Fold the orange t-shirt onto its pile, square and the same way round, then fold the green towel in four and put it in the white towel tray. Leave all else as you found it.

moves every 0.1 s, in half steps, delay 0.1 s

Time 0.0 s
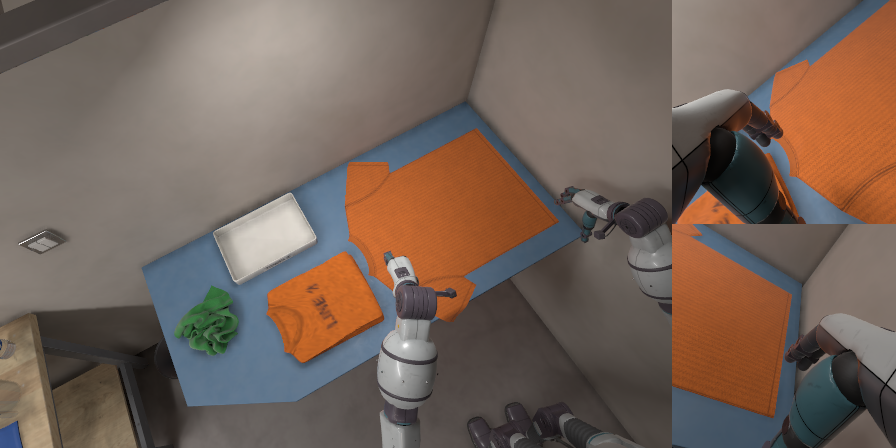C566 R660813385500600500469500595119t521486652i530630654m506630655e725818282 L520803334501600499530499405119t521513652i530370654m506370654e512801209

hold
B501502501
B503507505
B505514511
B507521516
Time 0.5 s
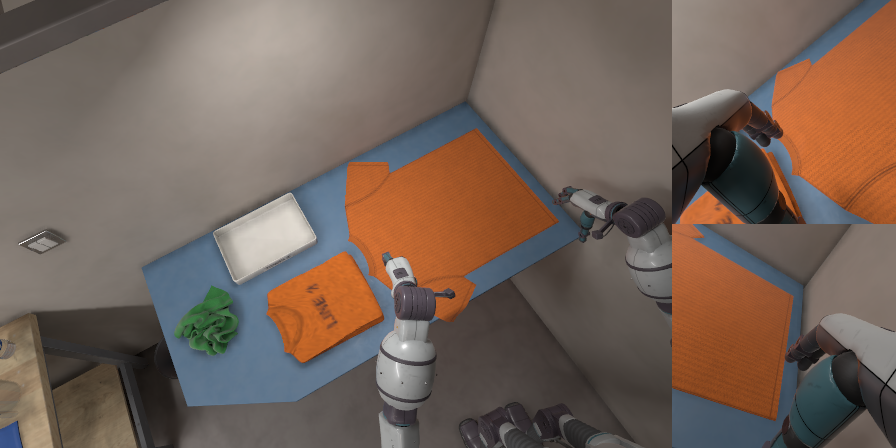C566 R655813386500600500468500595119t521486652i530630654m506630655e721818283 L516803333500600499532499405119t521513652i530370654m506370654e509801208

B509527520
B511531523
B511534524
B511534525
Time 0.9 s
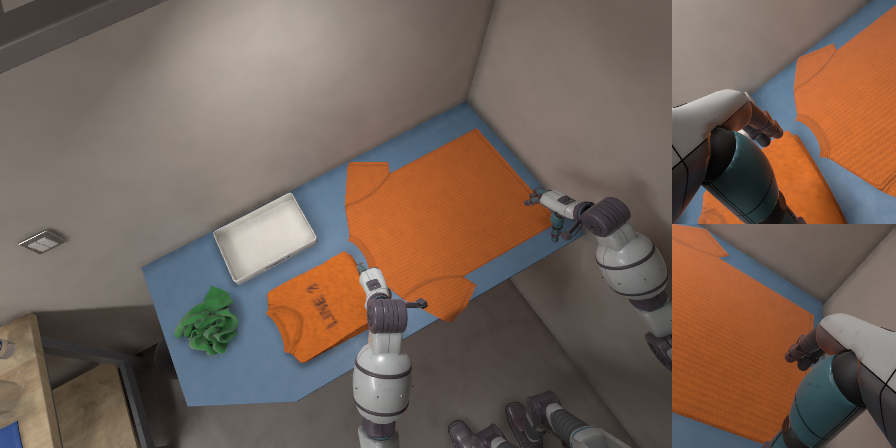C566 R633813386500600500462500593119t521486652i530630654m506630655e708818287 L498803325501600499537499407119t521513652i530370654m506370654e500801201

B511533524
B511530523
B509526520
B507521516
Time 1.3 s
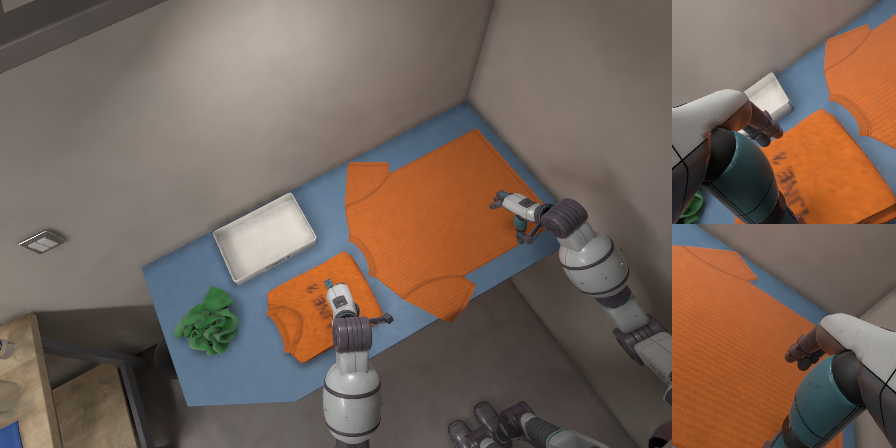C566 R603813385500600500455500589119t521486652i530630654m506630655e684818293 L473803313501600500544499410119t521513652i530370654m506370654e484801189

B505515510
B503507505
hold
hold
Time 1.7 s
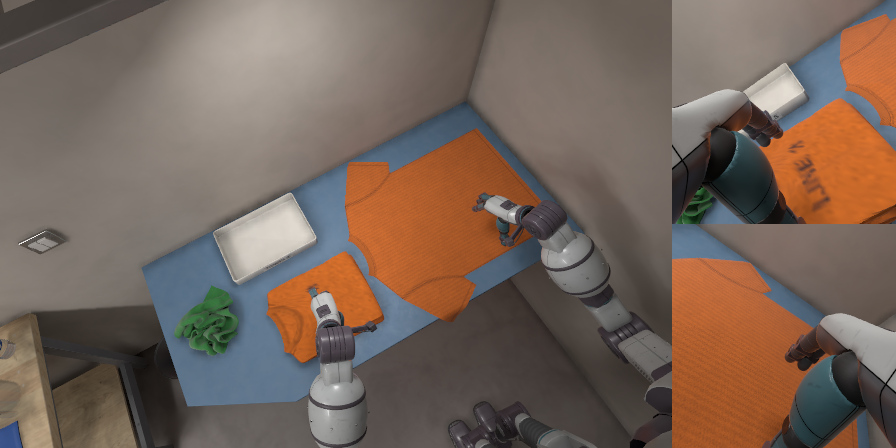C566 R595813384501600500453500589119t521486652i530630654m506630655e678818293 L467803310501600500546499411119t521513652i530370654m506370654e480801186

hold
hold
hold
R507500502500502500500t500502501i500498501m500498500 L508504501t500498501i500502501m500502500
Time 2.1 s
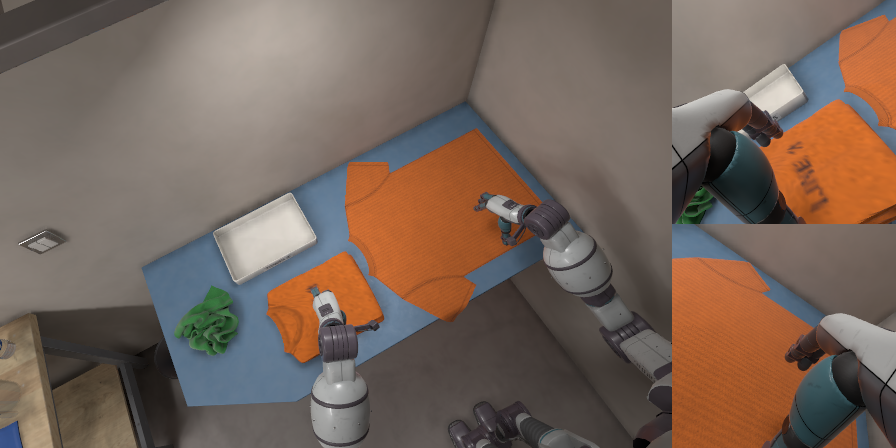C566 R596813384500600500454500589119t521486652i530630654m506630655e679818293 L468803310501600500546499411119t521513652i530370654m506370654e481801186

R519502508500506500500t500505501i500495501m500494500 L523506507t500495501i500505501m500506500
R531504511500512500500t500508501i500492501m500491500 L541512511500502500500t500492501i500508501m500509500
R540506515500514500500t500510501i500490500m500490500 L552514515t500490501i500510500m500510500
R546508517500516500500t500511500i500490500m500489500 L562520517500504500500t500489500i500510500m500511500
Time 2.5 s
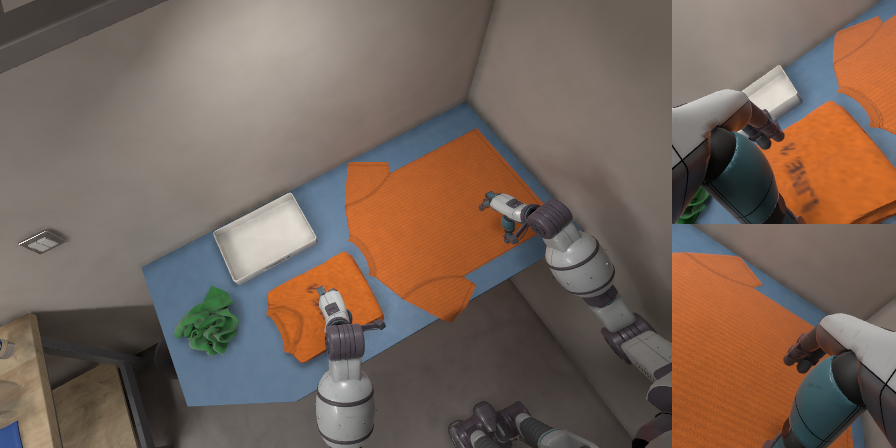C566 R601814386500600500459500591109t522493653i530622655m506623654e680818293 L474805312501600500545499411109t522507653i530378655m506377654e482803187

R551510519500518500500t500511500i500490500m500489500 L569524519t500489500i500510500m500511500
R553514519500520500500t500511500i500490500m500489500 L573528518500504500500t500489500i500510500m500511500
R553516519500520500500t500511500i500489500m500489500 L575528517500504500500t500489500i500511500m500511500
R553516519499518498500t500511500i500489500m500489500 L572528517500504500500t500489500i500511500m500511500
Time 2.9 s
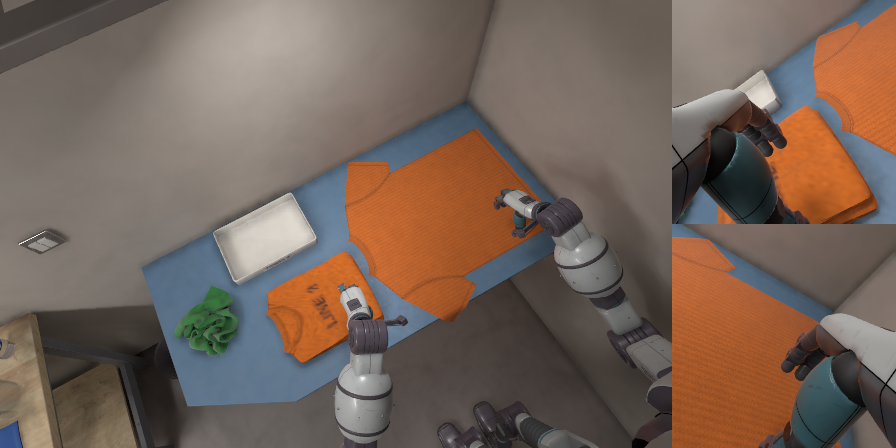C566 R614817390499600500474500596079t522508653i530608655m506608654e684819289 L491811316500600499543499410079t522492653i530392655m506392654e489809191

R551518519500518497500t500510500i500489500m500489500 L572528517500504500500t500490500i500511500m500511500
R549520517502518499500t500510500i500489500m500489500 L571530518500504500500t500490500i500511500m500511500
R548522516502516499500t500509500i500495500m500495500 L571534518500504500500t500491500i500505500m500505500
R548520516500516500500t500502500i500495500m500495500 L572534517500504500500t500498500i500505500m500505500
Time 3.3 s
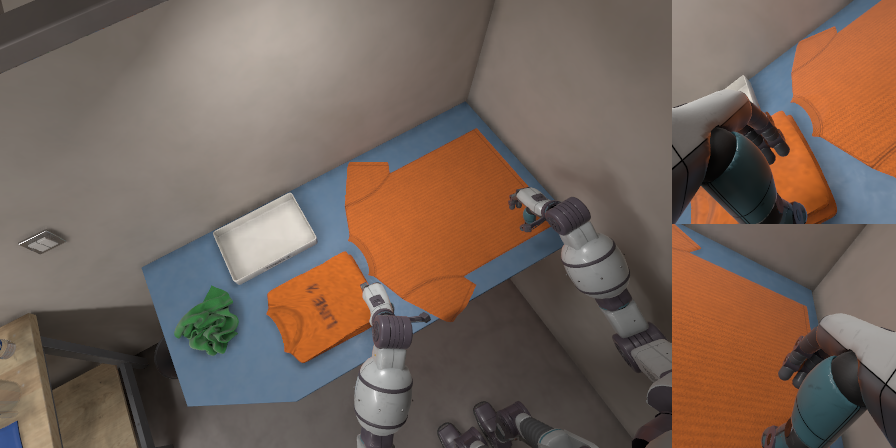C566 R624821394500600500486500599054t522520653i530595655m506595654e687819286 L506818320500600499540499408054t522480653i530405655m506405654e497814195

R548520516500516500500t500502500i500497500m500497500 L571532515500504500500t500498500i500503500m500503500
R547524514502516499500t500498500i500499500m500499500 L568534515502504499500t500502500i500501500m500501500
R544528514502514499500t500507499i500495499m500498499 L568536515502504499500t500493499i500505499m500502499
R544528514500514500500t500501500i500499500m500499500 L568536515500506500500t500499500i500501500m500501500
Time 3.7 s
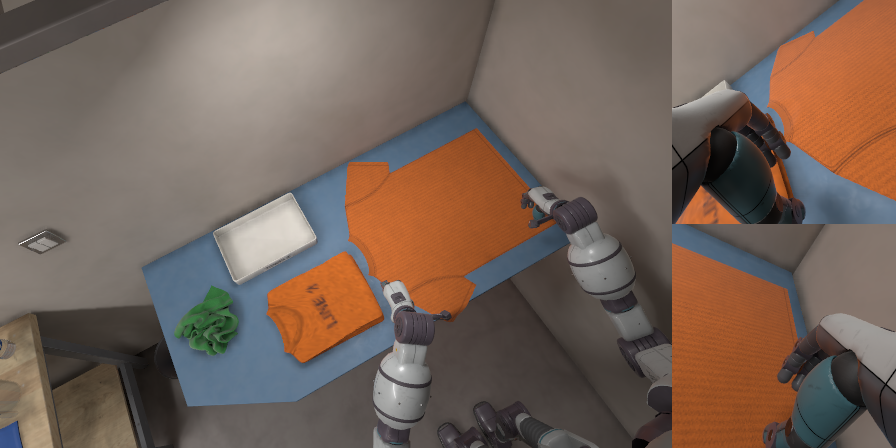C566 R634826397500600500498500600051t522522653i530592655m506593654e689820282 L521825323501600500537500407050t522478653i530408655m506407654e505818197

R544530514500514500500t500502500i500498500 L568536515t500498500i500502500m500501500
R543536512500514497500t500507499i500496499m500497500 L568540515500504500500t500493499i500504499m500503500
R541540511500514497500t500501500i500501500m500499500 L568542512500506500500t500499500i500499500m499500500
R540540512500514500500 L566542512m499500500
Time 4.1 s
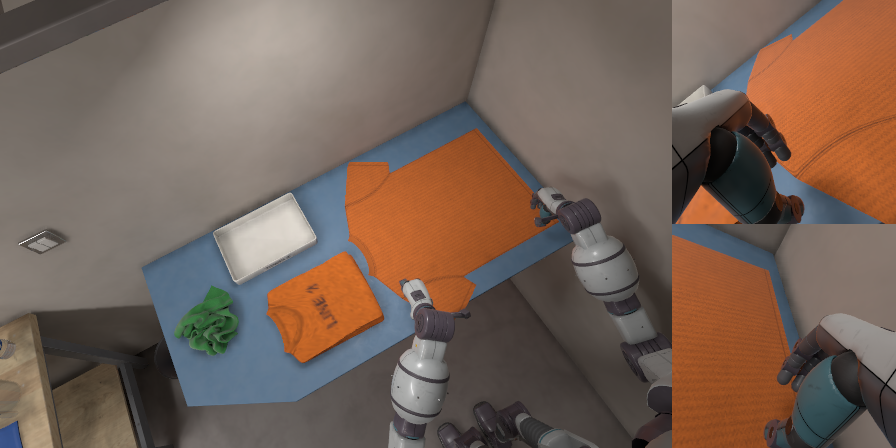C566 R644833400500600500508500600041t522528653i530588654m506591654e691821279 L536833326500600499534499406041t522472653i530412654m506409654e513822200

R537540511500512500500 L566542512502504499500m500499501
R535538508502510499500m500501500 L558540512502506499500m500499500
R528534506502508499500t500499500 L549534510t500501500
R521526504500506500500 L536526507500502500500e515506503
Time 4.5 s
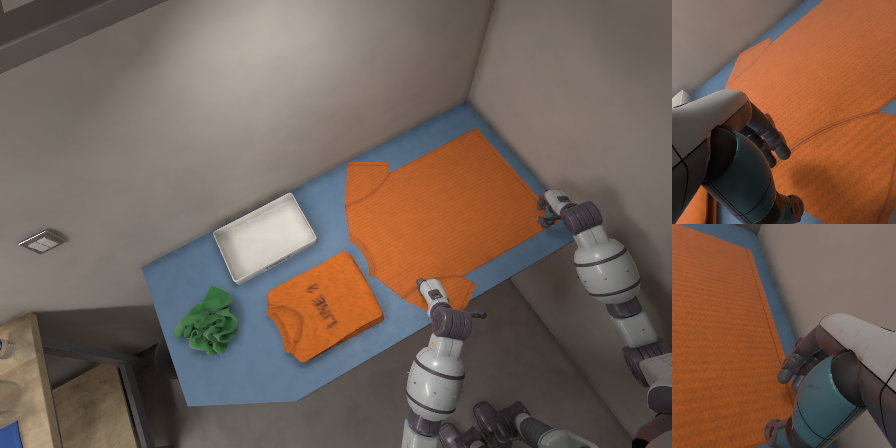C566 R650841402500600500515500599046t521525653i530592655m506591654e691821277 L547841328500600500531500405046t522475653i530408655m506408655e519825201

R514518504500504500500 L527518505500502500500
R507510502 L512508503
R503504500502502499500
hold
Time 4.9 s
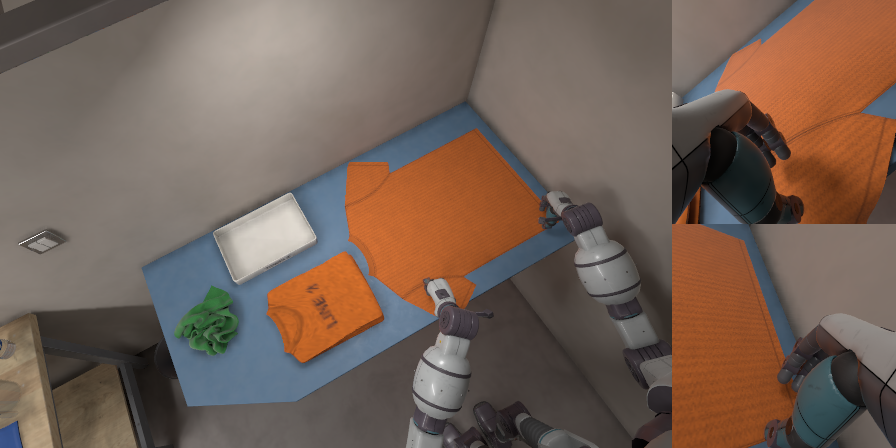C566 R653844403500600500518500598047t521524653i530592655m506592654e691822275 L552844329500600500530500405047t521475653i530408655m505408654e522826201

hold
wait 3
R501500502
hold
hold
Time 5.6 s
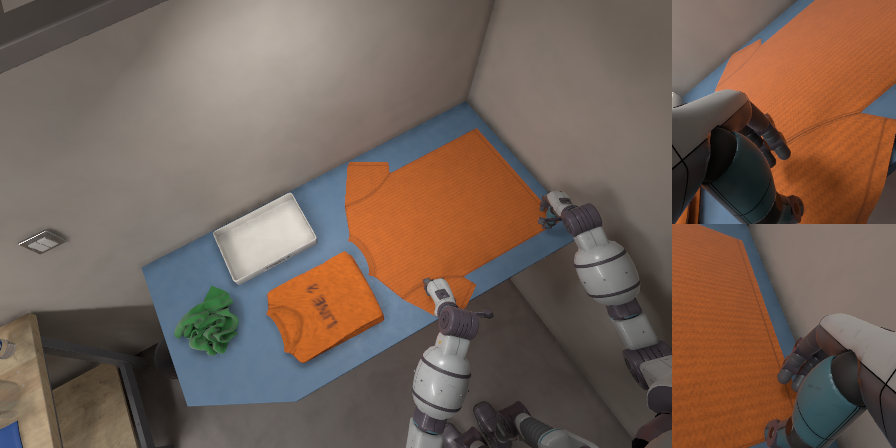C566 R653844403500600500518500598047t521524653i530592655m506592654e691822275 L552844329500600500530500405047t521475653i530408655m505408654e522826201

hold
R503508500 L502510499501500502500
R504516499503500500500 L503518500
R506522498 L504522499503500500500
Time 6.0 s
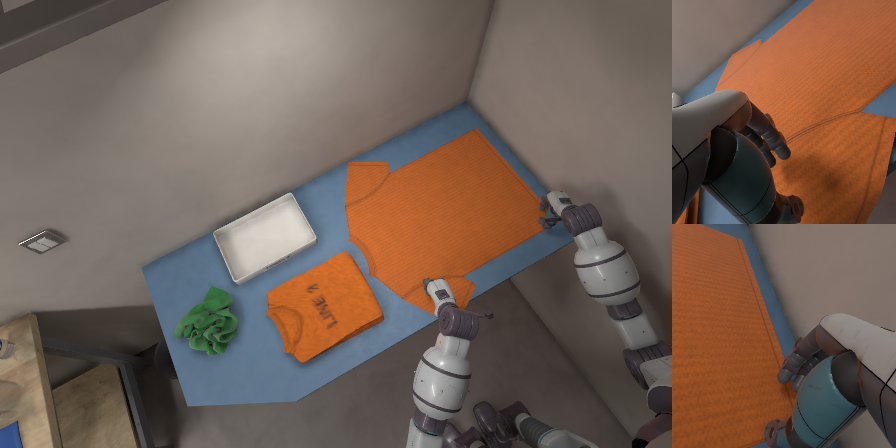C566 R654846403500600501518499598047t521524653i530592655m506592654e692822274 L552846329500600500530500405047t521475653i530408655m505408654e522826200

R506520501503500500500 L506520501
R507520502503500500500 L504520499
R506518501503500500500 L504518502503500500500
R503512500 L501512502
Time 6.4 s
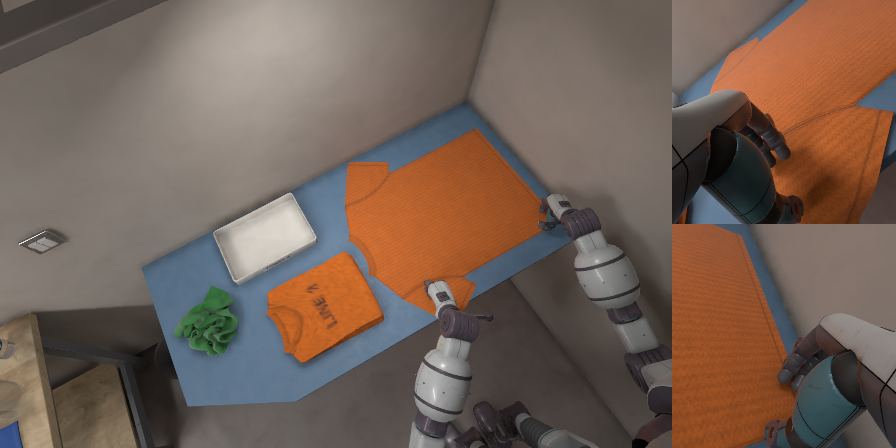C566 R655849403500600502518498598047t521524653i530592655m506592654e692823272 L553850329500600501530501405047t521475653i530408655m505408654e523826199

hold
R500500500
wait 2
R500504500 L500502500
R500506500 L500504500
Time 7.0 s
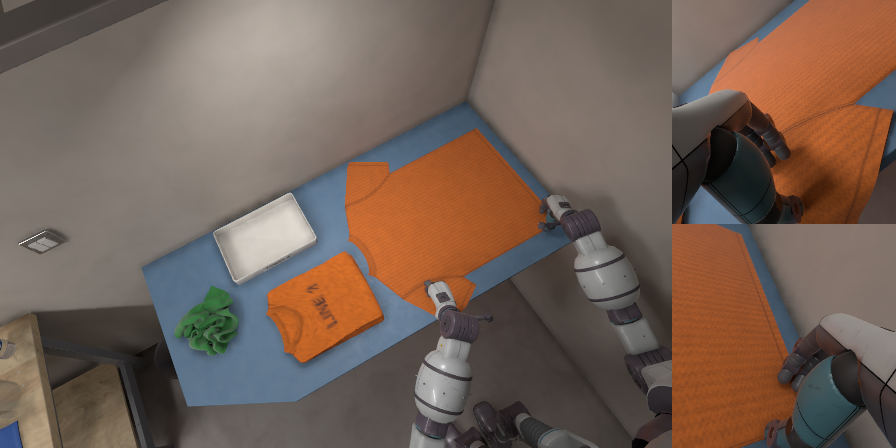C566 R655850403500600503518497598047t521524653i530592655m506592654e692823271 L553851329500600502530502405047t521475653i530408655m505408654e524826198

R500508500 L500508500
R500506500 L500508500
R500506500 L500506500
R500508500 L500506500
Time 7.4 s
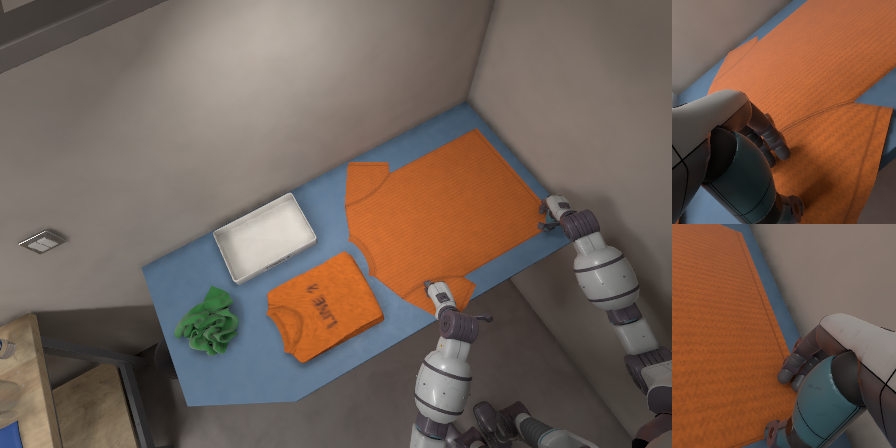C566 R655851403500600503518497598047t521524653i530592655m506592654e692823271 L553852329500600502530502405047t521475653i530408655m505408654e524826197

L500506500
L500508500
R500506500
hold
L500506503t500502501
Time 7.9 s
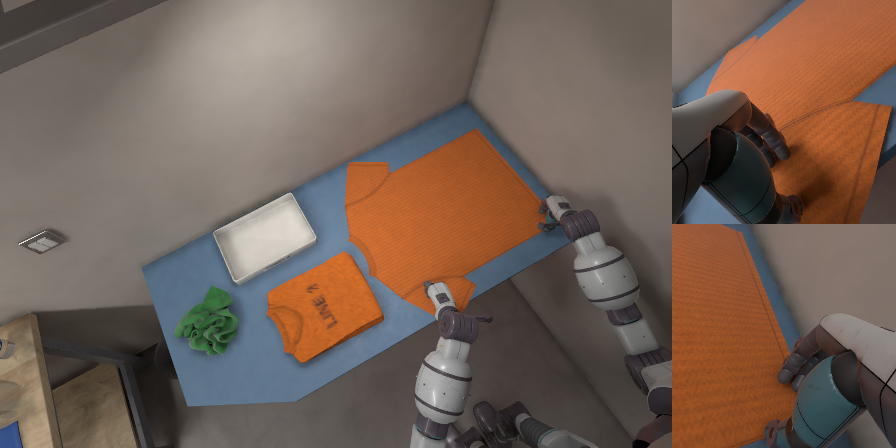C566 R655851403500600503518497598047t521524653i530592655m506592654e692823271 L553853329500600502530502405046t521475653i530408655m505408654e524826197

L500504503
Rt500499501m500500501 Lt500502501
hold
Lt500502500
L500504500
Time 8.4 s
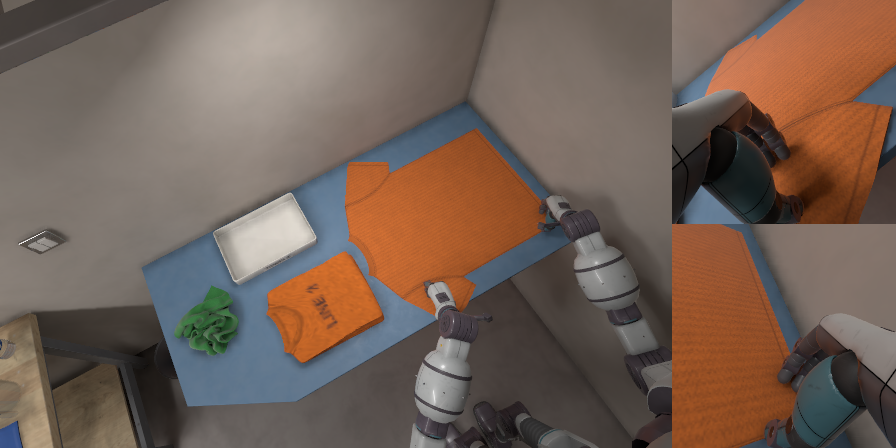C566 R655851403500600502518498598047t521525654i530592655m506592655e692823271 L553852329500600502530502405047t521475653i530408655m505408654e524827198

Lt500503500
hold
Ri501499500m499501500
hold
Rm499501499
Lt501503500
hold
Rt500500499i499499500m501500500 Lt501502500i500501500
R500506500t500505500i499496500m501496501 Lt500496500i500504500m500504500
Ri499495500 L500506500i500505500
Ri500495500m500495500 Li500505500m500505500
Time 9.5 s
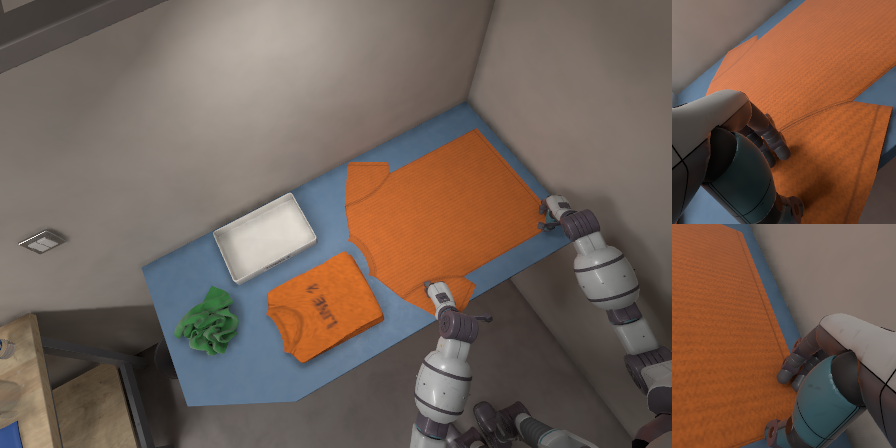C566 R655851403500600502518498598044t521526653i530590655m506591655e692823271 L553852329500600502530502405045t521475653i530410655m505409654e524827197

Rt500505500i500495500m500494500 Lt500496500i500505500m500505500
R500508500t500505500i500495500m500494500 Lt500496500i500505500m500505500
Rt500506500i500495500m500495500 Li500505500m500505500
Rt500506500i500494500m500494500 Lt500496500i500505500m500505500
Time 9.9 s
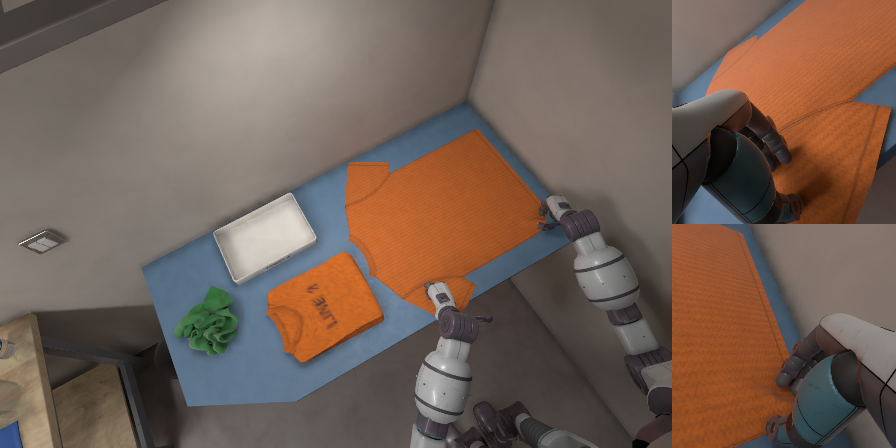C566 R655851403500600503518497598033t521530654i530584655m506584655e692823271 L553852329500600502530502405036t521472653i530416655m505415654e524827197

Rt500506500i500494500m500494500 Lt500496500i500505500m500505500
Rt500506500i500494500m500495500 Lt500496500i500505500m500505500
Rt500506500i500494500m500494500 Lt501495500i500505500m500505500
Rt500507500i500494500m500494500 Lt501495500i500506500m500505500
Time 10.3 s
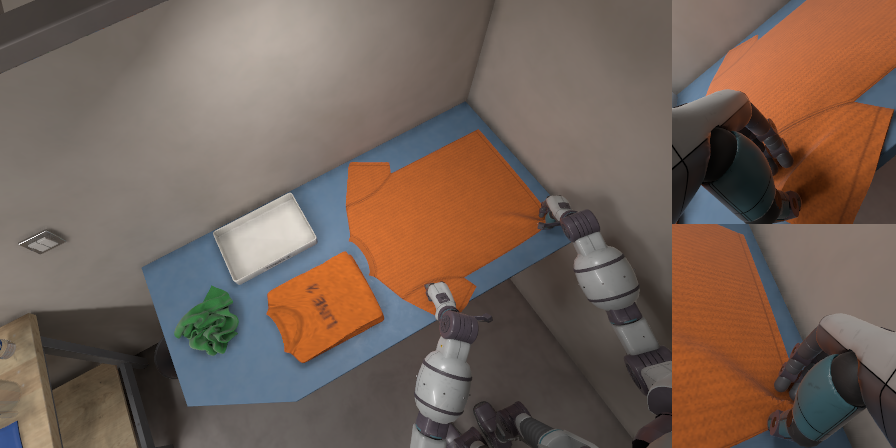C566 R655851403500600503518497598023t521535654i530578655m506578655e692823271 L553852329500600502530502405028t521470653i530421655m505420654e524827197

Rt500507500i500494500m500494500 Lt501495500i500506500m500505500
Rt500508499i500493499m500494499 Lt500495500i500506500m500505500
R500506500t500508499i500493499m500494499 Lt500495500i500507500m500505500
Rt500508499i500494500m500495500 Lt500495500i500507499m500505500
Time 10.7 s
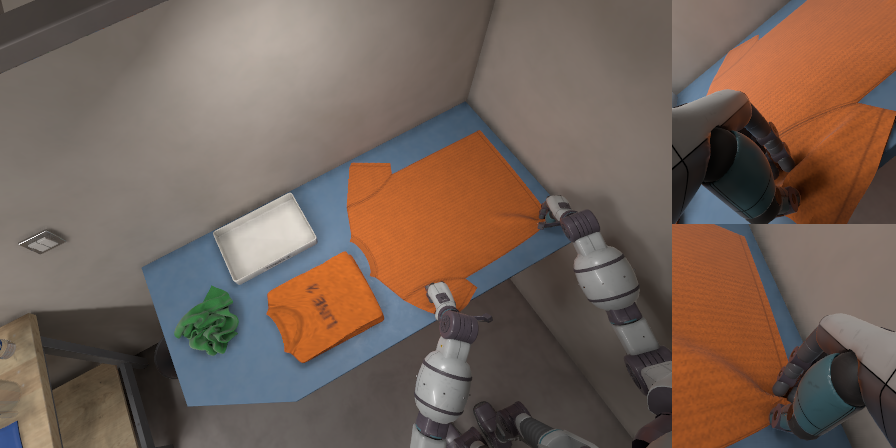C566 R655851403500600503518497598009t521542654i530571655m506571655e692823271 L553852329500600502530502405018t521465653i530427655m505426654e524827197

R501506502i500495500m500496500 Lt500495500i500507499m500505500
R501508502t500506500i500494500m500495501 Lt500495500i500507499m500505500
R500508500t500502499i500493499m500495500 Lt500495500m500505500
Rm500494500 Lt501495500i500505499m500505500
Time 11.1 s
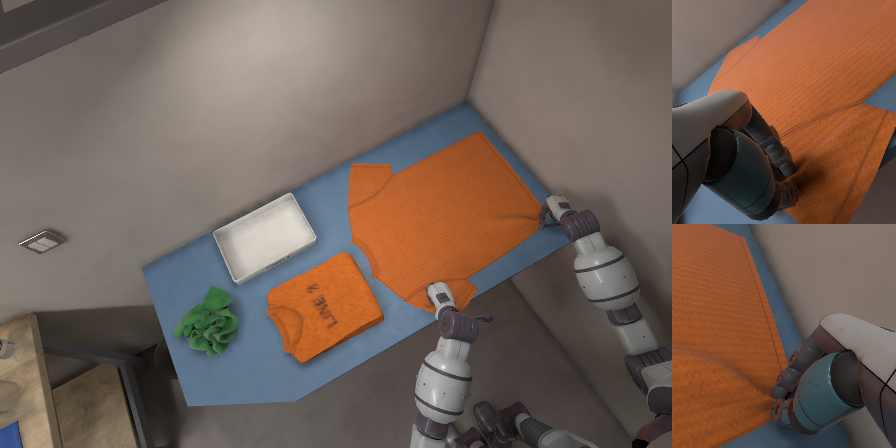C566 R655851403500600503518497598000t521546654i530566655m506566655e692823271 L553852329500600502530502405006t521460653i530434655m505432655e524827197

Rt501514496i499489497m500496498 Lt501494500m500505500
Rt503529490i499482493m501493496 Lt501494500m500504500
Rt505542482i498474487m501490493 Lt501496499m500501499
Rt505542481i498473487m501489494 Lt502482494i499512496m501506497
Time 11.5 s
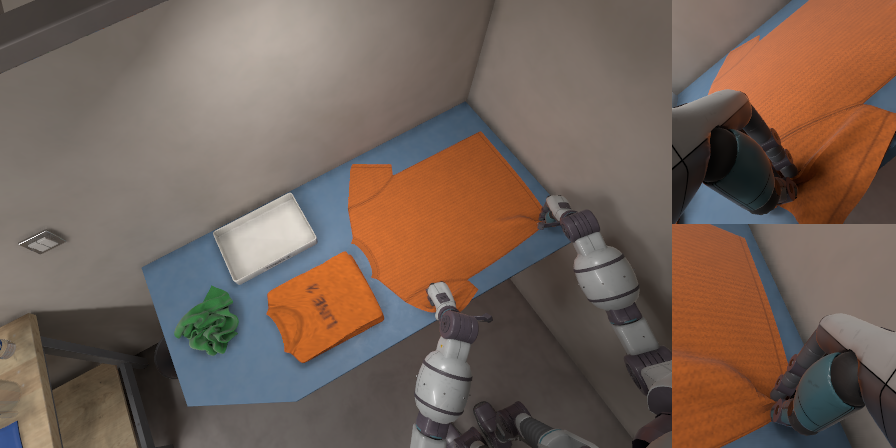C566 R655851403500600503518497598000t521546654i530564655m506562654e692823271 L553852329500600502530502405000t521456654i530437655m505438655e524827197

Lt504469488i499521491m501510495
Rm501489494 Lt505462483i498527487m501513494
hold
Lt506462483i500527487
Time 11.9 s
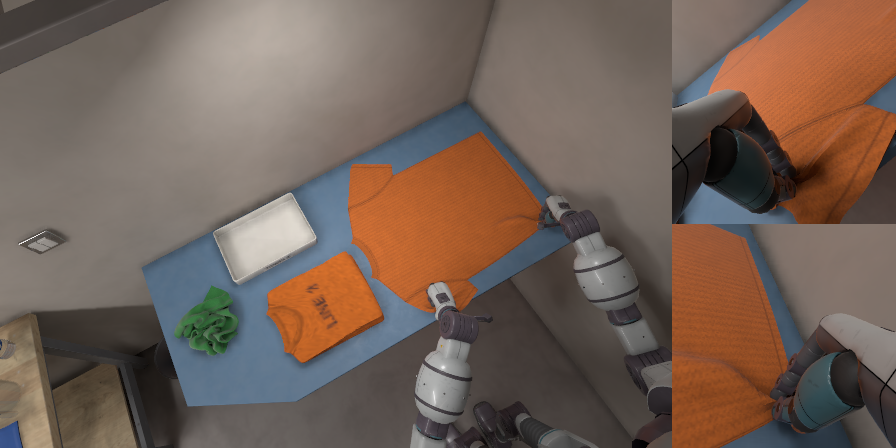C566 R655851403500600503518497598000t521548654i530564655m505562654e692823271 L553852329500600502530502405000t520454653i528437655m504441653e524827197

hold
hold
hold
hold
L500508500
hold
L500506500
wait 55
R500506500499500498500 L500498503497500500500
R501502502498500497500 L498488504
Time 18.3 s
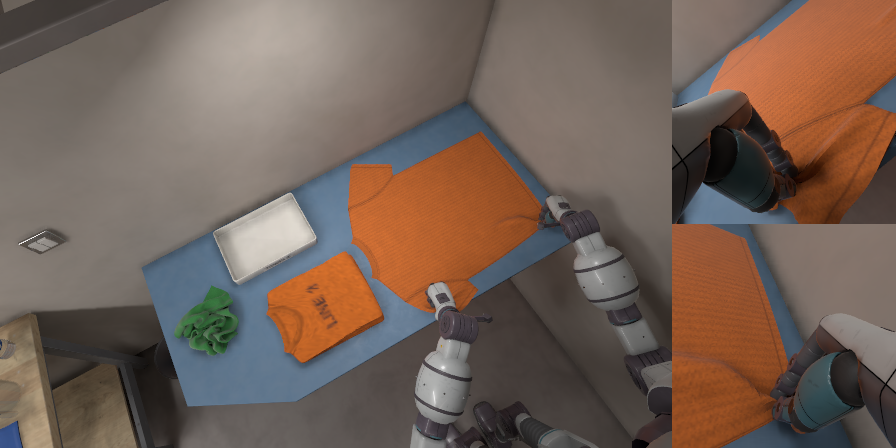C566 R655851403500600503518497598000t520548654i530564655m505562654e692823271 L553853329500600502530502405000t521454653i530437655m504442653e524827197

R500494503495500497500 L496474508496500498500
R498486504495500497500 L495462509493500498500
R496482508495500497500 L493456513493500498500
R495482509493500495500 L491458517492500496500
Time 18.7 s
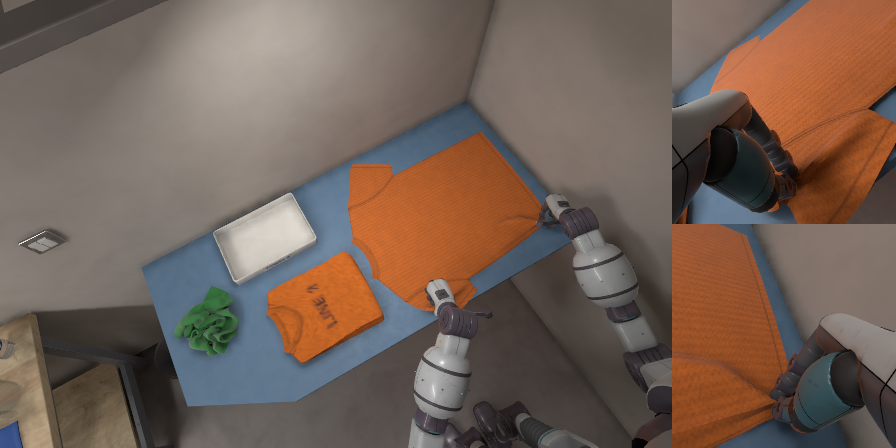C566 R655849404502600500518500598000t520548654i530564655m505562654e691822275 L552846331501600498530498405000t521453653i530437655m504442653e523826204

R493482511492498496500 L489460524492500496500
R493482513492498496500 L484460531492500496500
R492484516492500496500 L480462536492500496500
R491484517492500496500 L480464539492500496500
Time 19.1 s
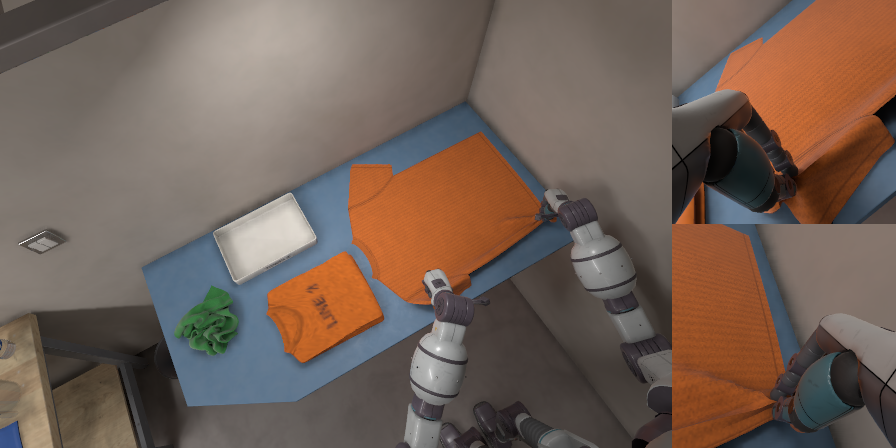C566 R653845406505600495518504598000t520548654i530564655m505562654e689820282 L549837336504600493530492405000t521453653i530437655m504442653e522824215

R491486520495500497500 L478468543495500497500
R489488521495500497500 L475472545495500497500
R489492521492500496500 L473476550492500496500e473470560
R489490524492500496500 L471478554492500496500e450456563
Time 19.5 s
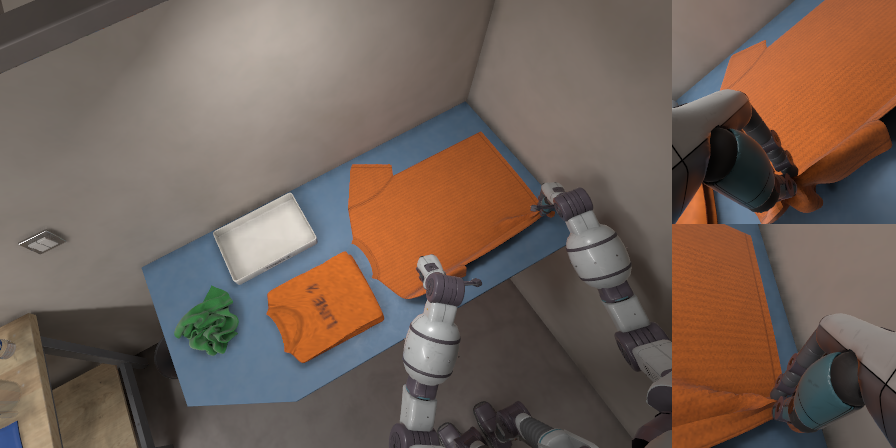C566 R652842410507599491518508598000t520548654i530564655m505562654e687818288 L545831344506599489530488405000t521453653i530437655m504442653e521821225

R487492526493500495500 L469486555495500497500e458460556
R486496524495500497500 L470494552495500497500e481472551
R489498521493500498500 L474496551495500497500e492474547
R489496521495500497500 L476494550495500497500e480466546
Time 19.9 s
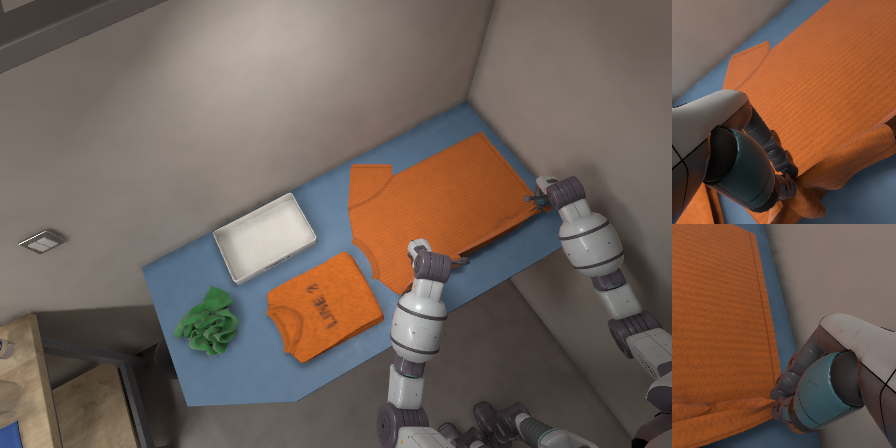C566 R649841415510598485518513597000t520548654i530564655m505562654e683815296 L539828356508598483529482406000t521453653i530437655m504442653e514813238

R491498517496500498500 L478498540e472466535
R493504511496500498500 L483504526498500497500e475476520
L492500512e486488508
hold
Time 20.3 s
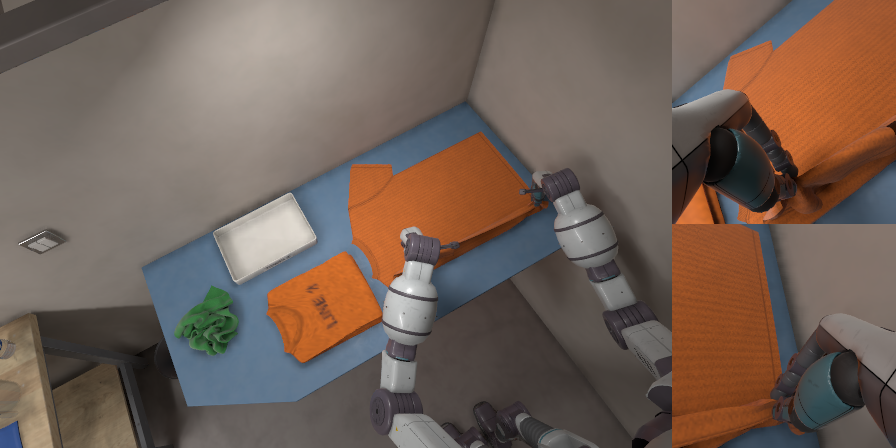C566 R647840419512597481519516597000t520548654i530564655m505562654e680813302 L535827365511597480528477407000t521453653i530437655m504442653e509805246

hold
hold
hold
L498502501
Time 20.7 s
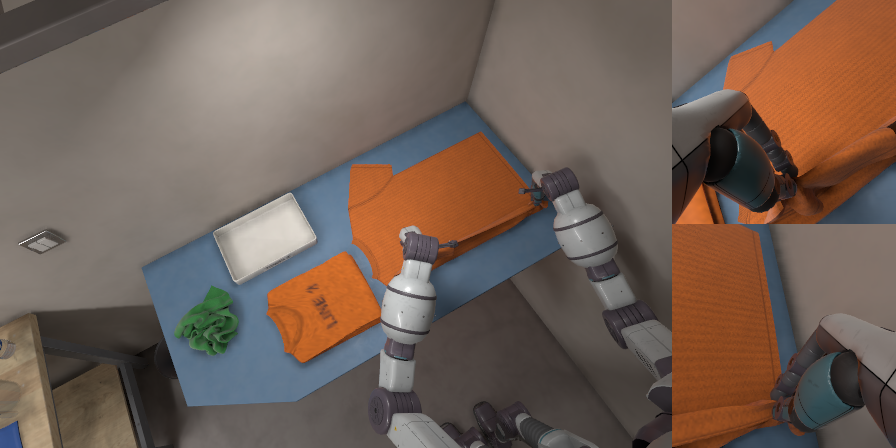C566 R647840418512598482519516597000t520548654i530564655m505562654e680813302 L535827365511597480528478407000t521453653i530437655m504442653e509806246

L498504501
R500500500
hold
hold
L500502500
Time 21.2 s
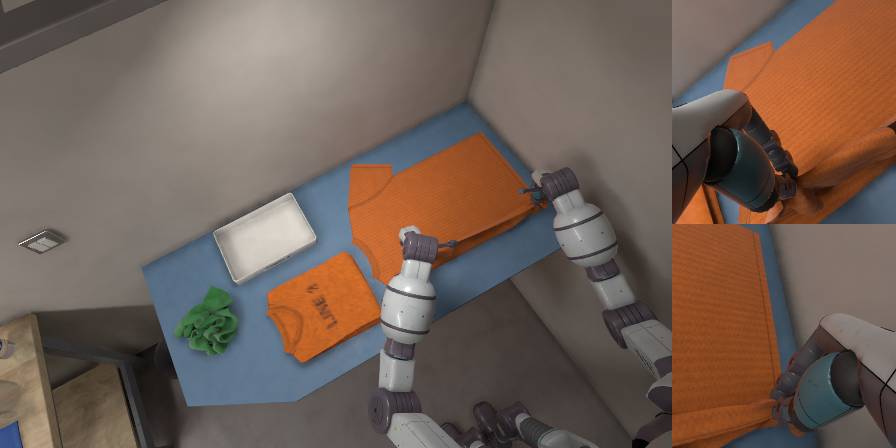C566 R647840419512598482519516597000t520548654i530564655m505562654e680813302 L535827365511597480528478407000t521453653i530437655m504442653e509806246

hold
hold
hold
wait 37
R498500507 L494500512
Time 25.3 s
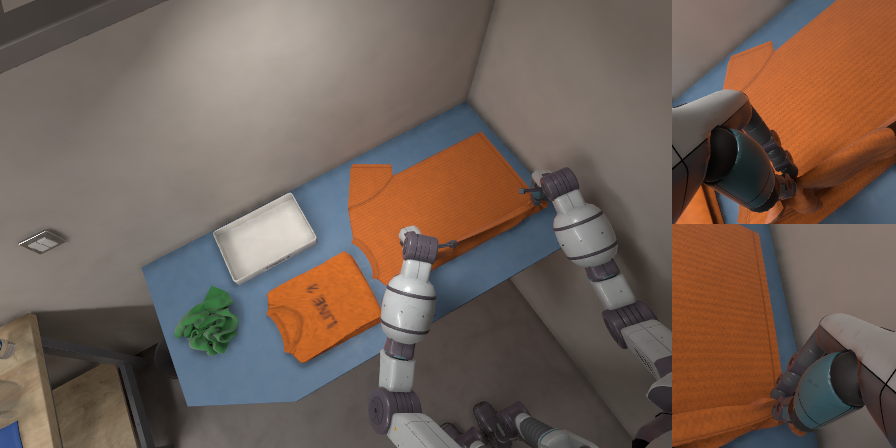C566 R647840419512598482519516597000t520548654i530564655m505562654e680813302 L535827365511597480528478407000t521453653i530437655m504442653e509806246

R494500512497500500500 L486502524497498500500
R489502519496500498500 L479506537496498498500e492474535
R487504523493500498500 L473510547495500497500e475458540
R487504523492500496500 L470514549493500498500e478458543
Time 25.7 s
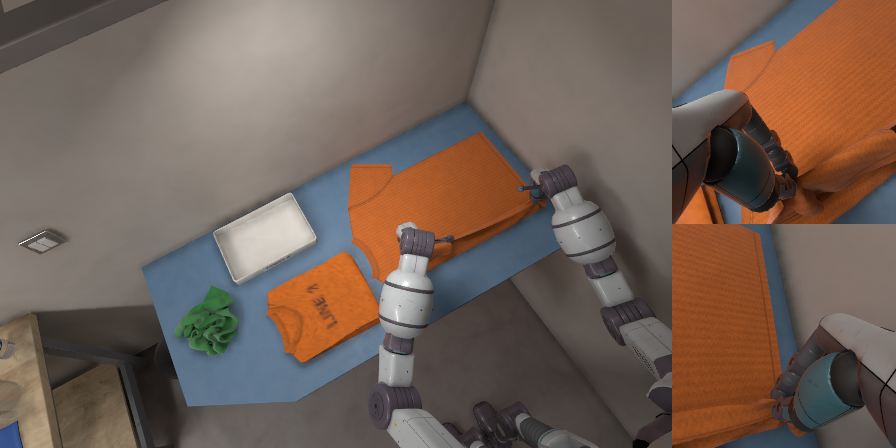C566 R646840421513597480519517597000t520548654i530564655m505562654e678812304 L532828369511597478529476407000t521453653i530437655m504442653e508803250

R487502523495500497500 L470516546495498497500
R491510520495500497500 L475524543495498497500
R491508520495500497500 L475526543495500497500
R491512517495500497500 L480530539495500497500
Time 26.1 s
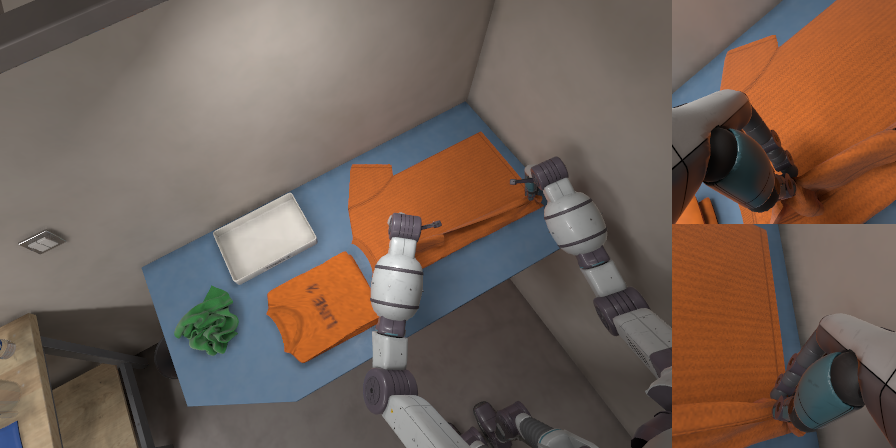C566 R644842425515596475520522596000t520548654i530564655m505562654e674808311 L527832379514595473529470409000t521453653i530437655m504442653e507796259

R493518513493500498500 L481538531495500497500
R493518511493500498500 L484542525496500498500
R493514511495500497500 L486540521496500498500
R495518507493500495500 L490542516495500497500
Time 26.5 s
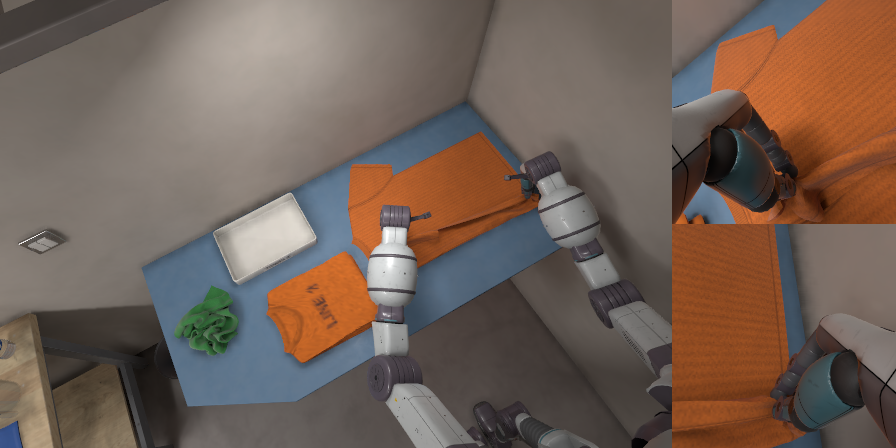C566 R642845429517594469520527594000t520548654i530564655m505562654e669805316 L523840387517593468527464411000t521453653i530437655m504442653e511790268

R497520505495498497500 L493544513495500497500
R498516504496498498500 L495536509
R500510503496500498500 L497526502497500500500
R498504501 L500512500
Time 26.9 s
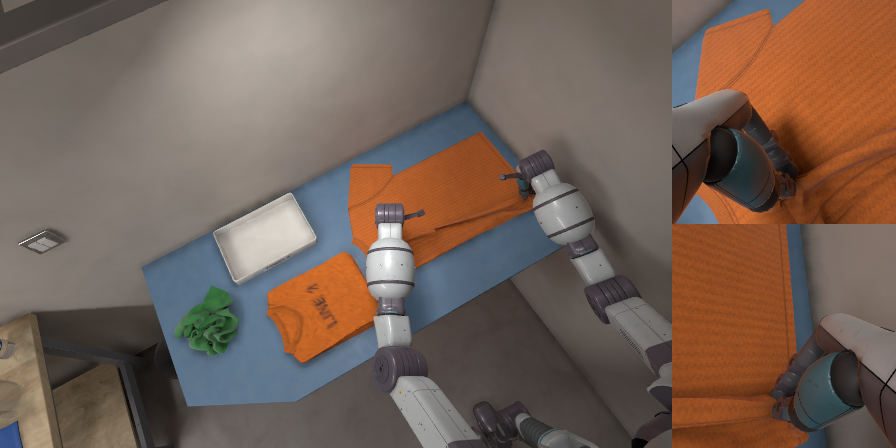C566 R642849430520592466520530593000t520549654i530564655m505562654e667804318 L521848389519592464526460412000t521453653i530437655m504442653e513789271

hold
hold
hold
hold
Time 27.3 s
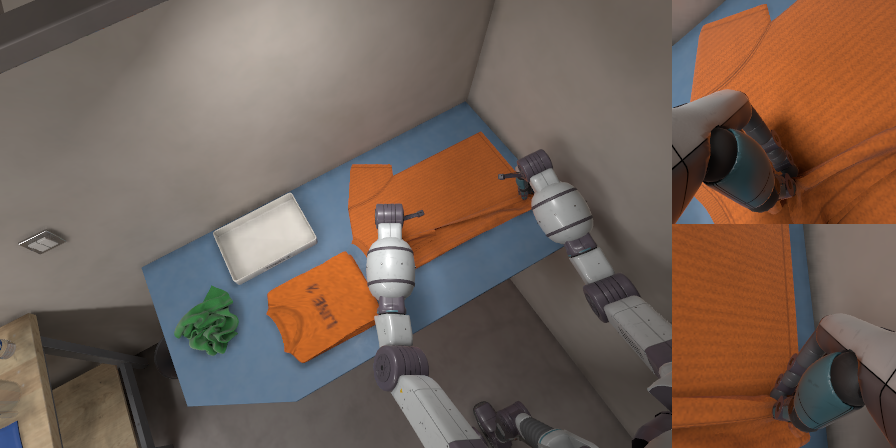C566 R641849430520591465521531593000t520549654i530564655m505562654e667803319 L521850389519591464526460412000t521453653i530437655m504442653e514789272

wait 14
R500500503t504527488i499484492m501497496 L500500503t504474489i499516493m502501498
R498500507t502500497i500506499m501514500 Lt501500497i499493499m501483501
R496502508t501478500i500522500m501526501 L498500504t500520500i499480500m501474502
R496502508t501473501i499526500m501522501 L497500505t500525501i499472500m501473502
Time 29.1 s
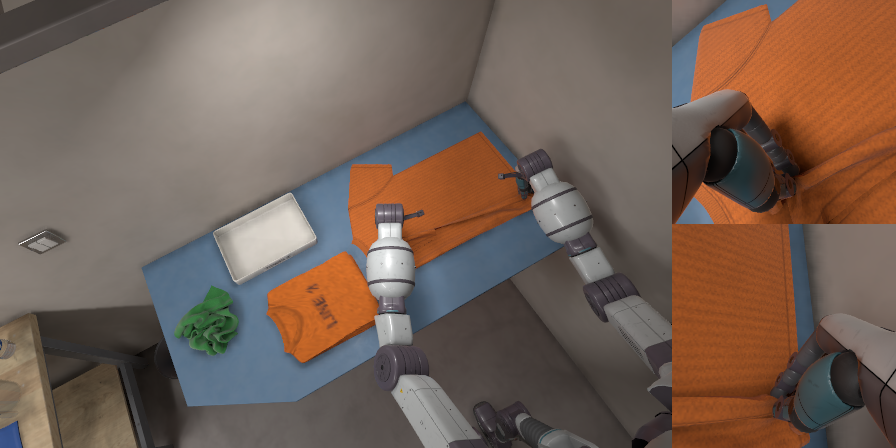C566 R641849430520591465521531593000t521550653i530566655m505566653e666803319 L521850390519591464526460412000t521452653i532436655m505438653e514788272

R495502509t500474501i499524499m500519500 L496500508t500524501i499474499m501482500
R494500512t500489500i500515499m500508500 L496500508t500510500i500487499m501489499
R496502511t500498499i500510499 L496500508t500502500i499497500
R496504511t500501500i501508500 L496500508m500497500
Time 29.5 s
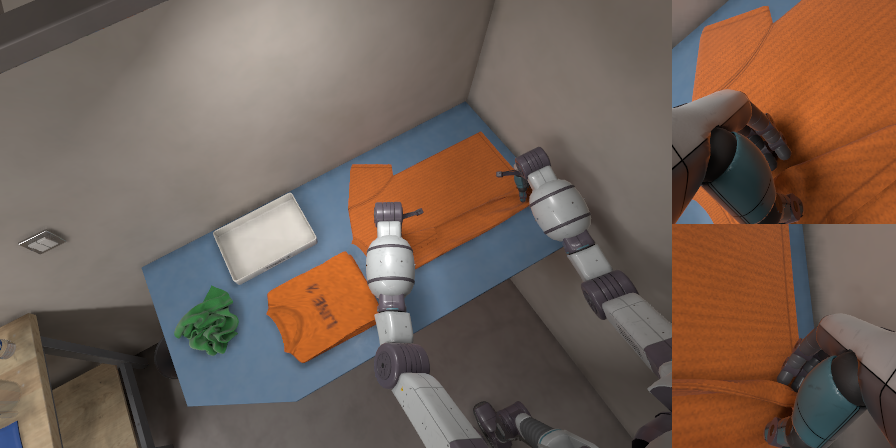C566 R640849433520592465521531593048t521523653i529590653m506592654e664801321 L520850391519591464526460412047t521477653i530407654m506410654e515787274

R494504512i500507501 L495498509
R494504512 L495500509
R494504512i501505502 L496500511
R493504513500500500500 L497500510
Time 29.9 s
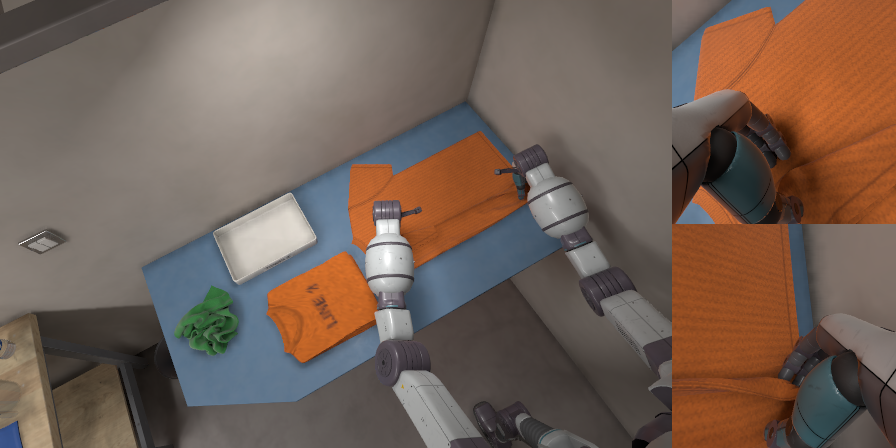C566 R639849435520592465521531593048t521524653i529593653m506592654e662799323 L519849393519591464526460412047t521476653i530408655m506408654e515785276

R493504513 L496498511
R493504513500500500500 L494496512
R493502513501500502500 L493494513501500502500
R490496513505500503500 L493492513507500505500
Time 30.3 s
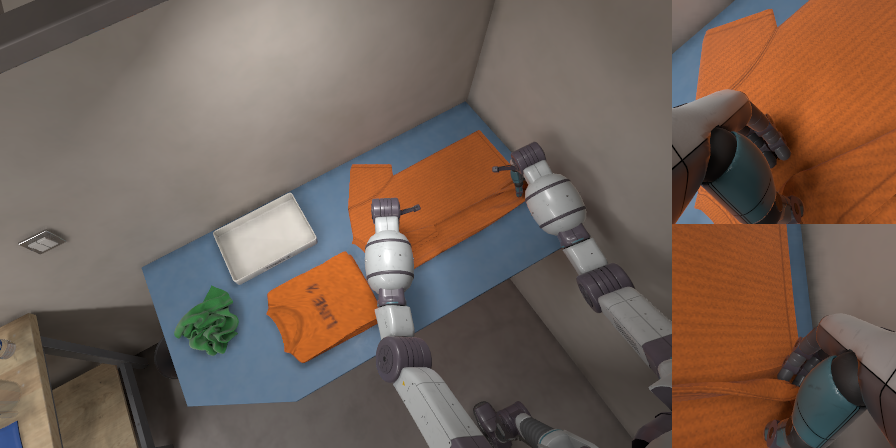C566 R637849438520592466521530593048t521524653i530593654m506592654e661797325 L519849395519591464526460412047t521476653i529408655m506408654e516783278

R489490512512500506500 L494486515511500507500
R489482509517502509500i500501501 L494480515515500509500
R491474507519502511500i500498500 L495474517516500510500
R489472506519500511500i500496500 L496474514517500509500
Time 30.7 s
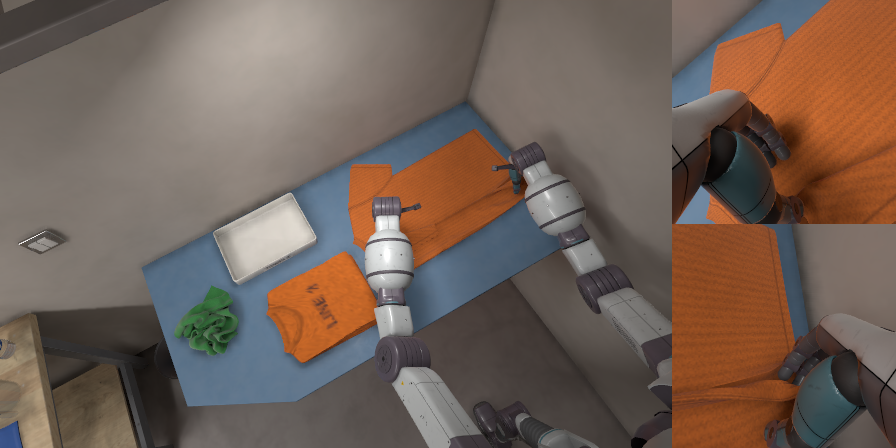C566 R635846441515596475520522595050t521524653i530597655m506592654e662800322 L517846399514595472528469409047t521476653i529408655m506408654e514785275

R489472506519498511500i500496499 L498472514519498511500
R487466506520498512500 L496466514521498511500
R484458502520498512500 L497458512521498511500e480512475
R484456500517496512500 L497454510520498509500
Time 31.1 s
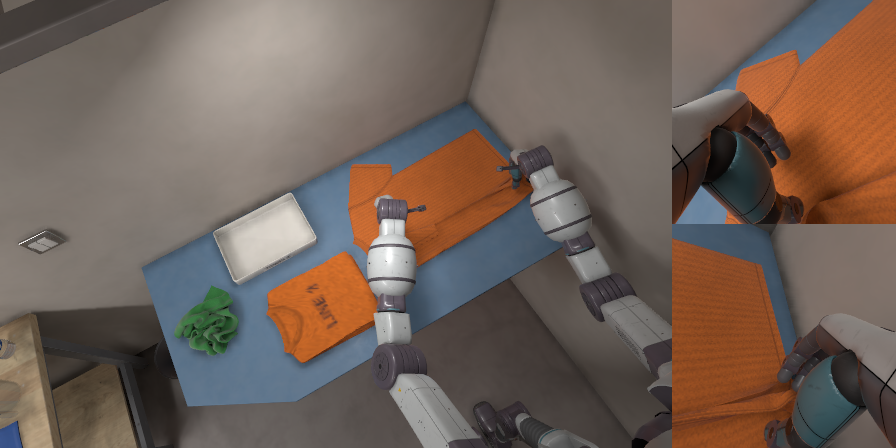C566 R632840443508599487518511598048t521524653i530592655m506592654e664804318 L516840402507598484531482407047t521476653i529408655m506408654e512787272

R486460498515496509500 L499460506519498508500
R490474497511498507500 L501474504515498506500
R494482499508498507500 L501482504509498505500
R497488502 L500488503505498503500
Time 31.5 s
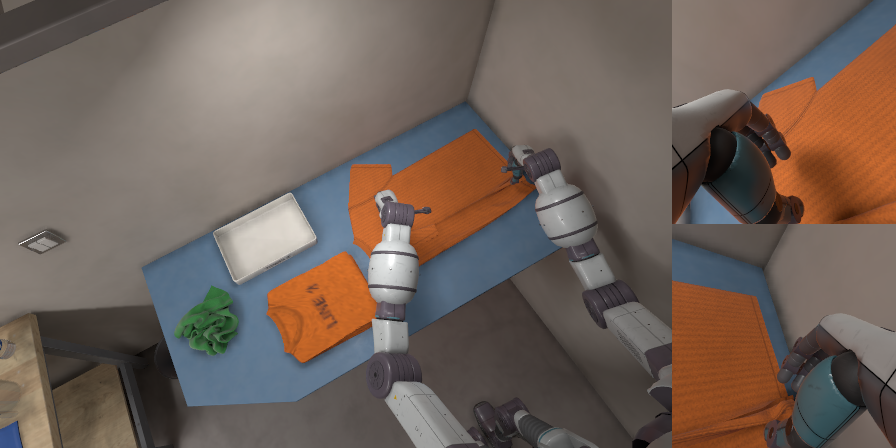C566 R629832443502600499515501599048t521524653i530592654m506592654e666806315 L515831404501600498533498406047t521476653i529408655m506408654e509790267

hold
L500504500
hold
hold
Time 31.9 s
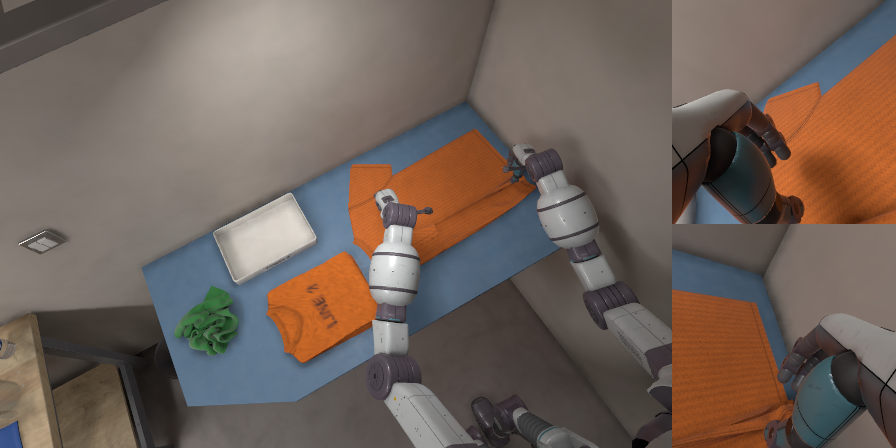C566 R629830443500600500515500599048t521524653i530592654m506592654e667807314 L515830405500600500534500406047t521476653i529408655m506408654e509790266

L500500500 B507499500
B519499500
B533500500
B546500501
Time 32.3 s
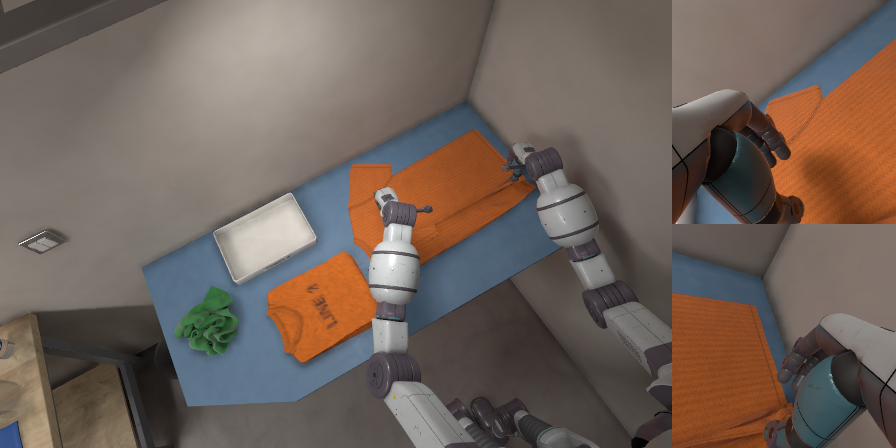C566 R628829445500600501515499599048t521524653i530592654m506592654e665807317 L514829407499600501534501406047t521476653i529408655m506408654e508790270

R493510508 B555500501
B561500501
B563500500
B561500500
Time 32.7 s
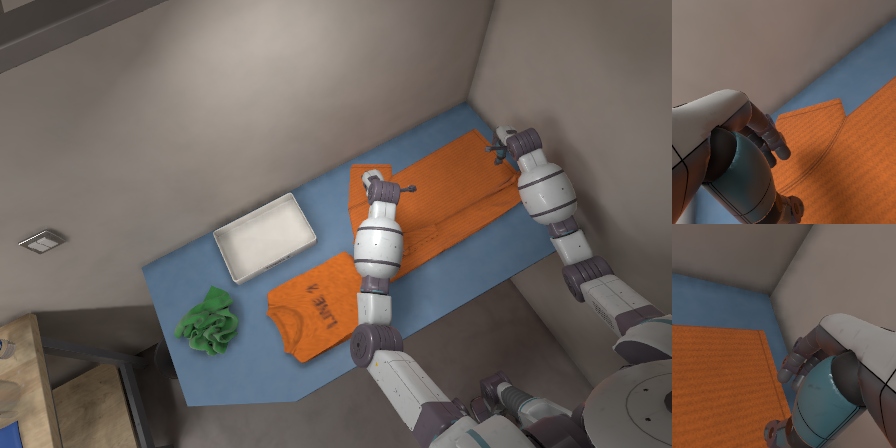C566 R616830466500600500514500599048t521524653i530592654m506592654e655807337 L503830428500600500534500406047t521476653i529408655m506408654e497790289

B556500501
B549500501
B539500501
B527500500
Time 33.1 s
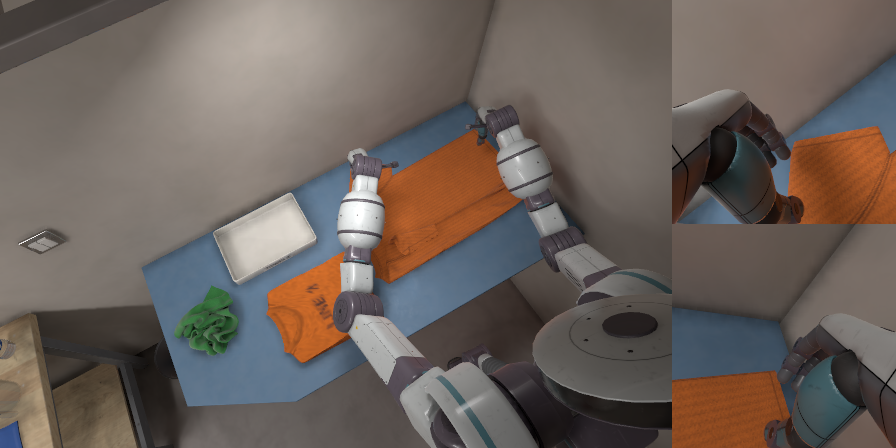C566 R603831490500600500514500599048t521524653i530592654m506592654e641807363 L490831452500600500534500406047t521476653i529408655m506408654e484790314

B513500500
hold
hold
hold
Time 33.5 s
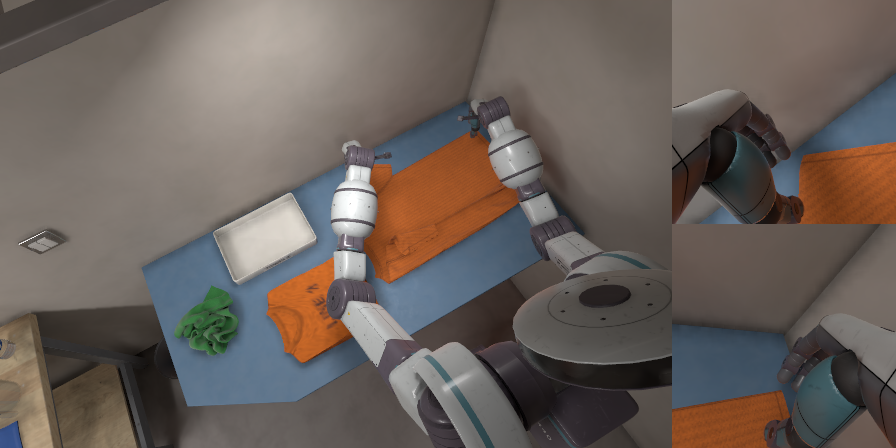C566 R601831495500600500514500599048t521524653i530592654m506592654e640807366 L487831456500600500534500406047t521476653i529408655m506408654e482790318

hold
hold
hold
hold
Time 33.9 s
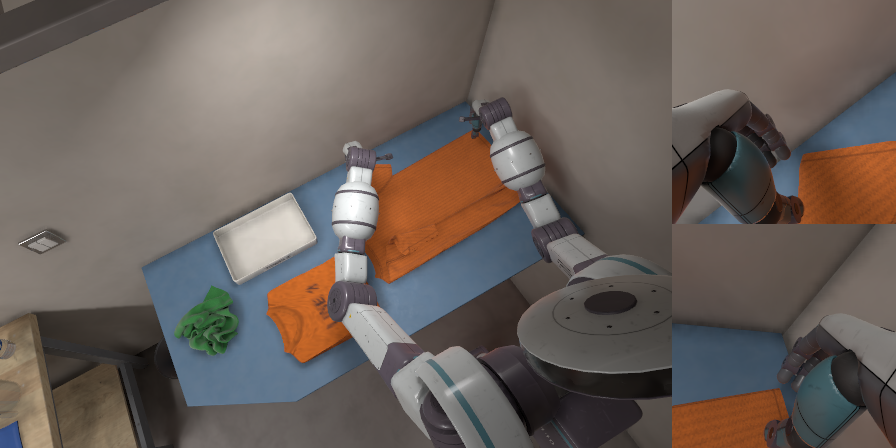C566 R601830494500600500514500599048t521524653i530592654m506592654e640807365 L488830455500600500534500406047t521476653i529408655m506408654e482790317

hold
hold
R501506504m500499500 L501504504500504500500t500499500i500502500
R500514510500502500500t500504500i500496500m500496500 L503508508500510500500t500495500i500504500m500504500
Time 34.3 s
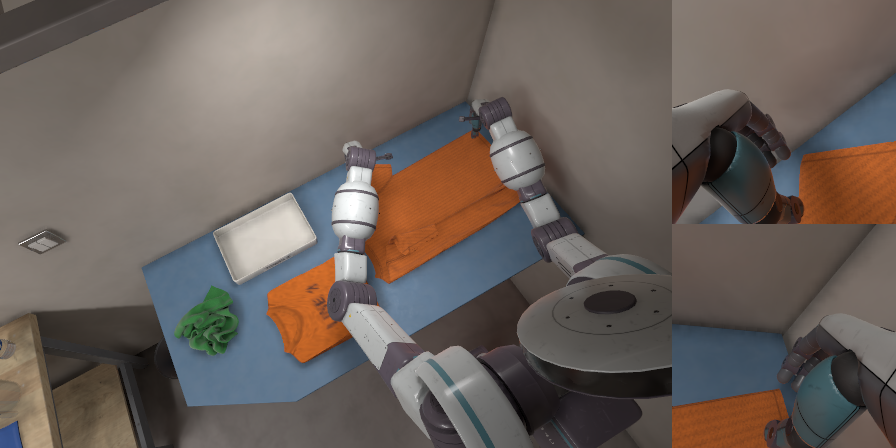C566 R601830494500600500514500599048t521524653i530592654m506592654e640807366 L488830455500600500534500406047t521476653i529408655m506408654e482790317

R501520514500504500500t500505500m500495500 L504512512500516500500i500503499m500501500
R502526516502504499500i500496500m500495500 L506516513503520500500t501487498i500508498m500504499
R502528516m500499500 L506520513503522500500t500499500i500501500m500501500
R502530516503504500500t501510498i499493499m500497499 L506526511502520499500t500496499i500503500m500502500
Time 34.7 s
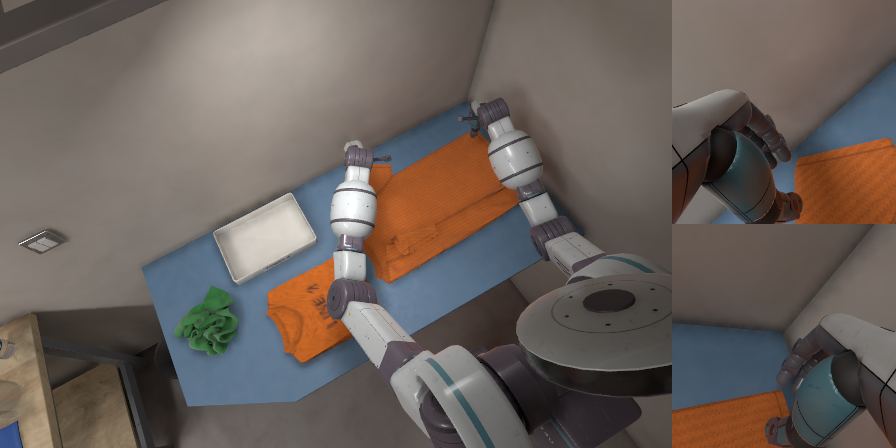C566 R602834497500600500516500599040t522528653i530588654m506588654e638806366 L489832458499600501524501403038t522470653i529413654m506411654e482789318

R503530513t500501500i500498500m500499500 L507528512502518499500t499505501i500497501m500501501
R503532510t500506499i500496499m500497499 L507532512500518500500
R502532509t499496501i500502501m500501501 L504536512500516500500
R502530509 L504536512502516499500
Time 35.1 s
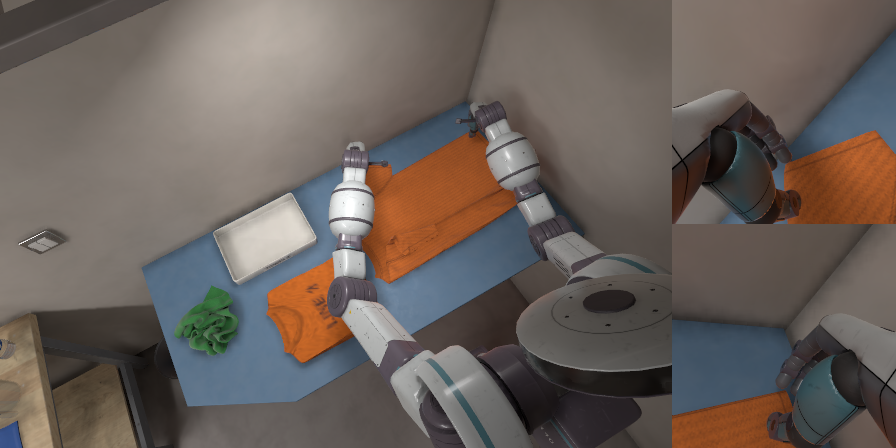C566 R602841500500600501518499598032t522532653i530584654m506585654e637806367 L490838460499600501510501400036t521470653i529413654m506412654e483788320

R502532506502500499500 L503540510502514499500
R502532503 L503542510500512500500
R501528502 L502538509500510500500
R501520502 L501528504
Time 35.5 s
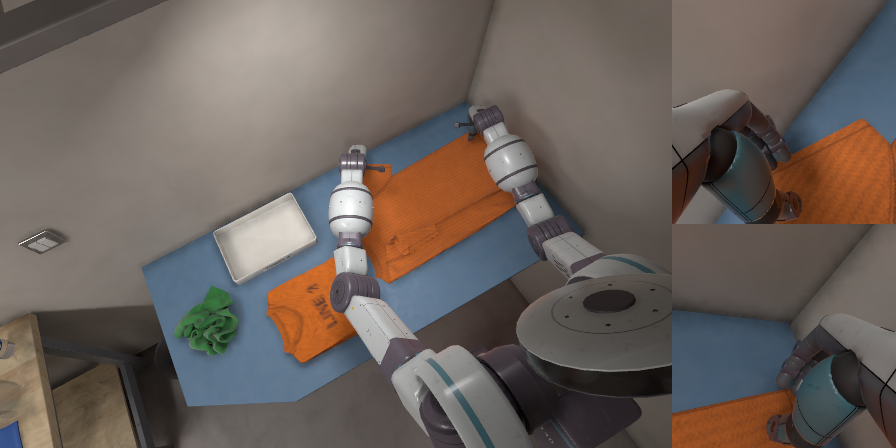C566 R603848501501600502518498598036t521530653i530586655m506586655e636806366 L491848463500600501498501400038t521471653i529413655m506413655e486786323

R500510500 L501516502500502500500
L500506500500502500500
hold
hold
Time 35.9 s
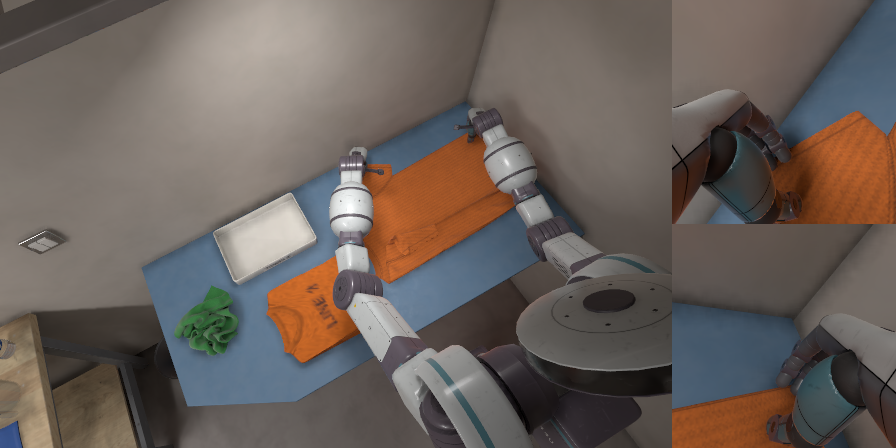C566 R603850501501600502518498598036t521530653i530586655m506586655e636806366 L491851463500600501496501400038t521471653i529413655m506413655e487786324

hold
hold
R498500501
hold
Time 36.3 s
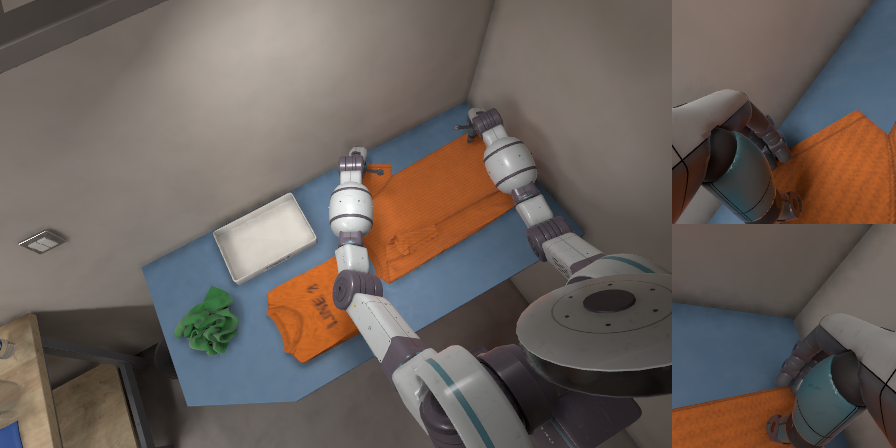C566 R603850501501600502518498598036t521530653i530586655m506586655e636806366 L491851463500600501496501400038t521471653i529413655m506413655e487786324

R497500500
hold
hold
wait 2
R500504500 L500504500
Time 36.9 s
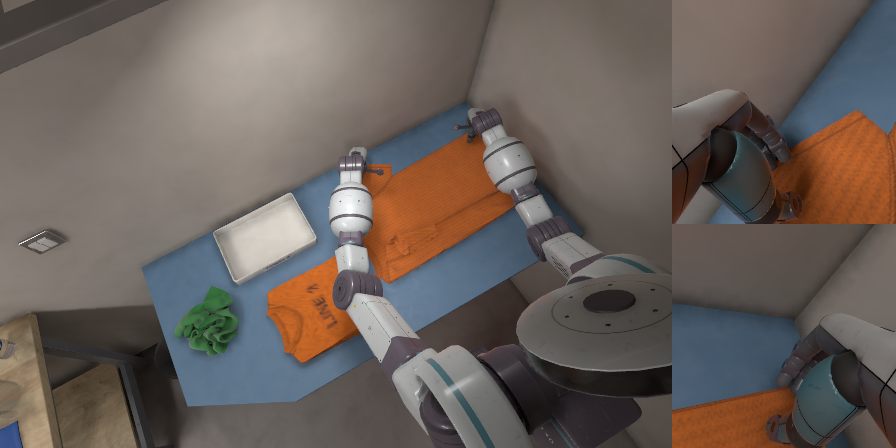C566 R602850501501600502518498598036t521530653i530586655m506586655e636806366 L491851463500600501496501400038t521471653i529413655m506413655e487786324

R500506500 L500508500
R500508500 L500508500
R500506500 L501506502
R500506500 L501506502
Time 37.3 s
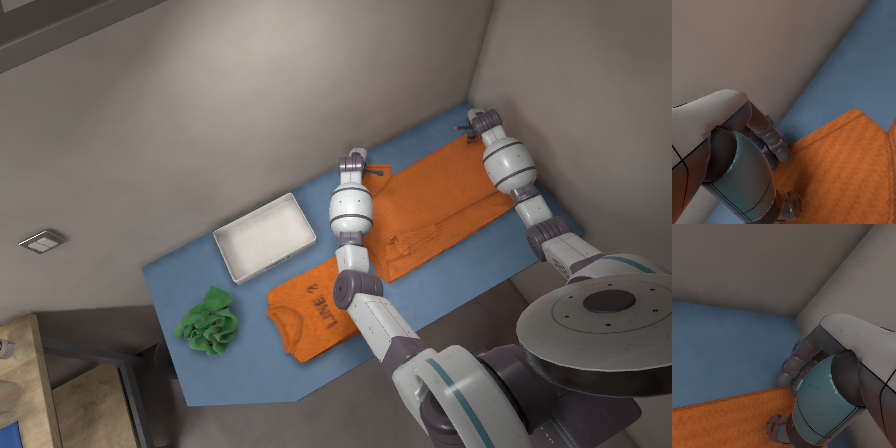C566 R602851501501600502518498598036t521530653i530586655m506586655e636807366 L491852463500600501496501400038t521471653i529413655m506413655e487787324

R500508500 L500508500
L499508498
R500508500 L500510500
Lt501501500
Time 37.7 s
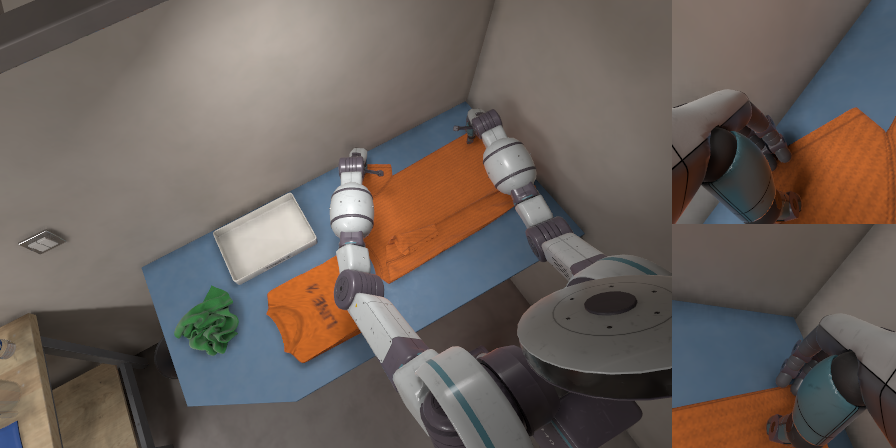C566 R602851501500600502518498598036t521530653i530586655m506586655e636806366 L491853463500600502496502400038t521471653i529413655m506413655e488786324

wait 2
L497508500i501500500
hold
Rm500500499 Lt502501501
L498508501
Lt502502501m499500500
Rt500498500
Rt500502501i500495500m500497501 L499508498t501497500i500503500m500504500
R499508498t500504501i500494500m500496501 Lt501495500i500505500m500505500
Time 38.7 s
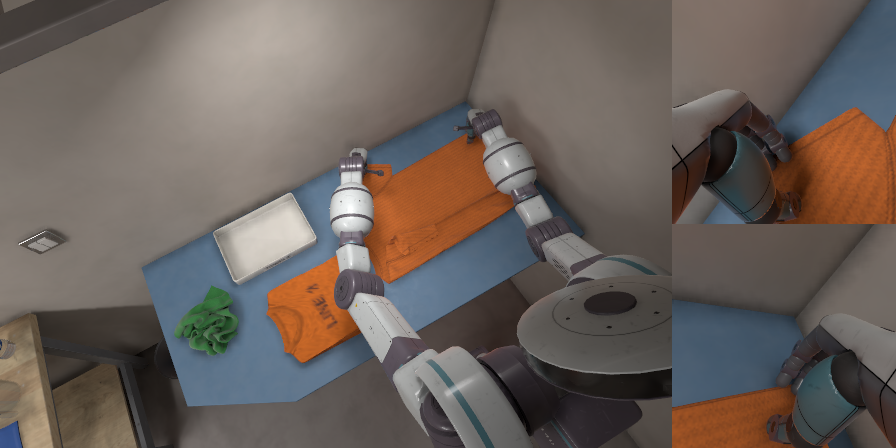C566 R602851501500600502518498598035t521530653i530586655m506586654e636806366 L491853463500600501495501400038t521471653i530413655m505413655e488786324

R499508496t500504500i500494499 L499508496m500505500
R499508496t500506500i500493500m500494500 L498508494t501495500i500505500m500505500
R500508497t500505500i500494500m500494500 L498506494t501496500i500505500m500505500
R500506497m500494500 L499506496t500497500i500505500m500505500
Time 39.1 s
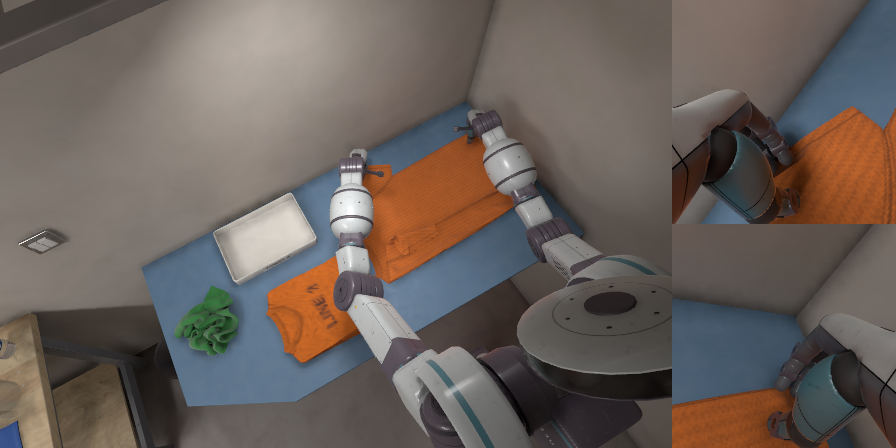C566 R602851500500600502518498598026t521534653i530579654m506582655e636807365 L491853462500600501496501400028t521466653i530418655m505418655e487787323

R499508496t500505500i500494500m500494500 L500508497t500496500i500505500m500505500
R499508496t500506500i500494500m500494500 L499508496t500496500i500505500m500505500
R499508496t500506500i500494500m500494500 L501508494t500496500i500505500m500505500
R499508496t500506500i500493500m500494500 L501508494t500496500i500505500m500505500
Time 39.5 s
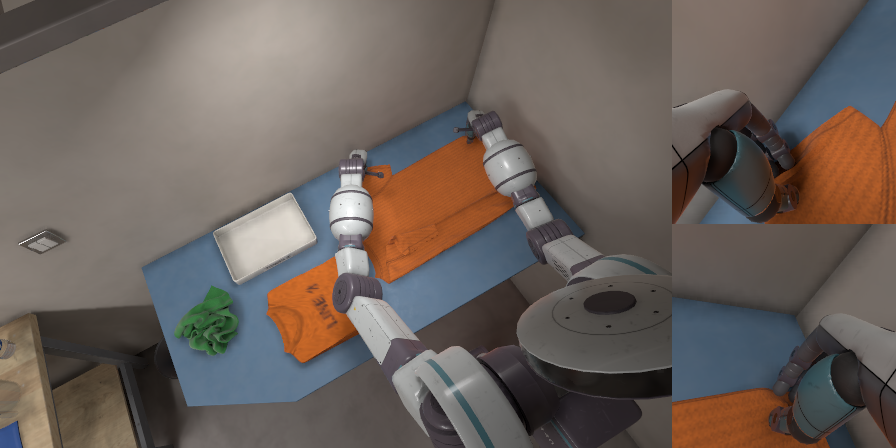C566 R602851499500600502518498598013t521539654i530572655m506574655e636808365 L491853461500600501496501400018t521462653i530424655m506424655e486788322

R499508496t500506499i500494499m500494499 L498508494t500496500i500505500m500505500
R499508496t500506499i500493499m500494499 L498510494t501496500i500505500m500505500
R499510496t500506500i500494499m500494500 L499510493t500495500i500506500m500506500
R499508496m500495500 L499510493t500495500i500506500m500506500
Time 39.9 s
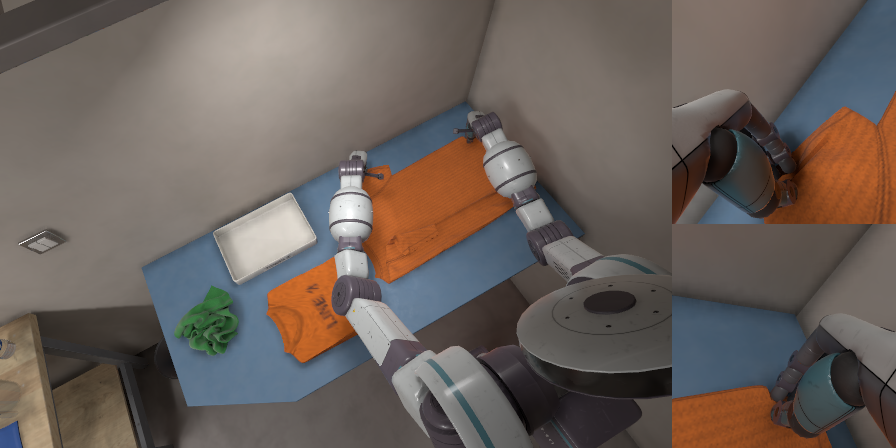C566 R602851498500600502518498598000t521546653i530565655m506567654e636808364 L491853460500600502496502400007t521458653i530429655m506430655e486789320

R500510497t500505500m500495500 Lt500495500i500506500m500506500
Rt500506499 Lt501495500i500507499m500506499
R502510499500500500500t500504499m500499499 L499512498t501494500
Rt502517495i499489496m500494497 Lt501492498i499507498
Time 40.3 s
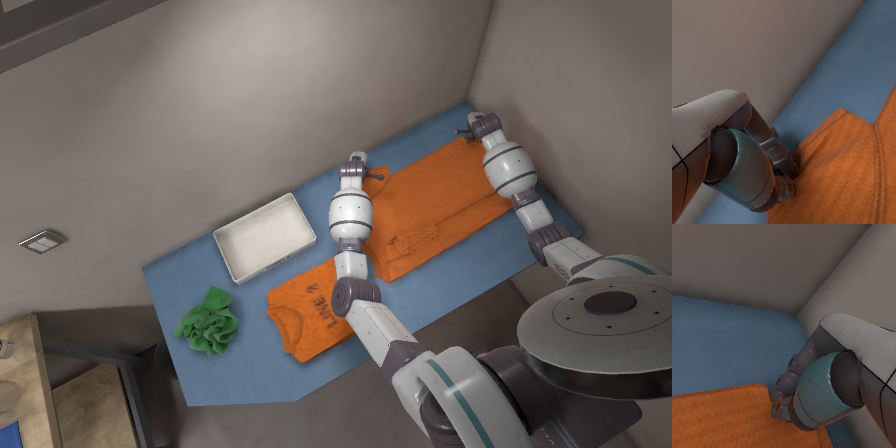C566 R602851498500600502518498598000t521549654i530562655m506563655e637809363 L491853460500600502496502400000t521454654i530435656m505436655e485790320

Rt503530487i499480491m501490494 Lt503478492i498516494m501508496
Rt505539481i498473487m501486493 L499512498t504465484i498526488m502513493
Lt506460481i498528486m502514492
hold
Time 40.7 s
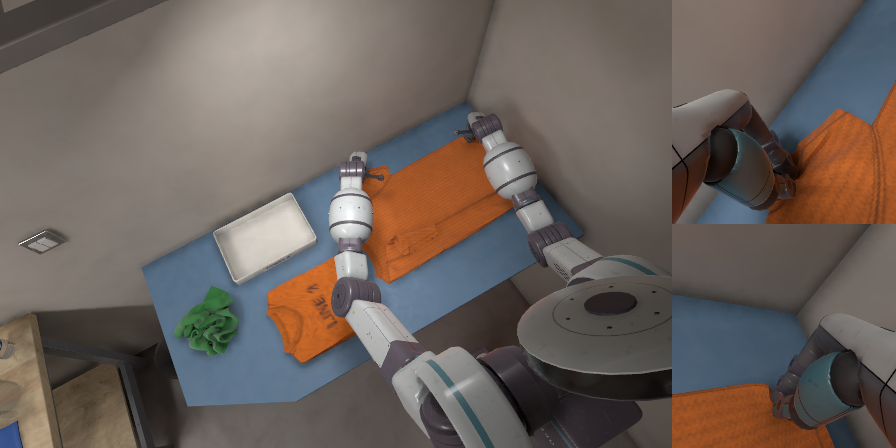C566 R602851497500600503518497598000t520551653i529562655m505562654e637809363 L491853459500600502496502400000t520453654i529436655m506438655e485790320

hold
Lt505461482m497514493
R498508501 Li497527487
hold
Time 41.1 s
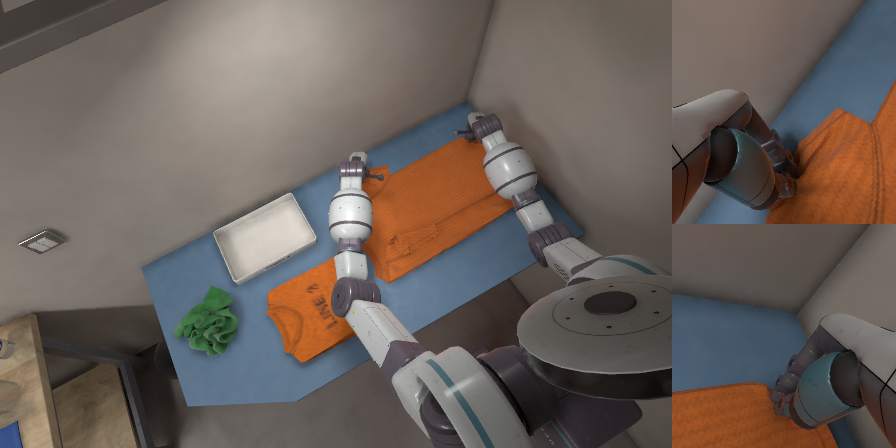C566 R602852497500600503518497598000t520553653i531562655m505556652e637809363 L491853459500600502496502400000t522453654i531437655m509438655e485790320

hold
hold
R500504500 L499502498500500500500
R500500500503500500500 L499490496503500500500
R502492499504500502500 L502474493504500502500
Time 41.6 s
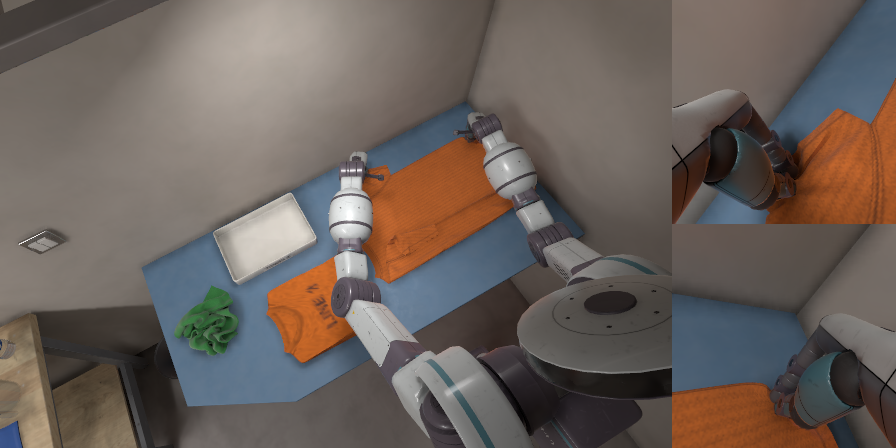C566 R602852497500600503518497598000t520553653i531562655m505556652e637810362 L491852459500600502496502400000t521453654i531437655m508439655e484791318

R503484495505500503500 L507460489505500503500
R505482493507502502500 L509456485505500503500
R507486489507502502500m502495497 L511462479505500503500
R506488488505500503500 L514464476507500502500
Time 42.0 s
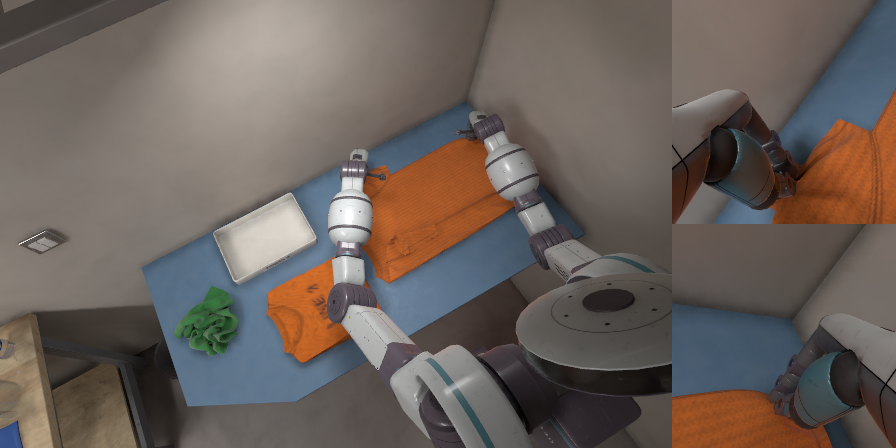C566 R602848496499600507519493598000t520553653i531562655m505555651e639811359 L492844457497600506496506400000t521452654i531437655m508439655e481793313

R507486489505500503500 L516464472506500501500
R509488485505500503500m501494496 L520466467504500502500
R509488483505500503500 L521468463505500503500
R511488481507500502500 L525472460505500503500
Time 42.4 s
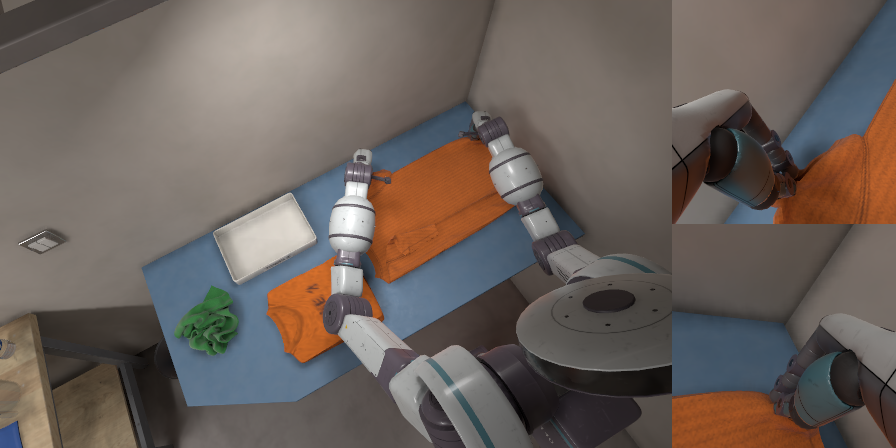C566 R603845494496599511519490598000t521553653i531562655m506556652e641813356 L495836452496599511496511401000t521452654i531437655m508439655e478796308

R512490480507500502500 L526476456504500502500
R514492482505500503500 L527480453504500502500
R512494480505500503500 L527482453505500503500
R509496483504500502500 L523488461
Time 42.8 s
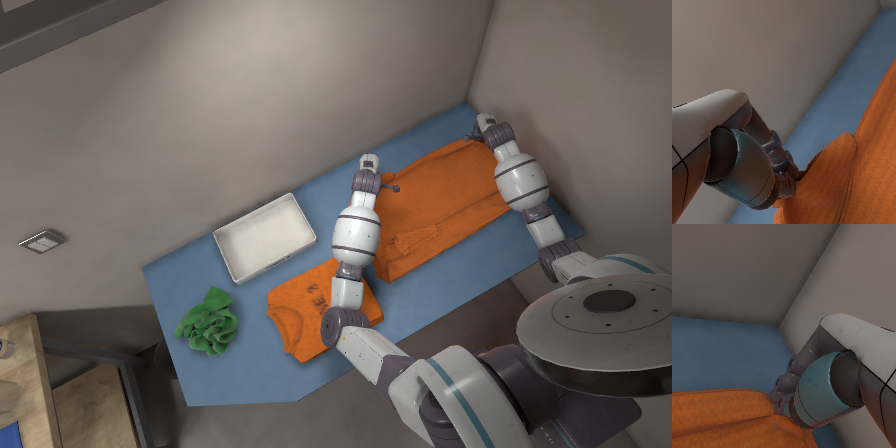C566 R606841490493598517519485597000t521553653i531562655m506555652e646816349 L501829441493598516496516401000t521452654i531437655m508439655e476802297

R507500487501500502500 L516492472501500502500e491506479
R505500496501500502500 L510498487
hold
L500504500
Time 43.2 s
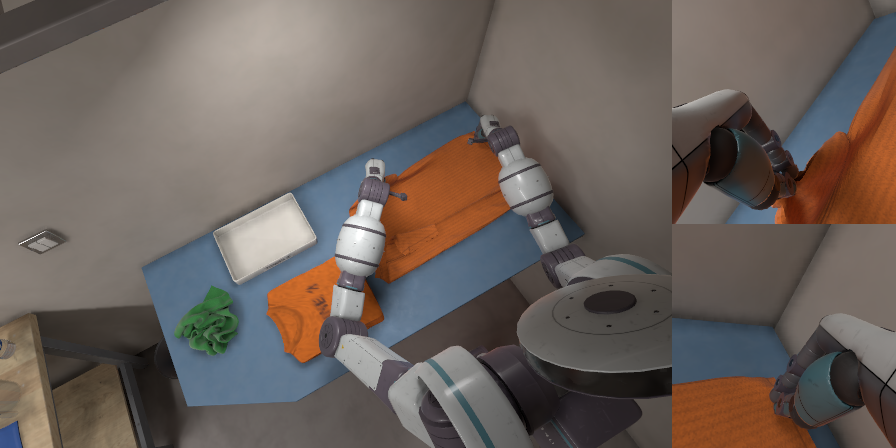C566 R607841488492598519519483597000t521553653i531562655m506555652e647817347 L504827436491598518495518402000t521452654i531437655m508439655e475803294

Rt501498501i499502500m500509503
hold
hold
R499502498t500501499i500498499 L499502498
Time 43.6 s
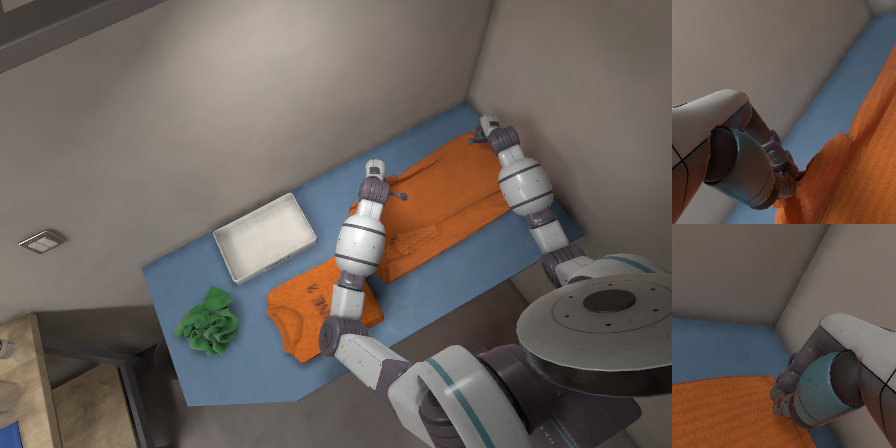C566 R607841488492598519519483597000t521551654i530566655m506562654e647817347 L504827436492598517495517402000t521452654i531437655m508439655e475803294

R500504497t501506498i500495498m500499500
hold
Rt501503499i500497499m500499500
Rt501501500i500499500
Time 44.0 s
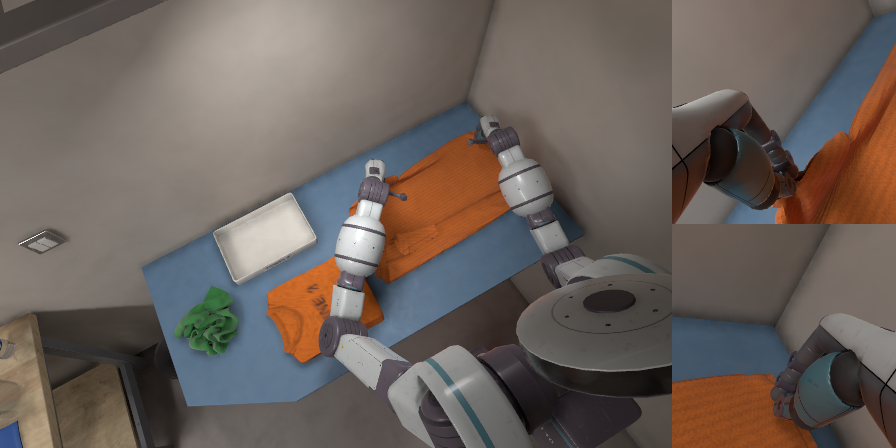C566 R607841488492598519519483597000t520552653i530565655m506563654e647818347 L504827436492598517495517402000t521452654i531437655m508439655e475803294

hold
Rt501501499
Rt501501499i500499499m500501500
R500500500
Rt501503499i500498499m500500499
Rt501504499i500497499
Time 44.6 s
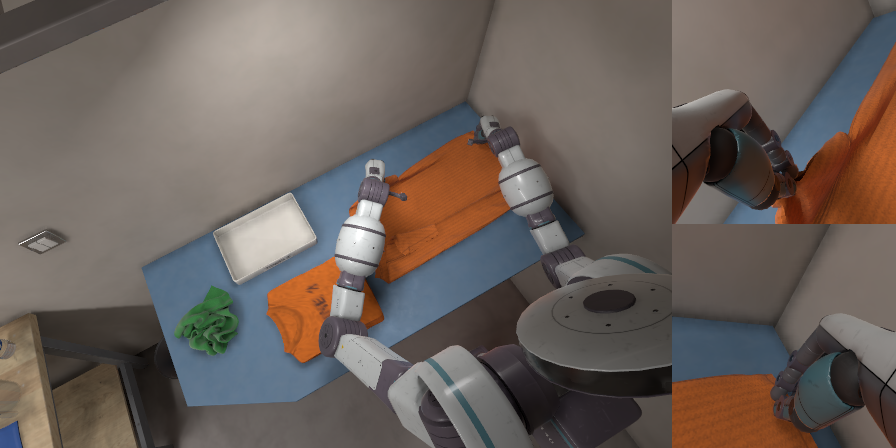C566 R607841488492598519519483597000t520551653i531566655m506564654e647817347 L504827436492598517495517402000t521452654i531437655m508439655e475803294

Rt501503499i500498499
R497500502499502498500t501494500i500506500m500508501
R495500504496506498500t501481501i500516501m500515501
R492502509495508497500t501475501i501524501m500526501
R490502510493510495500t500478501i499521500
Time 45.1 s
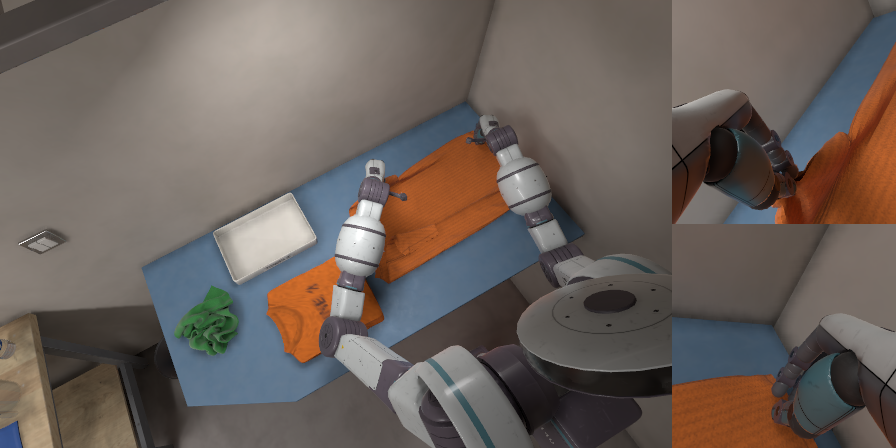C566 R607841488494598517522485596012t521541653i531575655m506574654e646817348 L504827436492598517495517402000t521452654i531437655m508439655e475803294

R489500512492512496500m500514500
R489500512493514498500
R490502513493514498500
R490502510492512496500
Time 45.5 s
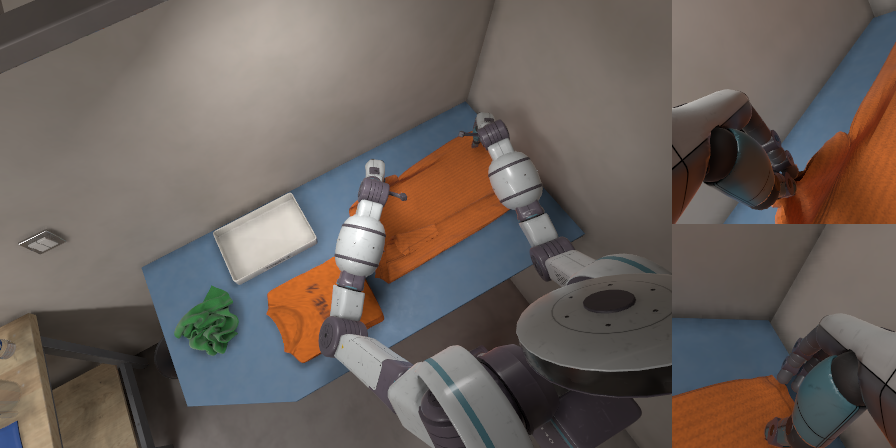C566 R604841491497599512531489595047t521525654i530591655m505592655e639815353 L504827436492598517495517402000t521452654i531437655m508439655e475803294

R492500512493512495500
R492500512495514497500
R490502510493514498500
R490504510494514499500
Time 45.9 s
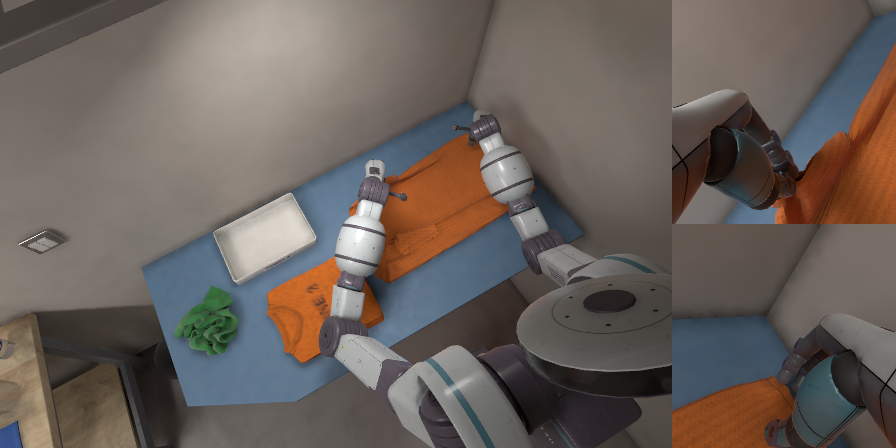C566 R603842493500600507540493592047t521524654i530592655m505592655e633813358 L504828436492598517495517402000t521452654i531437655m508439655e475803294

R492506512496514498500
R492508512496514498500
R492514512496516498500
R493520511496514498500
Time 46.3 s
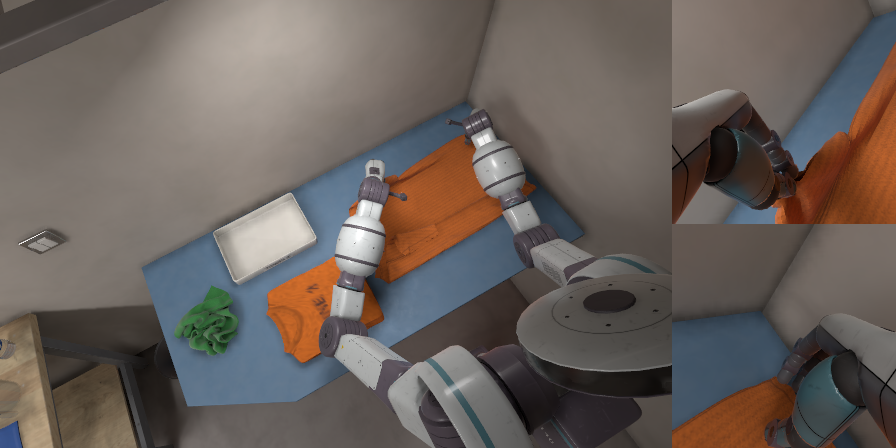C566 R601843496501600504549496587047t521524654i530592655m505592655e627810362 L504827436492598517495517402000t521452654i531437655m508439655e475803294

R495526507
R498526504
R498522501500500500500
R500516500
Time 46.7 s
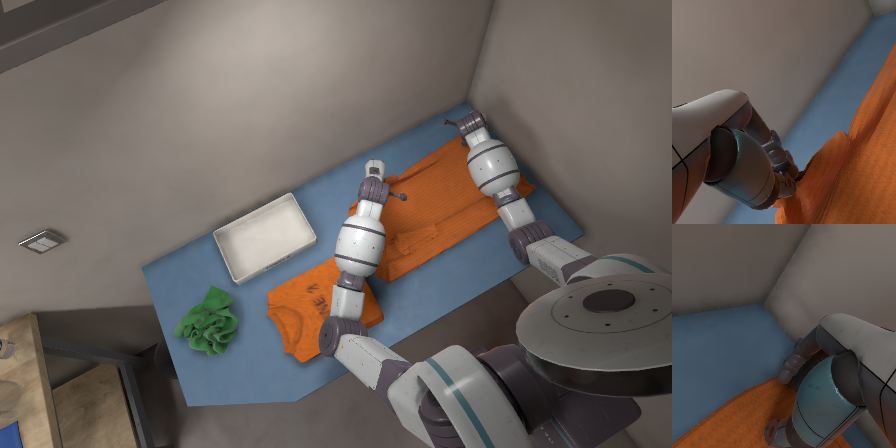C566 R600849497502600502553498585047t521524654i530592655m505592655e623808364 L504828436492598517495517402000t521452654i531437655m508439655e475803294

R500508500
hold
hold
hold
hold
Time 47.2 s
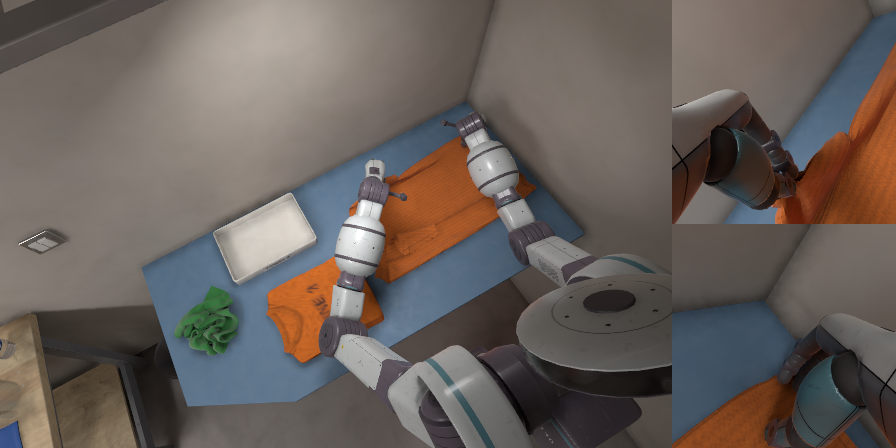C566 R600850497501600502553498585047t521524654i530592655m505592655e623808364 L504828436492598517495517402000t521452654i531437655m508439655e475803294

hold
hold
R500500503
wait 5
R500502500
R500506500
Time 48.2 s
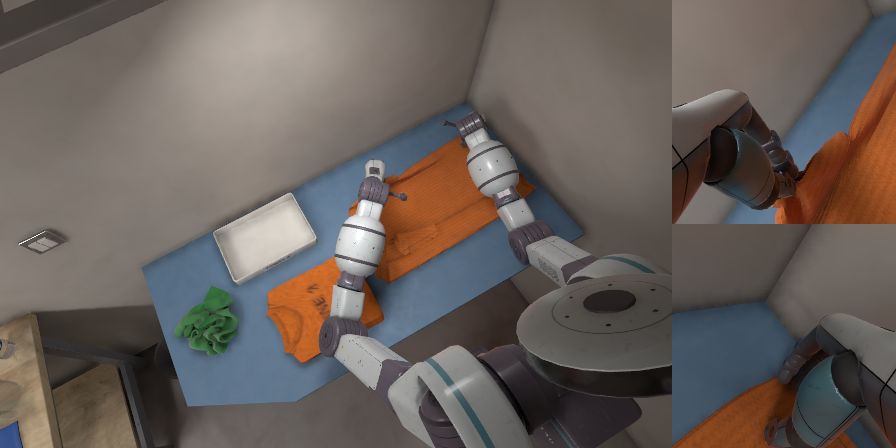C566 R600850497501600502553498585047t521524654i530592655m505592655e623808364 L504828436492598517495517402000t521452654i531437655m508439655e475803294

R500508500
R500506500
R500506500
R500508500
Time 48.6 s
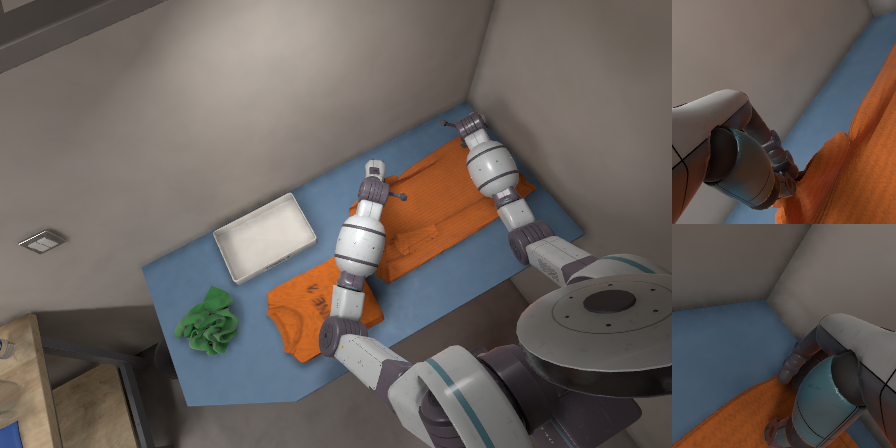C566 R600851497501600502553498585047t521524654i530592655m505592655e623808364 L504827436492598517495517402000t521452654i531437655m508439655e475803294

hold
Rt501500499
hold
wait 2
Rt501499500i500499500m500499500
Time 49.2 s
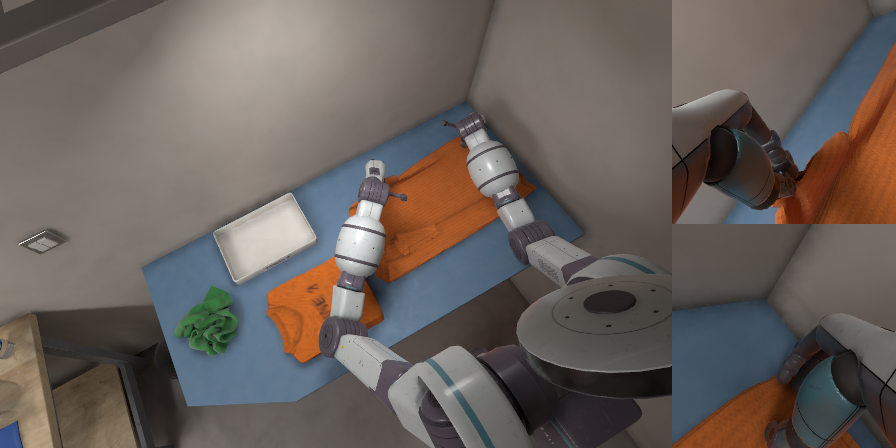C566 R600851497501600502553498585048t521524653i530592655m505592655e622808364 L504828436492598517495517402000t521452654i531437655m508439655e475803294

R500506500t501503501i500495500m500496500
R499506498t500504501i500494500m500495500
R499508496i500494500m500495500
Rt500505500i500494500m500495500
R499508498t500505500i500494500m500495500
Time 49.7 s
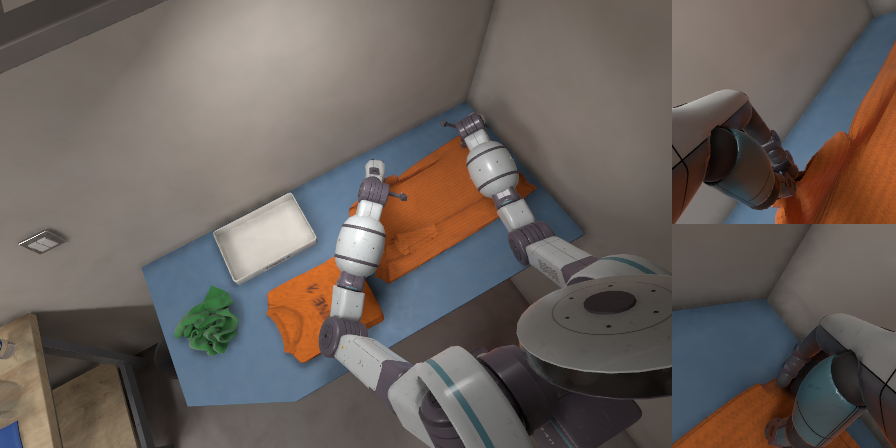C566 R600851497501600502553498585039t521526653i530585655m506587655e622808364 L504827436492598517495517402000t521452654i531437655m508439655e475803294

R499508498t500505500i500494500m500495500
R499508498t500505500i500494500m500495500
R500508497t501506500i500494500m500495500
R500506497t501506500i500494500m500495500
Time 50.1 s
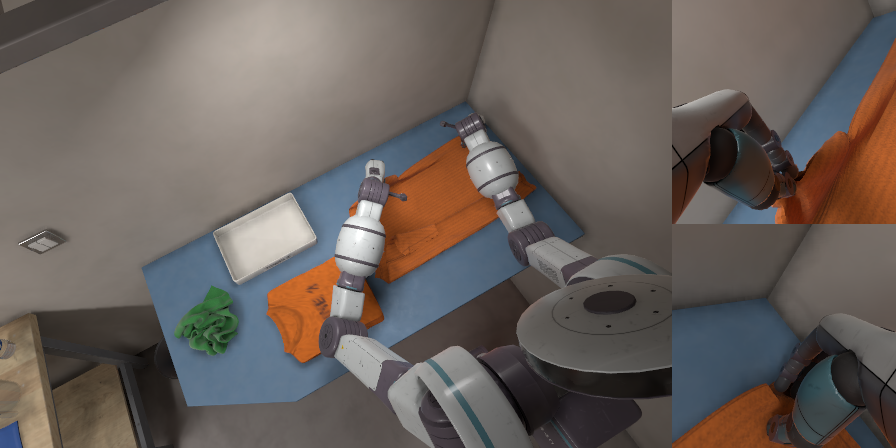C566 R600851496501600502553498585029t521530654i530578655m506581655e622808364 L504828436492598517495517402000t521452654i531437655m508439655e475803294

R499506498t500506500i500493500m500495500
R499508498t500506500i500493500m500495500
R499506498t500507500i500493500m500495500
R499506498t501507500i500493500m500494500
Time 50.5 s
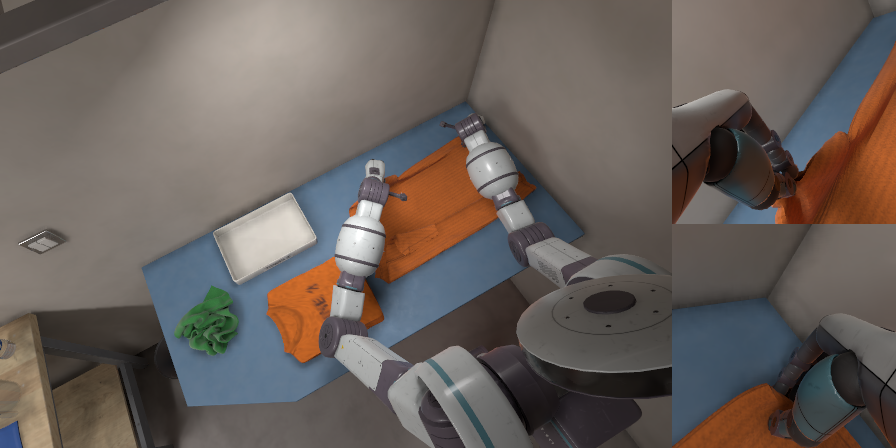C566 R599851496501600502553498585015t521536654i530569655m506574655e622809363 L504827436492598517495517402000t521452654i531437655m508439655e475803294

R499508498t500507499i500493499m500494499
R499508498t500508500i500493499m500494500
R500508497t500507499m500495500
R500508497t501502499m500495500
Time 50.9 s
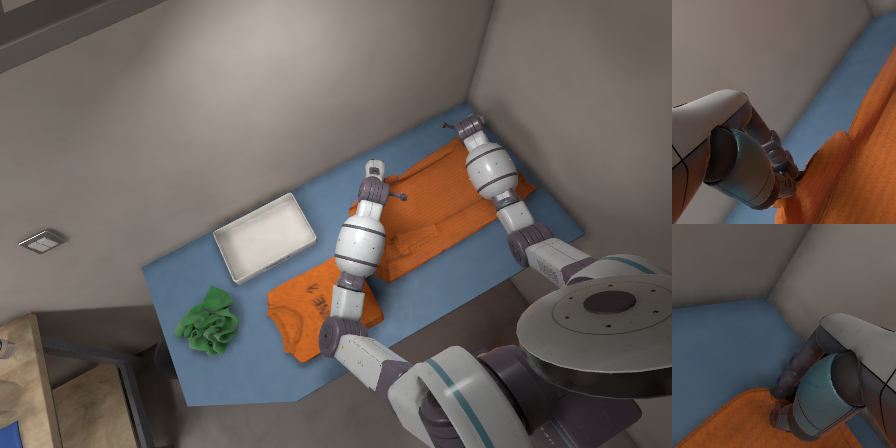C566 R599851495501600502553498585004t521541654i530563655m506568655e622809363 L504827436492598517495517402000t521452654i531437655m508439655e475803294

Rm500494500
Rm500494499
Rt501512497i500492497m501498498
Rt503526492i499484493m501495496
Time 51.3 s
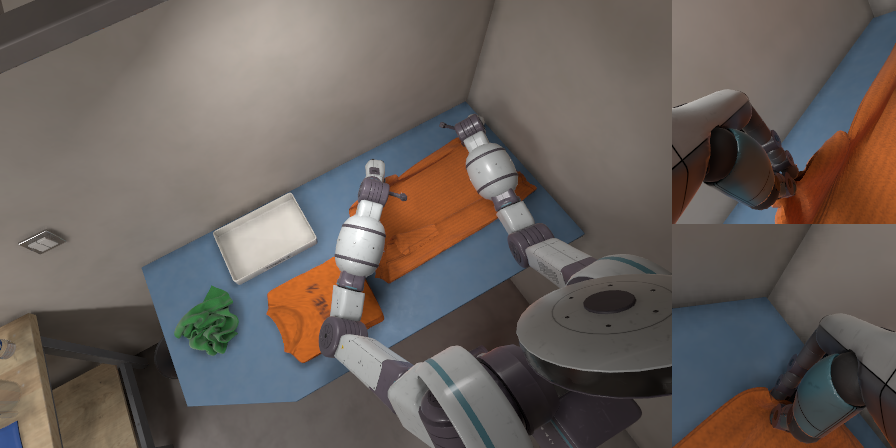C566 R599851495501600502553498585000t521542653i530562655m506563654e622809363 L504827436492598517495517402000t521452654i531437655m508439655e475803294

Rt504538485i498476488m501492494
Rt505539483i498475487m501490494
hold
hold
Rt505537484 L500502500
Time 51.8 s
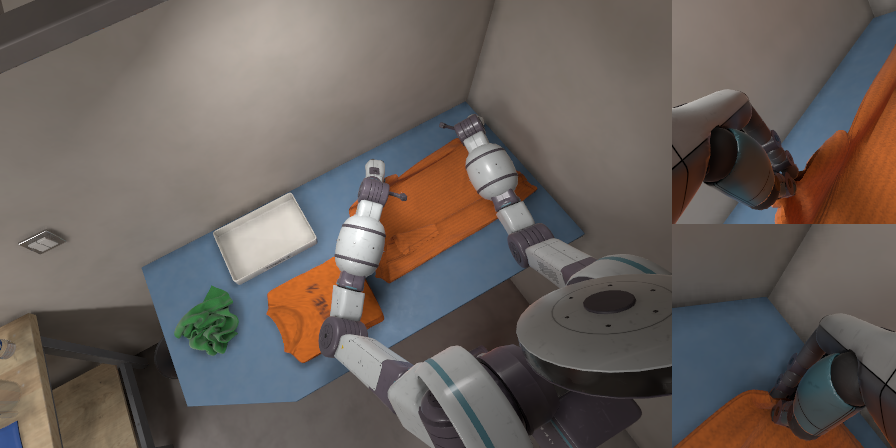C566 R599852495501600502553498585000t521545653i530563655m507563653e622809363 L504827436492598517495517402000t521452654i531437655m508439655e475803294

Ri498473487
R500504500 L500500500
R502498499503502500500 L502498499
R502490496504502502500 L506496495503502500500
R503482495508500504500m500489495 L508494491
R505476491509500505500 L509492485
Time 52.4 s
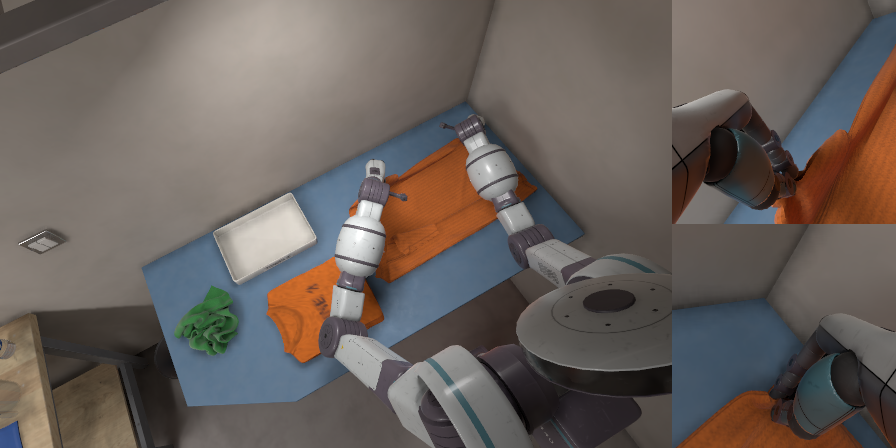C566 R599850495500600504554496584000t521545653i531563655m507563653e623811361 L505827435492598519495518402000t521452654i531437655m508439655e474803292

R508476488509500505500t505537483 L512494483501500502500
R509478485509500505500t505538483m500489494 L514496482
R512480480509500505500 L514500479503500500500
R514480479509500505500 L514498476504500502500
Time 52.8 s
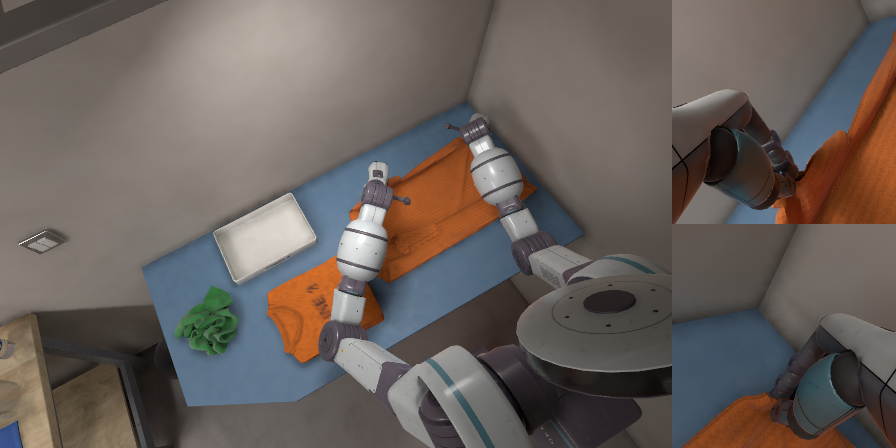C566 R601845492496599512554492584000t521545653i531563655m506562654e627815355 L507825432491598520494519402000t521452654i531437655m508439655e474805289

R517484476509500505500 L514500473
R517486474509500505500 L513500474501500502500
R518488471509500505500 L514502476501500502500
R518490471511500504500 L516504475503500500500
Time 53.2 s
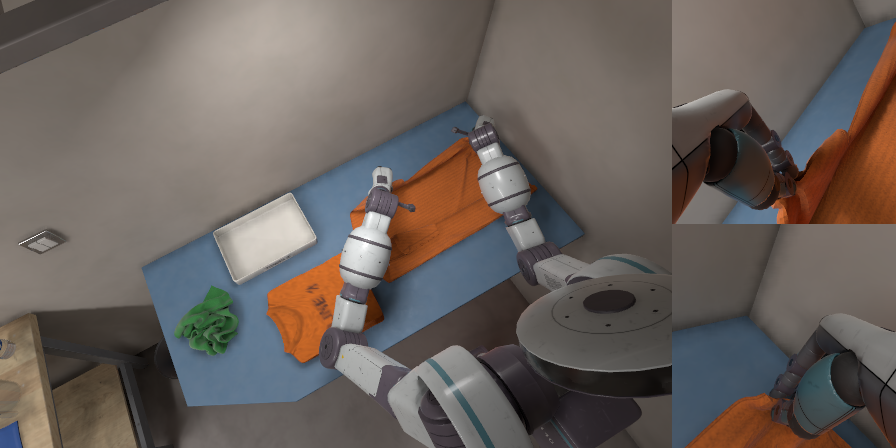C566 R604841487492598519554488583000t521545653i531563655m505562654e631819347 L510825426490597522494521402000t521452654i531437655m508439655e475807285

R520496471510502503500 L516504472504500502500
R520502471508502504500 L515504470
R519502469509500505500 L516504472502500503500
R517502474509500505500e527514460 L516508475
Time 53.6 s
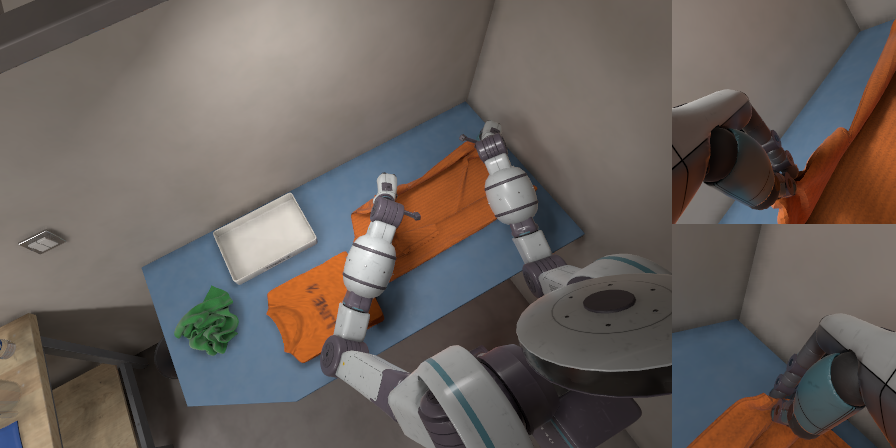C566 R607839482490596526555484582000t521545653i531563655m505562654e634822340 L512825421489596524494524403000t521452654i531437655m508439655e475809280

R514504479505500503500e523510471 L512506480503500500500
R508502488504500502500 L508502488
hold
hold
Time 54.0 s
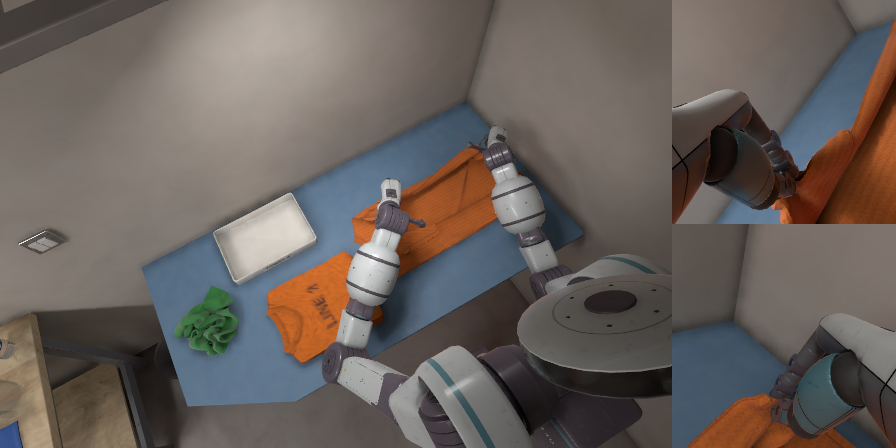C566 R610840477487594531556481581000t521545653i531563655m505562654e639825333 L515826417488596526494525403000t521452654i531437655m508439655e476812276

hold
hold
hold
hold
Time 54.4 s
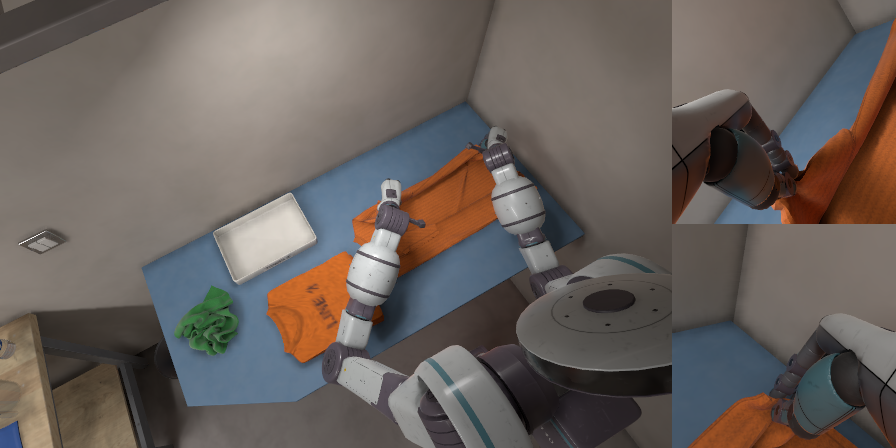C566 R610840477487594531556481581000t521545653i531563655m505562654e638825333 L515826417488596526494525403000t521452654i531437655m508439655e476812276

hold
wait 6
R503500495 L504504489501500502500
R506502488501500502500 L511508479
R507504479505500503500 L520514467502500503500
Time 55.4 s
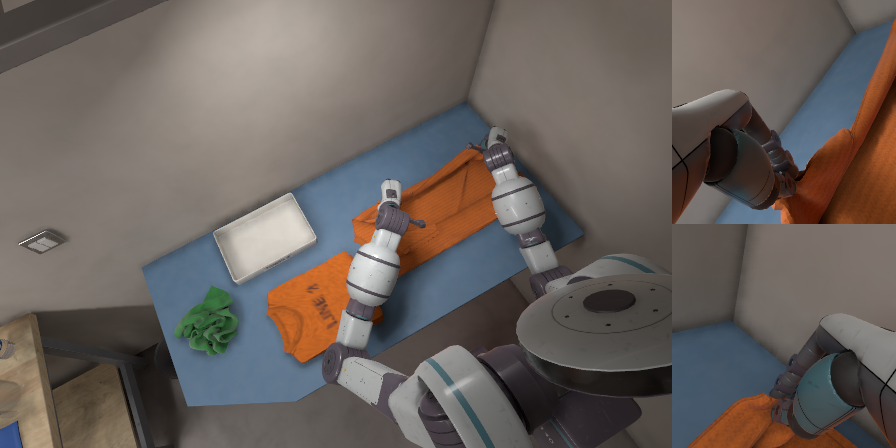C566 R610840477487594531556481581000t521545653i531563655m505562654e639825332 L516827416488596526494526404000t521452654i531437655m508439655e476812274

R507504477507498505500 L523516459505500503500
R508506478507498505500 L523522459505500503500
R509508480508500504500 L521524463505500503500
R509510483507500502500 L520528467505500503500e509514457
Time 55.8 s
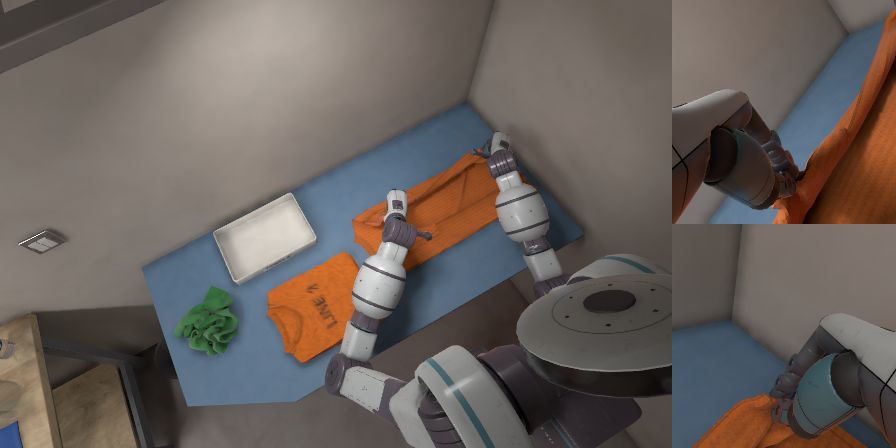C566 R612841472484593534555480581000t521545653i531563655m505562654e641827326 L519830408486595529493528404000t521452654i531437655m508439655e478815267

R510514484505500503500 L518532468505500503500e509514457
R508514488508500504500e521504475 L518534471505500503500e513514459
R507518489508500504500e528502478 L514538473505500503500e516514459
R507516492507500502500e530500484 L512538480507500502500e514512463
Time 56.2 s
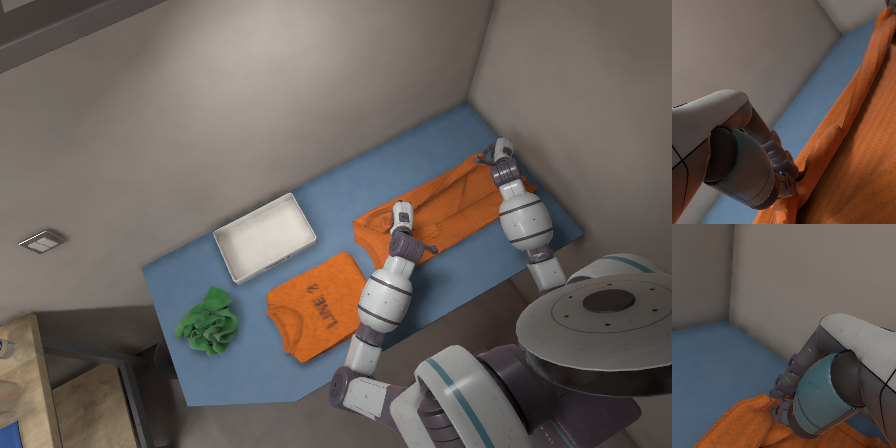C566 R613844469482590540556476579000t521545653i531563655m505562654e646828319 L524838401483593533493532406000t521452654i531437655m508439655e482819256

R505518491505500503500e529498485 L510540484505500503500
R502520493507500505500e519500482 L507540487505500503500
R502518496507500505500 L504536492507500502500
R502516496504500502500 L504534492504500502500
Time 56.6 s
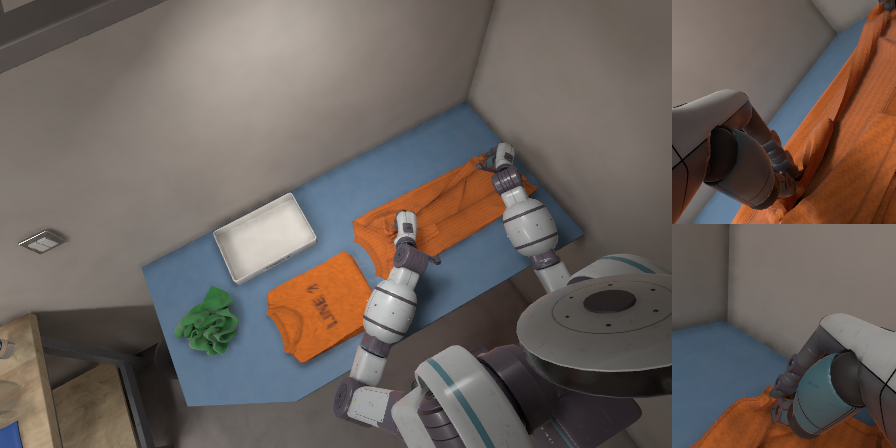C566 R614847468479588543557475578000t521545653i531563655m505562654e649828316 L525844398481591537492536407000t521452654i531437655m508439655e484821251

R502510499504500502500 L502522499
L500510500501500502500
L500506500
R500504500
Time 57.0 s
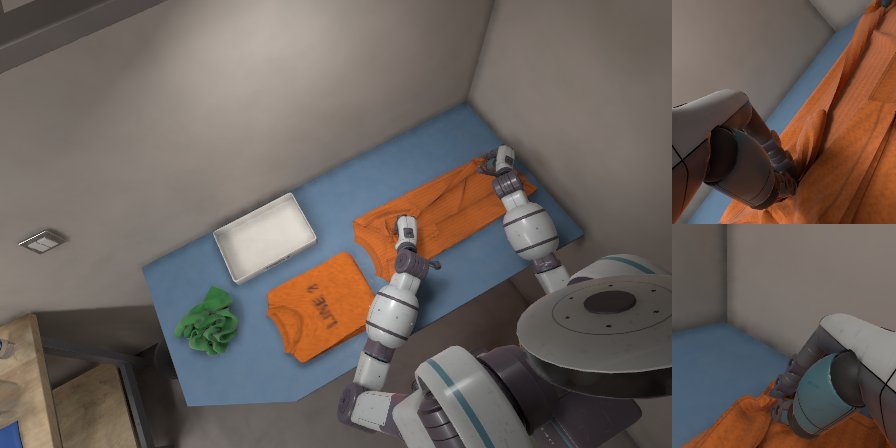C566 R614849467478586546557473578000t521545653i531563655m505562654e649829314 L526850397480590539492538408000t521452654i531437655m508439655e486822248

hold
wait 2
L500498503
hold
hold
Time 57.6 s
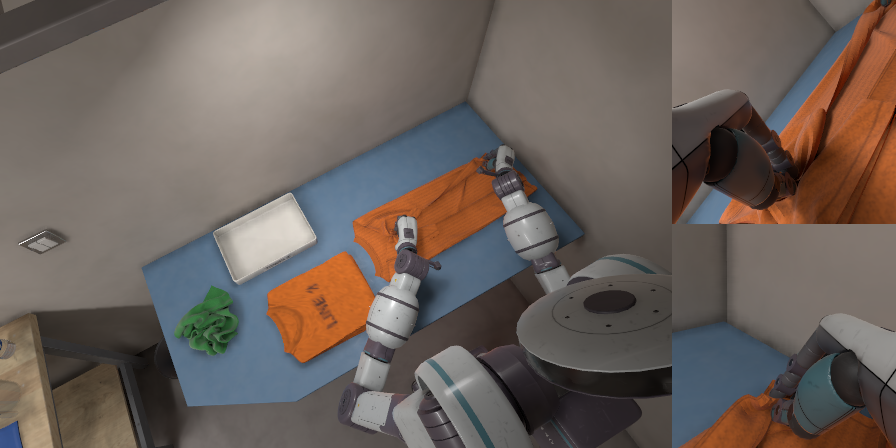C566 R614849467478586546557473578000t521545653i531563655m505562654e649829314 L526850397480590539491538408000t521452654i531437655m508439655e486822248

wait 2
R500504500499500498500t504533486i498478490m502493496 Lt505467485i498522490m499510494
Rt502512495i499498498m501508500 L500500503499500498500t502489494i499502498m498494498
R498502501496502498500t500487500i500519501m501519501 L500498503496500498500t501514499i499481500m498479500
R498500501493502498500t500478501i501527500m500524501 L500498503495500497500t501524500i500473500m498472502
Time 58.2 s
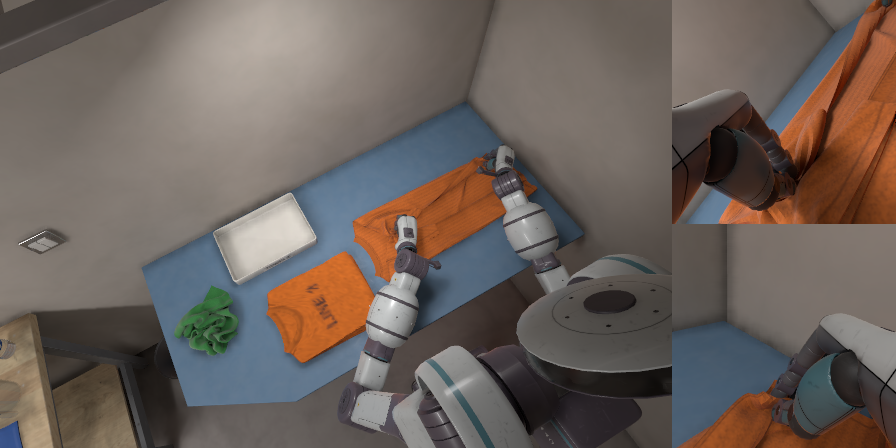C566 R614849467479586545557473578000t521546652i529565655m506566653e649829314 L526850398481590538492537408000t520451652i530435655m507436654e486822248

R498498501492500496500t500474501i500528499m500521500 L498498501492500496500t501529501i500472499m499478500
R498496501491500495500t500478500i500516498m500521499 L498498501492500496500t500516501i500484499m500486499
R498494501488500494500t501486499i500505499m500510500 L498496501491500495500t500508500i500495499m500495499
R500494500488502494500m500503501 L498496501488500494500t500504500
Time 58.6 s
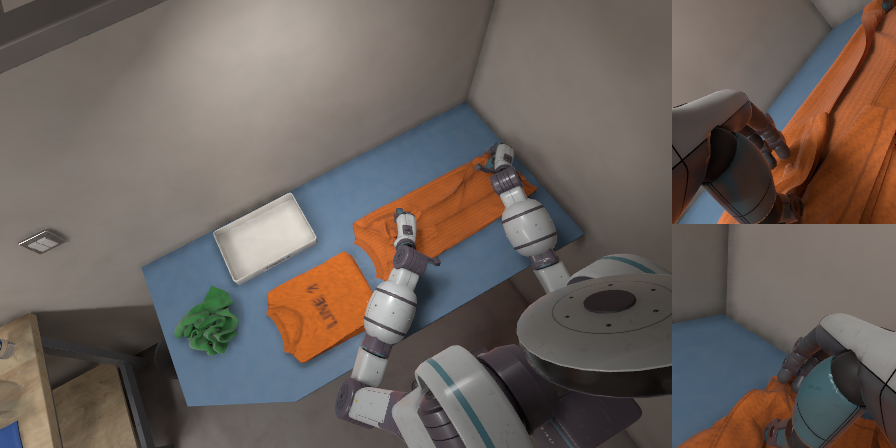C566 R614848467481590540557477579052t521521653i530593654m506593653e649828317 L526849398483593533493533406046t521475653i530407654m506410654e485821251

R503496500485502494500t501500500m500497501 L498494501485500494500
R503496500484502492500t500512500i500498500m500501500 L498494501484500492500
R503492500483502491500t501522498i500493499m500499499 L497492500485500491500t500500501
R502494496483500491500t501529495i499487497m500496498e502490532 L498492497485500491500t500498501
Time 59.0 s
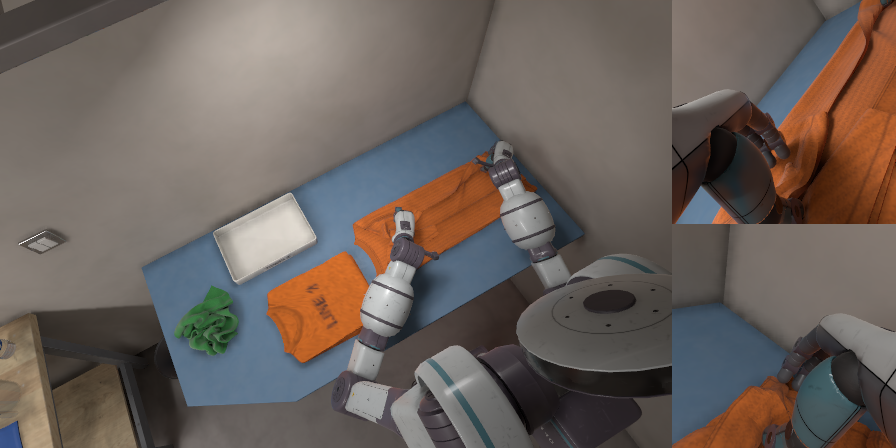C566 R615848467487594530557482580050t522522653i530592654m506594654e648827322 L526848398488597523494523403050t521478653i530407654m506408655e482819256

R502492496484498492500t501524495i499487497m500493498 L499490496487502493500
R503490495484498492500t500511498i500493499m500495499 L501488494487502493500t500498500
R505488493485496494500t500499502i500500501m500497501 L501488492489502493500
R504484492485494494500t499493503i500503502 L499484493491502495500
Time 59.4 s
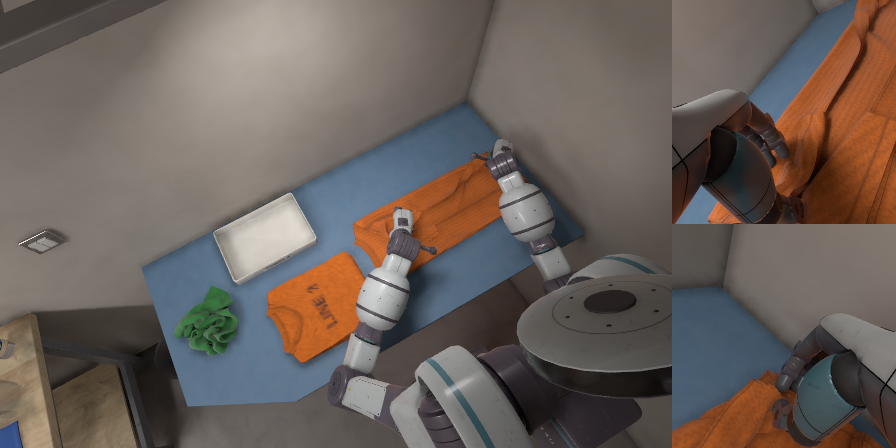C566 R616846465492598518555489583017t523546649i530579652m506588653e648825329 L526845396494599513494513401048t521476654i530408654m506408655e479817260

R505486491486494496500t499493503 L501484492491502495500
R505482491488494494500t499483503i500509502m500502501 L502480493491502495500
R505480491491494495500t499483502i500510501m500505501 L503480495492504496500
R505476491492494496500 L505478496492504496500
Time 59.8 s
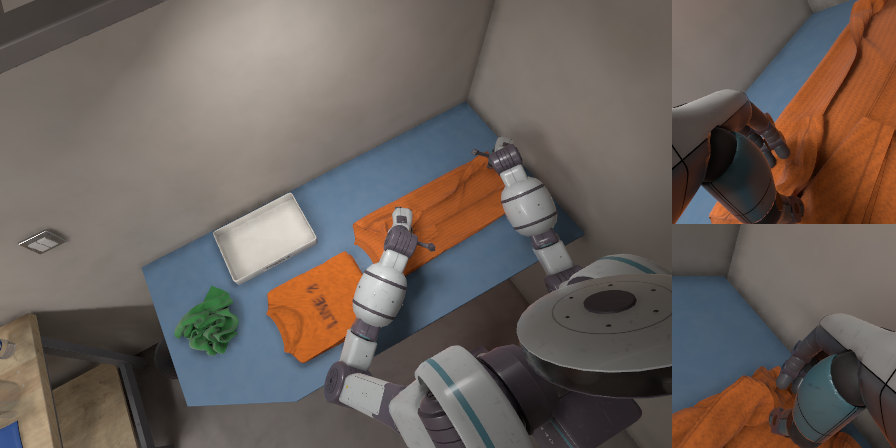C566 R617843463495599509551494586032t522534652i529585654m506588654e649824332 L526842394497600508492508401047t521476653i530408654m506408655e477816262

R504474489492494496500 L508474497493506498500
R503470488492494496500 L510470500493508498500
R503466485492492496500 L511466501495510497500
R503464485492492496500 L514464502495510497500
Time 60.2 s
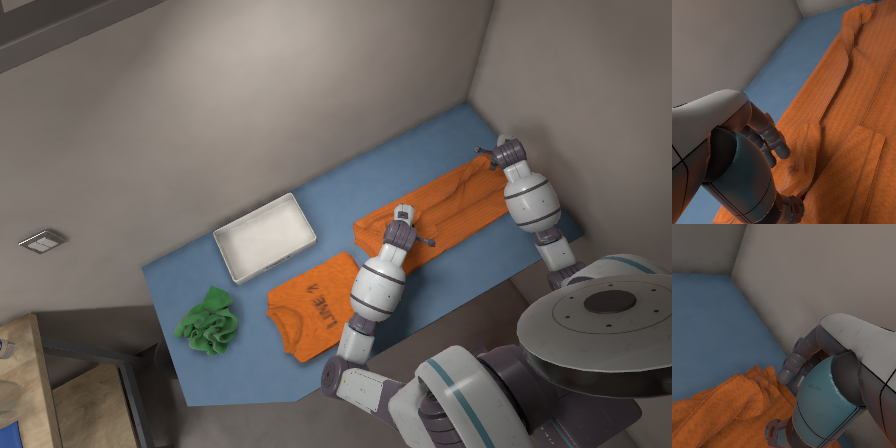C566 R618837460498600504547497588046t521525653i529591654m506592654e651822335 L528836393499600503487503401047t521476653i530408654m506408655e475814267

R503468485495494497500 L512466503496510498500
R501470489496496498500 L512470503497510500500
R501478492496496498500 L508478501497508500500
R501482494e512494508 L507484502
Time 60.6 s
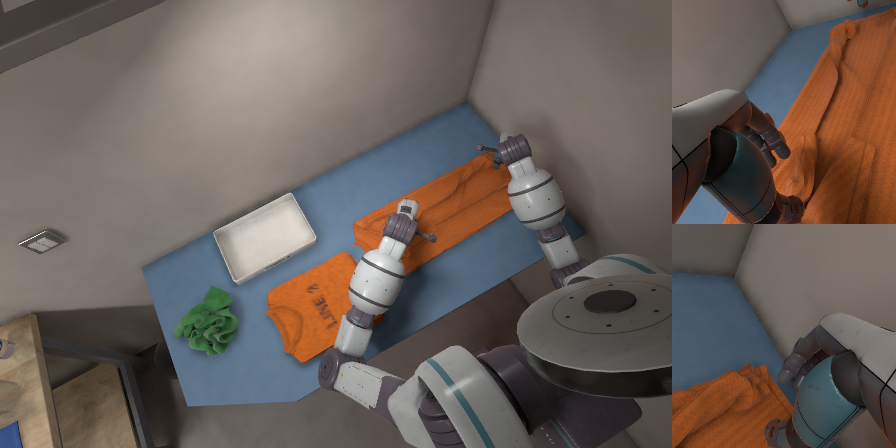C566 R618830457500600501543499590046t521525653i529591654m506592654e653821337 L531829394500600501480501402047t521476653i530408654m506408655e474811272

R500492497500498500500e511496504 L501494502e492494509
L501498502
L500498500500502500500
hold
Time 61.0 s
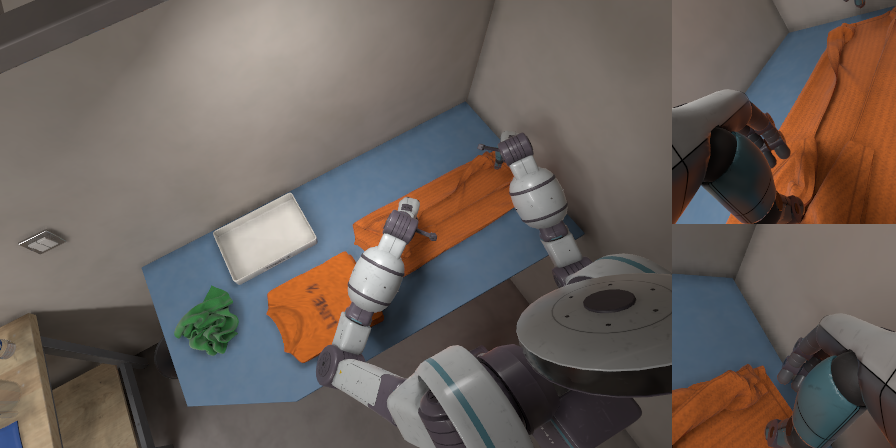C566 R619828456500600500542500591046t521525653i529591654m506592654e655820338 L531828394500600500478500402047t521476653i530408654m506408655e472810274

hold
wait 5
R499500498 L499502498
R494500499 L496502498500498500500 B500500498
R488500502500498500500 L492500496 B500500496
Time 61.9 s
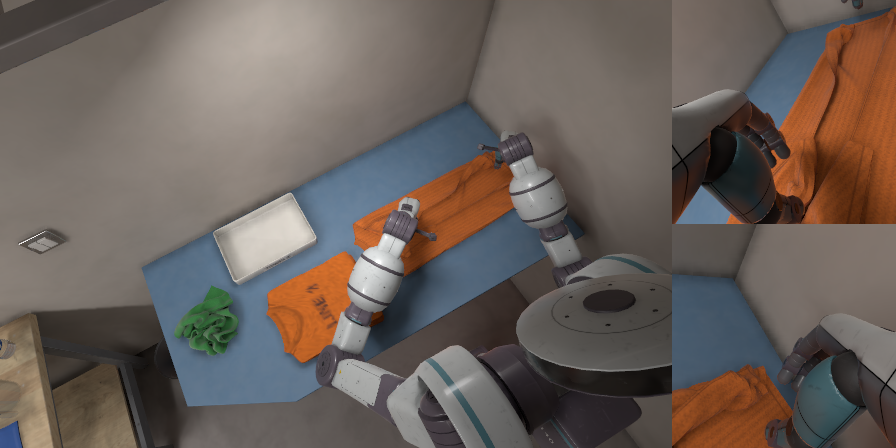C566 R618828456500600500542500591046t521525653i529591654m506592654e655820338 L531828394500600500478500402047t521476653i530408654m506408655e472810274

R484500502 L489498493500498500500 B500499495
R478500502500496500500 L487500493500498500500 B500499493
R474500503 L484500492500496500500 B501499491
R470500504500496500500 L479500489500494500500 B501498489
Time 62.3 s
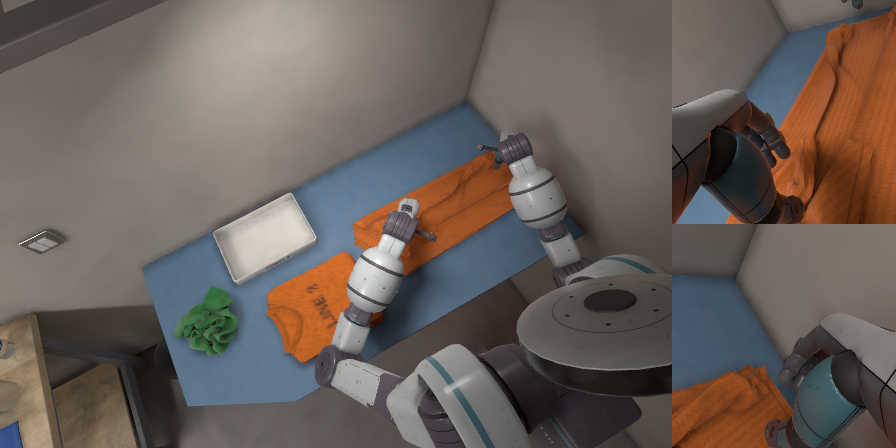C566 R618828456500600500542500591046t521525653i529591654m506592654e654820338 L531828394500600500478500402047t521476653i530408654m506408655e471810274

R462500504500494500500 L473500488500494500500 B501498488
R458500502500494500500 L472502487500494500500 B500498486
R454498503500494500500 L470500485500494500500 B500498485
R451500503500492500500 L468500482500494500500 B501498483
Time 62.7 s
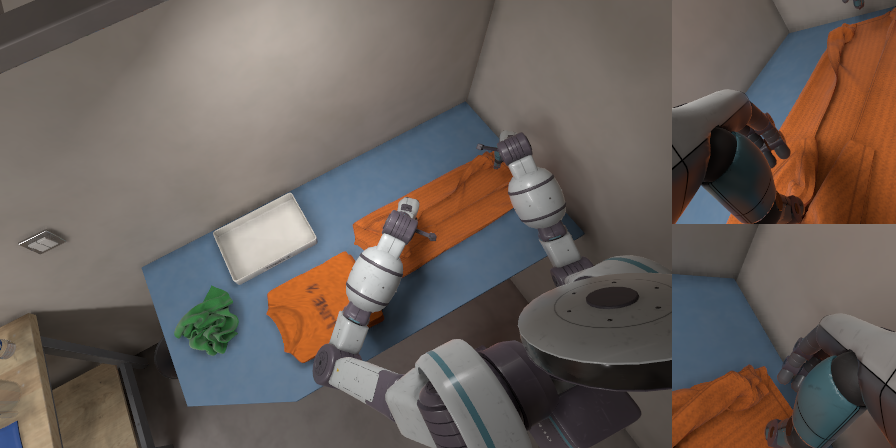C566 R618828456501600500542500591046t521525653i529591654m506592654e654820338 L531828394500600501479501402047t521476653i530408654m506408655e470809274

R447500504500492500500 L464498483500494500500 B501498482
R444500506500492500500 L461500483498492501500 B501498480
R441500506500492500500 L458502479498490501500 B501497480
R438500503500492500500 L459500477500490500500 B501497479
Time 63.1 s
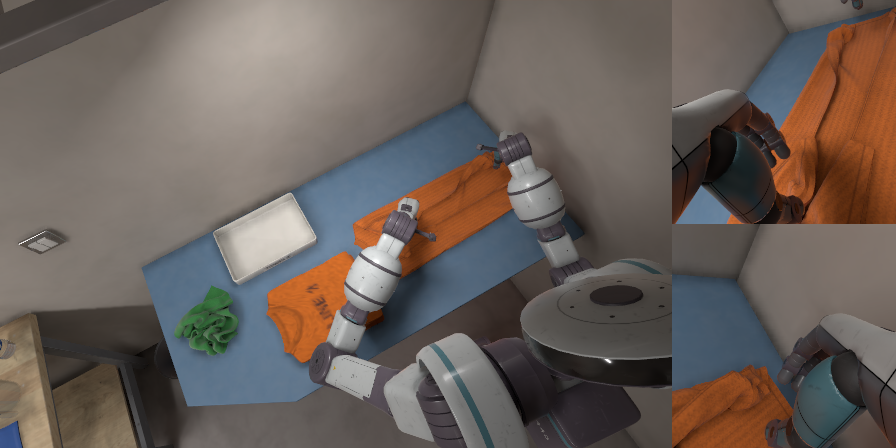C566 R618828456501600500541500591046t521525653i529591654m506592654e653820337 L531828394500600500479500402047t521476653i530408654m506408655e467808275

R434500504500490500500e474496515 L457500478500492500500 B501497478
R433498505501490502500e475496517 L454500478500492500500 B501497477
R431502506500490503500 L451500477500490500500 B501497476
R430502505498490501500 L453502476499490498500 B501497476
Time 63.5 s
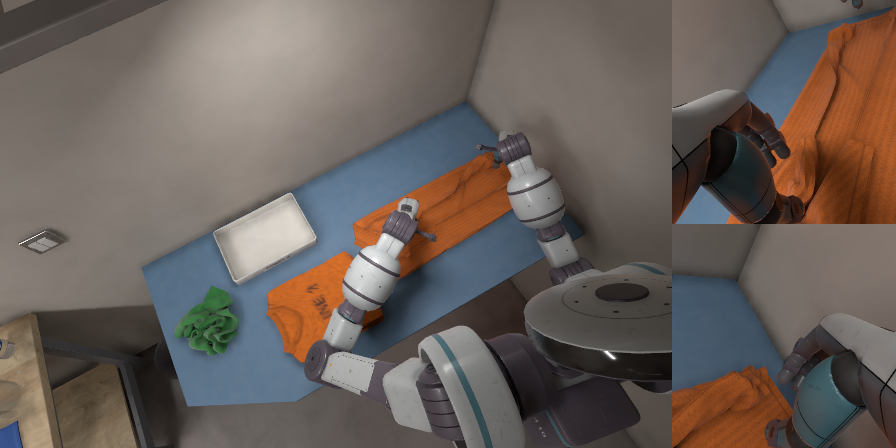C566 R617828456501600500541499591046t521525653i529591654m506592654e652820337 L530828393500600501479501402047t521476653i530408654m506408655e464807276

R431496506500490500500 L453500476500490500500 B501497476
R428498506500490500500 L452500474500490500500 B501497475
R428500506500490500500 L452500474500490500500 B501497475
R430500505500490500500 L453500476500490500500 B501496476
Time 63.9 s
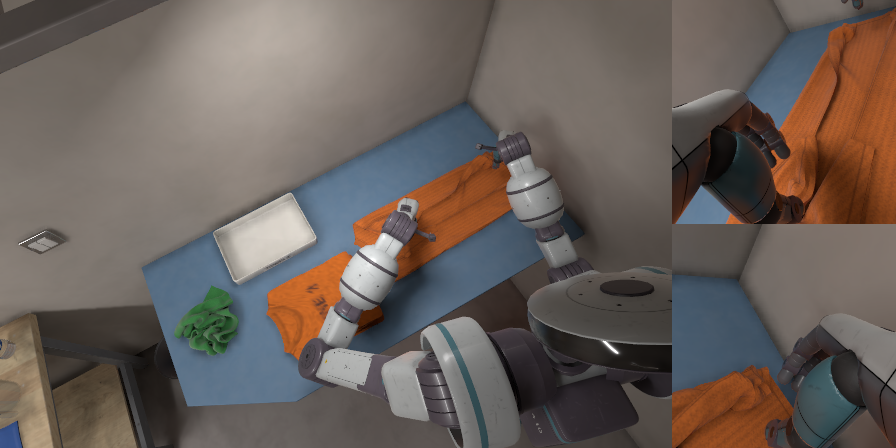C566 R617828456500600499541500591046t521525653i529591654m506592654e650819337 L530828393501600500479501402047t521476653i530408654m506408655e459804278

R430500505501490502500 L453500476498490501500 B501496476
R433500505501490502500 L453500476498490501500 B501497476
R434500504500490500500e474494513 L454500478500490500500 B501497477
R433500502500490500500e474494513 L454500478500492500500 B501497478
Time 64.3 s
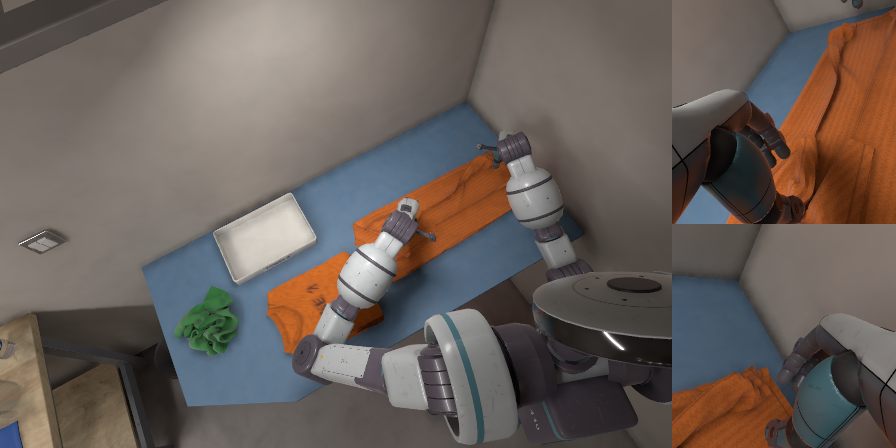C566 R617828456500600500541500591046t521525653i529591654m506592654e650818335 L530828393500600500480500402047t521476653i530408654m506408655e455801279

R437498504500492500500e473496511 L457500478500492500500 B501497478
R440502504500492500500e473496511 L460500478500492500500 B501498479
R443502505500492500500 L462500481500492500500 B501498480
R447498504500492500500 L464500483500492500500 B501497481
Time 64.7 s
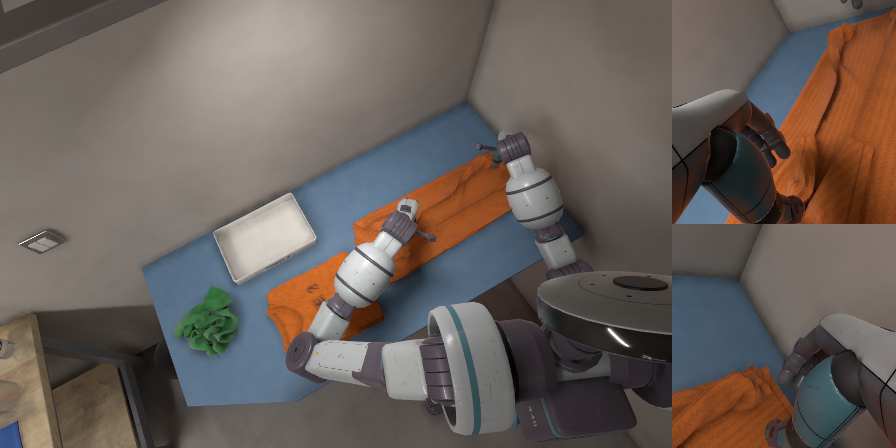C566 R616828456500600499541500591046t521525653i529591654m506592654e649817335 L530828393500600500479500402047t521476653i530408654m506408655e452798280

R450500504500492500500 L466502483500492500500 B501497483
R455500505501494502500 L471500482498494501500 B501498485
R460498504501494502500 L473498486500494500500 B501498486
R463500501500494500500 L473500488500494500500 B501498487
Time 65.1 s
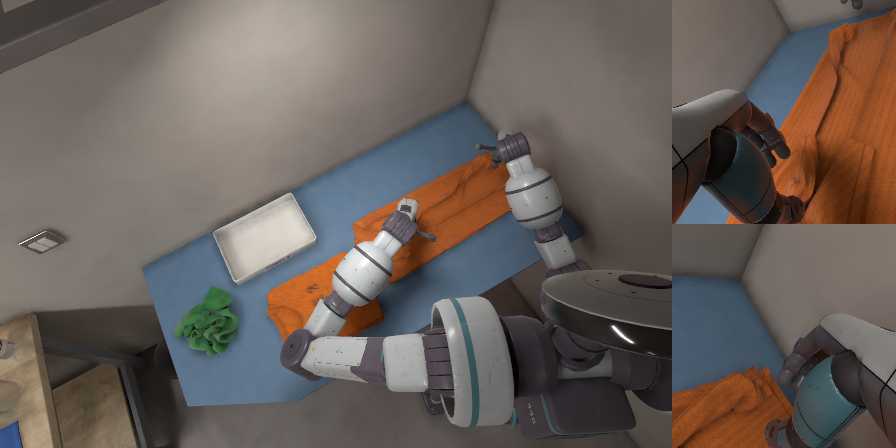C566 R617828457500600500541500591046t521525653i529591654m506592654e648816335 L530828393500600500479500402047t521476653i530408654m506408655e449794282

R467502500500496500500 L479502489500496500500 B500499488
R474500503500496500500 L483500491500498500500 B500499490
R478498502 L485500491500498500500 B500499492
R483498501 L488498494500498500500 B501499494
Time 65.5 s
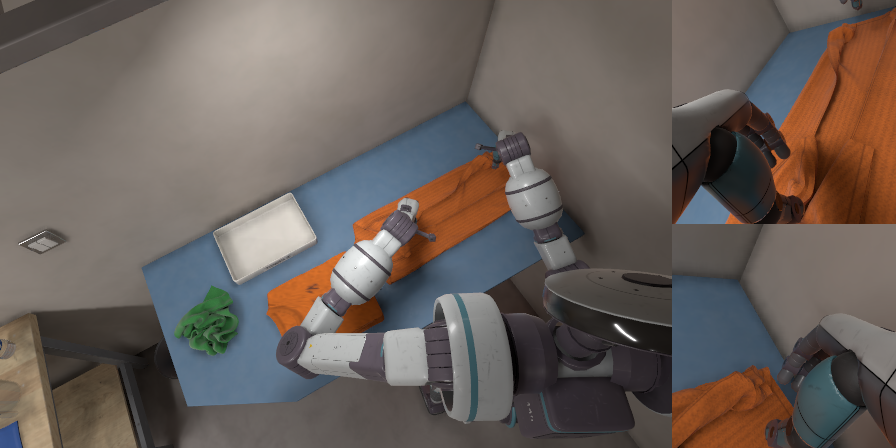C566 R617828456500600500541500591046t521525653i529591654m506592654e648816334 L530828393500600500479500402047t521476653i530408654m506408655e447791283

R488502502500498500500 L492500496 B501500496
R493500501 L494502499500498500500
R496500501
hold
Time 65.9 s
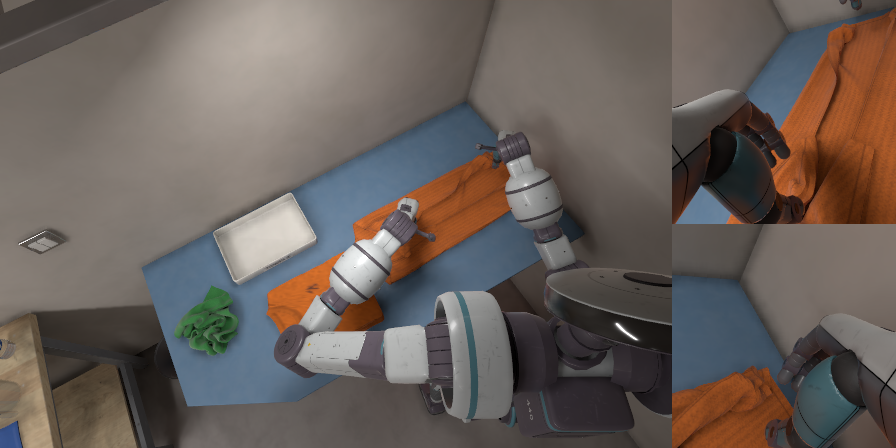C566 R616828457500600500541500591046t521525653i529591654m506592654e647816334 L530828393500600500479500402047t521476653i530408654m506408655e446790284

hold
hold
hold
R502500496t500502500i500498500m500497500e510500500 L507498512500502500500t500499500i500502501m500501500
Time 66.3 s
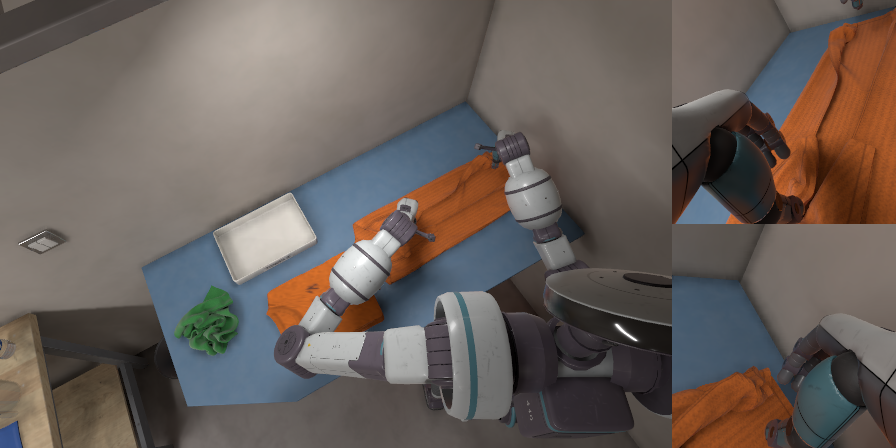C566 R616828456500600500541500591046t521525653i529591654m506592654e647816334 L530828393500600500480500402047t521476653i530408654m506408655e446790283

R504500492500502500500t501504500i500499500m500499500e523500500 L514496524500506500500t500497499i500501500
R510500487t501510499i500495499m500497499e529500498 L524494540500510500500t500492499i500503500m500502500
R515500483500504500500t500501500i500499500m500498500e532500495 L532494554500512500500t500499500i500501500m500501500
R514502479500504500500t500503500i500497500m500498500e541498493 L541492567500514500500
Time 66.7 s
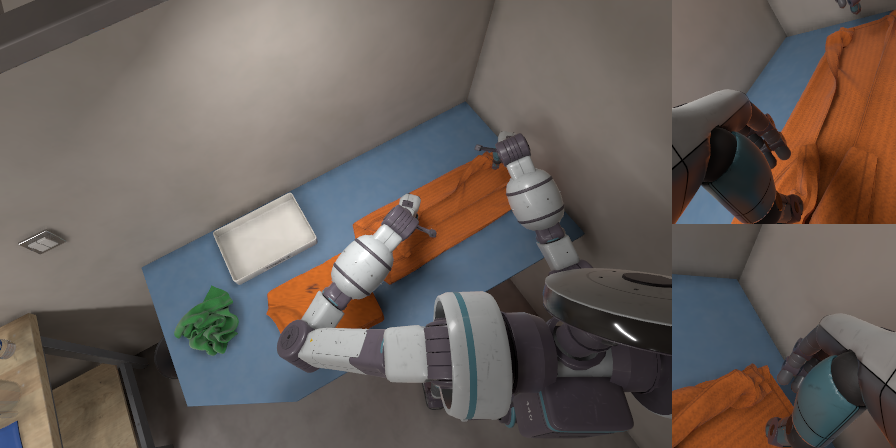C566 R617828455501600500542500591041t522529653i529589654m506590654e651816334 L533827398501600500475501403043t522473653i530409654m506410654e449792289

R517504476498504501500t500496501i500501501e552496495 L548494577500518500500m500499500
R519504475498506501500e552496495 L552494581500518500500t500502500
R519504475498506501500t500497500e538500490 L555494579500518500500
R517504476500506500500 L557494575500518500500
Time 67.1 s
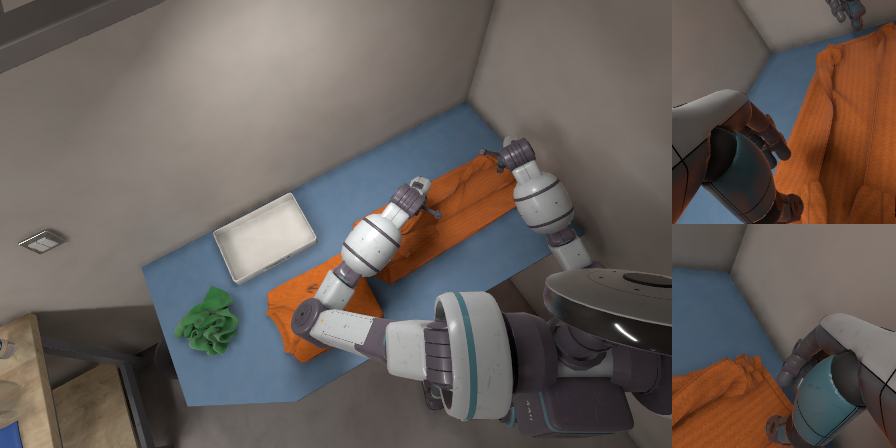C566 R620829450501600500545500589039t522529653i529588655m506588654e661815332 L543826414500600500464500407044t521474653i530410655m506409654e458796306

R518502478500506500500 L556496571500518500500
R518504478498504501500 L559500565502518499500
R518504481498504501500 L562498563502518499500
R518506481500506500500 L566500560503518500500
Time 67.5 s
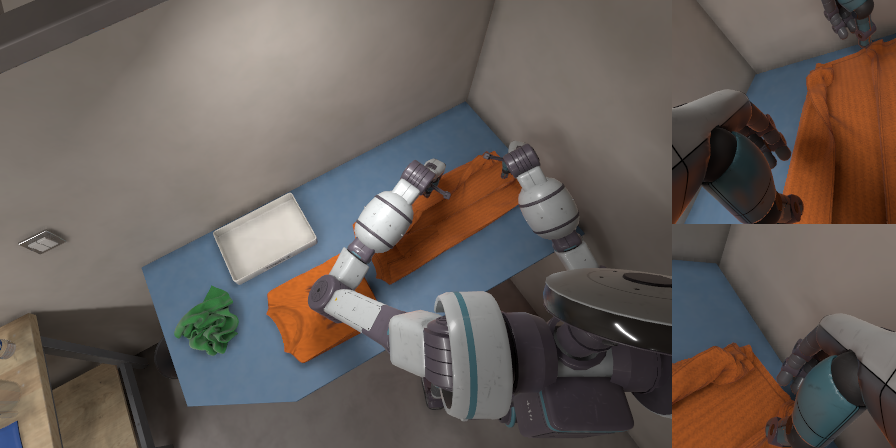C566 R624829445500600500548500588041t522527653i529589655m506588654e665817328 L555825429500600499451499413045t521475653i530410655m506409655e469797323

R516508482500506500500 L569500558503518500500
R516508482500506500500 L569504555502518499500
R515506483500506500500 L569506552502516499500
R516508485500506500500 L569510552502516499500
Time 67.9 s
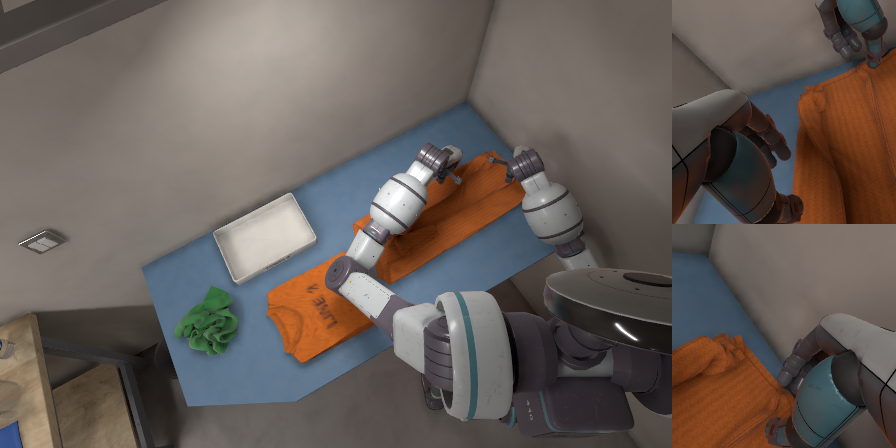C566 R628831440500600500553500585041t522527653i529589655m506588654e666819323 L572826443500600499438500421045t521475653i530410655m506409655e485796341

R519510485500506500500 L572514553502516499500
R519512485499506498500 L572518553502516499500
R517514486499506498500 L574522551502518499500
R518516488500504500500 L574524551502516499500
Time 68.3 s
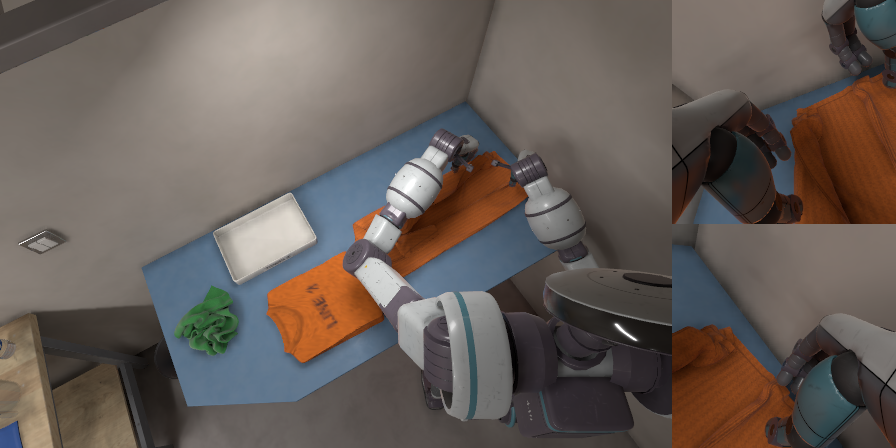C566 R632833437501600500556500583041t522527653i529589655m506588654e668820320 L588829454500600499429500430045t521475653i530410655m506409655e500794352

R521518491502504499500 L574528548503516500500
R521522491502506499500 L576530547502516499500
R518522491502506499500 L576532547503516498500
R516520495502506499500 L568530541503514498500
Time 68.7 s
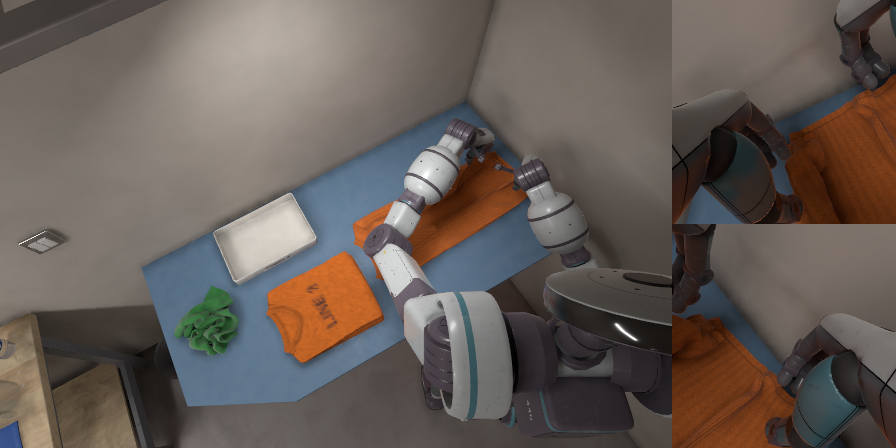C566 R636837435501600501560499580041t522527653i529589655m506588654e670822315 L604835465501600499420500439045t521475653i530410655m506409655e517790362

R515516496 L556526532503510500500
R510512497500502500500 L541518523503508500500
R508508497502502499500 L530514515502506499500
Re508500497 L513508507
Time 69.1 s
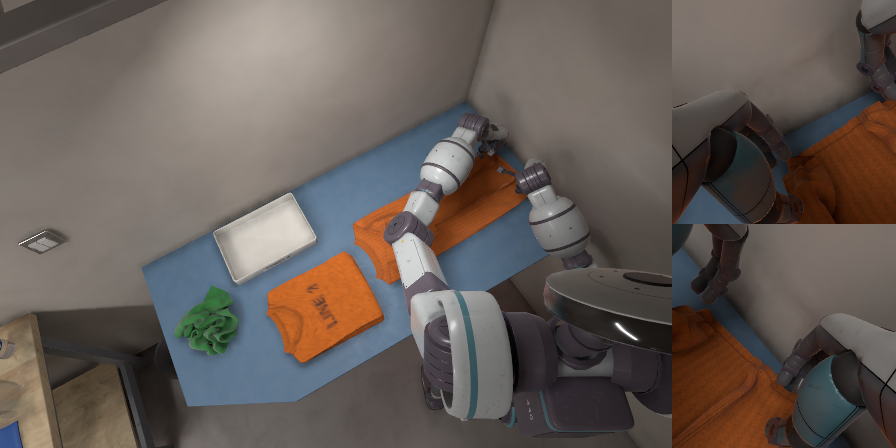C566 R639840434501600501561498579041t522527653i529589655m506588654e670822314 L615840471501600500416501445045t521475653i530410655m506409655e527787366

hold
hold
hold
R502508499500502500500 L500508497
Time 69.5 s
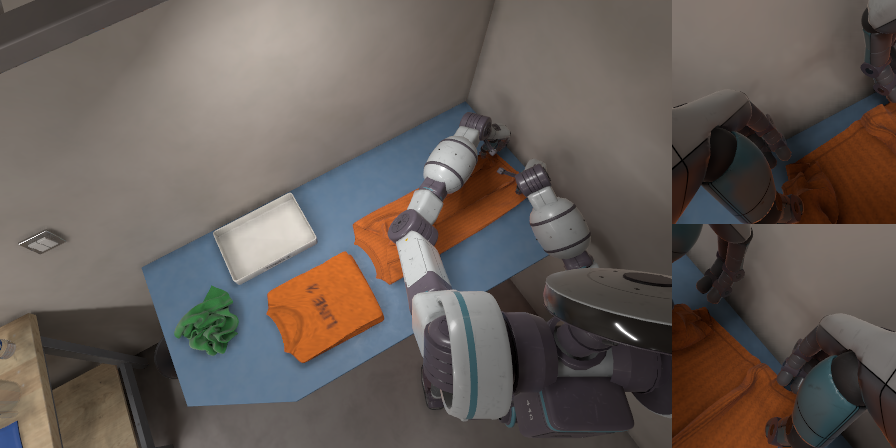C566 R639841434502600502562497579041t522527653i529589655m506588654e671822313 L617841472501600500416502446045t521475653i530410655m506409655e529786367

R503516500 L503516495
R504522502500502500500 L505522493
R505520503500502500500 L503520495
R504522502500504500500 L502520493
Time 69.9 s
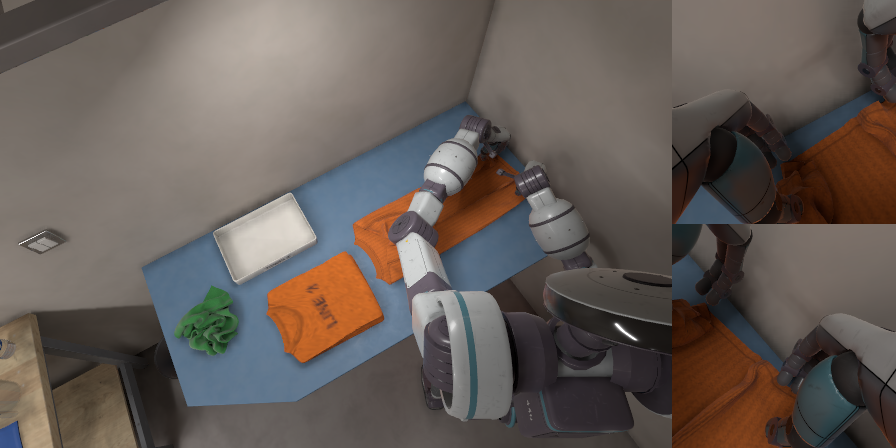C566 R640844434502600502563497578041t522527653i529589655m506588654e671823312 L617844471502600501416502446045t521475653i530410655m506409655e530788366

R503522500 L502522493502500499500
R503520500500502500500 L502522493
R504516502 L502518493
R501510502
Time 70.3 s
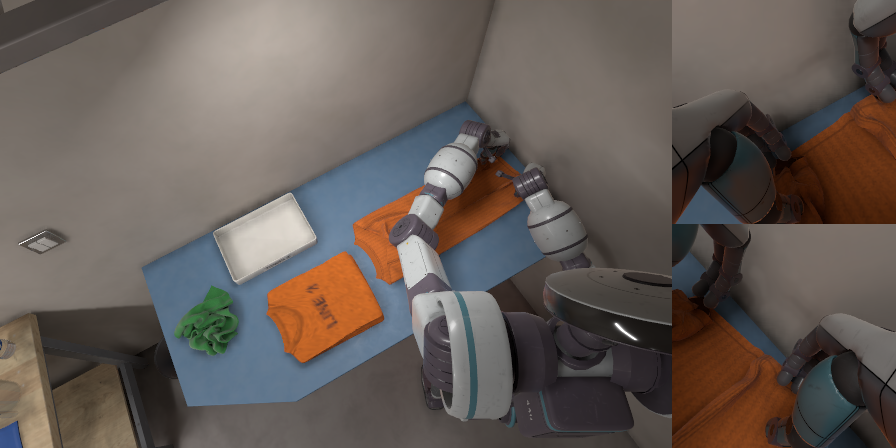C566 R641849434502600502565497576041t522527653i529589655m506588654e670823311 L618849469502600501416502446045t521475653i530410655m506409655e530790364

R500504500
hold
hold
R500502500500502500500 L500502500
R500504500 L500504500
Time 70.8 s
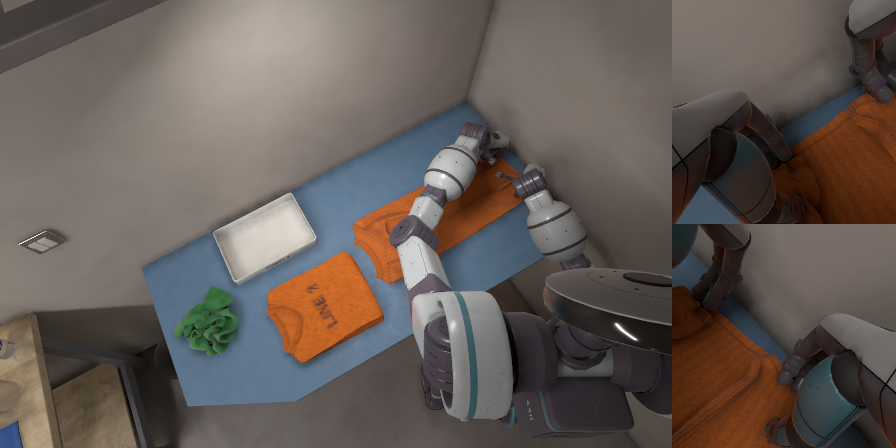C566 R641849435502600502565497576041t522527653i529589655m506588654e670823311 L618849469502600501416502446045t521475653i530410655m506409655e530790364

R500504500 L500506500
R500506500 L500506500
R500506500 L501506502
R500508500 L500506500
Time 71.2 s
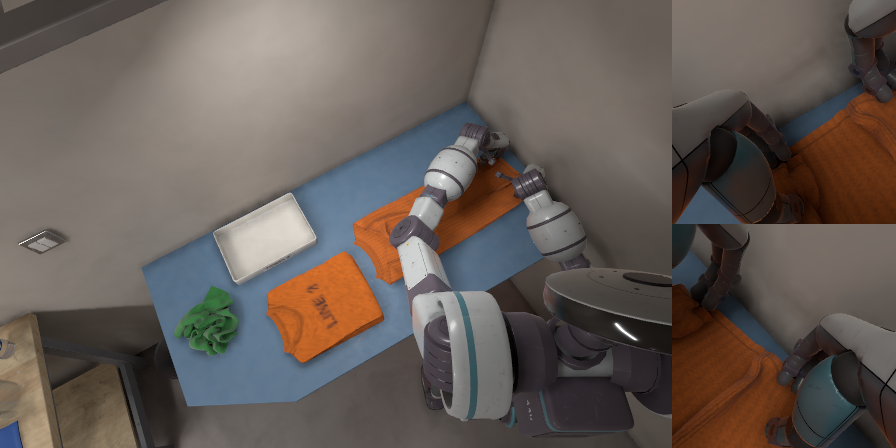C566 R641851435502600502565497576041t522527653i529589655m506588654e670823311 L618850469502600501416502446045t521475653i530410655m506409655e531790364

R500508500 L500506500
R500508500 L500508500
hold
Rm500501500
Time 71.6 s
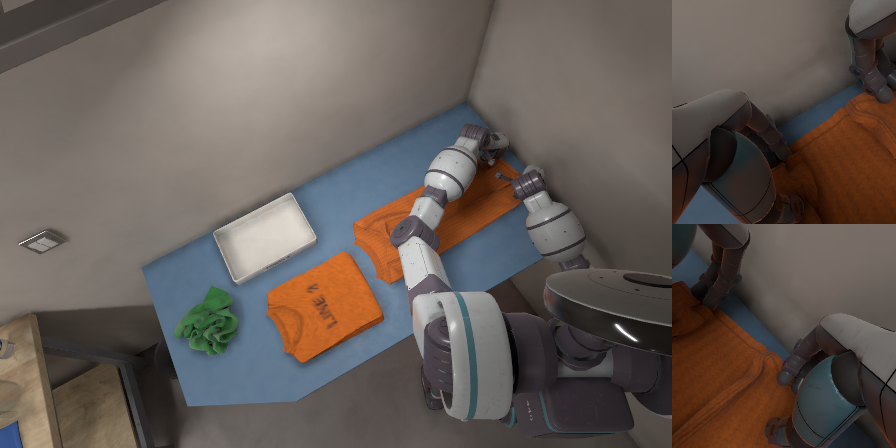C566 R641851435502600502565497576041t521527653i529589655m506588654e669823311 L618851469502600501416502446044t521474653i530410655m506409654e531790364

R501508502t500500501i501500500
L501506502
R500506500
R500506500502500499500
Rt500499500 Lt501501501
hold
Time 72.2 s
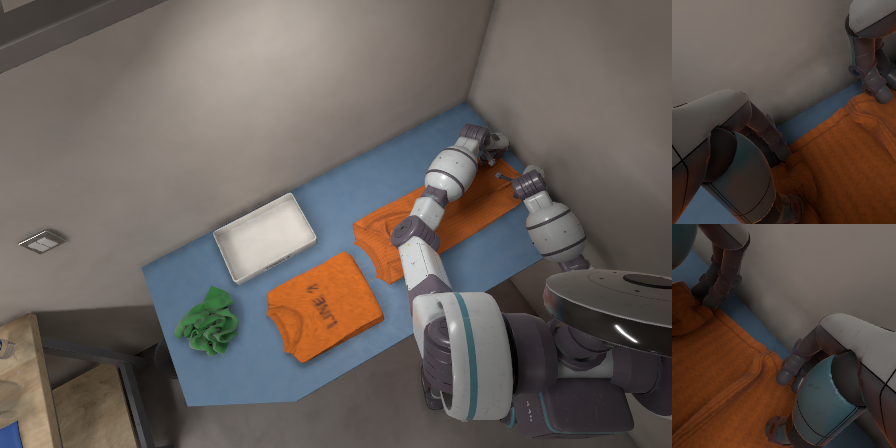C566 R641851434502600502565497576040t521528654i530589655m506589654e669823311 L618851469502600501416502446044t521474653i530410655m506409654e531790364

Rt500498500
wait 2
Rt500503500i500496500m500497500 L498506501t501496500i500504500m500504500
R500506500t500505500i500495500m500496500 L497506500t500494500i500505500m500505500
R499506498i500494500m500496500 L496508498i500505500m500505500
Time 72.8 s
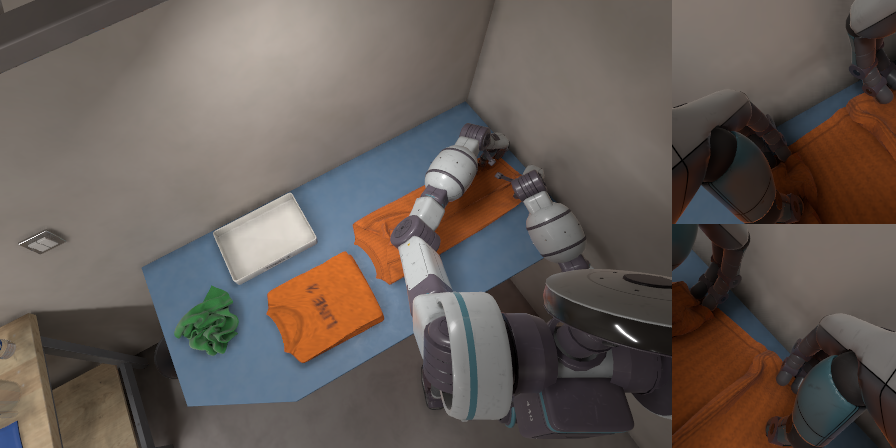C566 R641851434502600502565497576037t521529653i530586655m506587654e669823311 L618851469502600501416502446040t521473654i530412655m506412655e531790364

R498506497t500505500i500494500m500496500 L496508498t500494500i500505500m500505500
R498508497t500504500i500494500m500496500 L496506498t500494500i500505500m500505500
R499508498t500504500i500494500m500496500 L496508498t501494500i500506500m500505500
R499506498t500504500i500494500m500496500 L494508499t501494500i500506500m500505500
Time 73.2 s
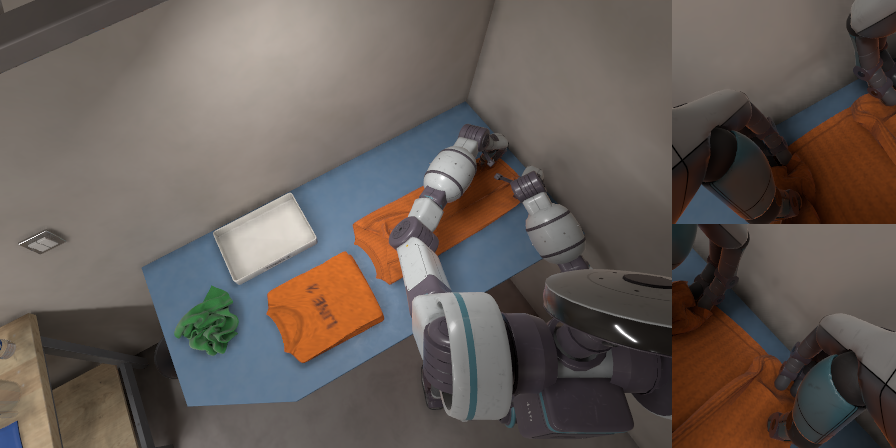C566 R640851433502600502565497576028t521533653i530580655m506583654e669824310 L617851468502600501416502446030t521468654i530417655m506417655e530791363

R498508497t500504500i500494500m500496501 L494508499t501494500i500506500m500505500
R498508497t500505500i500493500m500496501 L496510498t500493500i500506500m500505500
R498508497t500505500i500493499m500495500 L496508498500500500500t500493500i500506500m500505500
Rt500505500i500493500m500494500 L496510498t500493499i500506500m500505500
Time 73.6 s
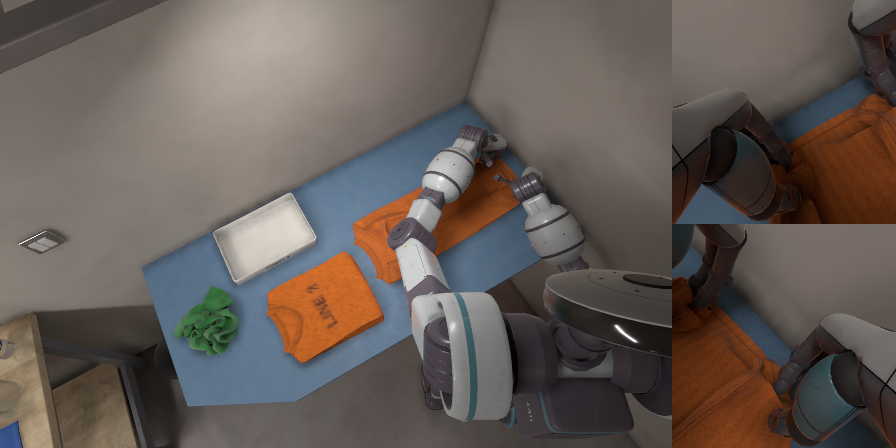C566 R639851433502600502565497576016t522538653i530572655m506577655e669824309 L616851468501600501416502446017t521462654i530425655m506424655e529791363

R499508498t500505500i500493500m500494500 L499510498t500492499i500506500m500505500
R498508497t500505500i500494500m500495500 L498508497t500495499i500507499m500506499
R496508498t500506500i500492499m500494500 L496510498t500498499i500507499m500506499
R496508498t499506499i499492498m500494499 L496510498i500507499m500506499
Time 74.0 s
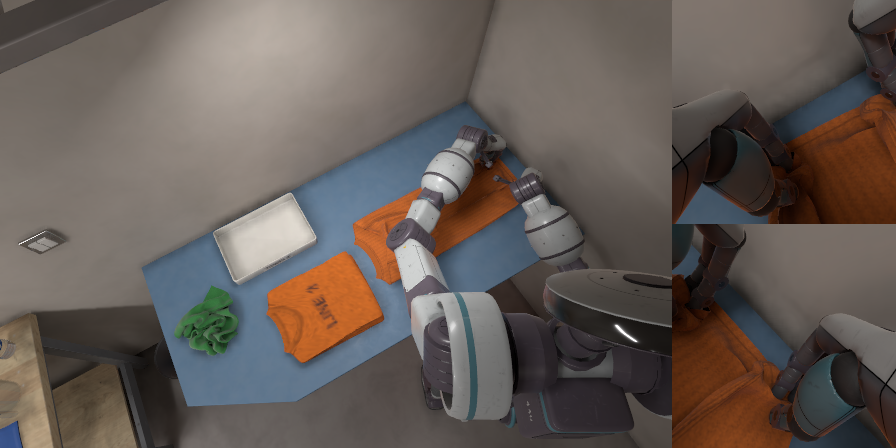C566 R639851432502600503565497576007t522542654i530567656m506571655e669824309 L615851467501600501416502446007t521458654i530431655m506429654e528792362

R498508497t500502499m500494499 L495508497i500506500m500505500
R498508497i499496498m500494499 L495510497i500507499m500505500
Ri500497499m500494500 Lt501500500m500505500
Rm500494499 L497510500i500504499m500506499
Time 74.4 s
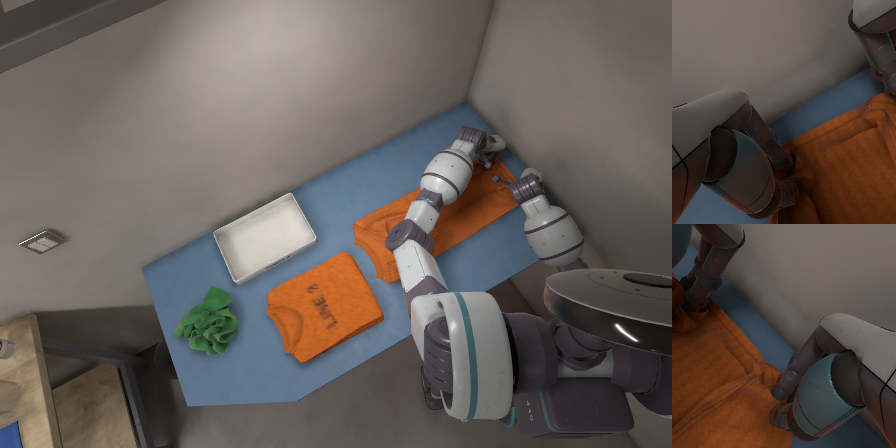C566 R638851432502600503565497576004t522541654i530565655m506566655e668824309 L615851467502600501416502446005t521459653i530435656m506433655e527792362

R499508498t500508498i500493498m500497498 Lt501493498i500507497m500503498
Rt502523493i499484494m500493496 Lt502479494i499516494m501507496
Rt504535486i498476489m501490494 Lt504466487i498524489m501511494
Rt504539483i498473487m501488493 Lt505462484i498526487m501513493
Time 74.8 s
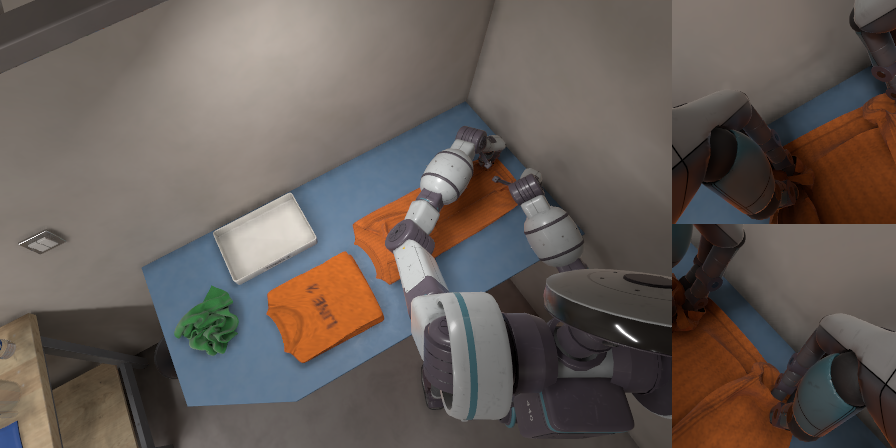C566 R638851431502600503565497576001t522543653i530564655m505564655e668824308 L614851467502600501416502446001t521458653i530438655m506435655e527792362

Rm501487493 Li498526487
Lt505462484
Rt504538483
Rt504539483i498472487 Lm501513493
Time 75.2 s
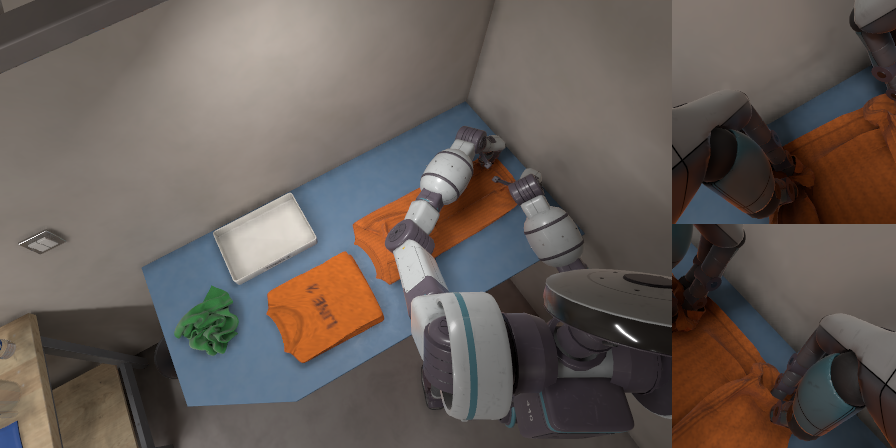C566 R638851431502600503565496576000t522543653i530564655m504562654e668824308 L614851467502600501416502446000t521457653i530438655m506436654e527792362

hold
hold
Rt504540483m503489495
R500506500 L497506500
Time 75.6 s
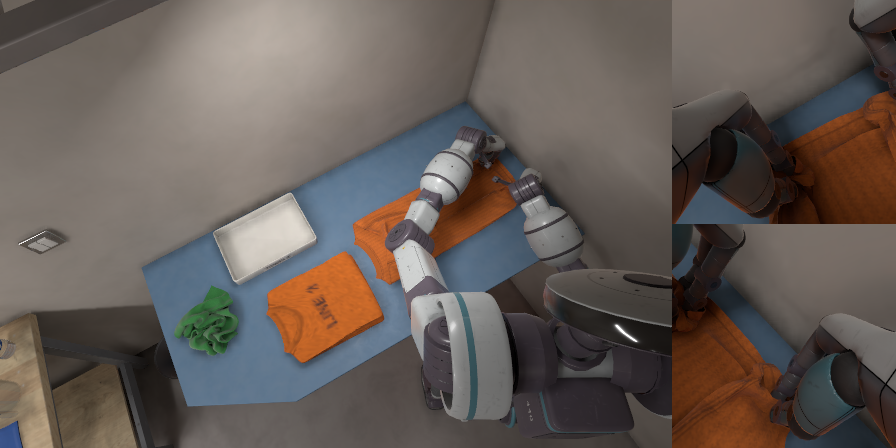C566 R638851431502600503565496576000t522543653i529563655m505561653e668824308 L614851467502600501416502446000t521457653i530438655m506436654e527792362

R497496500 L496496498
R493480498498498501500 L492482496
R487460493497498502500t504540482m501488493 L485462494
R481446489 L480448491
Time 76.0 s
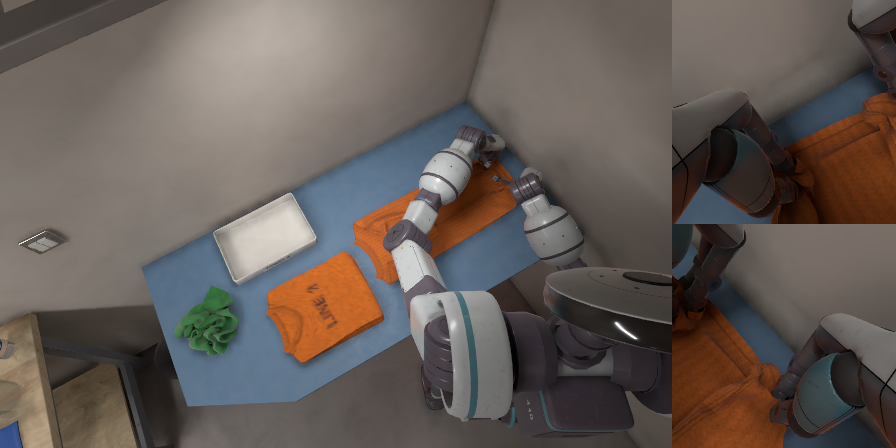C566 R637847431501600502565498576000t522544654i529563655m507561654e668824309 L613847466502600501416502446000t521457653i530438655m506436654e524792361

R473444486497498500500 L475446484
R469450481496498501500 L472452481498500501500t505463484m501512494
R465454479497498502500e487496516 L468454479497500502500
R460456478498496501500 L463456479
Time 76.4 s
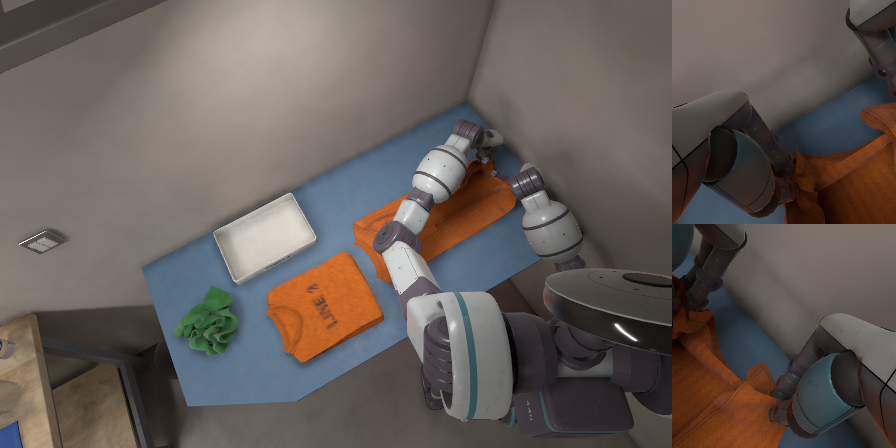C566 R630835427500600501564500577000t523543654i529563655m511561654e665824312 L607835462501600502416501446000t521456653i530437655m505438654e516791360

R459460477497496500500 L461460477
R456464474497496500500 L459464474m502511494
R453468473 L455468475
R450470473498496501500 L453472473
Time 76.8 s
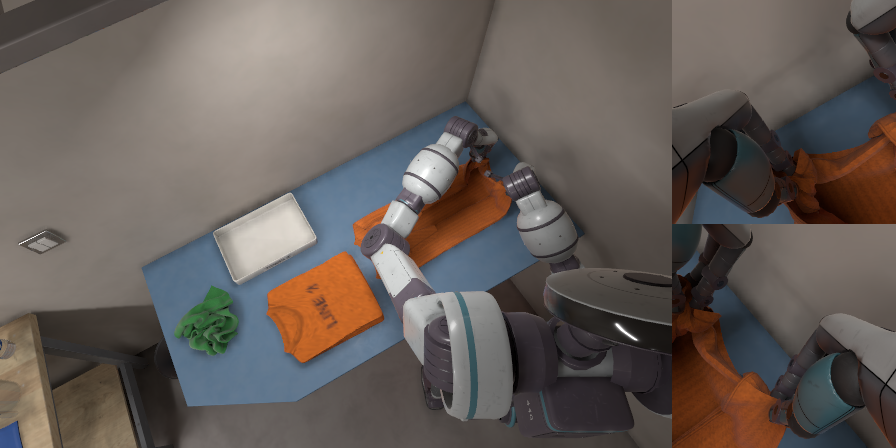C566 R621826422500600500562500579000t523543654i529563655m511561654e660824314 L598827457500600502416501446000t521456653i530437655m505439654e506791358

R449476471 L452476472
R452478472499496498500 L452478472
R460486475e484500505 L461486477
R472492484 L472492484
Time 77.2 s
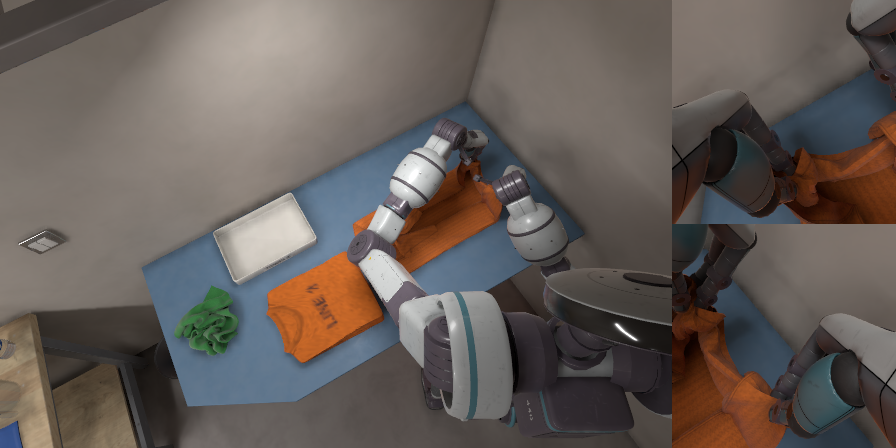C566 R611821416500600500559500580000t523543654i529563655m511561654e655824315 L588822452501600501416501446000t521456653i530437655m505439654e496791353

R487498493 L487498493
L499500498498500501500
hold
hold
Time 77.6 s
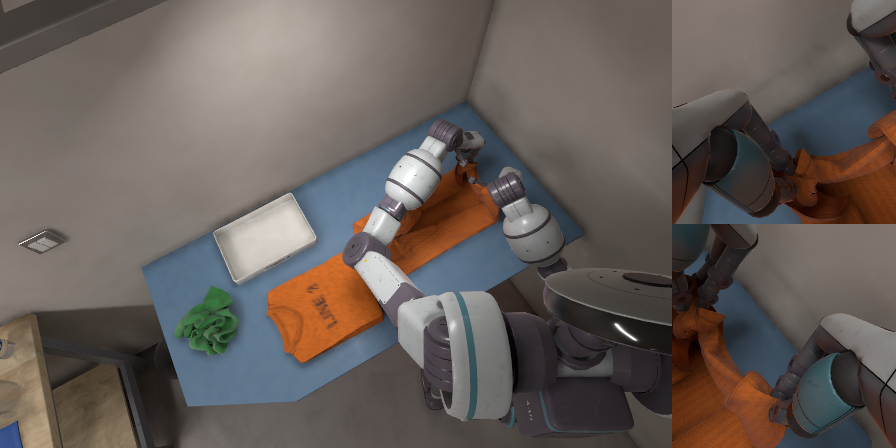C566 R609821415500600500560500580000t523543654i529563655m511561654e654824315 L586821451500600501416500446000t521456653i530437655m505439654e495791353

hold
hold
R499502498 L499502498
hold
hold
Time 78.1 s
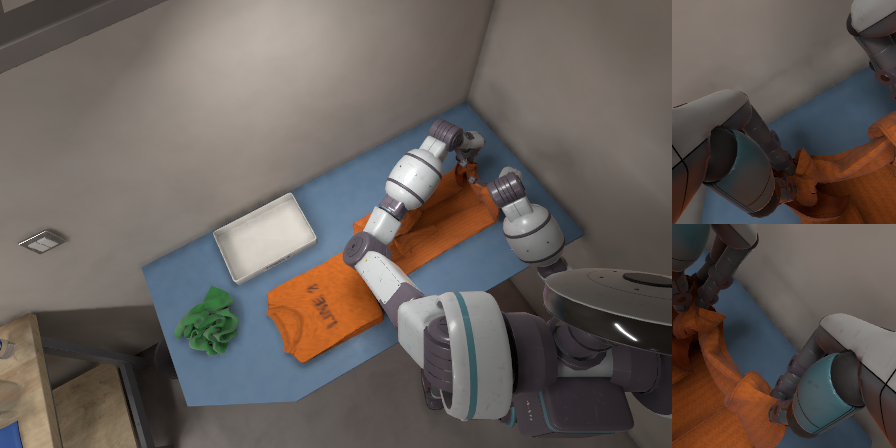C566 R609821415500600500559500580000t523543654i529563655m511561654e654824315 L586821451500600501416500446000t521456653i530437655m505439654e495791353

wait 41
B499502500
B497506500
L497500500 B494510500
B491515500
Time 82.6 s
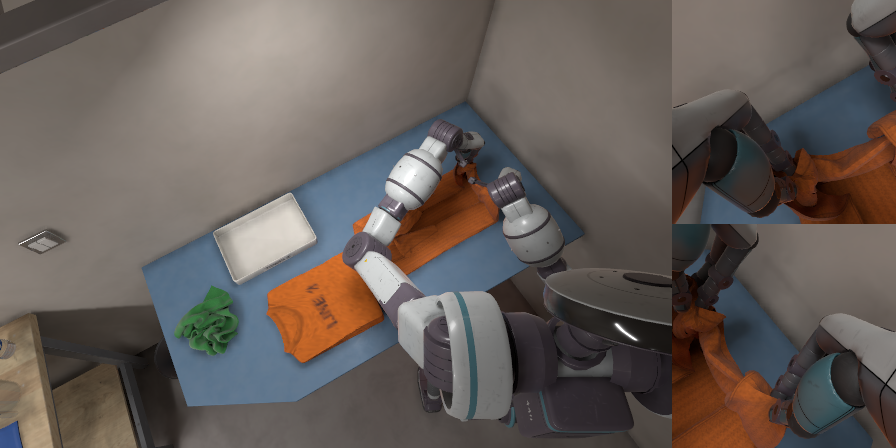C566 R608821414500600499559500580000t523544654i529563655m511561654e653824315 L585822450500600500416500446000t521456653i530437655m505439654e494791352

B489520500
B487524500
B485528500
B483531500
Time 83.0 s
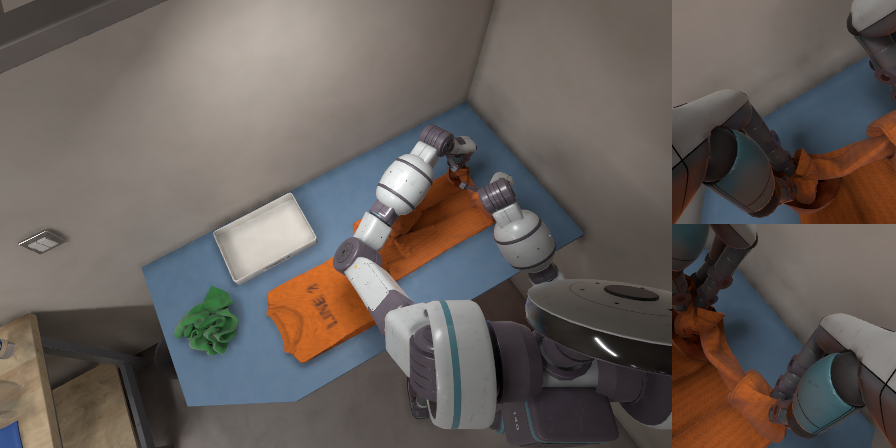C566 R600821410500600500559500580000t523544654i529563655m511561654e645824310 L577822446500600500416500446000t521456653i530437655m505439654e485791347

B482533500
B481535500
B480536500
B479537499
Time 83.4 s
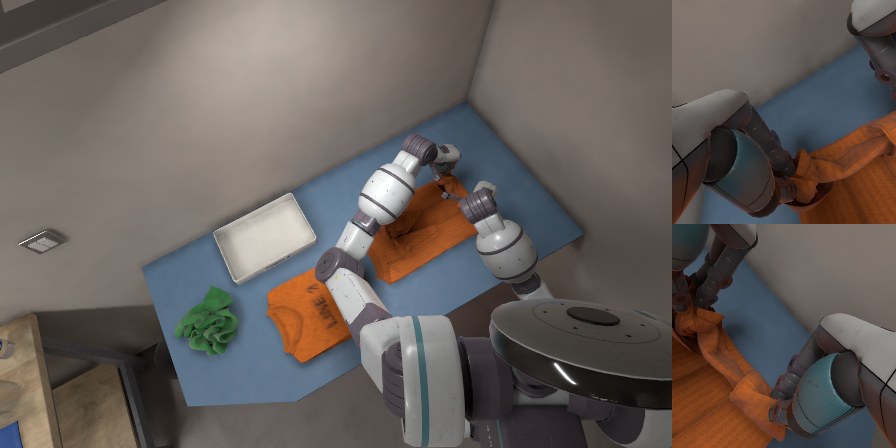C566 R584821401500600500559500580000t523544654i529563655m511561654e627824300 L561822437500600501416500446000t521456653i530437655m505439654e467791338

B479538499
B479537500
B480536500
B481534500
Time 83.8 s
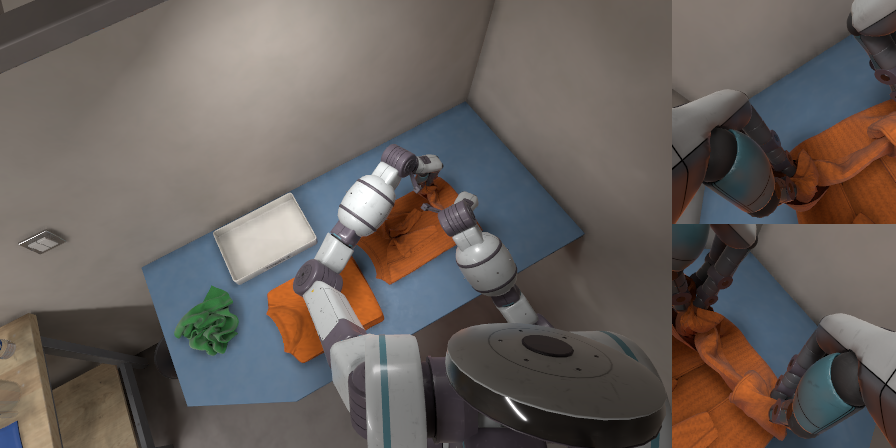C566 R568821392500600500560500580000t523544654i529563655m511561654e611824291 L545822428500600501416500446000t521456653i530437655m505439654e451791329

B482532500
B484529500
B486526500
B488522500
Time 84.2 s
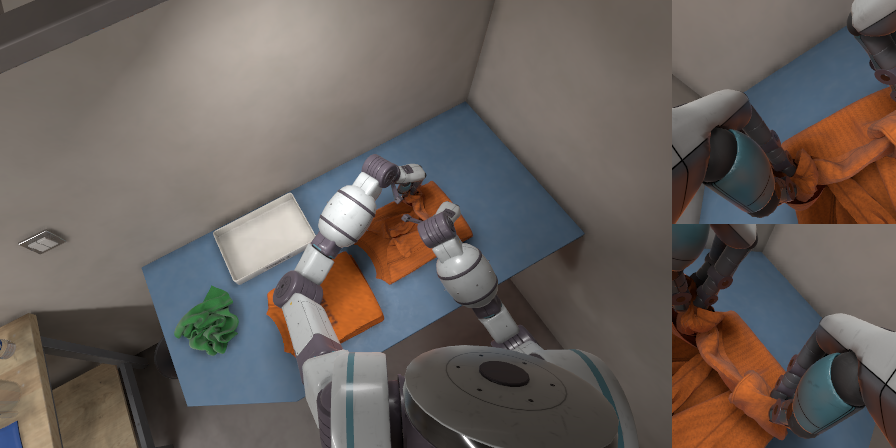C566 R554821384500600500560500580000t523544654i529563655m511561654e598824284 L531821420500600501416500446000t521456653i530437655m505439654e439791322

B490518500
B493514500
B495509500
hold
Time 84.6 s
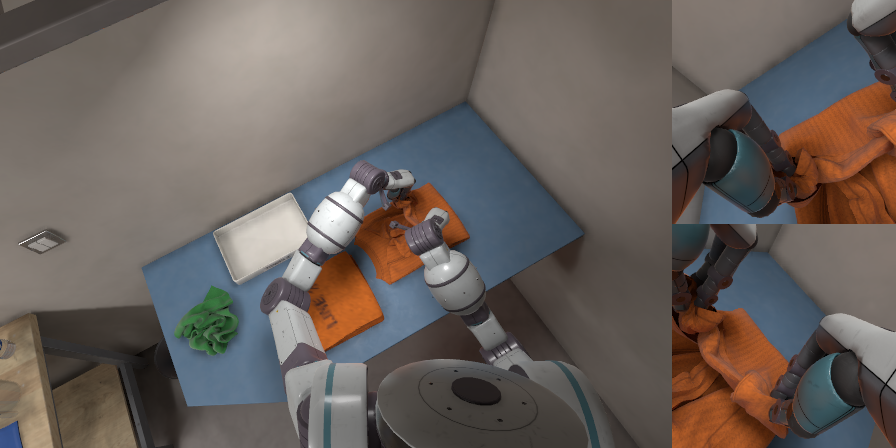C566 R548821381500600500560500580000t523544654i529563655m511561654e593824281 L524821417500600501416500446000t521456653i530437655m505439654e433791319

hold
hold
hold
hold
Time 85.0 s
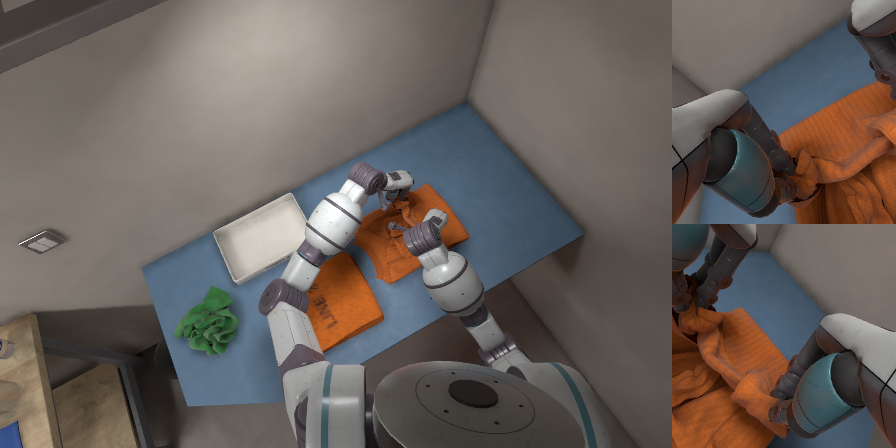C566 R547821380500600500560500580000t523544654i529563655m511561654e592824281 L524822416500600501416500446000t521456653i530437655m505439654e432791318

hold
hold
hold
R500500500 L500500500
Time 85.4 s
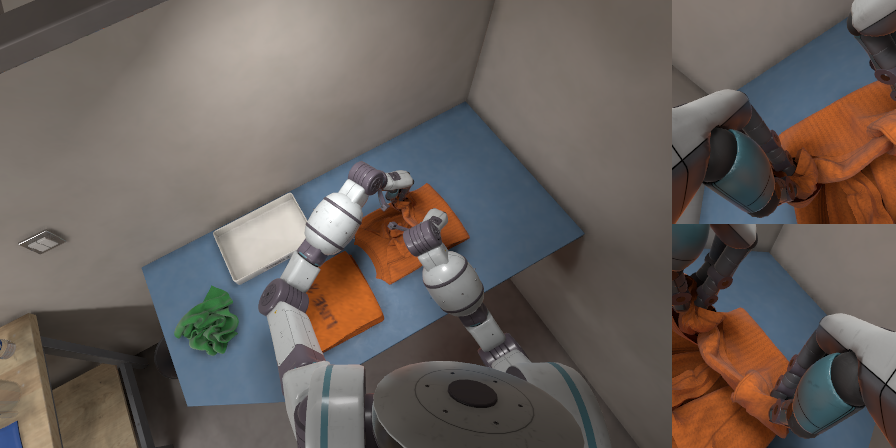C566 R547821380500600500560500580000t523544654i529563655m511561654e592824281 L524822416500600501416500446000t521456653i530437655m505439654e432791318

R492502496 L492502496
R481504489 L481504492
R467508480502500499500 L468508485500502497500
R457512475503500498500 L458512482
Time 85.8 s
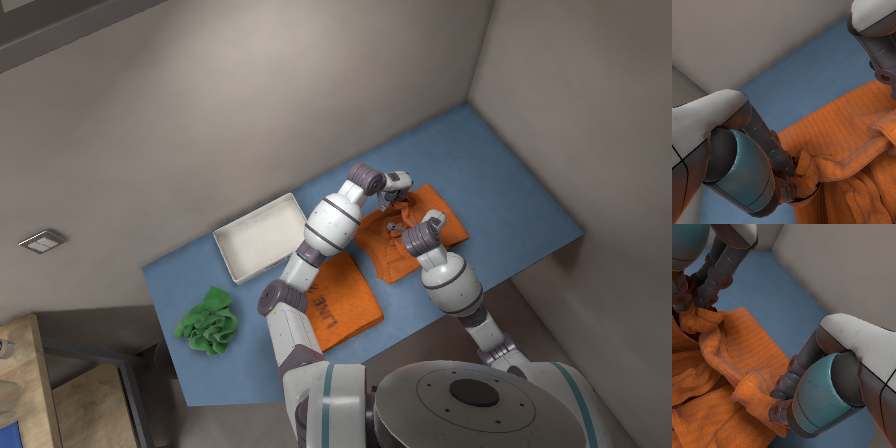C566 R544822379500600500560500580000t523544654i529563655m511561654e590825279 L521822415500600501416500446000t521456653i530437655m505439654e429792316

R453516473503500498500 L454516480500502497500
R456518474503500498500 L455518482
R456522474 L458520482500500497500
R457524475502500499500e486506483 L458524482502502496500
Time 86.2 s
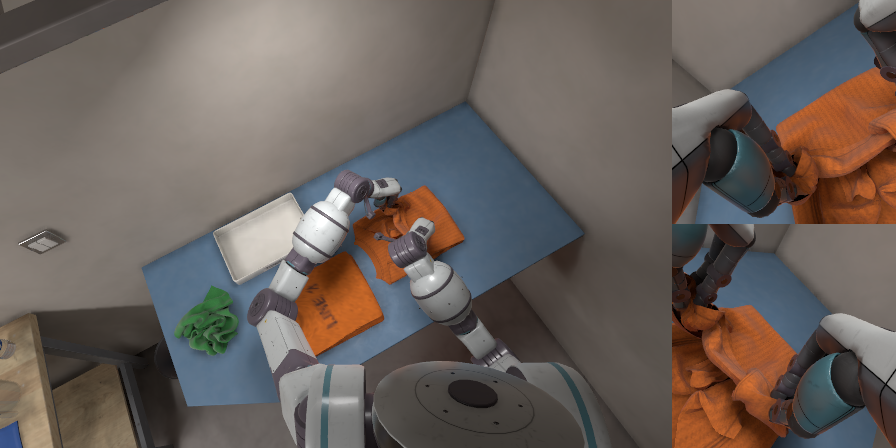C566 R536825374502600502560497580000t523544654i529564655m511561654e586826276 L513825412502600501415502447000t521456653i530437655m505439654e423793311

R459526477503500498500 L459528484
R459528477503500498500 L459528484502502496500
R460532475503500498500 L462532484502502496500
R461536477503500498500 L462538484502502496500
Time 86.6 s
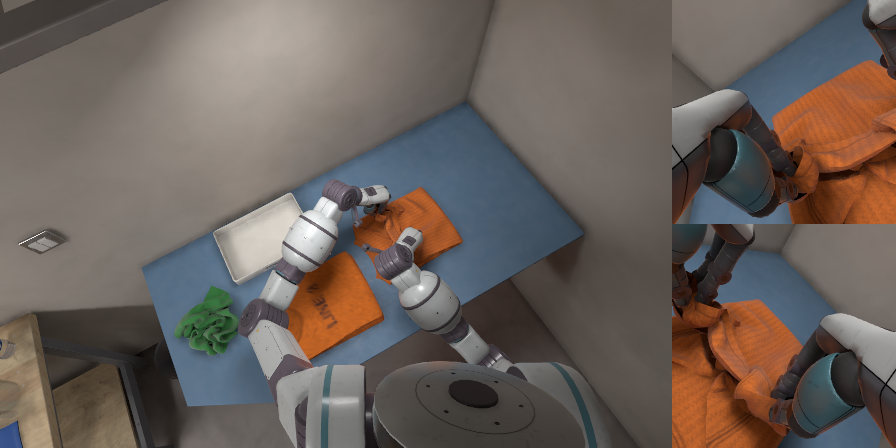C566 R527831369503600504560495580000t523544654i529564655m511561654e582828272 L504831408505600503414505448000t521456653i530437655m505439654e417794303

R463538479506498498500 L467538488502502496500
R468540482506500498500 L470540488502500496500
R472544481505500496500 L474542490503500495500
R476544483506500495500e502504483 L479544489505500493500
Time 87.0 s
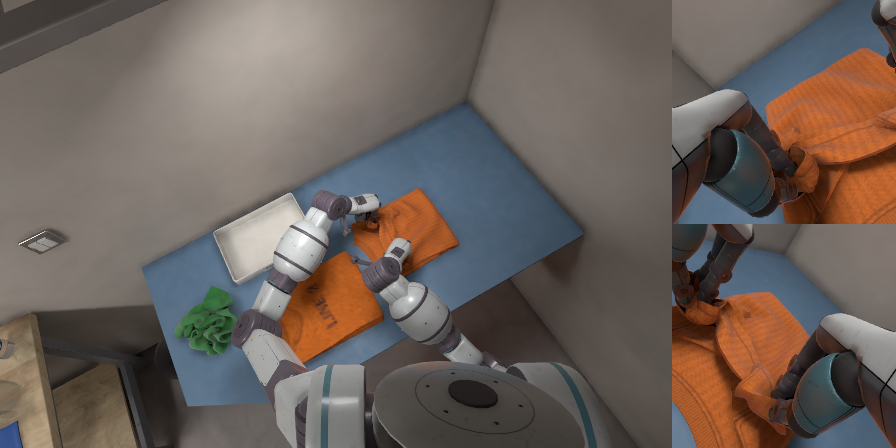C566 R519839364505600507559491580000t523544654i529564655m511561654e579829267 L497839405508600504414509449000t521456653i530437655m505439654e412796296

R483536488 L483536491503500495500t505463484
R489524493504498499500 L491524495502500496500
R495514497 L496512498
R499506498502500499500
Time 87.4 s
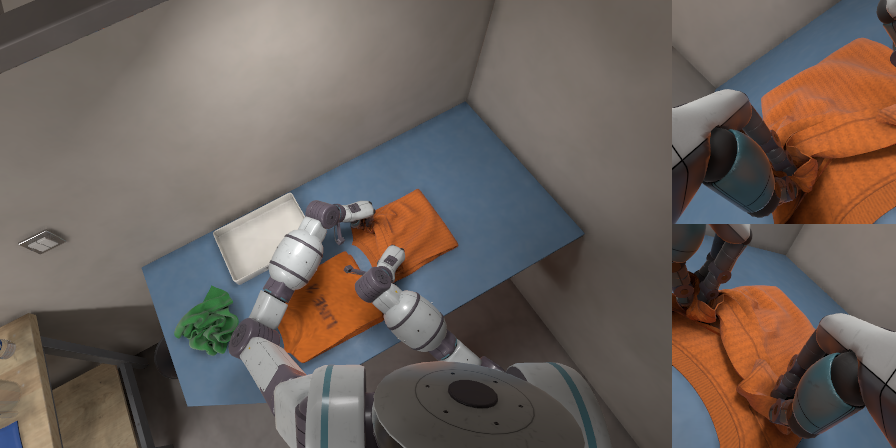C566 R515847362508599511559486580000t523544654i529564655m511561654e580830264 L493847403512599507415514450000t521456653i530437655m505439654e410799291

hold
hold
R500502500
hold
L501500502
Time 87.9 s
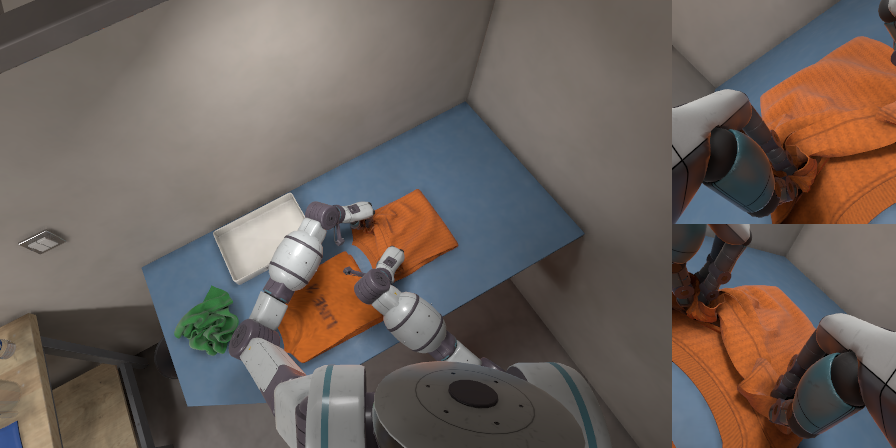C566 R515847362509599511559486580000t523544654i529564655m511561654e579830264 L493847403512599507415514450000t521456653i530437655m505439654e410799291

R503502500 L502498503
hold
R501500502 L500500500
hold
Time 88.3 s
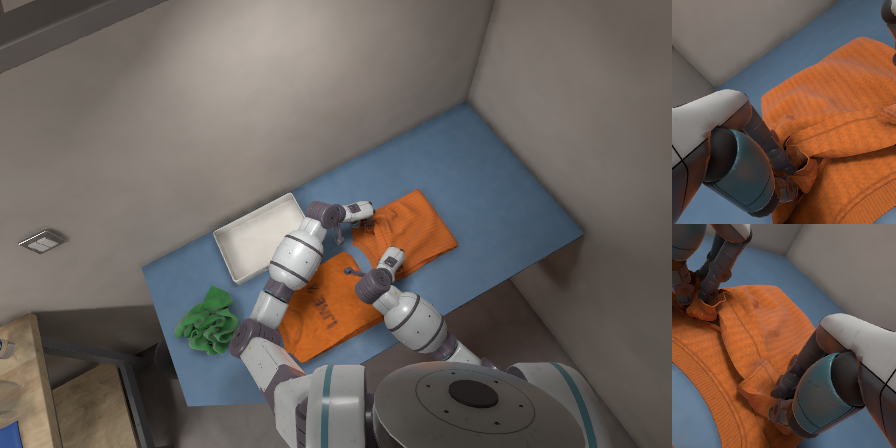C566 R515847362508599511559486580000t523544654i529564655m511561654e580830263 L494847404512599507415514450000t521456653i530437655m505439654e411799291

hold
hold
Rt503538483i499475488m496489494 Lt505465485i498525488m502509495
Rt501524491i500488495m496498497 Lt503478492i499512494m502500498
R500502500498500501500t499503498i500506499m497511500 Lt501497498i500493499m501488500
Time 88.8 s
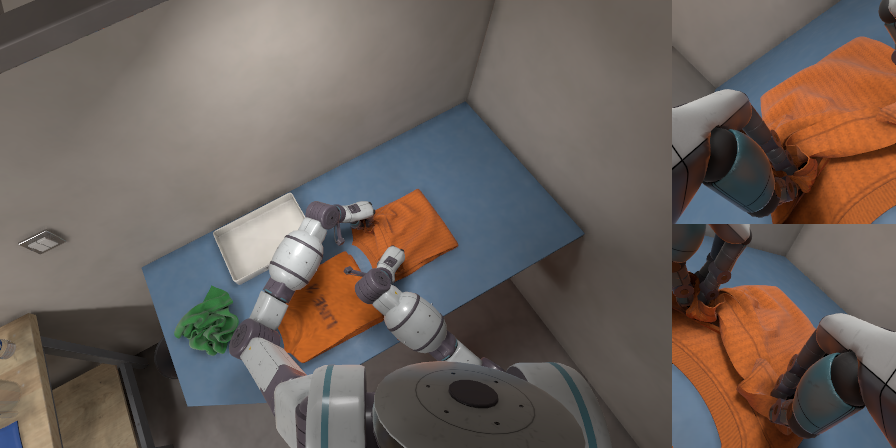C566 R515847362508599511559486580000t523545653i530565656m506559653e580830264 L494847404512599507415514450000t521456653i530437655m505438654e411799291

Rt499492500i500513499m500515501 Lt500507500i499484500m501485500
R499500498498500501500t498490500i499515498m500518501 L500500500501500502500t500510501i500483500m500484501
Rt498489501i500514499m500515501 L499500498t500511502i500485500
R497498500498500501500t499495500i500505500m500507501 L498500497500500503500t500504501i500495500m500496501
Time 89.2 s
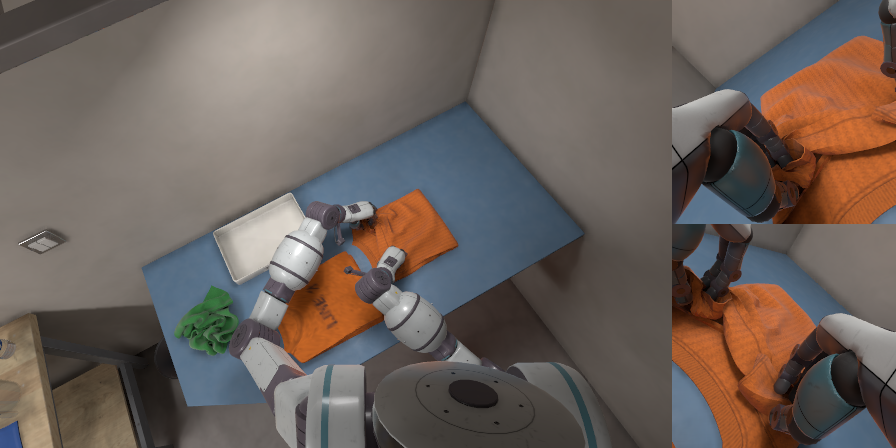C566 R515847362508599510559487580018t522538653i530578654m506576654e579830263 L494847404511599507415513450020t521462653i530422655m506422654e411799291

R496498498497500502500t500499500i500500501 L496500498497500502500i500501500
R495498497497502502500t500501500i500497501m500498500 L496496498497500502500t500499500
R495496497497502502500i500498500 L495496497498500504500m500501500
R496492498495504504500t500501500 L496494498498500504500
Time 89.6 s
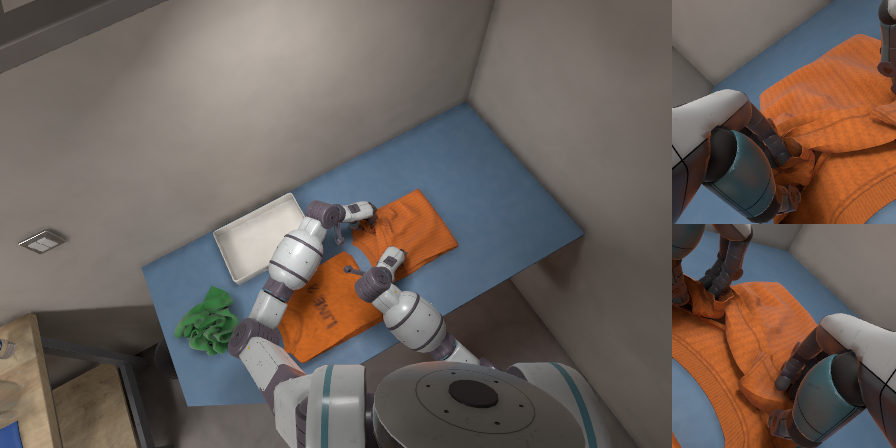C566 R514847361506599508560490579024t521536653i530580655m506580654e578830263 L493846403509599506414511449023t521464653i530420655m506420655e410798291

R497488500495504504500 L499490498497500505500
R500484500495504504500 L502484499497500505500
R502480503495504504500 L503480500497500505500
R504476505494506502500 L504476502497500505500
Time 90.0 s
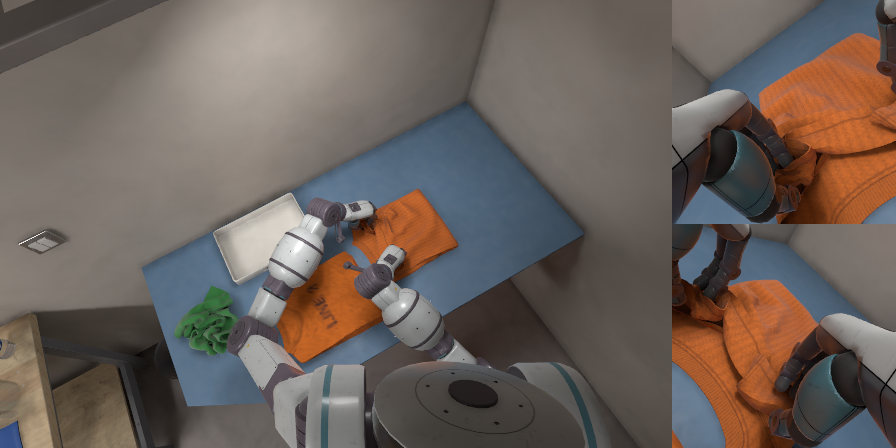C566 R514843361503600505563495578023t521536653i530579654m506579654e575830264 L492843403505600503414506449023t521464653i530421655m506420655e409796293

R504476505496506501500 L505478503498500504500
R505482506497506502500 L508482504498500504500
R512486508498506501500 L514486504497500502500
R518486514498506501500e502496516 L522486508497500502500
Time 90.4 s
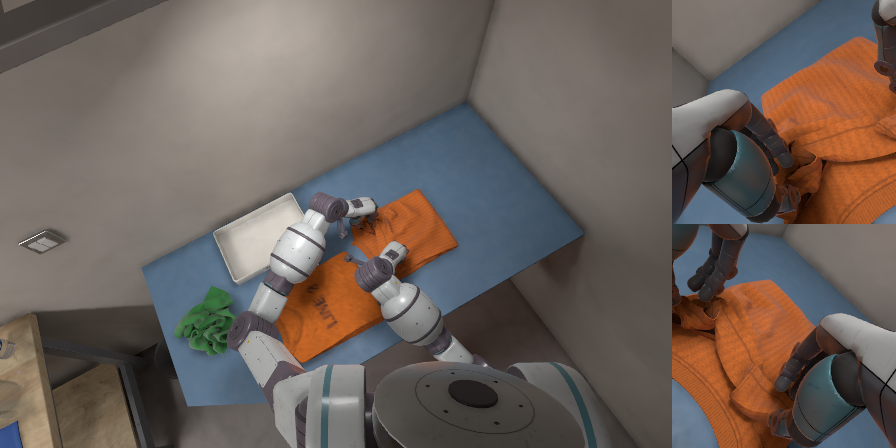C566 R515839362502600502566497575023t521536653i530579654m506579654e572829266 L494839403502600502414503449023t521464653i530421655m506420655e410795297

R522488518498506501500e506496518 L527488512
R525492521498506501500 L530490515500500503500
R525494521500506500500 L528494513500500503500
R520496515 L523496510
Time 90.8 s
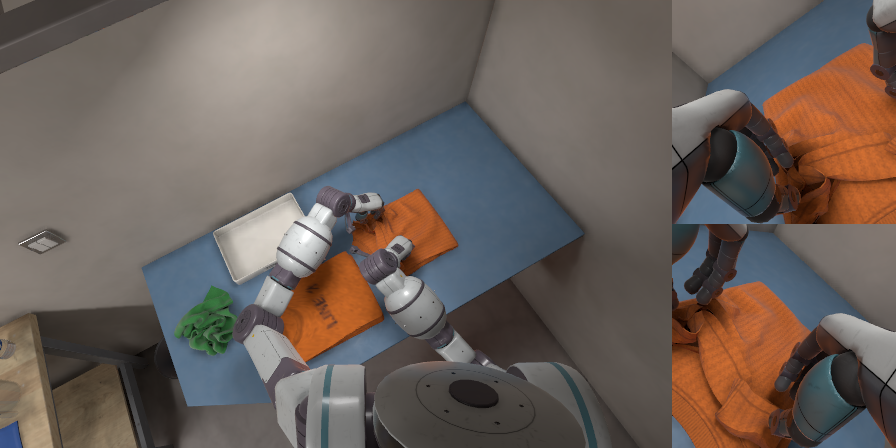C566 R520837367501600501569499572023t521536653i530579654m506579654e573828269 L500837406500600501414501449023t521464653i530421655m506420655e415795301

R513496510500502500500 L516496508
R508498507
L503498500
hold
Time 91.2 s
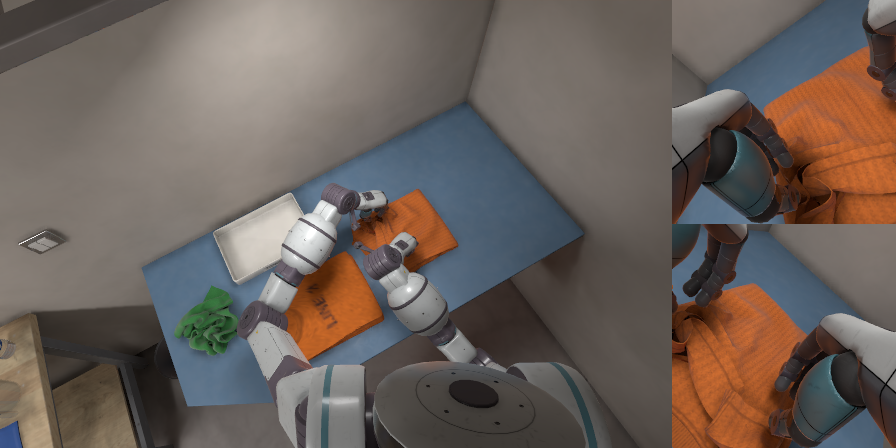C566 R522837368501600501570499571023t521536653i530579654m506579654e574828270 L502836407500600501414501449023t521464653i530421655m506420655e417795303

hold
hold
hold
R501506504500498500500 L512504506
R503512510502494499500 L526508510500502500500
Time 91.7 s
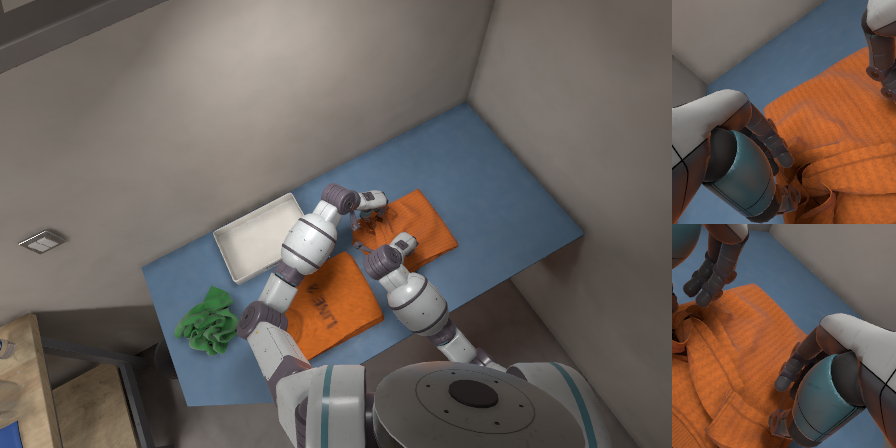C566 R522837368501600501570498571023t521536653i530579654m506579654e574828270 L502836407500600501414501449023t521464653i530421655m506420655e417795303

R503520513502492499500 L534512511500504500500
R503524513502494499500 L536516513500504500500
R499526508500496500500 L529520508500504500500
R498526504 L519524505
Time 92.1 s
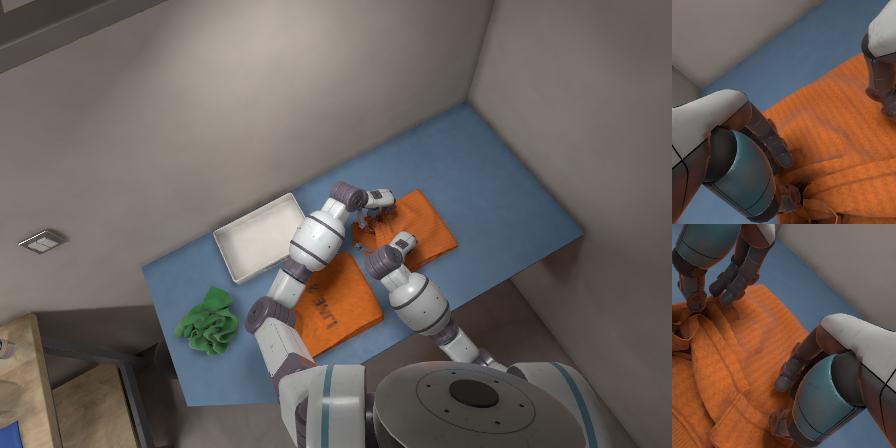C566 R523841371502600502567497575023t521536653i530579654m506579654e576828270 L509839409500600500413501451023t521464653i530421655m506420655e422796306

R498526504 L513530500500502500500
R498528501e508502497 L509534498500504500500
R500526500 L504534499
R501520502 L503530500
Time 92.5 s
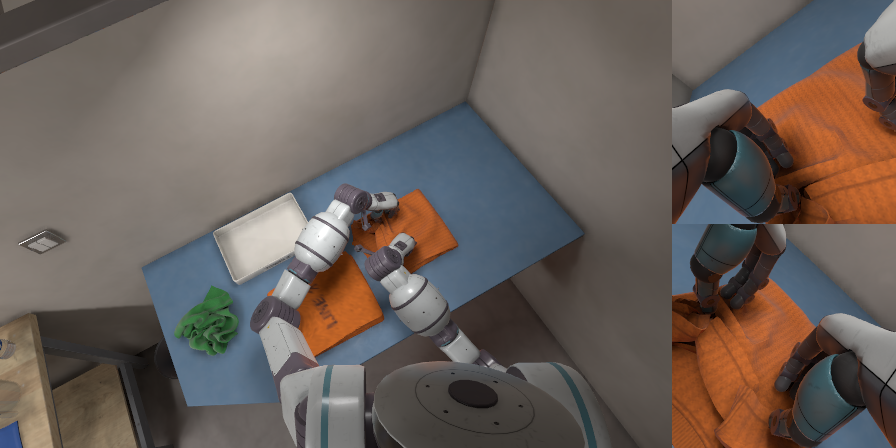C566 R522848371502600502566497575023t521536653i530579654m506579654e577829269 L512847410500600500411500454023t521464653i530421655m506420655e426798307

R500510500 L502518499
R500504500
hold
R500502500
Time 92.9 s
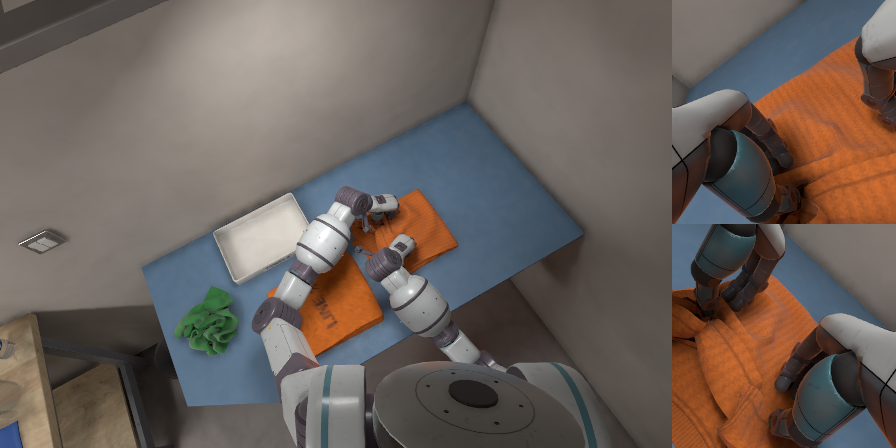C566 R523849371502600502566498575023t521536653i530579654m506579654e577829268 L512849409500600500411500454023t521464653i530421655m506420655e426799306

hold
hold
R500502500t501500500
L500502500
Lt501499500
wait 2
L501502502t501500500m499500499
R501504502
L500502500
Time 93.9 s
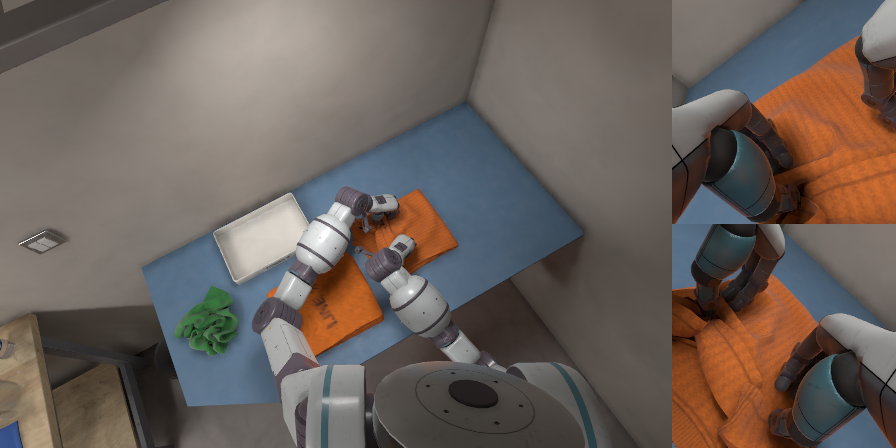C566 R523849371502600502566498575022t522537653i530579654m506579654e577829268 L512849409500600500411500454022t521463653i530421655m505421654e426799306

R500502500
Lm501500501
L500504503
hold
L500502500t501501500
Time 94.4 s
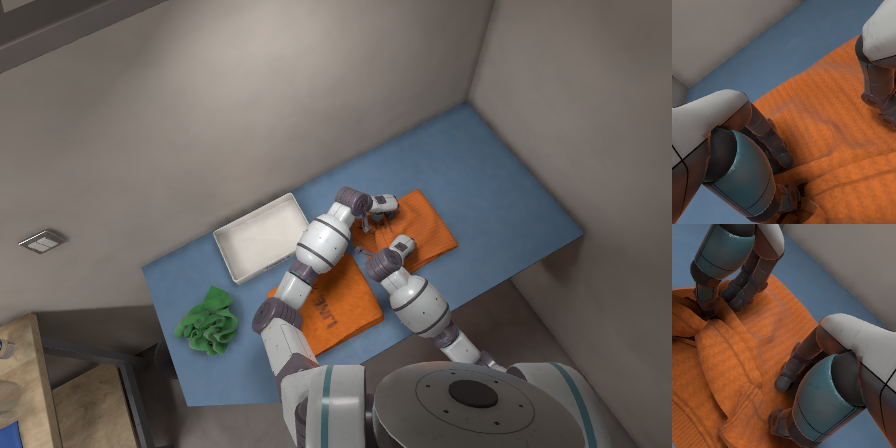C566 R523849371502600502566498575022t522537653i530579654m506579654e577829268 L512849409500600500411500454022t521463653i530421655m506421655e426799306

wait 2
Rt500499500i500501500m500501500 Lt501501500
R498504501t500495500i500505500m500505500 Lt501505500i500496500m500496500
R496504498t500490501i500509500m500508500 L496502498t501510500i500493500m500491500
R496502495t500485500i500512500m500510500 L495504497t501514500i500490500m500488500
R496502495t500481500i500515500m500513500 L493504498t501518500i500489500m500488500
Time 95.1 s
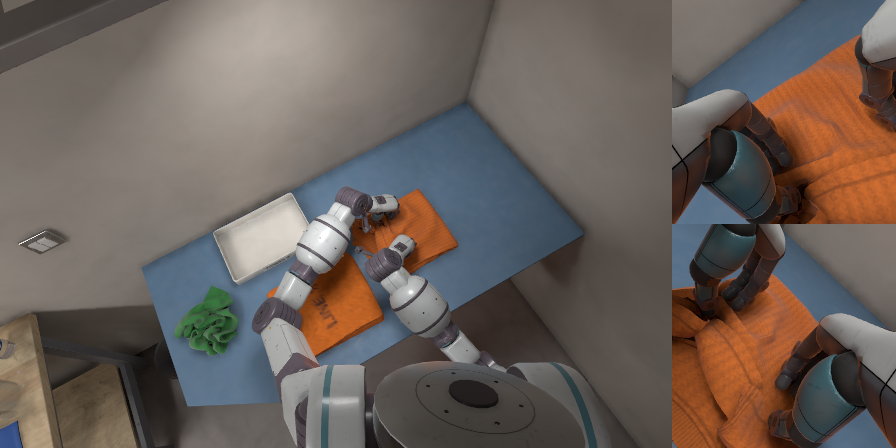C566 R522849371502600502566498575031t521533653i530585654m506585654e577829268 L512849409500600500411500454031t522468653i530416655m506415655e426799306

R496502495t500478500i500516500m500516500 L493502498t500521500i500488500m500489500
R495502497t500478499i500517499m500518499 L493502498t500522499i500486500m500490500
R495502497t500479499i500517499m500517499 L493502498t500522499i500485500m500490500
R496504495i500512499m499513499 L493502498t500517499i500486500
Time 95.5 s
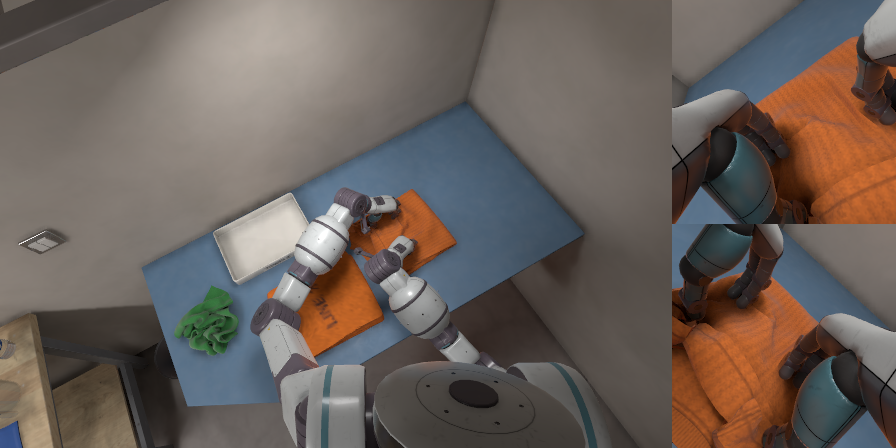C566 R521849370502600502566498575073t521510653i530604654m506603654e577829267 L511850408500600500411500454066t523488652i530402655m506402655e425799305

R496502495t500497500i500501500m500504500 L492504499t499511499i500490499
R495502497t500516501i500488501m500493501 L492504499t499502501i500499500m500502500
R495502497t501532499i500478500m500486500 L493502498t499483501i500511499m500507499
R496502495t503542495i500473498m500483499 L493502498t500468500i500521499m500511499
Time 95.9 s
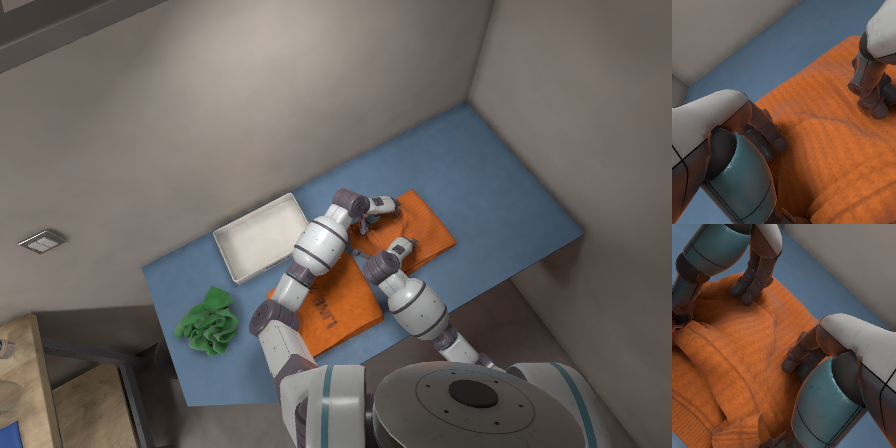C566 R520849369502600502566498575083t521505653i530608654m506609653e576829267 L510850408500600500411500453083t523499652i530393654m506397655e424799304

R496502495t503533494i500479497m500487498 L492504499t501459496i500525497m500512498
R495504497t501518496i500486498m500488499 L493504498t502469495i500519497m500512498
R495504497t499503500m500491500 L494504499t501484497i500512498m500512499
R496502495t499494503i500499501m500494501 L494502499t499500500i500505500m500510500
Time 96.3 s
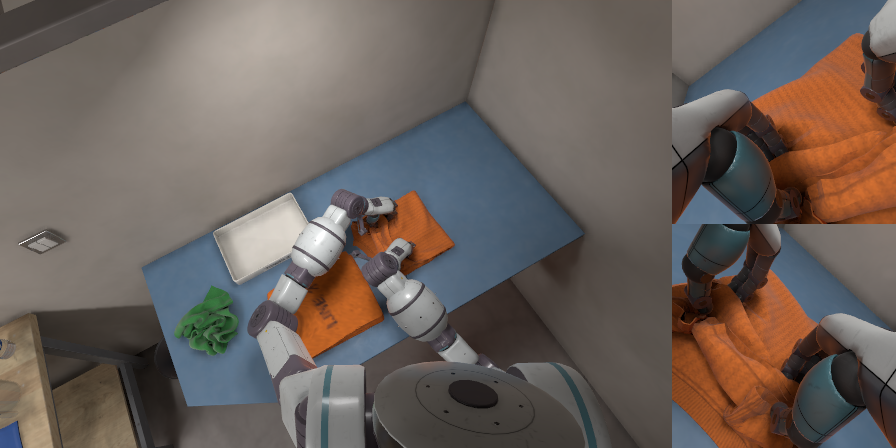C566 R520850368502600502566498575022t524544648i530582652m506591652e576829266 L508850407500600500411500453027t523462650i530419652m506410653e423799304

R496502495t499492503 L493502498t499507502i500501501
R495504494i500501501m500497501 L493504495t499507502i500500502m500504501
Rt499495502i500500501 Lt499506502m500503501
Rt499495502i500500501 Lt499505502
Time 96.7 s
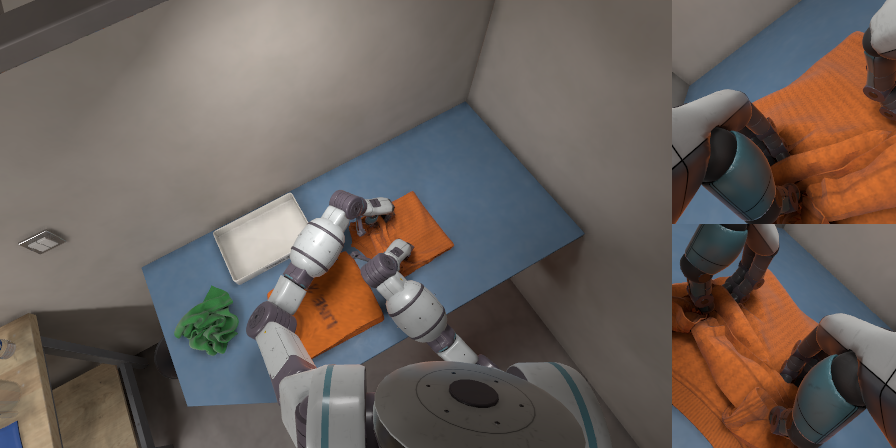C566 R519850367502600502566497575025t522538651i530582653m506586654e575829265 L507850407500600500411501453022t523464651i530422653m506419654e422799303

L498502501m500503500
R499504498m500498500 Lm500503500
Li500500501
hold
Lm500502500
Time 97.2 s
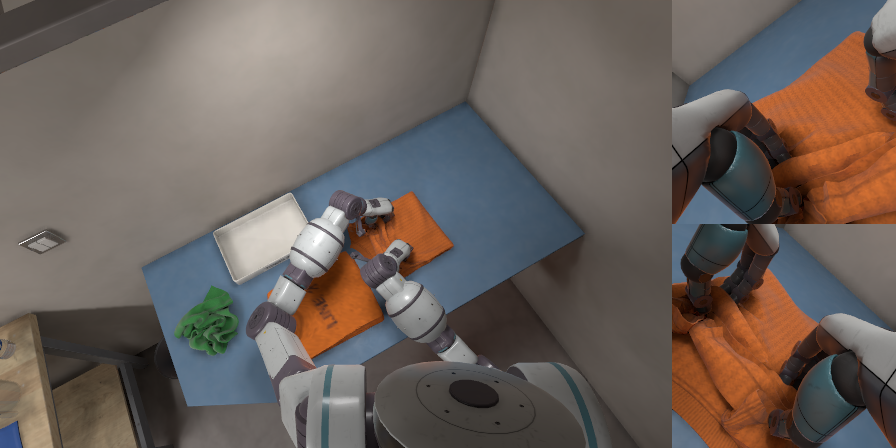C566 R519850367502600502566497575026t522536652i530582654m506584654e575829265 L507850407500600500411501453024t522466653i530423654m506422654e422799303

Li500501500
Rt500497500 Lm500502500
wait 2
R499502498505500496500t499497501 L497502500502500496500
R499502498508500491500i500501500 L497502500504500489500t499501500i500498500m500500499
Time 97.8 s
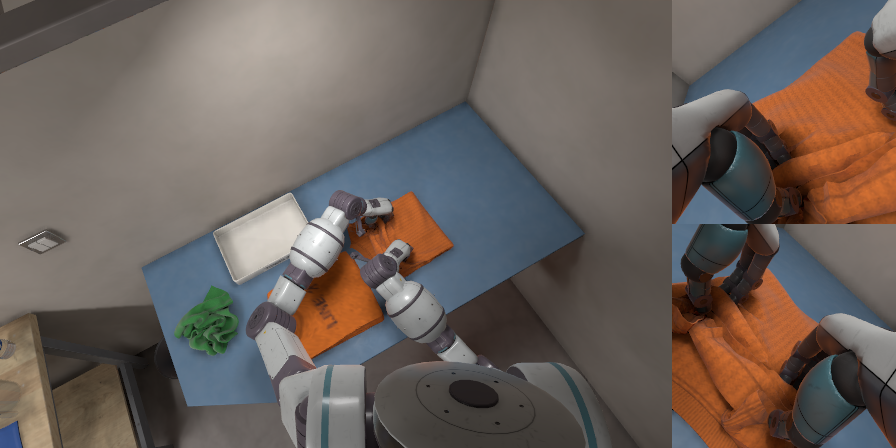C566 R519850367502600502566497575027t522536652i530582654m506584654e575829265 L507850407501600500411501453023t522467653i529424654m506423655e422799303

R498502497513500487500t499497501i500502500m500500501 L496500498509502483500i500495501m500496500
R495500497518500484500t500496501m500501501 L493498498513502477500t499500501i500494501m500494500
R495500494521500481500 L492498496514500473500i500495500
R495500494524500479500t500496501 L490498497515500470500
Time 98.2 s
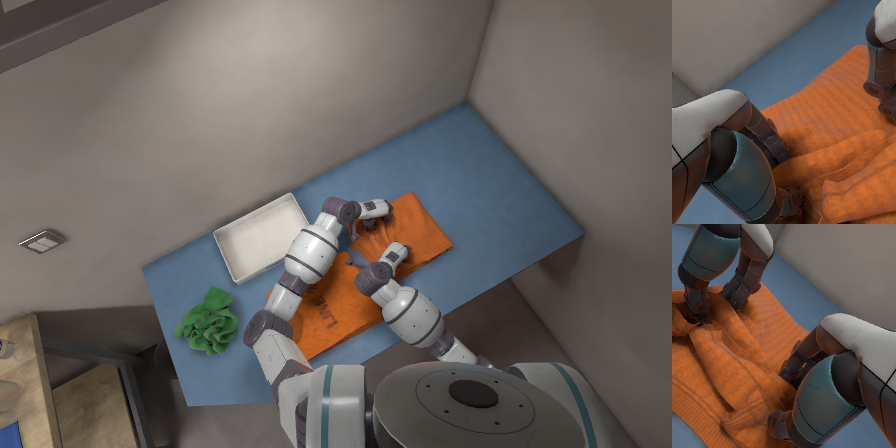C566 R518849367514598515565480573029t522535653i530584654m506584655e577830265 L507849406517598509413519455028t522467653i530418655m506418655e419802295

R496500495522500480500t499495501 L493500498513500472500
R495500497521500481500t499495501 L493500498513500474500t499501500
R495502497518500484500t499495501 L493502498513500477500
R495504497514500486500t499495501 L494502499511500481500
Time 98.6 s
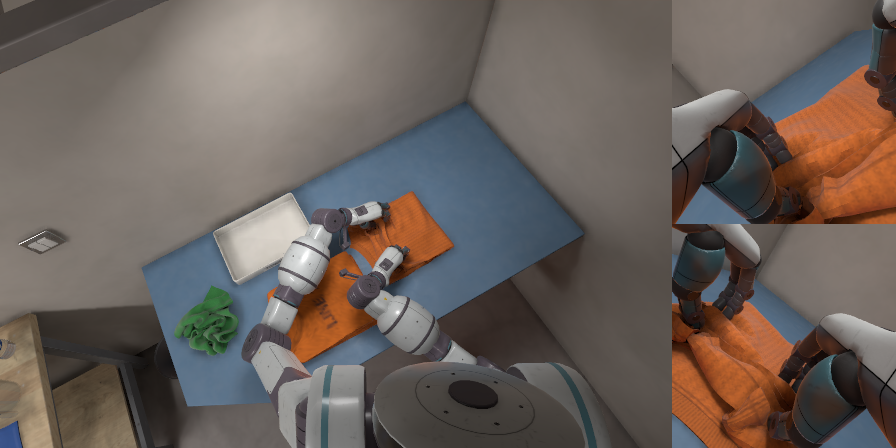C566 R518848366525593528561462569030t521533653i530584654m506584655e578830265 L506847406532593517417537457029t522466653i530417655m506417655e418805288

R498504497511500488500 L494502499508500484500
R498504497509500493500t500494501e508498507 L494504499506500488500
R495506497506500495500 L493504498504500492500t499502500
R491506495503500495500 L489504496
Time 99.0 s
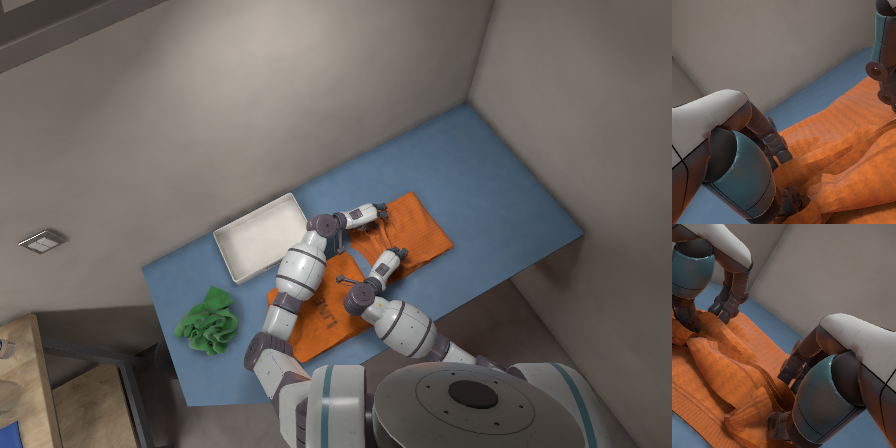C566 R517847365531588536558453566030t521533653i530584654m506584655e579829266 L505847405542588522422547459028t522466653i530417655m506417655e419809283

R487506493502500496500 L483504495502500496500
R483506491503500498500t500493501 L479502493502500496500
R481506489t500492501 L478504492t499505501
R483506488 L479504493500500497500
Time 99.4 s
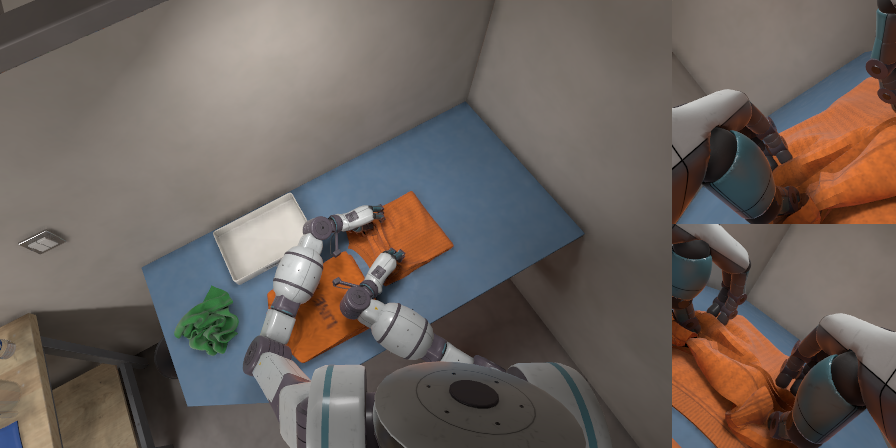C566 R514847364533587537558450565030t521534653i530584654m506584655e577829266 L502847404544587523423549460027t522465653i530417655m506417655e418809280

R484506490t500491501 L479504493
R485508491 L479504493t498506501
R485508494t500490501 L482502494
R485508491 L482504494t498507501
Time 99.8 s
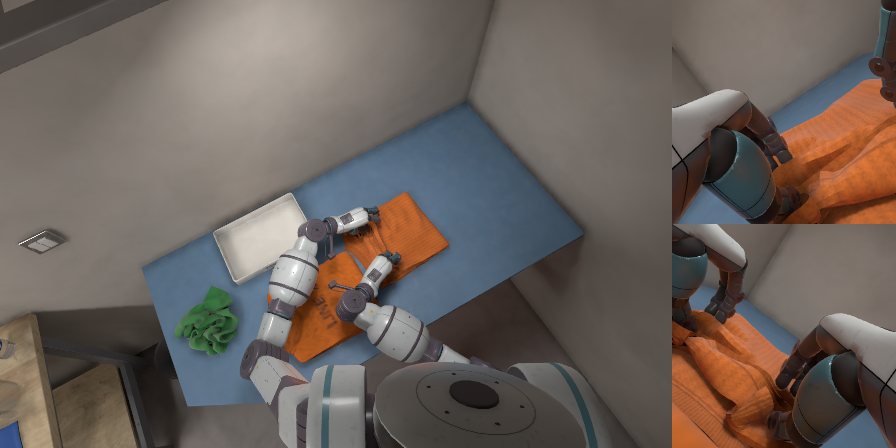C566 R510847362533587537558450565029t522534652i530584654m506584655e574829265 L497847402545587523423550460028t521465653i530417655m506417655e415809277

R487506493t499489502 L483504495t499507501
R488508494t499488502 L485504497t499507501
R489508496 L488504497t499508501
R492508496t499487502 L490506497
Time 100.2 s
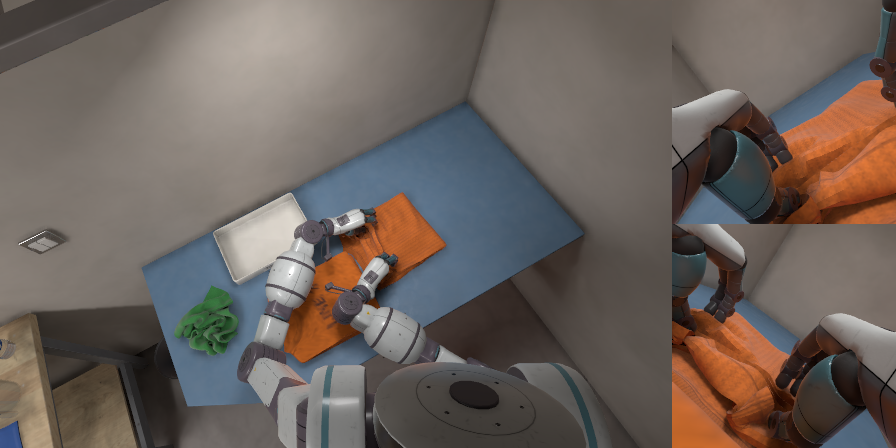C566 R508848361533587537558450565029t521535652i530584654m506584655e572829264 L495847401545587523423550460028t521466653i530417655m506417655e414809276

hold
Rt500486502
Rt500485502 Lt499508501
hold
Rt500484502
Lt499508501
Rt500484502
Rt499483502 Lt500509501
hold
Rt499482502
hold
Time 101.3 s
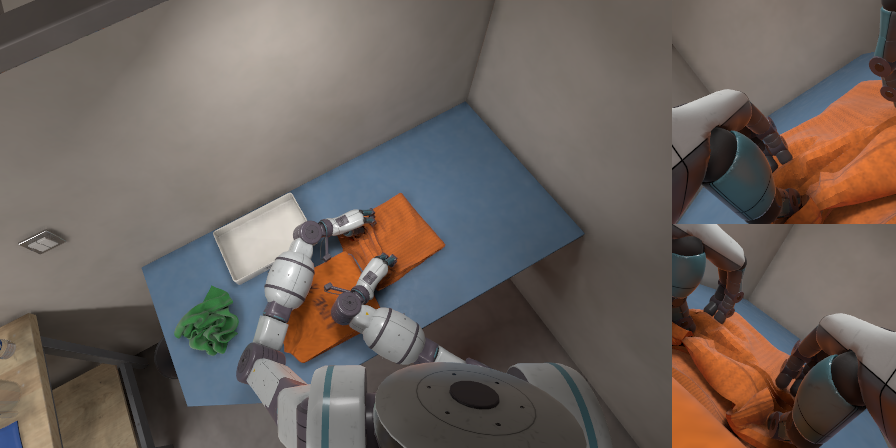C566 R508847360533587537558450565031t521533653i530584654m506584655e572829264 L494847401545587523423550460030t521467653i530417655m506417655e414809276

Lt499508502
hold
Rt500482502
hold
Rt499481502
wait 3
Lt499508501
hold
R500508500t499478501i500504501m500503500 L498502501500500503500t499511500i500497500m500497500
R500500500496500501500t500474500i500507500m500507499 L500496503498500504500t500516500i500494500m500494500
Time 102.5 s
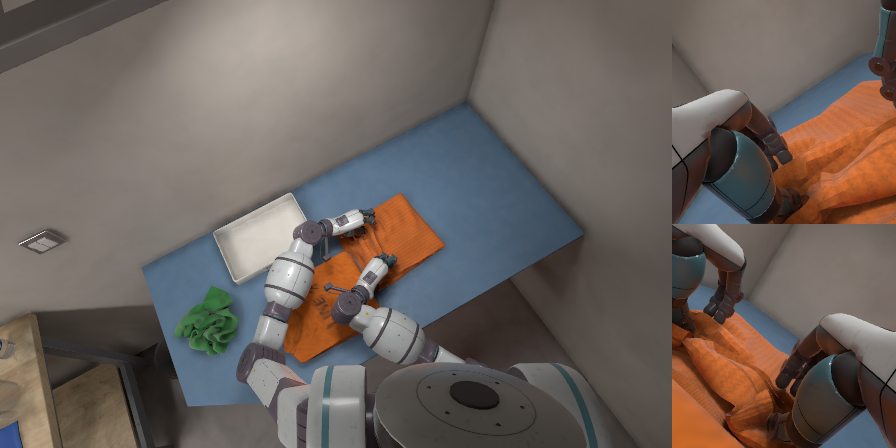C566 R508847360533587537558450565032t521532653i530584654m506584655e572829264 L494847401544587523423550460029t521467654i530417655m506417655e413808276

R501490502492500503500t500469499i500510500m500510499 L501486504496500508500t500520499i500491500m500491500
R505478503491500507500t500467498i500511500m500511500e502498506 L504476505494500512500t500522499i500490500m500489500
R509474505487500510500t500471496i500512500m500511500e503498508 L505472506494500515500t499521498i500489500m500489500
R513476510486500511500t500480496i500512500m500511500 L509476508491500515500t499519498i500489500m500489500
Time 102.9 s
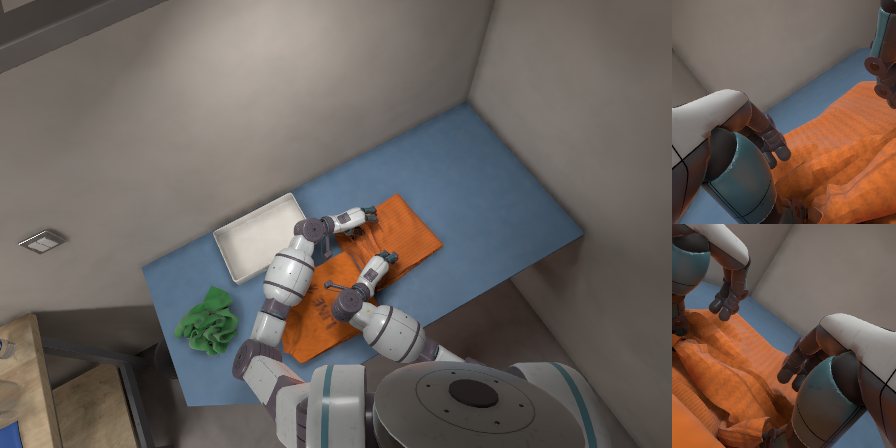C566 R508843360529590532560457567073t522502653i530595655m506596654e572829265 L494843402538590520420543458060t522487653i530407655m506406655e410804280

R516484510484500512500t499502500m500508500 L512484508490500516500t500511499i500490500m500490500
R520486512486500511500t501515502 L513486510491498515500t500497501
R524488514487500513500t500518503 L514486512491496515500t500490502
R528490516487502513500t500513501 L517490515491496515500
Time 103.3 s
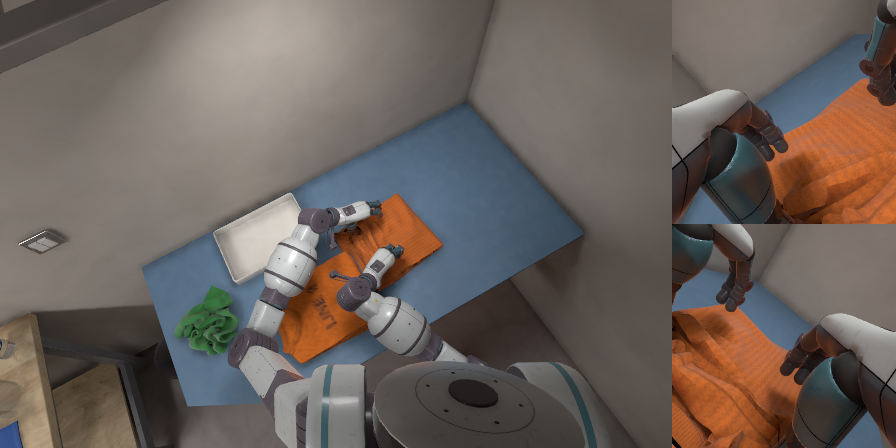C566 R511840363521595522563469572084t522501652i530605654m506605654e572829266 L496840403527595514416531455082t521498652i530396655m506395655e409800287

R529490518486502511500 L516490518492496516500
R531492519486500511500 L518494519491496517500
R535496521486500511500e512498511 L521494519490496516500t500499500
R536498520487502513500e512498511 L522498518491496515500
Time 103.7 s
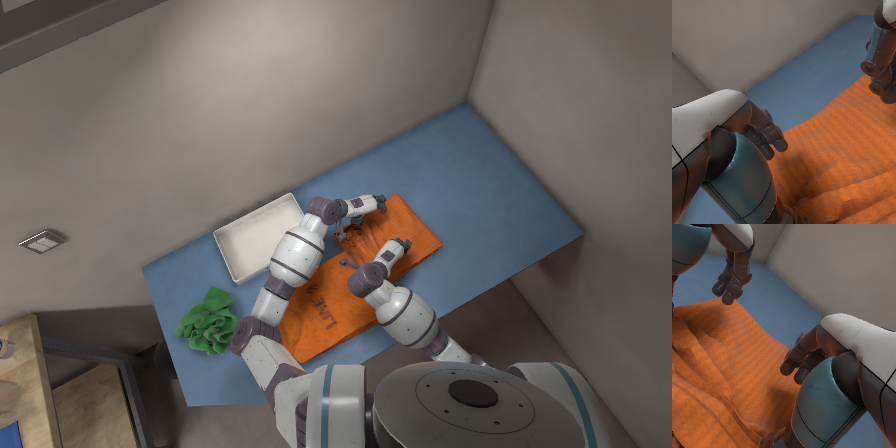C566 R517838366512599512565483574075t521510653i530605654m506605654e573829267 L500837407515599509415517451075t521490653i530395655m506395655e413797297

R537498521487502513500 L522500518491496515500
R537500521487504510500 L522498521491494515500
R533500520489504509500 L523498520493496513500
R525502516493502508500 L517502515494498512500
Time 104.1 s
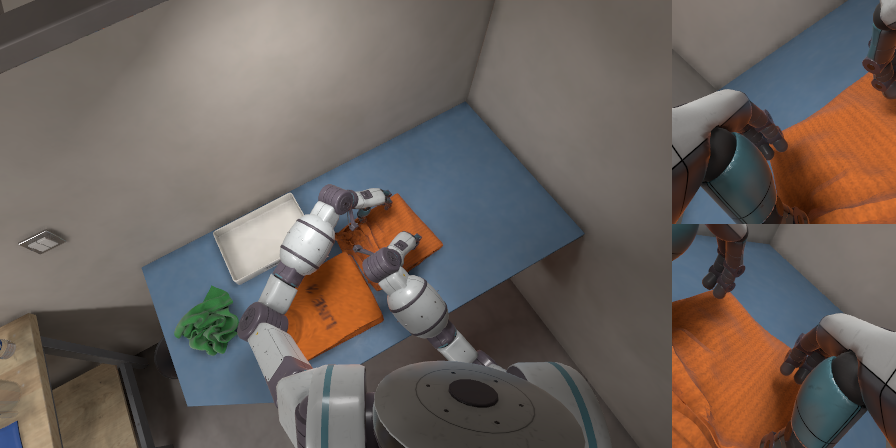C566 R524837370505600504568494573075t521510653i530605654m506605654e574828269 L503837411506600503415506448074t521490653i530395655m506395655e418795303

R516502510495502504500 L512502508496498508500
L505500503
R500500500500500500500
hold
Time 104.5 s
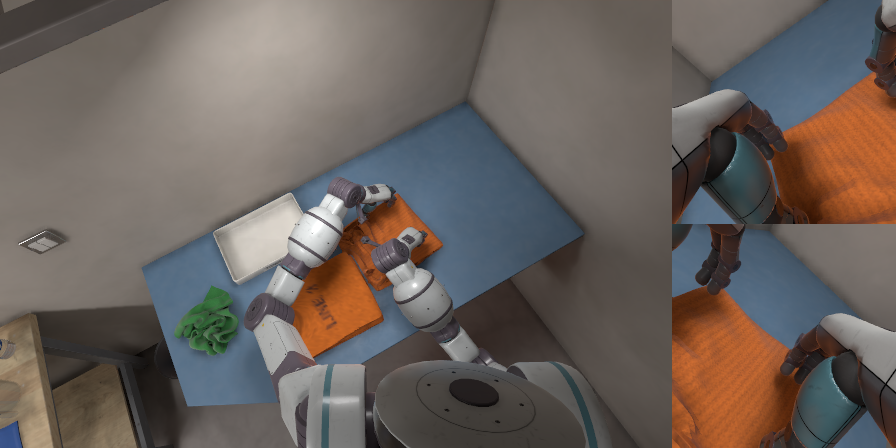C566 R528837372501600500569500572075t521510653i530605654m506605654e575828270 L506837413499600500416500446074t521490653i530395655m506395655e421794308

hold
hold
hold
L502504499
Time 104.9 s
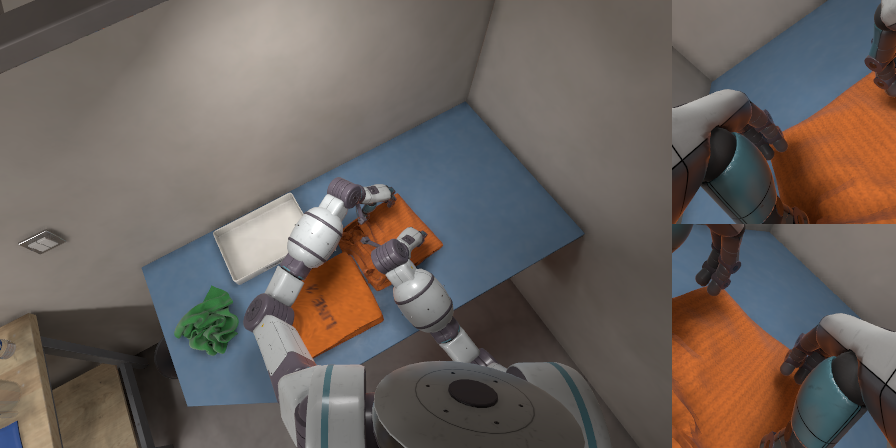C566 R528837372501600500569499573075t521510653i530605654m506605654e575828270 L506837413500600500416500446074t521490653i530395655m506395655e421794308

hold
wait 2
Lt500501500i500497500
Lt500513500i500484497m500492499
Lt500532495i500469491m500477495
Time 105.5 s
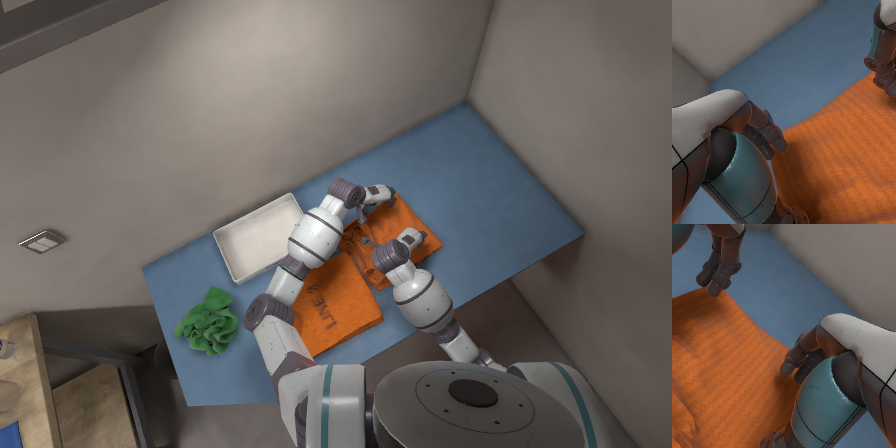C566 R528837372501600500569499573075t521510653i530605654m506605654e575828270 L506837413500600500416500446076t521490653i530394655m506394655e421794308

Lt500546484i500459483m500458485
Lt500538481i500464481m500459482
Lt500526481i500477486m500467482
Lt500510490i500487491m500483489
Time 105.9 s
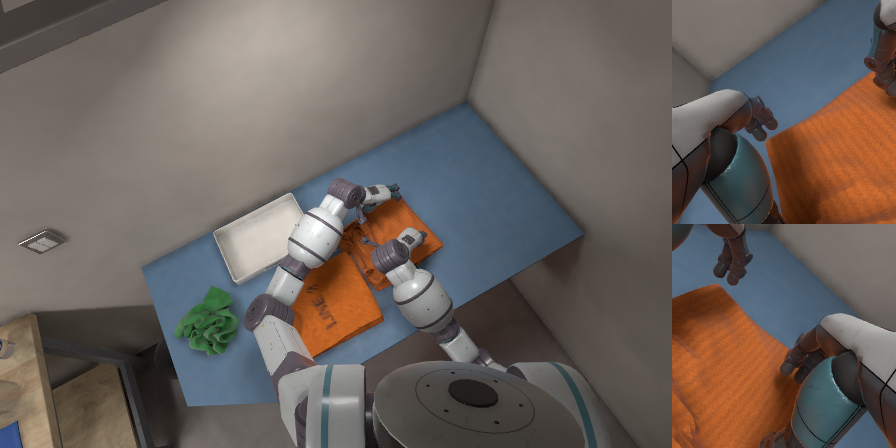C566 R528837372501600500569499573075t521510653i530605654m506605654e575828270 L506837413500600500416500446119t521537638i530349637m506351640e421794308

Lt500505494
Lm500498498
hold
Rt500499501i500502500m500501500
Rt500488501i500516497m500509499
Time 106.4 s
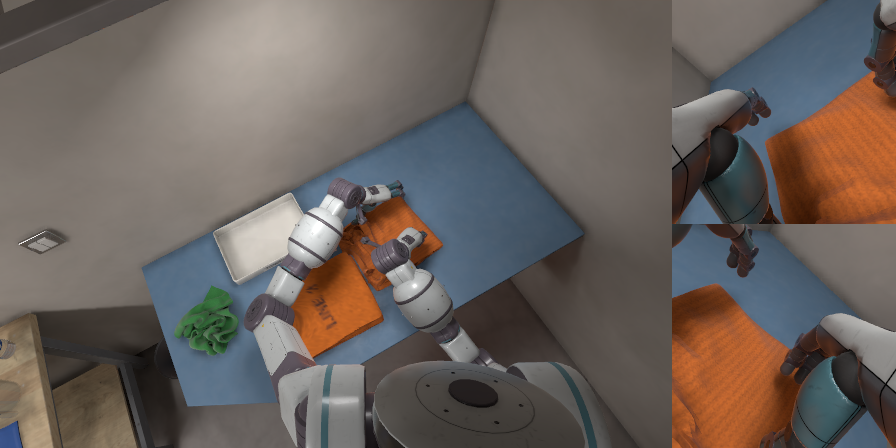C566 R528837372501600500569499573075t521510653i530606654m506605654e575828270 L506837413500600500416500446119t521544630i530341631m506340632e421794308

Rt500469495i500532491m500523495
Rt500455483i500542483m500543484
Rt500460479i500536482m500543481
Rt498474481i500522486m500528485
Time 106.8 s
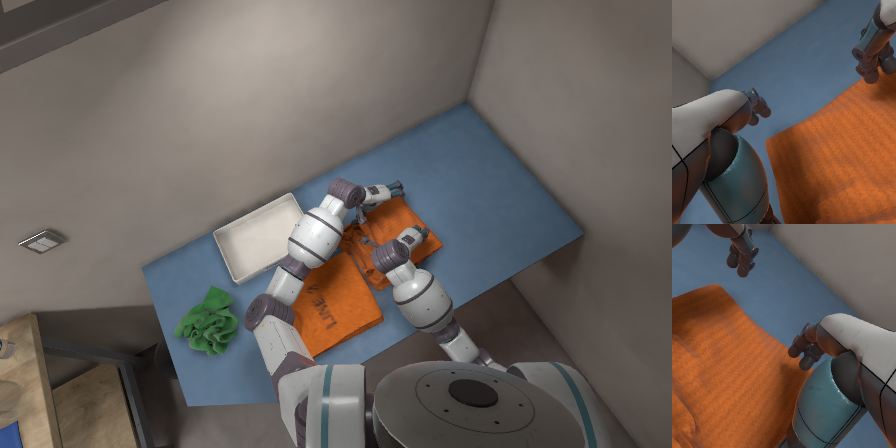C566 R528837372501600500569499573119t522473646i530642643m506637646e575828270 L506837413500600500416500446119t521545630i530341631m506340632e421794308

Rt500489489i500512491m500515490
Rt500496495m500507495
hold
R500504500 L499506498
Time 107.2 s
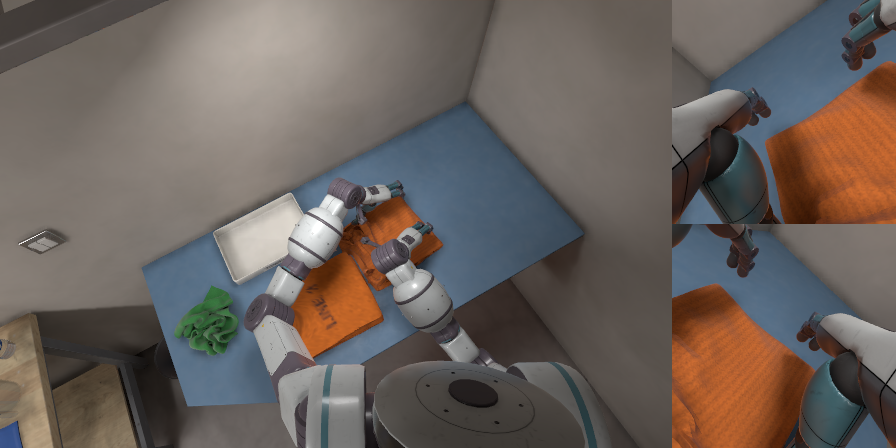C566 R528837372501600500569499573119t521456630i530659631m505660632e575828270 L506837413500600500416500446119t521545630i530341631m506340632e421794308

R501512502 L497514500
R503522500498502501500 L496524498
R502528503 L496530498498500501500
R502532503500500503500 L496534498
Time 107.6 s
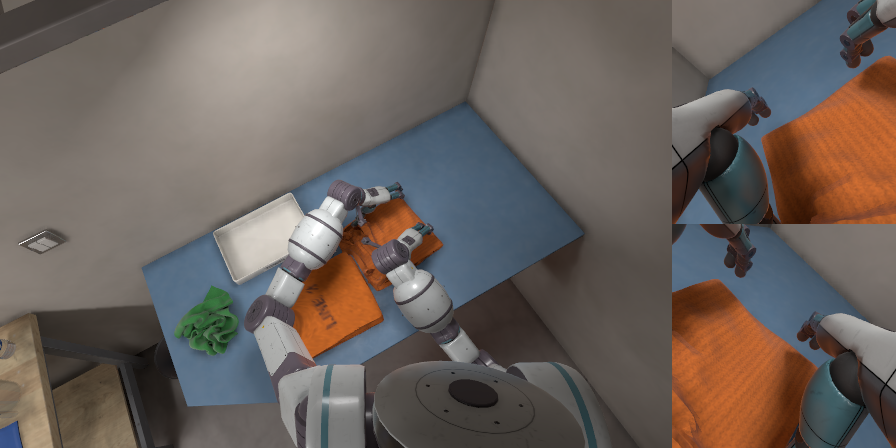C566 R528841372500600499569500572119t521456630i530659631m505660632e575828269 L506841412499600500416499446119t521545630i530341631m506340632e421795307

R502534503500500503500e508502491 L496534498
R503534500e509502493 L496534498498500501500
R502532503500502503500 L496534498
R502530503 L496532498
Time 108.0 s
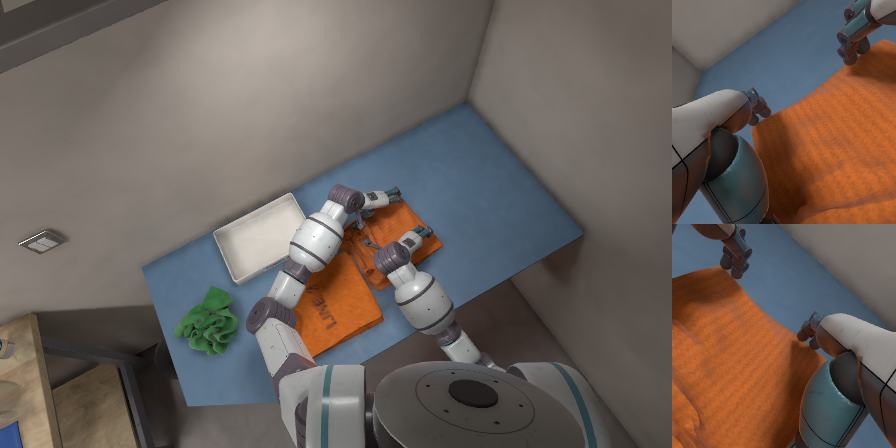C566 R529848373499600499569501572119t521456630i530659631m505660632e576829267 L505848412498600499416498446119t521545630i530341631m506340632e422797306

R501526502 L496528498
R501518502 L496520498
hold
R500502500
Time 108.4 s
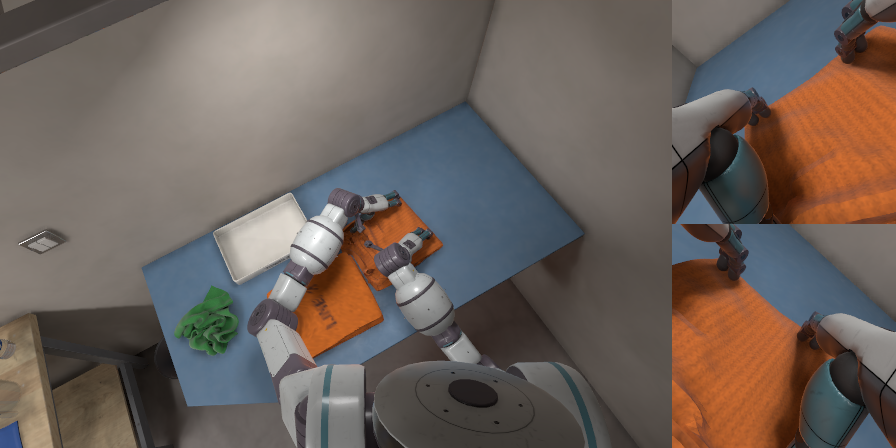C566 R529853374498600499570502571119t521456630i530659631m505660632e576829266 L504854411498600498416498446119t521545630i530341631m506340631e423798305

hold
R500502500498500501500
hold
R500500500
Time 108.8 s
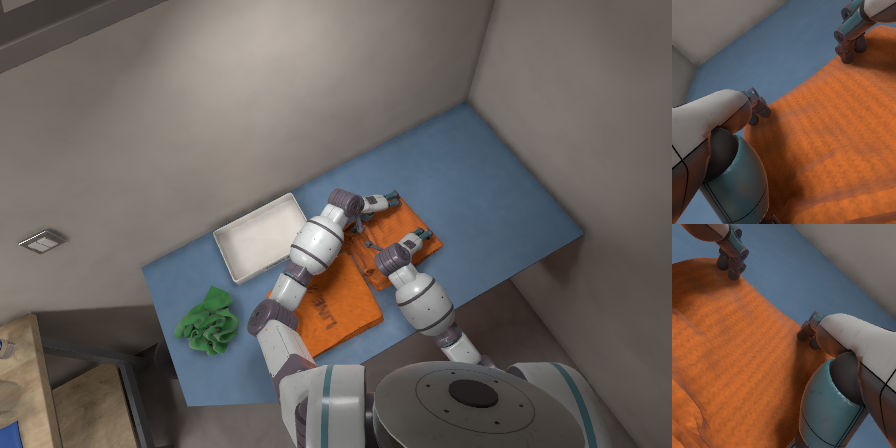C566 R529853373498600498570503571119t521456630i530659631m505660632e576829265 L504854411498600499416498446119t521545630i530341631m506340631e423798305

hold
hold
R499498498 L500498500
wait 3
R500502500 L500502500
R500506500 L500506500
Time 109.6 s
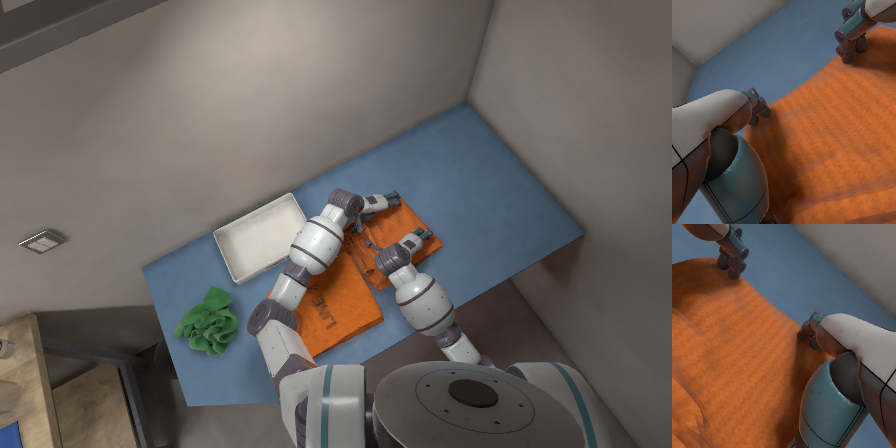C566 R529852373498600498570503571119t521456630i530659631m505660632e576829265 L504853411498600499416498446119t521545630i530341631m506340631e423798305

R500510500 L500510500
R500510500 L500512500
R500510500 L498510501
R500510500 L498510501
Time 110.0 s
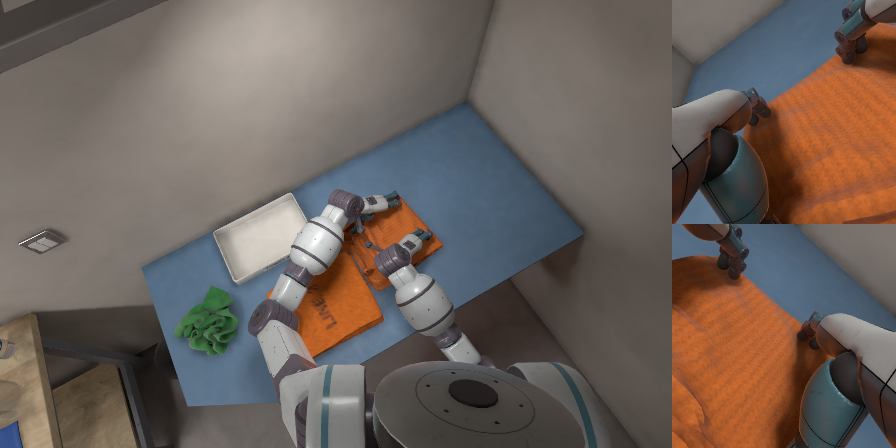C566 R529854373498600498570503571119t521456630i530659631m505661632e576830265 L504855411498600499416498446119t521545630i530341631m506340631e424798304

R500508500 L500510500
R500508500 L500508500
R500508500m501499500 L499508498
L499510498
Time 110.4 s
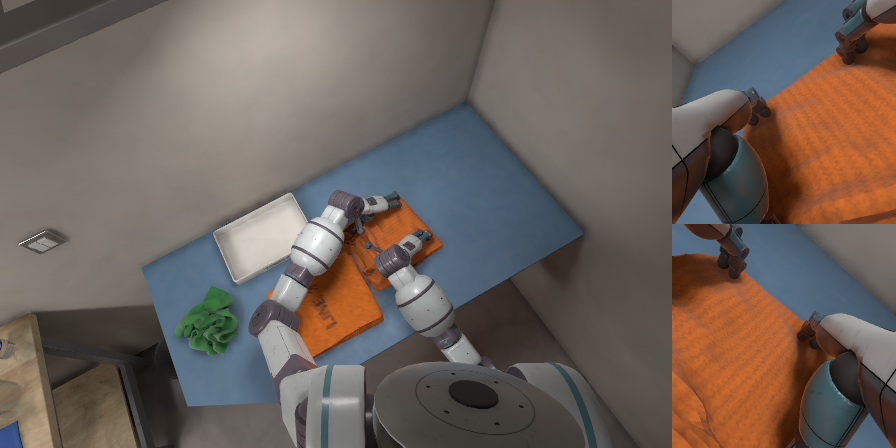C566 R529856373498600498570503571119t521456630i530660631m505662631e576830264 L504856412499600499416498446119t521545629i530341631m506339631e424799304

R500506500 Lt501499501
R500508503 L498510501498500501500i500499500
Ri499500500m500498502
Rm500497502
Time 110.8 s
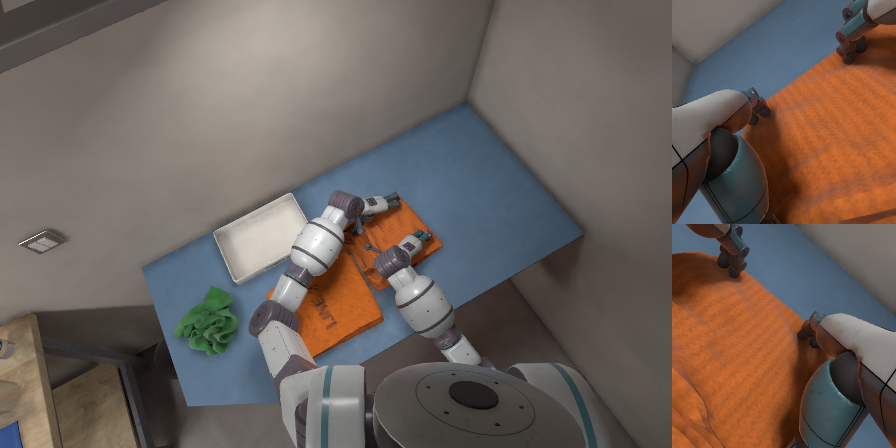C566 R529856373499600499570502571119t521456630i530660630m506662630e576830264 L504856411498600499416498446119t521545629i530340631m506339631e424799304

R500506500 Lm501501501
Rm500497502 Lt501498501
R500506503 Li500501499
R500506503t501500500m500496503 Lm500502502
hold
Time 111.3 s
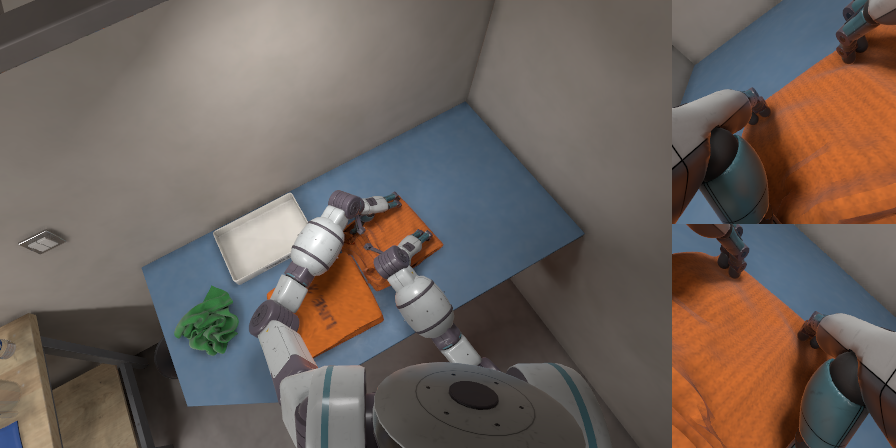C566 R529856373499600499570502572119t521455630i530660630m505662630e576830264 L504856411498600499416498446119t521545630i530340630m506339631e424799304

hold
Rm501496503 Li500501501
Ri500499501 L500510500m500502502
R502508503498500501500m501495503 L501510502500498500500
R508508507500498500500 L504510502
R513508510500496500500i500499500 L505510503498496501500i500500501
R518508514498494501500 L509510505498492501500
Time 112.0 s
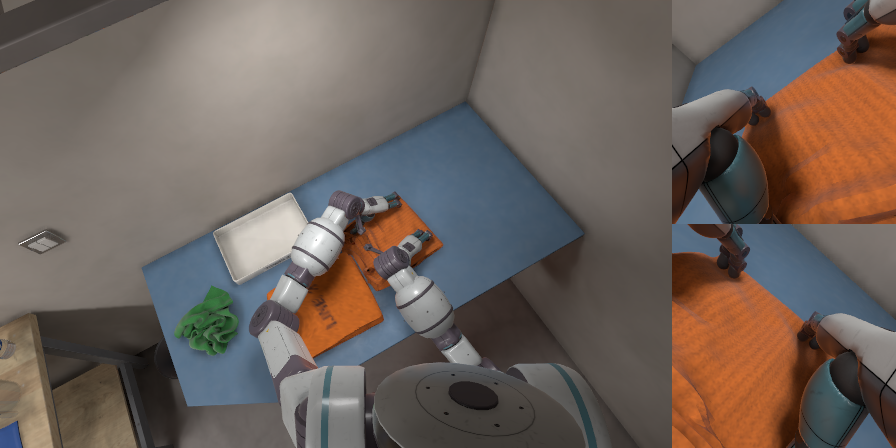C566 R529856373500600500569500572119t522455629i530660631m506660632e577830264 L504856412498600499416498446119t521545630i530341630m506340632e424799304

R524508517498492501500t499501501 L513510507498492501500m500502501
R526510517500490503500m500499502 L513512507497490500500
R526510517500490503500 L513512507497490500500
R526510517498490501500i500501500m500500501 L511510507500488500500m499501501
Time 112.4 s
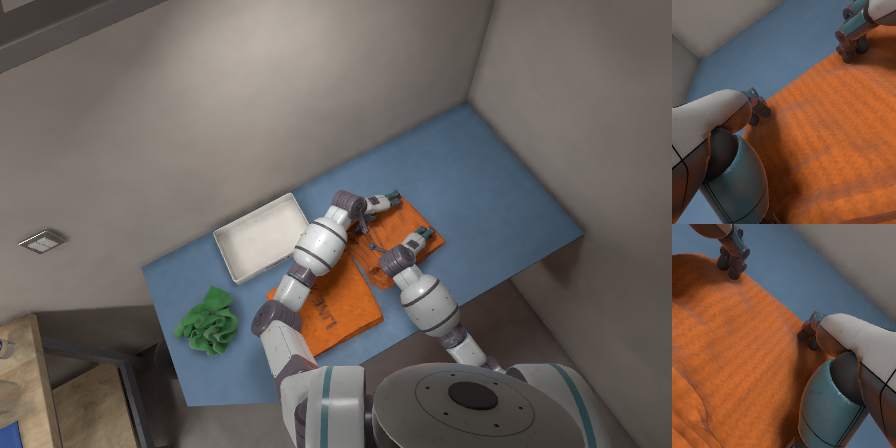C566 R533856376500600500565500576119t522455629i530659631m506658632e581830265 L506856413498600499419498441119t521545630i530340631m506341632e426800305

R526510517498490501500t498501501m500500501 L509512505500488500500
R526510517498488501500 L509512505498488501500m499500501
R526510517498488501500t498502501 L511512504498488501500t502498501
R525510519500488503500m499500500 L510512503500486500500
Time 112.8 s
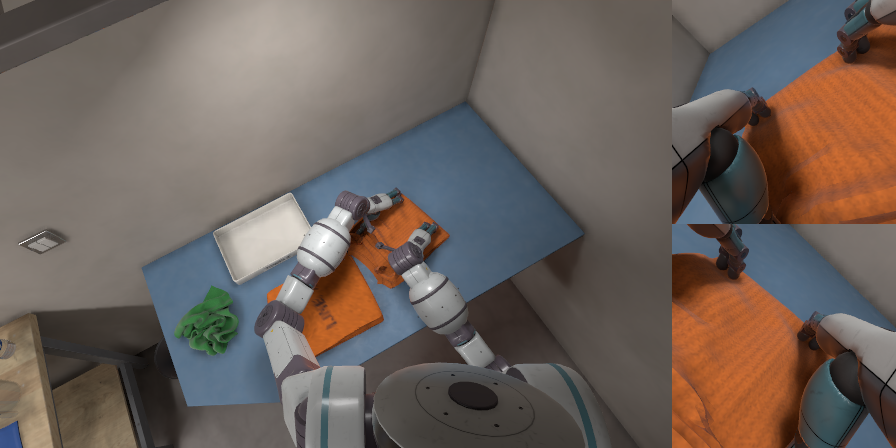C566 R538856379501600500560499580119t522455629i530660630m506659632e587829266 L508856414499600498424498435119t521545630i530340631m506340631e428801304

R525510519500486503500t498502501 L508512501500486500500
R528510519498486501500 L508512501498486501500t503498501m499501501
R528510519498484501500 L510512500498484501500
R528510519498484501500 L510512500500484500500
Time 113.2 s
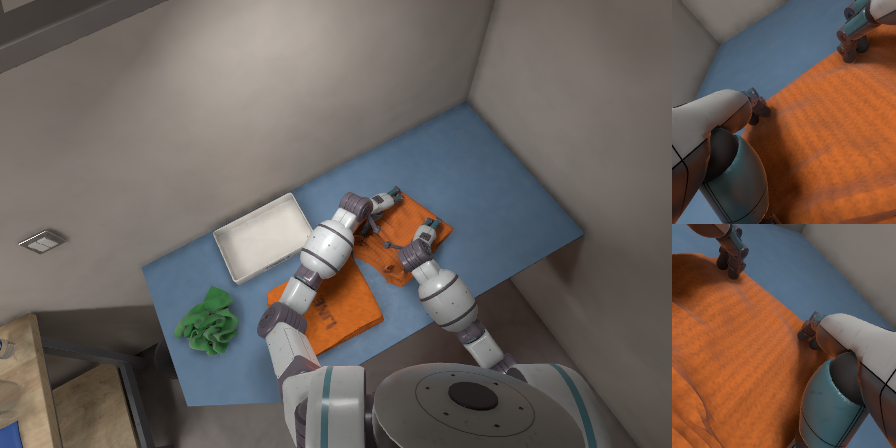C566 R544856383500600500551500586119t521455629i530660630m505660632e595828267 L510856414498600498431498427119t521544630i530340631m506340631e430803303

R528510519500484503500m501500500 L509514498500484500500
R526510517500484503500t499502502 L508514497500482500500t503499501
R524510517498484501500 L508512494500482500500i501500500
R522510515498484501500m500499501 L507512492500482500500m498501501
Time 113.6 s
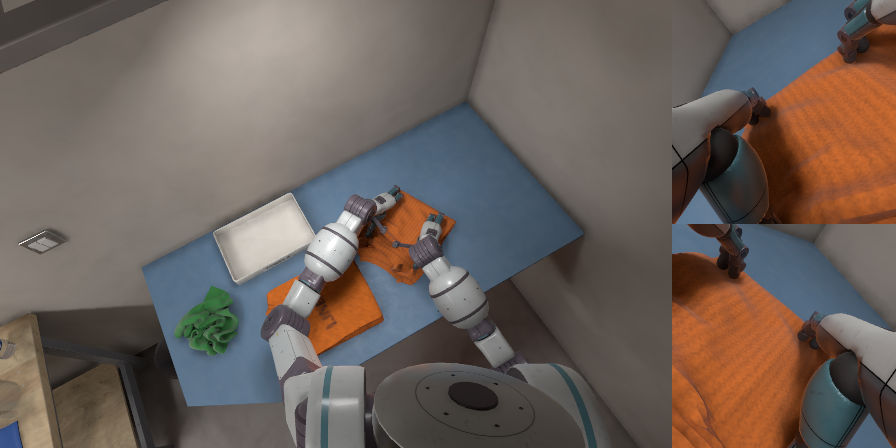C566 R548857386500600500542500591119t521455629i530660630m506661631e600827268 L512856414499600498439498421119t521544630i530340631m506340631e432805302

R520510515500484503500t499503502 L502512493500484500500
R514510512500486503500i501499500 L501512492500486500500
R511510507500490500500m500499502 L501514492500488500500
R507510505500492500500t499503502 L499514493500492500500t501499501m499502501
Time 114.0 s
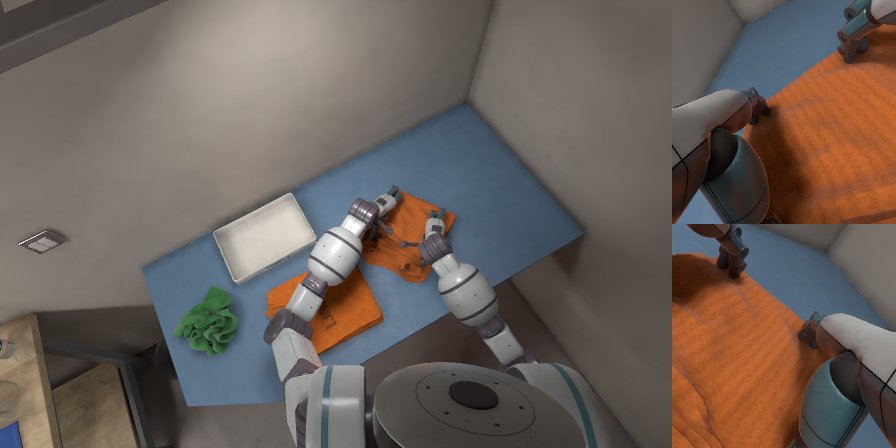C566 R552857389499600500532500595119t521455629i530660630m506661631e606826269 L512856412499600498448498415119t522545630i530340630m505339631e433807299

Ri500499501m500499502 L499512496i499500500
Lt501498501
hold
Lt501498502i500501500
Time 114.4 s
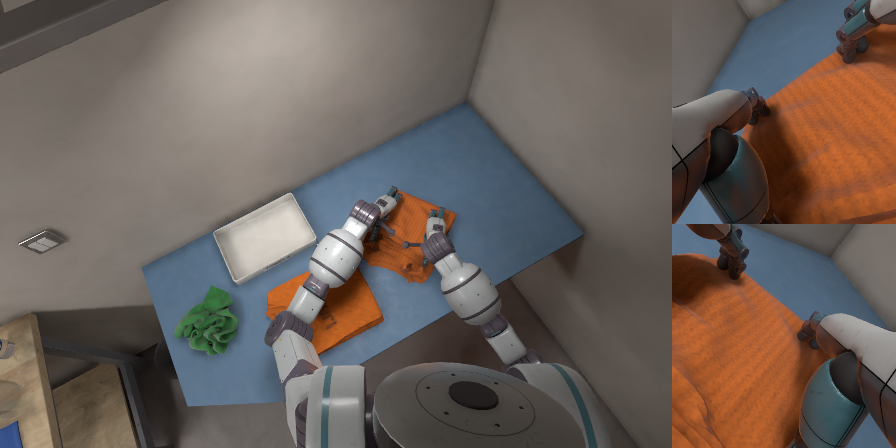C566 R552856389499600501529500596119t521455629i530660630m506661632e607825269 L513857411499600498450498413119t522545630i530340630m505339631e434808298

Rm500498501 Lm500503502
Rt499504503
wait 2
R504512502498496501500 L498514497499496498500
R505512503499492498500 L498514494499492498500t501497502
R509510505499488498500m501499501 L498512488500490500500
R511510507500486500500 L498514484500486500500i500501501m500503501
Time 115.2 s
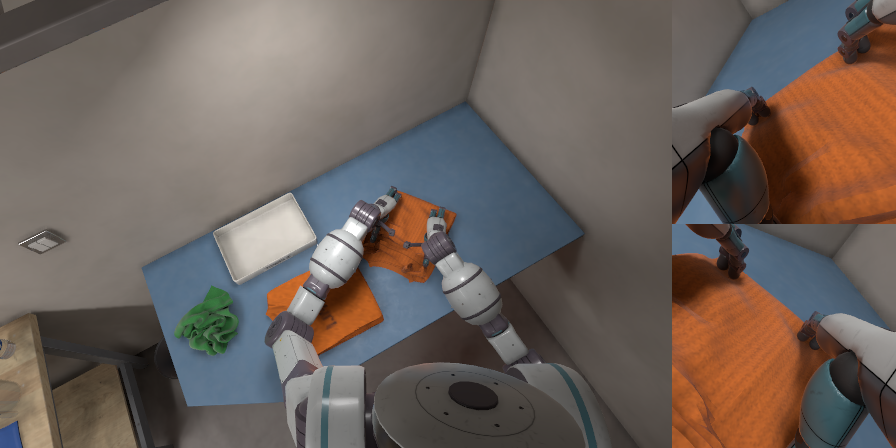C566 R553856389500600500526500597119t522455630i530660630m505660631e609825270 L512857411499600498453498412119t521545630i530340630m506339631e434809297

R513512507500484500500 L498514481500482500500
R512510506498482501500 L499514480500482500500
R512510506498482501500 L501514479500482500500m500503502
R512510506501482502500i500500501 L503512478500482500500
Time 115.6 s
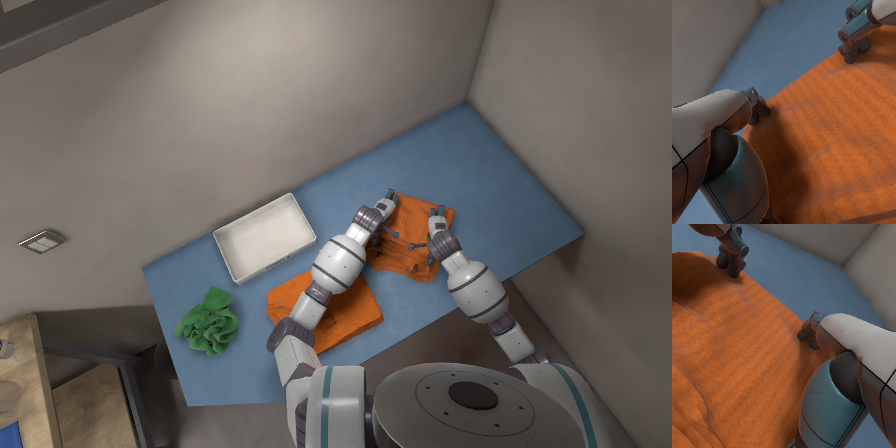C566 R555856390500600500515500599119t522456630i530660630m506660631e615823271 L512857407499600498463497407119t521544630i530341630m506340631e435812292

R512510503501482502500 L503512475500484500500
R512510503498482501500 L503514475500484500500
R511510501498482501500 L505514473500482500500
R513512500500482500500i500499500 L505512471500482500500t502499501
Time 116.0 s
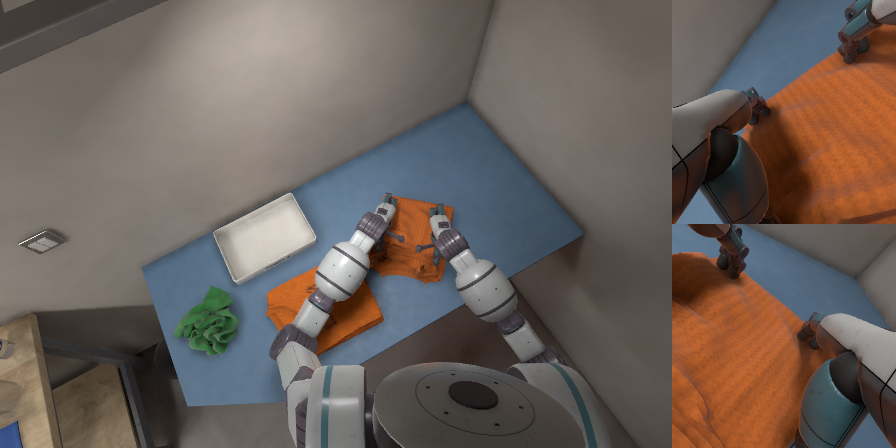C566 R557856391500600500505500600119t522456630i530660631m506660631e619821271 L513857403500600497473497404119t521544630i530341630m506340631e437815289

R512512498501482502500 L505514471500482500500
R512510498498482501500 L506514469500482500500
R510510497498482501500t498502502 L508512468500484500500
R510512497501482502500 L508512468501484502500
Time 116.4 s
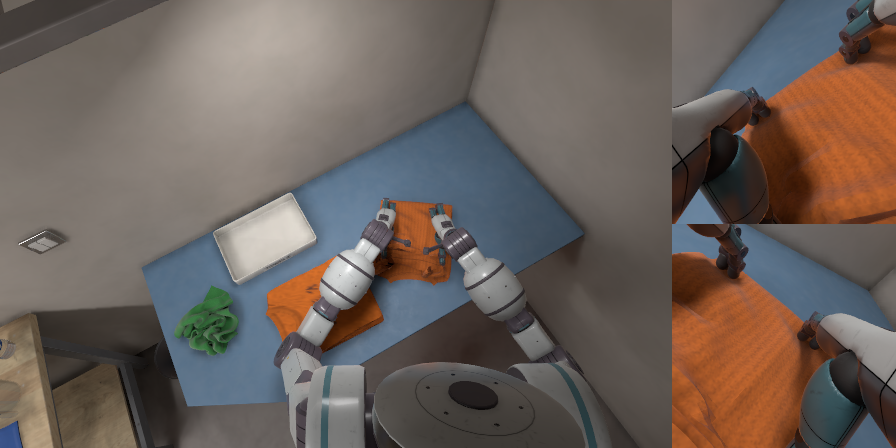C566 R559856391500600500493500600119t522456630i530660630m506660631e625819271 L513857397500600497485497401119t521544630i530341630m506340631e440818283

R509512495501484502500 L506514472501484502500i500500501
R506512495498488501500 L505512478500488500500
R505510496498492501500t498503502 L503512485
Ri500499500m501498501 L502512493500496500500m500502502
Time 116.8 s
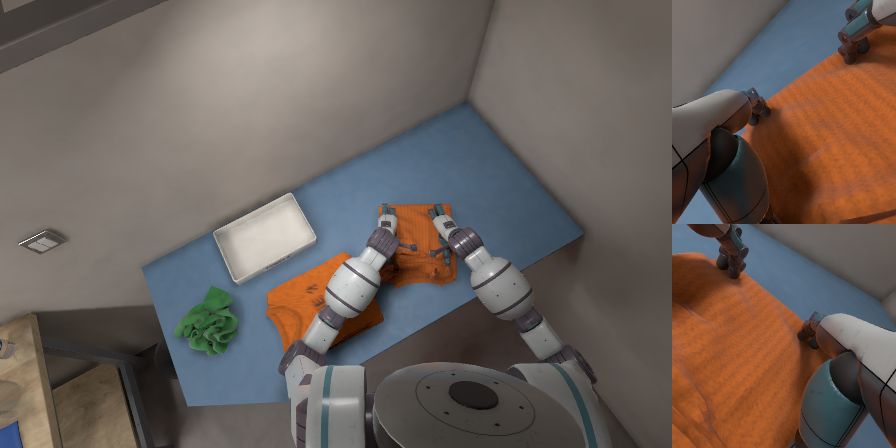C566 R561856390500600500482500598119t521455630i530660630m506661631e631816271 L515857392501600497495497400119t522545630i530340631m506340631e443821278

L500512497i501500500
hold
Li500500499
Rm501497501 Lm499503501
hold
Lt501498501i500501500
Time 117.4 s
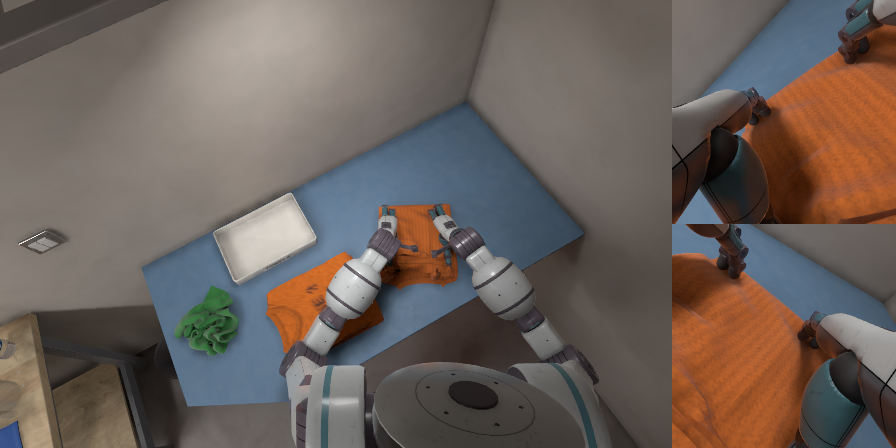C566 R561856390499600500482500598119t521456630i530660630m506660631e631816271 L515857391501600497496497400119t522545630i530340630m506340631e443821277

Ri500500501 B500499501
Rt499502502 B499498501
Rm500498502 Li499500501m499502502 B499497502
Lt501499501 B498497503
B498497503
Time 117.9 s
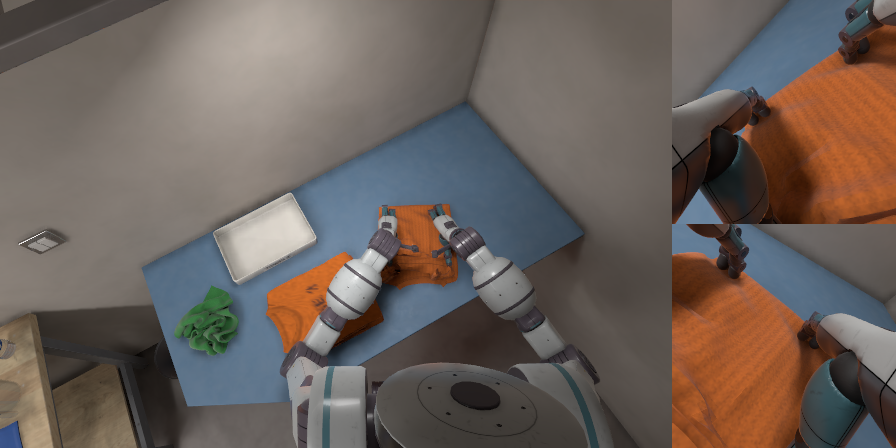C566 R561856390499600500481500598119t521455630i530660630m506661631e632816271 L515857391501600497497497400119t521544630i530340630m506339631e444821277

Rm500497502 B498496503
Li500501500 B498495504
Ri501499501 B497495505
B497494505
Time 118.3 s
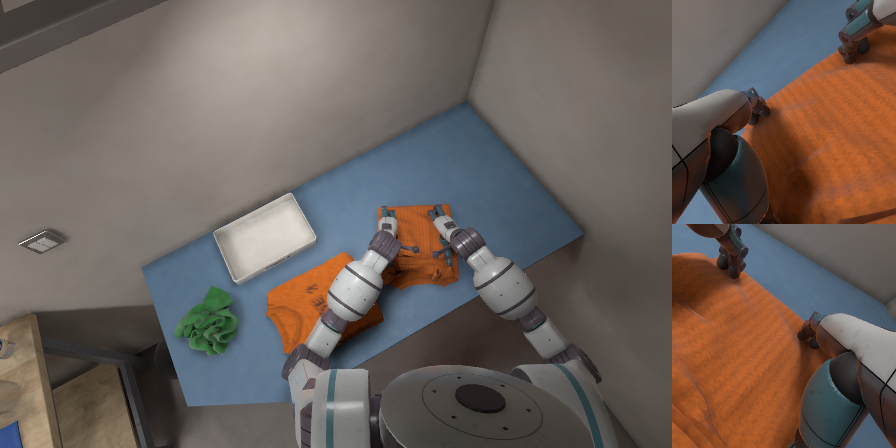C566 R561856389500600500480500598119t521455630i530660630m506661631e633816272 L515857390501600497498497400119t521545630i530340630m505339631e445821275

Ri501498501 Li500501501 B497494506
Lm500504502 B496493506
Rt500502501 B496493507
Ri500499500 B496493507
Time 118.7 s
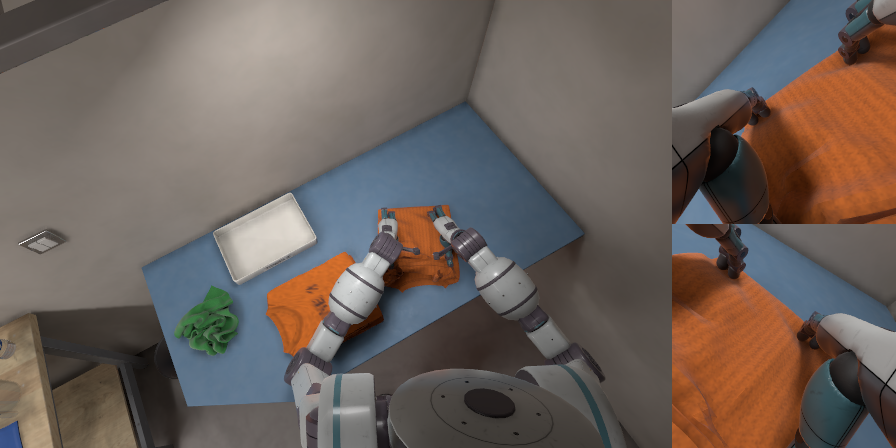C566 R561856388500600500478500598119t521456630i530659631m506661631e635816272 L515857388501600497500497400119t522545630i530340630m505339631e447821272

Rm500497502 Li501501500 B496492507
B495492507
Lt500498501 B495491508
B495491508
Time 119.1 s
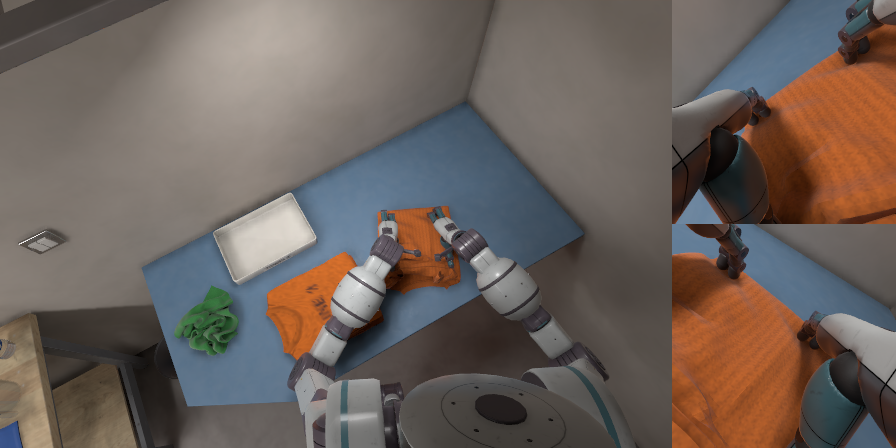C566 R561856387500600500476500597119t521456630i530659630m506661631e638816272 L515857386501600497502497400119t522545630i530341630m506340631e449821269

B495491509
Lt501499501 B495491509
Rt500500501 Li500500501m500503502 B495490509
Rt501500500i499500501 B495490508
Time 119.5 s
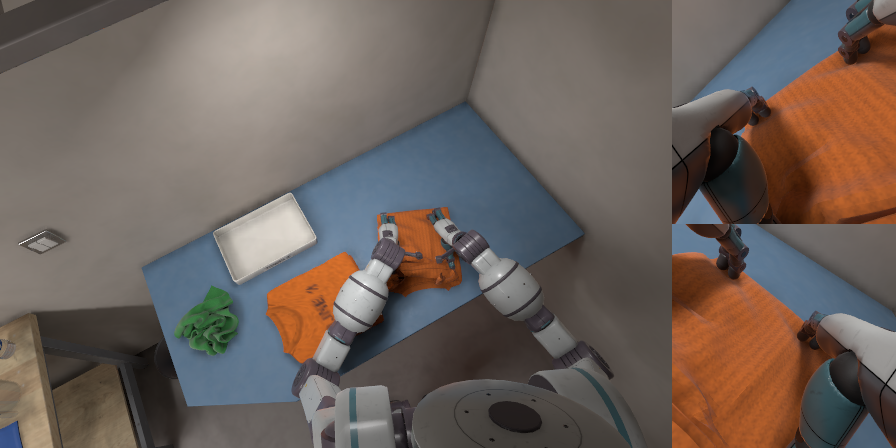C566 R561856386500600500473500596119t521456630i530659630m506660631e642816273 L515857383501600497505497400119t521544630i530341630m506340631e453821263

Rm501496502 B495490509
Rt500501501 B495491509
B495491509
B495490509
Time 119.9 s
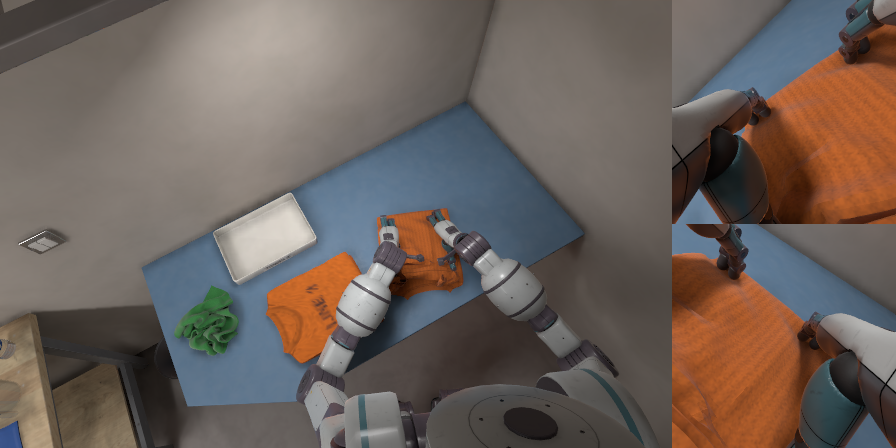C566 R561856384499600500470500596119t522455630i529660631m506660631e645816274 L516857381501600497507497400119t521545630i530340631m506340631e457821259

Rm501497502 B494490509
Ri501500500 Li499501500 B494490508
B495491508
Rt499502501 B496491508
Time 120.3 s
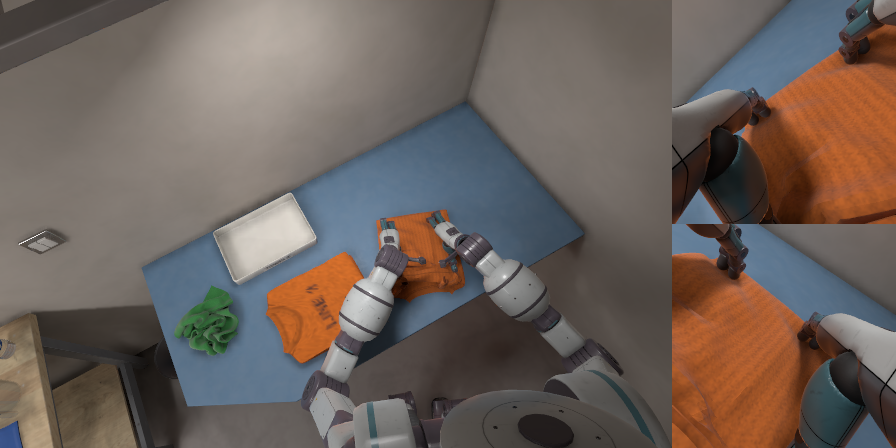C566 R562856383499600500468500595119t522455630i530660631m506660631e648816275 L516857378501600497510497401119t521545630i530341631m506340631e461821255

Rm500497502 B495491508
Ri500499500 B495492508
B496492508
Rt499501501 B496492507
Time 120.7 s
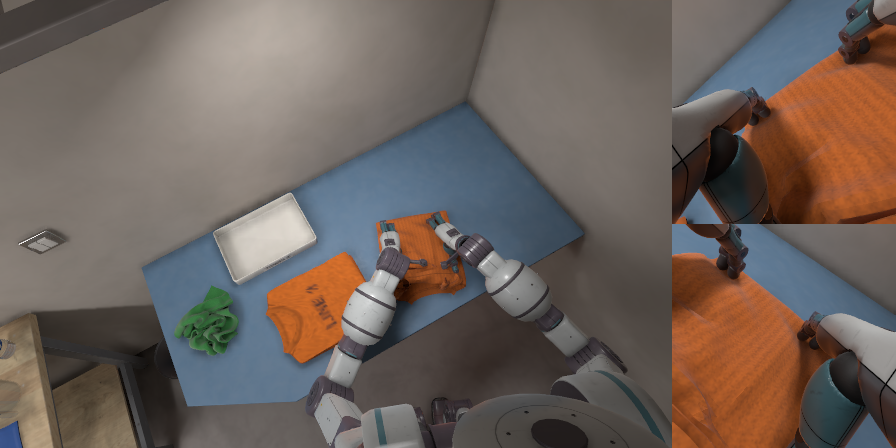C566 R562856381499600500466500594119t521456630i530660630m506660632e651816276 L517857375501600497512497401119t521545630i529341630m506340631e464821252

B496492507
B496493506
B496494506
Li501500500 B497494505
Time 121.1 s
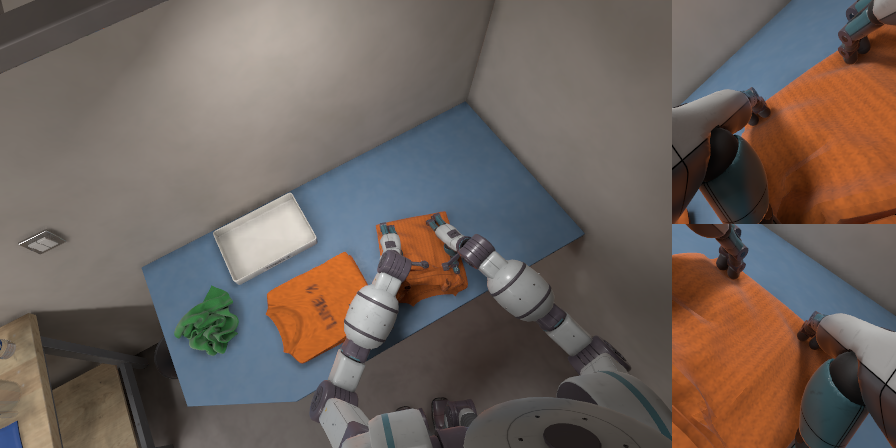C566 R562856381499600500464500593119t521455630i530660630m506660632e653816276 L517857374501600497514497401119t521545630i529341630m506340631e466821249

Lt501498502 B497495505
Rm500498501 Lm499502502 B497495505
B498496504
B498496503
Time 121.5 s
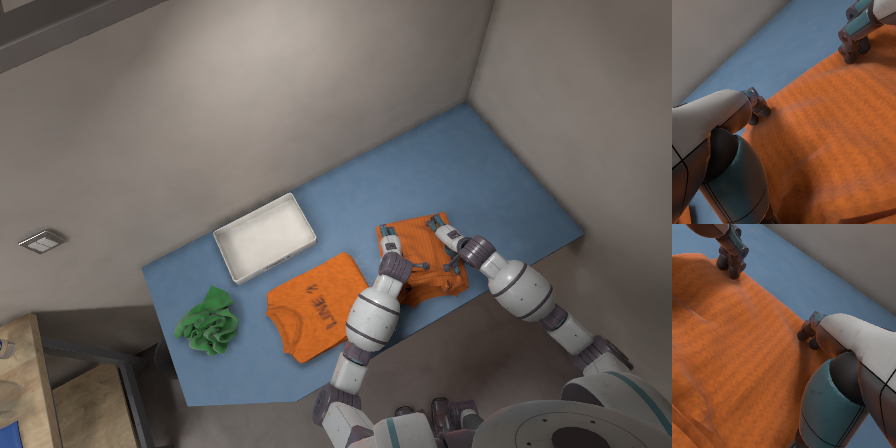C566 R563856380499600500463500593119t521455630i530660630m506660631e655816277 L517857372501600497516497401119t522545630i530340630m506339631e469821247

B498497503
B499497503
Rt500501501 B499498502
Lm500504502
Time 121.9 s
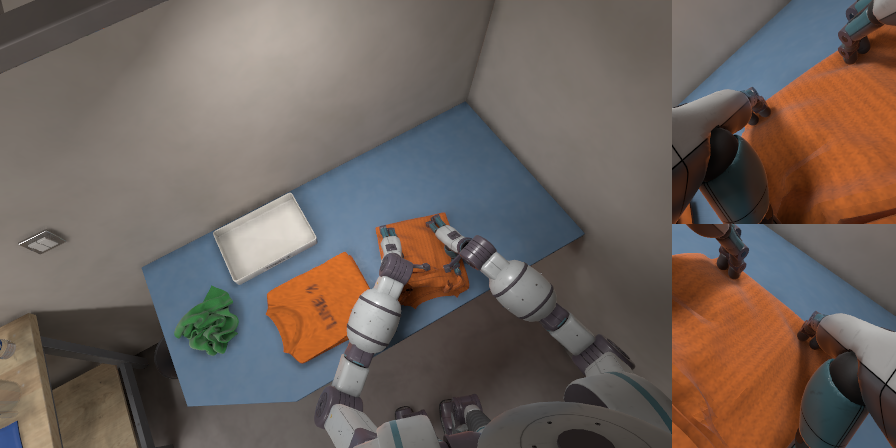C566 R563856379499600500462500592119t521455630i530660630m506660631e656816277 L517857372501600497516497401119t522545630i530340630m506339632e470821246

Rm501497502 Li500500501m500504501
Rt500502501
B500499501
B499498502
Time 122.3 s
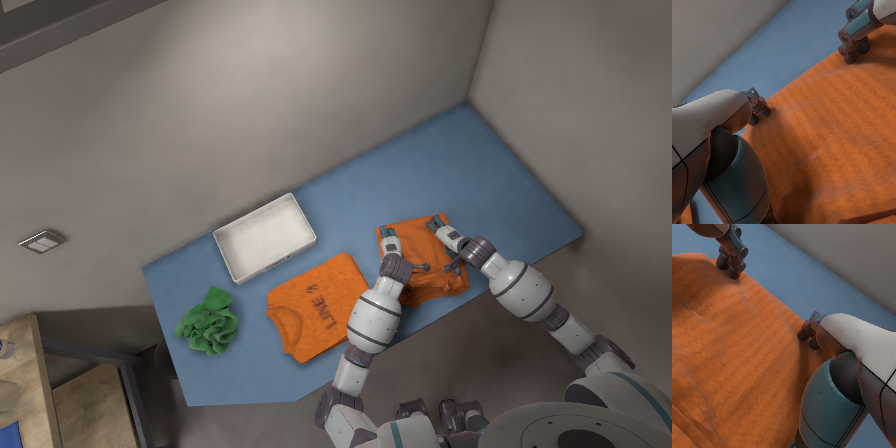C566 R563856379500600500462500592119t521456630i530660630m506660631e656816277 L517857371501600497516497401119t522545630i530340631m506340631e470821245

B499497502
Lt500497502i499500500 B498497502
Ri500500501 B498497503
B498496504
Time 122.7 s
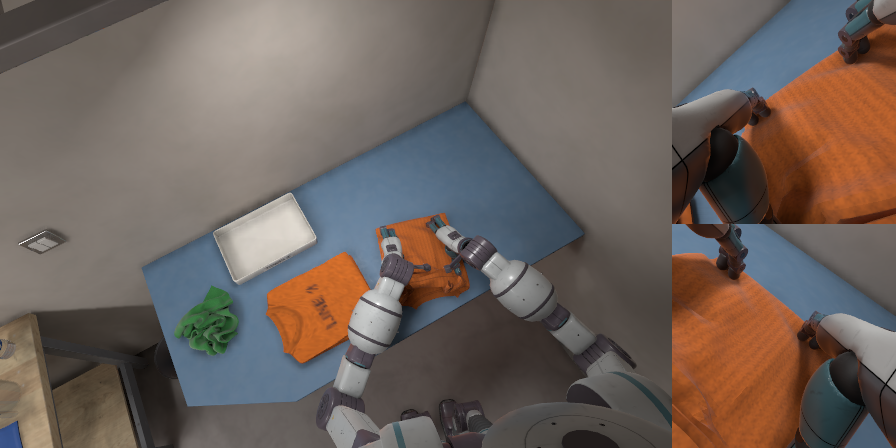C566 R563856379499600500461500592119t521456630i530660630m506660631e656816278 L518857371501600497517497402119t521544630i530340631m506340631e471821245

B498495504
Lm500502502 B497495505
Rt501500500 Lt501499501i500501499 B497495505
Ri500499500 Lt501499501 B496494506
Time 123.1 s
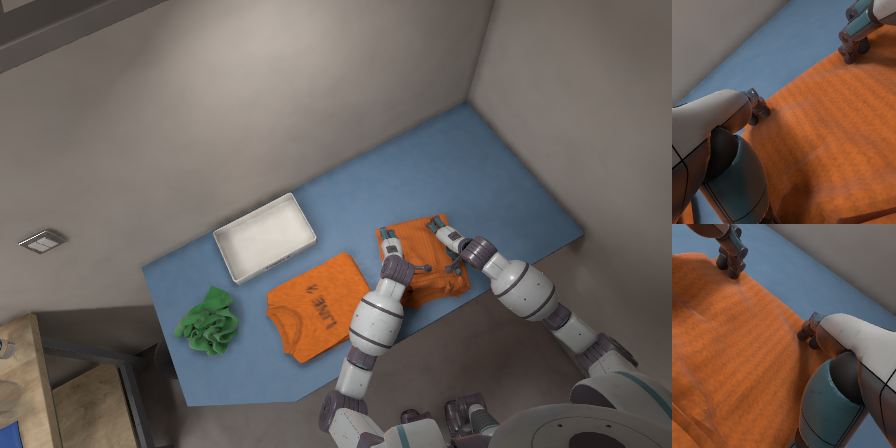C566 R563856378500600500460500592119t521456630i530660631m506660631e658816278 L518857370501600497518497402119t521544630i529340631m506340631e473821243

B496493506
B496493507
B496492507
Rm500497501 Li500500501 B496492507
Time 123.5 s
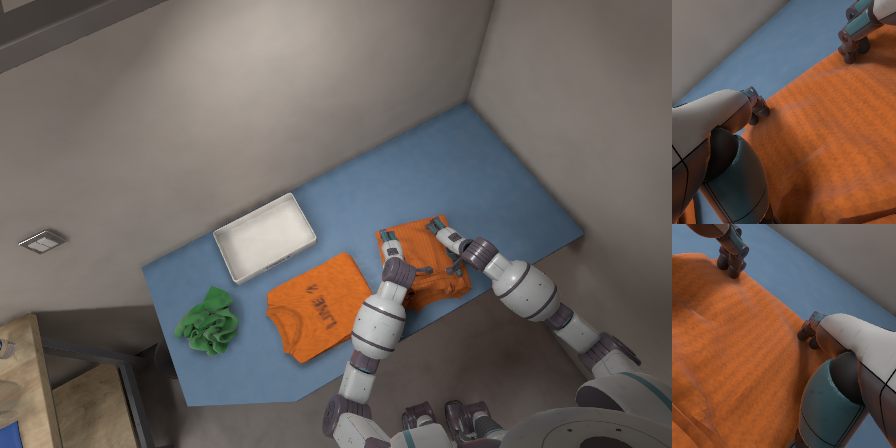C566 R563856377499600500458500591119t522456630i530660630m506660631e660816279 L518857368501600497520497402119t521544630i530340630m506339631e475821240

Rt499500500 Lt501499501m499504502 B496492507
B495491508
Li501501501m499504503 B495491508
B495491509
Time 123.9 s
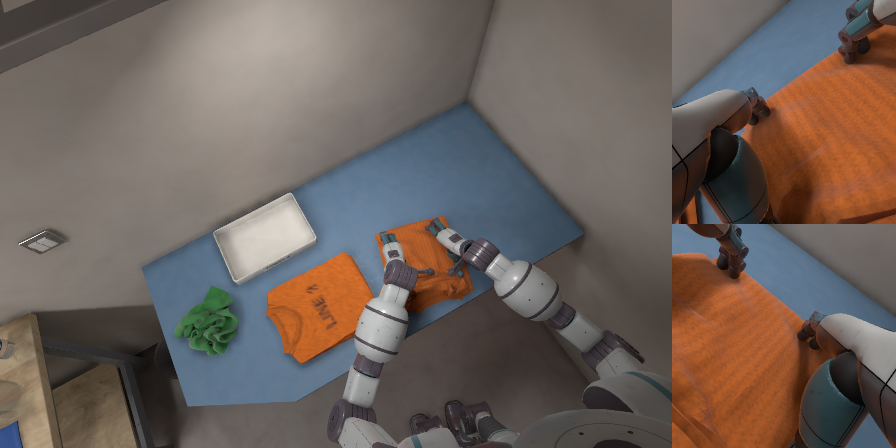C566 R564856376500600500456500590119t522455630i530660630m506660631e662816280 L519857366501600497522497403119t521545630i530340630m506340631e479821237

B495491509
Rm500498502 B495490509
Rt499501501 B495490508
Lm500503502 B495490509
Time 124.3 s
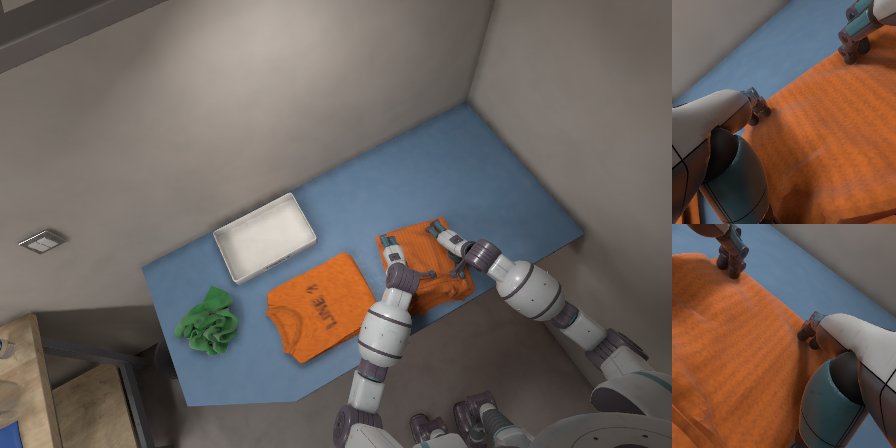C566 R564856375500600500454500589119t522455629i530660630m506660631e665816281 L520857363501600498525497403119t521545630i530340631m506340632e483821234

B494490509
B494490509
Rt499502501 B495491508
Rm501497502 Lm500503501 B495491509
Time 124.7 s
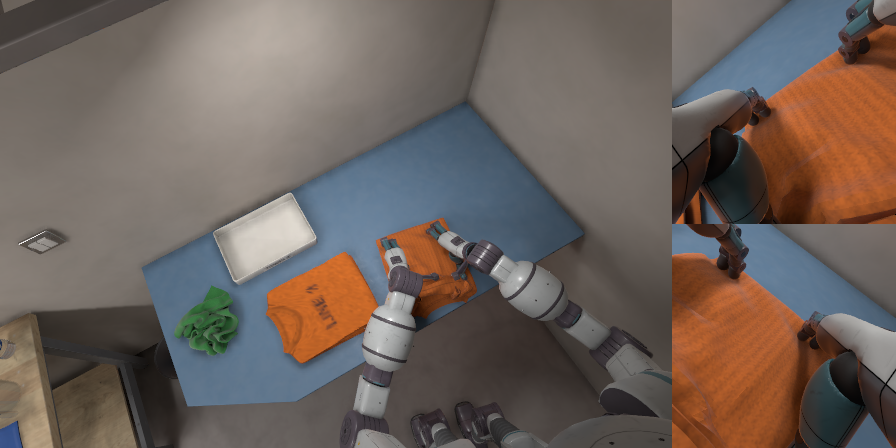C566 R565856373499600500452500587119t521455629i530660630m505661631e668816283 L521857361501600498528497404119t521545630i530340631m506340632e487821230

B495491509
B495491508
Rt500501501 B496491507
Li499500500 B496491508
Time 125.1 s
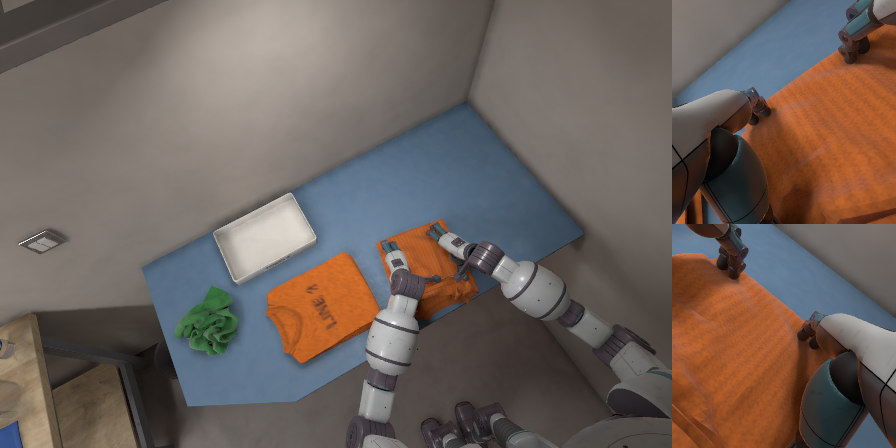C566 R565856372500600500449500586119t521456630i530660630m506661631e672816284 L522857358501600498530497405119t522545630i530340631m506340631e492821227

B496492508
Rm500497502 Lt500498502m499503502 B495493507
Ri500499501 B496493506
Rm500496502 B496493506
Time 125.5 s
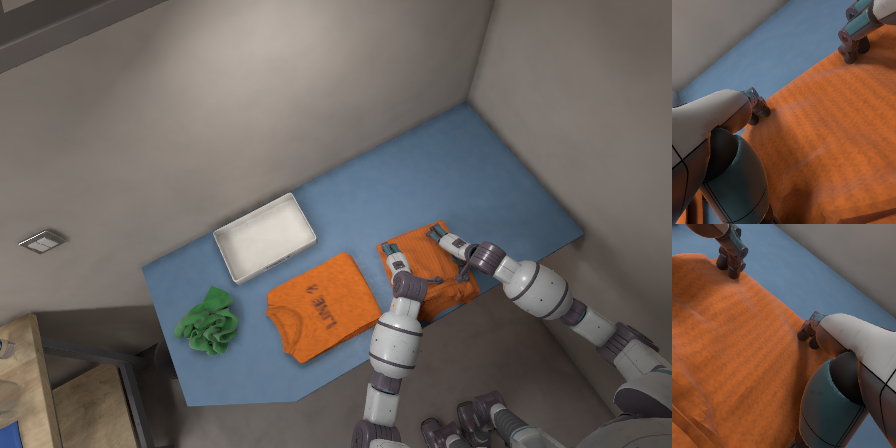C566 R566856371500600500447500585119t521455630i530660630m506661631e674816286 L522857356502600498532497405119t521545630i530340630m506340631e496821224

B497494506
Rt500501501 B497494505
B497495505
Ri500499500 B497496504
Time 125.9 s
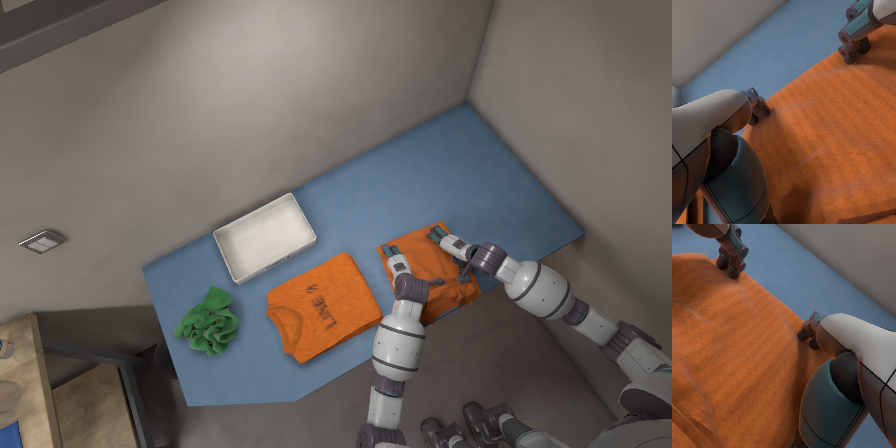C566 R566856370499600500446500584119t522455630i530660631m506660632e676816287 L523857355502600498534497406119t521545630i529340630m506340631e499821222

B498496503
B498496503
Li501500500
Rm501498501 B499498502
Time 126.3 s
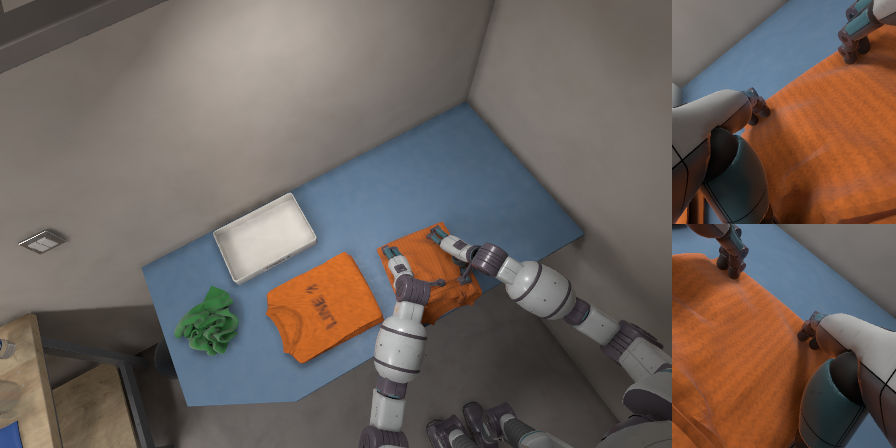C566 R566856370499600500445500584119t522455630i530659630m506660632e677816287 L523857354502600498535497406119t521545630i529340630m505340631e500821221

hold
Lt501497502
Rt499502501 B498497503
Lt502497502 B494489510
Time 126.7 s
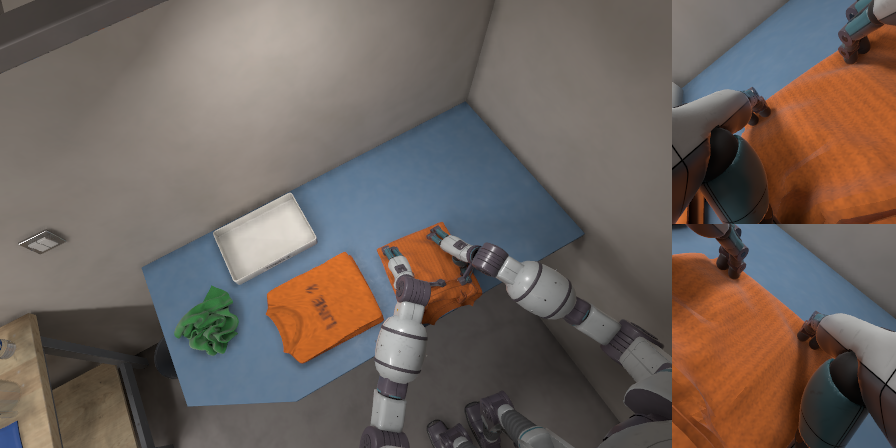C566 R566856370499600500445500583119t522455630i530659630m506660631e677816287 L523857354502600498535497406119t521545630i530340630m506340631e501821221

Ri500500501 B490481518
B487475523
Rt500501501 Lt501499501 B486474523
B488477520
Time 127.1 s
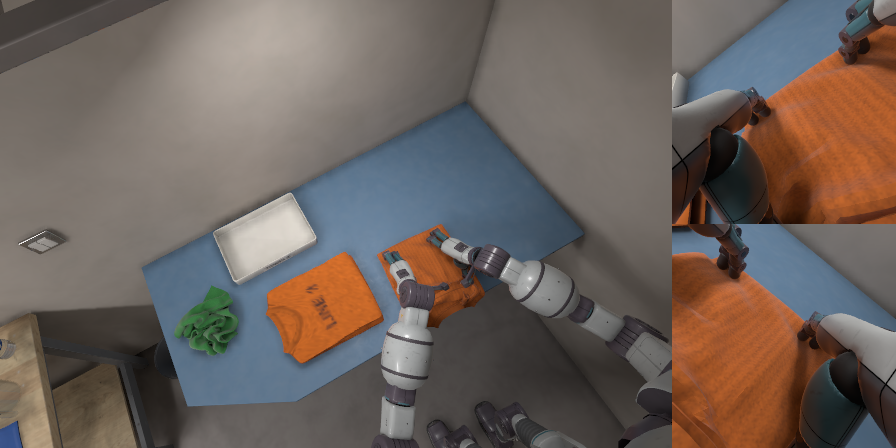C566 R567856367500600500441500580119t521456630i530660631m506660631e681816290 L526856349502600498540497408119t522544631i530340630m506340631e508821216

Li500501501 B492484515
Rt500501501i500499500 Lt501499501 B496493507
Rm500498502 L497514500500500500500
Rt500501501
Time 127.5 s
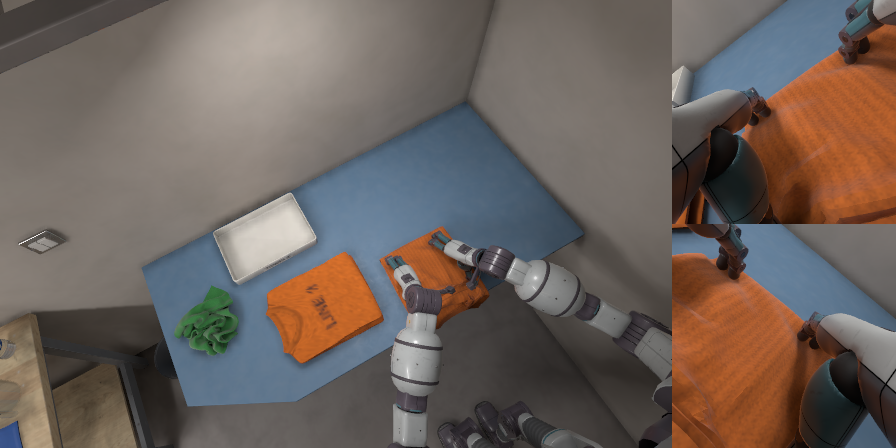C566 R569856366500600500438500578119t521455630i530660630m506660631e686816293 L528857346502600498543497410119t522545630i530341631m506340632e517821211

Rm500498502 Lt500499501
hold
Li499500500
Lt499498501
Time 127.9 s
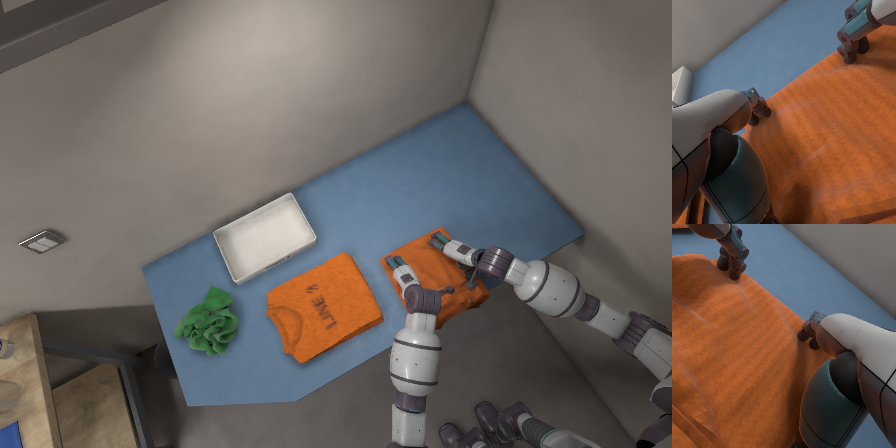C566 R569856365499600500438500578119t521455630i530659630m506660632e686816293 L528857346501600498543497410119t522545630i530341631m506340632e517821211

L498512497
Lt499498501i500500499
Lm500502501
R498502501500500500500t501502501 L498502501t498498501
hold
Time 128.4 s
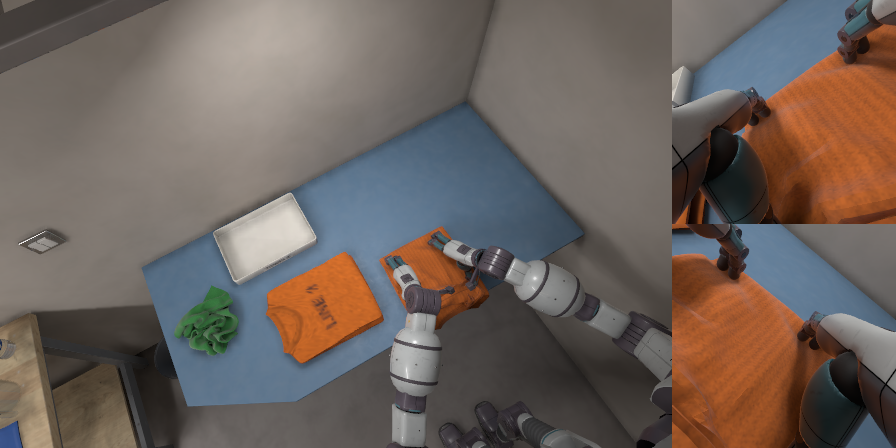C566 R569856366499600500438500578119t521455630i530659630m506660632e686816293 L528857345501600498543497410119t522545630i530341630m506340631e517821212

R502506496t501502502 L502508496m499501501
R505510491t501501501m501499500 L504510489
R509510485 L508510484
R509510483t501501501 L509512480
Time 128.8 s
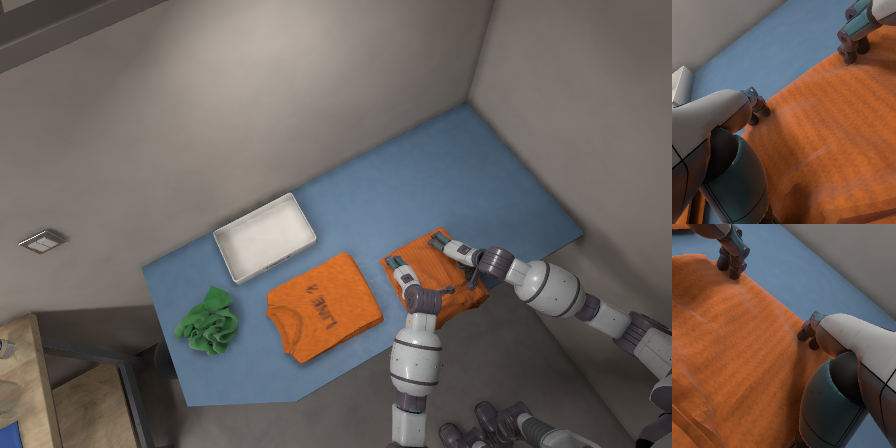C566 R569856365499600500438499578119t521456630i530659630m506660632e687816293 L528856345502600498543497410119t520544630i530341630m506340632e517822211

R509512480i500501500 L509512480m500501501
R511512481 L511512481t501500500i500500501
R510512484m500499501 L509512483
R509512485 L509512485t502500500
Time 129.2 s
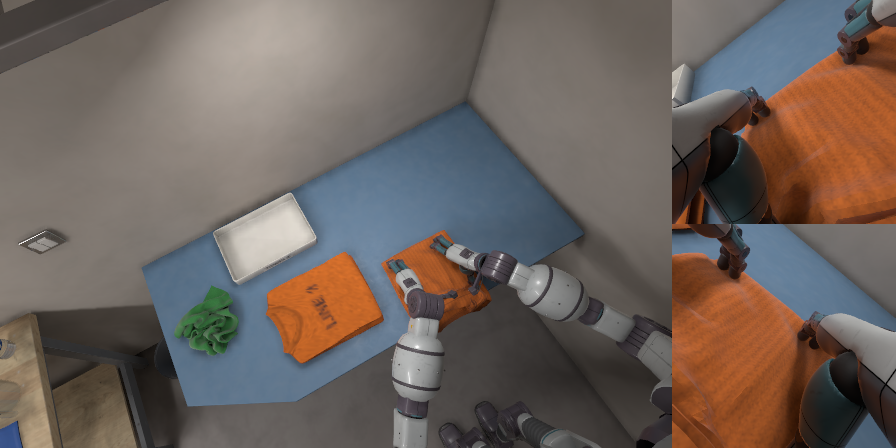C566 R571856361500600500438500578119t522455630i530661630m506660631e689817291 L530856341502600498543497410119t520544630i530340630m505339631e517822208

Ri500499500 L505512491
Lt502500500
Rm500497501 Li501500500
Ri500499501
hold
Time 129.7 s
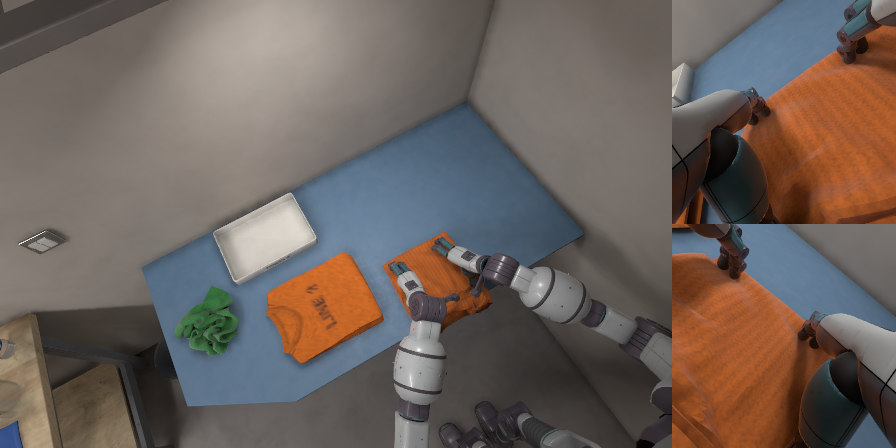C566 R572857360500600500438500578119t522455630i530660630m506661631e690817290 L531857340502600498543497410119t521545630i530340630m505339631e518823206

Rm499497502 L500510497
R502500499i500498501 L500502497i500501501
R502488499 L500490497m501503502
R502474499t500502501m500497502 L502474499m501503501
R500460500i500500501 L500460500
R502454499t499500500i500501500m500501500 L500454497501502502500i500500499m500500499
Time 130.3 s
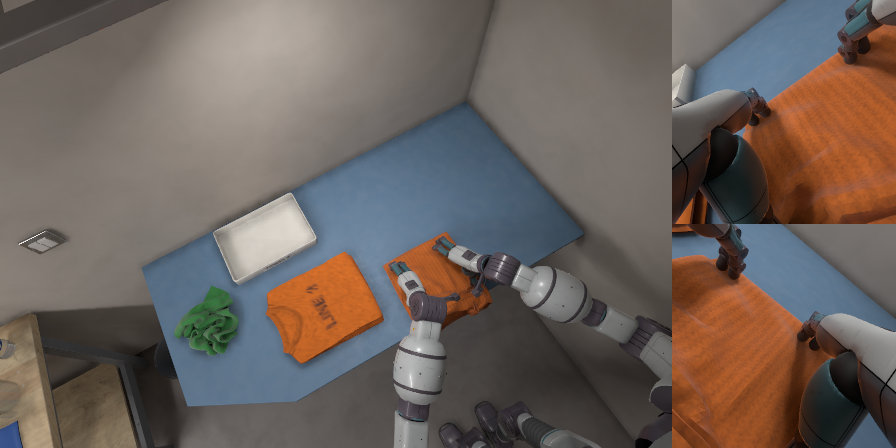C566 R572854360500600500438500578119t522456631i530659631m505659632e691817290 L531854339502600498543497410119t522544630i530341631m506341633e517823206

R506456498501500502500t500499499m500502499 L502456493503504500500t499500500m499498499
R510458497t500498499 L501458489504504502500
R515458496504500502500 L502458486505506503500
R516462495504500502500 L503464485507508505500
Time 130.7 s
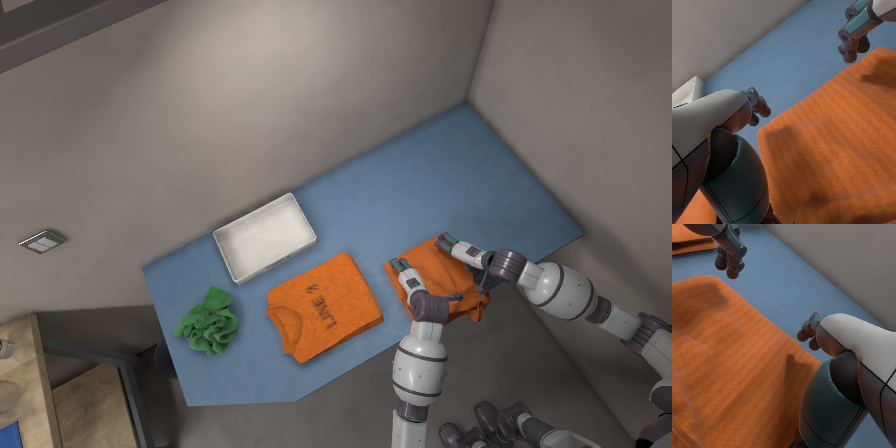C566 R573843359498600501438498578119t521456631i530660631m505660632e692815292 L531843338500600500541500409119t521544630i530341630m506340632e515822207

R515470493502500503500 L504470486507508502500
R509484495501500502500 L503482490504504502500
R504496499
L502504499
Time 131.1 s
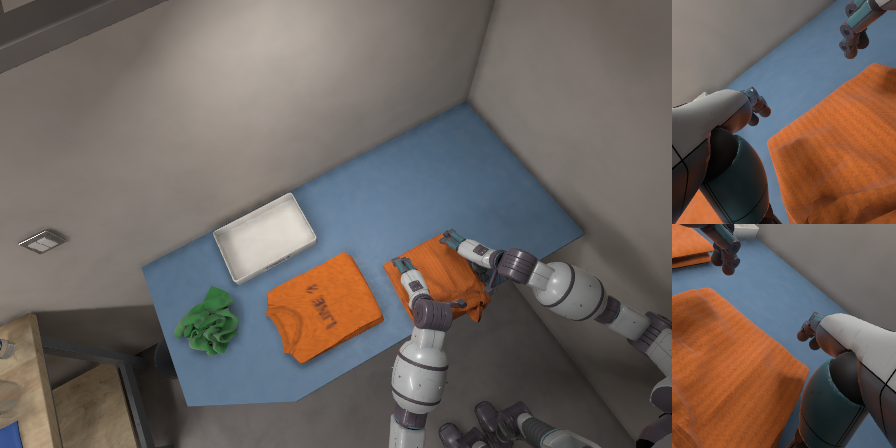C566 R576836358496600504438495578119t521455630i530660631m505660632e696814292 L531836336498600505537506407119t521544630i530341630m506340632e513821204

hold
hold
hold
hold
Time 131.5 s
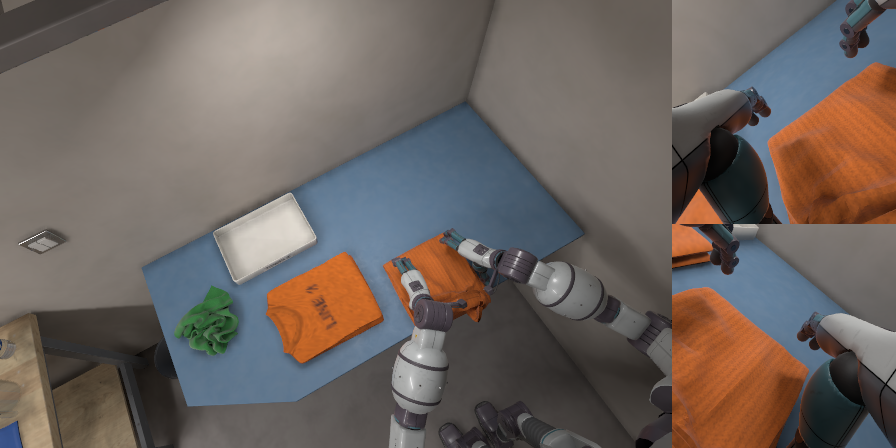C566 R576836359497600504438495578119t521455630i530660631m505660632e696814292 L531836336498600505537506407119t521544630i530341630m506340632e513821204

R500504497 L500504497
hold
hold
hold
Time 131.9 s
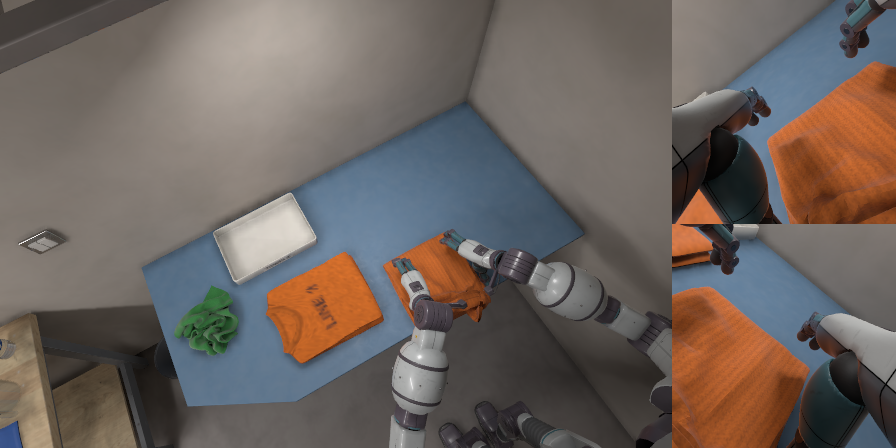C566 R576837358497600504438495578119t521455630i530660631m505660632e696814292 L531837336498600505537505407119t521544630i530341630m506340632e513821203

L500502500i500500501
Lt500497504i500505506m500502502
Lt501488512i500513514m500510510
Lt501479517i500520518m500520517
Lt500475516i500521516m500524518
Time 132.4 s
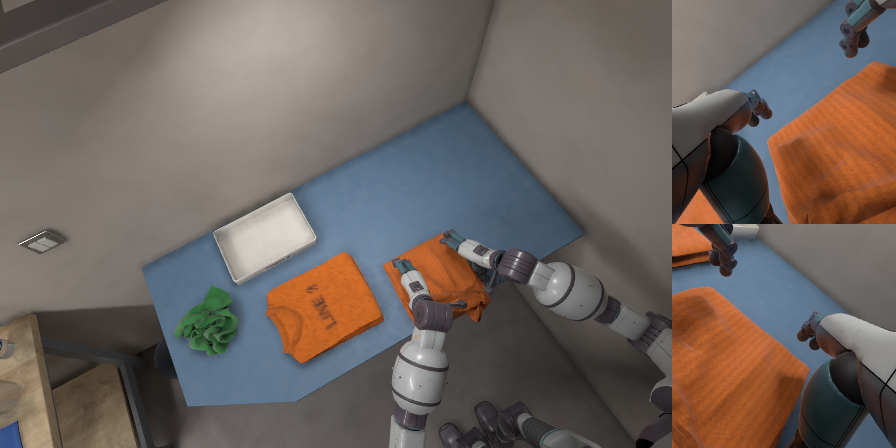C566 R576837358497600504438495578119t521455630i530660631m505660632e696814292 L531837336498600505537505407119t521541635i530345636m506343634e513821203

Lt503481511i500519511m500515512
Lm500512507
Lt500495502
hold
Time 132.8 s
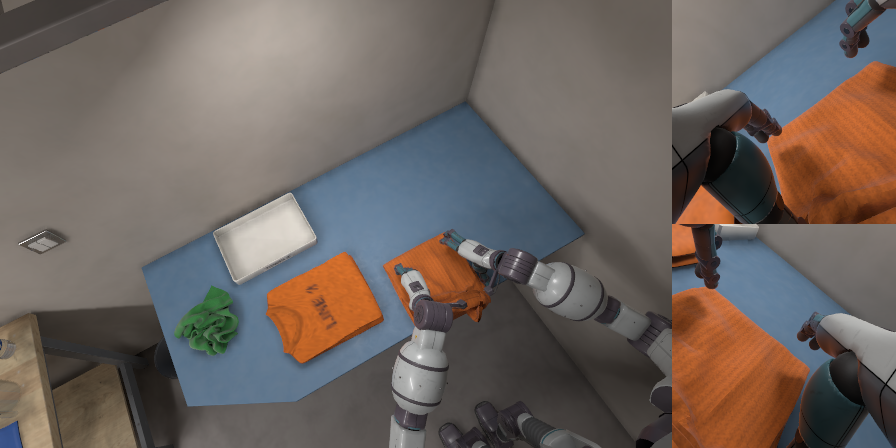C566 R576837358497600504438495578119t521455630i530660631m505660632e696814292 L531837336498600505537505407119t524516651i530368653m506365653e513821203

hold
Rt500504504i500495506m500498502
Rt502512512i500488513m500490510 Lt499500500
Rt502521517i500476519m500486514
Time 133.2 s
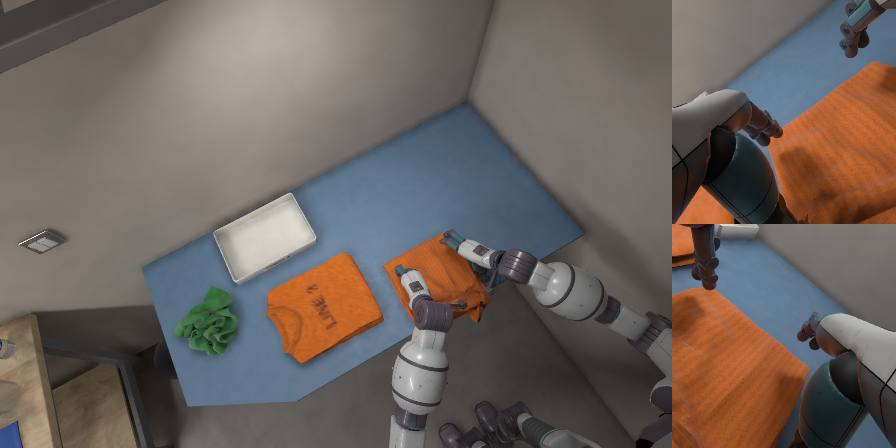C566 R576837358497600504438495578119t521457632i530658634m505659633e696814292 L531837336498600505537505407119t522514652i530370653m506369654e513821203

Rt498526517i500475517m500475519
Rt499519510i500482510m500483512
Rt500512505i500490504m500485508
Rt501505502
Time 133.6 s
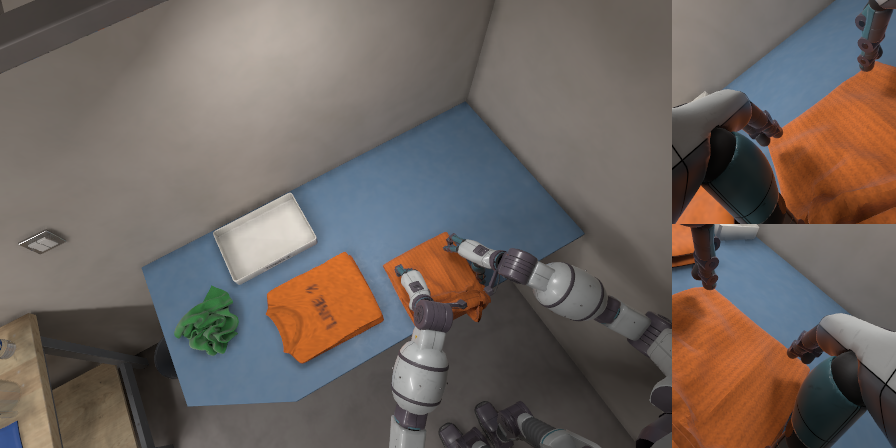C566 R576837358497600504438495578119t521482650i530634652m505637651e696814292 L531837336498600505537505407119t522514652i530370653m506369654e513821203

Rt500502501
Rm500498501
R502500499501500502500t500506501i500502499m500497500 L502500499t500494501i500502500m500502500e492496496
R508496488505500503500t500509501i500499499m500494500 L507496487506502501500t500490501i500505501m500505500e491498479
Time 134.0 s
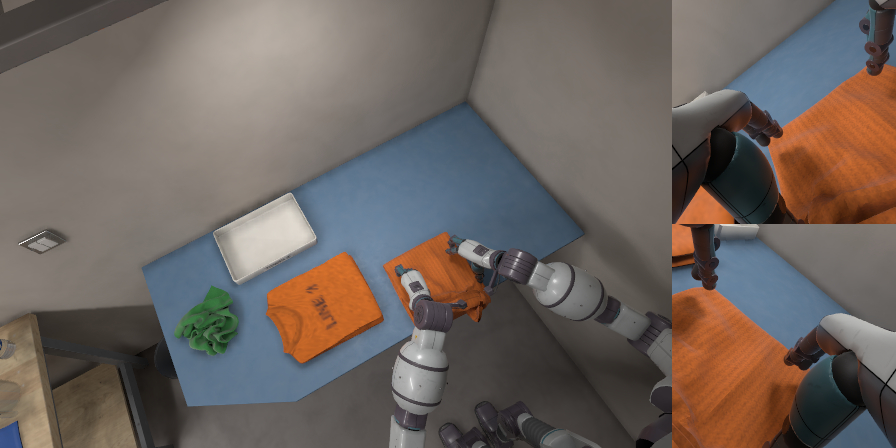C566 R576837358497600504438495578119t522487652i529624655m506631654e696814292 L531837336498600505537505407119t522513652i530370653m506369654e512821203

R517490474509500508500t500511501i500496499m500491500 L515490470511504504500t500491501i500508501m500509500
R531486452514502512500t500506500i501495498m500490500 L526486446518506506500t500493500i500509500m500511500
R540480438521502517500t499505500i501496498m500494500 L532478434525506509500t500494500i500506500m500511500
R543484432525500519500t499504500i500500499m500494500 L535484429527506509500i500505500m500505500
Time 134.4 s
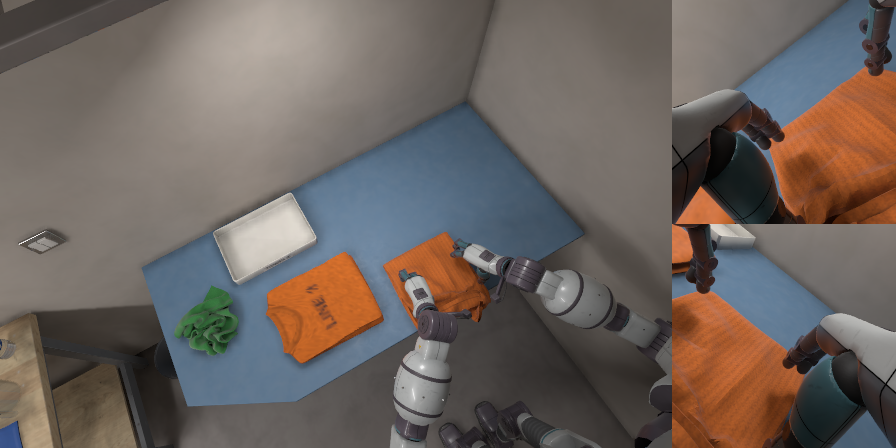C566 R579835354491599510439487578102t522497653i529618656m506622654e703814285 L534835330495599513534513407104t522503653i530379655m506378654e512821194

R543490438525500519500i500498500m500495500 L533490433529506510500t500497500m500501500
R538498445525500519500t500504501i500496501m500498501e570488396 L528496439529506510500i500504500m500502500
R533504448525500519500t500501500i500498500m500499500 L528502445530504509500
R530508451525500519500m500499500 L526506449530504509500
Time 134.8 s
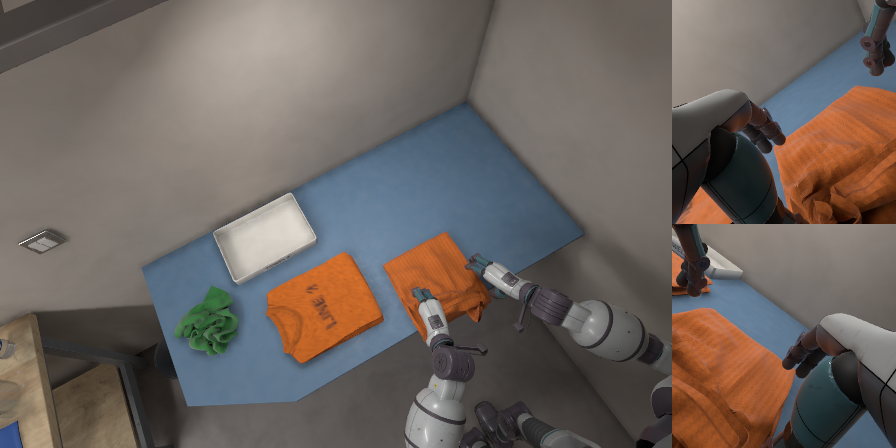C566 R588832340476592530443462573093t521502654i530614655m506616655e722812258 L541832315489593536528537412094t522499653i530385654m506384654e516820164

R530510454525500519500i500501500 L524508450530504509500e540484396
R528514458525500519500t500499500 L521514453530504509500
R526520459525500519500 L519520457530502509500
R523524461525498519500 L519524462530502509500
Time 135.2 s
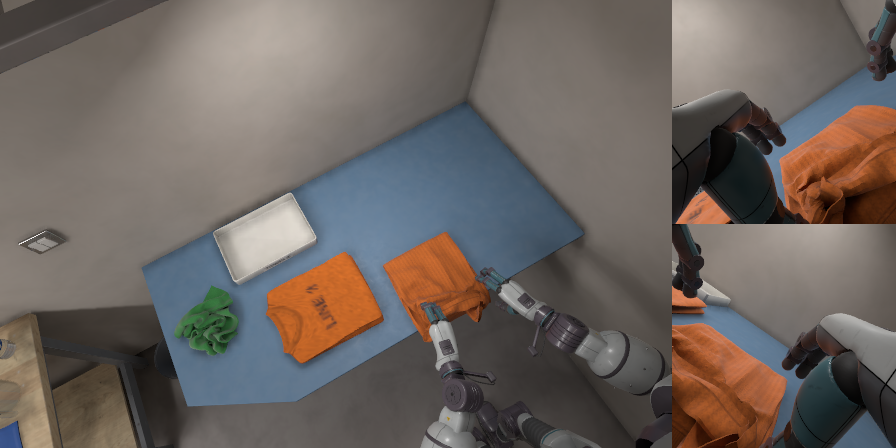C566 R593833331464582545449442564093t521502653i530615655m506615654e726810229 L546833306485582556523558422092t522498653i530385654m506385654e528817143

R520530464523498520500 L518526465529502508500
R514528473520500515500 L514524473523500507500
R511524481513500510500 L508522481518500506500
R505514493507500505500 L504518492e586498483
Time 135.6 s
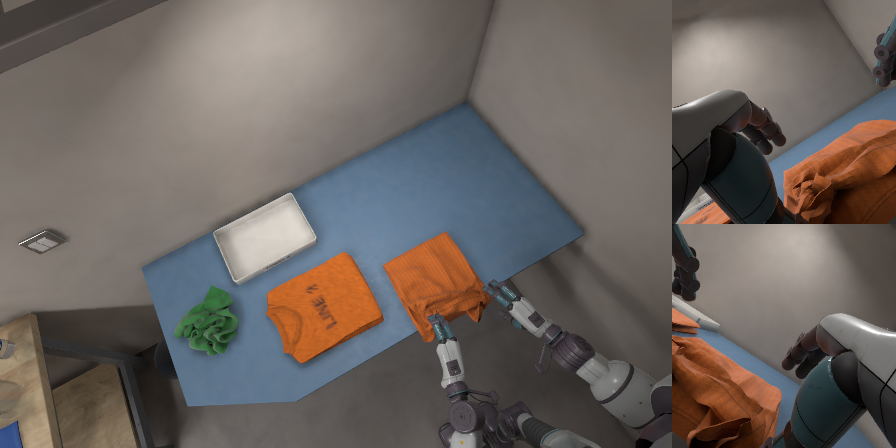C566 R596837325454570555456428554093t521501653i530615655m506615654e717810205 L549836300482570569519571433092t522498653i530385654m506385654e548816131

R501498504499500498500 L507500502500502500500 B500500500
hold
hold
hold
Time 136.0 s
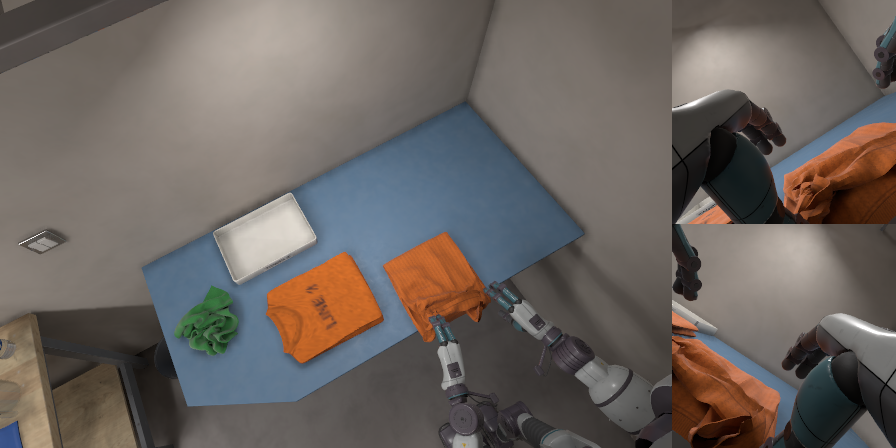C566 R597837325454569556456427553093t521501653i530615655m506615654e715810202 L549836300482568571518573434092t522498653i530385654m506385654e551815130

R501498502
R501498502 L500498503
R496496508496500498500 L496494508494498499500
R491492515491500495500 L493492513489498499500
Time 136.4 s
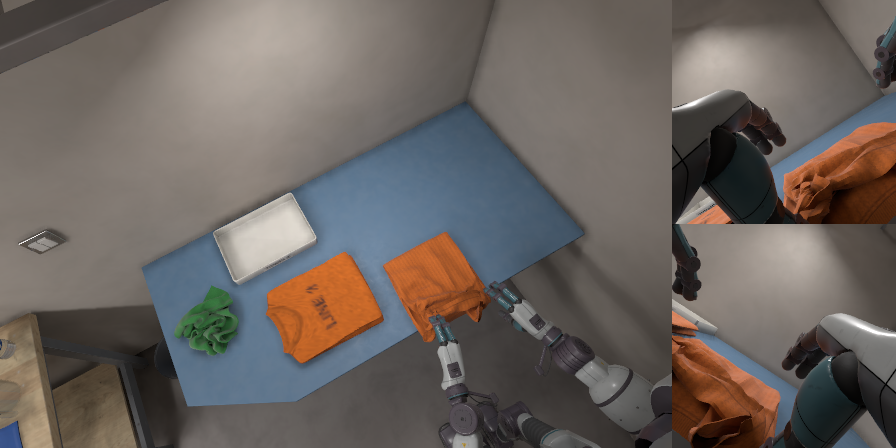C566 R597837325454569556456427553093t521501653i530615655m506615654e717811205 L549836301482569570518572434092t522498653i530385654m506385654e548816132

R487486523487500490500 L488488520485498497500
R486486527484500487500 L486488527481498495500
R484484531484500487500 L485486530481500495500
R482484532484500487500 L485484530481500495500
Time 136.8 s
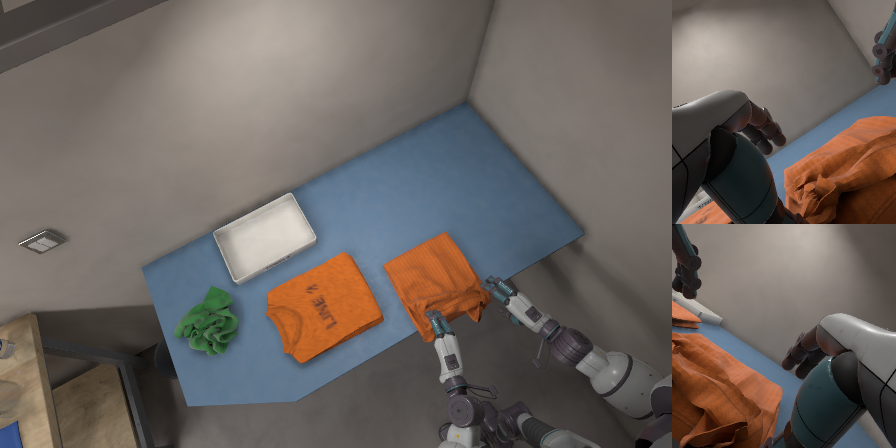C566 R594835329459576550452435559093t521501653i530615655m506615654e724811221 L547834304482576563521565427092t522498653i530385654m506385654e535817139

R480480533483498488500 L482482532479500493500e422504572
R480480533484498487500 L482480535479500493500e428502577
R482482532486500488500 L483482534482500496500
R486484527488500492500 L488484527486500496500
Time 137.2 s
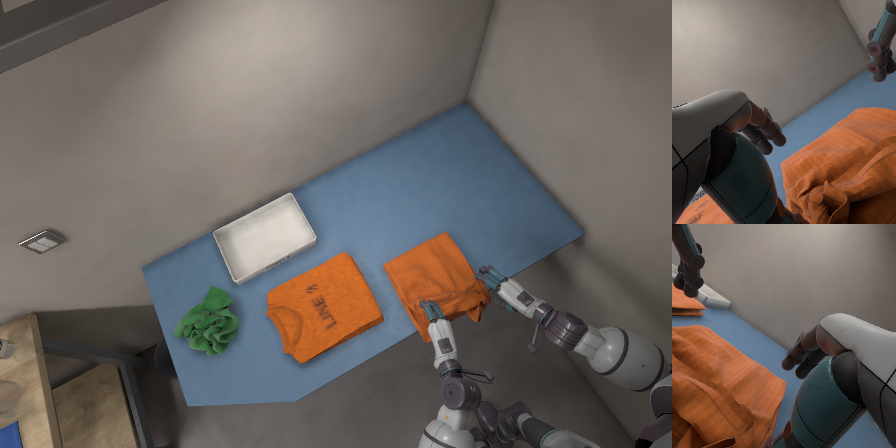C566 R591832335466585541446447566093t521501653i530615655m506615654e727810246 L543831311486585551523553418092t522498653i530385654m506385654e519818154

R493492513 L494492512492500496500
hold
hold
hold
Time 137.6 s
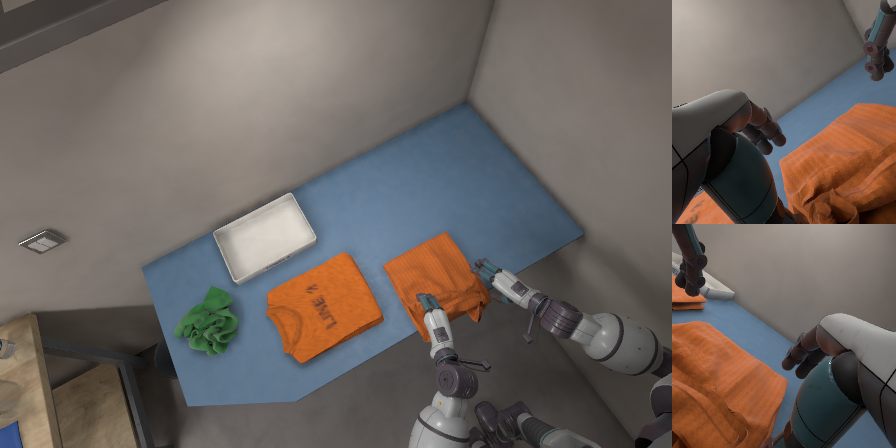C566 R589830339470588536444453569093t521501653i530615655m506615654e725810256 L542830314487588545524547415092t522498653i530385654m506385654e515818161

L498500501
hold
R498500501e502496512 L498500504
R497498502e501498514 L498498504
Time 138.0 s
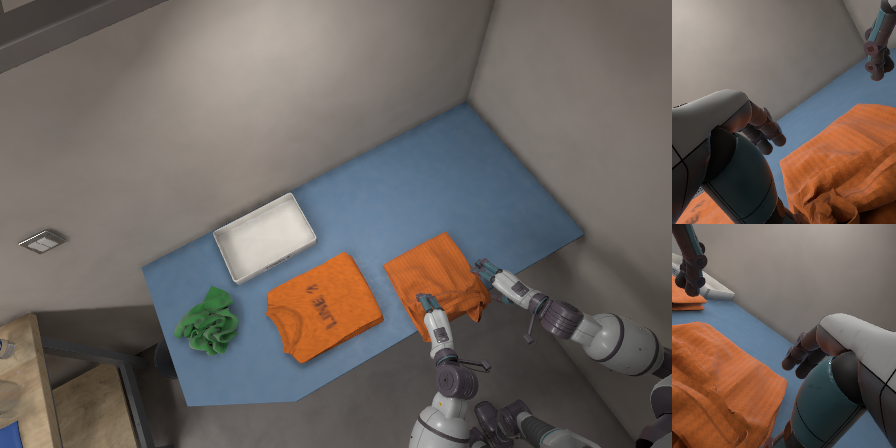C566 R589830339470588536444453568093t521501653i530615655m506615654e726810257 L542829314487588545524547415092t522498653i530385654m506385654e515818161

Re499500508
L498500501
hold
hold
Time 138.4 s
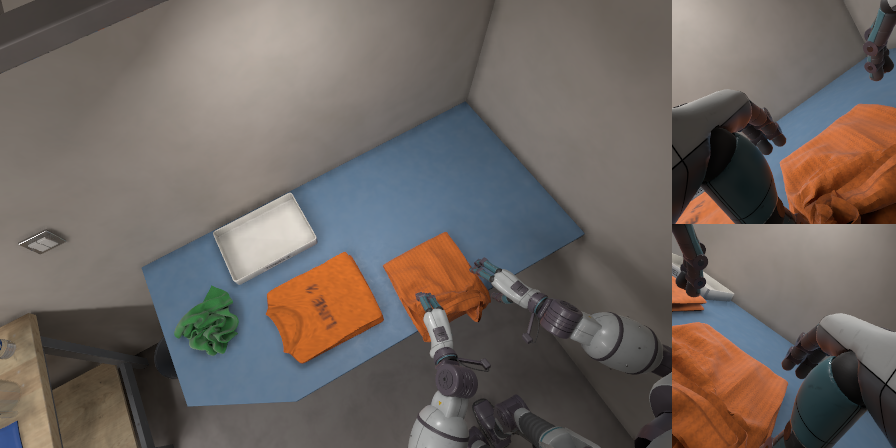C566 R589830339470588536444453568093t521501653i530615655m506615654e726810258 L541829315487588545524547415092t522498653i530385654m506385654e514819162

B502500501
B511503501
B526507501
R495502507499500498500 B541510501
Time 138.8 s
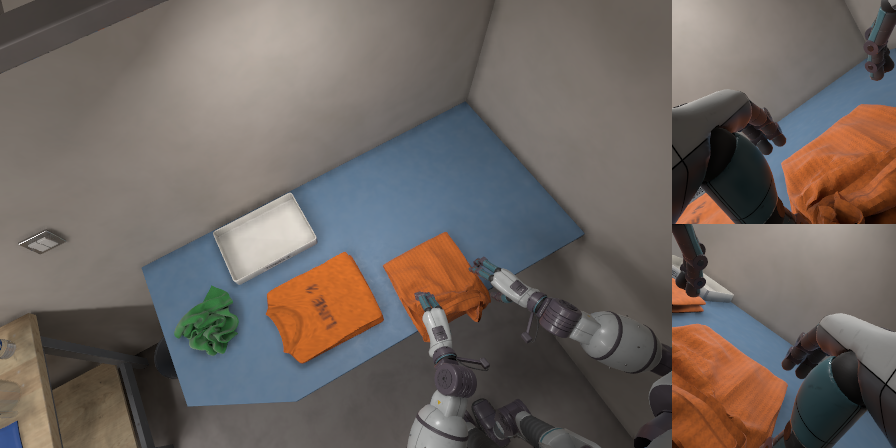C566 R587829340469588537445452568093t521501653i530615655m506615654e725810259 L540829316487588546524548415092t522498653i530385654m506385654e513819163

B549512502
B550513503
R500504500 B544512502
B531508501
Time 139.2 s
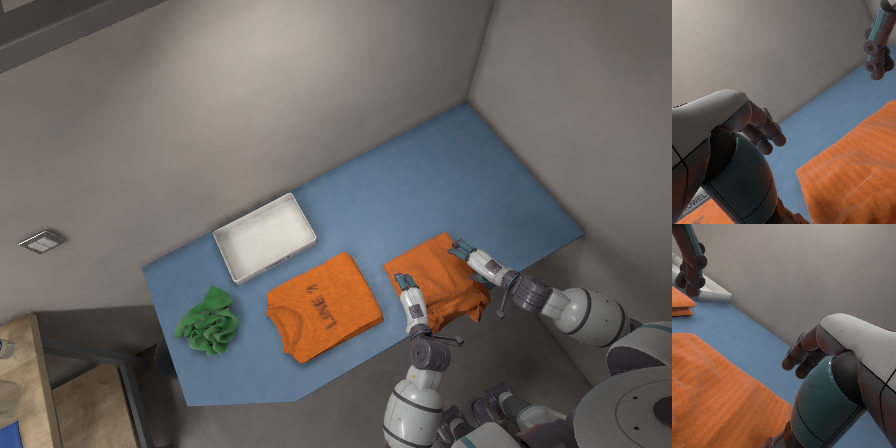C566 R571830358470588536444453568093t521501653i530615655m506615654e711810275 L524830333487588545525547415092t522498653i530385654m506385654e500819177

B514504501
hold
hold
hold
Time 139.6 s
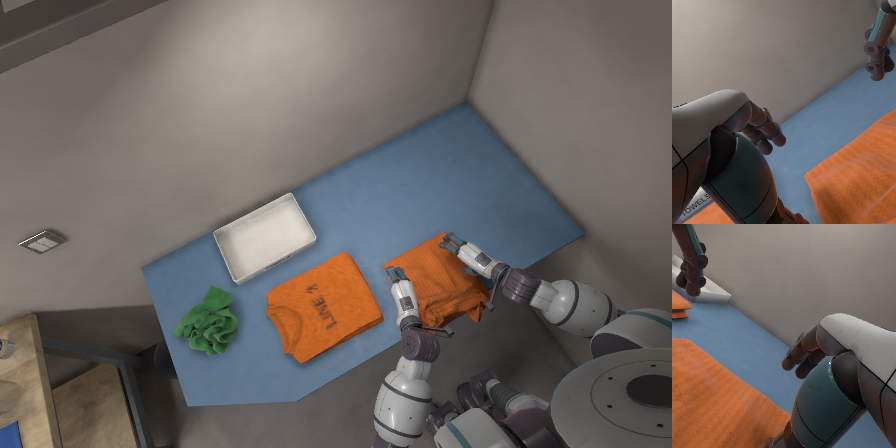C566 R567830361470588536443453568093t521501653i530615655m506615654e705810282 L520829336487588545525547415092t522498653i530385654m506385654e494819183

hold
hold
hold
hold
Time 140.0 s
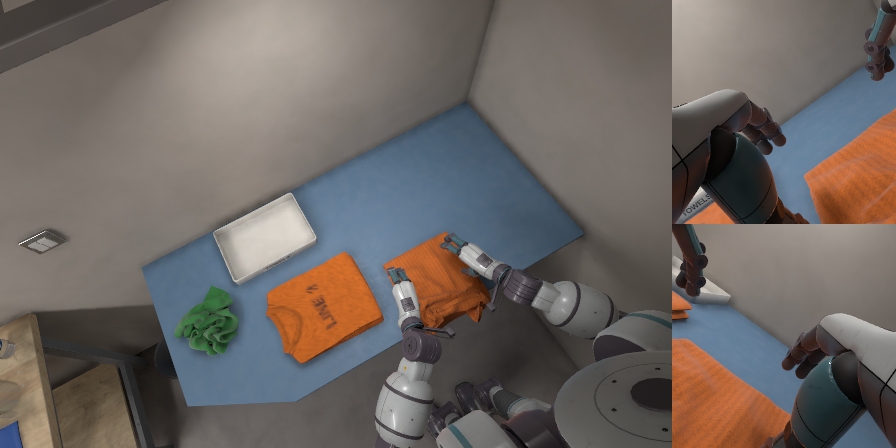C566 R567830361470588536443453568093t521501653i530615655m506615654e705810282 L520829336487588545525547415092t522498653i530385654m506385654e495819183

hold
hold
R502498499501500502500 L501500502500502500500
R506498498504498502500 L504498502503506500500
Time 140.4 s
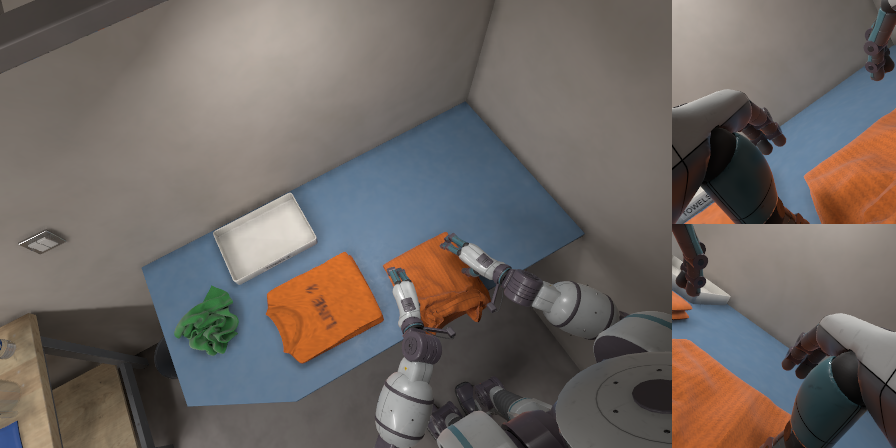C566 R567830361469588536444453568093t521501653i530615655m506615654e705810282 L520829336487588545525547415092t522498653i530385654m506385654e495819183

R511496494505496503500 L506496501503510500500
R514492489508496507500 L509494498503514500500
R517492486509494508500 L510494497506516501500
R520492487510494510500 L512494496508518501500
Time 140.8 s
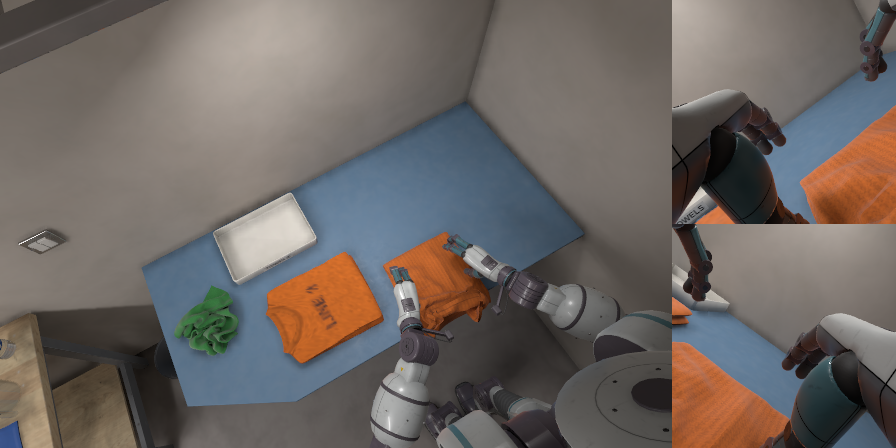C566 R570828359464585540444447563093t521501653i530615655m506615654e710807277 L522828336491587549516550415092t522498653i530385654m506385654e489815182

R523494484512492511500 L514494492508520501500
R525496480513492513500 L515496490510522500500
R527498479514492512500 L516496488510522500500
R525500477513492513500 L514498486513520500500
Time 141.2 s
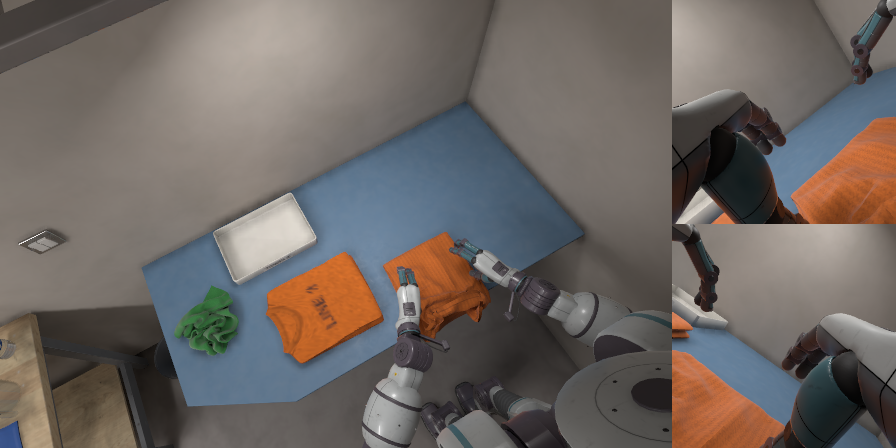C566 R574827356456578544445438556093t521501653i530615655m506615654e715804268 L525827335497583555504555417092t522498653i530385654m506385654e483811179

R524502476513492513500 L513498484514520499500
R524506473513490513500 L514502482514520499500
R524508473511490514500 L512502480514518499500
R524512473511490514500 L511502479513516497500
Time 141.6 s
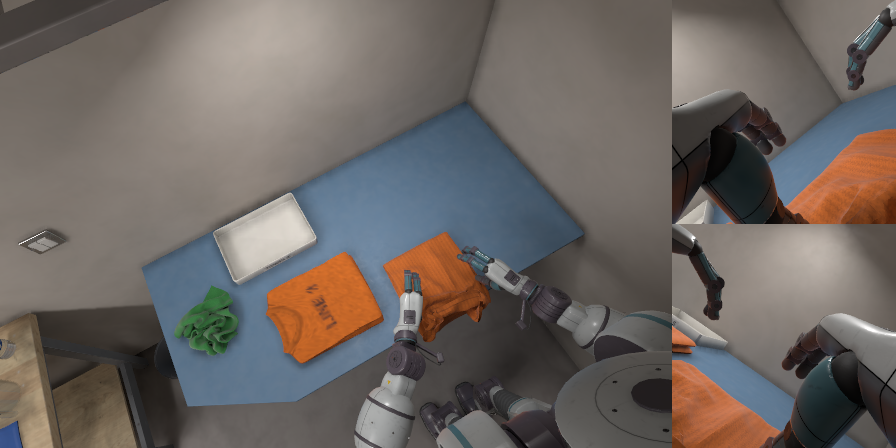C566 R580827350444568548448427544093t521501653i530615655m506615654e717801249 L529826331507576564492564424092t522498653i530385654m506385654e478804171

R525512470511490514500 L511504476513516497500
R525514470511492514500 L510506471516518498500
R525514470511492514500 L512508467519518495500
R525514467510492515500 L514510463519516495500
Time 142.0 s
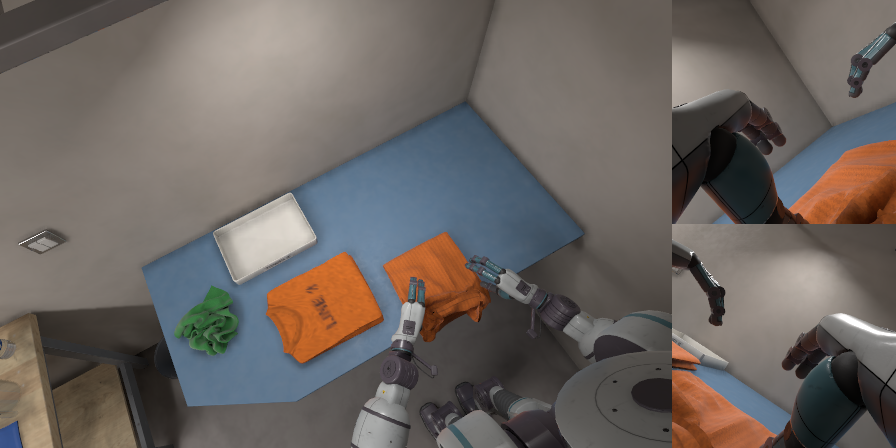C566 R584828344436559549453419536093t521501653i530615655m506615654e714800236 L531827326515570570485572432092t522498653i530385654m506385654e478802165

R525514467510492515500 L515514460519514495500
R526516469510492515500e472500446 L515514458519514492500
R529516469510492515500 L515516455521512491500
R531518468510494515500 L515516455522508493500
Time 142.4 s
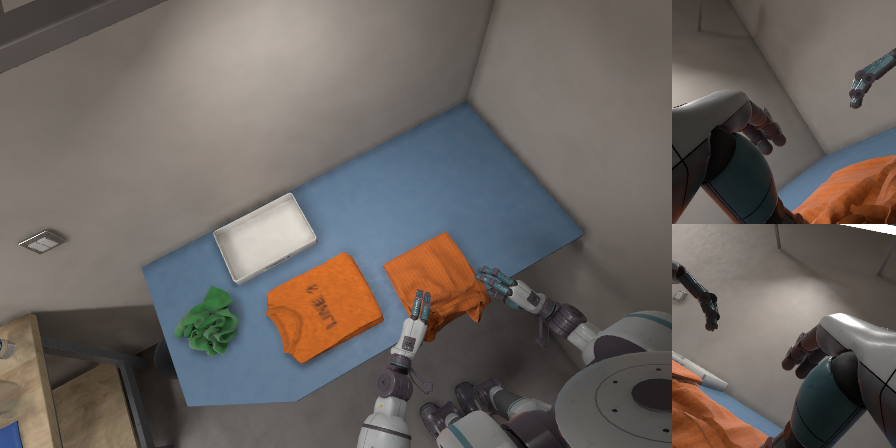C566 R590831336426546549462411525093t521501653i530615655m506615654e707800220 L535829316527556578482583447092t522498653i530385654m506385654e491802152

R534520465510494515500 L515518455521506494500
R537522463508494514500 L517520454519504492500e582512465
R538524465508494514500 L515524448521500491500e591510464
R537526466508494517500 L515528442521500491500e584504464
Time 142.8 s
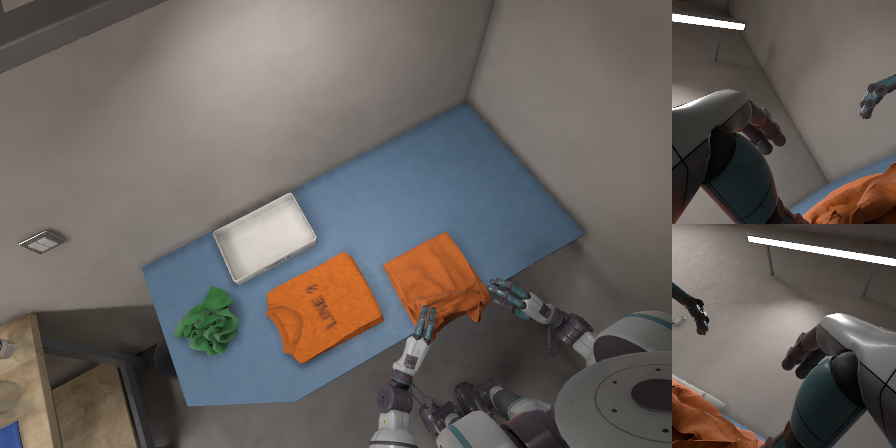C566 R598835328419534548471406517093t521501653i530615655m506615654e704799213 L539832306532541585485591462092t522498653i530385654m506385654e509804143

R532530472507496515500 L512532442521500491500
R525532480508498514500 L509534447521500491500
R518534488508498514500 L505540458519500492500
R512538496507498515500 L502542470519500492500
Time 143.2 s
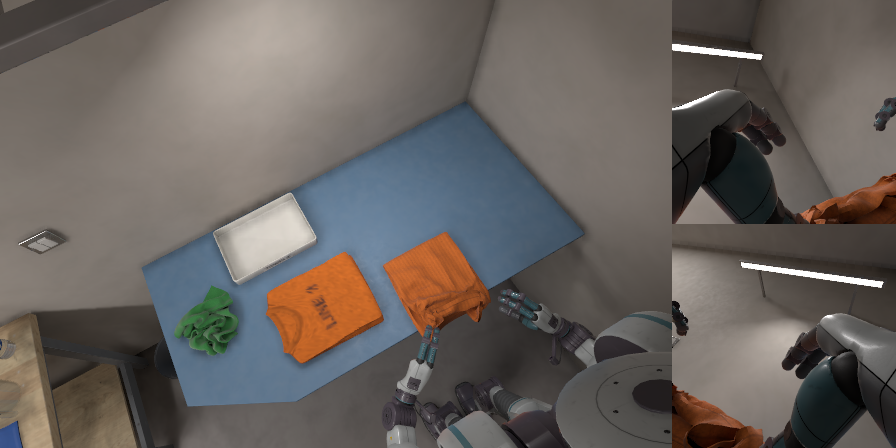C566 R604841323415521549481402510093t521501653i530615655m506615654e700801212 L541839294534525591491597476092t522498653i530385654m506385654e522805139

R508544501506500513500 L501548482517500492500
R508548501507500512500 L498552488515500493500
R507548499506500511500 L498554494515500493500
R504546502505500509500 L498554497513500494500
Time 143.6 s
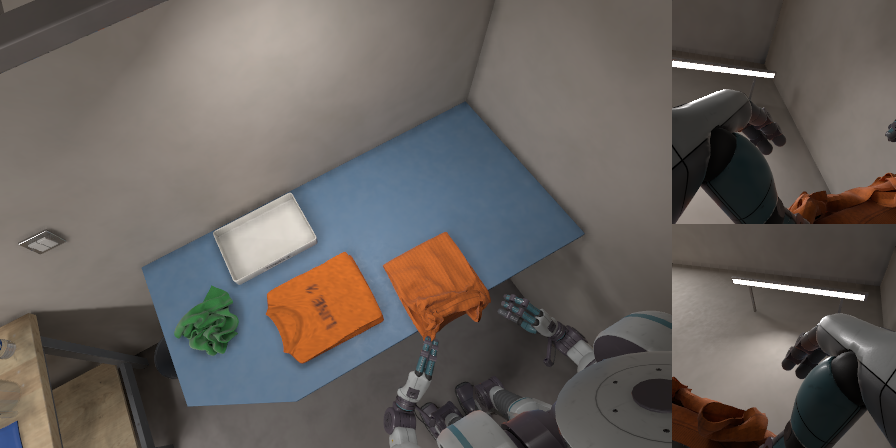C566 R607850322414510549491401505093t521501653i530615655m506615654e693807216 L540848290535512593496599489092t522498653i530385654m506385654e528811145

R501542502503498508500 L499548498510500497500
R501536502503498508500 L500542500508500497500
R501528502 L500534503505500496500
R501520502501500502500 L498524501
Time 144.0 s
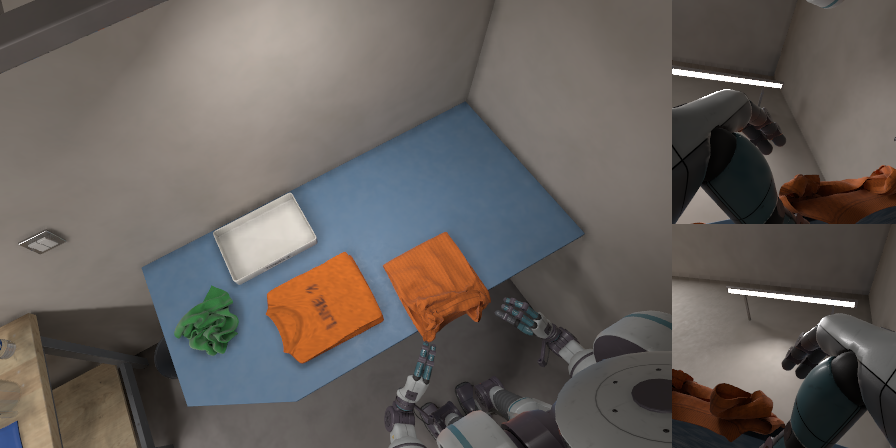C566 R607857323413504549496400502093t521501653i530615655m506615654e689812220 L540856290535504594499600496092t522498653i530385654m506385654e530815151

R498510501501500502500 L498512501501500502500
Re490504497
R500500500
hold
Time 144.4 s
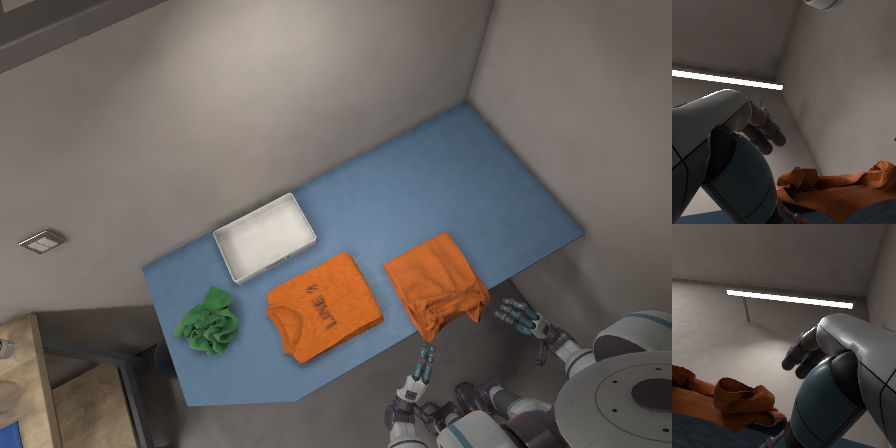C566 R607859323413503549497400502093t521501653i530615655m506615654e687813221 L540859290535504594498600497092t522498653i530385654m506385654e530817154

hold
hold
R502502499 L502500499
hold
R502500499 L502500499
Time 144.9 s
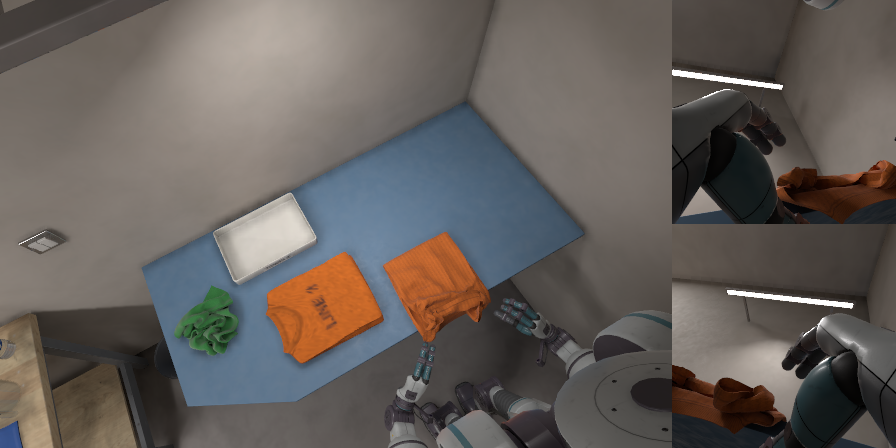C566 R607859323413503549497400502093t521501653i530615655m506615654e687813221 L540859290535504594498600497092t522498653i530385654m506385654e530816154

hold
hold
hold
R494498502t500503500i500498500m500496500e505500506 L501500504t499495500i500505500m500504500
R487496506t500506500i500494500m500493500e513498513 L502498512t499492500i500508500m500507500
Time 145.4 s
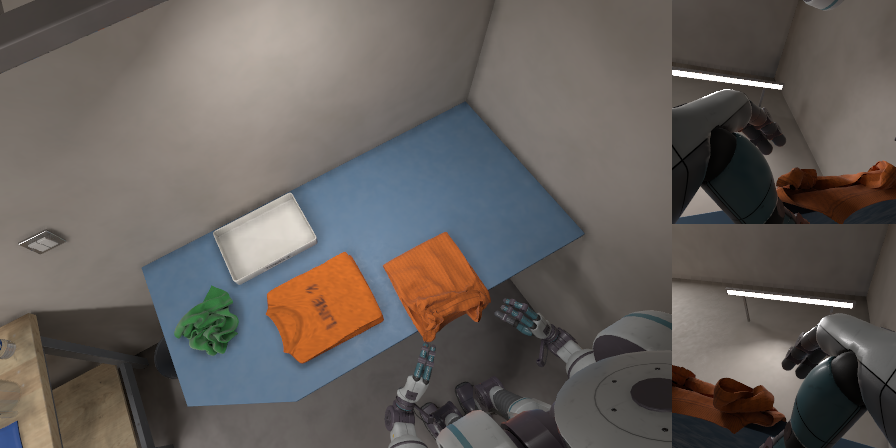C566 R608859323413503549497400502093t521501653i530615655m506615654e687813221 L541859290535504594498600497092t522498653i530385654m506385654e530816154

R482496509t500509500i500491500m500490500e516500520 L502496519t500489500i500511500m500510500
R479496512t500510500i500490500m500495500e508502517 L504496525499502498500t500495500i500506500m500505500
R476494514t500503500i500496500m500495500 L505496526t500495500i500505500m500505500
R473490514t500503500i500496500m500497500 L504492528m500501500
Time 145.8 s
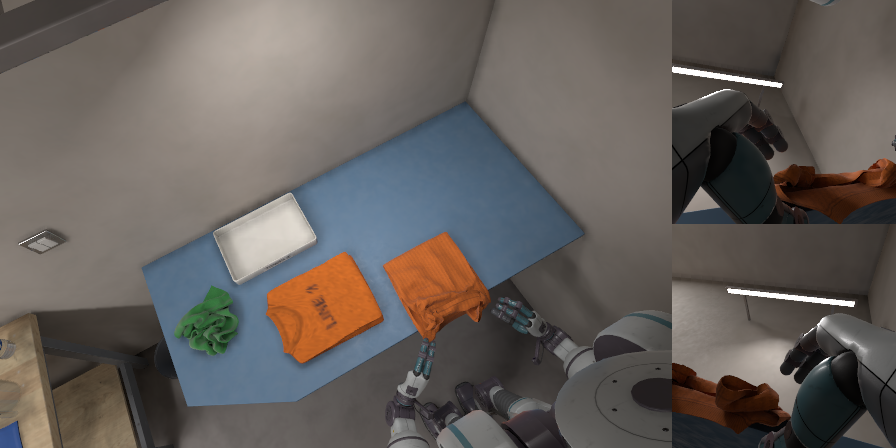C566 R603857325413503549497400502073t521511653i530605655m506606654e689814225 L541857295536503593499600497073t521489653i530396654m506394654e530818157

R475494510i500499500m500499500 L506496523t500490500i500507500m500504500
R474490513t501511500i500492500m500497500 L504492525t500499500i500501500m500502500
R476490514t500501500i500499500m500499500 L503492526i500499500
R477492513t500503500i500497500m500498500 L503492526
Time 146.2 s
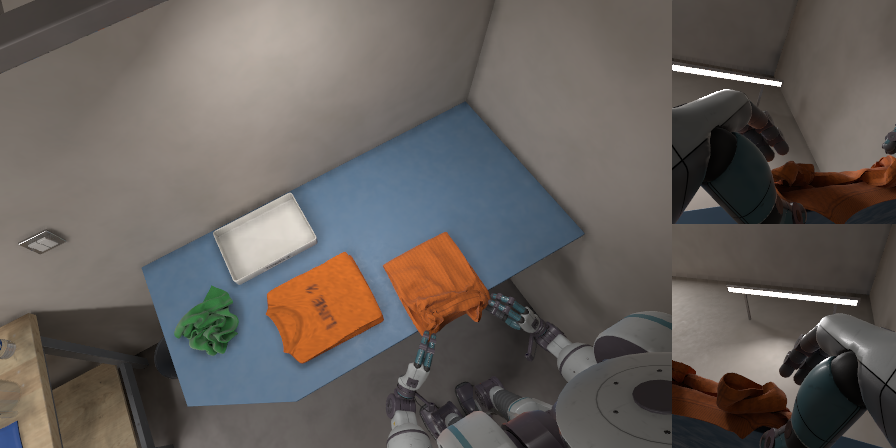C566 R597856328413503549497400502063t522517654i530600655m506602654e687815226 L542856300536504593499600496066t521485653i530399654m506397654e530820160

R476492511t500497500i500503500 L501492524
R474490513t500498500 L503492523
R480492511 L502492519
R486494508 L501494514
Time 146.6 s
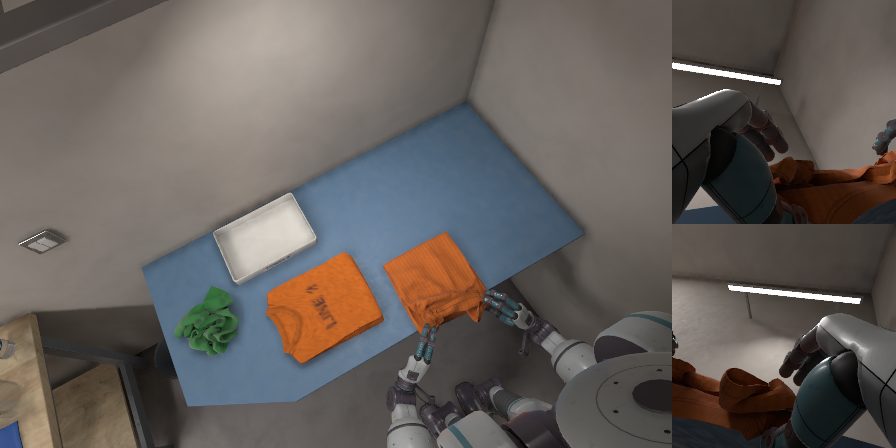C566 R592854331413503549497400502068t521514654i530602655m506602654e685817228 L543855305536504593499600496068t521486653i530398654m506397654e530821163

hold
R497498500 L501498502
hold
hold
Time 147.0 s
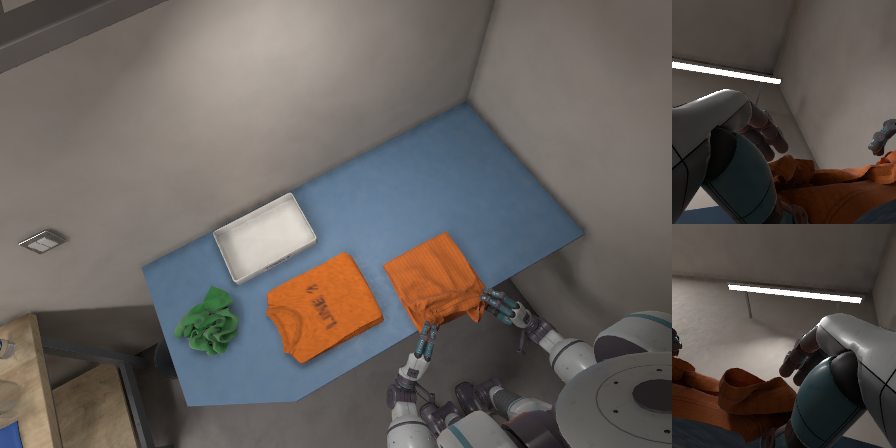C566 R591853331413503549497400502068t521514654i530602655m506602654e685817228 L543854306536504593499600496068t521486653i530398654m506397654e530821163

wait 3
Lt500499500
Rt500504500i500497500m500496500 Lt500496500i500504500m500504500
Rt500505500i500496500m500495500 Lt500495500i500505500m500505500
Ri500496500m500495500 Lt500495500i500505500m500505500
Rt500504500i500495500m500495500 Lt500496500i500505500m500505500
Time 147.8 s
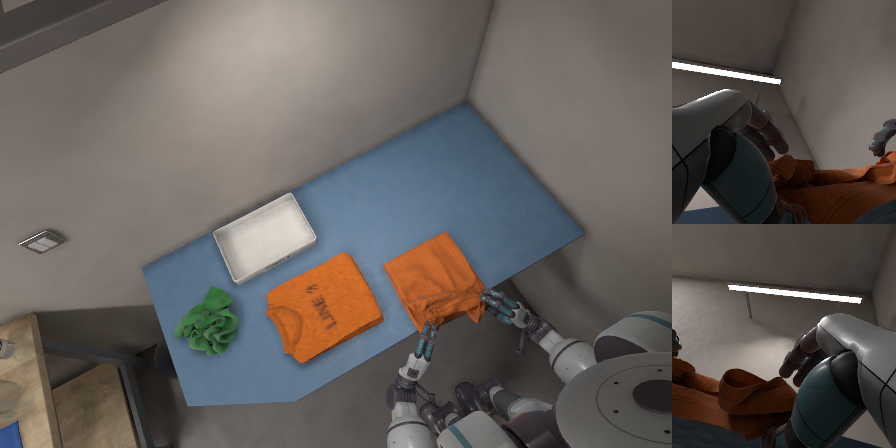C566 R591853331413503549497400502063t521516654i530600655m506599654e685817228 L543854306536504593499600496062t521483653i530401654m506400654e530821163

Rt500504500i500495500m500495500 Lt500496500i500505500m500505500
Ri500494500m500495500 Lt500496500i500505500m500505500
Rt500504500i500494500m500495500 Li500504500m500505500
Rt500504500i500494500m500495500 Lt500496500i500504500m500505500
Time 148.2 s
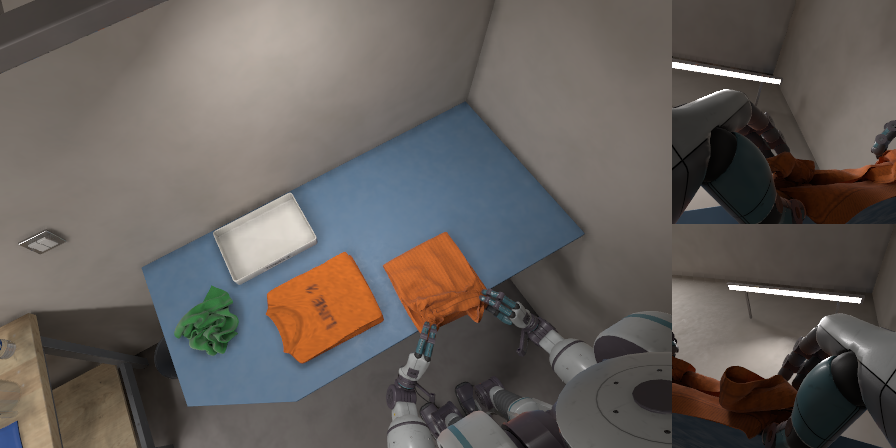C566 R591853331413503549497400502053t522521654i530594655m506593654e685817228 L543854306536504593499600496052t521479653i530407654m506406654e530821163

Rt500504500i500494500m500495500 Li500504500m500505500
Rt500505500i500494500m500495500 Lt500496500i500504500m500505500
Rt500505500i500493500m500495500 Lt500496500i500504500m500505500
Rt500505500i500493500m500495500 Lt500496500i500504500m500505500
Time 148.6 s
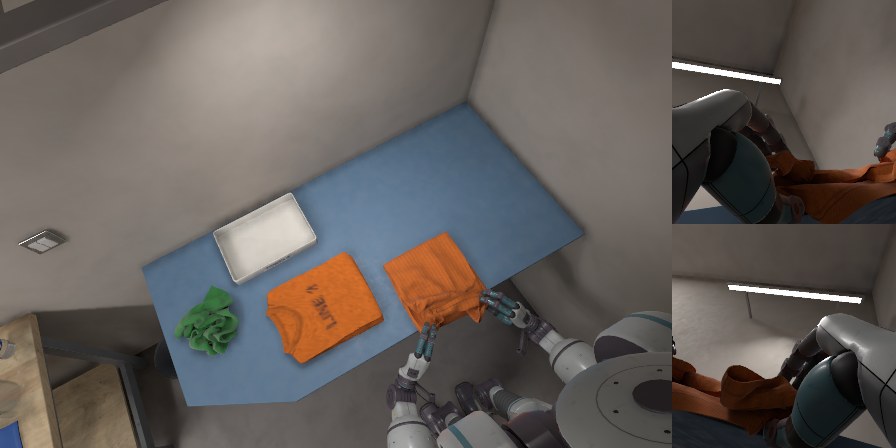C566 R591853331413503549497400502042t522525654i530587655m506587654e685817228 L543854306536504593499600496043t522475653i530411654m506412654e530821163

Rt500505499i500493499m500495500 Lt500496500i500504500m500505500
Rt499506499i500493499m500495500 Lt500496500i500504500m500505500
Ri500494500m500495500 Lt500496500i500504500m500505500
Rt500504500m500495500 Lt500496500i500504500m500505500
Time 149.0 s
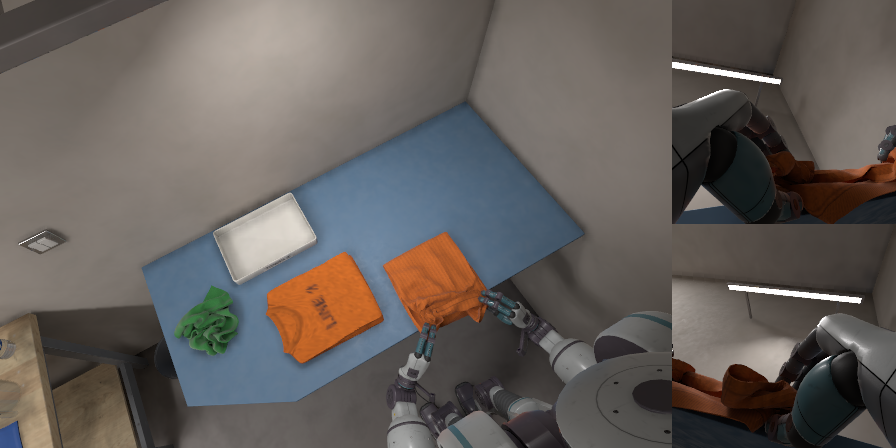C566 R591853331413503549497400502028t522531653i530578654m506581654e685817228 L543854306536504593499600496033t522471653i530416654m506418654e530821163

Rt500503500i500496500m500495500 Lt499496500i500504500m500505500
Rt500504500i500494500m500495500 Lt499495500i500504500m500505500
Rt500504500i500494500m500495500 Lt500495500i500504500m500505500
Rt500505500i500494500m500495500 Lt500495500i500504500m500505500
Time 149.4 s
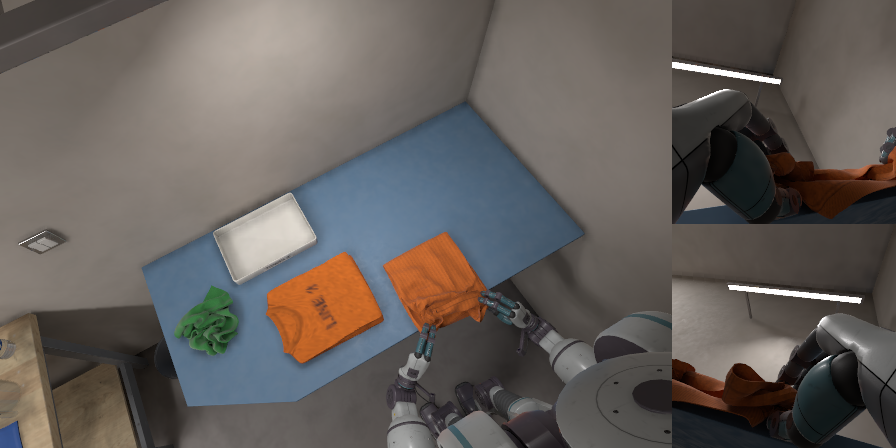C566 R591853331413503549497400502018t521535653i530572655m506574655e685817228 L543854306536504593499600496022t521466653i530421654m506425655e530821163

Rt500505500i500493499m500495500 Lt500495500i500505500m500505500
Rt500505500i500492499m500494500 Lt500495500i500505500m500505500
Rt500506500i500492499m500494500 Lt500494500i500505500m500505500
Rt500502500m500494500 Lt500494500i500505500m500506500
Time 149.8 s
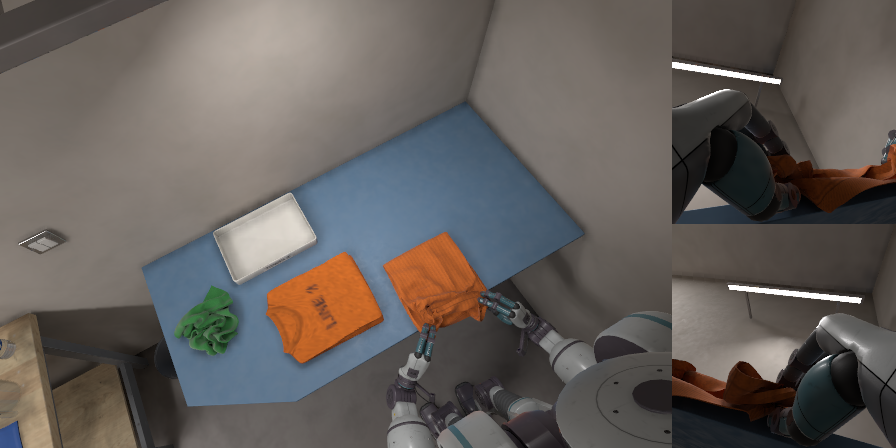C566 R591853331413503549497400502011t522537654i530568656m506569655e685817228 L543854306536504593499600496012t522461654i530427655m506431655e530821163

Ri500497499m500493499 Lt499494500i500505500m500506500
Rt500507498i500494498m500497498 Lt499493499i500506500m500507499
Rt501523494i499485495m500494496 Lt499496499i500506500
Rt503535488i498476490m501490494 Li500507499m500503498
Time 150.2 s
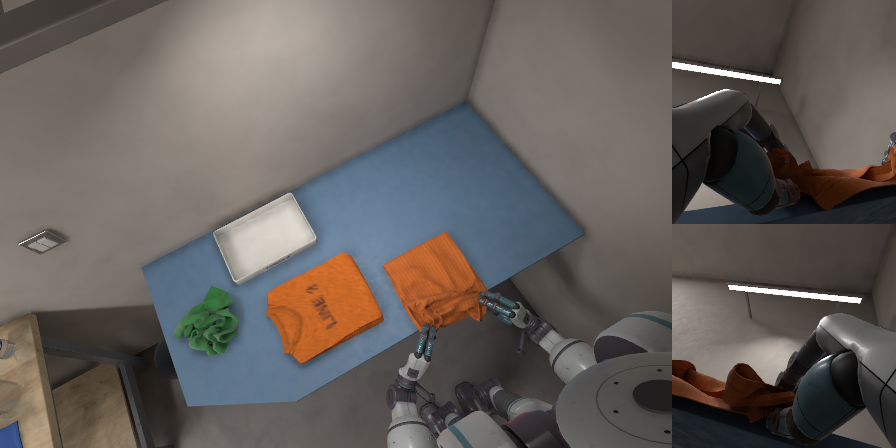C566 R591853331413503549497400502010t522536654i530567656m506565655e685817228 L543854306536504593499600496007t522460655i530431656m506434656e530821163

Rt504542483i498471486m501487493 Li500508498
Rt504541483i497471486m501486493 Lt501479494i500511495m500507496
Lt503465487i499519491m501512494
Lt505456481i499524488m501516492
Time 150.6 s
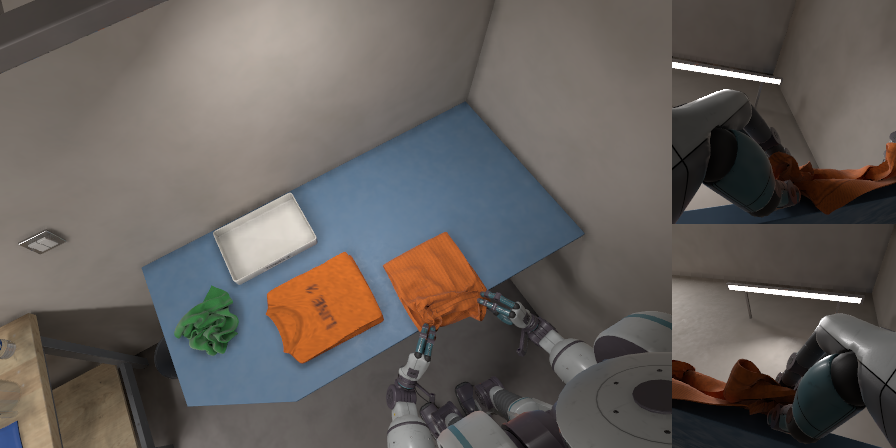C566 R591853331413503549497400502006t522539654i531565656m504565655e685817228 L543854306536504593499600496004t522460654i530435655m505435655e530821163

Rt504541483i497471486m503486493
Ri497470486
hold
Rt504541483 Li500525488
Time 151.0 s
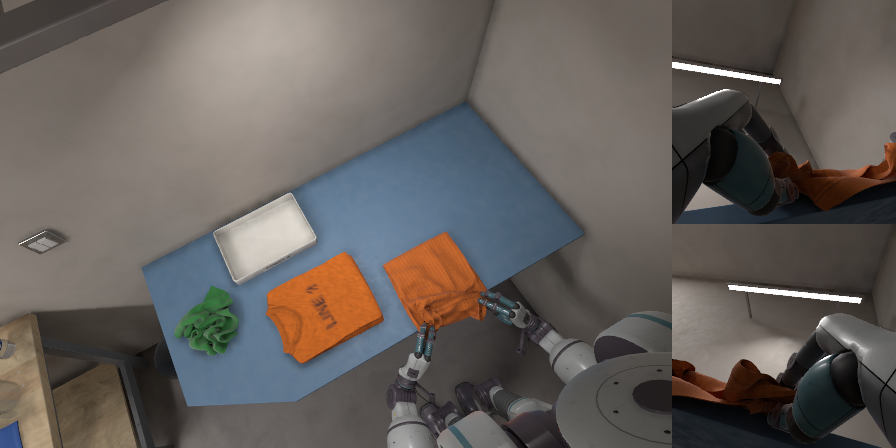C566 R591853331413503549497400502006t522539654i531566656m505565655e685817228 L543854306536504593499600496002t521458654i528435655m502436655e530821163

Rm501485492
Rt504542483 Lt505458482
hold
hold
Rt504542482
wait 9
Lm505515492
hold
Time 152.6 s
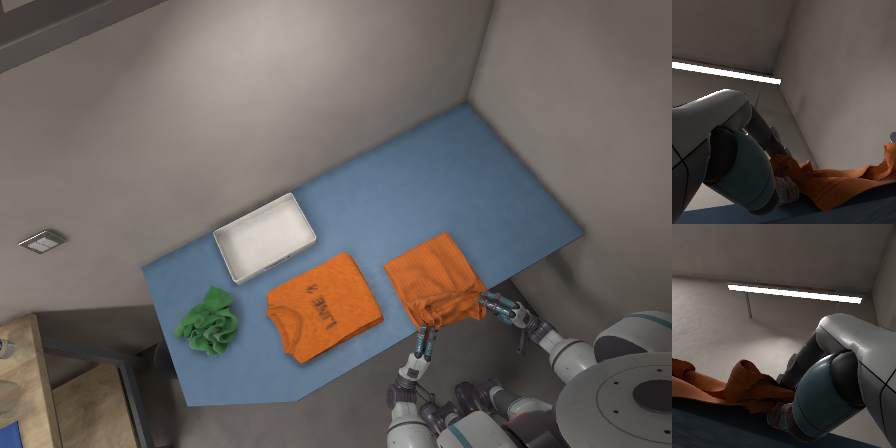C566 R591853331413503549497400502005t523539654i531565656m506565655e685817228 L543854306536504593499600496002t521458654i530435655m502436655e530821163

Lm503516492
hold
hold
Li498525488
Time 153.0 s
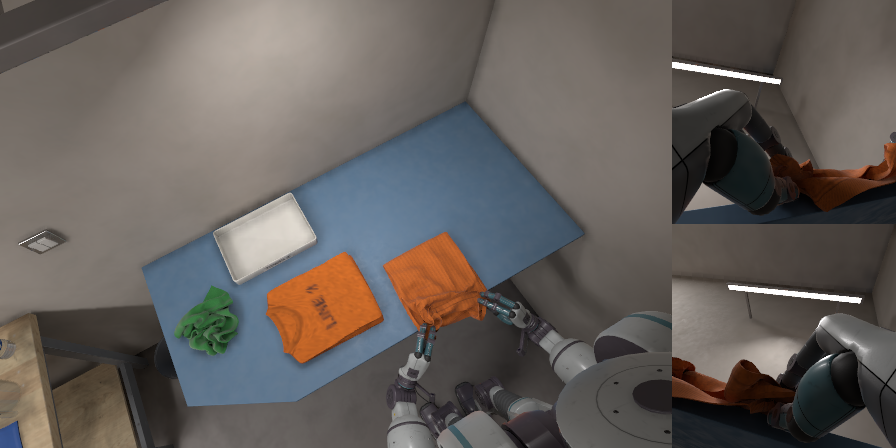C566 R591853331413503549497400502005t523539654i531565656m506565655e685817228 L543854306536504593499600496002t522458654i530435655m502436655e530821163

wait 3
R498492501499500498500 L498492501
R497482502 L497482502499500498500i498525488
R497470505495500497500 L497470505495500497500
R495460509492500496500 L493460508492498496500e503490478
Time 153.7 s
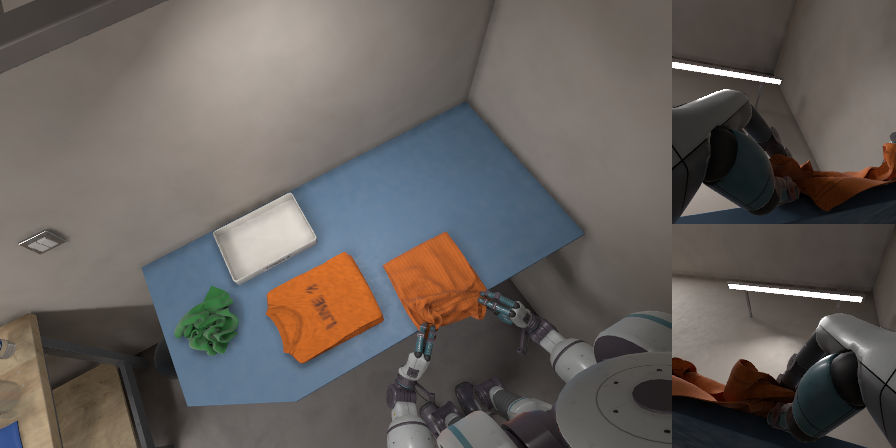C566 R591851331413505549496400503005t523539654i531565656m506565655e687815227 L543852307536504593500600495002t522458654i530436655m502436655e529820161

R493450513491500495500 L492450512491498495500t505457481
R491444517489500493500 L490446516487500493500
R489442521487502493500 L486442521487500493500
R487444523487502493500 L486446524487500493500
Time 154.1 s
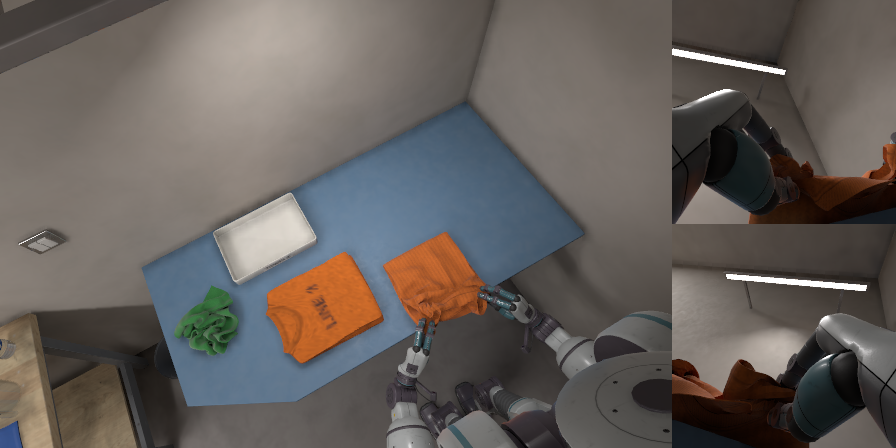C566 R589840335413513548491401511005t522539654i531565656m506565655e693811225 L541841310536511593504599487002t522458654i530436655m502437655e527817156

R487450526488504494500m501485492 L484452531488502494500
R485454532488506494500 L480456536489504493500
R483460534488508494500 L475460540489504493500
R482462535491508495500 L475462543488504494500i498525488
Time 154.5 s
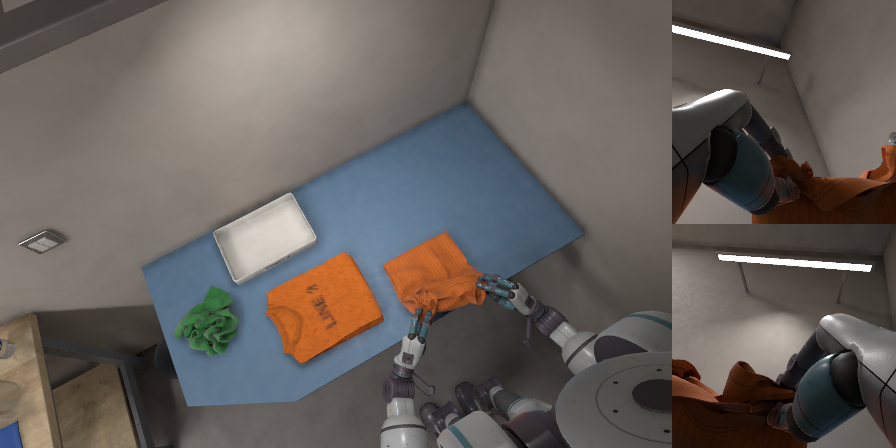C566 R586830341415522549487403521005t522539654i531565656m506565655e696810225 L537831317539517590509597477002t521458654i530436655m502437655e519816158

R482464535491508495500 L476462544488504494500
R480464536489508493500t504543482 L475464545488506494500
R480464536489510493500 L475466545489506496500
R480464536491510495500 L475466545491504495500
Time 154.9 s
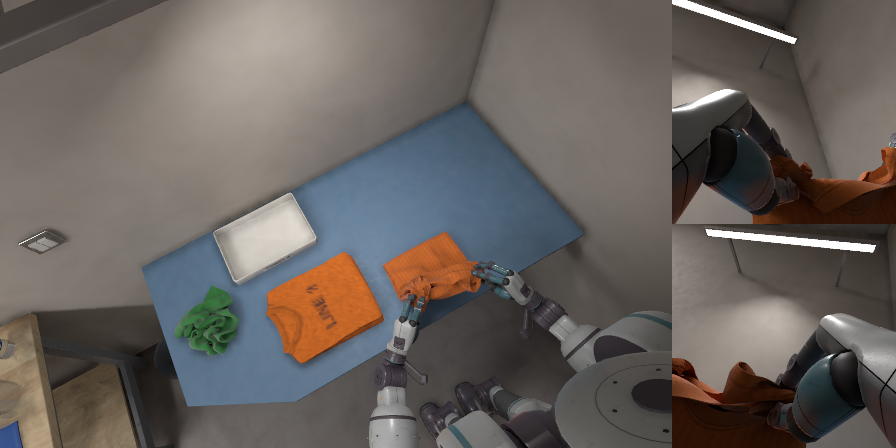C566 R582823348419530551484406530005t522539654i531565656m506564655e696811228 L532824326544524587511594468002t521459654i530436655m502437655e506816164

R480466536489508496500 L475466545491504495500
R480466536489508496500 L475466545489506496500
R481464538489508493500 L475464545486506496500
R481464538489508493500 L475466545488504494500
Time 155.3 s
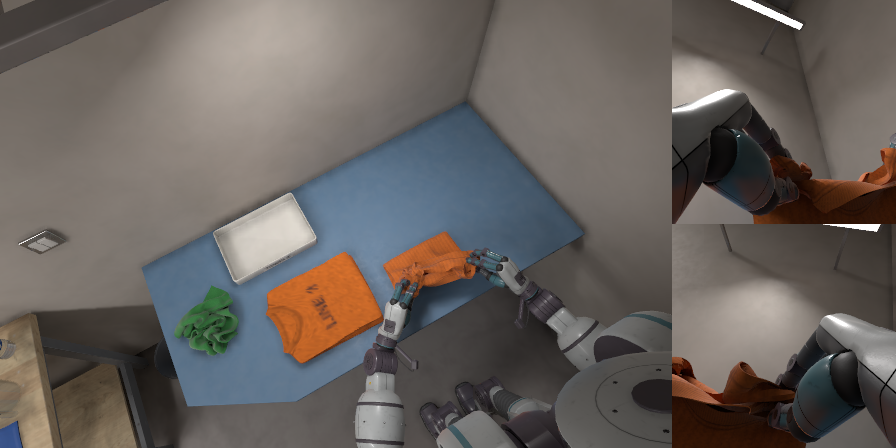C566 R577816356424537553483409538005t522539654i531564656m506564655e696813234 L527816336548529583513591461002t521459654i530436655m502437655e492814173

R480462539491508495500 L475464543489504496500
R480464536489506496500 L478466543489504496500
R480464533491506495500 L479466537490502497500
R485472530493504495500 L482472532492502499500
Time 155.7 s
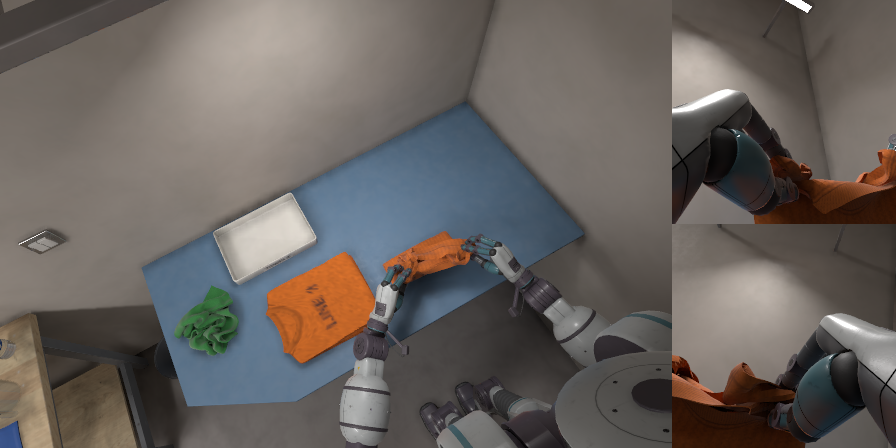C566 R574809363427543553481413546005t521538654i531564655m506564655e695815241 L523810345552533579515587454001t521459654i530436655m503437655e482811180

R489476521495504497500 L487478523493500498500
R494484515496502498500 L490484516496500498500
R498490507 L495492507
hold
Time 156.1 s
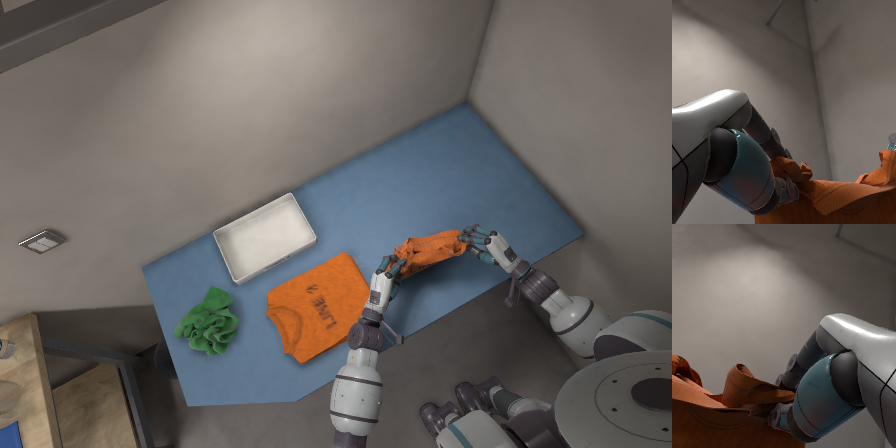C566 R571805368430548553480416550005t521538654i531564655m506564655e695817249 L520806350553536577516584449001t521459654i530437655m503437655e475808186

hold
hold
hold
hold
hold
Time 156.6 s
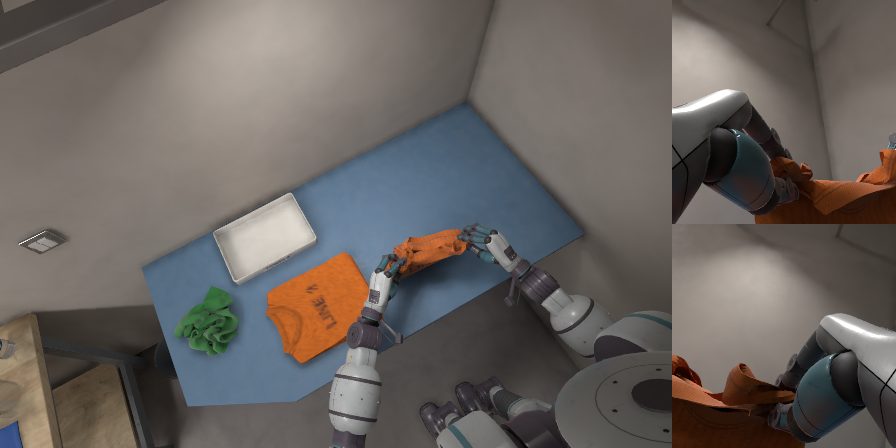C566 R571804369430548553480416550005t521538654i531564655m506564655e695817249 L520805350553536577516585449001t521459654i530437655m503437655e474807186

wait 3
R498492507497502500500 L499492508497500500500
R494484515494504499500 L495484519494502499500
R489474524493504498500 L488474530492502499500
R485468532491504495500e505502565 L481468538488502497500
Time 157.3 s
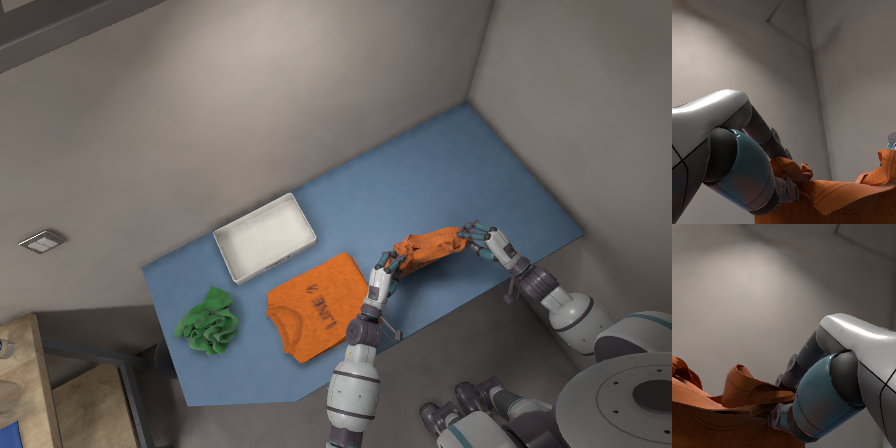C566 R570801371431550553481418553005t521538654i531564655m506564655e694818253 L519802354554538575516583446001t521459654i530437655m503437655e469805190

R483458539491504495500e506500582 L481460543488502497500
R482454542489504493500e500500587 L479456545488502497500
R484454544488504494500e495498591 L482456545489502496500
R485454542488504494500 L480456546489500496500
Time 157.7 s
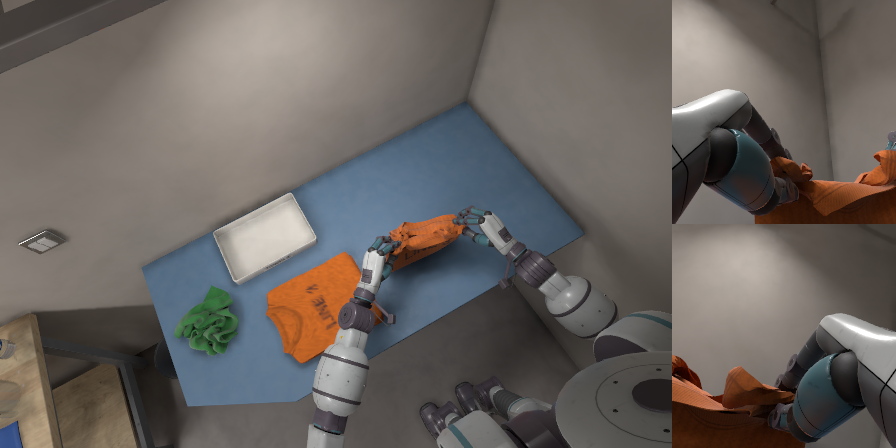C566 R566792380435557550479423560005t521538654i531564655m506564655e694818272 L515793363557543570517577439001t521459654i530437655m503437655e457795202

R485454542489504493500 L480456546488500497500
R486450544491504495500 L482452548488502497500
R485452545491504495500 L483454546488502497500
R485454545488504494500 L483454546488502497500
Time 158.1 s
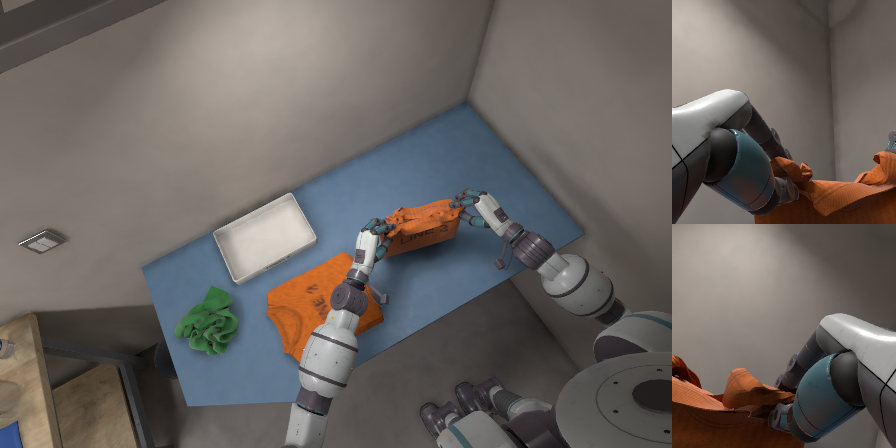C566 R564784388438563548478428566005t521538654i531563655m506564655e692817287 L512785372559547566518572433001t521459654i530437655m503437655e448786211

R486452544488504494500 L483452546489500496500
R489450544491502495500m501486493 L483452546490500497500
R488452543491502495500 L485454545489500499500
R488450546491504495500 L486450547489502499500
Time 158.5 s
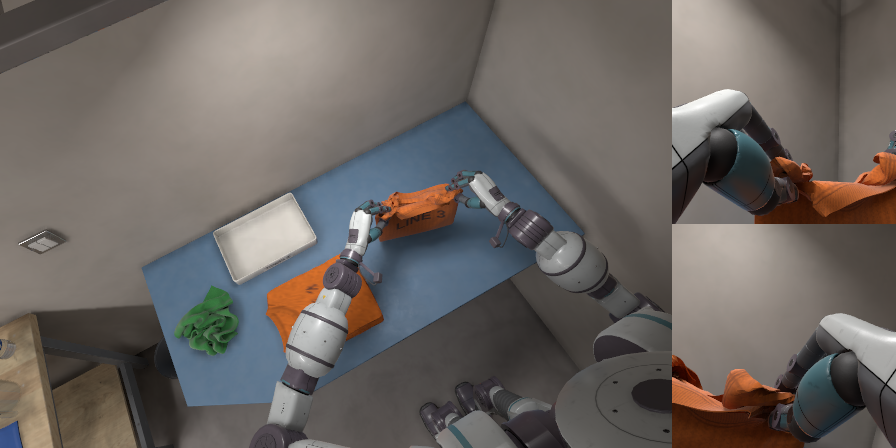C566 R560773399443569544477435573005t521537654i530563655m506563655e686812310 L509774384561551561520565427001t521459654i530437655m503437655e437768226

R488452546489504493500e474466587 L486452547488502497500
R488452546489502493500m501486493e476462585 L485454545488500497500
R489454541491502495500e474466574 L485456542490500497500
R491460537492502496500 L490460539492500499500
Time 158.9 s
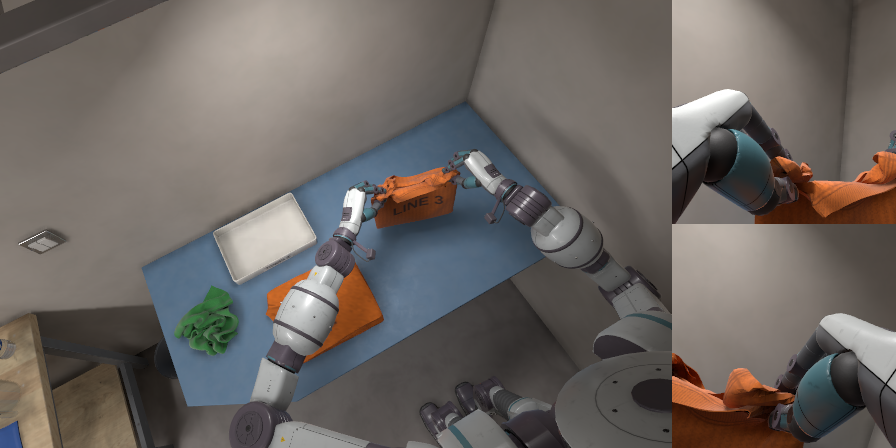C566 R558765408446574540476441577005t521537655i530563655m506563655e681806324 L506766392562554557521559422001t521459654i530437655m503437655e433754235

R494466528495500497500 L492466529492500499500
R495474519496500498500 L494474518
L496490508
R498496501499500498500 L498496501
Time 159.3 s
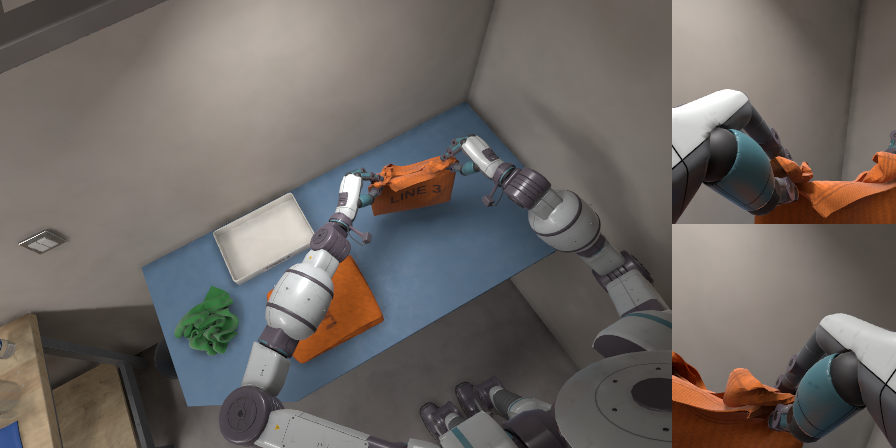C566 R557759413448577537476445580005t520537655i530563655m506563655e676801334 L505760398563556554521555419001t520459654i530437655m503437655e430741243

hold
Rt506546481
hold
hold
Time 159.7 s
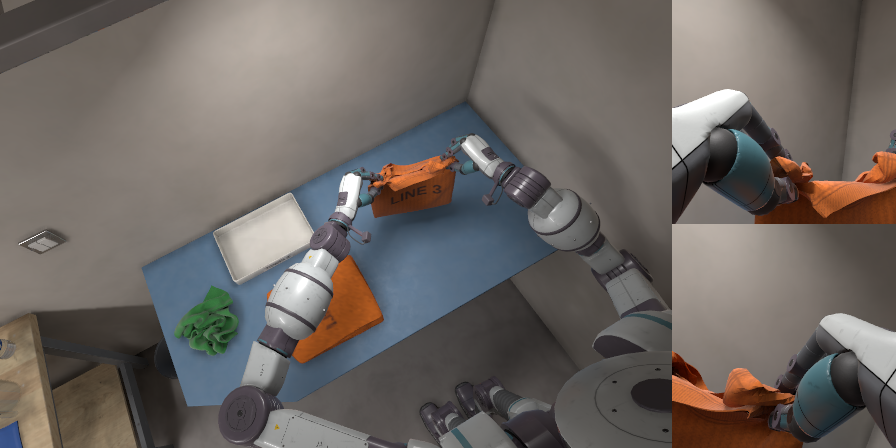C566 R557759413449577537475445580005t520537655i530563655m506563655e676801335 L505760398563556554521555419001t520459654i530437655m503437655e430741243

hold
hold
hold
hold
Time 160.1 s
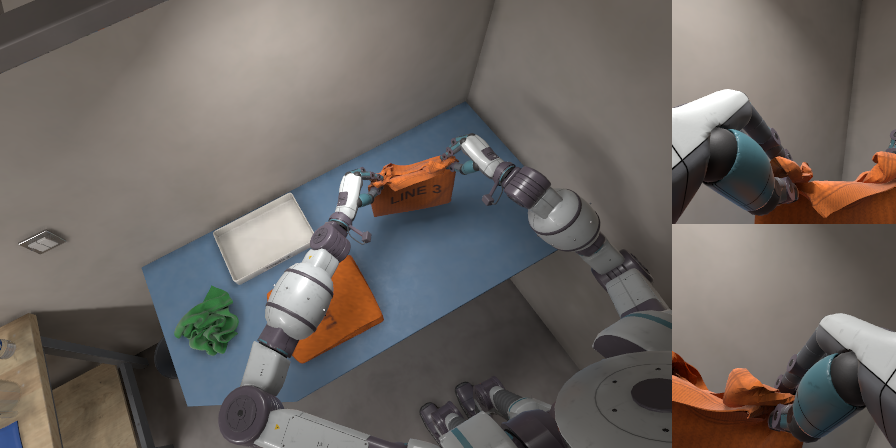C566 R557759413448577537475445580005t520537655i530563655m506563655e676801335 L505760398563556554521555419001t520459654i530437655m503437655e430741243

hold
hold
hold
hold
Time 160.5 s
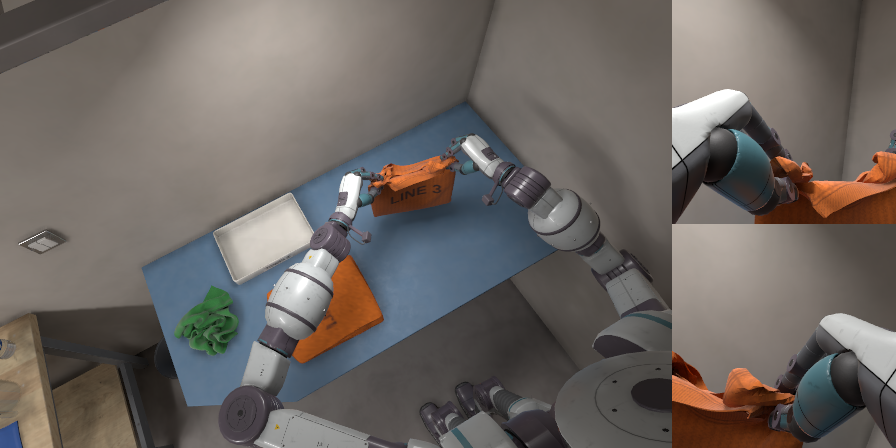C566 R557759413448577537475445580005t521537655i530563655m506563655e676801335 L505760398563556554521555419001t520459654i530437655m503437655e430741243

hold
hold
hold
hold
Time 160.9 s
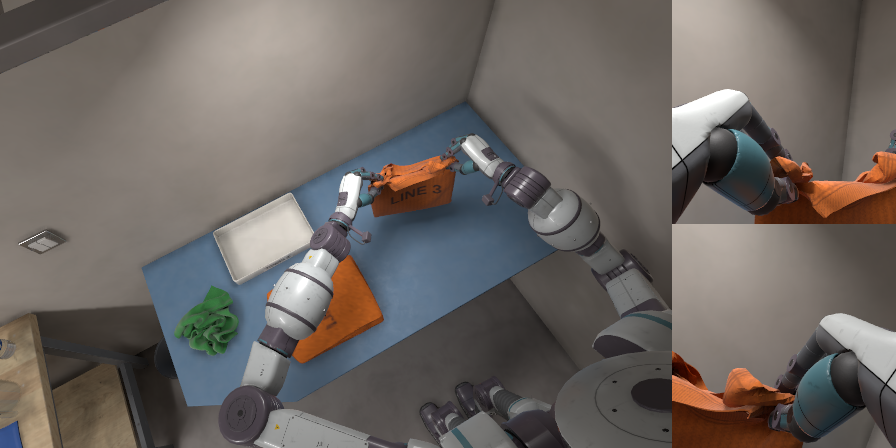C566 R557759413448577537475445580005t521537655i530563655m506563655e676801335 L505760398563556554521555419001t520459654i530437655m503437655e430741243

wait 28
B500499502
B500498509
B501496519
B502494528
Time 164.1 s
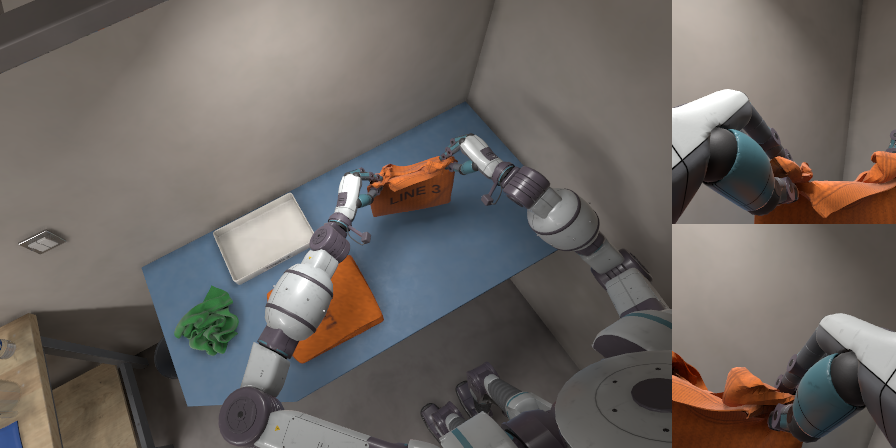C566 R555759413448577536474445580005t521537655i530563655m506563655e675801336 L504760398562556555522555420001t520459654i530437655m503437655e430741242

B503493536
B503491545
B504489553
B504487559
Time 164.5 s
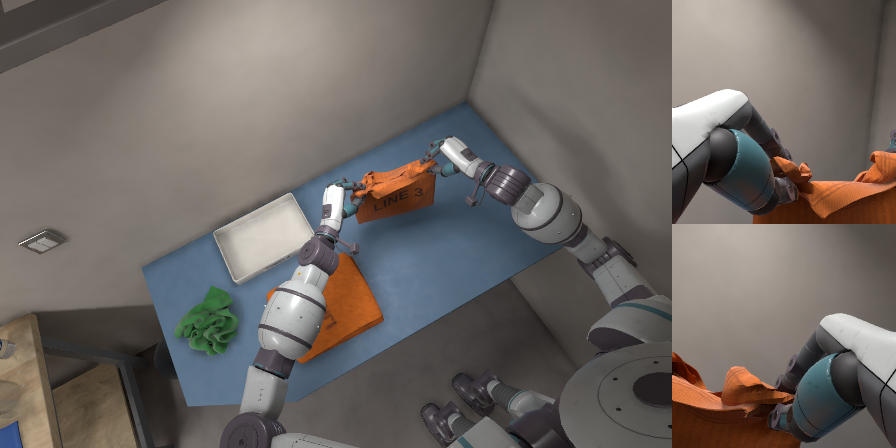C566 R539759411445577531466445577005t521537655i530563655m506563655e667801347 L489760390556556561530555422001t520459654i530437655m503437655e433741227

B505486565
B505486571
L500500500 B506485575
B506484578
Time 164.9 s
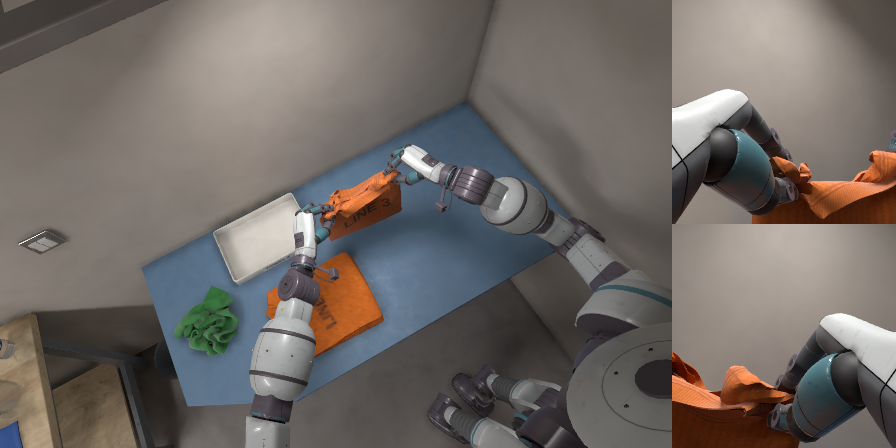C566 R507759401439577518450445567005t522537655i530563655m506562655e642801368 L463760369541556572546555431001t520459654i530437655m502437655e445741195

B506483581
Rm501487493 B506483582
R503498500 B506483582
B506484581
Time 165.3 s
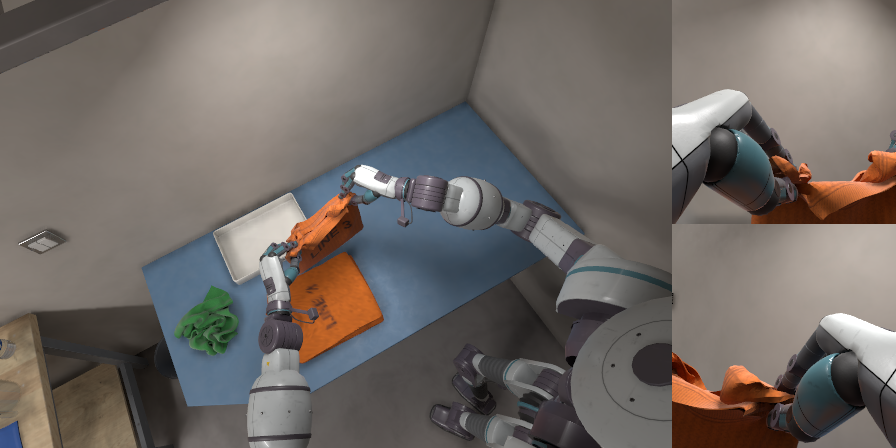C566 R475759382437577503435445553005t522537655i530563655m505562654e613801383 L439760341523556580562555444001t520458654i530437655m502437655e465740167

B506484580
B506484577
B505485572
B505486567
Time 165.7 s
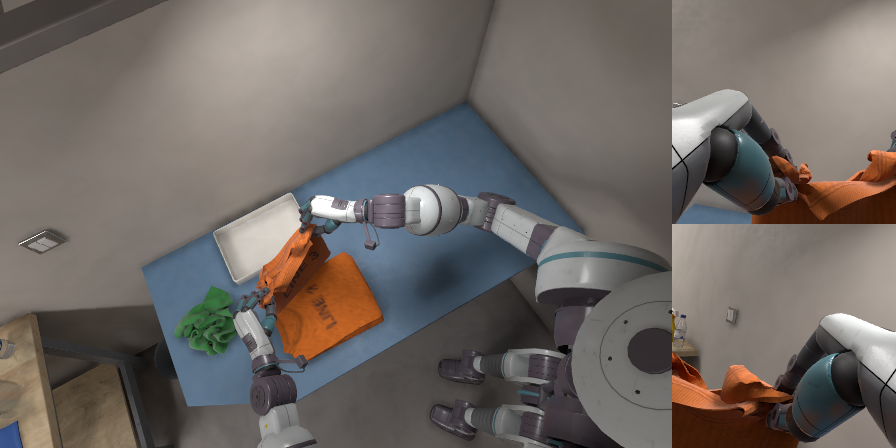C566 R451759359438578490426445539005t523537655i530563655m504561654e591801389 L425760312506556583572555458001t519458654i530437655m502436656e483740150

B505487561
B504489555
B503491547
B503492539
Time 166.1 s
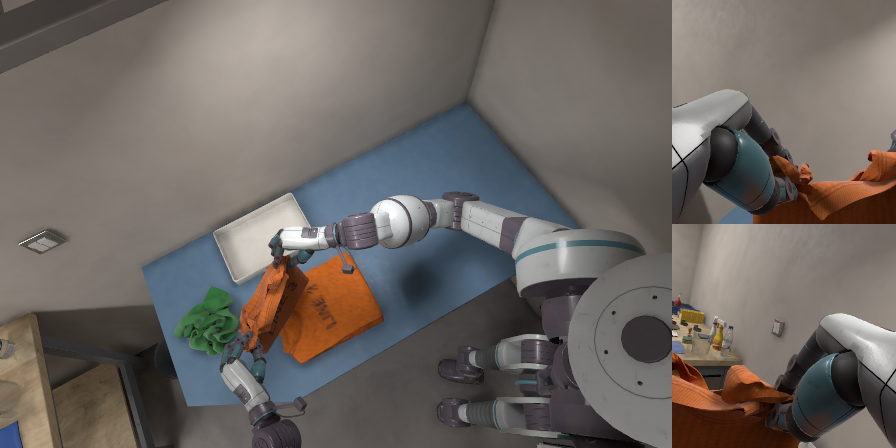C566 R435759336441577478420445524005t523537655i530563655m504561654e566801391 L418760285490556582579555472001t519458654i530437655m502436656e505740136

B502493531
B501495522
B501498512
hold
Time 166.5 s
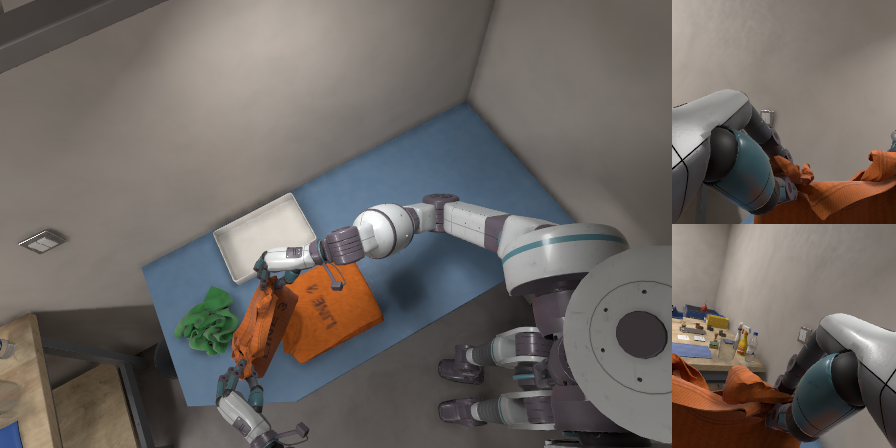C566 R428759322443577472418445516005t524537655i530563655m504560654e553801390 L416760269482556581581555480001t519458654i530437655m502436656e518741130

hold
hold
hold
hold
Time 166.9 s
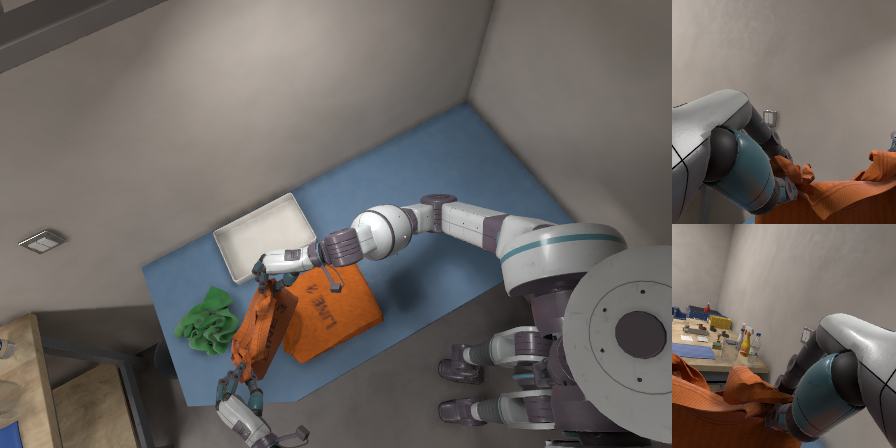C566 R427759321443577472418445516005t524537655i530563655m504560654e553801390 L416760269482556581581555481001t519458654i530437655m502436656e518741130

hold
hold
hold
hold
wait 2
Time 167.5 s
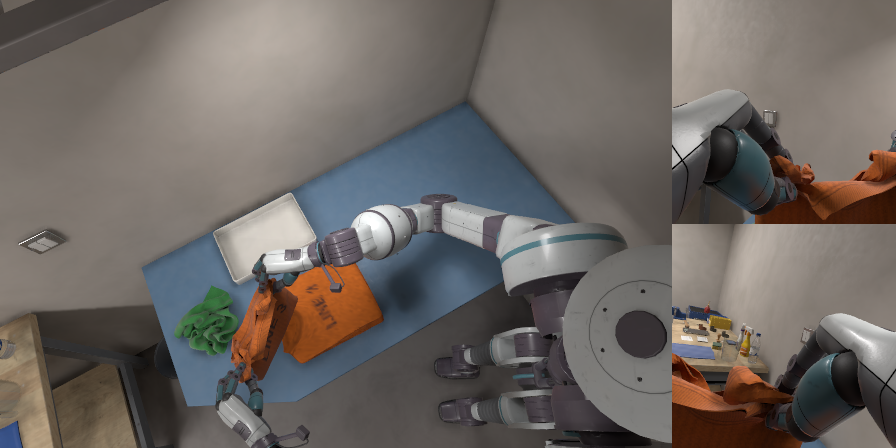C566 R427759322443577472418445516005t524537655i530563655m504560654e553801390 L416760269482556581581555480001t519458654i530437655m502436656e518740130

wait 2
R502500506500498497500 L505500503500498497500
R504500512498496494500 L510500510499496493500
R506498518498496491500 L517498515497496490500
R510498523496494488500 L523496520496494488500
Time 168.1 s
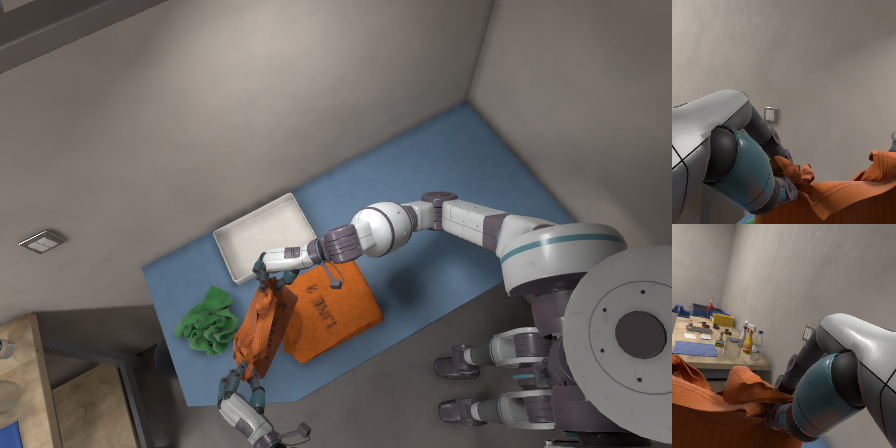C566 R428759323446579470416448515005t524537655i530563655m504560654e553800392 L418760270482557581583552482001t519458654i530437655m502436656e518741130

R514498530495492484500 L530498525496492485500
R516500536495490481500 L535502531495490481500
R517496538495488478500 L539498536494488479500
R519498541495486478500 L541498539494486479500
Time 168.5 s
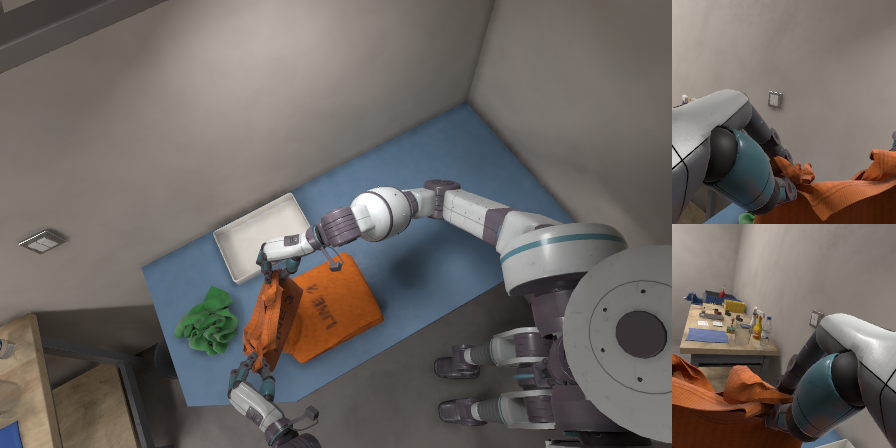C566 R432759330460584464409461510004t524536655i530563655m504560654e554791401 L426760276485562577591539487000t519458654i530437655m502436656e516740131

R521500542494486477500 L544500539494486477500e479494519
R521500542496486475500 L545502538494488477500e475488520
R519498541496486475500 L547500540494488477500e473490524
R521502539496488475500 L548504538494488477500e472494530
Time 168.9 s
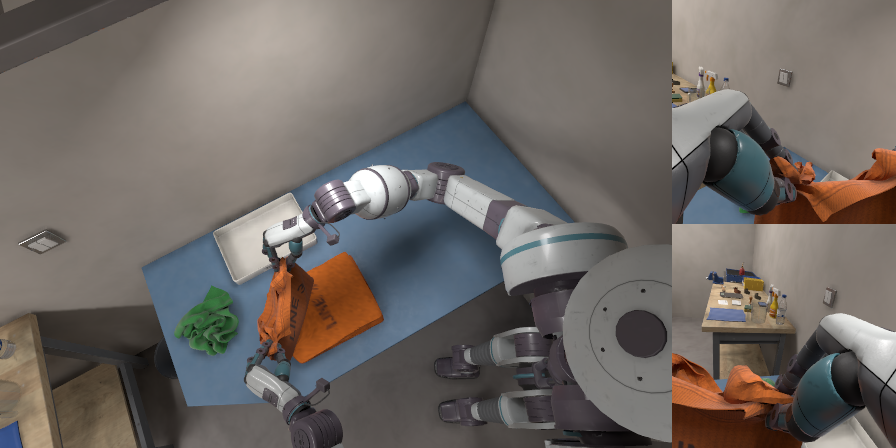C566 R437760338479588458403477502004t524536655i530562655m504560654e556783410 L436761285489567573597522495000t518458654i530438654m502436656e511739136

R521502539497488477500 L548500538495488478500e471494531
R523502538499486476500 L548502538495488478500e469496535
R524504537497486477500 L550506537495488478500e469498538
R525500534498486478500 L550500537497488480500e469496538
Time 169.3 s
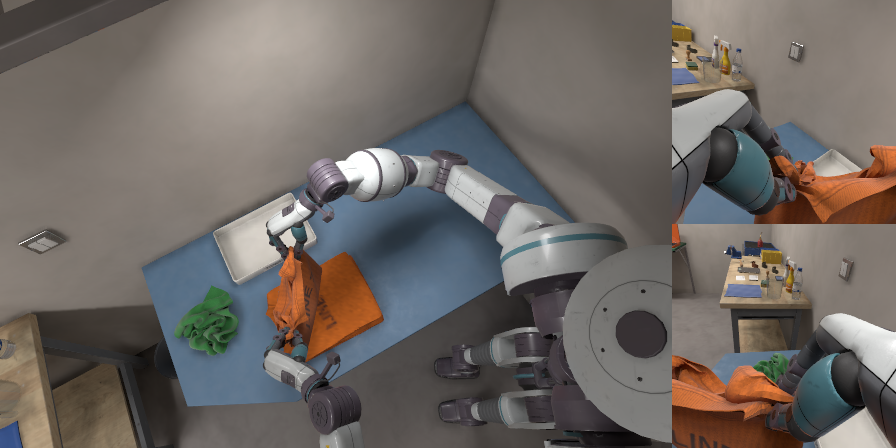C566 R442760345496589455400492494004t524536655i530562655m505559653e557778414 L445761291493570571600508503000t518458654i530438654m502436656e507739141

R526504533499486480500 L551502536497488480500e470498539
R528504532499488480500 L553504535497488480500e471500541
R528502529499488480500 L552502533498488481500e472500542
R527506527501488482500 L553504532499488483500e472502542
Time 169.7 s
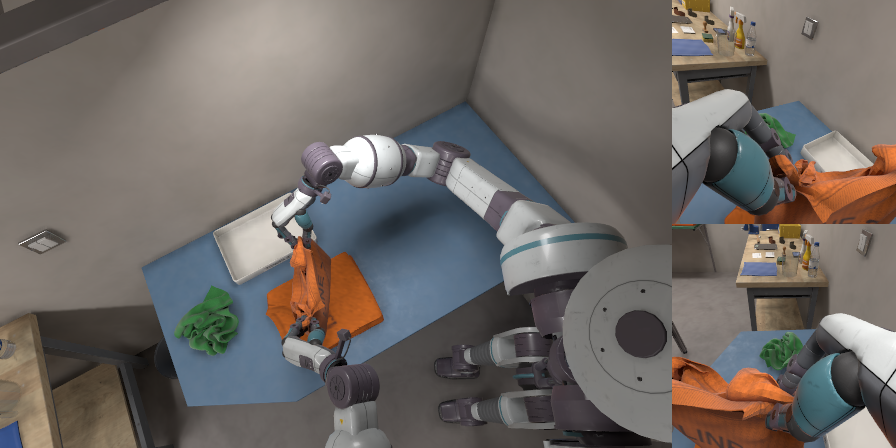C566 R449761352513588454401506485004t524536655i530562655m505559653e558772418 L457762299497572569599493512000t518458654i530438654m502436656e501739150

R528508526501488482500 L552508530499490483500e474504544
R528506526501488482500 L553506532499490483500e473504547
R528504526502486483500 L552504533499490483500e474504551
R528508526502488483500 L553508532499490483500e477508551
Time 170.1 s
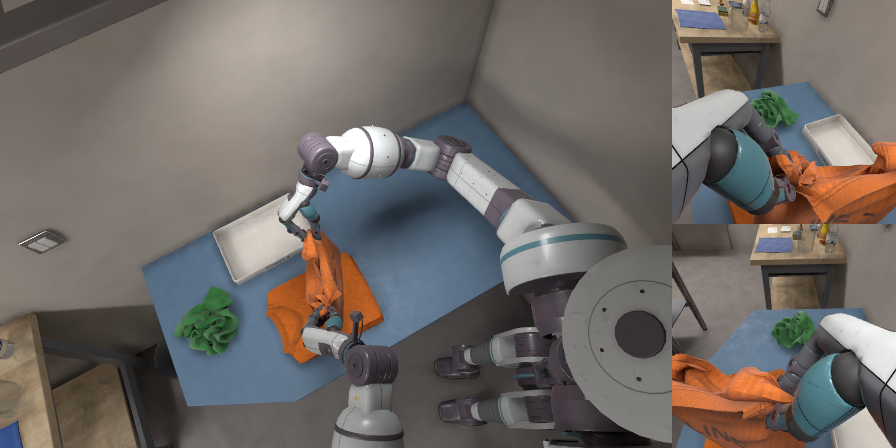C566 R457763359530585457405520475004t524536655i530562655m505559653e559768421 L469763306500572569595479521000t517457654i530438654m502436656e494741161

R530510525500488484500 L553510532499490483500e478510553
R529510523500488484500 L553508532500488484500e478512553
R530510522502488483500 L553508532499490486500e479512555
R530510522503488485500 L553510532499490486500e482514555
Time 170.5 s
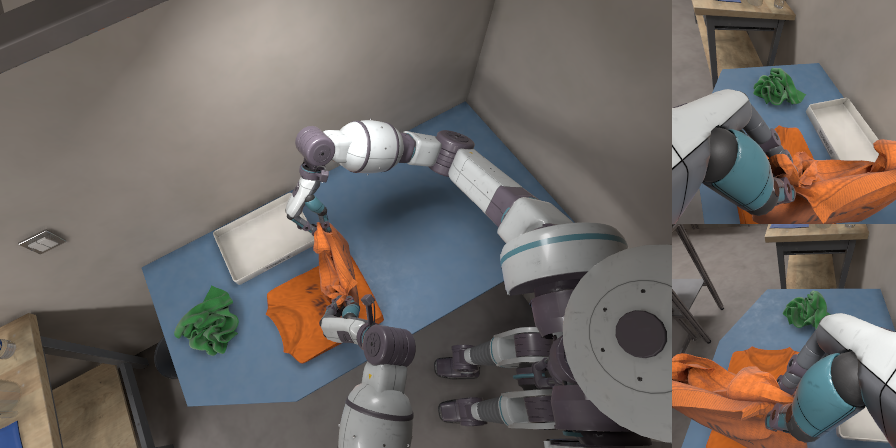C566 R463765363541582460410530469004t524536655i530562655m505559653e560766422 L480765312502572570591470528000t517457654i530439654m502436656e491743169

R530510522502488486500 L552510530500490487500e485516555
R531512519503488488500e513470520 L554512529500490487500e487518554
R529512518503490488500e520456528 L551512529500490487500t509458482e488520553
R528508519503492490500e517464522 L547508527501492489500e491516550
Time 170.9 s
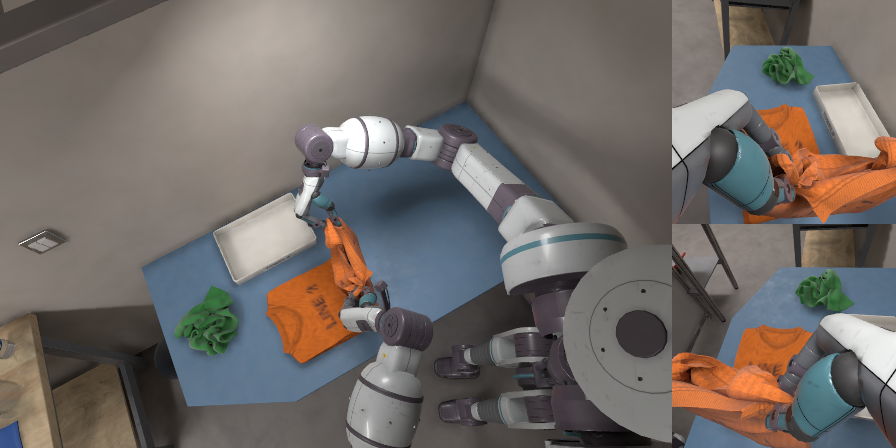C566 R470767368552578465416539462004t524536655i530562655m505559653e562762425 L491768318504571570585461535000t517457654i530439654m502436656e488747181

R522508515501492492500e512484511 L540508522501494492500e492514542
R519508511501494492500 L534510517499494493500
R513504507501494494500 L524506511
R509502505 L517504509500498497500
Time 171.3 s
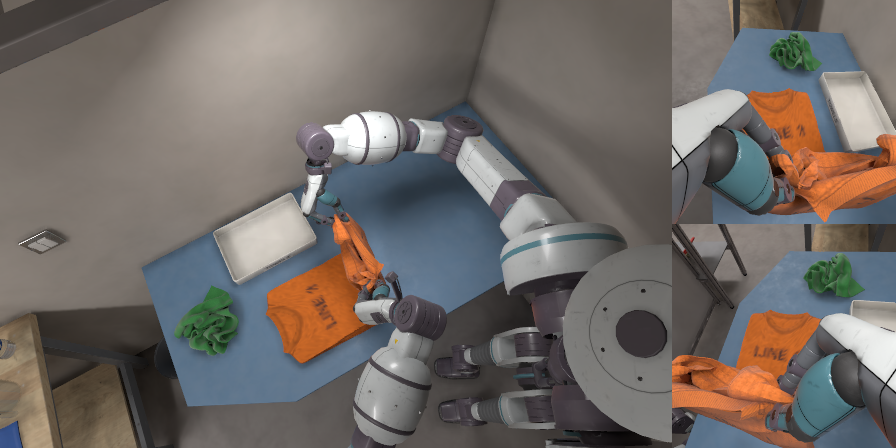C566 R475769371558575469420544458004t524536655i530562655m505559653e565757428 L500769323504570571581456539000t516457654i530439654m502436656e486750191

R505502503 L508502504
R503500500
hold
L500500500
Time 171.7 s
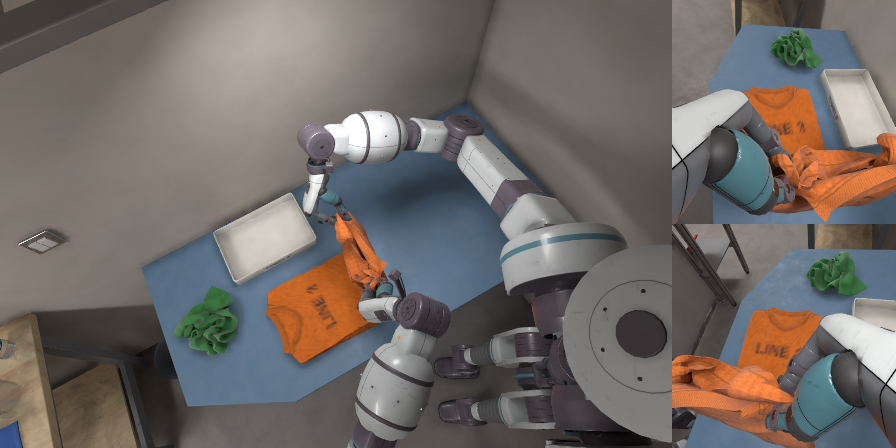C566 R476769372559575469421544457004t524536655i530562655m505559653e566756429 L501769324504570571580455540000t516457654i530439654m502436656e486751193

hold
hold
hold
hold
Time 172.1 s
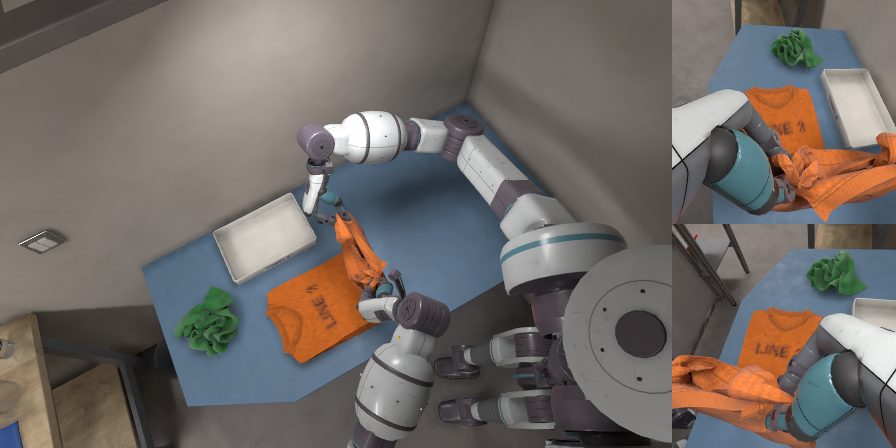C566 R476769372559575469421544457004t524536655i530562655m505559653e566756429 L501770324504570571580455539000t516457654i530439654m502436656e486752194

hold
L500500500
hold
hold
hold
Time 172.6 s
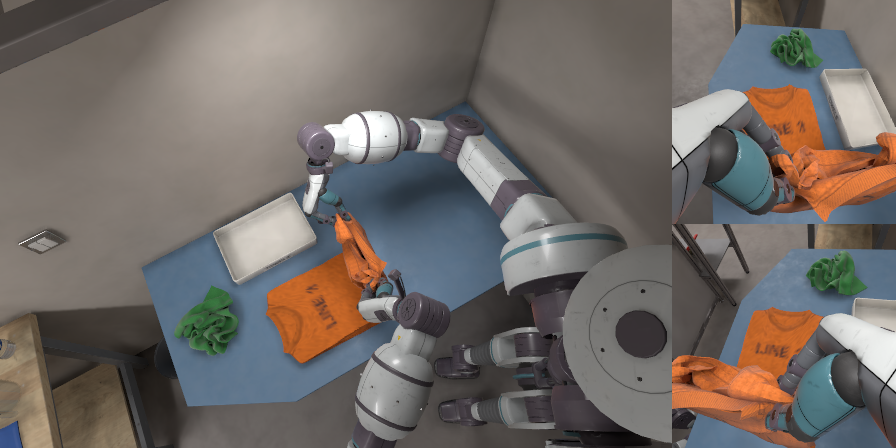C566 R476769372559575469421544457004t524536655i530562655m505559653e566756429 L501770324504570571580455539000t516457654i530439654m502436656e486752194

hold
hold
hold
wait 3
R500506500500498497500 L500506500500500497500
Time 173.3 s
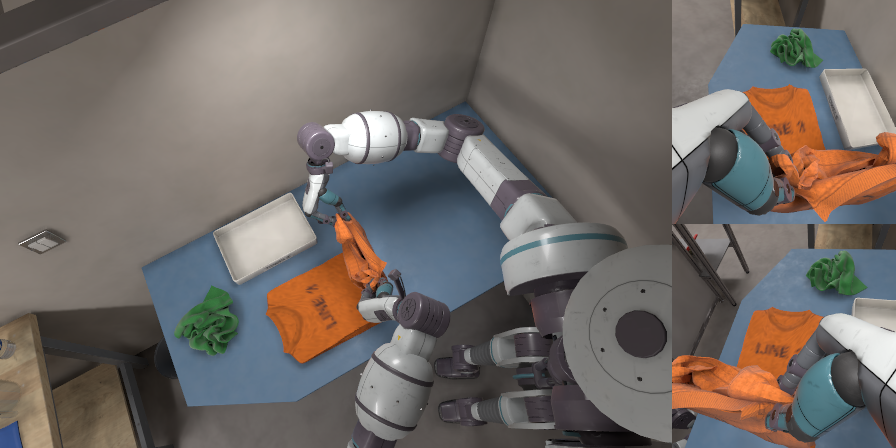C566 R476769372559575469421544457004t524536655i530562655m505559653e566756429 L501770324504570571580455539000t516457654i530439654m502436656e486752194

R500514500 L500514500
R499522498 L499522498
R496524498 L498526497
R493532495 L495534494e509512483
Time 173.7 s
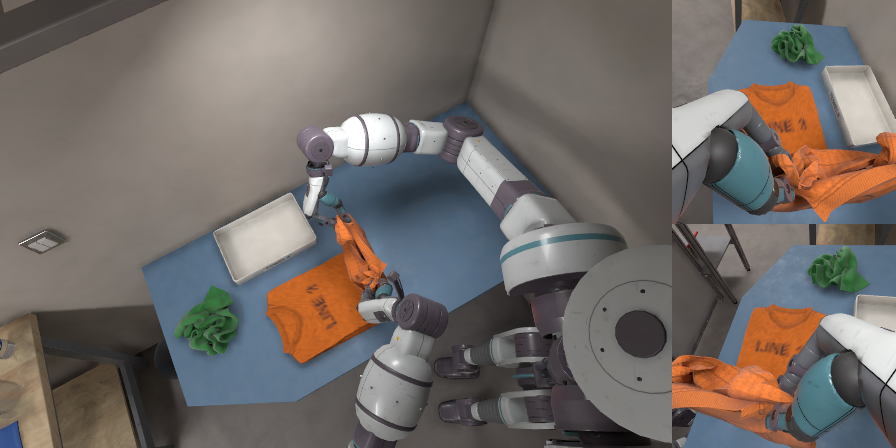C566 R476772371560574470422545457004t524536655i530562655m505559653e566757428 L501773324505570571580454539000t516457654i530439654m502436656e487753193

R488538492 L490538490e510512477
R484542490 L483542488e513516472
R480546488 L479544486e515520470
R475544484 L475544484e517516466
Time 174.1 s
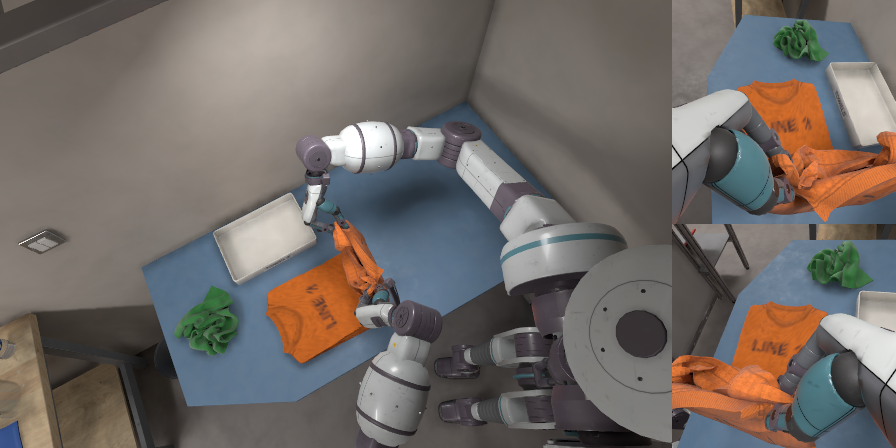C566 R473781370560574470422545457004t524535655i530561655m505559653e565761427 L498782322505570571580454539000t516457654i530439654m502436656e489757188

R471540482 L471542482
R467532480502500499500 L465534479
R463530479503500498500 L463530476502498499500
R459526477 L460526475504498499500
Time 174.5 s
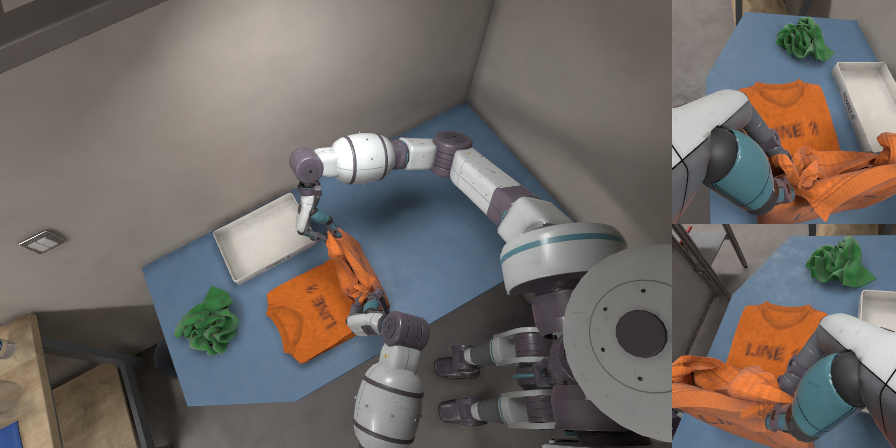C566 R466790366561574470422546457004t524535655i530561655m505559653e558767421 L491791318505570571579454540000t516457654i530439654m502436656e493761179

R457524475503498498500 L459522477504500499500e518502458
R457522475502500496500 L457522475503500498500e516498459
R457522475502500496500 L457522475505498496500e516500462
R460526478 L459526477e517504464
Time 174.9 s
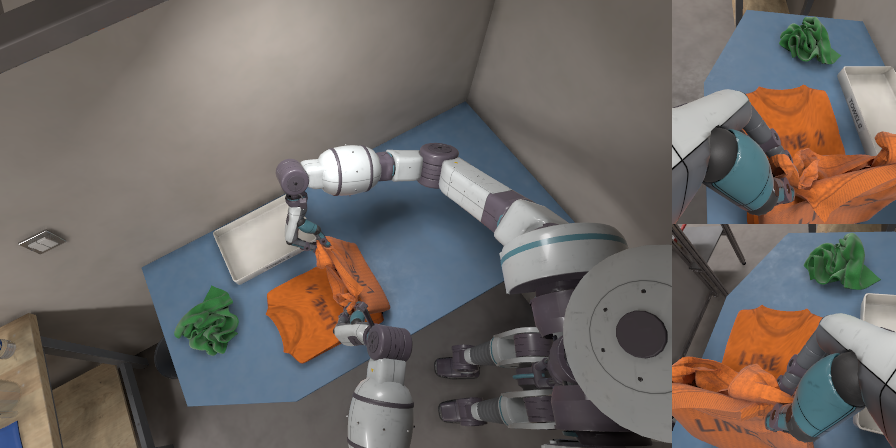C566 R456795360563572471424549458004t524535655i530561655m505559653e548771414 L482796313506568573578451539000t516457654i530439654m502436656e497761170

R461526477502500499500 L459526477504498499500e518506468
R463528479503500498500 L461526477504498499500e519506469
R463532479 L464532477503498498500e519508472
R463534479503500498500 L464534477503500498500e519508475
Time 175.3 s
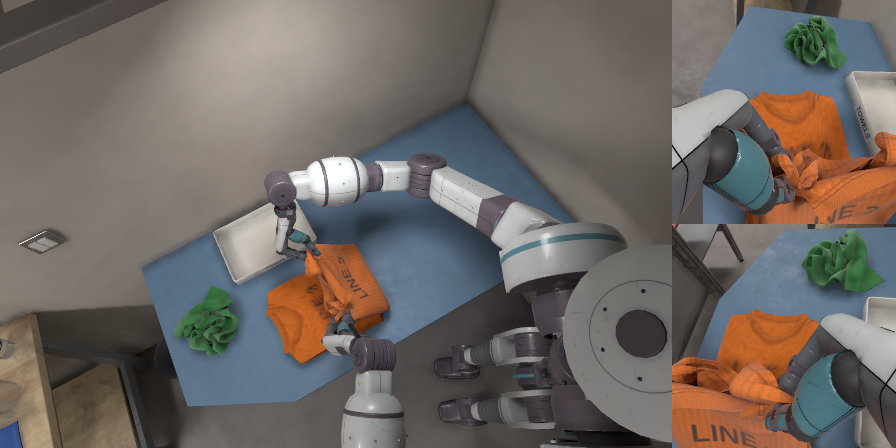C566 R448801356564571472425551458004t524535655i530561655m505559653e540774407 L473802308506566575577449538000t516457654i530439654m502436656e501762164

R464534480502500496500 L463534479505498496500e519508475
R465536479502500496500 L465536479505498496500e518510478
R465534479503498498500 L467536480504498499500e516510482
R467536480503498498500 L465536479504498499500
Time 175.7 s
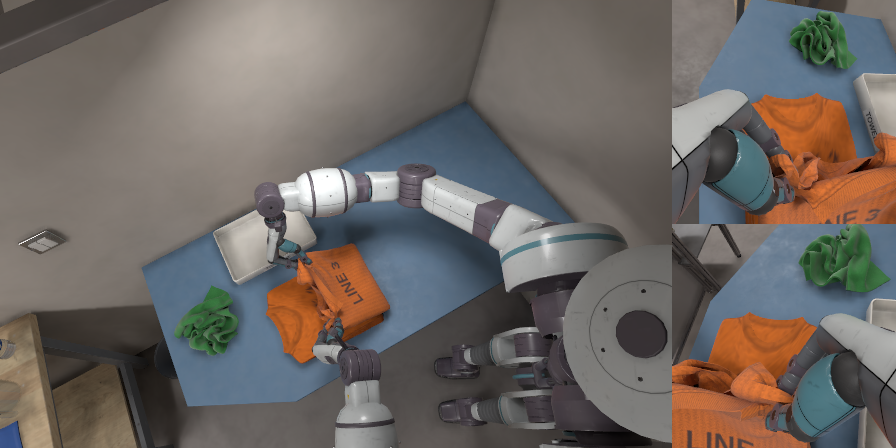C566 R440809352566570473426554459004t524535655i530561655m505559653e532775400 L465810304507563577576446537000t516457654i530439654m502436656e504764160

R467536480503500498500 L465536479505498496500
R467538480505500496500 L467536480505498496500
R465536482503500495500 L467538480506498498500
R466538483503500495500 L467538480506498498500
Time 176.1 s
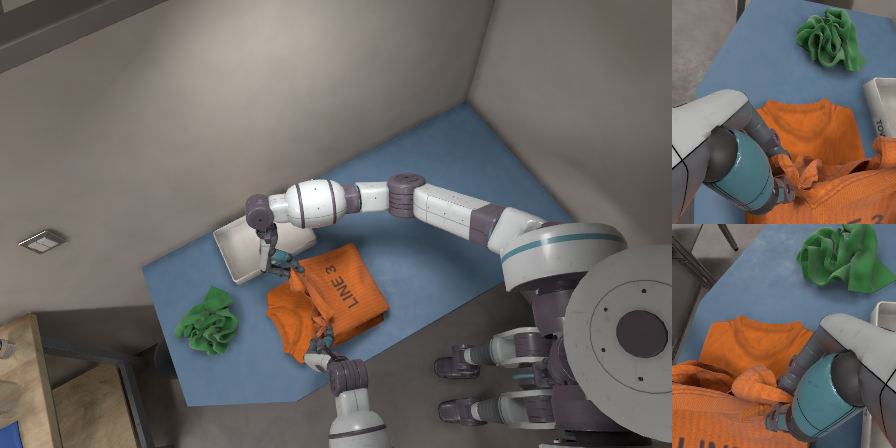C566 R434816348568568474428557460004t524535655i530561655m505559653e526776394 L459817301508561579574443536000t516457654i530439654m502436656e507766157

R467538480503500495500 L467538480505498496500e510506490
R468540479505500496500 L467538480506498495500e507504492
R468538482505500496500 L468538479506496495500e509508493
R472538484503500495500 L474538483506496495500e509510495
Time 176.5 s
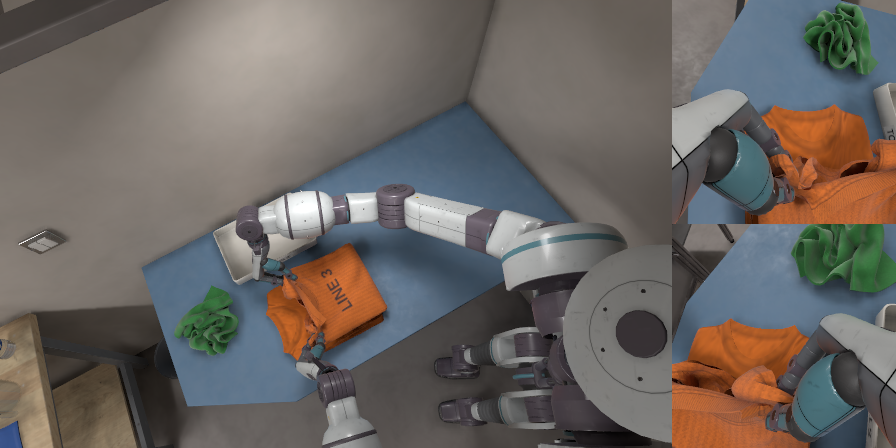C566 R427824344571566475430561461004t523535655i530561655m505559653e518776386 L452825297509557582572439535000t516457654i530439654m502436656e509768155

R473530486503498495500 L473532486505498496500
R479528489505500496500 L477528487505498496500
R483524491505500496500 L484524490505498496500
R489520493 L489518493503498498500
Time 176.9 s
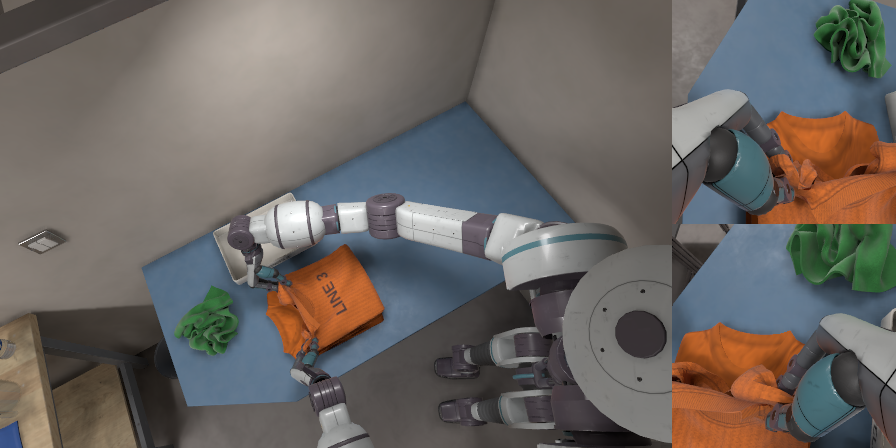C566 R421831342574564477433564463004t523535655i530561654m505559653e510774377 L447832294509553584569436533000t516457654i530439654m502436656e511770155

R492512493502500499500 L491514495502498499500
R495506497 L495506497
L499502498
hold
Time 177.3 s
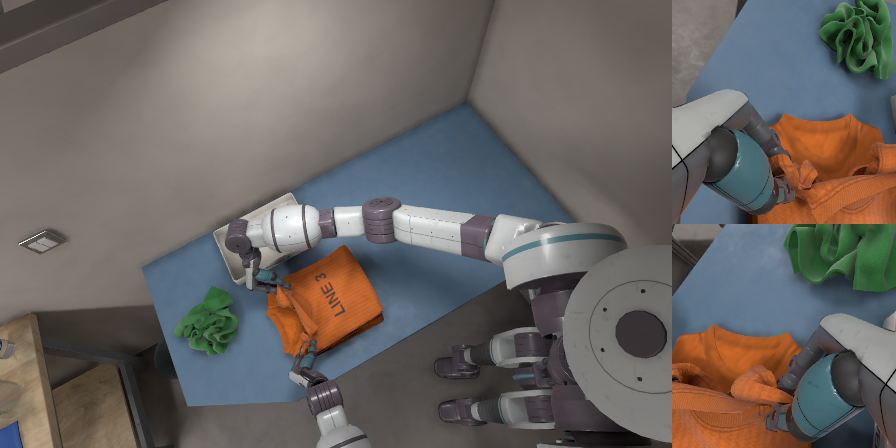C566 R420833341574563477434565463004t523535655i530561654m505559653e508773373 L445834293509552585568434533000t516457654i530439654m502436656e511771155

hold
hold
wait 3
R496502498500498497500 L495502497502500499500
R492506496502498496500 L491506495503500498500
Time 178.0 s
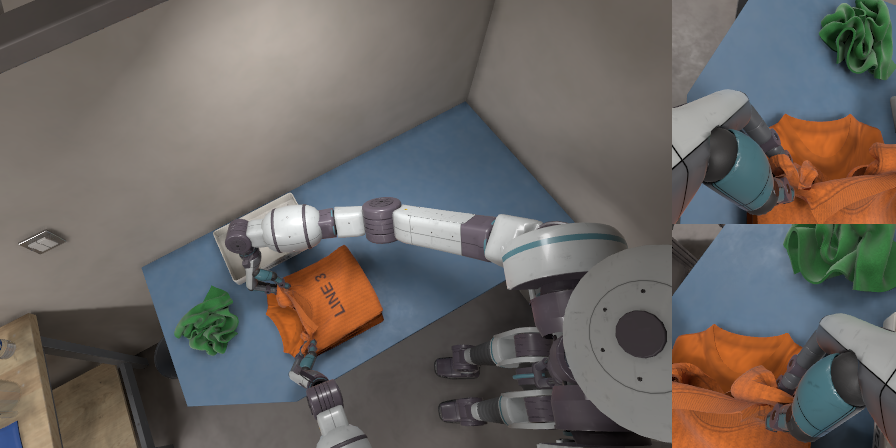C566 R420833341574563477434565463004t523535655i530561654m505559653e508773373 L445834293509552585568434533000t516457654i530439654m502436656e512771155

R488512492503500495500 L487512490505498496500
R485514491505500493500 L486514488506498495500
R486514488504500492500 L486514488506498495500
R486514488504500492500 L486514488506498495500
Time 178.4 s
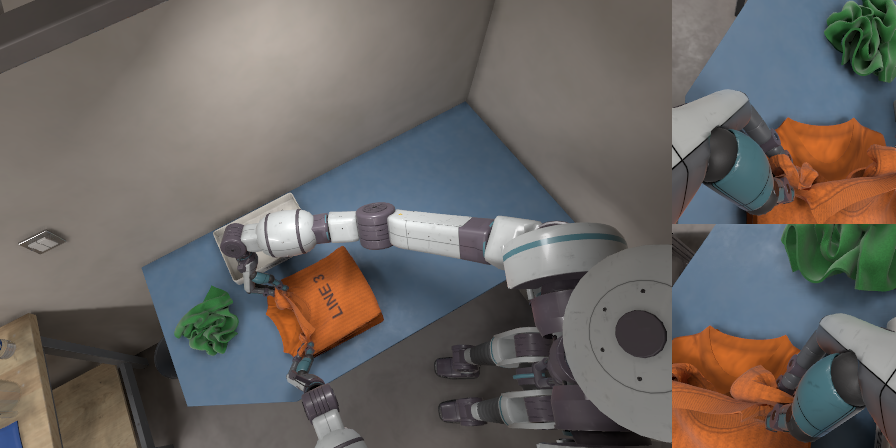C566 R417836339577560479437569465004t523535655i530561654m505559653e503771368 L442836291510548587565431531000t516457654i530439654m502436656e512771154

R486514488505500493500 L487516490505498493500
R485512491505498493500 L487516490505498493500
R485512491505498493500 L488512492505498493500
R487512490505500493500 L488514492505498493500
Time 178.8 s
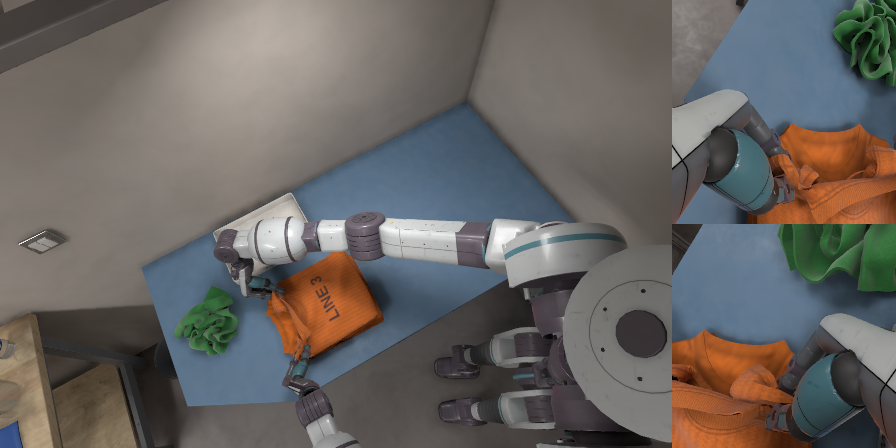C566 R414839337581555480441574467004t523535655i530561654m505559653e493763354 L439839290511544589561426529000t516457654i530439654m502437656e513772154

R491510492503500495500 L490514490503498495500
R493506495503498498500e466452438 L491514492502500496500e497496500
Re479470461
R496500501503498500500
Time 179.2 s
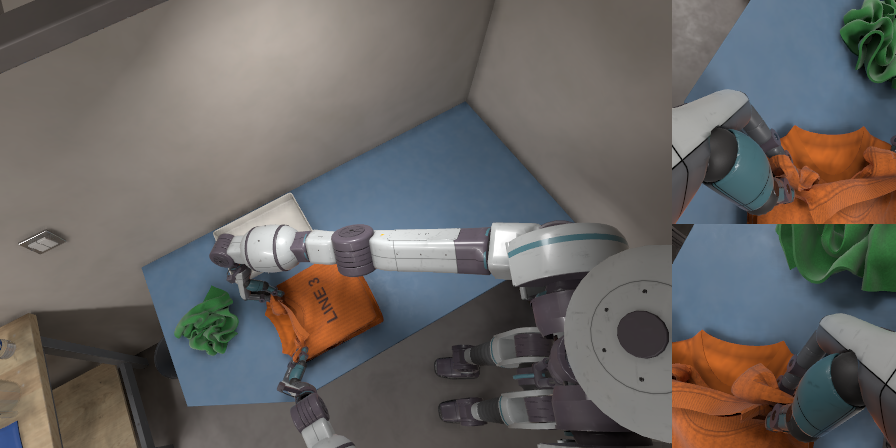C566 R413840336582554481443576468004t523535655i530561654m505559653e487754342 L438840288512542590559424527000t516458654i530440654m503437655e512771155

hold
Rt503546482i498477489 L500508500500500500500
Rt502540486i498481491m502493497
Rt501533490i499486494m502495498
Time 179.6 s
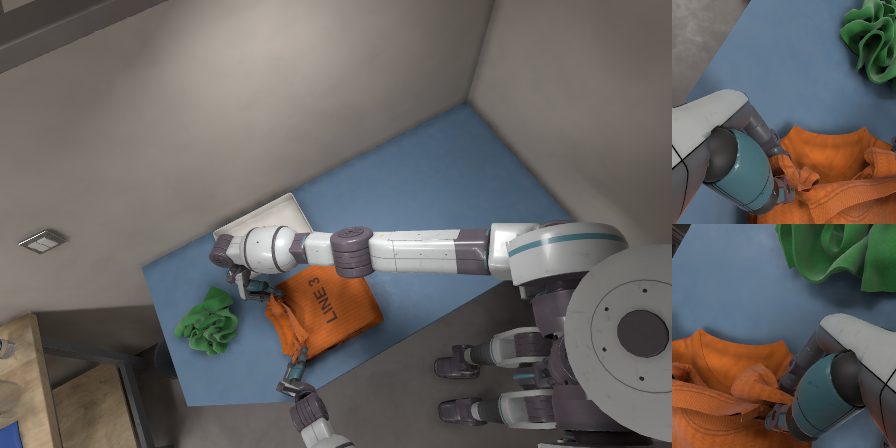C566 R413840337582554482443576468004t523535655i530561654m505558653e486754342 L438840288512542590559424528000t516458654i530440654m503438655e512771155

R498498497t500529492i499488495m501496499
hold
hold
hold
hold
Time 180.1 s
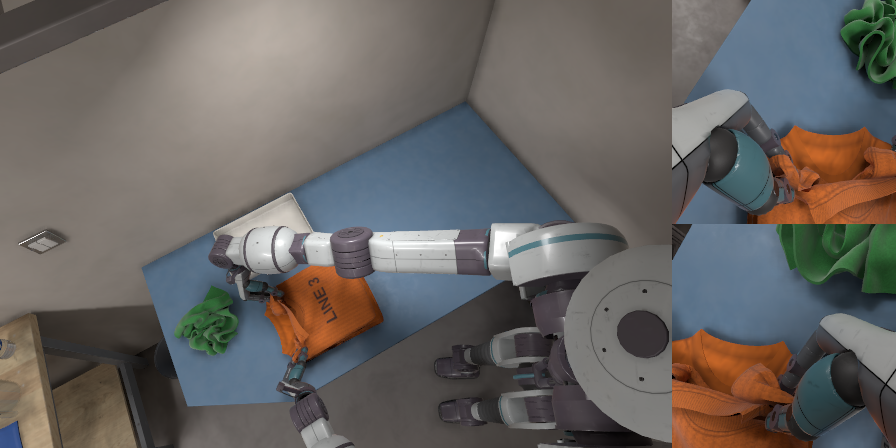C566 R413840336582554482443576468005t523535656i530562655m505560654e486754342 L437840288512542590559424528000t516458654i530440654m503437655e512771155

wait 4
R498498501500502500500i499488495m501496498 L502508499
R497498502t500521494i499496498m501503499e497496500 Lt508471489i499510495m503505496
Rt499507497i500512501m500515501e497494500 L503508500501500502500t506494497i500487501m502491499
R496496498498500501500t499498498i499513499m499521501e502504509 Lt505508499i500478502m501483500
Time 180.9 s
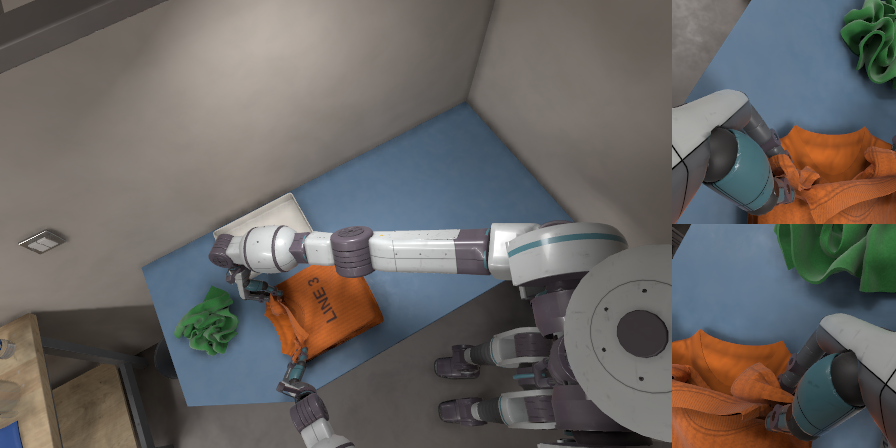C566 R413839336582554481443576469008t523537655i530566656m506565654e486753342 L438840288511542590559424528001t518457653i529437654m504436655e512771155

R498502501498500501500t499495498i500519499m500518500e511520524 L500508500500500503500t504511499i501479501m502481499
R497502502497500502500t499493499i499516498m501515500e516528533 L500508500t501512500i501483499m501479501
Ri500511499m501515501e516526533 L498506501500500503500i500494499m501477502
R498502501497500502500t500499500i500501500m500514502 L497508500500500503500t500501501i500499500m501476504
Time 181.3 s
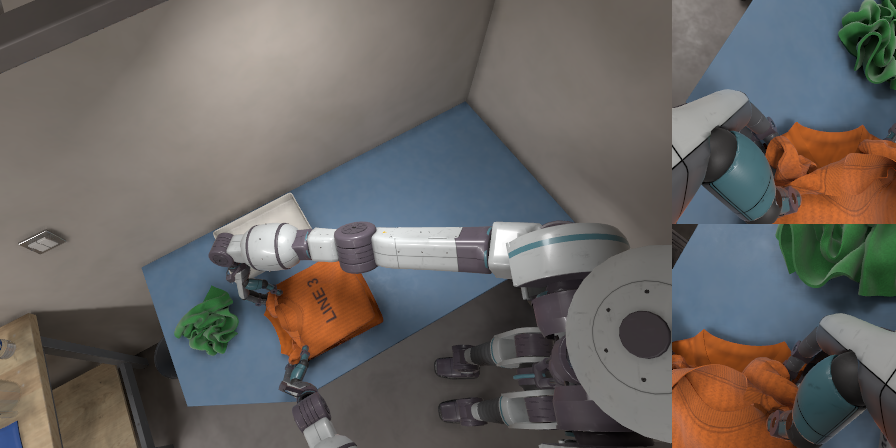C566 R412838336581555481442575468028t522533653i530585654m506578652e489757347 L438839288510543590560426529026t522468653i530415654m506428650e512771154

R497502500497502502500m500513502 L496508498500500503500i500503500m501478504
R497500500497502502500t500505500i500501501m499504502 L496506498498500504500m500479504
R497500500497500505500t501511498i500499499m499499501 L496506498498500507500m500480505
R497500500495500507500t501515497i500496499m499496501 L496506498498500507500m499481505
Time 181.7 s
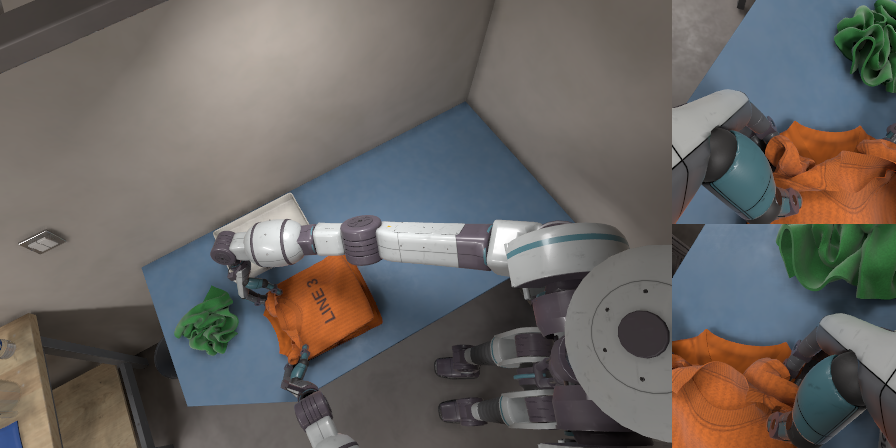C566 R412838336579558480439572467030t522534653i530585654m506584653e492762353 L438838289508545589563428530030t522468654i530417654m508418651e512772154

R498498501493500508500t501512497m500496500 L498506497496500508500m499483505
R496494501493500511500t500506499 L498504497495502509500
R494496502493500511500t499500500i500499500 L495504494496502511500m498488503
R490498500492500512500t499497501i500501500 L493504491494500512500
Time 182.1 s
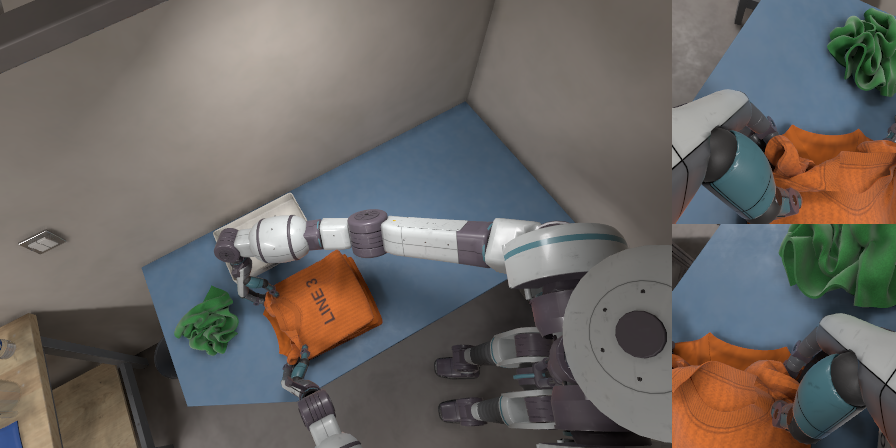C566 R412837336574563477433565463014t523546651i530581653m506579653e498768362 L437838288505549587569435533034t522468654i530417654m507409656e513772153

R484498500491502515500t499495502i500503501m500501501 L492506486491500515500m497494502
R482498496491502517500 L488504484492500516500m498497501e506500495
R478496495491500517500t500497501e512514503 L485502484492500516500m498499501e506500495
R478498495491500517500m500499500 L482500484491500517500m499499501e508502497
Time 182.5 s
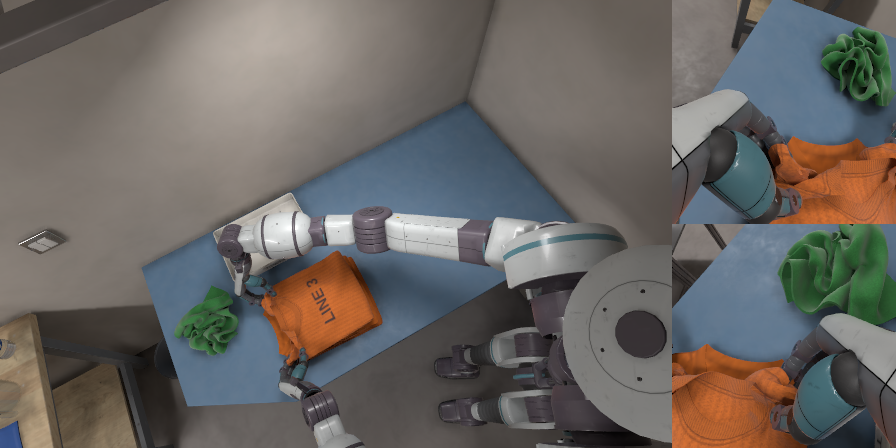C566 R407836336566570473426554460021t522541653i530584654m506580654e501770364 L434838285499554584576446536034t522468654i530417654m505409656e515773152

R477502493490500516500 L482502484491500517500m499501500e506506498
R474496493491500517500 L479498483491498517500m500503500e506506498
R473496491491502517500 L478496482491498517500m501506498e506506498
R473496491491502517500t500494501i500498500m500503500 L478494482491500517500m501507498e505504496
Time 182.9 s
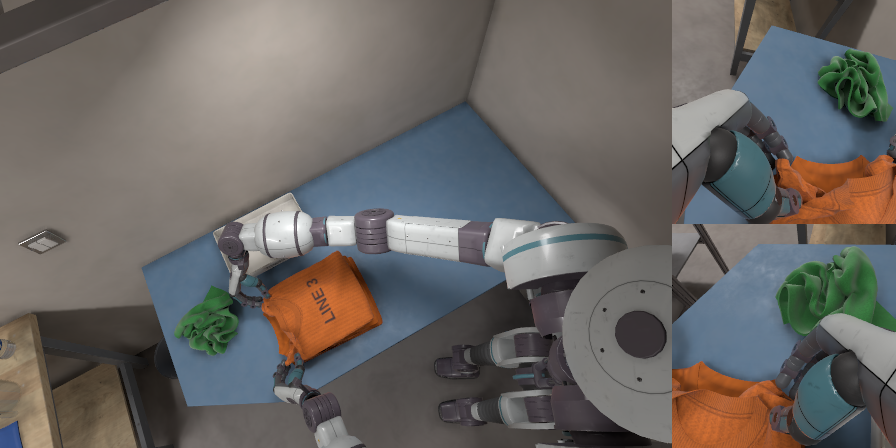C566 R402836334558575469421543457021t522540653i530584654m506579654e502771364 L430838281492559580581457540033t522468654i530417654m504411656e515773152

R477496493491500517500t500492501i500499500m500505500 L481494482491500517500e505504496
R479494493491500515500m500504500 L483492485492500516500
R483486495493500513500 L486486488494500512500
R488482494495500509500t500499500 L488482492496498511500
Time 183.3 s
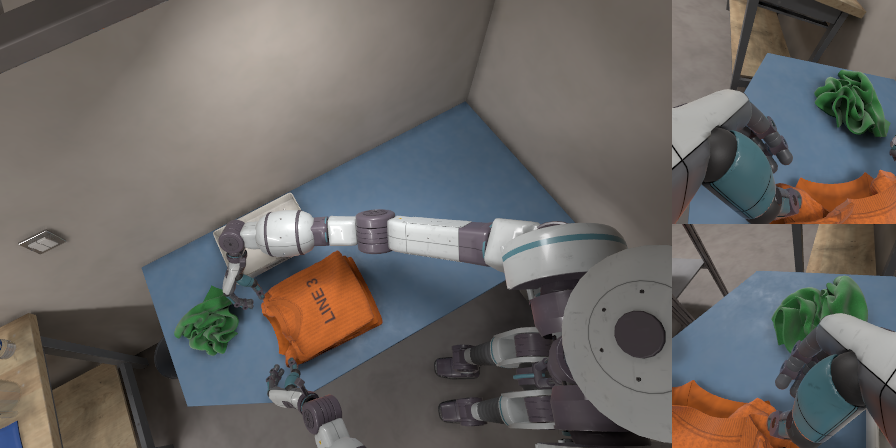C566 R396834332548579463416530455029t522533653i530583654m506583654e502773364 L425835278485563577586470541031t522468654i530417654m505416655e516774151

R492478496495500509500 L491476495495498509500
R492466496495500509500 L495468497495500509500
R496458498496500508500 L495456497496500508500e494482492
R499458498497500505500 L497458500497500505500e494480492
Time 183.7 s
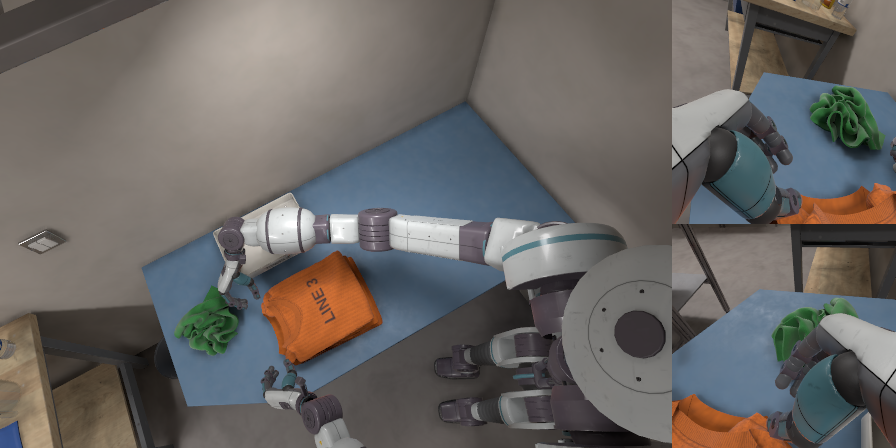C566 R394827331543582461414522453030t522533653i530583654m506583654e504774366 L423829276480564574588478543031t522468654i530417654m505417655e516773150

R500474500 L497474500e495486497
hold
hold
hold
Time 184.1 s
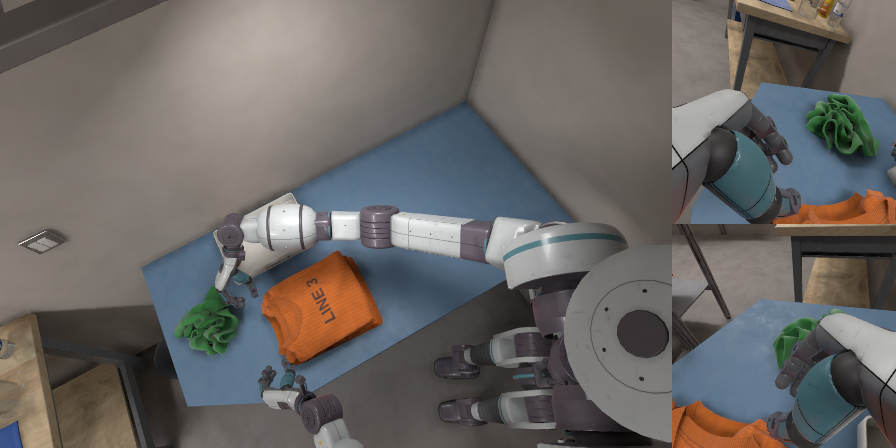C566 R394823331541582460414520453030t522533653i530583654m506583654e505773368 L423824276479565573588480543031t522468654i530417654m505417655e515770149

L500498500
hold
R503502500 L503500500
R503502500
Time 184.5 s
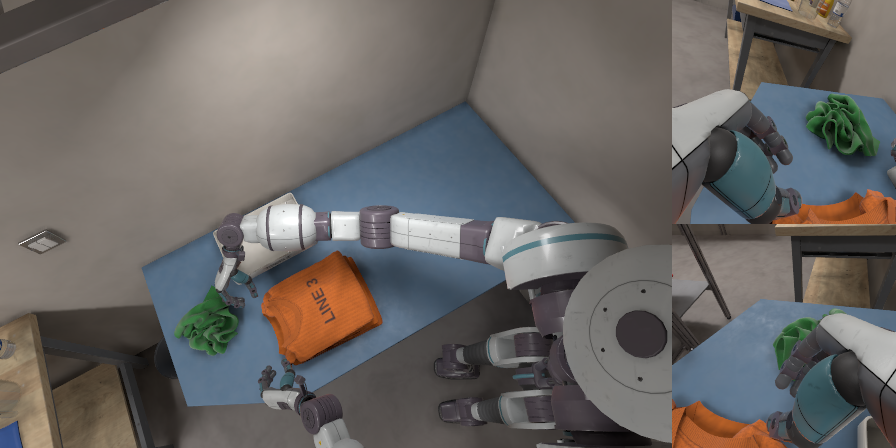C566 R394823331541582460414520453030t522533653i530583654m506583654e505773368 L423824276479565573588480543031t522468654i530417654m505417655e515770149

hold
hold
B501501499
B507504496
B519511490
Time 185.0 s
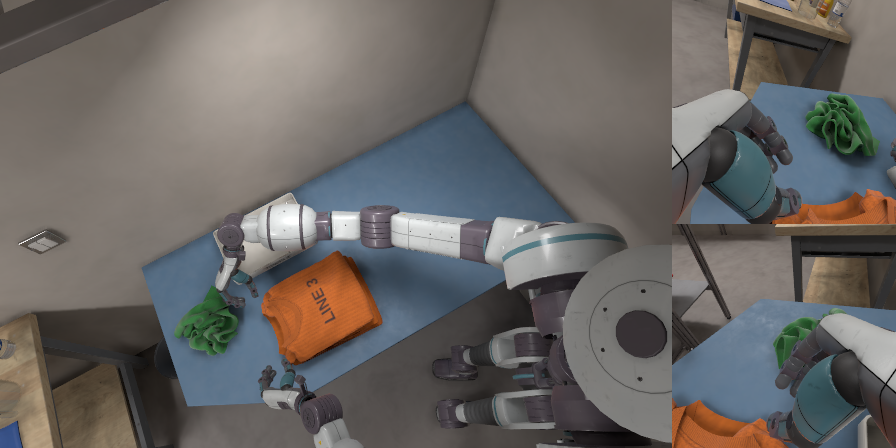C566 R394822331541582460414520453030t522533653i530583654m506583654e505773368 L423824276479565573588480543031t522468654i530417654m505417655e515770149

B533518483
L489508496502500499500 B544524478
B549527475
B549527475
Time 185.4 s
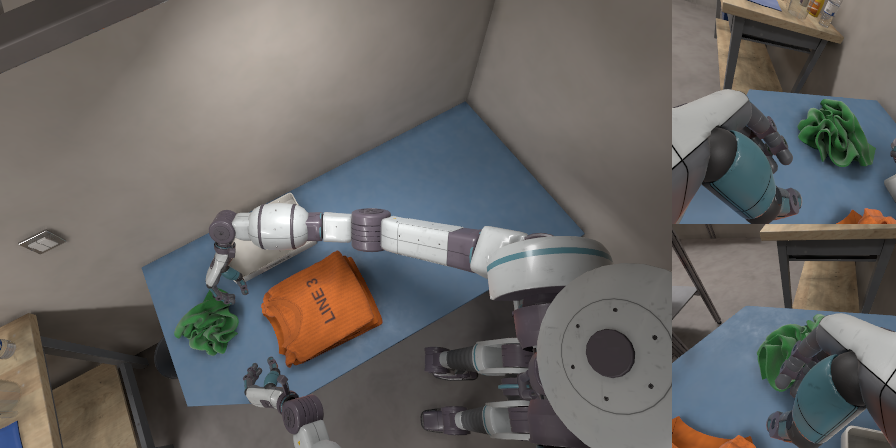C566 R383822334539582458411520458030t522533653i530583654m506583654e497774366 L409824278483564575590480538030t522468654i530417654m505417655e498770146

B545525477
B537520481
B524513487
B510506494
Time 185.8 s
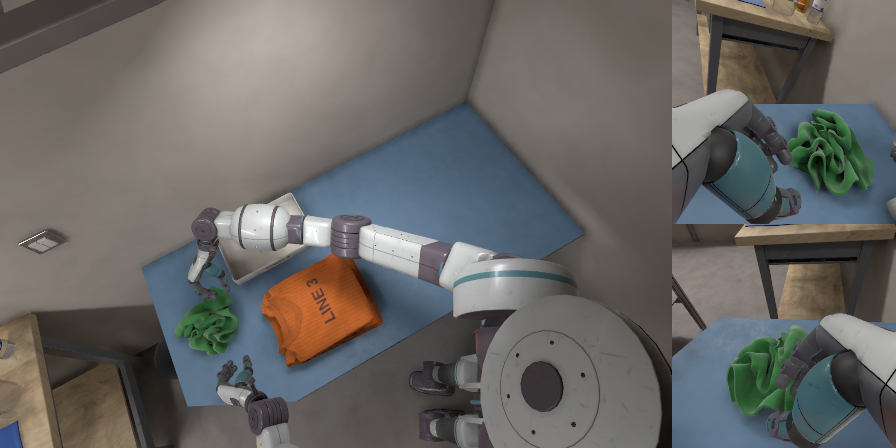C566 R368823338536582455409521464030t522533653i530583654m506583654e483773362 L389825280488564576592479532030t522468654i530417654m505417655e467770143

hold
hold
hold
hold
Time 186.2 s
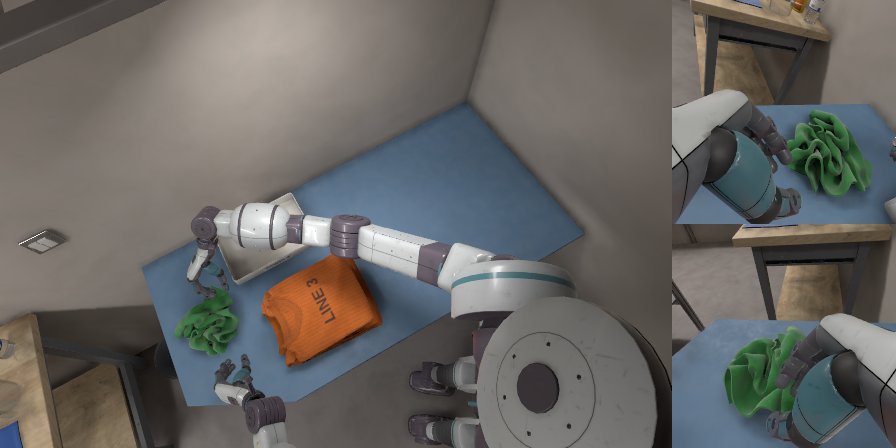C566 R369822339536582455409520464030t522533653i530583654m506583654e483773362 L391823280488564576593480532030t522468654i530417654m505417655e466770142

hold
hold
hold
hold
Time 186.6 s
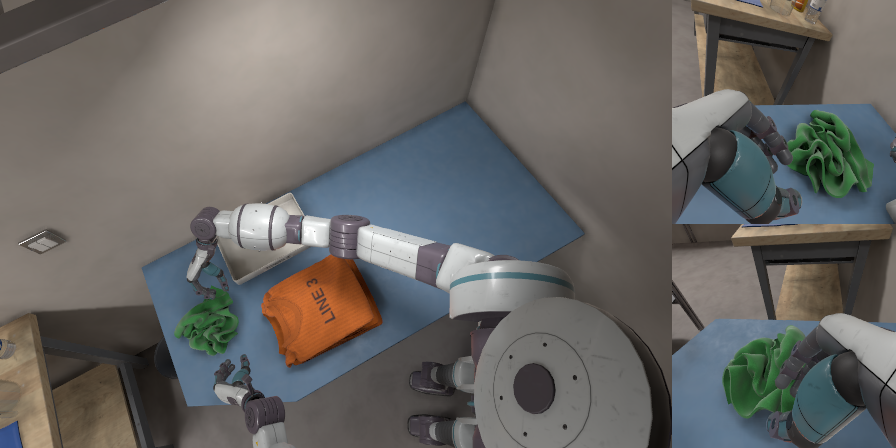C566 R368823338536582455409521464030t522533653i530583654m506583654e483774362 L390824280488564576593479532030t522468654i530417654m505417655e466770142

hold
R498500501502504503500t500499500i500501500m500502500 L500500500
R495500504508508507500t500495500i500505500m500505500
R495502507513514510500t500492500i500508500m500508500
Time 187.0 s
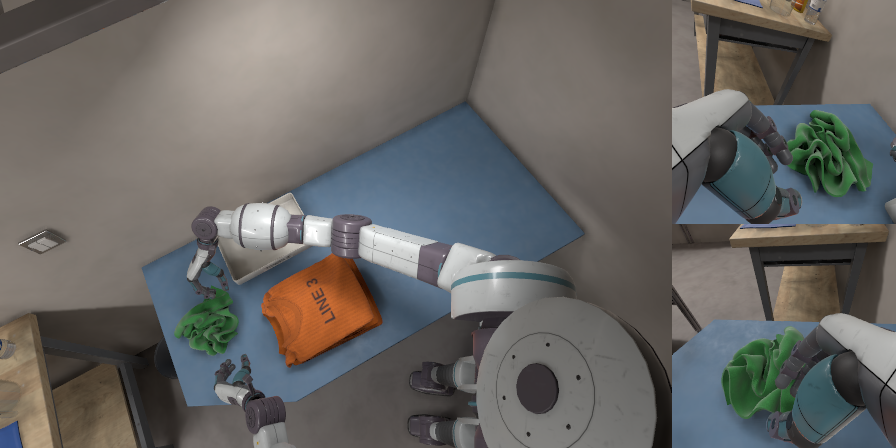C566 R368823339534583456408520466031t522533653i530584654m506584654e484774362 L390824280488564576593480532030t522468654i530417654m505417655e466770142

R493500508516518513500t500492500i500507500m500507500
R495502507517520515500t500495500
R492504506518522514500
R491510505518524514500
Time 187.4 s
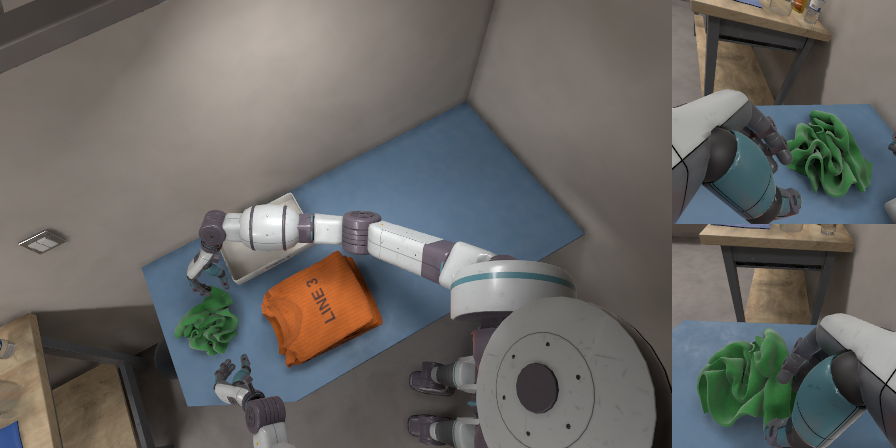C566 R366823341519591464402513484047t521524653i530591654m506592654e493780368 L390824280488564576593480532030t522468654i530417654m505417655e466770142

R491512502520524512500
R491512502520524509500
R490510503520524509500
R490514500519524508500
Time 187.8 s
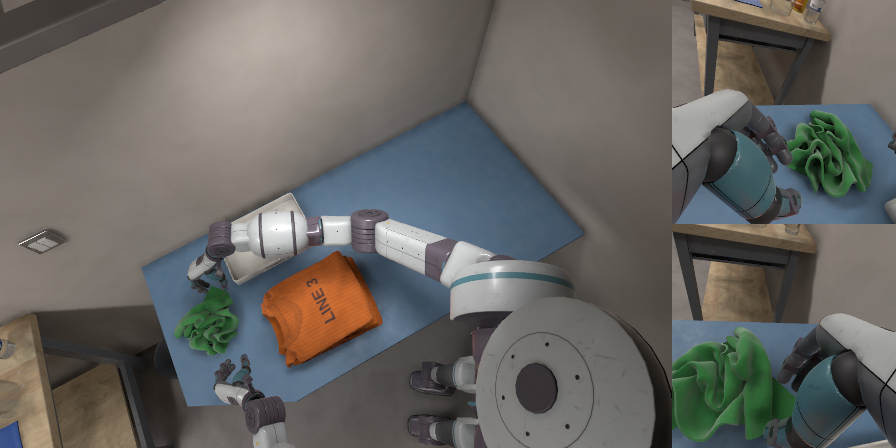C566 R363826342507596474400508501047t521524653i530591654m506592654e497783370 L390824280488564576593480532030t522468654i530417654m505417655e466770142

R490518500521526507500
R489524499521526504500
R486530498521526504500
R485538497520528502500
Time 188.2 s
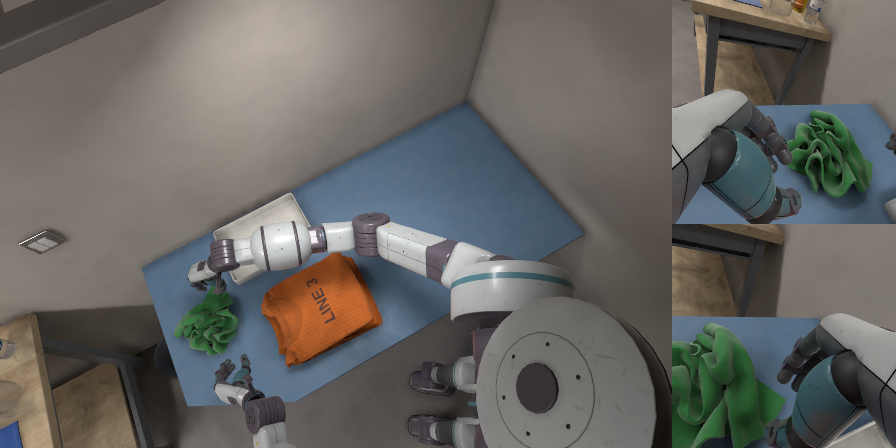C566 R360831343499599489403501523047t521524653i530591654m506592654e498787366 L390824280488564576593480532030t522468654i530417654m505417655e466770142

R486542496518528501500
R489534496516522500500
R492524499513516500500
R497514500
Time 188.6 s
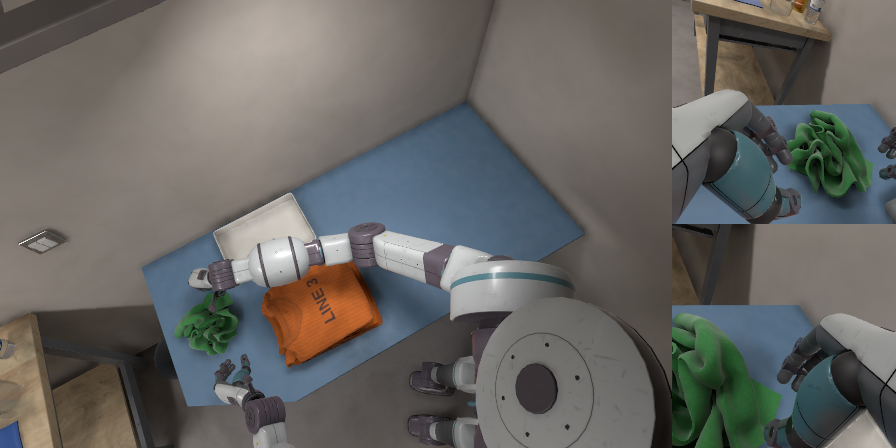C566 R358837342497600499407498538047t521524653i530591654m506592654e496789361 L390824280488564576593480532030t522468654i530417654m505417655e466770142

R500506500
hold
hold
R498510497
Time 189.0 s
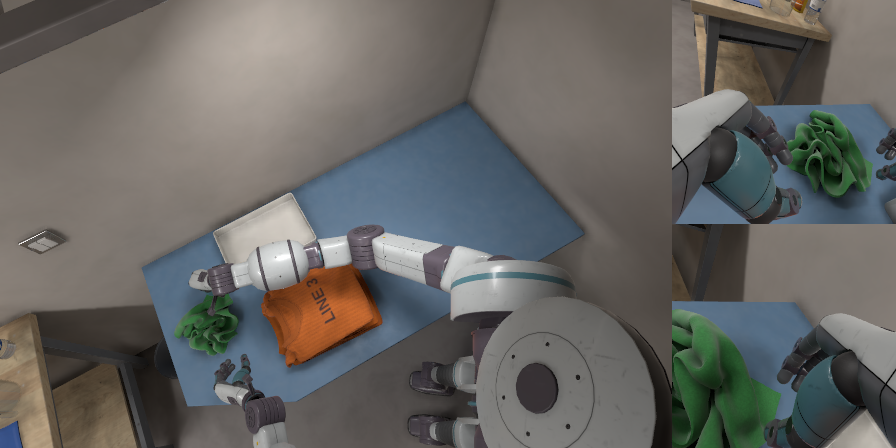C566 R358838343497600501408497539047t521524653i530591654m506592654e495790359 L390824280488564576593480532030t522468654i530417654m505417655e466770142

R493520495502498499500
R495526494502496499500
R495526494500496500500
R498528497
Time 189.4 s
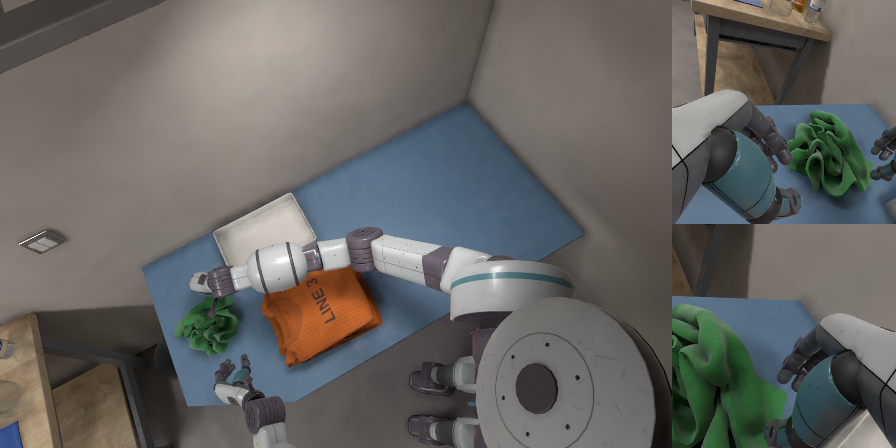C566 R357843342498600502407497538047t521524653i530591654m506592654e495790358 L390824280488564576593480532030t522468654i530417654m505417655e466770142

R499528498500498500500
R500526500
R500524500
R500514497
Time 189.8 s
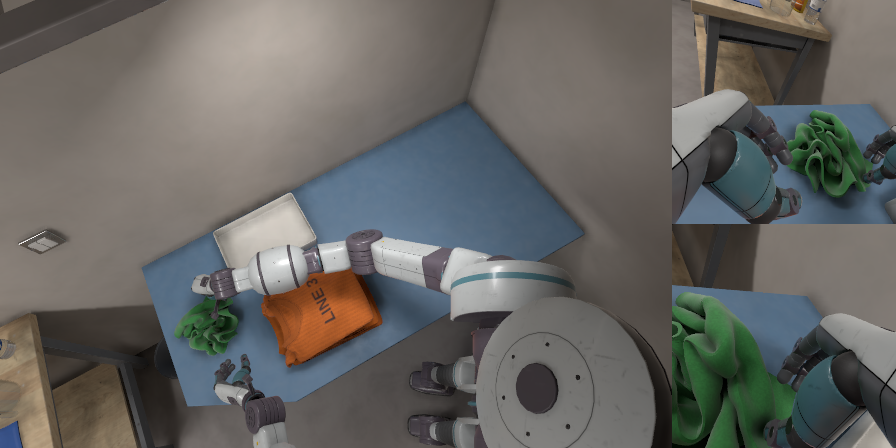C566 R356848341498600501407498537047t521524653i530591654m506592654e494791356 L390824280488564576593480532030t522468654i530417654m505417655e466770142

hold
R500500500
hold
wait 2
R500502500
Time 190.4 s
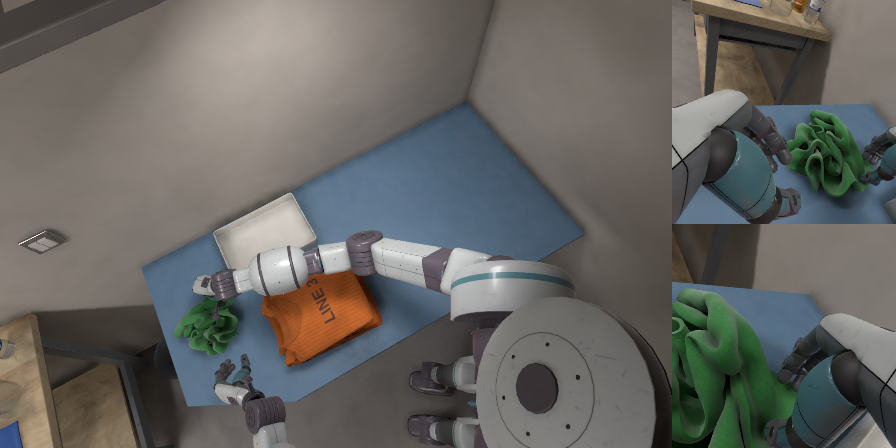C566 R356849341498600501407497537047t521524653i530591654m506592654e495792355 L390824280488564576593480532030t522468654i530417654m505417655e466770142

R500504500
R500506500
R500506500
R500508500
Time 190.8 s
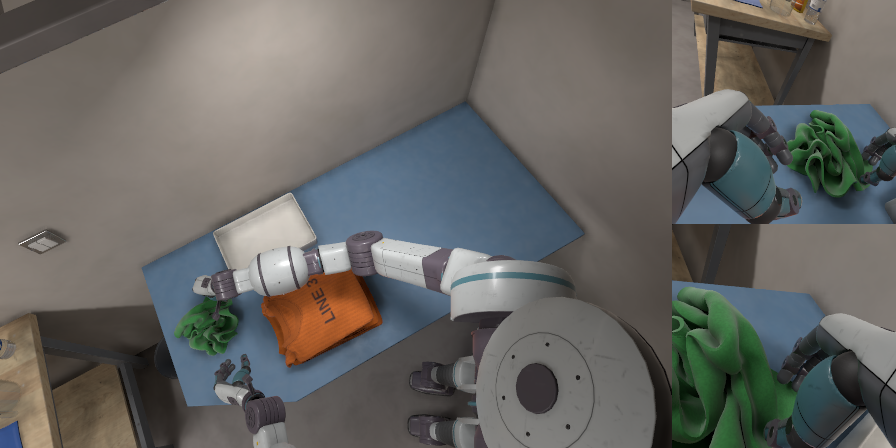C566 R356850341498600501407498537047t521524653i530591654m506592654e495792355 L390824280488564576593480532030t522468654i530417654m505417655e466770142

hold
R500506500
hold
hold
hold
R500506500
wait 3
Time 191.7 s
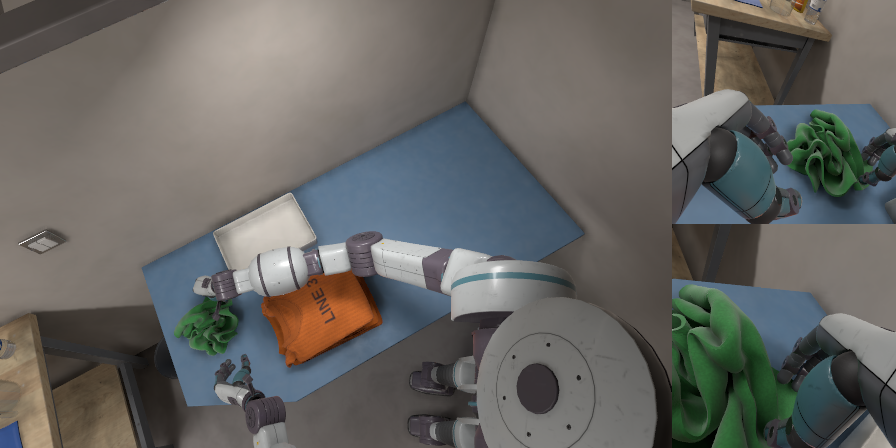C566 R356851341498600501407498537047t521524653i530591654m506592654e494792355 L390824280488564576593480532030t522468654i530417654m505417655e466770142

Rt500505500i500497500m500497500
R503506500t500506500i500496500m500495500
R504506499t500506500i500496500
R504506499t500506500i500496500m500495500
R504506499t500505500i500496500m500496500
R504506499t500505500i500496500m500496500
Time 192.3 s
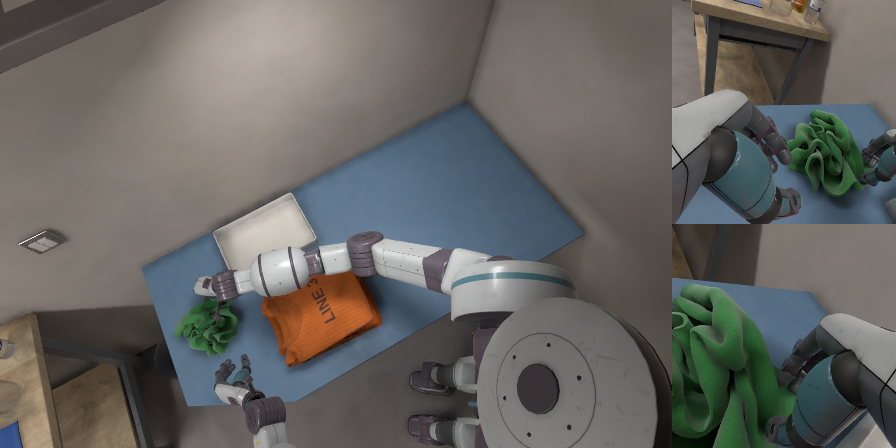C566 R357851341498600501407498537036t521529653i530586654m506586654e495793355 L390824280488564576593480532030t522468654i530417654m505417655e466770142

R503506500t500505500i500496500m500495500
R503506500t500505500i500496500
R504506499t500505500i500496500m500495500
R504506499t500505500i500495500m500495500
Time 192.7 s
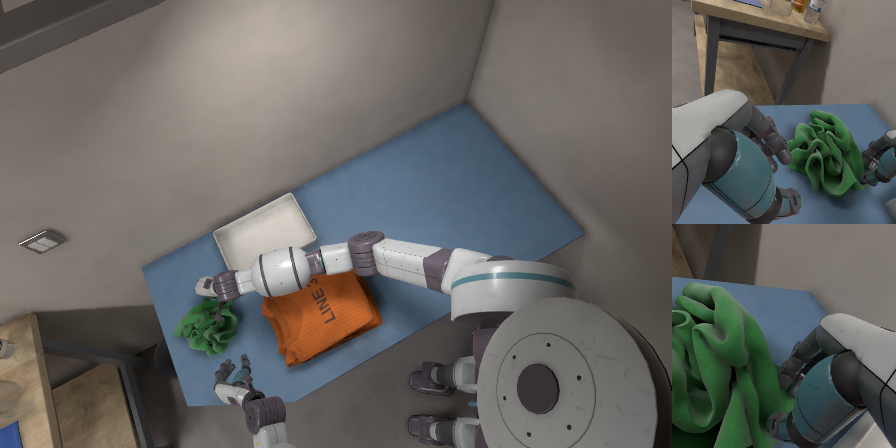C566 R358851340498600501407498537027t521534654i530581654m506581654e496793355 L390824280488564576593480532030t522468654i530417654m505417655e466770142

R503506500t500506500i500495500
R503506500t501506500i500495500m500495500
R504506499t500506499i500495500m500495500
R506506501t500506499i500495500m500495500
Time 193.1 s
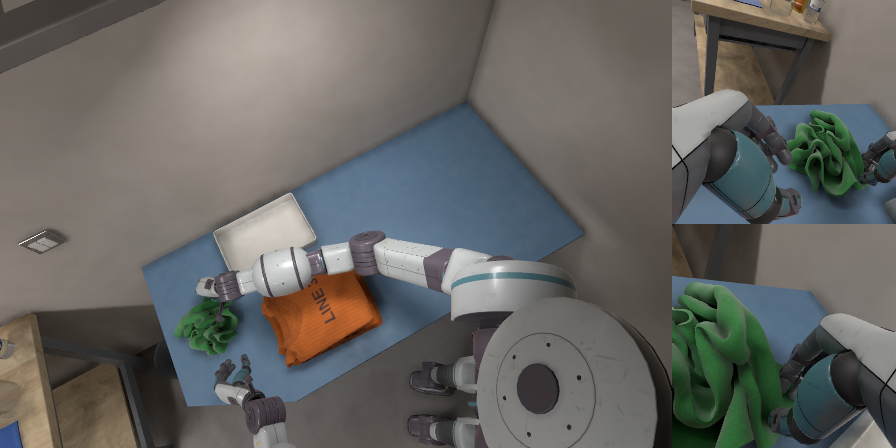C566 R359851340498600501407498537016t521539654i530575655m506575654e497794356 L390824280488564576593480532030t522468654i530417654m505417655e466770142

Rt500506500i500495500m500495500
R501506502i500495500m500495500
Rt500504500i500495500m500495500
Rt501506500i500494500m500495500
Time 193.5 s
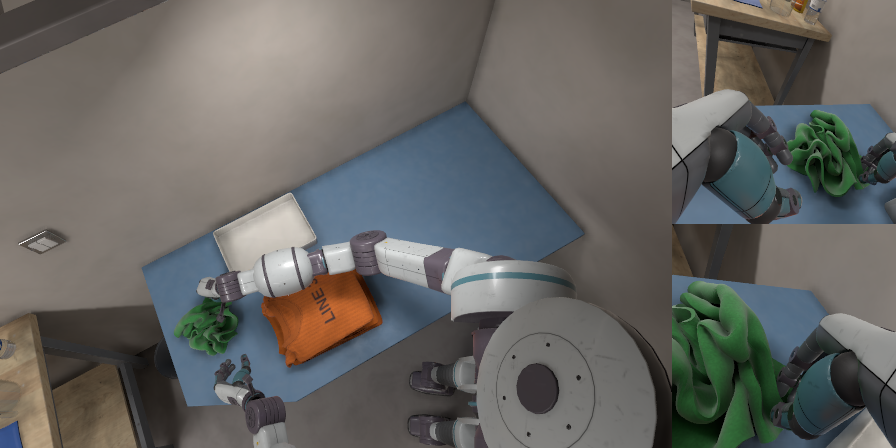C566 R360851340498600501407498537006t521544654i530571655m506569654e497794356 L390824280488564576593480532030t522468654i530417654m505417655e466770142

Rt501506500i500494500m500495500
Rt501504499i500493499m500495500
Rt501505499i500494499m500499500
Rt502519494i499487495m500495497
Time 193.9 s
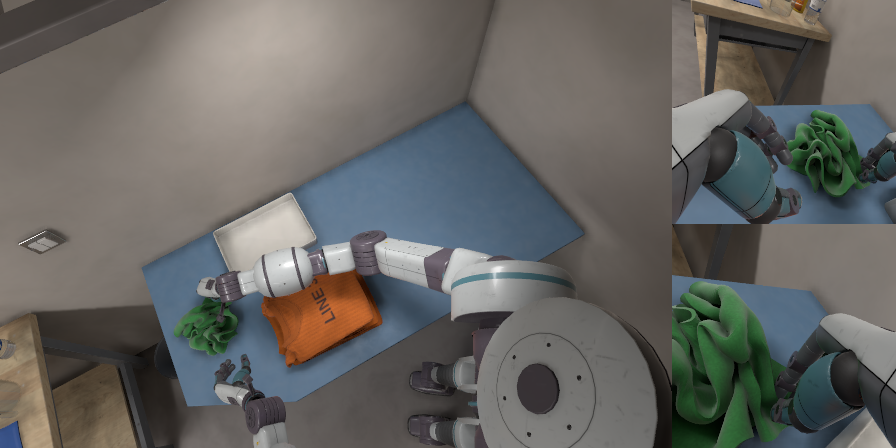C566 R360851340498600501407498537000t521545655i530567656m506564655e497794356 L390824280488564576593480532030t522468654i530417654m505417655e466770142

Rt504533488i499479491m501491495
Rt506542480i498472486m501488493
R500508500t505540481i496473487
R500506500i492476488m500492496
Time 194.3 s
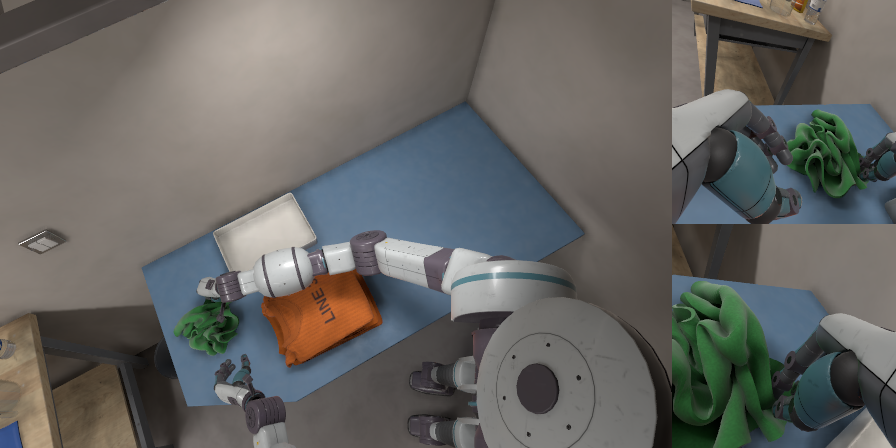C566 R360851340498600501407498537000t520551653i536564655m507559652e498794356 L390824280488564576593480532030t522468654i530417654m505417655e466770142

Ri495474488
hold
Ri497473487
hold
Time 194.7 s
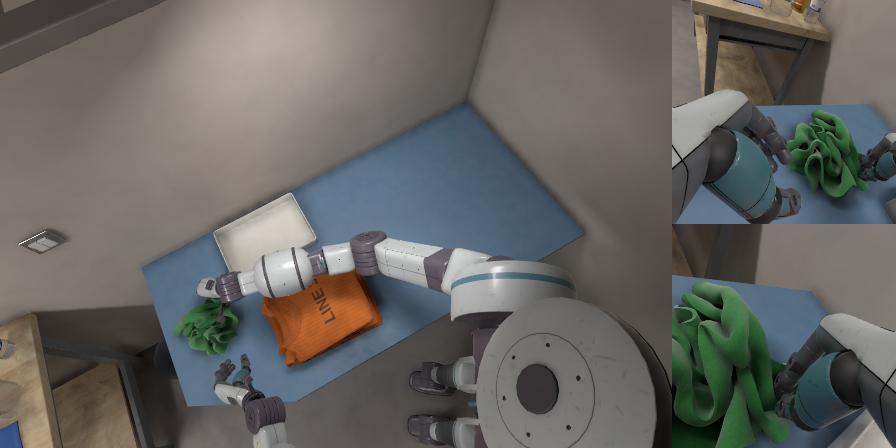C566 R360851339498600501407497537000t517552653i531564655m505559652e498794356 L390824280488564576593480532030t522468654i530417654m505417655e466770142

R501504502
R501490502
R500474500500500500500
R498452497500500503500
R498436497501500504500
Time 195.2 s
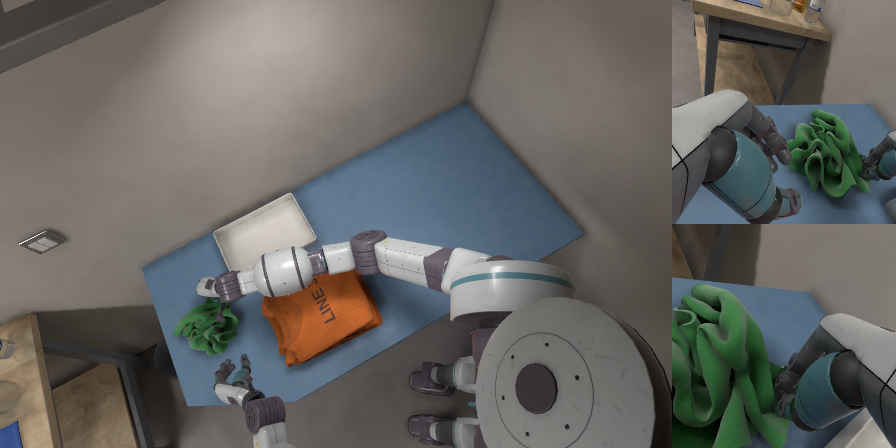C566 R360849339498600501407497537000t517552653i530564655m505559652e498794357 L390824280488564576593480532030t522468654i530417654m505417655e466770142

R498432494502500506500
R498432491502500506500
R498434488502498506500
R497432490503498508500e497486515
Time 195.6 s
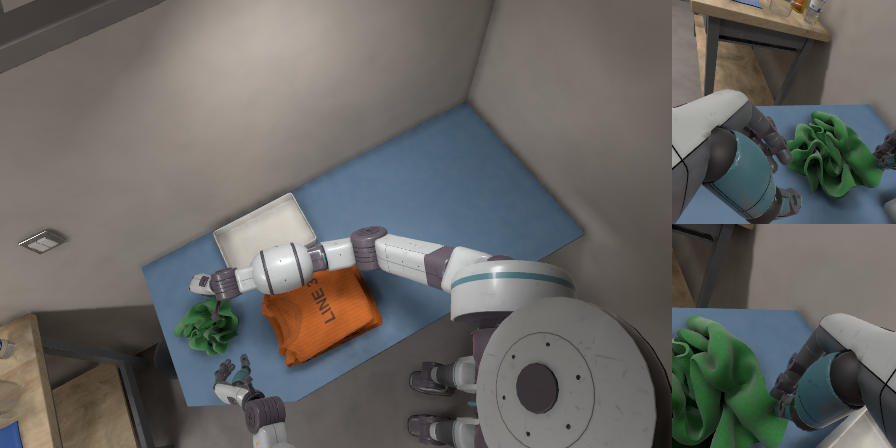C566 R359835338493600502407493537000t517552653i530564655m505559652e498792359 L390824280488564576593480532030t522468654i530417654m505417655e466770142

R498434488505498509500e498486517
R497434487504498512500
R499436486504498512500
R500436484504498512500
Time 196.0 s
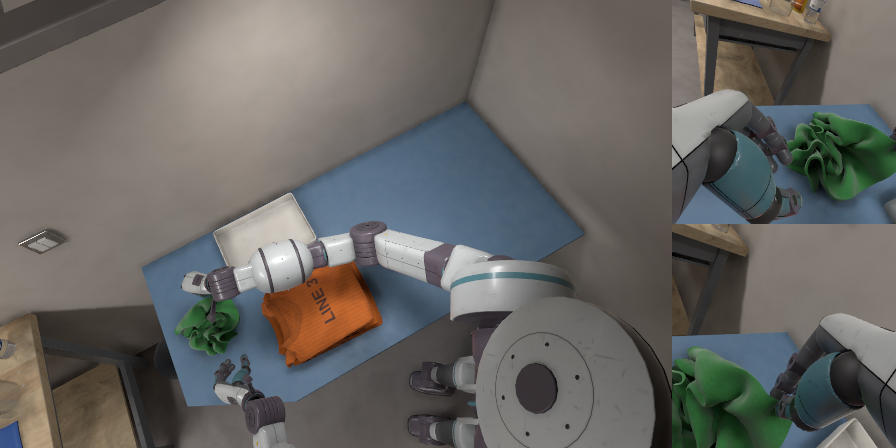C566 R358818335484599506408483535000t517552653i530564655m505559652e498789363 L390824280488564576593480532030t522468654i530417654m505417655e466770142

R499446486503498510500
R500464490503498508500
R499482496
hold
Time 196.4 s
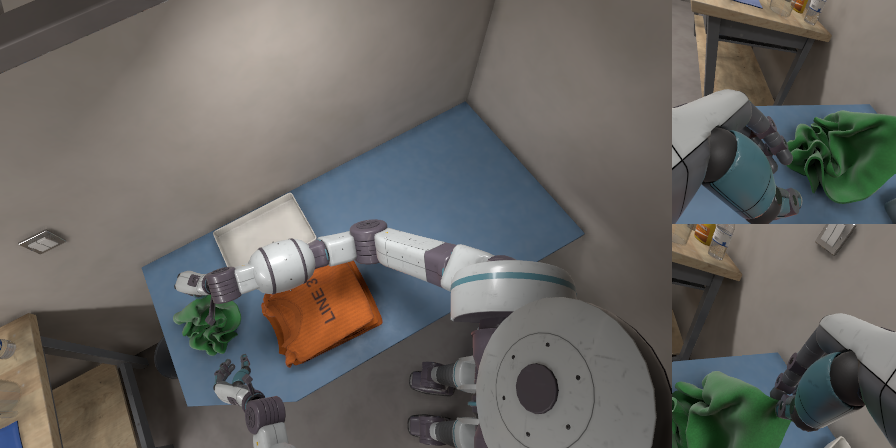C566 R358808333478597508408477533000t517552653i530564655m505559652e497789363 L390824280488564576593480532030t522468654i530417654m505417655e466770142

hold
hold
hold
hold
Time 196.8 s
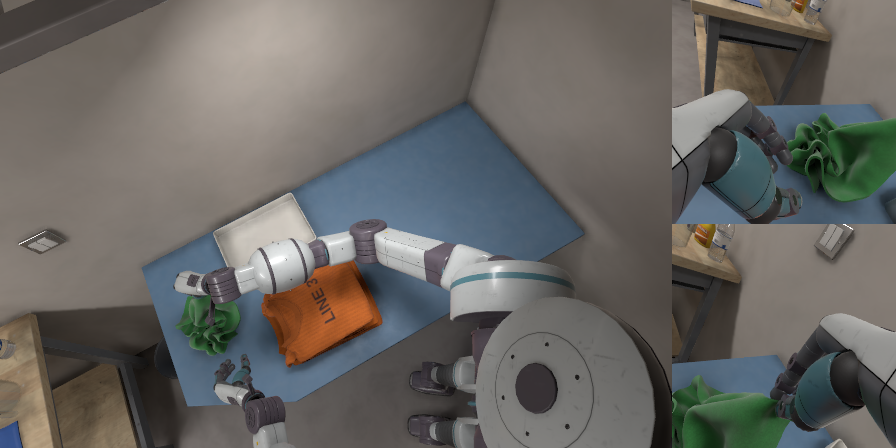C566 R358807333478597508409476533000t517552653i530564655m505559652e497789363 L390824280488564576593480532030t522468654i530417654m505417655e466770142

hold
hold
hold
hold
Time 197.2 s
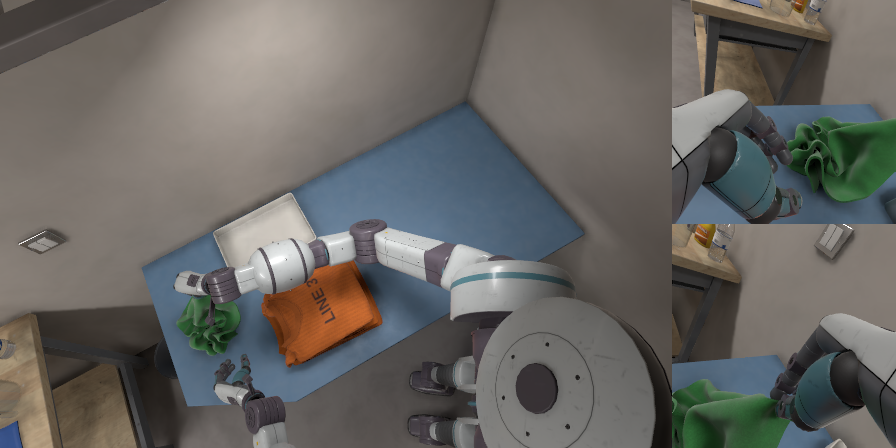C566 R358807333478597508409476533000t517552653i530564655m505559652e497789363 L390824280488564576593480532030t522468654i530417654m505417655e466770142

hold
hold
hold
hold
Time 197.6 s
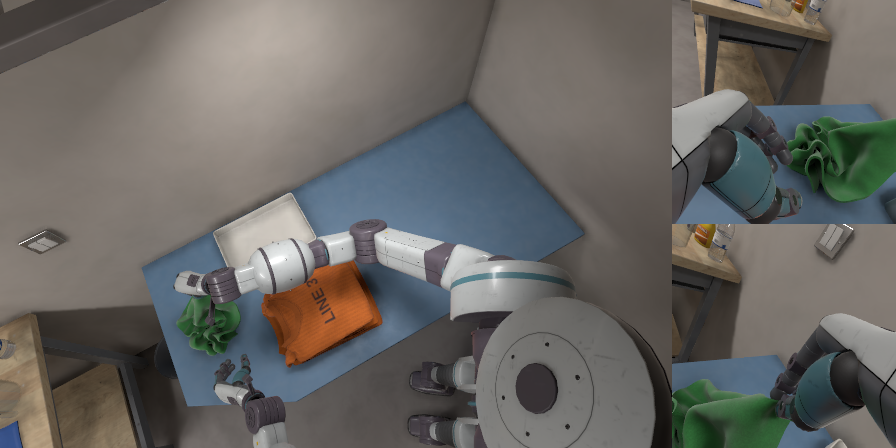C566 R358807333478597508409476533000t517552653i530564655m505559652e497789363 L390824280488564576593480532030t522468654i530417654m505417655e466770142

hold
R500490497500498503500
R499478493499498506500
R498464491502498509500 L500500500
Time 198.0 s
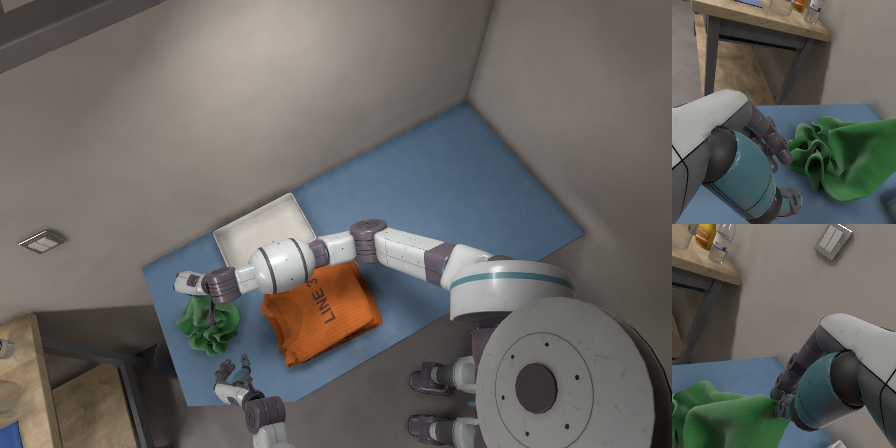C566 R358806332476597508409475532000t517552653i530564655m505559652e497789363 L390824280488564576593480532030t522468654i530417654m505417655e466770142

R498454488503498510500
R497442487504498512500e495488509
R496432485506496513500
R496424482505496516500
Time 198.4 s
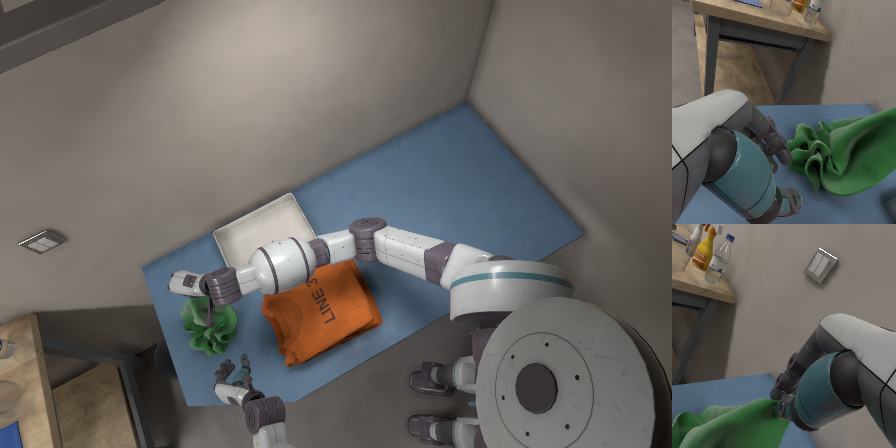C566 R357795330469594510410467530000t517552653i530564655m505559652e497788364 L390824280488564576593480532030t522468654i530417654m505417655e466770142

R497422480504496518500
R498420481505496516500
R498418481505496516500e489484506
R499418483504496518500e491482507
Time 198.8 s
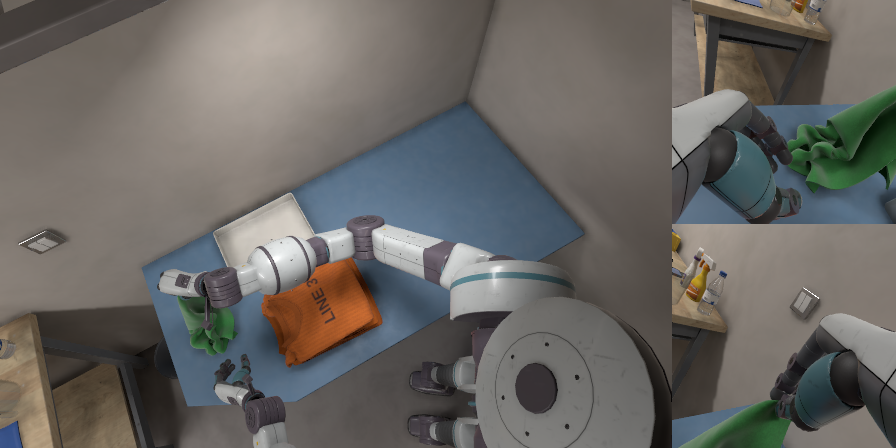C566 R355775326455589513415454525000t517552653i530564655m505559652e494784365 L390824280488564576593480532030t522468654i530417654m505417655e466770142

R500420484504496518500e492486506
R503420485505496519500e492488503
R506420485505496519500e492488503
R507418487505498519500e491486505
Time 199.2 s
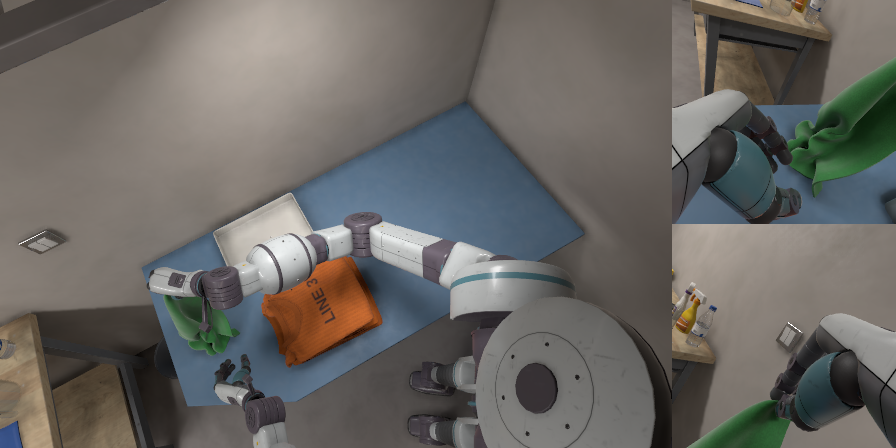C566 R356758322444581515421442521000t517552653i530564655m505559652e493781366 L390824280488564576593480532030t522468654i530417654m505417655e466770142

R508420488504498518500
R508422488504496518500
R507418489505496519500
R508418488505498519500
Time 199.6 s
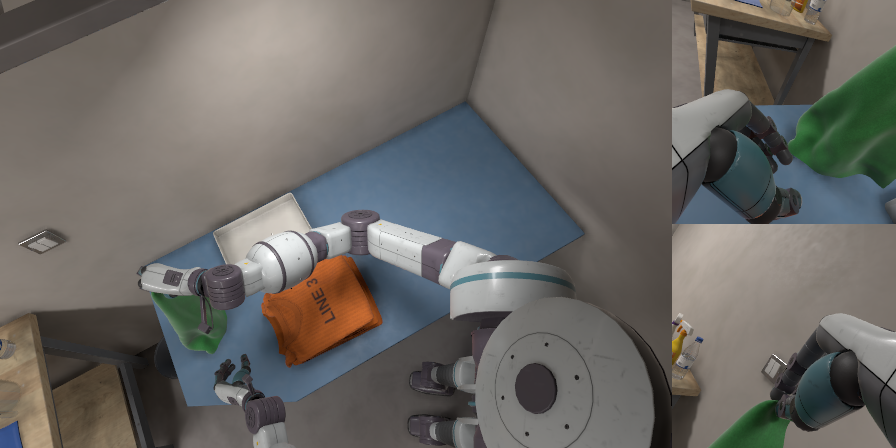C566 R357742320434574516428432518000t517552653i530564655m505559652e491779367 L390824280488564576593480532030t522468654i530417654m505417655e466770142

R508420488504498518500e490482503
R508420488504498518500e489478506
R510418490505498519500e488480504
R508422488505496519500e487486500
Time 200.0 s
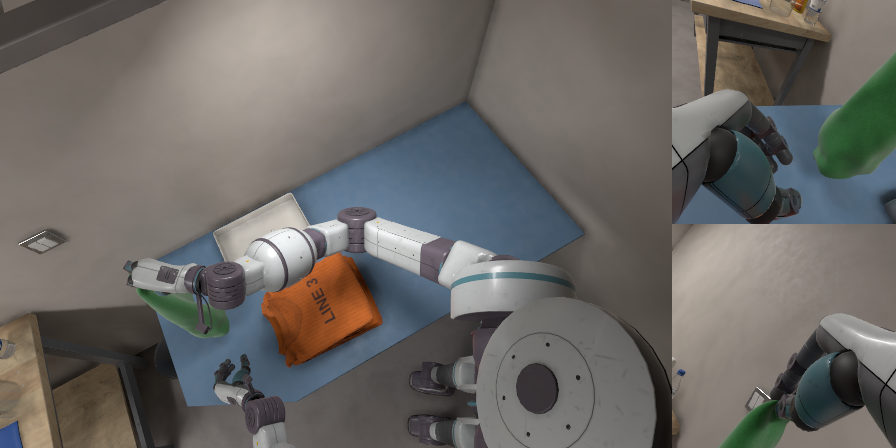C566 R358724318425564517438423514000t517552653i530564655m505559652e488775367 L390824280488564576593480532030t522468654i530417654m505417655e466770142

R507422489503496520500e486486498
R507416489503498520500e485482497
R508418488503498520500e486480496
R510420490503498520500
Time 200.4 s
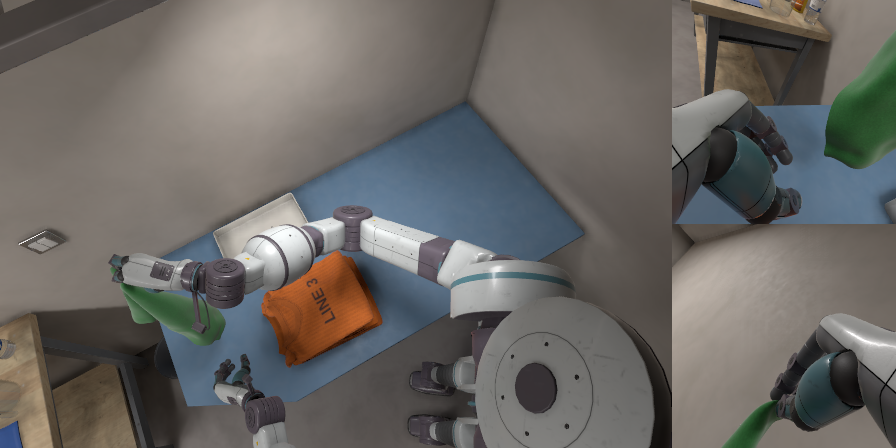C566 R359706315416552517449414511000t517552653i530564655m505559652e485771367 L390824280488564576593480532030t522468654i530417654m505417655e466770142

R508422491505498519500
R505426491504498518500
R507428492504498518500e483480495
R507438492502498516500e486482498
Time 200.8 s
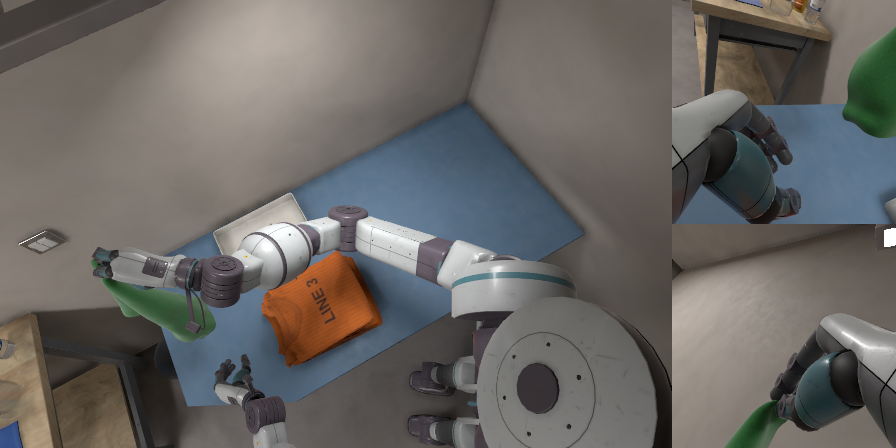C566 R361687313409538517462408507000t517552653i530564655m505559652e481766365 L390824280488564576593480532030t522468654i530417654m505417655e466770142

R505450493501498514500e489486496
R503462495500500510500
R503472498501500507500
R500488497
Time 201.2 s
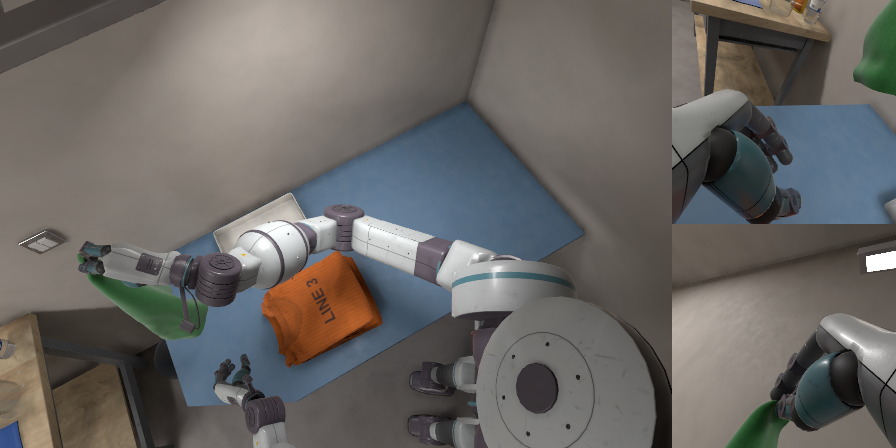C566 R362678312407532517469405506000t517552653i530564655m505560652e479764365 L390824280488564576593480532030t522468654i530417654m505417655e466770142

R500496500
hold
hold
hold
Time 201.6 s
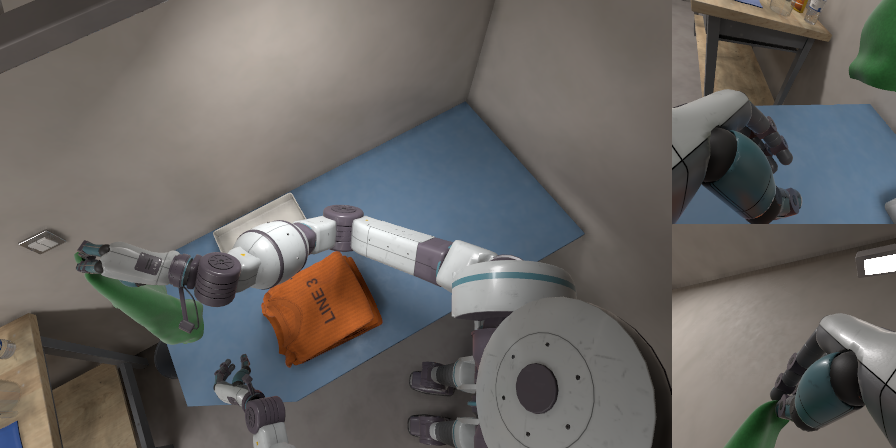C566 R362677312406531517470405506000t517552653i530564655m505559652e478763364 L390824280488564576593480532030t522468654i530417654m505417655e466770142

hold
hold
hold
hold
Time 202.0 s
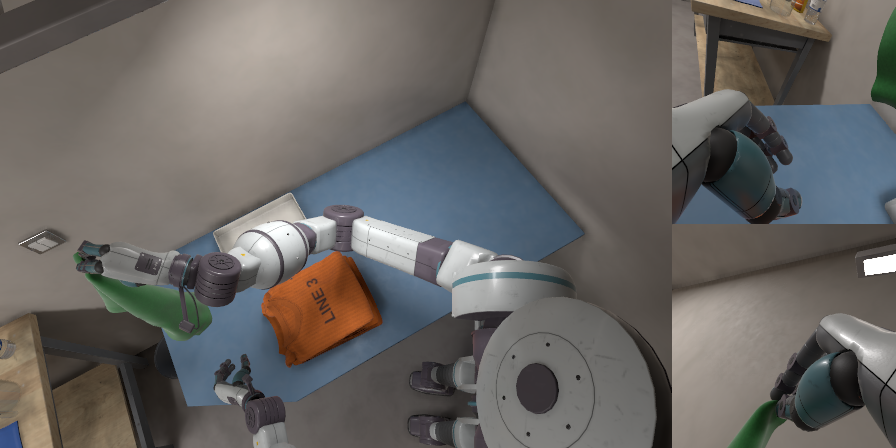C566 R362677312406531517470405506000t517552653i530564655m505559652e478763364 L390824280488564576593480532030t522468654i530417654m505417655e466770142

hold
hold
hold
hold
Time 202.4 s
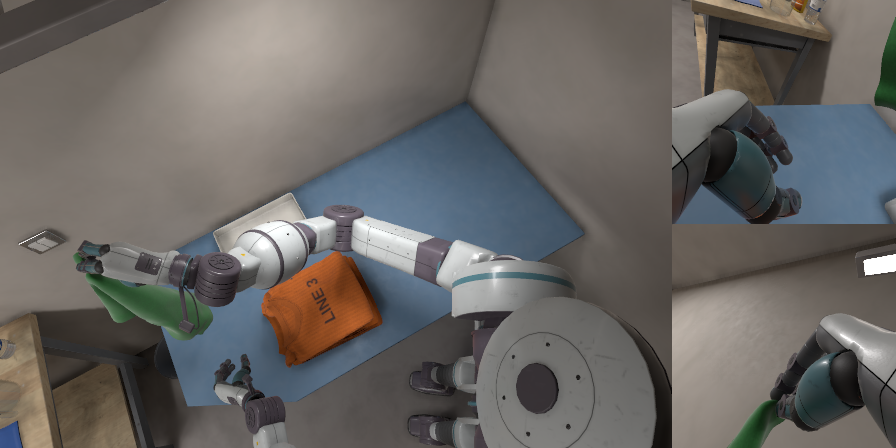C566 R362677312406531517470405506000t517552653i530564655m505559652e478763364 L390824280488564576593480532030t522468654i530417654m505417655e466770142

hold
hold
hold
hold
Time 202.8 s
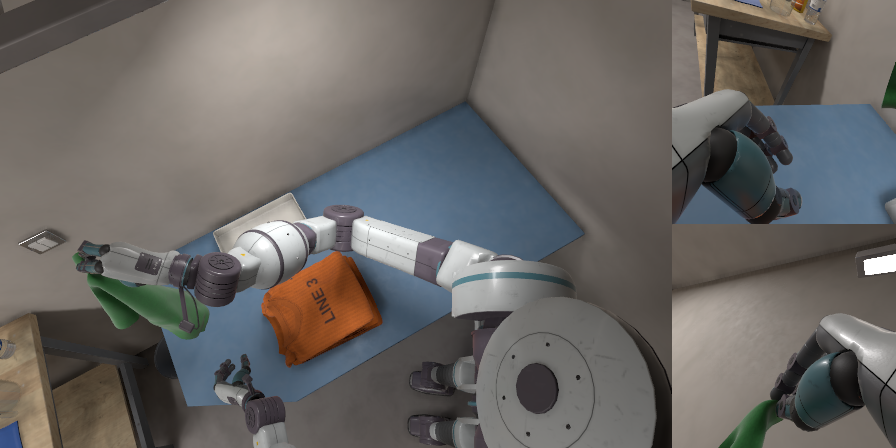C566 R362677312406531517470405506000t517552653i530564655m505559652e478763364 L390824280488564576593480532030t522468654i530417654m505417655e466770142

hold
hold
hold
hold
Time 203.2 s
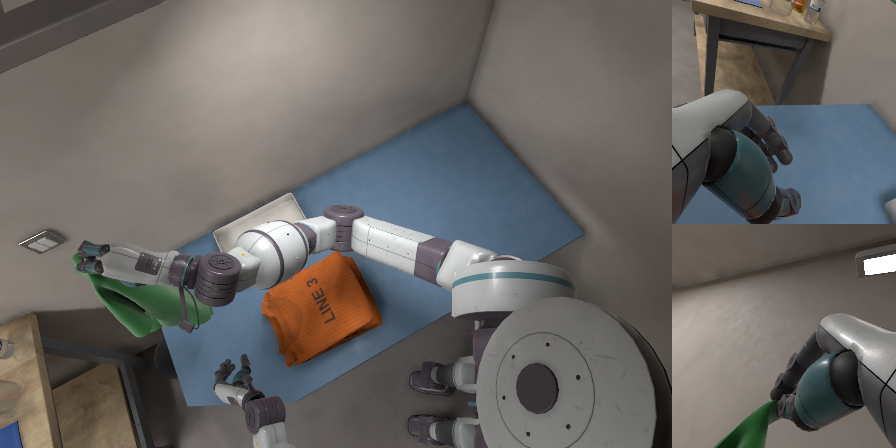C566 R362677312406531517470405506000t517552653i530564655m505559652e478763364 L390824280488564576593480532030t522468654i530417654m505417655e466770142

hold
hold
hold
hold
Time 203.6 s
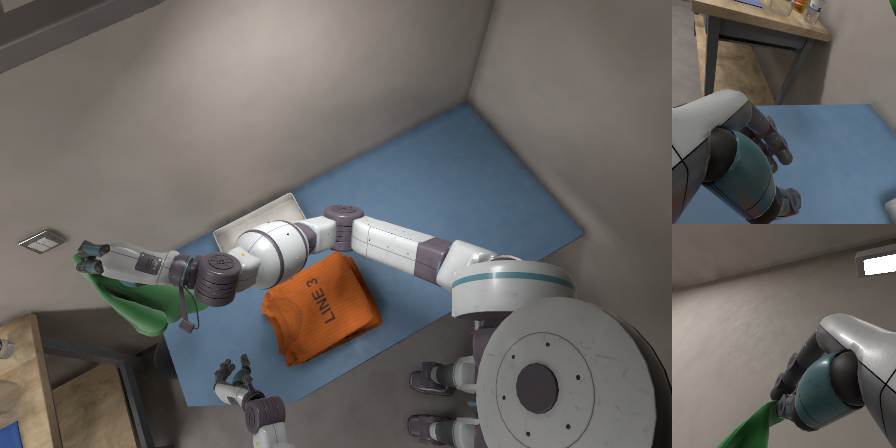C566 R362677312406531517470405506000t517552653i530564655m505559652e478763364 L390824280488564576593480532030t522468654i530417654m505417655e466770142

hold
hold
hold
hold
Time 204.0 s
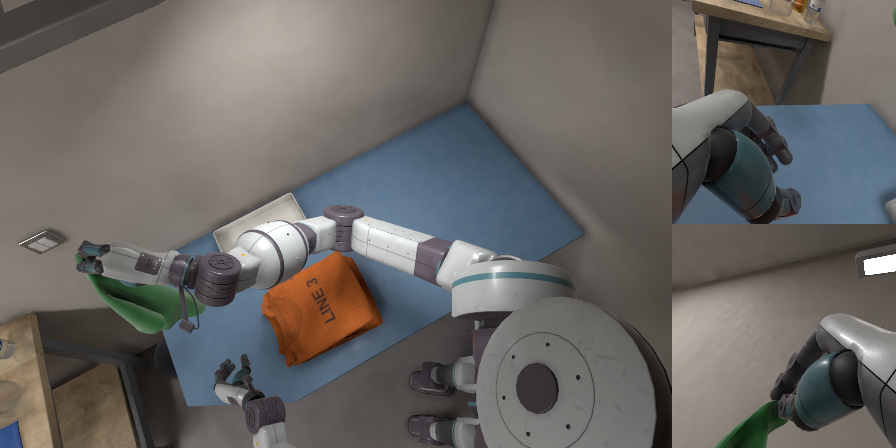C566 R362677312406531517470405506000t517552653i530564655m505559652e478763364 L390824280488564576593480532030t522468654i530417654m505417655e466770142

hold
hold
hold
hold
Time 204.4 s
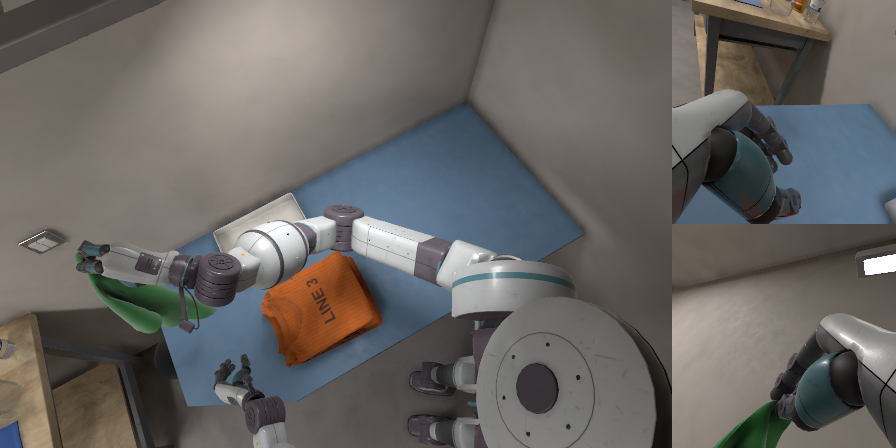C566 R362677312406531517470405506000t517552653i530564655m505559652e478763364 L390824280488564576593480532030t522468654i530417654m505417655e466770142

hold
hold
hold
hold
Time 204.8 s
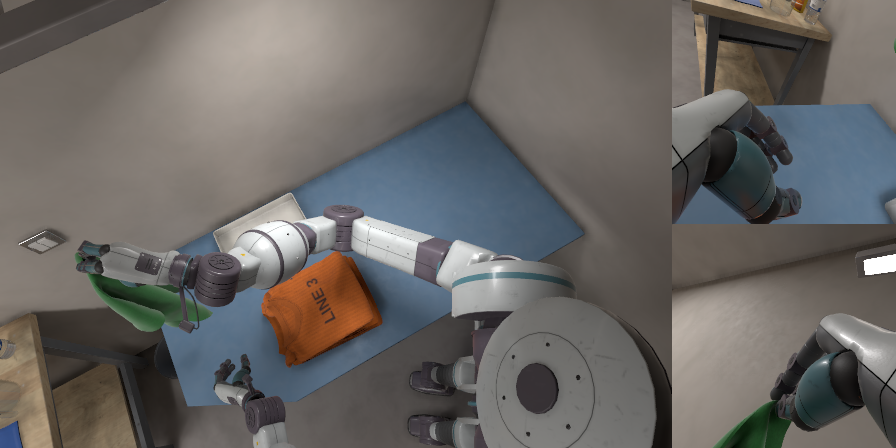C566 R362677312406531517470405506000t517552653i530564655m505559652e478763364 L390824280488564576593480532030t522468654i530417654m505417655e466770142

hold
hold
hold
hold
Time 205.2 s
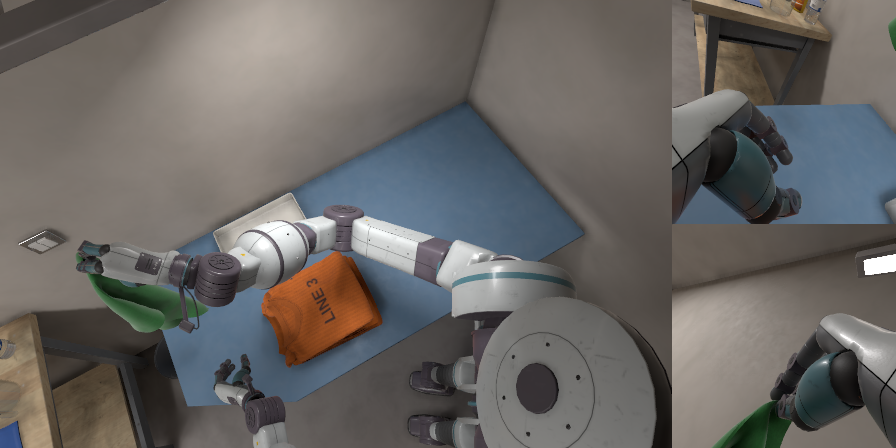C566 R362677312406531517470405506000t517552653i530564655m505559652e478763364 L390824280488564576593480532030t522468654i530417654m505417655e466770142

hold
hold
hold
hold
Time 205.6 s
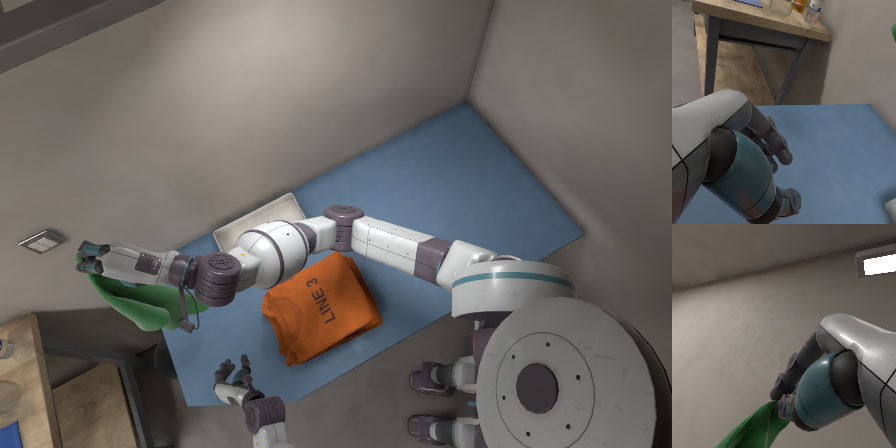C566 R362677312406531517470405506000t517552653i530564655m505559652e478763364 L390824280488564576593480532030t522468654i530417654m505417655e466770142

hold
hold
hold
hold
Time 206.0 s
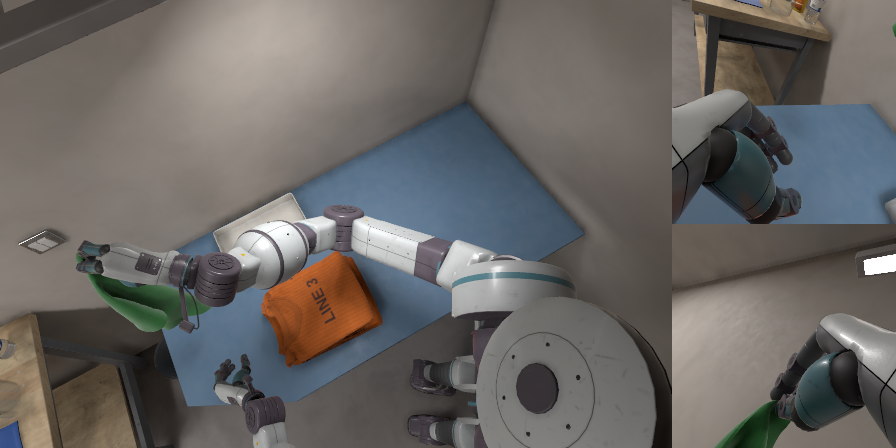C566 R362677312406531517470405506000t517552653i530564655m505559652e478763364 L390824280488564576593480532030t522468654i530417654m505417655e466770142

hold
hold
B498499495
B494497486
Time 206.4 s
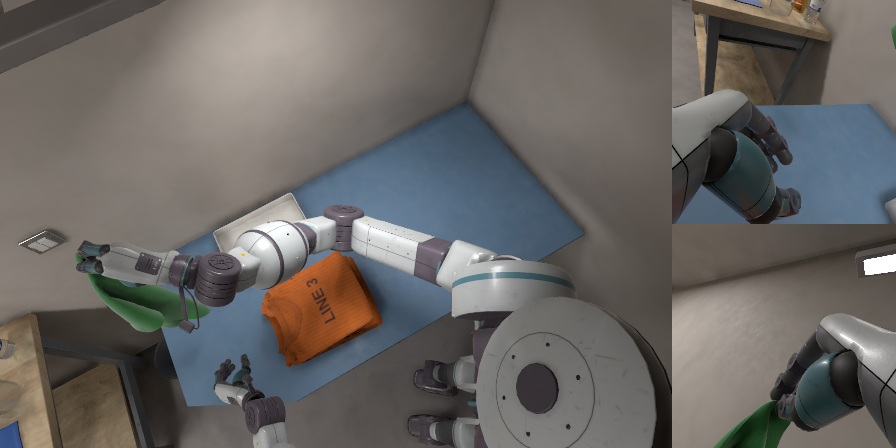C566 R362677312406531517470405506000t517552653i530564655m505559652e479763365 L390824281489564576593480531030t522468654i530417654m505417655e466770143

B489495475
B485494464
B480492454
B476490446
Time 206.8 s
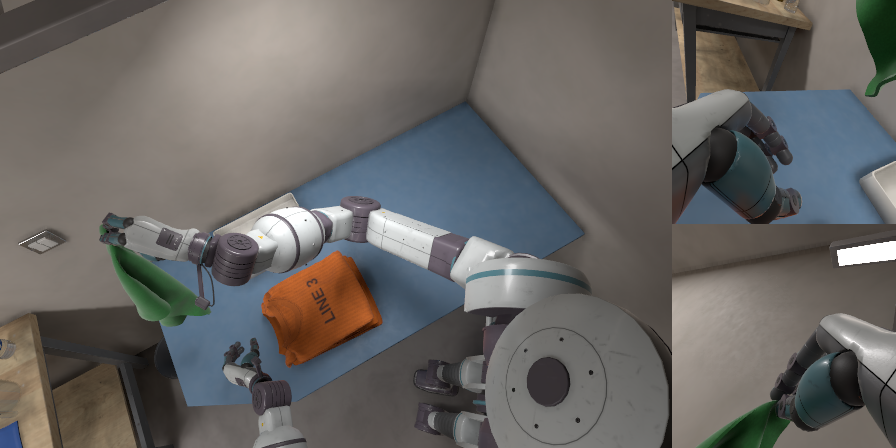C566 R376677334409531527471405509000t517552653i530564655m505559652e497763374 L400824300496564577595479522030t522468654i530417654m505417655e462770155

B473489439
B470489432
B468488426
B466487422
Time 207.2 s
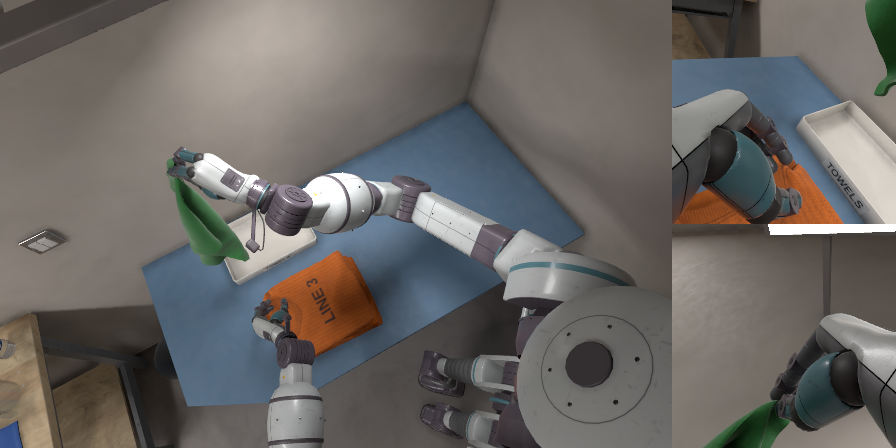C566 R409678373416531544473405515000t517552653i530564655m505560652e537763388 L427824334512564576598479502030t522468654i530417654m505417655e458770180

B465487421
B465487420
B466487421
B467488424
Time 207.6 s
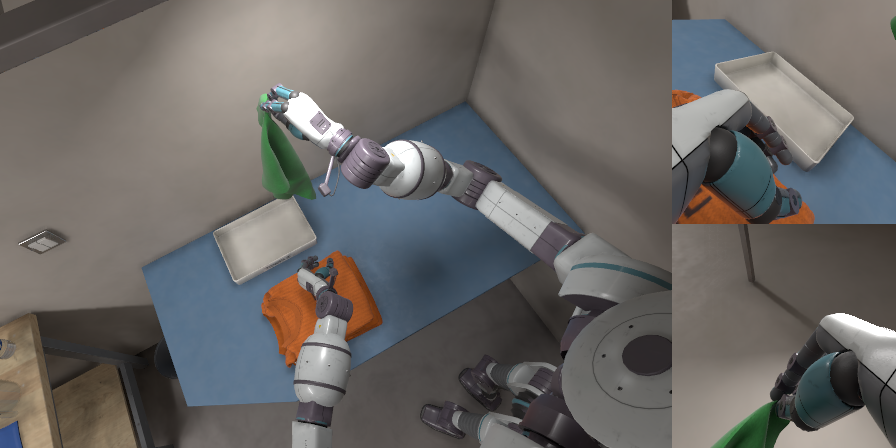C566 R459677409429531563478405521000t517552653i530564655m505560652e586763393 L467824368529564571596480479030t522468654i530417654m505417655e460770210

B469488428
B471489433
B474490440
B478491448
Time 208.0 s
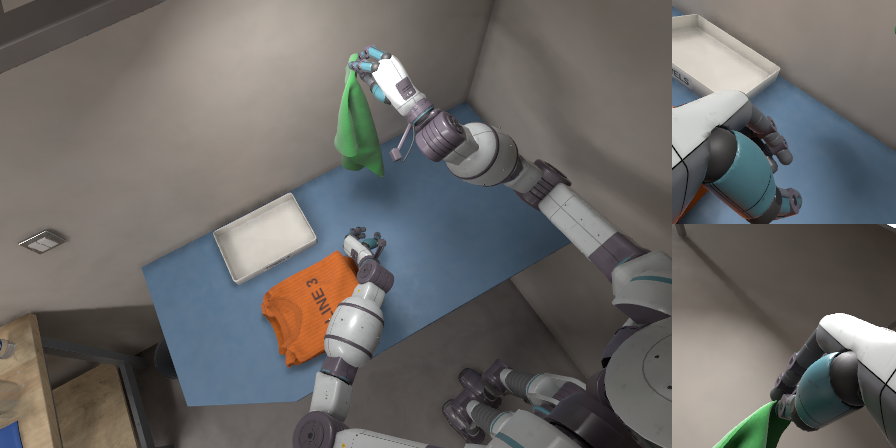C566 R501677428441531575482405525000t517552653i530564655m505560653e619763390 L501824386542564564590480462030t522468654i530417654m505417655e465770229

B482492457
B486494467
R493502501 B490496478
B495498489
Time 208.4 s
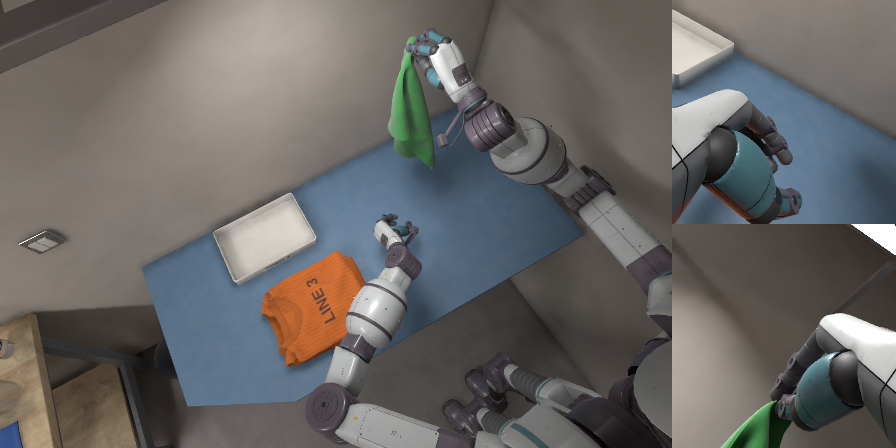C566 R531677436450531581485405527000t517552653i530564655m505560653e645763384 L526824394549564559585480452030t522468654i530417654m505417655e472770245

hold
hold
hold
hold
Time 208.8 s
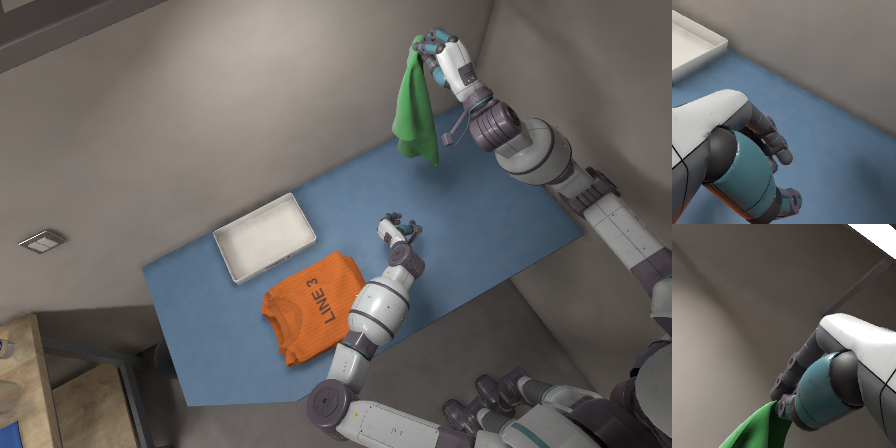C566 R532678436451531582485405527000t517552652i530564655m505560653e649763382 L527824394550564558585480451030t522468654i530417654m505417655e473770247

hold
hold
hold
hold
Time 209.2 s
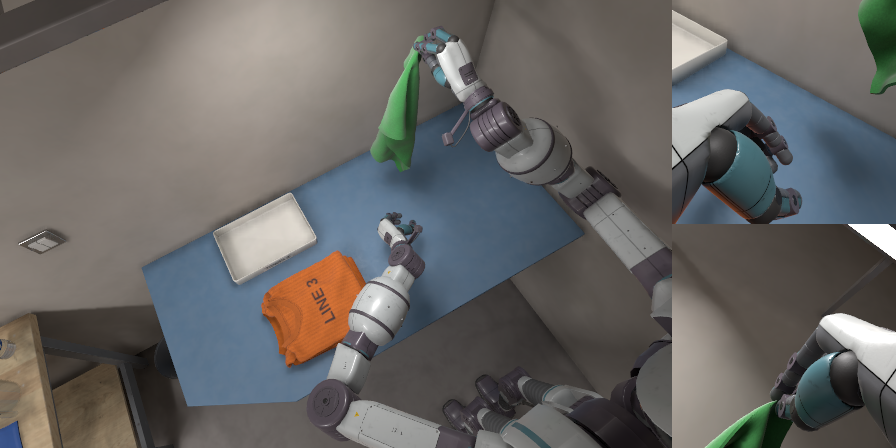C566 R533677436452531582485405527000t517552652i530564655m505560653e649763382 L528824394550564558585480451030t522468654i530417654m505417655e473770247

hold
hold
hold
hold
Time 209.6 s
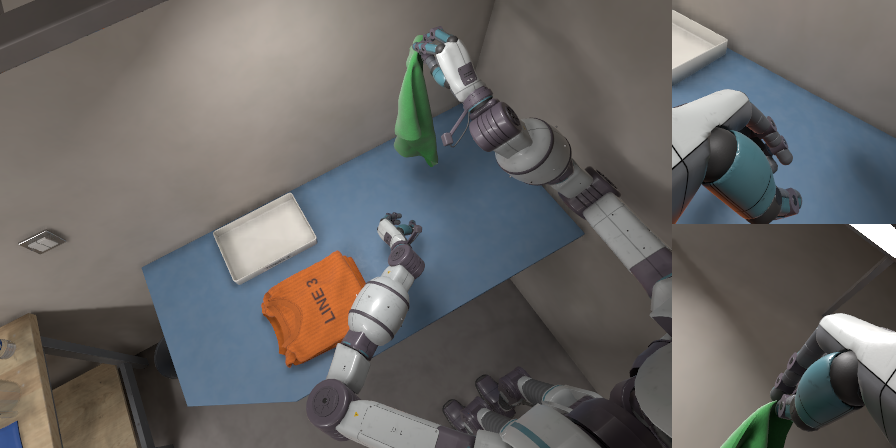C566 R533677436452531582485405527000t517552652i530564655m505560653e649763382 L528824394550564558585480451030t522468654i530417654m505417655e473770247

hold
hold
hold
hold
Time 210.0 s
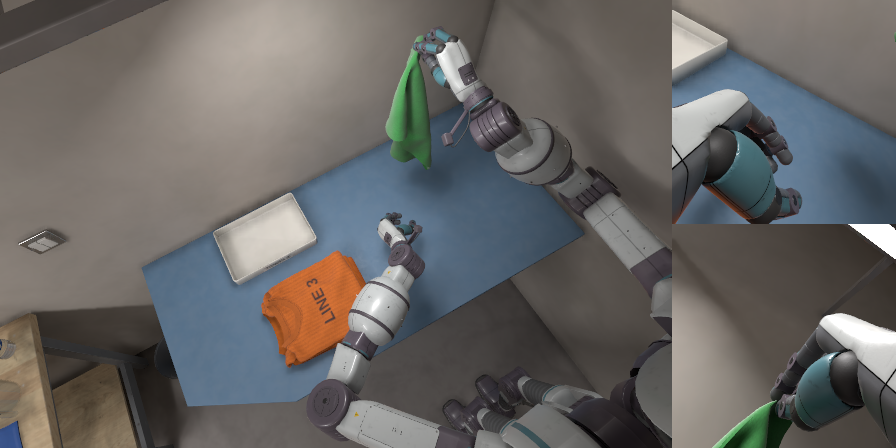C566 R533677436452531582485405527000t517552652i530564655m505560653e649763382 L528824394550564558585480451030t522468654i530417654m505417655e473770247

hold
hold
hold
hold
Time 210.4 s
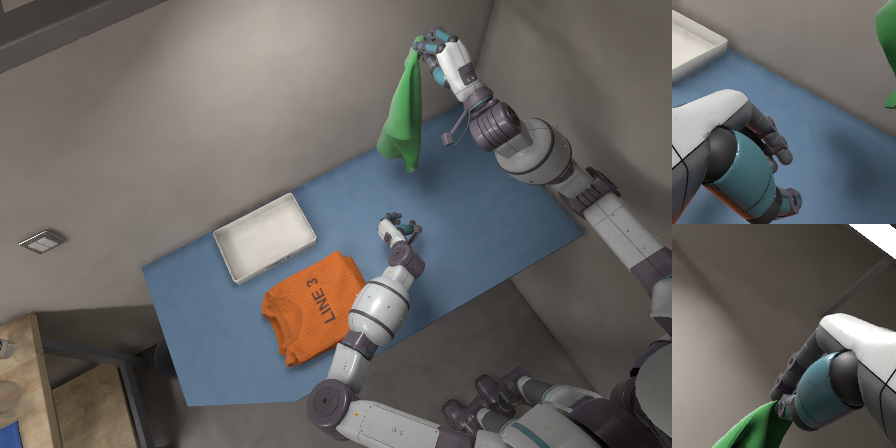C566 R533677436452531582485405527000t517552652i530564655m505560653e649763382 L528824394550564558585480451030t522468654i530417654m505417655e473770247

hold
hold
hold
hold
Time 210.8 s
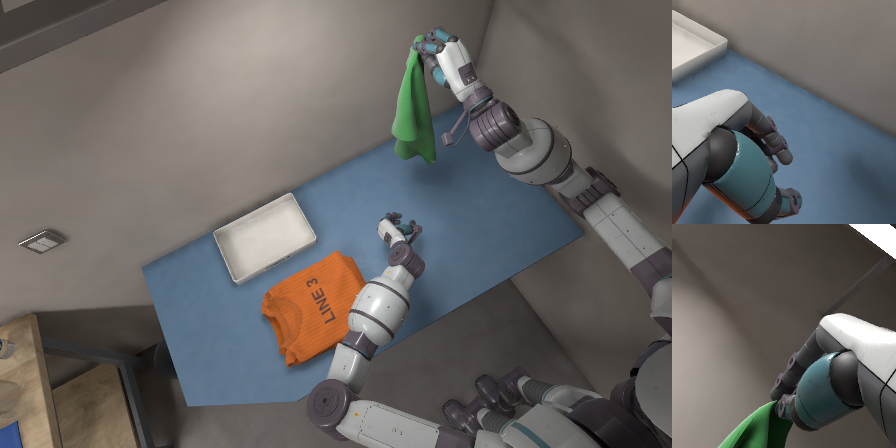C566 R533677436452531582485405527000t517552652i530564655m505560653e649763382 L528824394550564558585480451030t522468654i530417654m505417655e473770247

hold
hold
hold
hold
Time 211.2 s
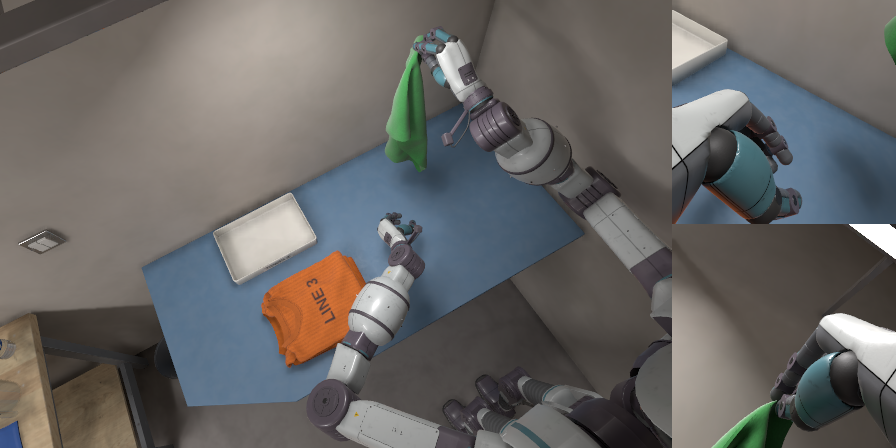C566 R533677436452531582485405527000t517552652i530564655m505560653e649763382 L528824394550564558585480451030t522468654i530417654m505417655e473770247

hold
hold
hold
hold
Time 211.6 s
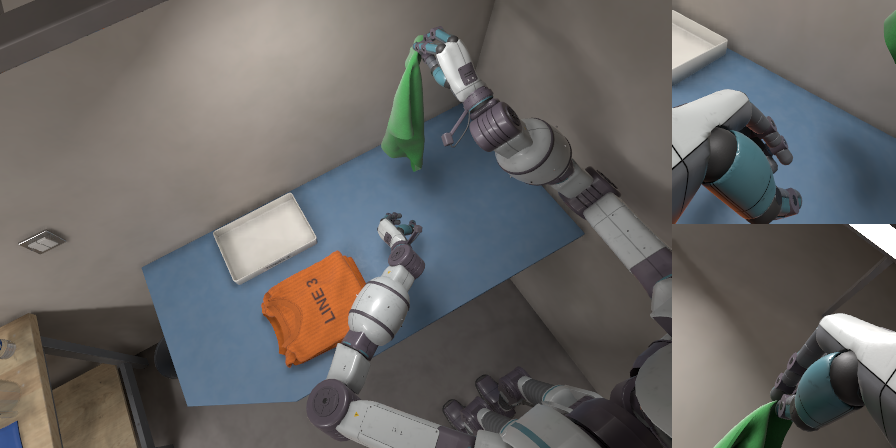C566 R533677436452531582485405527000t517552652i530564655m505560653e649763382 L528824394550564558585480451030t522468654i530417654m505417655e473770247

hold
hold
hold
hold
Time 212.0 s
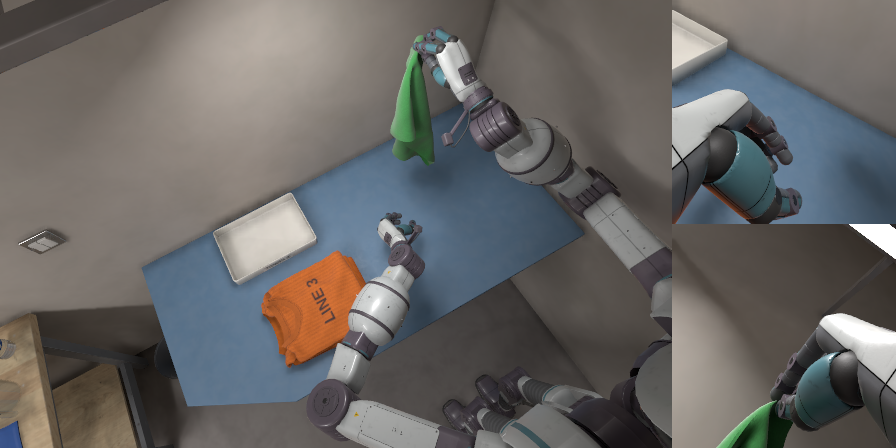C566 R533677436452531582485405527000t517552652i530564655m505560653e649763382 L528824394550564558585480451030t522468654i530417654m505417655e473770247

hold
hold
hold
hold
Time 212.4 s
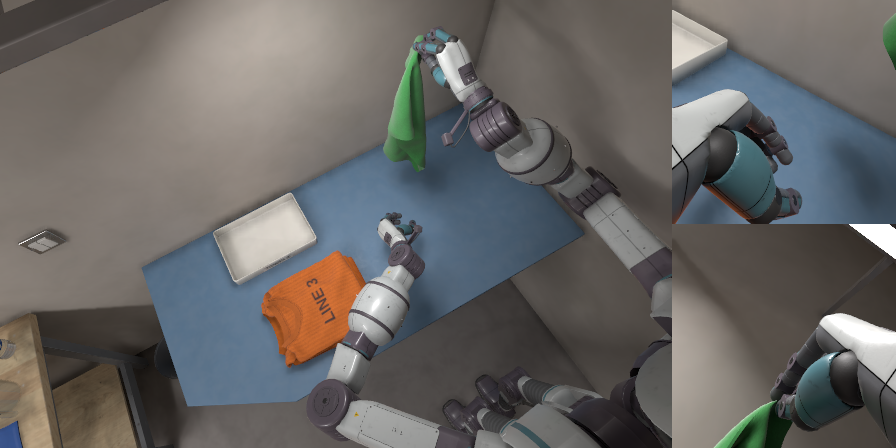C566 R533677436452531582485405527000t517552652i530564655m505560653e649763382 L528824394550564558585480451030t522468654i530417654m505417655e473770247

hold
hold
hold
hold
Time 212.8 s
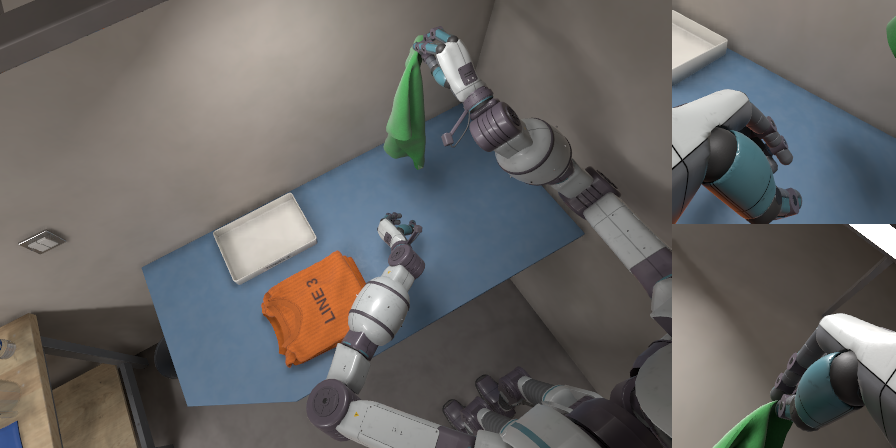C566 R533677436452531582485405527000t517552652i530564655m505560653e649763382 L528824394550564558585480451030t522468654i530417654m505417655e473770247

hold
hold
hold
hold
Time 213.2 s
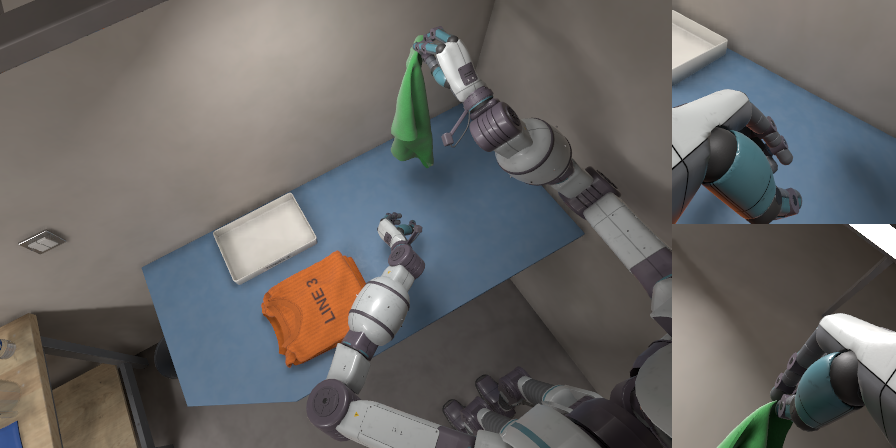C566 R533677436452531582485405527000t517552652i530564655m505560653e649763382 L528824394550564558585480451030t522468654i530417654m505417655e473770247

hold
hold
hold
hold
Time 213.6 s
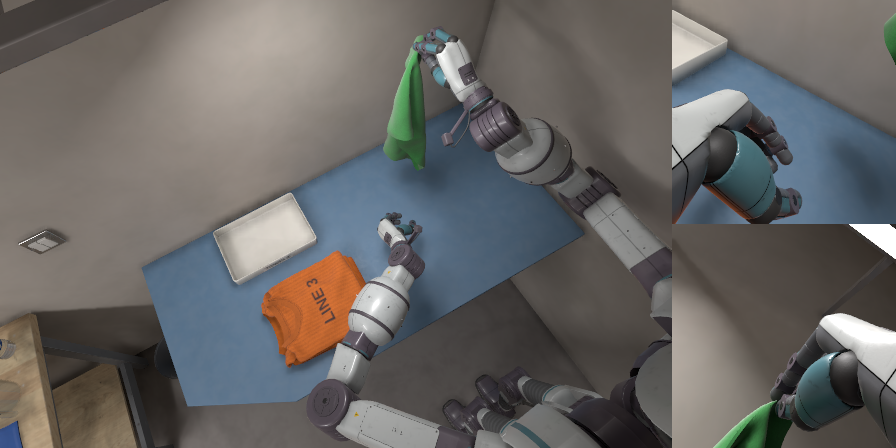C566 R533677436452531582485405527000t517552652i530564655m505560653e649763382 L528824394550564558585480451030t522468654i530417654m505417655e473770247

hold
hold
hold
hold
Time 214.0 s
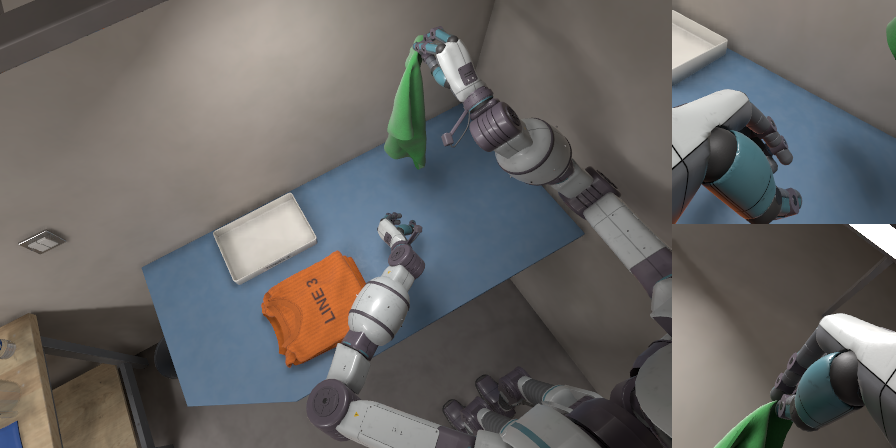C566 R533677436452531582485405527000t517552652i530564655m505560653e649763382 L528824394550564558585480451030t522468654i530417654m505417655e473770247

hold
hold
hold
hold
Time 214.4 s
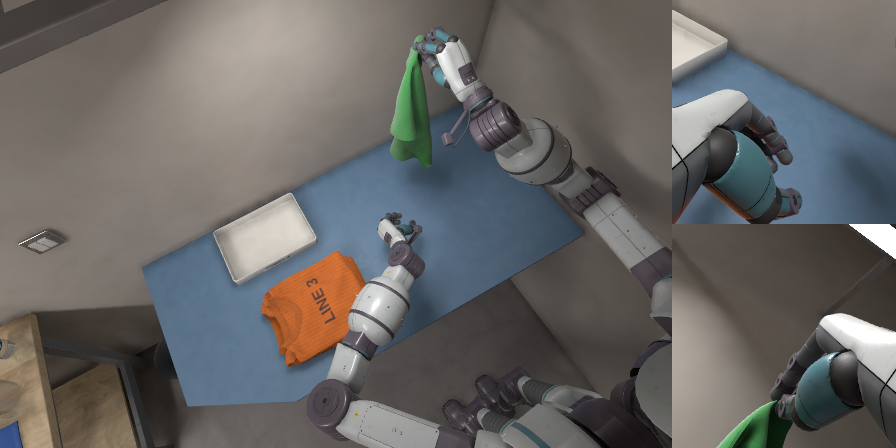C566 R533677436452531582485405527000t517552652i530564655m505560653e649763382 L528824394550564558585480451030t522468654i530417654m505417655e473770247

hold
hold
hold
hold
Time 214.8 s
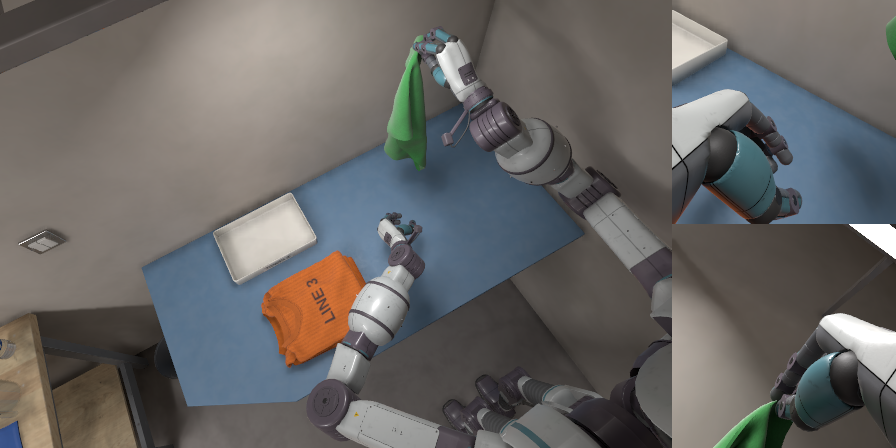C566 R533677436452531582485405527000t517552652i530564655m505560653e649763382 L528824394550564558585480451030t522468654i530417654m505417655e473770247

hold
hold
hold
hold
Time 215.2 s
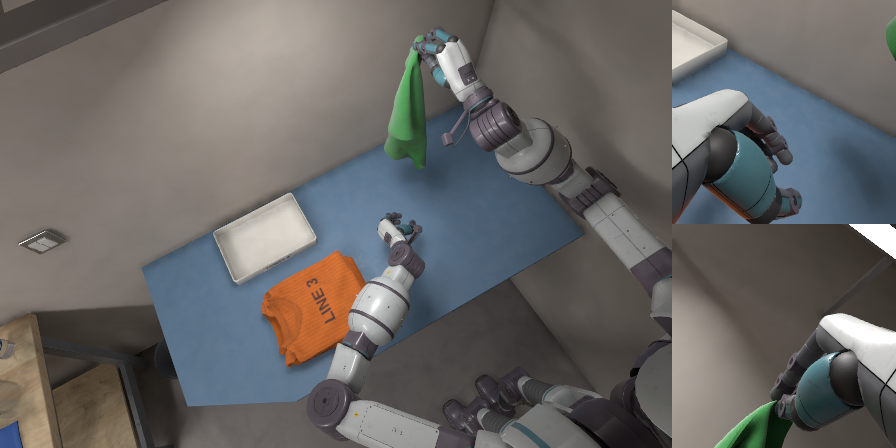C566 R533677436452531582485405527000t517552652i530564655m505560653e649763382 L528824394550564558585480451030t522468654i530417654m505417655e473770247

hold
hold
hold
hold
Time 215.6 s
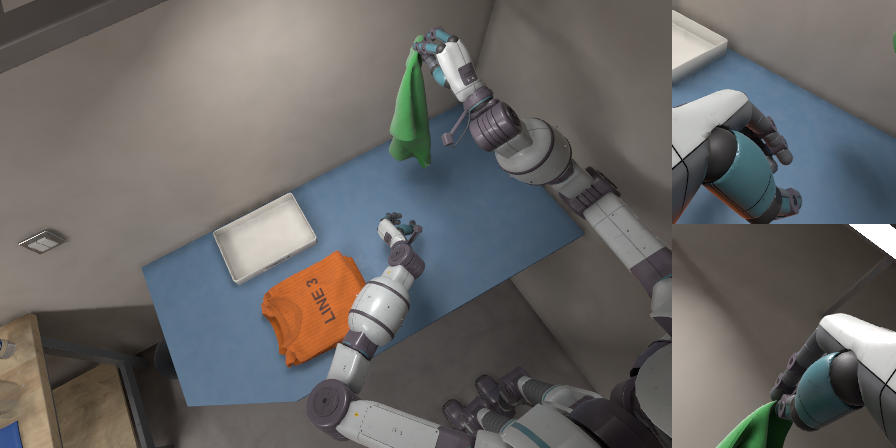C566 R533677436452531582485405527000t517552652i530564655m505560653e649763382 L528824394550564558585480451030t522468654i530417654m505417655e473770247

hold
hold
R499506498 L491496495502502499500t500503500i500496501m500496500
R498516494499502498500 L481492489504504499500t500507500i500493501m500493500
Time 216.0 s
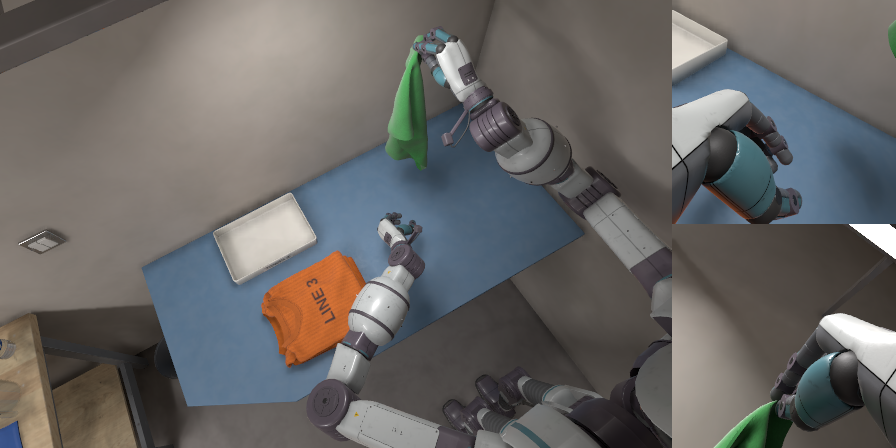C566 R533678436452531582485405527000t517552652i530564655m505560653e649764382 L527824394550564558584480450031t522468654i530416654m505416655e473770246

R495526491496502498500 L466486483507508499500t500510500i500490500m500490500
R494532487495502497500 L457480478510512500500t500511500i500489500m500489500
R494538487495504497500 L447474475512514498500t500510500i500490500m500490500e472464451
R494544487493504495500 L446474474512514498500i500494500e470458452
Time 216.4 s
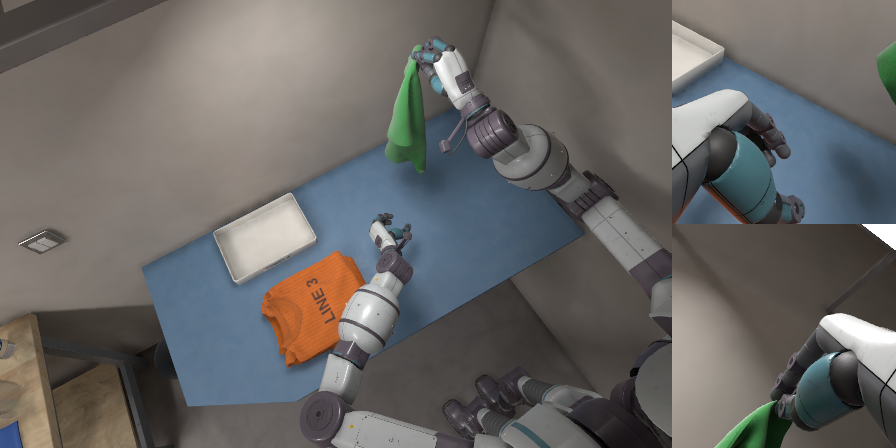C566 R532685434454534582484406530000t517552652i530564655m505560653e648767380 L519820390555560558580483443056t522480654i530404655m505403655e468765237

R494546487493504495500 L445472475512516498500
R494548487493504495500e497520490 L445472475512516496500
R494546487492504496500e497518490 L444468478512516496500
R492546486492504496500e498518488 L448468480513518497500
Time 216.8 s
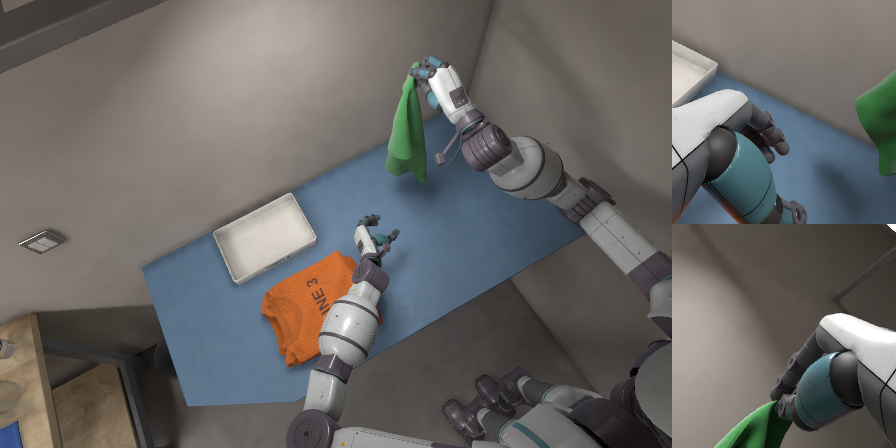C566 R531695431457540581482408535000t517552652i530564655m505560653e648772378 L508813385562554557573487432062t522483654i530401655m505400655e462755228

R493546488493504495500 L452468482515520496500
R494546489493504495500 L454470483513520494500
R495546491492504496500 L453470486512518496500
R495546491493504498500 L456468489512518496500
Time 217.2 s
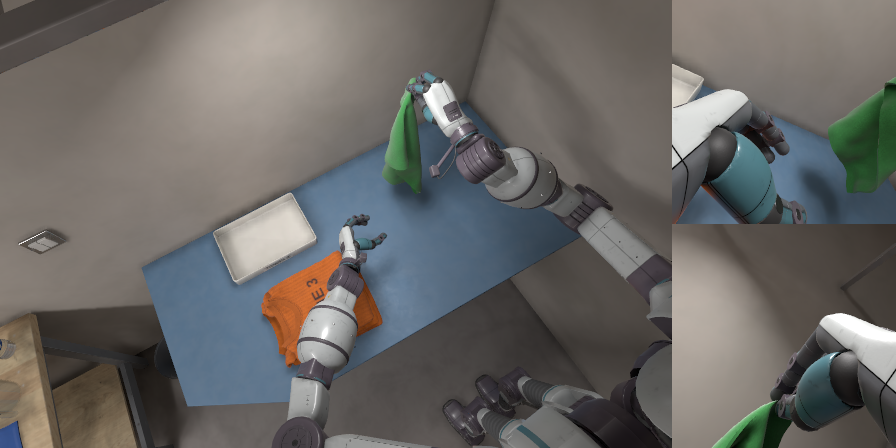C566 R530705428460545580480411540000t517552652i530564655m505560653e647777375 L498806381572546553562493422062t522483654i530401655m505400655e458740227

R495544491495504497500 L456468489512518496500
R494546489493504495500e500516490 L454466490511520494500
R493546488492504496500e498514491 L454466493511522494500
R494546489492504496500 L455462498513524494500
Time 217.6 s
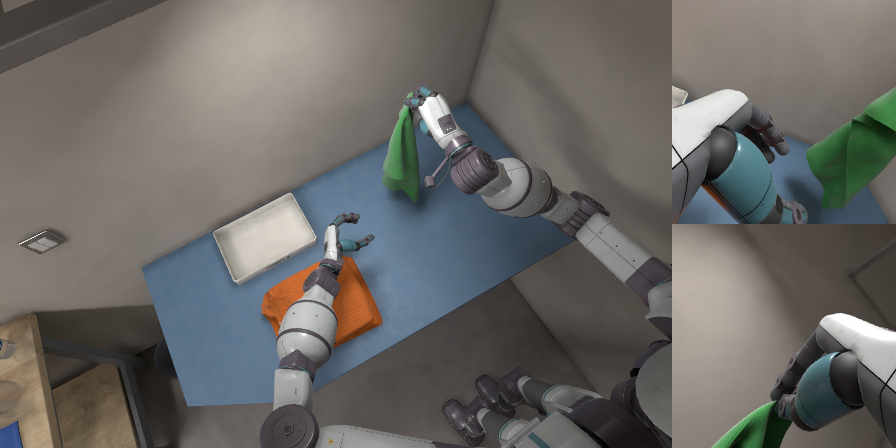C566 R529714426463549579479413544000t517552652i530564655m505560653e647780373 L490799379579539547552498415062t522483654i530401655m505400655e456726231

R494548489492504496500 L456466499513524494500
R495548491492504496500 L458464502512524493500
R495542491492504496500 L461464503511522491500
R495538494493504498500 L468468505509520493500
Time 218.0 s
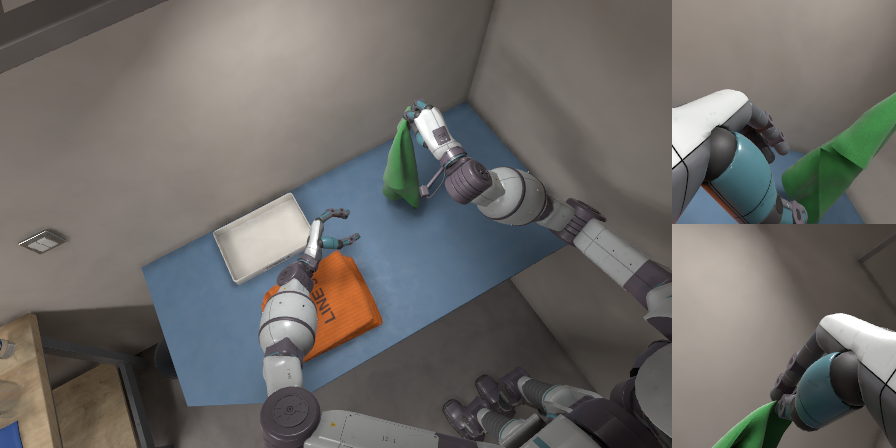C566 R528724424467554577478416550000t517552652i530564655m505560653e646784369 L481791379588531536537505407062t522483654i530401655m505400655e456718239

R496530495496502498500e499508493 L477476503508516494500
R496522495496502498500e500504497 L484484502505512496500
R500510497 L490490500503506498500
hold
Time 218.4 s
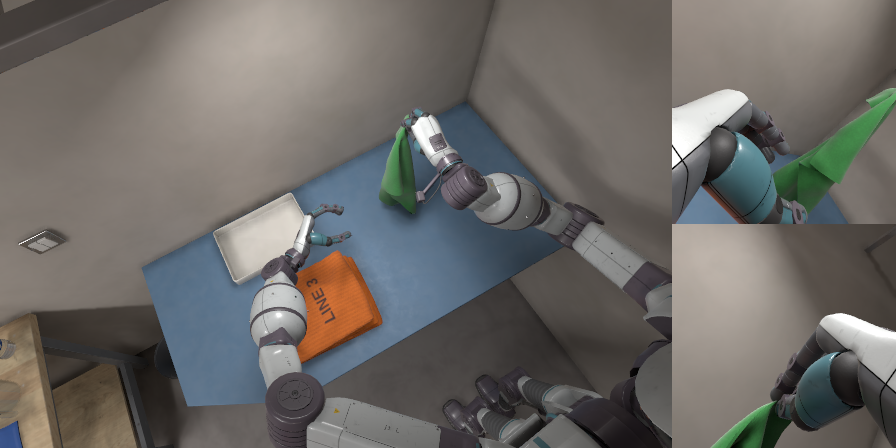C566 R527731423469557576478418553000t517552652i530564655m505560653e645787367 L476786379592526528527509404062t522483654i530401655m505400655e458719246

hold
hold
hold
hold
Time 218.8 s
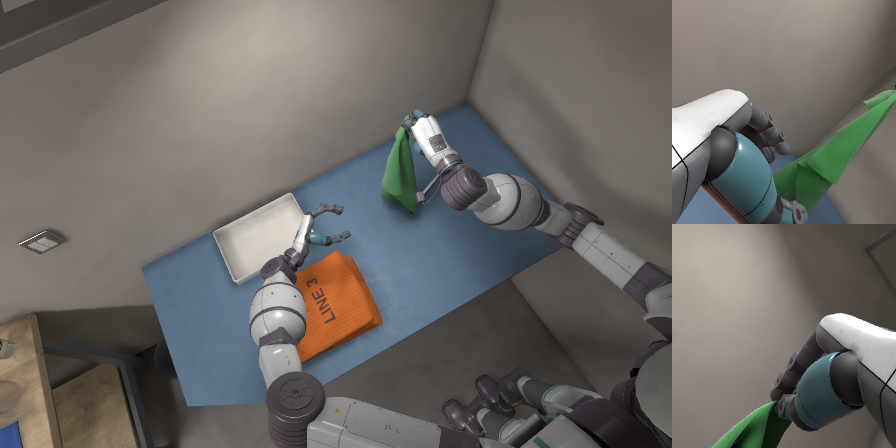C566 R527731423469557576478418553000t517552652i530564655m505560653e645787367 L476786379592526528527509404062t522483654i530401655m505400655e458719246

hold
L500502503
R500500500
hold
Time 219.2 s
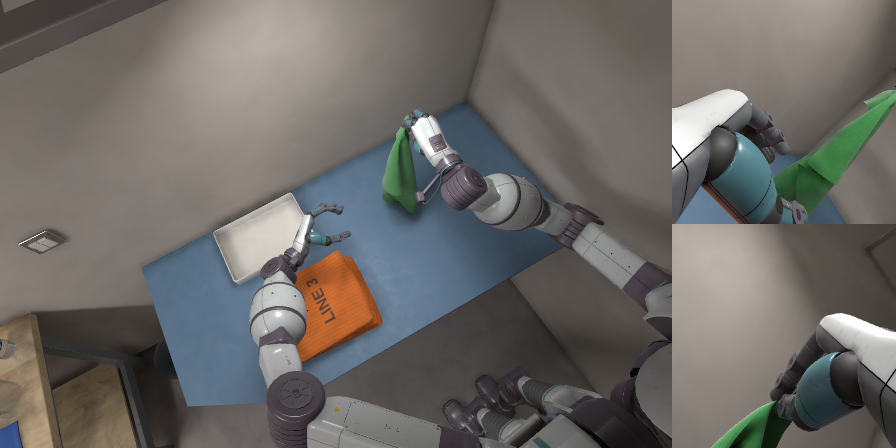C566 R527731423469558576478418553000t517552652i530564655m505560653e645787367 L476786379593526528527509404062t522483654i530401655m505400655e458719247

hold
hold
hold
hold
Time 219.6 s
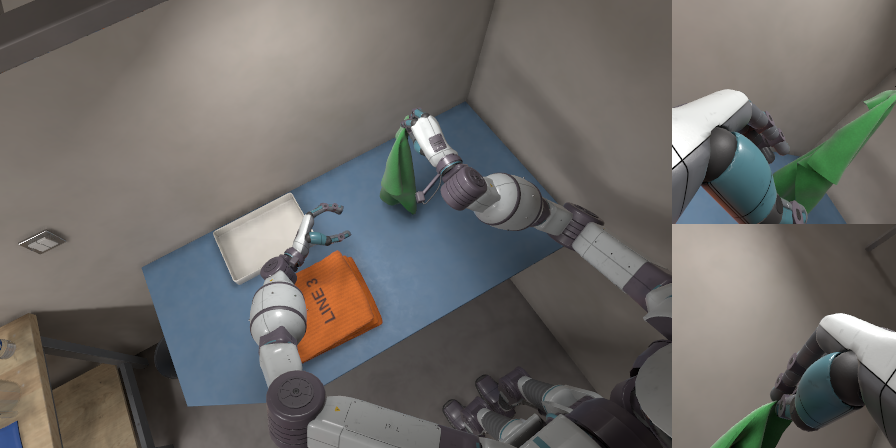C566 R527731423469558576478418553000t517552652i530564655m505560653e645787367 L476786379592526528527509404062t522483654i530401655m505400655e458719247

hold
hold
hold
hold
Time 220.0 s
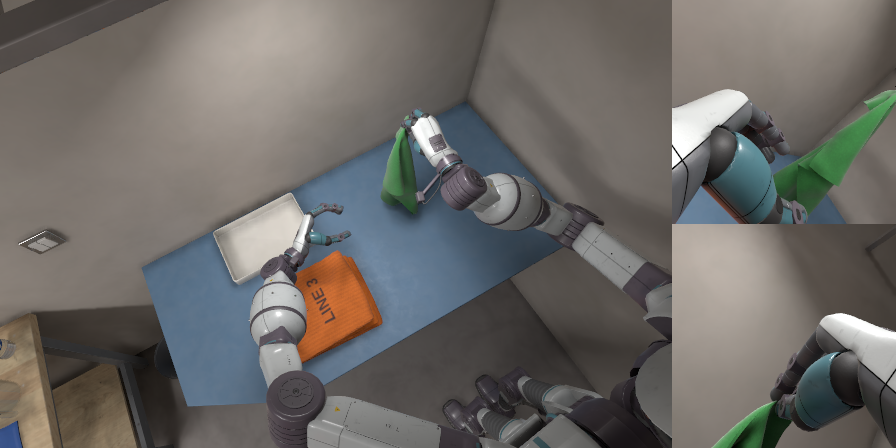C566 R527731423469558576478418553000t517552652i530564655m505560653e645787367 L476786379592526528527509404062t522483654i530401655m505400655e458719247

hold
hold
hold
hold
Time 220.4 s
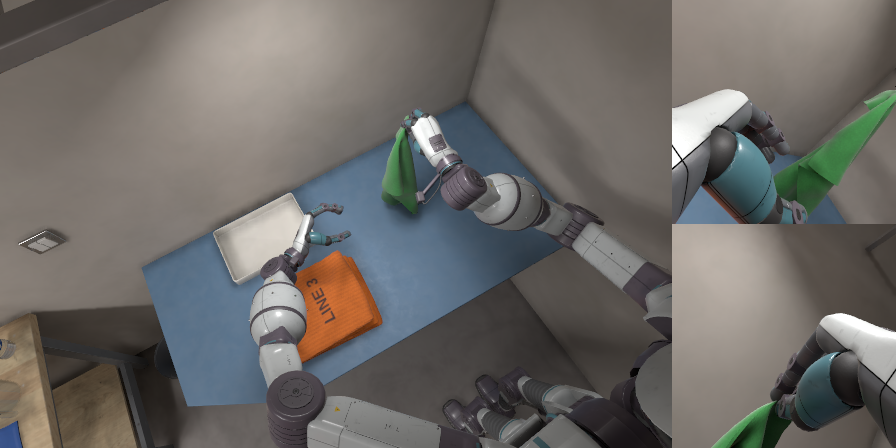C566 R527731423469558576478418553000t517552652i530564655m505560653e645787367 L476786379592526528527509404062t522483654i530401655m505400655e458719247

hold
hold
hold
hold
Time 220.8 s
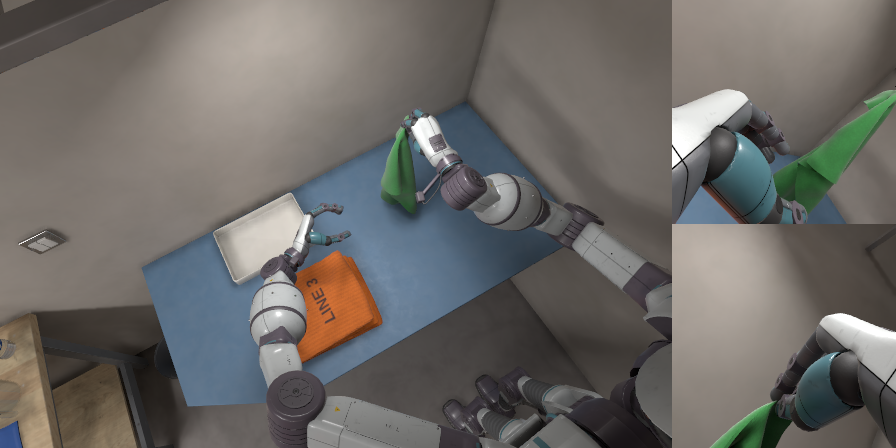C566 R527731423469558576478418553000t517552652i530564655m505560653e645787367 L476786379592526528527509404062t522483654i530401655m505400655e458719247

hold
hold
hold
hold
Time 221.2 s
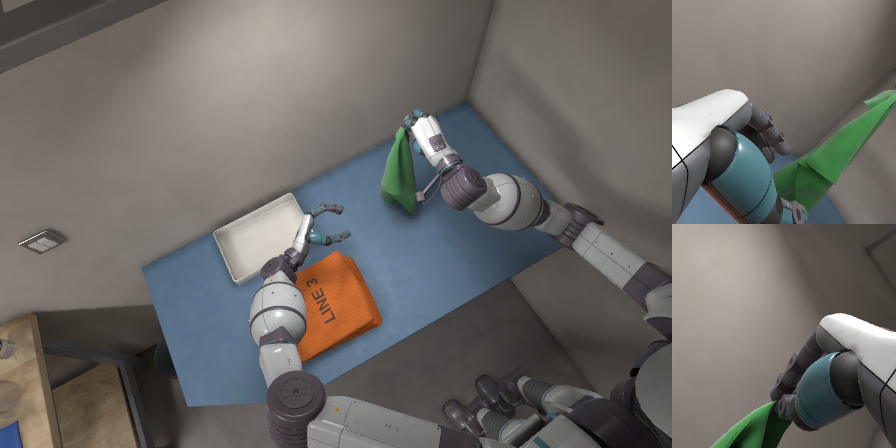C566 R527731423469558576478418553000t517552652i530564655m505560653e645787367 L476786379592526528527509404062t522483654i530401655m505400655e458719247

hold
hold
hold
hold
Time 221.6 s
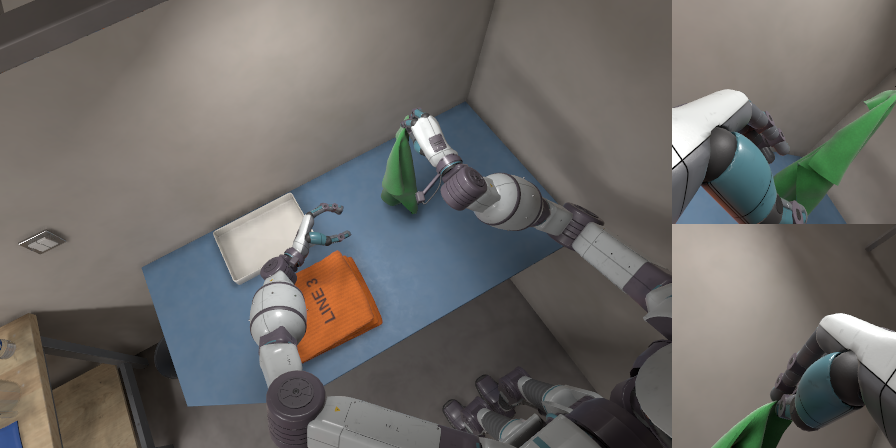C566 R527731423469558576478418553000t517552652i530564655m505560653e645787367 L476786379592526528527509404062t522483654i530401655m505400655e458719247

hold
hold
hold
hold
B500501499
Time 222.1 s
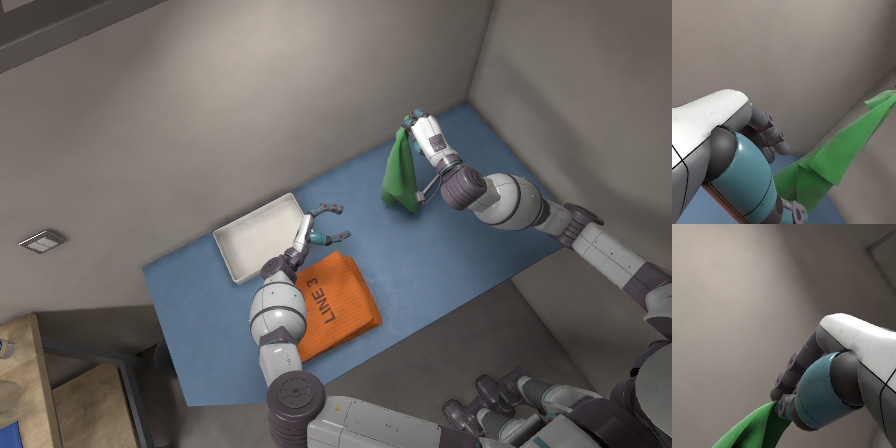C566 R527731423469558576478418553000t517552652i530564655m505560653e645787367 L476786379592526528527509404062t522483654i530401655m505400655e458719247

B500502499
R500500503 B500503498
R500500503500498500500 B499504497
R500498503 B499506497
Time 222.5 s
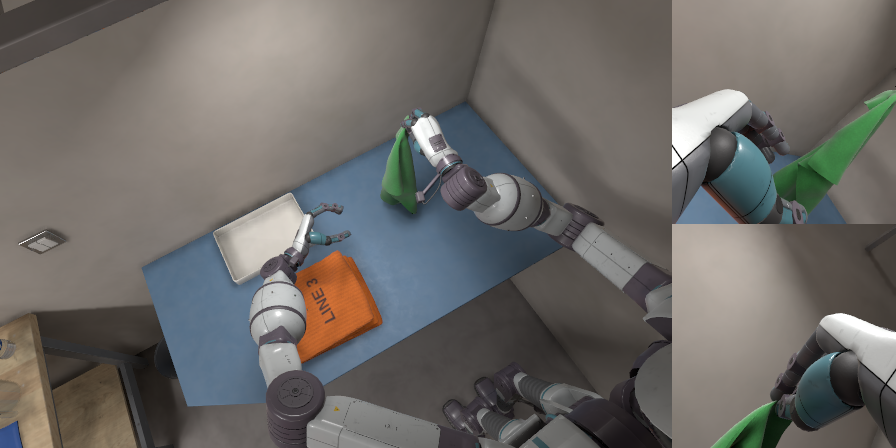C566 R527731423469558576478418553000t517552652i530564655m505560653e645787367 L476786379593526528526509404062t522483654i530401655m505400655e458719247

R500498500500498500500 B499507496
R498498501 B499507496
R498500504500498500500 B499508495
R499500506500498500500 B499509495
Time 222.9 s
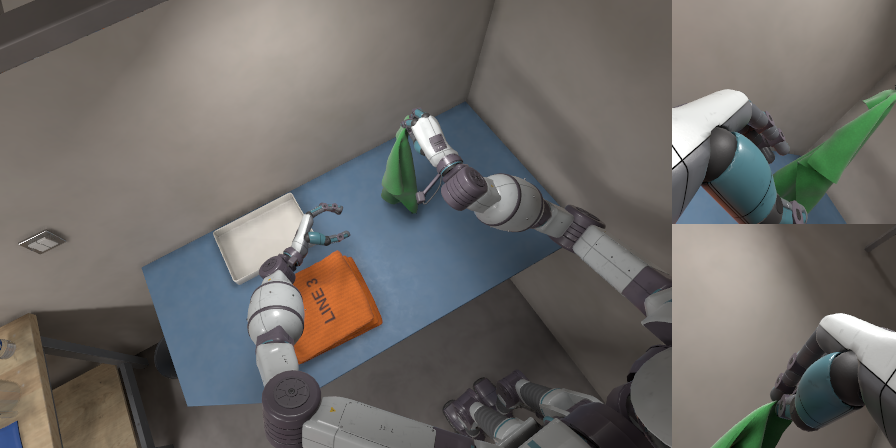C566 R527731423469557576478418553000t517552652i530564655m505560653e646787365 L475786379593526527525509404062t522483654i530401655m505400655e456719247

R499500506500498500500 B499509494
R500500503500498500500 B499510493
R501500504500496500500 B499511493
R499500506 B499512492
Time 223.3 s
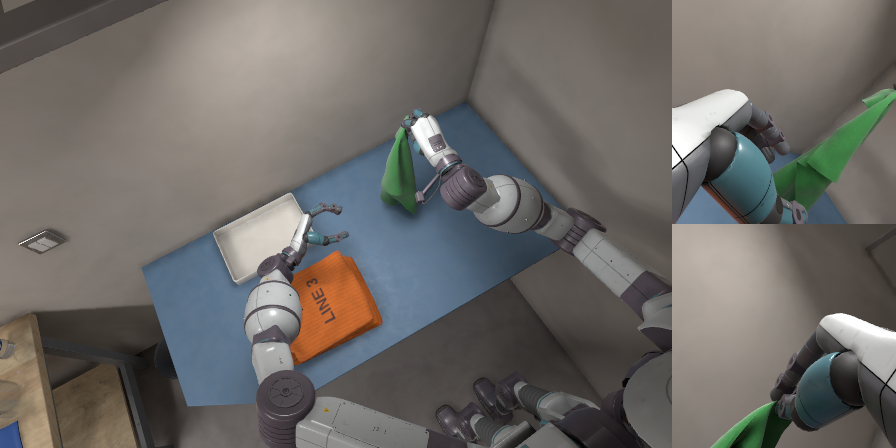C566 R527731423469558576478418553000t517552652i530564655m505560653e645786362 L475786379593526525524509403062t522483654i530401655m505400655e453719247

R499500506500496500500 B499513492
R499500506 B499514492
R501500507500496500500 B499514492
R498498507500496500500 B498514491
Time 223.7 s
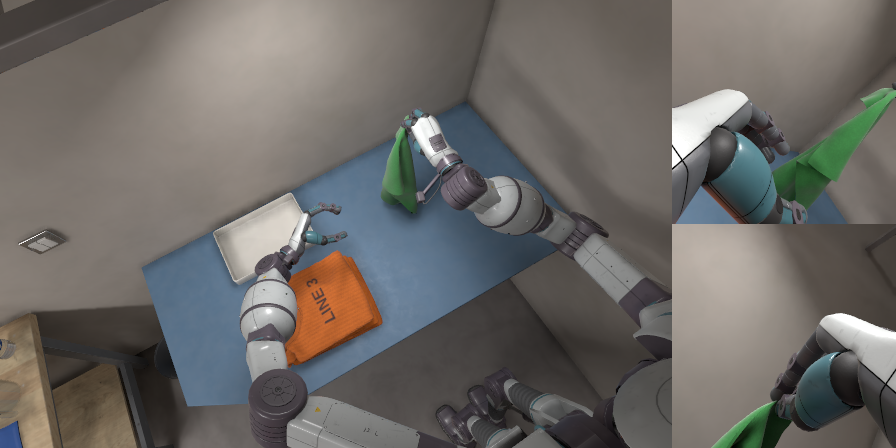C566 R527731423469557576478418553000t517552652i530564655m505560653e645786359 L474786379594526523521509403062t522483654i530401655m505400655e448719248

R501498507500496500500 B498515490
R501500507500496500500 B499516490
R501500507500496500500 B499516490
R499500508500496500500 B498516490
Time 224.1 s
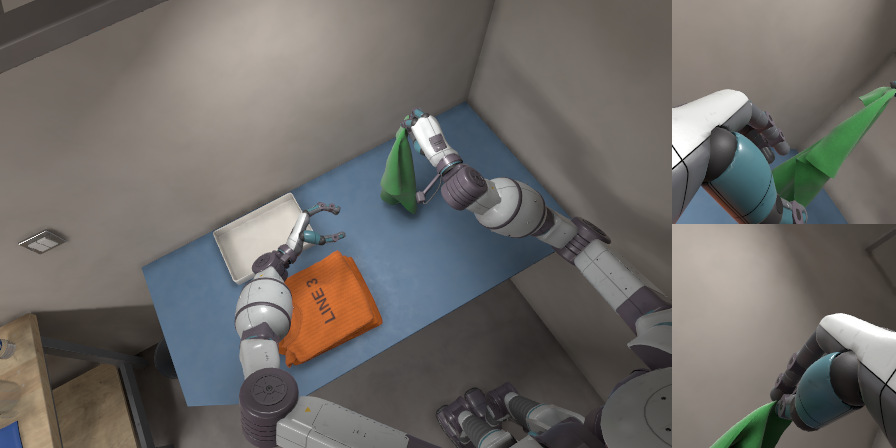C566 R527731423469557576478418553000t517552652i530564655m505560653e645785353 L472786379595526520518509402062t522483654i530401655m505400655e442719249

R499500508500496500500 B498517490
R501498507500496500500 L500498500 B498517490
R501498507500496500500 B498517489
R500500510500496500500 B498517489
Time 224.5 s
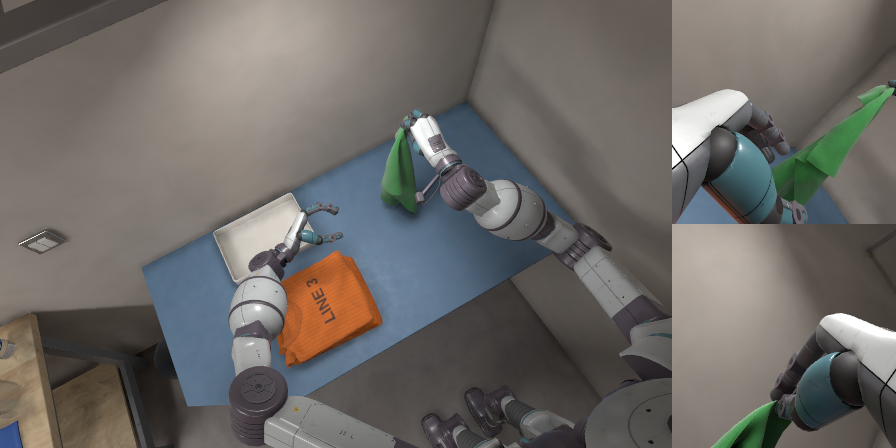C566 R527731423469557576478418553000t517552652i530564655m505560653e645784348 L471786379595526517515509402062t522483654i530401655m505400655e437719249

R500500510500496500500 B499518489
R499500508500496500500 B499518489
R498500507500496500500 B498517489
R498500507500496500500 B498517490
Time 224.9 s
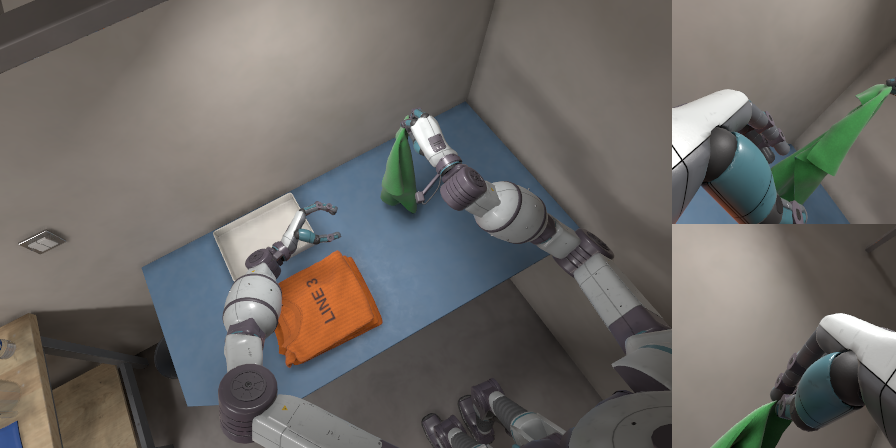C566 R527731423469557576478418553000t517552652i530564655m505560653e644783343 L469786379596526514512509401062t522483654i530401655m505400655e431719251

R503498508500496500500 B498517490
R502498509500496500500 B499517489
R499502508498494501500 B499517489
R499502508e512492506 B498516490
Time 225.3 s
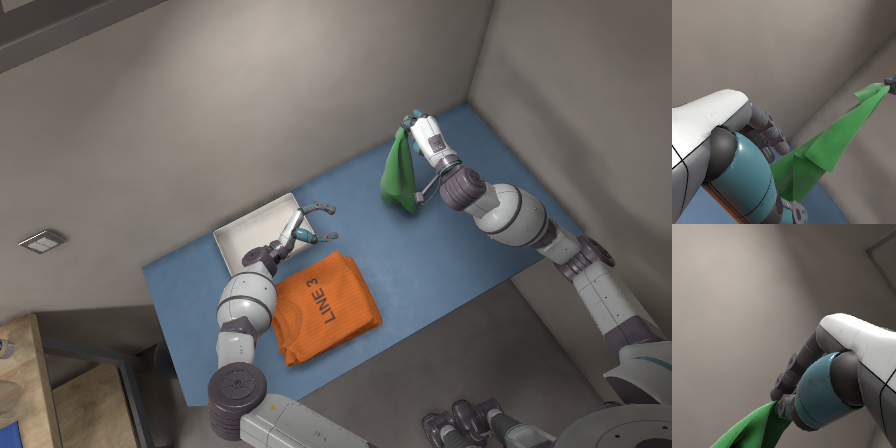C566 R527730423469557576478418553000t517552652i530564655m505560653e643783339 L468786379596526511509509401062t522483654i530401655m505400655e427719252

R499500508500496500500 B498516490
R501498507 B498515490
R502498506500496500500 B499515491
R501500507500496500500 B499514491
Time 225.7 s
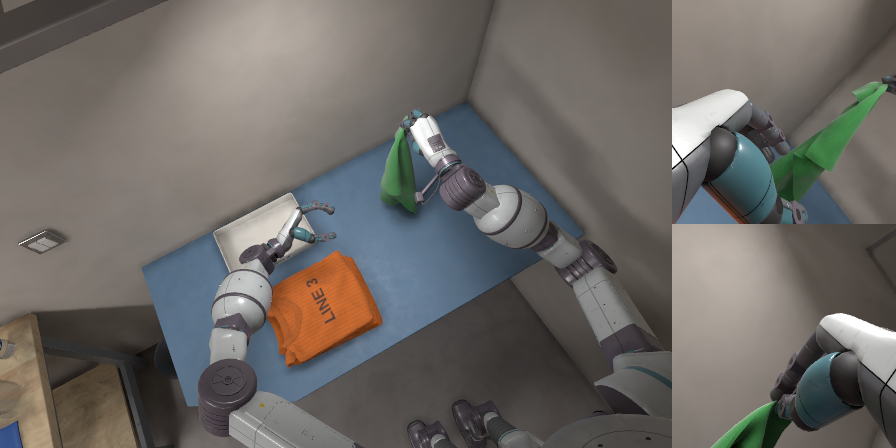C566 R527731423469558576478418553000t517552652i530564655m505560653e642781335 L467786379596526508506509401062t522483654i530401655m505400655e422719253

R499500508500496500500 B499514491
R499502508500496500500 B498514492
R502500506 B498513493
R500498503500498500500 B499512493
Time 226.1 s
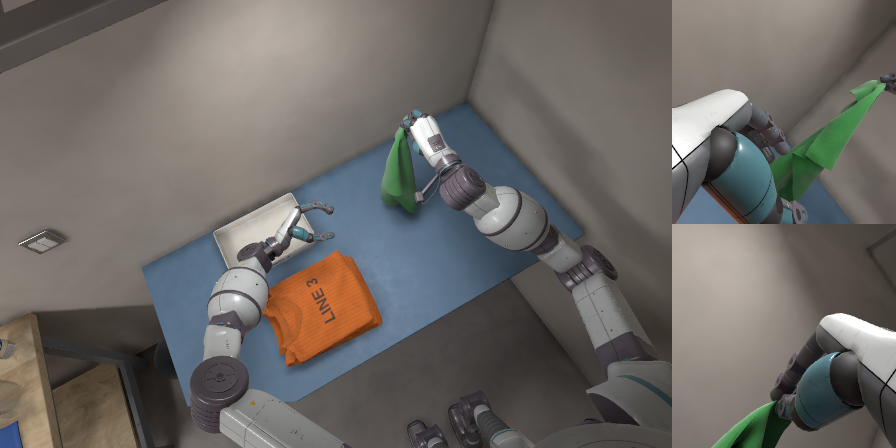C566 R526731423469558576478418553000t517552652i530564655m505560653e641780330 L466786379596526505503509400062t522483654i530401655m505400655e417719255

R501498504500498500500 B499511493
R501500507500498500500 B499510493
R501502507500496500500 B499509494
B499509495
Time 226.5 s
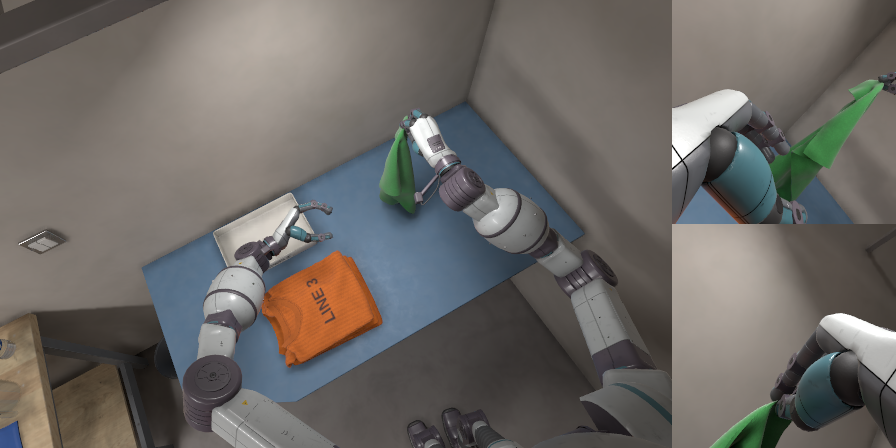C566 R526731423469558576478418553000t517552652i530564655m505560653e640780327 L465786379597526504501509400062t522483654i530401655m505400655e414719255

R501498502 B499508495
R498498501500498500500 B499507495
B500506496
R501500504 B500505497
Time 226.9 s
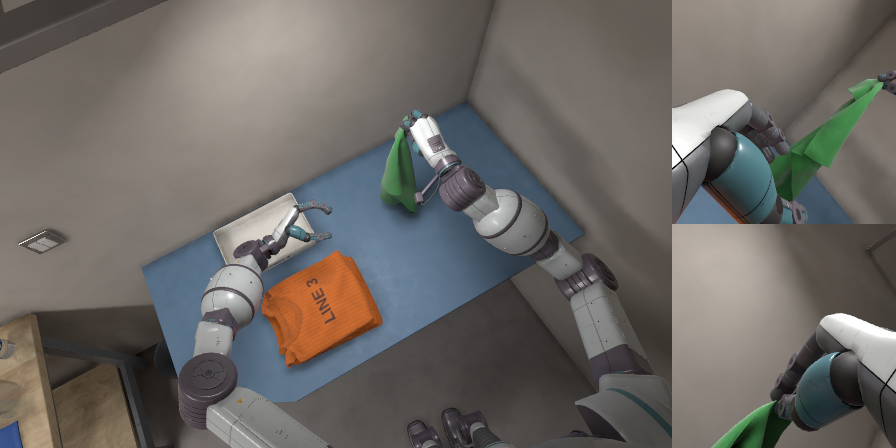C566 R526731422469557576478418553000t517552652i530564655m505560653e640779325 L464786379597526502500509400062t522483654i530401655m505400655e412719256

B500504498
B499503498
hold
R502498499
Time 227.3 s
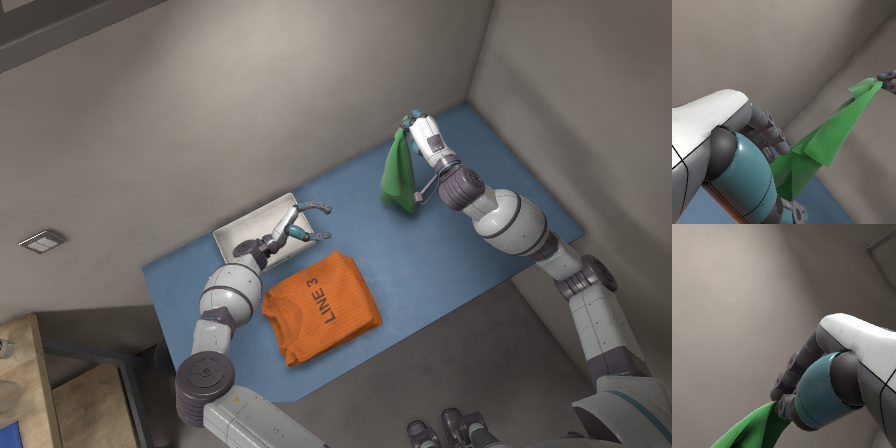C566 R526731423469558576478418553000t517552652i530564655m505560653e639779324 L464786380597526501499509400062t522483654i530401655m505400655e410719257

hold
hold
hold
hold
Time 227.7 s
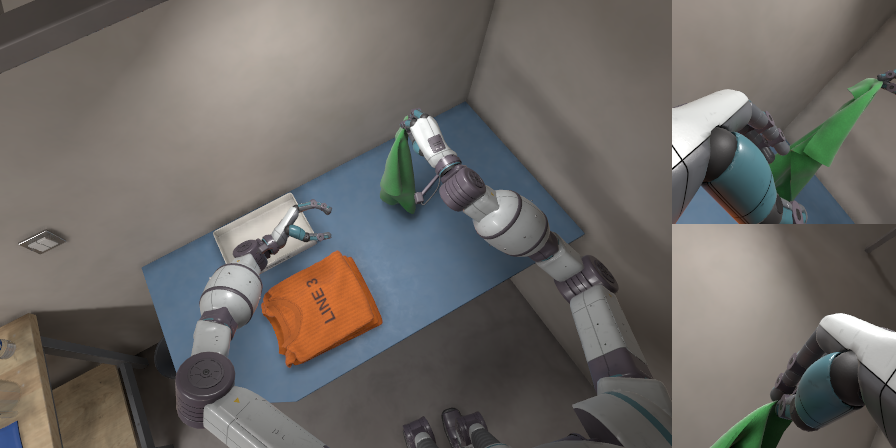C566 R527731423469557576478418553000t517552652i530564655m505560653e639779324 L464786379597526501499509400062t522483654i530401655m505400655e410719257

hold
hold
hold
hold
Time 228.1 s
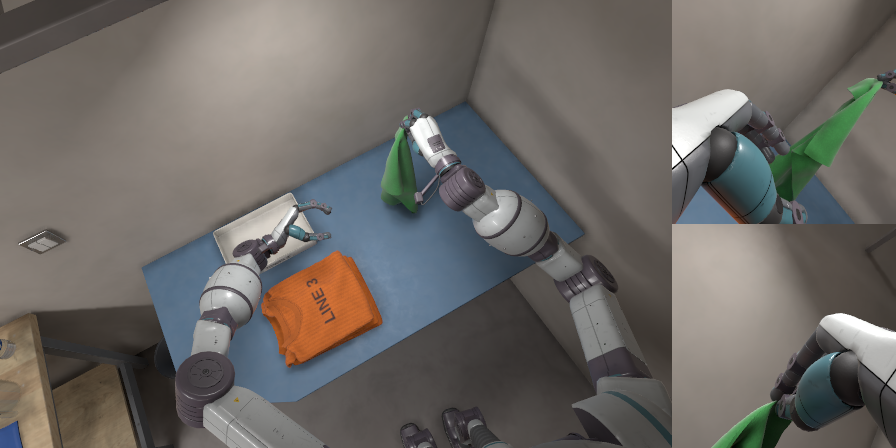C566 R526731423469557576478418553000t517552652i530564655m505560653e639779324 L464786379597526501499509400062t522483654i530401655m505400655e410719257

hold
hold
hold
hold
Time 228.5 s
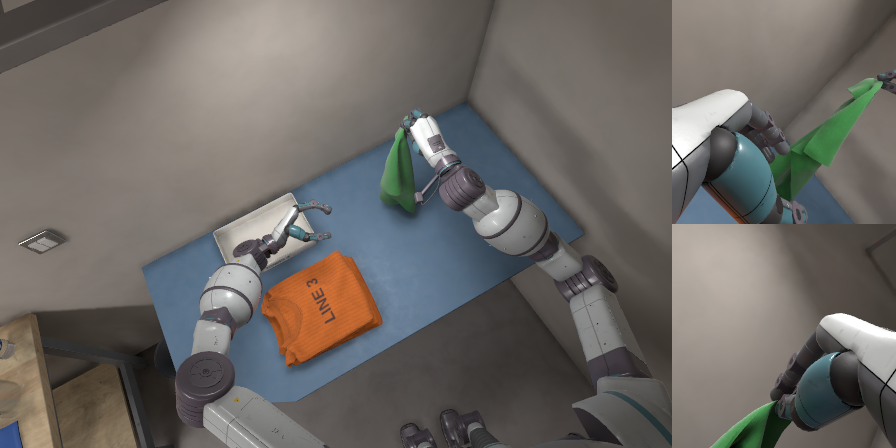C566 R526731423469557576478418553000t517552652i530564655m505560653e639779324 L464786379597526501499509400062t522483654i530401655m505400655e410719257

hold
hold
hold
hold
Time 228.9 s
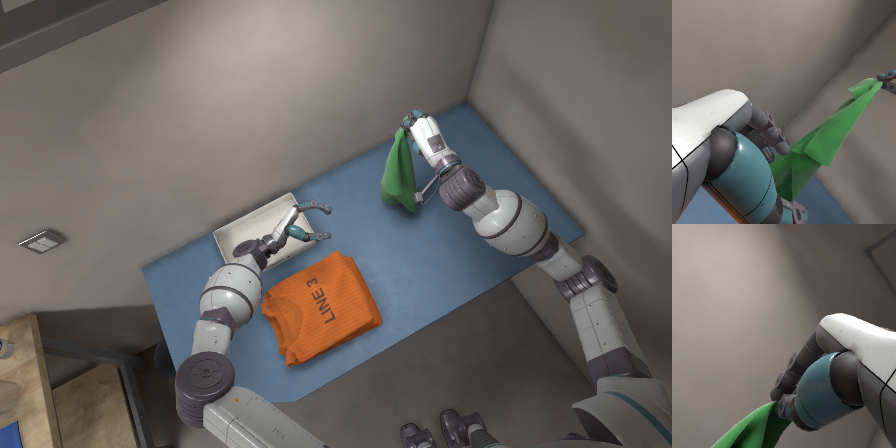C566 R526731423469557576478418553000t517552652i530564655m505560653e639779324 L464786379597526501499509400062t522483654i530401655m505400655e410719257

hold
hold
hold
hold
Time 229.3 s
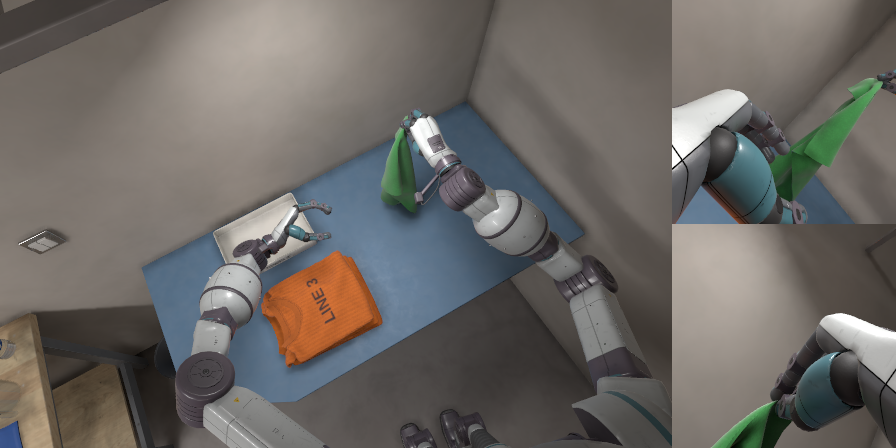C566 R526731423469557576478418553000t517552652i530564655m505560653e639779324 L464786379597526501499509400062t522483654i530401655m505400655e410719257

hold
hold
hold
hold
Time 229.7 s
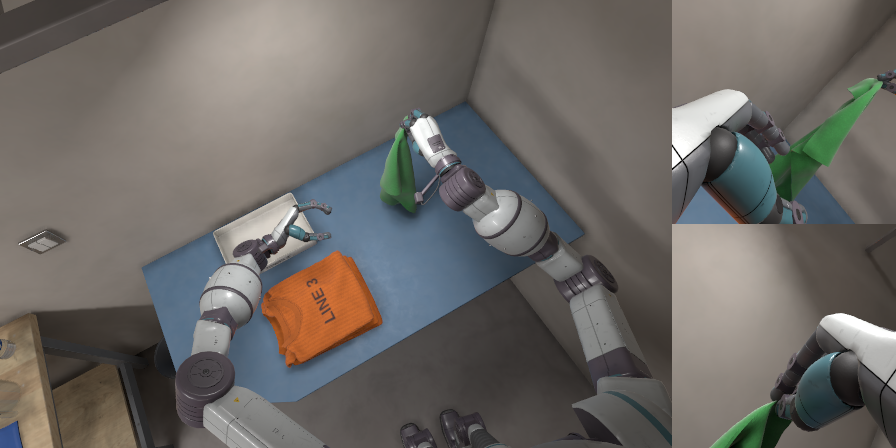C566 R526731423469557576478418553000t517552652i530564655m505560653e639779324 L464786379597526501499509400062t522483654i530401655m505400655e410719257

hold
hold
hold
hold
hold
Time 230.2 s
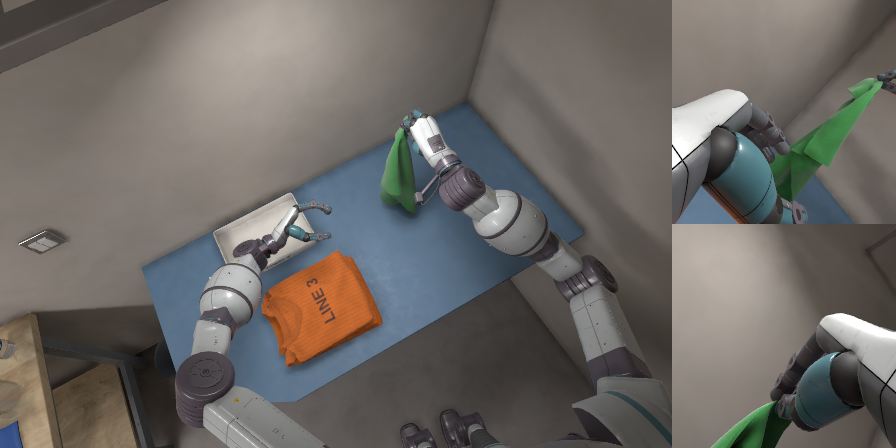C566 R526731423469557576478418553000t517552652i530564655m505560653e639779324 L464786379597526501499509400062t522483654i530401655m505400655e410719257

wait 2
Lt500497500
R502496496500498500500 L506502501t500494500i500504500m500504500
R505492493 L514504504499500498500t500493500i500505500m500505500
R508488491500496500500 L522506508499500496500i500505500m500505500
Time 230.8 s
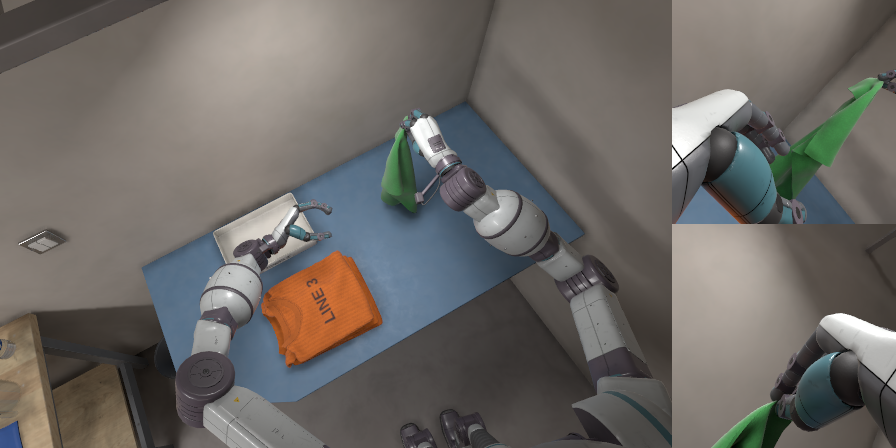C566 R527730422469557576478418553000t517552652i530564655m505560653e640778324 L465786380597525501499508400055t522479654i530404655m505403655e411719257

R508488488500492500500 L529510510498500494500t500496500i500505500m500505500
R512488486500492500500 L533512510497500492500t500498499i500502500m500501500
R513488484500492500500 L536512513498500491500t500489498i500508499m501504499
R513490484500490500500 L536512513499500493500t500499500i500502500m500502500
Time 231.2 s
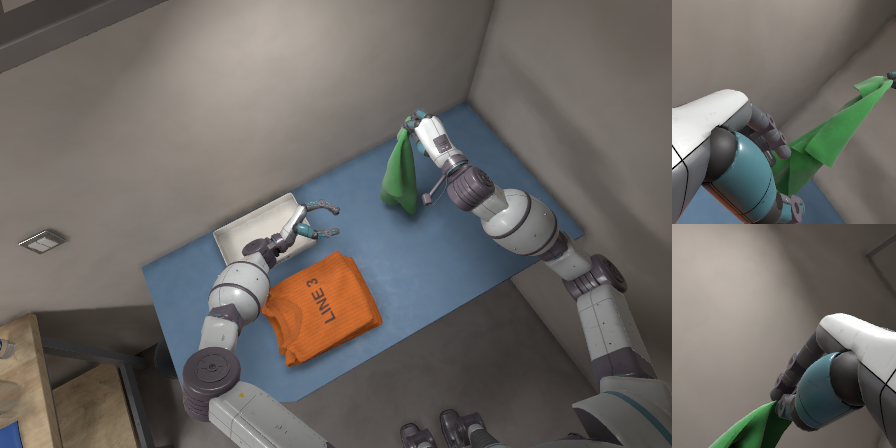C566 R529727419465557574475418551000t517552652i530564655m505560653e645776324 L472788382598520501499507400045t522474653i530409655m506407654e413723260

R510490484500490500500 L537514511498500494500t500494499i500505499m500503499
R510492484498490501500 L536512513497500492500t500505500i500498500m500501500
R512494483498492501500 L536514513497500492500t500503500
R513498484500492500500 L537516511497500492500
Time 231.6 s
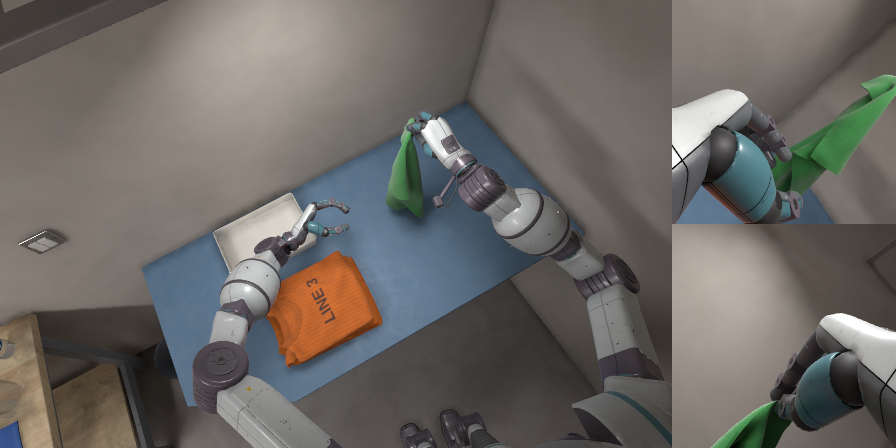C566 R531726415459557571472418550000t517552652i530564655m505560653e651774323 L480791385599515500499505400042t522473653i530411654m506410654e416727264

R512500486500490500500 L537512511498500491500
R512500486500490500500 L538510513499500493500e518516519
R512504483500492500500 L537514511498500494500e518514519
R512506483500492500500 L537512511497500492500e516518518
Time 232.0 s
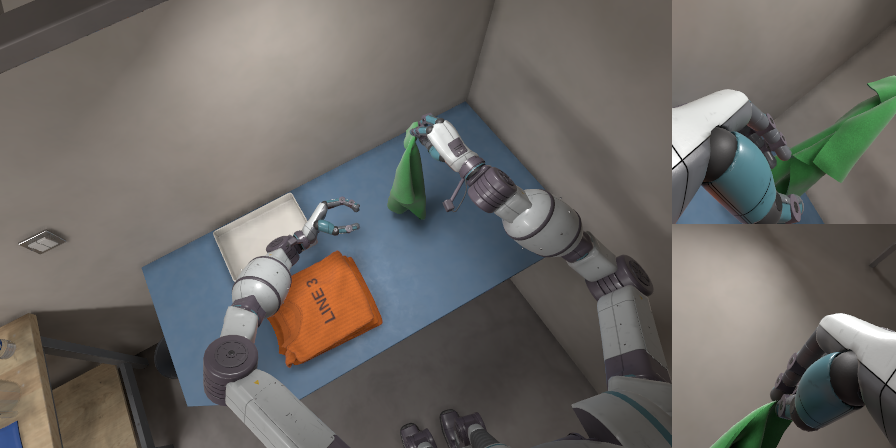C566 R533726412455557569469418548000t517552652i530564655m505560653e658773321 L488794387600510499499503400044t522474653i530410654m506410654e420731268

R510508484500490500500 L537514511497500492500e518522516
R512510486500490500500 L536514513498498491500e518522516
R512512486498492501500 L536510513498498491500e518520516
R512516486498492501500 L534514511498500494500e517522515
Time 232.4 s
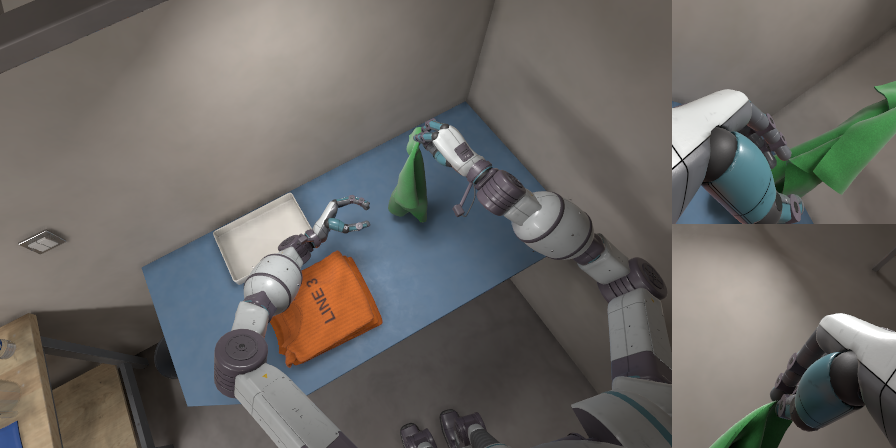C566 R535729408451557566466418546000t517552652i530564655m505560653e664772318 L496796390600504499499501400044t522474653i530410654m506410654e424736272

R509512485500492500500 L531510511498500494500e516520513
R507510489500494500500 L523508507
R503508495500496500500 L515504506499498496500
R502504496 L507502502
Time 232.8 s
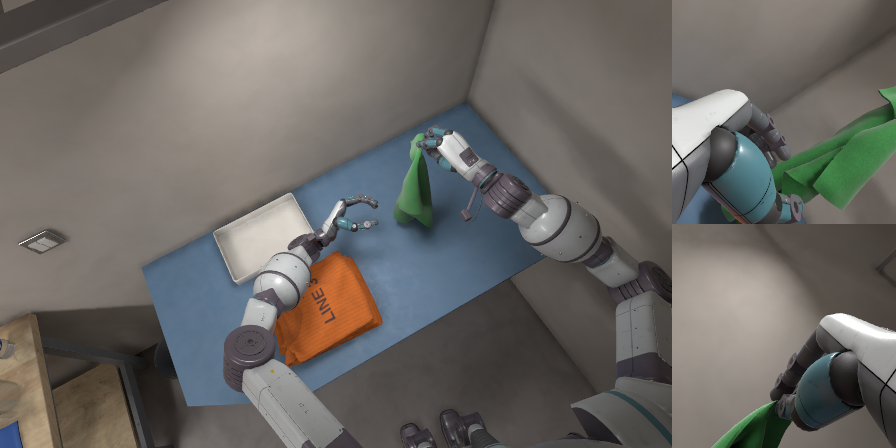C566 R537731406448557564464418545000t517552652i530564655m505560653e668771316 L501798391600501499499500400044t522474653i530410654m506410654e426738274

L503504500500500500500
L500500500
hold
hold
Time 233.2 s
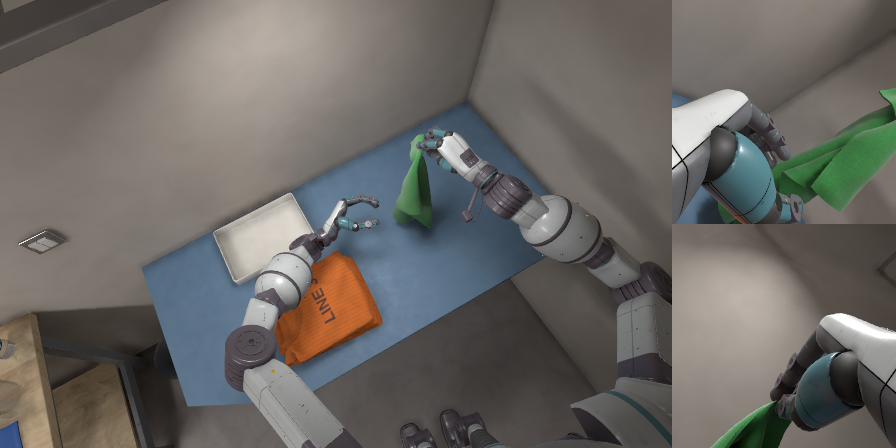C566 R537731405448557563464418544000t517552652i530564655m505560653e669771316 L502798392600500500500500400044t522474653i530410654m506410654e426739274

hold
L499500498
hold
hold
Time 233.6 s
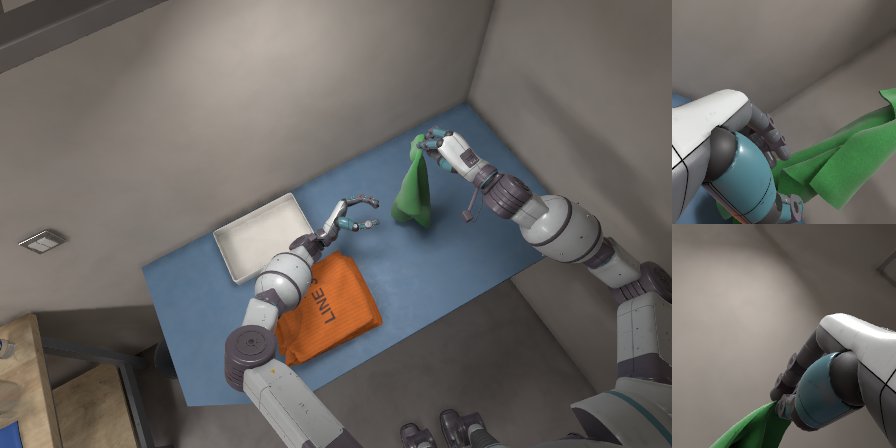C566 R537731405448557563464418544000t517552652i530564655m505560653e669771316 L501798391600500500500500400044t522474653i530410654m506410654e426739274

hold
hold
hold
hold
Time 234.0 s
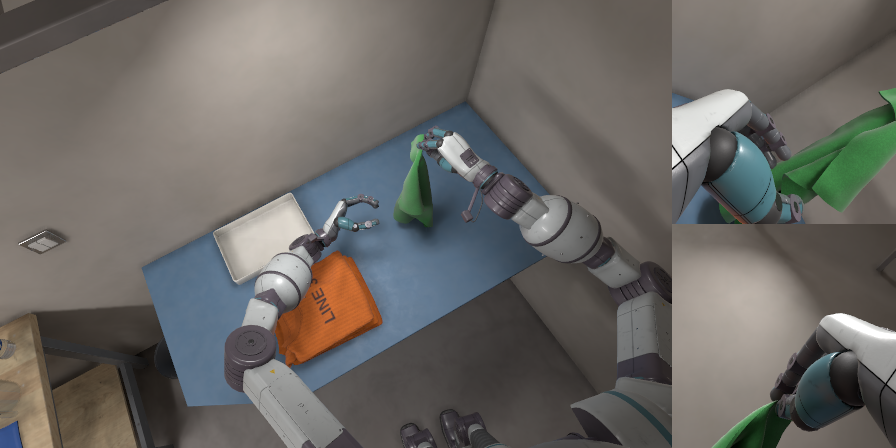C566 R537731405448557563464418544000t517552652i530564655m505560653e669771316 L501798391600500500500500400044t522474653i530410654m506410654e426739274

hold
hold
hold
hold
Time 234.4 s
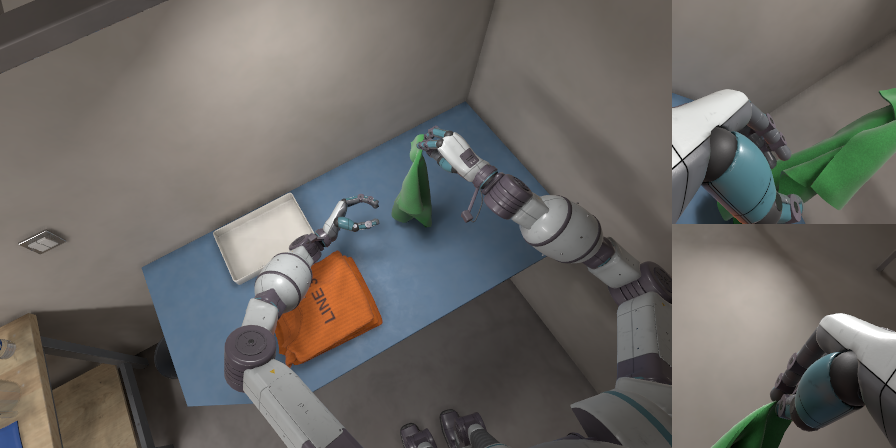C566 R537731405448557563464418544000t517552652i530564655m505560653e669771316 L501798391600500500500500400044t522474653i530410654m506410654e426739274

hold
hold
hold
hold
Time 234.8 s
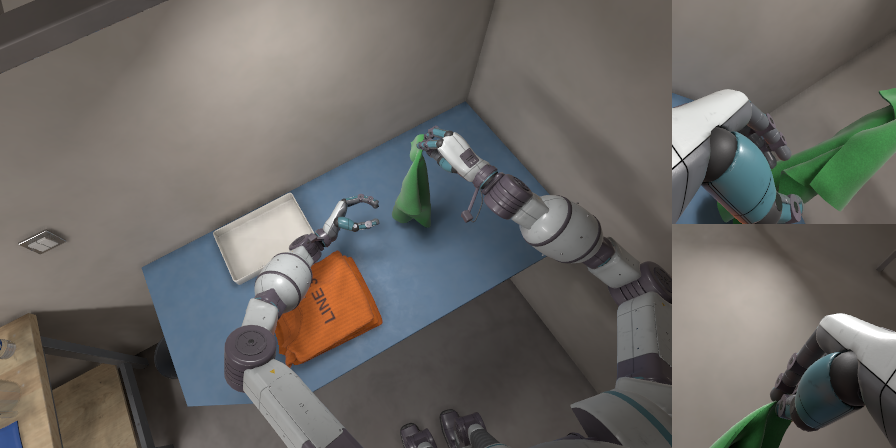C566 R537731405448557563464418544000t517552652i530564655m505560653e669771316 L501798391600500500500500400044t522474653i530410654m506410654e426739274

hold
hold
hold
hold
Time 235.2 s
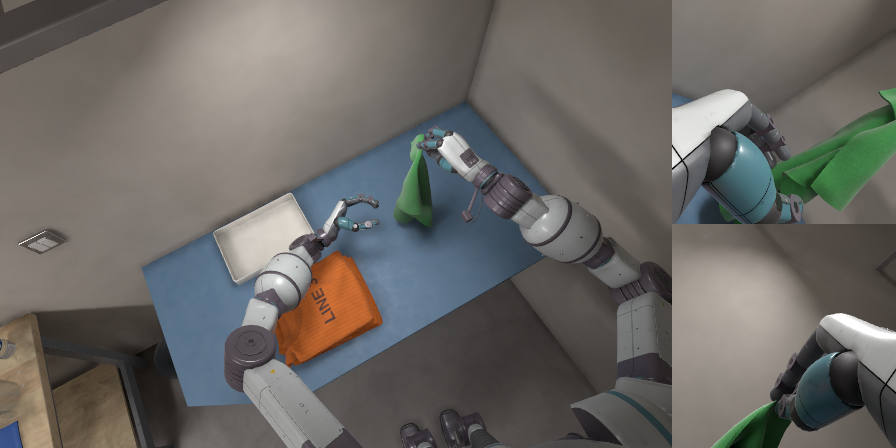C566 R537731405448557563464418544000t517552652i530564655m505560653e669771316 L501798391600500500500500400044t522474653i530410654m506410654e426739274

hold
hold
hold
hold
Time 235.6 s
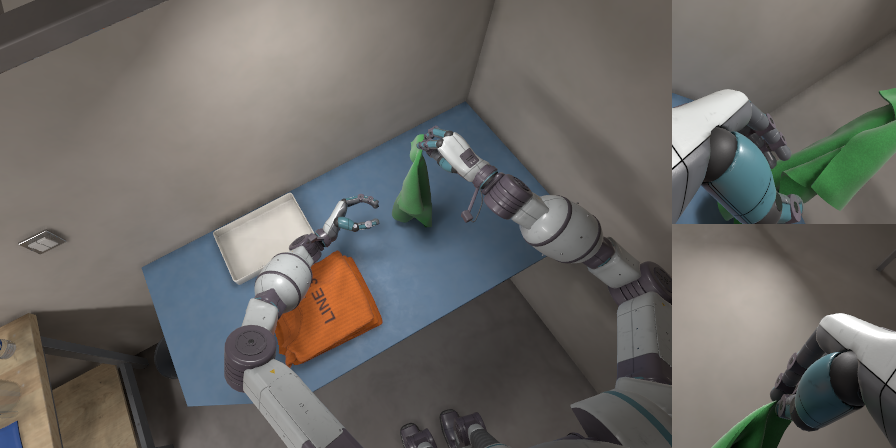C566 R537731405448557563464418544000t517552652i530564655m505560653e669771316 L501798391600500500500500400044t522474653i530410654m506410654e426739274

hold
hold
hold
hold
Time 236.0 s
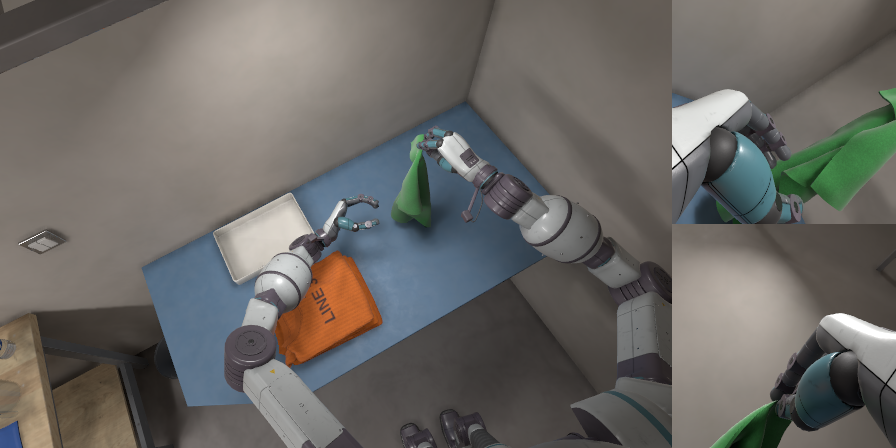C566 R537731405448557563464418544000t517552652i530564655m505560653e669771316 L501798391600500500500500400044t522474653i530410654m506410654e426739274

hold
hold
hold
hold
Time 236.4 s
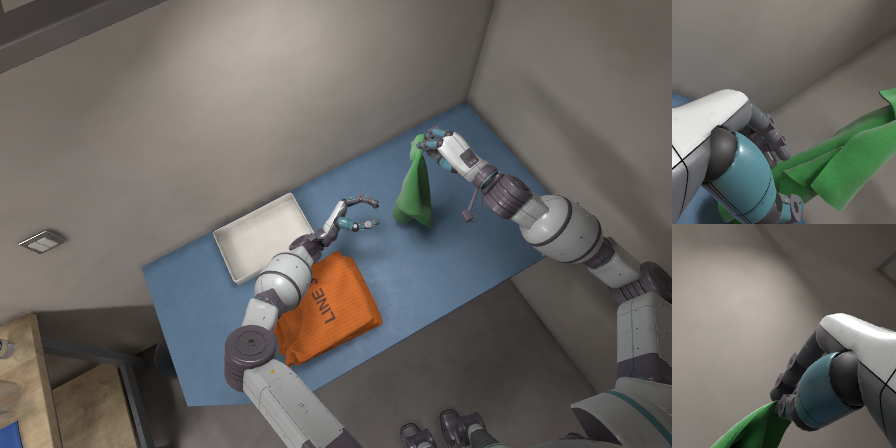C566 R537731405448557563464418544000t517552652i530564655m505560653e669771316 L501798391600500500500500400044t522474653i530410654m506410654e426739274

hold
hold
hold
L506494501500502500500
L514486502500506500500
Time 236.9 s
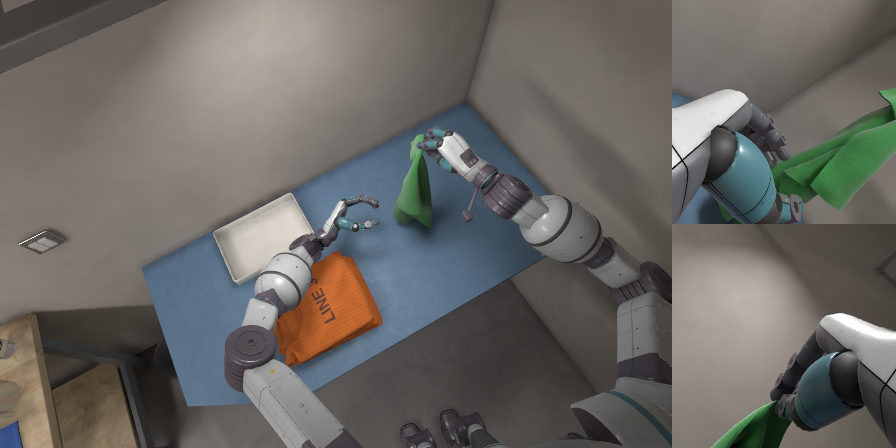C566 R537731405448557563464418544000t517552652i530564655m505560653e669771316 L502798391600500499499500400044t522474653i530410654m506410654e426739274

L522480505500508500500
L526478507500510500500
L528478506499510498500
L528480503500510500500
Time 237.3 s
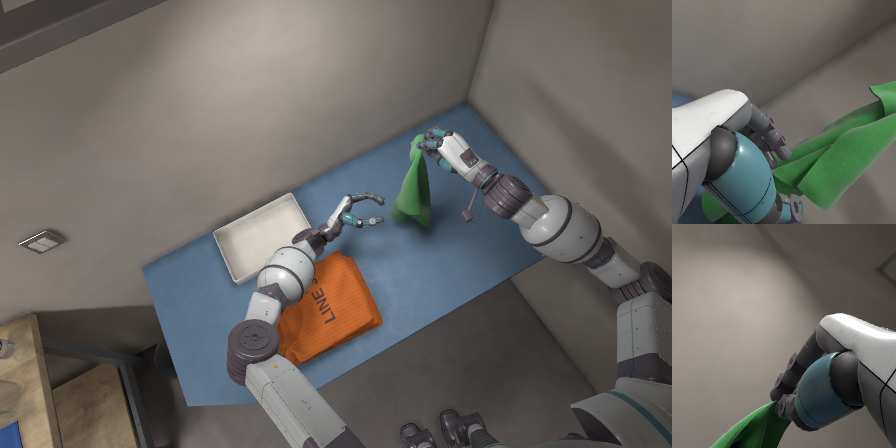C566 R537731406448557563464418544000t517552652i530564655m505560653e669771316 L507793392600499492492500400044t522474653i530410654m506410654e429736278

L530484502500510500500
L531484504500510500500
L532484502500508500500
L535486503500508500500
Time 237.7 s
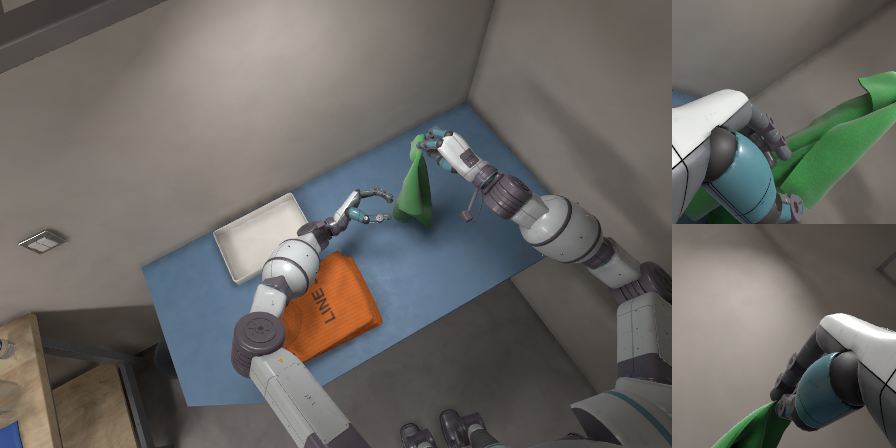C566 R537731405448557563464418544000t517552652i530564655m505560653e669771316 L513790392599500486486500401044t522474653i530410654m506410654e432735281

L530490502500508500500
L521494501
L510498500
hold
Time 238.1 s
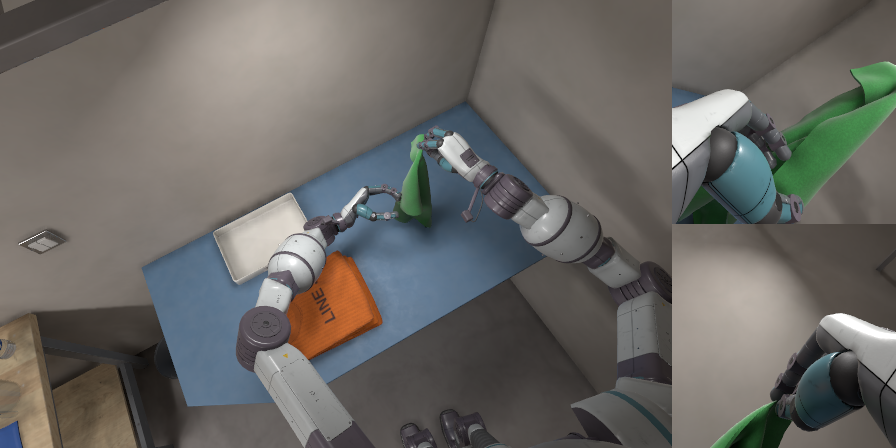C566 R537731406448557563464418544000t517552652i530564655m505560653e669771316 L518788393598500482482500402044t522474653i530410654m506410654e435733284

hold
hold
hold
hold
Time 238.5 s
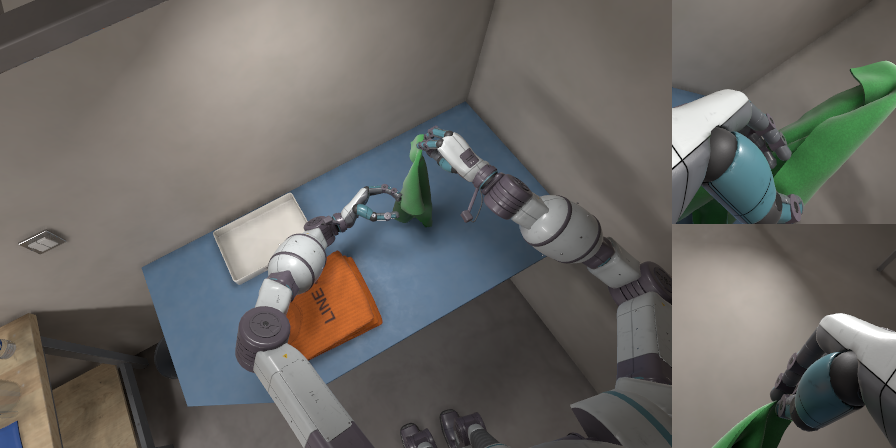C566 R537731405448557563464418544000t517552652i530564655m505560653e669771316 L518788392598500482482500402044t522474653i530410654m506410654e435733283

hold
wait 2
L501500502
L505500506500502500500
L510500510
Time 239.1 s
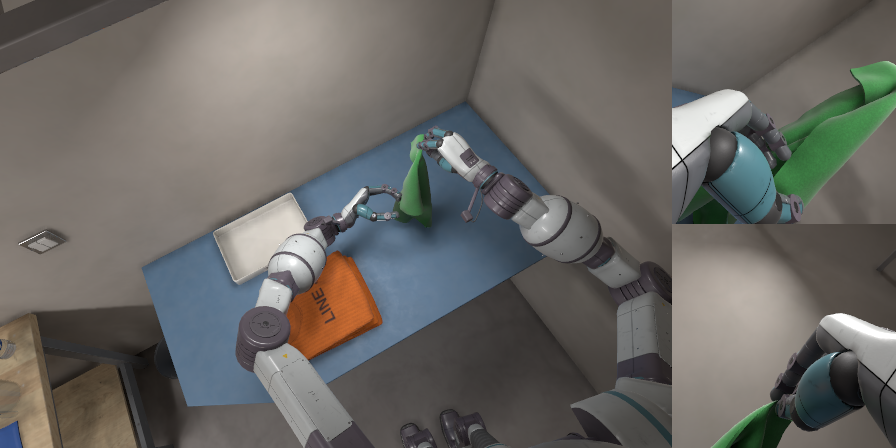C566 R537731405448557563464418544000t517552652i530564655m505560653e669771316 L519788393598499482482500402044t522474653i530410654m506410654e435734284

L514502512500502503500
L517502509500504503500e521496517
L521502504500504500500e520496515
L523502497500504500500
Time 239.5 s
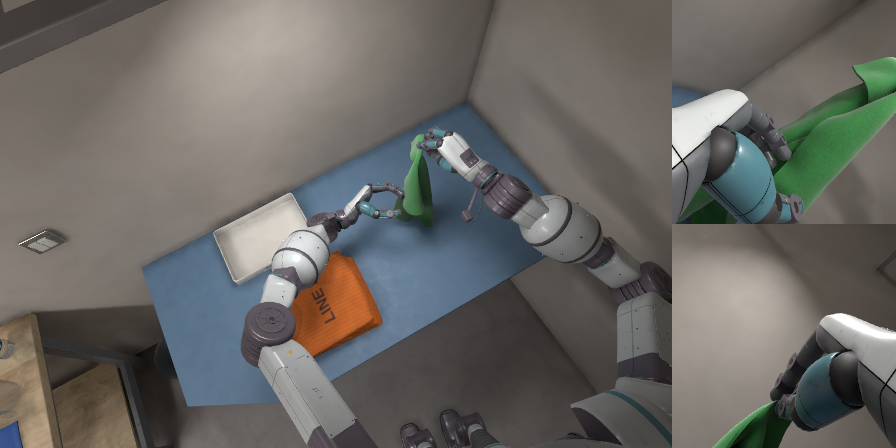C566 R537731405448557563464418544000t517552652i530564655m505560653e669771316 L522788395598500479479500402044t522474653i530410654m506410654e439733287

L520504489500502500500
L517498486
L515498483
L515500480
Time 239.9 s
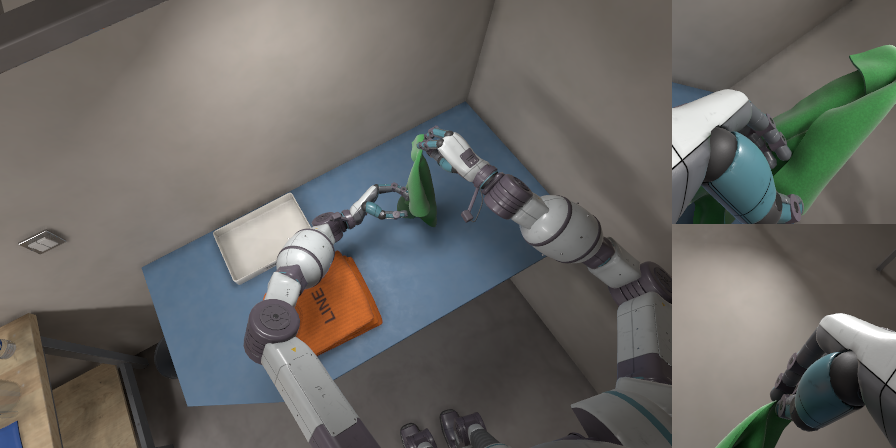C566 R537731406448557563464418544000t517552652i530564655m505560653e669771316 L526789393598500478478500402044t522474653i530410654m506410654e439733287

L512500483
L507500487
hold
hold
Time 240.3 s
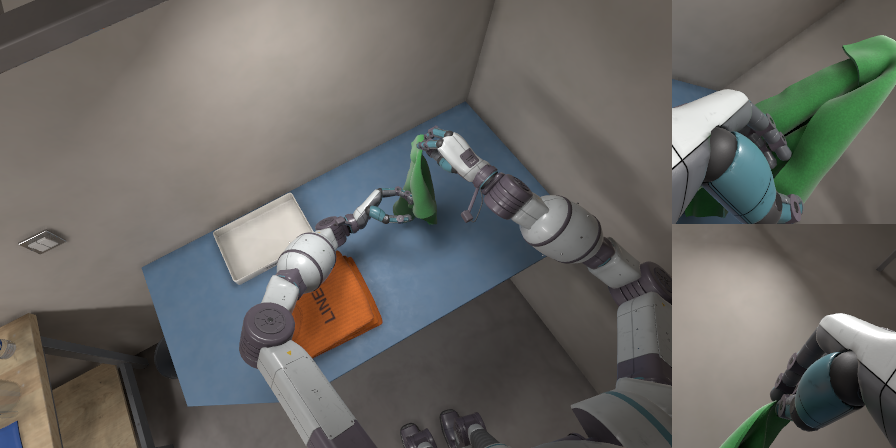C566 R537731405448557563464418544000t517552652i530564655m505560653e669771316 L528789389598500478478500402044t522474653i530410654m506410654e437733285

L500500500
hold
hold
hold
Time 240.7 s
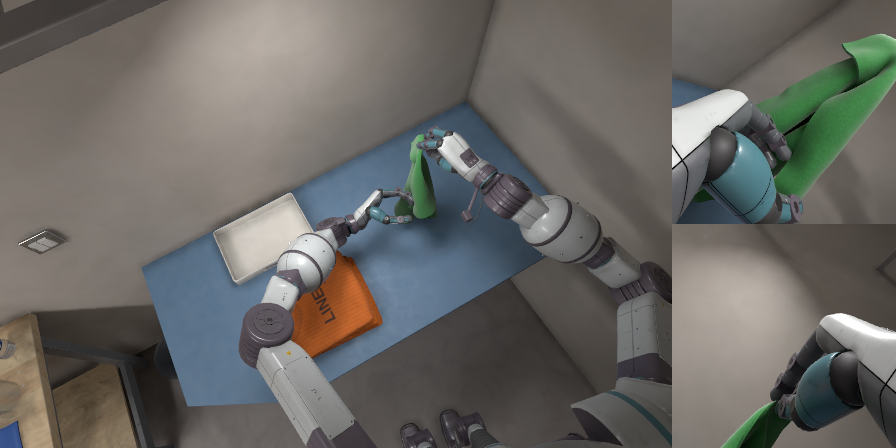C566 R537731406448557563464418544000t517552652i530564655m505560653e669771316 L528789389598500478478500402044t522474653i530410654m506410654e437733285

hold
hold
hold
hold
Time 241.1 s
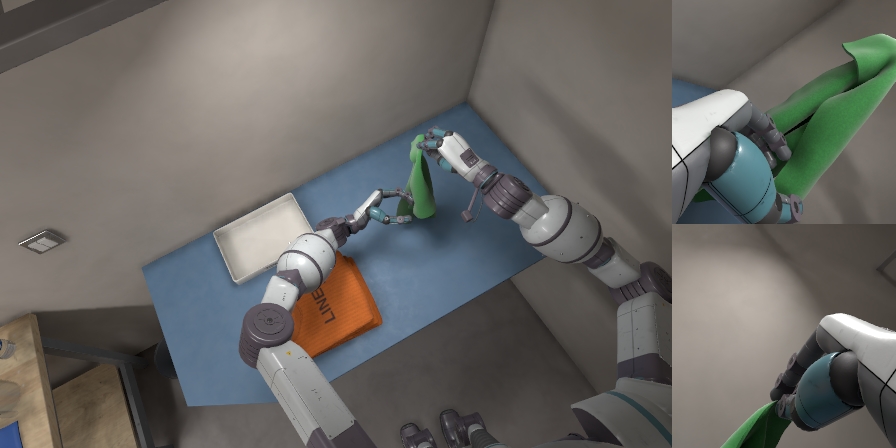C566 R537731405448557563464418544000t517552652i530564655m505560653e669771316 L528789389598500478478500402044t522474653i530410654m506410654e437733285

hold
hold
hold
hold
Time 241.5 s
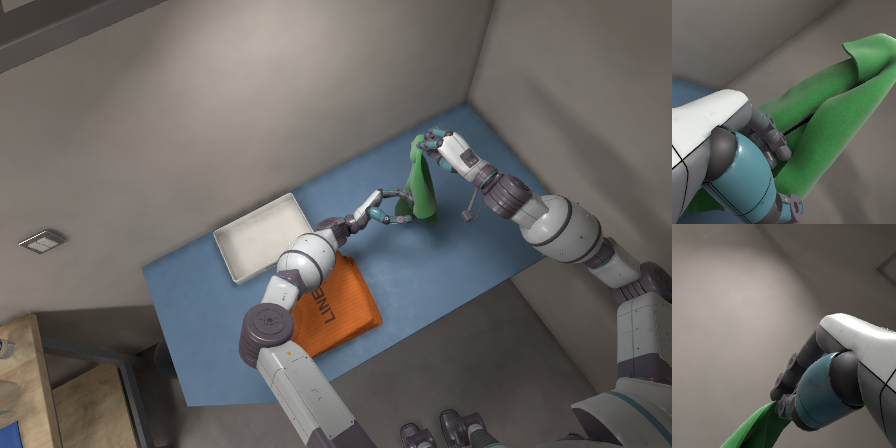C566 R537731405448557563464418544000t517552652i530564655m505560653e669771316 L528789389598500478478500402044t522474653i530410654m506410654e437733285

hold
hold
hold
hold
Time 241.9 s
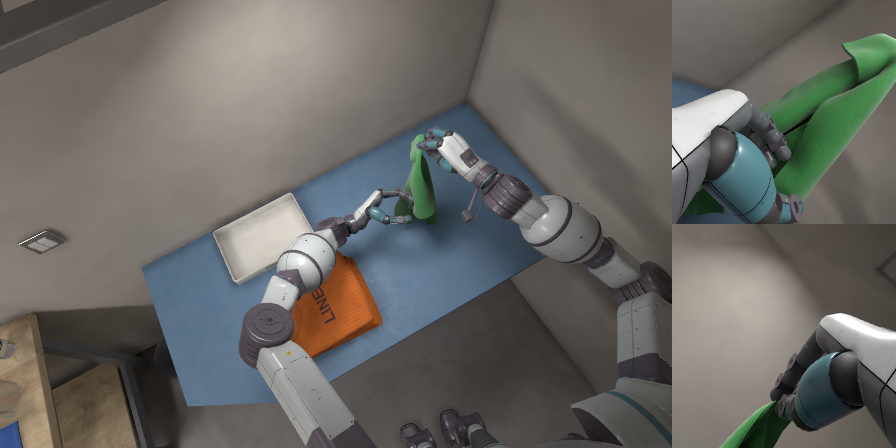C566 R537731405448557563464418544000t517552652i530564655m505560653e669771316 L528789389598500478478500402044t522474653i530410654m506410654e437733285

hold
L495500504
L486500508
L479502512
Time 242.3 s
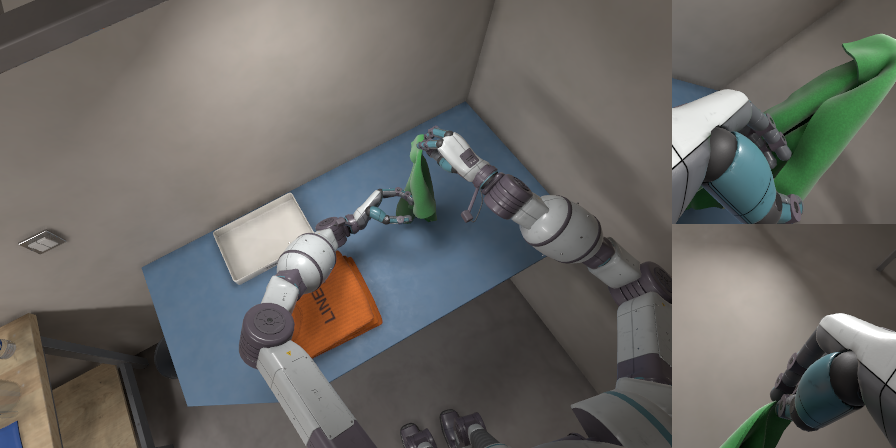C566 R537731405448557563464418544000t517552652i530564655m505560653e669771316 L528789389598500478478500402044t522474653i530410654m506410654e437733285

L474502513500498500500
L473504514
L472504512500496500500
L473506511500496500500
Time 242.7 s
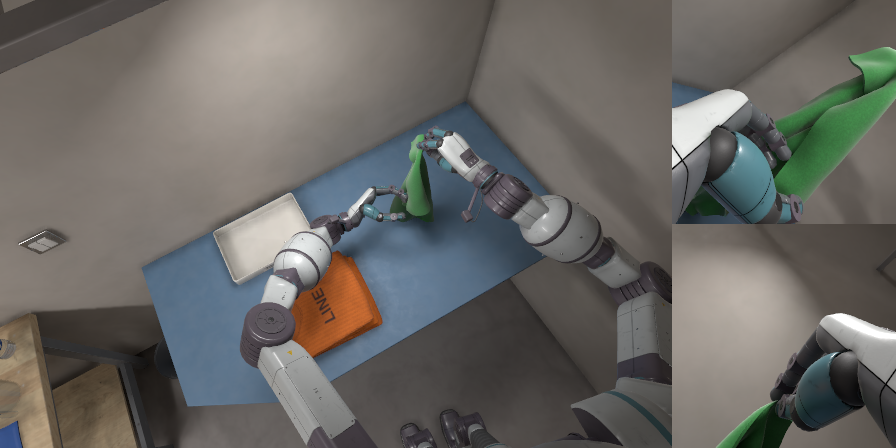C566 R537731405448557563464418544000t517552652i530564655m505560653e669771316 L522789393598500479479500402044t522474653i530410654m506410654e437734286

L473508508500496500500
L472512507500494500500
L472516507500494500500
L472518504500494500500
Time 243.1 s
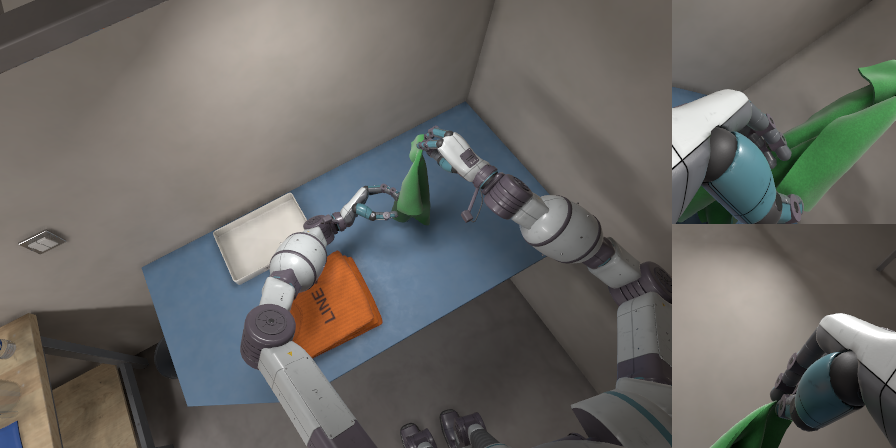C566 R537731405448557563464418544000t517552652i530564655m505560653e669771316 L517791394598500482482500402044t522474653i530410654m506410654e437735285

L474518503502492499500
L478518502500492500500
L486514501500494500500
L493506501
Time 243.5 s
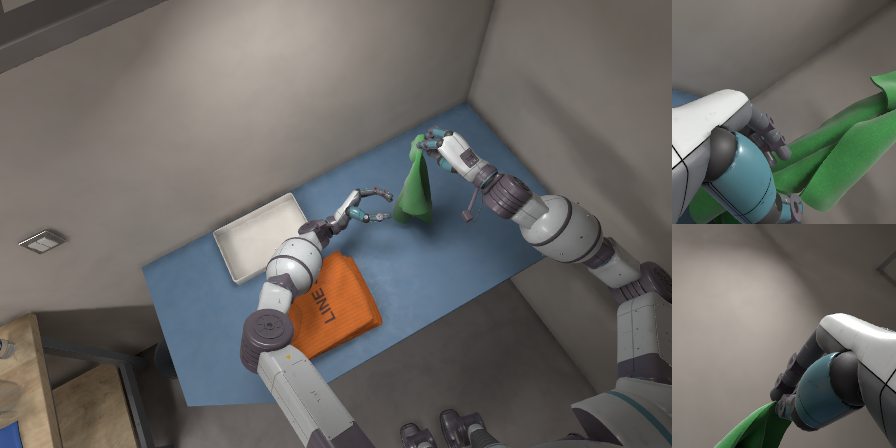C566 R537731405448557563464418544000t517552652i530564655m505560653e669771316 L511795395599500488488500401044t522474653i530410654m506410654e435739282

hold
hold
hold
hold
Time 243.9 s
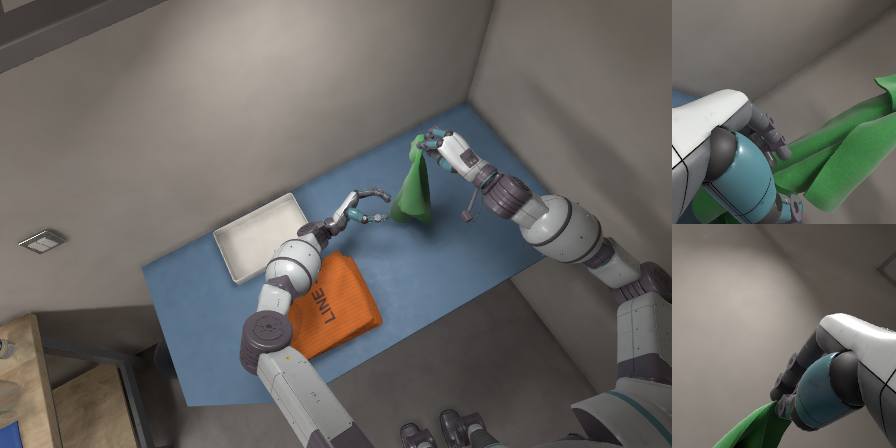C566 R537731405448557563464418544000t517552652i530564655m505560653e669771316 L511796395599500489489500401044t522474653i530410654m506410654e435739282

hold
hold
hold
hold
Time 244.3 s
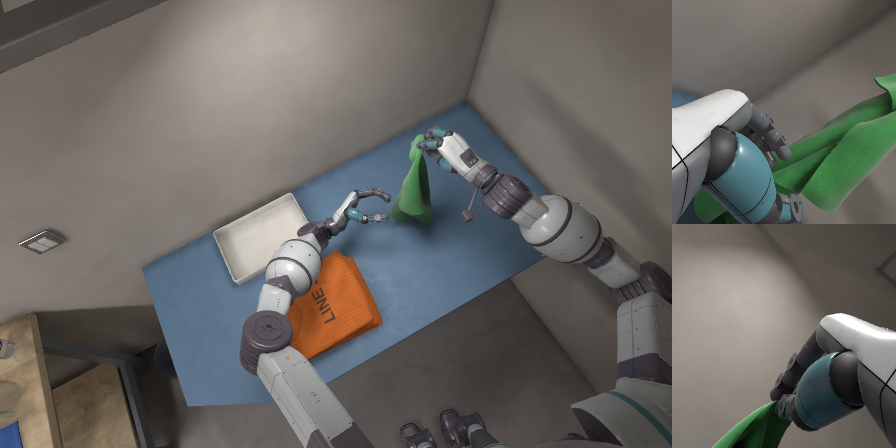C566 R537731405448557563464418544000t517552652i530564655m505560653e669771316 L511796395599500489489500401044t522474653i530410654m506410654e435739282

hold
hold
hold
hold
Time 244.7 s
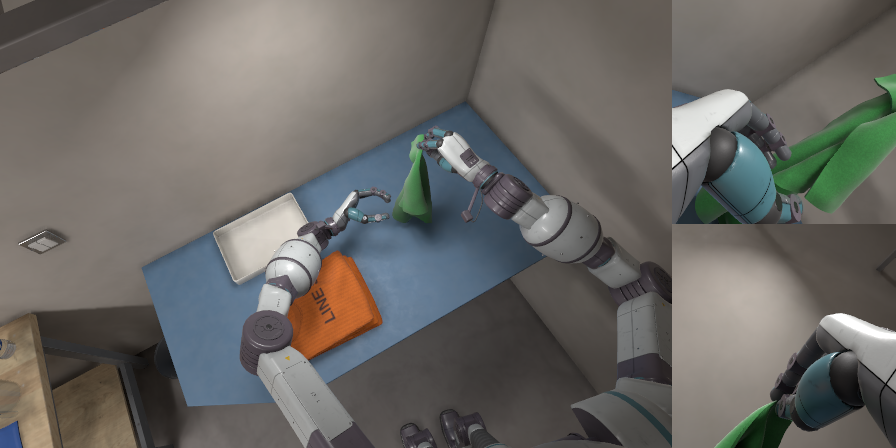C566 R537731405448557563464418544000t517552652i530564655m505560653e669771316 L511796395599500489489500401044t522474653i530410654m506410654e435739282

hold
hold
hold
hold
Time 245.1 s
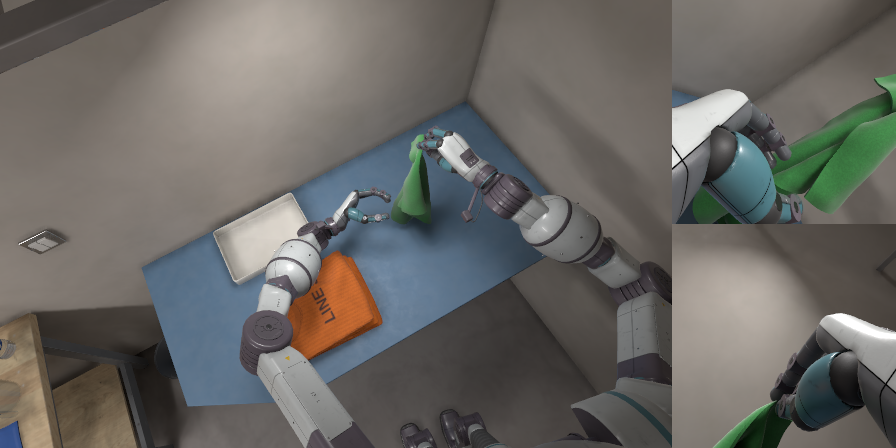C566 R537731405448557563464418544000t517552652i530564655m505560653e669771316 L511796395599500489489500401044t522474653i530410654m506410654e435739282

hold
hold
hold
hold
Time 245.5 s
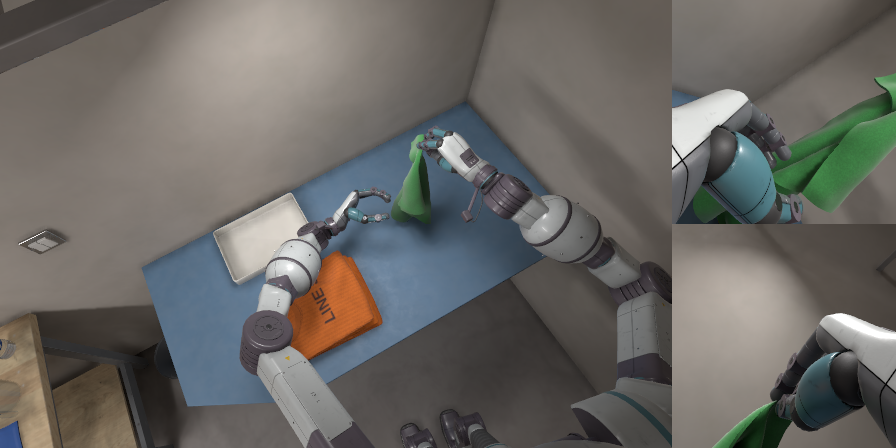C566 R537731405448557563464418544000t517552652i530564655m505560653e669771316 L511796395599500489489500401044t522474653i530410654m506410654e435739282

hold
hold
hold
hold
hold
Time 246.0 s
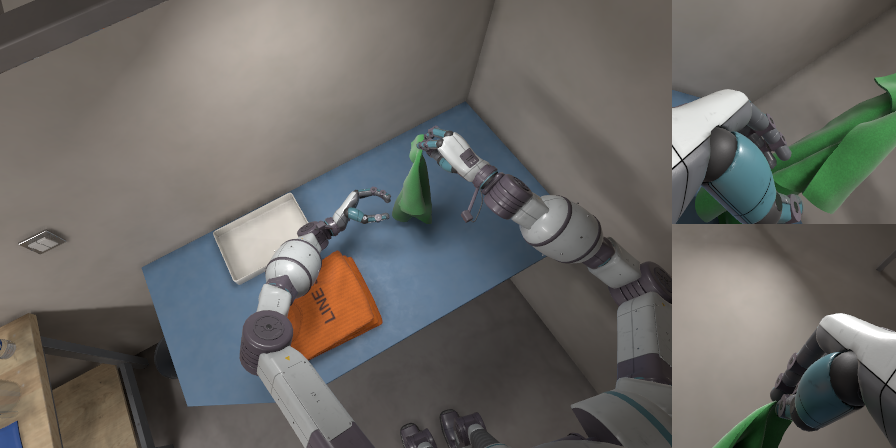C566 R537731405448557563464418544000t517552652i530564655m505560653e669771316 L511796395599500489489500401044t522474653i530410654m506410654e435739282

hold
hold
hold
hold
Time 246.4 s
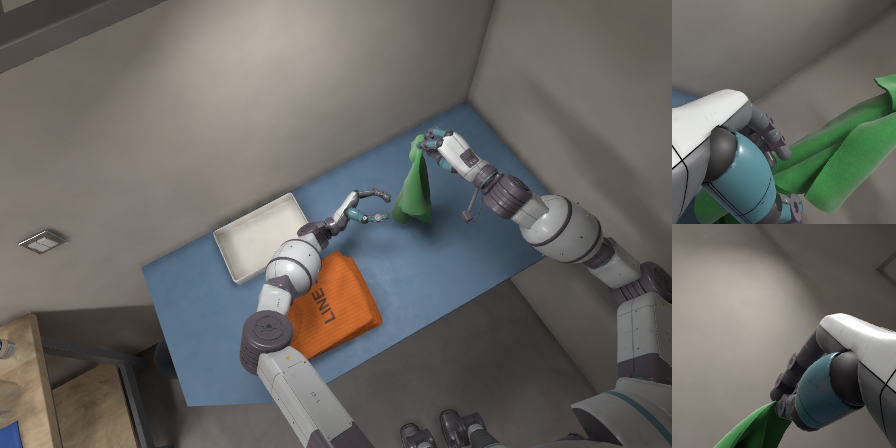C566 R537731405448557563464418544000t517552652i530564655m505560653e669771316 L511796395599500489489500401044t522474653i530410654m506410654e435739282

hold
hold
hold
hold
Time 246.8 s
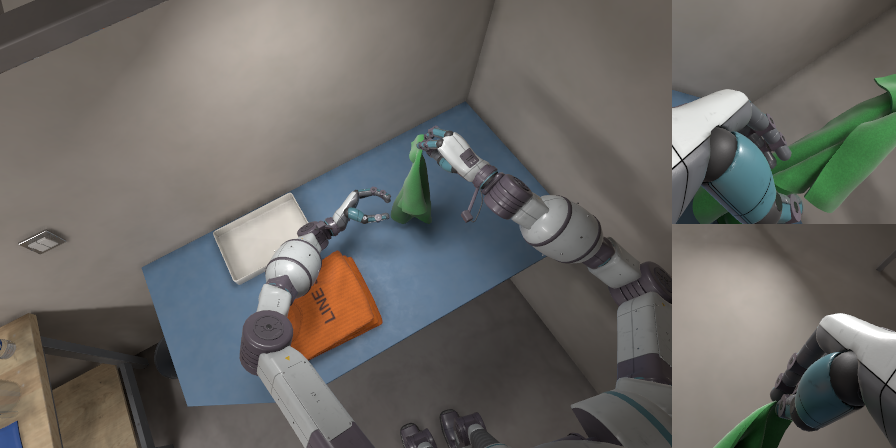C566 R537731405448557563464418544000t517552652i530564655m505560653e669771316 L511796395599500489489500401044t522474653i530410654m506410654e435739282

hold
hold
hold
hold
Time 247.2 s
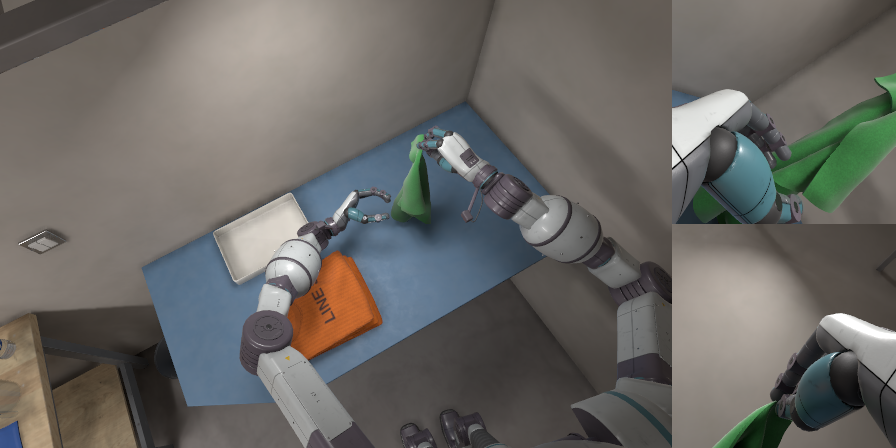C566 R537731405448557563464418544000t517552652i530564655m505560653e669771316 L511796395599500489489500401044t522474653i530410654m506410654e435739282

hold
hold
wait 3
L507498499
L514498499500502500500
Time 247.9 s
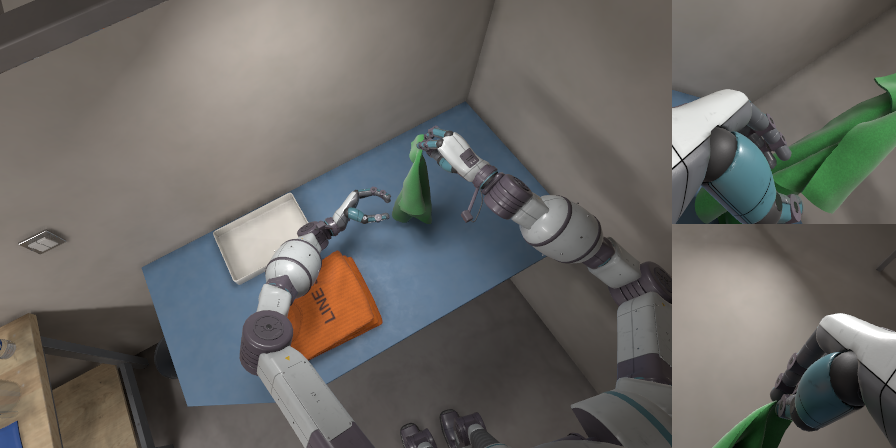C566 R537731405448557563464418544000t517552652i530564655m505560653e669771316 L511796395599500489489500401044t522474653i530410654m506410654e435739282

L522496498e507492509
L528496496499502498500
L531494494499502498500
L528496488500502500500
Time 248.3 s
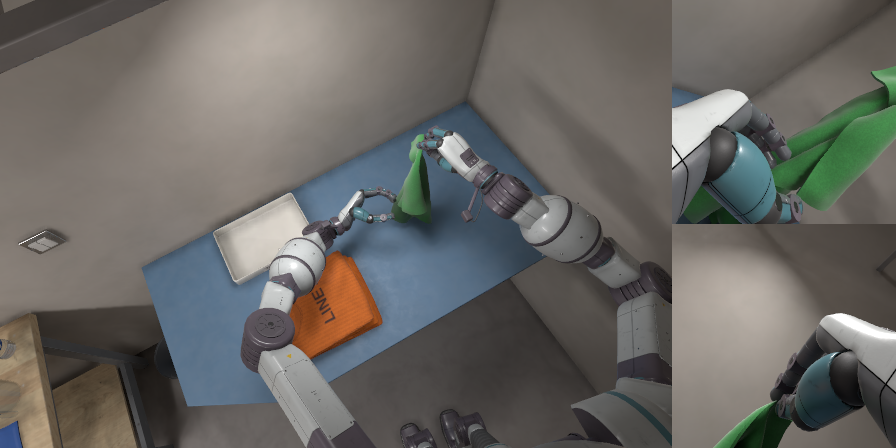C566 R537731406448557563464418544000t517552652i530564655m505560653e669771316 L516795395599500487487500401044t522474653i530410654m506410654e436738283

L526492485501502502500
L525492483500502500500
L525494483500502500500
L526494482500504500500
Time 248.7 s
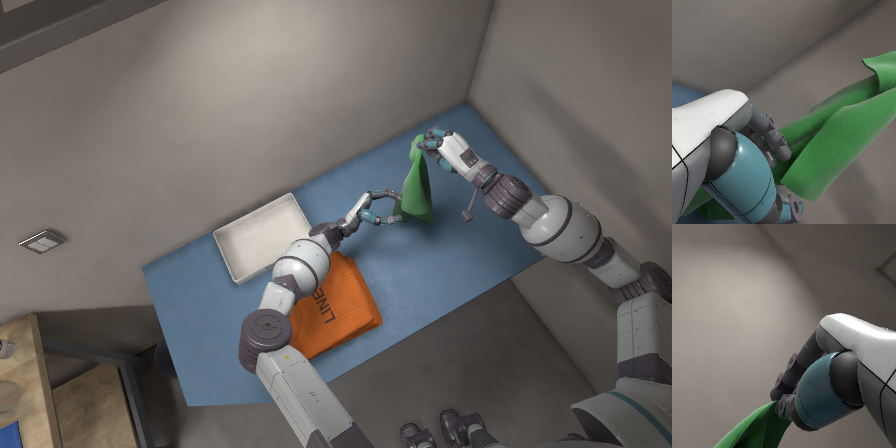C566 R537731405448557563464418544000t517552652i530564655m505560653e669771316 L522794391599500486486500401044t522474653i530410654m506410654e435737283

L525490483
L522490483
L518492484500502500500
L511492488
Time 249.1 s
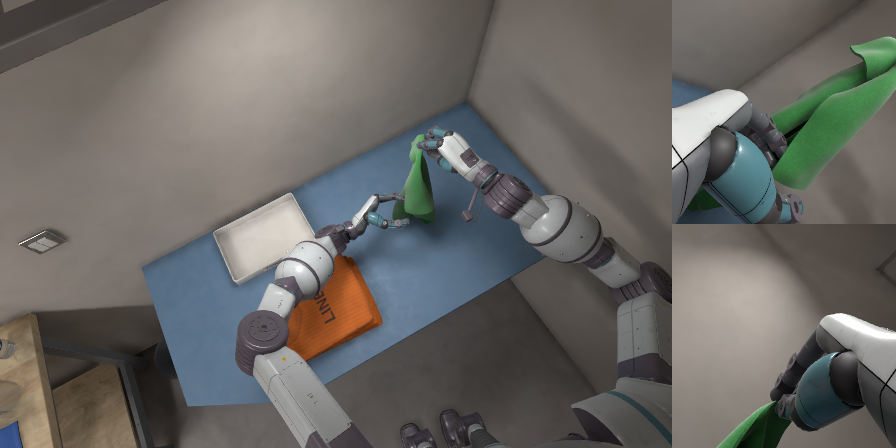C566 R537731406448557563464418544000t517552652i530564655m505560653e669771316 L527792387599500484484500401044t522474653i530410654m506410654e433736282

L506494495
L502498499
hold
hold
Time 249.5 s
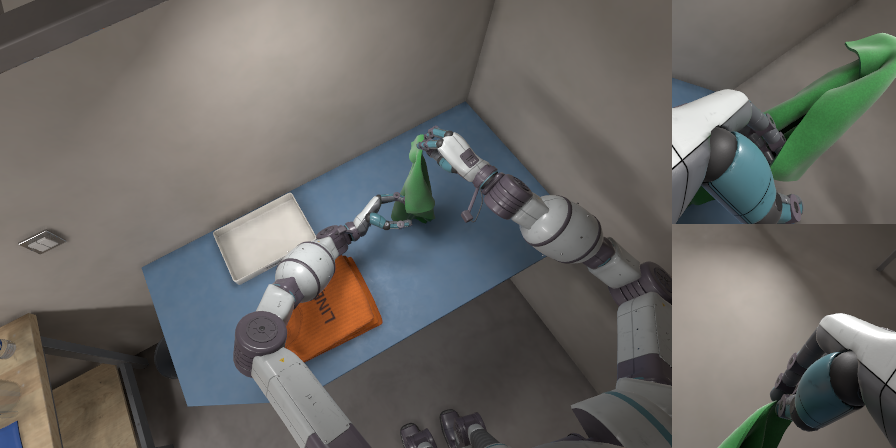C566 R537731405448557563464418544000t517552652i530564655m505560653e669771316 L528791386599500484484500401044t522474653i530410654m506410654e433735281

hold
hold
hold
hold
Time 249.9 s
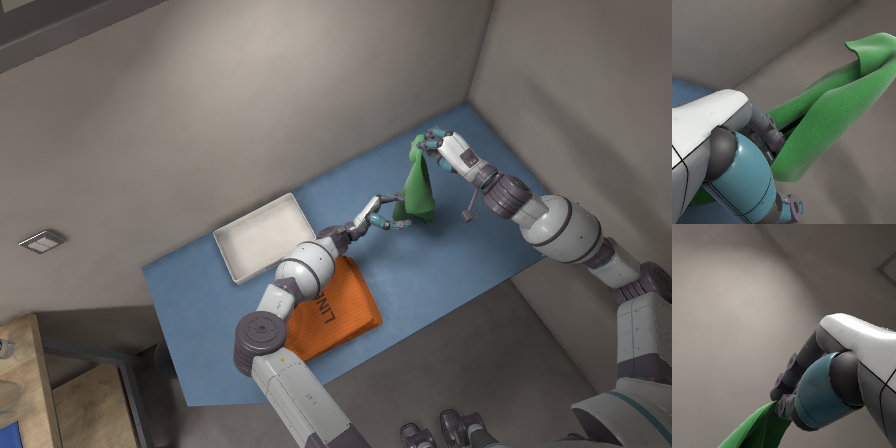C566 R537731405448557563464418544000t517552652i530564655m505560653e669771316 L528791386599500484484500401044t522474653i530410654m506410654e433735281

hold
hold
hold
hold
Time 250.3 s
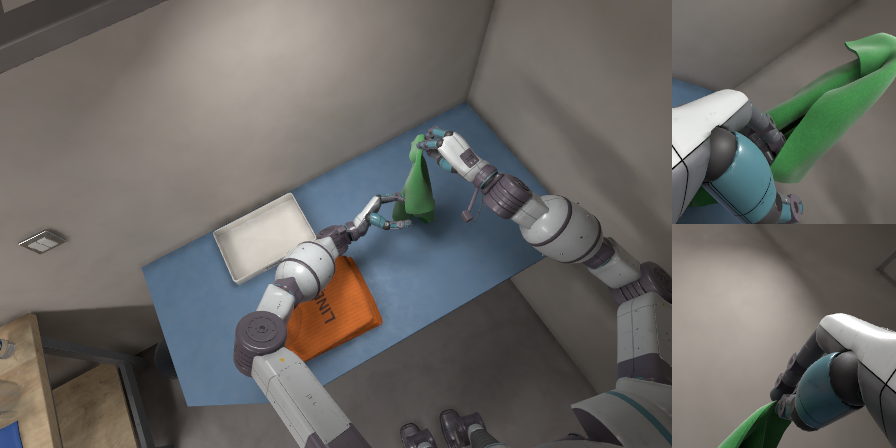C566 R537731405448557563464418544000t517552652i530564655m505560653e669771316 L528791386599500484484500401044t522474653i530410654m506410654e433735281

hold
hold
hold
hold
hold
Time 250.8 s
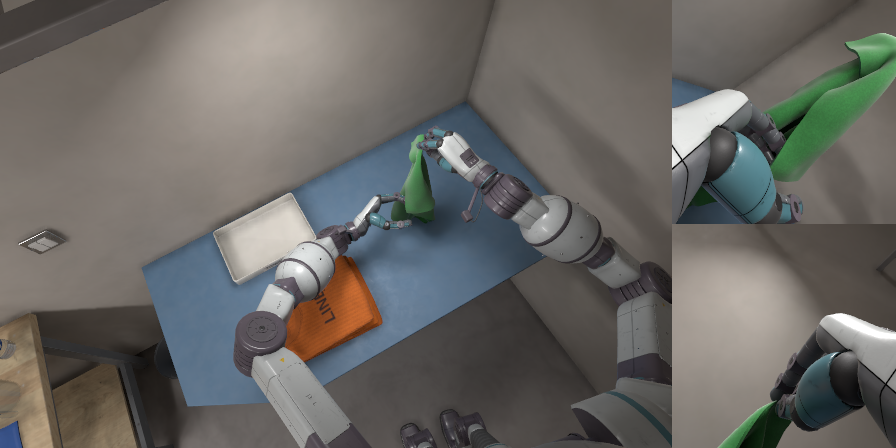C566 R537731405448557563464418544000t517552652i530564655m505560653e669771316 L528791386599500484484500401044t522474653i530410654m506410654e433735281

hold
hold
hold
hold
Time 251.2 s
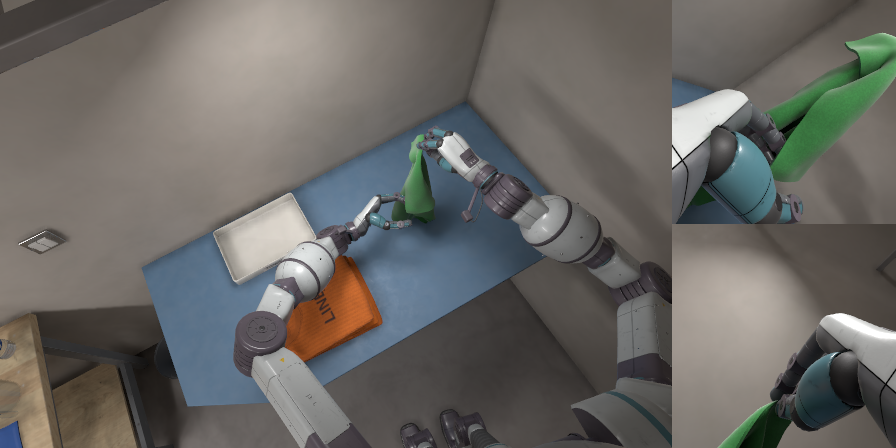C566 R537731405448557563464418544000t517552652i530564655m505560653e669771316 L528791386599500484484500401044t522474653i530410654m506410654e433735281

hold
hold
hold
hold
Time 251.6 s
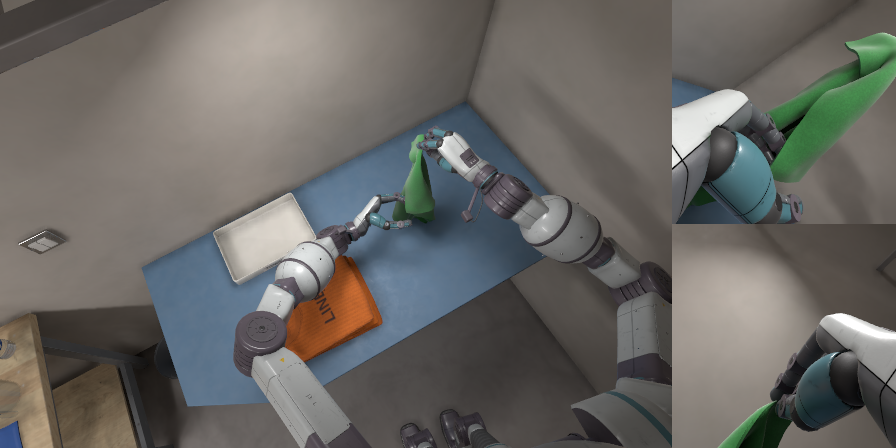C566 R537731405448557563464418544000t517552652i530564655m505560653e669771316 L528791386599500484484500401044t522474653i530410654m506410654e433735281

hold
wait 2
L501498502t500498500i500501500m500502500
L501496504t500496500i500504500m500504500
L502496506t500496500
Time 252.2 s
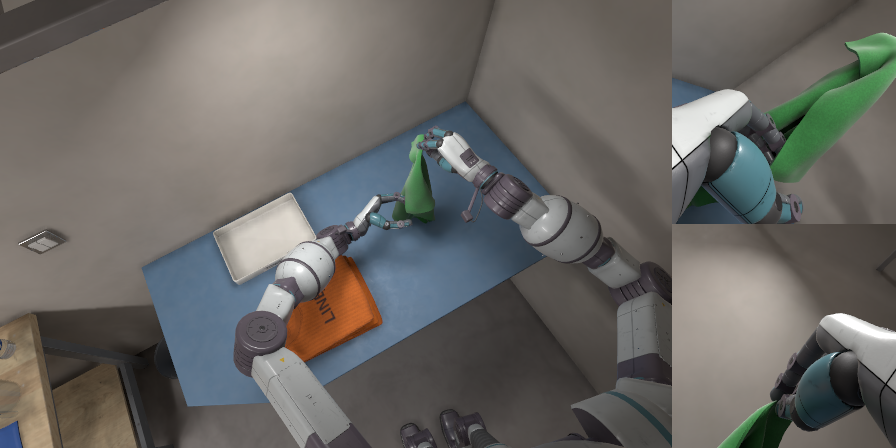C566 R537731405448557563464418544000t517552652i530564655m505560653e669771316 L528791387599500484484500401042t522473653i530410654m506410654e433735281

L501496504t500496500i500504500m500504500
L501496504t500497500i500504500m500504500
L501494504t500497500m500504500
L501496504t500497500i500504500m500504500
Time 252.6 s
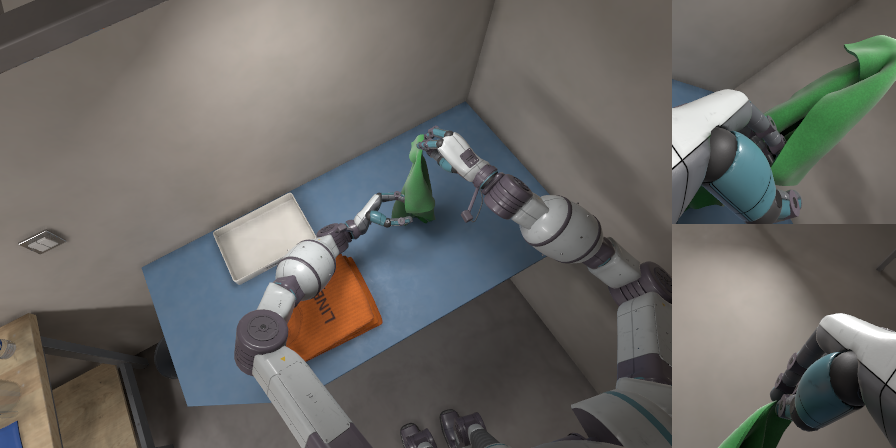C566 R537731405448557563464418544000t517552652i530564655m505560653e669771316 L528790388599500483483500401033t522469653i530416654m506416654e433735282

L501498504t500497500i500504500m500504500
L502500506t499497500m500504500
L502500506t499497500i500504500m500504500
L501500504t500497500i500504500m500504500
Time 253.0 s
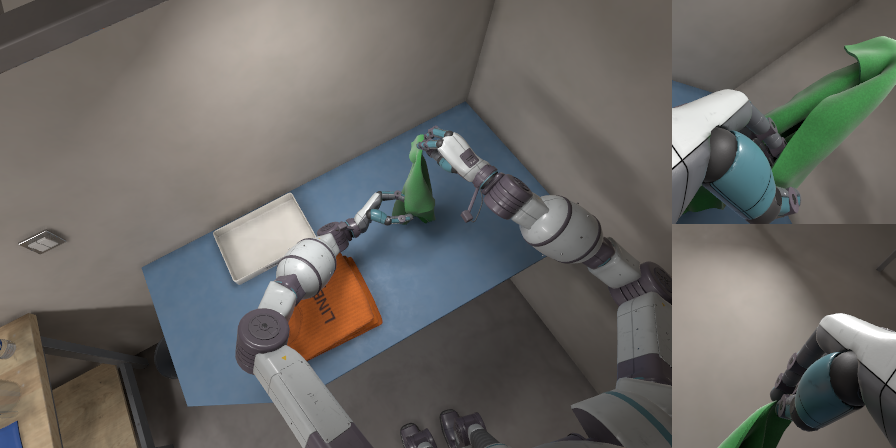C566 R537731405448557563464418544000t517552652i530564655m505560653e669771316 L529790389599500484484500401024t521465653i530420654m506421654e434735283

L502500503t500496500m500504500
L504500505i500504500m500504500
Lt500496500i500504500m500504500
L500500503t500496500i500504500m500504500
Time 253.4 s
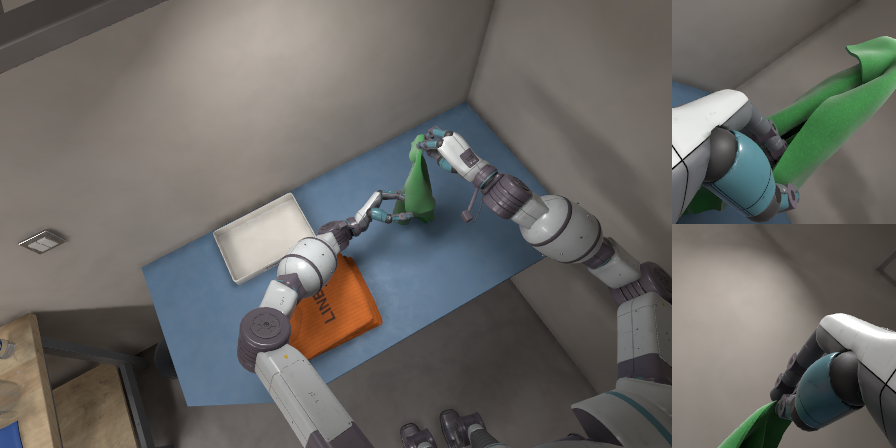C566 R537731405448557563464418544000t517552652i530564655m505560653e669771316 L529790390599500483483500401015t521461653i530425654m506426654e435735283

Lt500496500i500504500m500504500
Lt500496500i500504500m500504500
Lt500496500i500504500m500504500
Lt500496500i500504500m500504500
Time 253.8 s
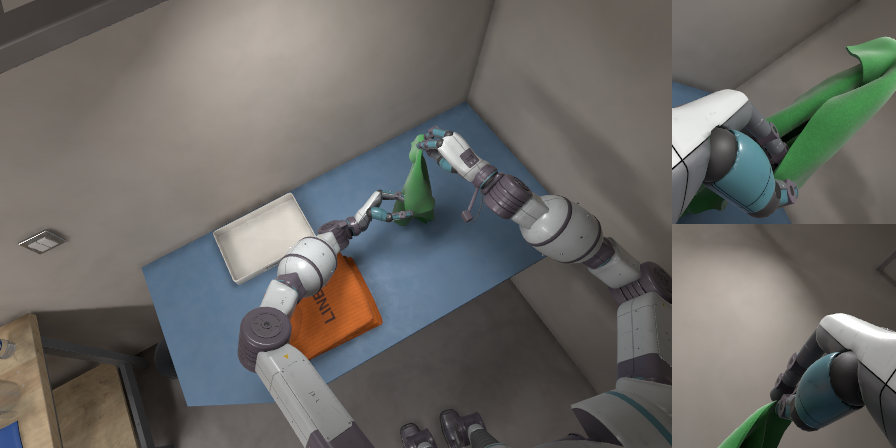C566 R537731405448557563464418544000t517552652i530564655m505560653e669771316 L529790390599500483483500401005t522456653i530430654m506431654e435735283

Lt500496500i500504500m500504500
Lt500496500i500505500m500504500
Lt500495500i500505500m500505500
Lt500494500i500506500m500505500
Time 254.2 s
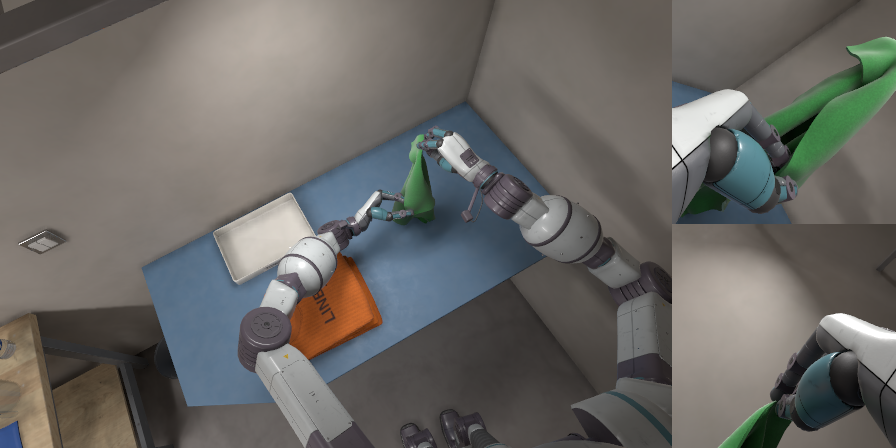C566 R537731405448557563464418544000t517552652i530564655m505560653e669771316 L529790390599500484484500401001t521455654i530433655m506434655e435735283

Lt500496499i500504499m500501499
Lt501481494i499513495m500506497
Lt503467487i498523491m501512494
Lt505458481i498529487m501515493
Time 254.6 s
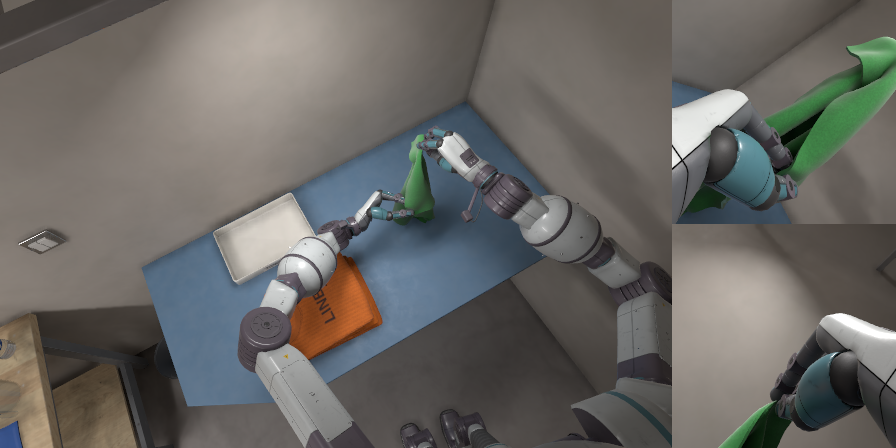C566 R537731405448557563464418544000t517552652i530564655m505560653e669771316 L529790390599500484484500401000t522454654i532434656m506436655e435735283

hold
Li494525487
Li496527487
hold
Lm503514493
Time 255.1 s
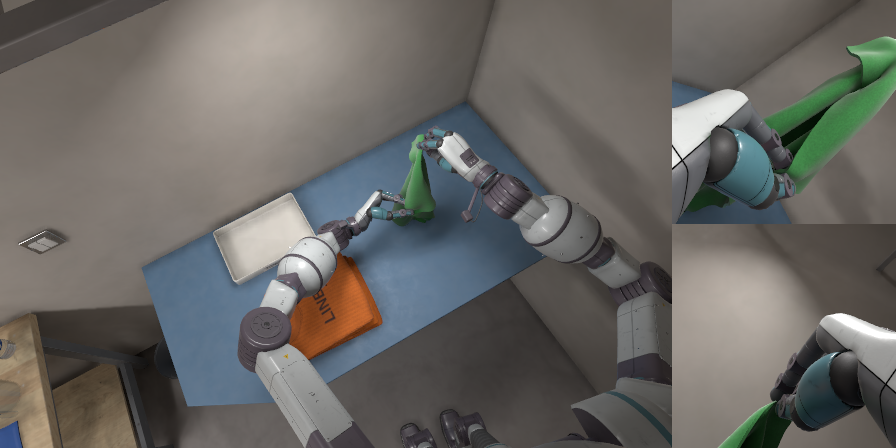C566 R537731405448557563464418544000t517552652i530564655m505560653e669771316 L529790390599500484484500401000t519453654i531435656m504437655e435735283

hold
hold
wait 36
R500498500 L498496497501500502500
L492490493504498505500
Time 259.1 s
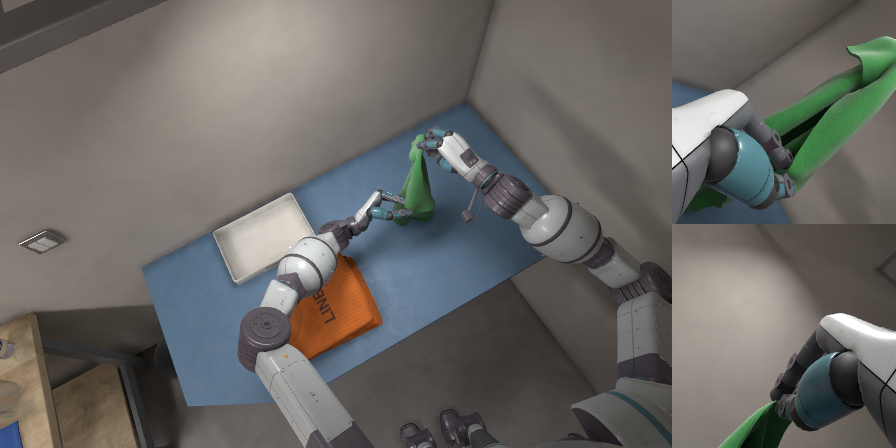C566 R537731405448557563464418544000t517552652i530564655m505560653e669771316 L529790390599500484484500401000t519453654i531435656m503437654e435735283

R498496501 L485484491505496506500
R498494501 L480482488505494509500
R498494504 L474478487507494512500
R497492510 L471470490511492514500
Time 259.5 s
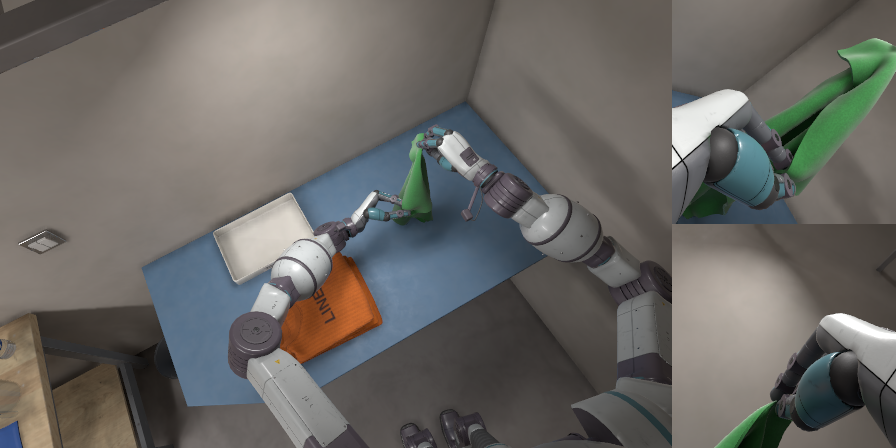C566 R537730406448557563464418544000t517552652i530564655m505560653e668771316 L526787388599506487487503401000t519453654i531435656m503437654e431731280

R496492514499500498500 L467464493511490517500t507460481e462458469
R495492517 L467466493511490517500e465456469
L478476497507494512500e479472481
R500498503 L492492499
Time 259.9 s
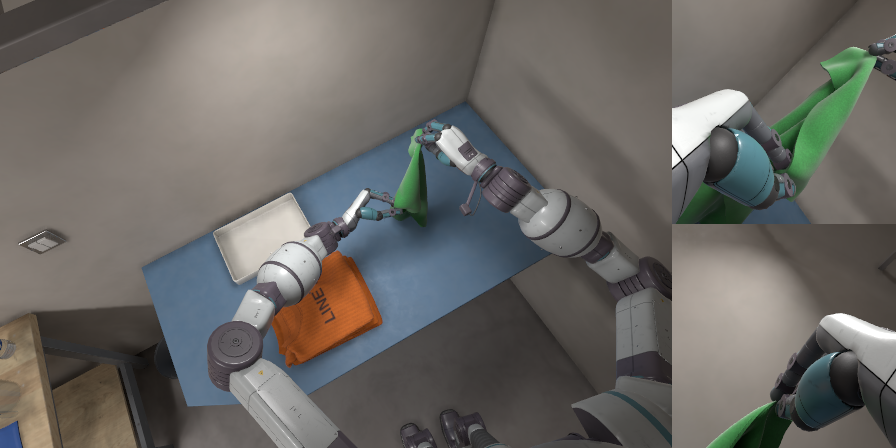C566 R536728409448558563463419545000t517552652i530564655m505560653e667768319 L518780387598519495493510401000t519453654i531435656m503437655e422722273

R501500502
hold
hold
hold
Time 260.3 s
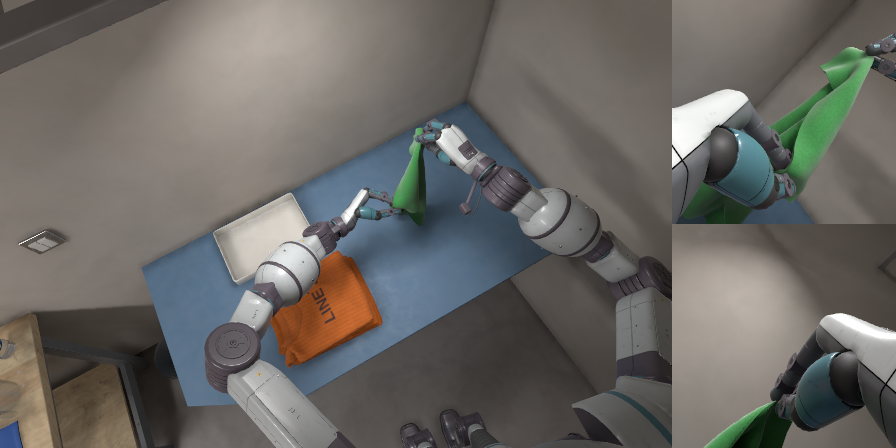C566 R536729409448558563463419545000t517552652i530564655m505560653e667768319 L518780387598520495493510401000t519453654i531435656m503437655e422722272

hold
R499500498
hold
hold
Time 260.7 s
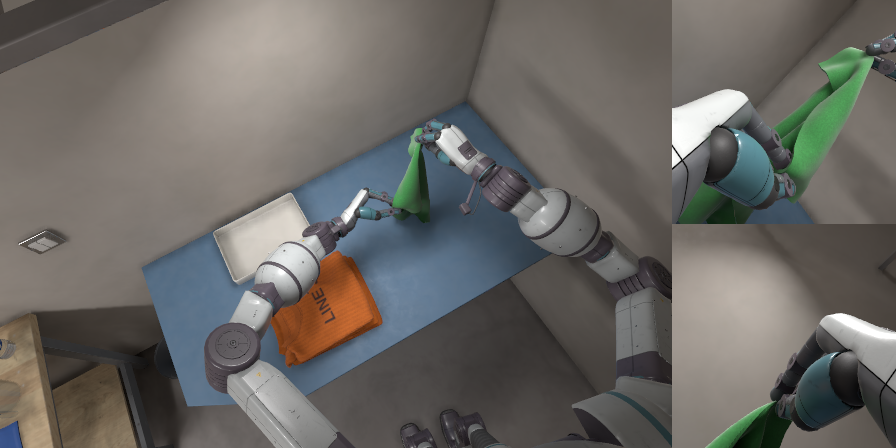C566 R536728409448558563463418545000t517552652i530564655m505560653e667769319 L518780387598520495493510401000t519453654i531435656m503437655e422722272

hold
hold
R496496511499498498500 L486482501506494508500
R493492523497498500500 L470466504510490515500
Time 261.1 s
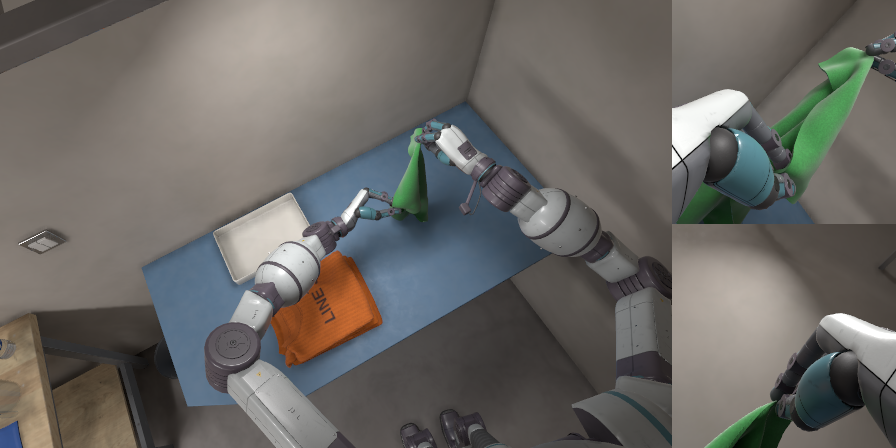C566 R536729410448558563463419545000t517552652i530564655m505560653e667768319 L518779387598522497494511401000t519453654i531435656m503437655e421722271

R492490529497498500500 L461456508512488518500
R491498530498500497500e492474519 L463460511511486520500
R490498536498500497500e489474521 L465462517509486521500
R490496539 L463456521510486523500
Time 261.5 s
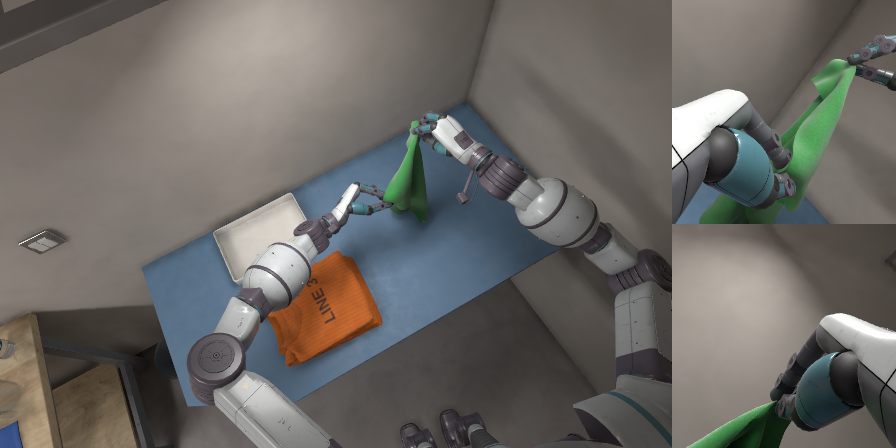C566 R534727417449560561461420546000t517552652i530564655m505560653e664763323 L509770390593535509502518402000t519452654i531435656m503437655e416714265

R489496541496498498500 L466458522510486523500
R489498541 L465462523511486520500
R488498543498500497500 L466460527511484520500
R486502544498500497500 L466466527508484519500
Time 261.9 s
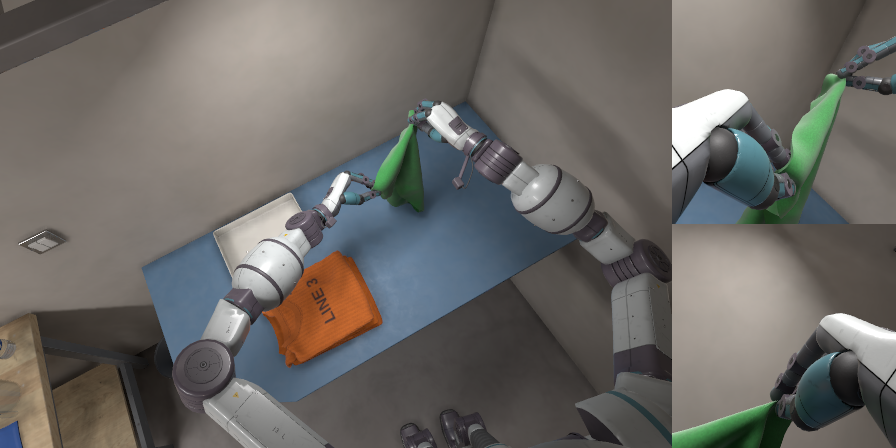C566 R531727426449563559460422548000t517552652i530564655m505560653e660758328 L501763396585548521509527404000t519452654i531435656m503437655e413709262

R488500546498498497500 L467462529506484521500
R489502547 L468462530507484522500
R490504546498500497500 L470464534507482522500
R489506544496500498500 L470466534508482519500
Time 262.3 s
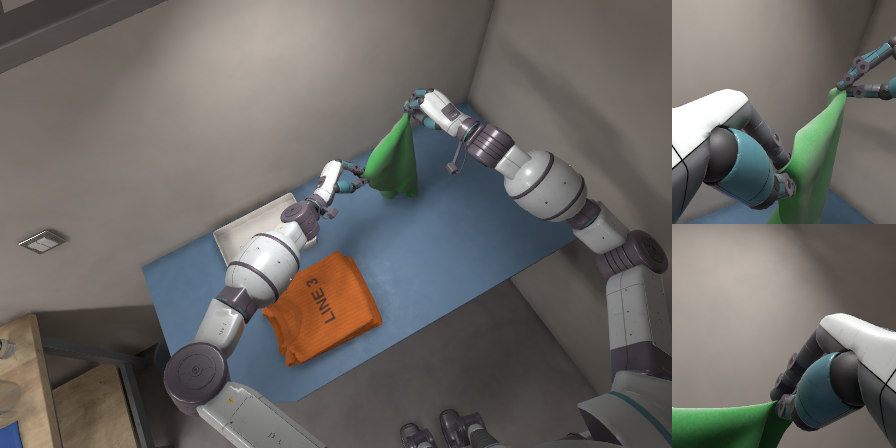C566 R529728435450565558458424549000t517552652i530564655m505560653e656754331 L495756402575558532515533407000t519452654i531435656m503437655e413704260

R488502546 L470464534508482519500
R486506544498500497500 L472466532506482521500
R488508543498500497500 L476464534506482521500
R489504541498498497500e478468517 L476462534507480522500
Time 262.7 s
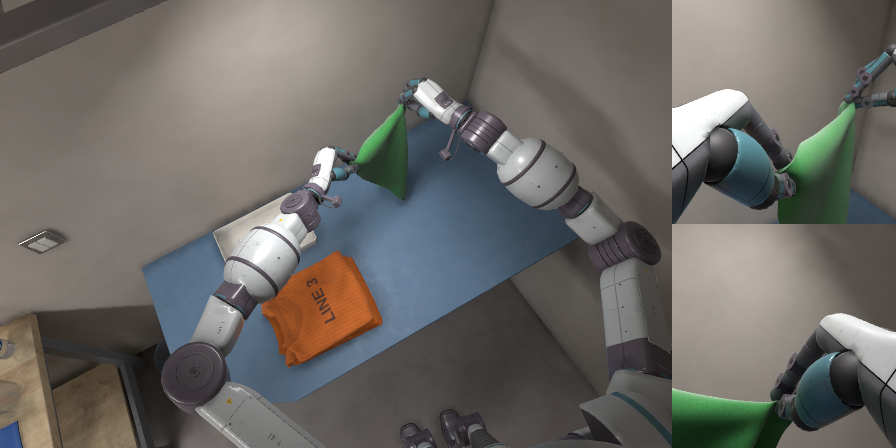C566 R526729446451567556456426551000t517552652i530564655m505560653e650748336 L487748411559567545522541411000t519452654i531435656m503437655e414701261

R489510541e477468516 L478466533505480522500
R491508540499500498500e476472514 L480466533505480522500
R490510536498500497500 L485464532506480521500
R490512533 L485470530505480519500
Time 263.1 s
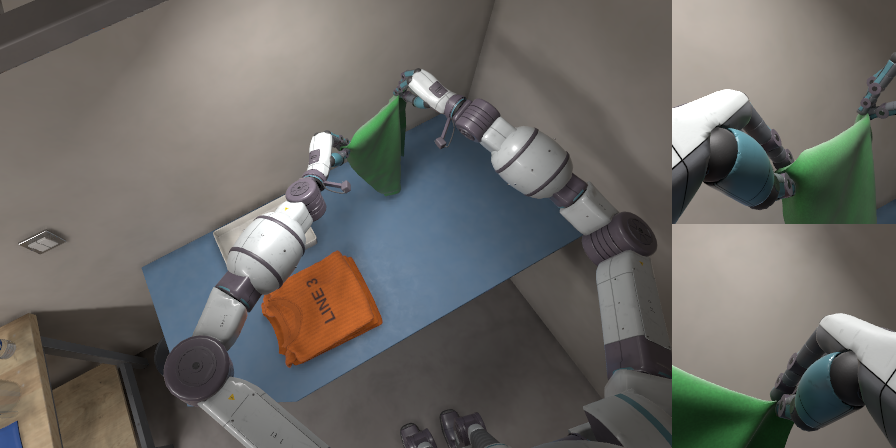C566 R524731454452569554455427551000t517552652i530564655m505560653e646743338 L482741418543572554527547416000t519452654i531435656m503437655e416698264

R491512530499500498500 L487468528503478520500
R494508528499500498500 L488464527505478522500
R496508524 L491464525503478520500
R496512521499500498500 L496468521503478520500e530468528
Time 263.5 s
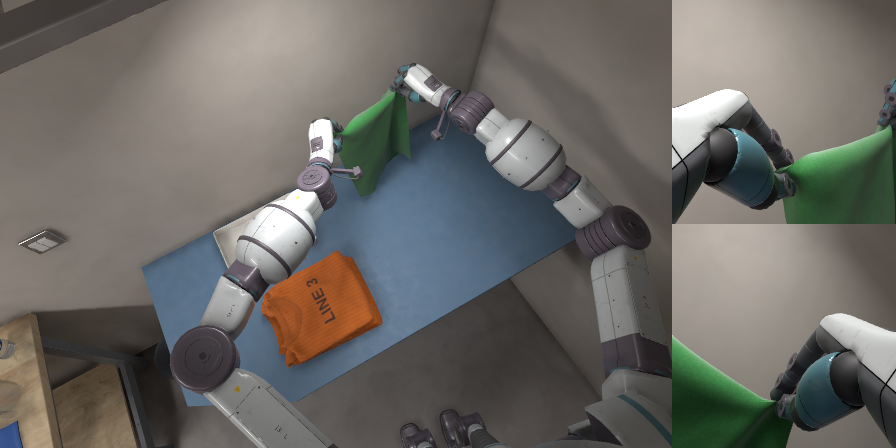C566 R522734460452570553453429552000t517552652i530564655m505560653e641739340 L478735424523576561532554422000t519452654i531435656m503437655e420695268

R497510515 L499468518502480519500e528468526
R499506511 L500470516502482516500e527474524
R498512507 L499478511501484514500
R497506502 L501480507502486512500
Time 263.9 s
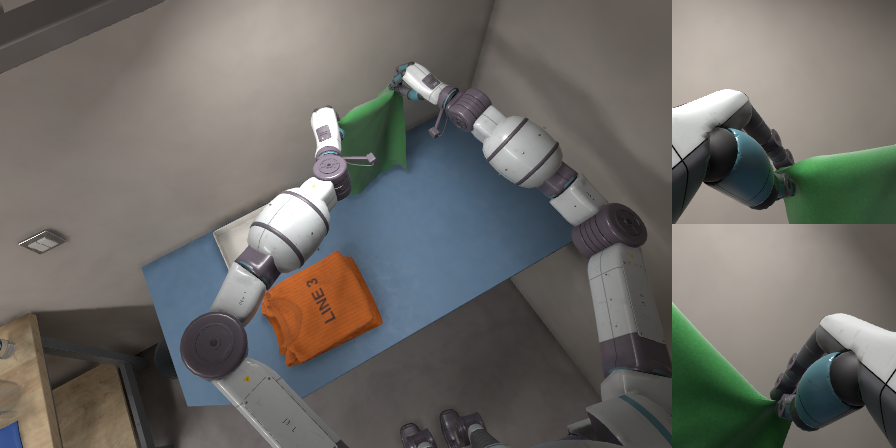C566 R522736463453571553453429553000t517552652i530564655m505560653e638737342 L477728428503576564535559428000t519452654i531435656m503437655e427688274

L501484504502490509500
R499504498499500498500 L504488502501494507500
R500502500
L500496500
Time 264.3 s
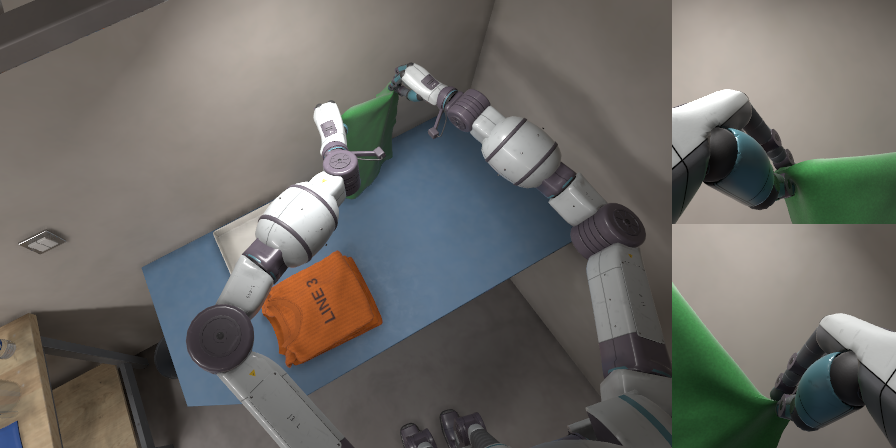C566 R521737463453571552453430553000t517552652i530564655m505560653e638737342 L477725429496576565536562430000t519452654i531435656m503437655e429686276

R500500500 L498502501500498500500
hold
hold
hold
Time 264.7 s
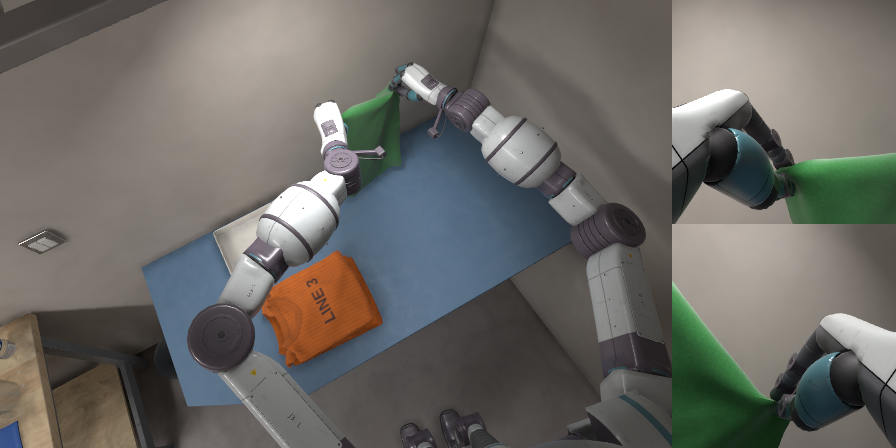C566 R521737463453571552453430553000t517552652i530564655m505560653e638737342 L477725429495576565537562430000t519452654i531435656m503437655e429686277

L500498497
hold
hold
hold
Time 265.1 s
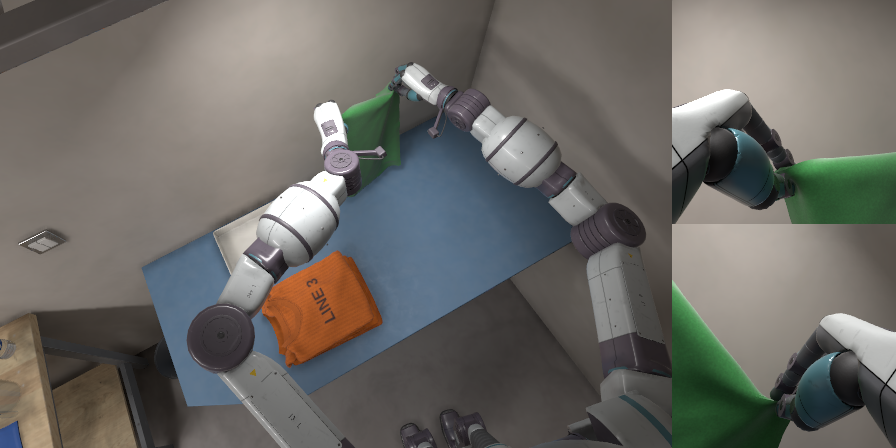C566 R521737463453571552453430553000t517552652i530564655m505560653e638737342 L477725429495576565537562430000t519452654i531435656m503437655e429686276

hold
hold
L500500500
hold
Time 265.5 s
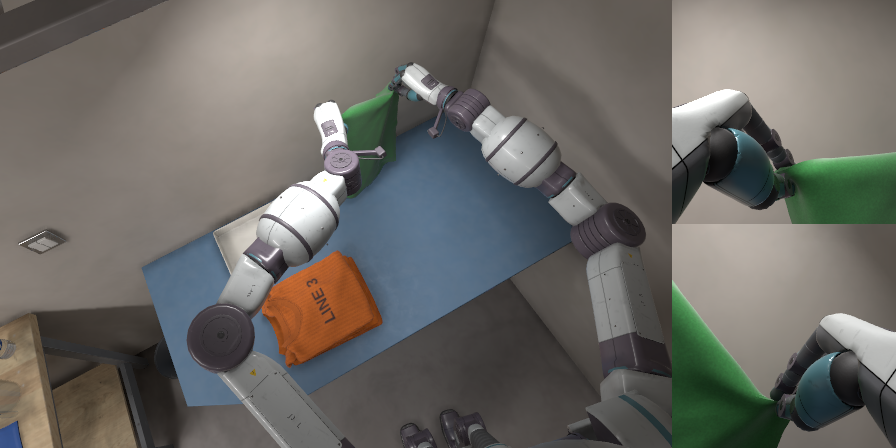C566 R521737463453571552453430553000t517552652i530564655m505560653e638737342 L477725429495576565537562430000t519452654i531435656m503437655e429686276

hold
hold
hold
hold
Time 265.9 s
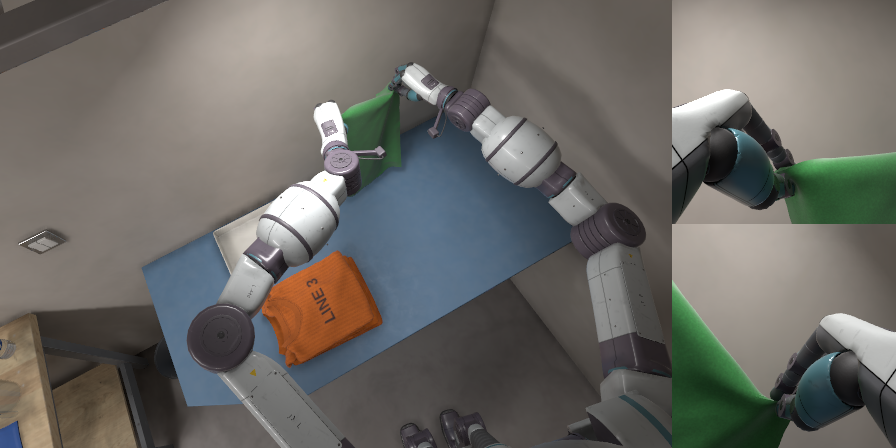C566 R521737463453571552453430553000t517552652i530564655m505560653e638737342 L477725429495576565537562430000t519452654i531435656m503437655e429686276

hold
hold
hold
hold
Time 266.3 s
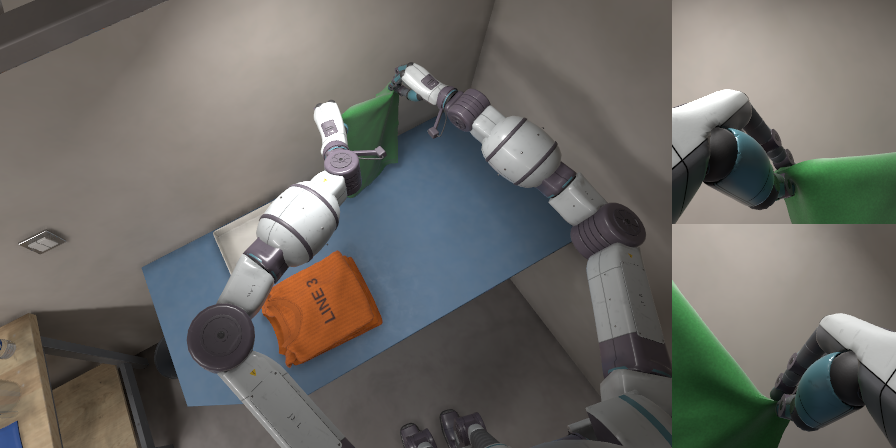C566 R521737463453571552453430553000t517552652i530564655m505560653e638737342 L477725429495576565537562430000t519452654i531435656m503437655e429686276

hold
hold
hold
hold
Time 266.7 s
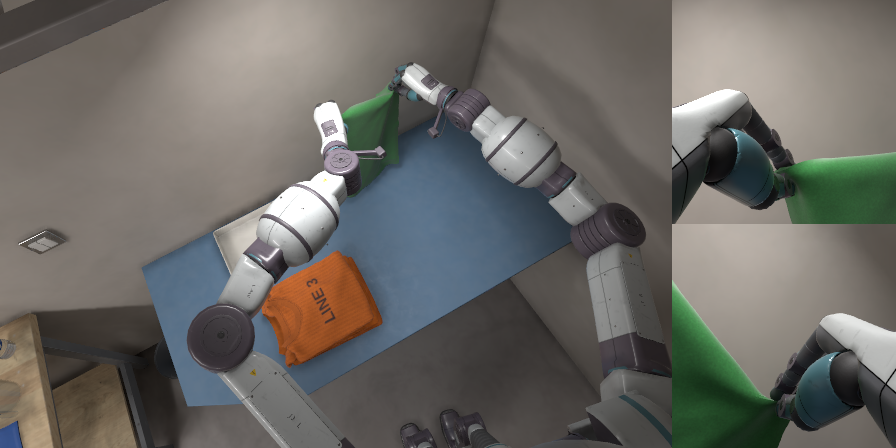C566 R521737463453571552453430553000t517552652i530564655m505560653e638737342 L477725429495576565537562430000t519452654i531435656m503437655e429686276

hold
hold
hold
hold
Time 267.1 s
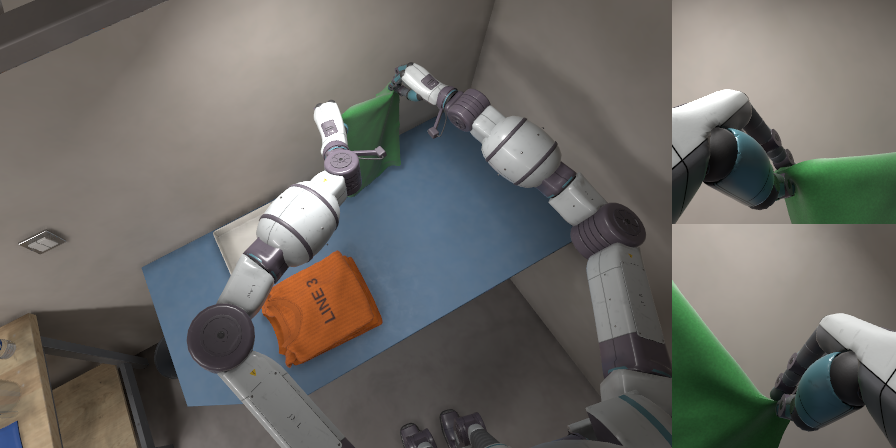C566 R521737463453571552453430553000t517552652i530564655m505560653e638737342 L477725429495576565537562430000t519452654i531435656m503437655e429686276

hold
hold
hold
hold
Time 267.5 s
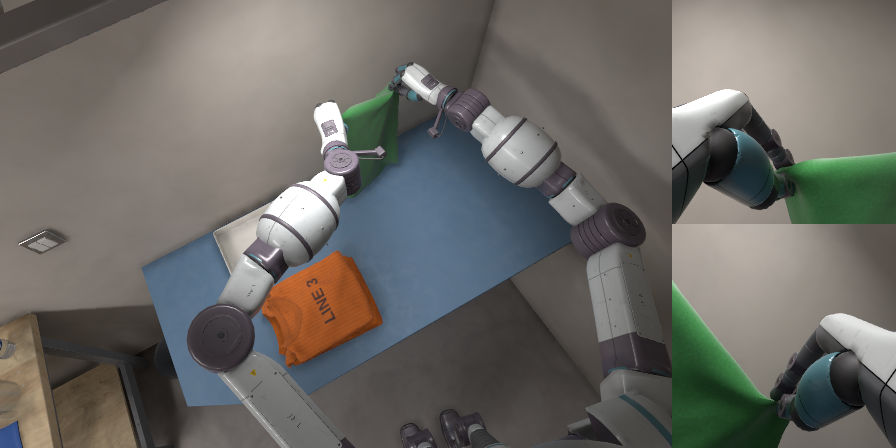C566 R521737463453571552453430553000t517552652i530564655m505560653e638737342 L477725429495576565537562430000t519452654i531435656m503437655e429686276

hold
hold
hold
hold
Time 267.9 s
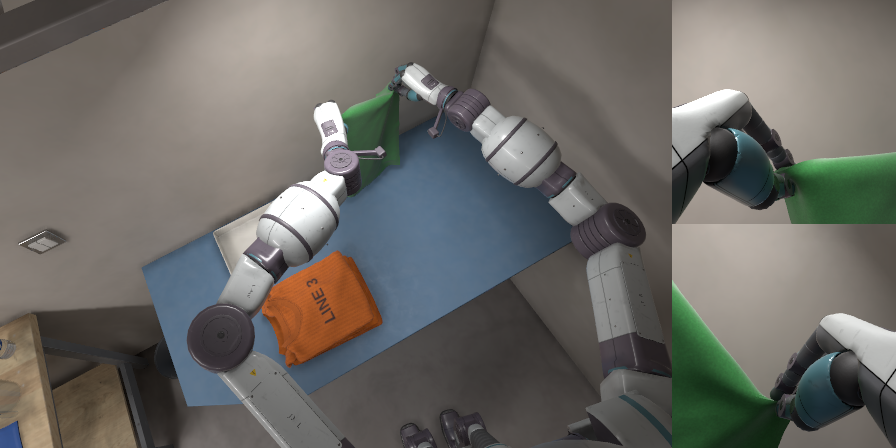C566 R521737463453571552453430553000t517552652i530564655m505560653e638737342 L477725429495576565537562430000t519452654i531435656m503437655e429686276

hold
hold
hold
hold
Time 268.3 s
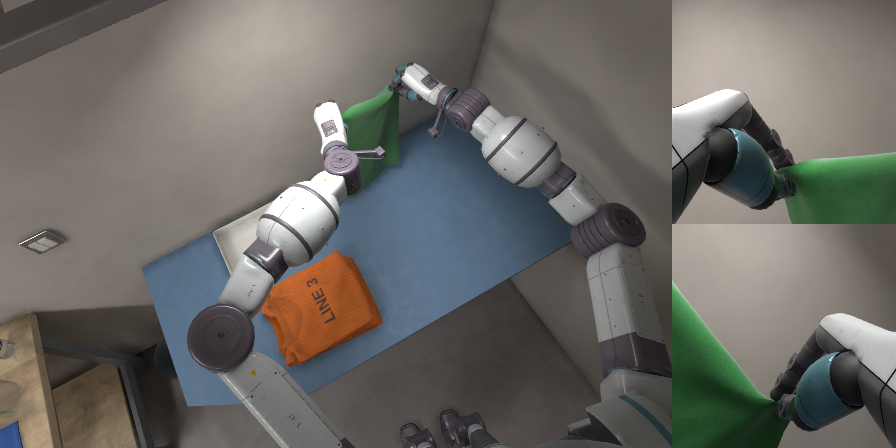C566 R521737463453571552453430553000t517552652i530564655m505560653e638737342 L477725429495576565537562430000t519452654i531435656m503437655e429686276

hold
hold
hold
hold
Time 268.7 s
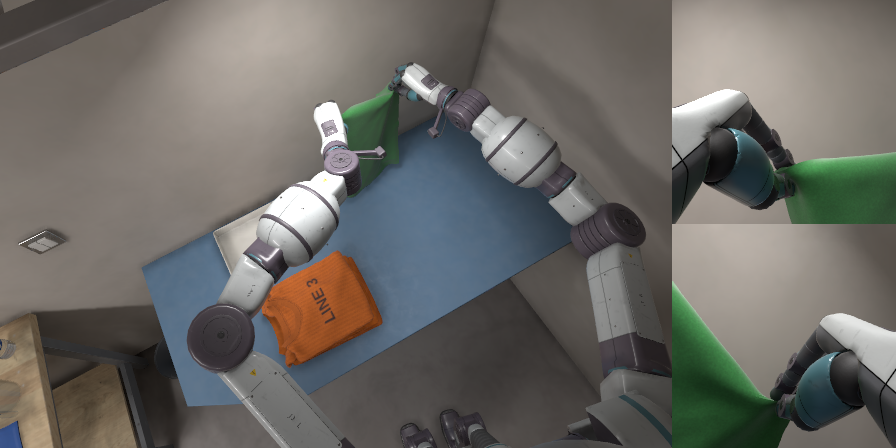C566 R521737463453571552453430553000t517552652i530564655m505560653e638737342 L477725429495576565537562430000t519452654i531435656m503437655e429686276

hold
hold
hold
hold
R505502493 L505502493
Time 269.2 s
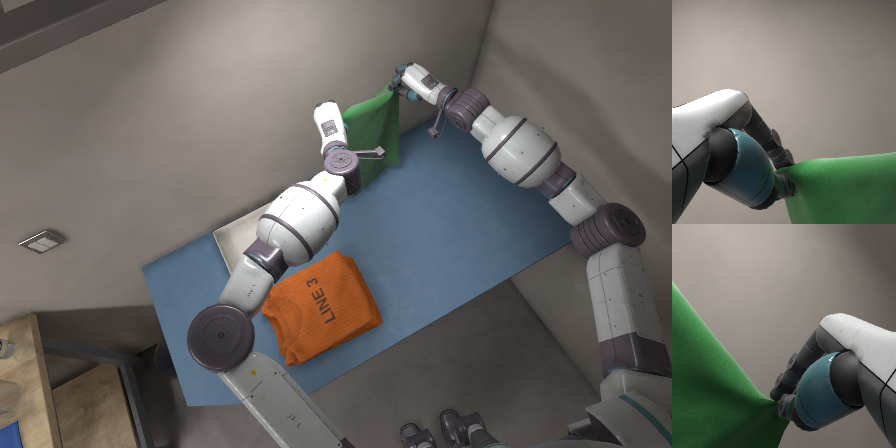C566 R521737463453571552453430553000t517552652i530564655m505560653e638737342 L477725429495576565537562430000t519452654i531435656m503437655e429686276

R508506488 L510506487
R516512482 L515512480
R521516478 L519514475497500500500e495498494
R525518470499500498500 L524518469e494496492
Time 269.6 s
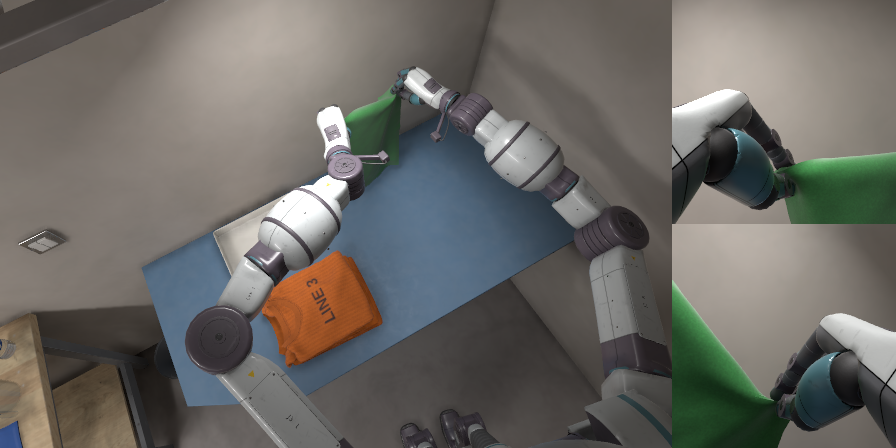C566 R524739460453571553453430553000t517552652i530564655m505560653e642741340 L480728425496576564537561430000t519452654i531435656m503437655e428687275

R525520465 L528520465e494498492
R532528460496502498500 L532530457497500500500e492504493
R535532457 L537532453e492506493
R538534455498500497500 L537534450497500500500e493508495
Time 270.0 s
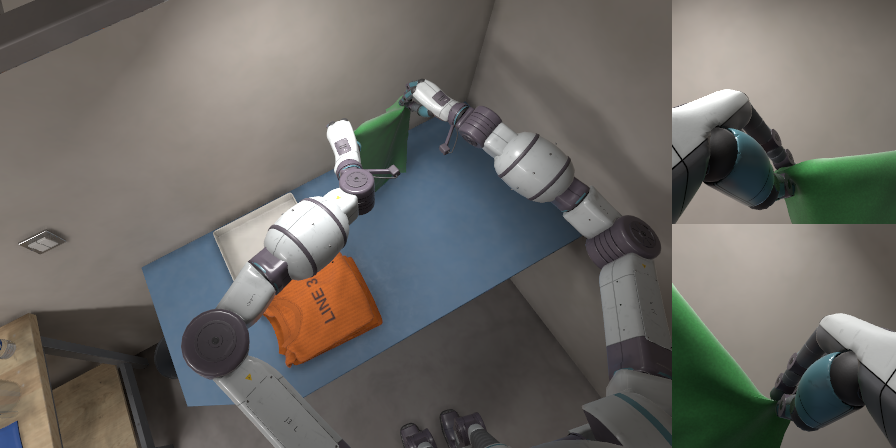C566 R530744452455573552453431555000t517552652i530564655m505560653e649745337 L485732417496577564537560429000t519453654i531435656m503437655e427687274

R537534453498500497500 L537534450494500499500e495508497
R537536453498500497500 L537536450e496508498
R537538453496500498500 L538538452496498498500e498510501
R536538456496500498500 L538540452496498498500e500510503
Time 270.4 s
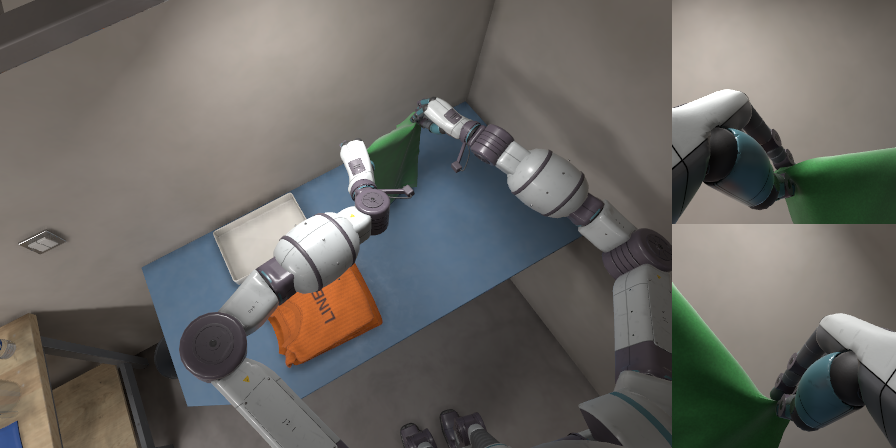C566 R538752442456574551451433556000t517552652i530564655m505560653e660752330 L493740406496578562537559428000t519453654i531436656m503437655e425689273

R535540454495500497500 L538540452494500499500e501510504
R536542456495502497500 L537542453e501514504
R535540457496502495500 L535542454497500500500e502514506
R532542457496500495500 L534542455496500498500e505514509
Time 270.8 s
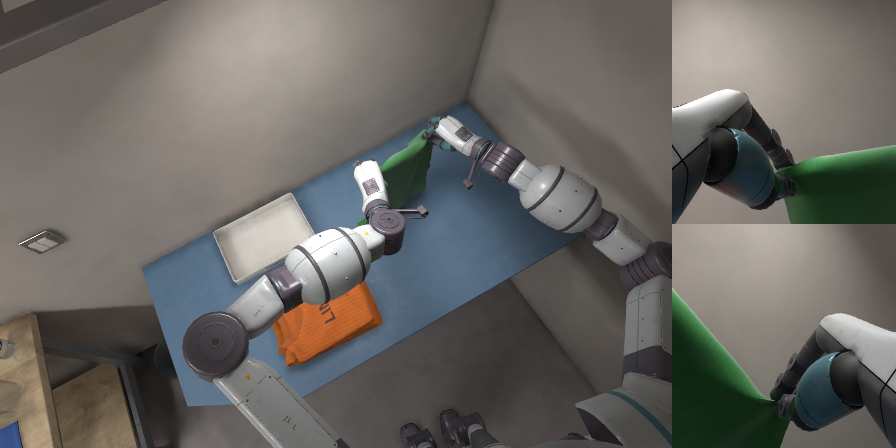C566 R547761431459577549451436559000t517552652i530564655m505560653e672757322 L502750395496580560538557427000t519453654i531436656m503437655e425692274

R533546458495500497500 L534548455494500499500e506518511
R533548458495500497500 L535548457494500499500e507520512
R533544461 L535544457496500498500e510520513
R533550458495500497500 L535550457496498498500e510524515
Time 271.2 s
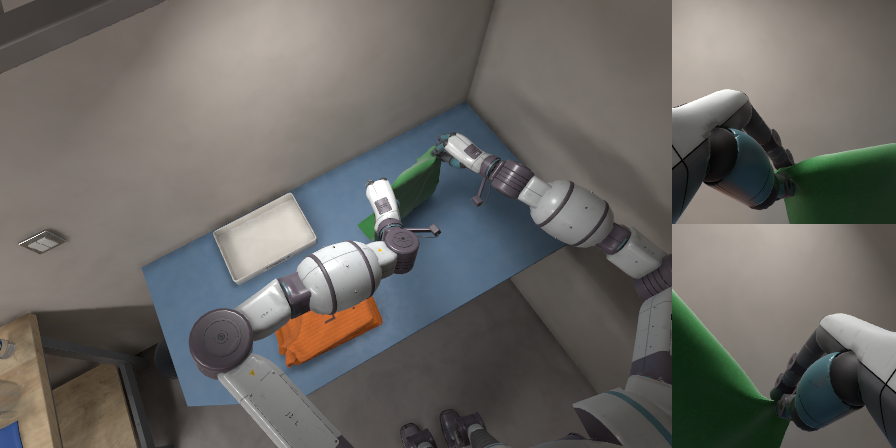C566 R554771422461579547449438560000t517553652i530564655m505560653e681760314 L510760385497582557539554425000t519453654i531436656m503437655e426697276

R532548460495500497500 L535550457494498499500e511524517
R533544461496500495500 L535546457494500499500e512522516
R532548457495500497500 L534548455496500498500e511524514
R532548457495500497500 L534548455496500498500e512526516
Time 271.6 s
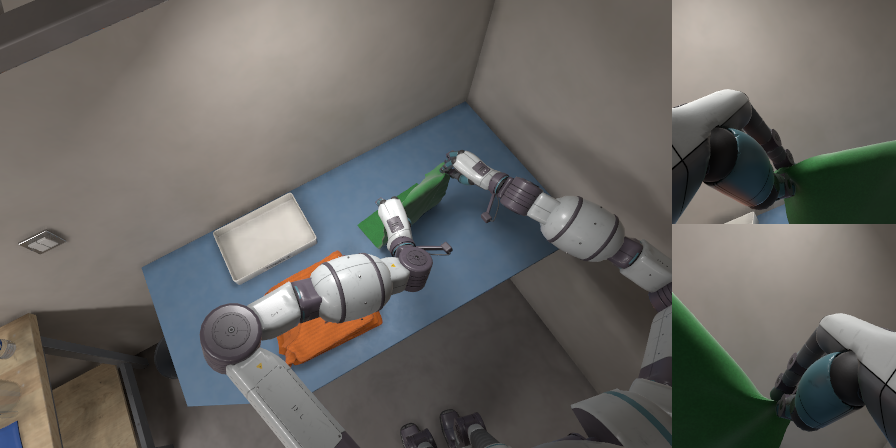C566 R561781413463581545448442563000t517553652i530564655m505560653e689761307 L517770375498584555540551424000t519453654i531436655m503437655e429702279

R533546458493500495500 L535548457494500499500e515528519
R533544458 L536546456494500499500e516528520
R533544458496500495500 L535546454495500497500e518528519
R535544457496500495500 L535544454496500498500e521530519
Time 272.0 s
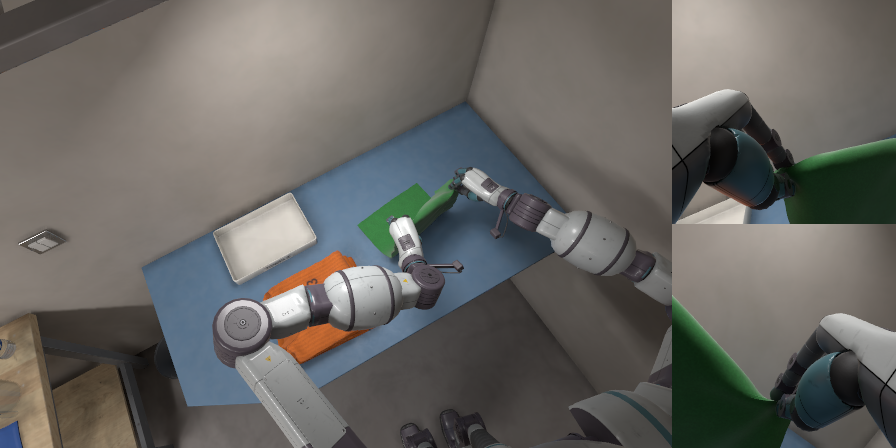C566 R568792403465584542447445564000t517553652i530564655m505560653e696762299 L525781365499585552540548422000t519453654i531436655m503437655e432708283

R535540457495500497500 L535540454494498499500e523530520
R536542456495500497500 L537542453e525532521
R535540454495500497500 L538542455496500498500e525532521
R535542454493500495500 L538542452494500499500e526534520
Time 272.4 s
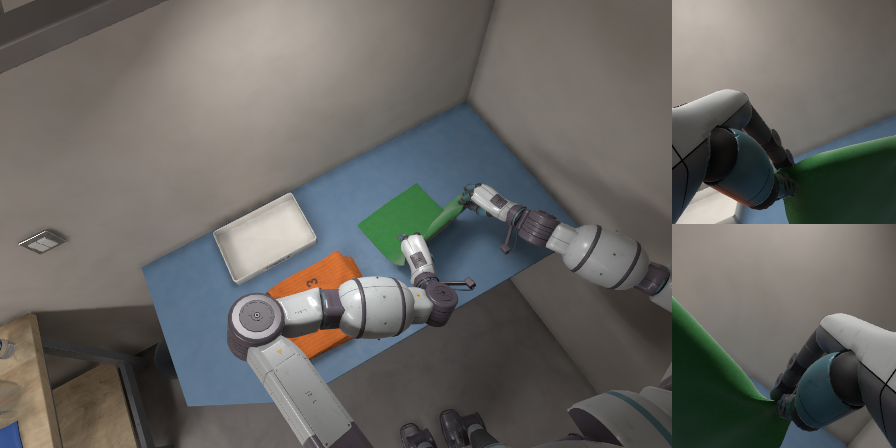C566 R575799395467586540446448566000t517553652i530564655m505560653e701761293 L531788356499587550541546421000t519453654i531436655m503437655e436713287

R535538454 L538538452494500499500e528534519
R535538454496500495500 L537540453496500498500e529536520
R537542453493500495500 L538542452494500499500e530540522
R536538456495500497500 L538538452494500499500e532540521
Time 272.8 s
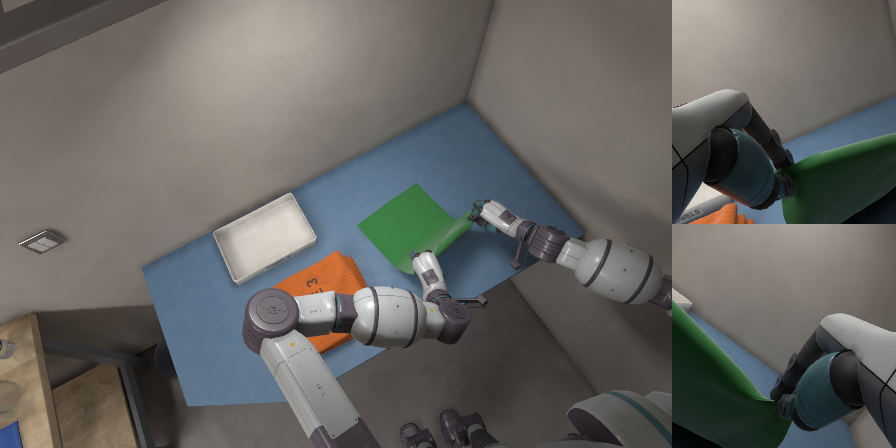C566 R582808384470588537444452568000t517553652i530564655m505560653e708758285 L539797346500588547541542420000t519453654i531436655m503437655e441721291

R535532457498500497500 L536532456496498498500e534536517
R531534458495500497500 L532532460496498498500e531536514
R527528466 L529528462496500498500e527532512
R523524471498500497500 L524526469e523528510
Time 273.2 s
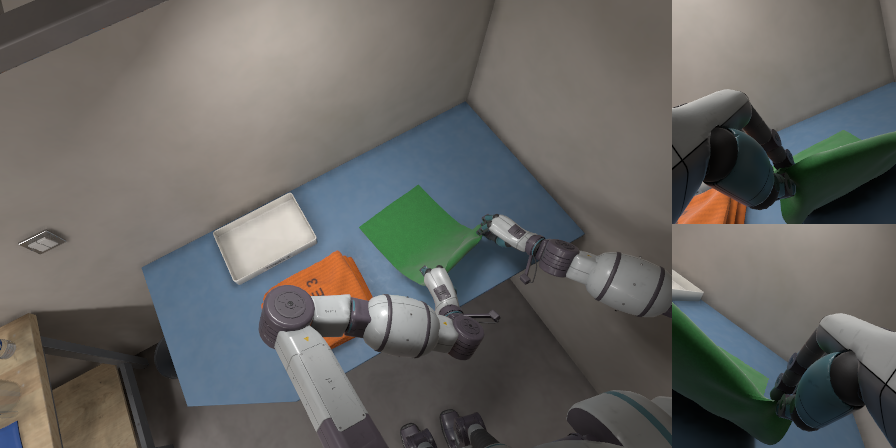C566 R590815375471589534443455569000t517553652i530564655m505560653e714755278 L547804336501590544543540419000t519453654i531436655m503437655e448729295

R519520475498500497500 L520522474497500500500e520524509
R514512482 L515514480497500500500
R512512486 L512510486
R507506492499500498500 L507506492
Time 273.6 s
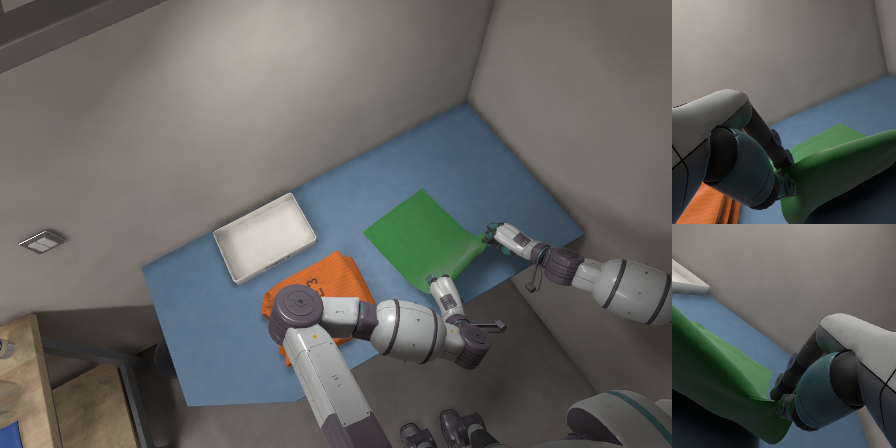C566 R593819370472590533443457570000t517553652i530564655m505560653e716752274 L551808331502590543543538418000t519453654i531436655m503437655e453735296

hold
hold
hold
hold
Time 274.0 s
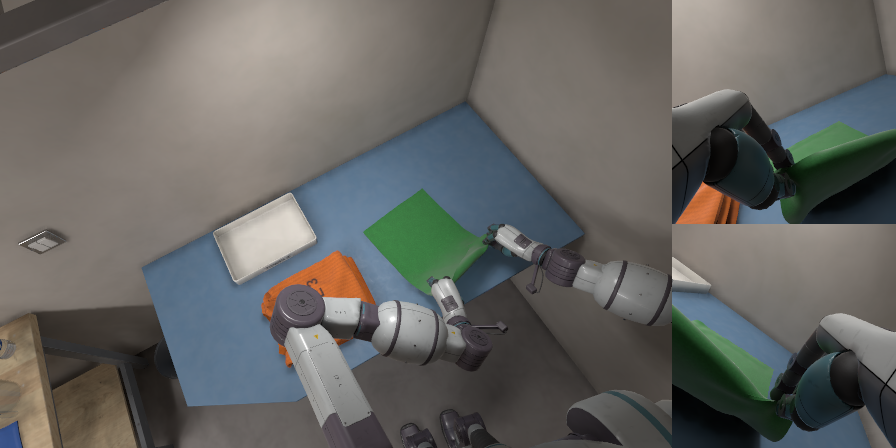C566 R594819370473590533443457570000t517553652i530564655m505560653e717752274 L551809330502590543543538418000t519453654i531436655m503437655e454736297

L500498500
R503500500
hold
R501502502
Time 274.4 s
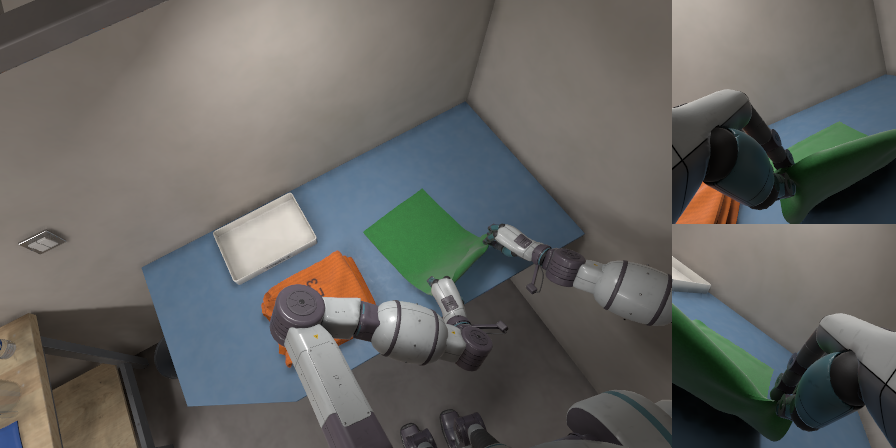C566 R594819370473590533442457570000t517553652i530564655m505560653e717752274 L551809330502590543543538418000t519453654i531436655m503437655e453736297

hold
hold
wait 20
R497492502 L497494505497500500500
R493486508 L493486511
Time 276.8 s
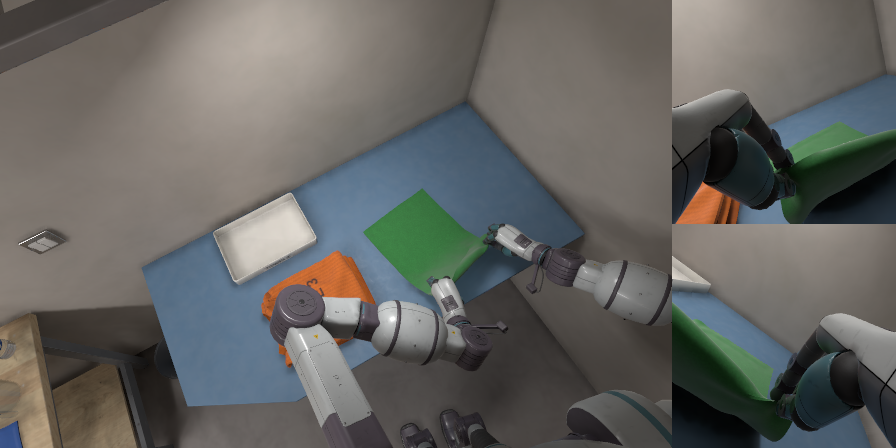C566 R594819370473590533443457570000t517553652i530564655m505560653e717752274 L551809330502591542543538418000t519453654i531436655m503437655e453735296

R490478513 L485476517496500498500
R485474517 L482472522495500497500e474468490
R480468523 L475464533495500497500e469458486
R477466529501500502500 L471462538495500497500e462458481
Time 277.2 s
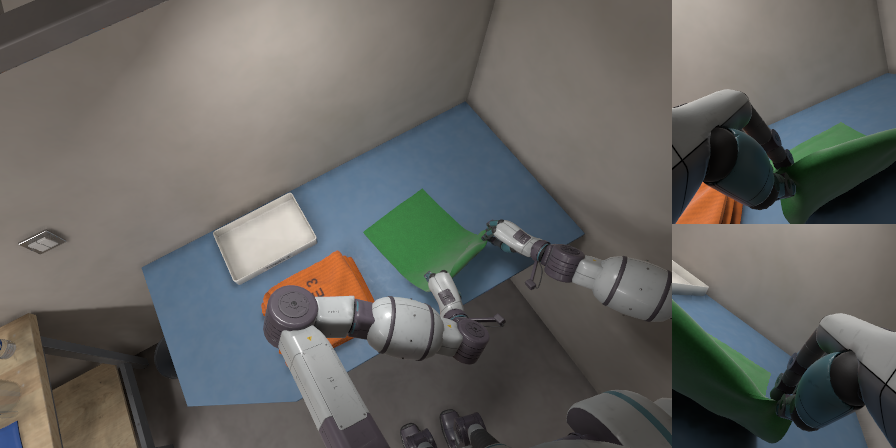C566 R592814373473590533442457570000t517553652i530564655m505560653e715751278 L548803335503592540543535417000t519453654i531436655m503437655e448729294

R474470531 L467466542493500498500e459462477
R472474535 L465472546492500496500e460466475
R470478539503500500500 L463476550493500495500e460468473
R467480542504500502500 L460480552495502497500e462470471
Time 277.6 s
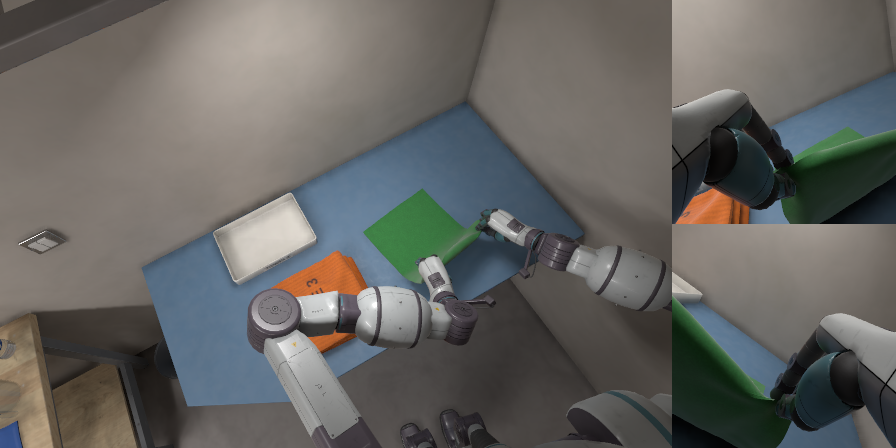C566 R587809379472590533443457570000t517553652i530564655m505560653e712753282 L542798343504593535544530415000t519453654i531436655m503437655e442723291

R465486543 L459482551495502497500e463474473
R466488545502500503500 L455486553495502497500e466478473
R466494545504500502500 L458494554495502497500e470482475
R465496543504500502500 L458496554495502497500e474486477
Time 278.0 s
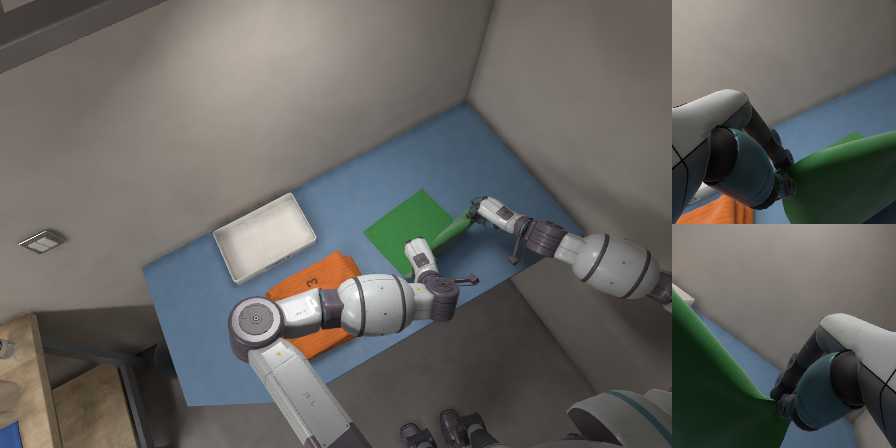C566 R580806388471589535443455569000t517553652i530564655m505560653e706758289 L534794354507595531544525414000t519453654i531436655m503437655e434717285

R467506542504500502500 L457506552495502497500e477492480
R468512543504500502500 L457514552495502497500e481498482
R466516545504502502500 L458518554495502497500e486502486
R468516543504502505500 L460520552493502495500e488502489
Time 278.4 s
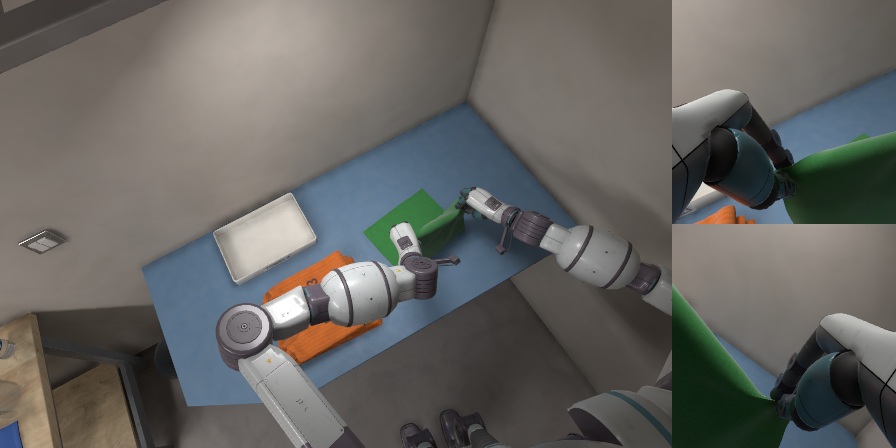C566 R572807398469588537444452567000t517553652i530564655m505560653e698764295 L525795365509596526543520412000t519453654i531436655m503437655e430715281

R469524538504500505500 L462526548493502495500e491508492
R469524538505500503500 L463528547495502497500e493510495
R470526536 L463530547495502497500e499510498
R473534534504500502500 L465538543492502496500e500512500
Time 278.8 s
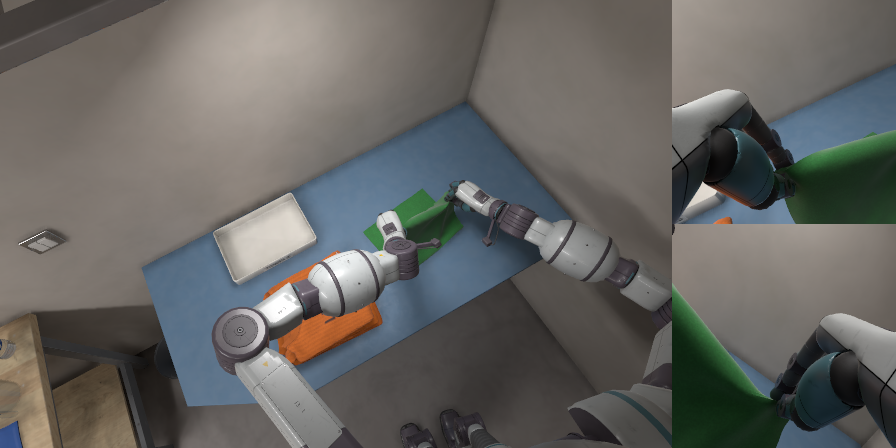C566 R564811408467586540445448566000t517553652i530564655m505560653e687772301 L516801377513597521542514410000t519453654i531436655m503437655e428717280

R475536533505500503500 L467544542493502495500e504516502
R476540531505500503500 L468546540495500497500
R480544529505502503500 L470548536493500498500
R480546526505502503500 L473550534493502498500
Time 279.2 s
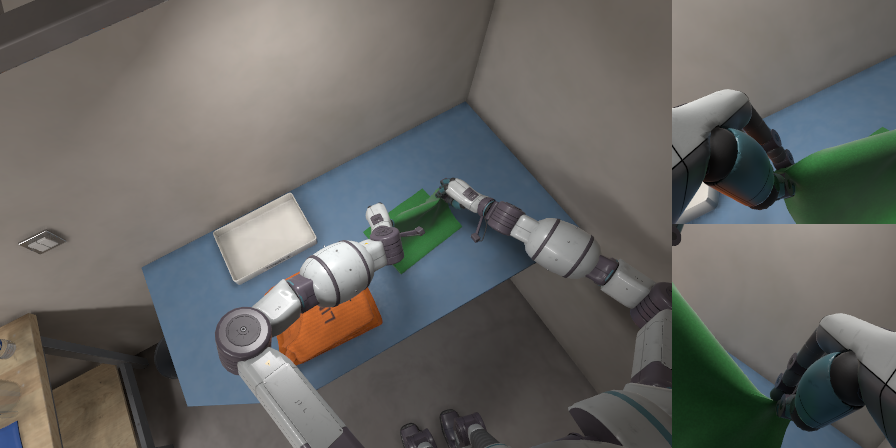C566 R559819415465584542446445564000t517553652i530564655m505560653e678779303 L509810386515598515542507409000t519453654i531436655m503437655e430720281

R480544523505500503500 L474550531495502497500e510522510
R483542521 L477550529495502497500e512520508
R487540516 L480546523495502497500e512520508
R490532513502500503500 L486536518e511518507
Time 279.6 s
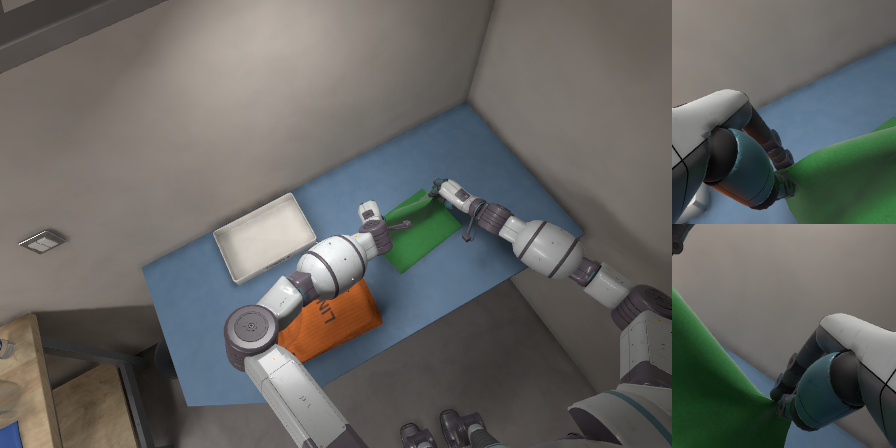C566 R555829420463582544448443563000t517553652i530564655m505560653e671785304 L504822392518598509540501408000t519453654i531436655m503437655e432725283

R493526508m502491495 L489528512499500498500
R495520507 L493522508
L495510504499500498500
R500502500502502499500
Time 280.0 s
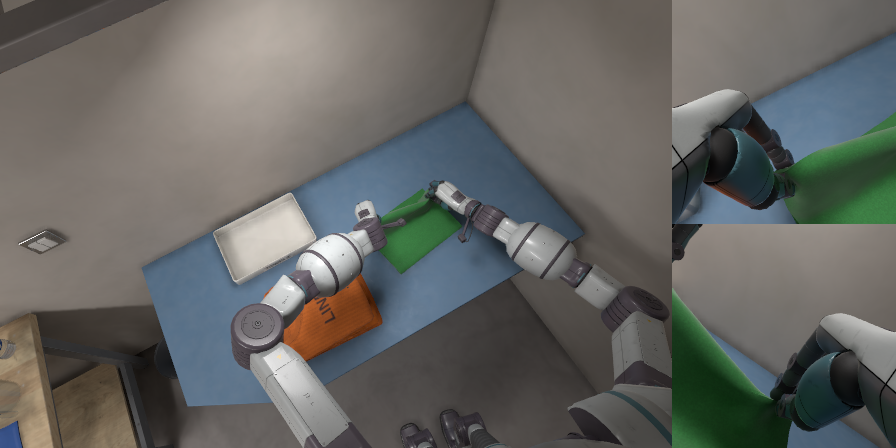C566 R554834422462581545448442563000t518553652i530564655m506561653e668787304 L502827395519598508540500408000t519453654i531436655m503437655e434727284

hold
hold
hold
hold
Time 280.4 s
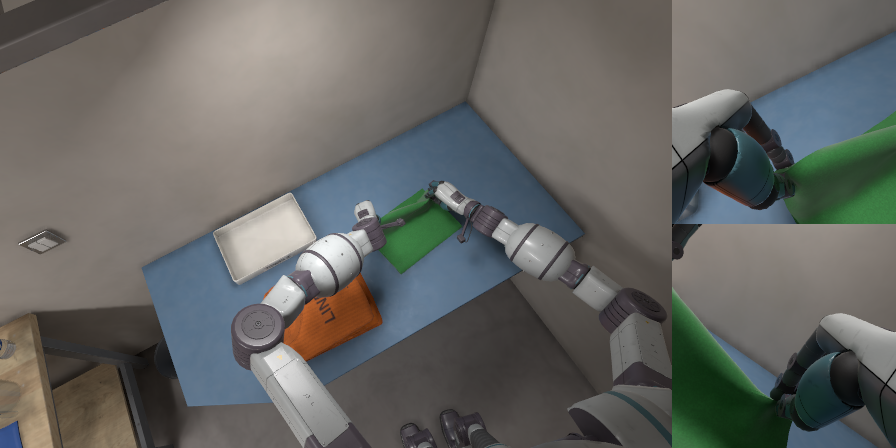C566 R554834422463581546448441563000t518553652i530564655m507561653e667789303 L502827395519598508540499408000t519453654i531436655m503437655e434727284

hold
hold
R500500500
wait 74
R502496499 L503496498501500502500
R505492496 L506492495
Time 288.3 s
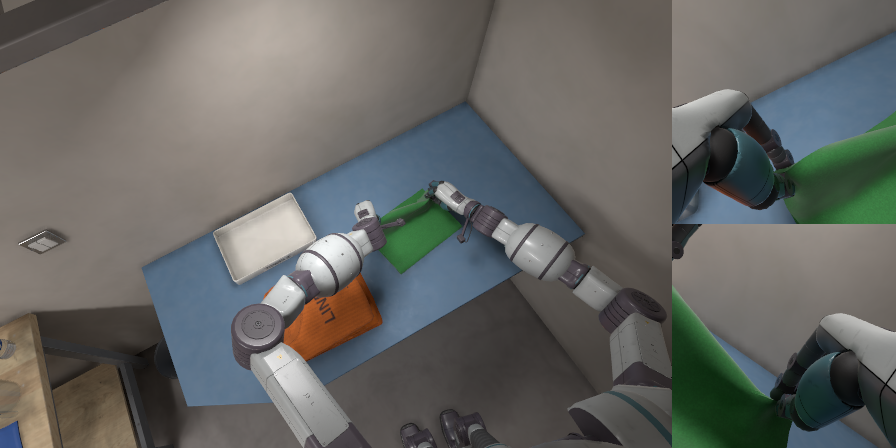C566 R554834422463581545448441563000t518553652i530564655m507561653e667789303 L502827395519598508540499408000t519453654i531436655m503437655e434727284

R507486492 L508486491501498502500
R508484488497500500500 L510482487503498500500
R510480487 L514478482504498502500
R513476487499498498500 L515476480504498502500e493486495
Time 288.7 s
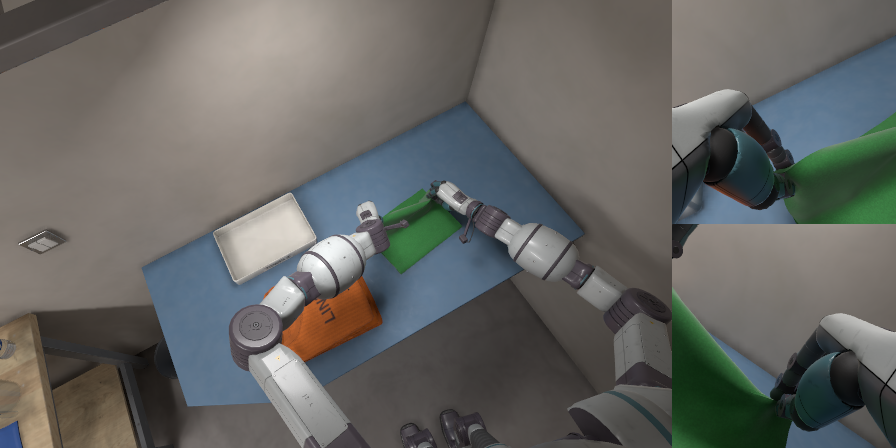C566 R555830420463582545449442563000t518553652i530564655m507561653e671787302 L504823392518598510541502409000t519453654i531436655m503437655e432726283

R514472482499498498500 L518472478504498502500e495484497
R518468481499500498500 L521468475504498502500e493484495
R520470477497500500500 L525468470504498502500e493488495
R521468475497500500500 L526466469504498502500e493486495
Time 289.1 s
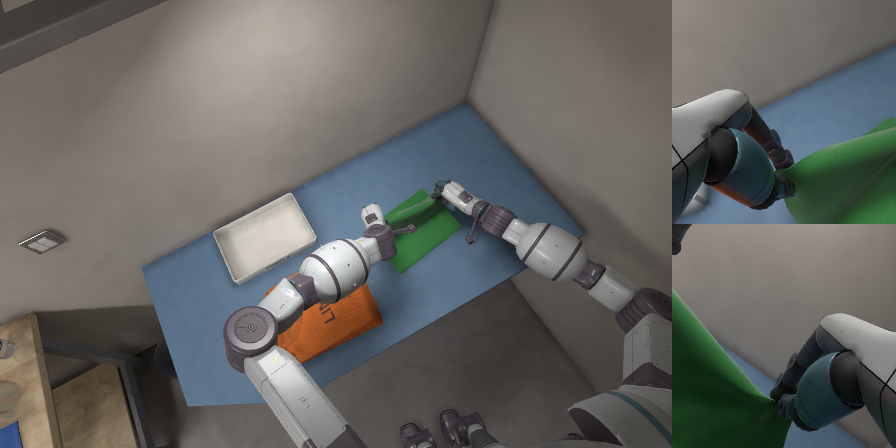C566 R558825416464582544448443563000t518553652i530564655m507561653e675784301 L508818388516598514542506410000t519453654i531436655m503437655e431724282

R520466474498500497500 L525464470505498503500e495486497
R520466474 L525466467505500503500e495486497
R520466474 L525468467504500502500e495486497
R523466474497500500500 L526466469504500502500
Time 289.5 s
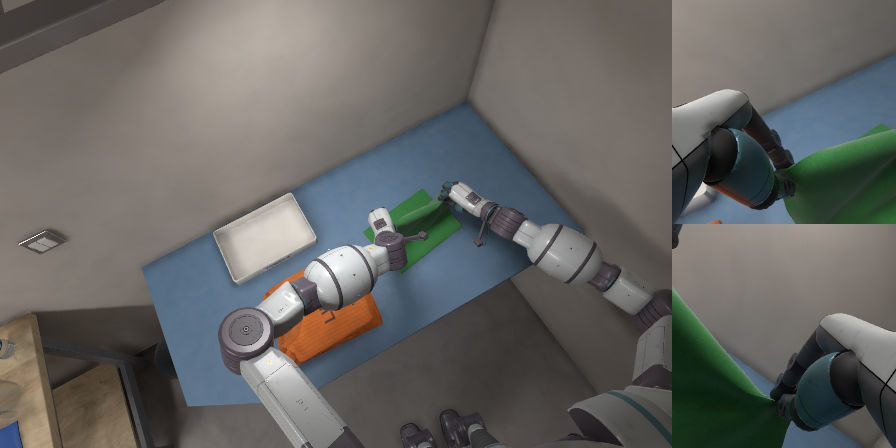C566 R563818411465583543447445564000t518553652i530564655m507561653e683779299 L513810381514597518543511410000t519453654i531436655m503437655e430721281

R523468471 L526464469504500502500
R523472471 L527466466502500503500
R523476471498500497500e535468490 L527468466502500503500e500484503
R522476470 L528470465505500503500e502484503
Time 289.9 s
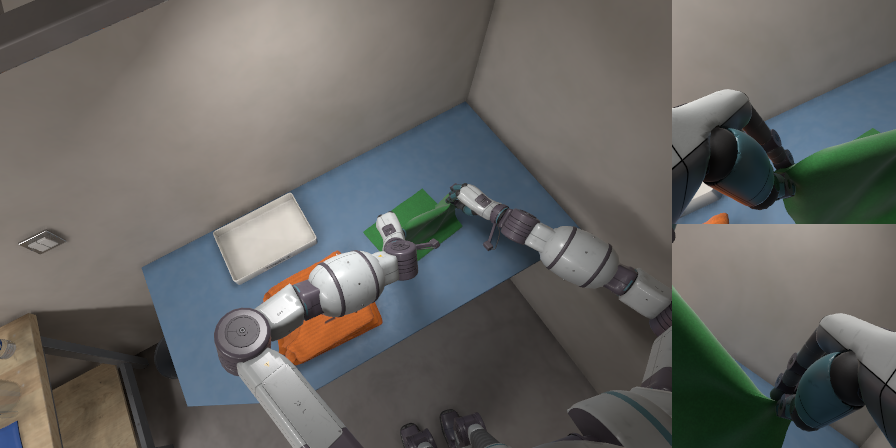C566 R568811403466584542447446565000t518553652i530564655m507561653e692773295 L519801373512597522543515411000t519453654i531436655m503437655e429718280

R525480467498498497500 L528476465505500503500e504488505
R528484465496498498500 L530480464504500502500e505494506
R530486464496500498500 L533482461505500503500e506498508
R530486464496500498500 L533482458505500503500e510498510
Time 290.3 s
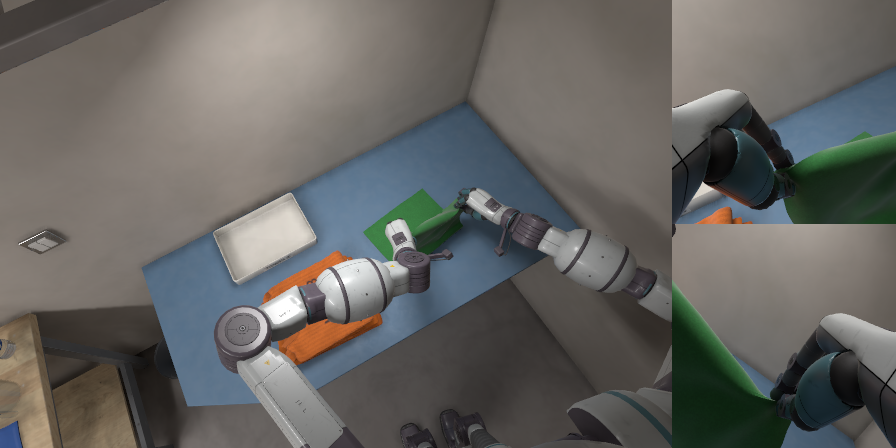C566 R574807396467586540445448566000t518553652i530564655m507561653e700766291 L525797365510596526543520412000t519453654i531436655m503437655e430716281

R527490466 L534488455505500503500e512500511
R525502467 L532492457505500503500e513502513
R523520471499500498500 L532498460504500502500e516506513
R521534475 L530504466e517508515
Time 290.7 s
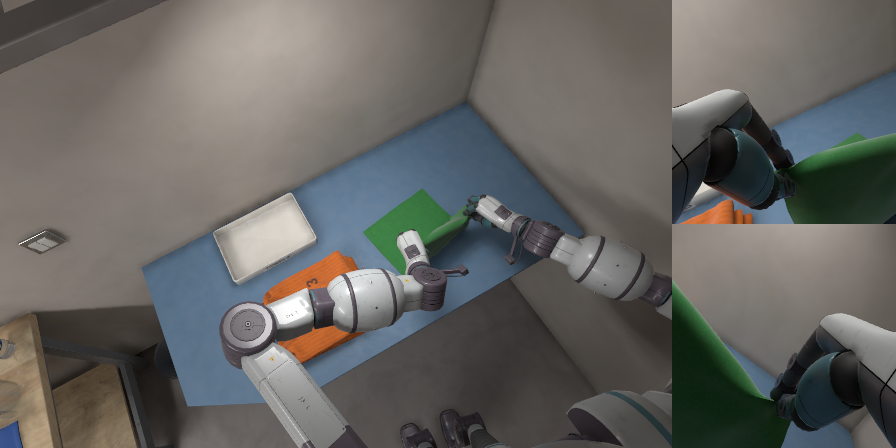C566 R579806389468586539445449566000t518553652i530564655m507561653e704763287 L531794357509595530542524413000t519453654i531436655m503437655e432717283

R512536483 L526526469
R503528495500500500500 L520544474
R486512518501500502500 L507534489
R472506535504500502500 L490516510
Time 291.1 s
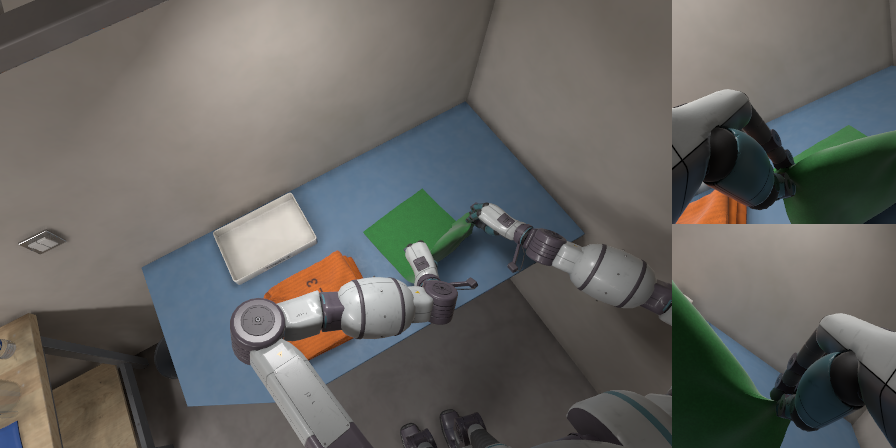C566 R581813387468586539445449566000t518553652i530564655m507561653e706764283 L537800351508595530542524413000t519453654i531436655m503437655e435721286

R468504540505500503500 L475506533496500498500e490488490
R470510536 L465506546493500498500e484482487
R475518533502500503500 L465506546495500497500e483488485
R478526527504500502500 L469514538495500497500
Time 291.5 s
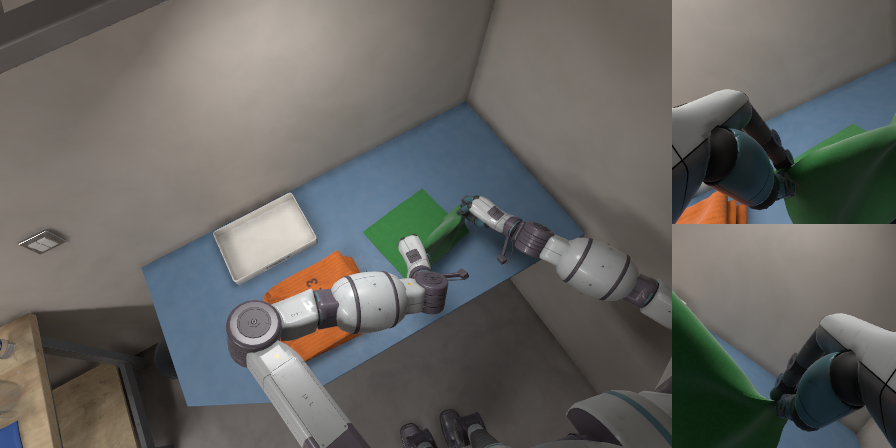C566 R574814395466585541446447565000t518553652i530564655m507561653e700770288 L531802358509596527543521412000t519453654i531436655m503437655e433721284

R480534523504500502500 L472524532496500498500
R480536526505502503500 L475532530496500498500
R481540528 L475540530495502497500e496514495
R480540526502500503500 L475544530495500497500e498514497
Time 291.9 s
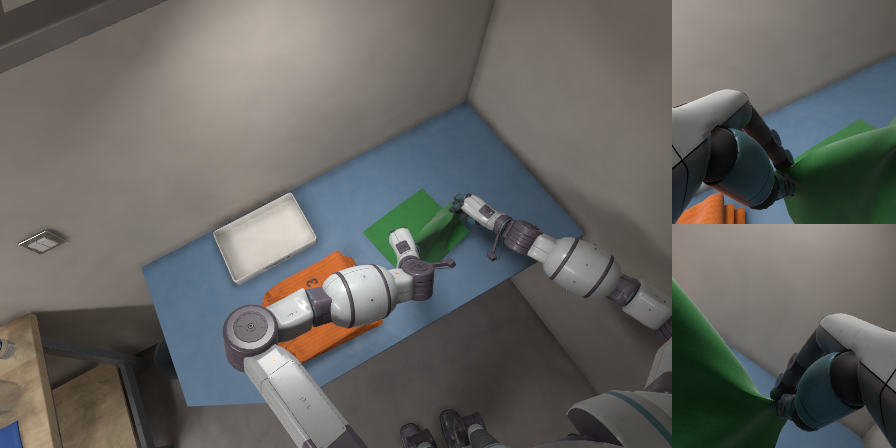C566 R570823402464583543448444564000t518553652i530564655m507561653e691780290 L525809366511597523542516411000t519453654i531436655m503437655e431723282

R480534526504500502500 L475538533495500497500e500514497
R481532525504500502500 L475538530495500497500e500514497
R480530523504500502500 L477534529496500498500e499512498
R480528523504500502500 L479532525496500498500e502512499
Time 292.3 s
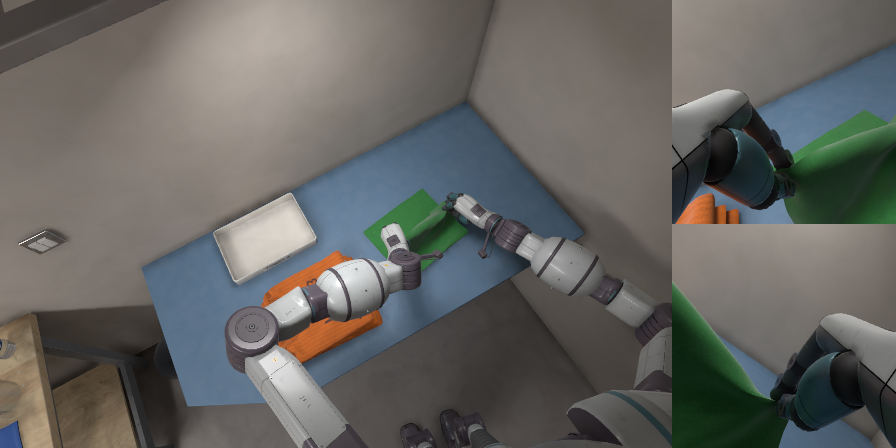C566 R566829407462581545448441562000t518553652i530564655m507561653e685784291 L520817371513597519543512410000t519453654i531436655m503437655e431725282

R483526521502502503500 L480528523498500497500e502510499
R486522518502502503500 L482522522498500497500
R488522514 L485522517
R490514513503500500500 L488516514499500498500
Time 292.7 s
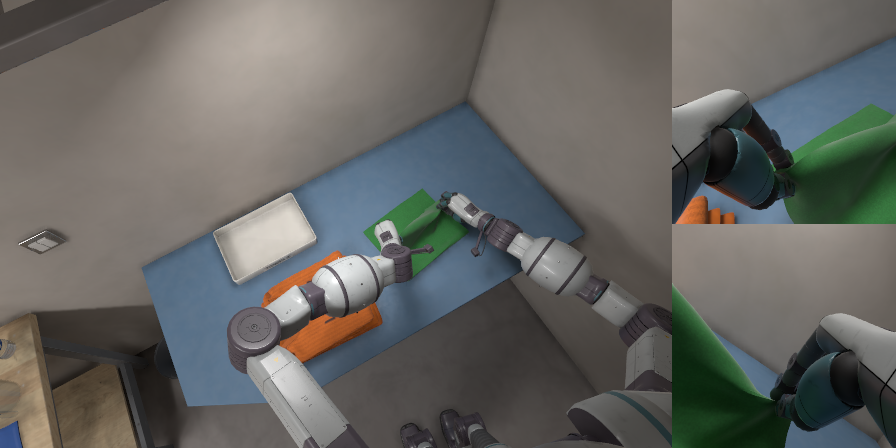C566 R562835411461580546450440562000t518552652i530564655m507561653e678790292 L516823376515598516543509410000t519453654i531436655m503437655e432727282

R493510511 L492512512499500498500
R494510505501500502500 L493510508
R497506502
hold
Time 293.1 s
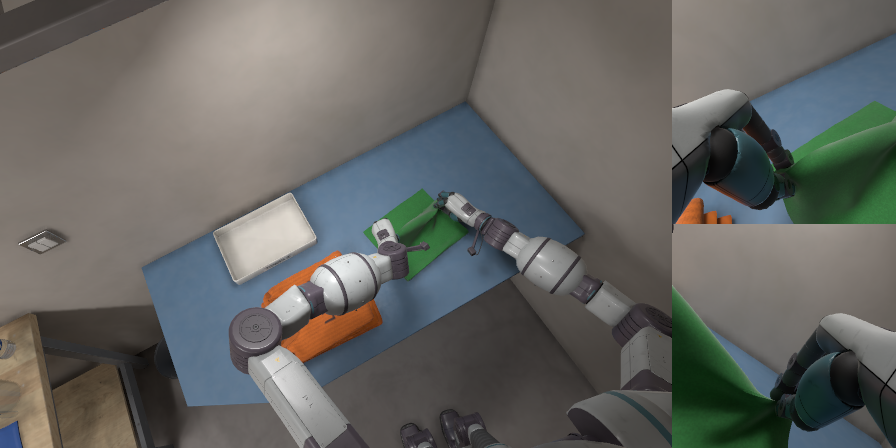C566 R561837413461579547450438561000t518552652i530564655m507561653e675792293 L515825379515598516543508410000t519453654i531436655m503437655e432729282

L502500499
hold
hold
hold
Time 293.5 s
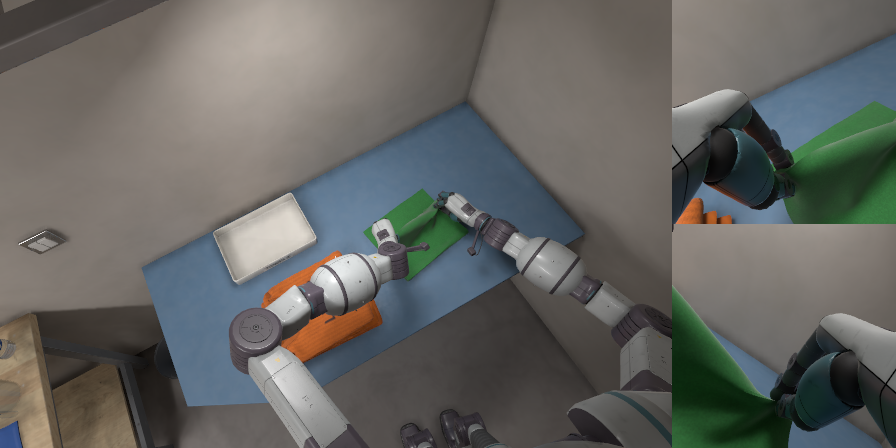C566 R561837413461579547450438561000t518552652i530564655m507561653e675792293 L515825378515598516543508410000t519453654i531436655m503437655e432729282

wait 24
R500498503 L497500505497500500500
R498496504501500502500 L493500508
R497494505 L492500512499500498500
R494496505503500500500 L488500514499500498500
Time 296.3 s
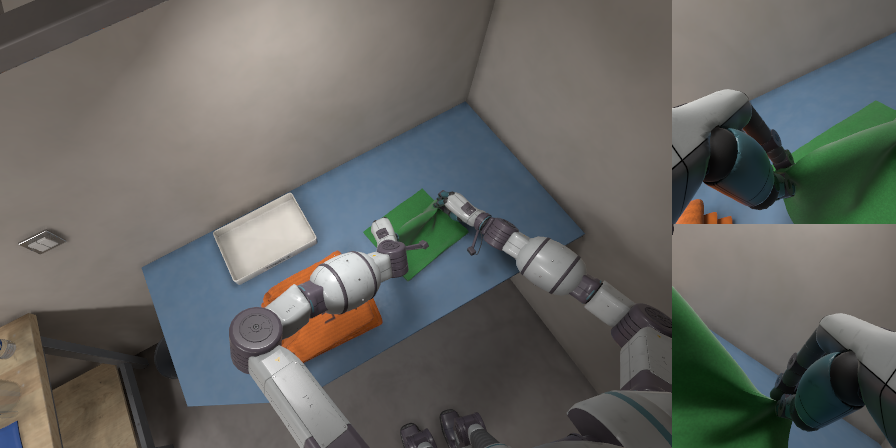C566 R561836414460578548450438561000t518552652i530564655m507561653e674792293 L514825379515598515543507410000t519453654i531436655m503437655e432728282

R493494508504500502500 L484500518496500498500
R492496509 L482500522e501488504
R492496509501500502500 L483500521498500497500
R493498511 L483500521496500498500
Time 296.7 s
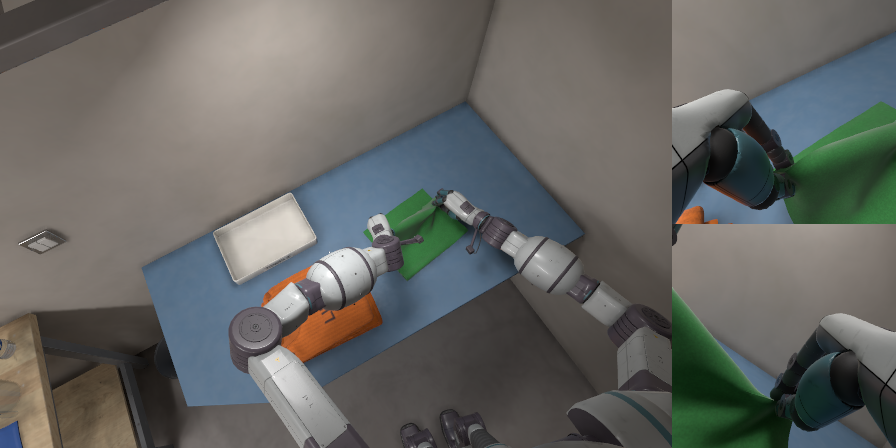C566 R559835415459577549451436559000t518552652i530564655m507561653e673793293 L511826383517598513543504410000t519453654i531436655m503437655e432728283

R493500511 L483500524
R492502512 L485504522496502498500
R492504509 L485510517
R493504508 L488510514499502498500
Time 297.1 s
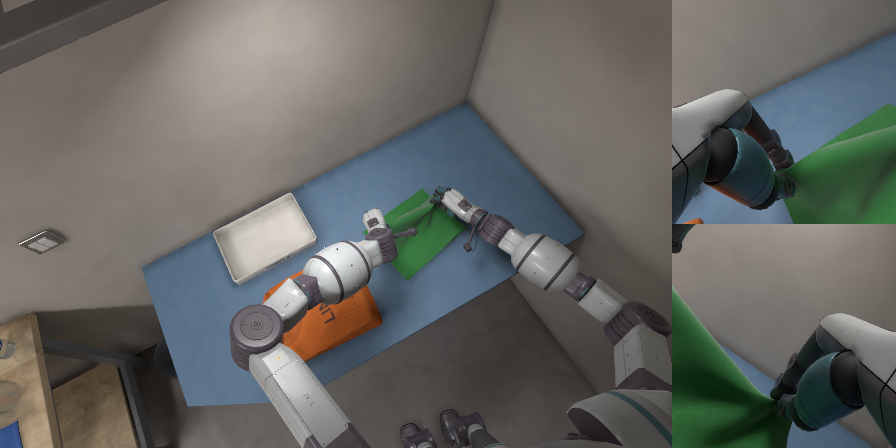C566 R557835418459577549451436559000t518552652i530564655m507561653e671793295 L508826388518598510542501409000t519453654i531436655m503437655e433727283

R498508501 L495514507498500497500
R503512498498500497500 L498516501496500498500e507500505
R505516493493502495500 L502520499
R505516493492502493500 L503522500
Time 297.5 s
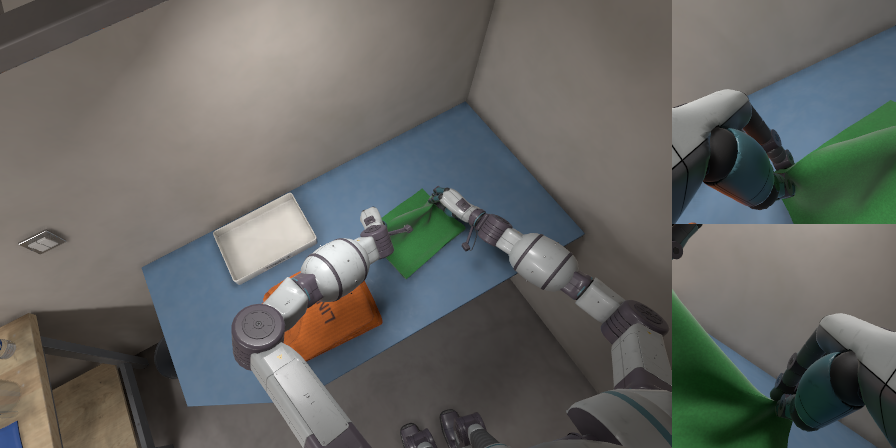C566 R557837418461578548450438560000t518552652i530564655m507561653e670793296 L506830389519598507542498409000t519453654i531436655m503437655e434728284

R504524489490502490500 L503530498497500500500
R508520491490502490500 L503530498496500498500
R508516491488502492500 L503526498
R510518490488500492500 L502526496499500498500e505510503
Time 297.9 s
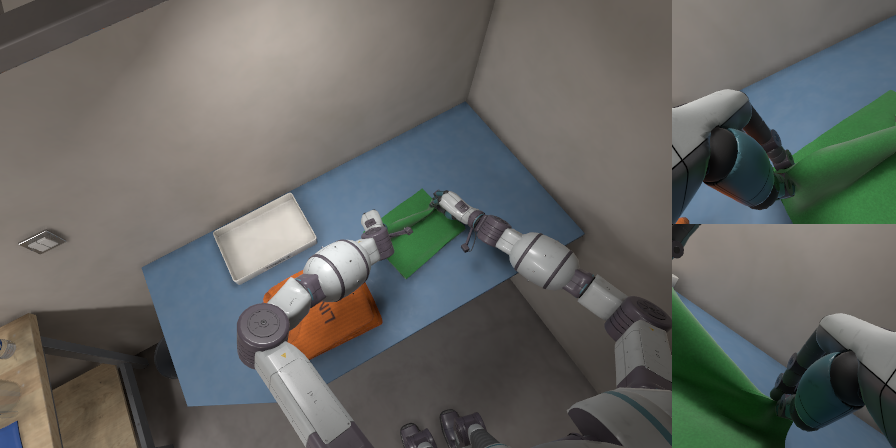C566 R558841416465583544448444565000t518553652i530564655m507561653e671790298 L507835389520598505542496409000t519453654i531437655m503437655e436731285

R507516489488500492500 L505526496
R510514490488502492500 L505524496497502500500
R507512489487502490500e510466523 L503526495496502498500
R508512488487500490500e510462525 L503524495
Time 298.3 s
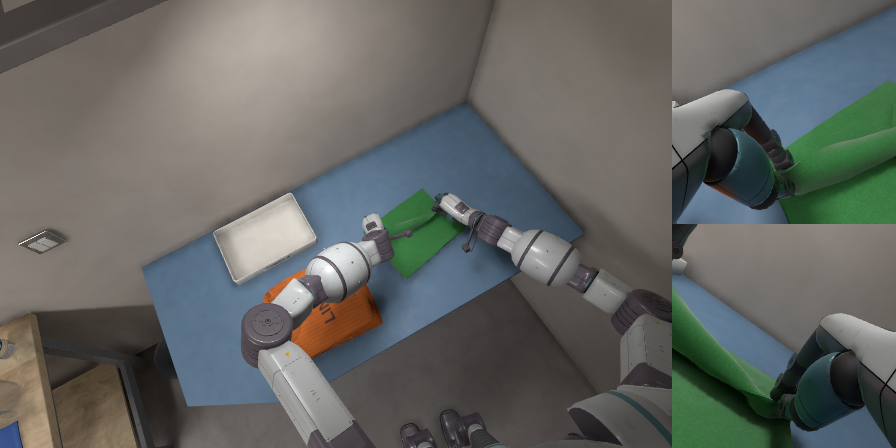C566 R561845414471588537446453570000t518552652i530564655m507561653e674785301 L508840388521598504541495409000t519453654i531437655m503437655e437734285

R508508491490500490500e509468521 L503522495
R507510489490500490500 L505520493497502500500
R505506491492500493500 L505516496
R505502496495500497500 L503508498
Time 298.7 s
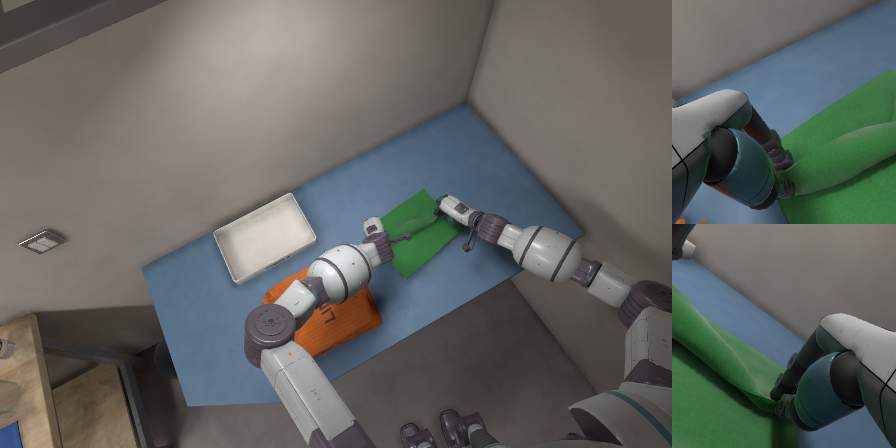C566 R562848411477593530443463573000t518552652i530564655m507561653e675779306 L509845387522598502540493409000t519453654i531437655m503437655e438736286

R503504498496500498500
hold
hold
hold
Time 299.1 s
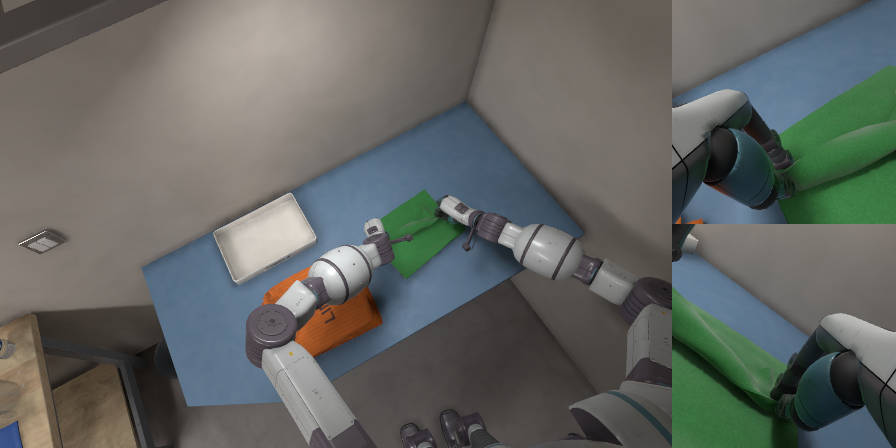C566 R563848410479594527443466574000t518552652i530564655m507561653e676777307 L509846386522598502540493409000t519453654i531437655m503437655e438737286

hold
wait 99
R497502505500504500500 L495502507
R492502512500508500500 L492502512
R487502516500512500500 L487502516
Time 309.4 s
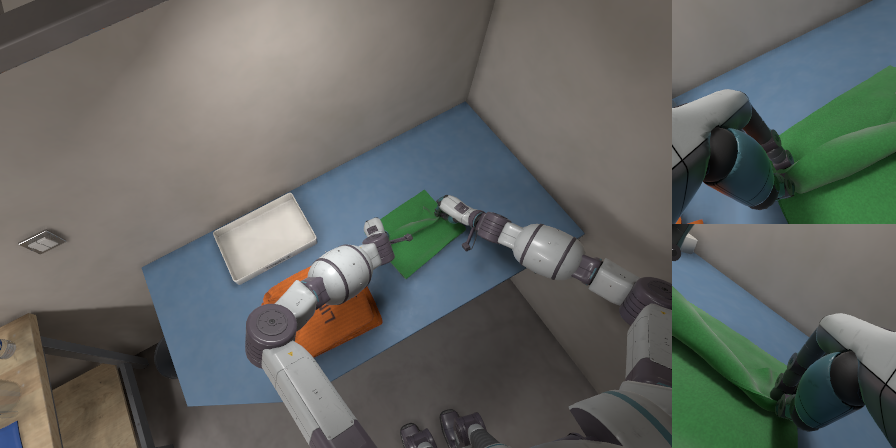C566 R563848411479594528443465575000t518552652i530564655m507561653e675778307 L509846387522598502540493409000t519453654i531437655m503437655e438737286

R484500518503514500500 L484500518
R483502521503514500500 L484502518e504496505
R483500521503514500500 L485502520502500499500e504496505
R483500521503516500500 L485500520
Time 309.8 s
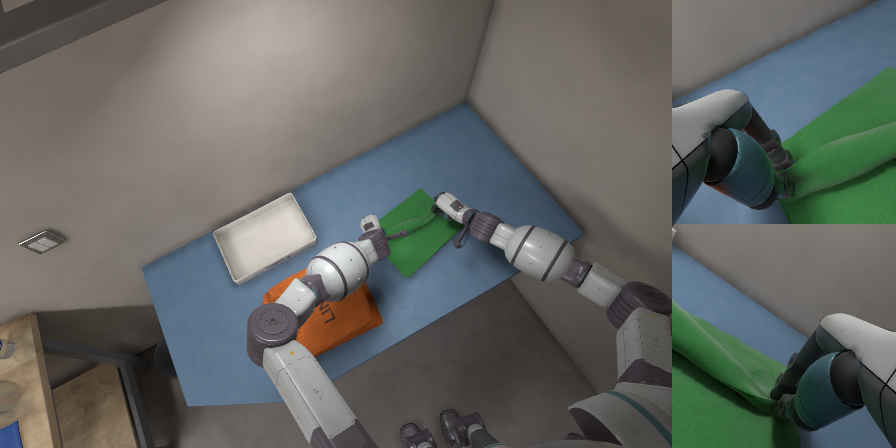C566 R560848415481594530451465579000t518552652i530564655m507561653e669784306 L506847390522598501540492409000t519453654i531437655m503437655e439737286

R483502521503516500500 L482500519
R486500518502512499500 L485500517
R490502513502510499500 L490502513
R493500508 L495502507
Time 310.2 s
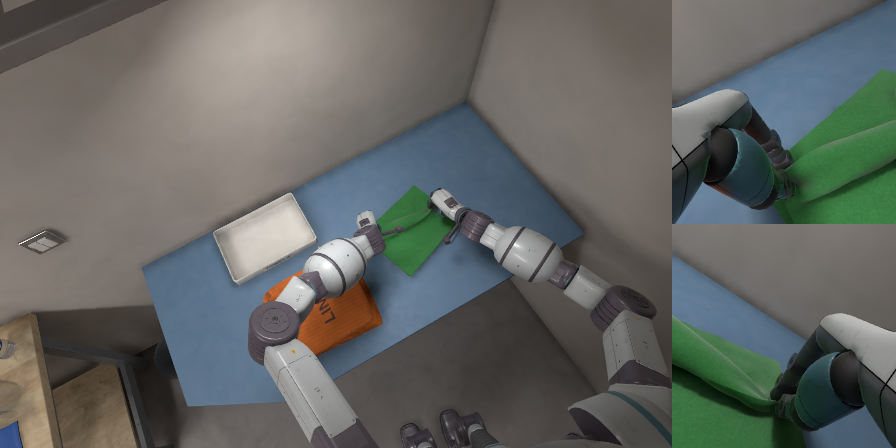C566 R557848419484593533459464584000t518552652i530564655m507561653e662790305 L503847394522597502540493409000t519453654i531437655m503437655e440737287

hold
hold
hold
hold
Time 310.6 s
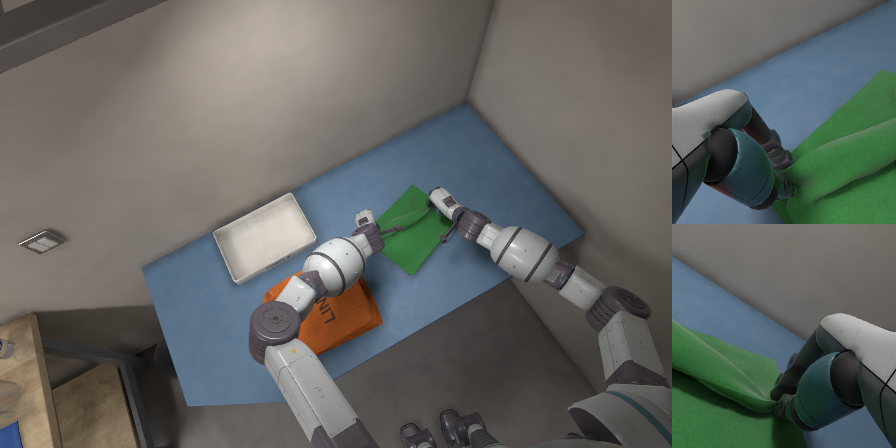C566 R556848420485593534461463584000t518553652i530564655m507561653e660791305 L502847395522597502540493409000t519453654i531437655m503437655e440737287

hold
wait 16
R500500500501500502500 L502494496
R500498500504500502500 L504486492500498500500
R500494500507502502500 L506476488500496500500
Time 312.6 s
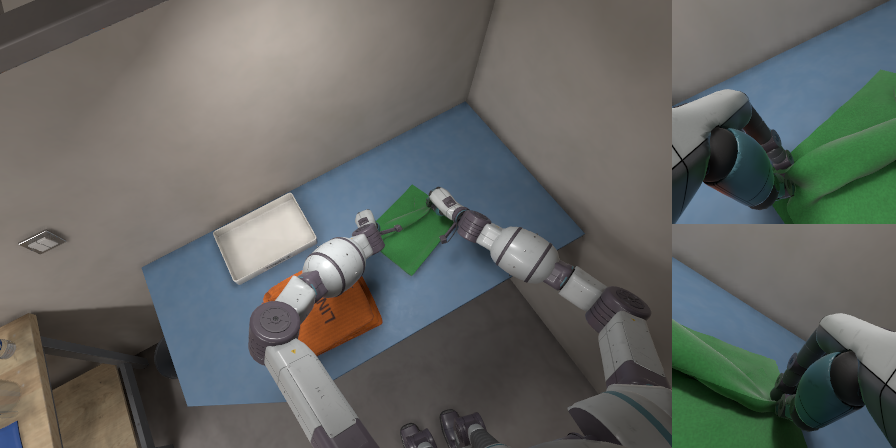C566 R556848420484593534461462584000t518553652i530564655m507561653e660792304 L502846395522597502540493409000t519453654i531437655m503437655e439736287

R500492500509502505500 L508472484500494500500e492480496
R497494500509500505500 L508472484498494501500
R498496501508500504500 L506476488498494501500
R498500501508500504500 L504484492500496500500
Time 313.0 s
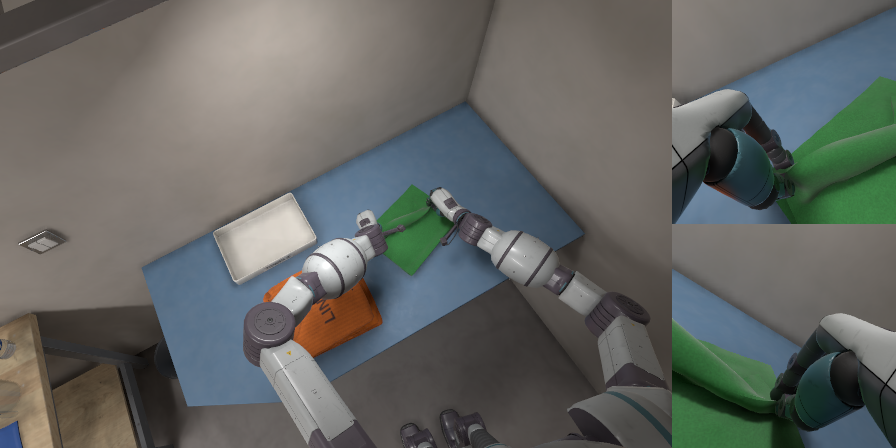C566 R556846420482590539463457582000t518552652i530564655m507561653e660794301 L504841392522598503544493410000t519453654i531437655m503437655e438733286

R497502502507500502500 L502488496500496500500
R492500509507500502500 L499486498500496500500
R487498513507500502500 L497486500
R483502514505500503500 L494492499500498500500
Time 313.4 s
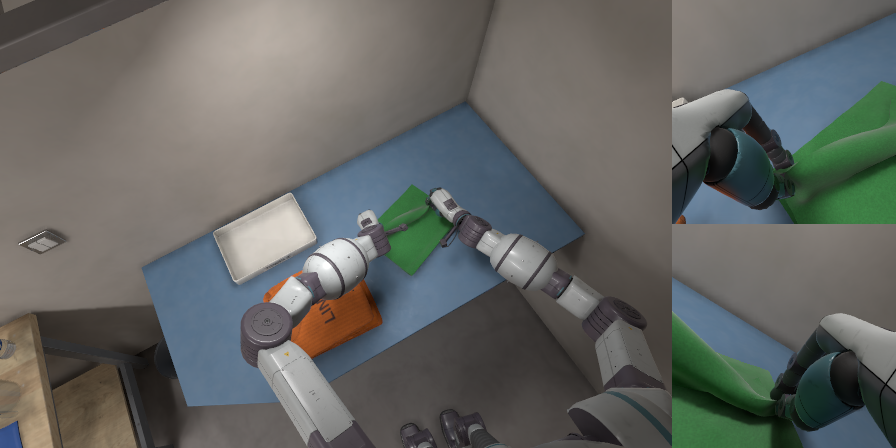C566 R555846422480588544464452580000t518552652i530564655m507561653e659797299 L504838391521598504546494412000t519453654i531437655m503437655e437732285

R480502516505500503500 L494494502500496500500
R475500520504500502500 L491492505
R475502523504500502500 L489494506
R478500520 L489496506
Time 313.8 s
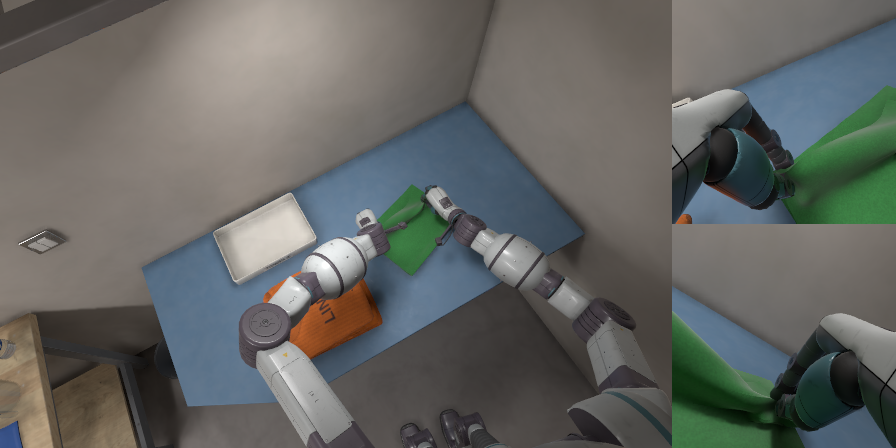C566 R550846426478586547465448578000t518552652i530564655m507561653e651800300 L502836391521598505548494413000t519453654i531437655m503437655e436731285

R484502512503502500500 L494500505
R492500506 L497498502500498500500
hold
R500500500
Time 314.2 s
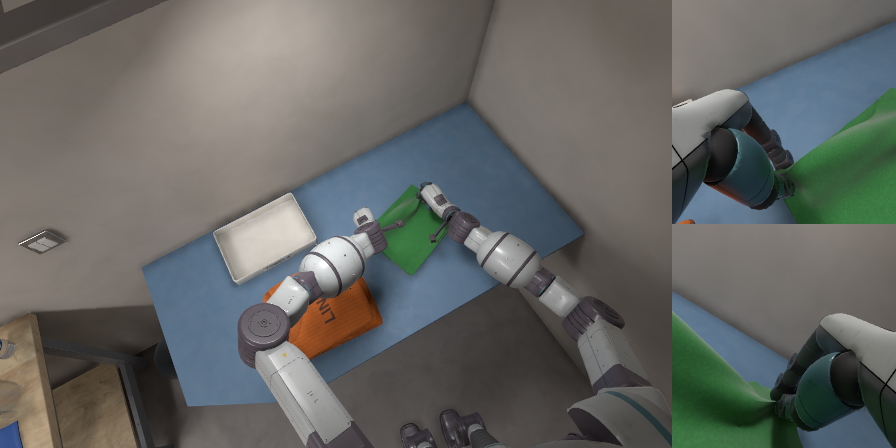C566 R547847428478585548465447577000t518552652i530564655m507561653e648801301 L501836392521598505549493413000t519453654i531437655m503437655e436731285

hold
hold
hold
hold
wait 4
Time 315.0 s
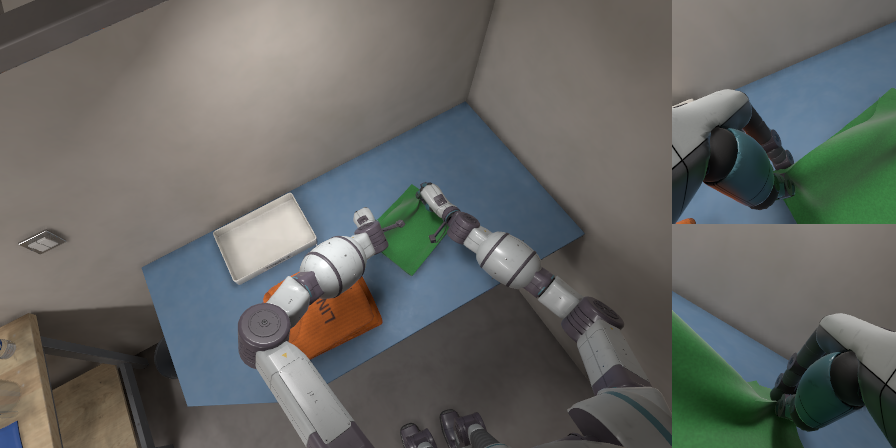C566 R547846428478585549466447577000t518552652i530564655m507561653e647801301 L501835392521598505549494413000t519453654i531437655m503437655e436731285

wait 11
L502506499
R502500499499500498500 L503514498498500501500
R503500498497502500500 L506522498496500501500e512504511
R504500499497504500500 L506526498496498501500e514506512
R504502499496504498500 L506528498497498502500
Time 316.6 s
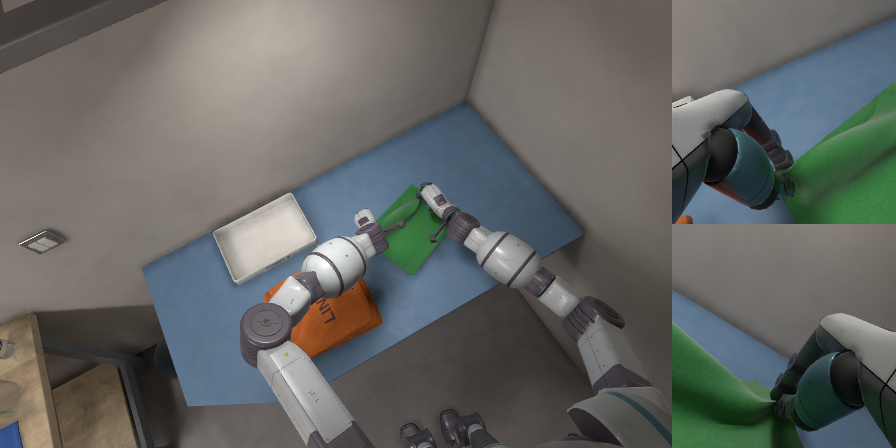C566 R547846428479585548466448578000t518552652i530564655m507561653e648801301 L502839392521598503549492413000t519453654i531437655m503437655e438732286

R501498502496506498500e499494506 L503526498497498502500
R500498500496508498500 L502526499495498504500
R500502500496508498500 L499526498495498504500
R500502500496508498500 L498522501495498504500
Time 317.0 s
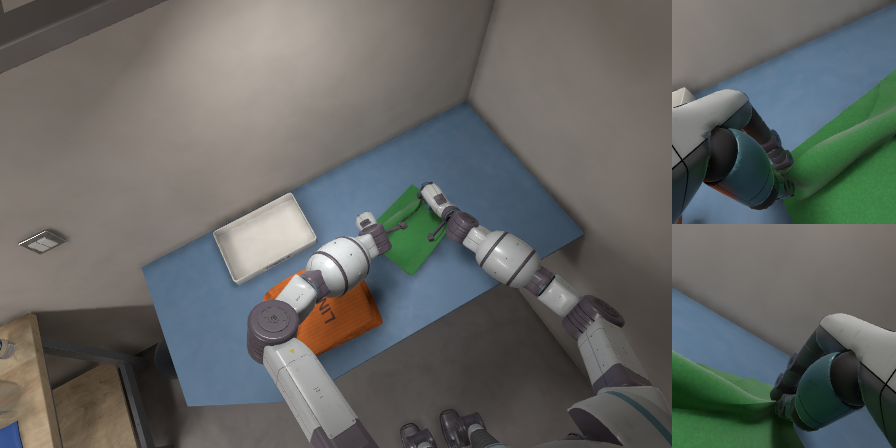C566 R548847428482587546469450581000t518552652i530564655m507561653e647800302 L503844391519598501551491414000t519453654i531437655m503437655e440735288

R500500503496510498500 L495516504
R497500502496510498500 L495512504496498501500
R497500502496508498500 L491508505
R494500505498506497500 L489504509499496498500
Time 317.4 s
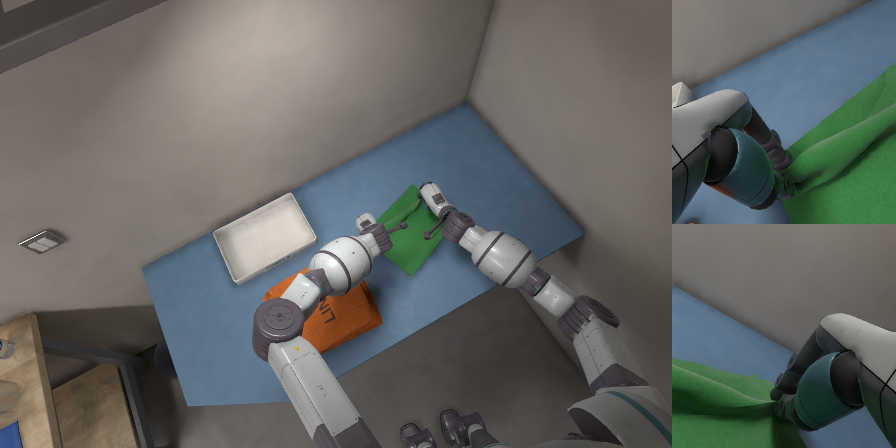C566 R548847428486588545474453584000t518552652i530564655m507561653e644802302 L502848392517598498552489415000t519453654i531437655m503437655e442737289

R491500507498506497500 L486502511499496498500
R487500510497506500500 L484502515497498500500e507496505
R489500512497506500500 L484500515497498500500e508494507
R489502509 L487500513499498498500e505498503
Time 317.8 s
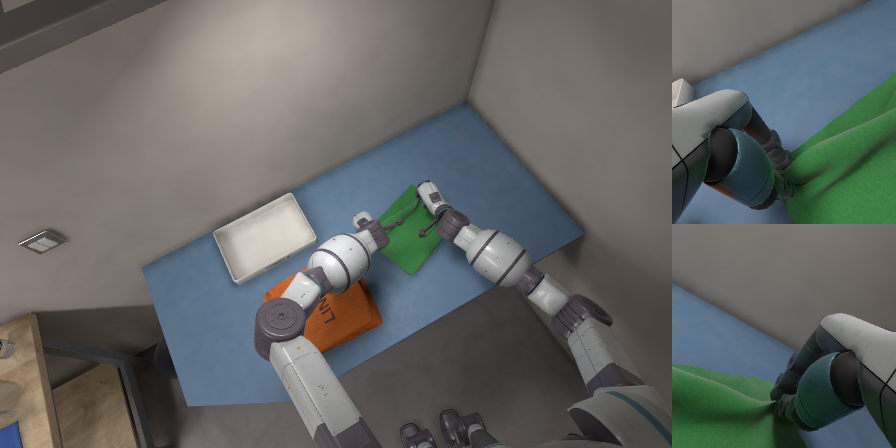C566 R546847430488589543477455586000t518552652i530564655m507561653e640802303 L499849394518598496553487416000t519453654i531437655m503437655e443737290

R492502506 L492502509499498498500
R497500502500502500500 L495500504
hold
R500500500
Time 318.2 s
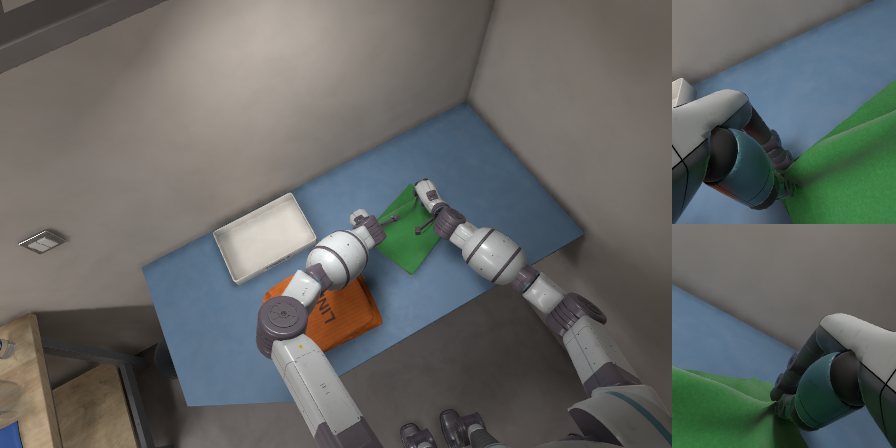C566 R545847431489590543479456587000t518553652i530564655m507561653e637802304 L497849396519598495555485417000t519453654i531437655m503437655e444737290

hold
hold
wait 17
L500502500
L501506502
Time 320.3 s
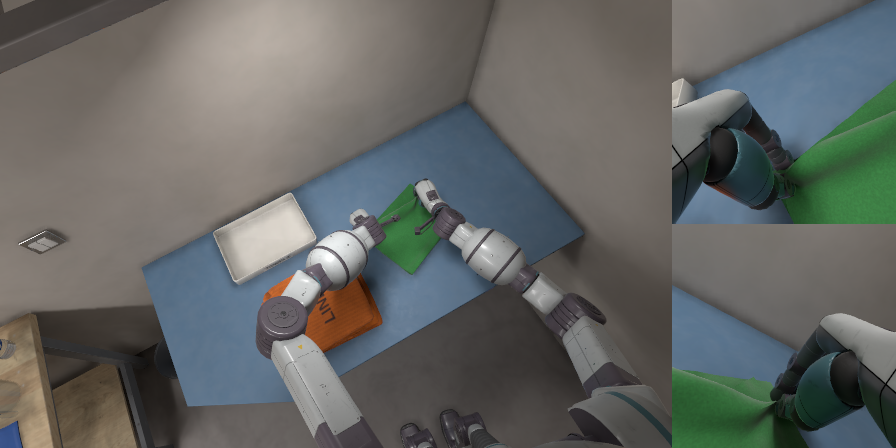C566 R545847431489590543479456587000t518553652i530564655m507561653e637802304 L497849396519598496555486417000t519453654i531437655m503437655e444737290

L501508502
L502510499
L502508499
L502508499
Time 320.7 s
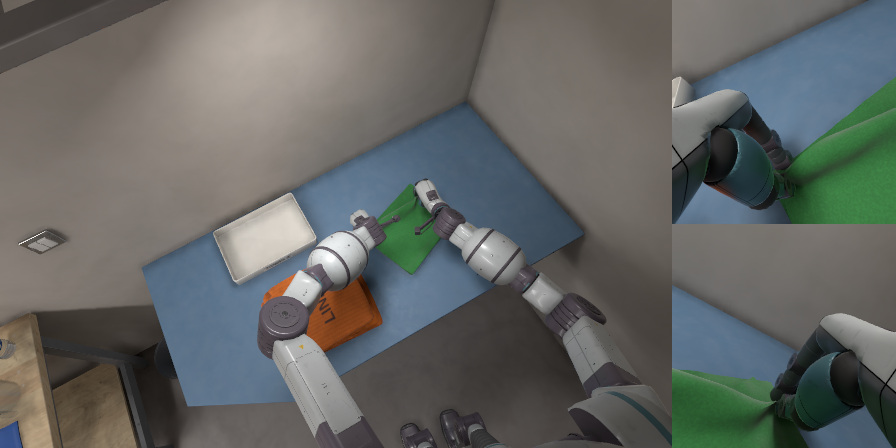C566 R545847431489590543479456587000t518553652i530564655m507561653e637802304 L497851396519598496555486417000t519453654i531437655m503437655e445738290

L501508502
L501508502
L502508499
L502510499
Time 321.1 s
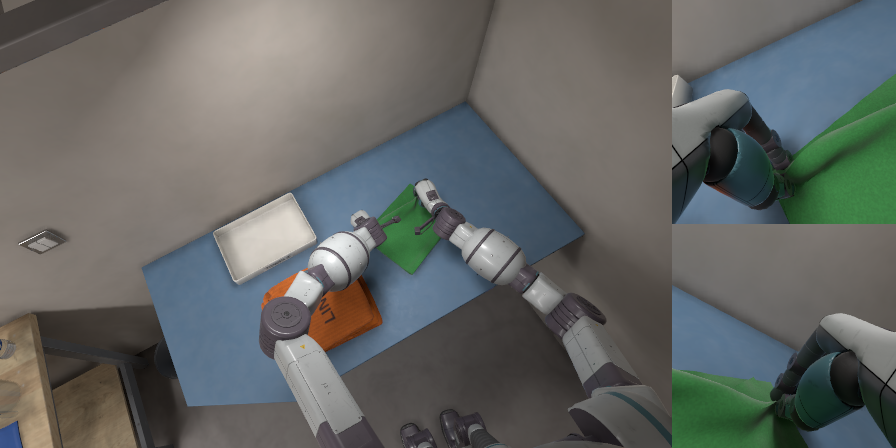C566 R545847431489590543479456587000t518553652i530564655m507561653e637802304 L498852396519598496555486417000t519453654i531437655m503437655e446739290

L502510499
hold
hold
L502510499
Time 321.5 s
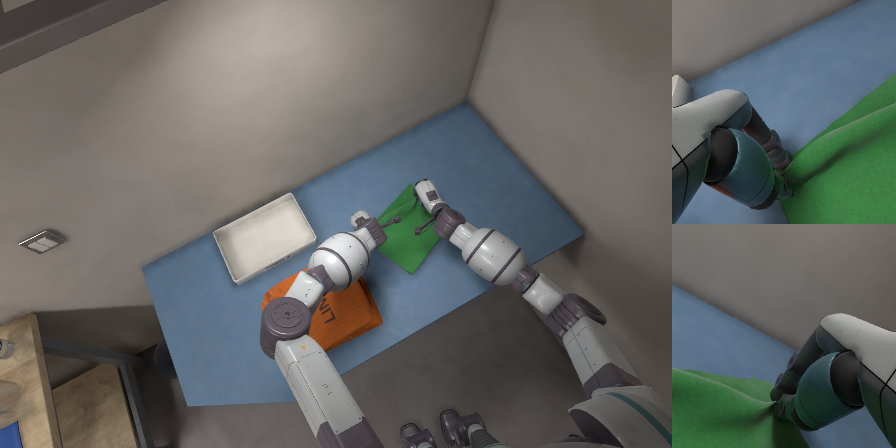C566 R545847431489590543479456587000t518553652i530564655m507561653e637802304 L498852396519598496555486417000t519453654i531437655m503437655e446740290

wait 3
Rt508533484i498476488m500491495
Rt506517492i499490494m500501498
Rt504494500i499509500m499509500 L500508500
Rt503482501i499517500m500517502
Rt504479502i499516500m500513502
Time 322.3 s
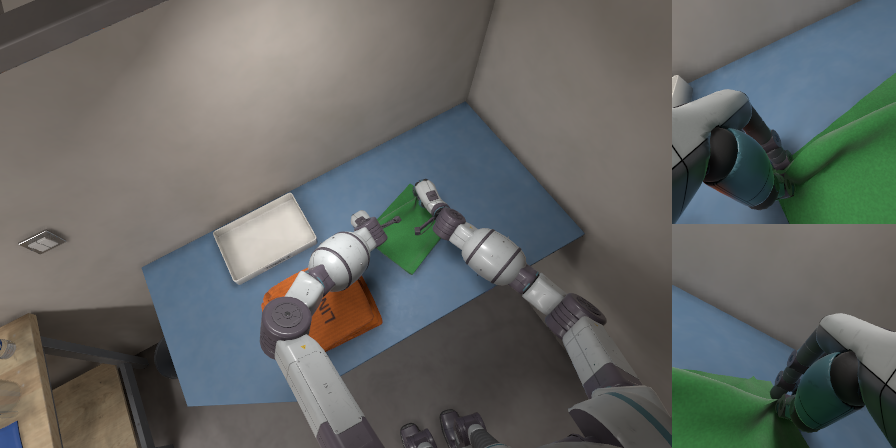C566 R545847431489590543479456587000t518553651i530567655m506564652e637802304 L498852396519598496555486417000t519453654i531437655m503437655e446740291

Ri500511499m500512501
Rt500495500i500503499
Ri500499500
Rt500502500
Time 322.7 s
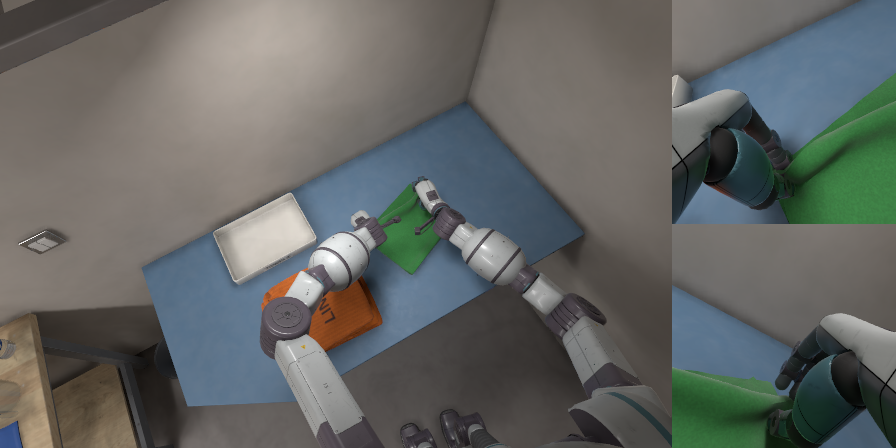C566 R545847431489590543479456587027t522534653i530582654m506580654e637802304 L498852396519598496555486417000t519453654i531437655m503437655e446740291

hold
hold
hold
L502510499
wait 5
R500502503
hold
hold
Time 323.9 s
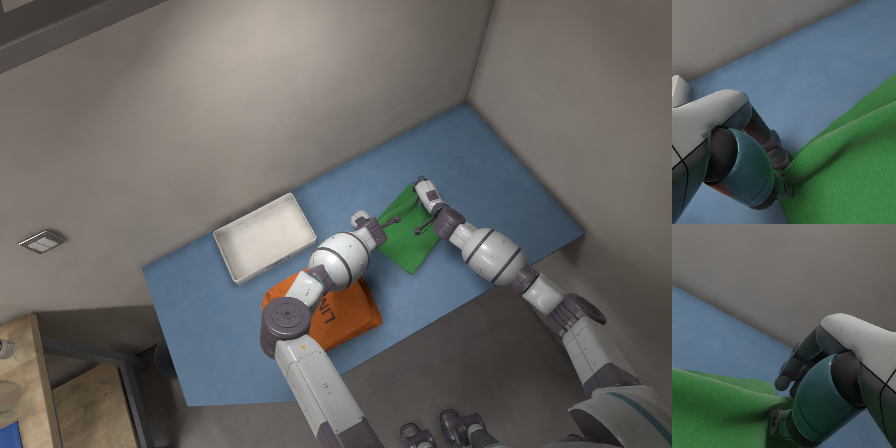C566 R545847431489590543479456587025t522535653i530581655m506581654e637802304 L498852396519598496555486417000t519453654i531437655m503437655e446740291

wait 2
R497488505497494500500
R492476509496490498500
R490476516493486498500
R488490517490484497500
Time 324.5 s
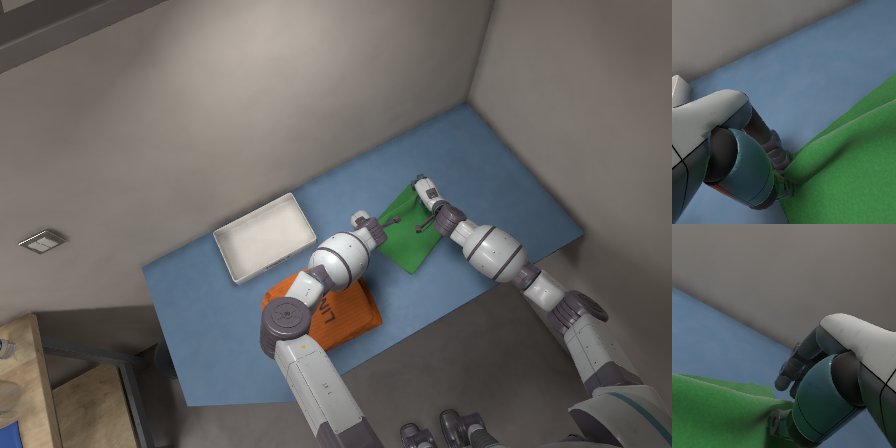C566 R543844432488591541474458587025t522535653i530581655m506581654e639797308 L498852396519598496555486417000t519453654i531437655m503437655e446740291

R483494524490484497500
R480498526492484496500
R480498529493486498500
R483498526494488499500
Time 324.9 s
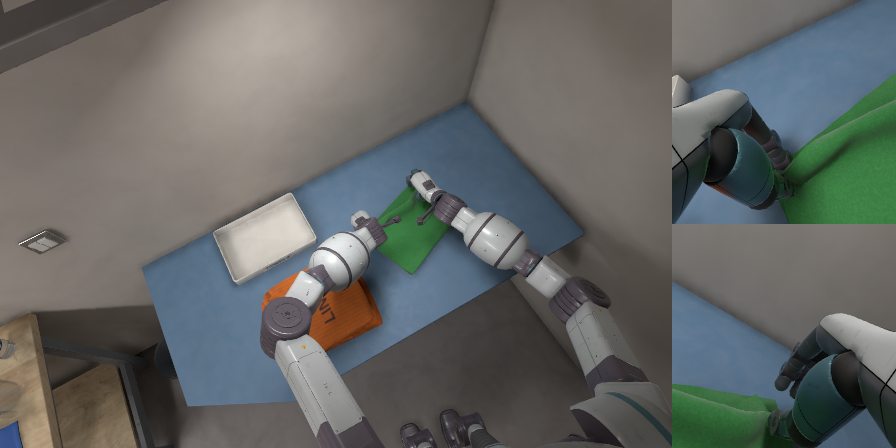C566 R539843437487593534463464585025t522535653i530580655m506581654e637789316 L498852396519598496555486417000t519453654i531437655m503437655e446740291

R488498517
hold
hold
R501500502
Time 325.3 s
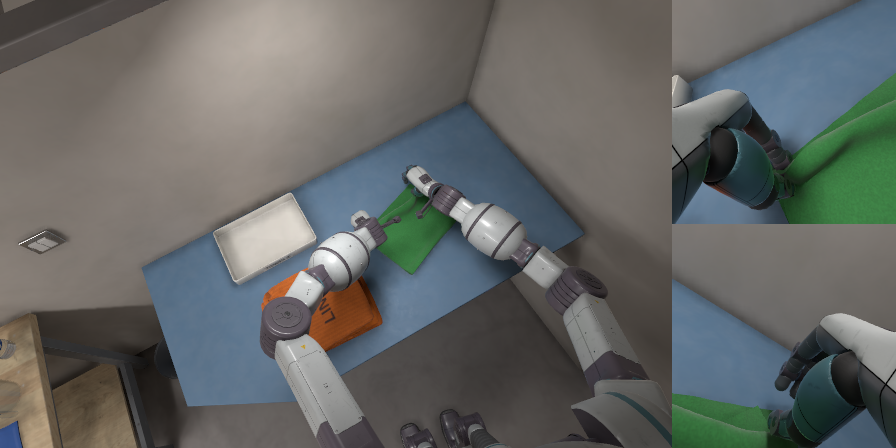C566 R538843439485594531459466585025t522535653i530581655m506581654e635787319 L498852396519598496555486417000t519453654i531437655m503437655e446740291

hold
hold
hold
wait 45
R491502502496498498500
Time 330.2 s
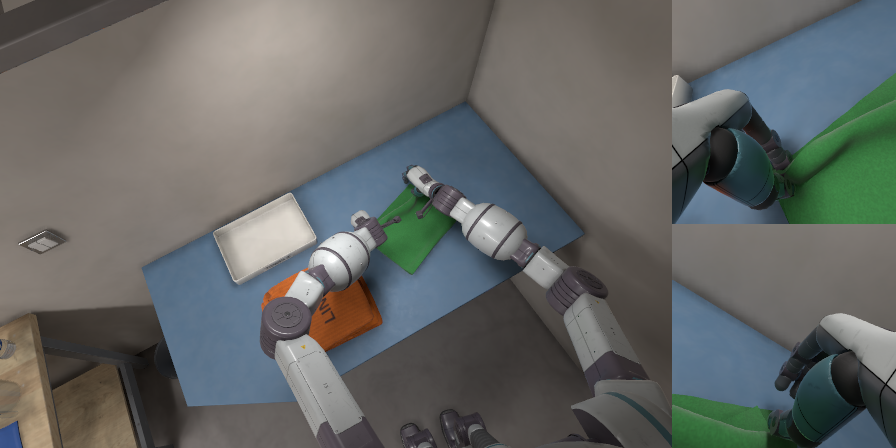C566 R538843439485594531460465585025t522535653i530580655m506581654e635787318 L498852396519598496555486417000t519453654i531437655m503437655e446740291

R482504504492496496500e487476523
R478504505491494495500
R482510504491496495500
R484512502492498496500
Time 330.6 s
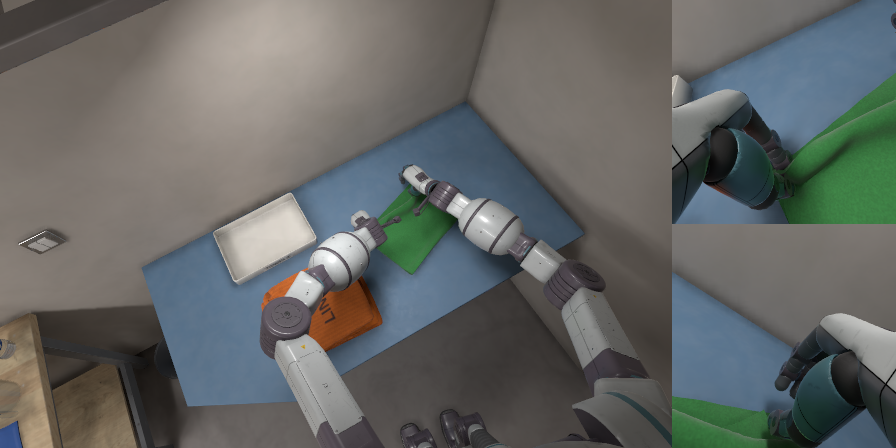C566 R534844440487596526456471585025t522535653i530580655m506581654e633783322 L498852396519598496555486417000t519453654i531437655m503437655e446740291

R485512504493498498500
R488518504494498499500
R492520503496500498500
R497512502
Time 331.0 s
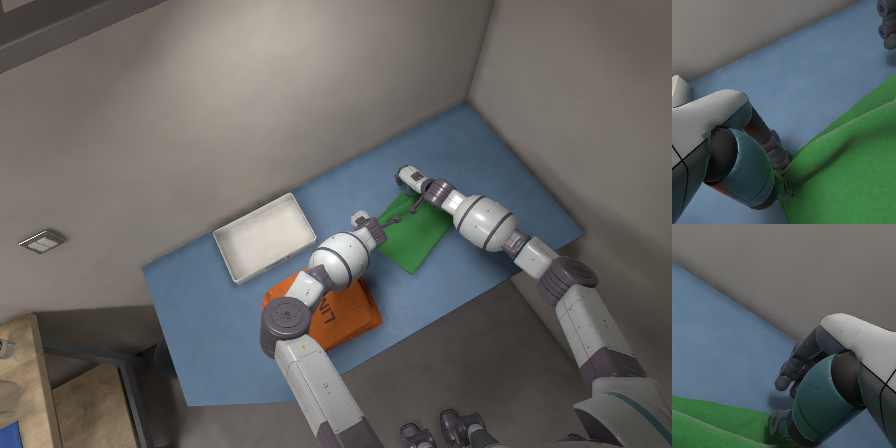C566 R532847440488597521455476586025t522535653i530580655m506581654e627781324 L498852396519598496555486417000t519453654i531437655m503437655e446740291

hold
hold
hold
R498502501
hold
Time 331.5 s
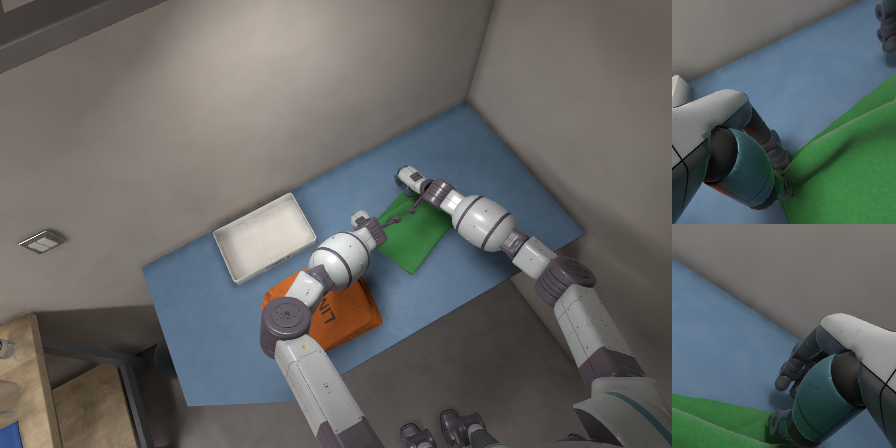C566 R531847440489597521455476586025t522535653i530580655m506581654e627781324 L498852396519598496555486417000t519453654i531437655m503437655e446740291

hold
R501504502
R501506502
R498506501
R498506501
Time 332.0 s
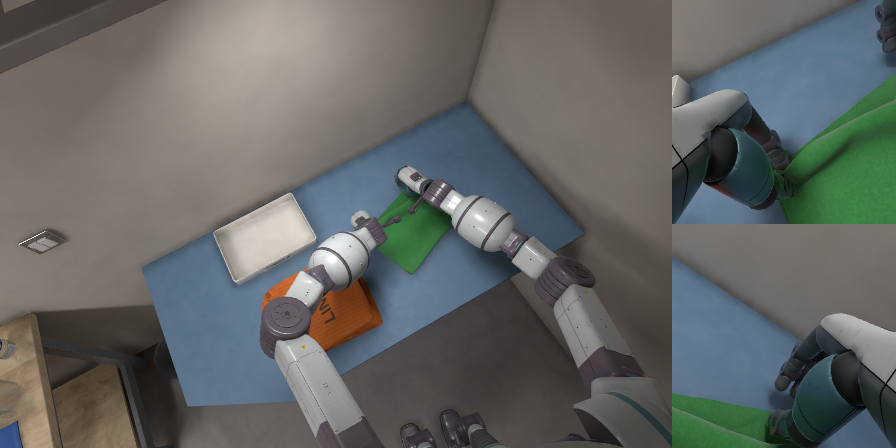C566 R532848440489597521455476586025t522535653i530580655m506581654e627781324 L498852396519598496555486417000t519453654i531437655m503437655e446740291

hold
R500506503
hold
R498504501
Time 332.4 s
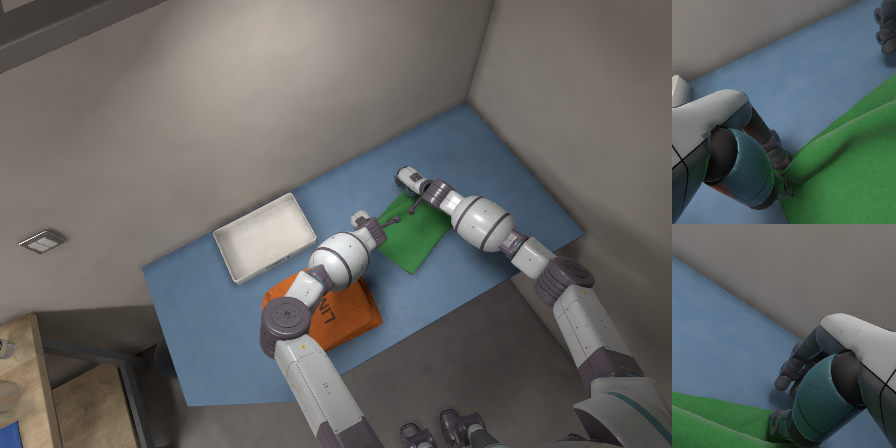C566 R531849440489597521455476586025t522535653i530580655m506581654e626782324 L498852396519598496555486417000t519453654i531437655m503437655e446740291

hold
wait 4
R501504504500502500500
R502504509500504500500
R504506512500504500500
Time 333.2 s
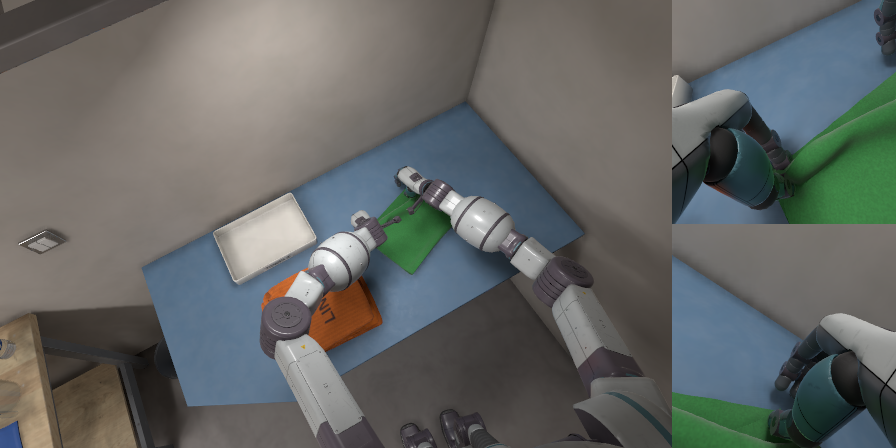C566 R531849441489597521456476587025t522535653i530580655m506581654e625782324 L498852396519598496555486417000t519453654i531437655m503437655e446740291

R505504516500506500500
R506506518500508500500
R506506518500508500500
R507504515500508500500t499500500
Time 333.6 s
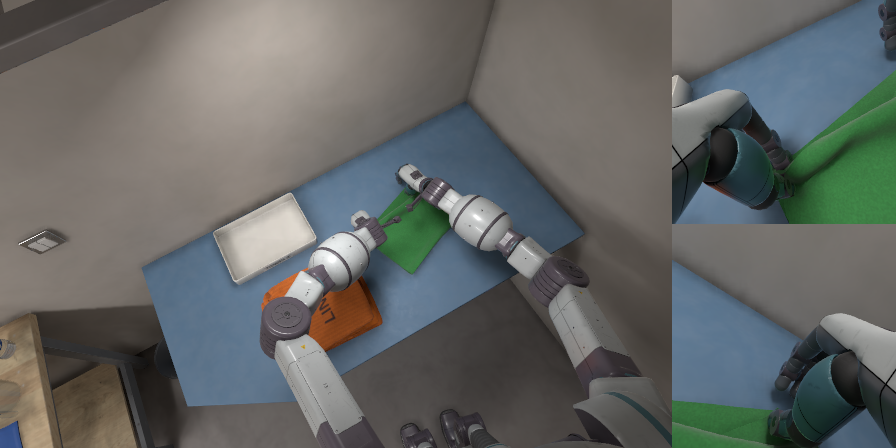C566 R533850444490597522461476589025t522535653i530580655m506581654e622782325 L498852396519598496555486417000t519453654i531437655m503437655e446740291

R507502515500506500500
R507504515500506500500
R507504515502508499500
R506504513
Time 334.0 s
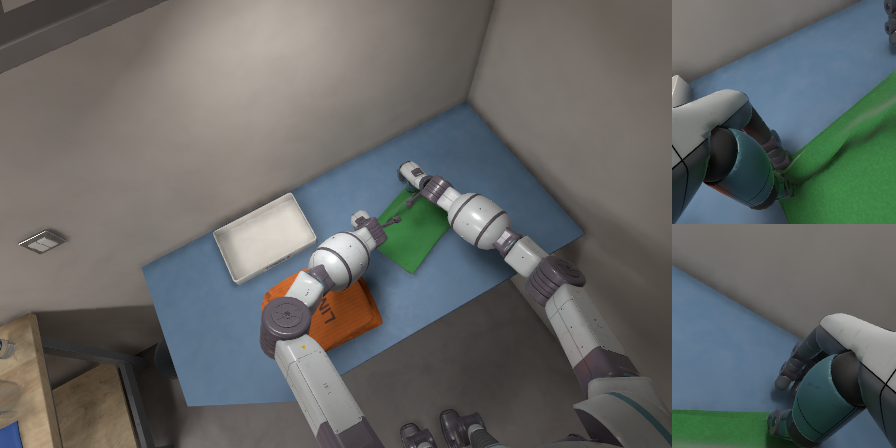C566 R534850447490597522465476590025t522535653i530580655m506581654e620781325 L498852396519598496555486417000t519453654i531437655m503437655e446740291

R504504512500504500500
R505502509
Rt498501500
L500512497
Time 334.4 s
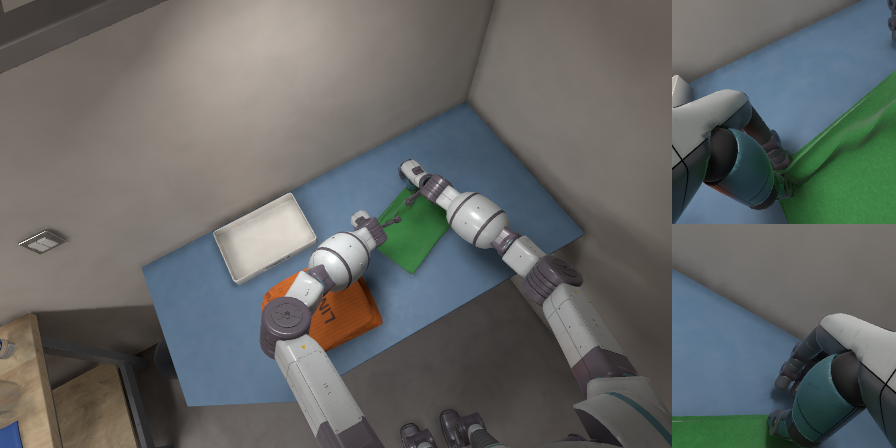C566 R535850449491597522467476591025t522535653i530580655m506581654e619781325 L498852396519598496555486417000t519453654i531437655m503437655e446740291

hold
L499510498
hold
hold
Rt497500500 L500512497
hold
L500510497
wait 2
R500496503 L499506498
R500488503t499500500 L500502500
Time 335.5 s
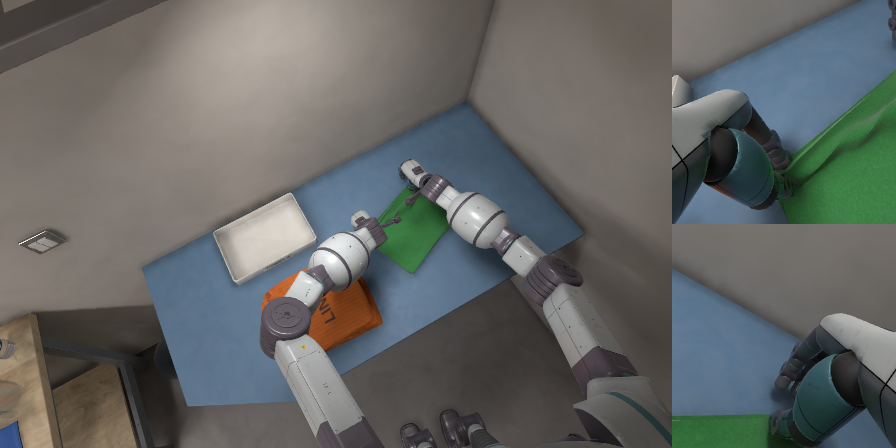C566 R535850449491597522467476591025t521536653i530580655m506581654e619781325 L498852396519598496555486417000t519453654i531437655m503437655e446740291

R498484501 L500498500
R500484500t501500500 L500494500
hold
R500498500
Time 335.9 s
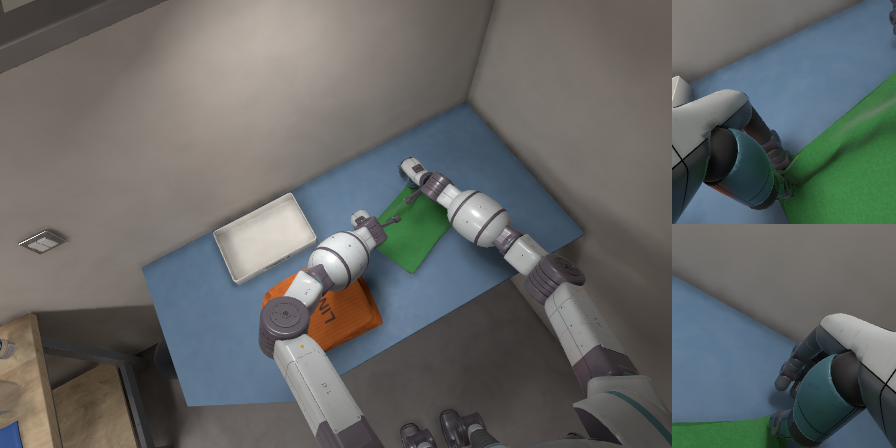C566 R535846449491597523467476591025t520536653i530580655m506581654e620781326 L498851396519598496555486417000t519453654i531437655m503437655e445739290

Rt501500500
hold
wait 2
R500504497 L499504498
hold
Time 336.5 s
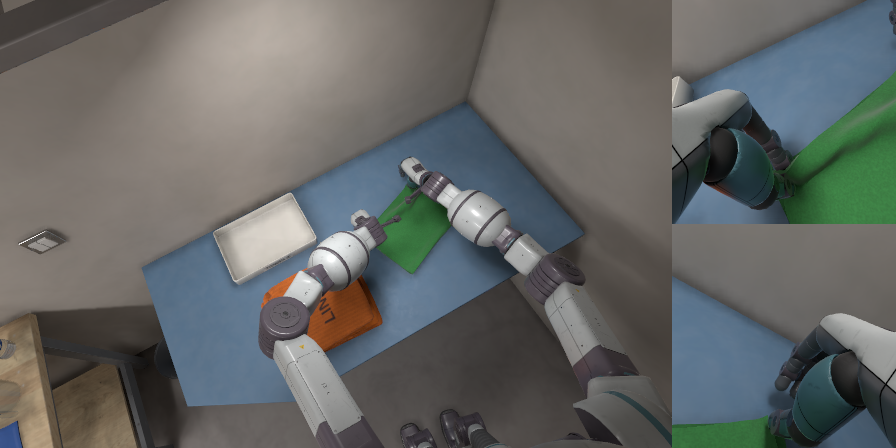C566 R535846449491597522467476591025t521536653i530580655m506581654e620780326 L498851396519598496555486417000t519453654i531437655m503437655e445739290

hold
hold
R502504499
Lt507460482
Lt506471488i498516493m504507495
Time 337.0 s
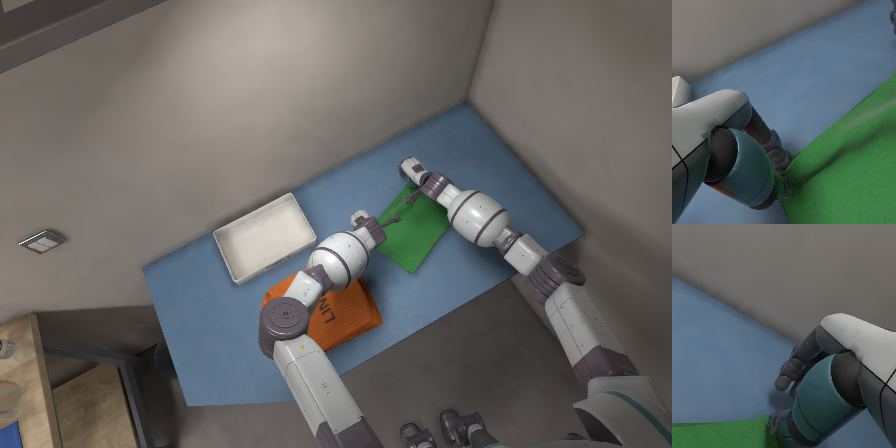C566 R535846449491597522467476591025t521536653i530580655m506581654e620781326 L498851396519598496555486417000t519453654i531437655m503437655e445739290

Lt504495496i499496498m503492498
Lt502514499i499481500m501483499
Lt503519500i500478501m501480500
Lt502522501i500478499m501482500
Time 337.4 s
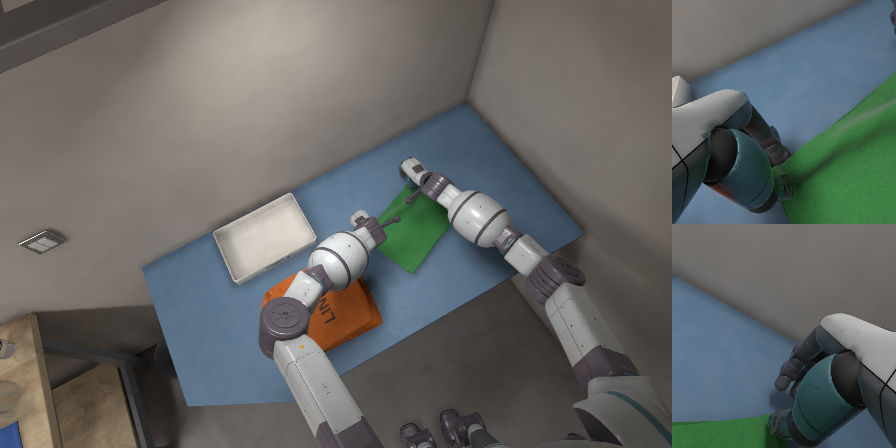C566 R535847449491597522467476591025t521536653i530580655m506581654e620781326 L498851396519598496555486417009t521456652i530427654m505426654e445739290

Lt500510500i500491499m501492500
Lt500502500i500498499m501497500
Li500502501m500499501
Lt500498501
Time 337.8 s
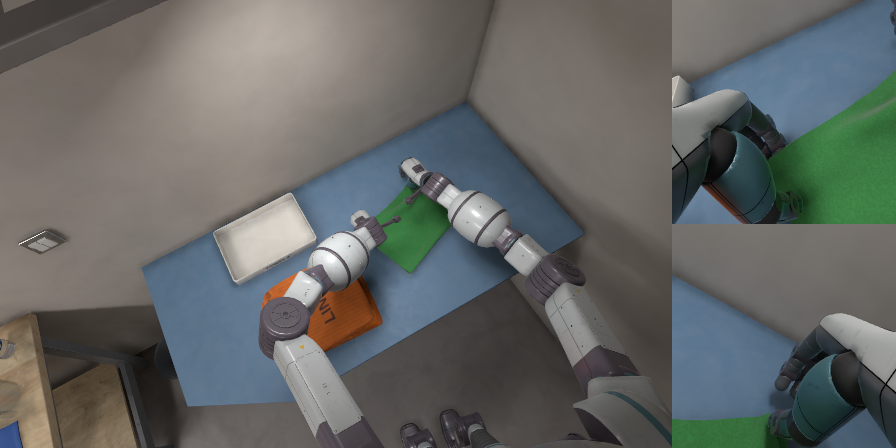C566 R535847449491597522467476591025t521536653i530580655m506581654e620781325 L498851396519598496555486417038t521472653i530413654m506414654e445739290

hold
Lt500499500
hold
hold
Lm500500501
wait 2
R500496500 L498498501
R500490500 L497494502
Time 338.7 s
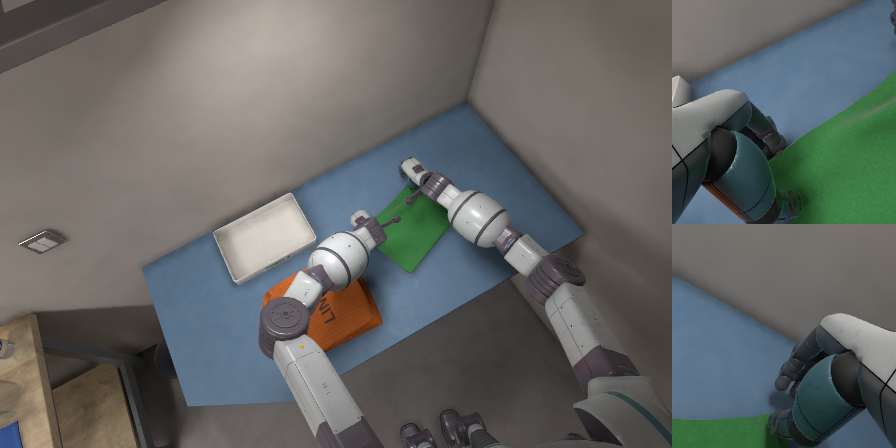C566 R535847449491597522467476591025t521536653i530580655m506581654e620781325 L498851396519598496555486417035t522470653i530415655m506414655e445739290

R500484500499502498500 L494486505501500502500
R502482499 L493482508501502502500m500500499
R504478499 L493478508
R509476498499500498500 L493478508500502503500e498480504
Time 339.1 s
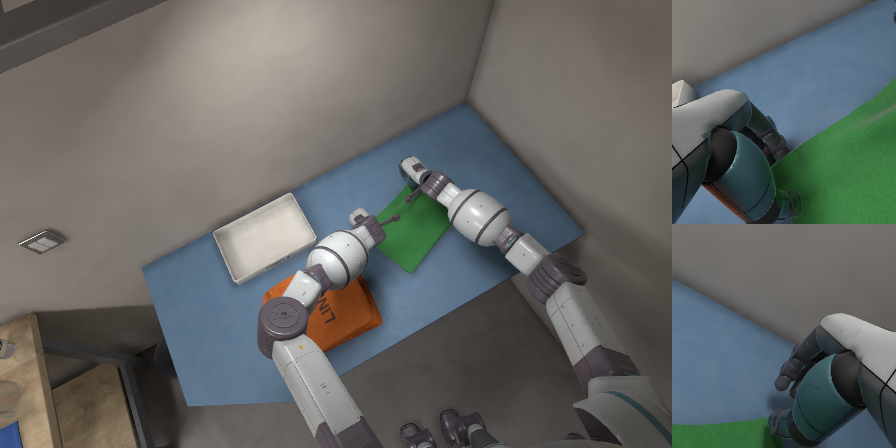C566 R535844449492597522468477592025t521536653i530580655m506581654e621780326 L496848397518598496554487417035t522470653i530415655m506414655e444738290

R509470495 L495474507501504504500e498476504
R513472494497500500500 L498472507501506504500
R516474495496500498500 L497472505501506504500
R517480492496500498500 L498476501501506504500
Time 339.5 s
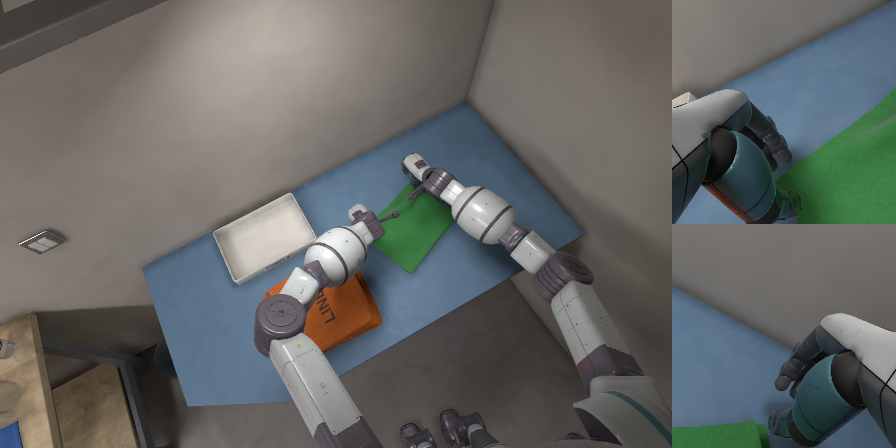C566 R537838448493597521468478592025t521536653i530580655m506581654e625779326 L495843399516599496552489416034t522470653i530415655m506414654e444734291

hold
R503498498 L498496501
hold
hold
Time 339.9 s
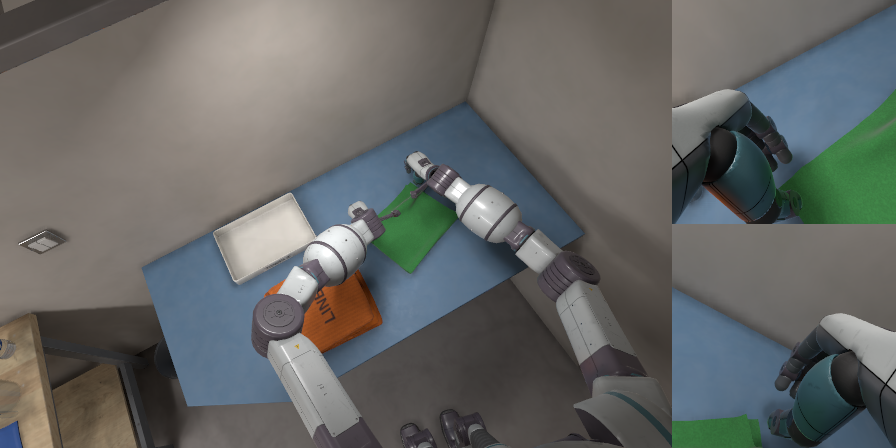C566 R540835446494598520467479592025t521536653i530580655m506581654e628778326 L495840399514599496550490414035t522470653i530415655m506414654e443732290

hold
hold
R500498500 L502498499
hold
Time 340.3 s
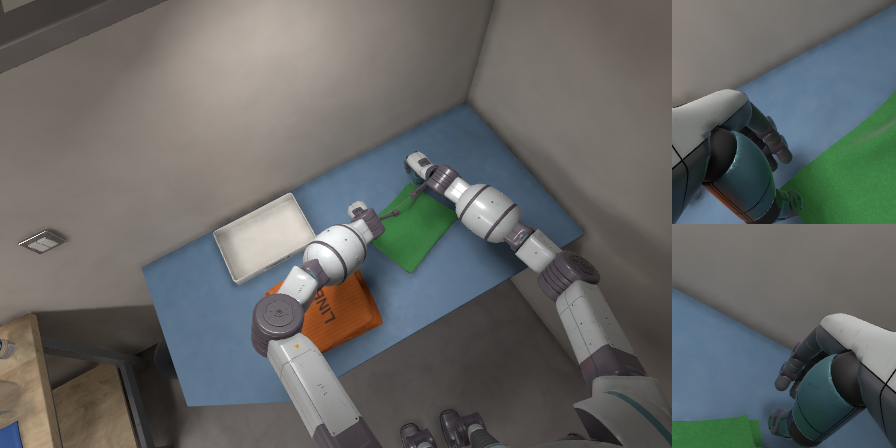C566 R540835447494598519467479592025t521536653i530580655m506581654e628778327 L495840399514599496550490414035t522470653i530415655m506414654e443732290

hold
hold
R515496490497502500500t500498500i500502500m500501501 L504490499501508502500t500502500i500498500m500498500
R532490482494504499500t500495500i500505500m500505501 L510480497501516504500t500505500i500495500m500495500
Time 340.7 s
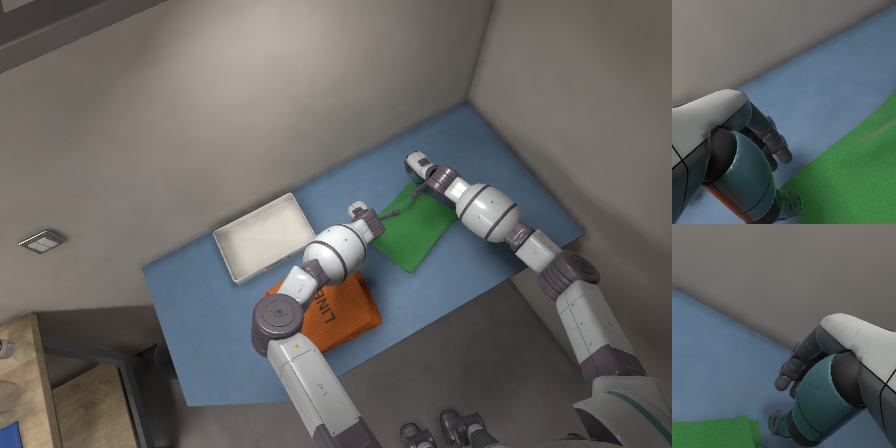C566 R540835446494598519468480593025t521535653i530581655m506581654e629778326 L495839399513599496548490413035t522470653i530414655m506414654e443731290

R547486473494508499500t500491500i500508500m500508500 L516474495501520504500t500509500i500491499m500492500
R555488464494510499500t500489500i500510500m500510500e563502486 L522476493501524504500t500511500i500489500m500490500e494476499
R559492456493510498500t500489500i500511500m500511500 L528480490502530506500t500509500m500492500e496476501
R561488454493510498500t500490500i500510500m500510500 L531478494502532506500i500495500m500495500e494478499
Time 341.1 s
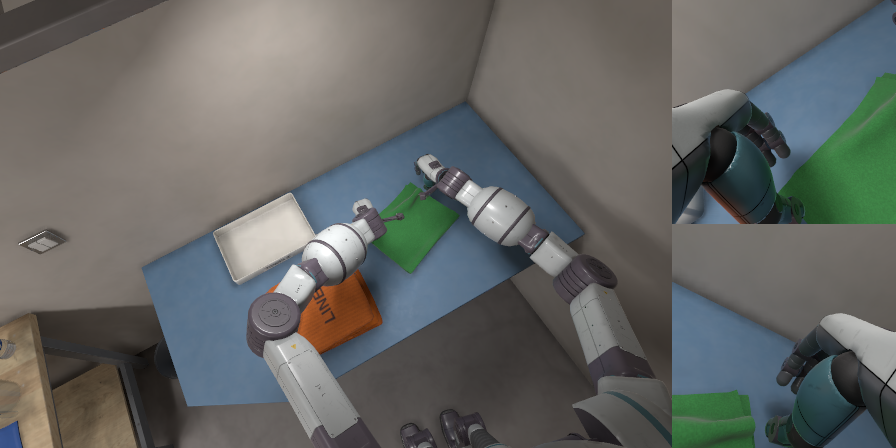C566 R550832439495599516473483595043t521526653i530590655m506590655e638779324 L499834398509599496535493407054t521479653i530404655m506405654e442728290

R560490450493512498500i500507500 L532482492502532503500e497482500
R559496446492512499500 L534488491502532503500
R553494445492512499500 L535490493502532503500
R549496443493512498500 L535494493502532503500
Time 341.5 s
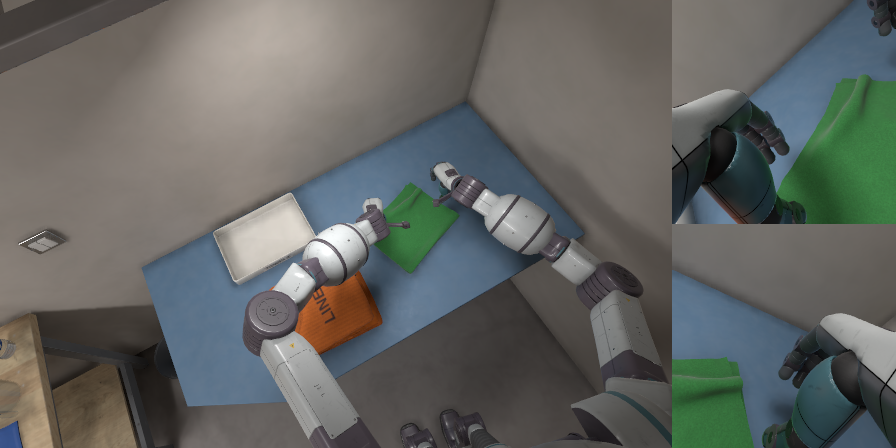C566 R564830427497599511482488598060t521518653i530598655m506598654e656780317 L507830396504600497509496400060t521483653i530401654m506402654e441723290

R547502440493514498500 L537500491502532503500
R547502437493516498500 L541500493504532502500e507490505
R547500434493516498500 L545500492503532500500e509490508
R547500434494516499500 L547500491503532500500e512490508
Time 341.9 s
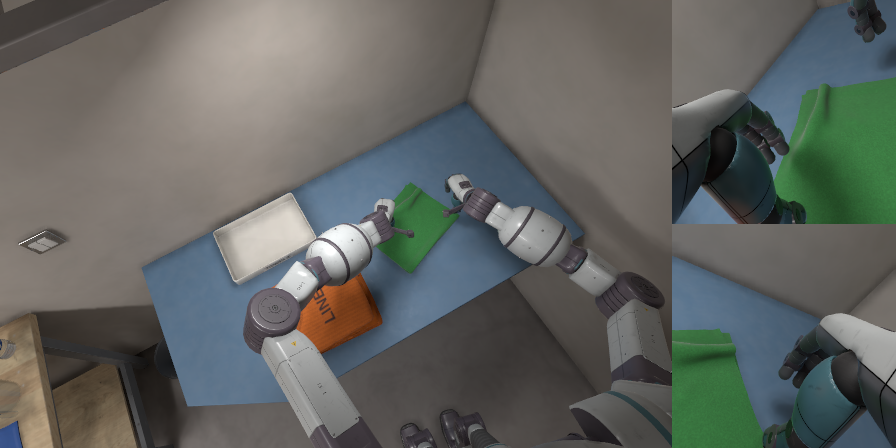C566 R574830413499600508493492599060t521518653i530598655m506598654e667781310 L515830394501600498484499401061t521483653i530401654m506402654e443721292

R545502431494518499500 L549500491504532499500e514490512
R542500434494518499500e546494471 L549498497506532501500
R538502439494516499500 L544502501503530500500
R535500444494516499500 L542500505500528500500
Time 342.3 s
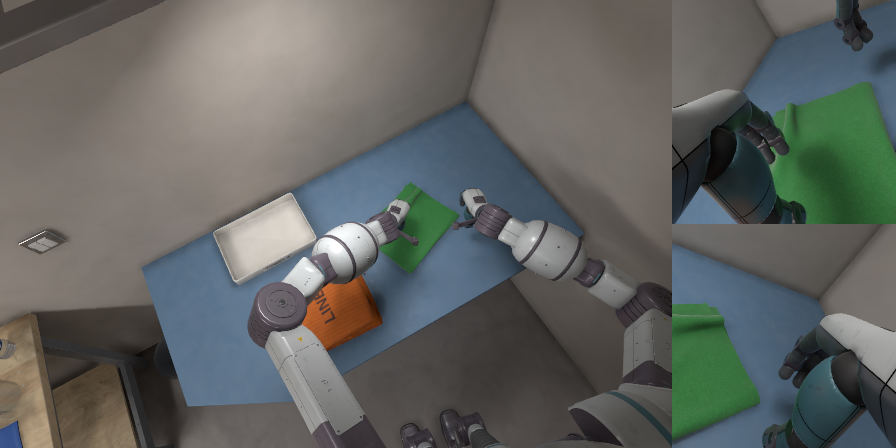C566 R583830400500600506504494600060t521518653i530598655m506598654e675781304 L524830393500600501464501407061t521483653i530401654m506402654e445720294

R527500450494516499500 L539498510500528500500
R521500458496514498500 L534500514500526500500
R515502460497514500500 L531502514499524498500
R510502461497514500500 L532500515500522497500
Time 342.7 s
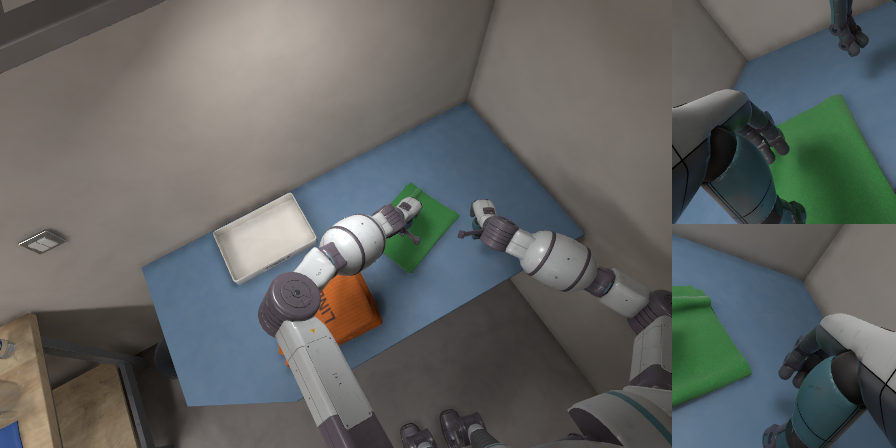C566 R588830389500600503515497599060t521518653i530598655m506598654e681781299 L532830395500600501446501416061t521483653i530401654m506402654e453716298

R506502462497514500500 L530498515502522499500
R503500465497512500500e503502495 L528500513500522500500
R499500470497510500500 L527500514500518500500
R497500474499510498500 L524502514500516500500
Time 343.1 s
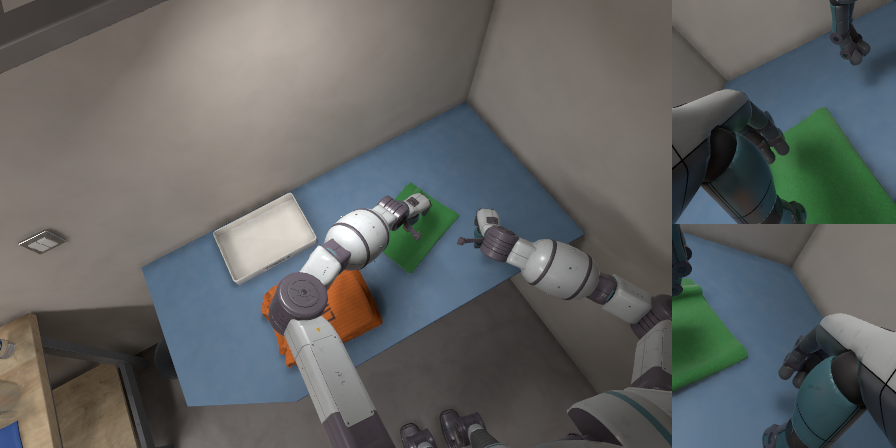C566 R589830381500600502526498597060t521518653i530598655m506598654e683782296 L540830399502600501432502427061t521483653i530401654m506402654e457725300

R494500479499508498500 L519502511500512500500
R493500485499506498500 L515502509500510500500
R494500489499504498500 L512498506
R495502494500504500500 L508500504500504500500
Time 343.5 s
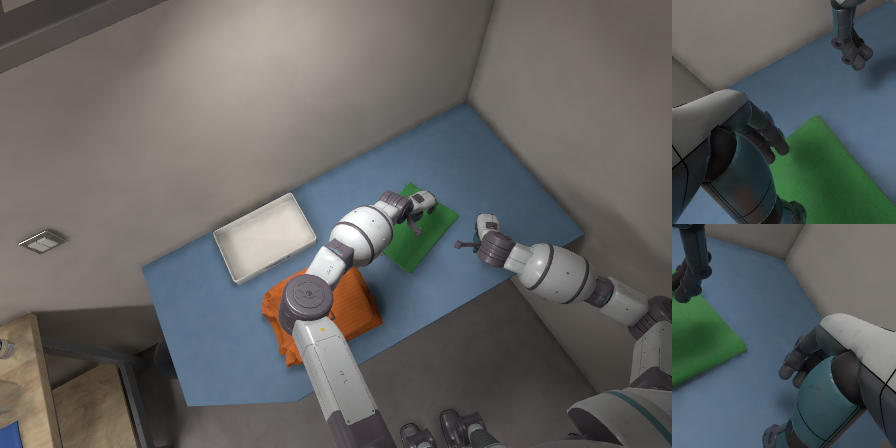C566 R588830377501600502531498595060t521518653i530598655m506598654e681784296 L543830401502600501426502432061t521483653i530401654m506402654e460730301

R498500497 L507502502500504500500
R499500498 L503502500
hold
hold
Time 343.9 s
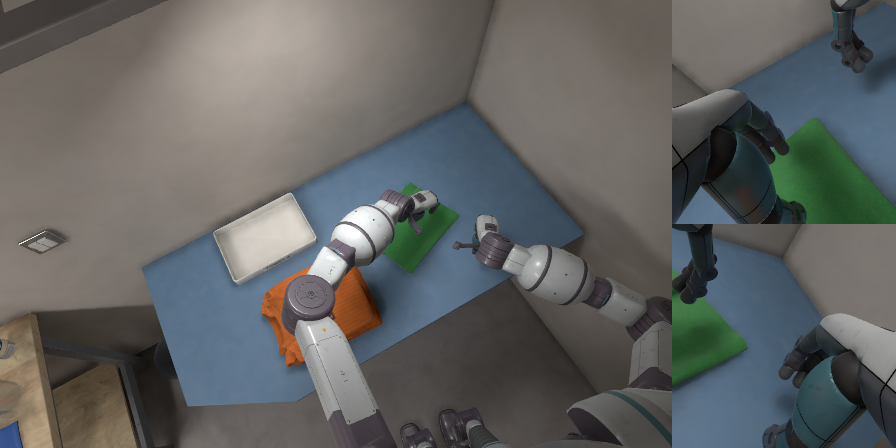C566 R588830377500600502532498595060t521518653i530598655m506598654e681785296 L544830401502600501425502434061t521483653i530401654m506402654e460731301

hold
B501503499
B504508497
B507513495
B510518493
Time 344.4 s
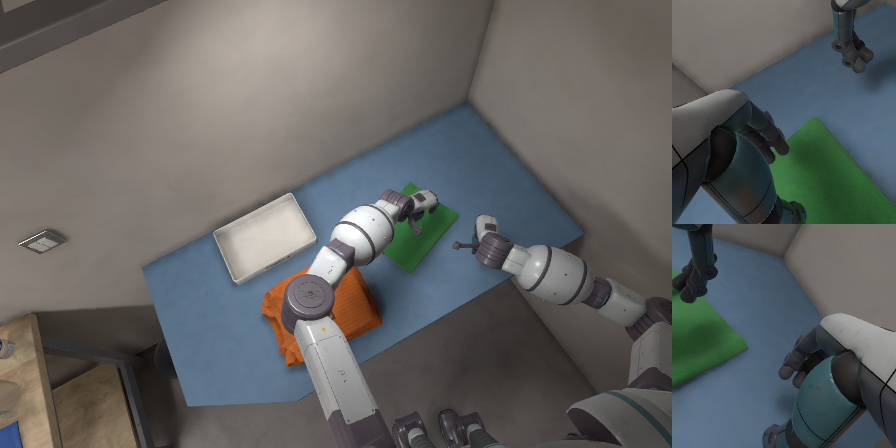C566 R587830377500600502532498595060t521518653i530598655m506598654e678785295 L543830401501600501425502434061t521483653i530401654m506402654e458731302

B513523492
B515527490
B517530488
B518533487
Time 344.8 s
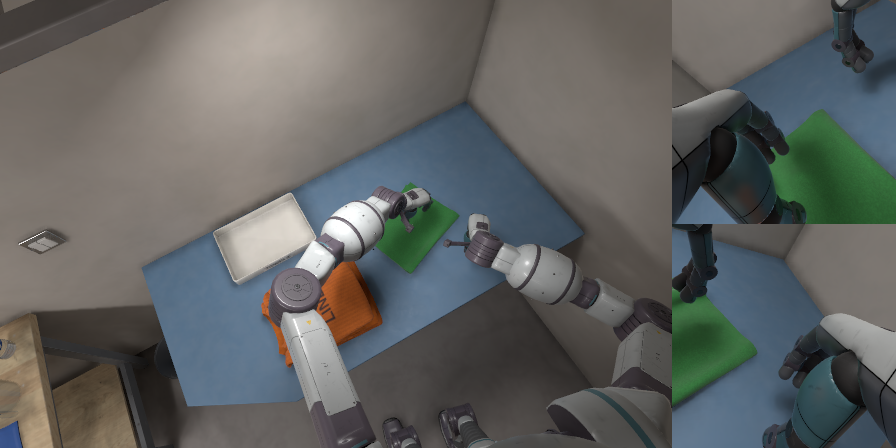C566 R579830379500600502535498594060t521518653i530598655m506598654e668785294 L536830404502600501423502436061t521483653i530401654m506402654e448731308

B519535487
B520536486
B521537486
B520536486
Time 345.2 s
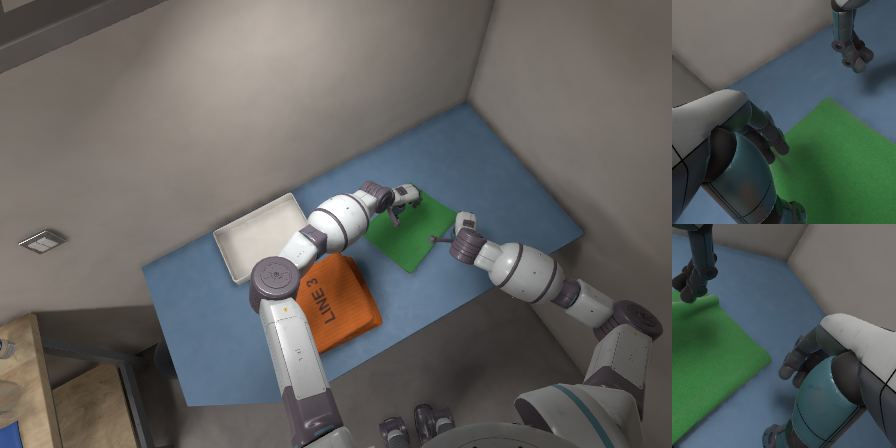C566 R569830381501600502538498592060t521518653i530598655m506598654e654785294 L527830409502600501421502439061t521483653i530401654m506402654e435731316

B519534487
B518532488
B516530489
B514526490
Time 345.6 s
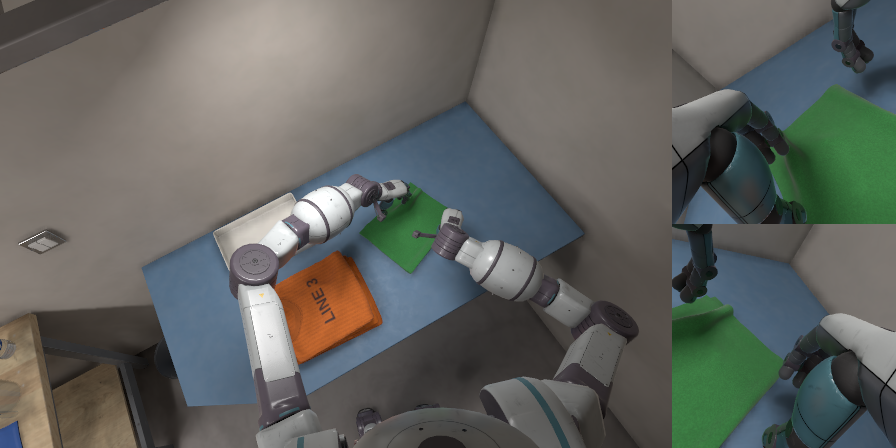C566 R559830385501600502542498591060t521518653i530598655m506598654e641785294 L519830414502600501418502442061t521483653i530401654m506402654e423731324

B512522492
B510517494
B507512495
B504507497
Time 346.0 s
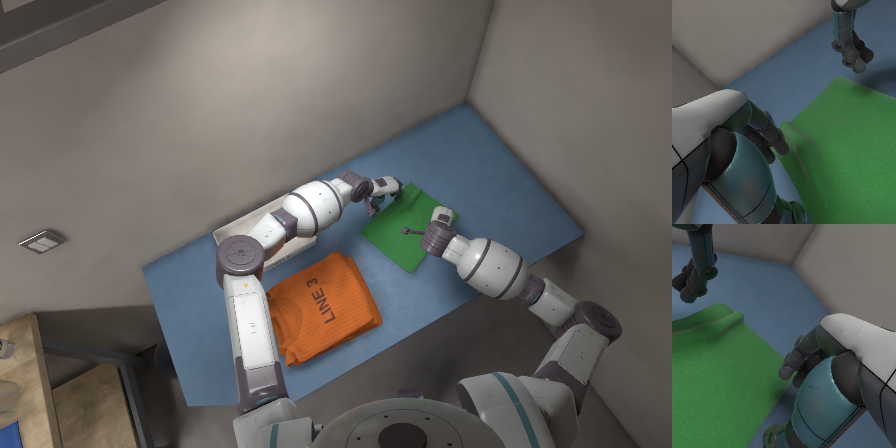C566 R553830387501600502544498590060t521518653i530598655m506598654e635785294 L513830416502600501417502444061t521483653i530401654m506402654e418731328

hold
hold
hold
hold
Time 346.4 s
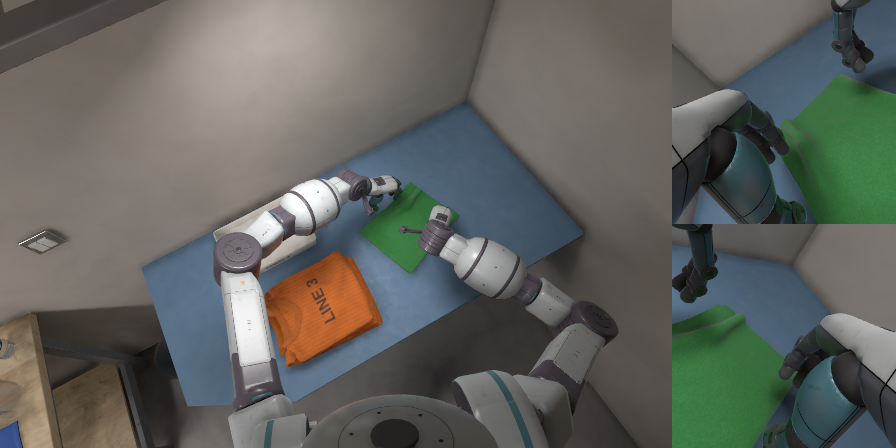C566 R553830387501600502544498590060t521518653i530598655m506598654e634785294 L513830417502600501417502444061t521483653i530401654m506402654e416731329

hold
hold
hold
hold
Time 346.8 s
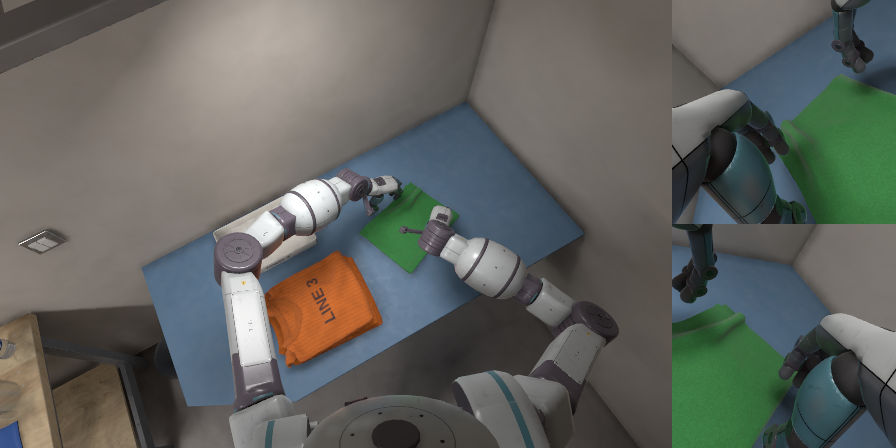C566 R553830387501600502544498590060t521518653i530598655m506598654e634785294 L513830417502600501417502444061t521483653i530401654m506402654e416731329

R498510501 L507510499500502500500
R496522501 L510524500
R494534502 L514536499500504500500
R492538503 L514538502501504502500
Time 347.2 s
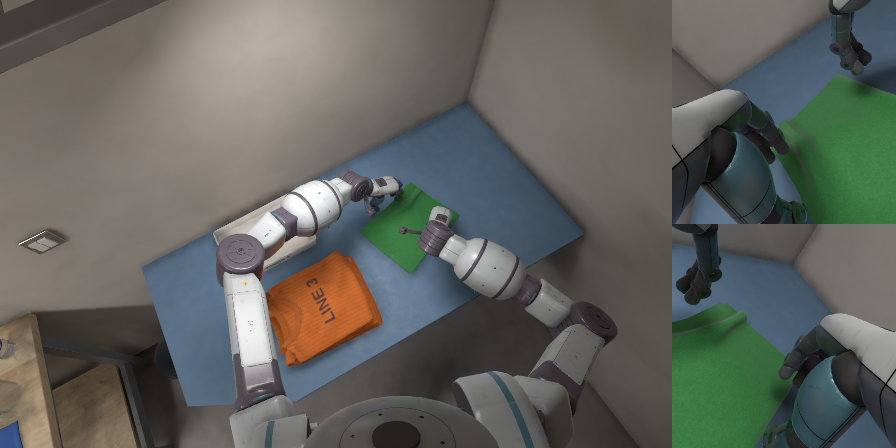C566 R552832387501600502544498590060t521518653i530598655m506598654e633786294 L514833417502600500416502445061t521483653i530401654m506402654e418734330

R491540502 L513540500501504502500
R496540501 L512542498
R496540501 L507542499e519530498
R498538501 L506540501e519526498
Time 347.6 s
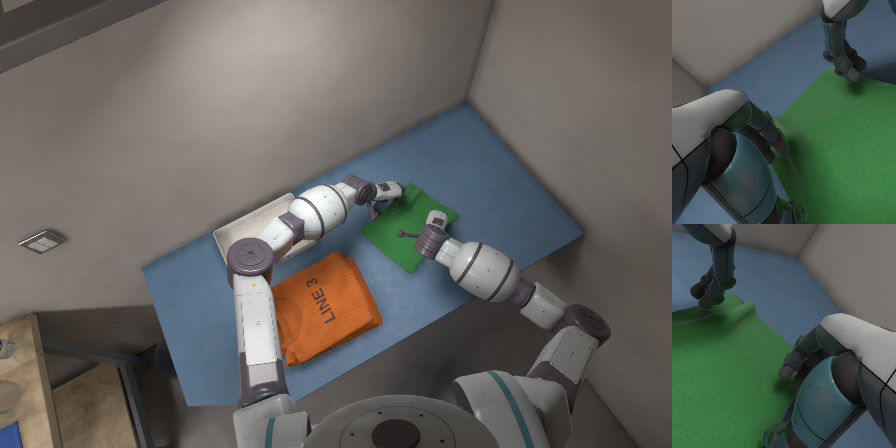C566 R551842388501600501544498590060t521518653i530598655m506598654e630790292 L517842417501600501415501447061t521483653i530401654m506402654e423742329

R498534501 L503536500e516524498
R499528498 L503532500e512522498
R499516498 L500518500e506512498
Le502504499
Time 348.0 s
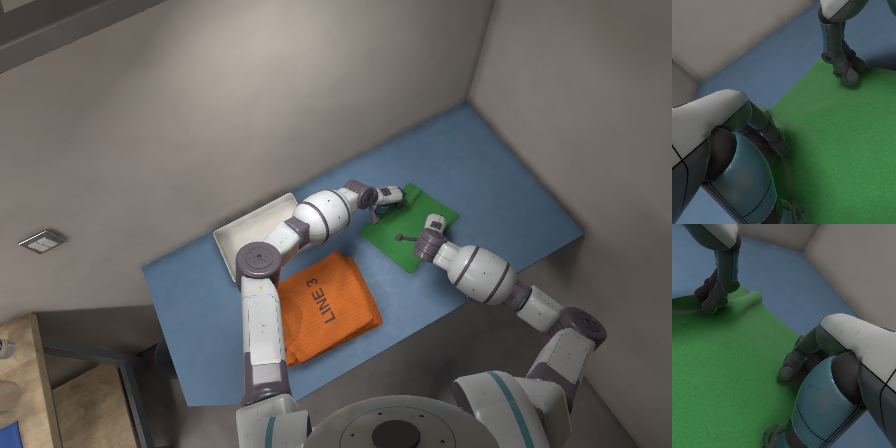C566 R551848388501600502544498590060t521518653i530598655m506598654e629791291 L518849417501600501415501447061t521483653i530401654m506402654e425746329

hold
hold
hold
hold
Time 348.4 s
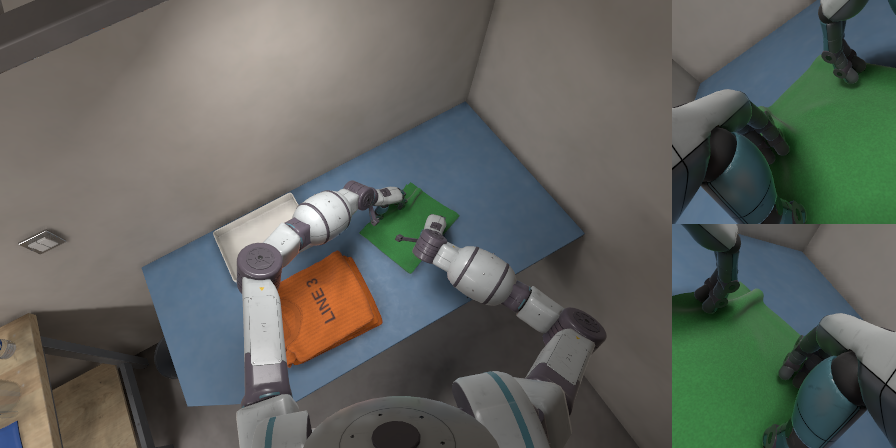C566 R550849388501600502544498590060t521518653i530598655m506598654e629791291 L518850417501600501415502447061t521483653i530401654m506402654e426747328

L500498503
R500500503 L500500503
hold
hold
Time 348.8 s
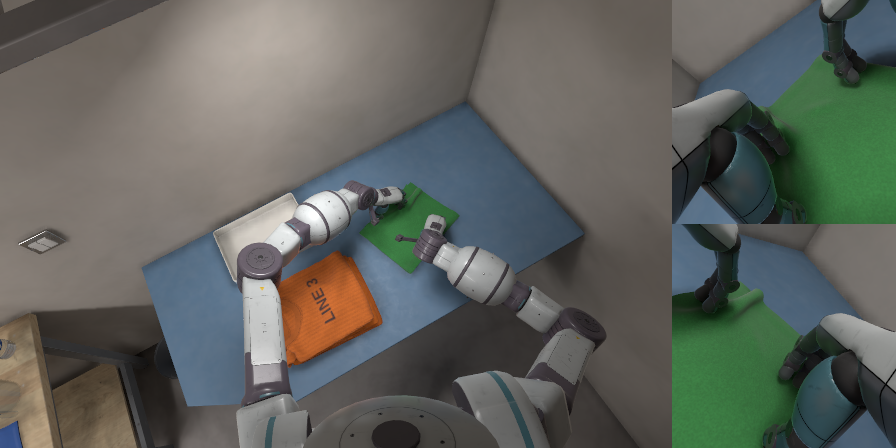C566 R550849388501600502544498590060t521518653i530598655m506598654e629791291 L518850417501600501415502447061t521483653i530401654m506402654e426747328

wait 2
R502502499 L500502500
R500504500 L500504500
R500506500 L500506500
R500508500 L500508500
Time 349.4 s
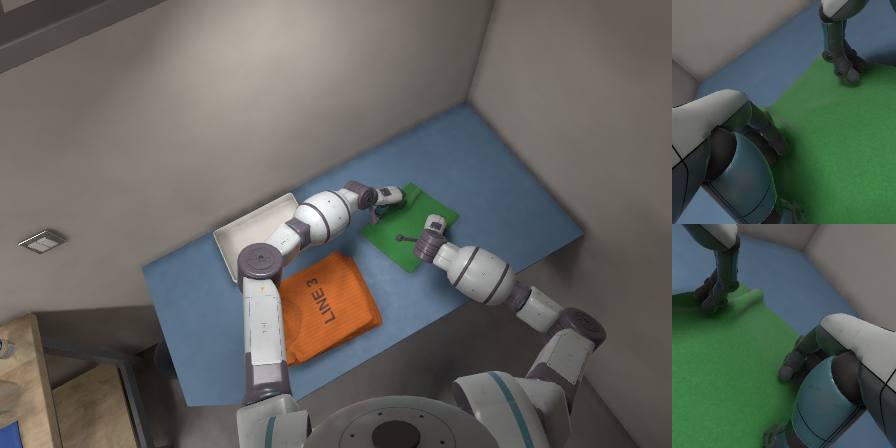C566 R551849388501600502544498590060t521518653i530598655m506598654e629791291 L518850417501600501415502447061t521483653i530401654m506402654e426747328

R500508500 L500508500
R500506500 L502508499
R500506500t501499500 L500506500
R500506500 L500506500
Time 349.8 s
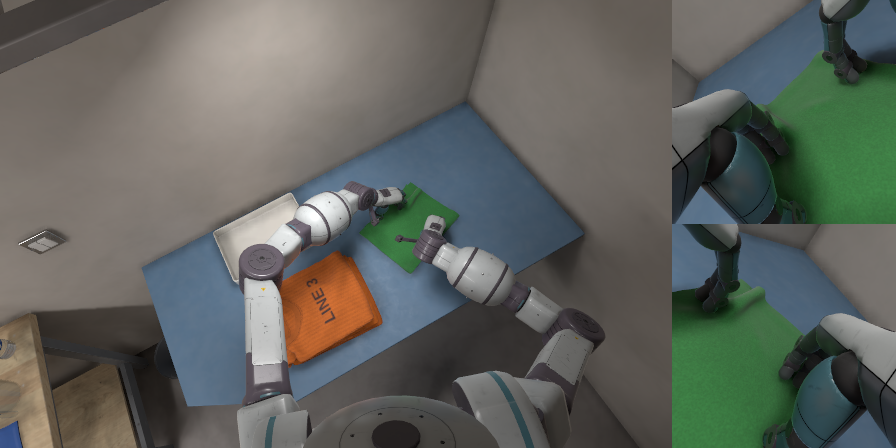C566 R550850388501600502544498590060t521518653i530598655m506598654e629792291 L518851417501600501415502447061t521483653i530401654m506402654e426748328

hold
R501504502 L500506500
R501506502
Rm500501500 Lm500499500
hold
Lm500499501
Rt501498500
hold
Li500501501
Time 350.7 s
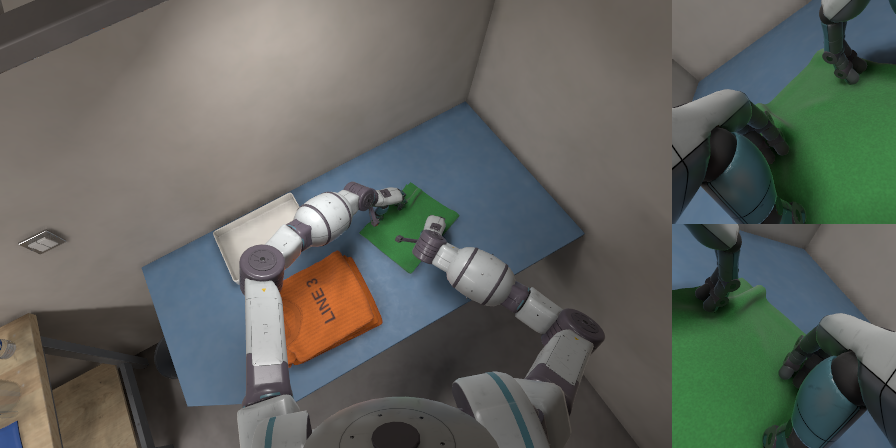C566 R550851388501600501544498590061t521517653i530599655m506599654e628792291 L518852417501600501415502447061t521483653i530401655m506401655e427749328

hold
Rt501501500i500498500m500499500 Lt501498500i500502500m500502500
Rt501505500i500495500m500495500 Lt500495501i500505500m500505500
Lt500495500i500506499
Ri500495500m500495500 Lm500505500
Rt500504500i500495500m500495500 Lt501495500i500506500m500505500
R500506500t500504500i500494500 Lm500505500
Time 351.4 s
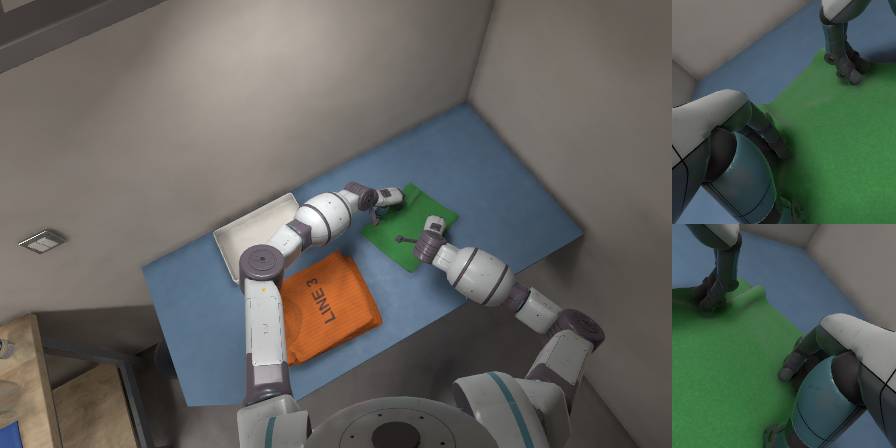C566 R550851388501600502544498590053t521521653i530594655m506594654e629792291 L518852417501600501415502447053t521480653i530406654m506406655e427749328

Rt500504500i500494500m500495500 Lt500496500i500505500m500505500
Rt500504500i500494500m500496500 Lt500495500i500506500m500505500
Rt500505500i500494500m500496500 Lt500495500i500506500m500505500
Ri500494500m500496500 Lt500495500i500506500m500505500
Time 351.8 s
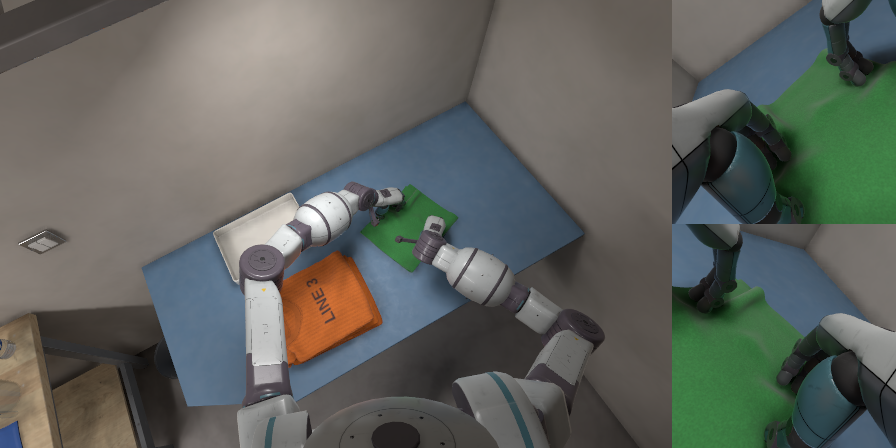C566 R550851388501600502544498590044t521524653i530588655m506588654e628792291 L518852417501600501415502447043t521476653i530412655m506412655e427749328

R501506502t500505500i500493500m500496501 Lt501494500i500506500m500505500
Rt501505500i500493499m500496500 Lt501494500i500507500m500505500
Rt501505500i500493499m500495500 L498508501t501494500i500506500m500505500
Rt501506500i500493500m500495500 Lt500494500i500507500m500505500
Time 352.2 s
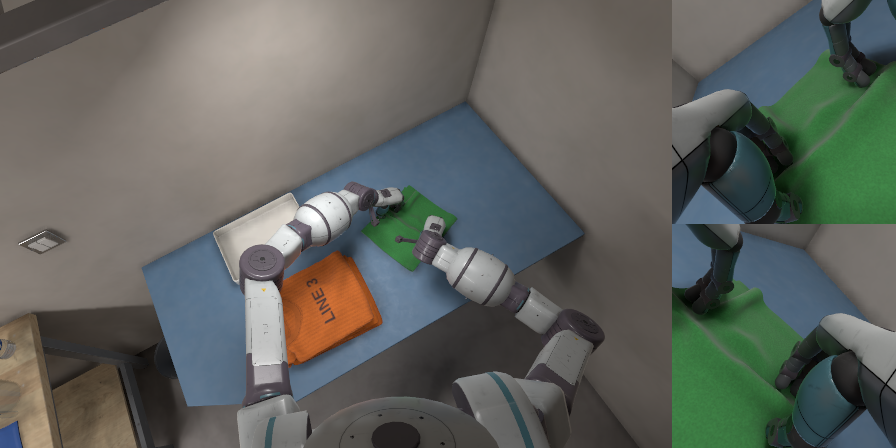C566 R550851388501600502544498590034t521528653i530581655m506584655e628792291 L518852417501600501415502447032t521471654i530419655m506418655e427749328

Rt500506500i500495500m500495500 Lt500494500i500507500m500505500
Rt500506500i500495500m500495500 L500506503t500493499i500508499m500505500
Rt500506500i500493500m500495500 Lt500493499i500508499m500505500
Rt500506500m500495500 Lt500493500i500508499m500505500
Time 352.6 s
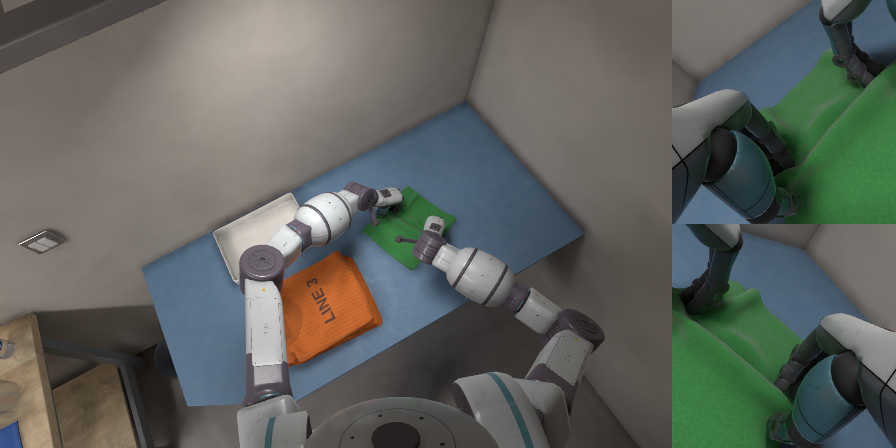C566 R550851388501600502544498590024t521533654i530576655m506579655e628792291 L518851417501600501415502447020t521466653i530426655m506424655e427749328

Rt500507500i500493500m500494500 L498506501m500505500
Rt500507499i500491499m500494499 Lt500495500i500507500m500506500
Rt500508499i500491499m500494499 Lt500497499i499507499m500506499
Rt500503499i500491498m500494499 L498508501i499508499m500506499
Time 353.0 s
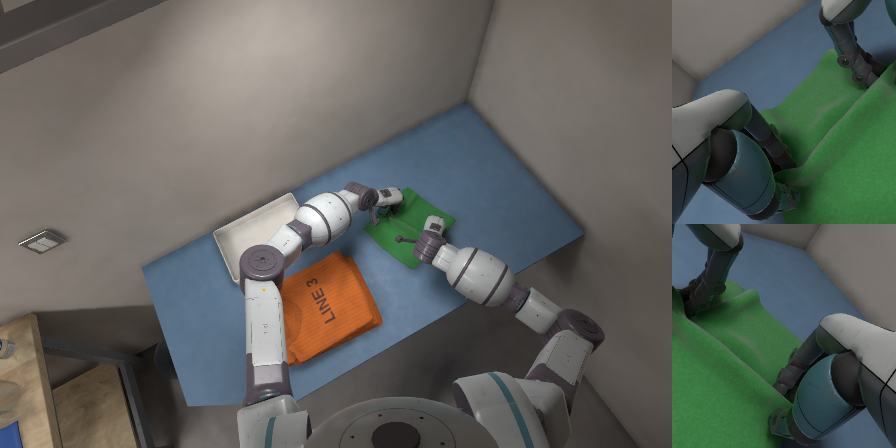C566 R550851388500600502544498590015t521536654i530570656m506574655e628792291 L518851417501600501415502447013t521463654i530431656m506428655e427749328

Li499504499m500506499
Ri499497499m500494499 Li500503499m500506500
Rm499494499 Lm500506500
Rm499497499 L496506501m500506499
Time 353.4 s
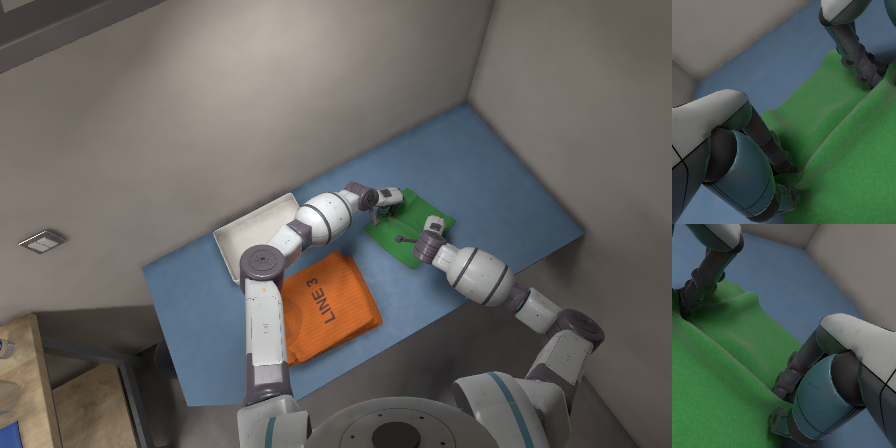C566 R550851388500600502544498590011t521536654i530565655m506570655e628792291 L518851417502600501415502447009t521465654i530437655m506433655e427749328

Rt501517496i499489496m500495498 Lt502482496i500511496m500505497
Rt503530490i499480491m501491495 Lt503468490i499520492m500509494
Rt505540484i499473488m501488494 Lt505458483i498526487m501512492
Rm501488494 Lt505459483m501512493
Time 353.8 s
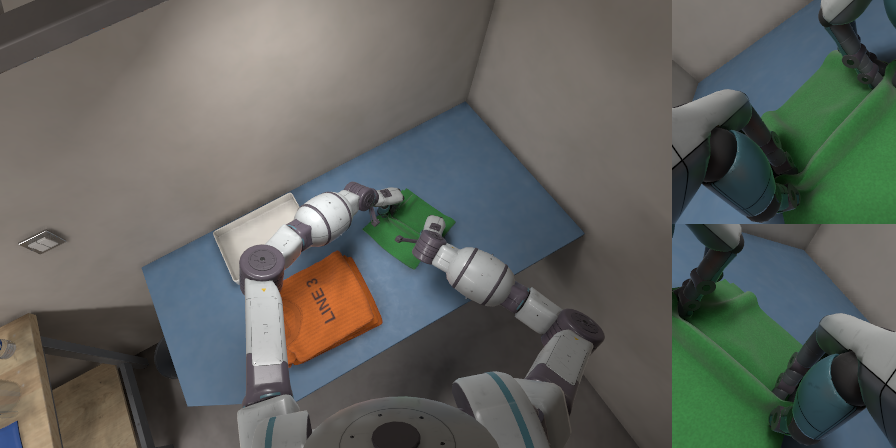C566 R550851388500600502544498590006t521539653i530563655m506568655e628792291 L518851417501600501415502447006t521463654i530438654m506436655e427749328

R503506500t504537484i498475488m501488494
Rt504538484i499475488 Lt505461484
Rt505539484m501488495 L498508501t505461484m501512494
Ri498474488 Lm501513494
Rm501487494 Lt505460484
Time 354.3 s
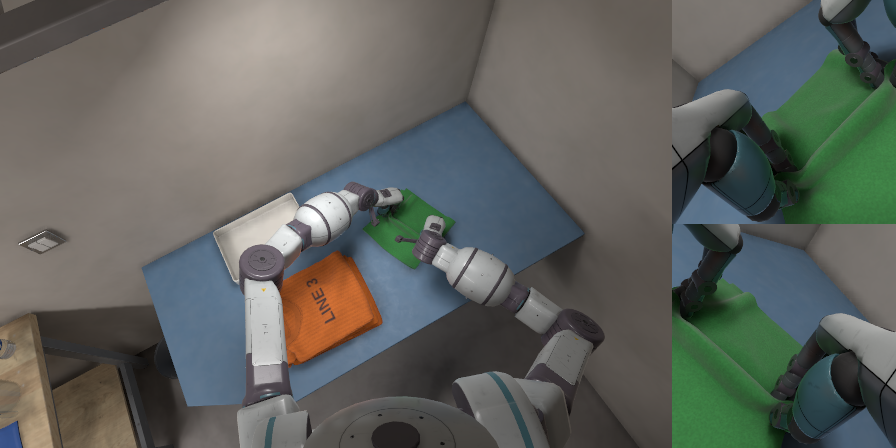C566 R550851388500600502544498590003t522541653i530562655m506566654e628792291 L518852417501600501415502447004t521461653i530437655m505436654e427749328

Rt504540483
hold
Rt504541483
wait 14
R503506500
hold
R503508500
hold
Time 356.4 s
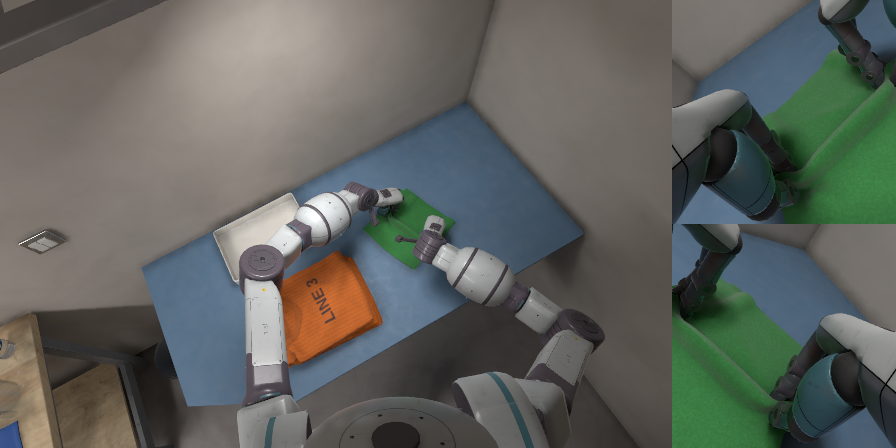C566 R550851388500600502544498590002t522540654i530561654m507565654e628792291 L518851417501600501415502447003t521461653i530437655m504437654e427749328

hold
R500496500 L500496503
R500484500 L500482503500502500500
R501464502 L498462501m503513493
R501446502 L497446500502500499500
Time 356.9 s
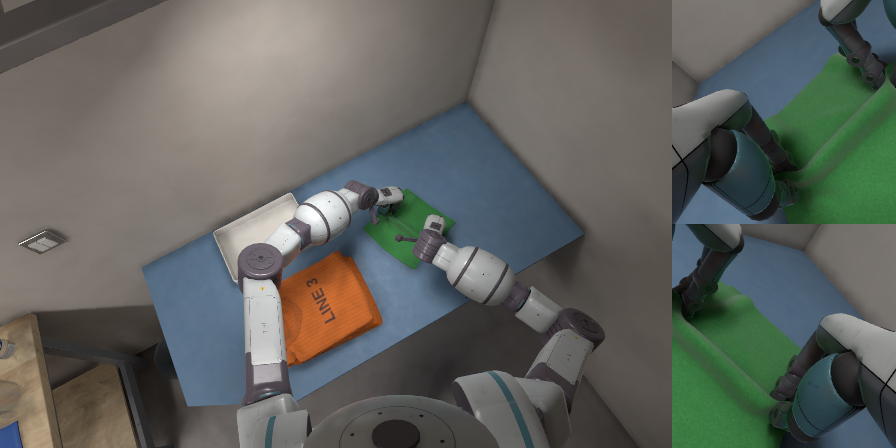C566 R550848388501600502544498590002t522540654i530561654m507565654e629792291 L518849417501600501415502448003t521461653i530436655m503437655e426748328

R500436500500500497500 L499438498t505460483e477456506
R499440496 L500440497500500497500e481458505
R500442497 L500442497e480460503
R501438502502500499500 L500438500500500497500e478460502
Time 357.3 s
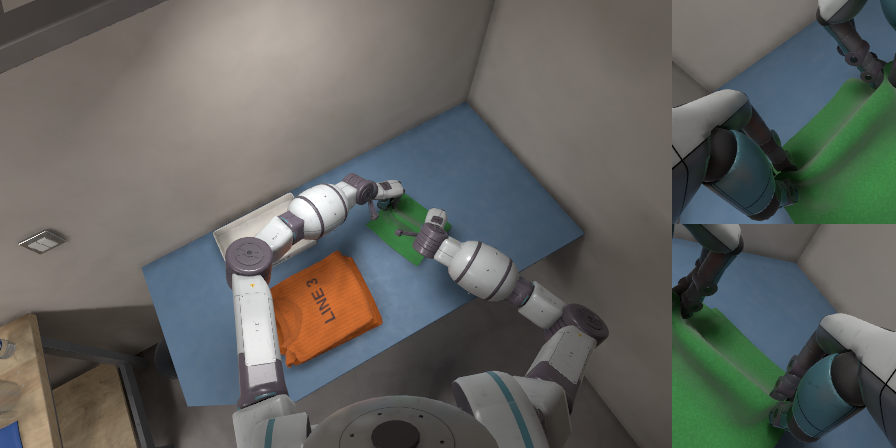C566 R550835388502600503544497590002t522541654i530561654m507565654e630789293 L518836417502600502415503448003t521461653i530436655m503437654e421739330

R500442500502500499500 L500440497500500497500e479464499
R499440498503500498500 L498440497500500497500e476464499
R499438498503498498500 L496436498502498496500e475462497
R498442497503498498500 L496442495501498494500e473464495
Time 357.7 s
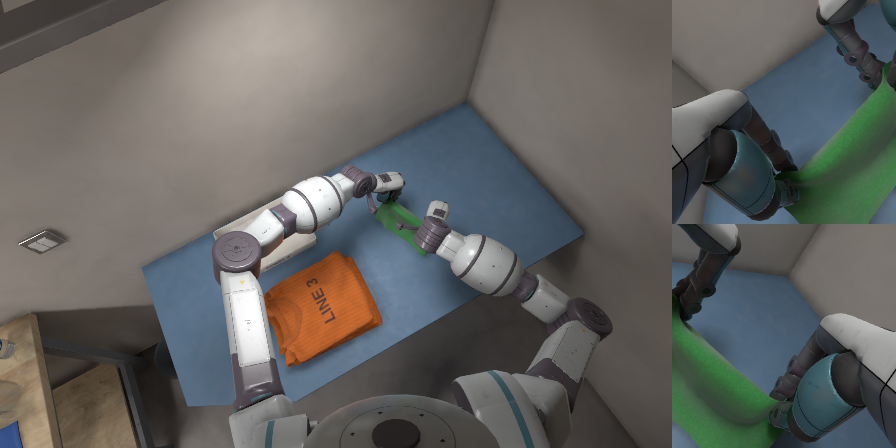C566 R550820388503600505544494590002t522541654i530561654m507565654e632784297 L518820417505600504415506447003t521460653i530436655m503437654e415728330

R497440500503498498500 L496440495502498493500e474462493
R499440498505496496500 L493440495502496493500
R499438498508496497500e507476515 L495438494502496493500
R499444498505496496500 L494446492503496495500
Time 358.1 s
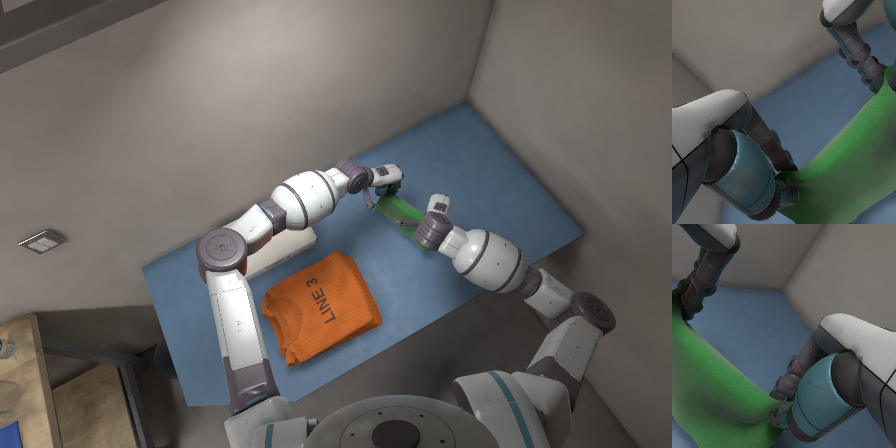C566 R550808388504599509542490590002t522541654i530561654m507565654e632781299 L517808416509599506417510446003t521460653i530436655m503437654e410721328

R499456498503496498500 L496456495503498495500
R500468500503498498500 L498470497502498496500
R500488500 L499488498
R498496501 L500496500
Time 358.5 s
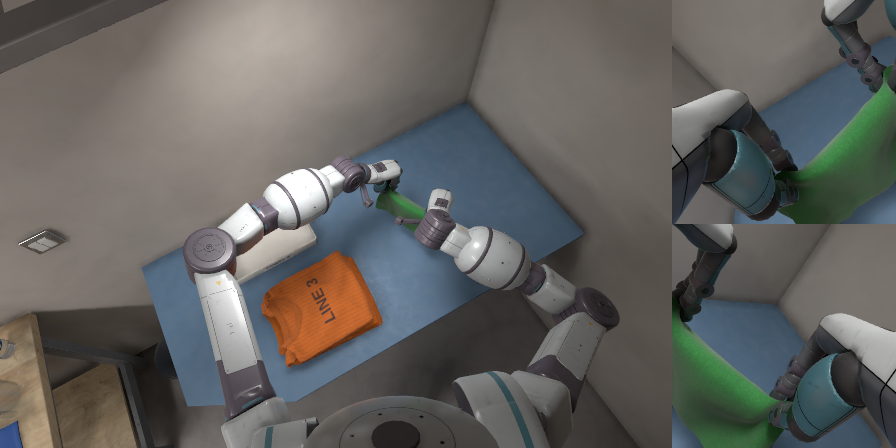C566 R550799388506599512540486591002t522541654i530561654m507565654e633778302 L516800415511599508418514444003t521460653i530436655m503437655e405715327

hold
hold
hold
hold
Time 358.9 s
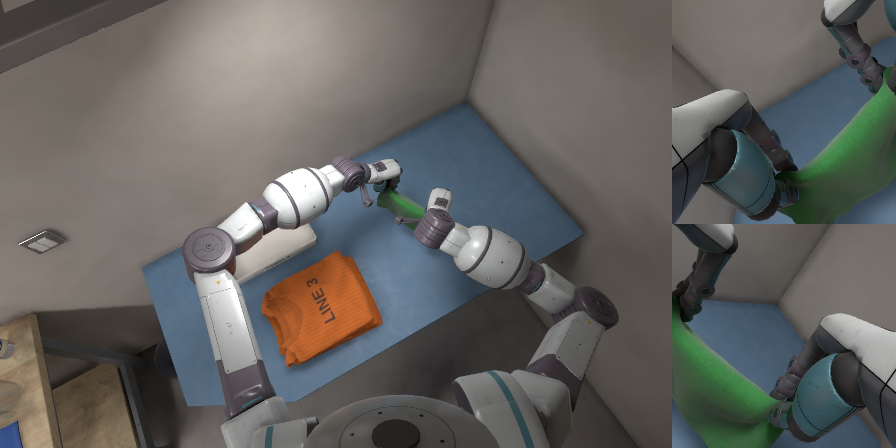C566 R550799388506599512540486591002t522541654i530561654m507565654e633778302 L516800415511599508418514444003t521460653i530436655m503437655e405715327

R500502497
R500504497 L500504497
hold
hold
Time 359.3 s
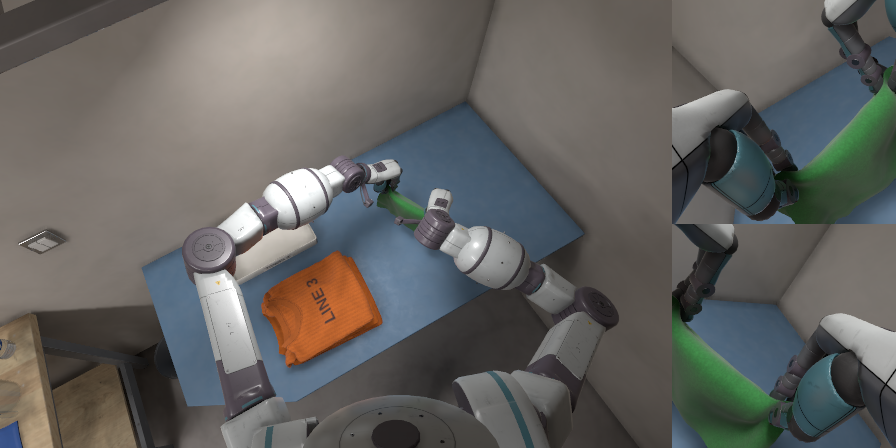C566 R550799388506599512540487591002t522541654i530561654m507565654e633778302 L516800415511599508418514444003t521460653i530436655m503437655e405715327

hold
hold
hold
hold
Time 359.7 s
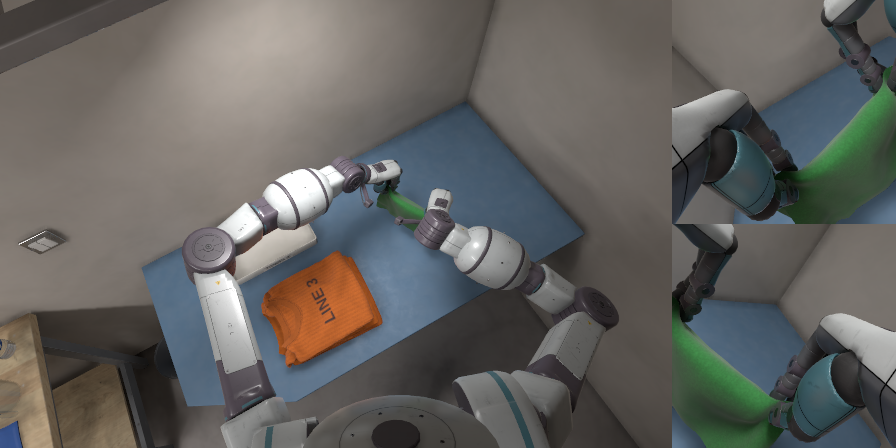C566 R550799388506599512540486591002t522541654i530561654m507565654e633778302 L516800415511599508418514444003t521460653i530436655m503437655e405715327

hold
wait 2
R494498499503496500500 L492498496499498498500
R488496497503494500500 L483496491500496497500
R478494495503492500500 L472494487502492499500e474472487
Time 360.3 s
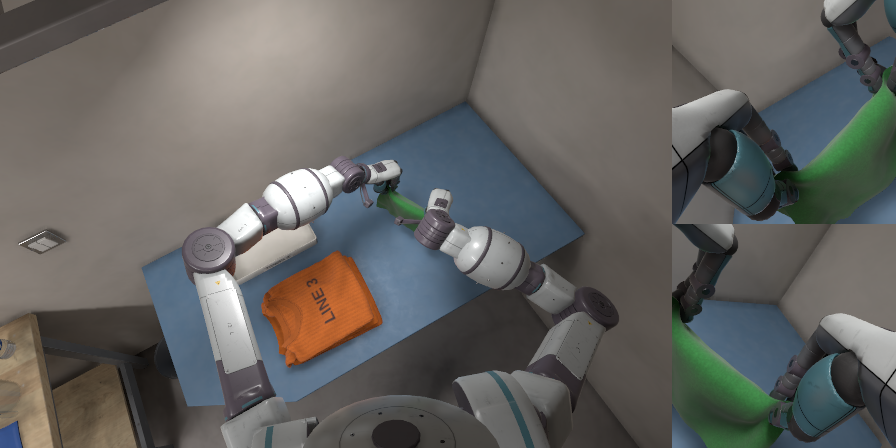C566 R549799388506599513538486591001t522541654i530561654m507565654e633778302 L515800414512599508419514443003t521460653i530436655m503437655e403714326

R469492494503490500500 L464492483502490499500e470464485
R464490493504488499500 L454488480502488496500e461460480
R460490491503486498500 L446492474502488496500
R451488490503484498500 L438488470502486496500
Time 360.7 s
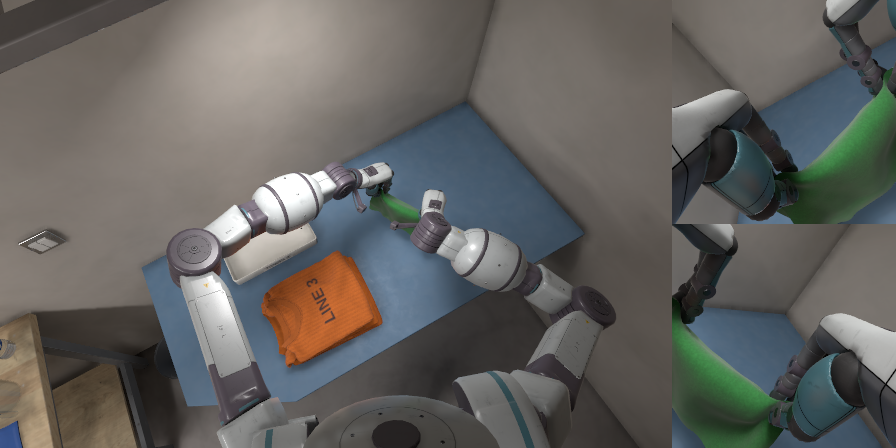C566 R542797387505599516531483594001t522541654i530561655m507565654e630779304 L507798411513599510424516437003t520460653i530436655m503437655e395706322

R444486491504482499500e481502518 L433486467503482498500
R443490489504482499500e481502518 L430490463503480498500t506460484
R443490489504482499500e478504517 L430490463500482497500
R441490490503482500500 L430492463500482497500
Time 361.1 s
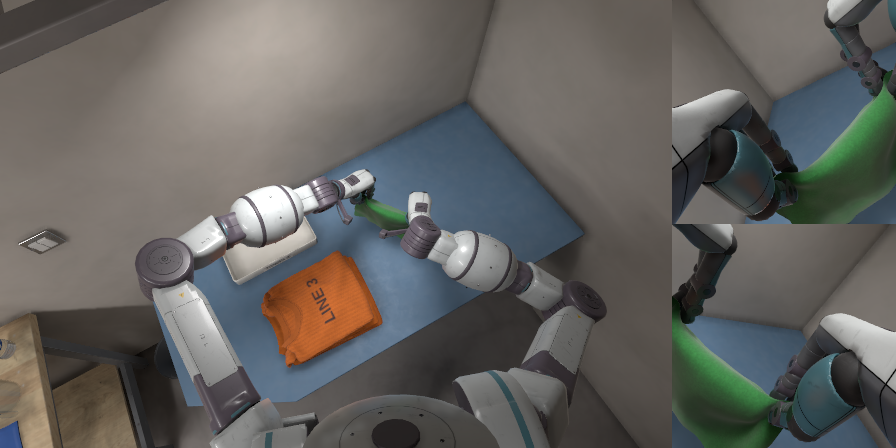C566 R531795385504598519519480596001t523541654i530562655m507564654e626780308 L492796404513598514433520428003t520460653i530436655m503437655e380705312

R441492490503480500500 L431492465502482499500
R443494489501480502500 L432498462500482500500
R443496489500480500500 L433498464500482500500e442520443
R443498492500482500500 L433498464500480500500e447516443
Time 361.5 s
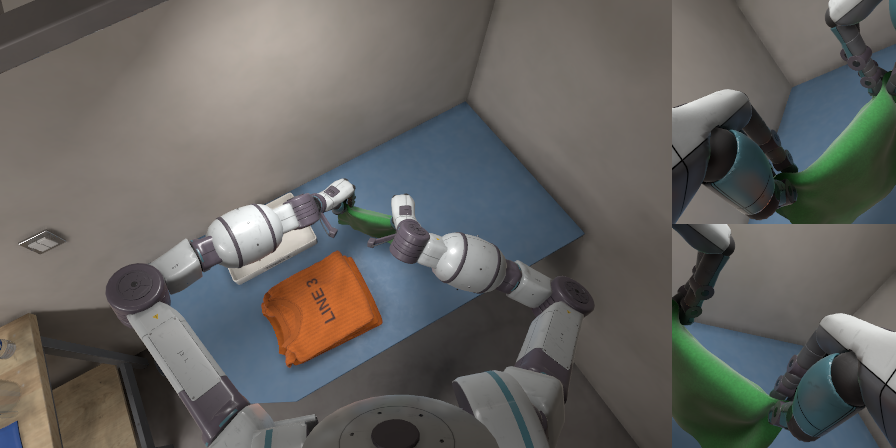C566 R518793383501598521505479598001t523541654i530562655m507564654e620782311 L477794396512598517444521420003t519460653i530436655m502436655e366710299

R441502490500482500500 L435500463500480500500e451516442
R440500489501482502500 L435500463500480500500e454516442
R439498490501480502500 L436502461500482500500e456514441
R439502490500480500500m500489494 L435504460500480500500e458514441
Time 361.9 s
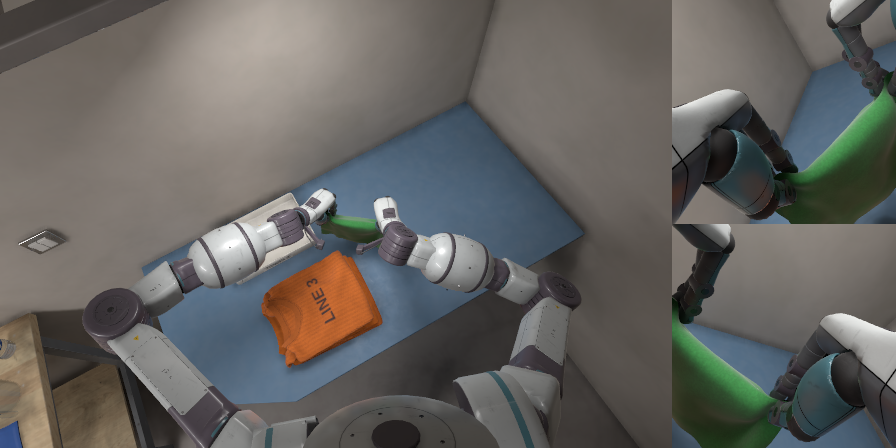C566 R507793381499598521494479598001t523541654i530562655m507564654e614783314 L464794389510598519455521413003t518460653i530436655m502436655e358713290

R439500490500482500500 L436500461500480500500
R439500490500482500500 L436502461498480501500
R439500490500482500500e468500518 L436502461498480501500
R439500490500480500500e469498519 L439500462500480500500
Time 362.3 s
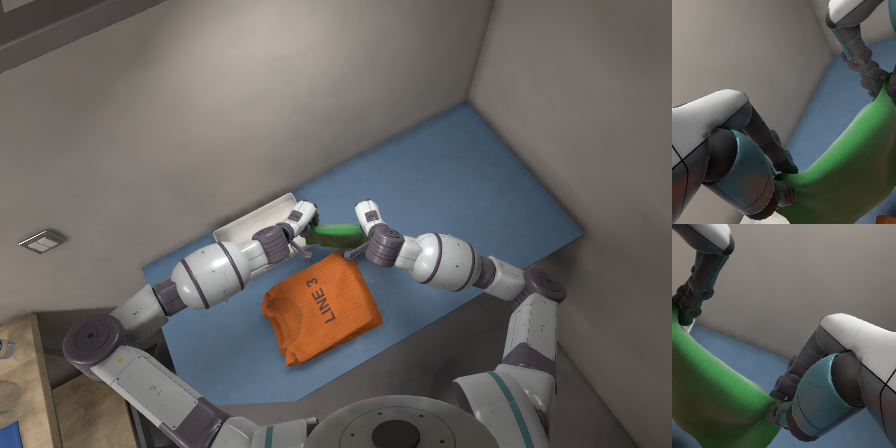C566 R493793379496598521480479596001t524541654i530562655m508563653e607784318 L450794381507598520468521408003t517460653i530437655m502436655e350716277

R437500488500480503500e467502516 L439500462500480500500
R437502488500482503500e464506516 L438504460498480501500
R436500490501482502500e460502517 L439500462500482500500
R436500490500482500500e458500515 L440500463500482500500
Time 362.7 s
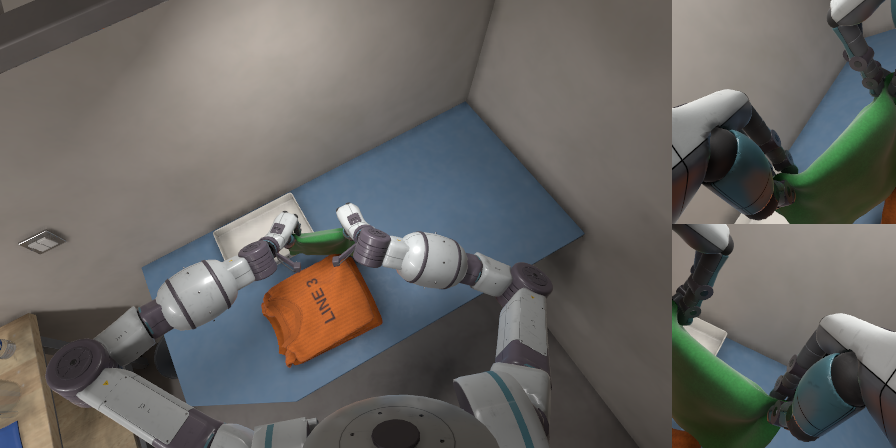C566 R478793376493598520466479592001t524541654i530562655m508563653e597785323 L435794372504598521483521404003t517460653i530437655m502436655e342718260

R434500491500482500500e458500515 L439502464500482500500
R434502491500482500500e458500515 L440502466498482501500
R436506490500482500500m499490495e459502512 L440506466498482501500
R435508492501484502500e459502512 L443508466500482500500
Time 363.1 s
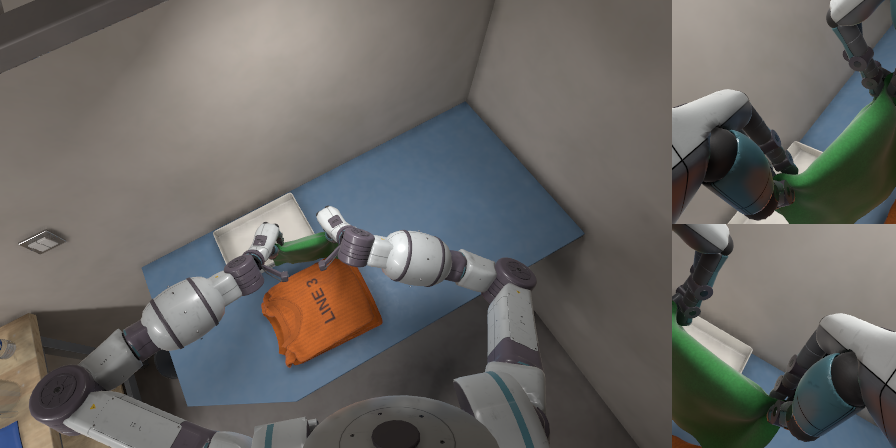C566 R465794374491598518455479587000t524541654i530562655m508563653e590784326 L423795365501598521495521402003t516460653i530437655m502436655e338718250

R435510492501484502500 L441512468498484501500
R434514491500484500500t502540483 L441516468498484501500t510460484
R434514491501484502500m501490495 L444514471500484500500
R440516492500486503500 L448516473500486500500
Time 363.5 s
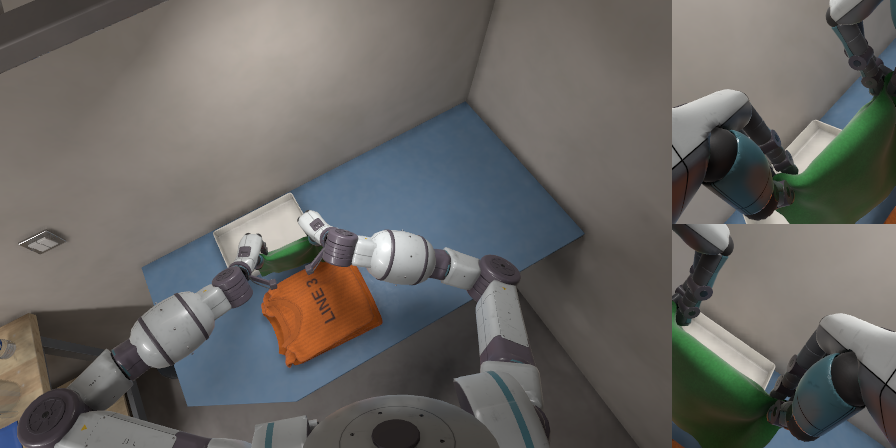C566 R451796373489598518445479581000t524542654i530562655m506562653e580785328 L410797358499598521507521402003t516460653i530437655m502436655e336719239

R448516493498486501500 L453516476498488501500m505515492
R455512495500488500500 L462512481500490500500
R463512496501492502500e478496505 L468512485500490500500
R472510497501494502500e485498504 L474510487498492501500
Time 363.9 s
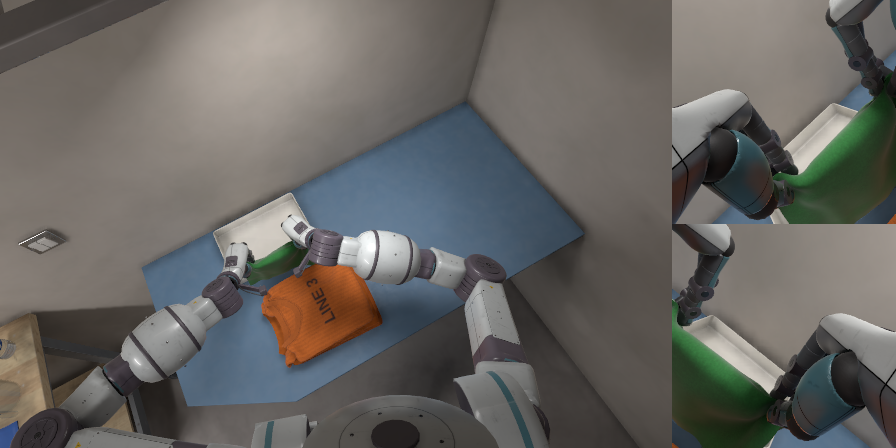C566 R438799371487598516437479575000t524542654i530562655m505561653e570785330 L399801352497598520517521404003t516459653i530438655m508434656e334719229

R482506499500496500500 L483504491
R492504499 L492502496500498500500
L497500500
hold
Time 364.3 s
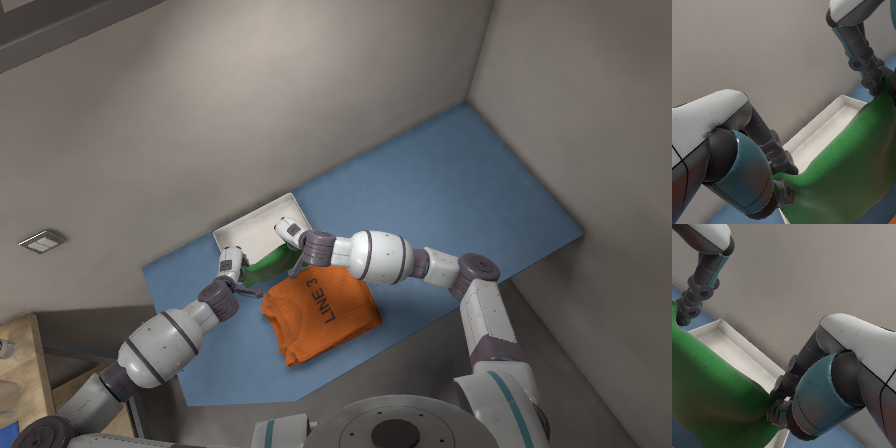C566 R434801370487598516435479573000t524542654i530562655m505561653e568785330 L396802351496598520520520404003t516459653i530438655m509434656e334719227

hold
hold
hold
hold
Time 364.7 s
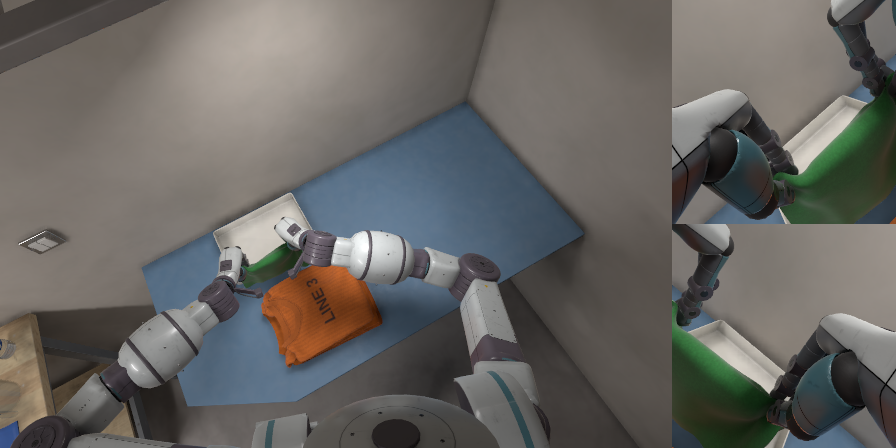C566 R434801370486598516435479573000t524542654i530562655m505561653e569785330 L396802351496598520520520404003t516459653i530438655m509434656e334720227

hold
hold
hold
hold
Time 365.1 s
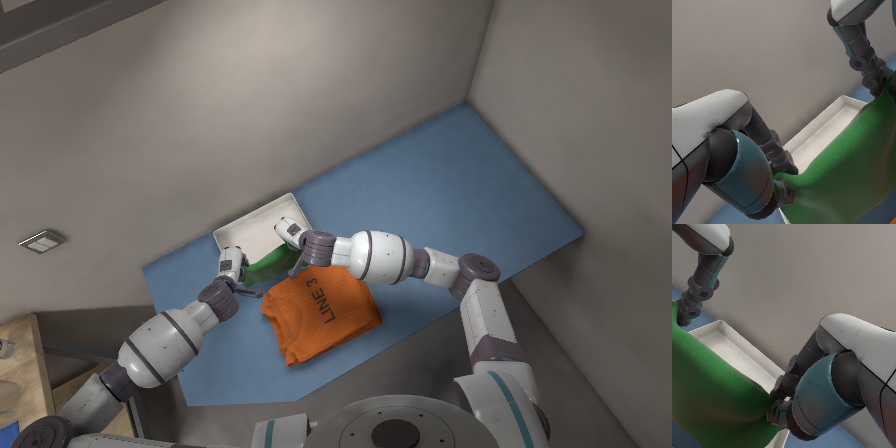C566 R434801370486598516435479573000t524542654i530562655m505561653e569785330 L396802351496598520520520404003t516459653i530438655m509434656e334720227

hold
hold
hold
hold
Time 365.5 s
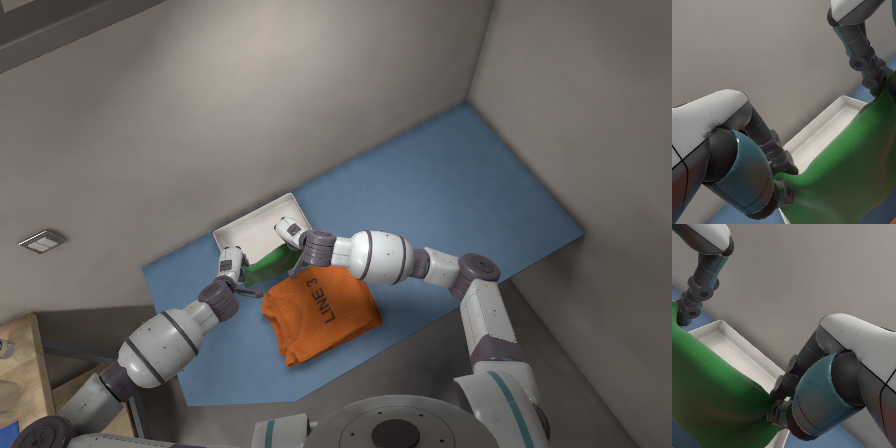C566 R434801370486598516435479573000t524542654i530562655m505561653e569785330 L396802351496598520520520404003t516459653i530438655m509434656e334720227

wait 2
R499506506 L500506503501500502500
R497514510501498502500 L499514506
R497524512 L496524508m498517491
R497532515 L494530512e502502519
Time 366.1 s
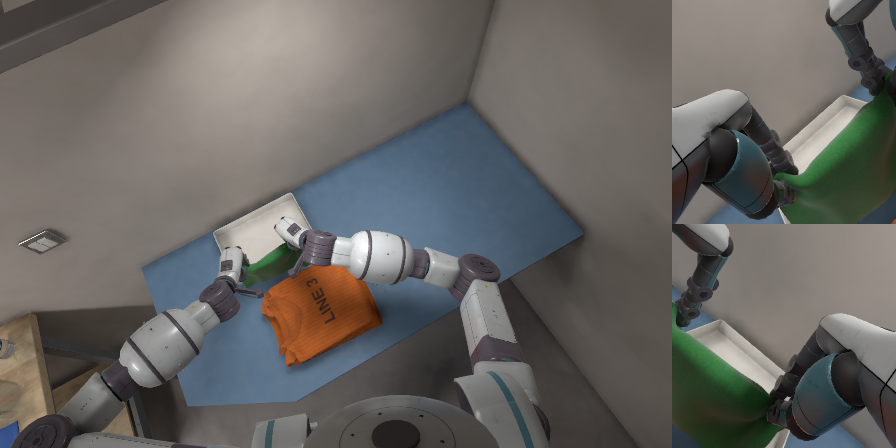C566 R434803372486598516435479573000t524542654i530562655m505561653e569786329 L396804352495598520520521404003t516459653i530438655m509434656e334720229

R494538518 L491538517
R492542522 L489540521
R490540526 L490540523
R488536527 L487536526
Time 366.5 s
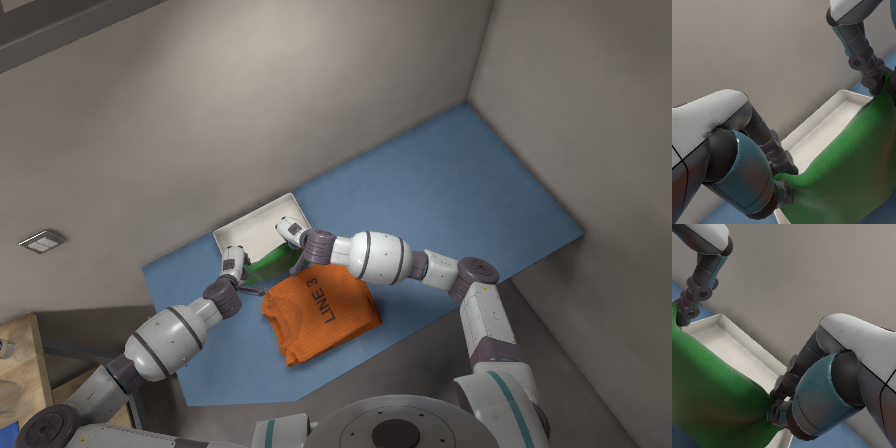C566 R432810375486598516435479573000t524542654i530562655m505561653e568788328 L394811355495598520520521404003t516459653i530438655m508434656e335721233

R487532528 L485532530
R486530531500500500500 L484530531
R485528535e481492505 L483530534498500501500
R481526538e478490507 L481528538
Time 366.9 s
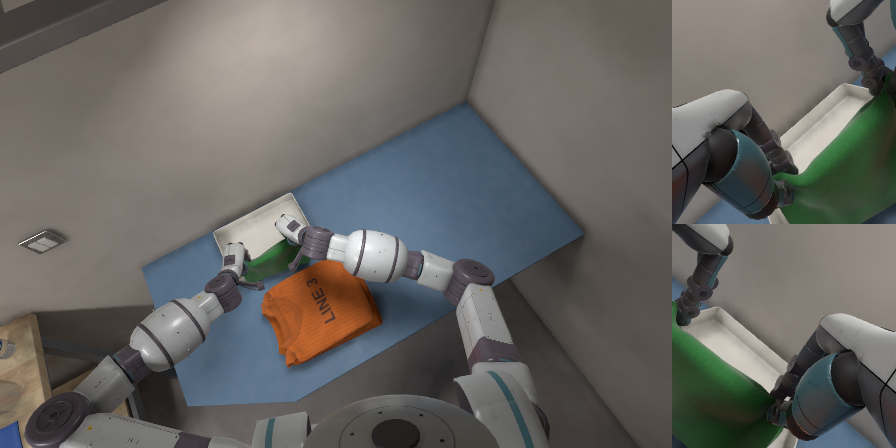C566 R429818382486598515435479573000t524542654i530562655m505561653e564789328 L391819362496598520520521404003t516459653i530438655m508434656e336725240

R481524541500500500500 L478524540
R481528538499500498500 L479528537499500498500
R480526539 L479526537e508504532
R480524539 L479526537
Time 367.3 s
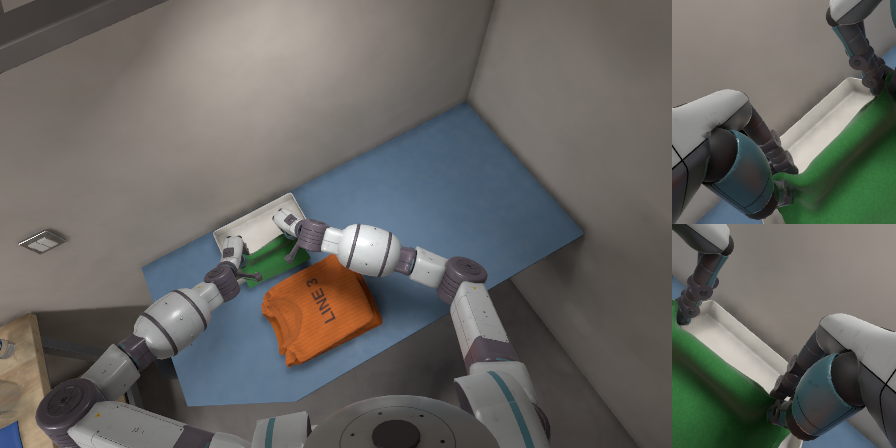C566 R425824391487598514435481573000t524542654i530562655m505561653e558787329 L387825371496598519520519404003t516459653i530438655m508434656e338726247

R481526538 L480526536498500501500
R481526538500500500500 L480526536
R481526538 L480526536
R482528535 L482528535
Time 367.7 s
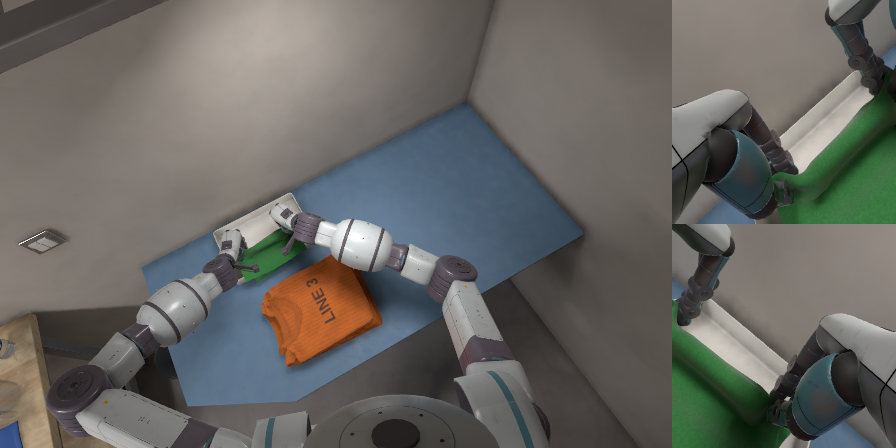C566 R421829399487598514435481573000t524542654i530562655m505561653e551786330 L383830379496598518520519404003t516459653i530438655m508434656e341728254

R482528535500500500500 L479528535500500500500
R483528534 L480528533
R484524531 L482524529500500500500
R487522528502500499500e474486505 L487522526e511504527
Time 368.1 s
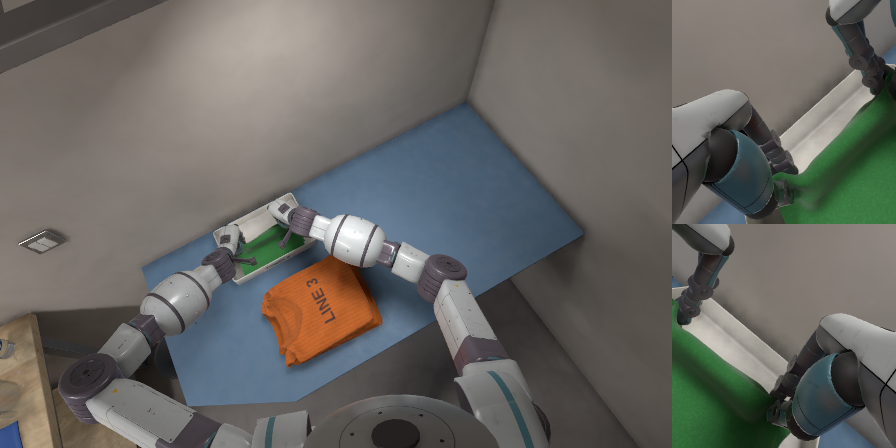C566 R417836406487598513435482574000t524542654i530562655m505561653e544785330 L379837386496598518520518404003t516459653i530438655m508434656e343731260

R489514521 L488516520498500501500
R494508515 L491510515
R497508505500500500500
R498502501 L498502501
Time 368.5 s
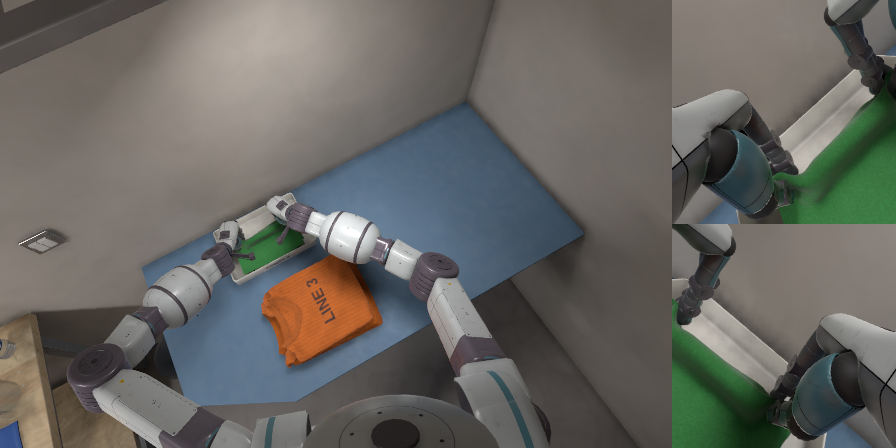C566 R415839410488598513435482573000t524542654i530562655m505561653e541783331 L377840390496598517519517403003t516459653i530438655m508434656e345731264

hold
hold
hold
R501506504498500497500 L498504501496500498500
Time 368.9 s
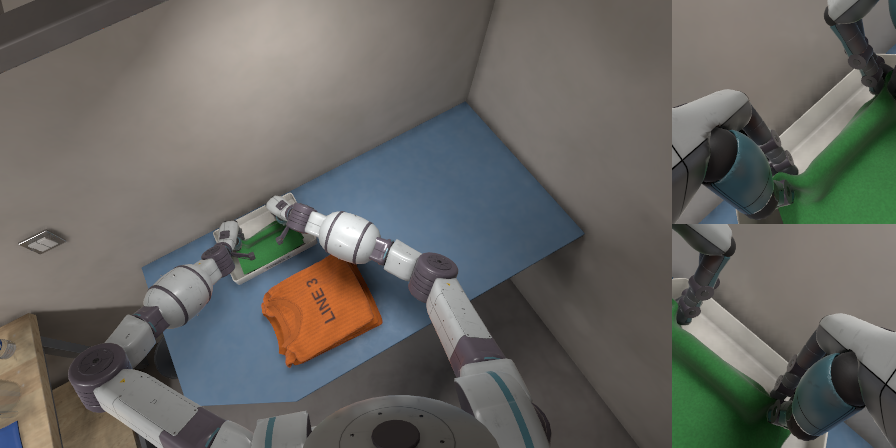C566 R415839410488598513435482574000t524542654i530562655m505561653e540783331 L377840390496598517520518404003t516459653i530438655m508434656e345732264

R499510508495500494500 L497510505492500496500
R494514512491500492500 L493514511489500496500
R493516513490500490500 L492518512488500497500
R493516513491500492500 L493518513488500497500
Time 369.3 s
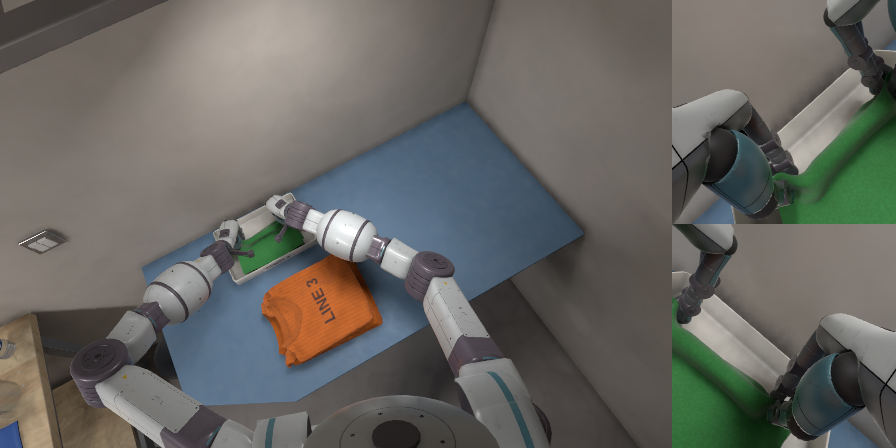C566 R415841411491599510434487574000t524542654i530562655m505561653e537781332 L377842391498599512520513403003t516459653i530438655m508434656e346730267

R494518512491500492500 L493516513488500497500
R493516513491500492500e457470506 L493514513486500498500
R494514515493500491500t502540482e456462509 L493514513486500498500
R494512512493500491500e461466508 L493512513489500499500
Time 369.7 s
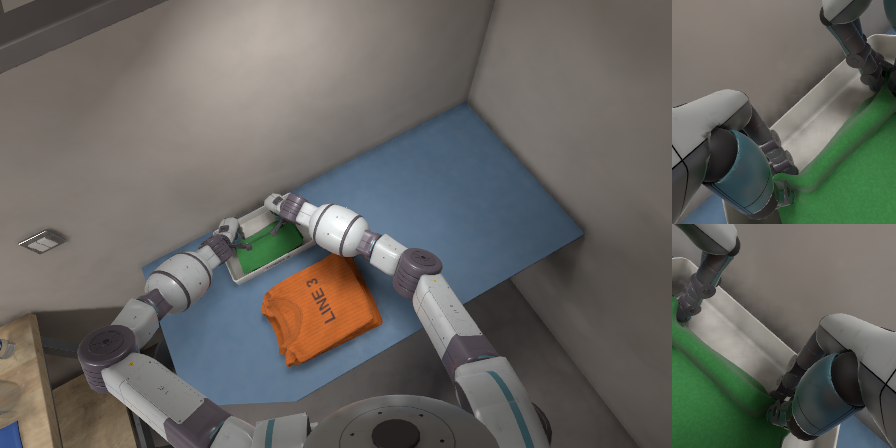C566 R413845414498600502434497575000t524542654i530562655m505561653e528776333 L375846393500600503520503402003t516460653i530438655m508434656e349728275

R496514508492500493500e468476505 L495514509492500499500
R499508506e482486504
hold
hold
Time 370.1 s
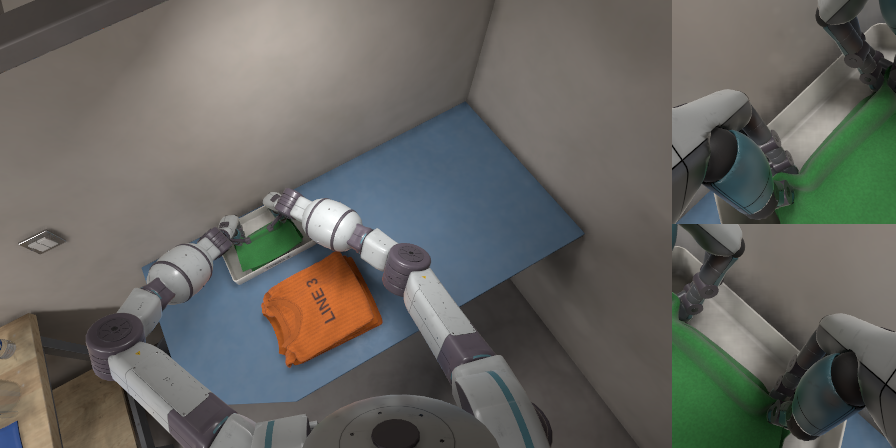C566 R412847416502600497434503575000t524542654i530562655m505561653e521770334 L374848396501600497520497402003t516460653i530439655m508434656e352727280

hold
L497502500
Rt502540483 Lt509461484i498525488m499516491
Rt501530488i499485493m501498497 Lt508470490i498515493m498509494
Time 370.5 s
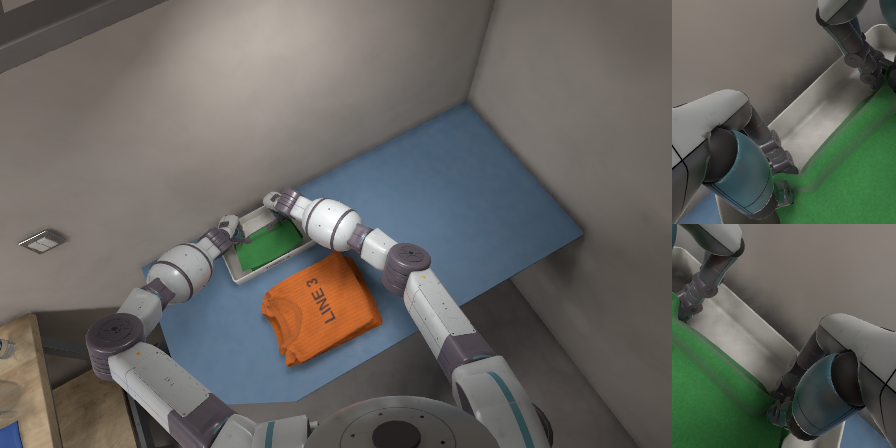C566 R412847415502600497434503575000t524542654i530562655m505561653e521770334 L374848395501600497520497402003t516460653i530439655m508434656e353727280

Rt498510496i499505500m500510500 Lt506489496i500493500m498495497
Rt497495499i499510498m500515500 Lt506503500i501484501m498485500
Rt496492500i498518500m500517501 Lt507506501i503482501m500486499
Rt497490500i499516498m501514501 Lt506508501i502485499m500489499
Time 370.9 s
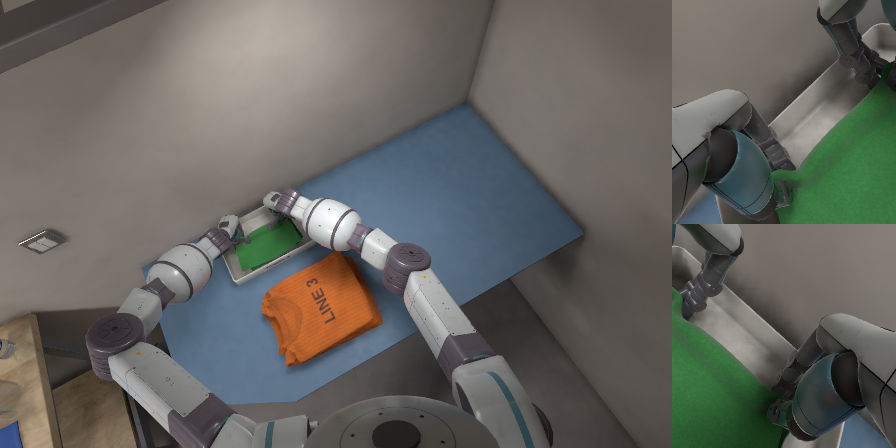C566 R412847416502600497434503575006t524543653i531569655m505570653e521770334 L374848395501600497520497402009t517458652i529431655m506427655e353727280

Ri499511500m500507501 Lt503507501i500492499m500496499
Rt500498500i500502500m500501500 Lt502505500i500499499m500500499
Rt500501500i500498500m500498500 Li499502500m500502500
Rt501506500i501500500m500499500
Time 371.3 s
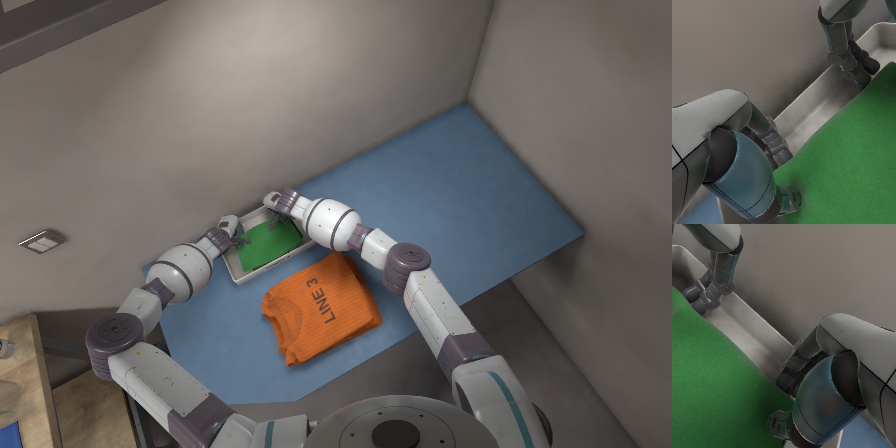C566 R412847416502600497434503575028t521534653i529583654m506583654e521770334 L374848395501600497520497402028t523466653i530417654m506418654e352727280

Rt501512498i500497499m500498499 Lt499496499i499500500m500499500
Rt501516496i500494498m500496498 Lt499490498i500502499m500501499
Rt501512497 Lt500486497i500505498m500502499
Rt500505499i500497500m500498500 Lt500486497i500507498m500503499
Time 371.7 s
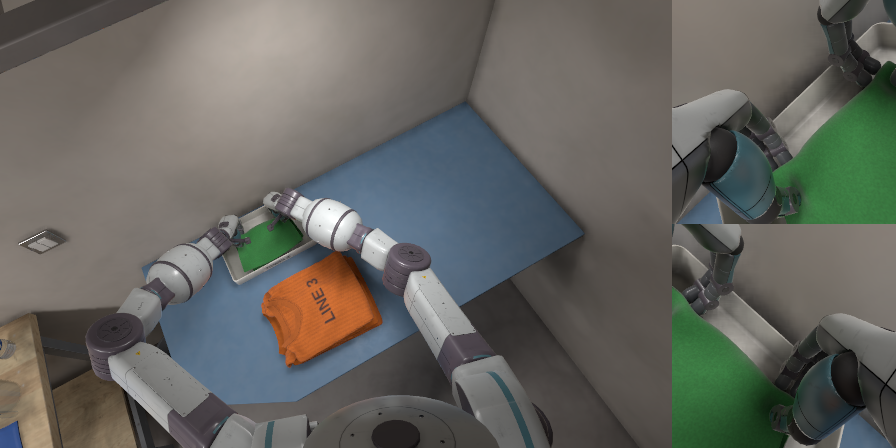C566 R412847415502600497434503575012t522546651i530578653m506579653e521770334 L374848395501600497520497402022t522462652i530420654m506419654e352727280

Rt500499501i500501501 Li500505499
Rt499497501i500502501m500500501 Lt500496500i500502500
Lt500501500i500500501
Rt499497501 Lt500503501i500499501m500500501
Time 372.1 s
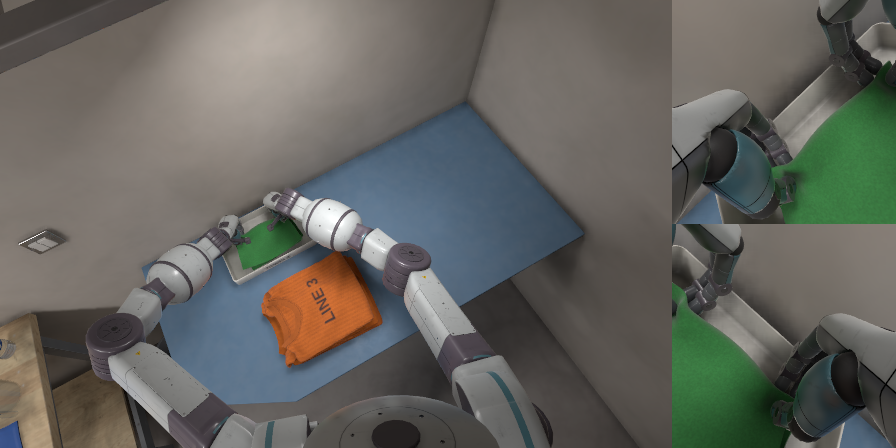C566 R412847416502600497434503575013t522545651i530579654m506579654e521770334 L374848395501600497520497402010t522453651i530424653m506421653e352727280

Rt500497501i500501500 Lt499503501
Rt500497501 Lt499504502i500498501
Ri500502501
Rt500498501 Li500499500m500501500
Rm500501501
hold
Rm500500501 Lt500501500
R498494501503500500500t500498500 L500494500502500499500t500502500i500499500m500499500
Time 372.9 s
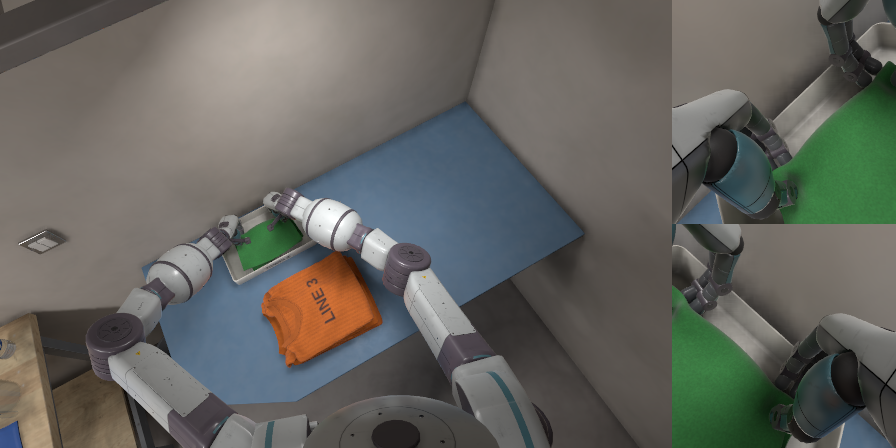C566 R412847416502600497434503575019t522541653i530582655m506580655e521770334 L374848395501600497520497402015t521458653i530422654m506422654e352727280

R498484501504500502500t500495500i500501500m500502500e516494510 L498486501504500499500t500506500i500497500m500497500
R500472503507500505500t500491500i500502500m500505500e529486518 L498474501508500501500t500509501i500495501m500494501
R501466504509500508500t500492500i500503500e536486520 L500466503510500503500t500509500i500495500
R501460502508500507500i500502500 L500462503510502503500t500506500m500496500
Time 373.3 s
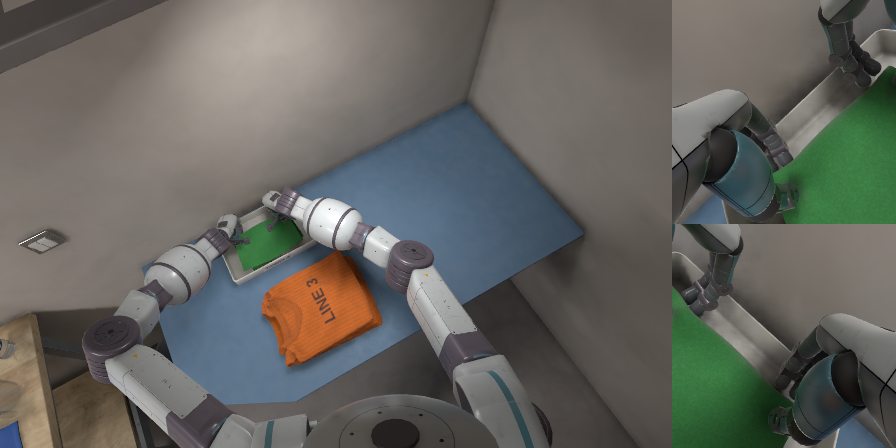C566 R412844416500600501434500575024t521537653i530582655m506581655e524769336 L374845396501600500520500402023t521463653i530419654m506419654e351726278

R502464499 L499464498i500498500e490484485
R502464499 L499466498503500500500e491478489
R507462502 L496462498
R514468502498502501500 L495468491
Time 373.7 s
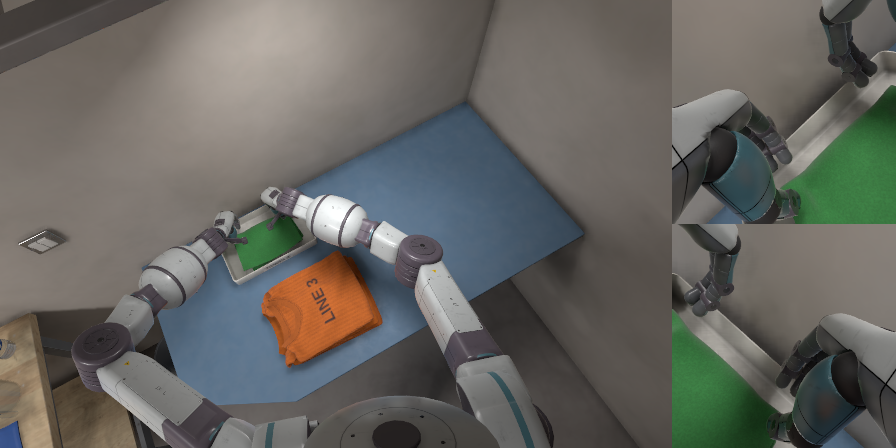C566 R412835416497600504434495575032t521532653i530584655m506584655e530766338 L374837396499600505519505402032t521468653i530415655m506415654e348723274

R516464500 L493462491
R520460499500502500500 L491462489
R524466499 L490466485
R523474497500502500500 L493472485
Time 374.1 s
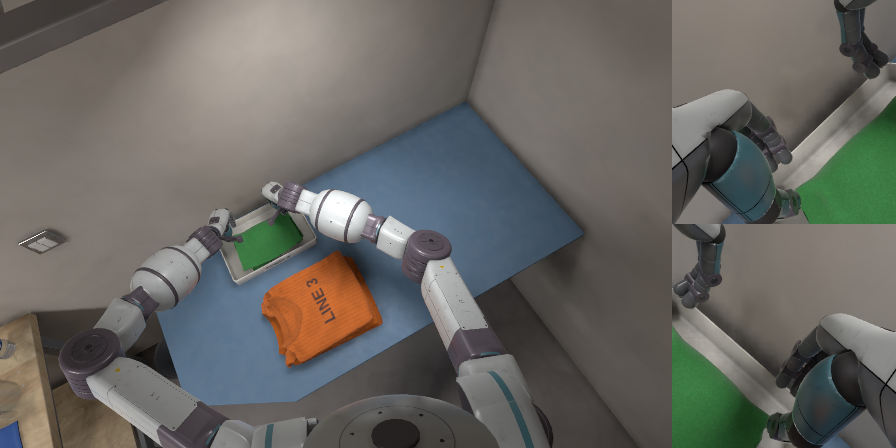C566 R416827416497600504435495576032t521532653i530584655m506584655e537764341 L372828394499600505520505402033t521468653i530415655m506415654e345718268

R520480499500504500500 L491478489
R512488498 L495486494
hold
hold
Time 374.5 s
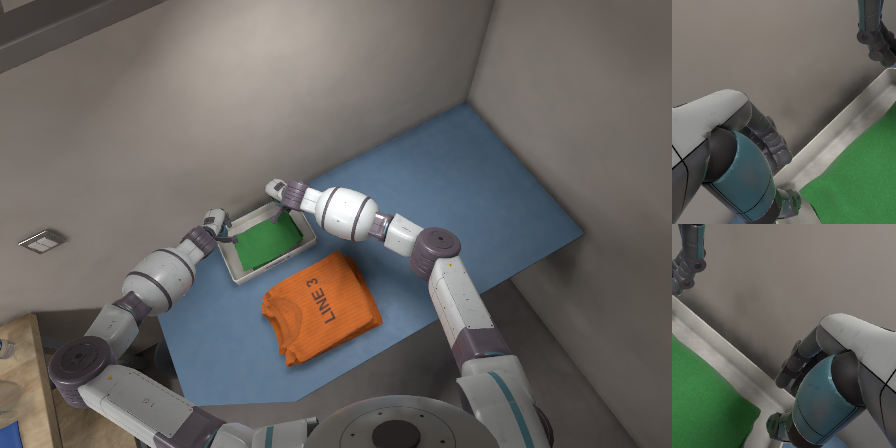C566 R420823416497600505436495577032t521532653i530584655m506584655e541764342 L371824392499600505520505402033t521468653i530415655m506415654e344717266

hold
hold
hold
R513494497t500498500i500502500m500502499 L501498492500502500500t500503500i500497500m500497500
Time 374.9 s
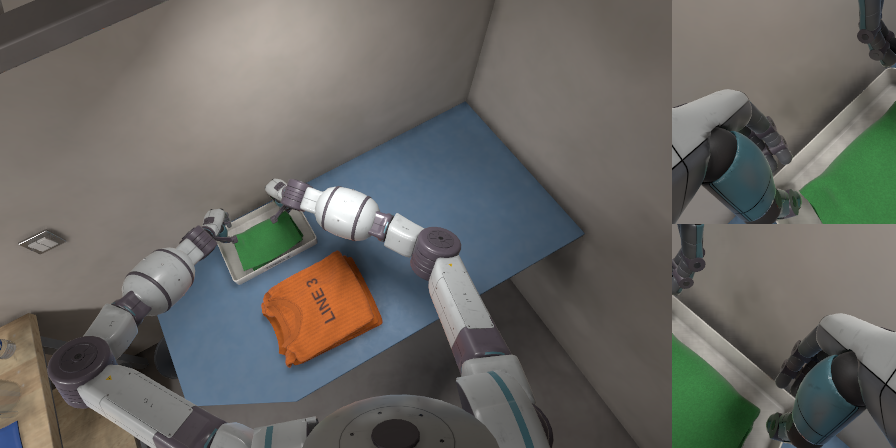C566 R420823416497600504436495577032t521532653i530584655m506584655e541764342 L370824392499600505520505402033t521468653i530415655m506415654e344717266

R529486495500498500500t500495500i500505500m500505499 L501494482t500506500i500494500m500494500
R550478489t500491500i500508500m500509500e563496509 L501490469500504500500t500510500i500491500m500491500e488488472
R566472483501498502500t500489500i500510500m500511500e580494508 L503486459500508500500t500511500i500489500m500489500e485486461
R579466484500498503500t500488500i500511500m500511500 L503482452502510499500t500512500i500489500m500489500e481490451
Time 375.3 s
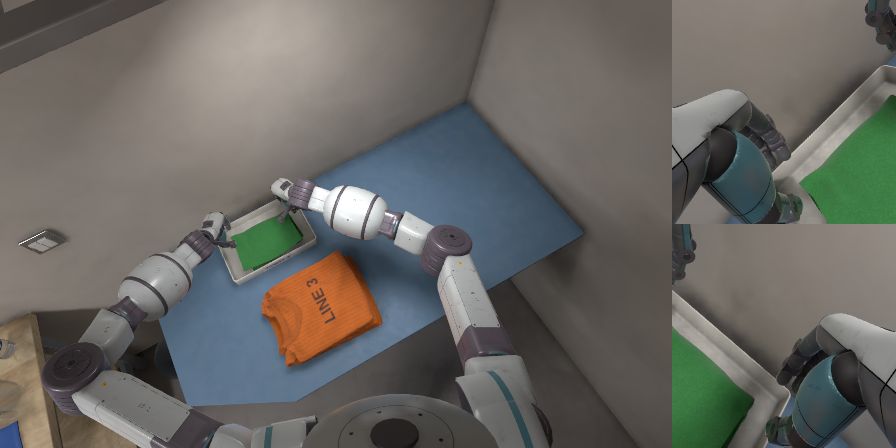C566 R429819414497600505436494576048t521524653i530592655m506593654e553764343 L371822386499600505516505401050t521477653i530406655m506406654e342715260

R584466484500496503500t500488500i500511500m500511500 L503482446502508499500t500512500i500489500m500489500e482492445
R588472482t500490500i500510500m500509500 L502486445500508500500i500492500m500492500
R587472484498498501500m500506500 L502482448500510500500
R589478483498496501500 L502486448500510500500
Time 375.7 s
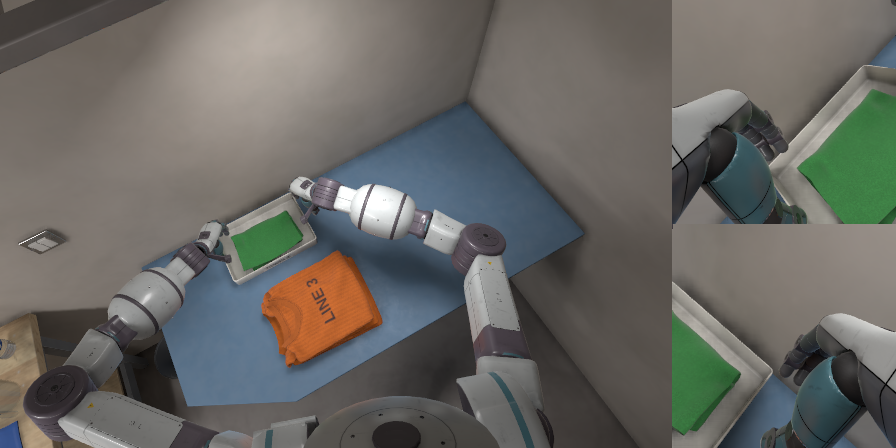C566 R448812410495600506434492575072t521512653i530604655m506604654e574763342 L371818374499600506509506401073t521488653i530395655m506395654e338714247

R590482485 L502486448500510500500
R590484488500496500500e591490486 L502482448500510500500
R590488488501496502500e590488482 L503482446500508500500
R591494486e590490475 L503484446500508497500
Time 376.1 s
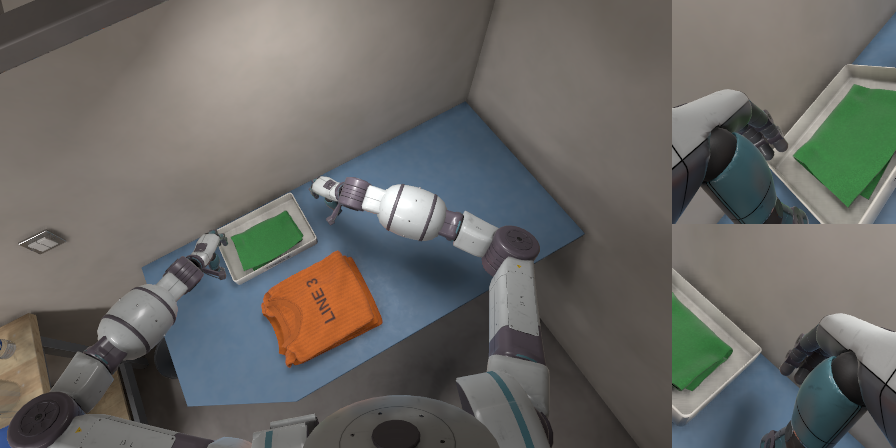C566 R467809406494600507432491573074t521511653i530605655m506605654e594762339 L371815363499600507502507400073t521489653i530395655m506395654e335714235

R593490488500498503500e588486469 L502480448500510497500
R593494488e586486467 L501482446500510500500
R593496488501496502500e584486464 L501486446500510500500
R594498490e583484463 L501486446500508500500
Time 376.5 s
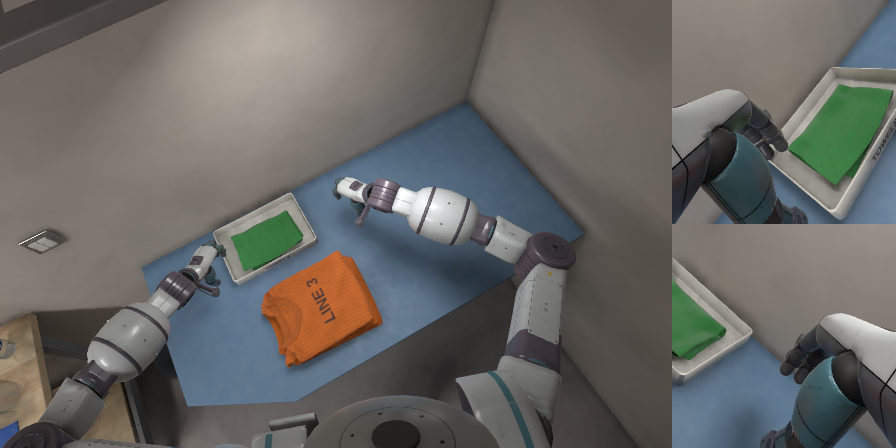C566 R484807404492599508431489572074t521511653i530605655m506605654e608760333 L372811352500600508496508400073t521489653i530395655m506395654e334714224

R593494492501498502500e580480459 L500482449500508500500
R588498492500498503500e572480458 L501484450499508498500
R579498494500498503500 L502486458499508498500
R560498496501498502500 L501488469500506500500
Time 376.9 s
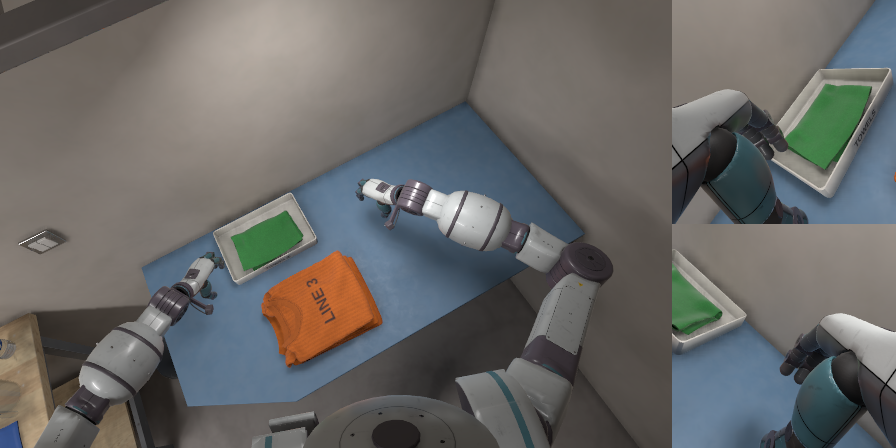C566 R505806402490599510430486570074t521511653i530605655m506605654e628755322 L372807340501600509489509401073t521489653i530395655m506395654e334716208

R542504498500498500500 L500496477500504500500
R520504499 L498498488
R506500501 L499500498499502498500
hold
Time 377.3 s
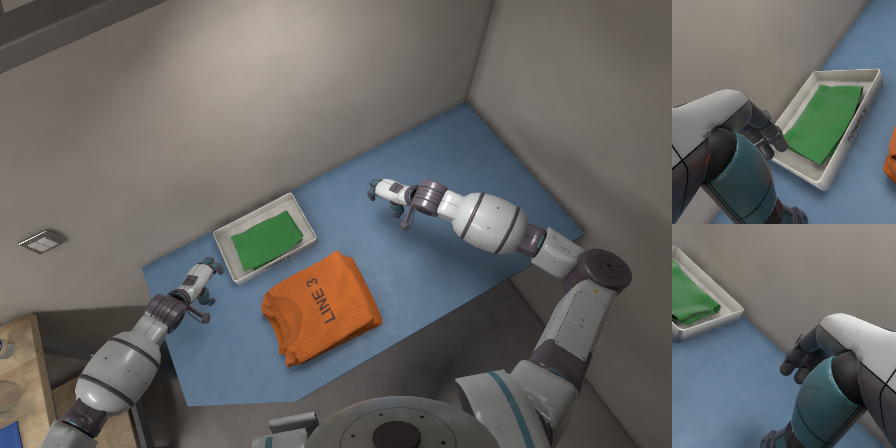C566 R511806401490599510429486569074t521511653i530605655m506605654e633754319 L372806337501600509487509401073t521489653i530395655m506395654e334717204

hold
hold
hold
hold
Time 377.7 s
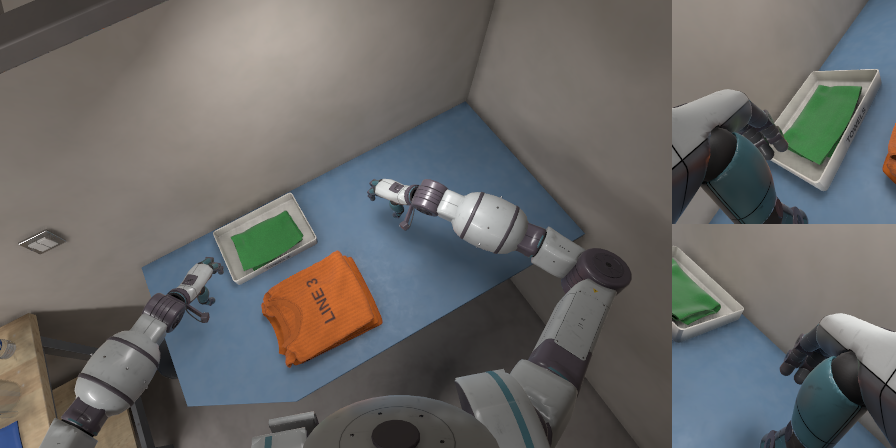C566 R511806401490599510429486569074t521511653i530605655m506605654e633754319 L372806337501600508487508401073t521489653i530395655m506395654e334717204

L500500500
hold
hold
hold
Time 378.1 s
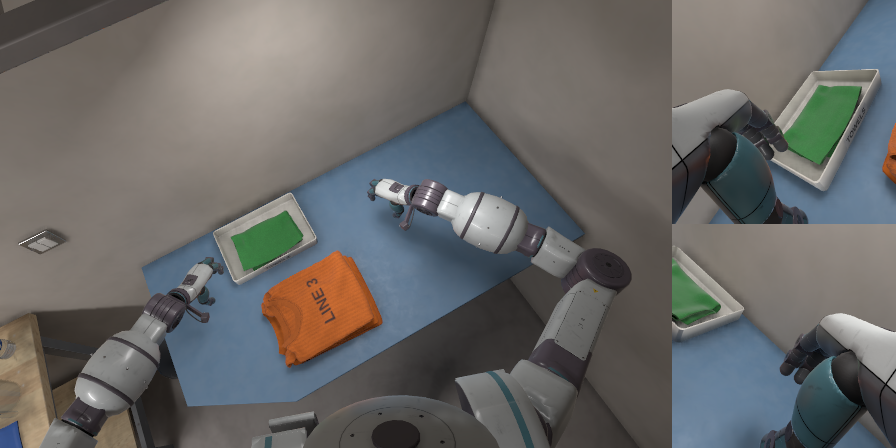C566 R511807401490599510429486569074t521511653i530605655m506605654e633754319 L372806337501600508487508401073t521489653i530395655m506395654e334716204

hold
hold
hold
hold
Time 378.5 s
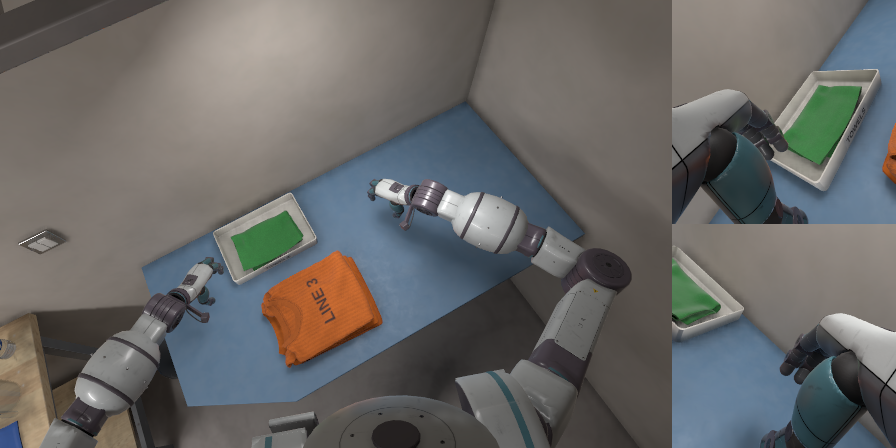C566 R511806401490599510429486569074t521511653i530605655m506605654e633754319 L372806337501600508487508401073t521489653i530395655m506395654e334716204

done
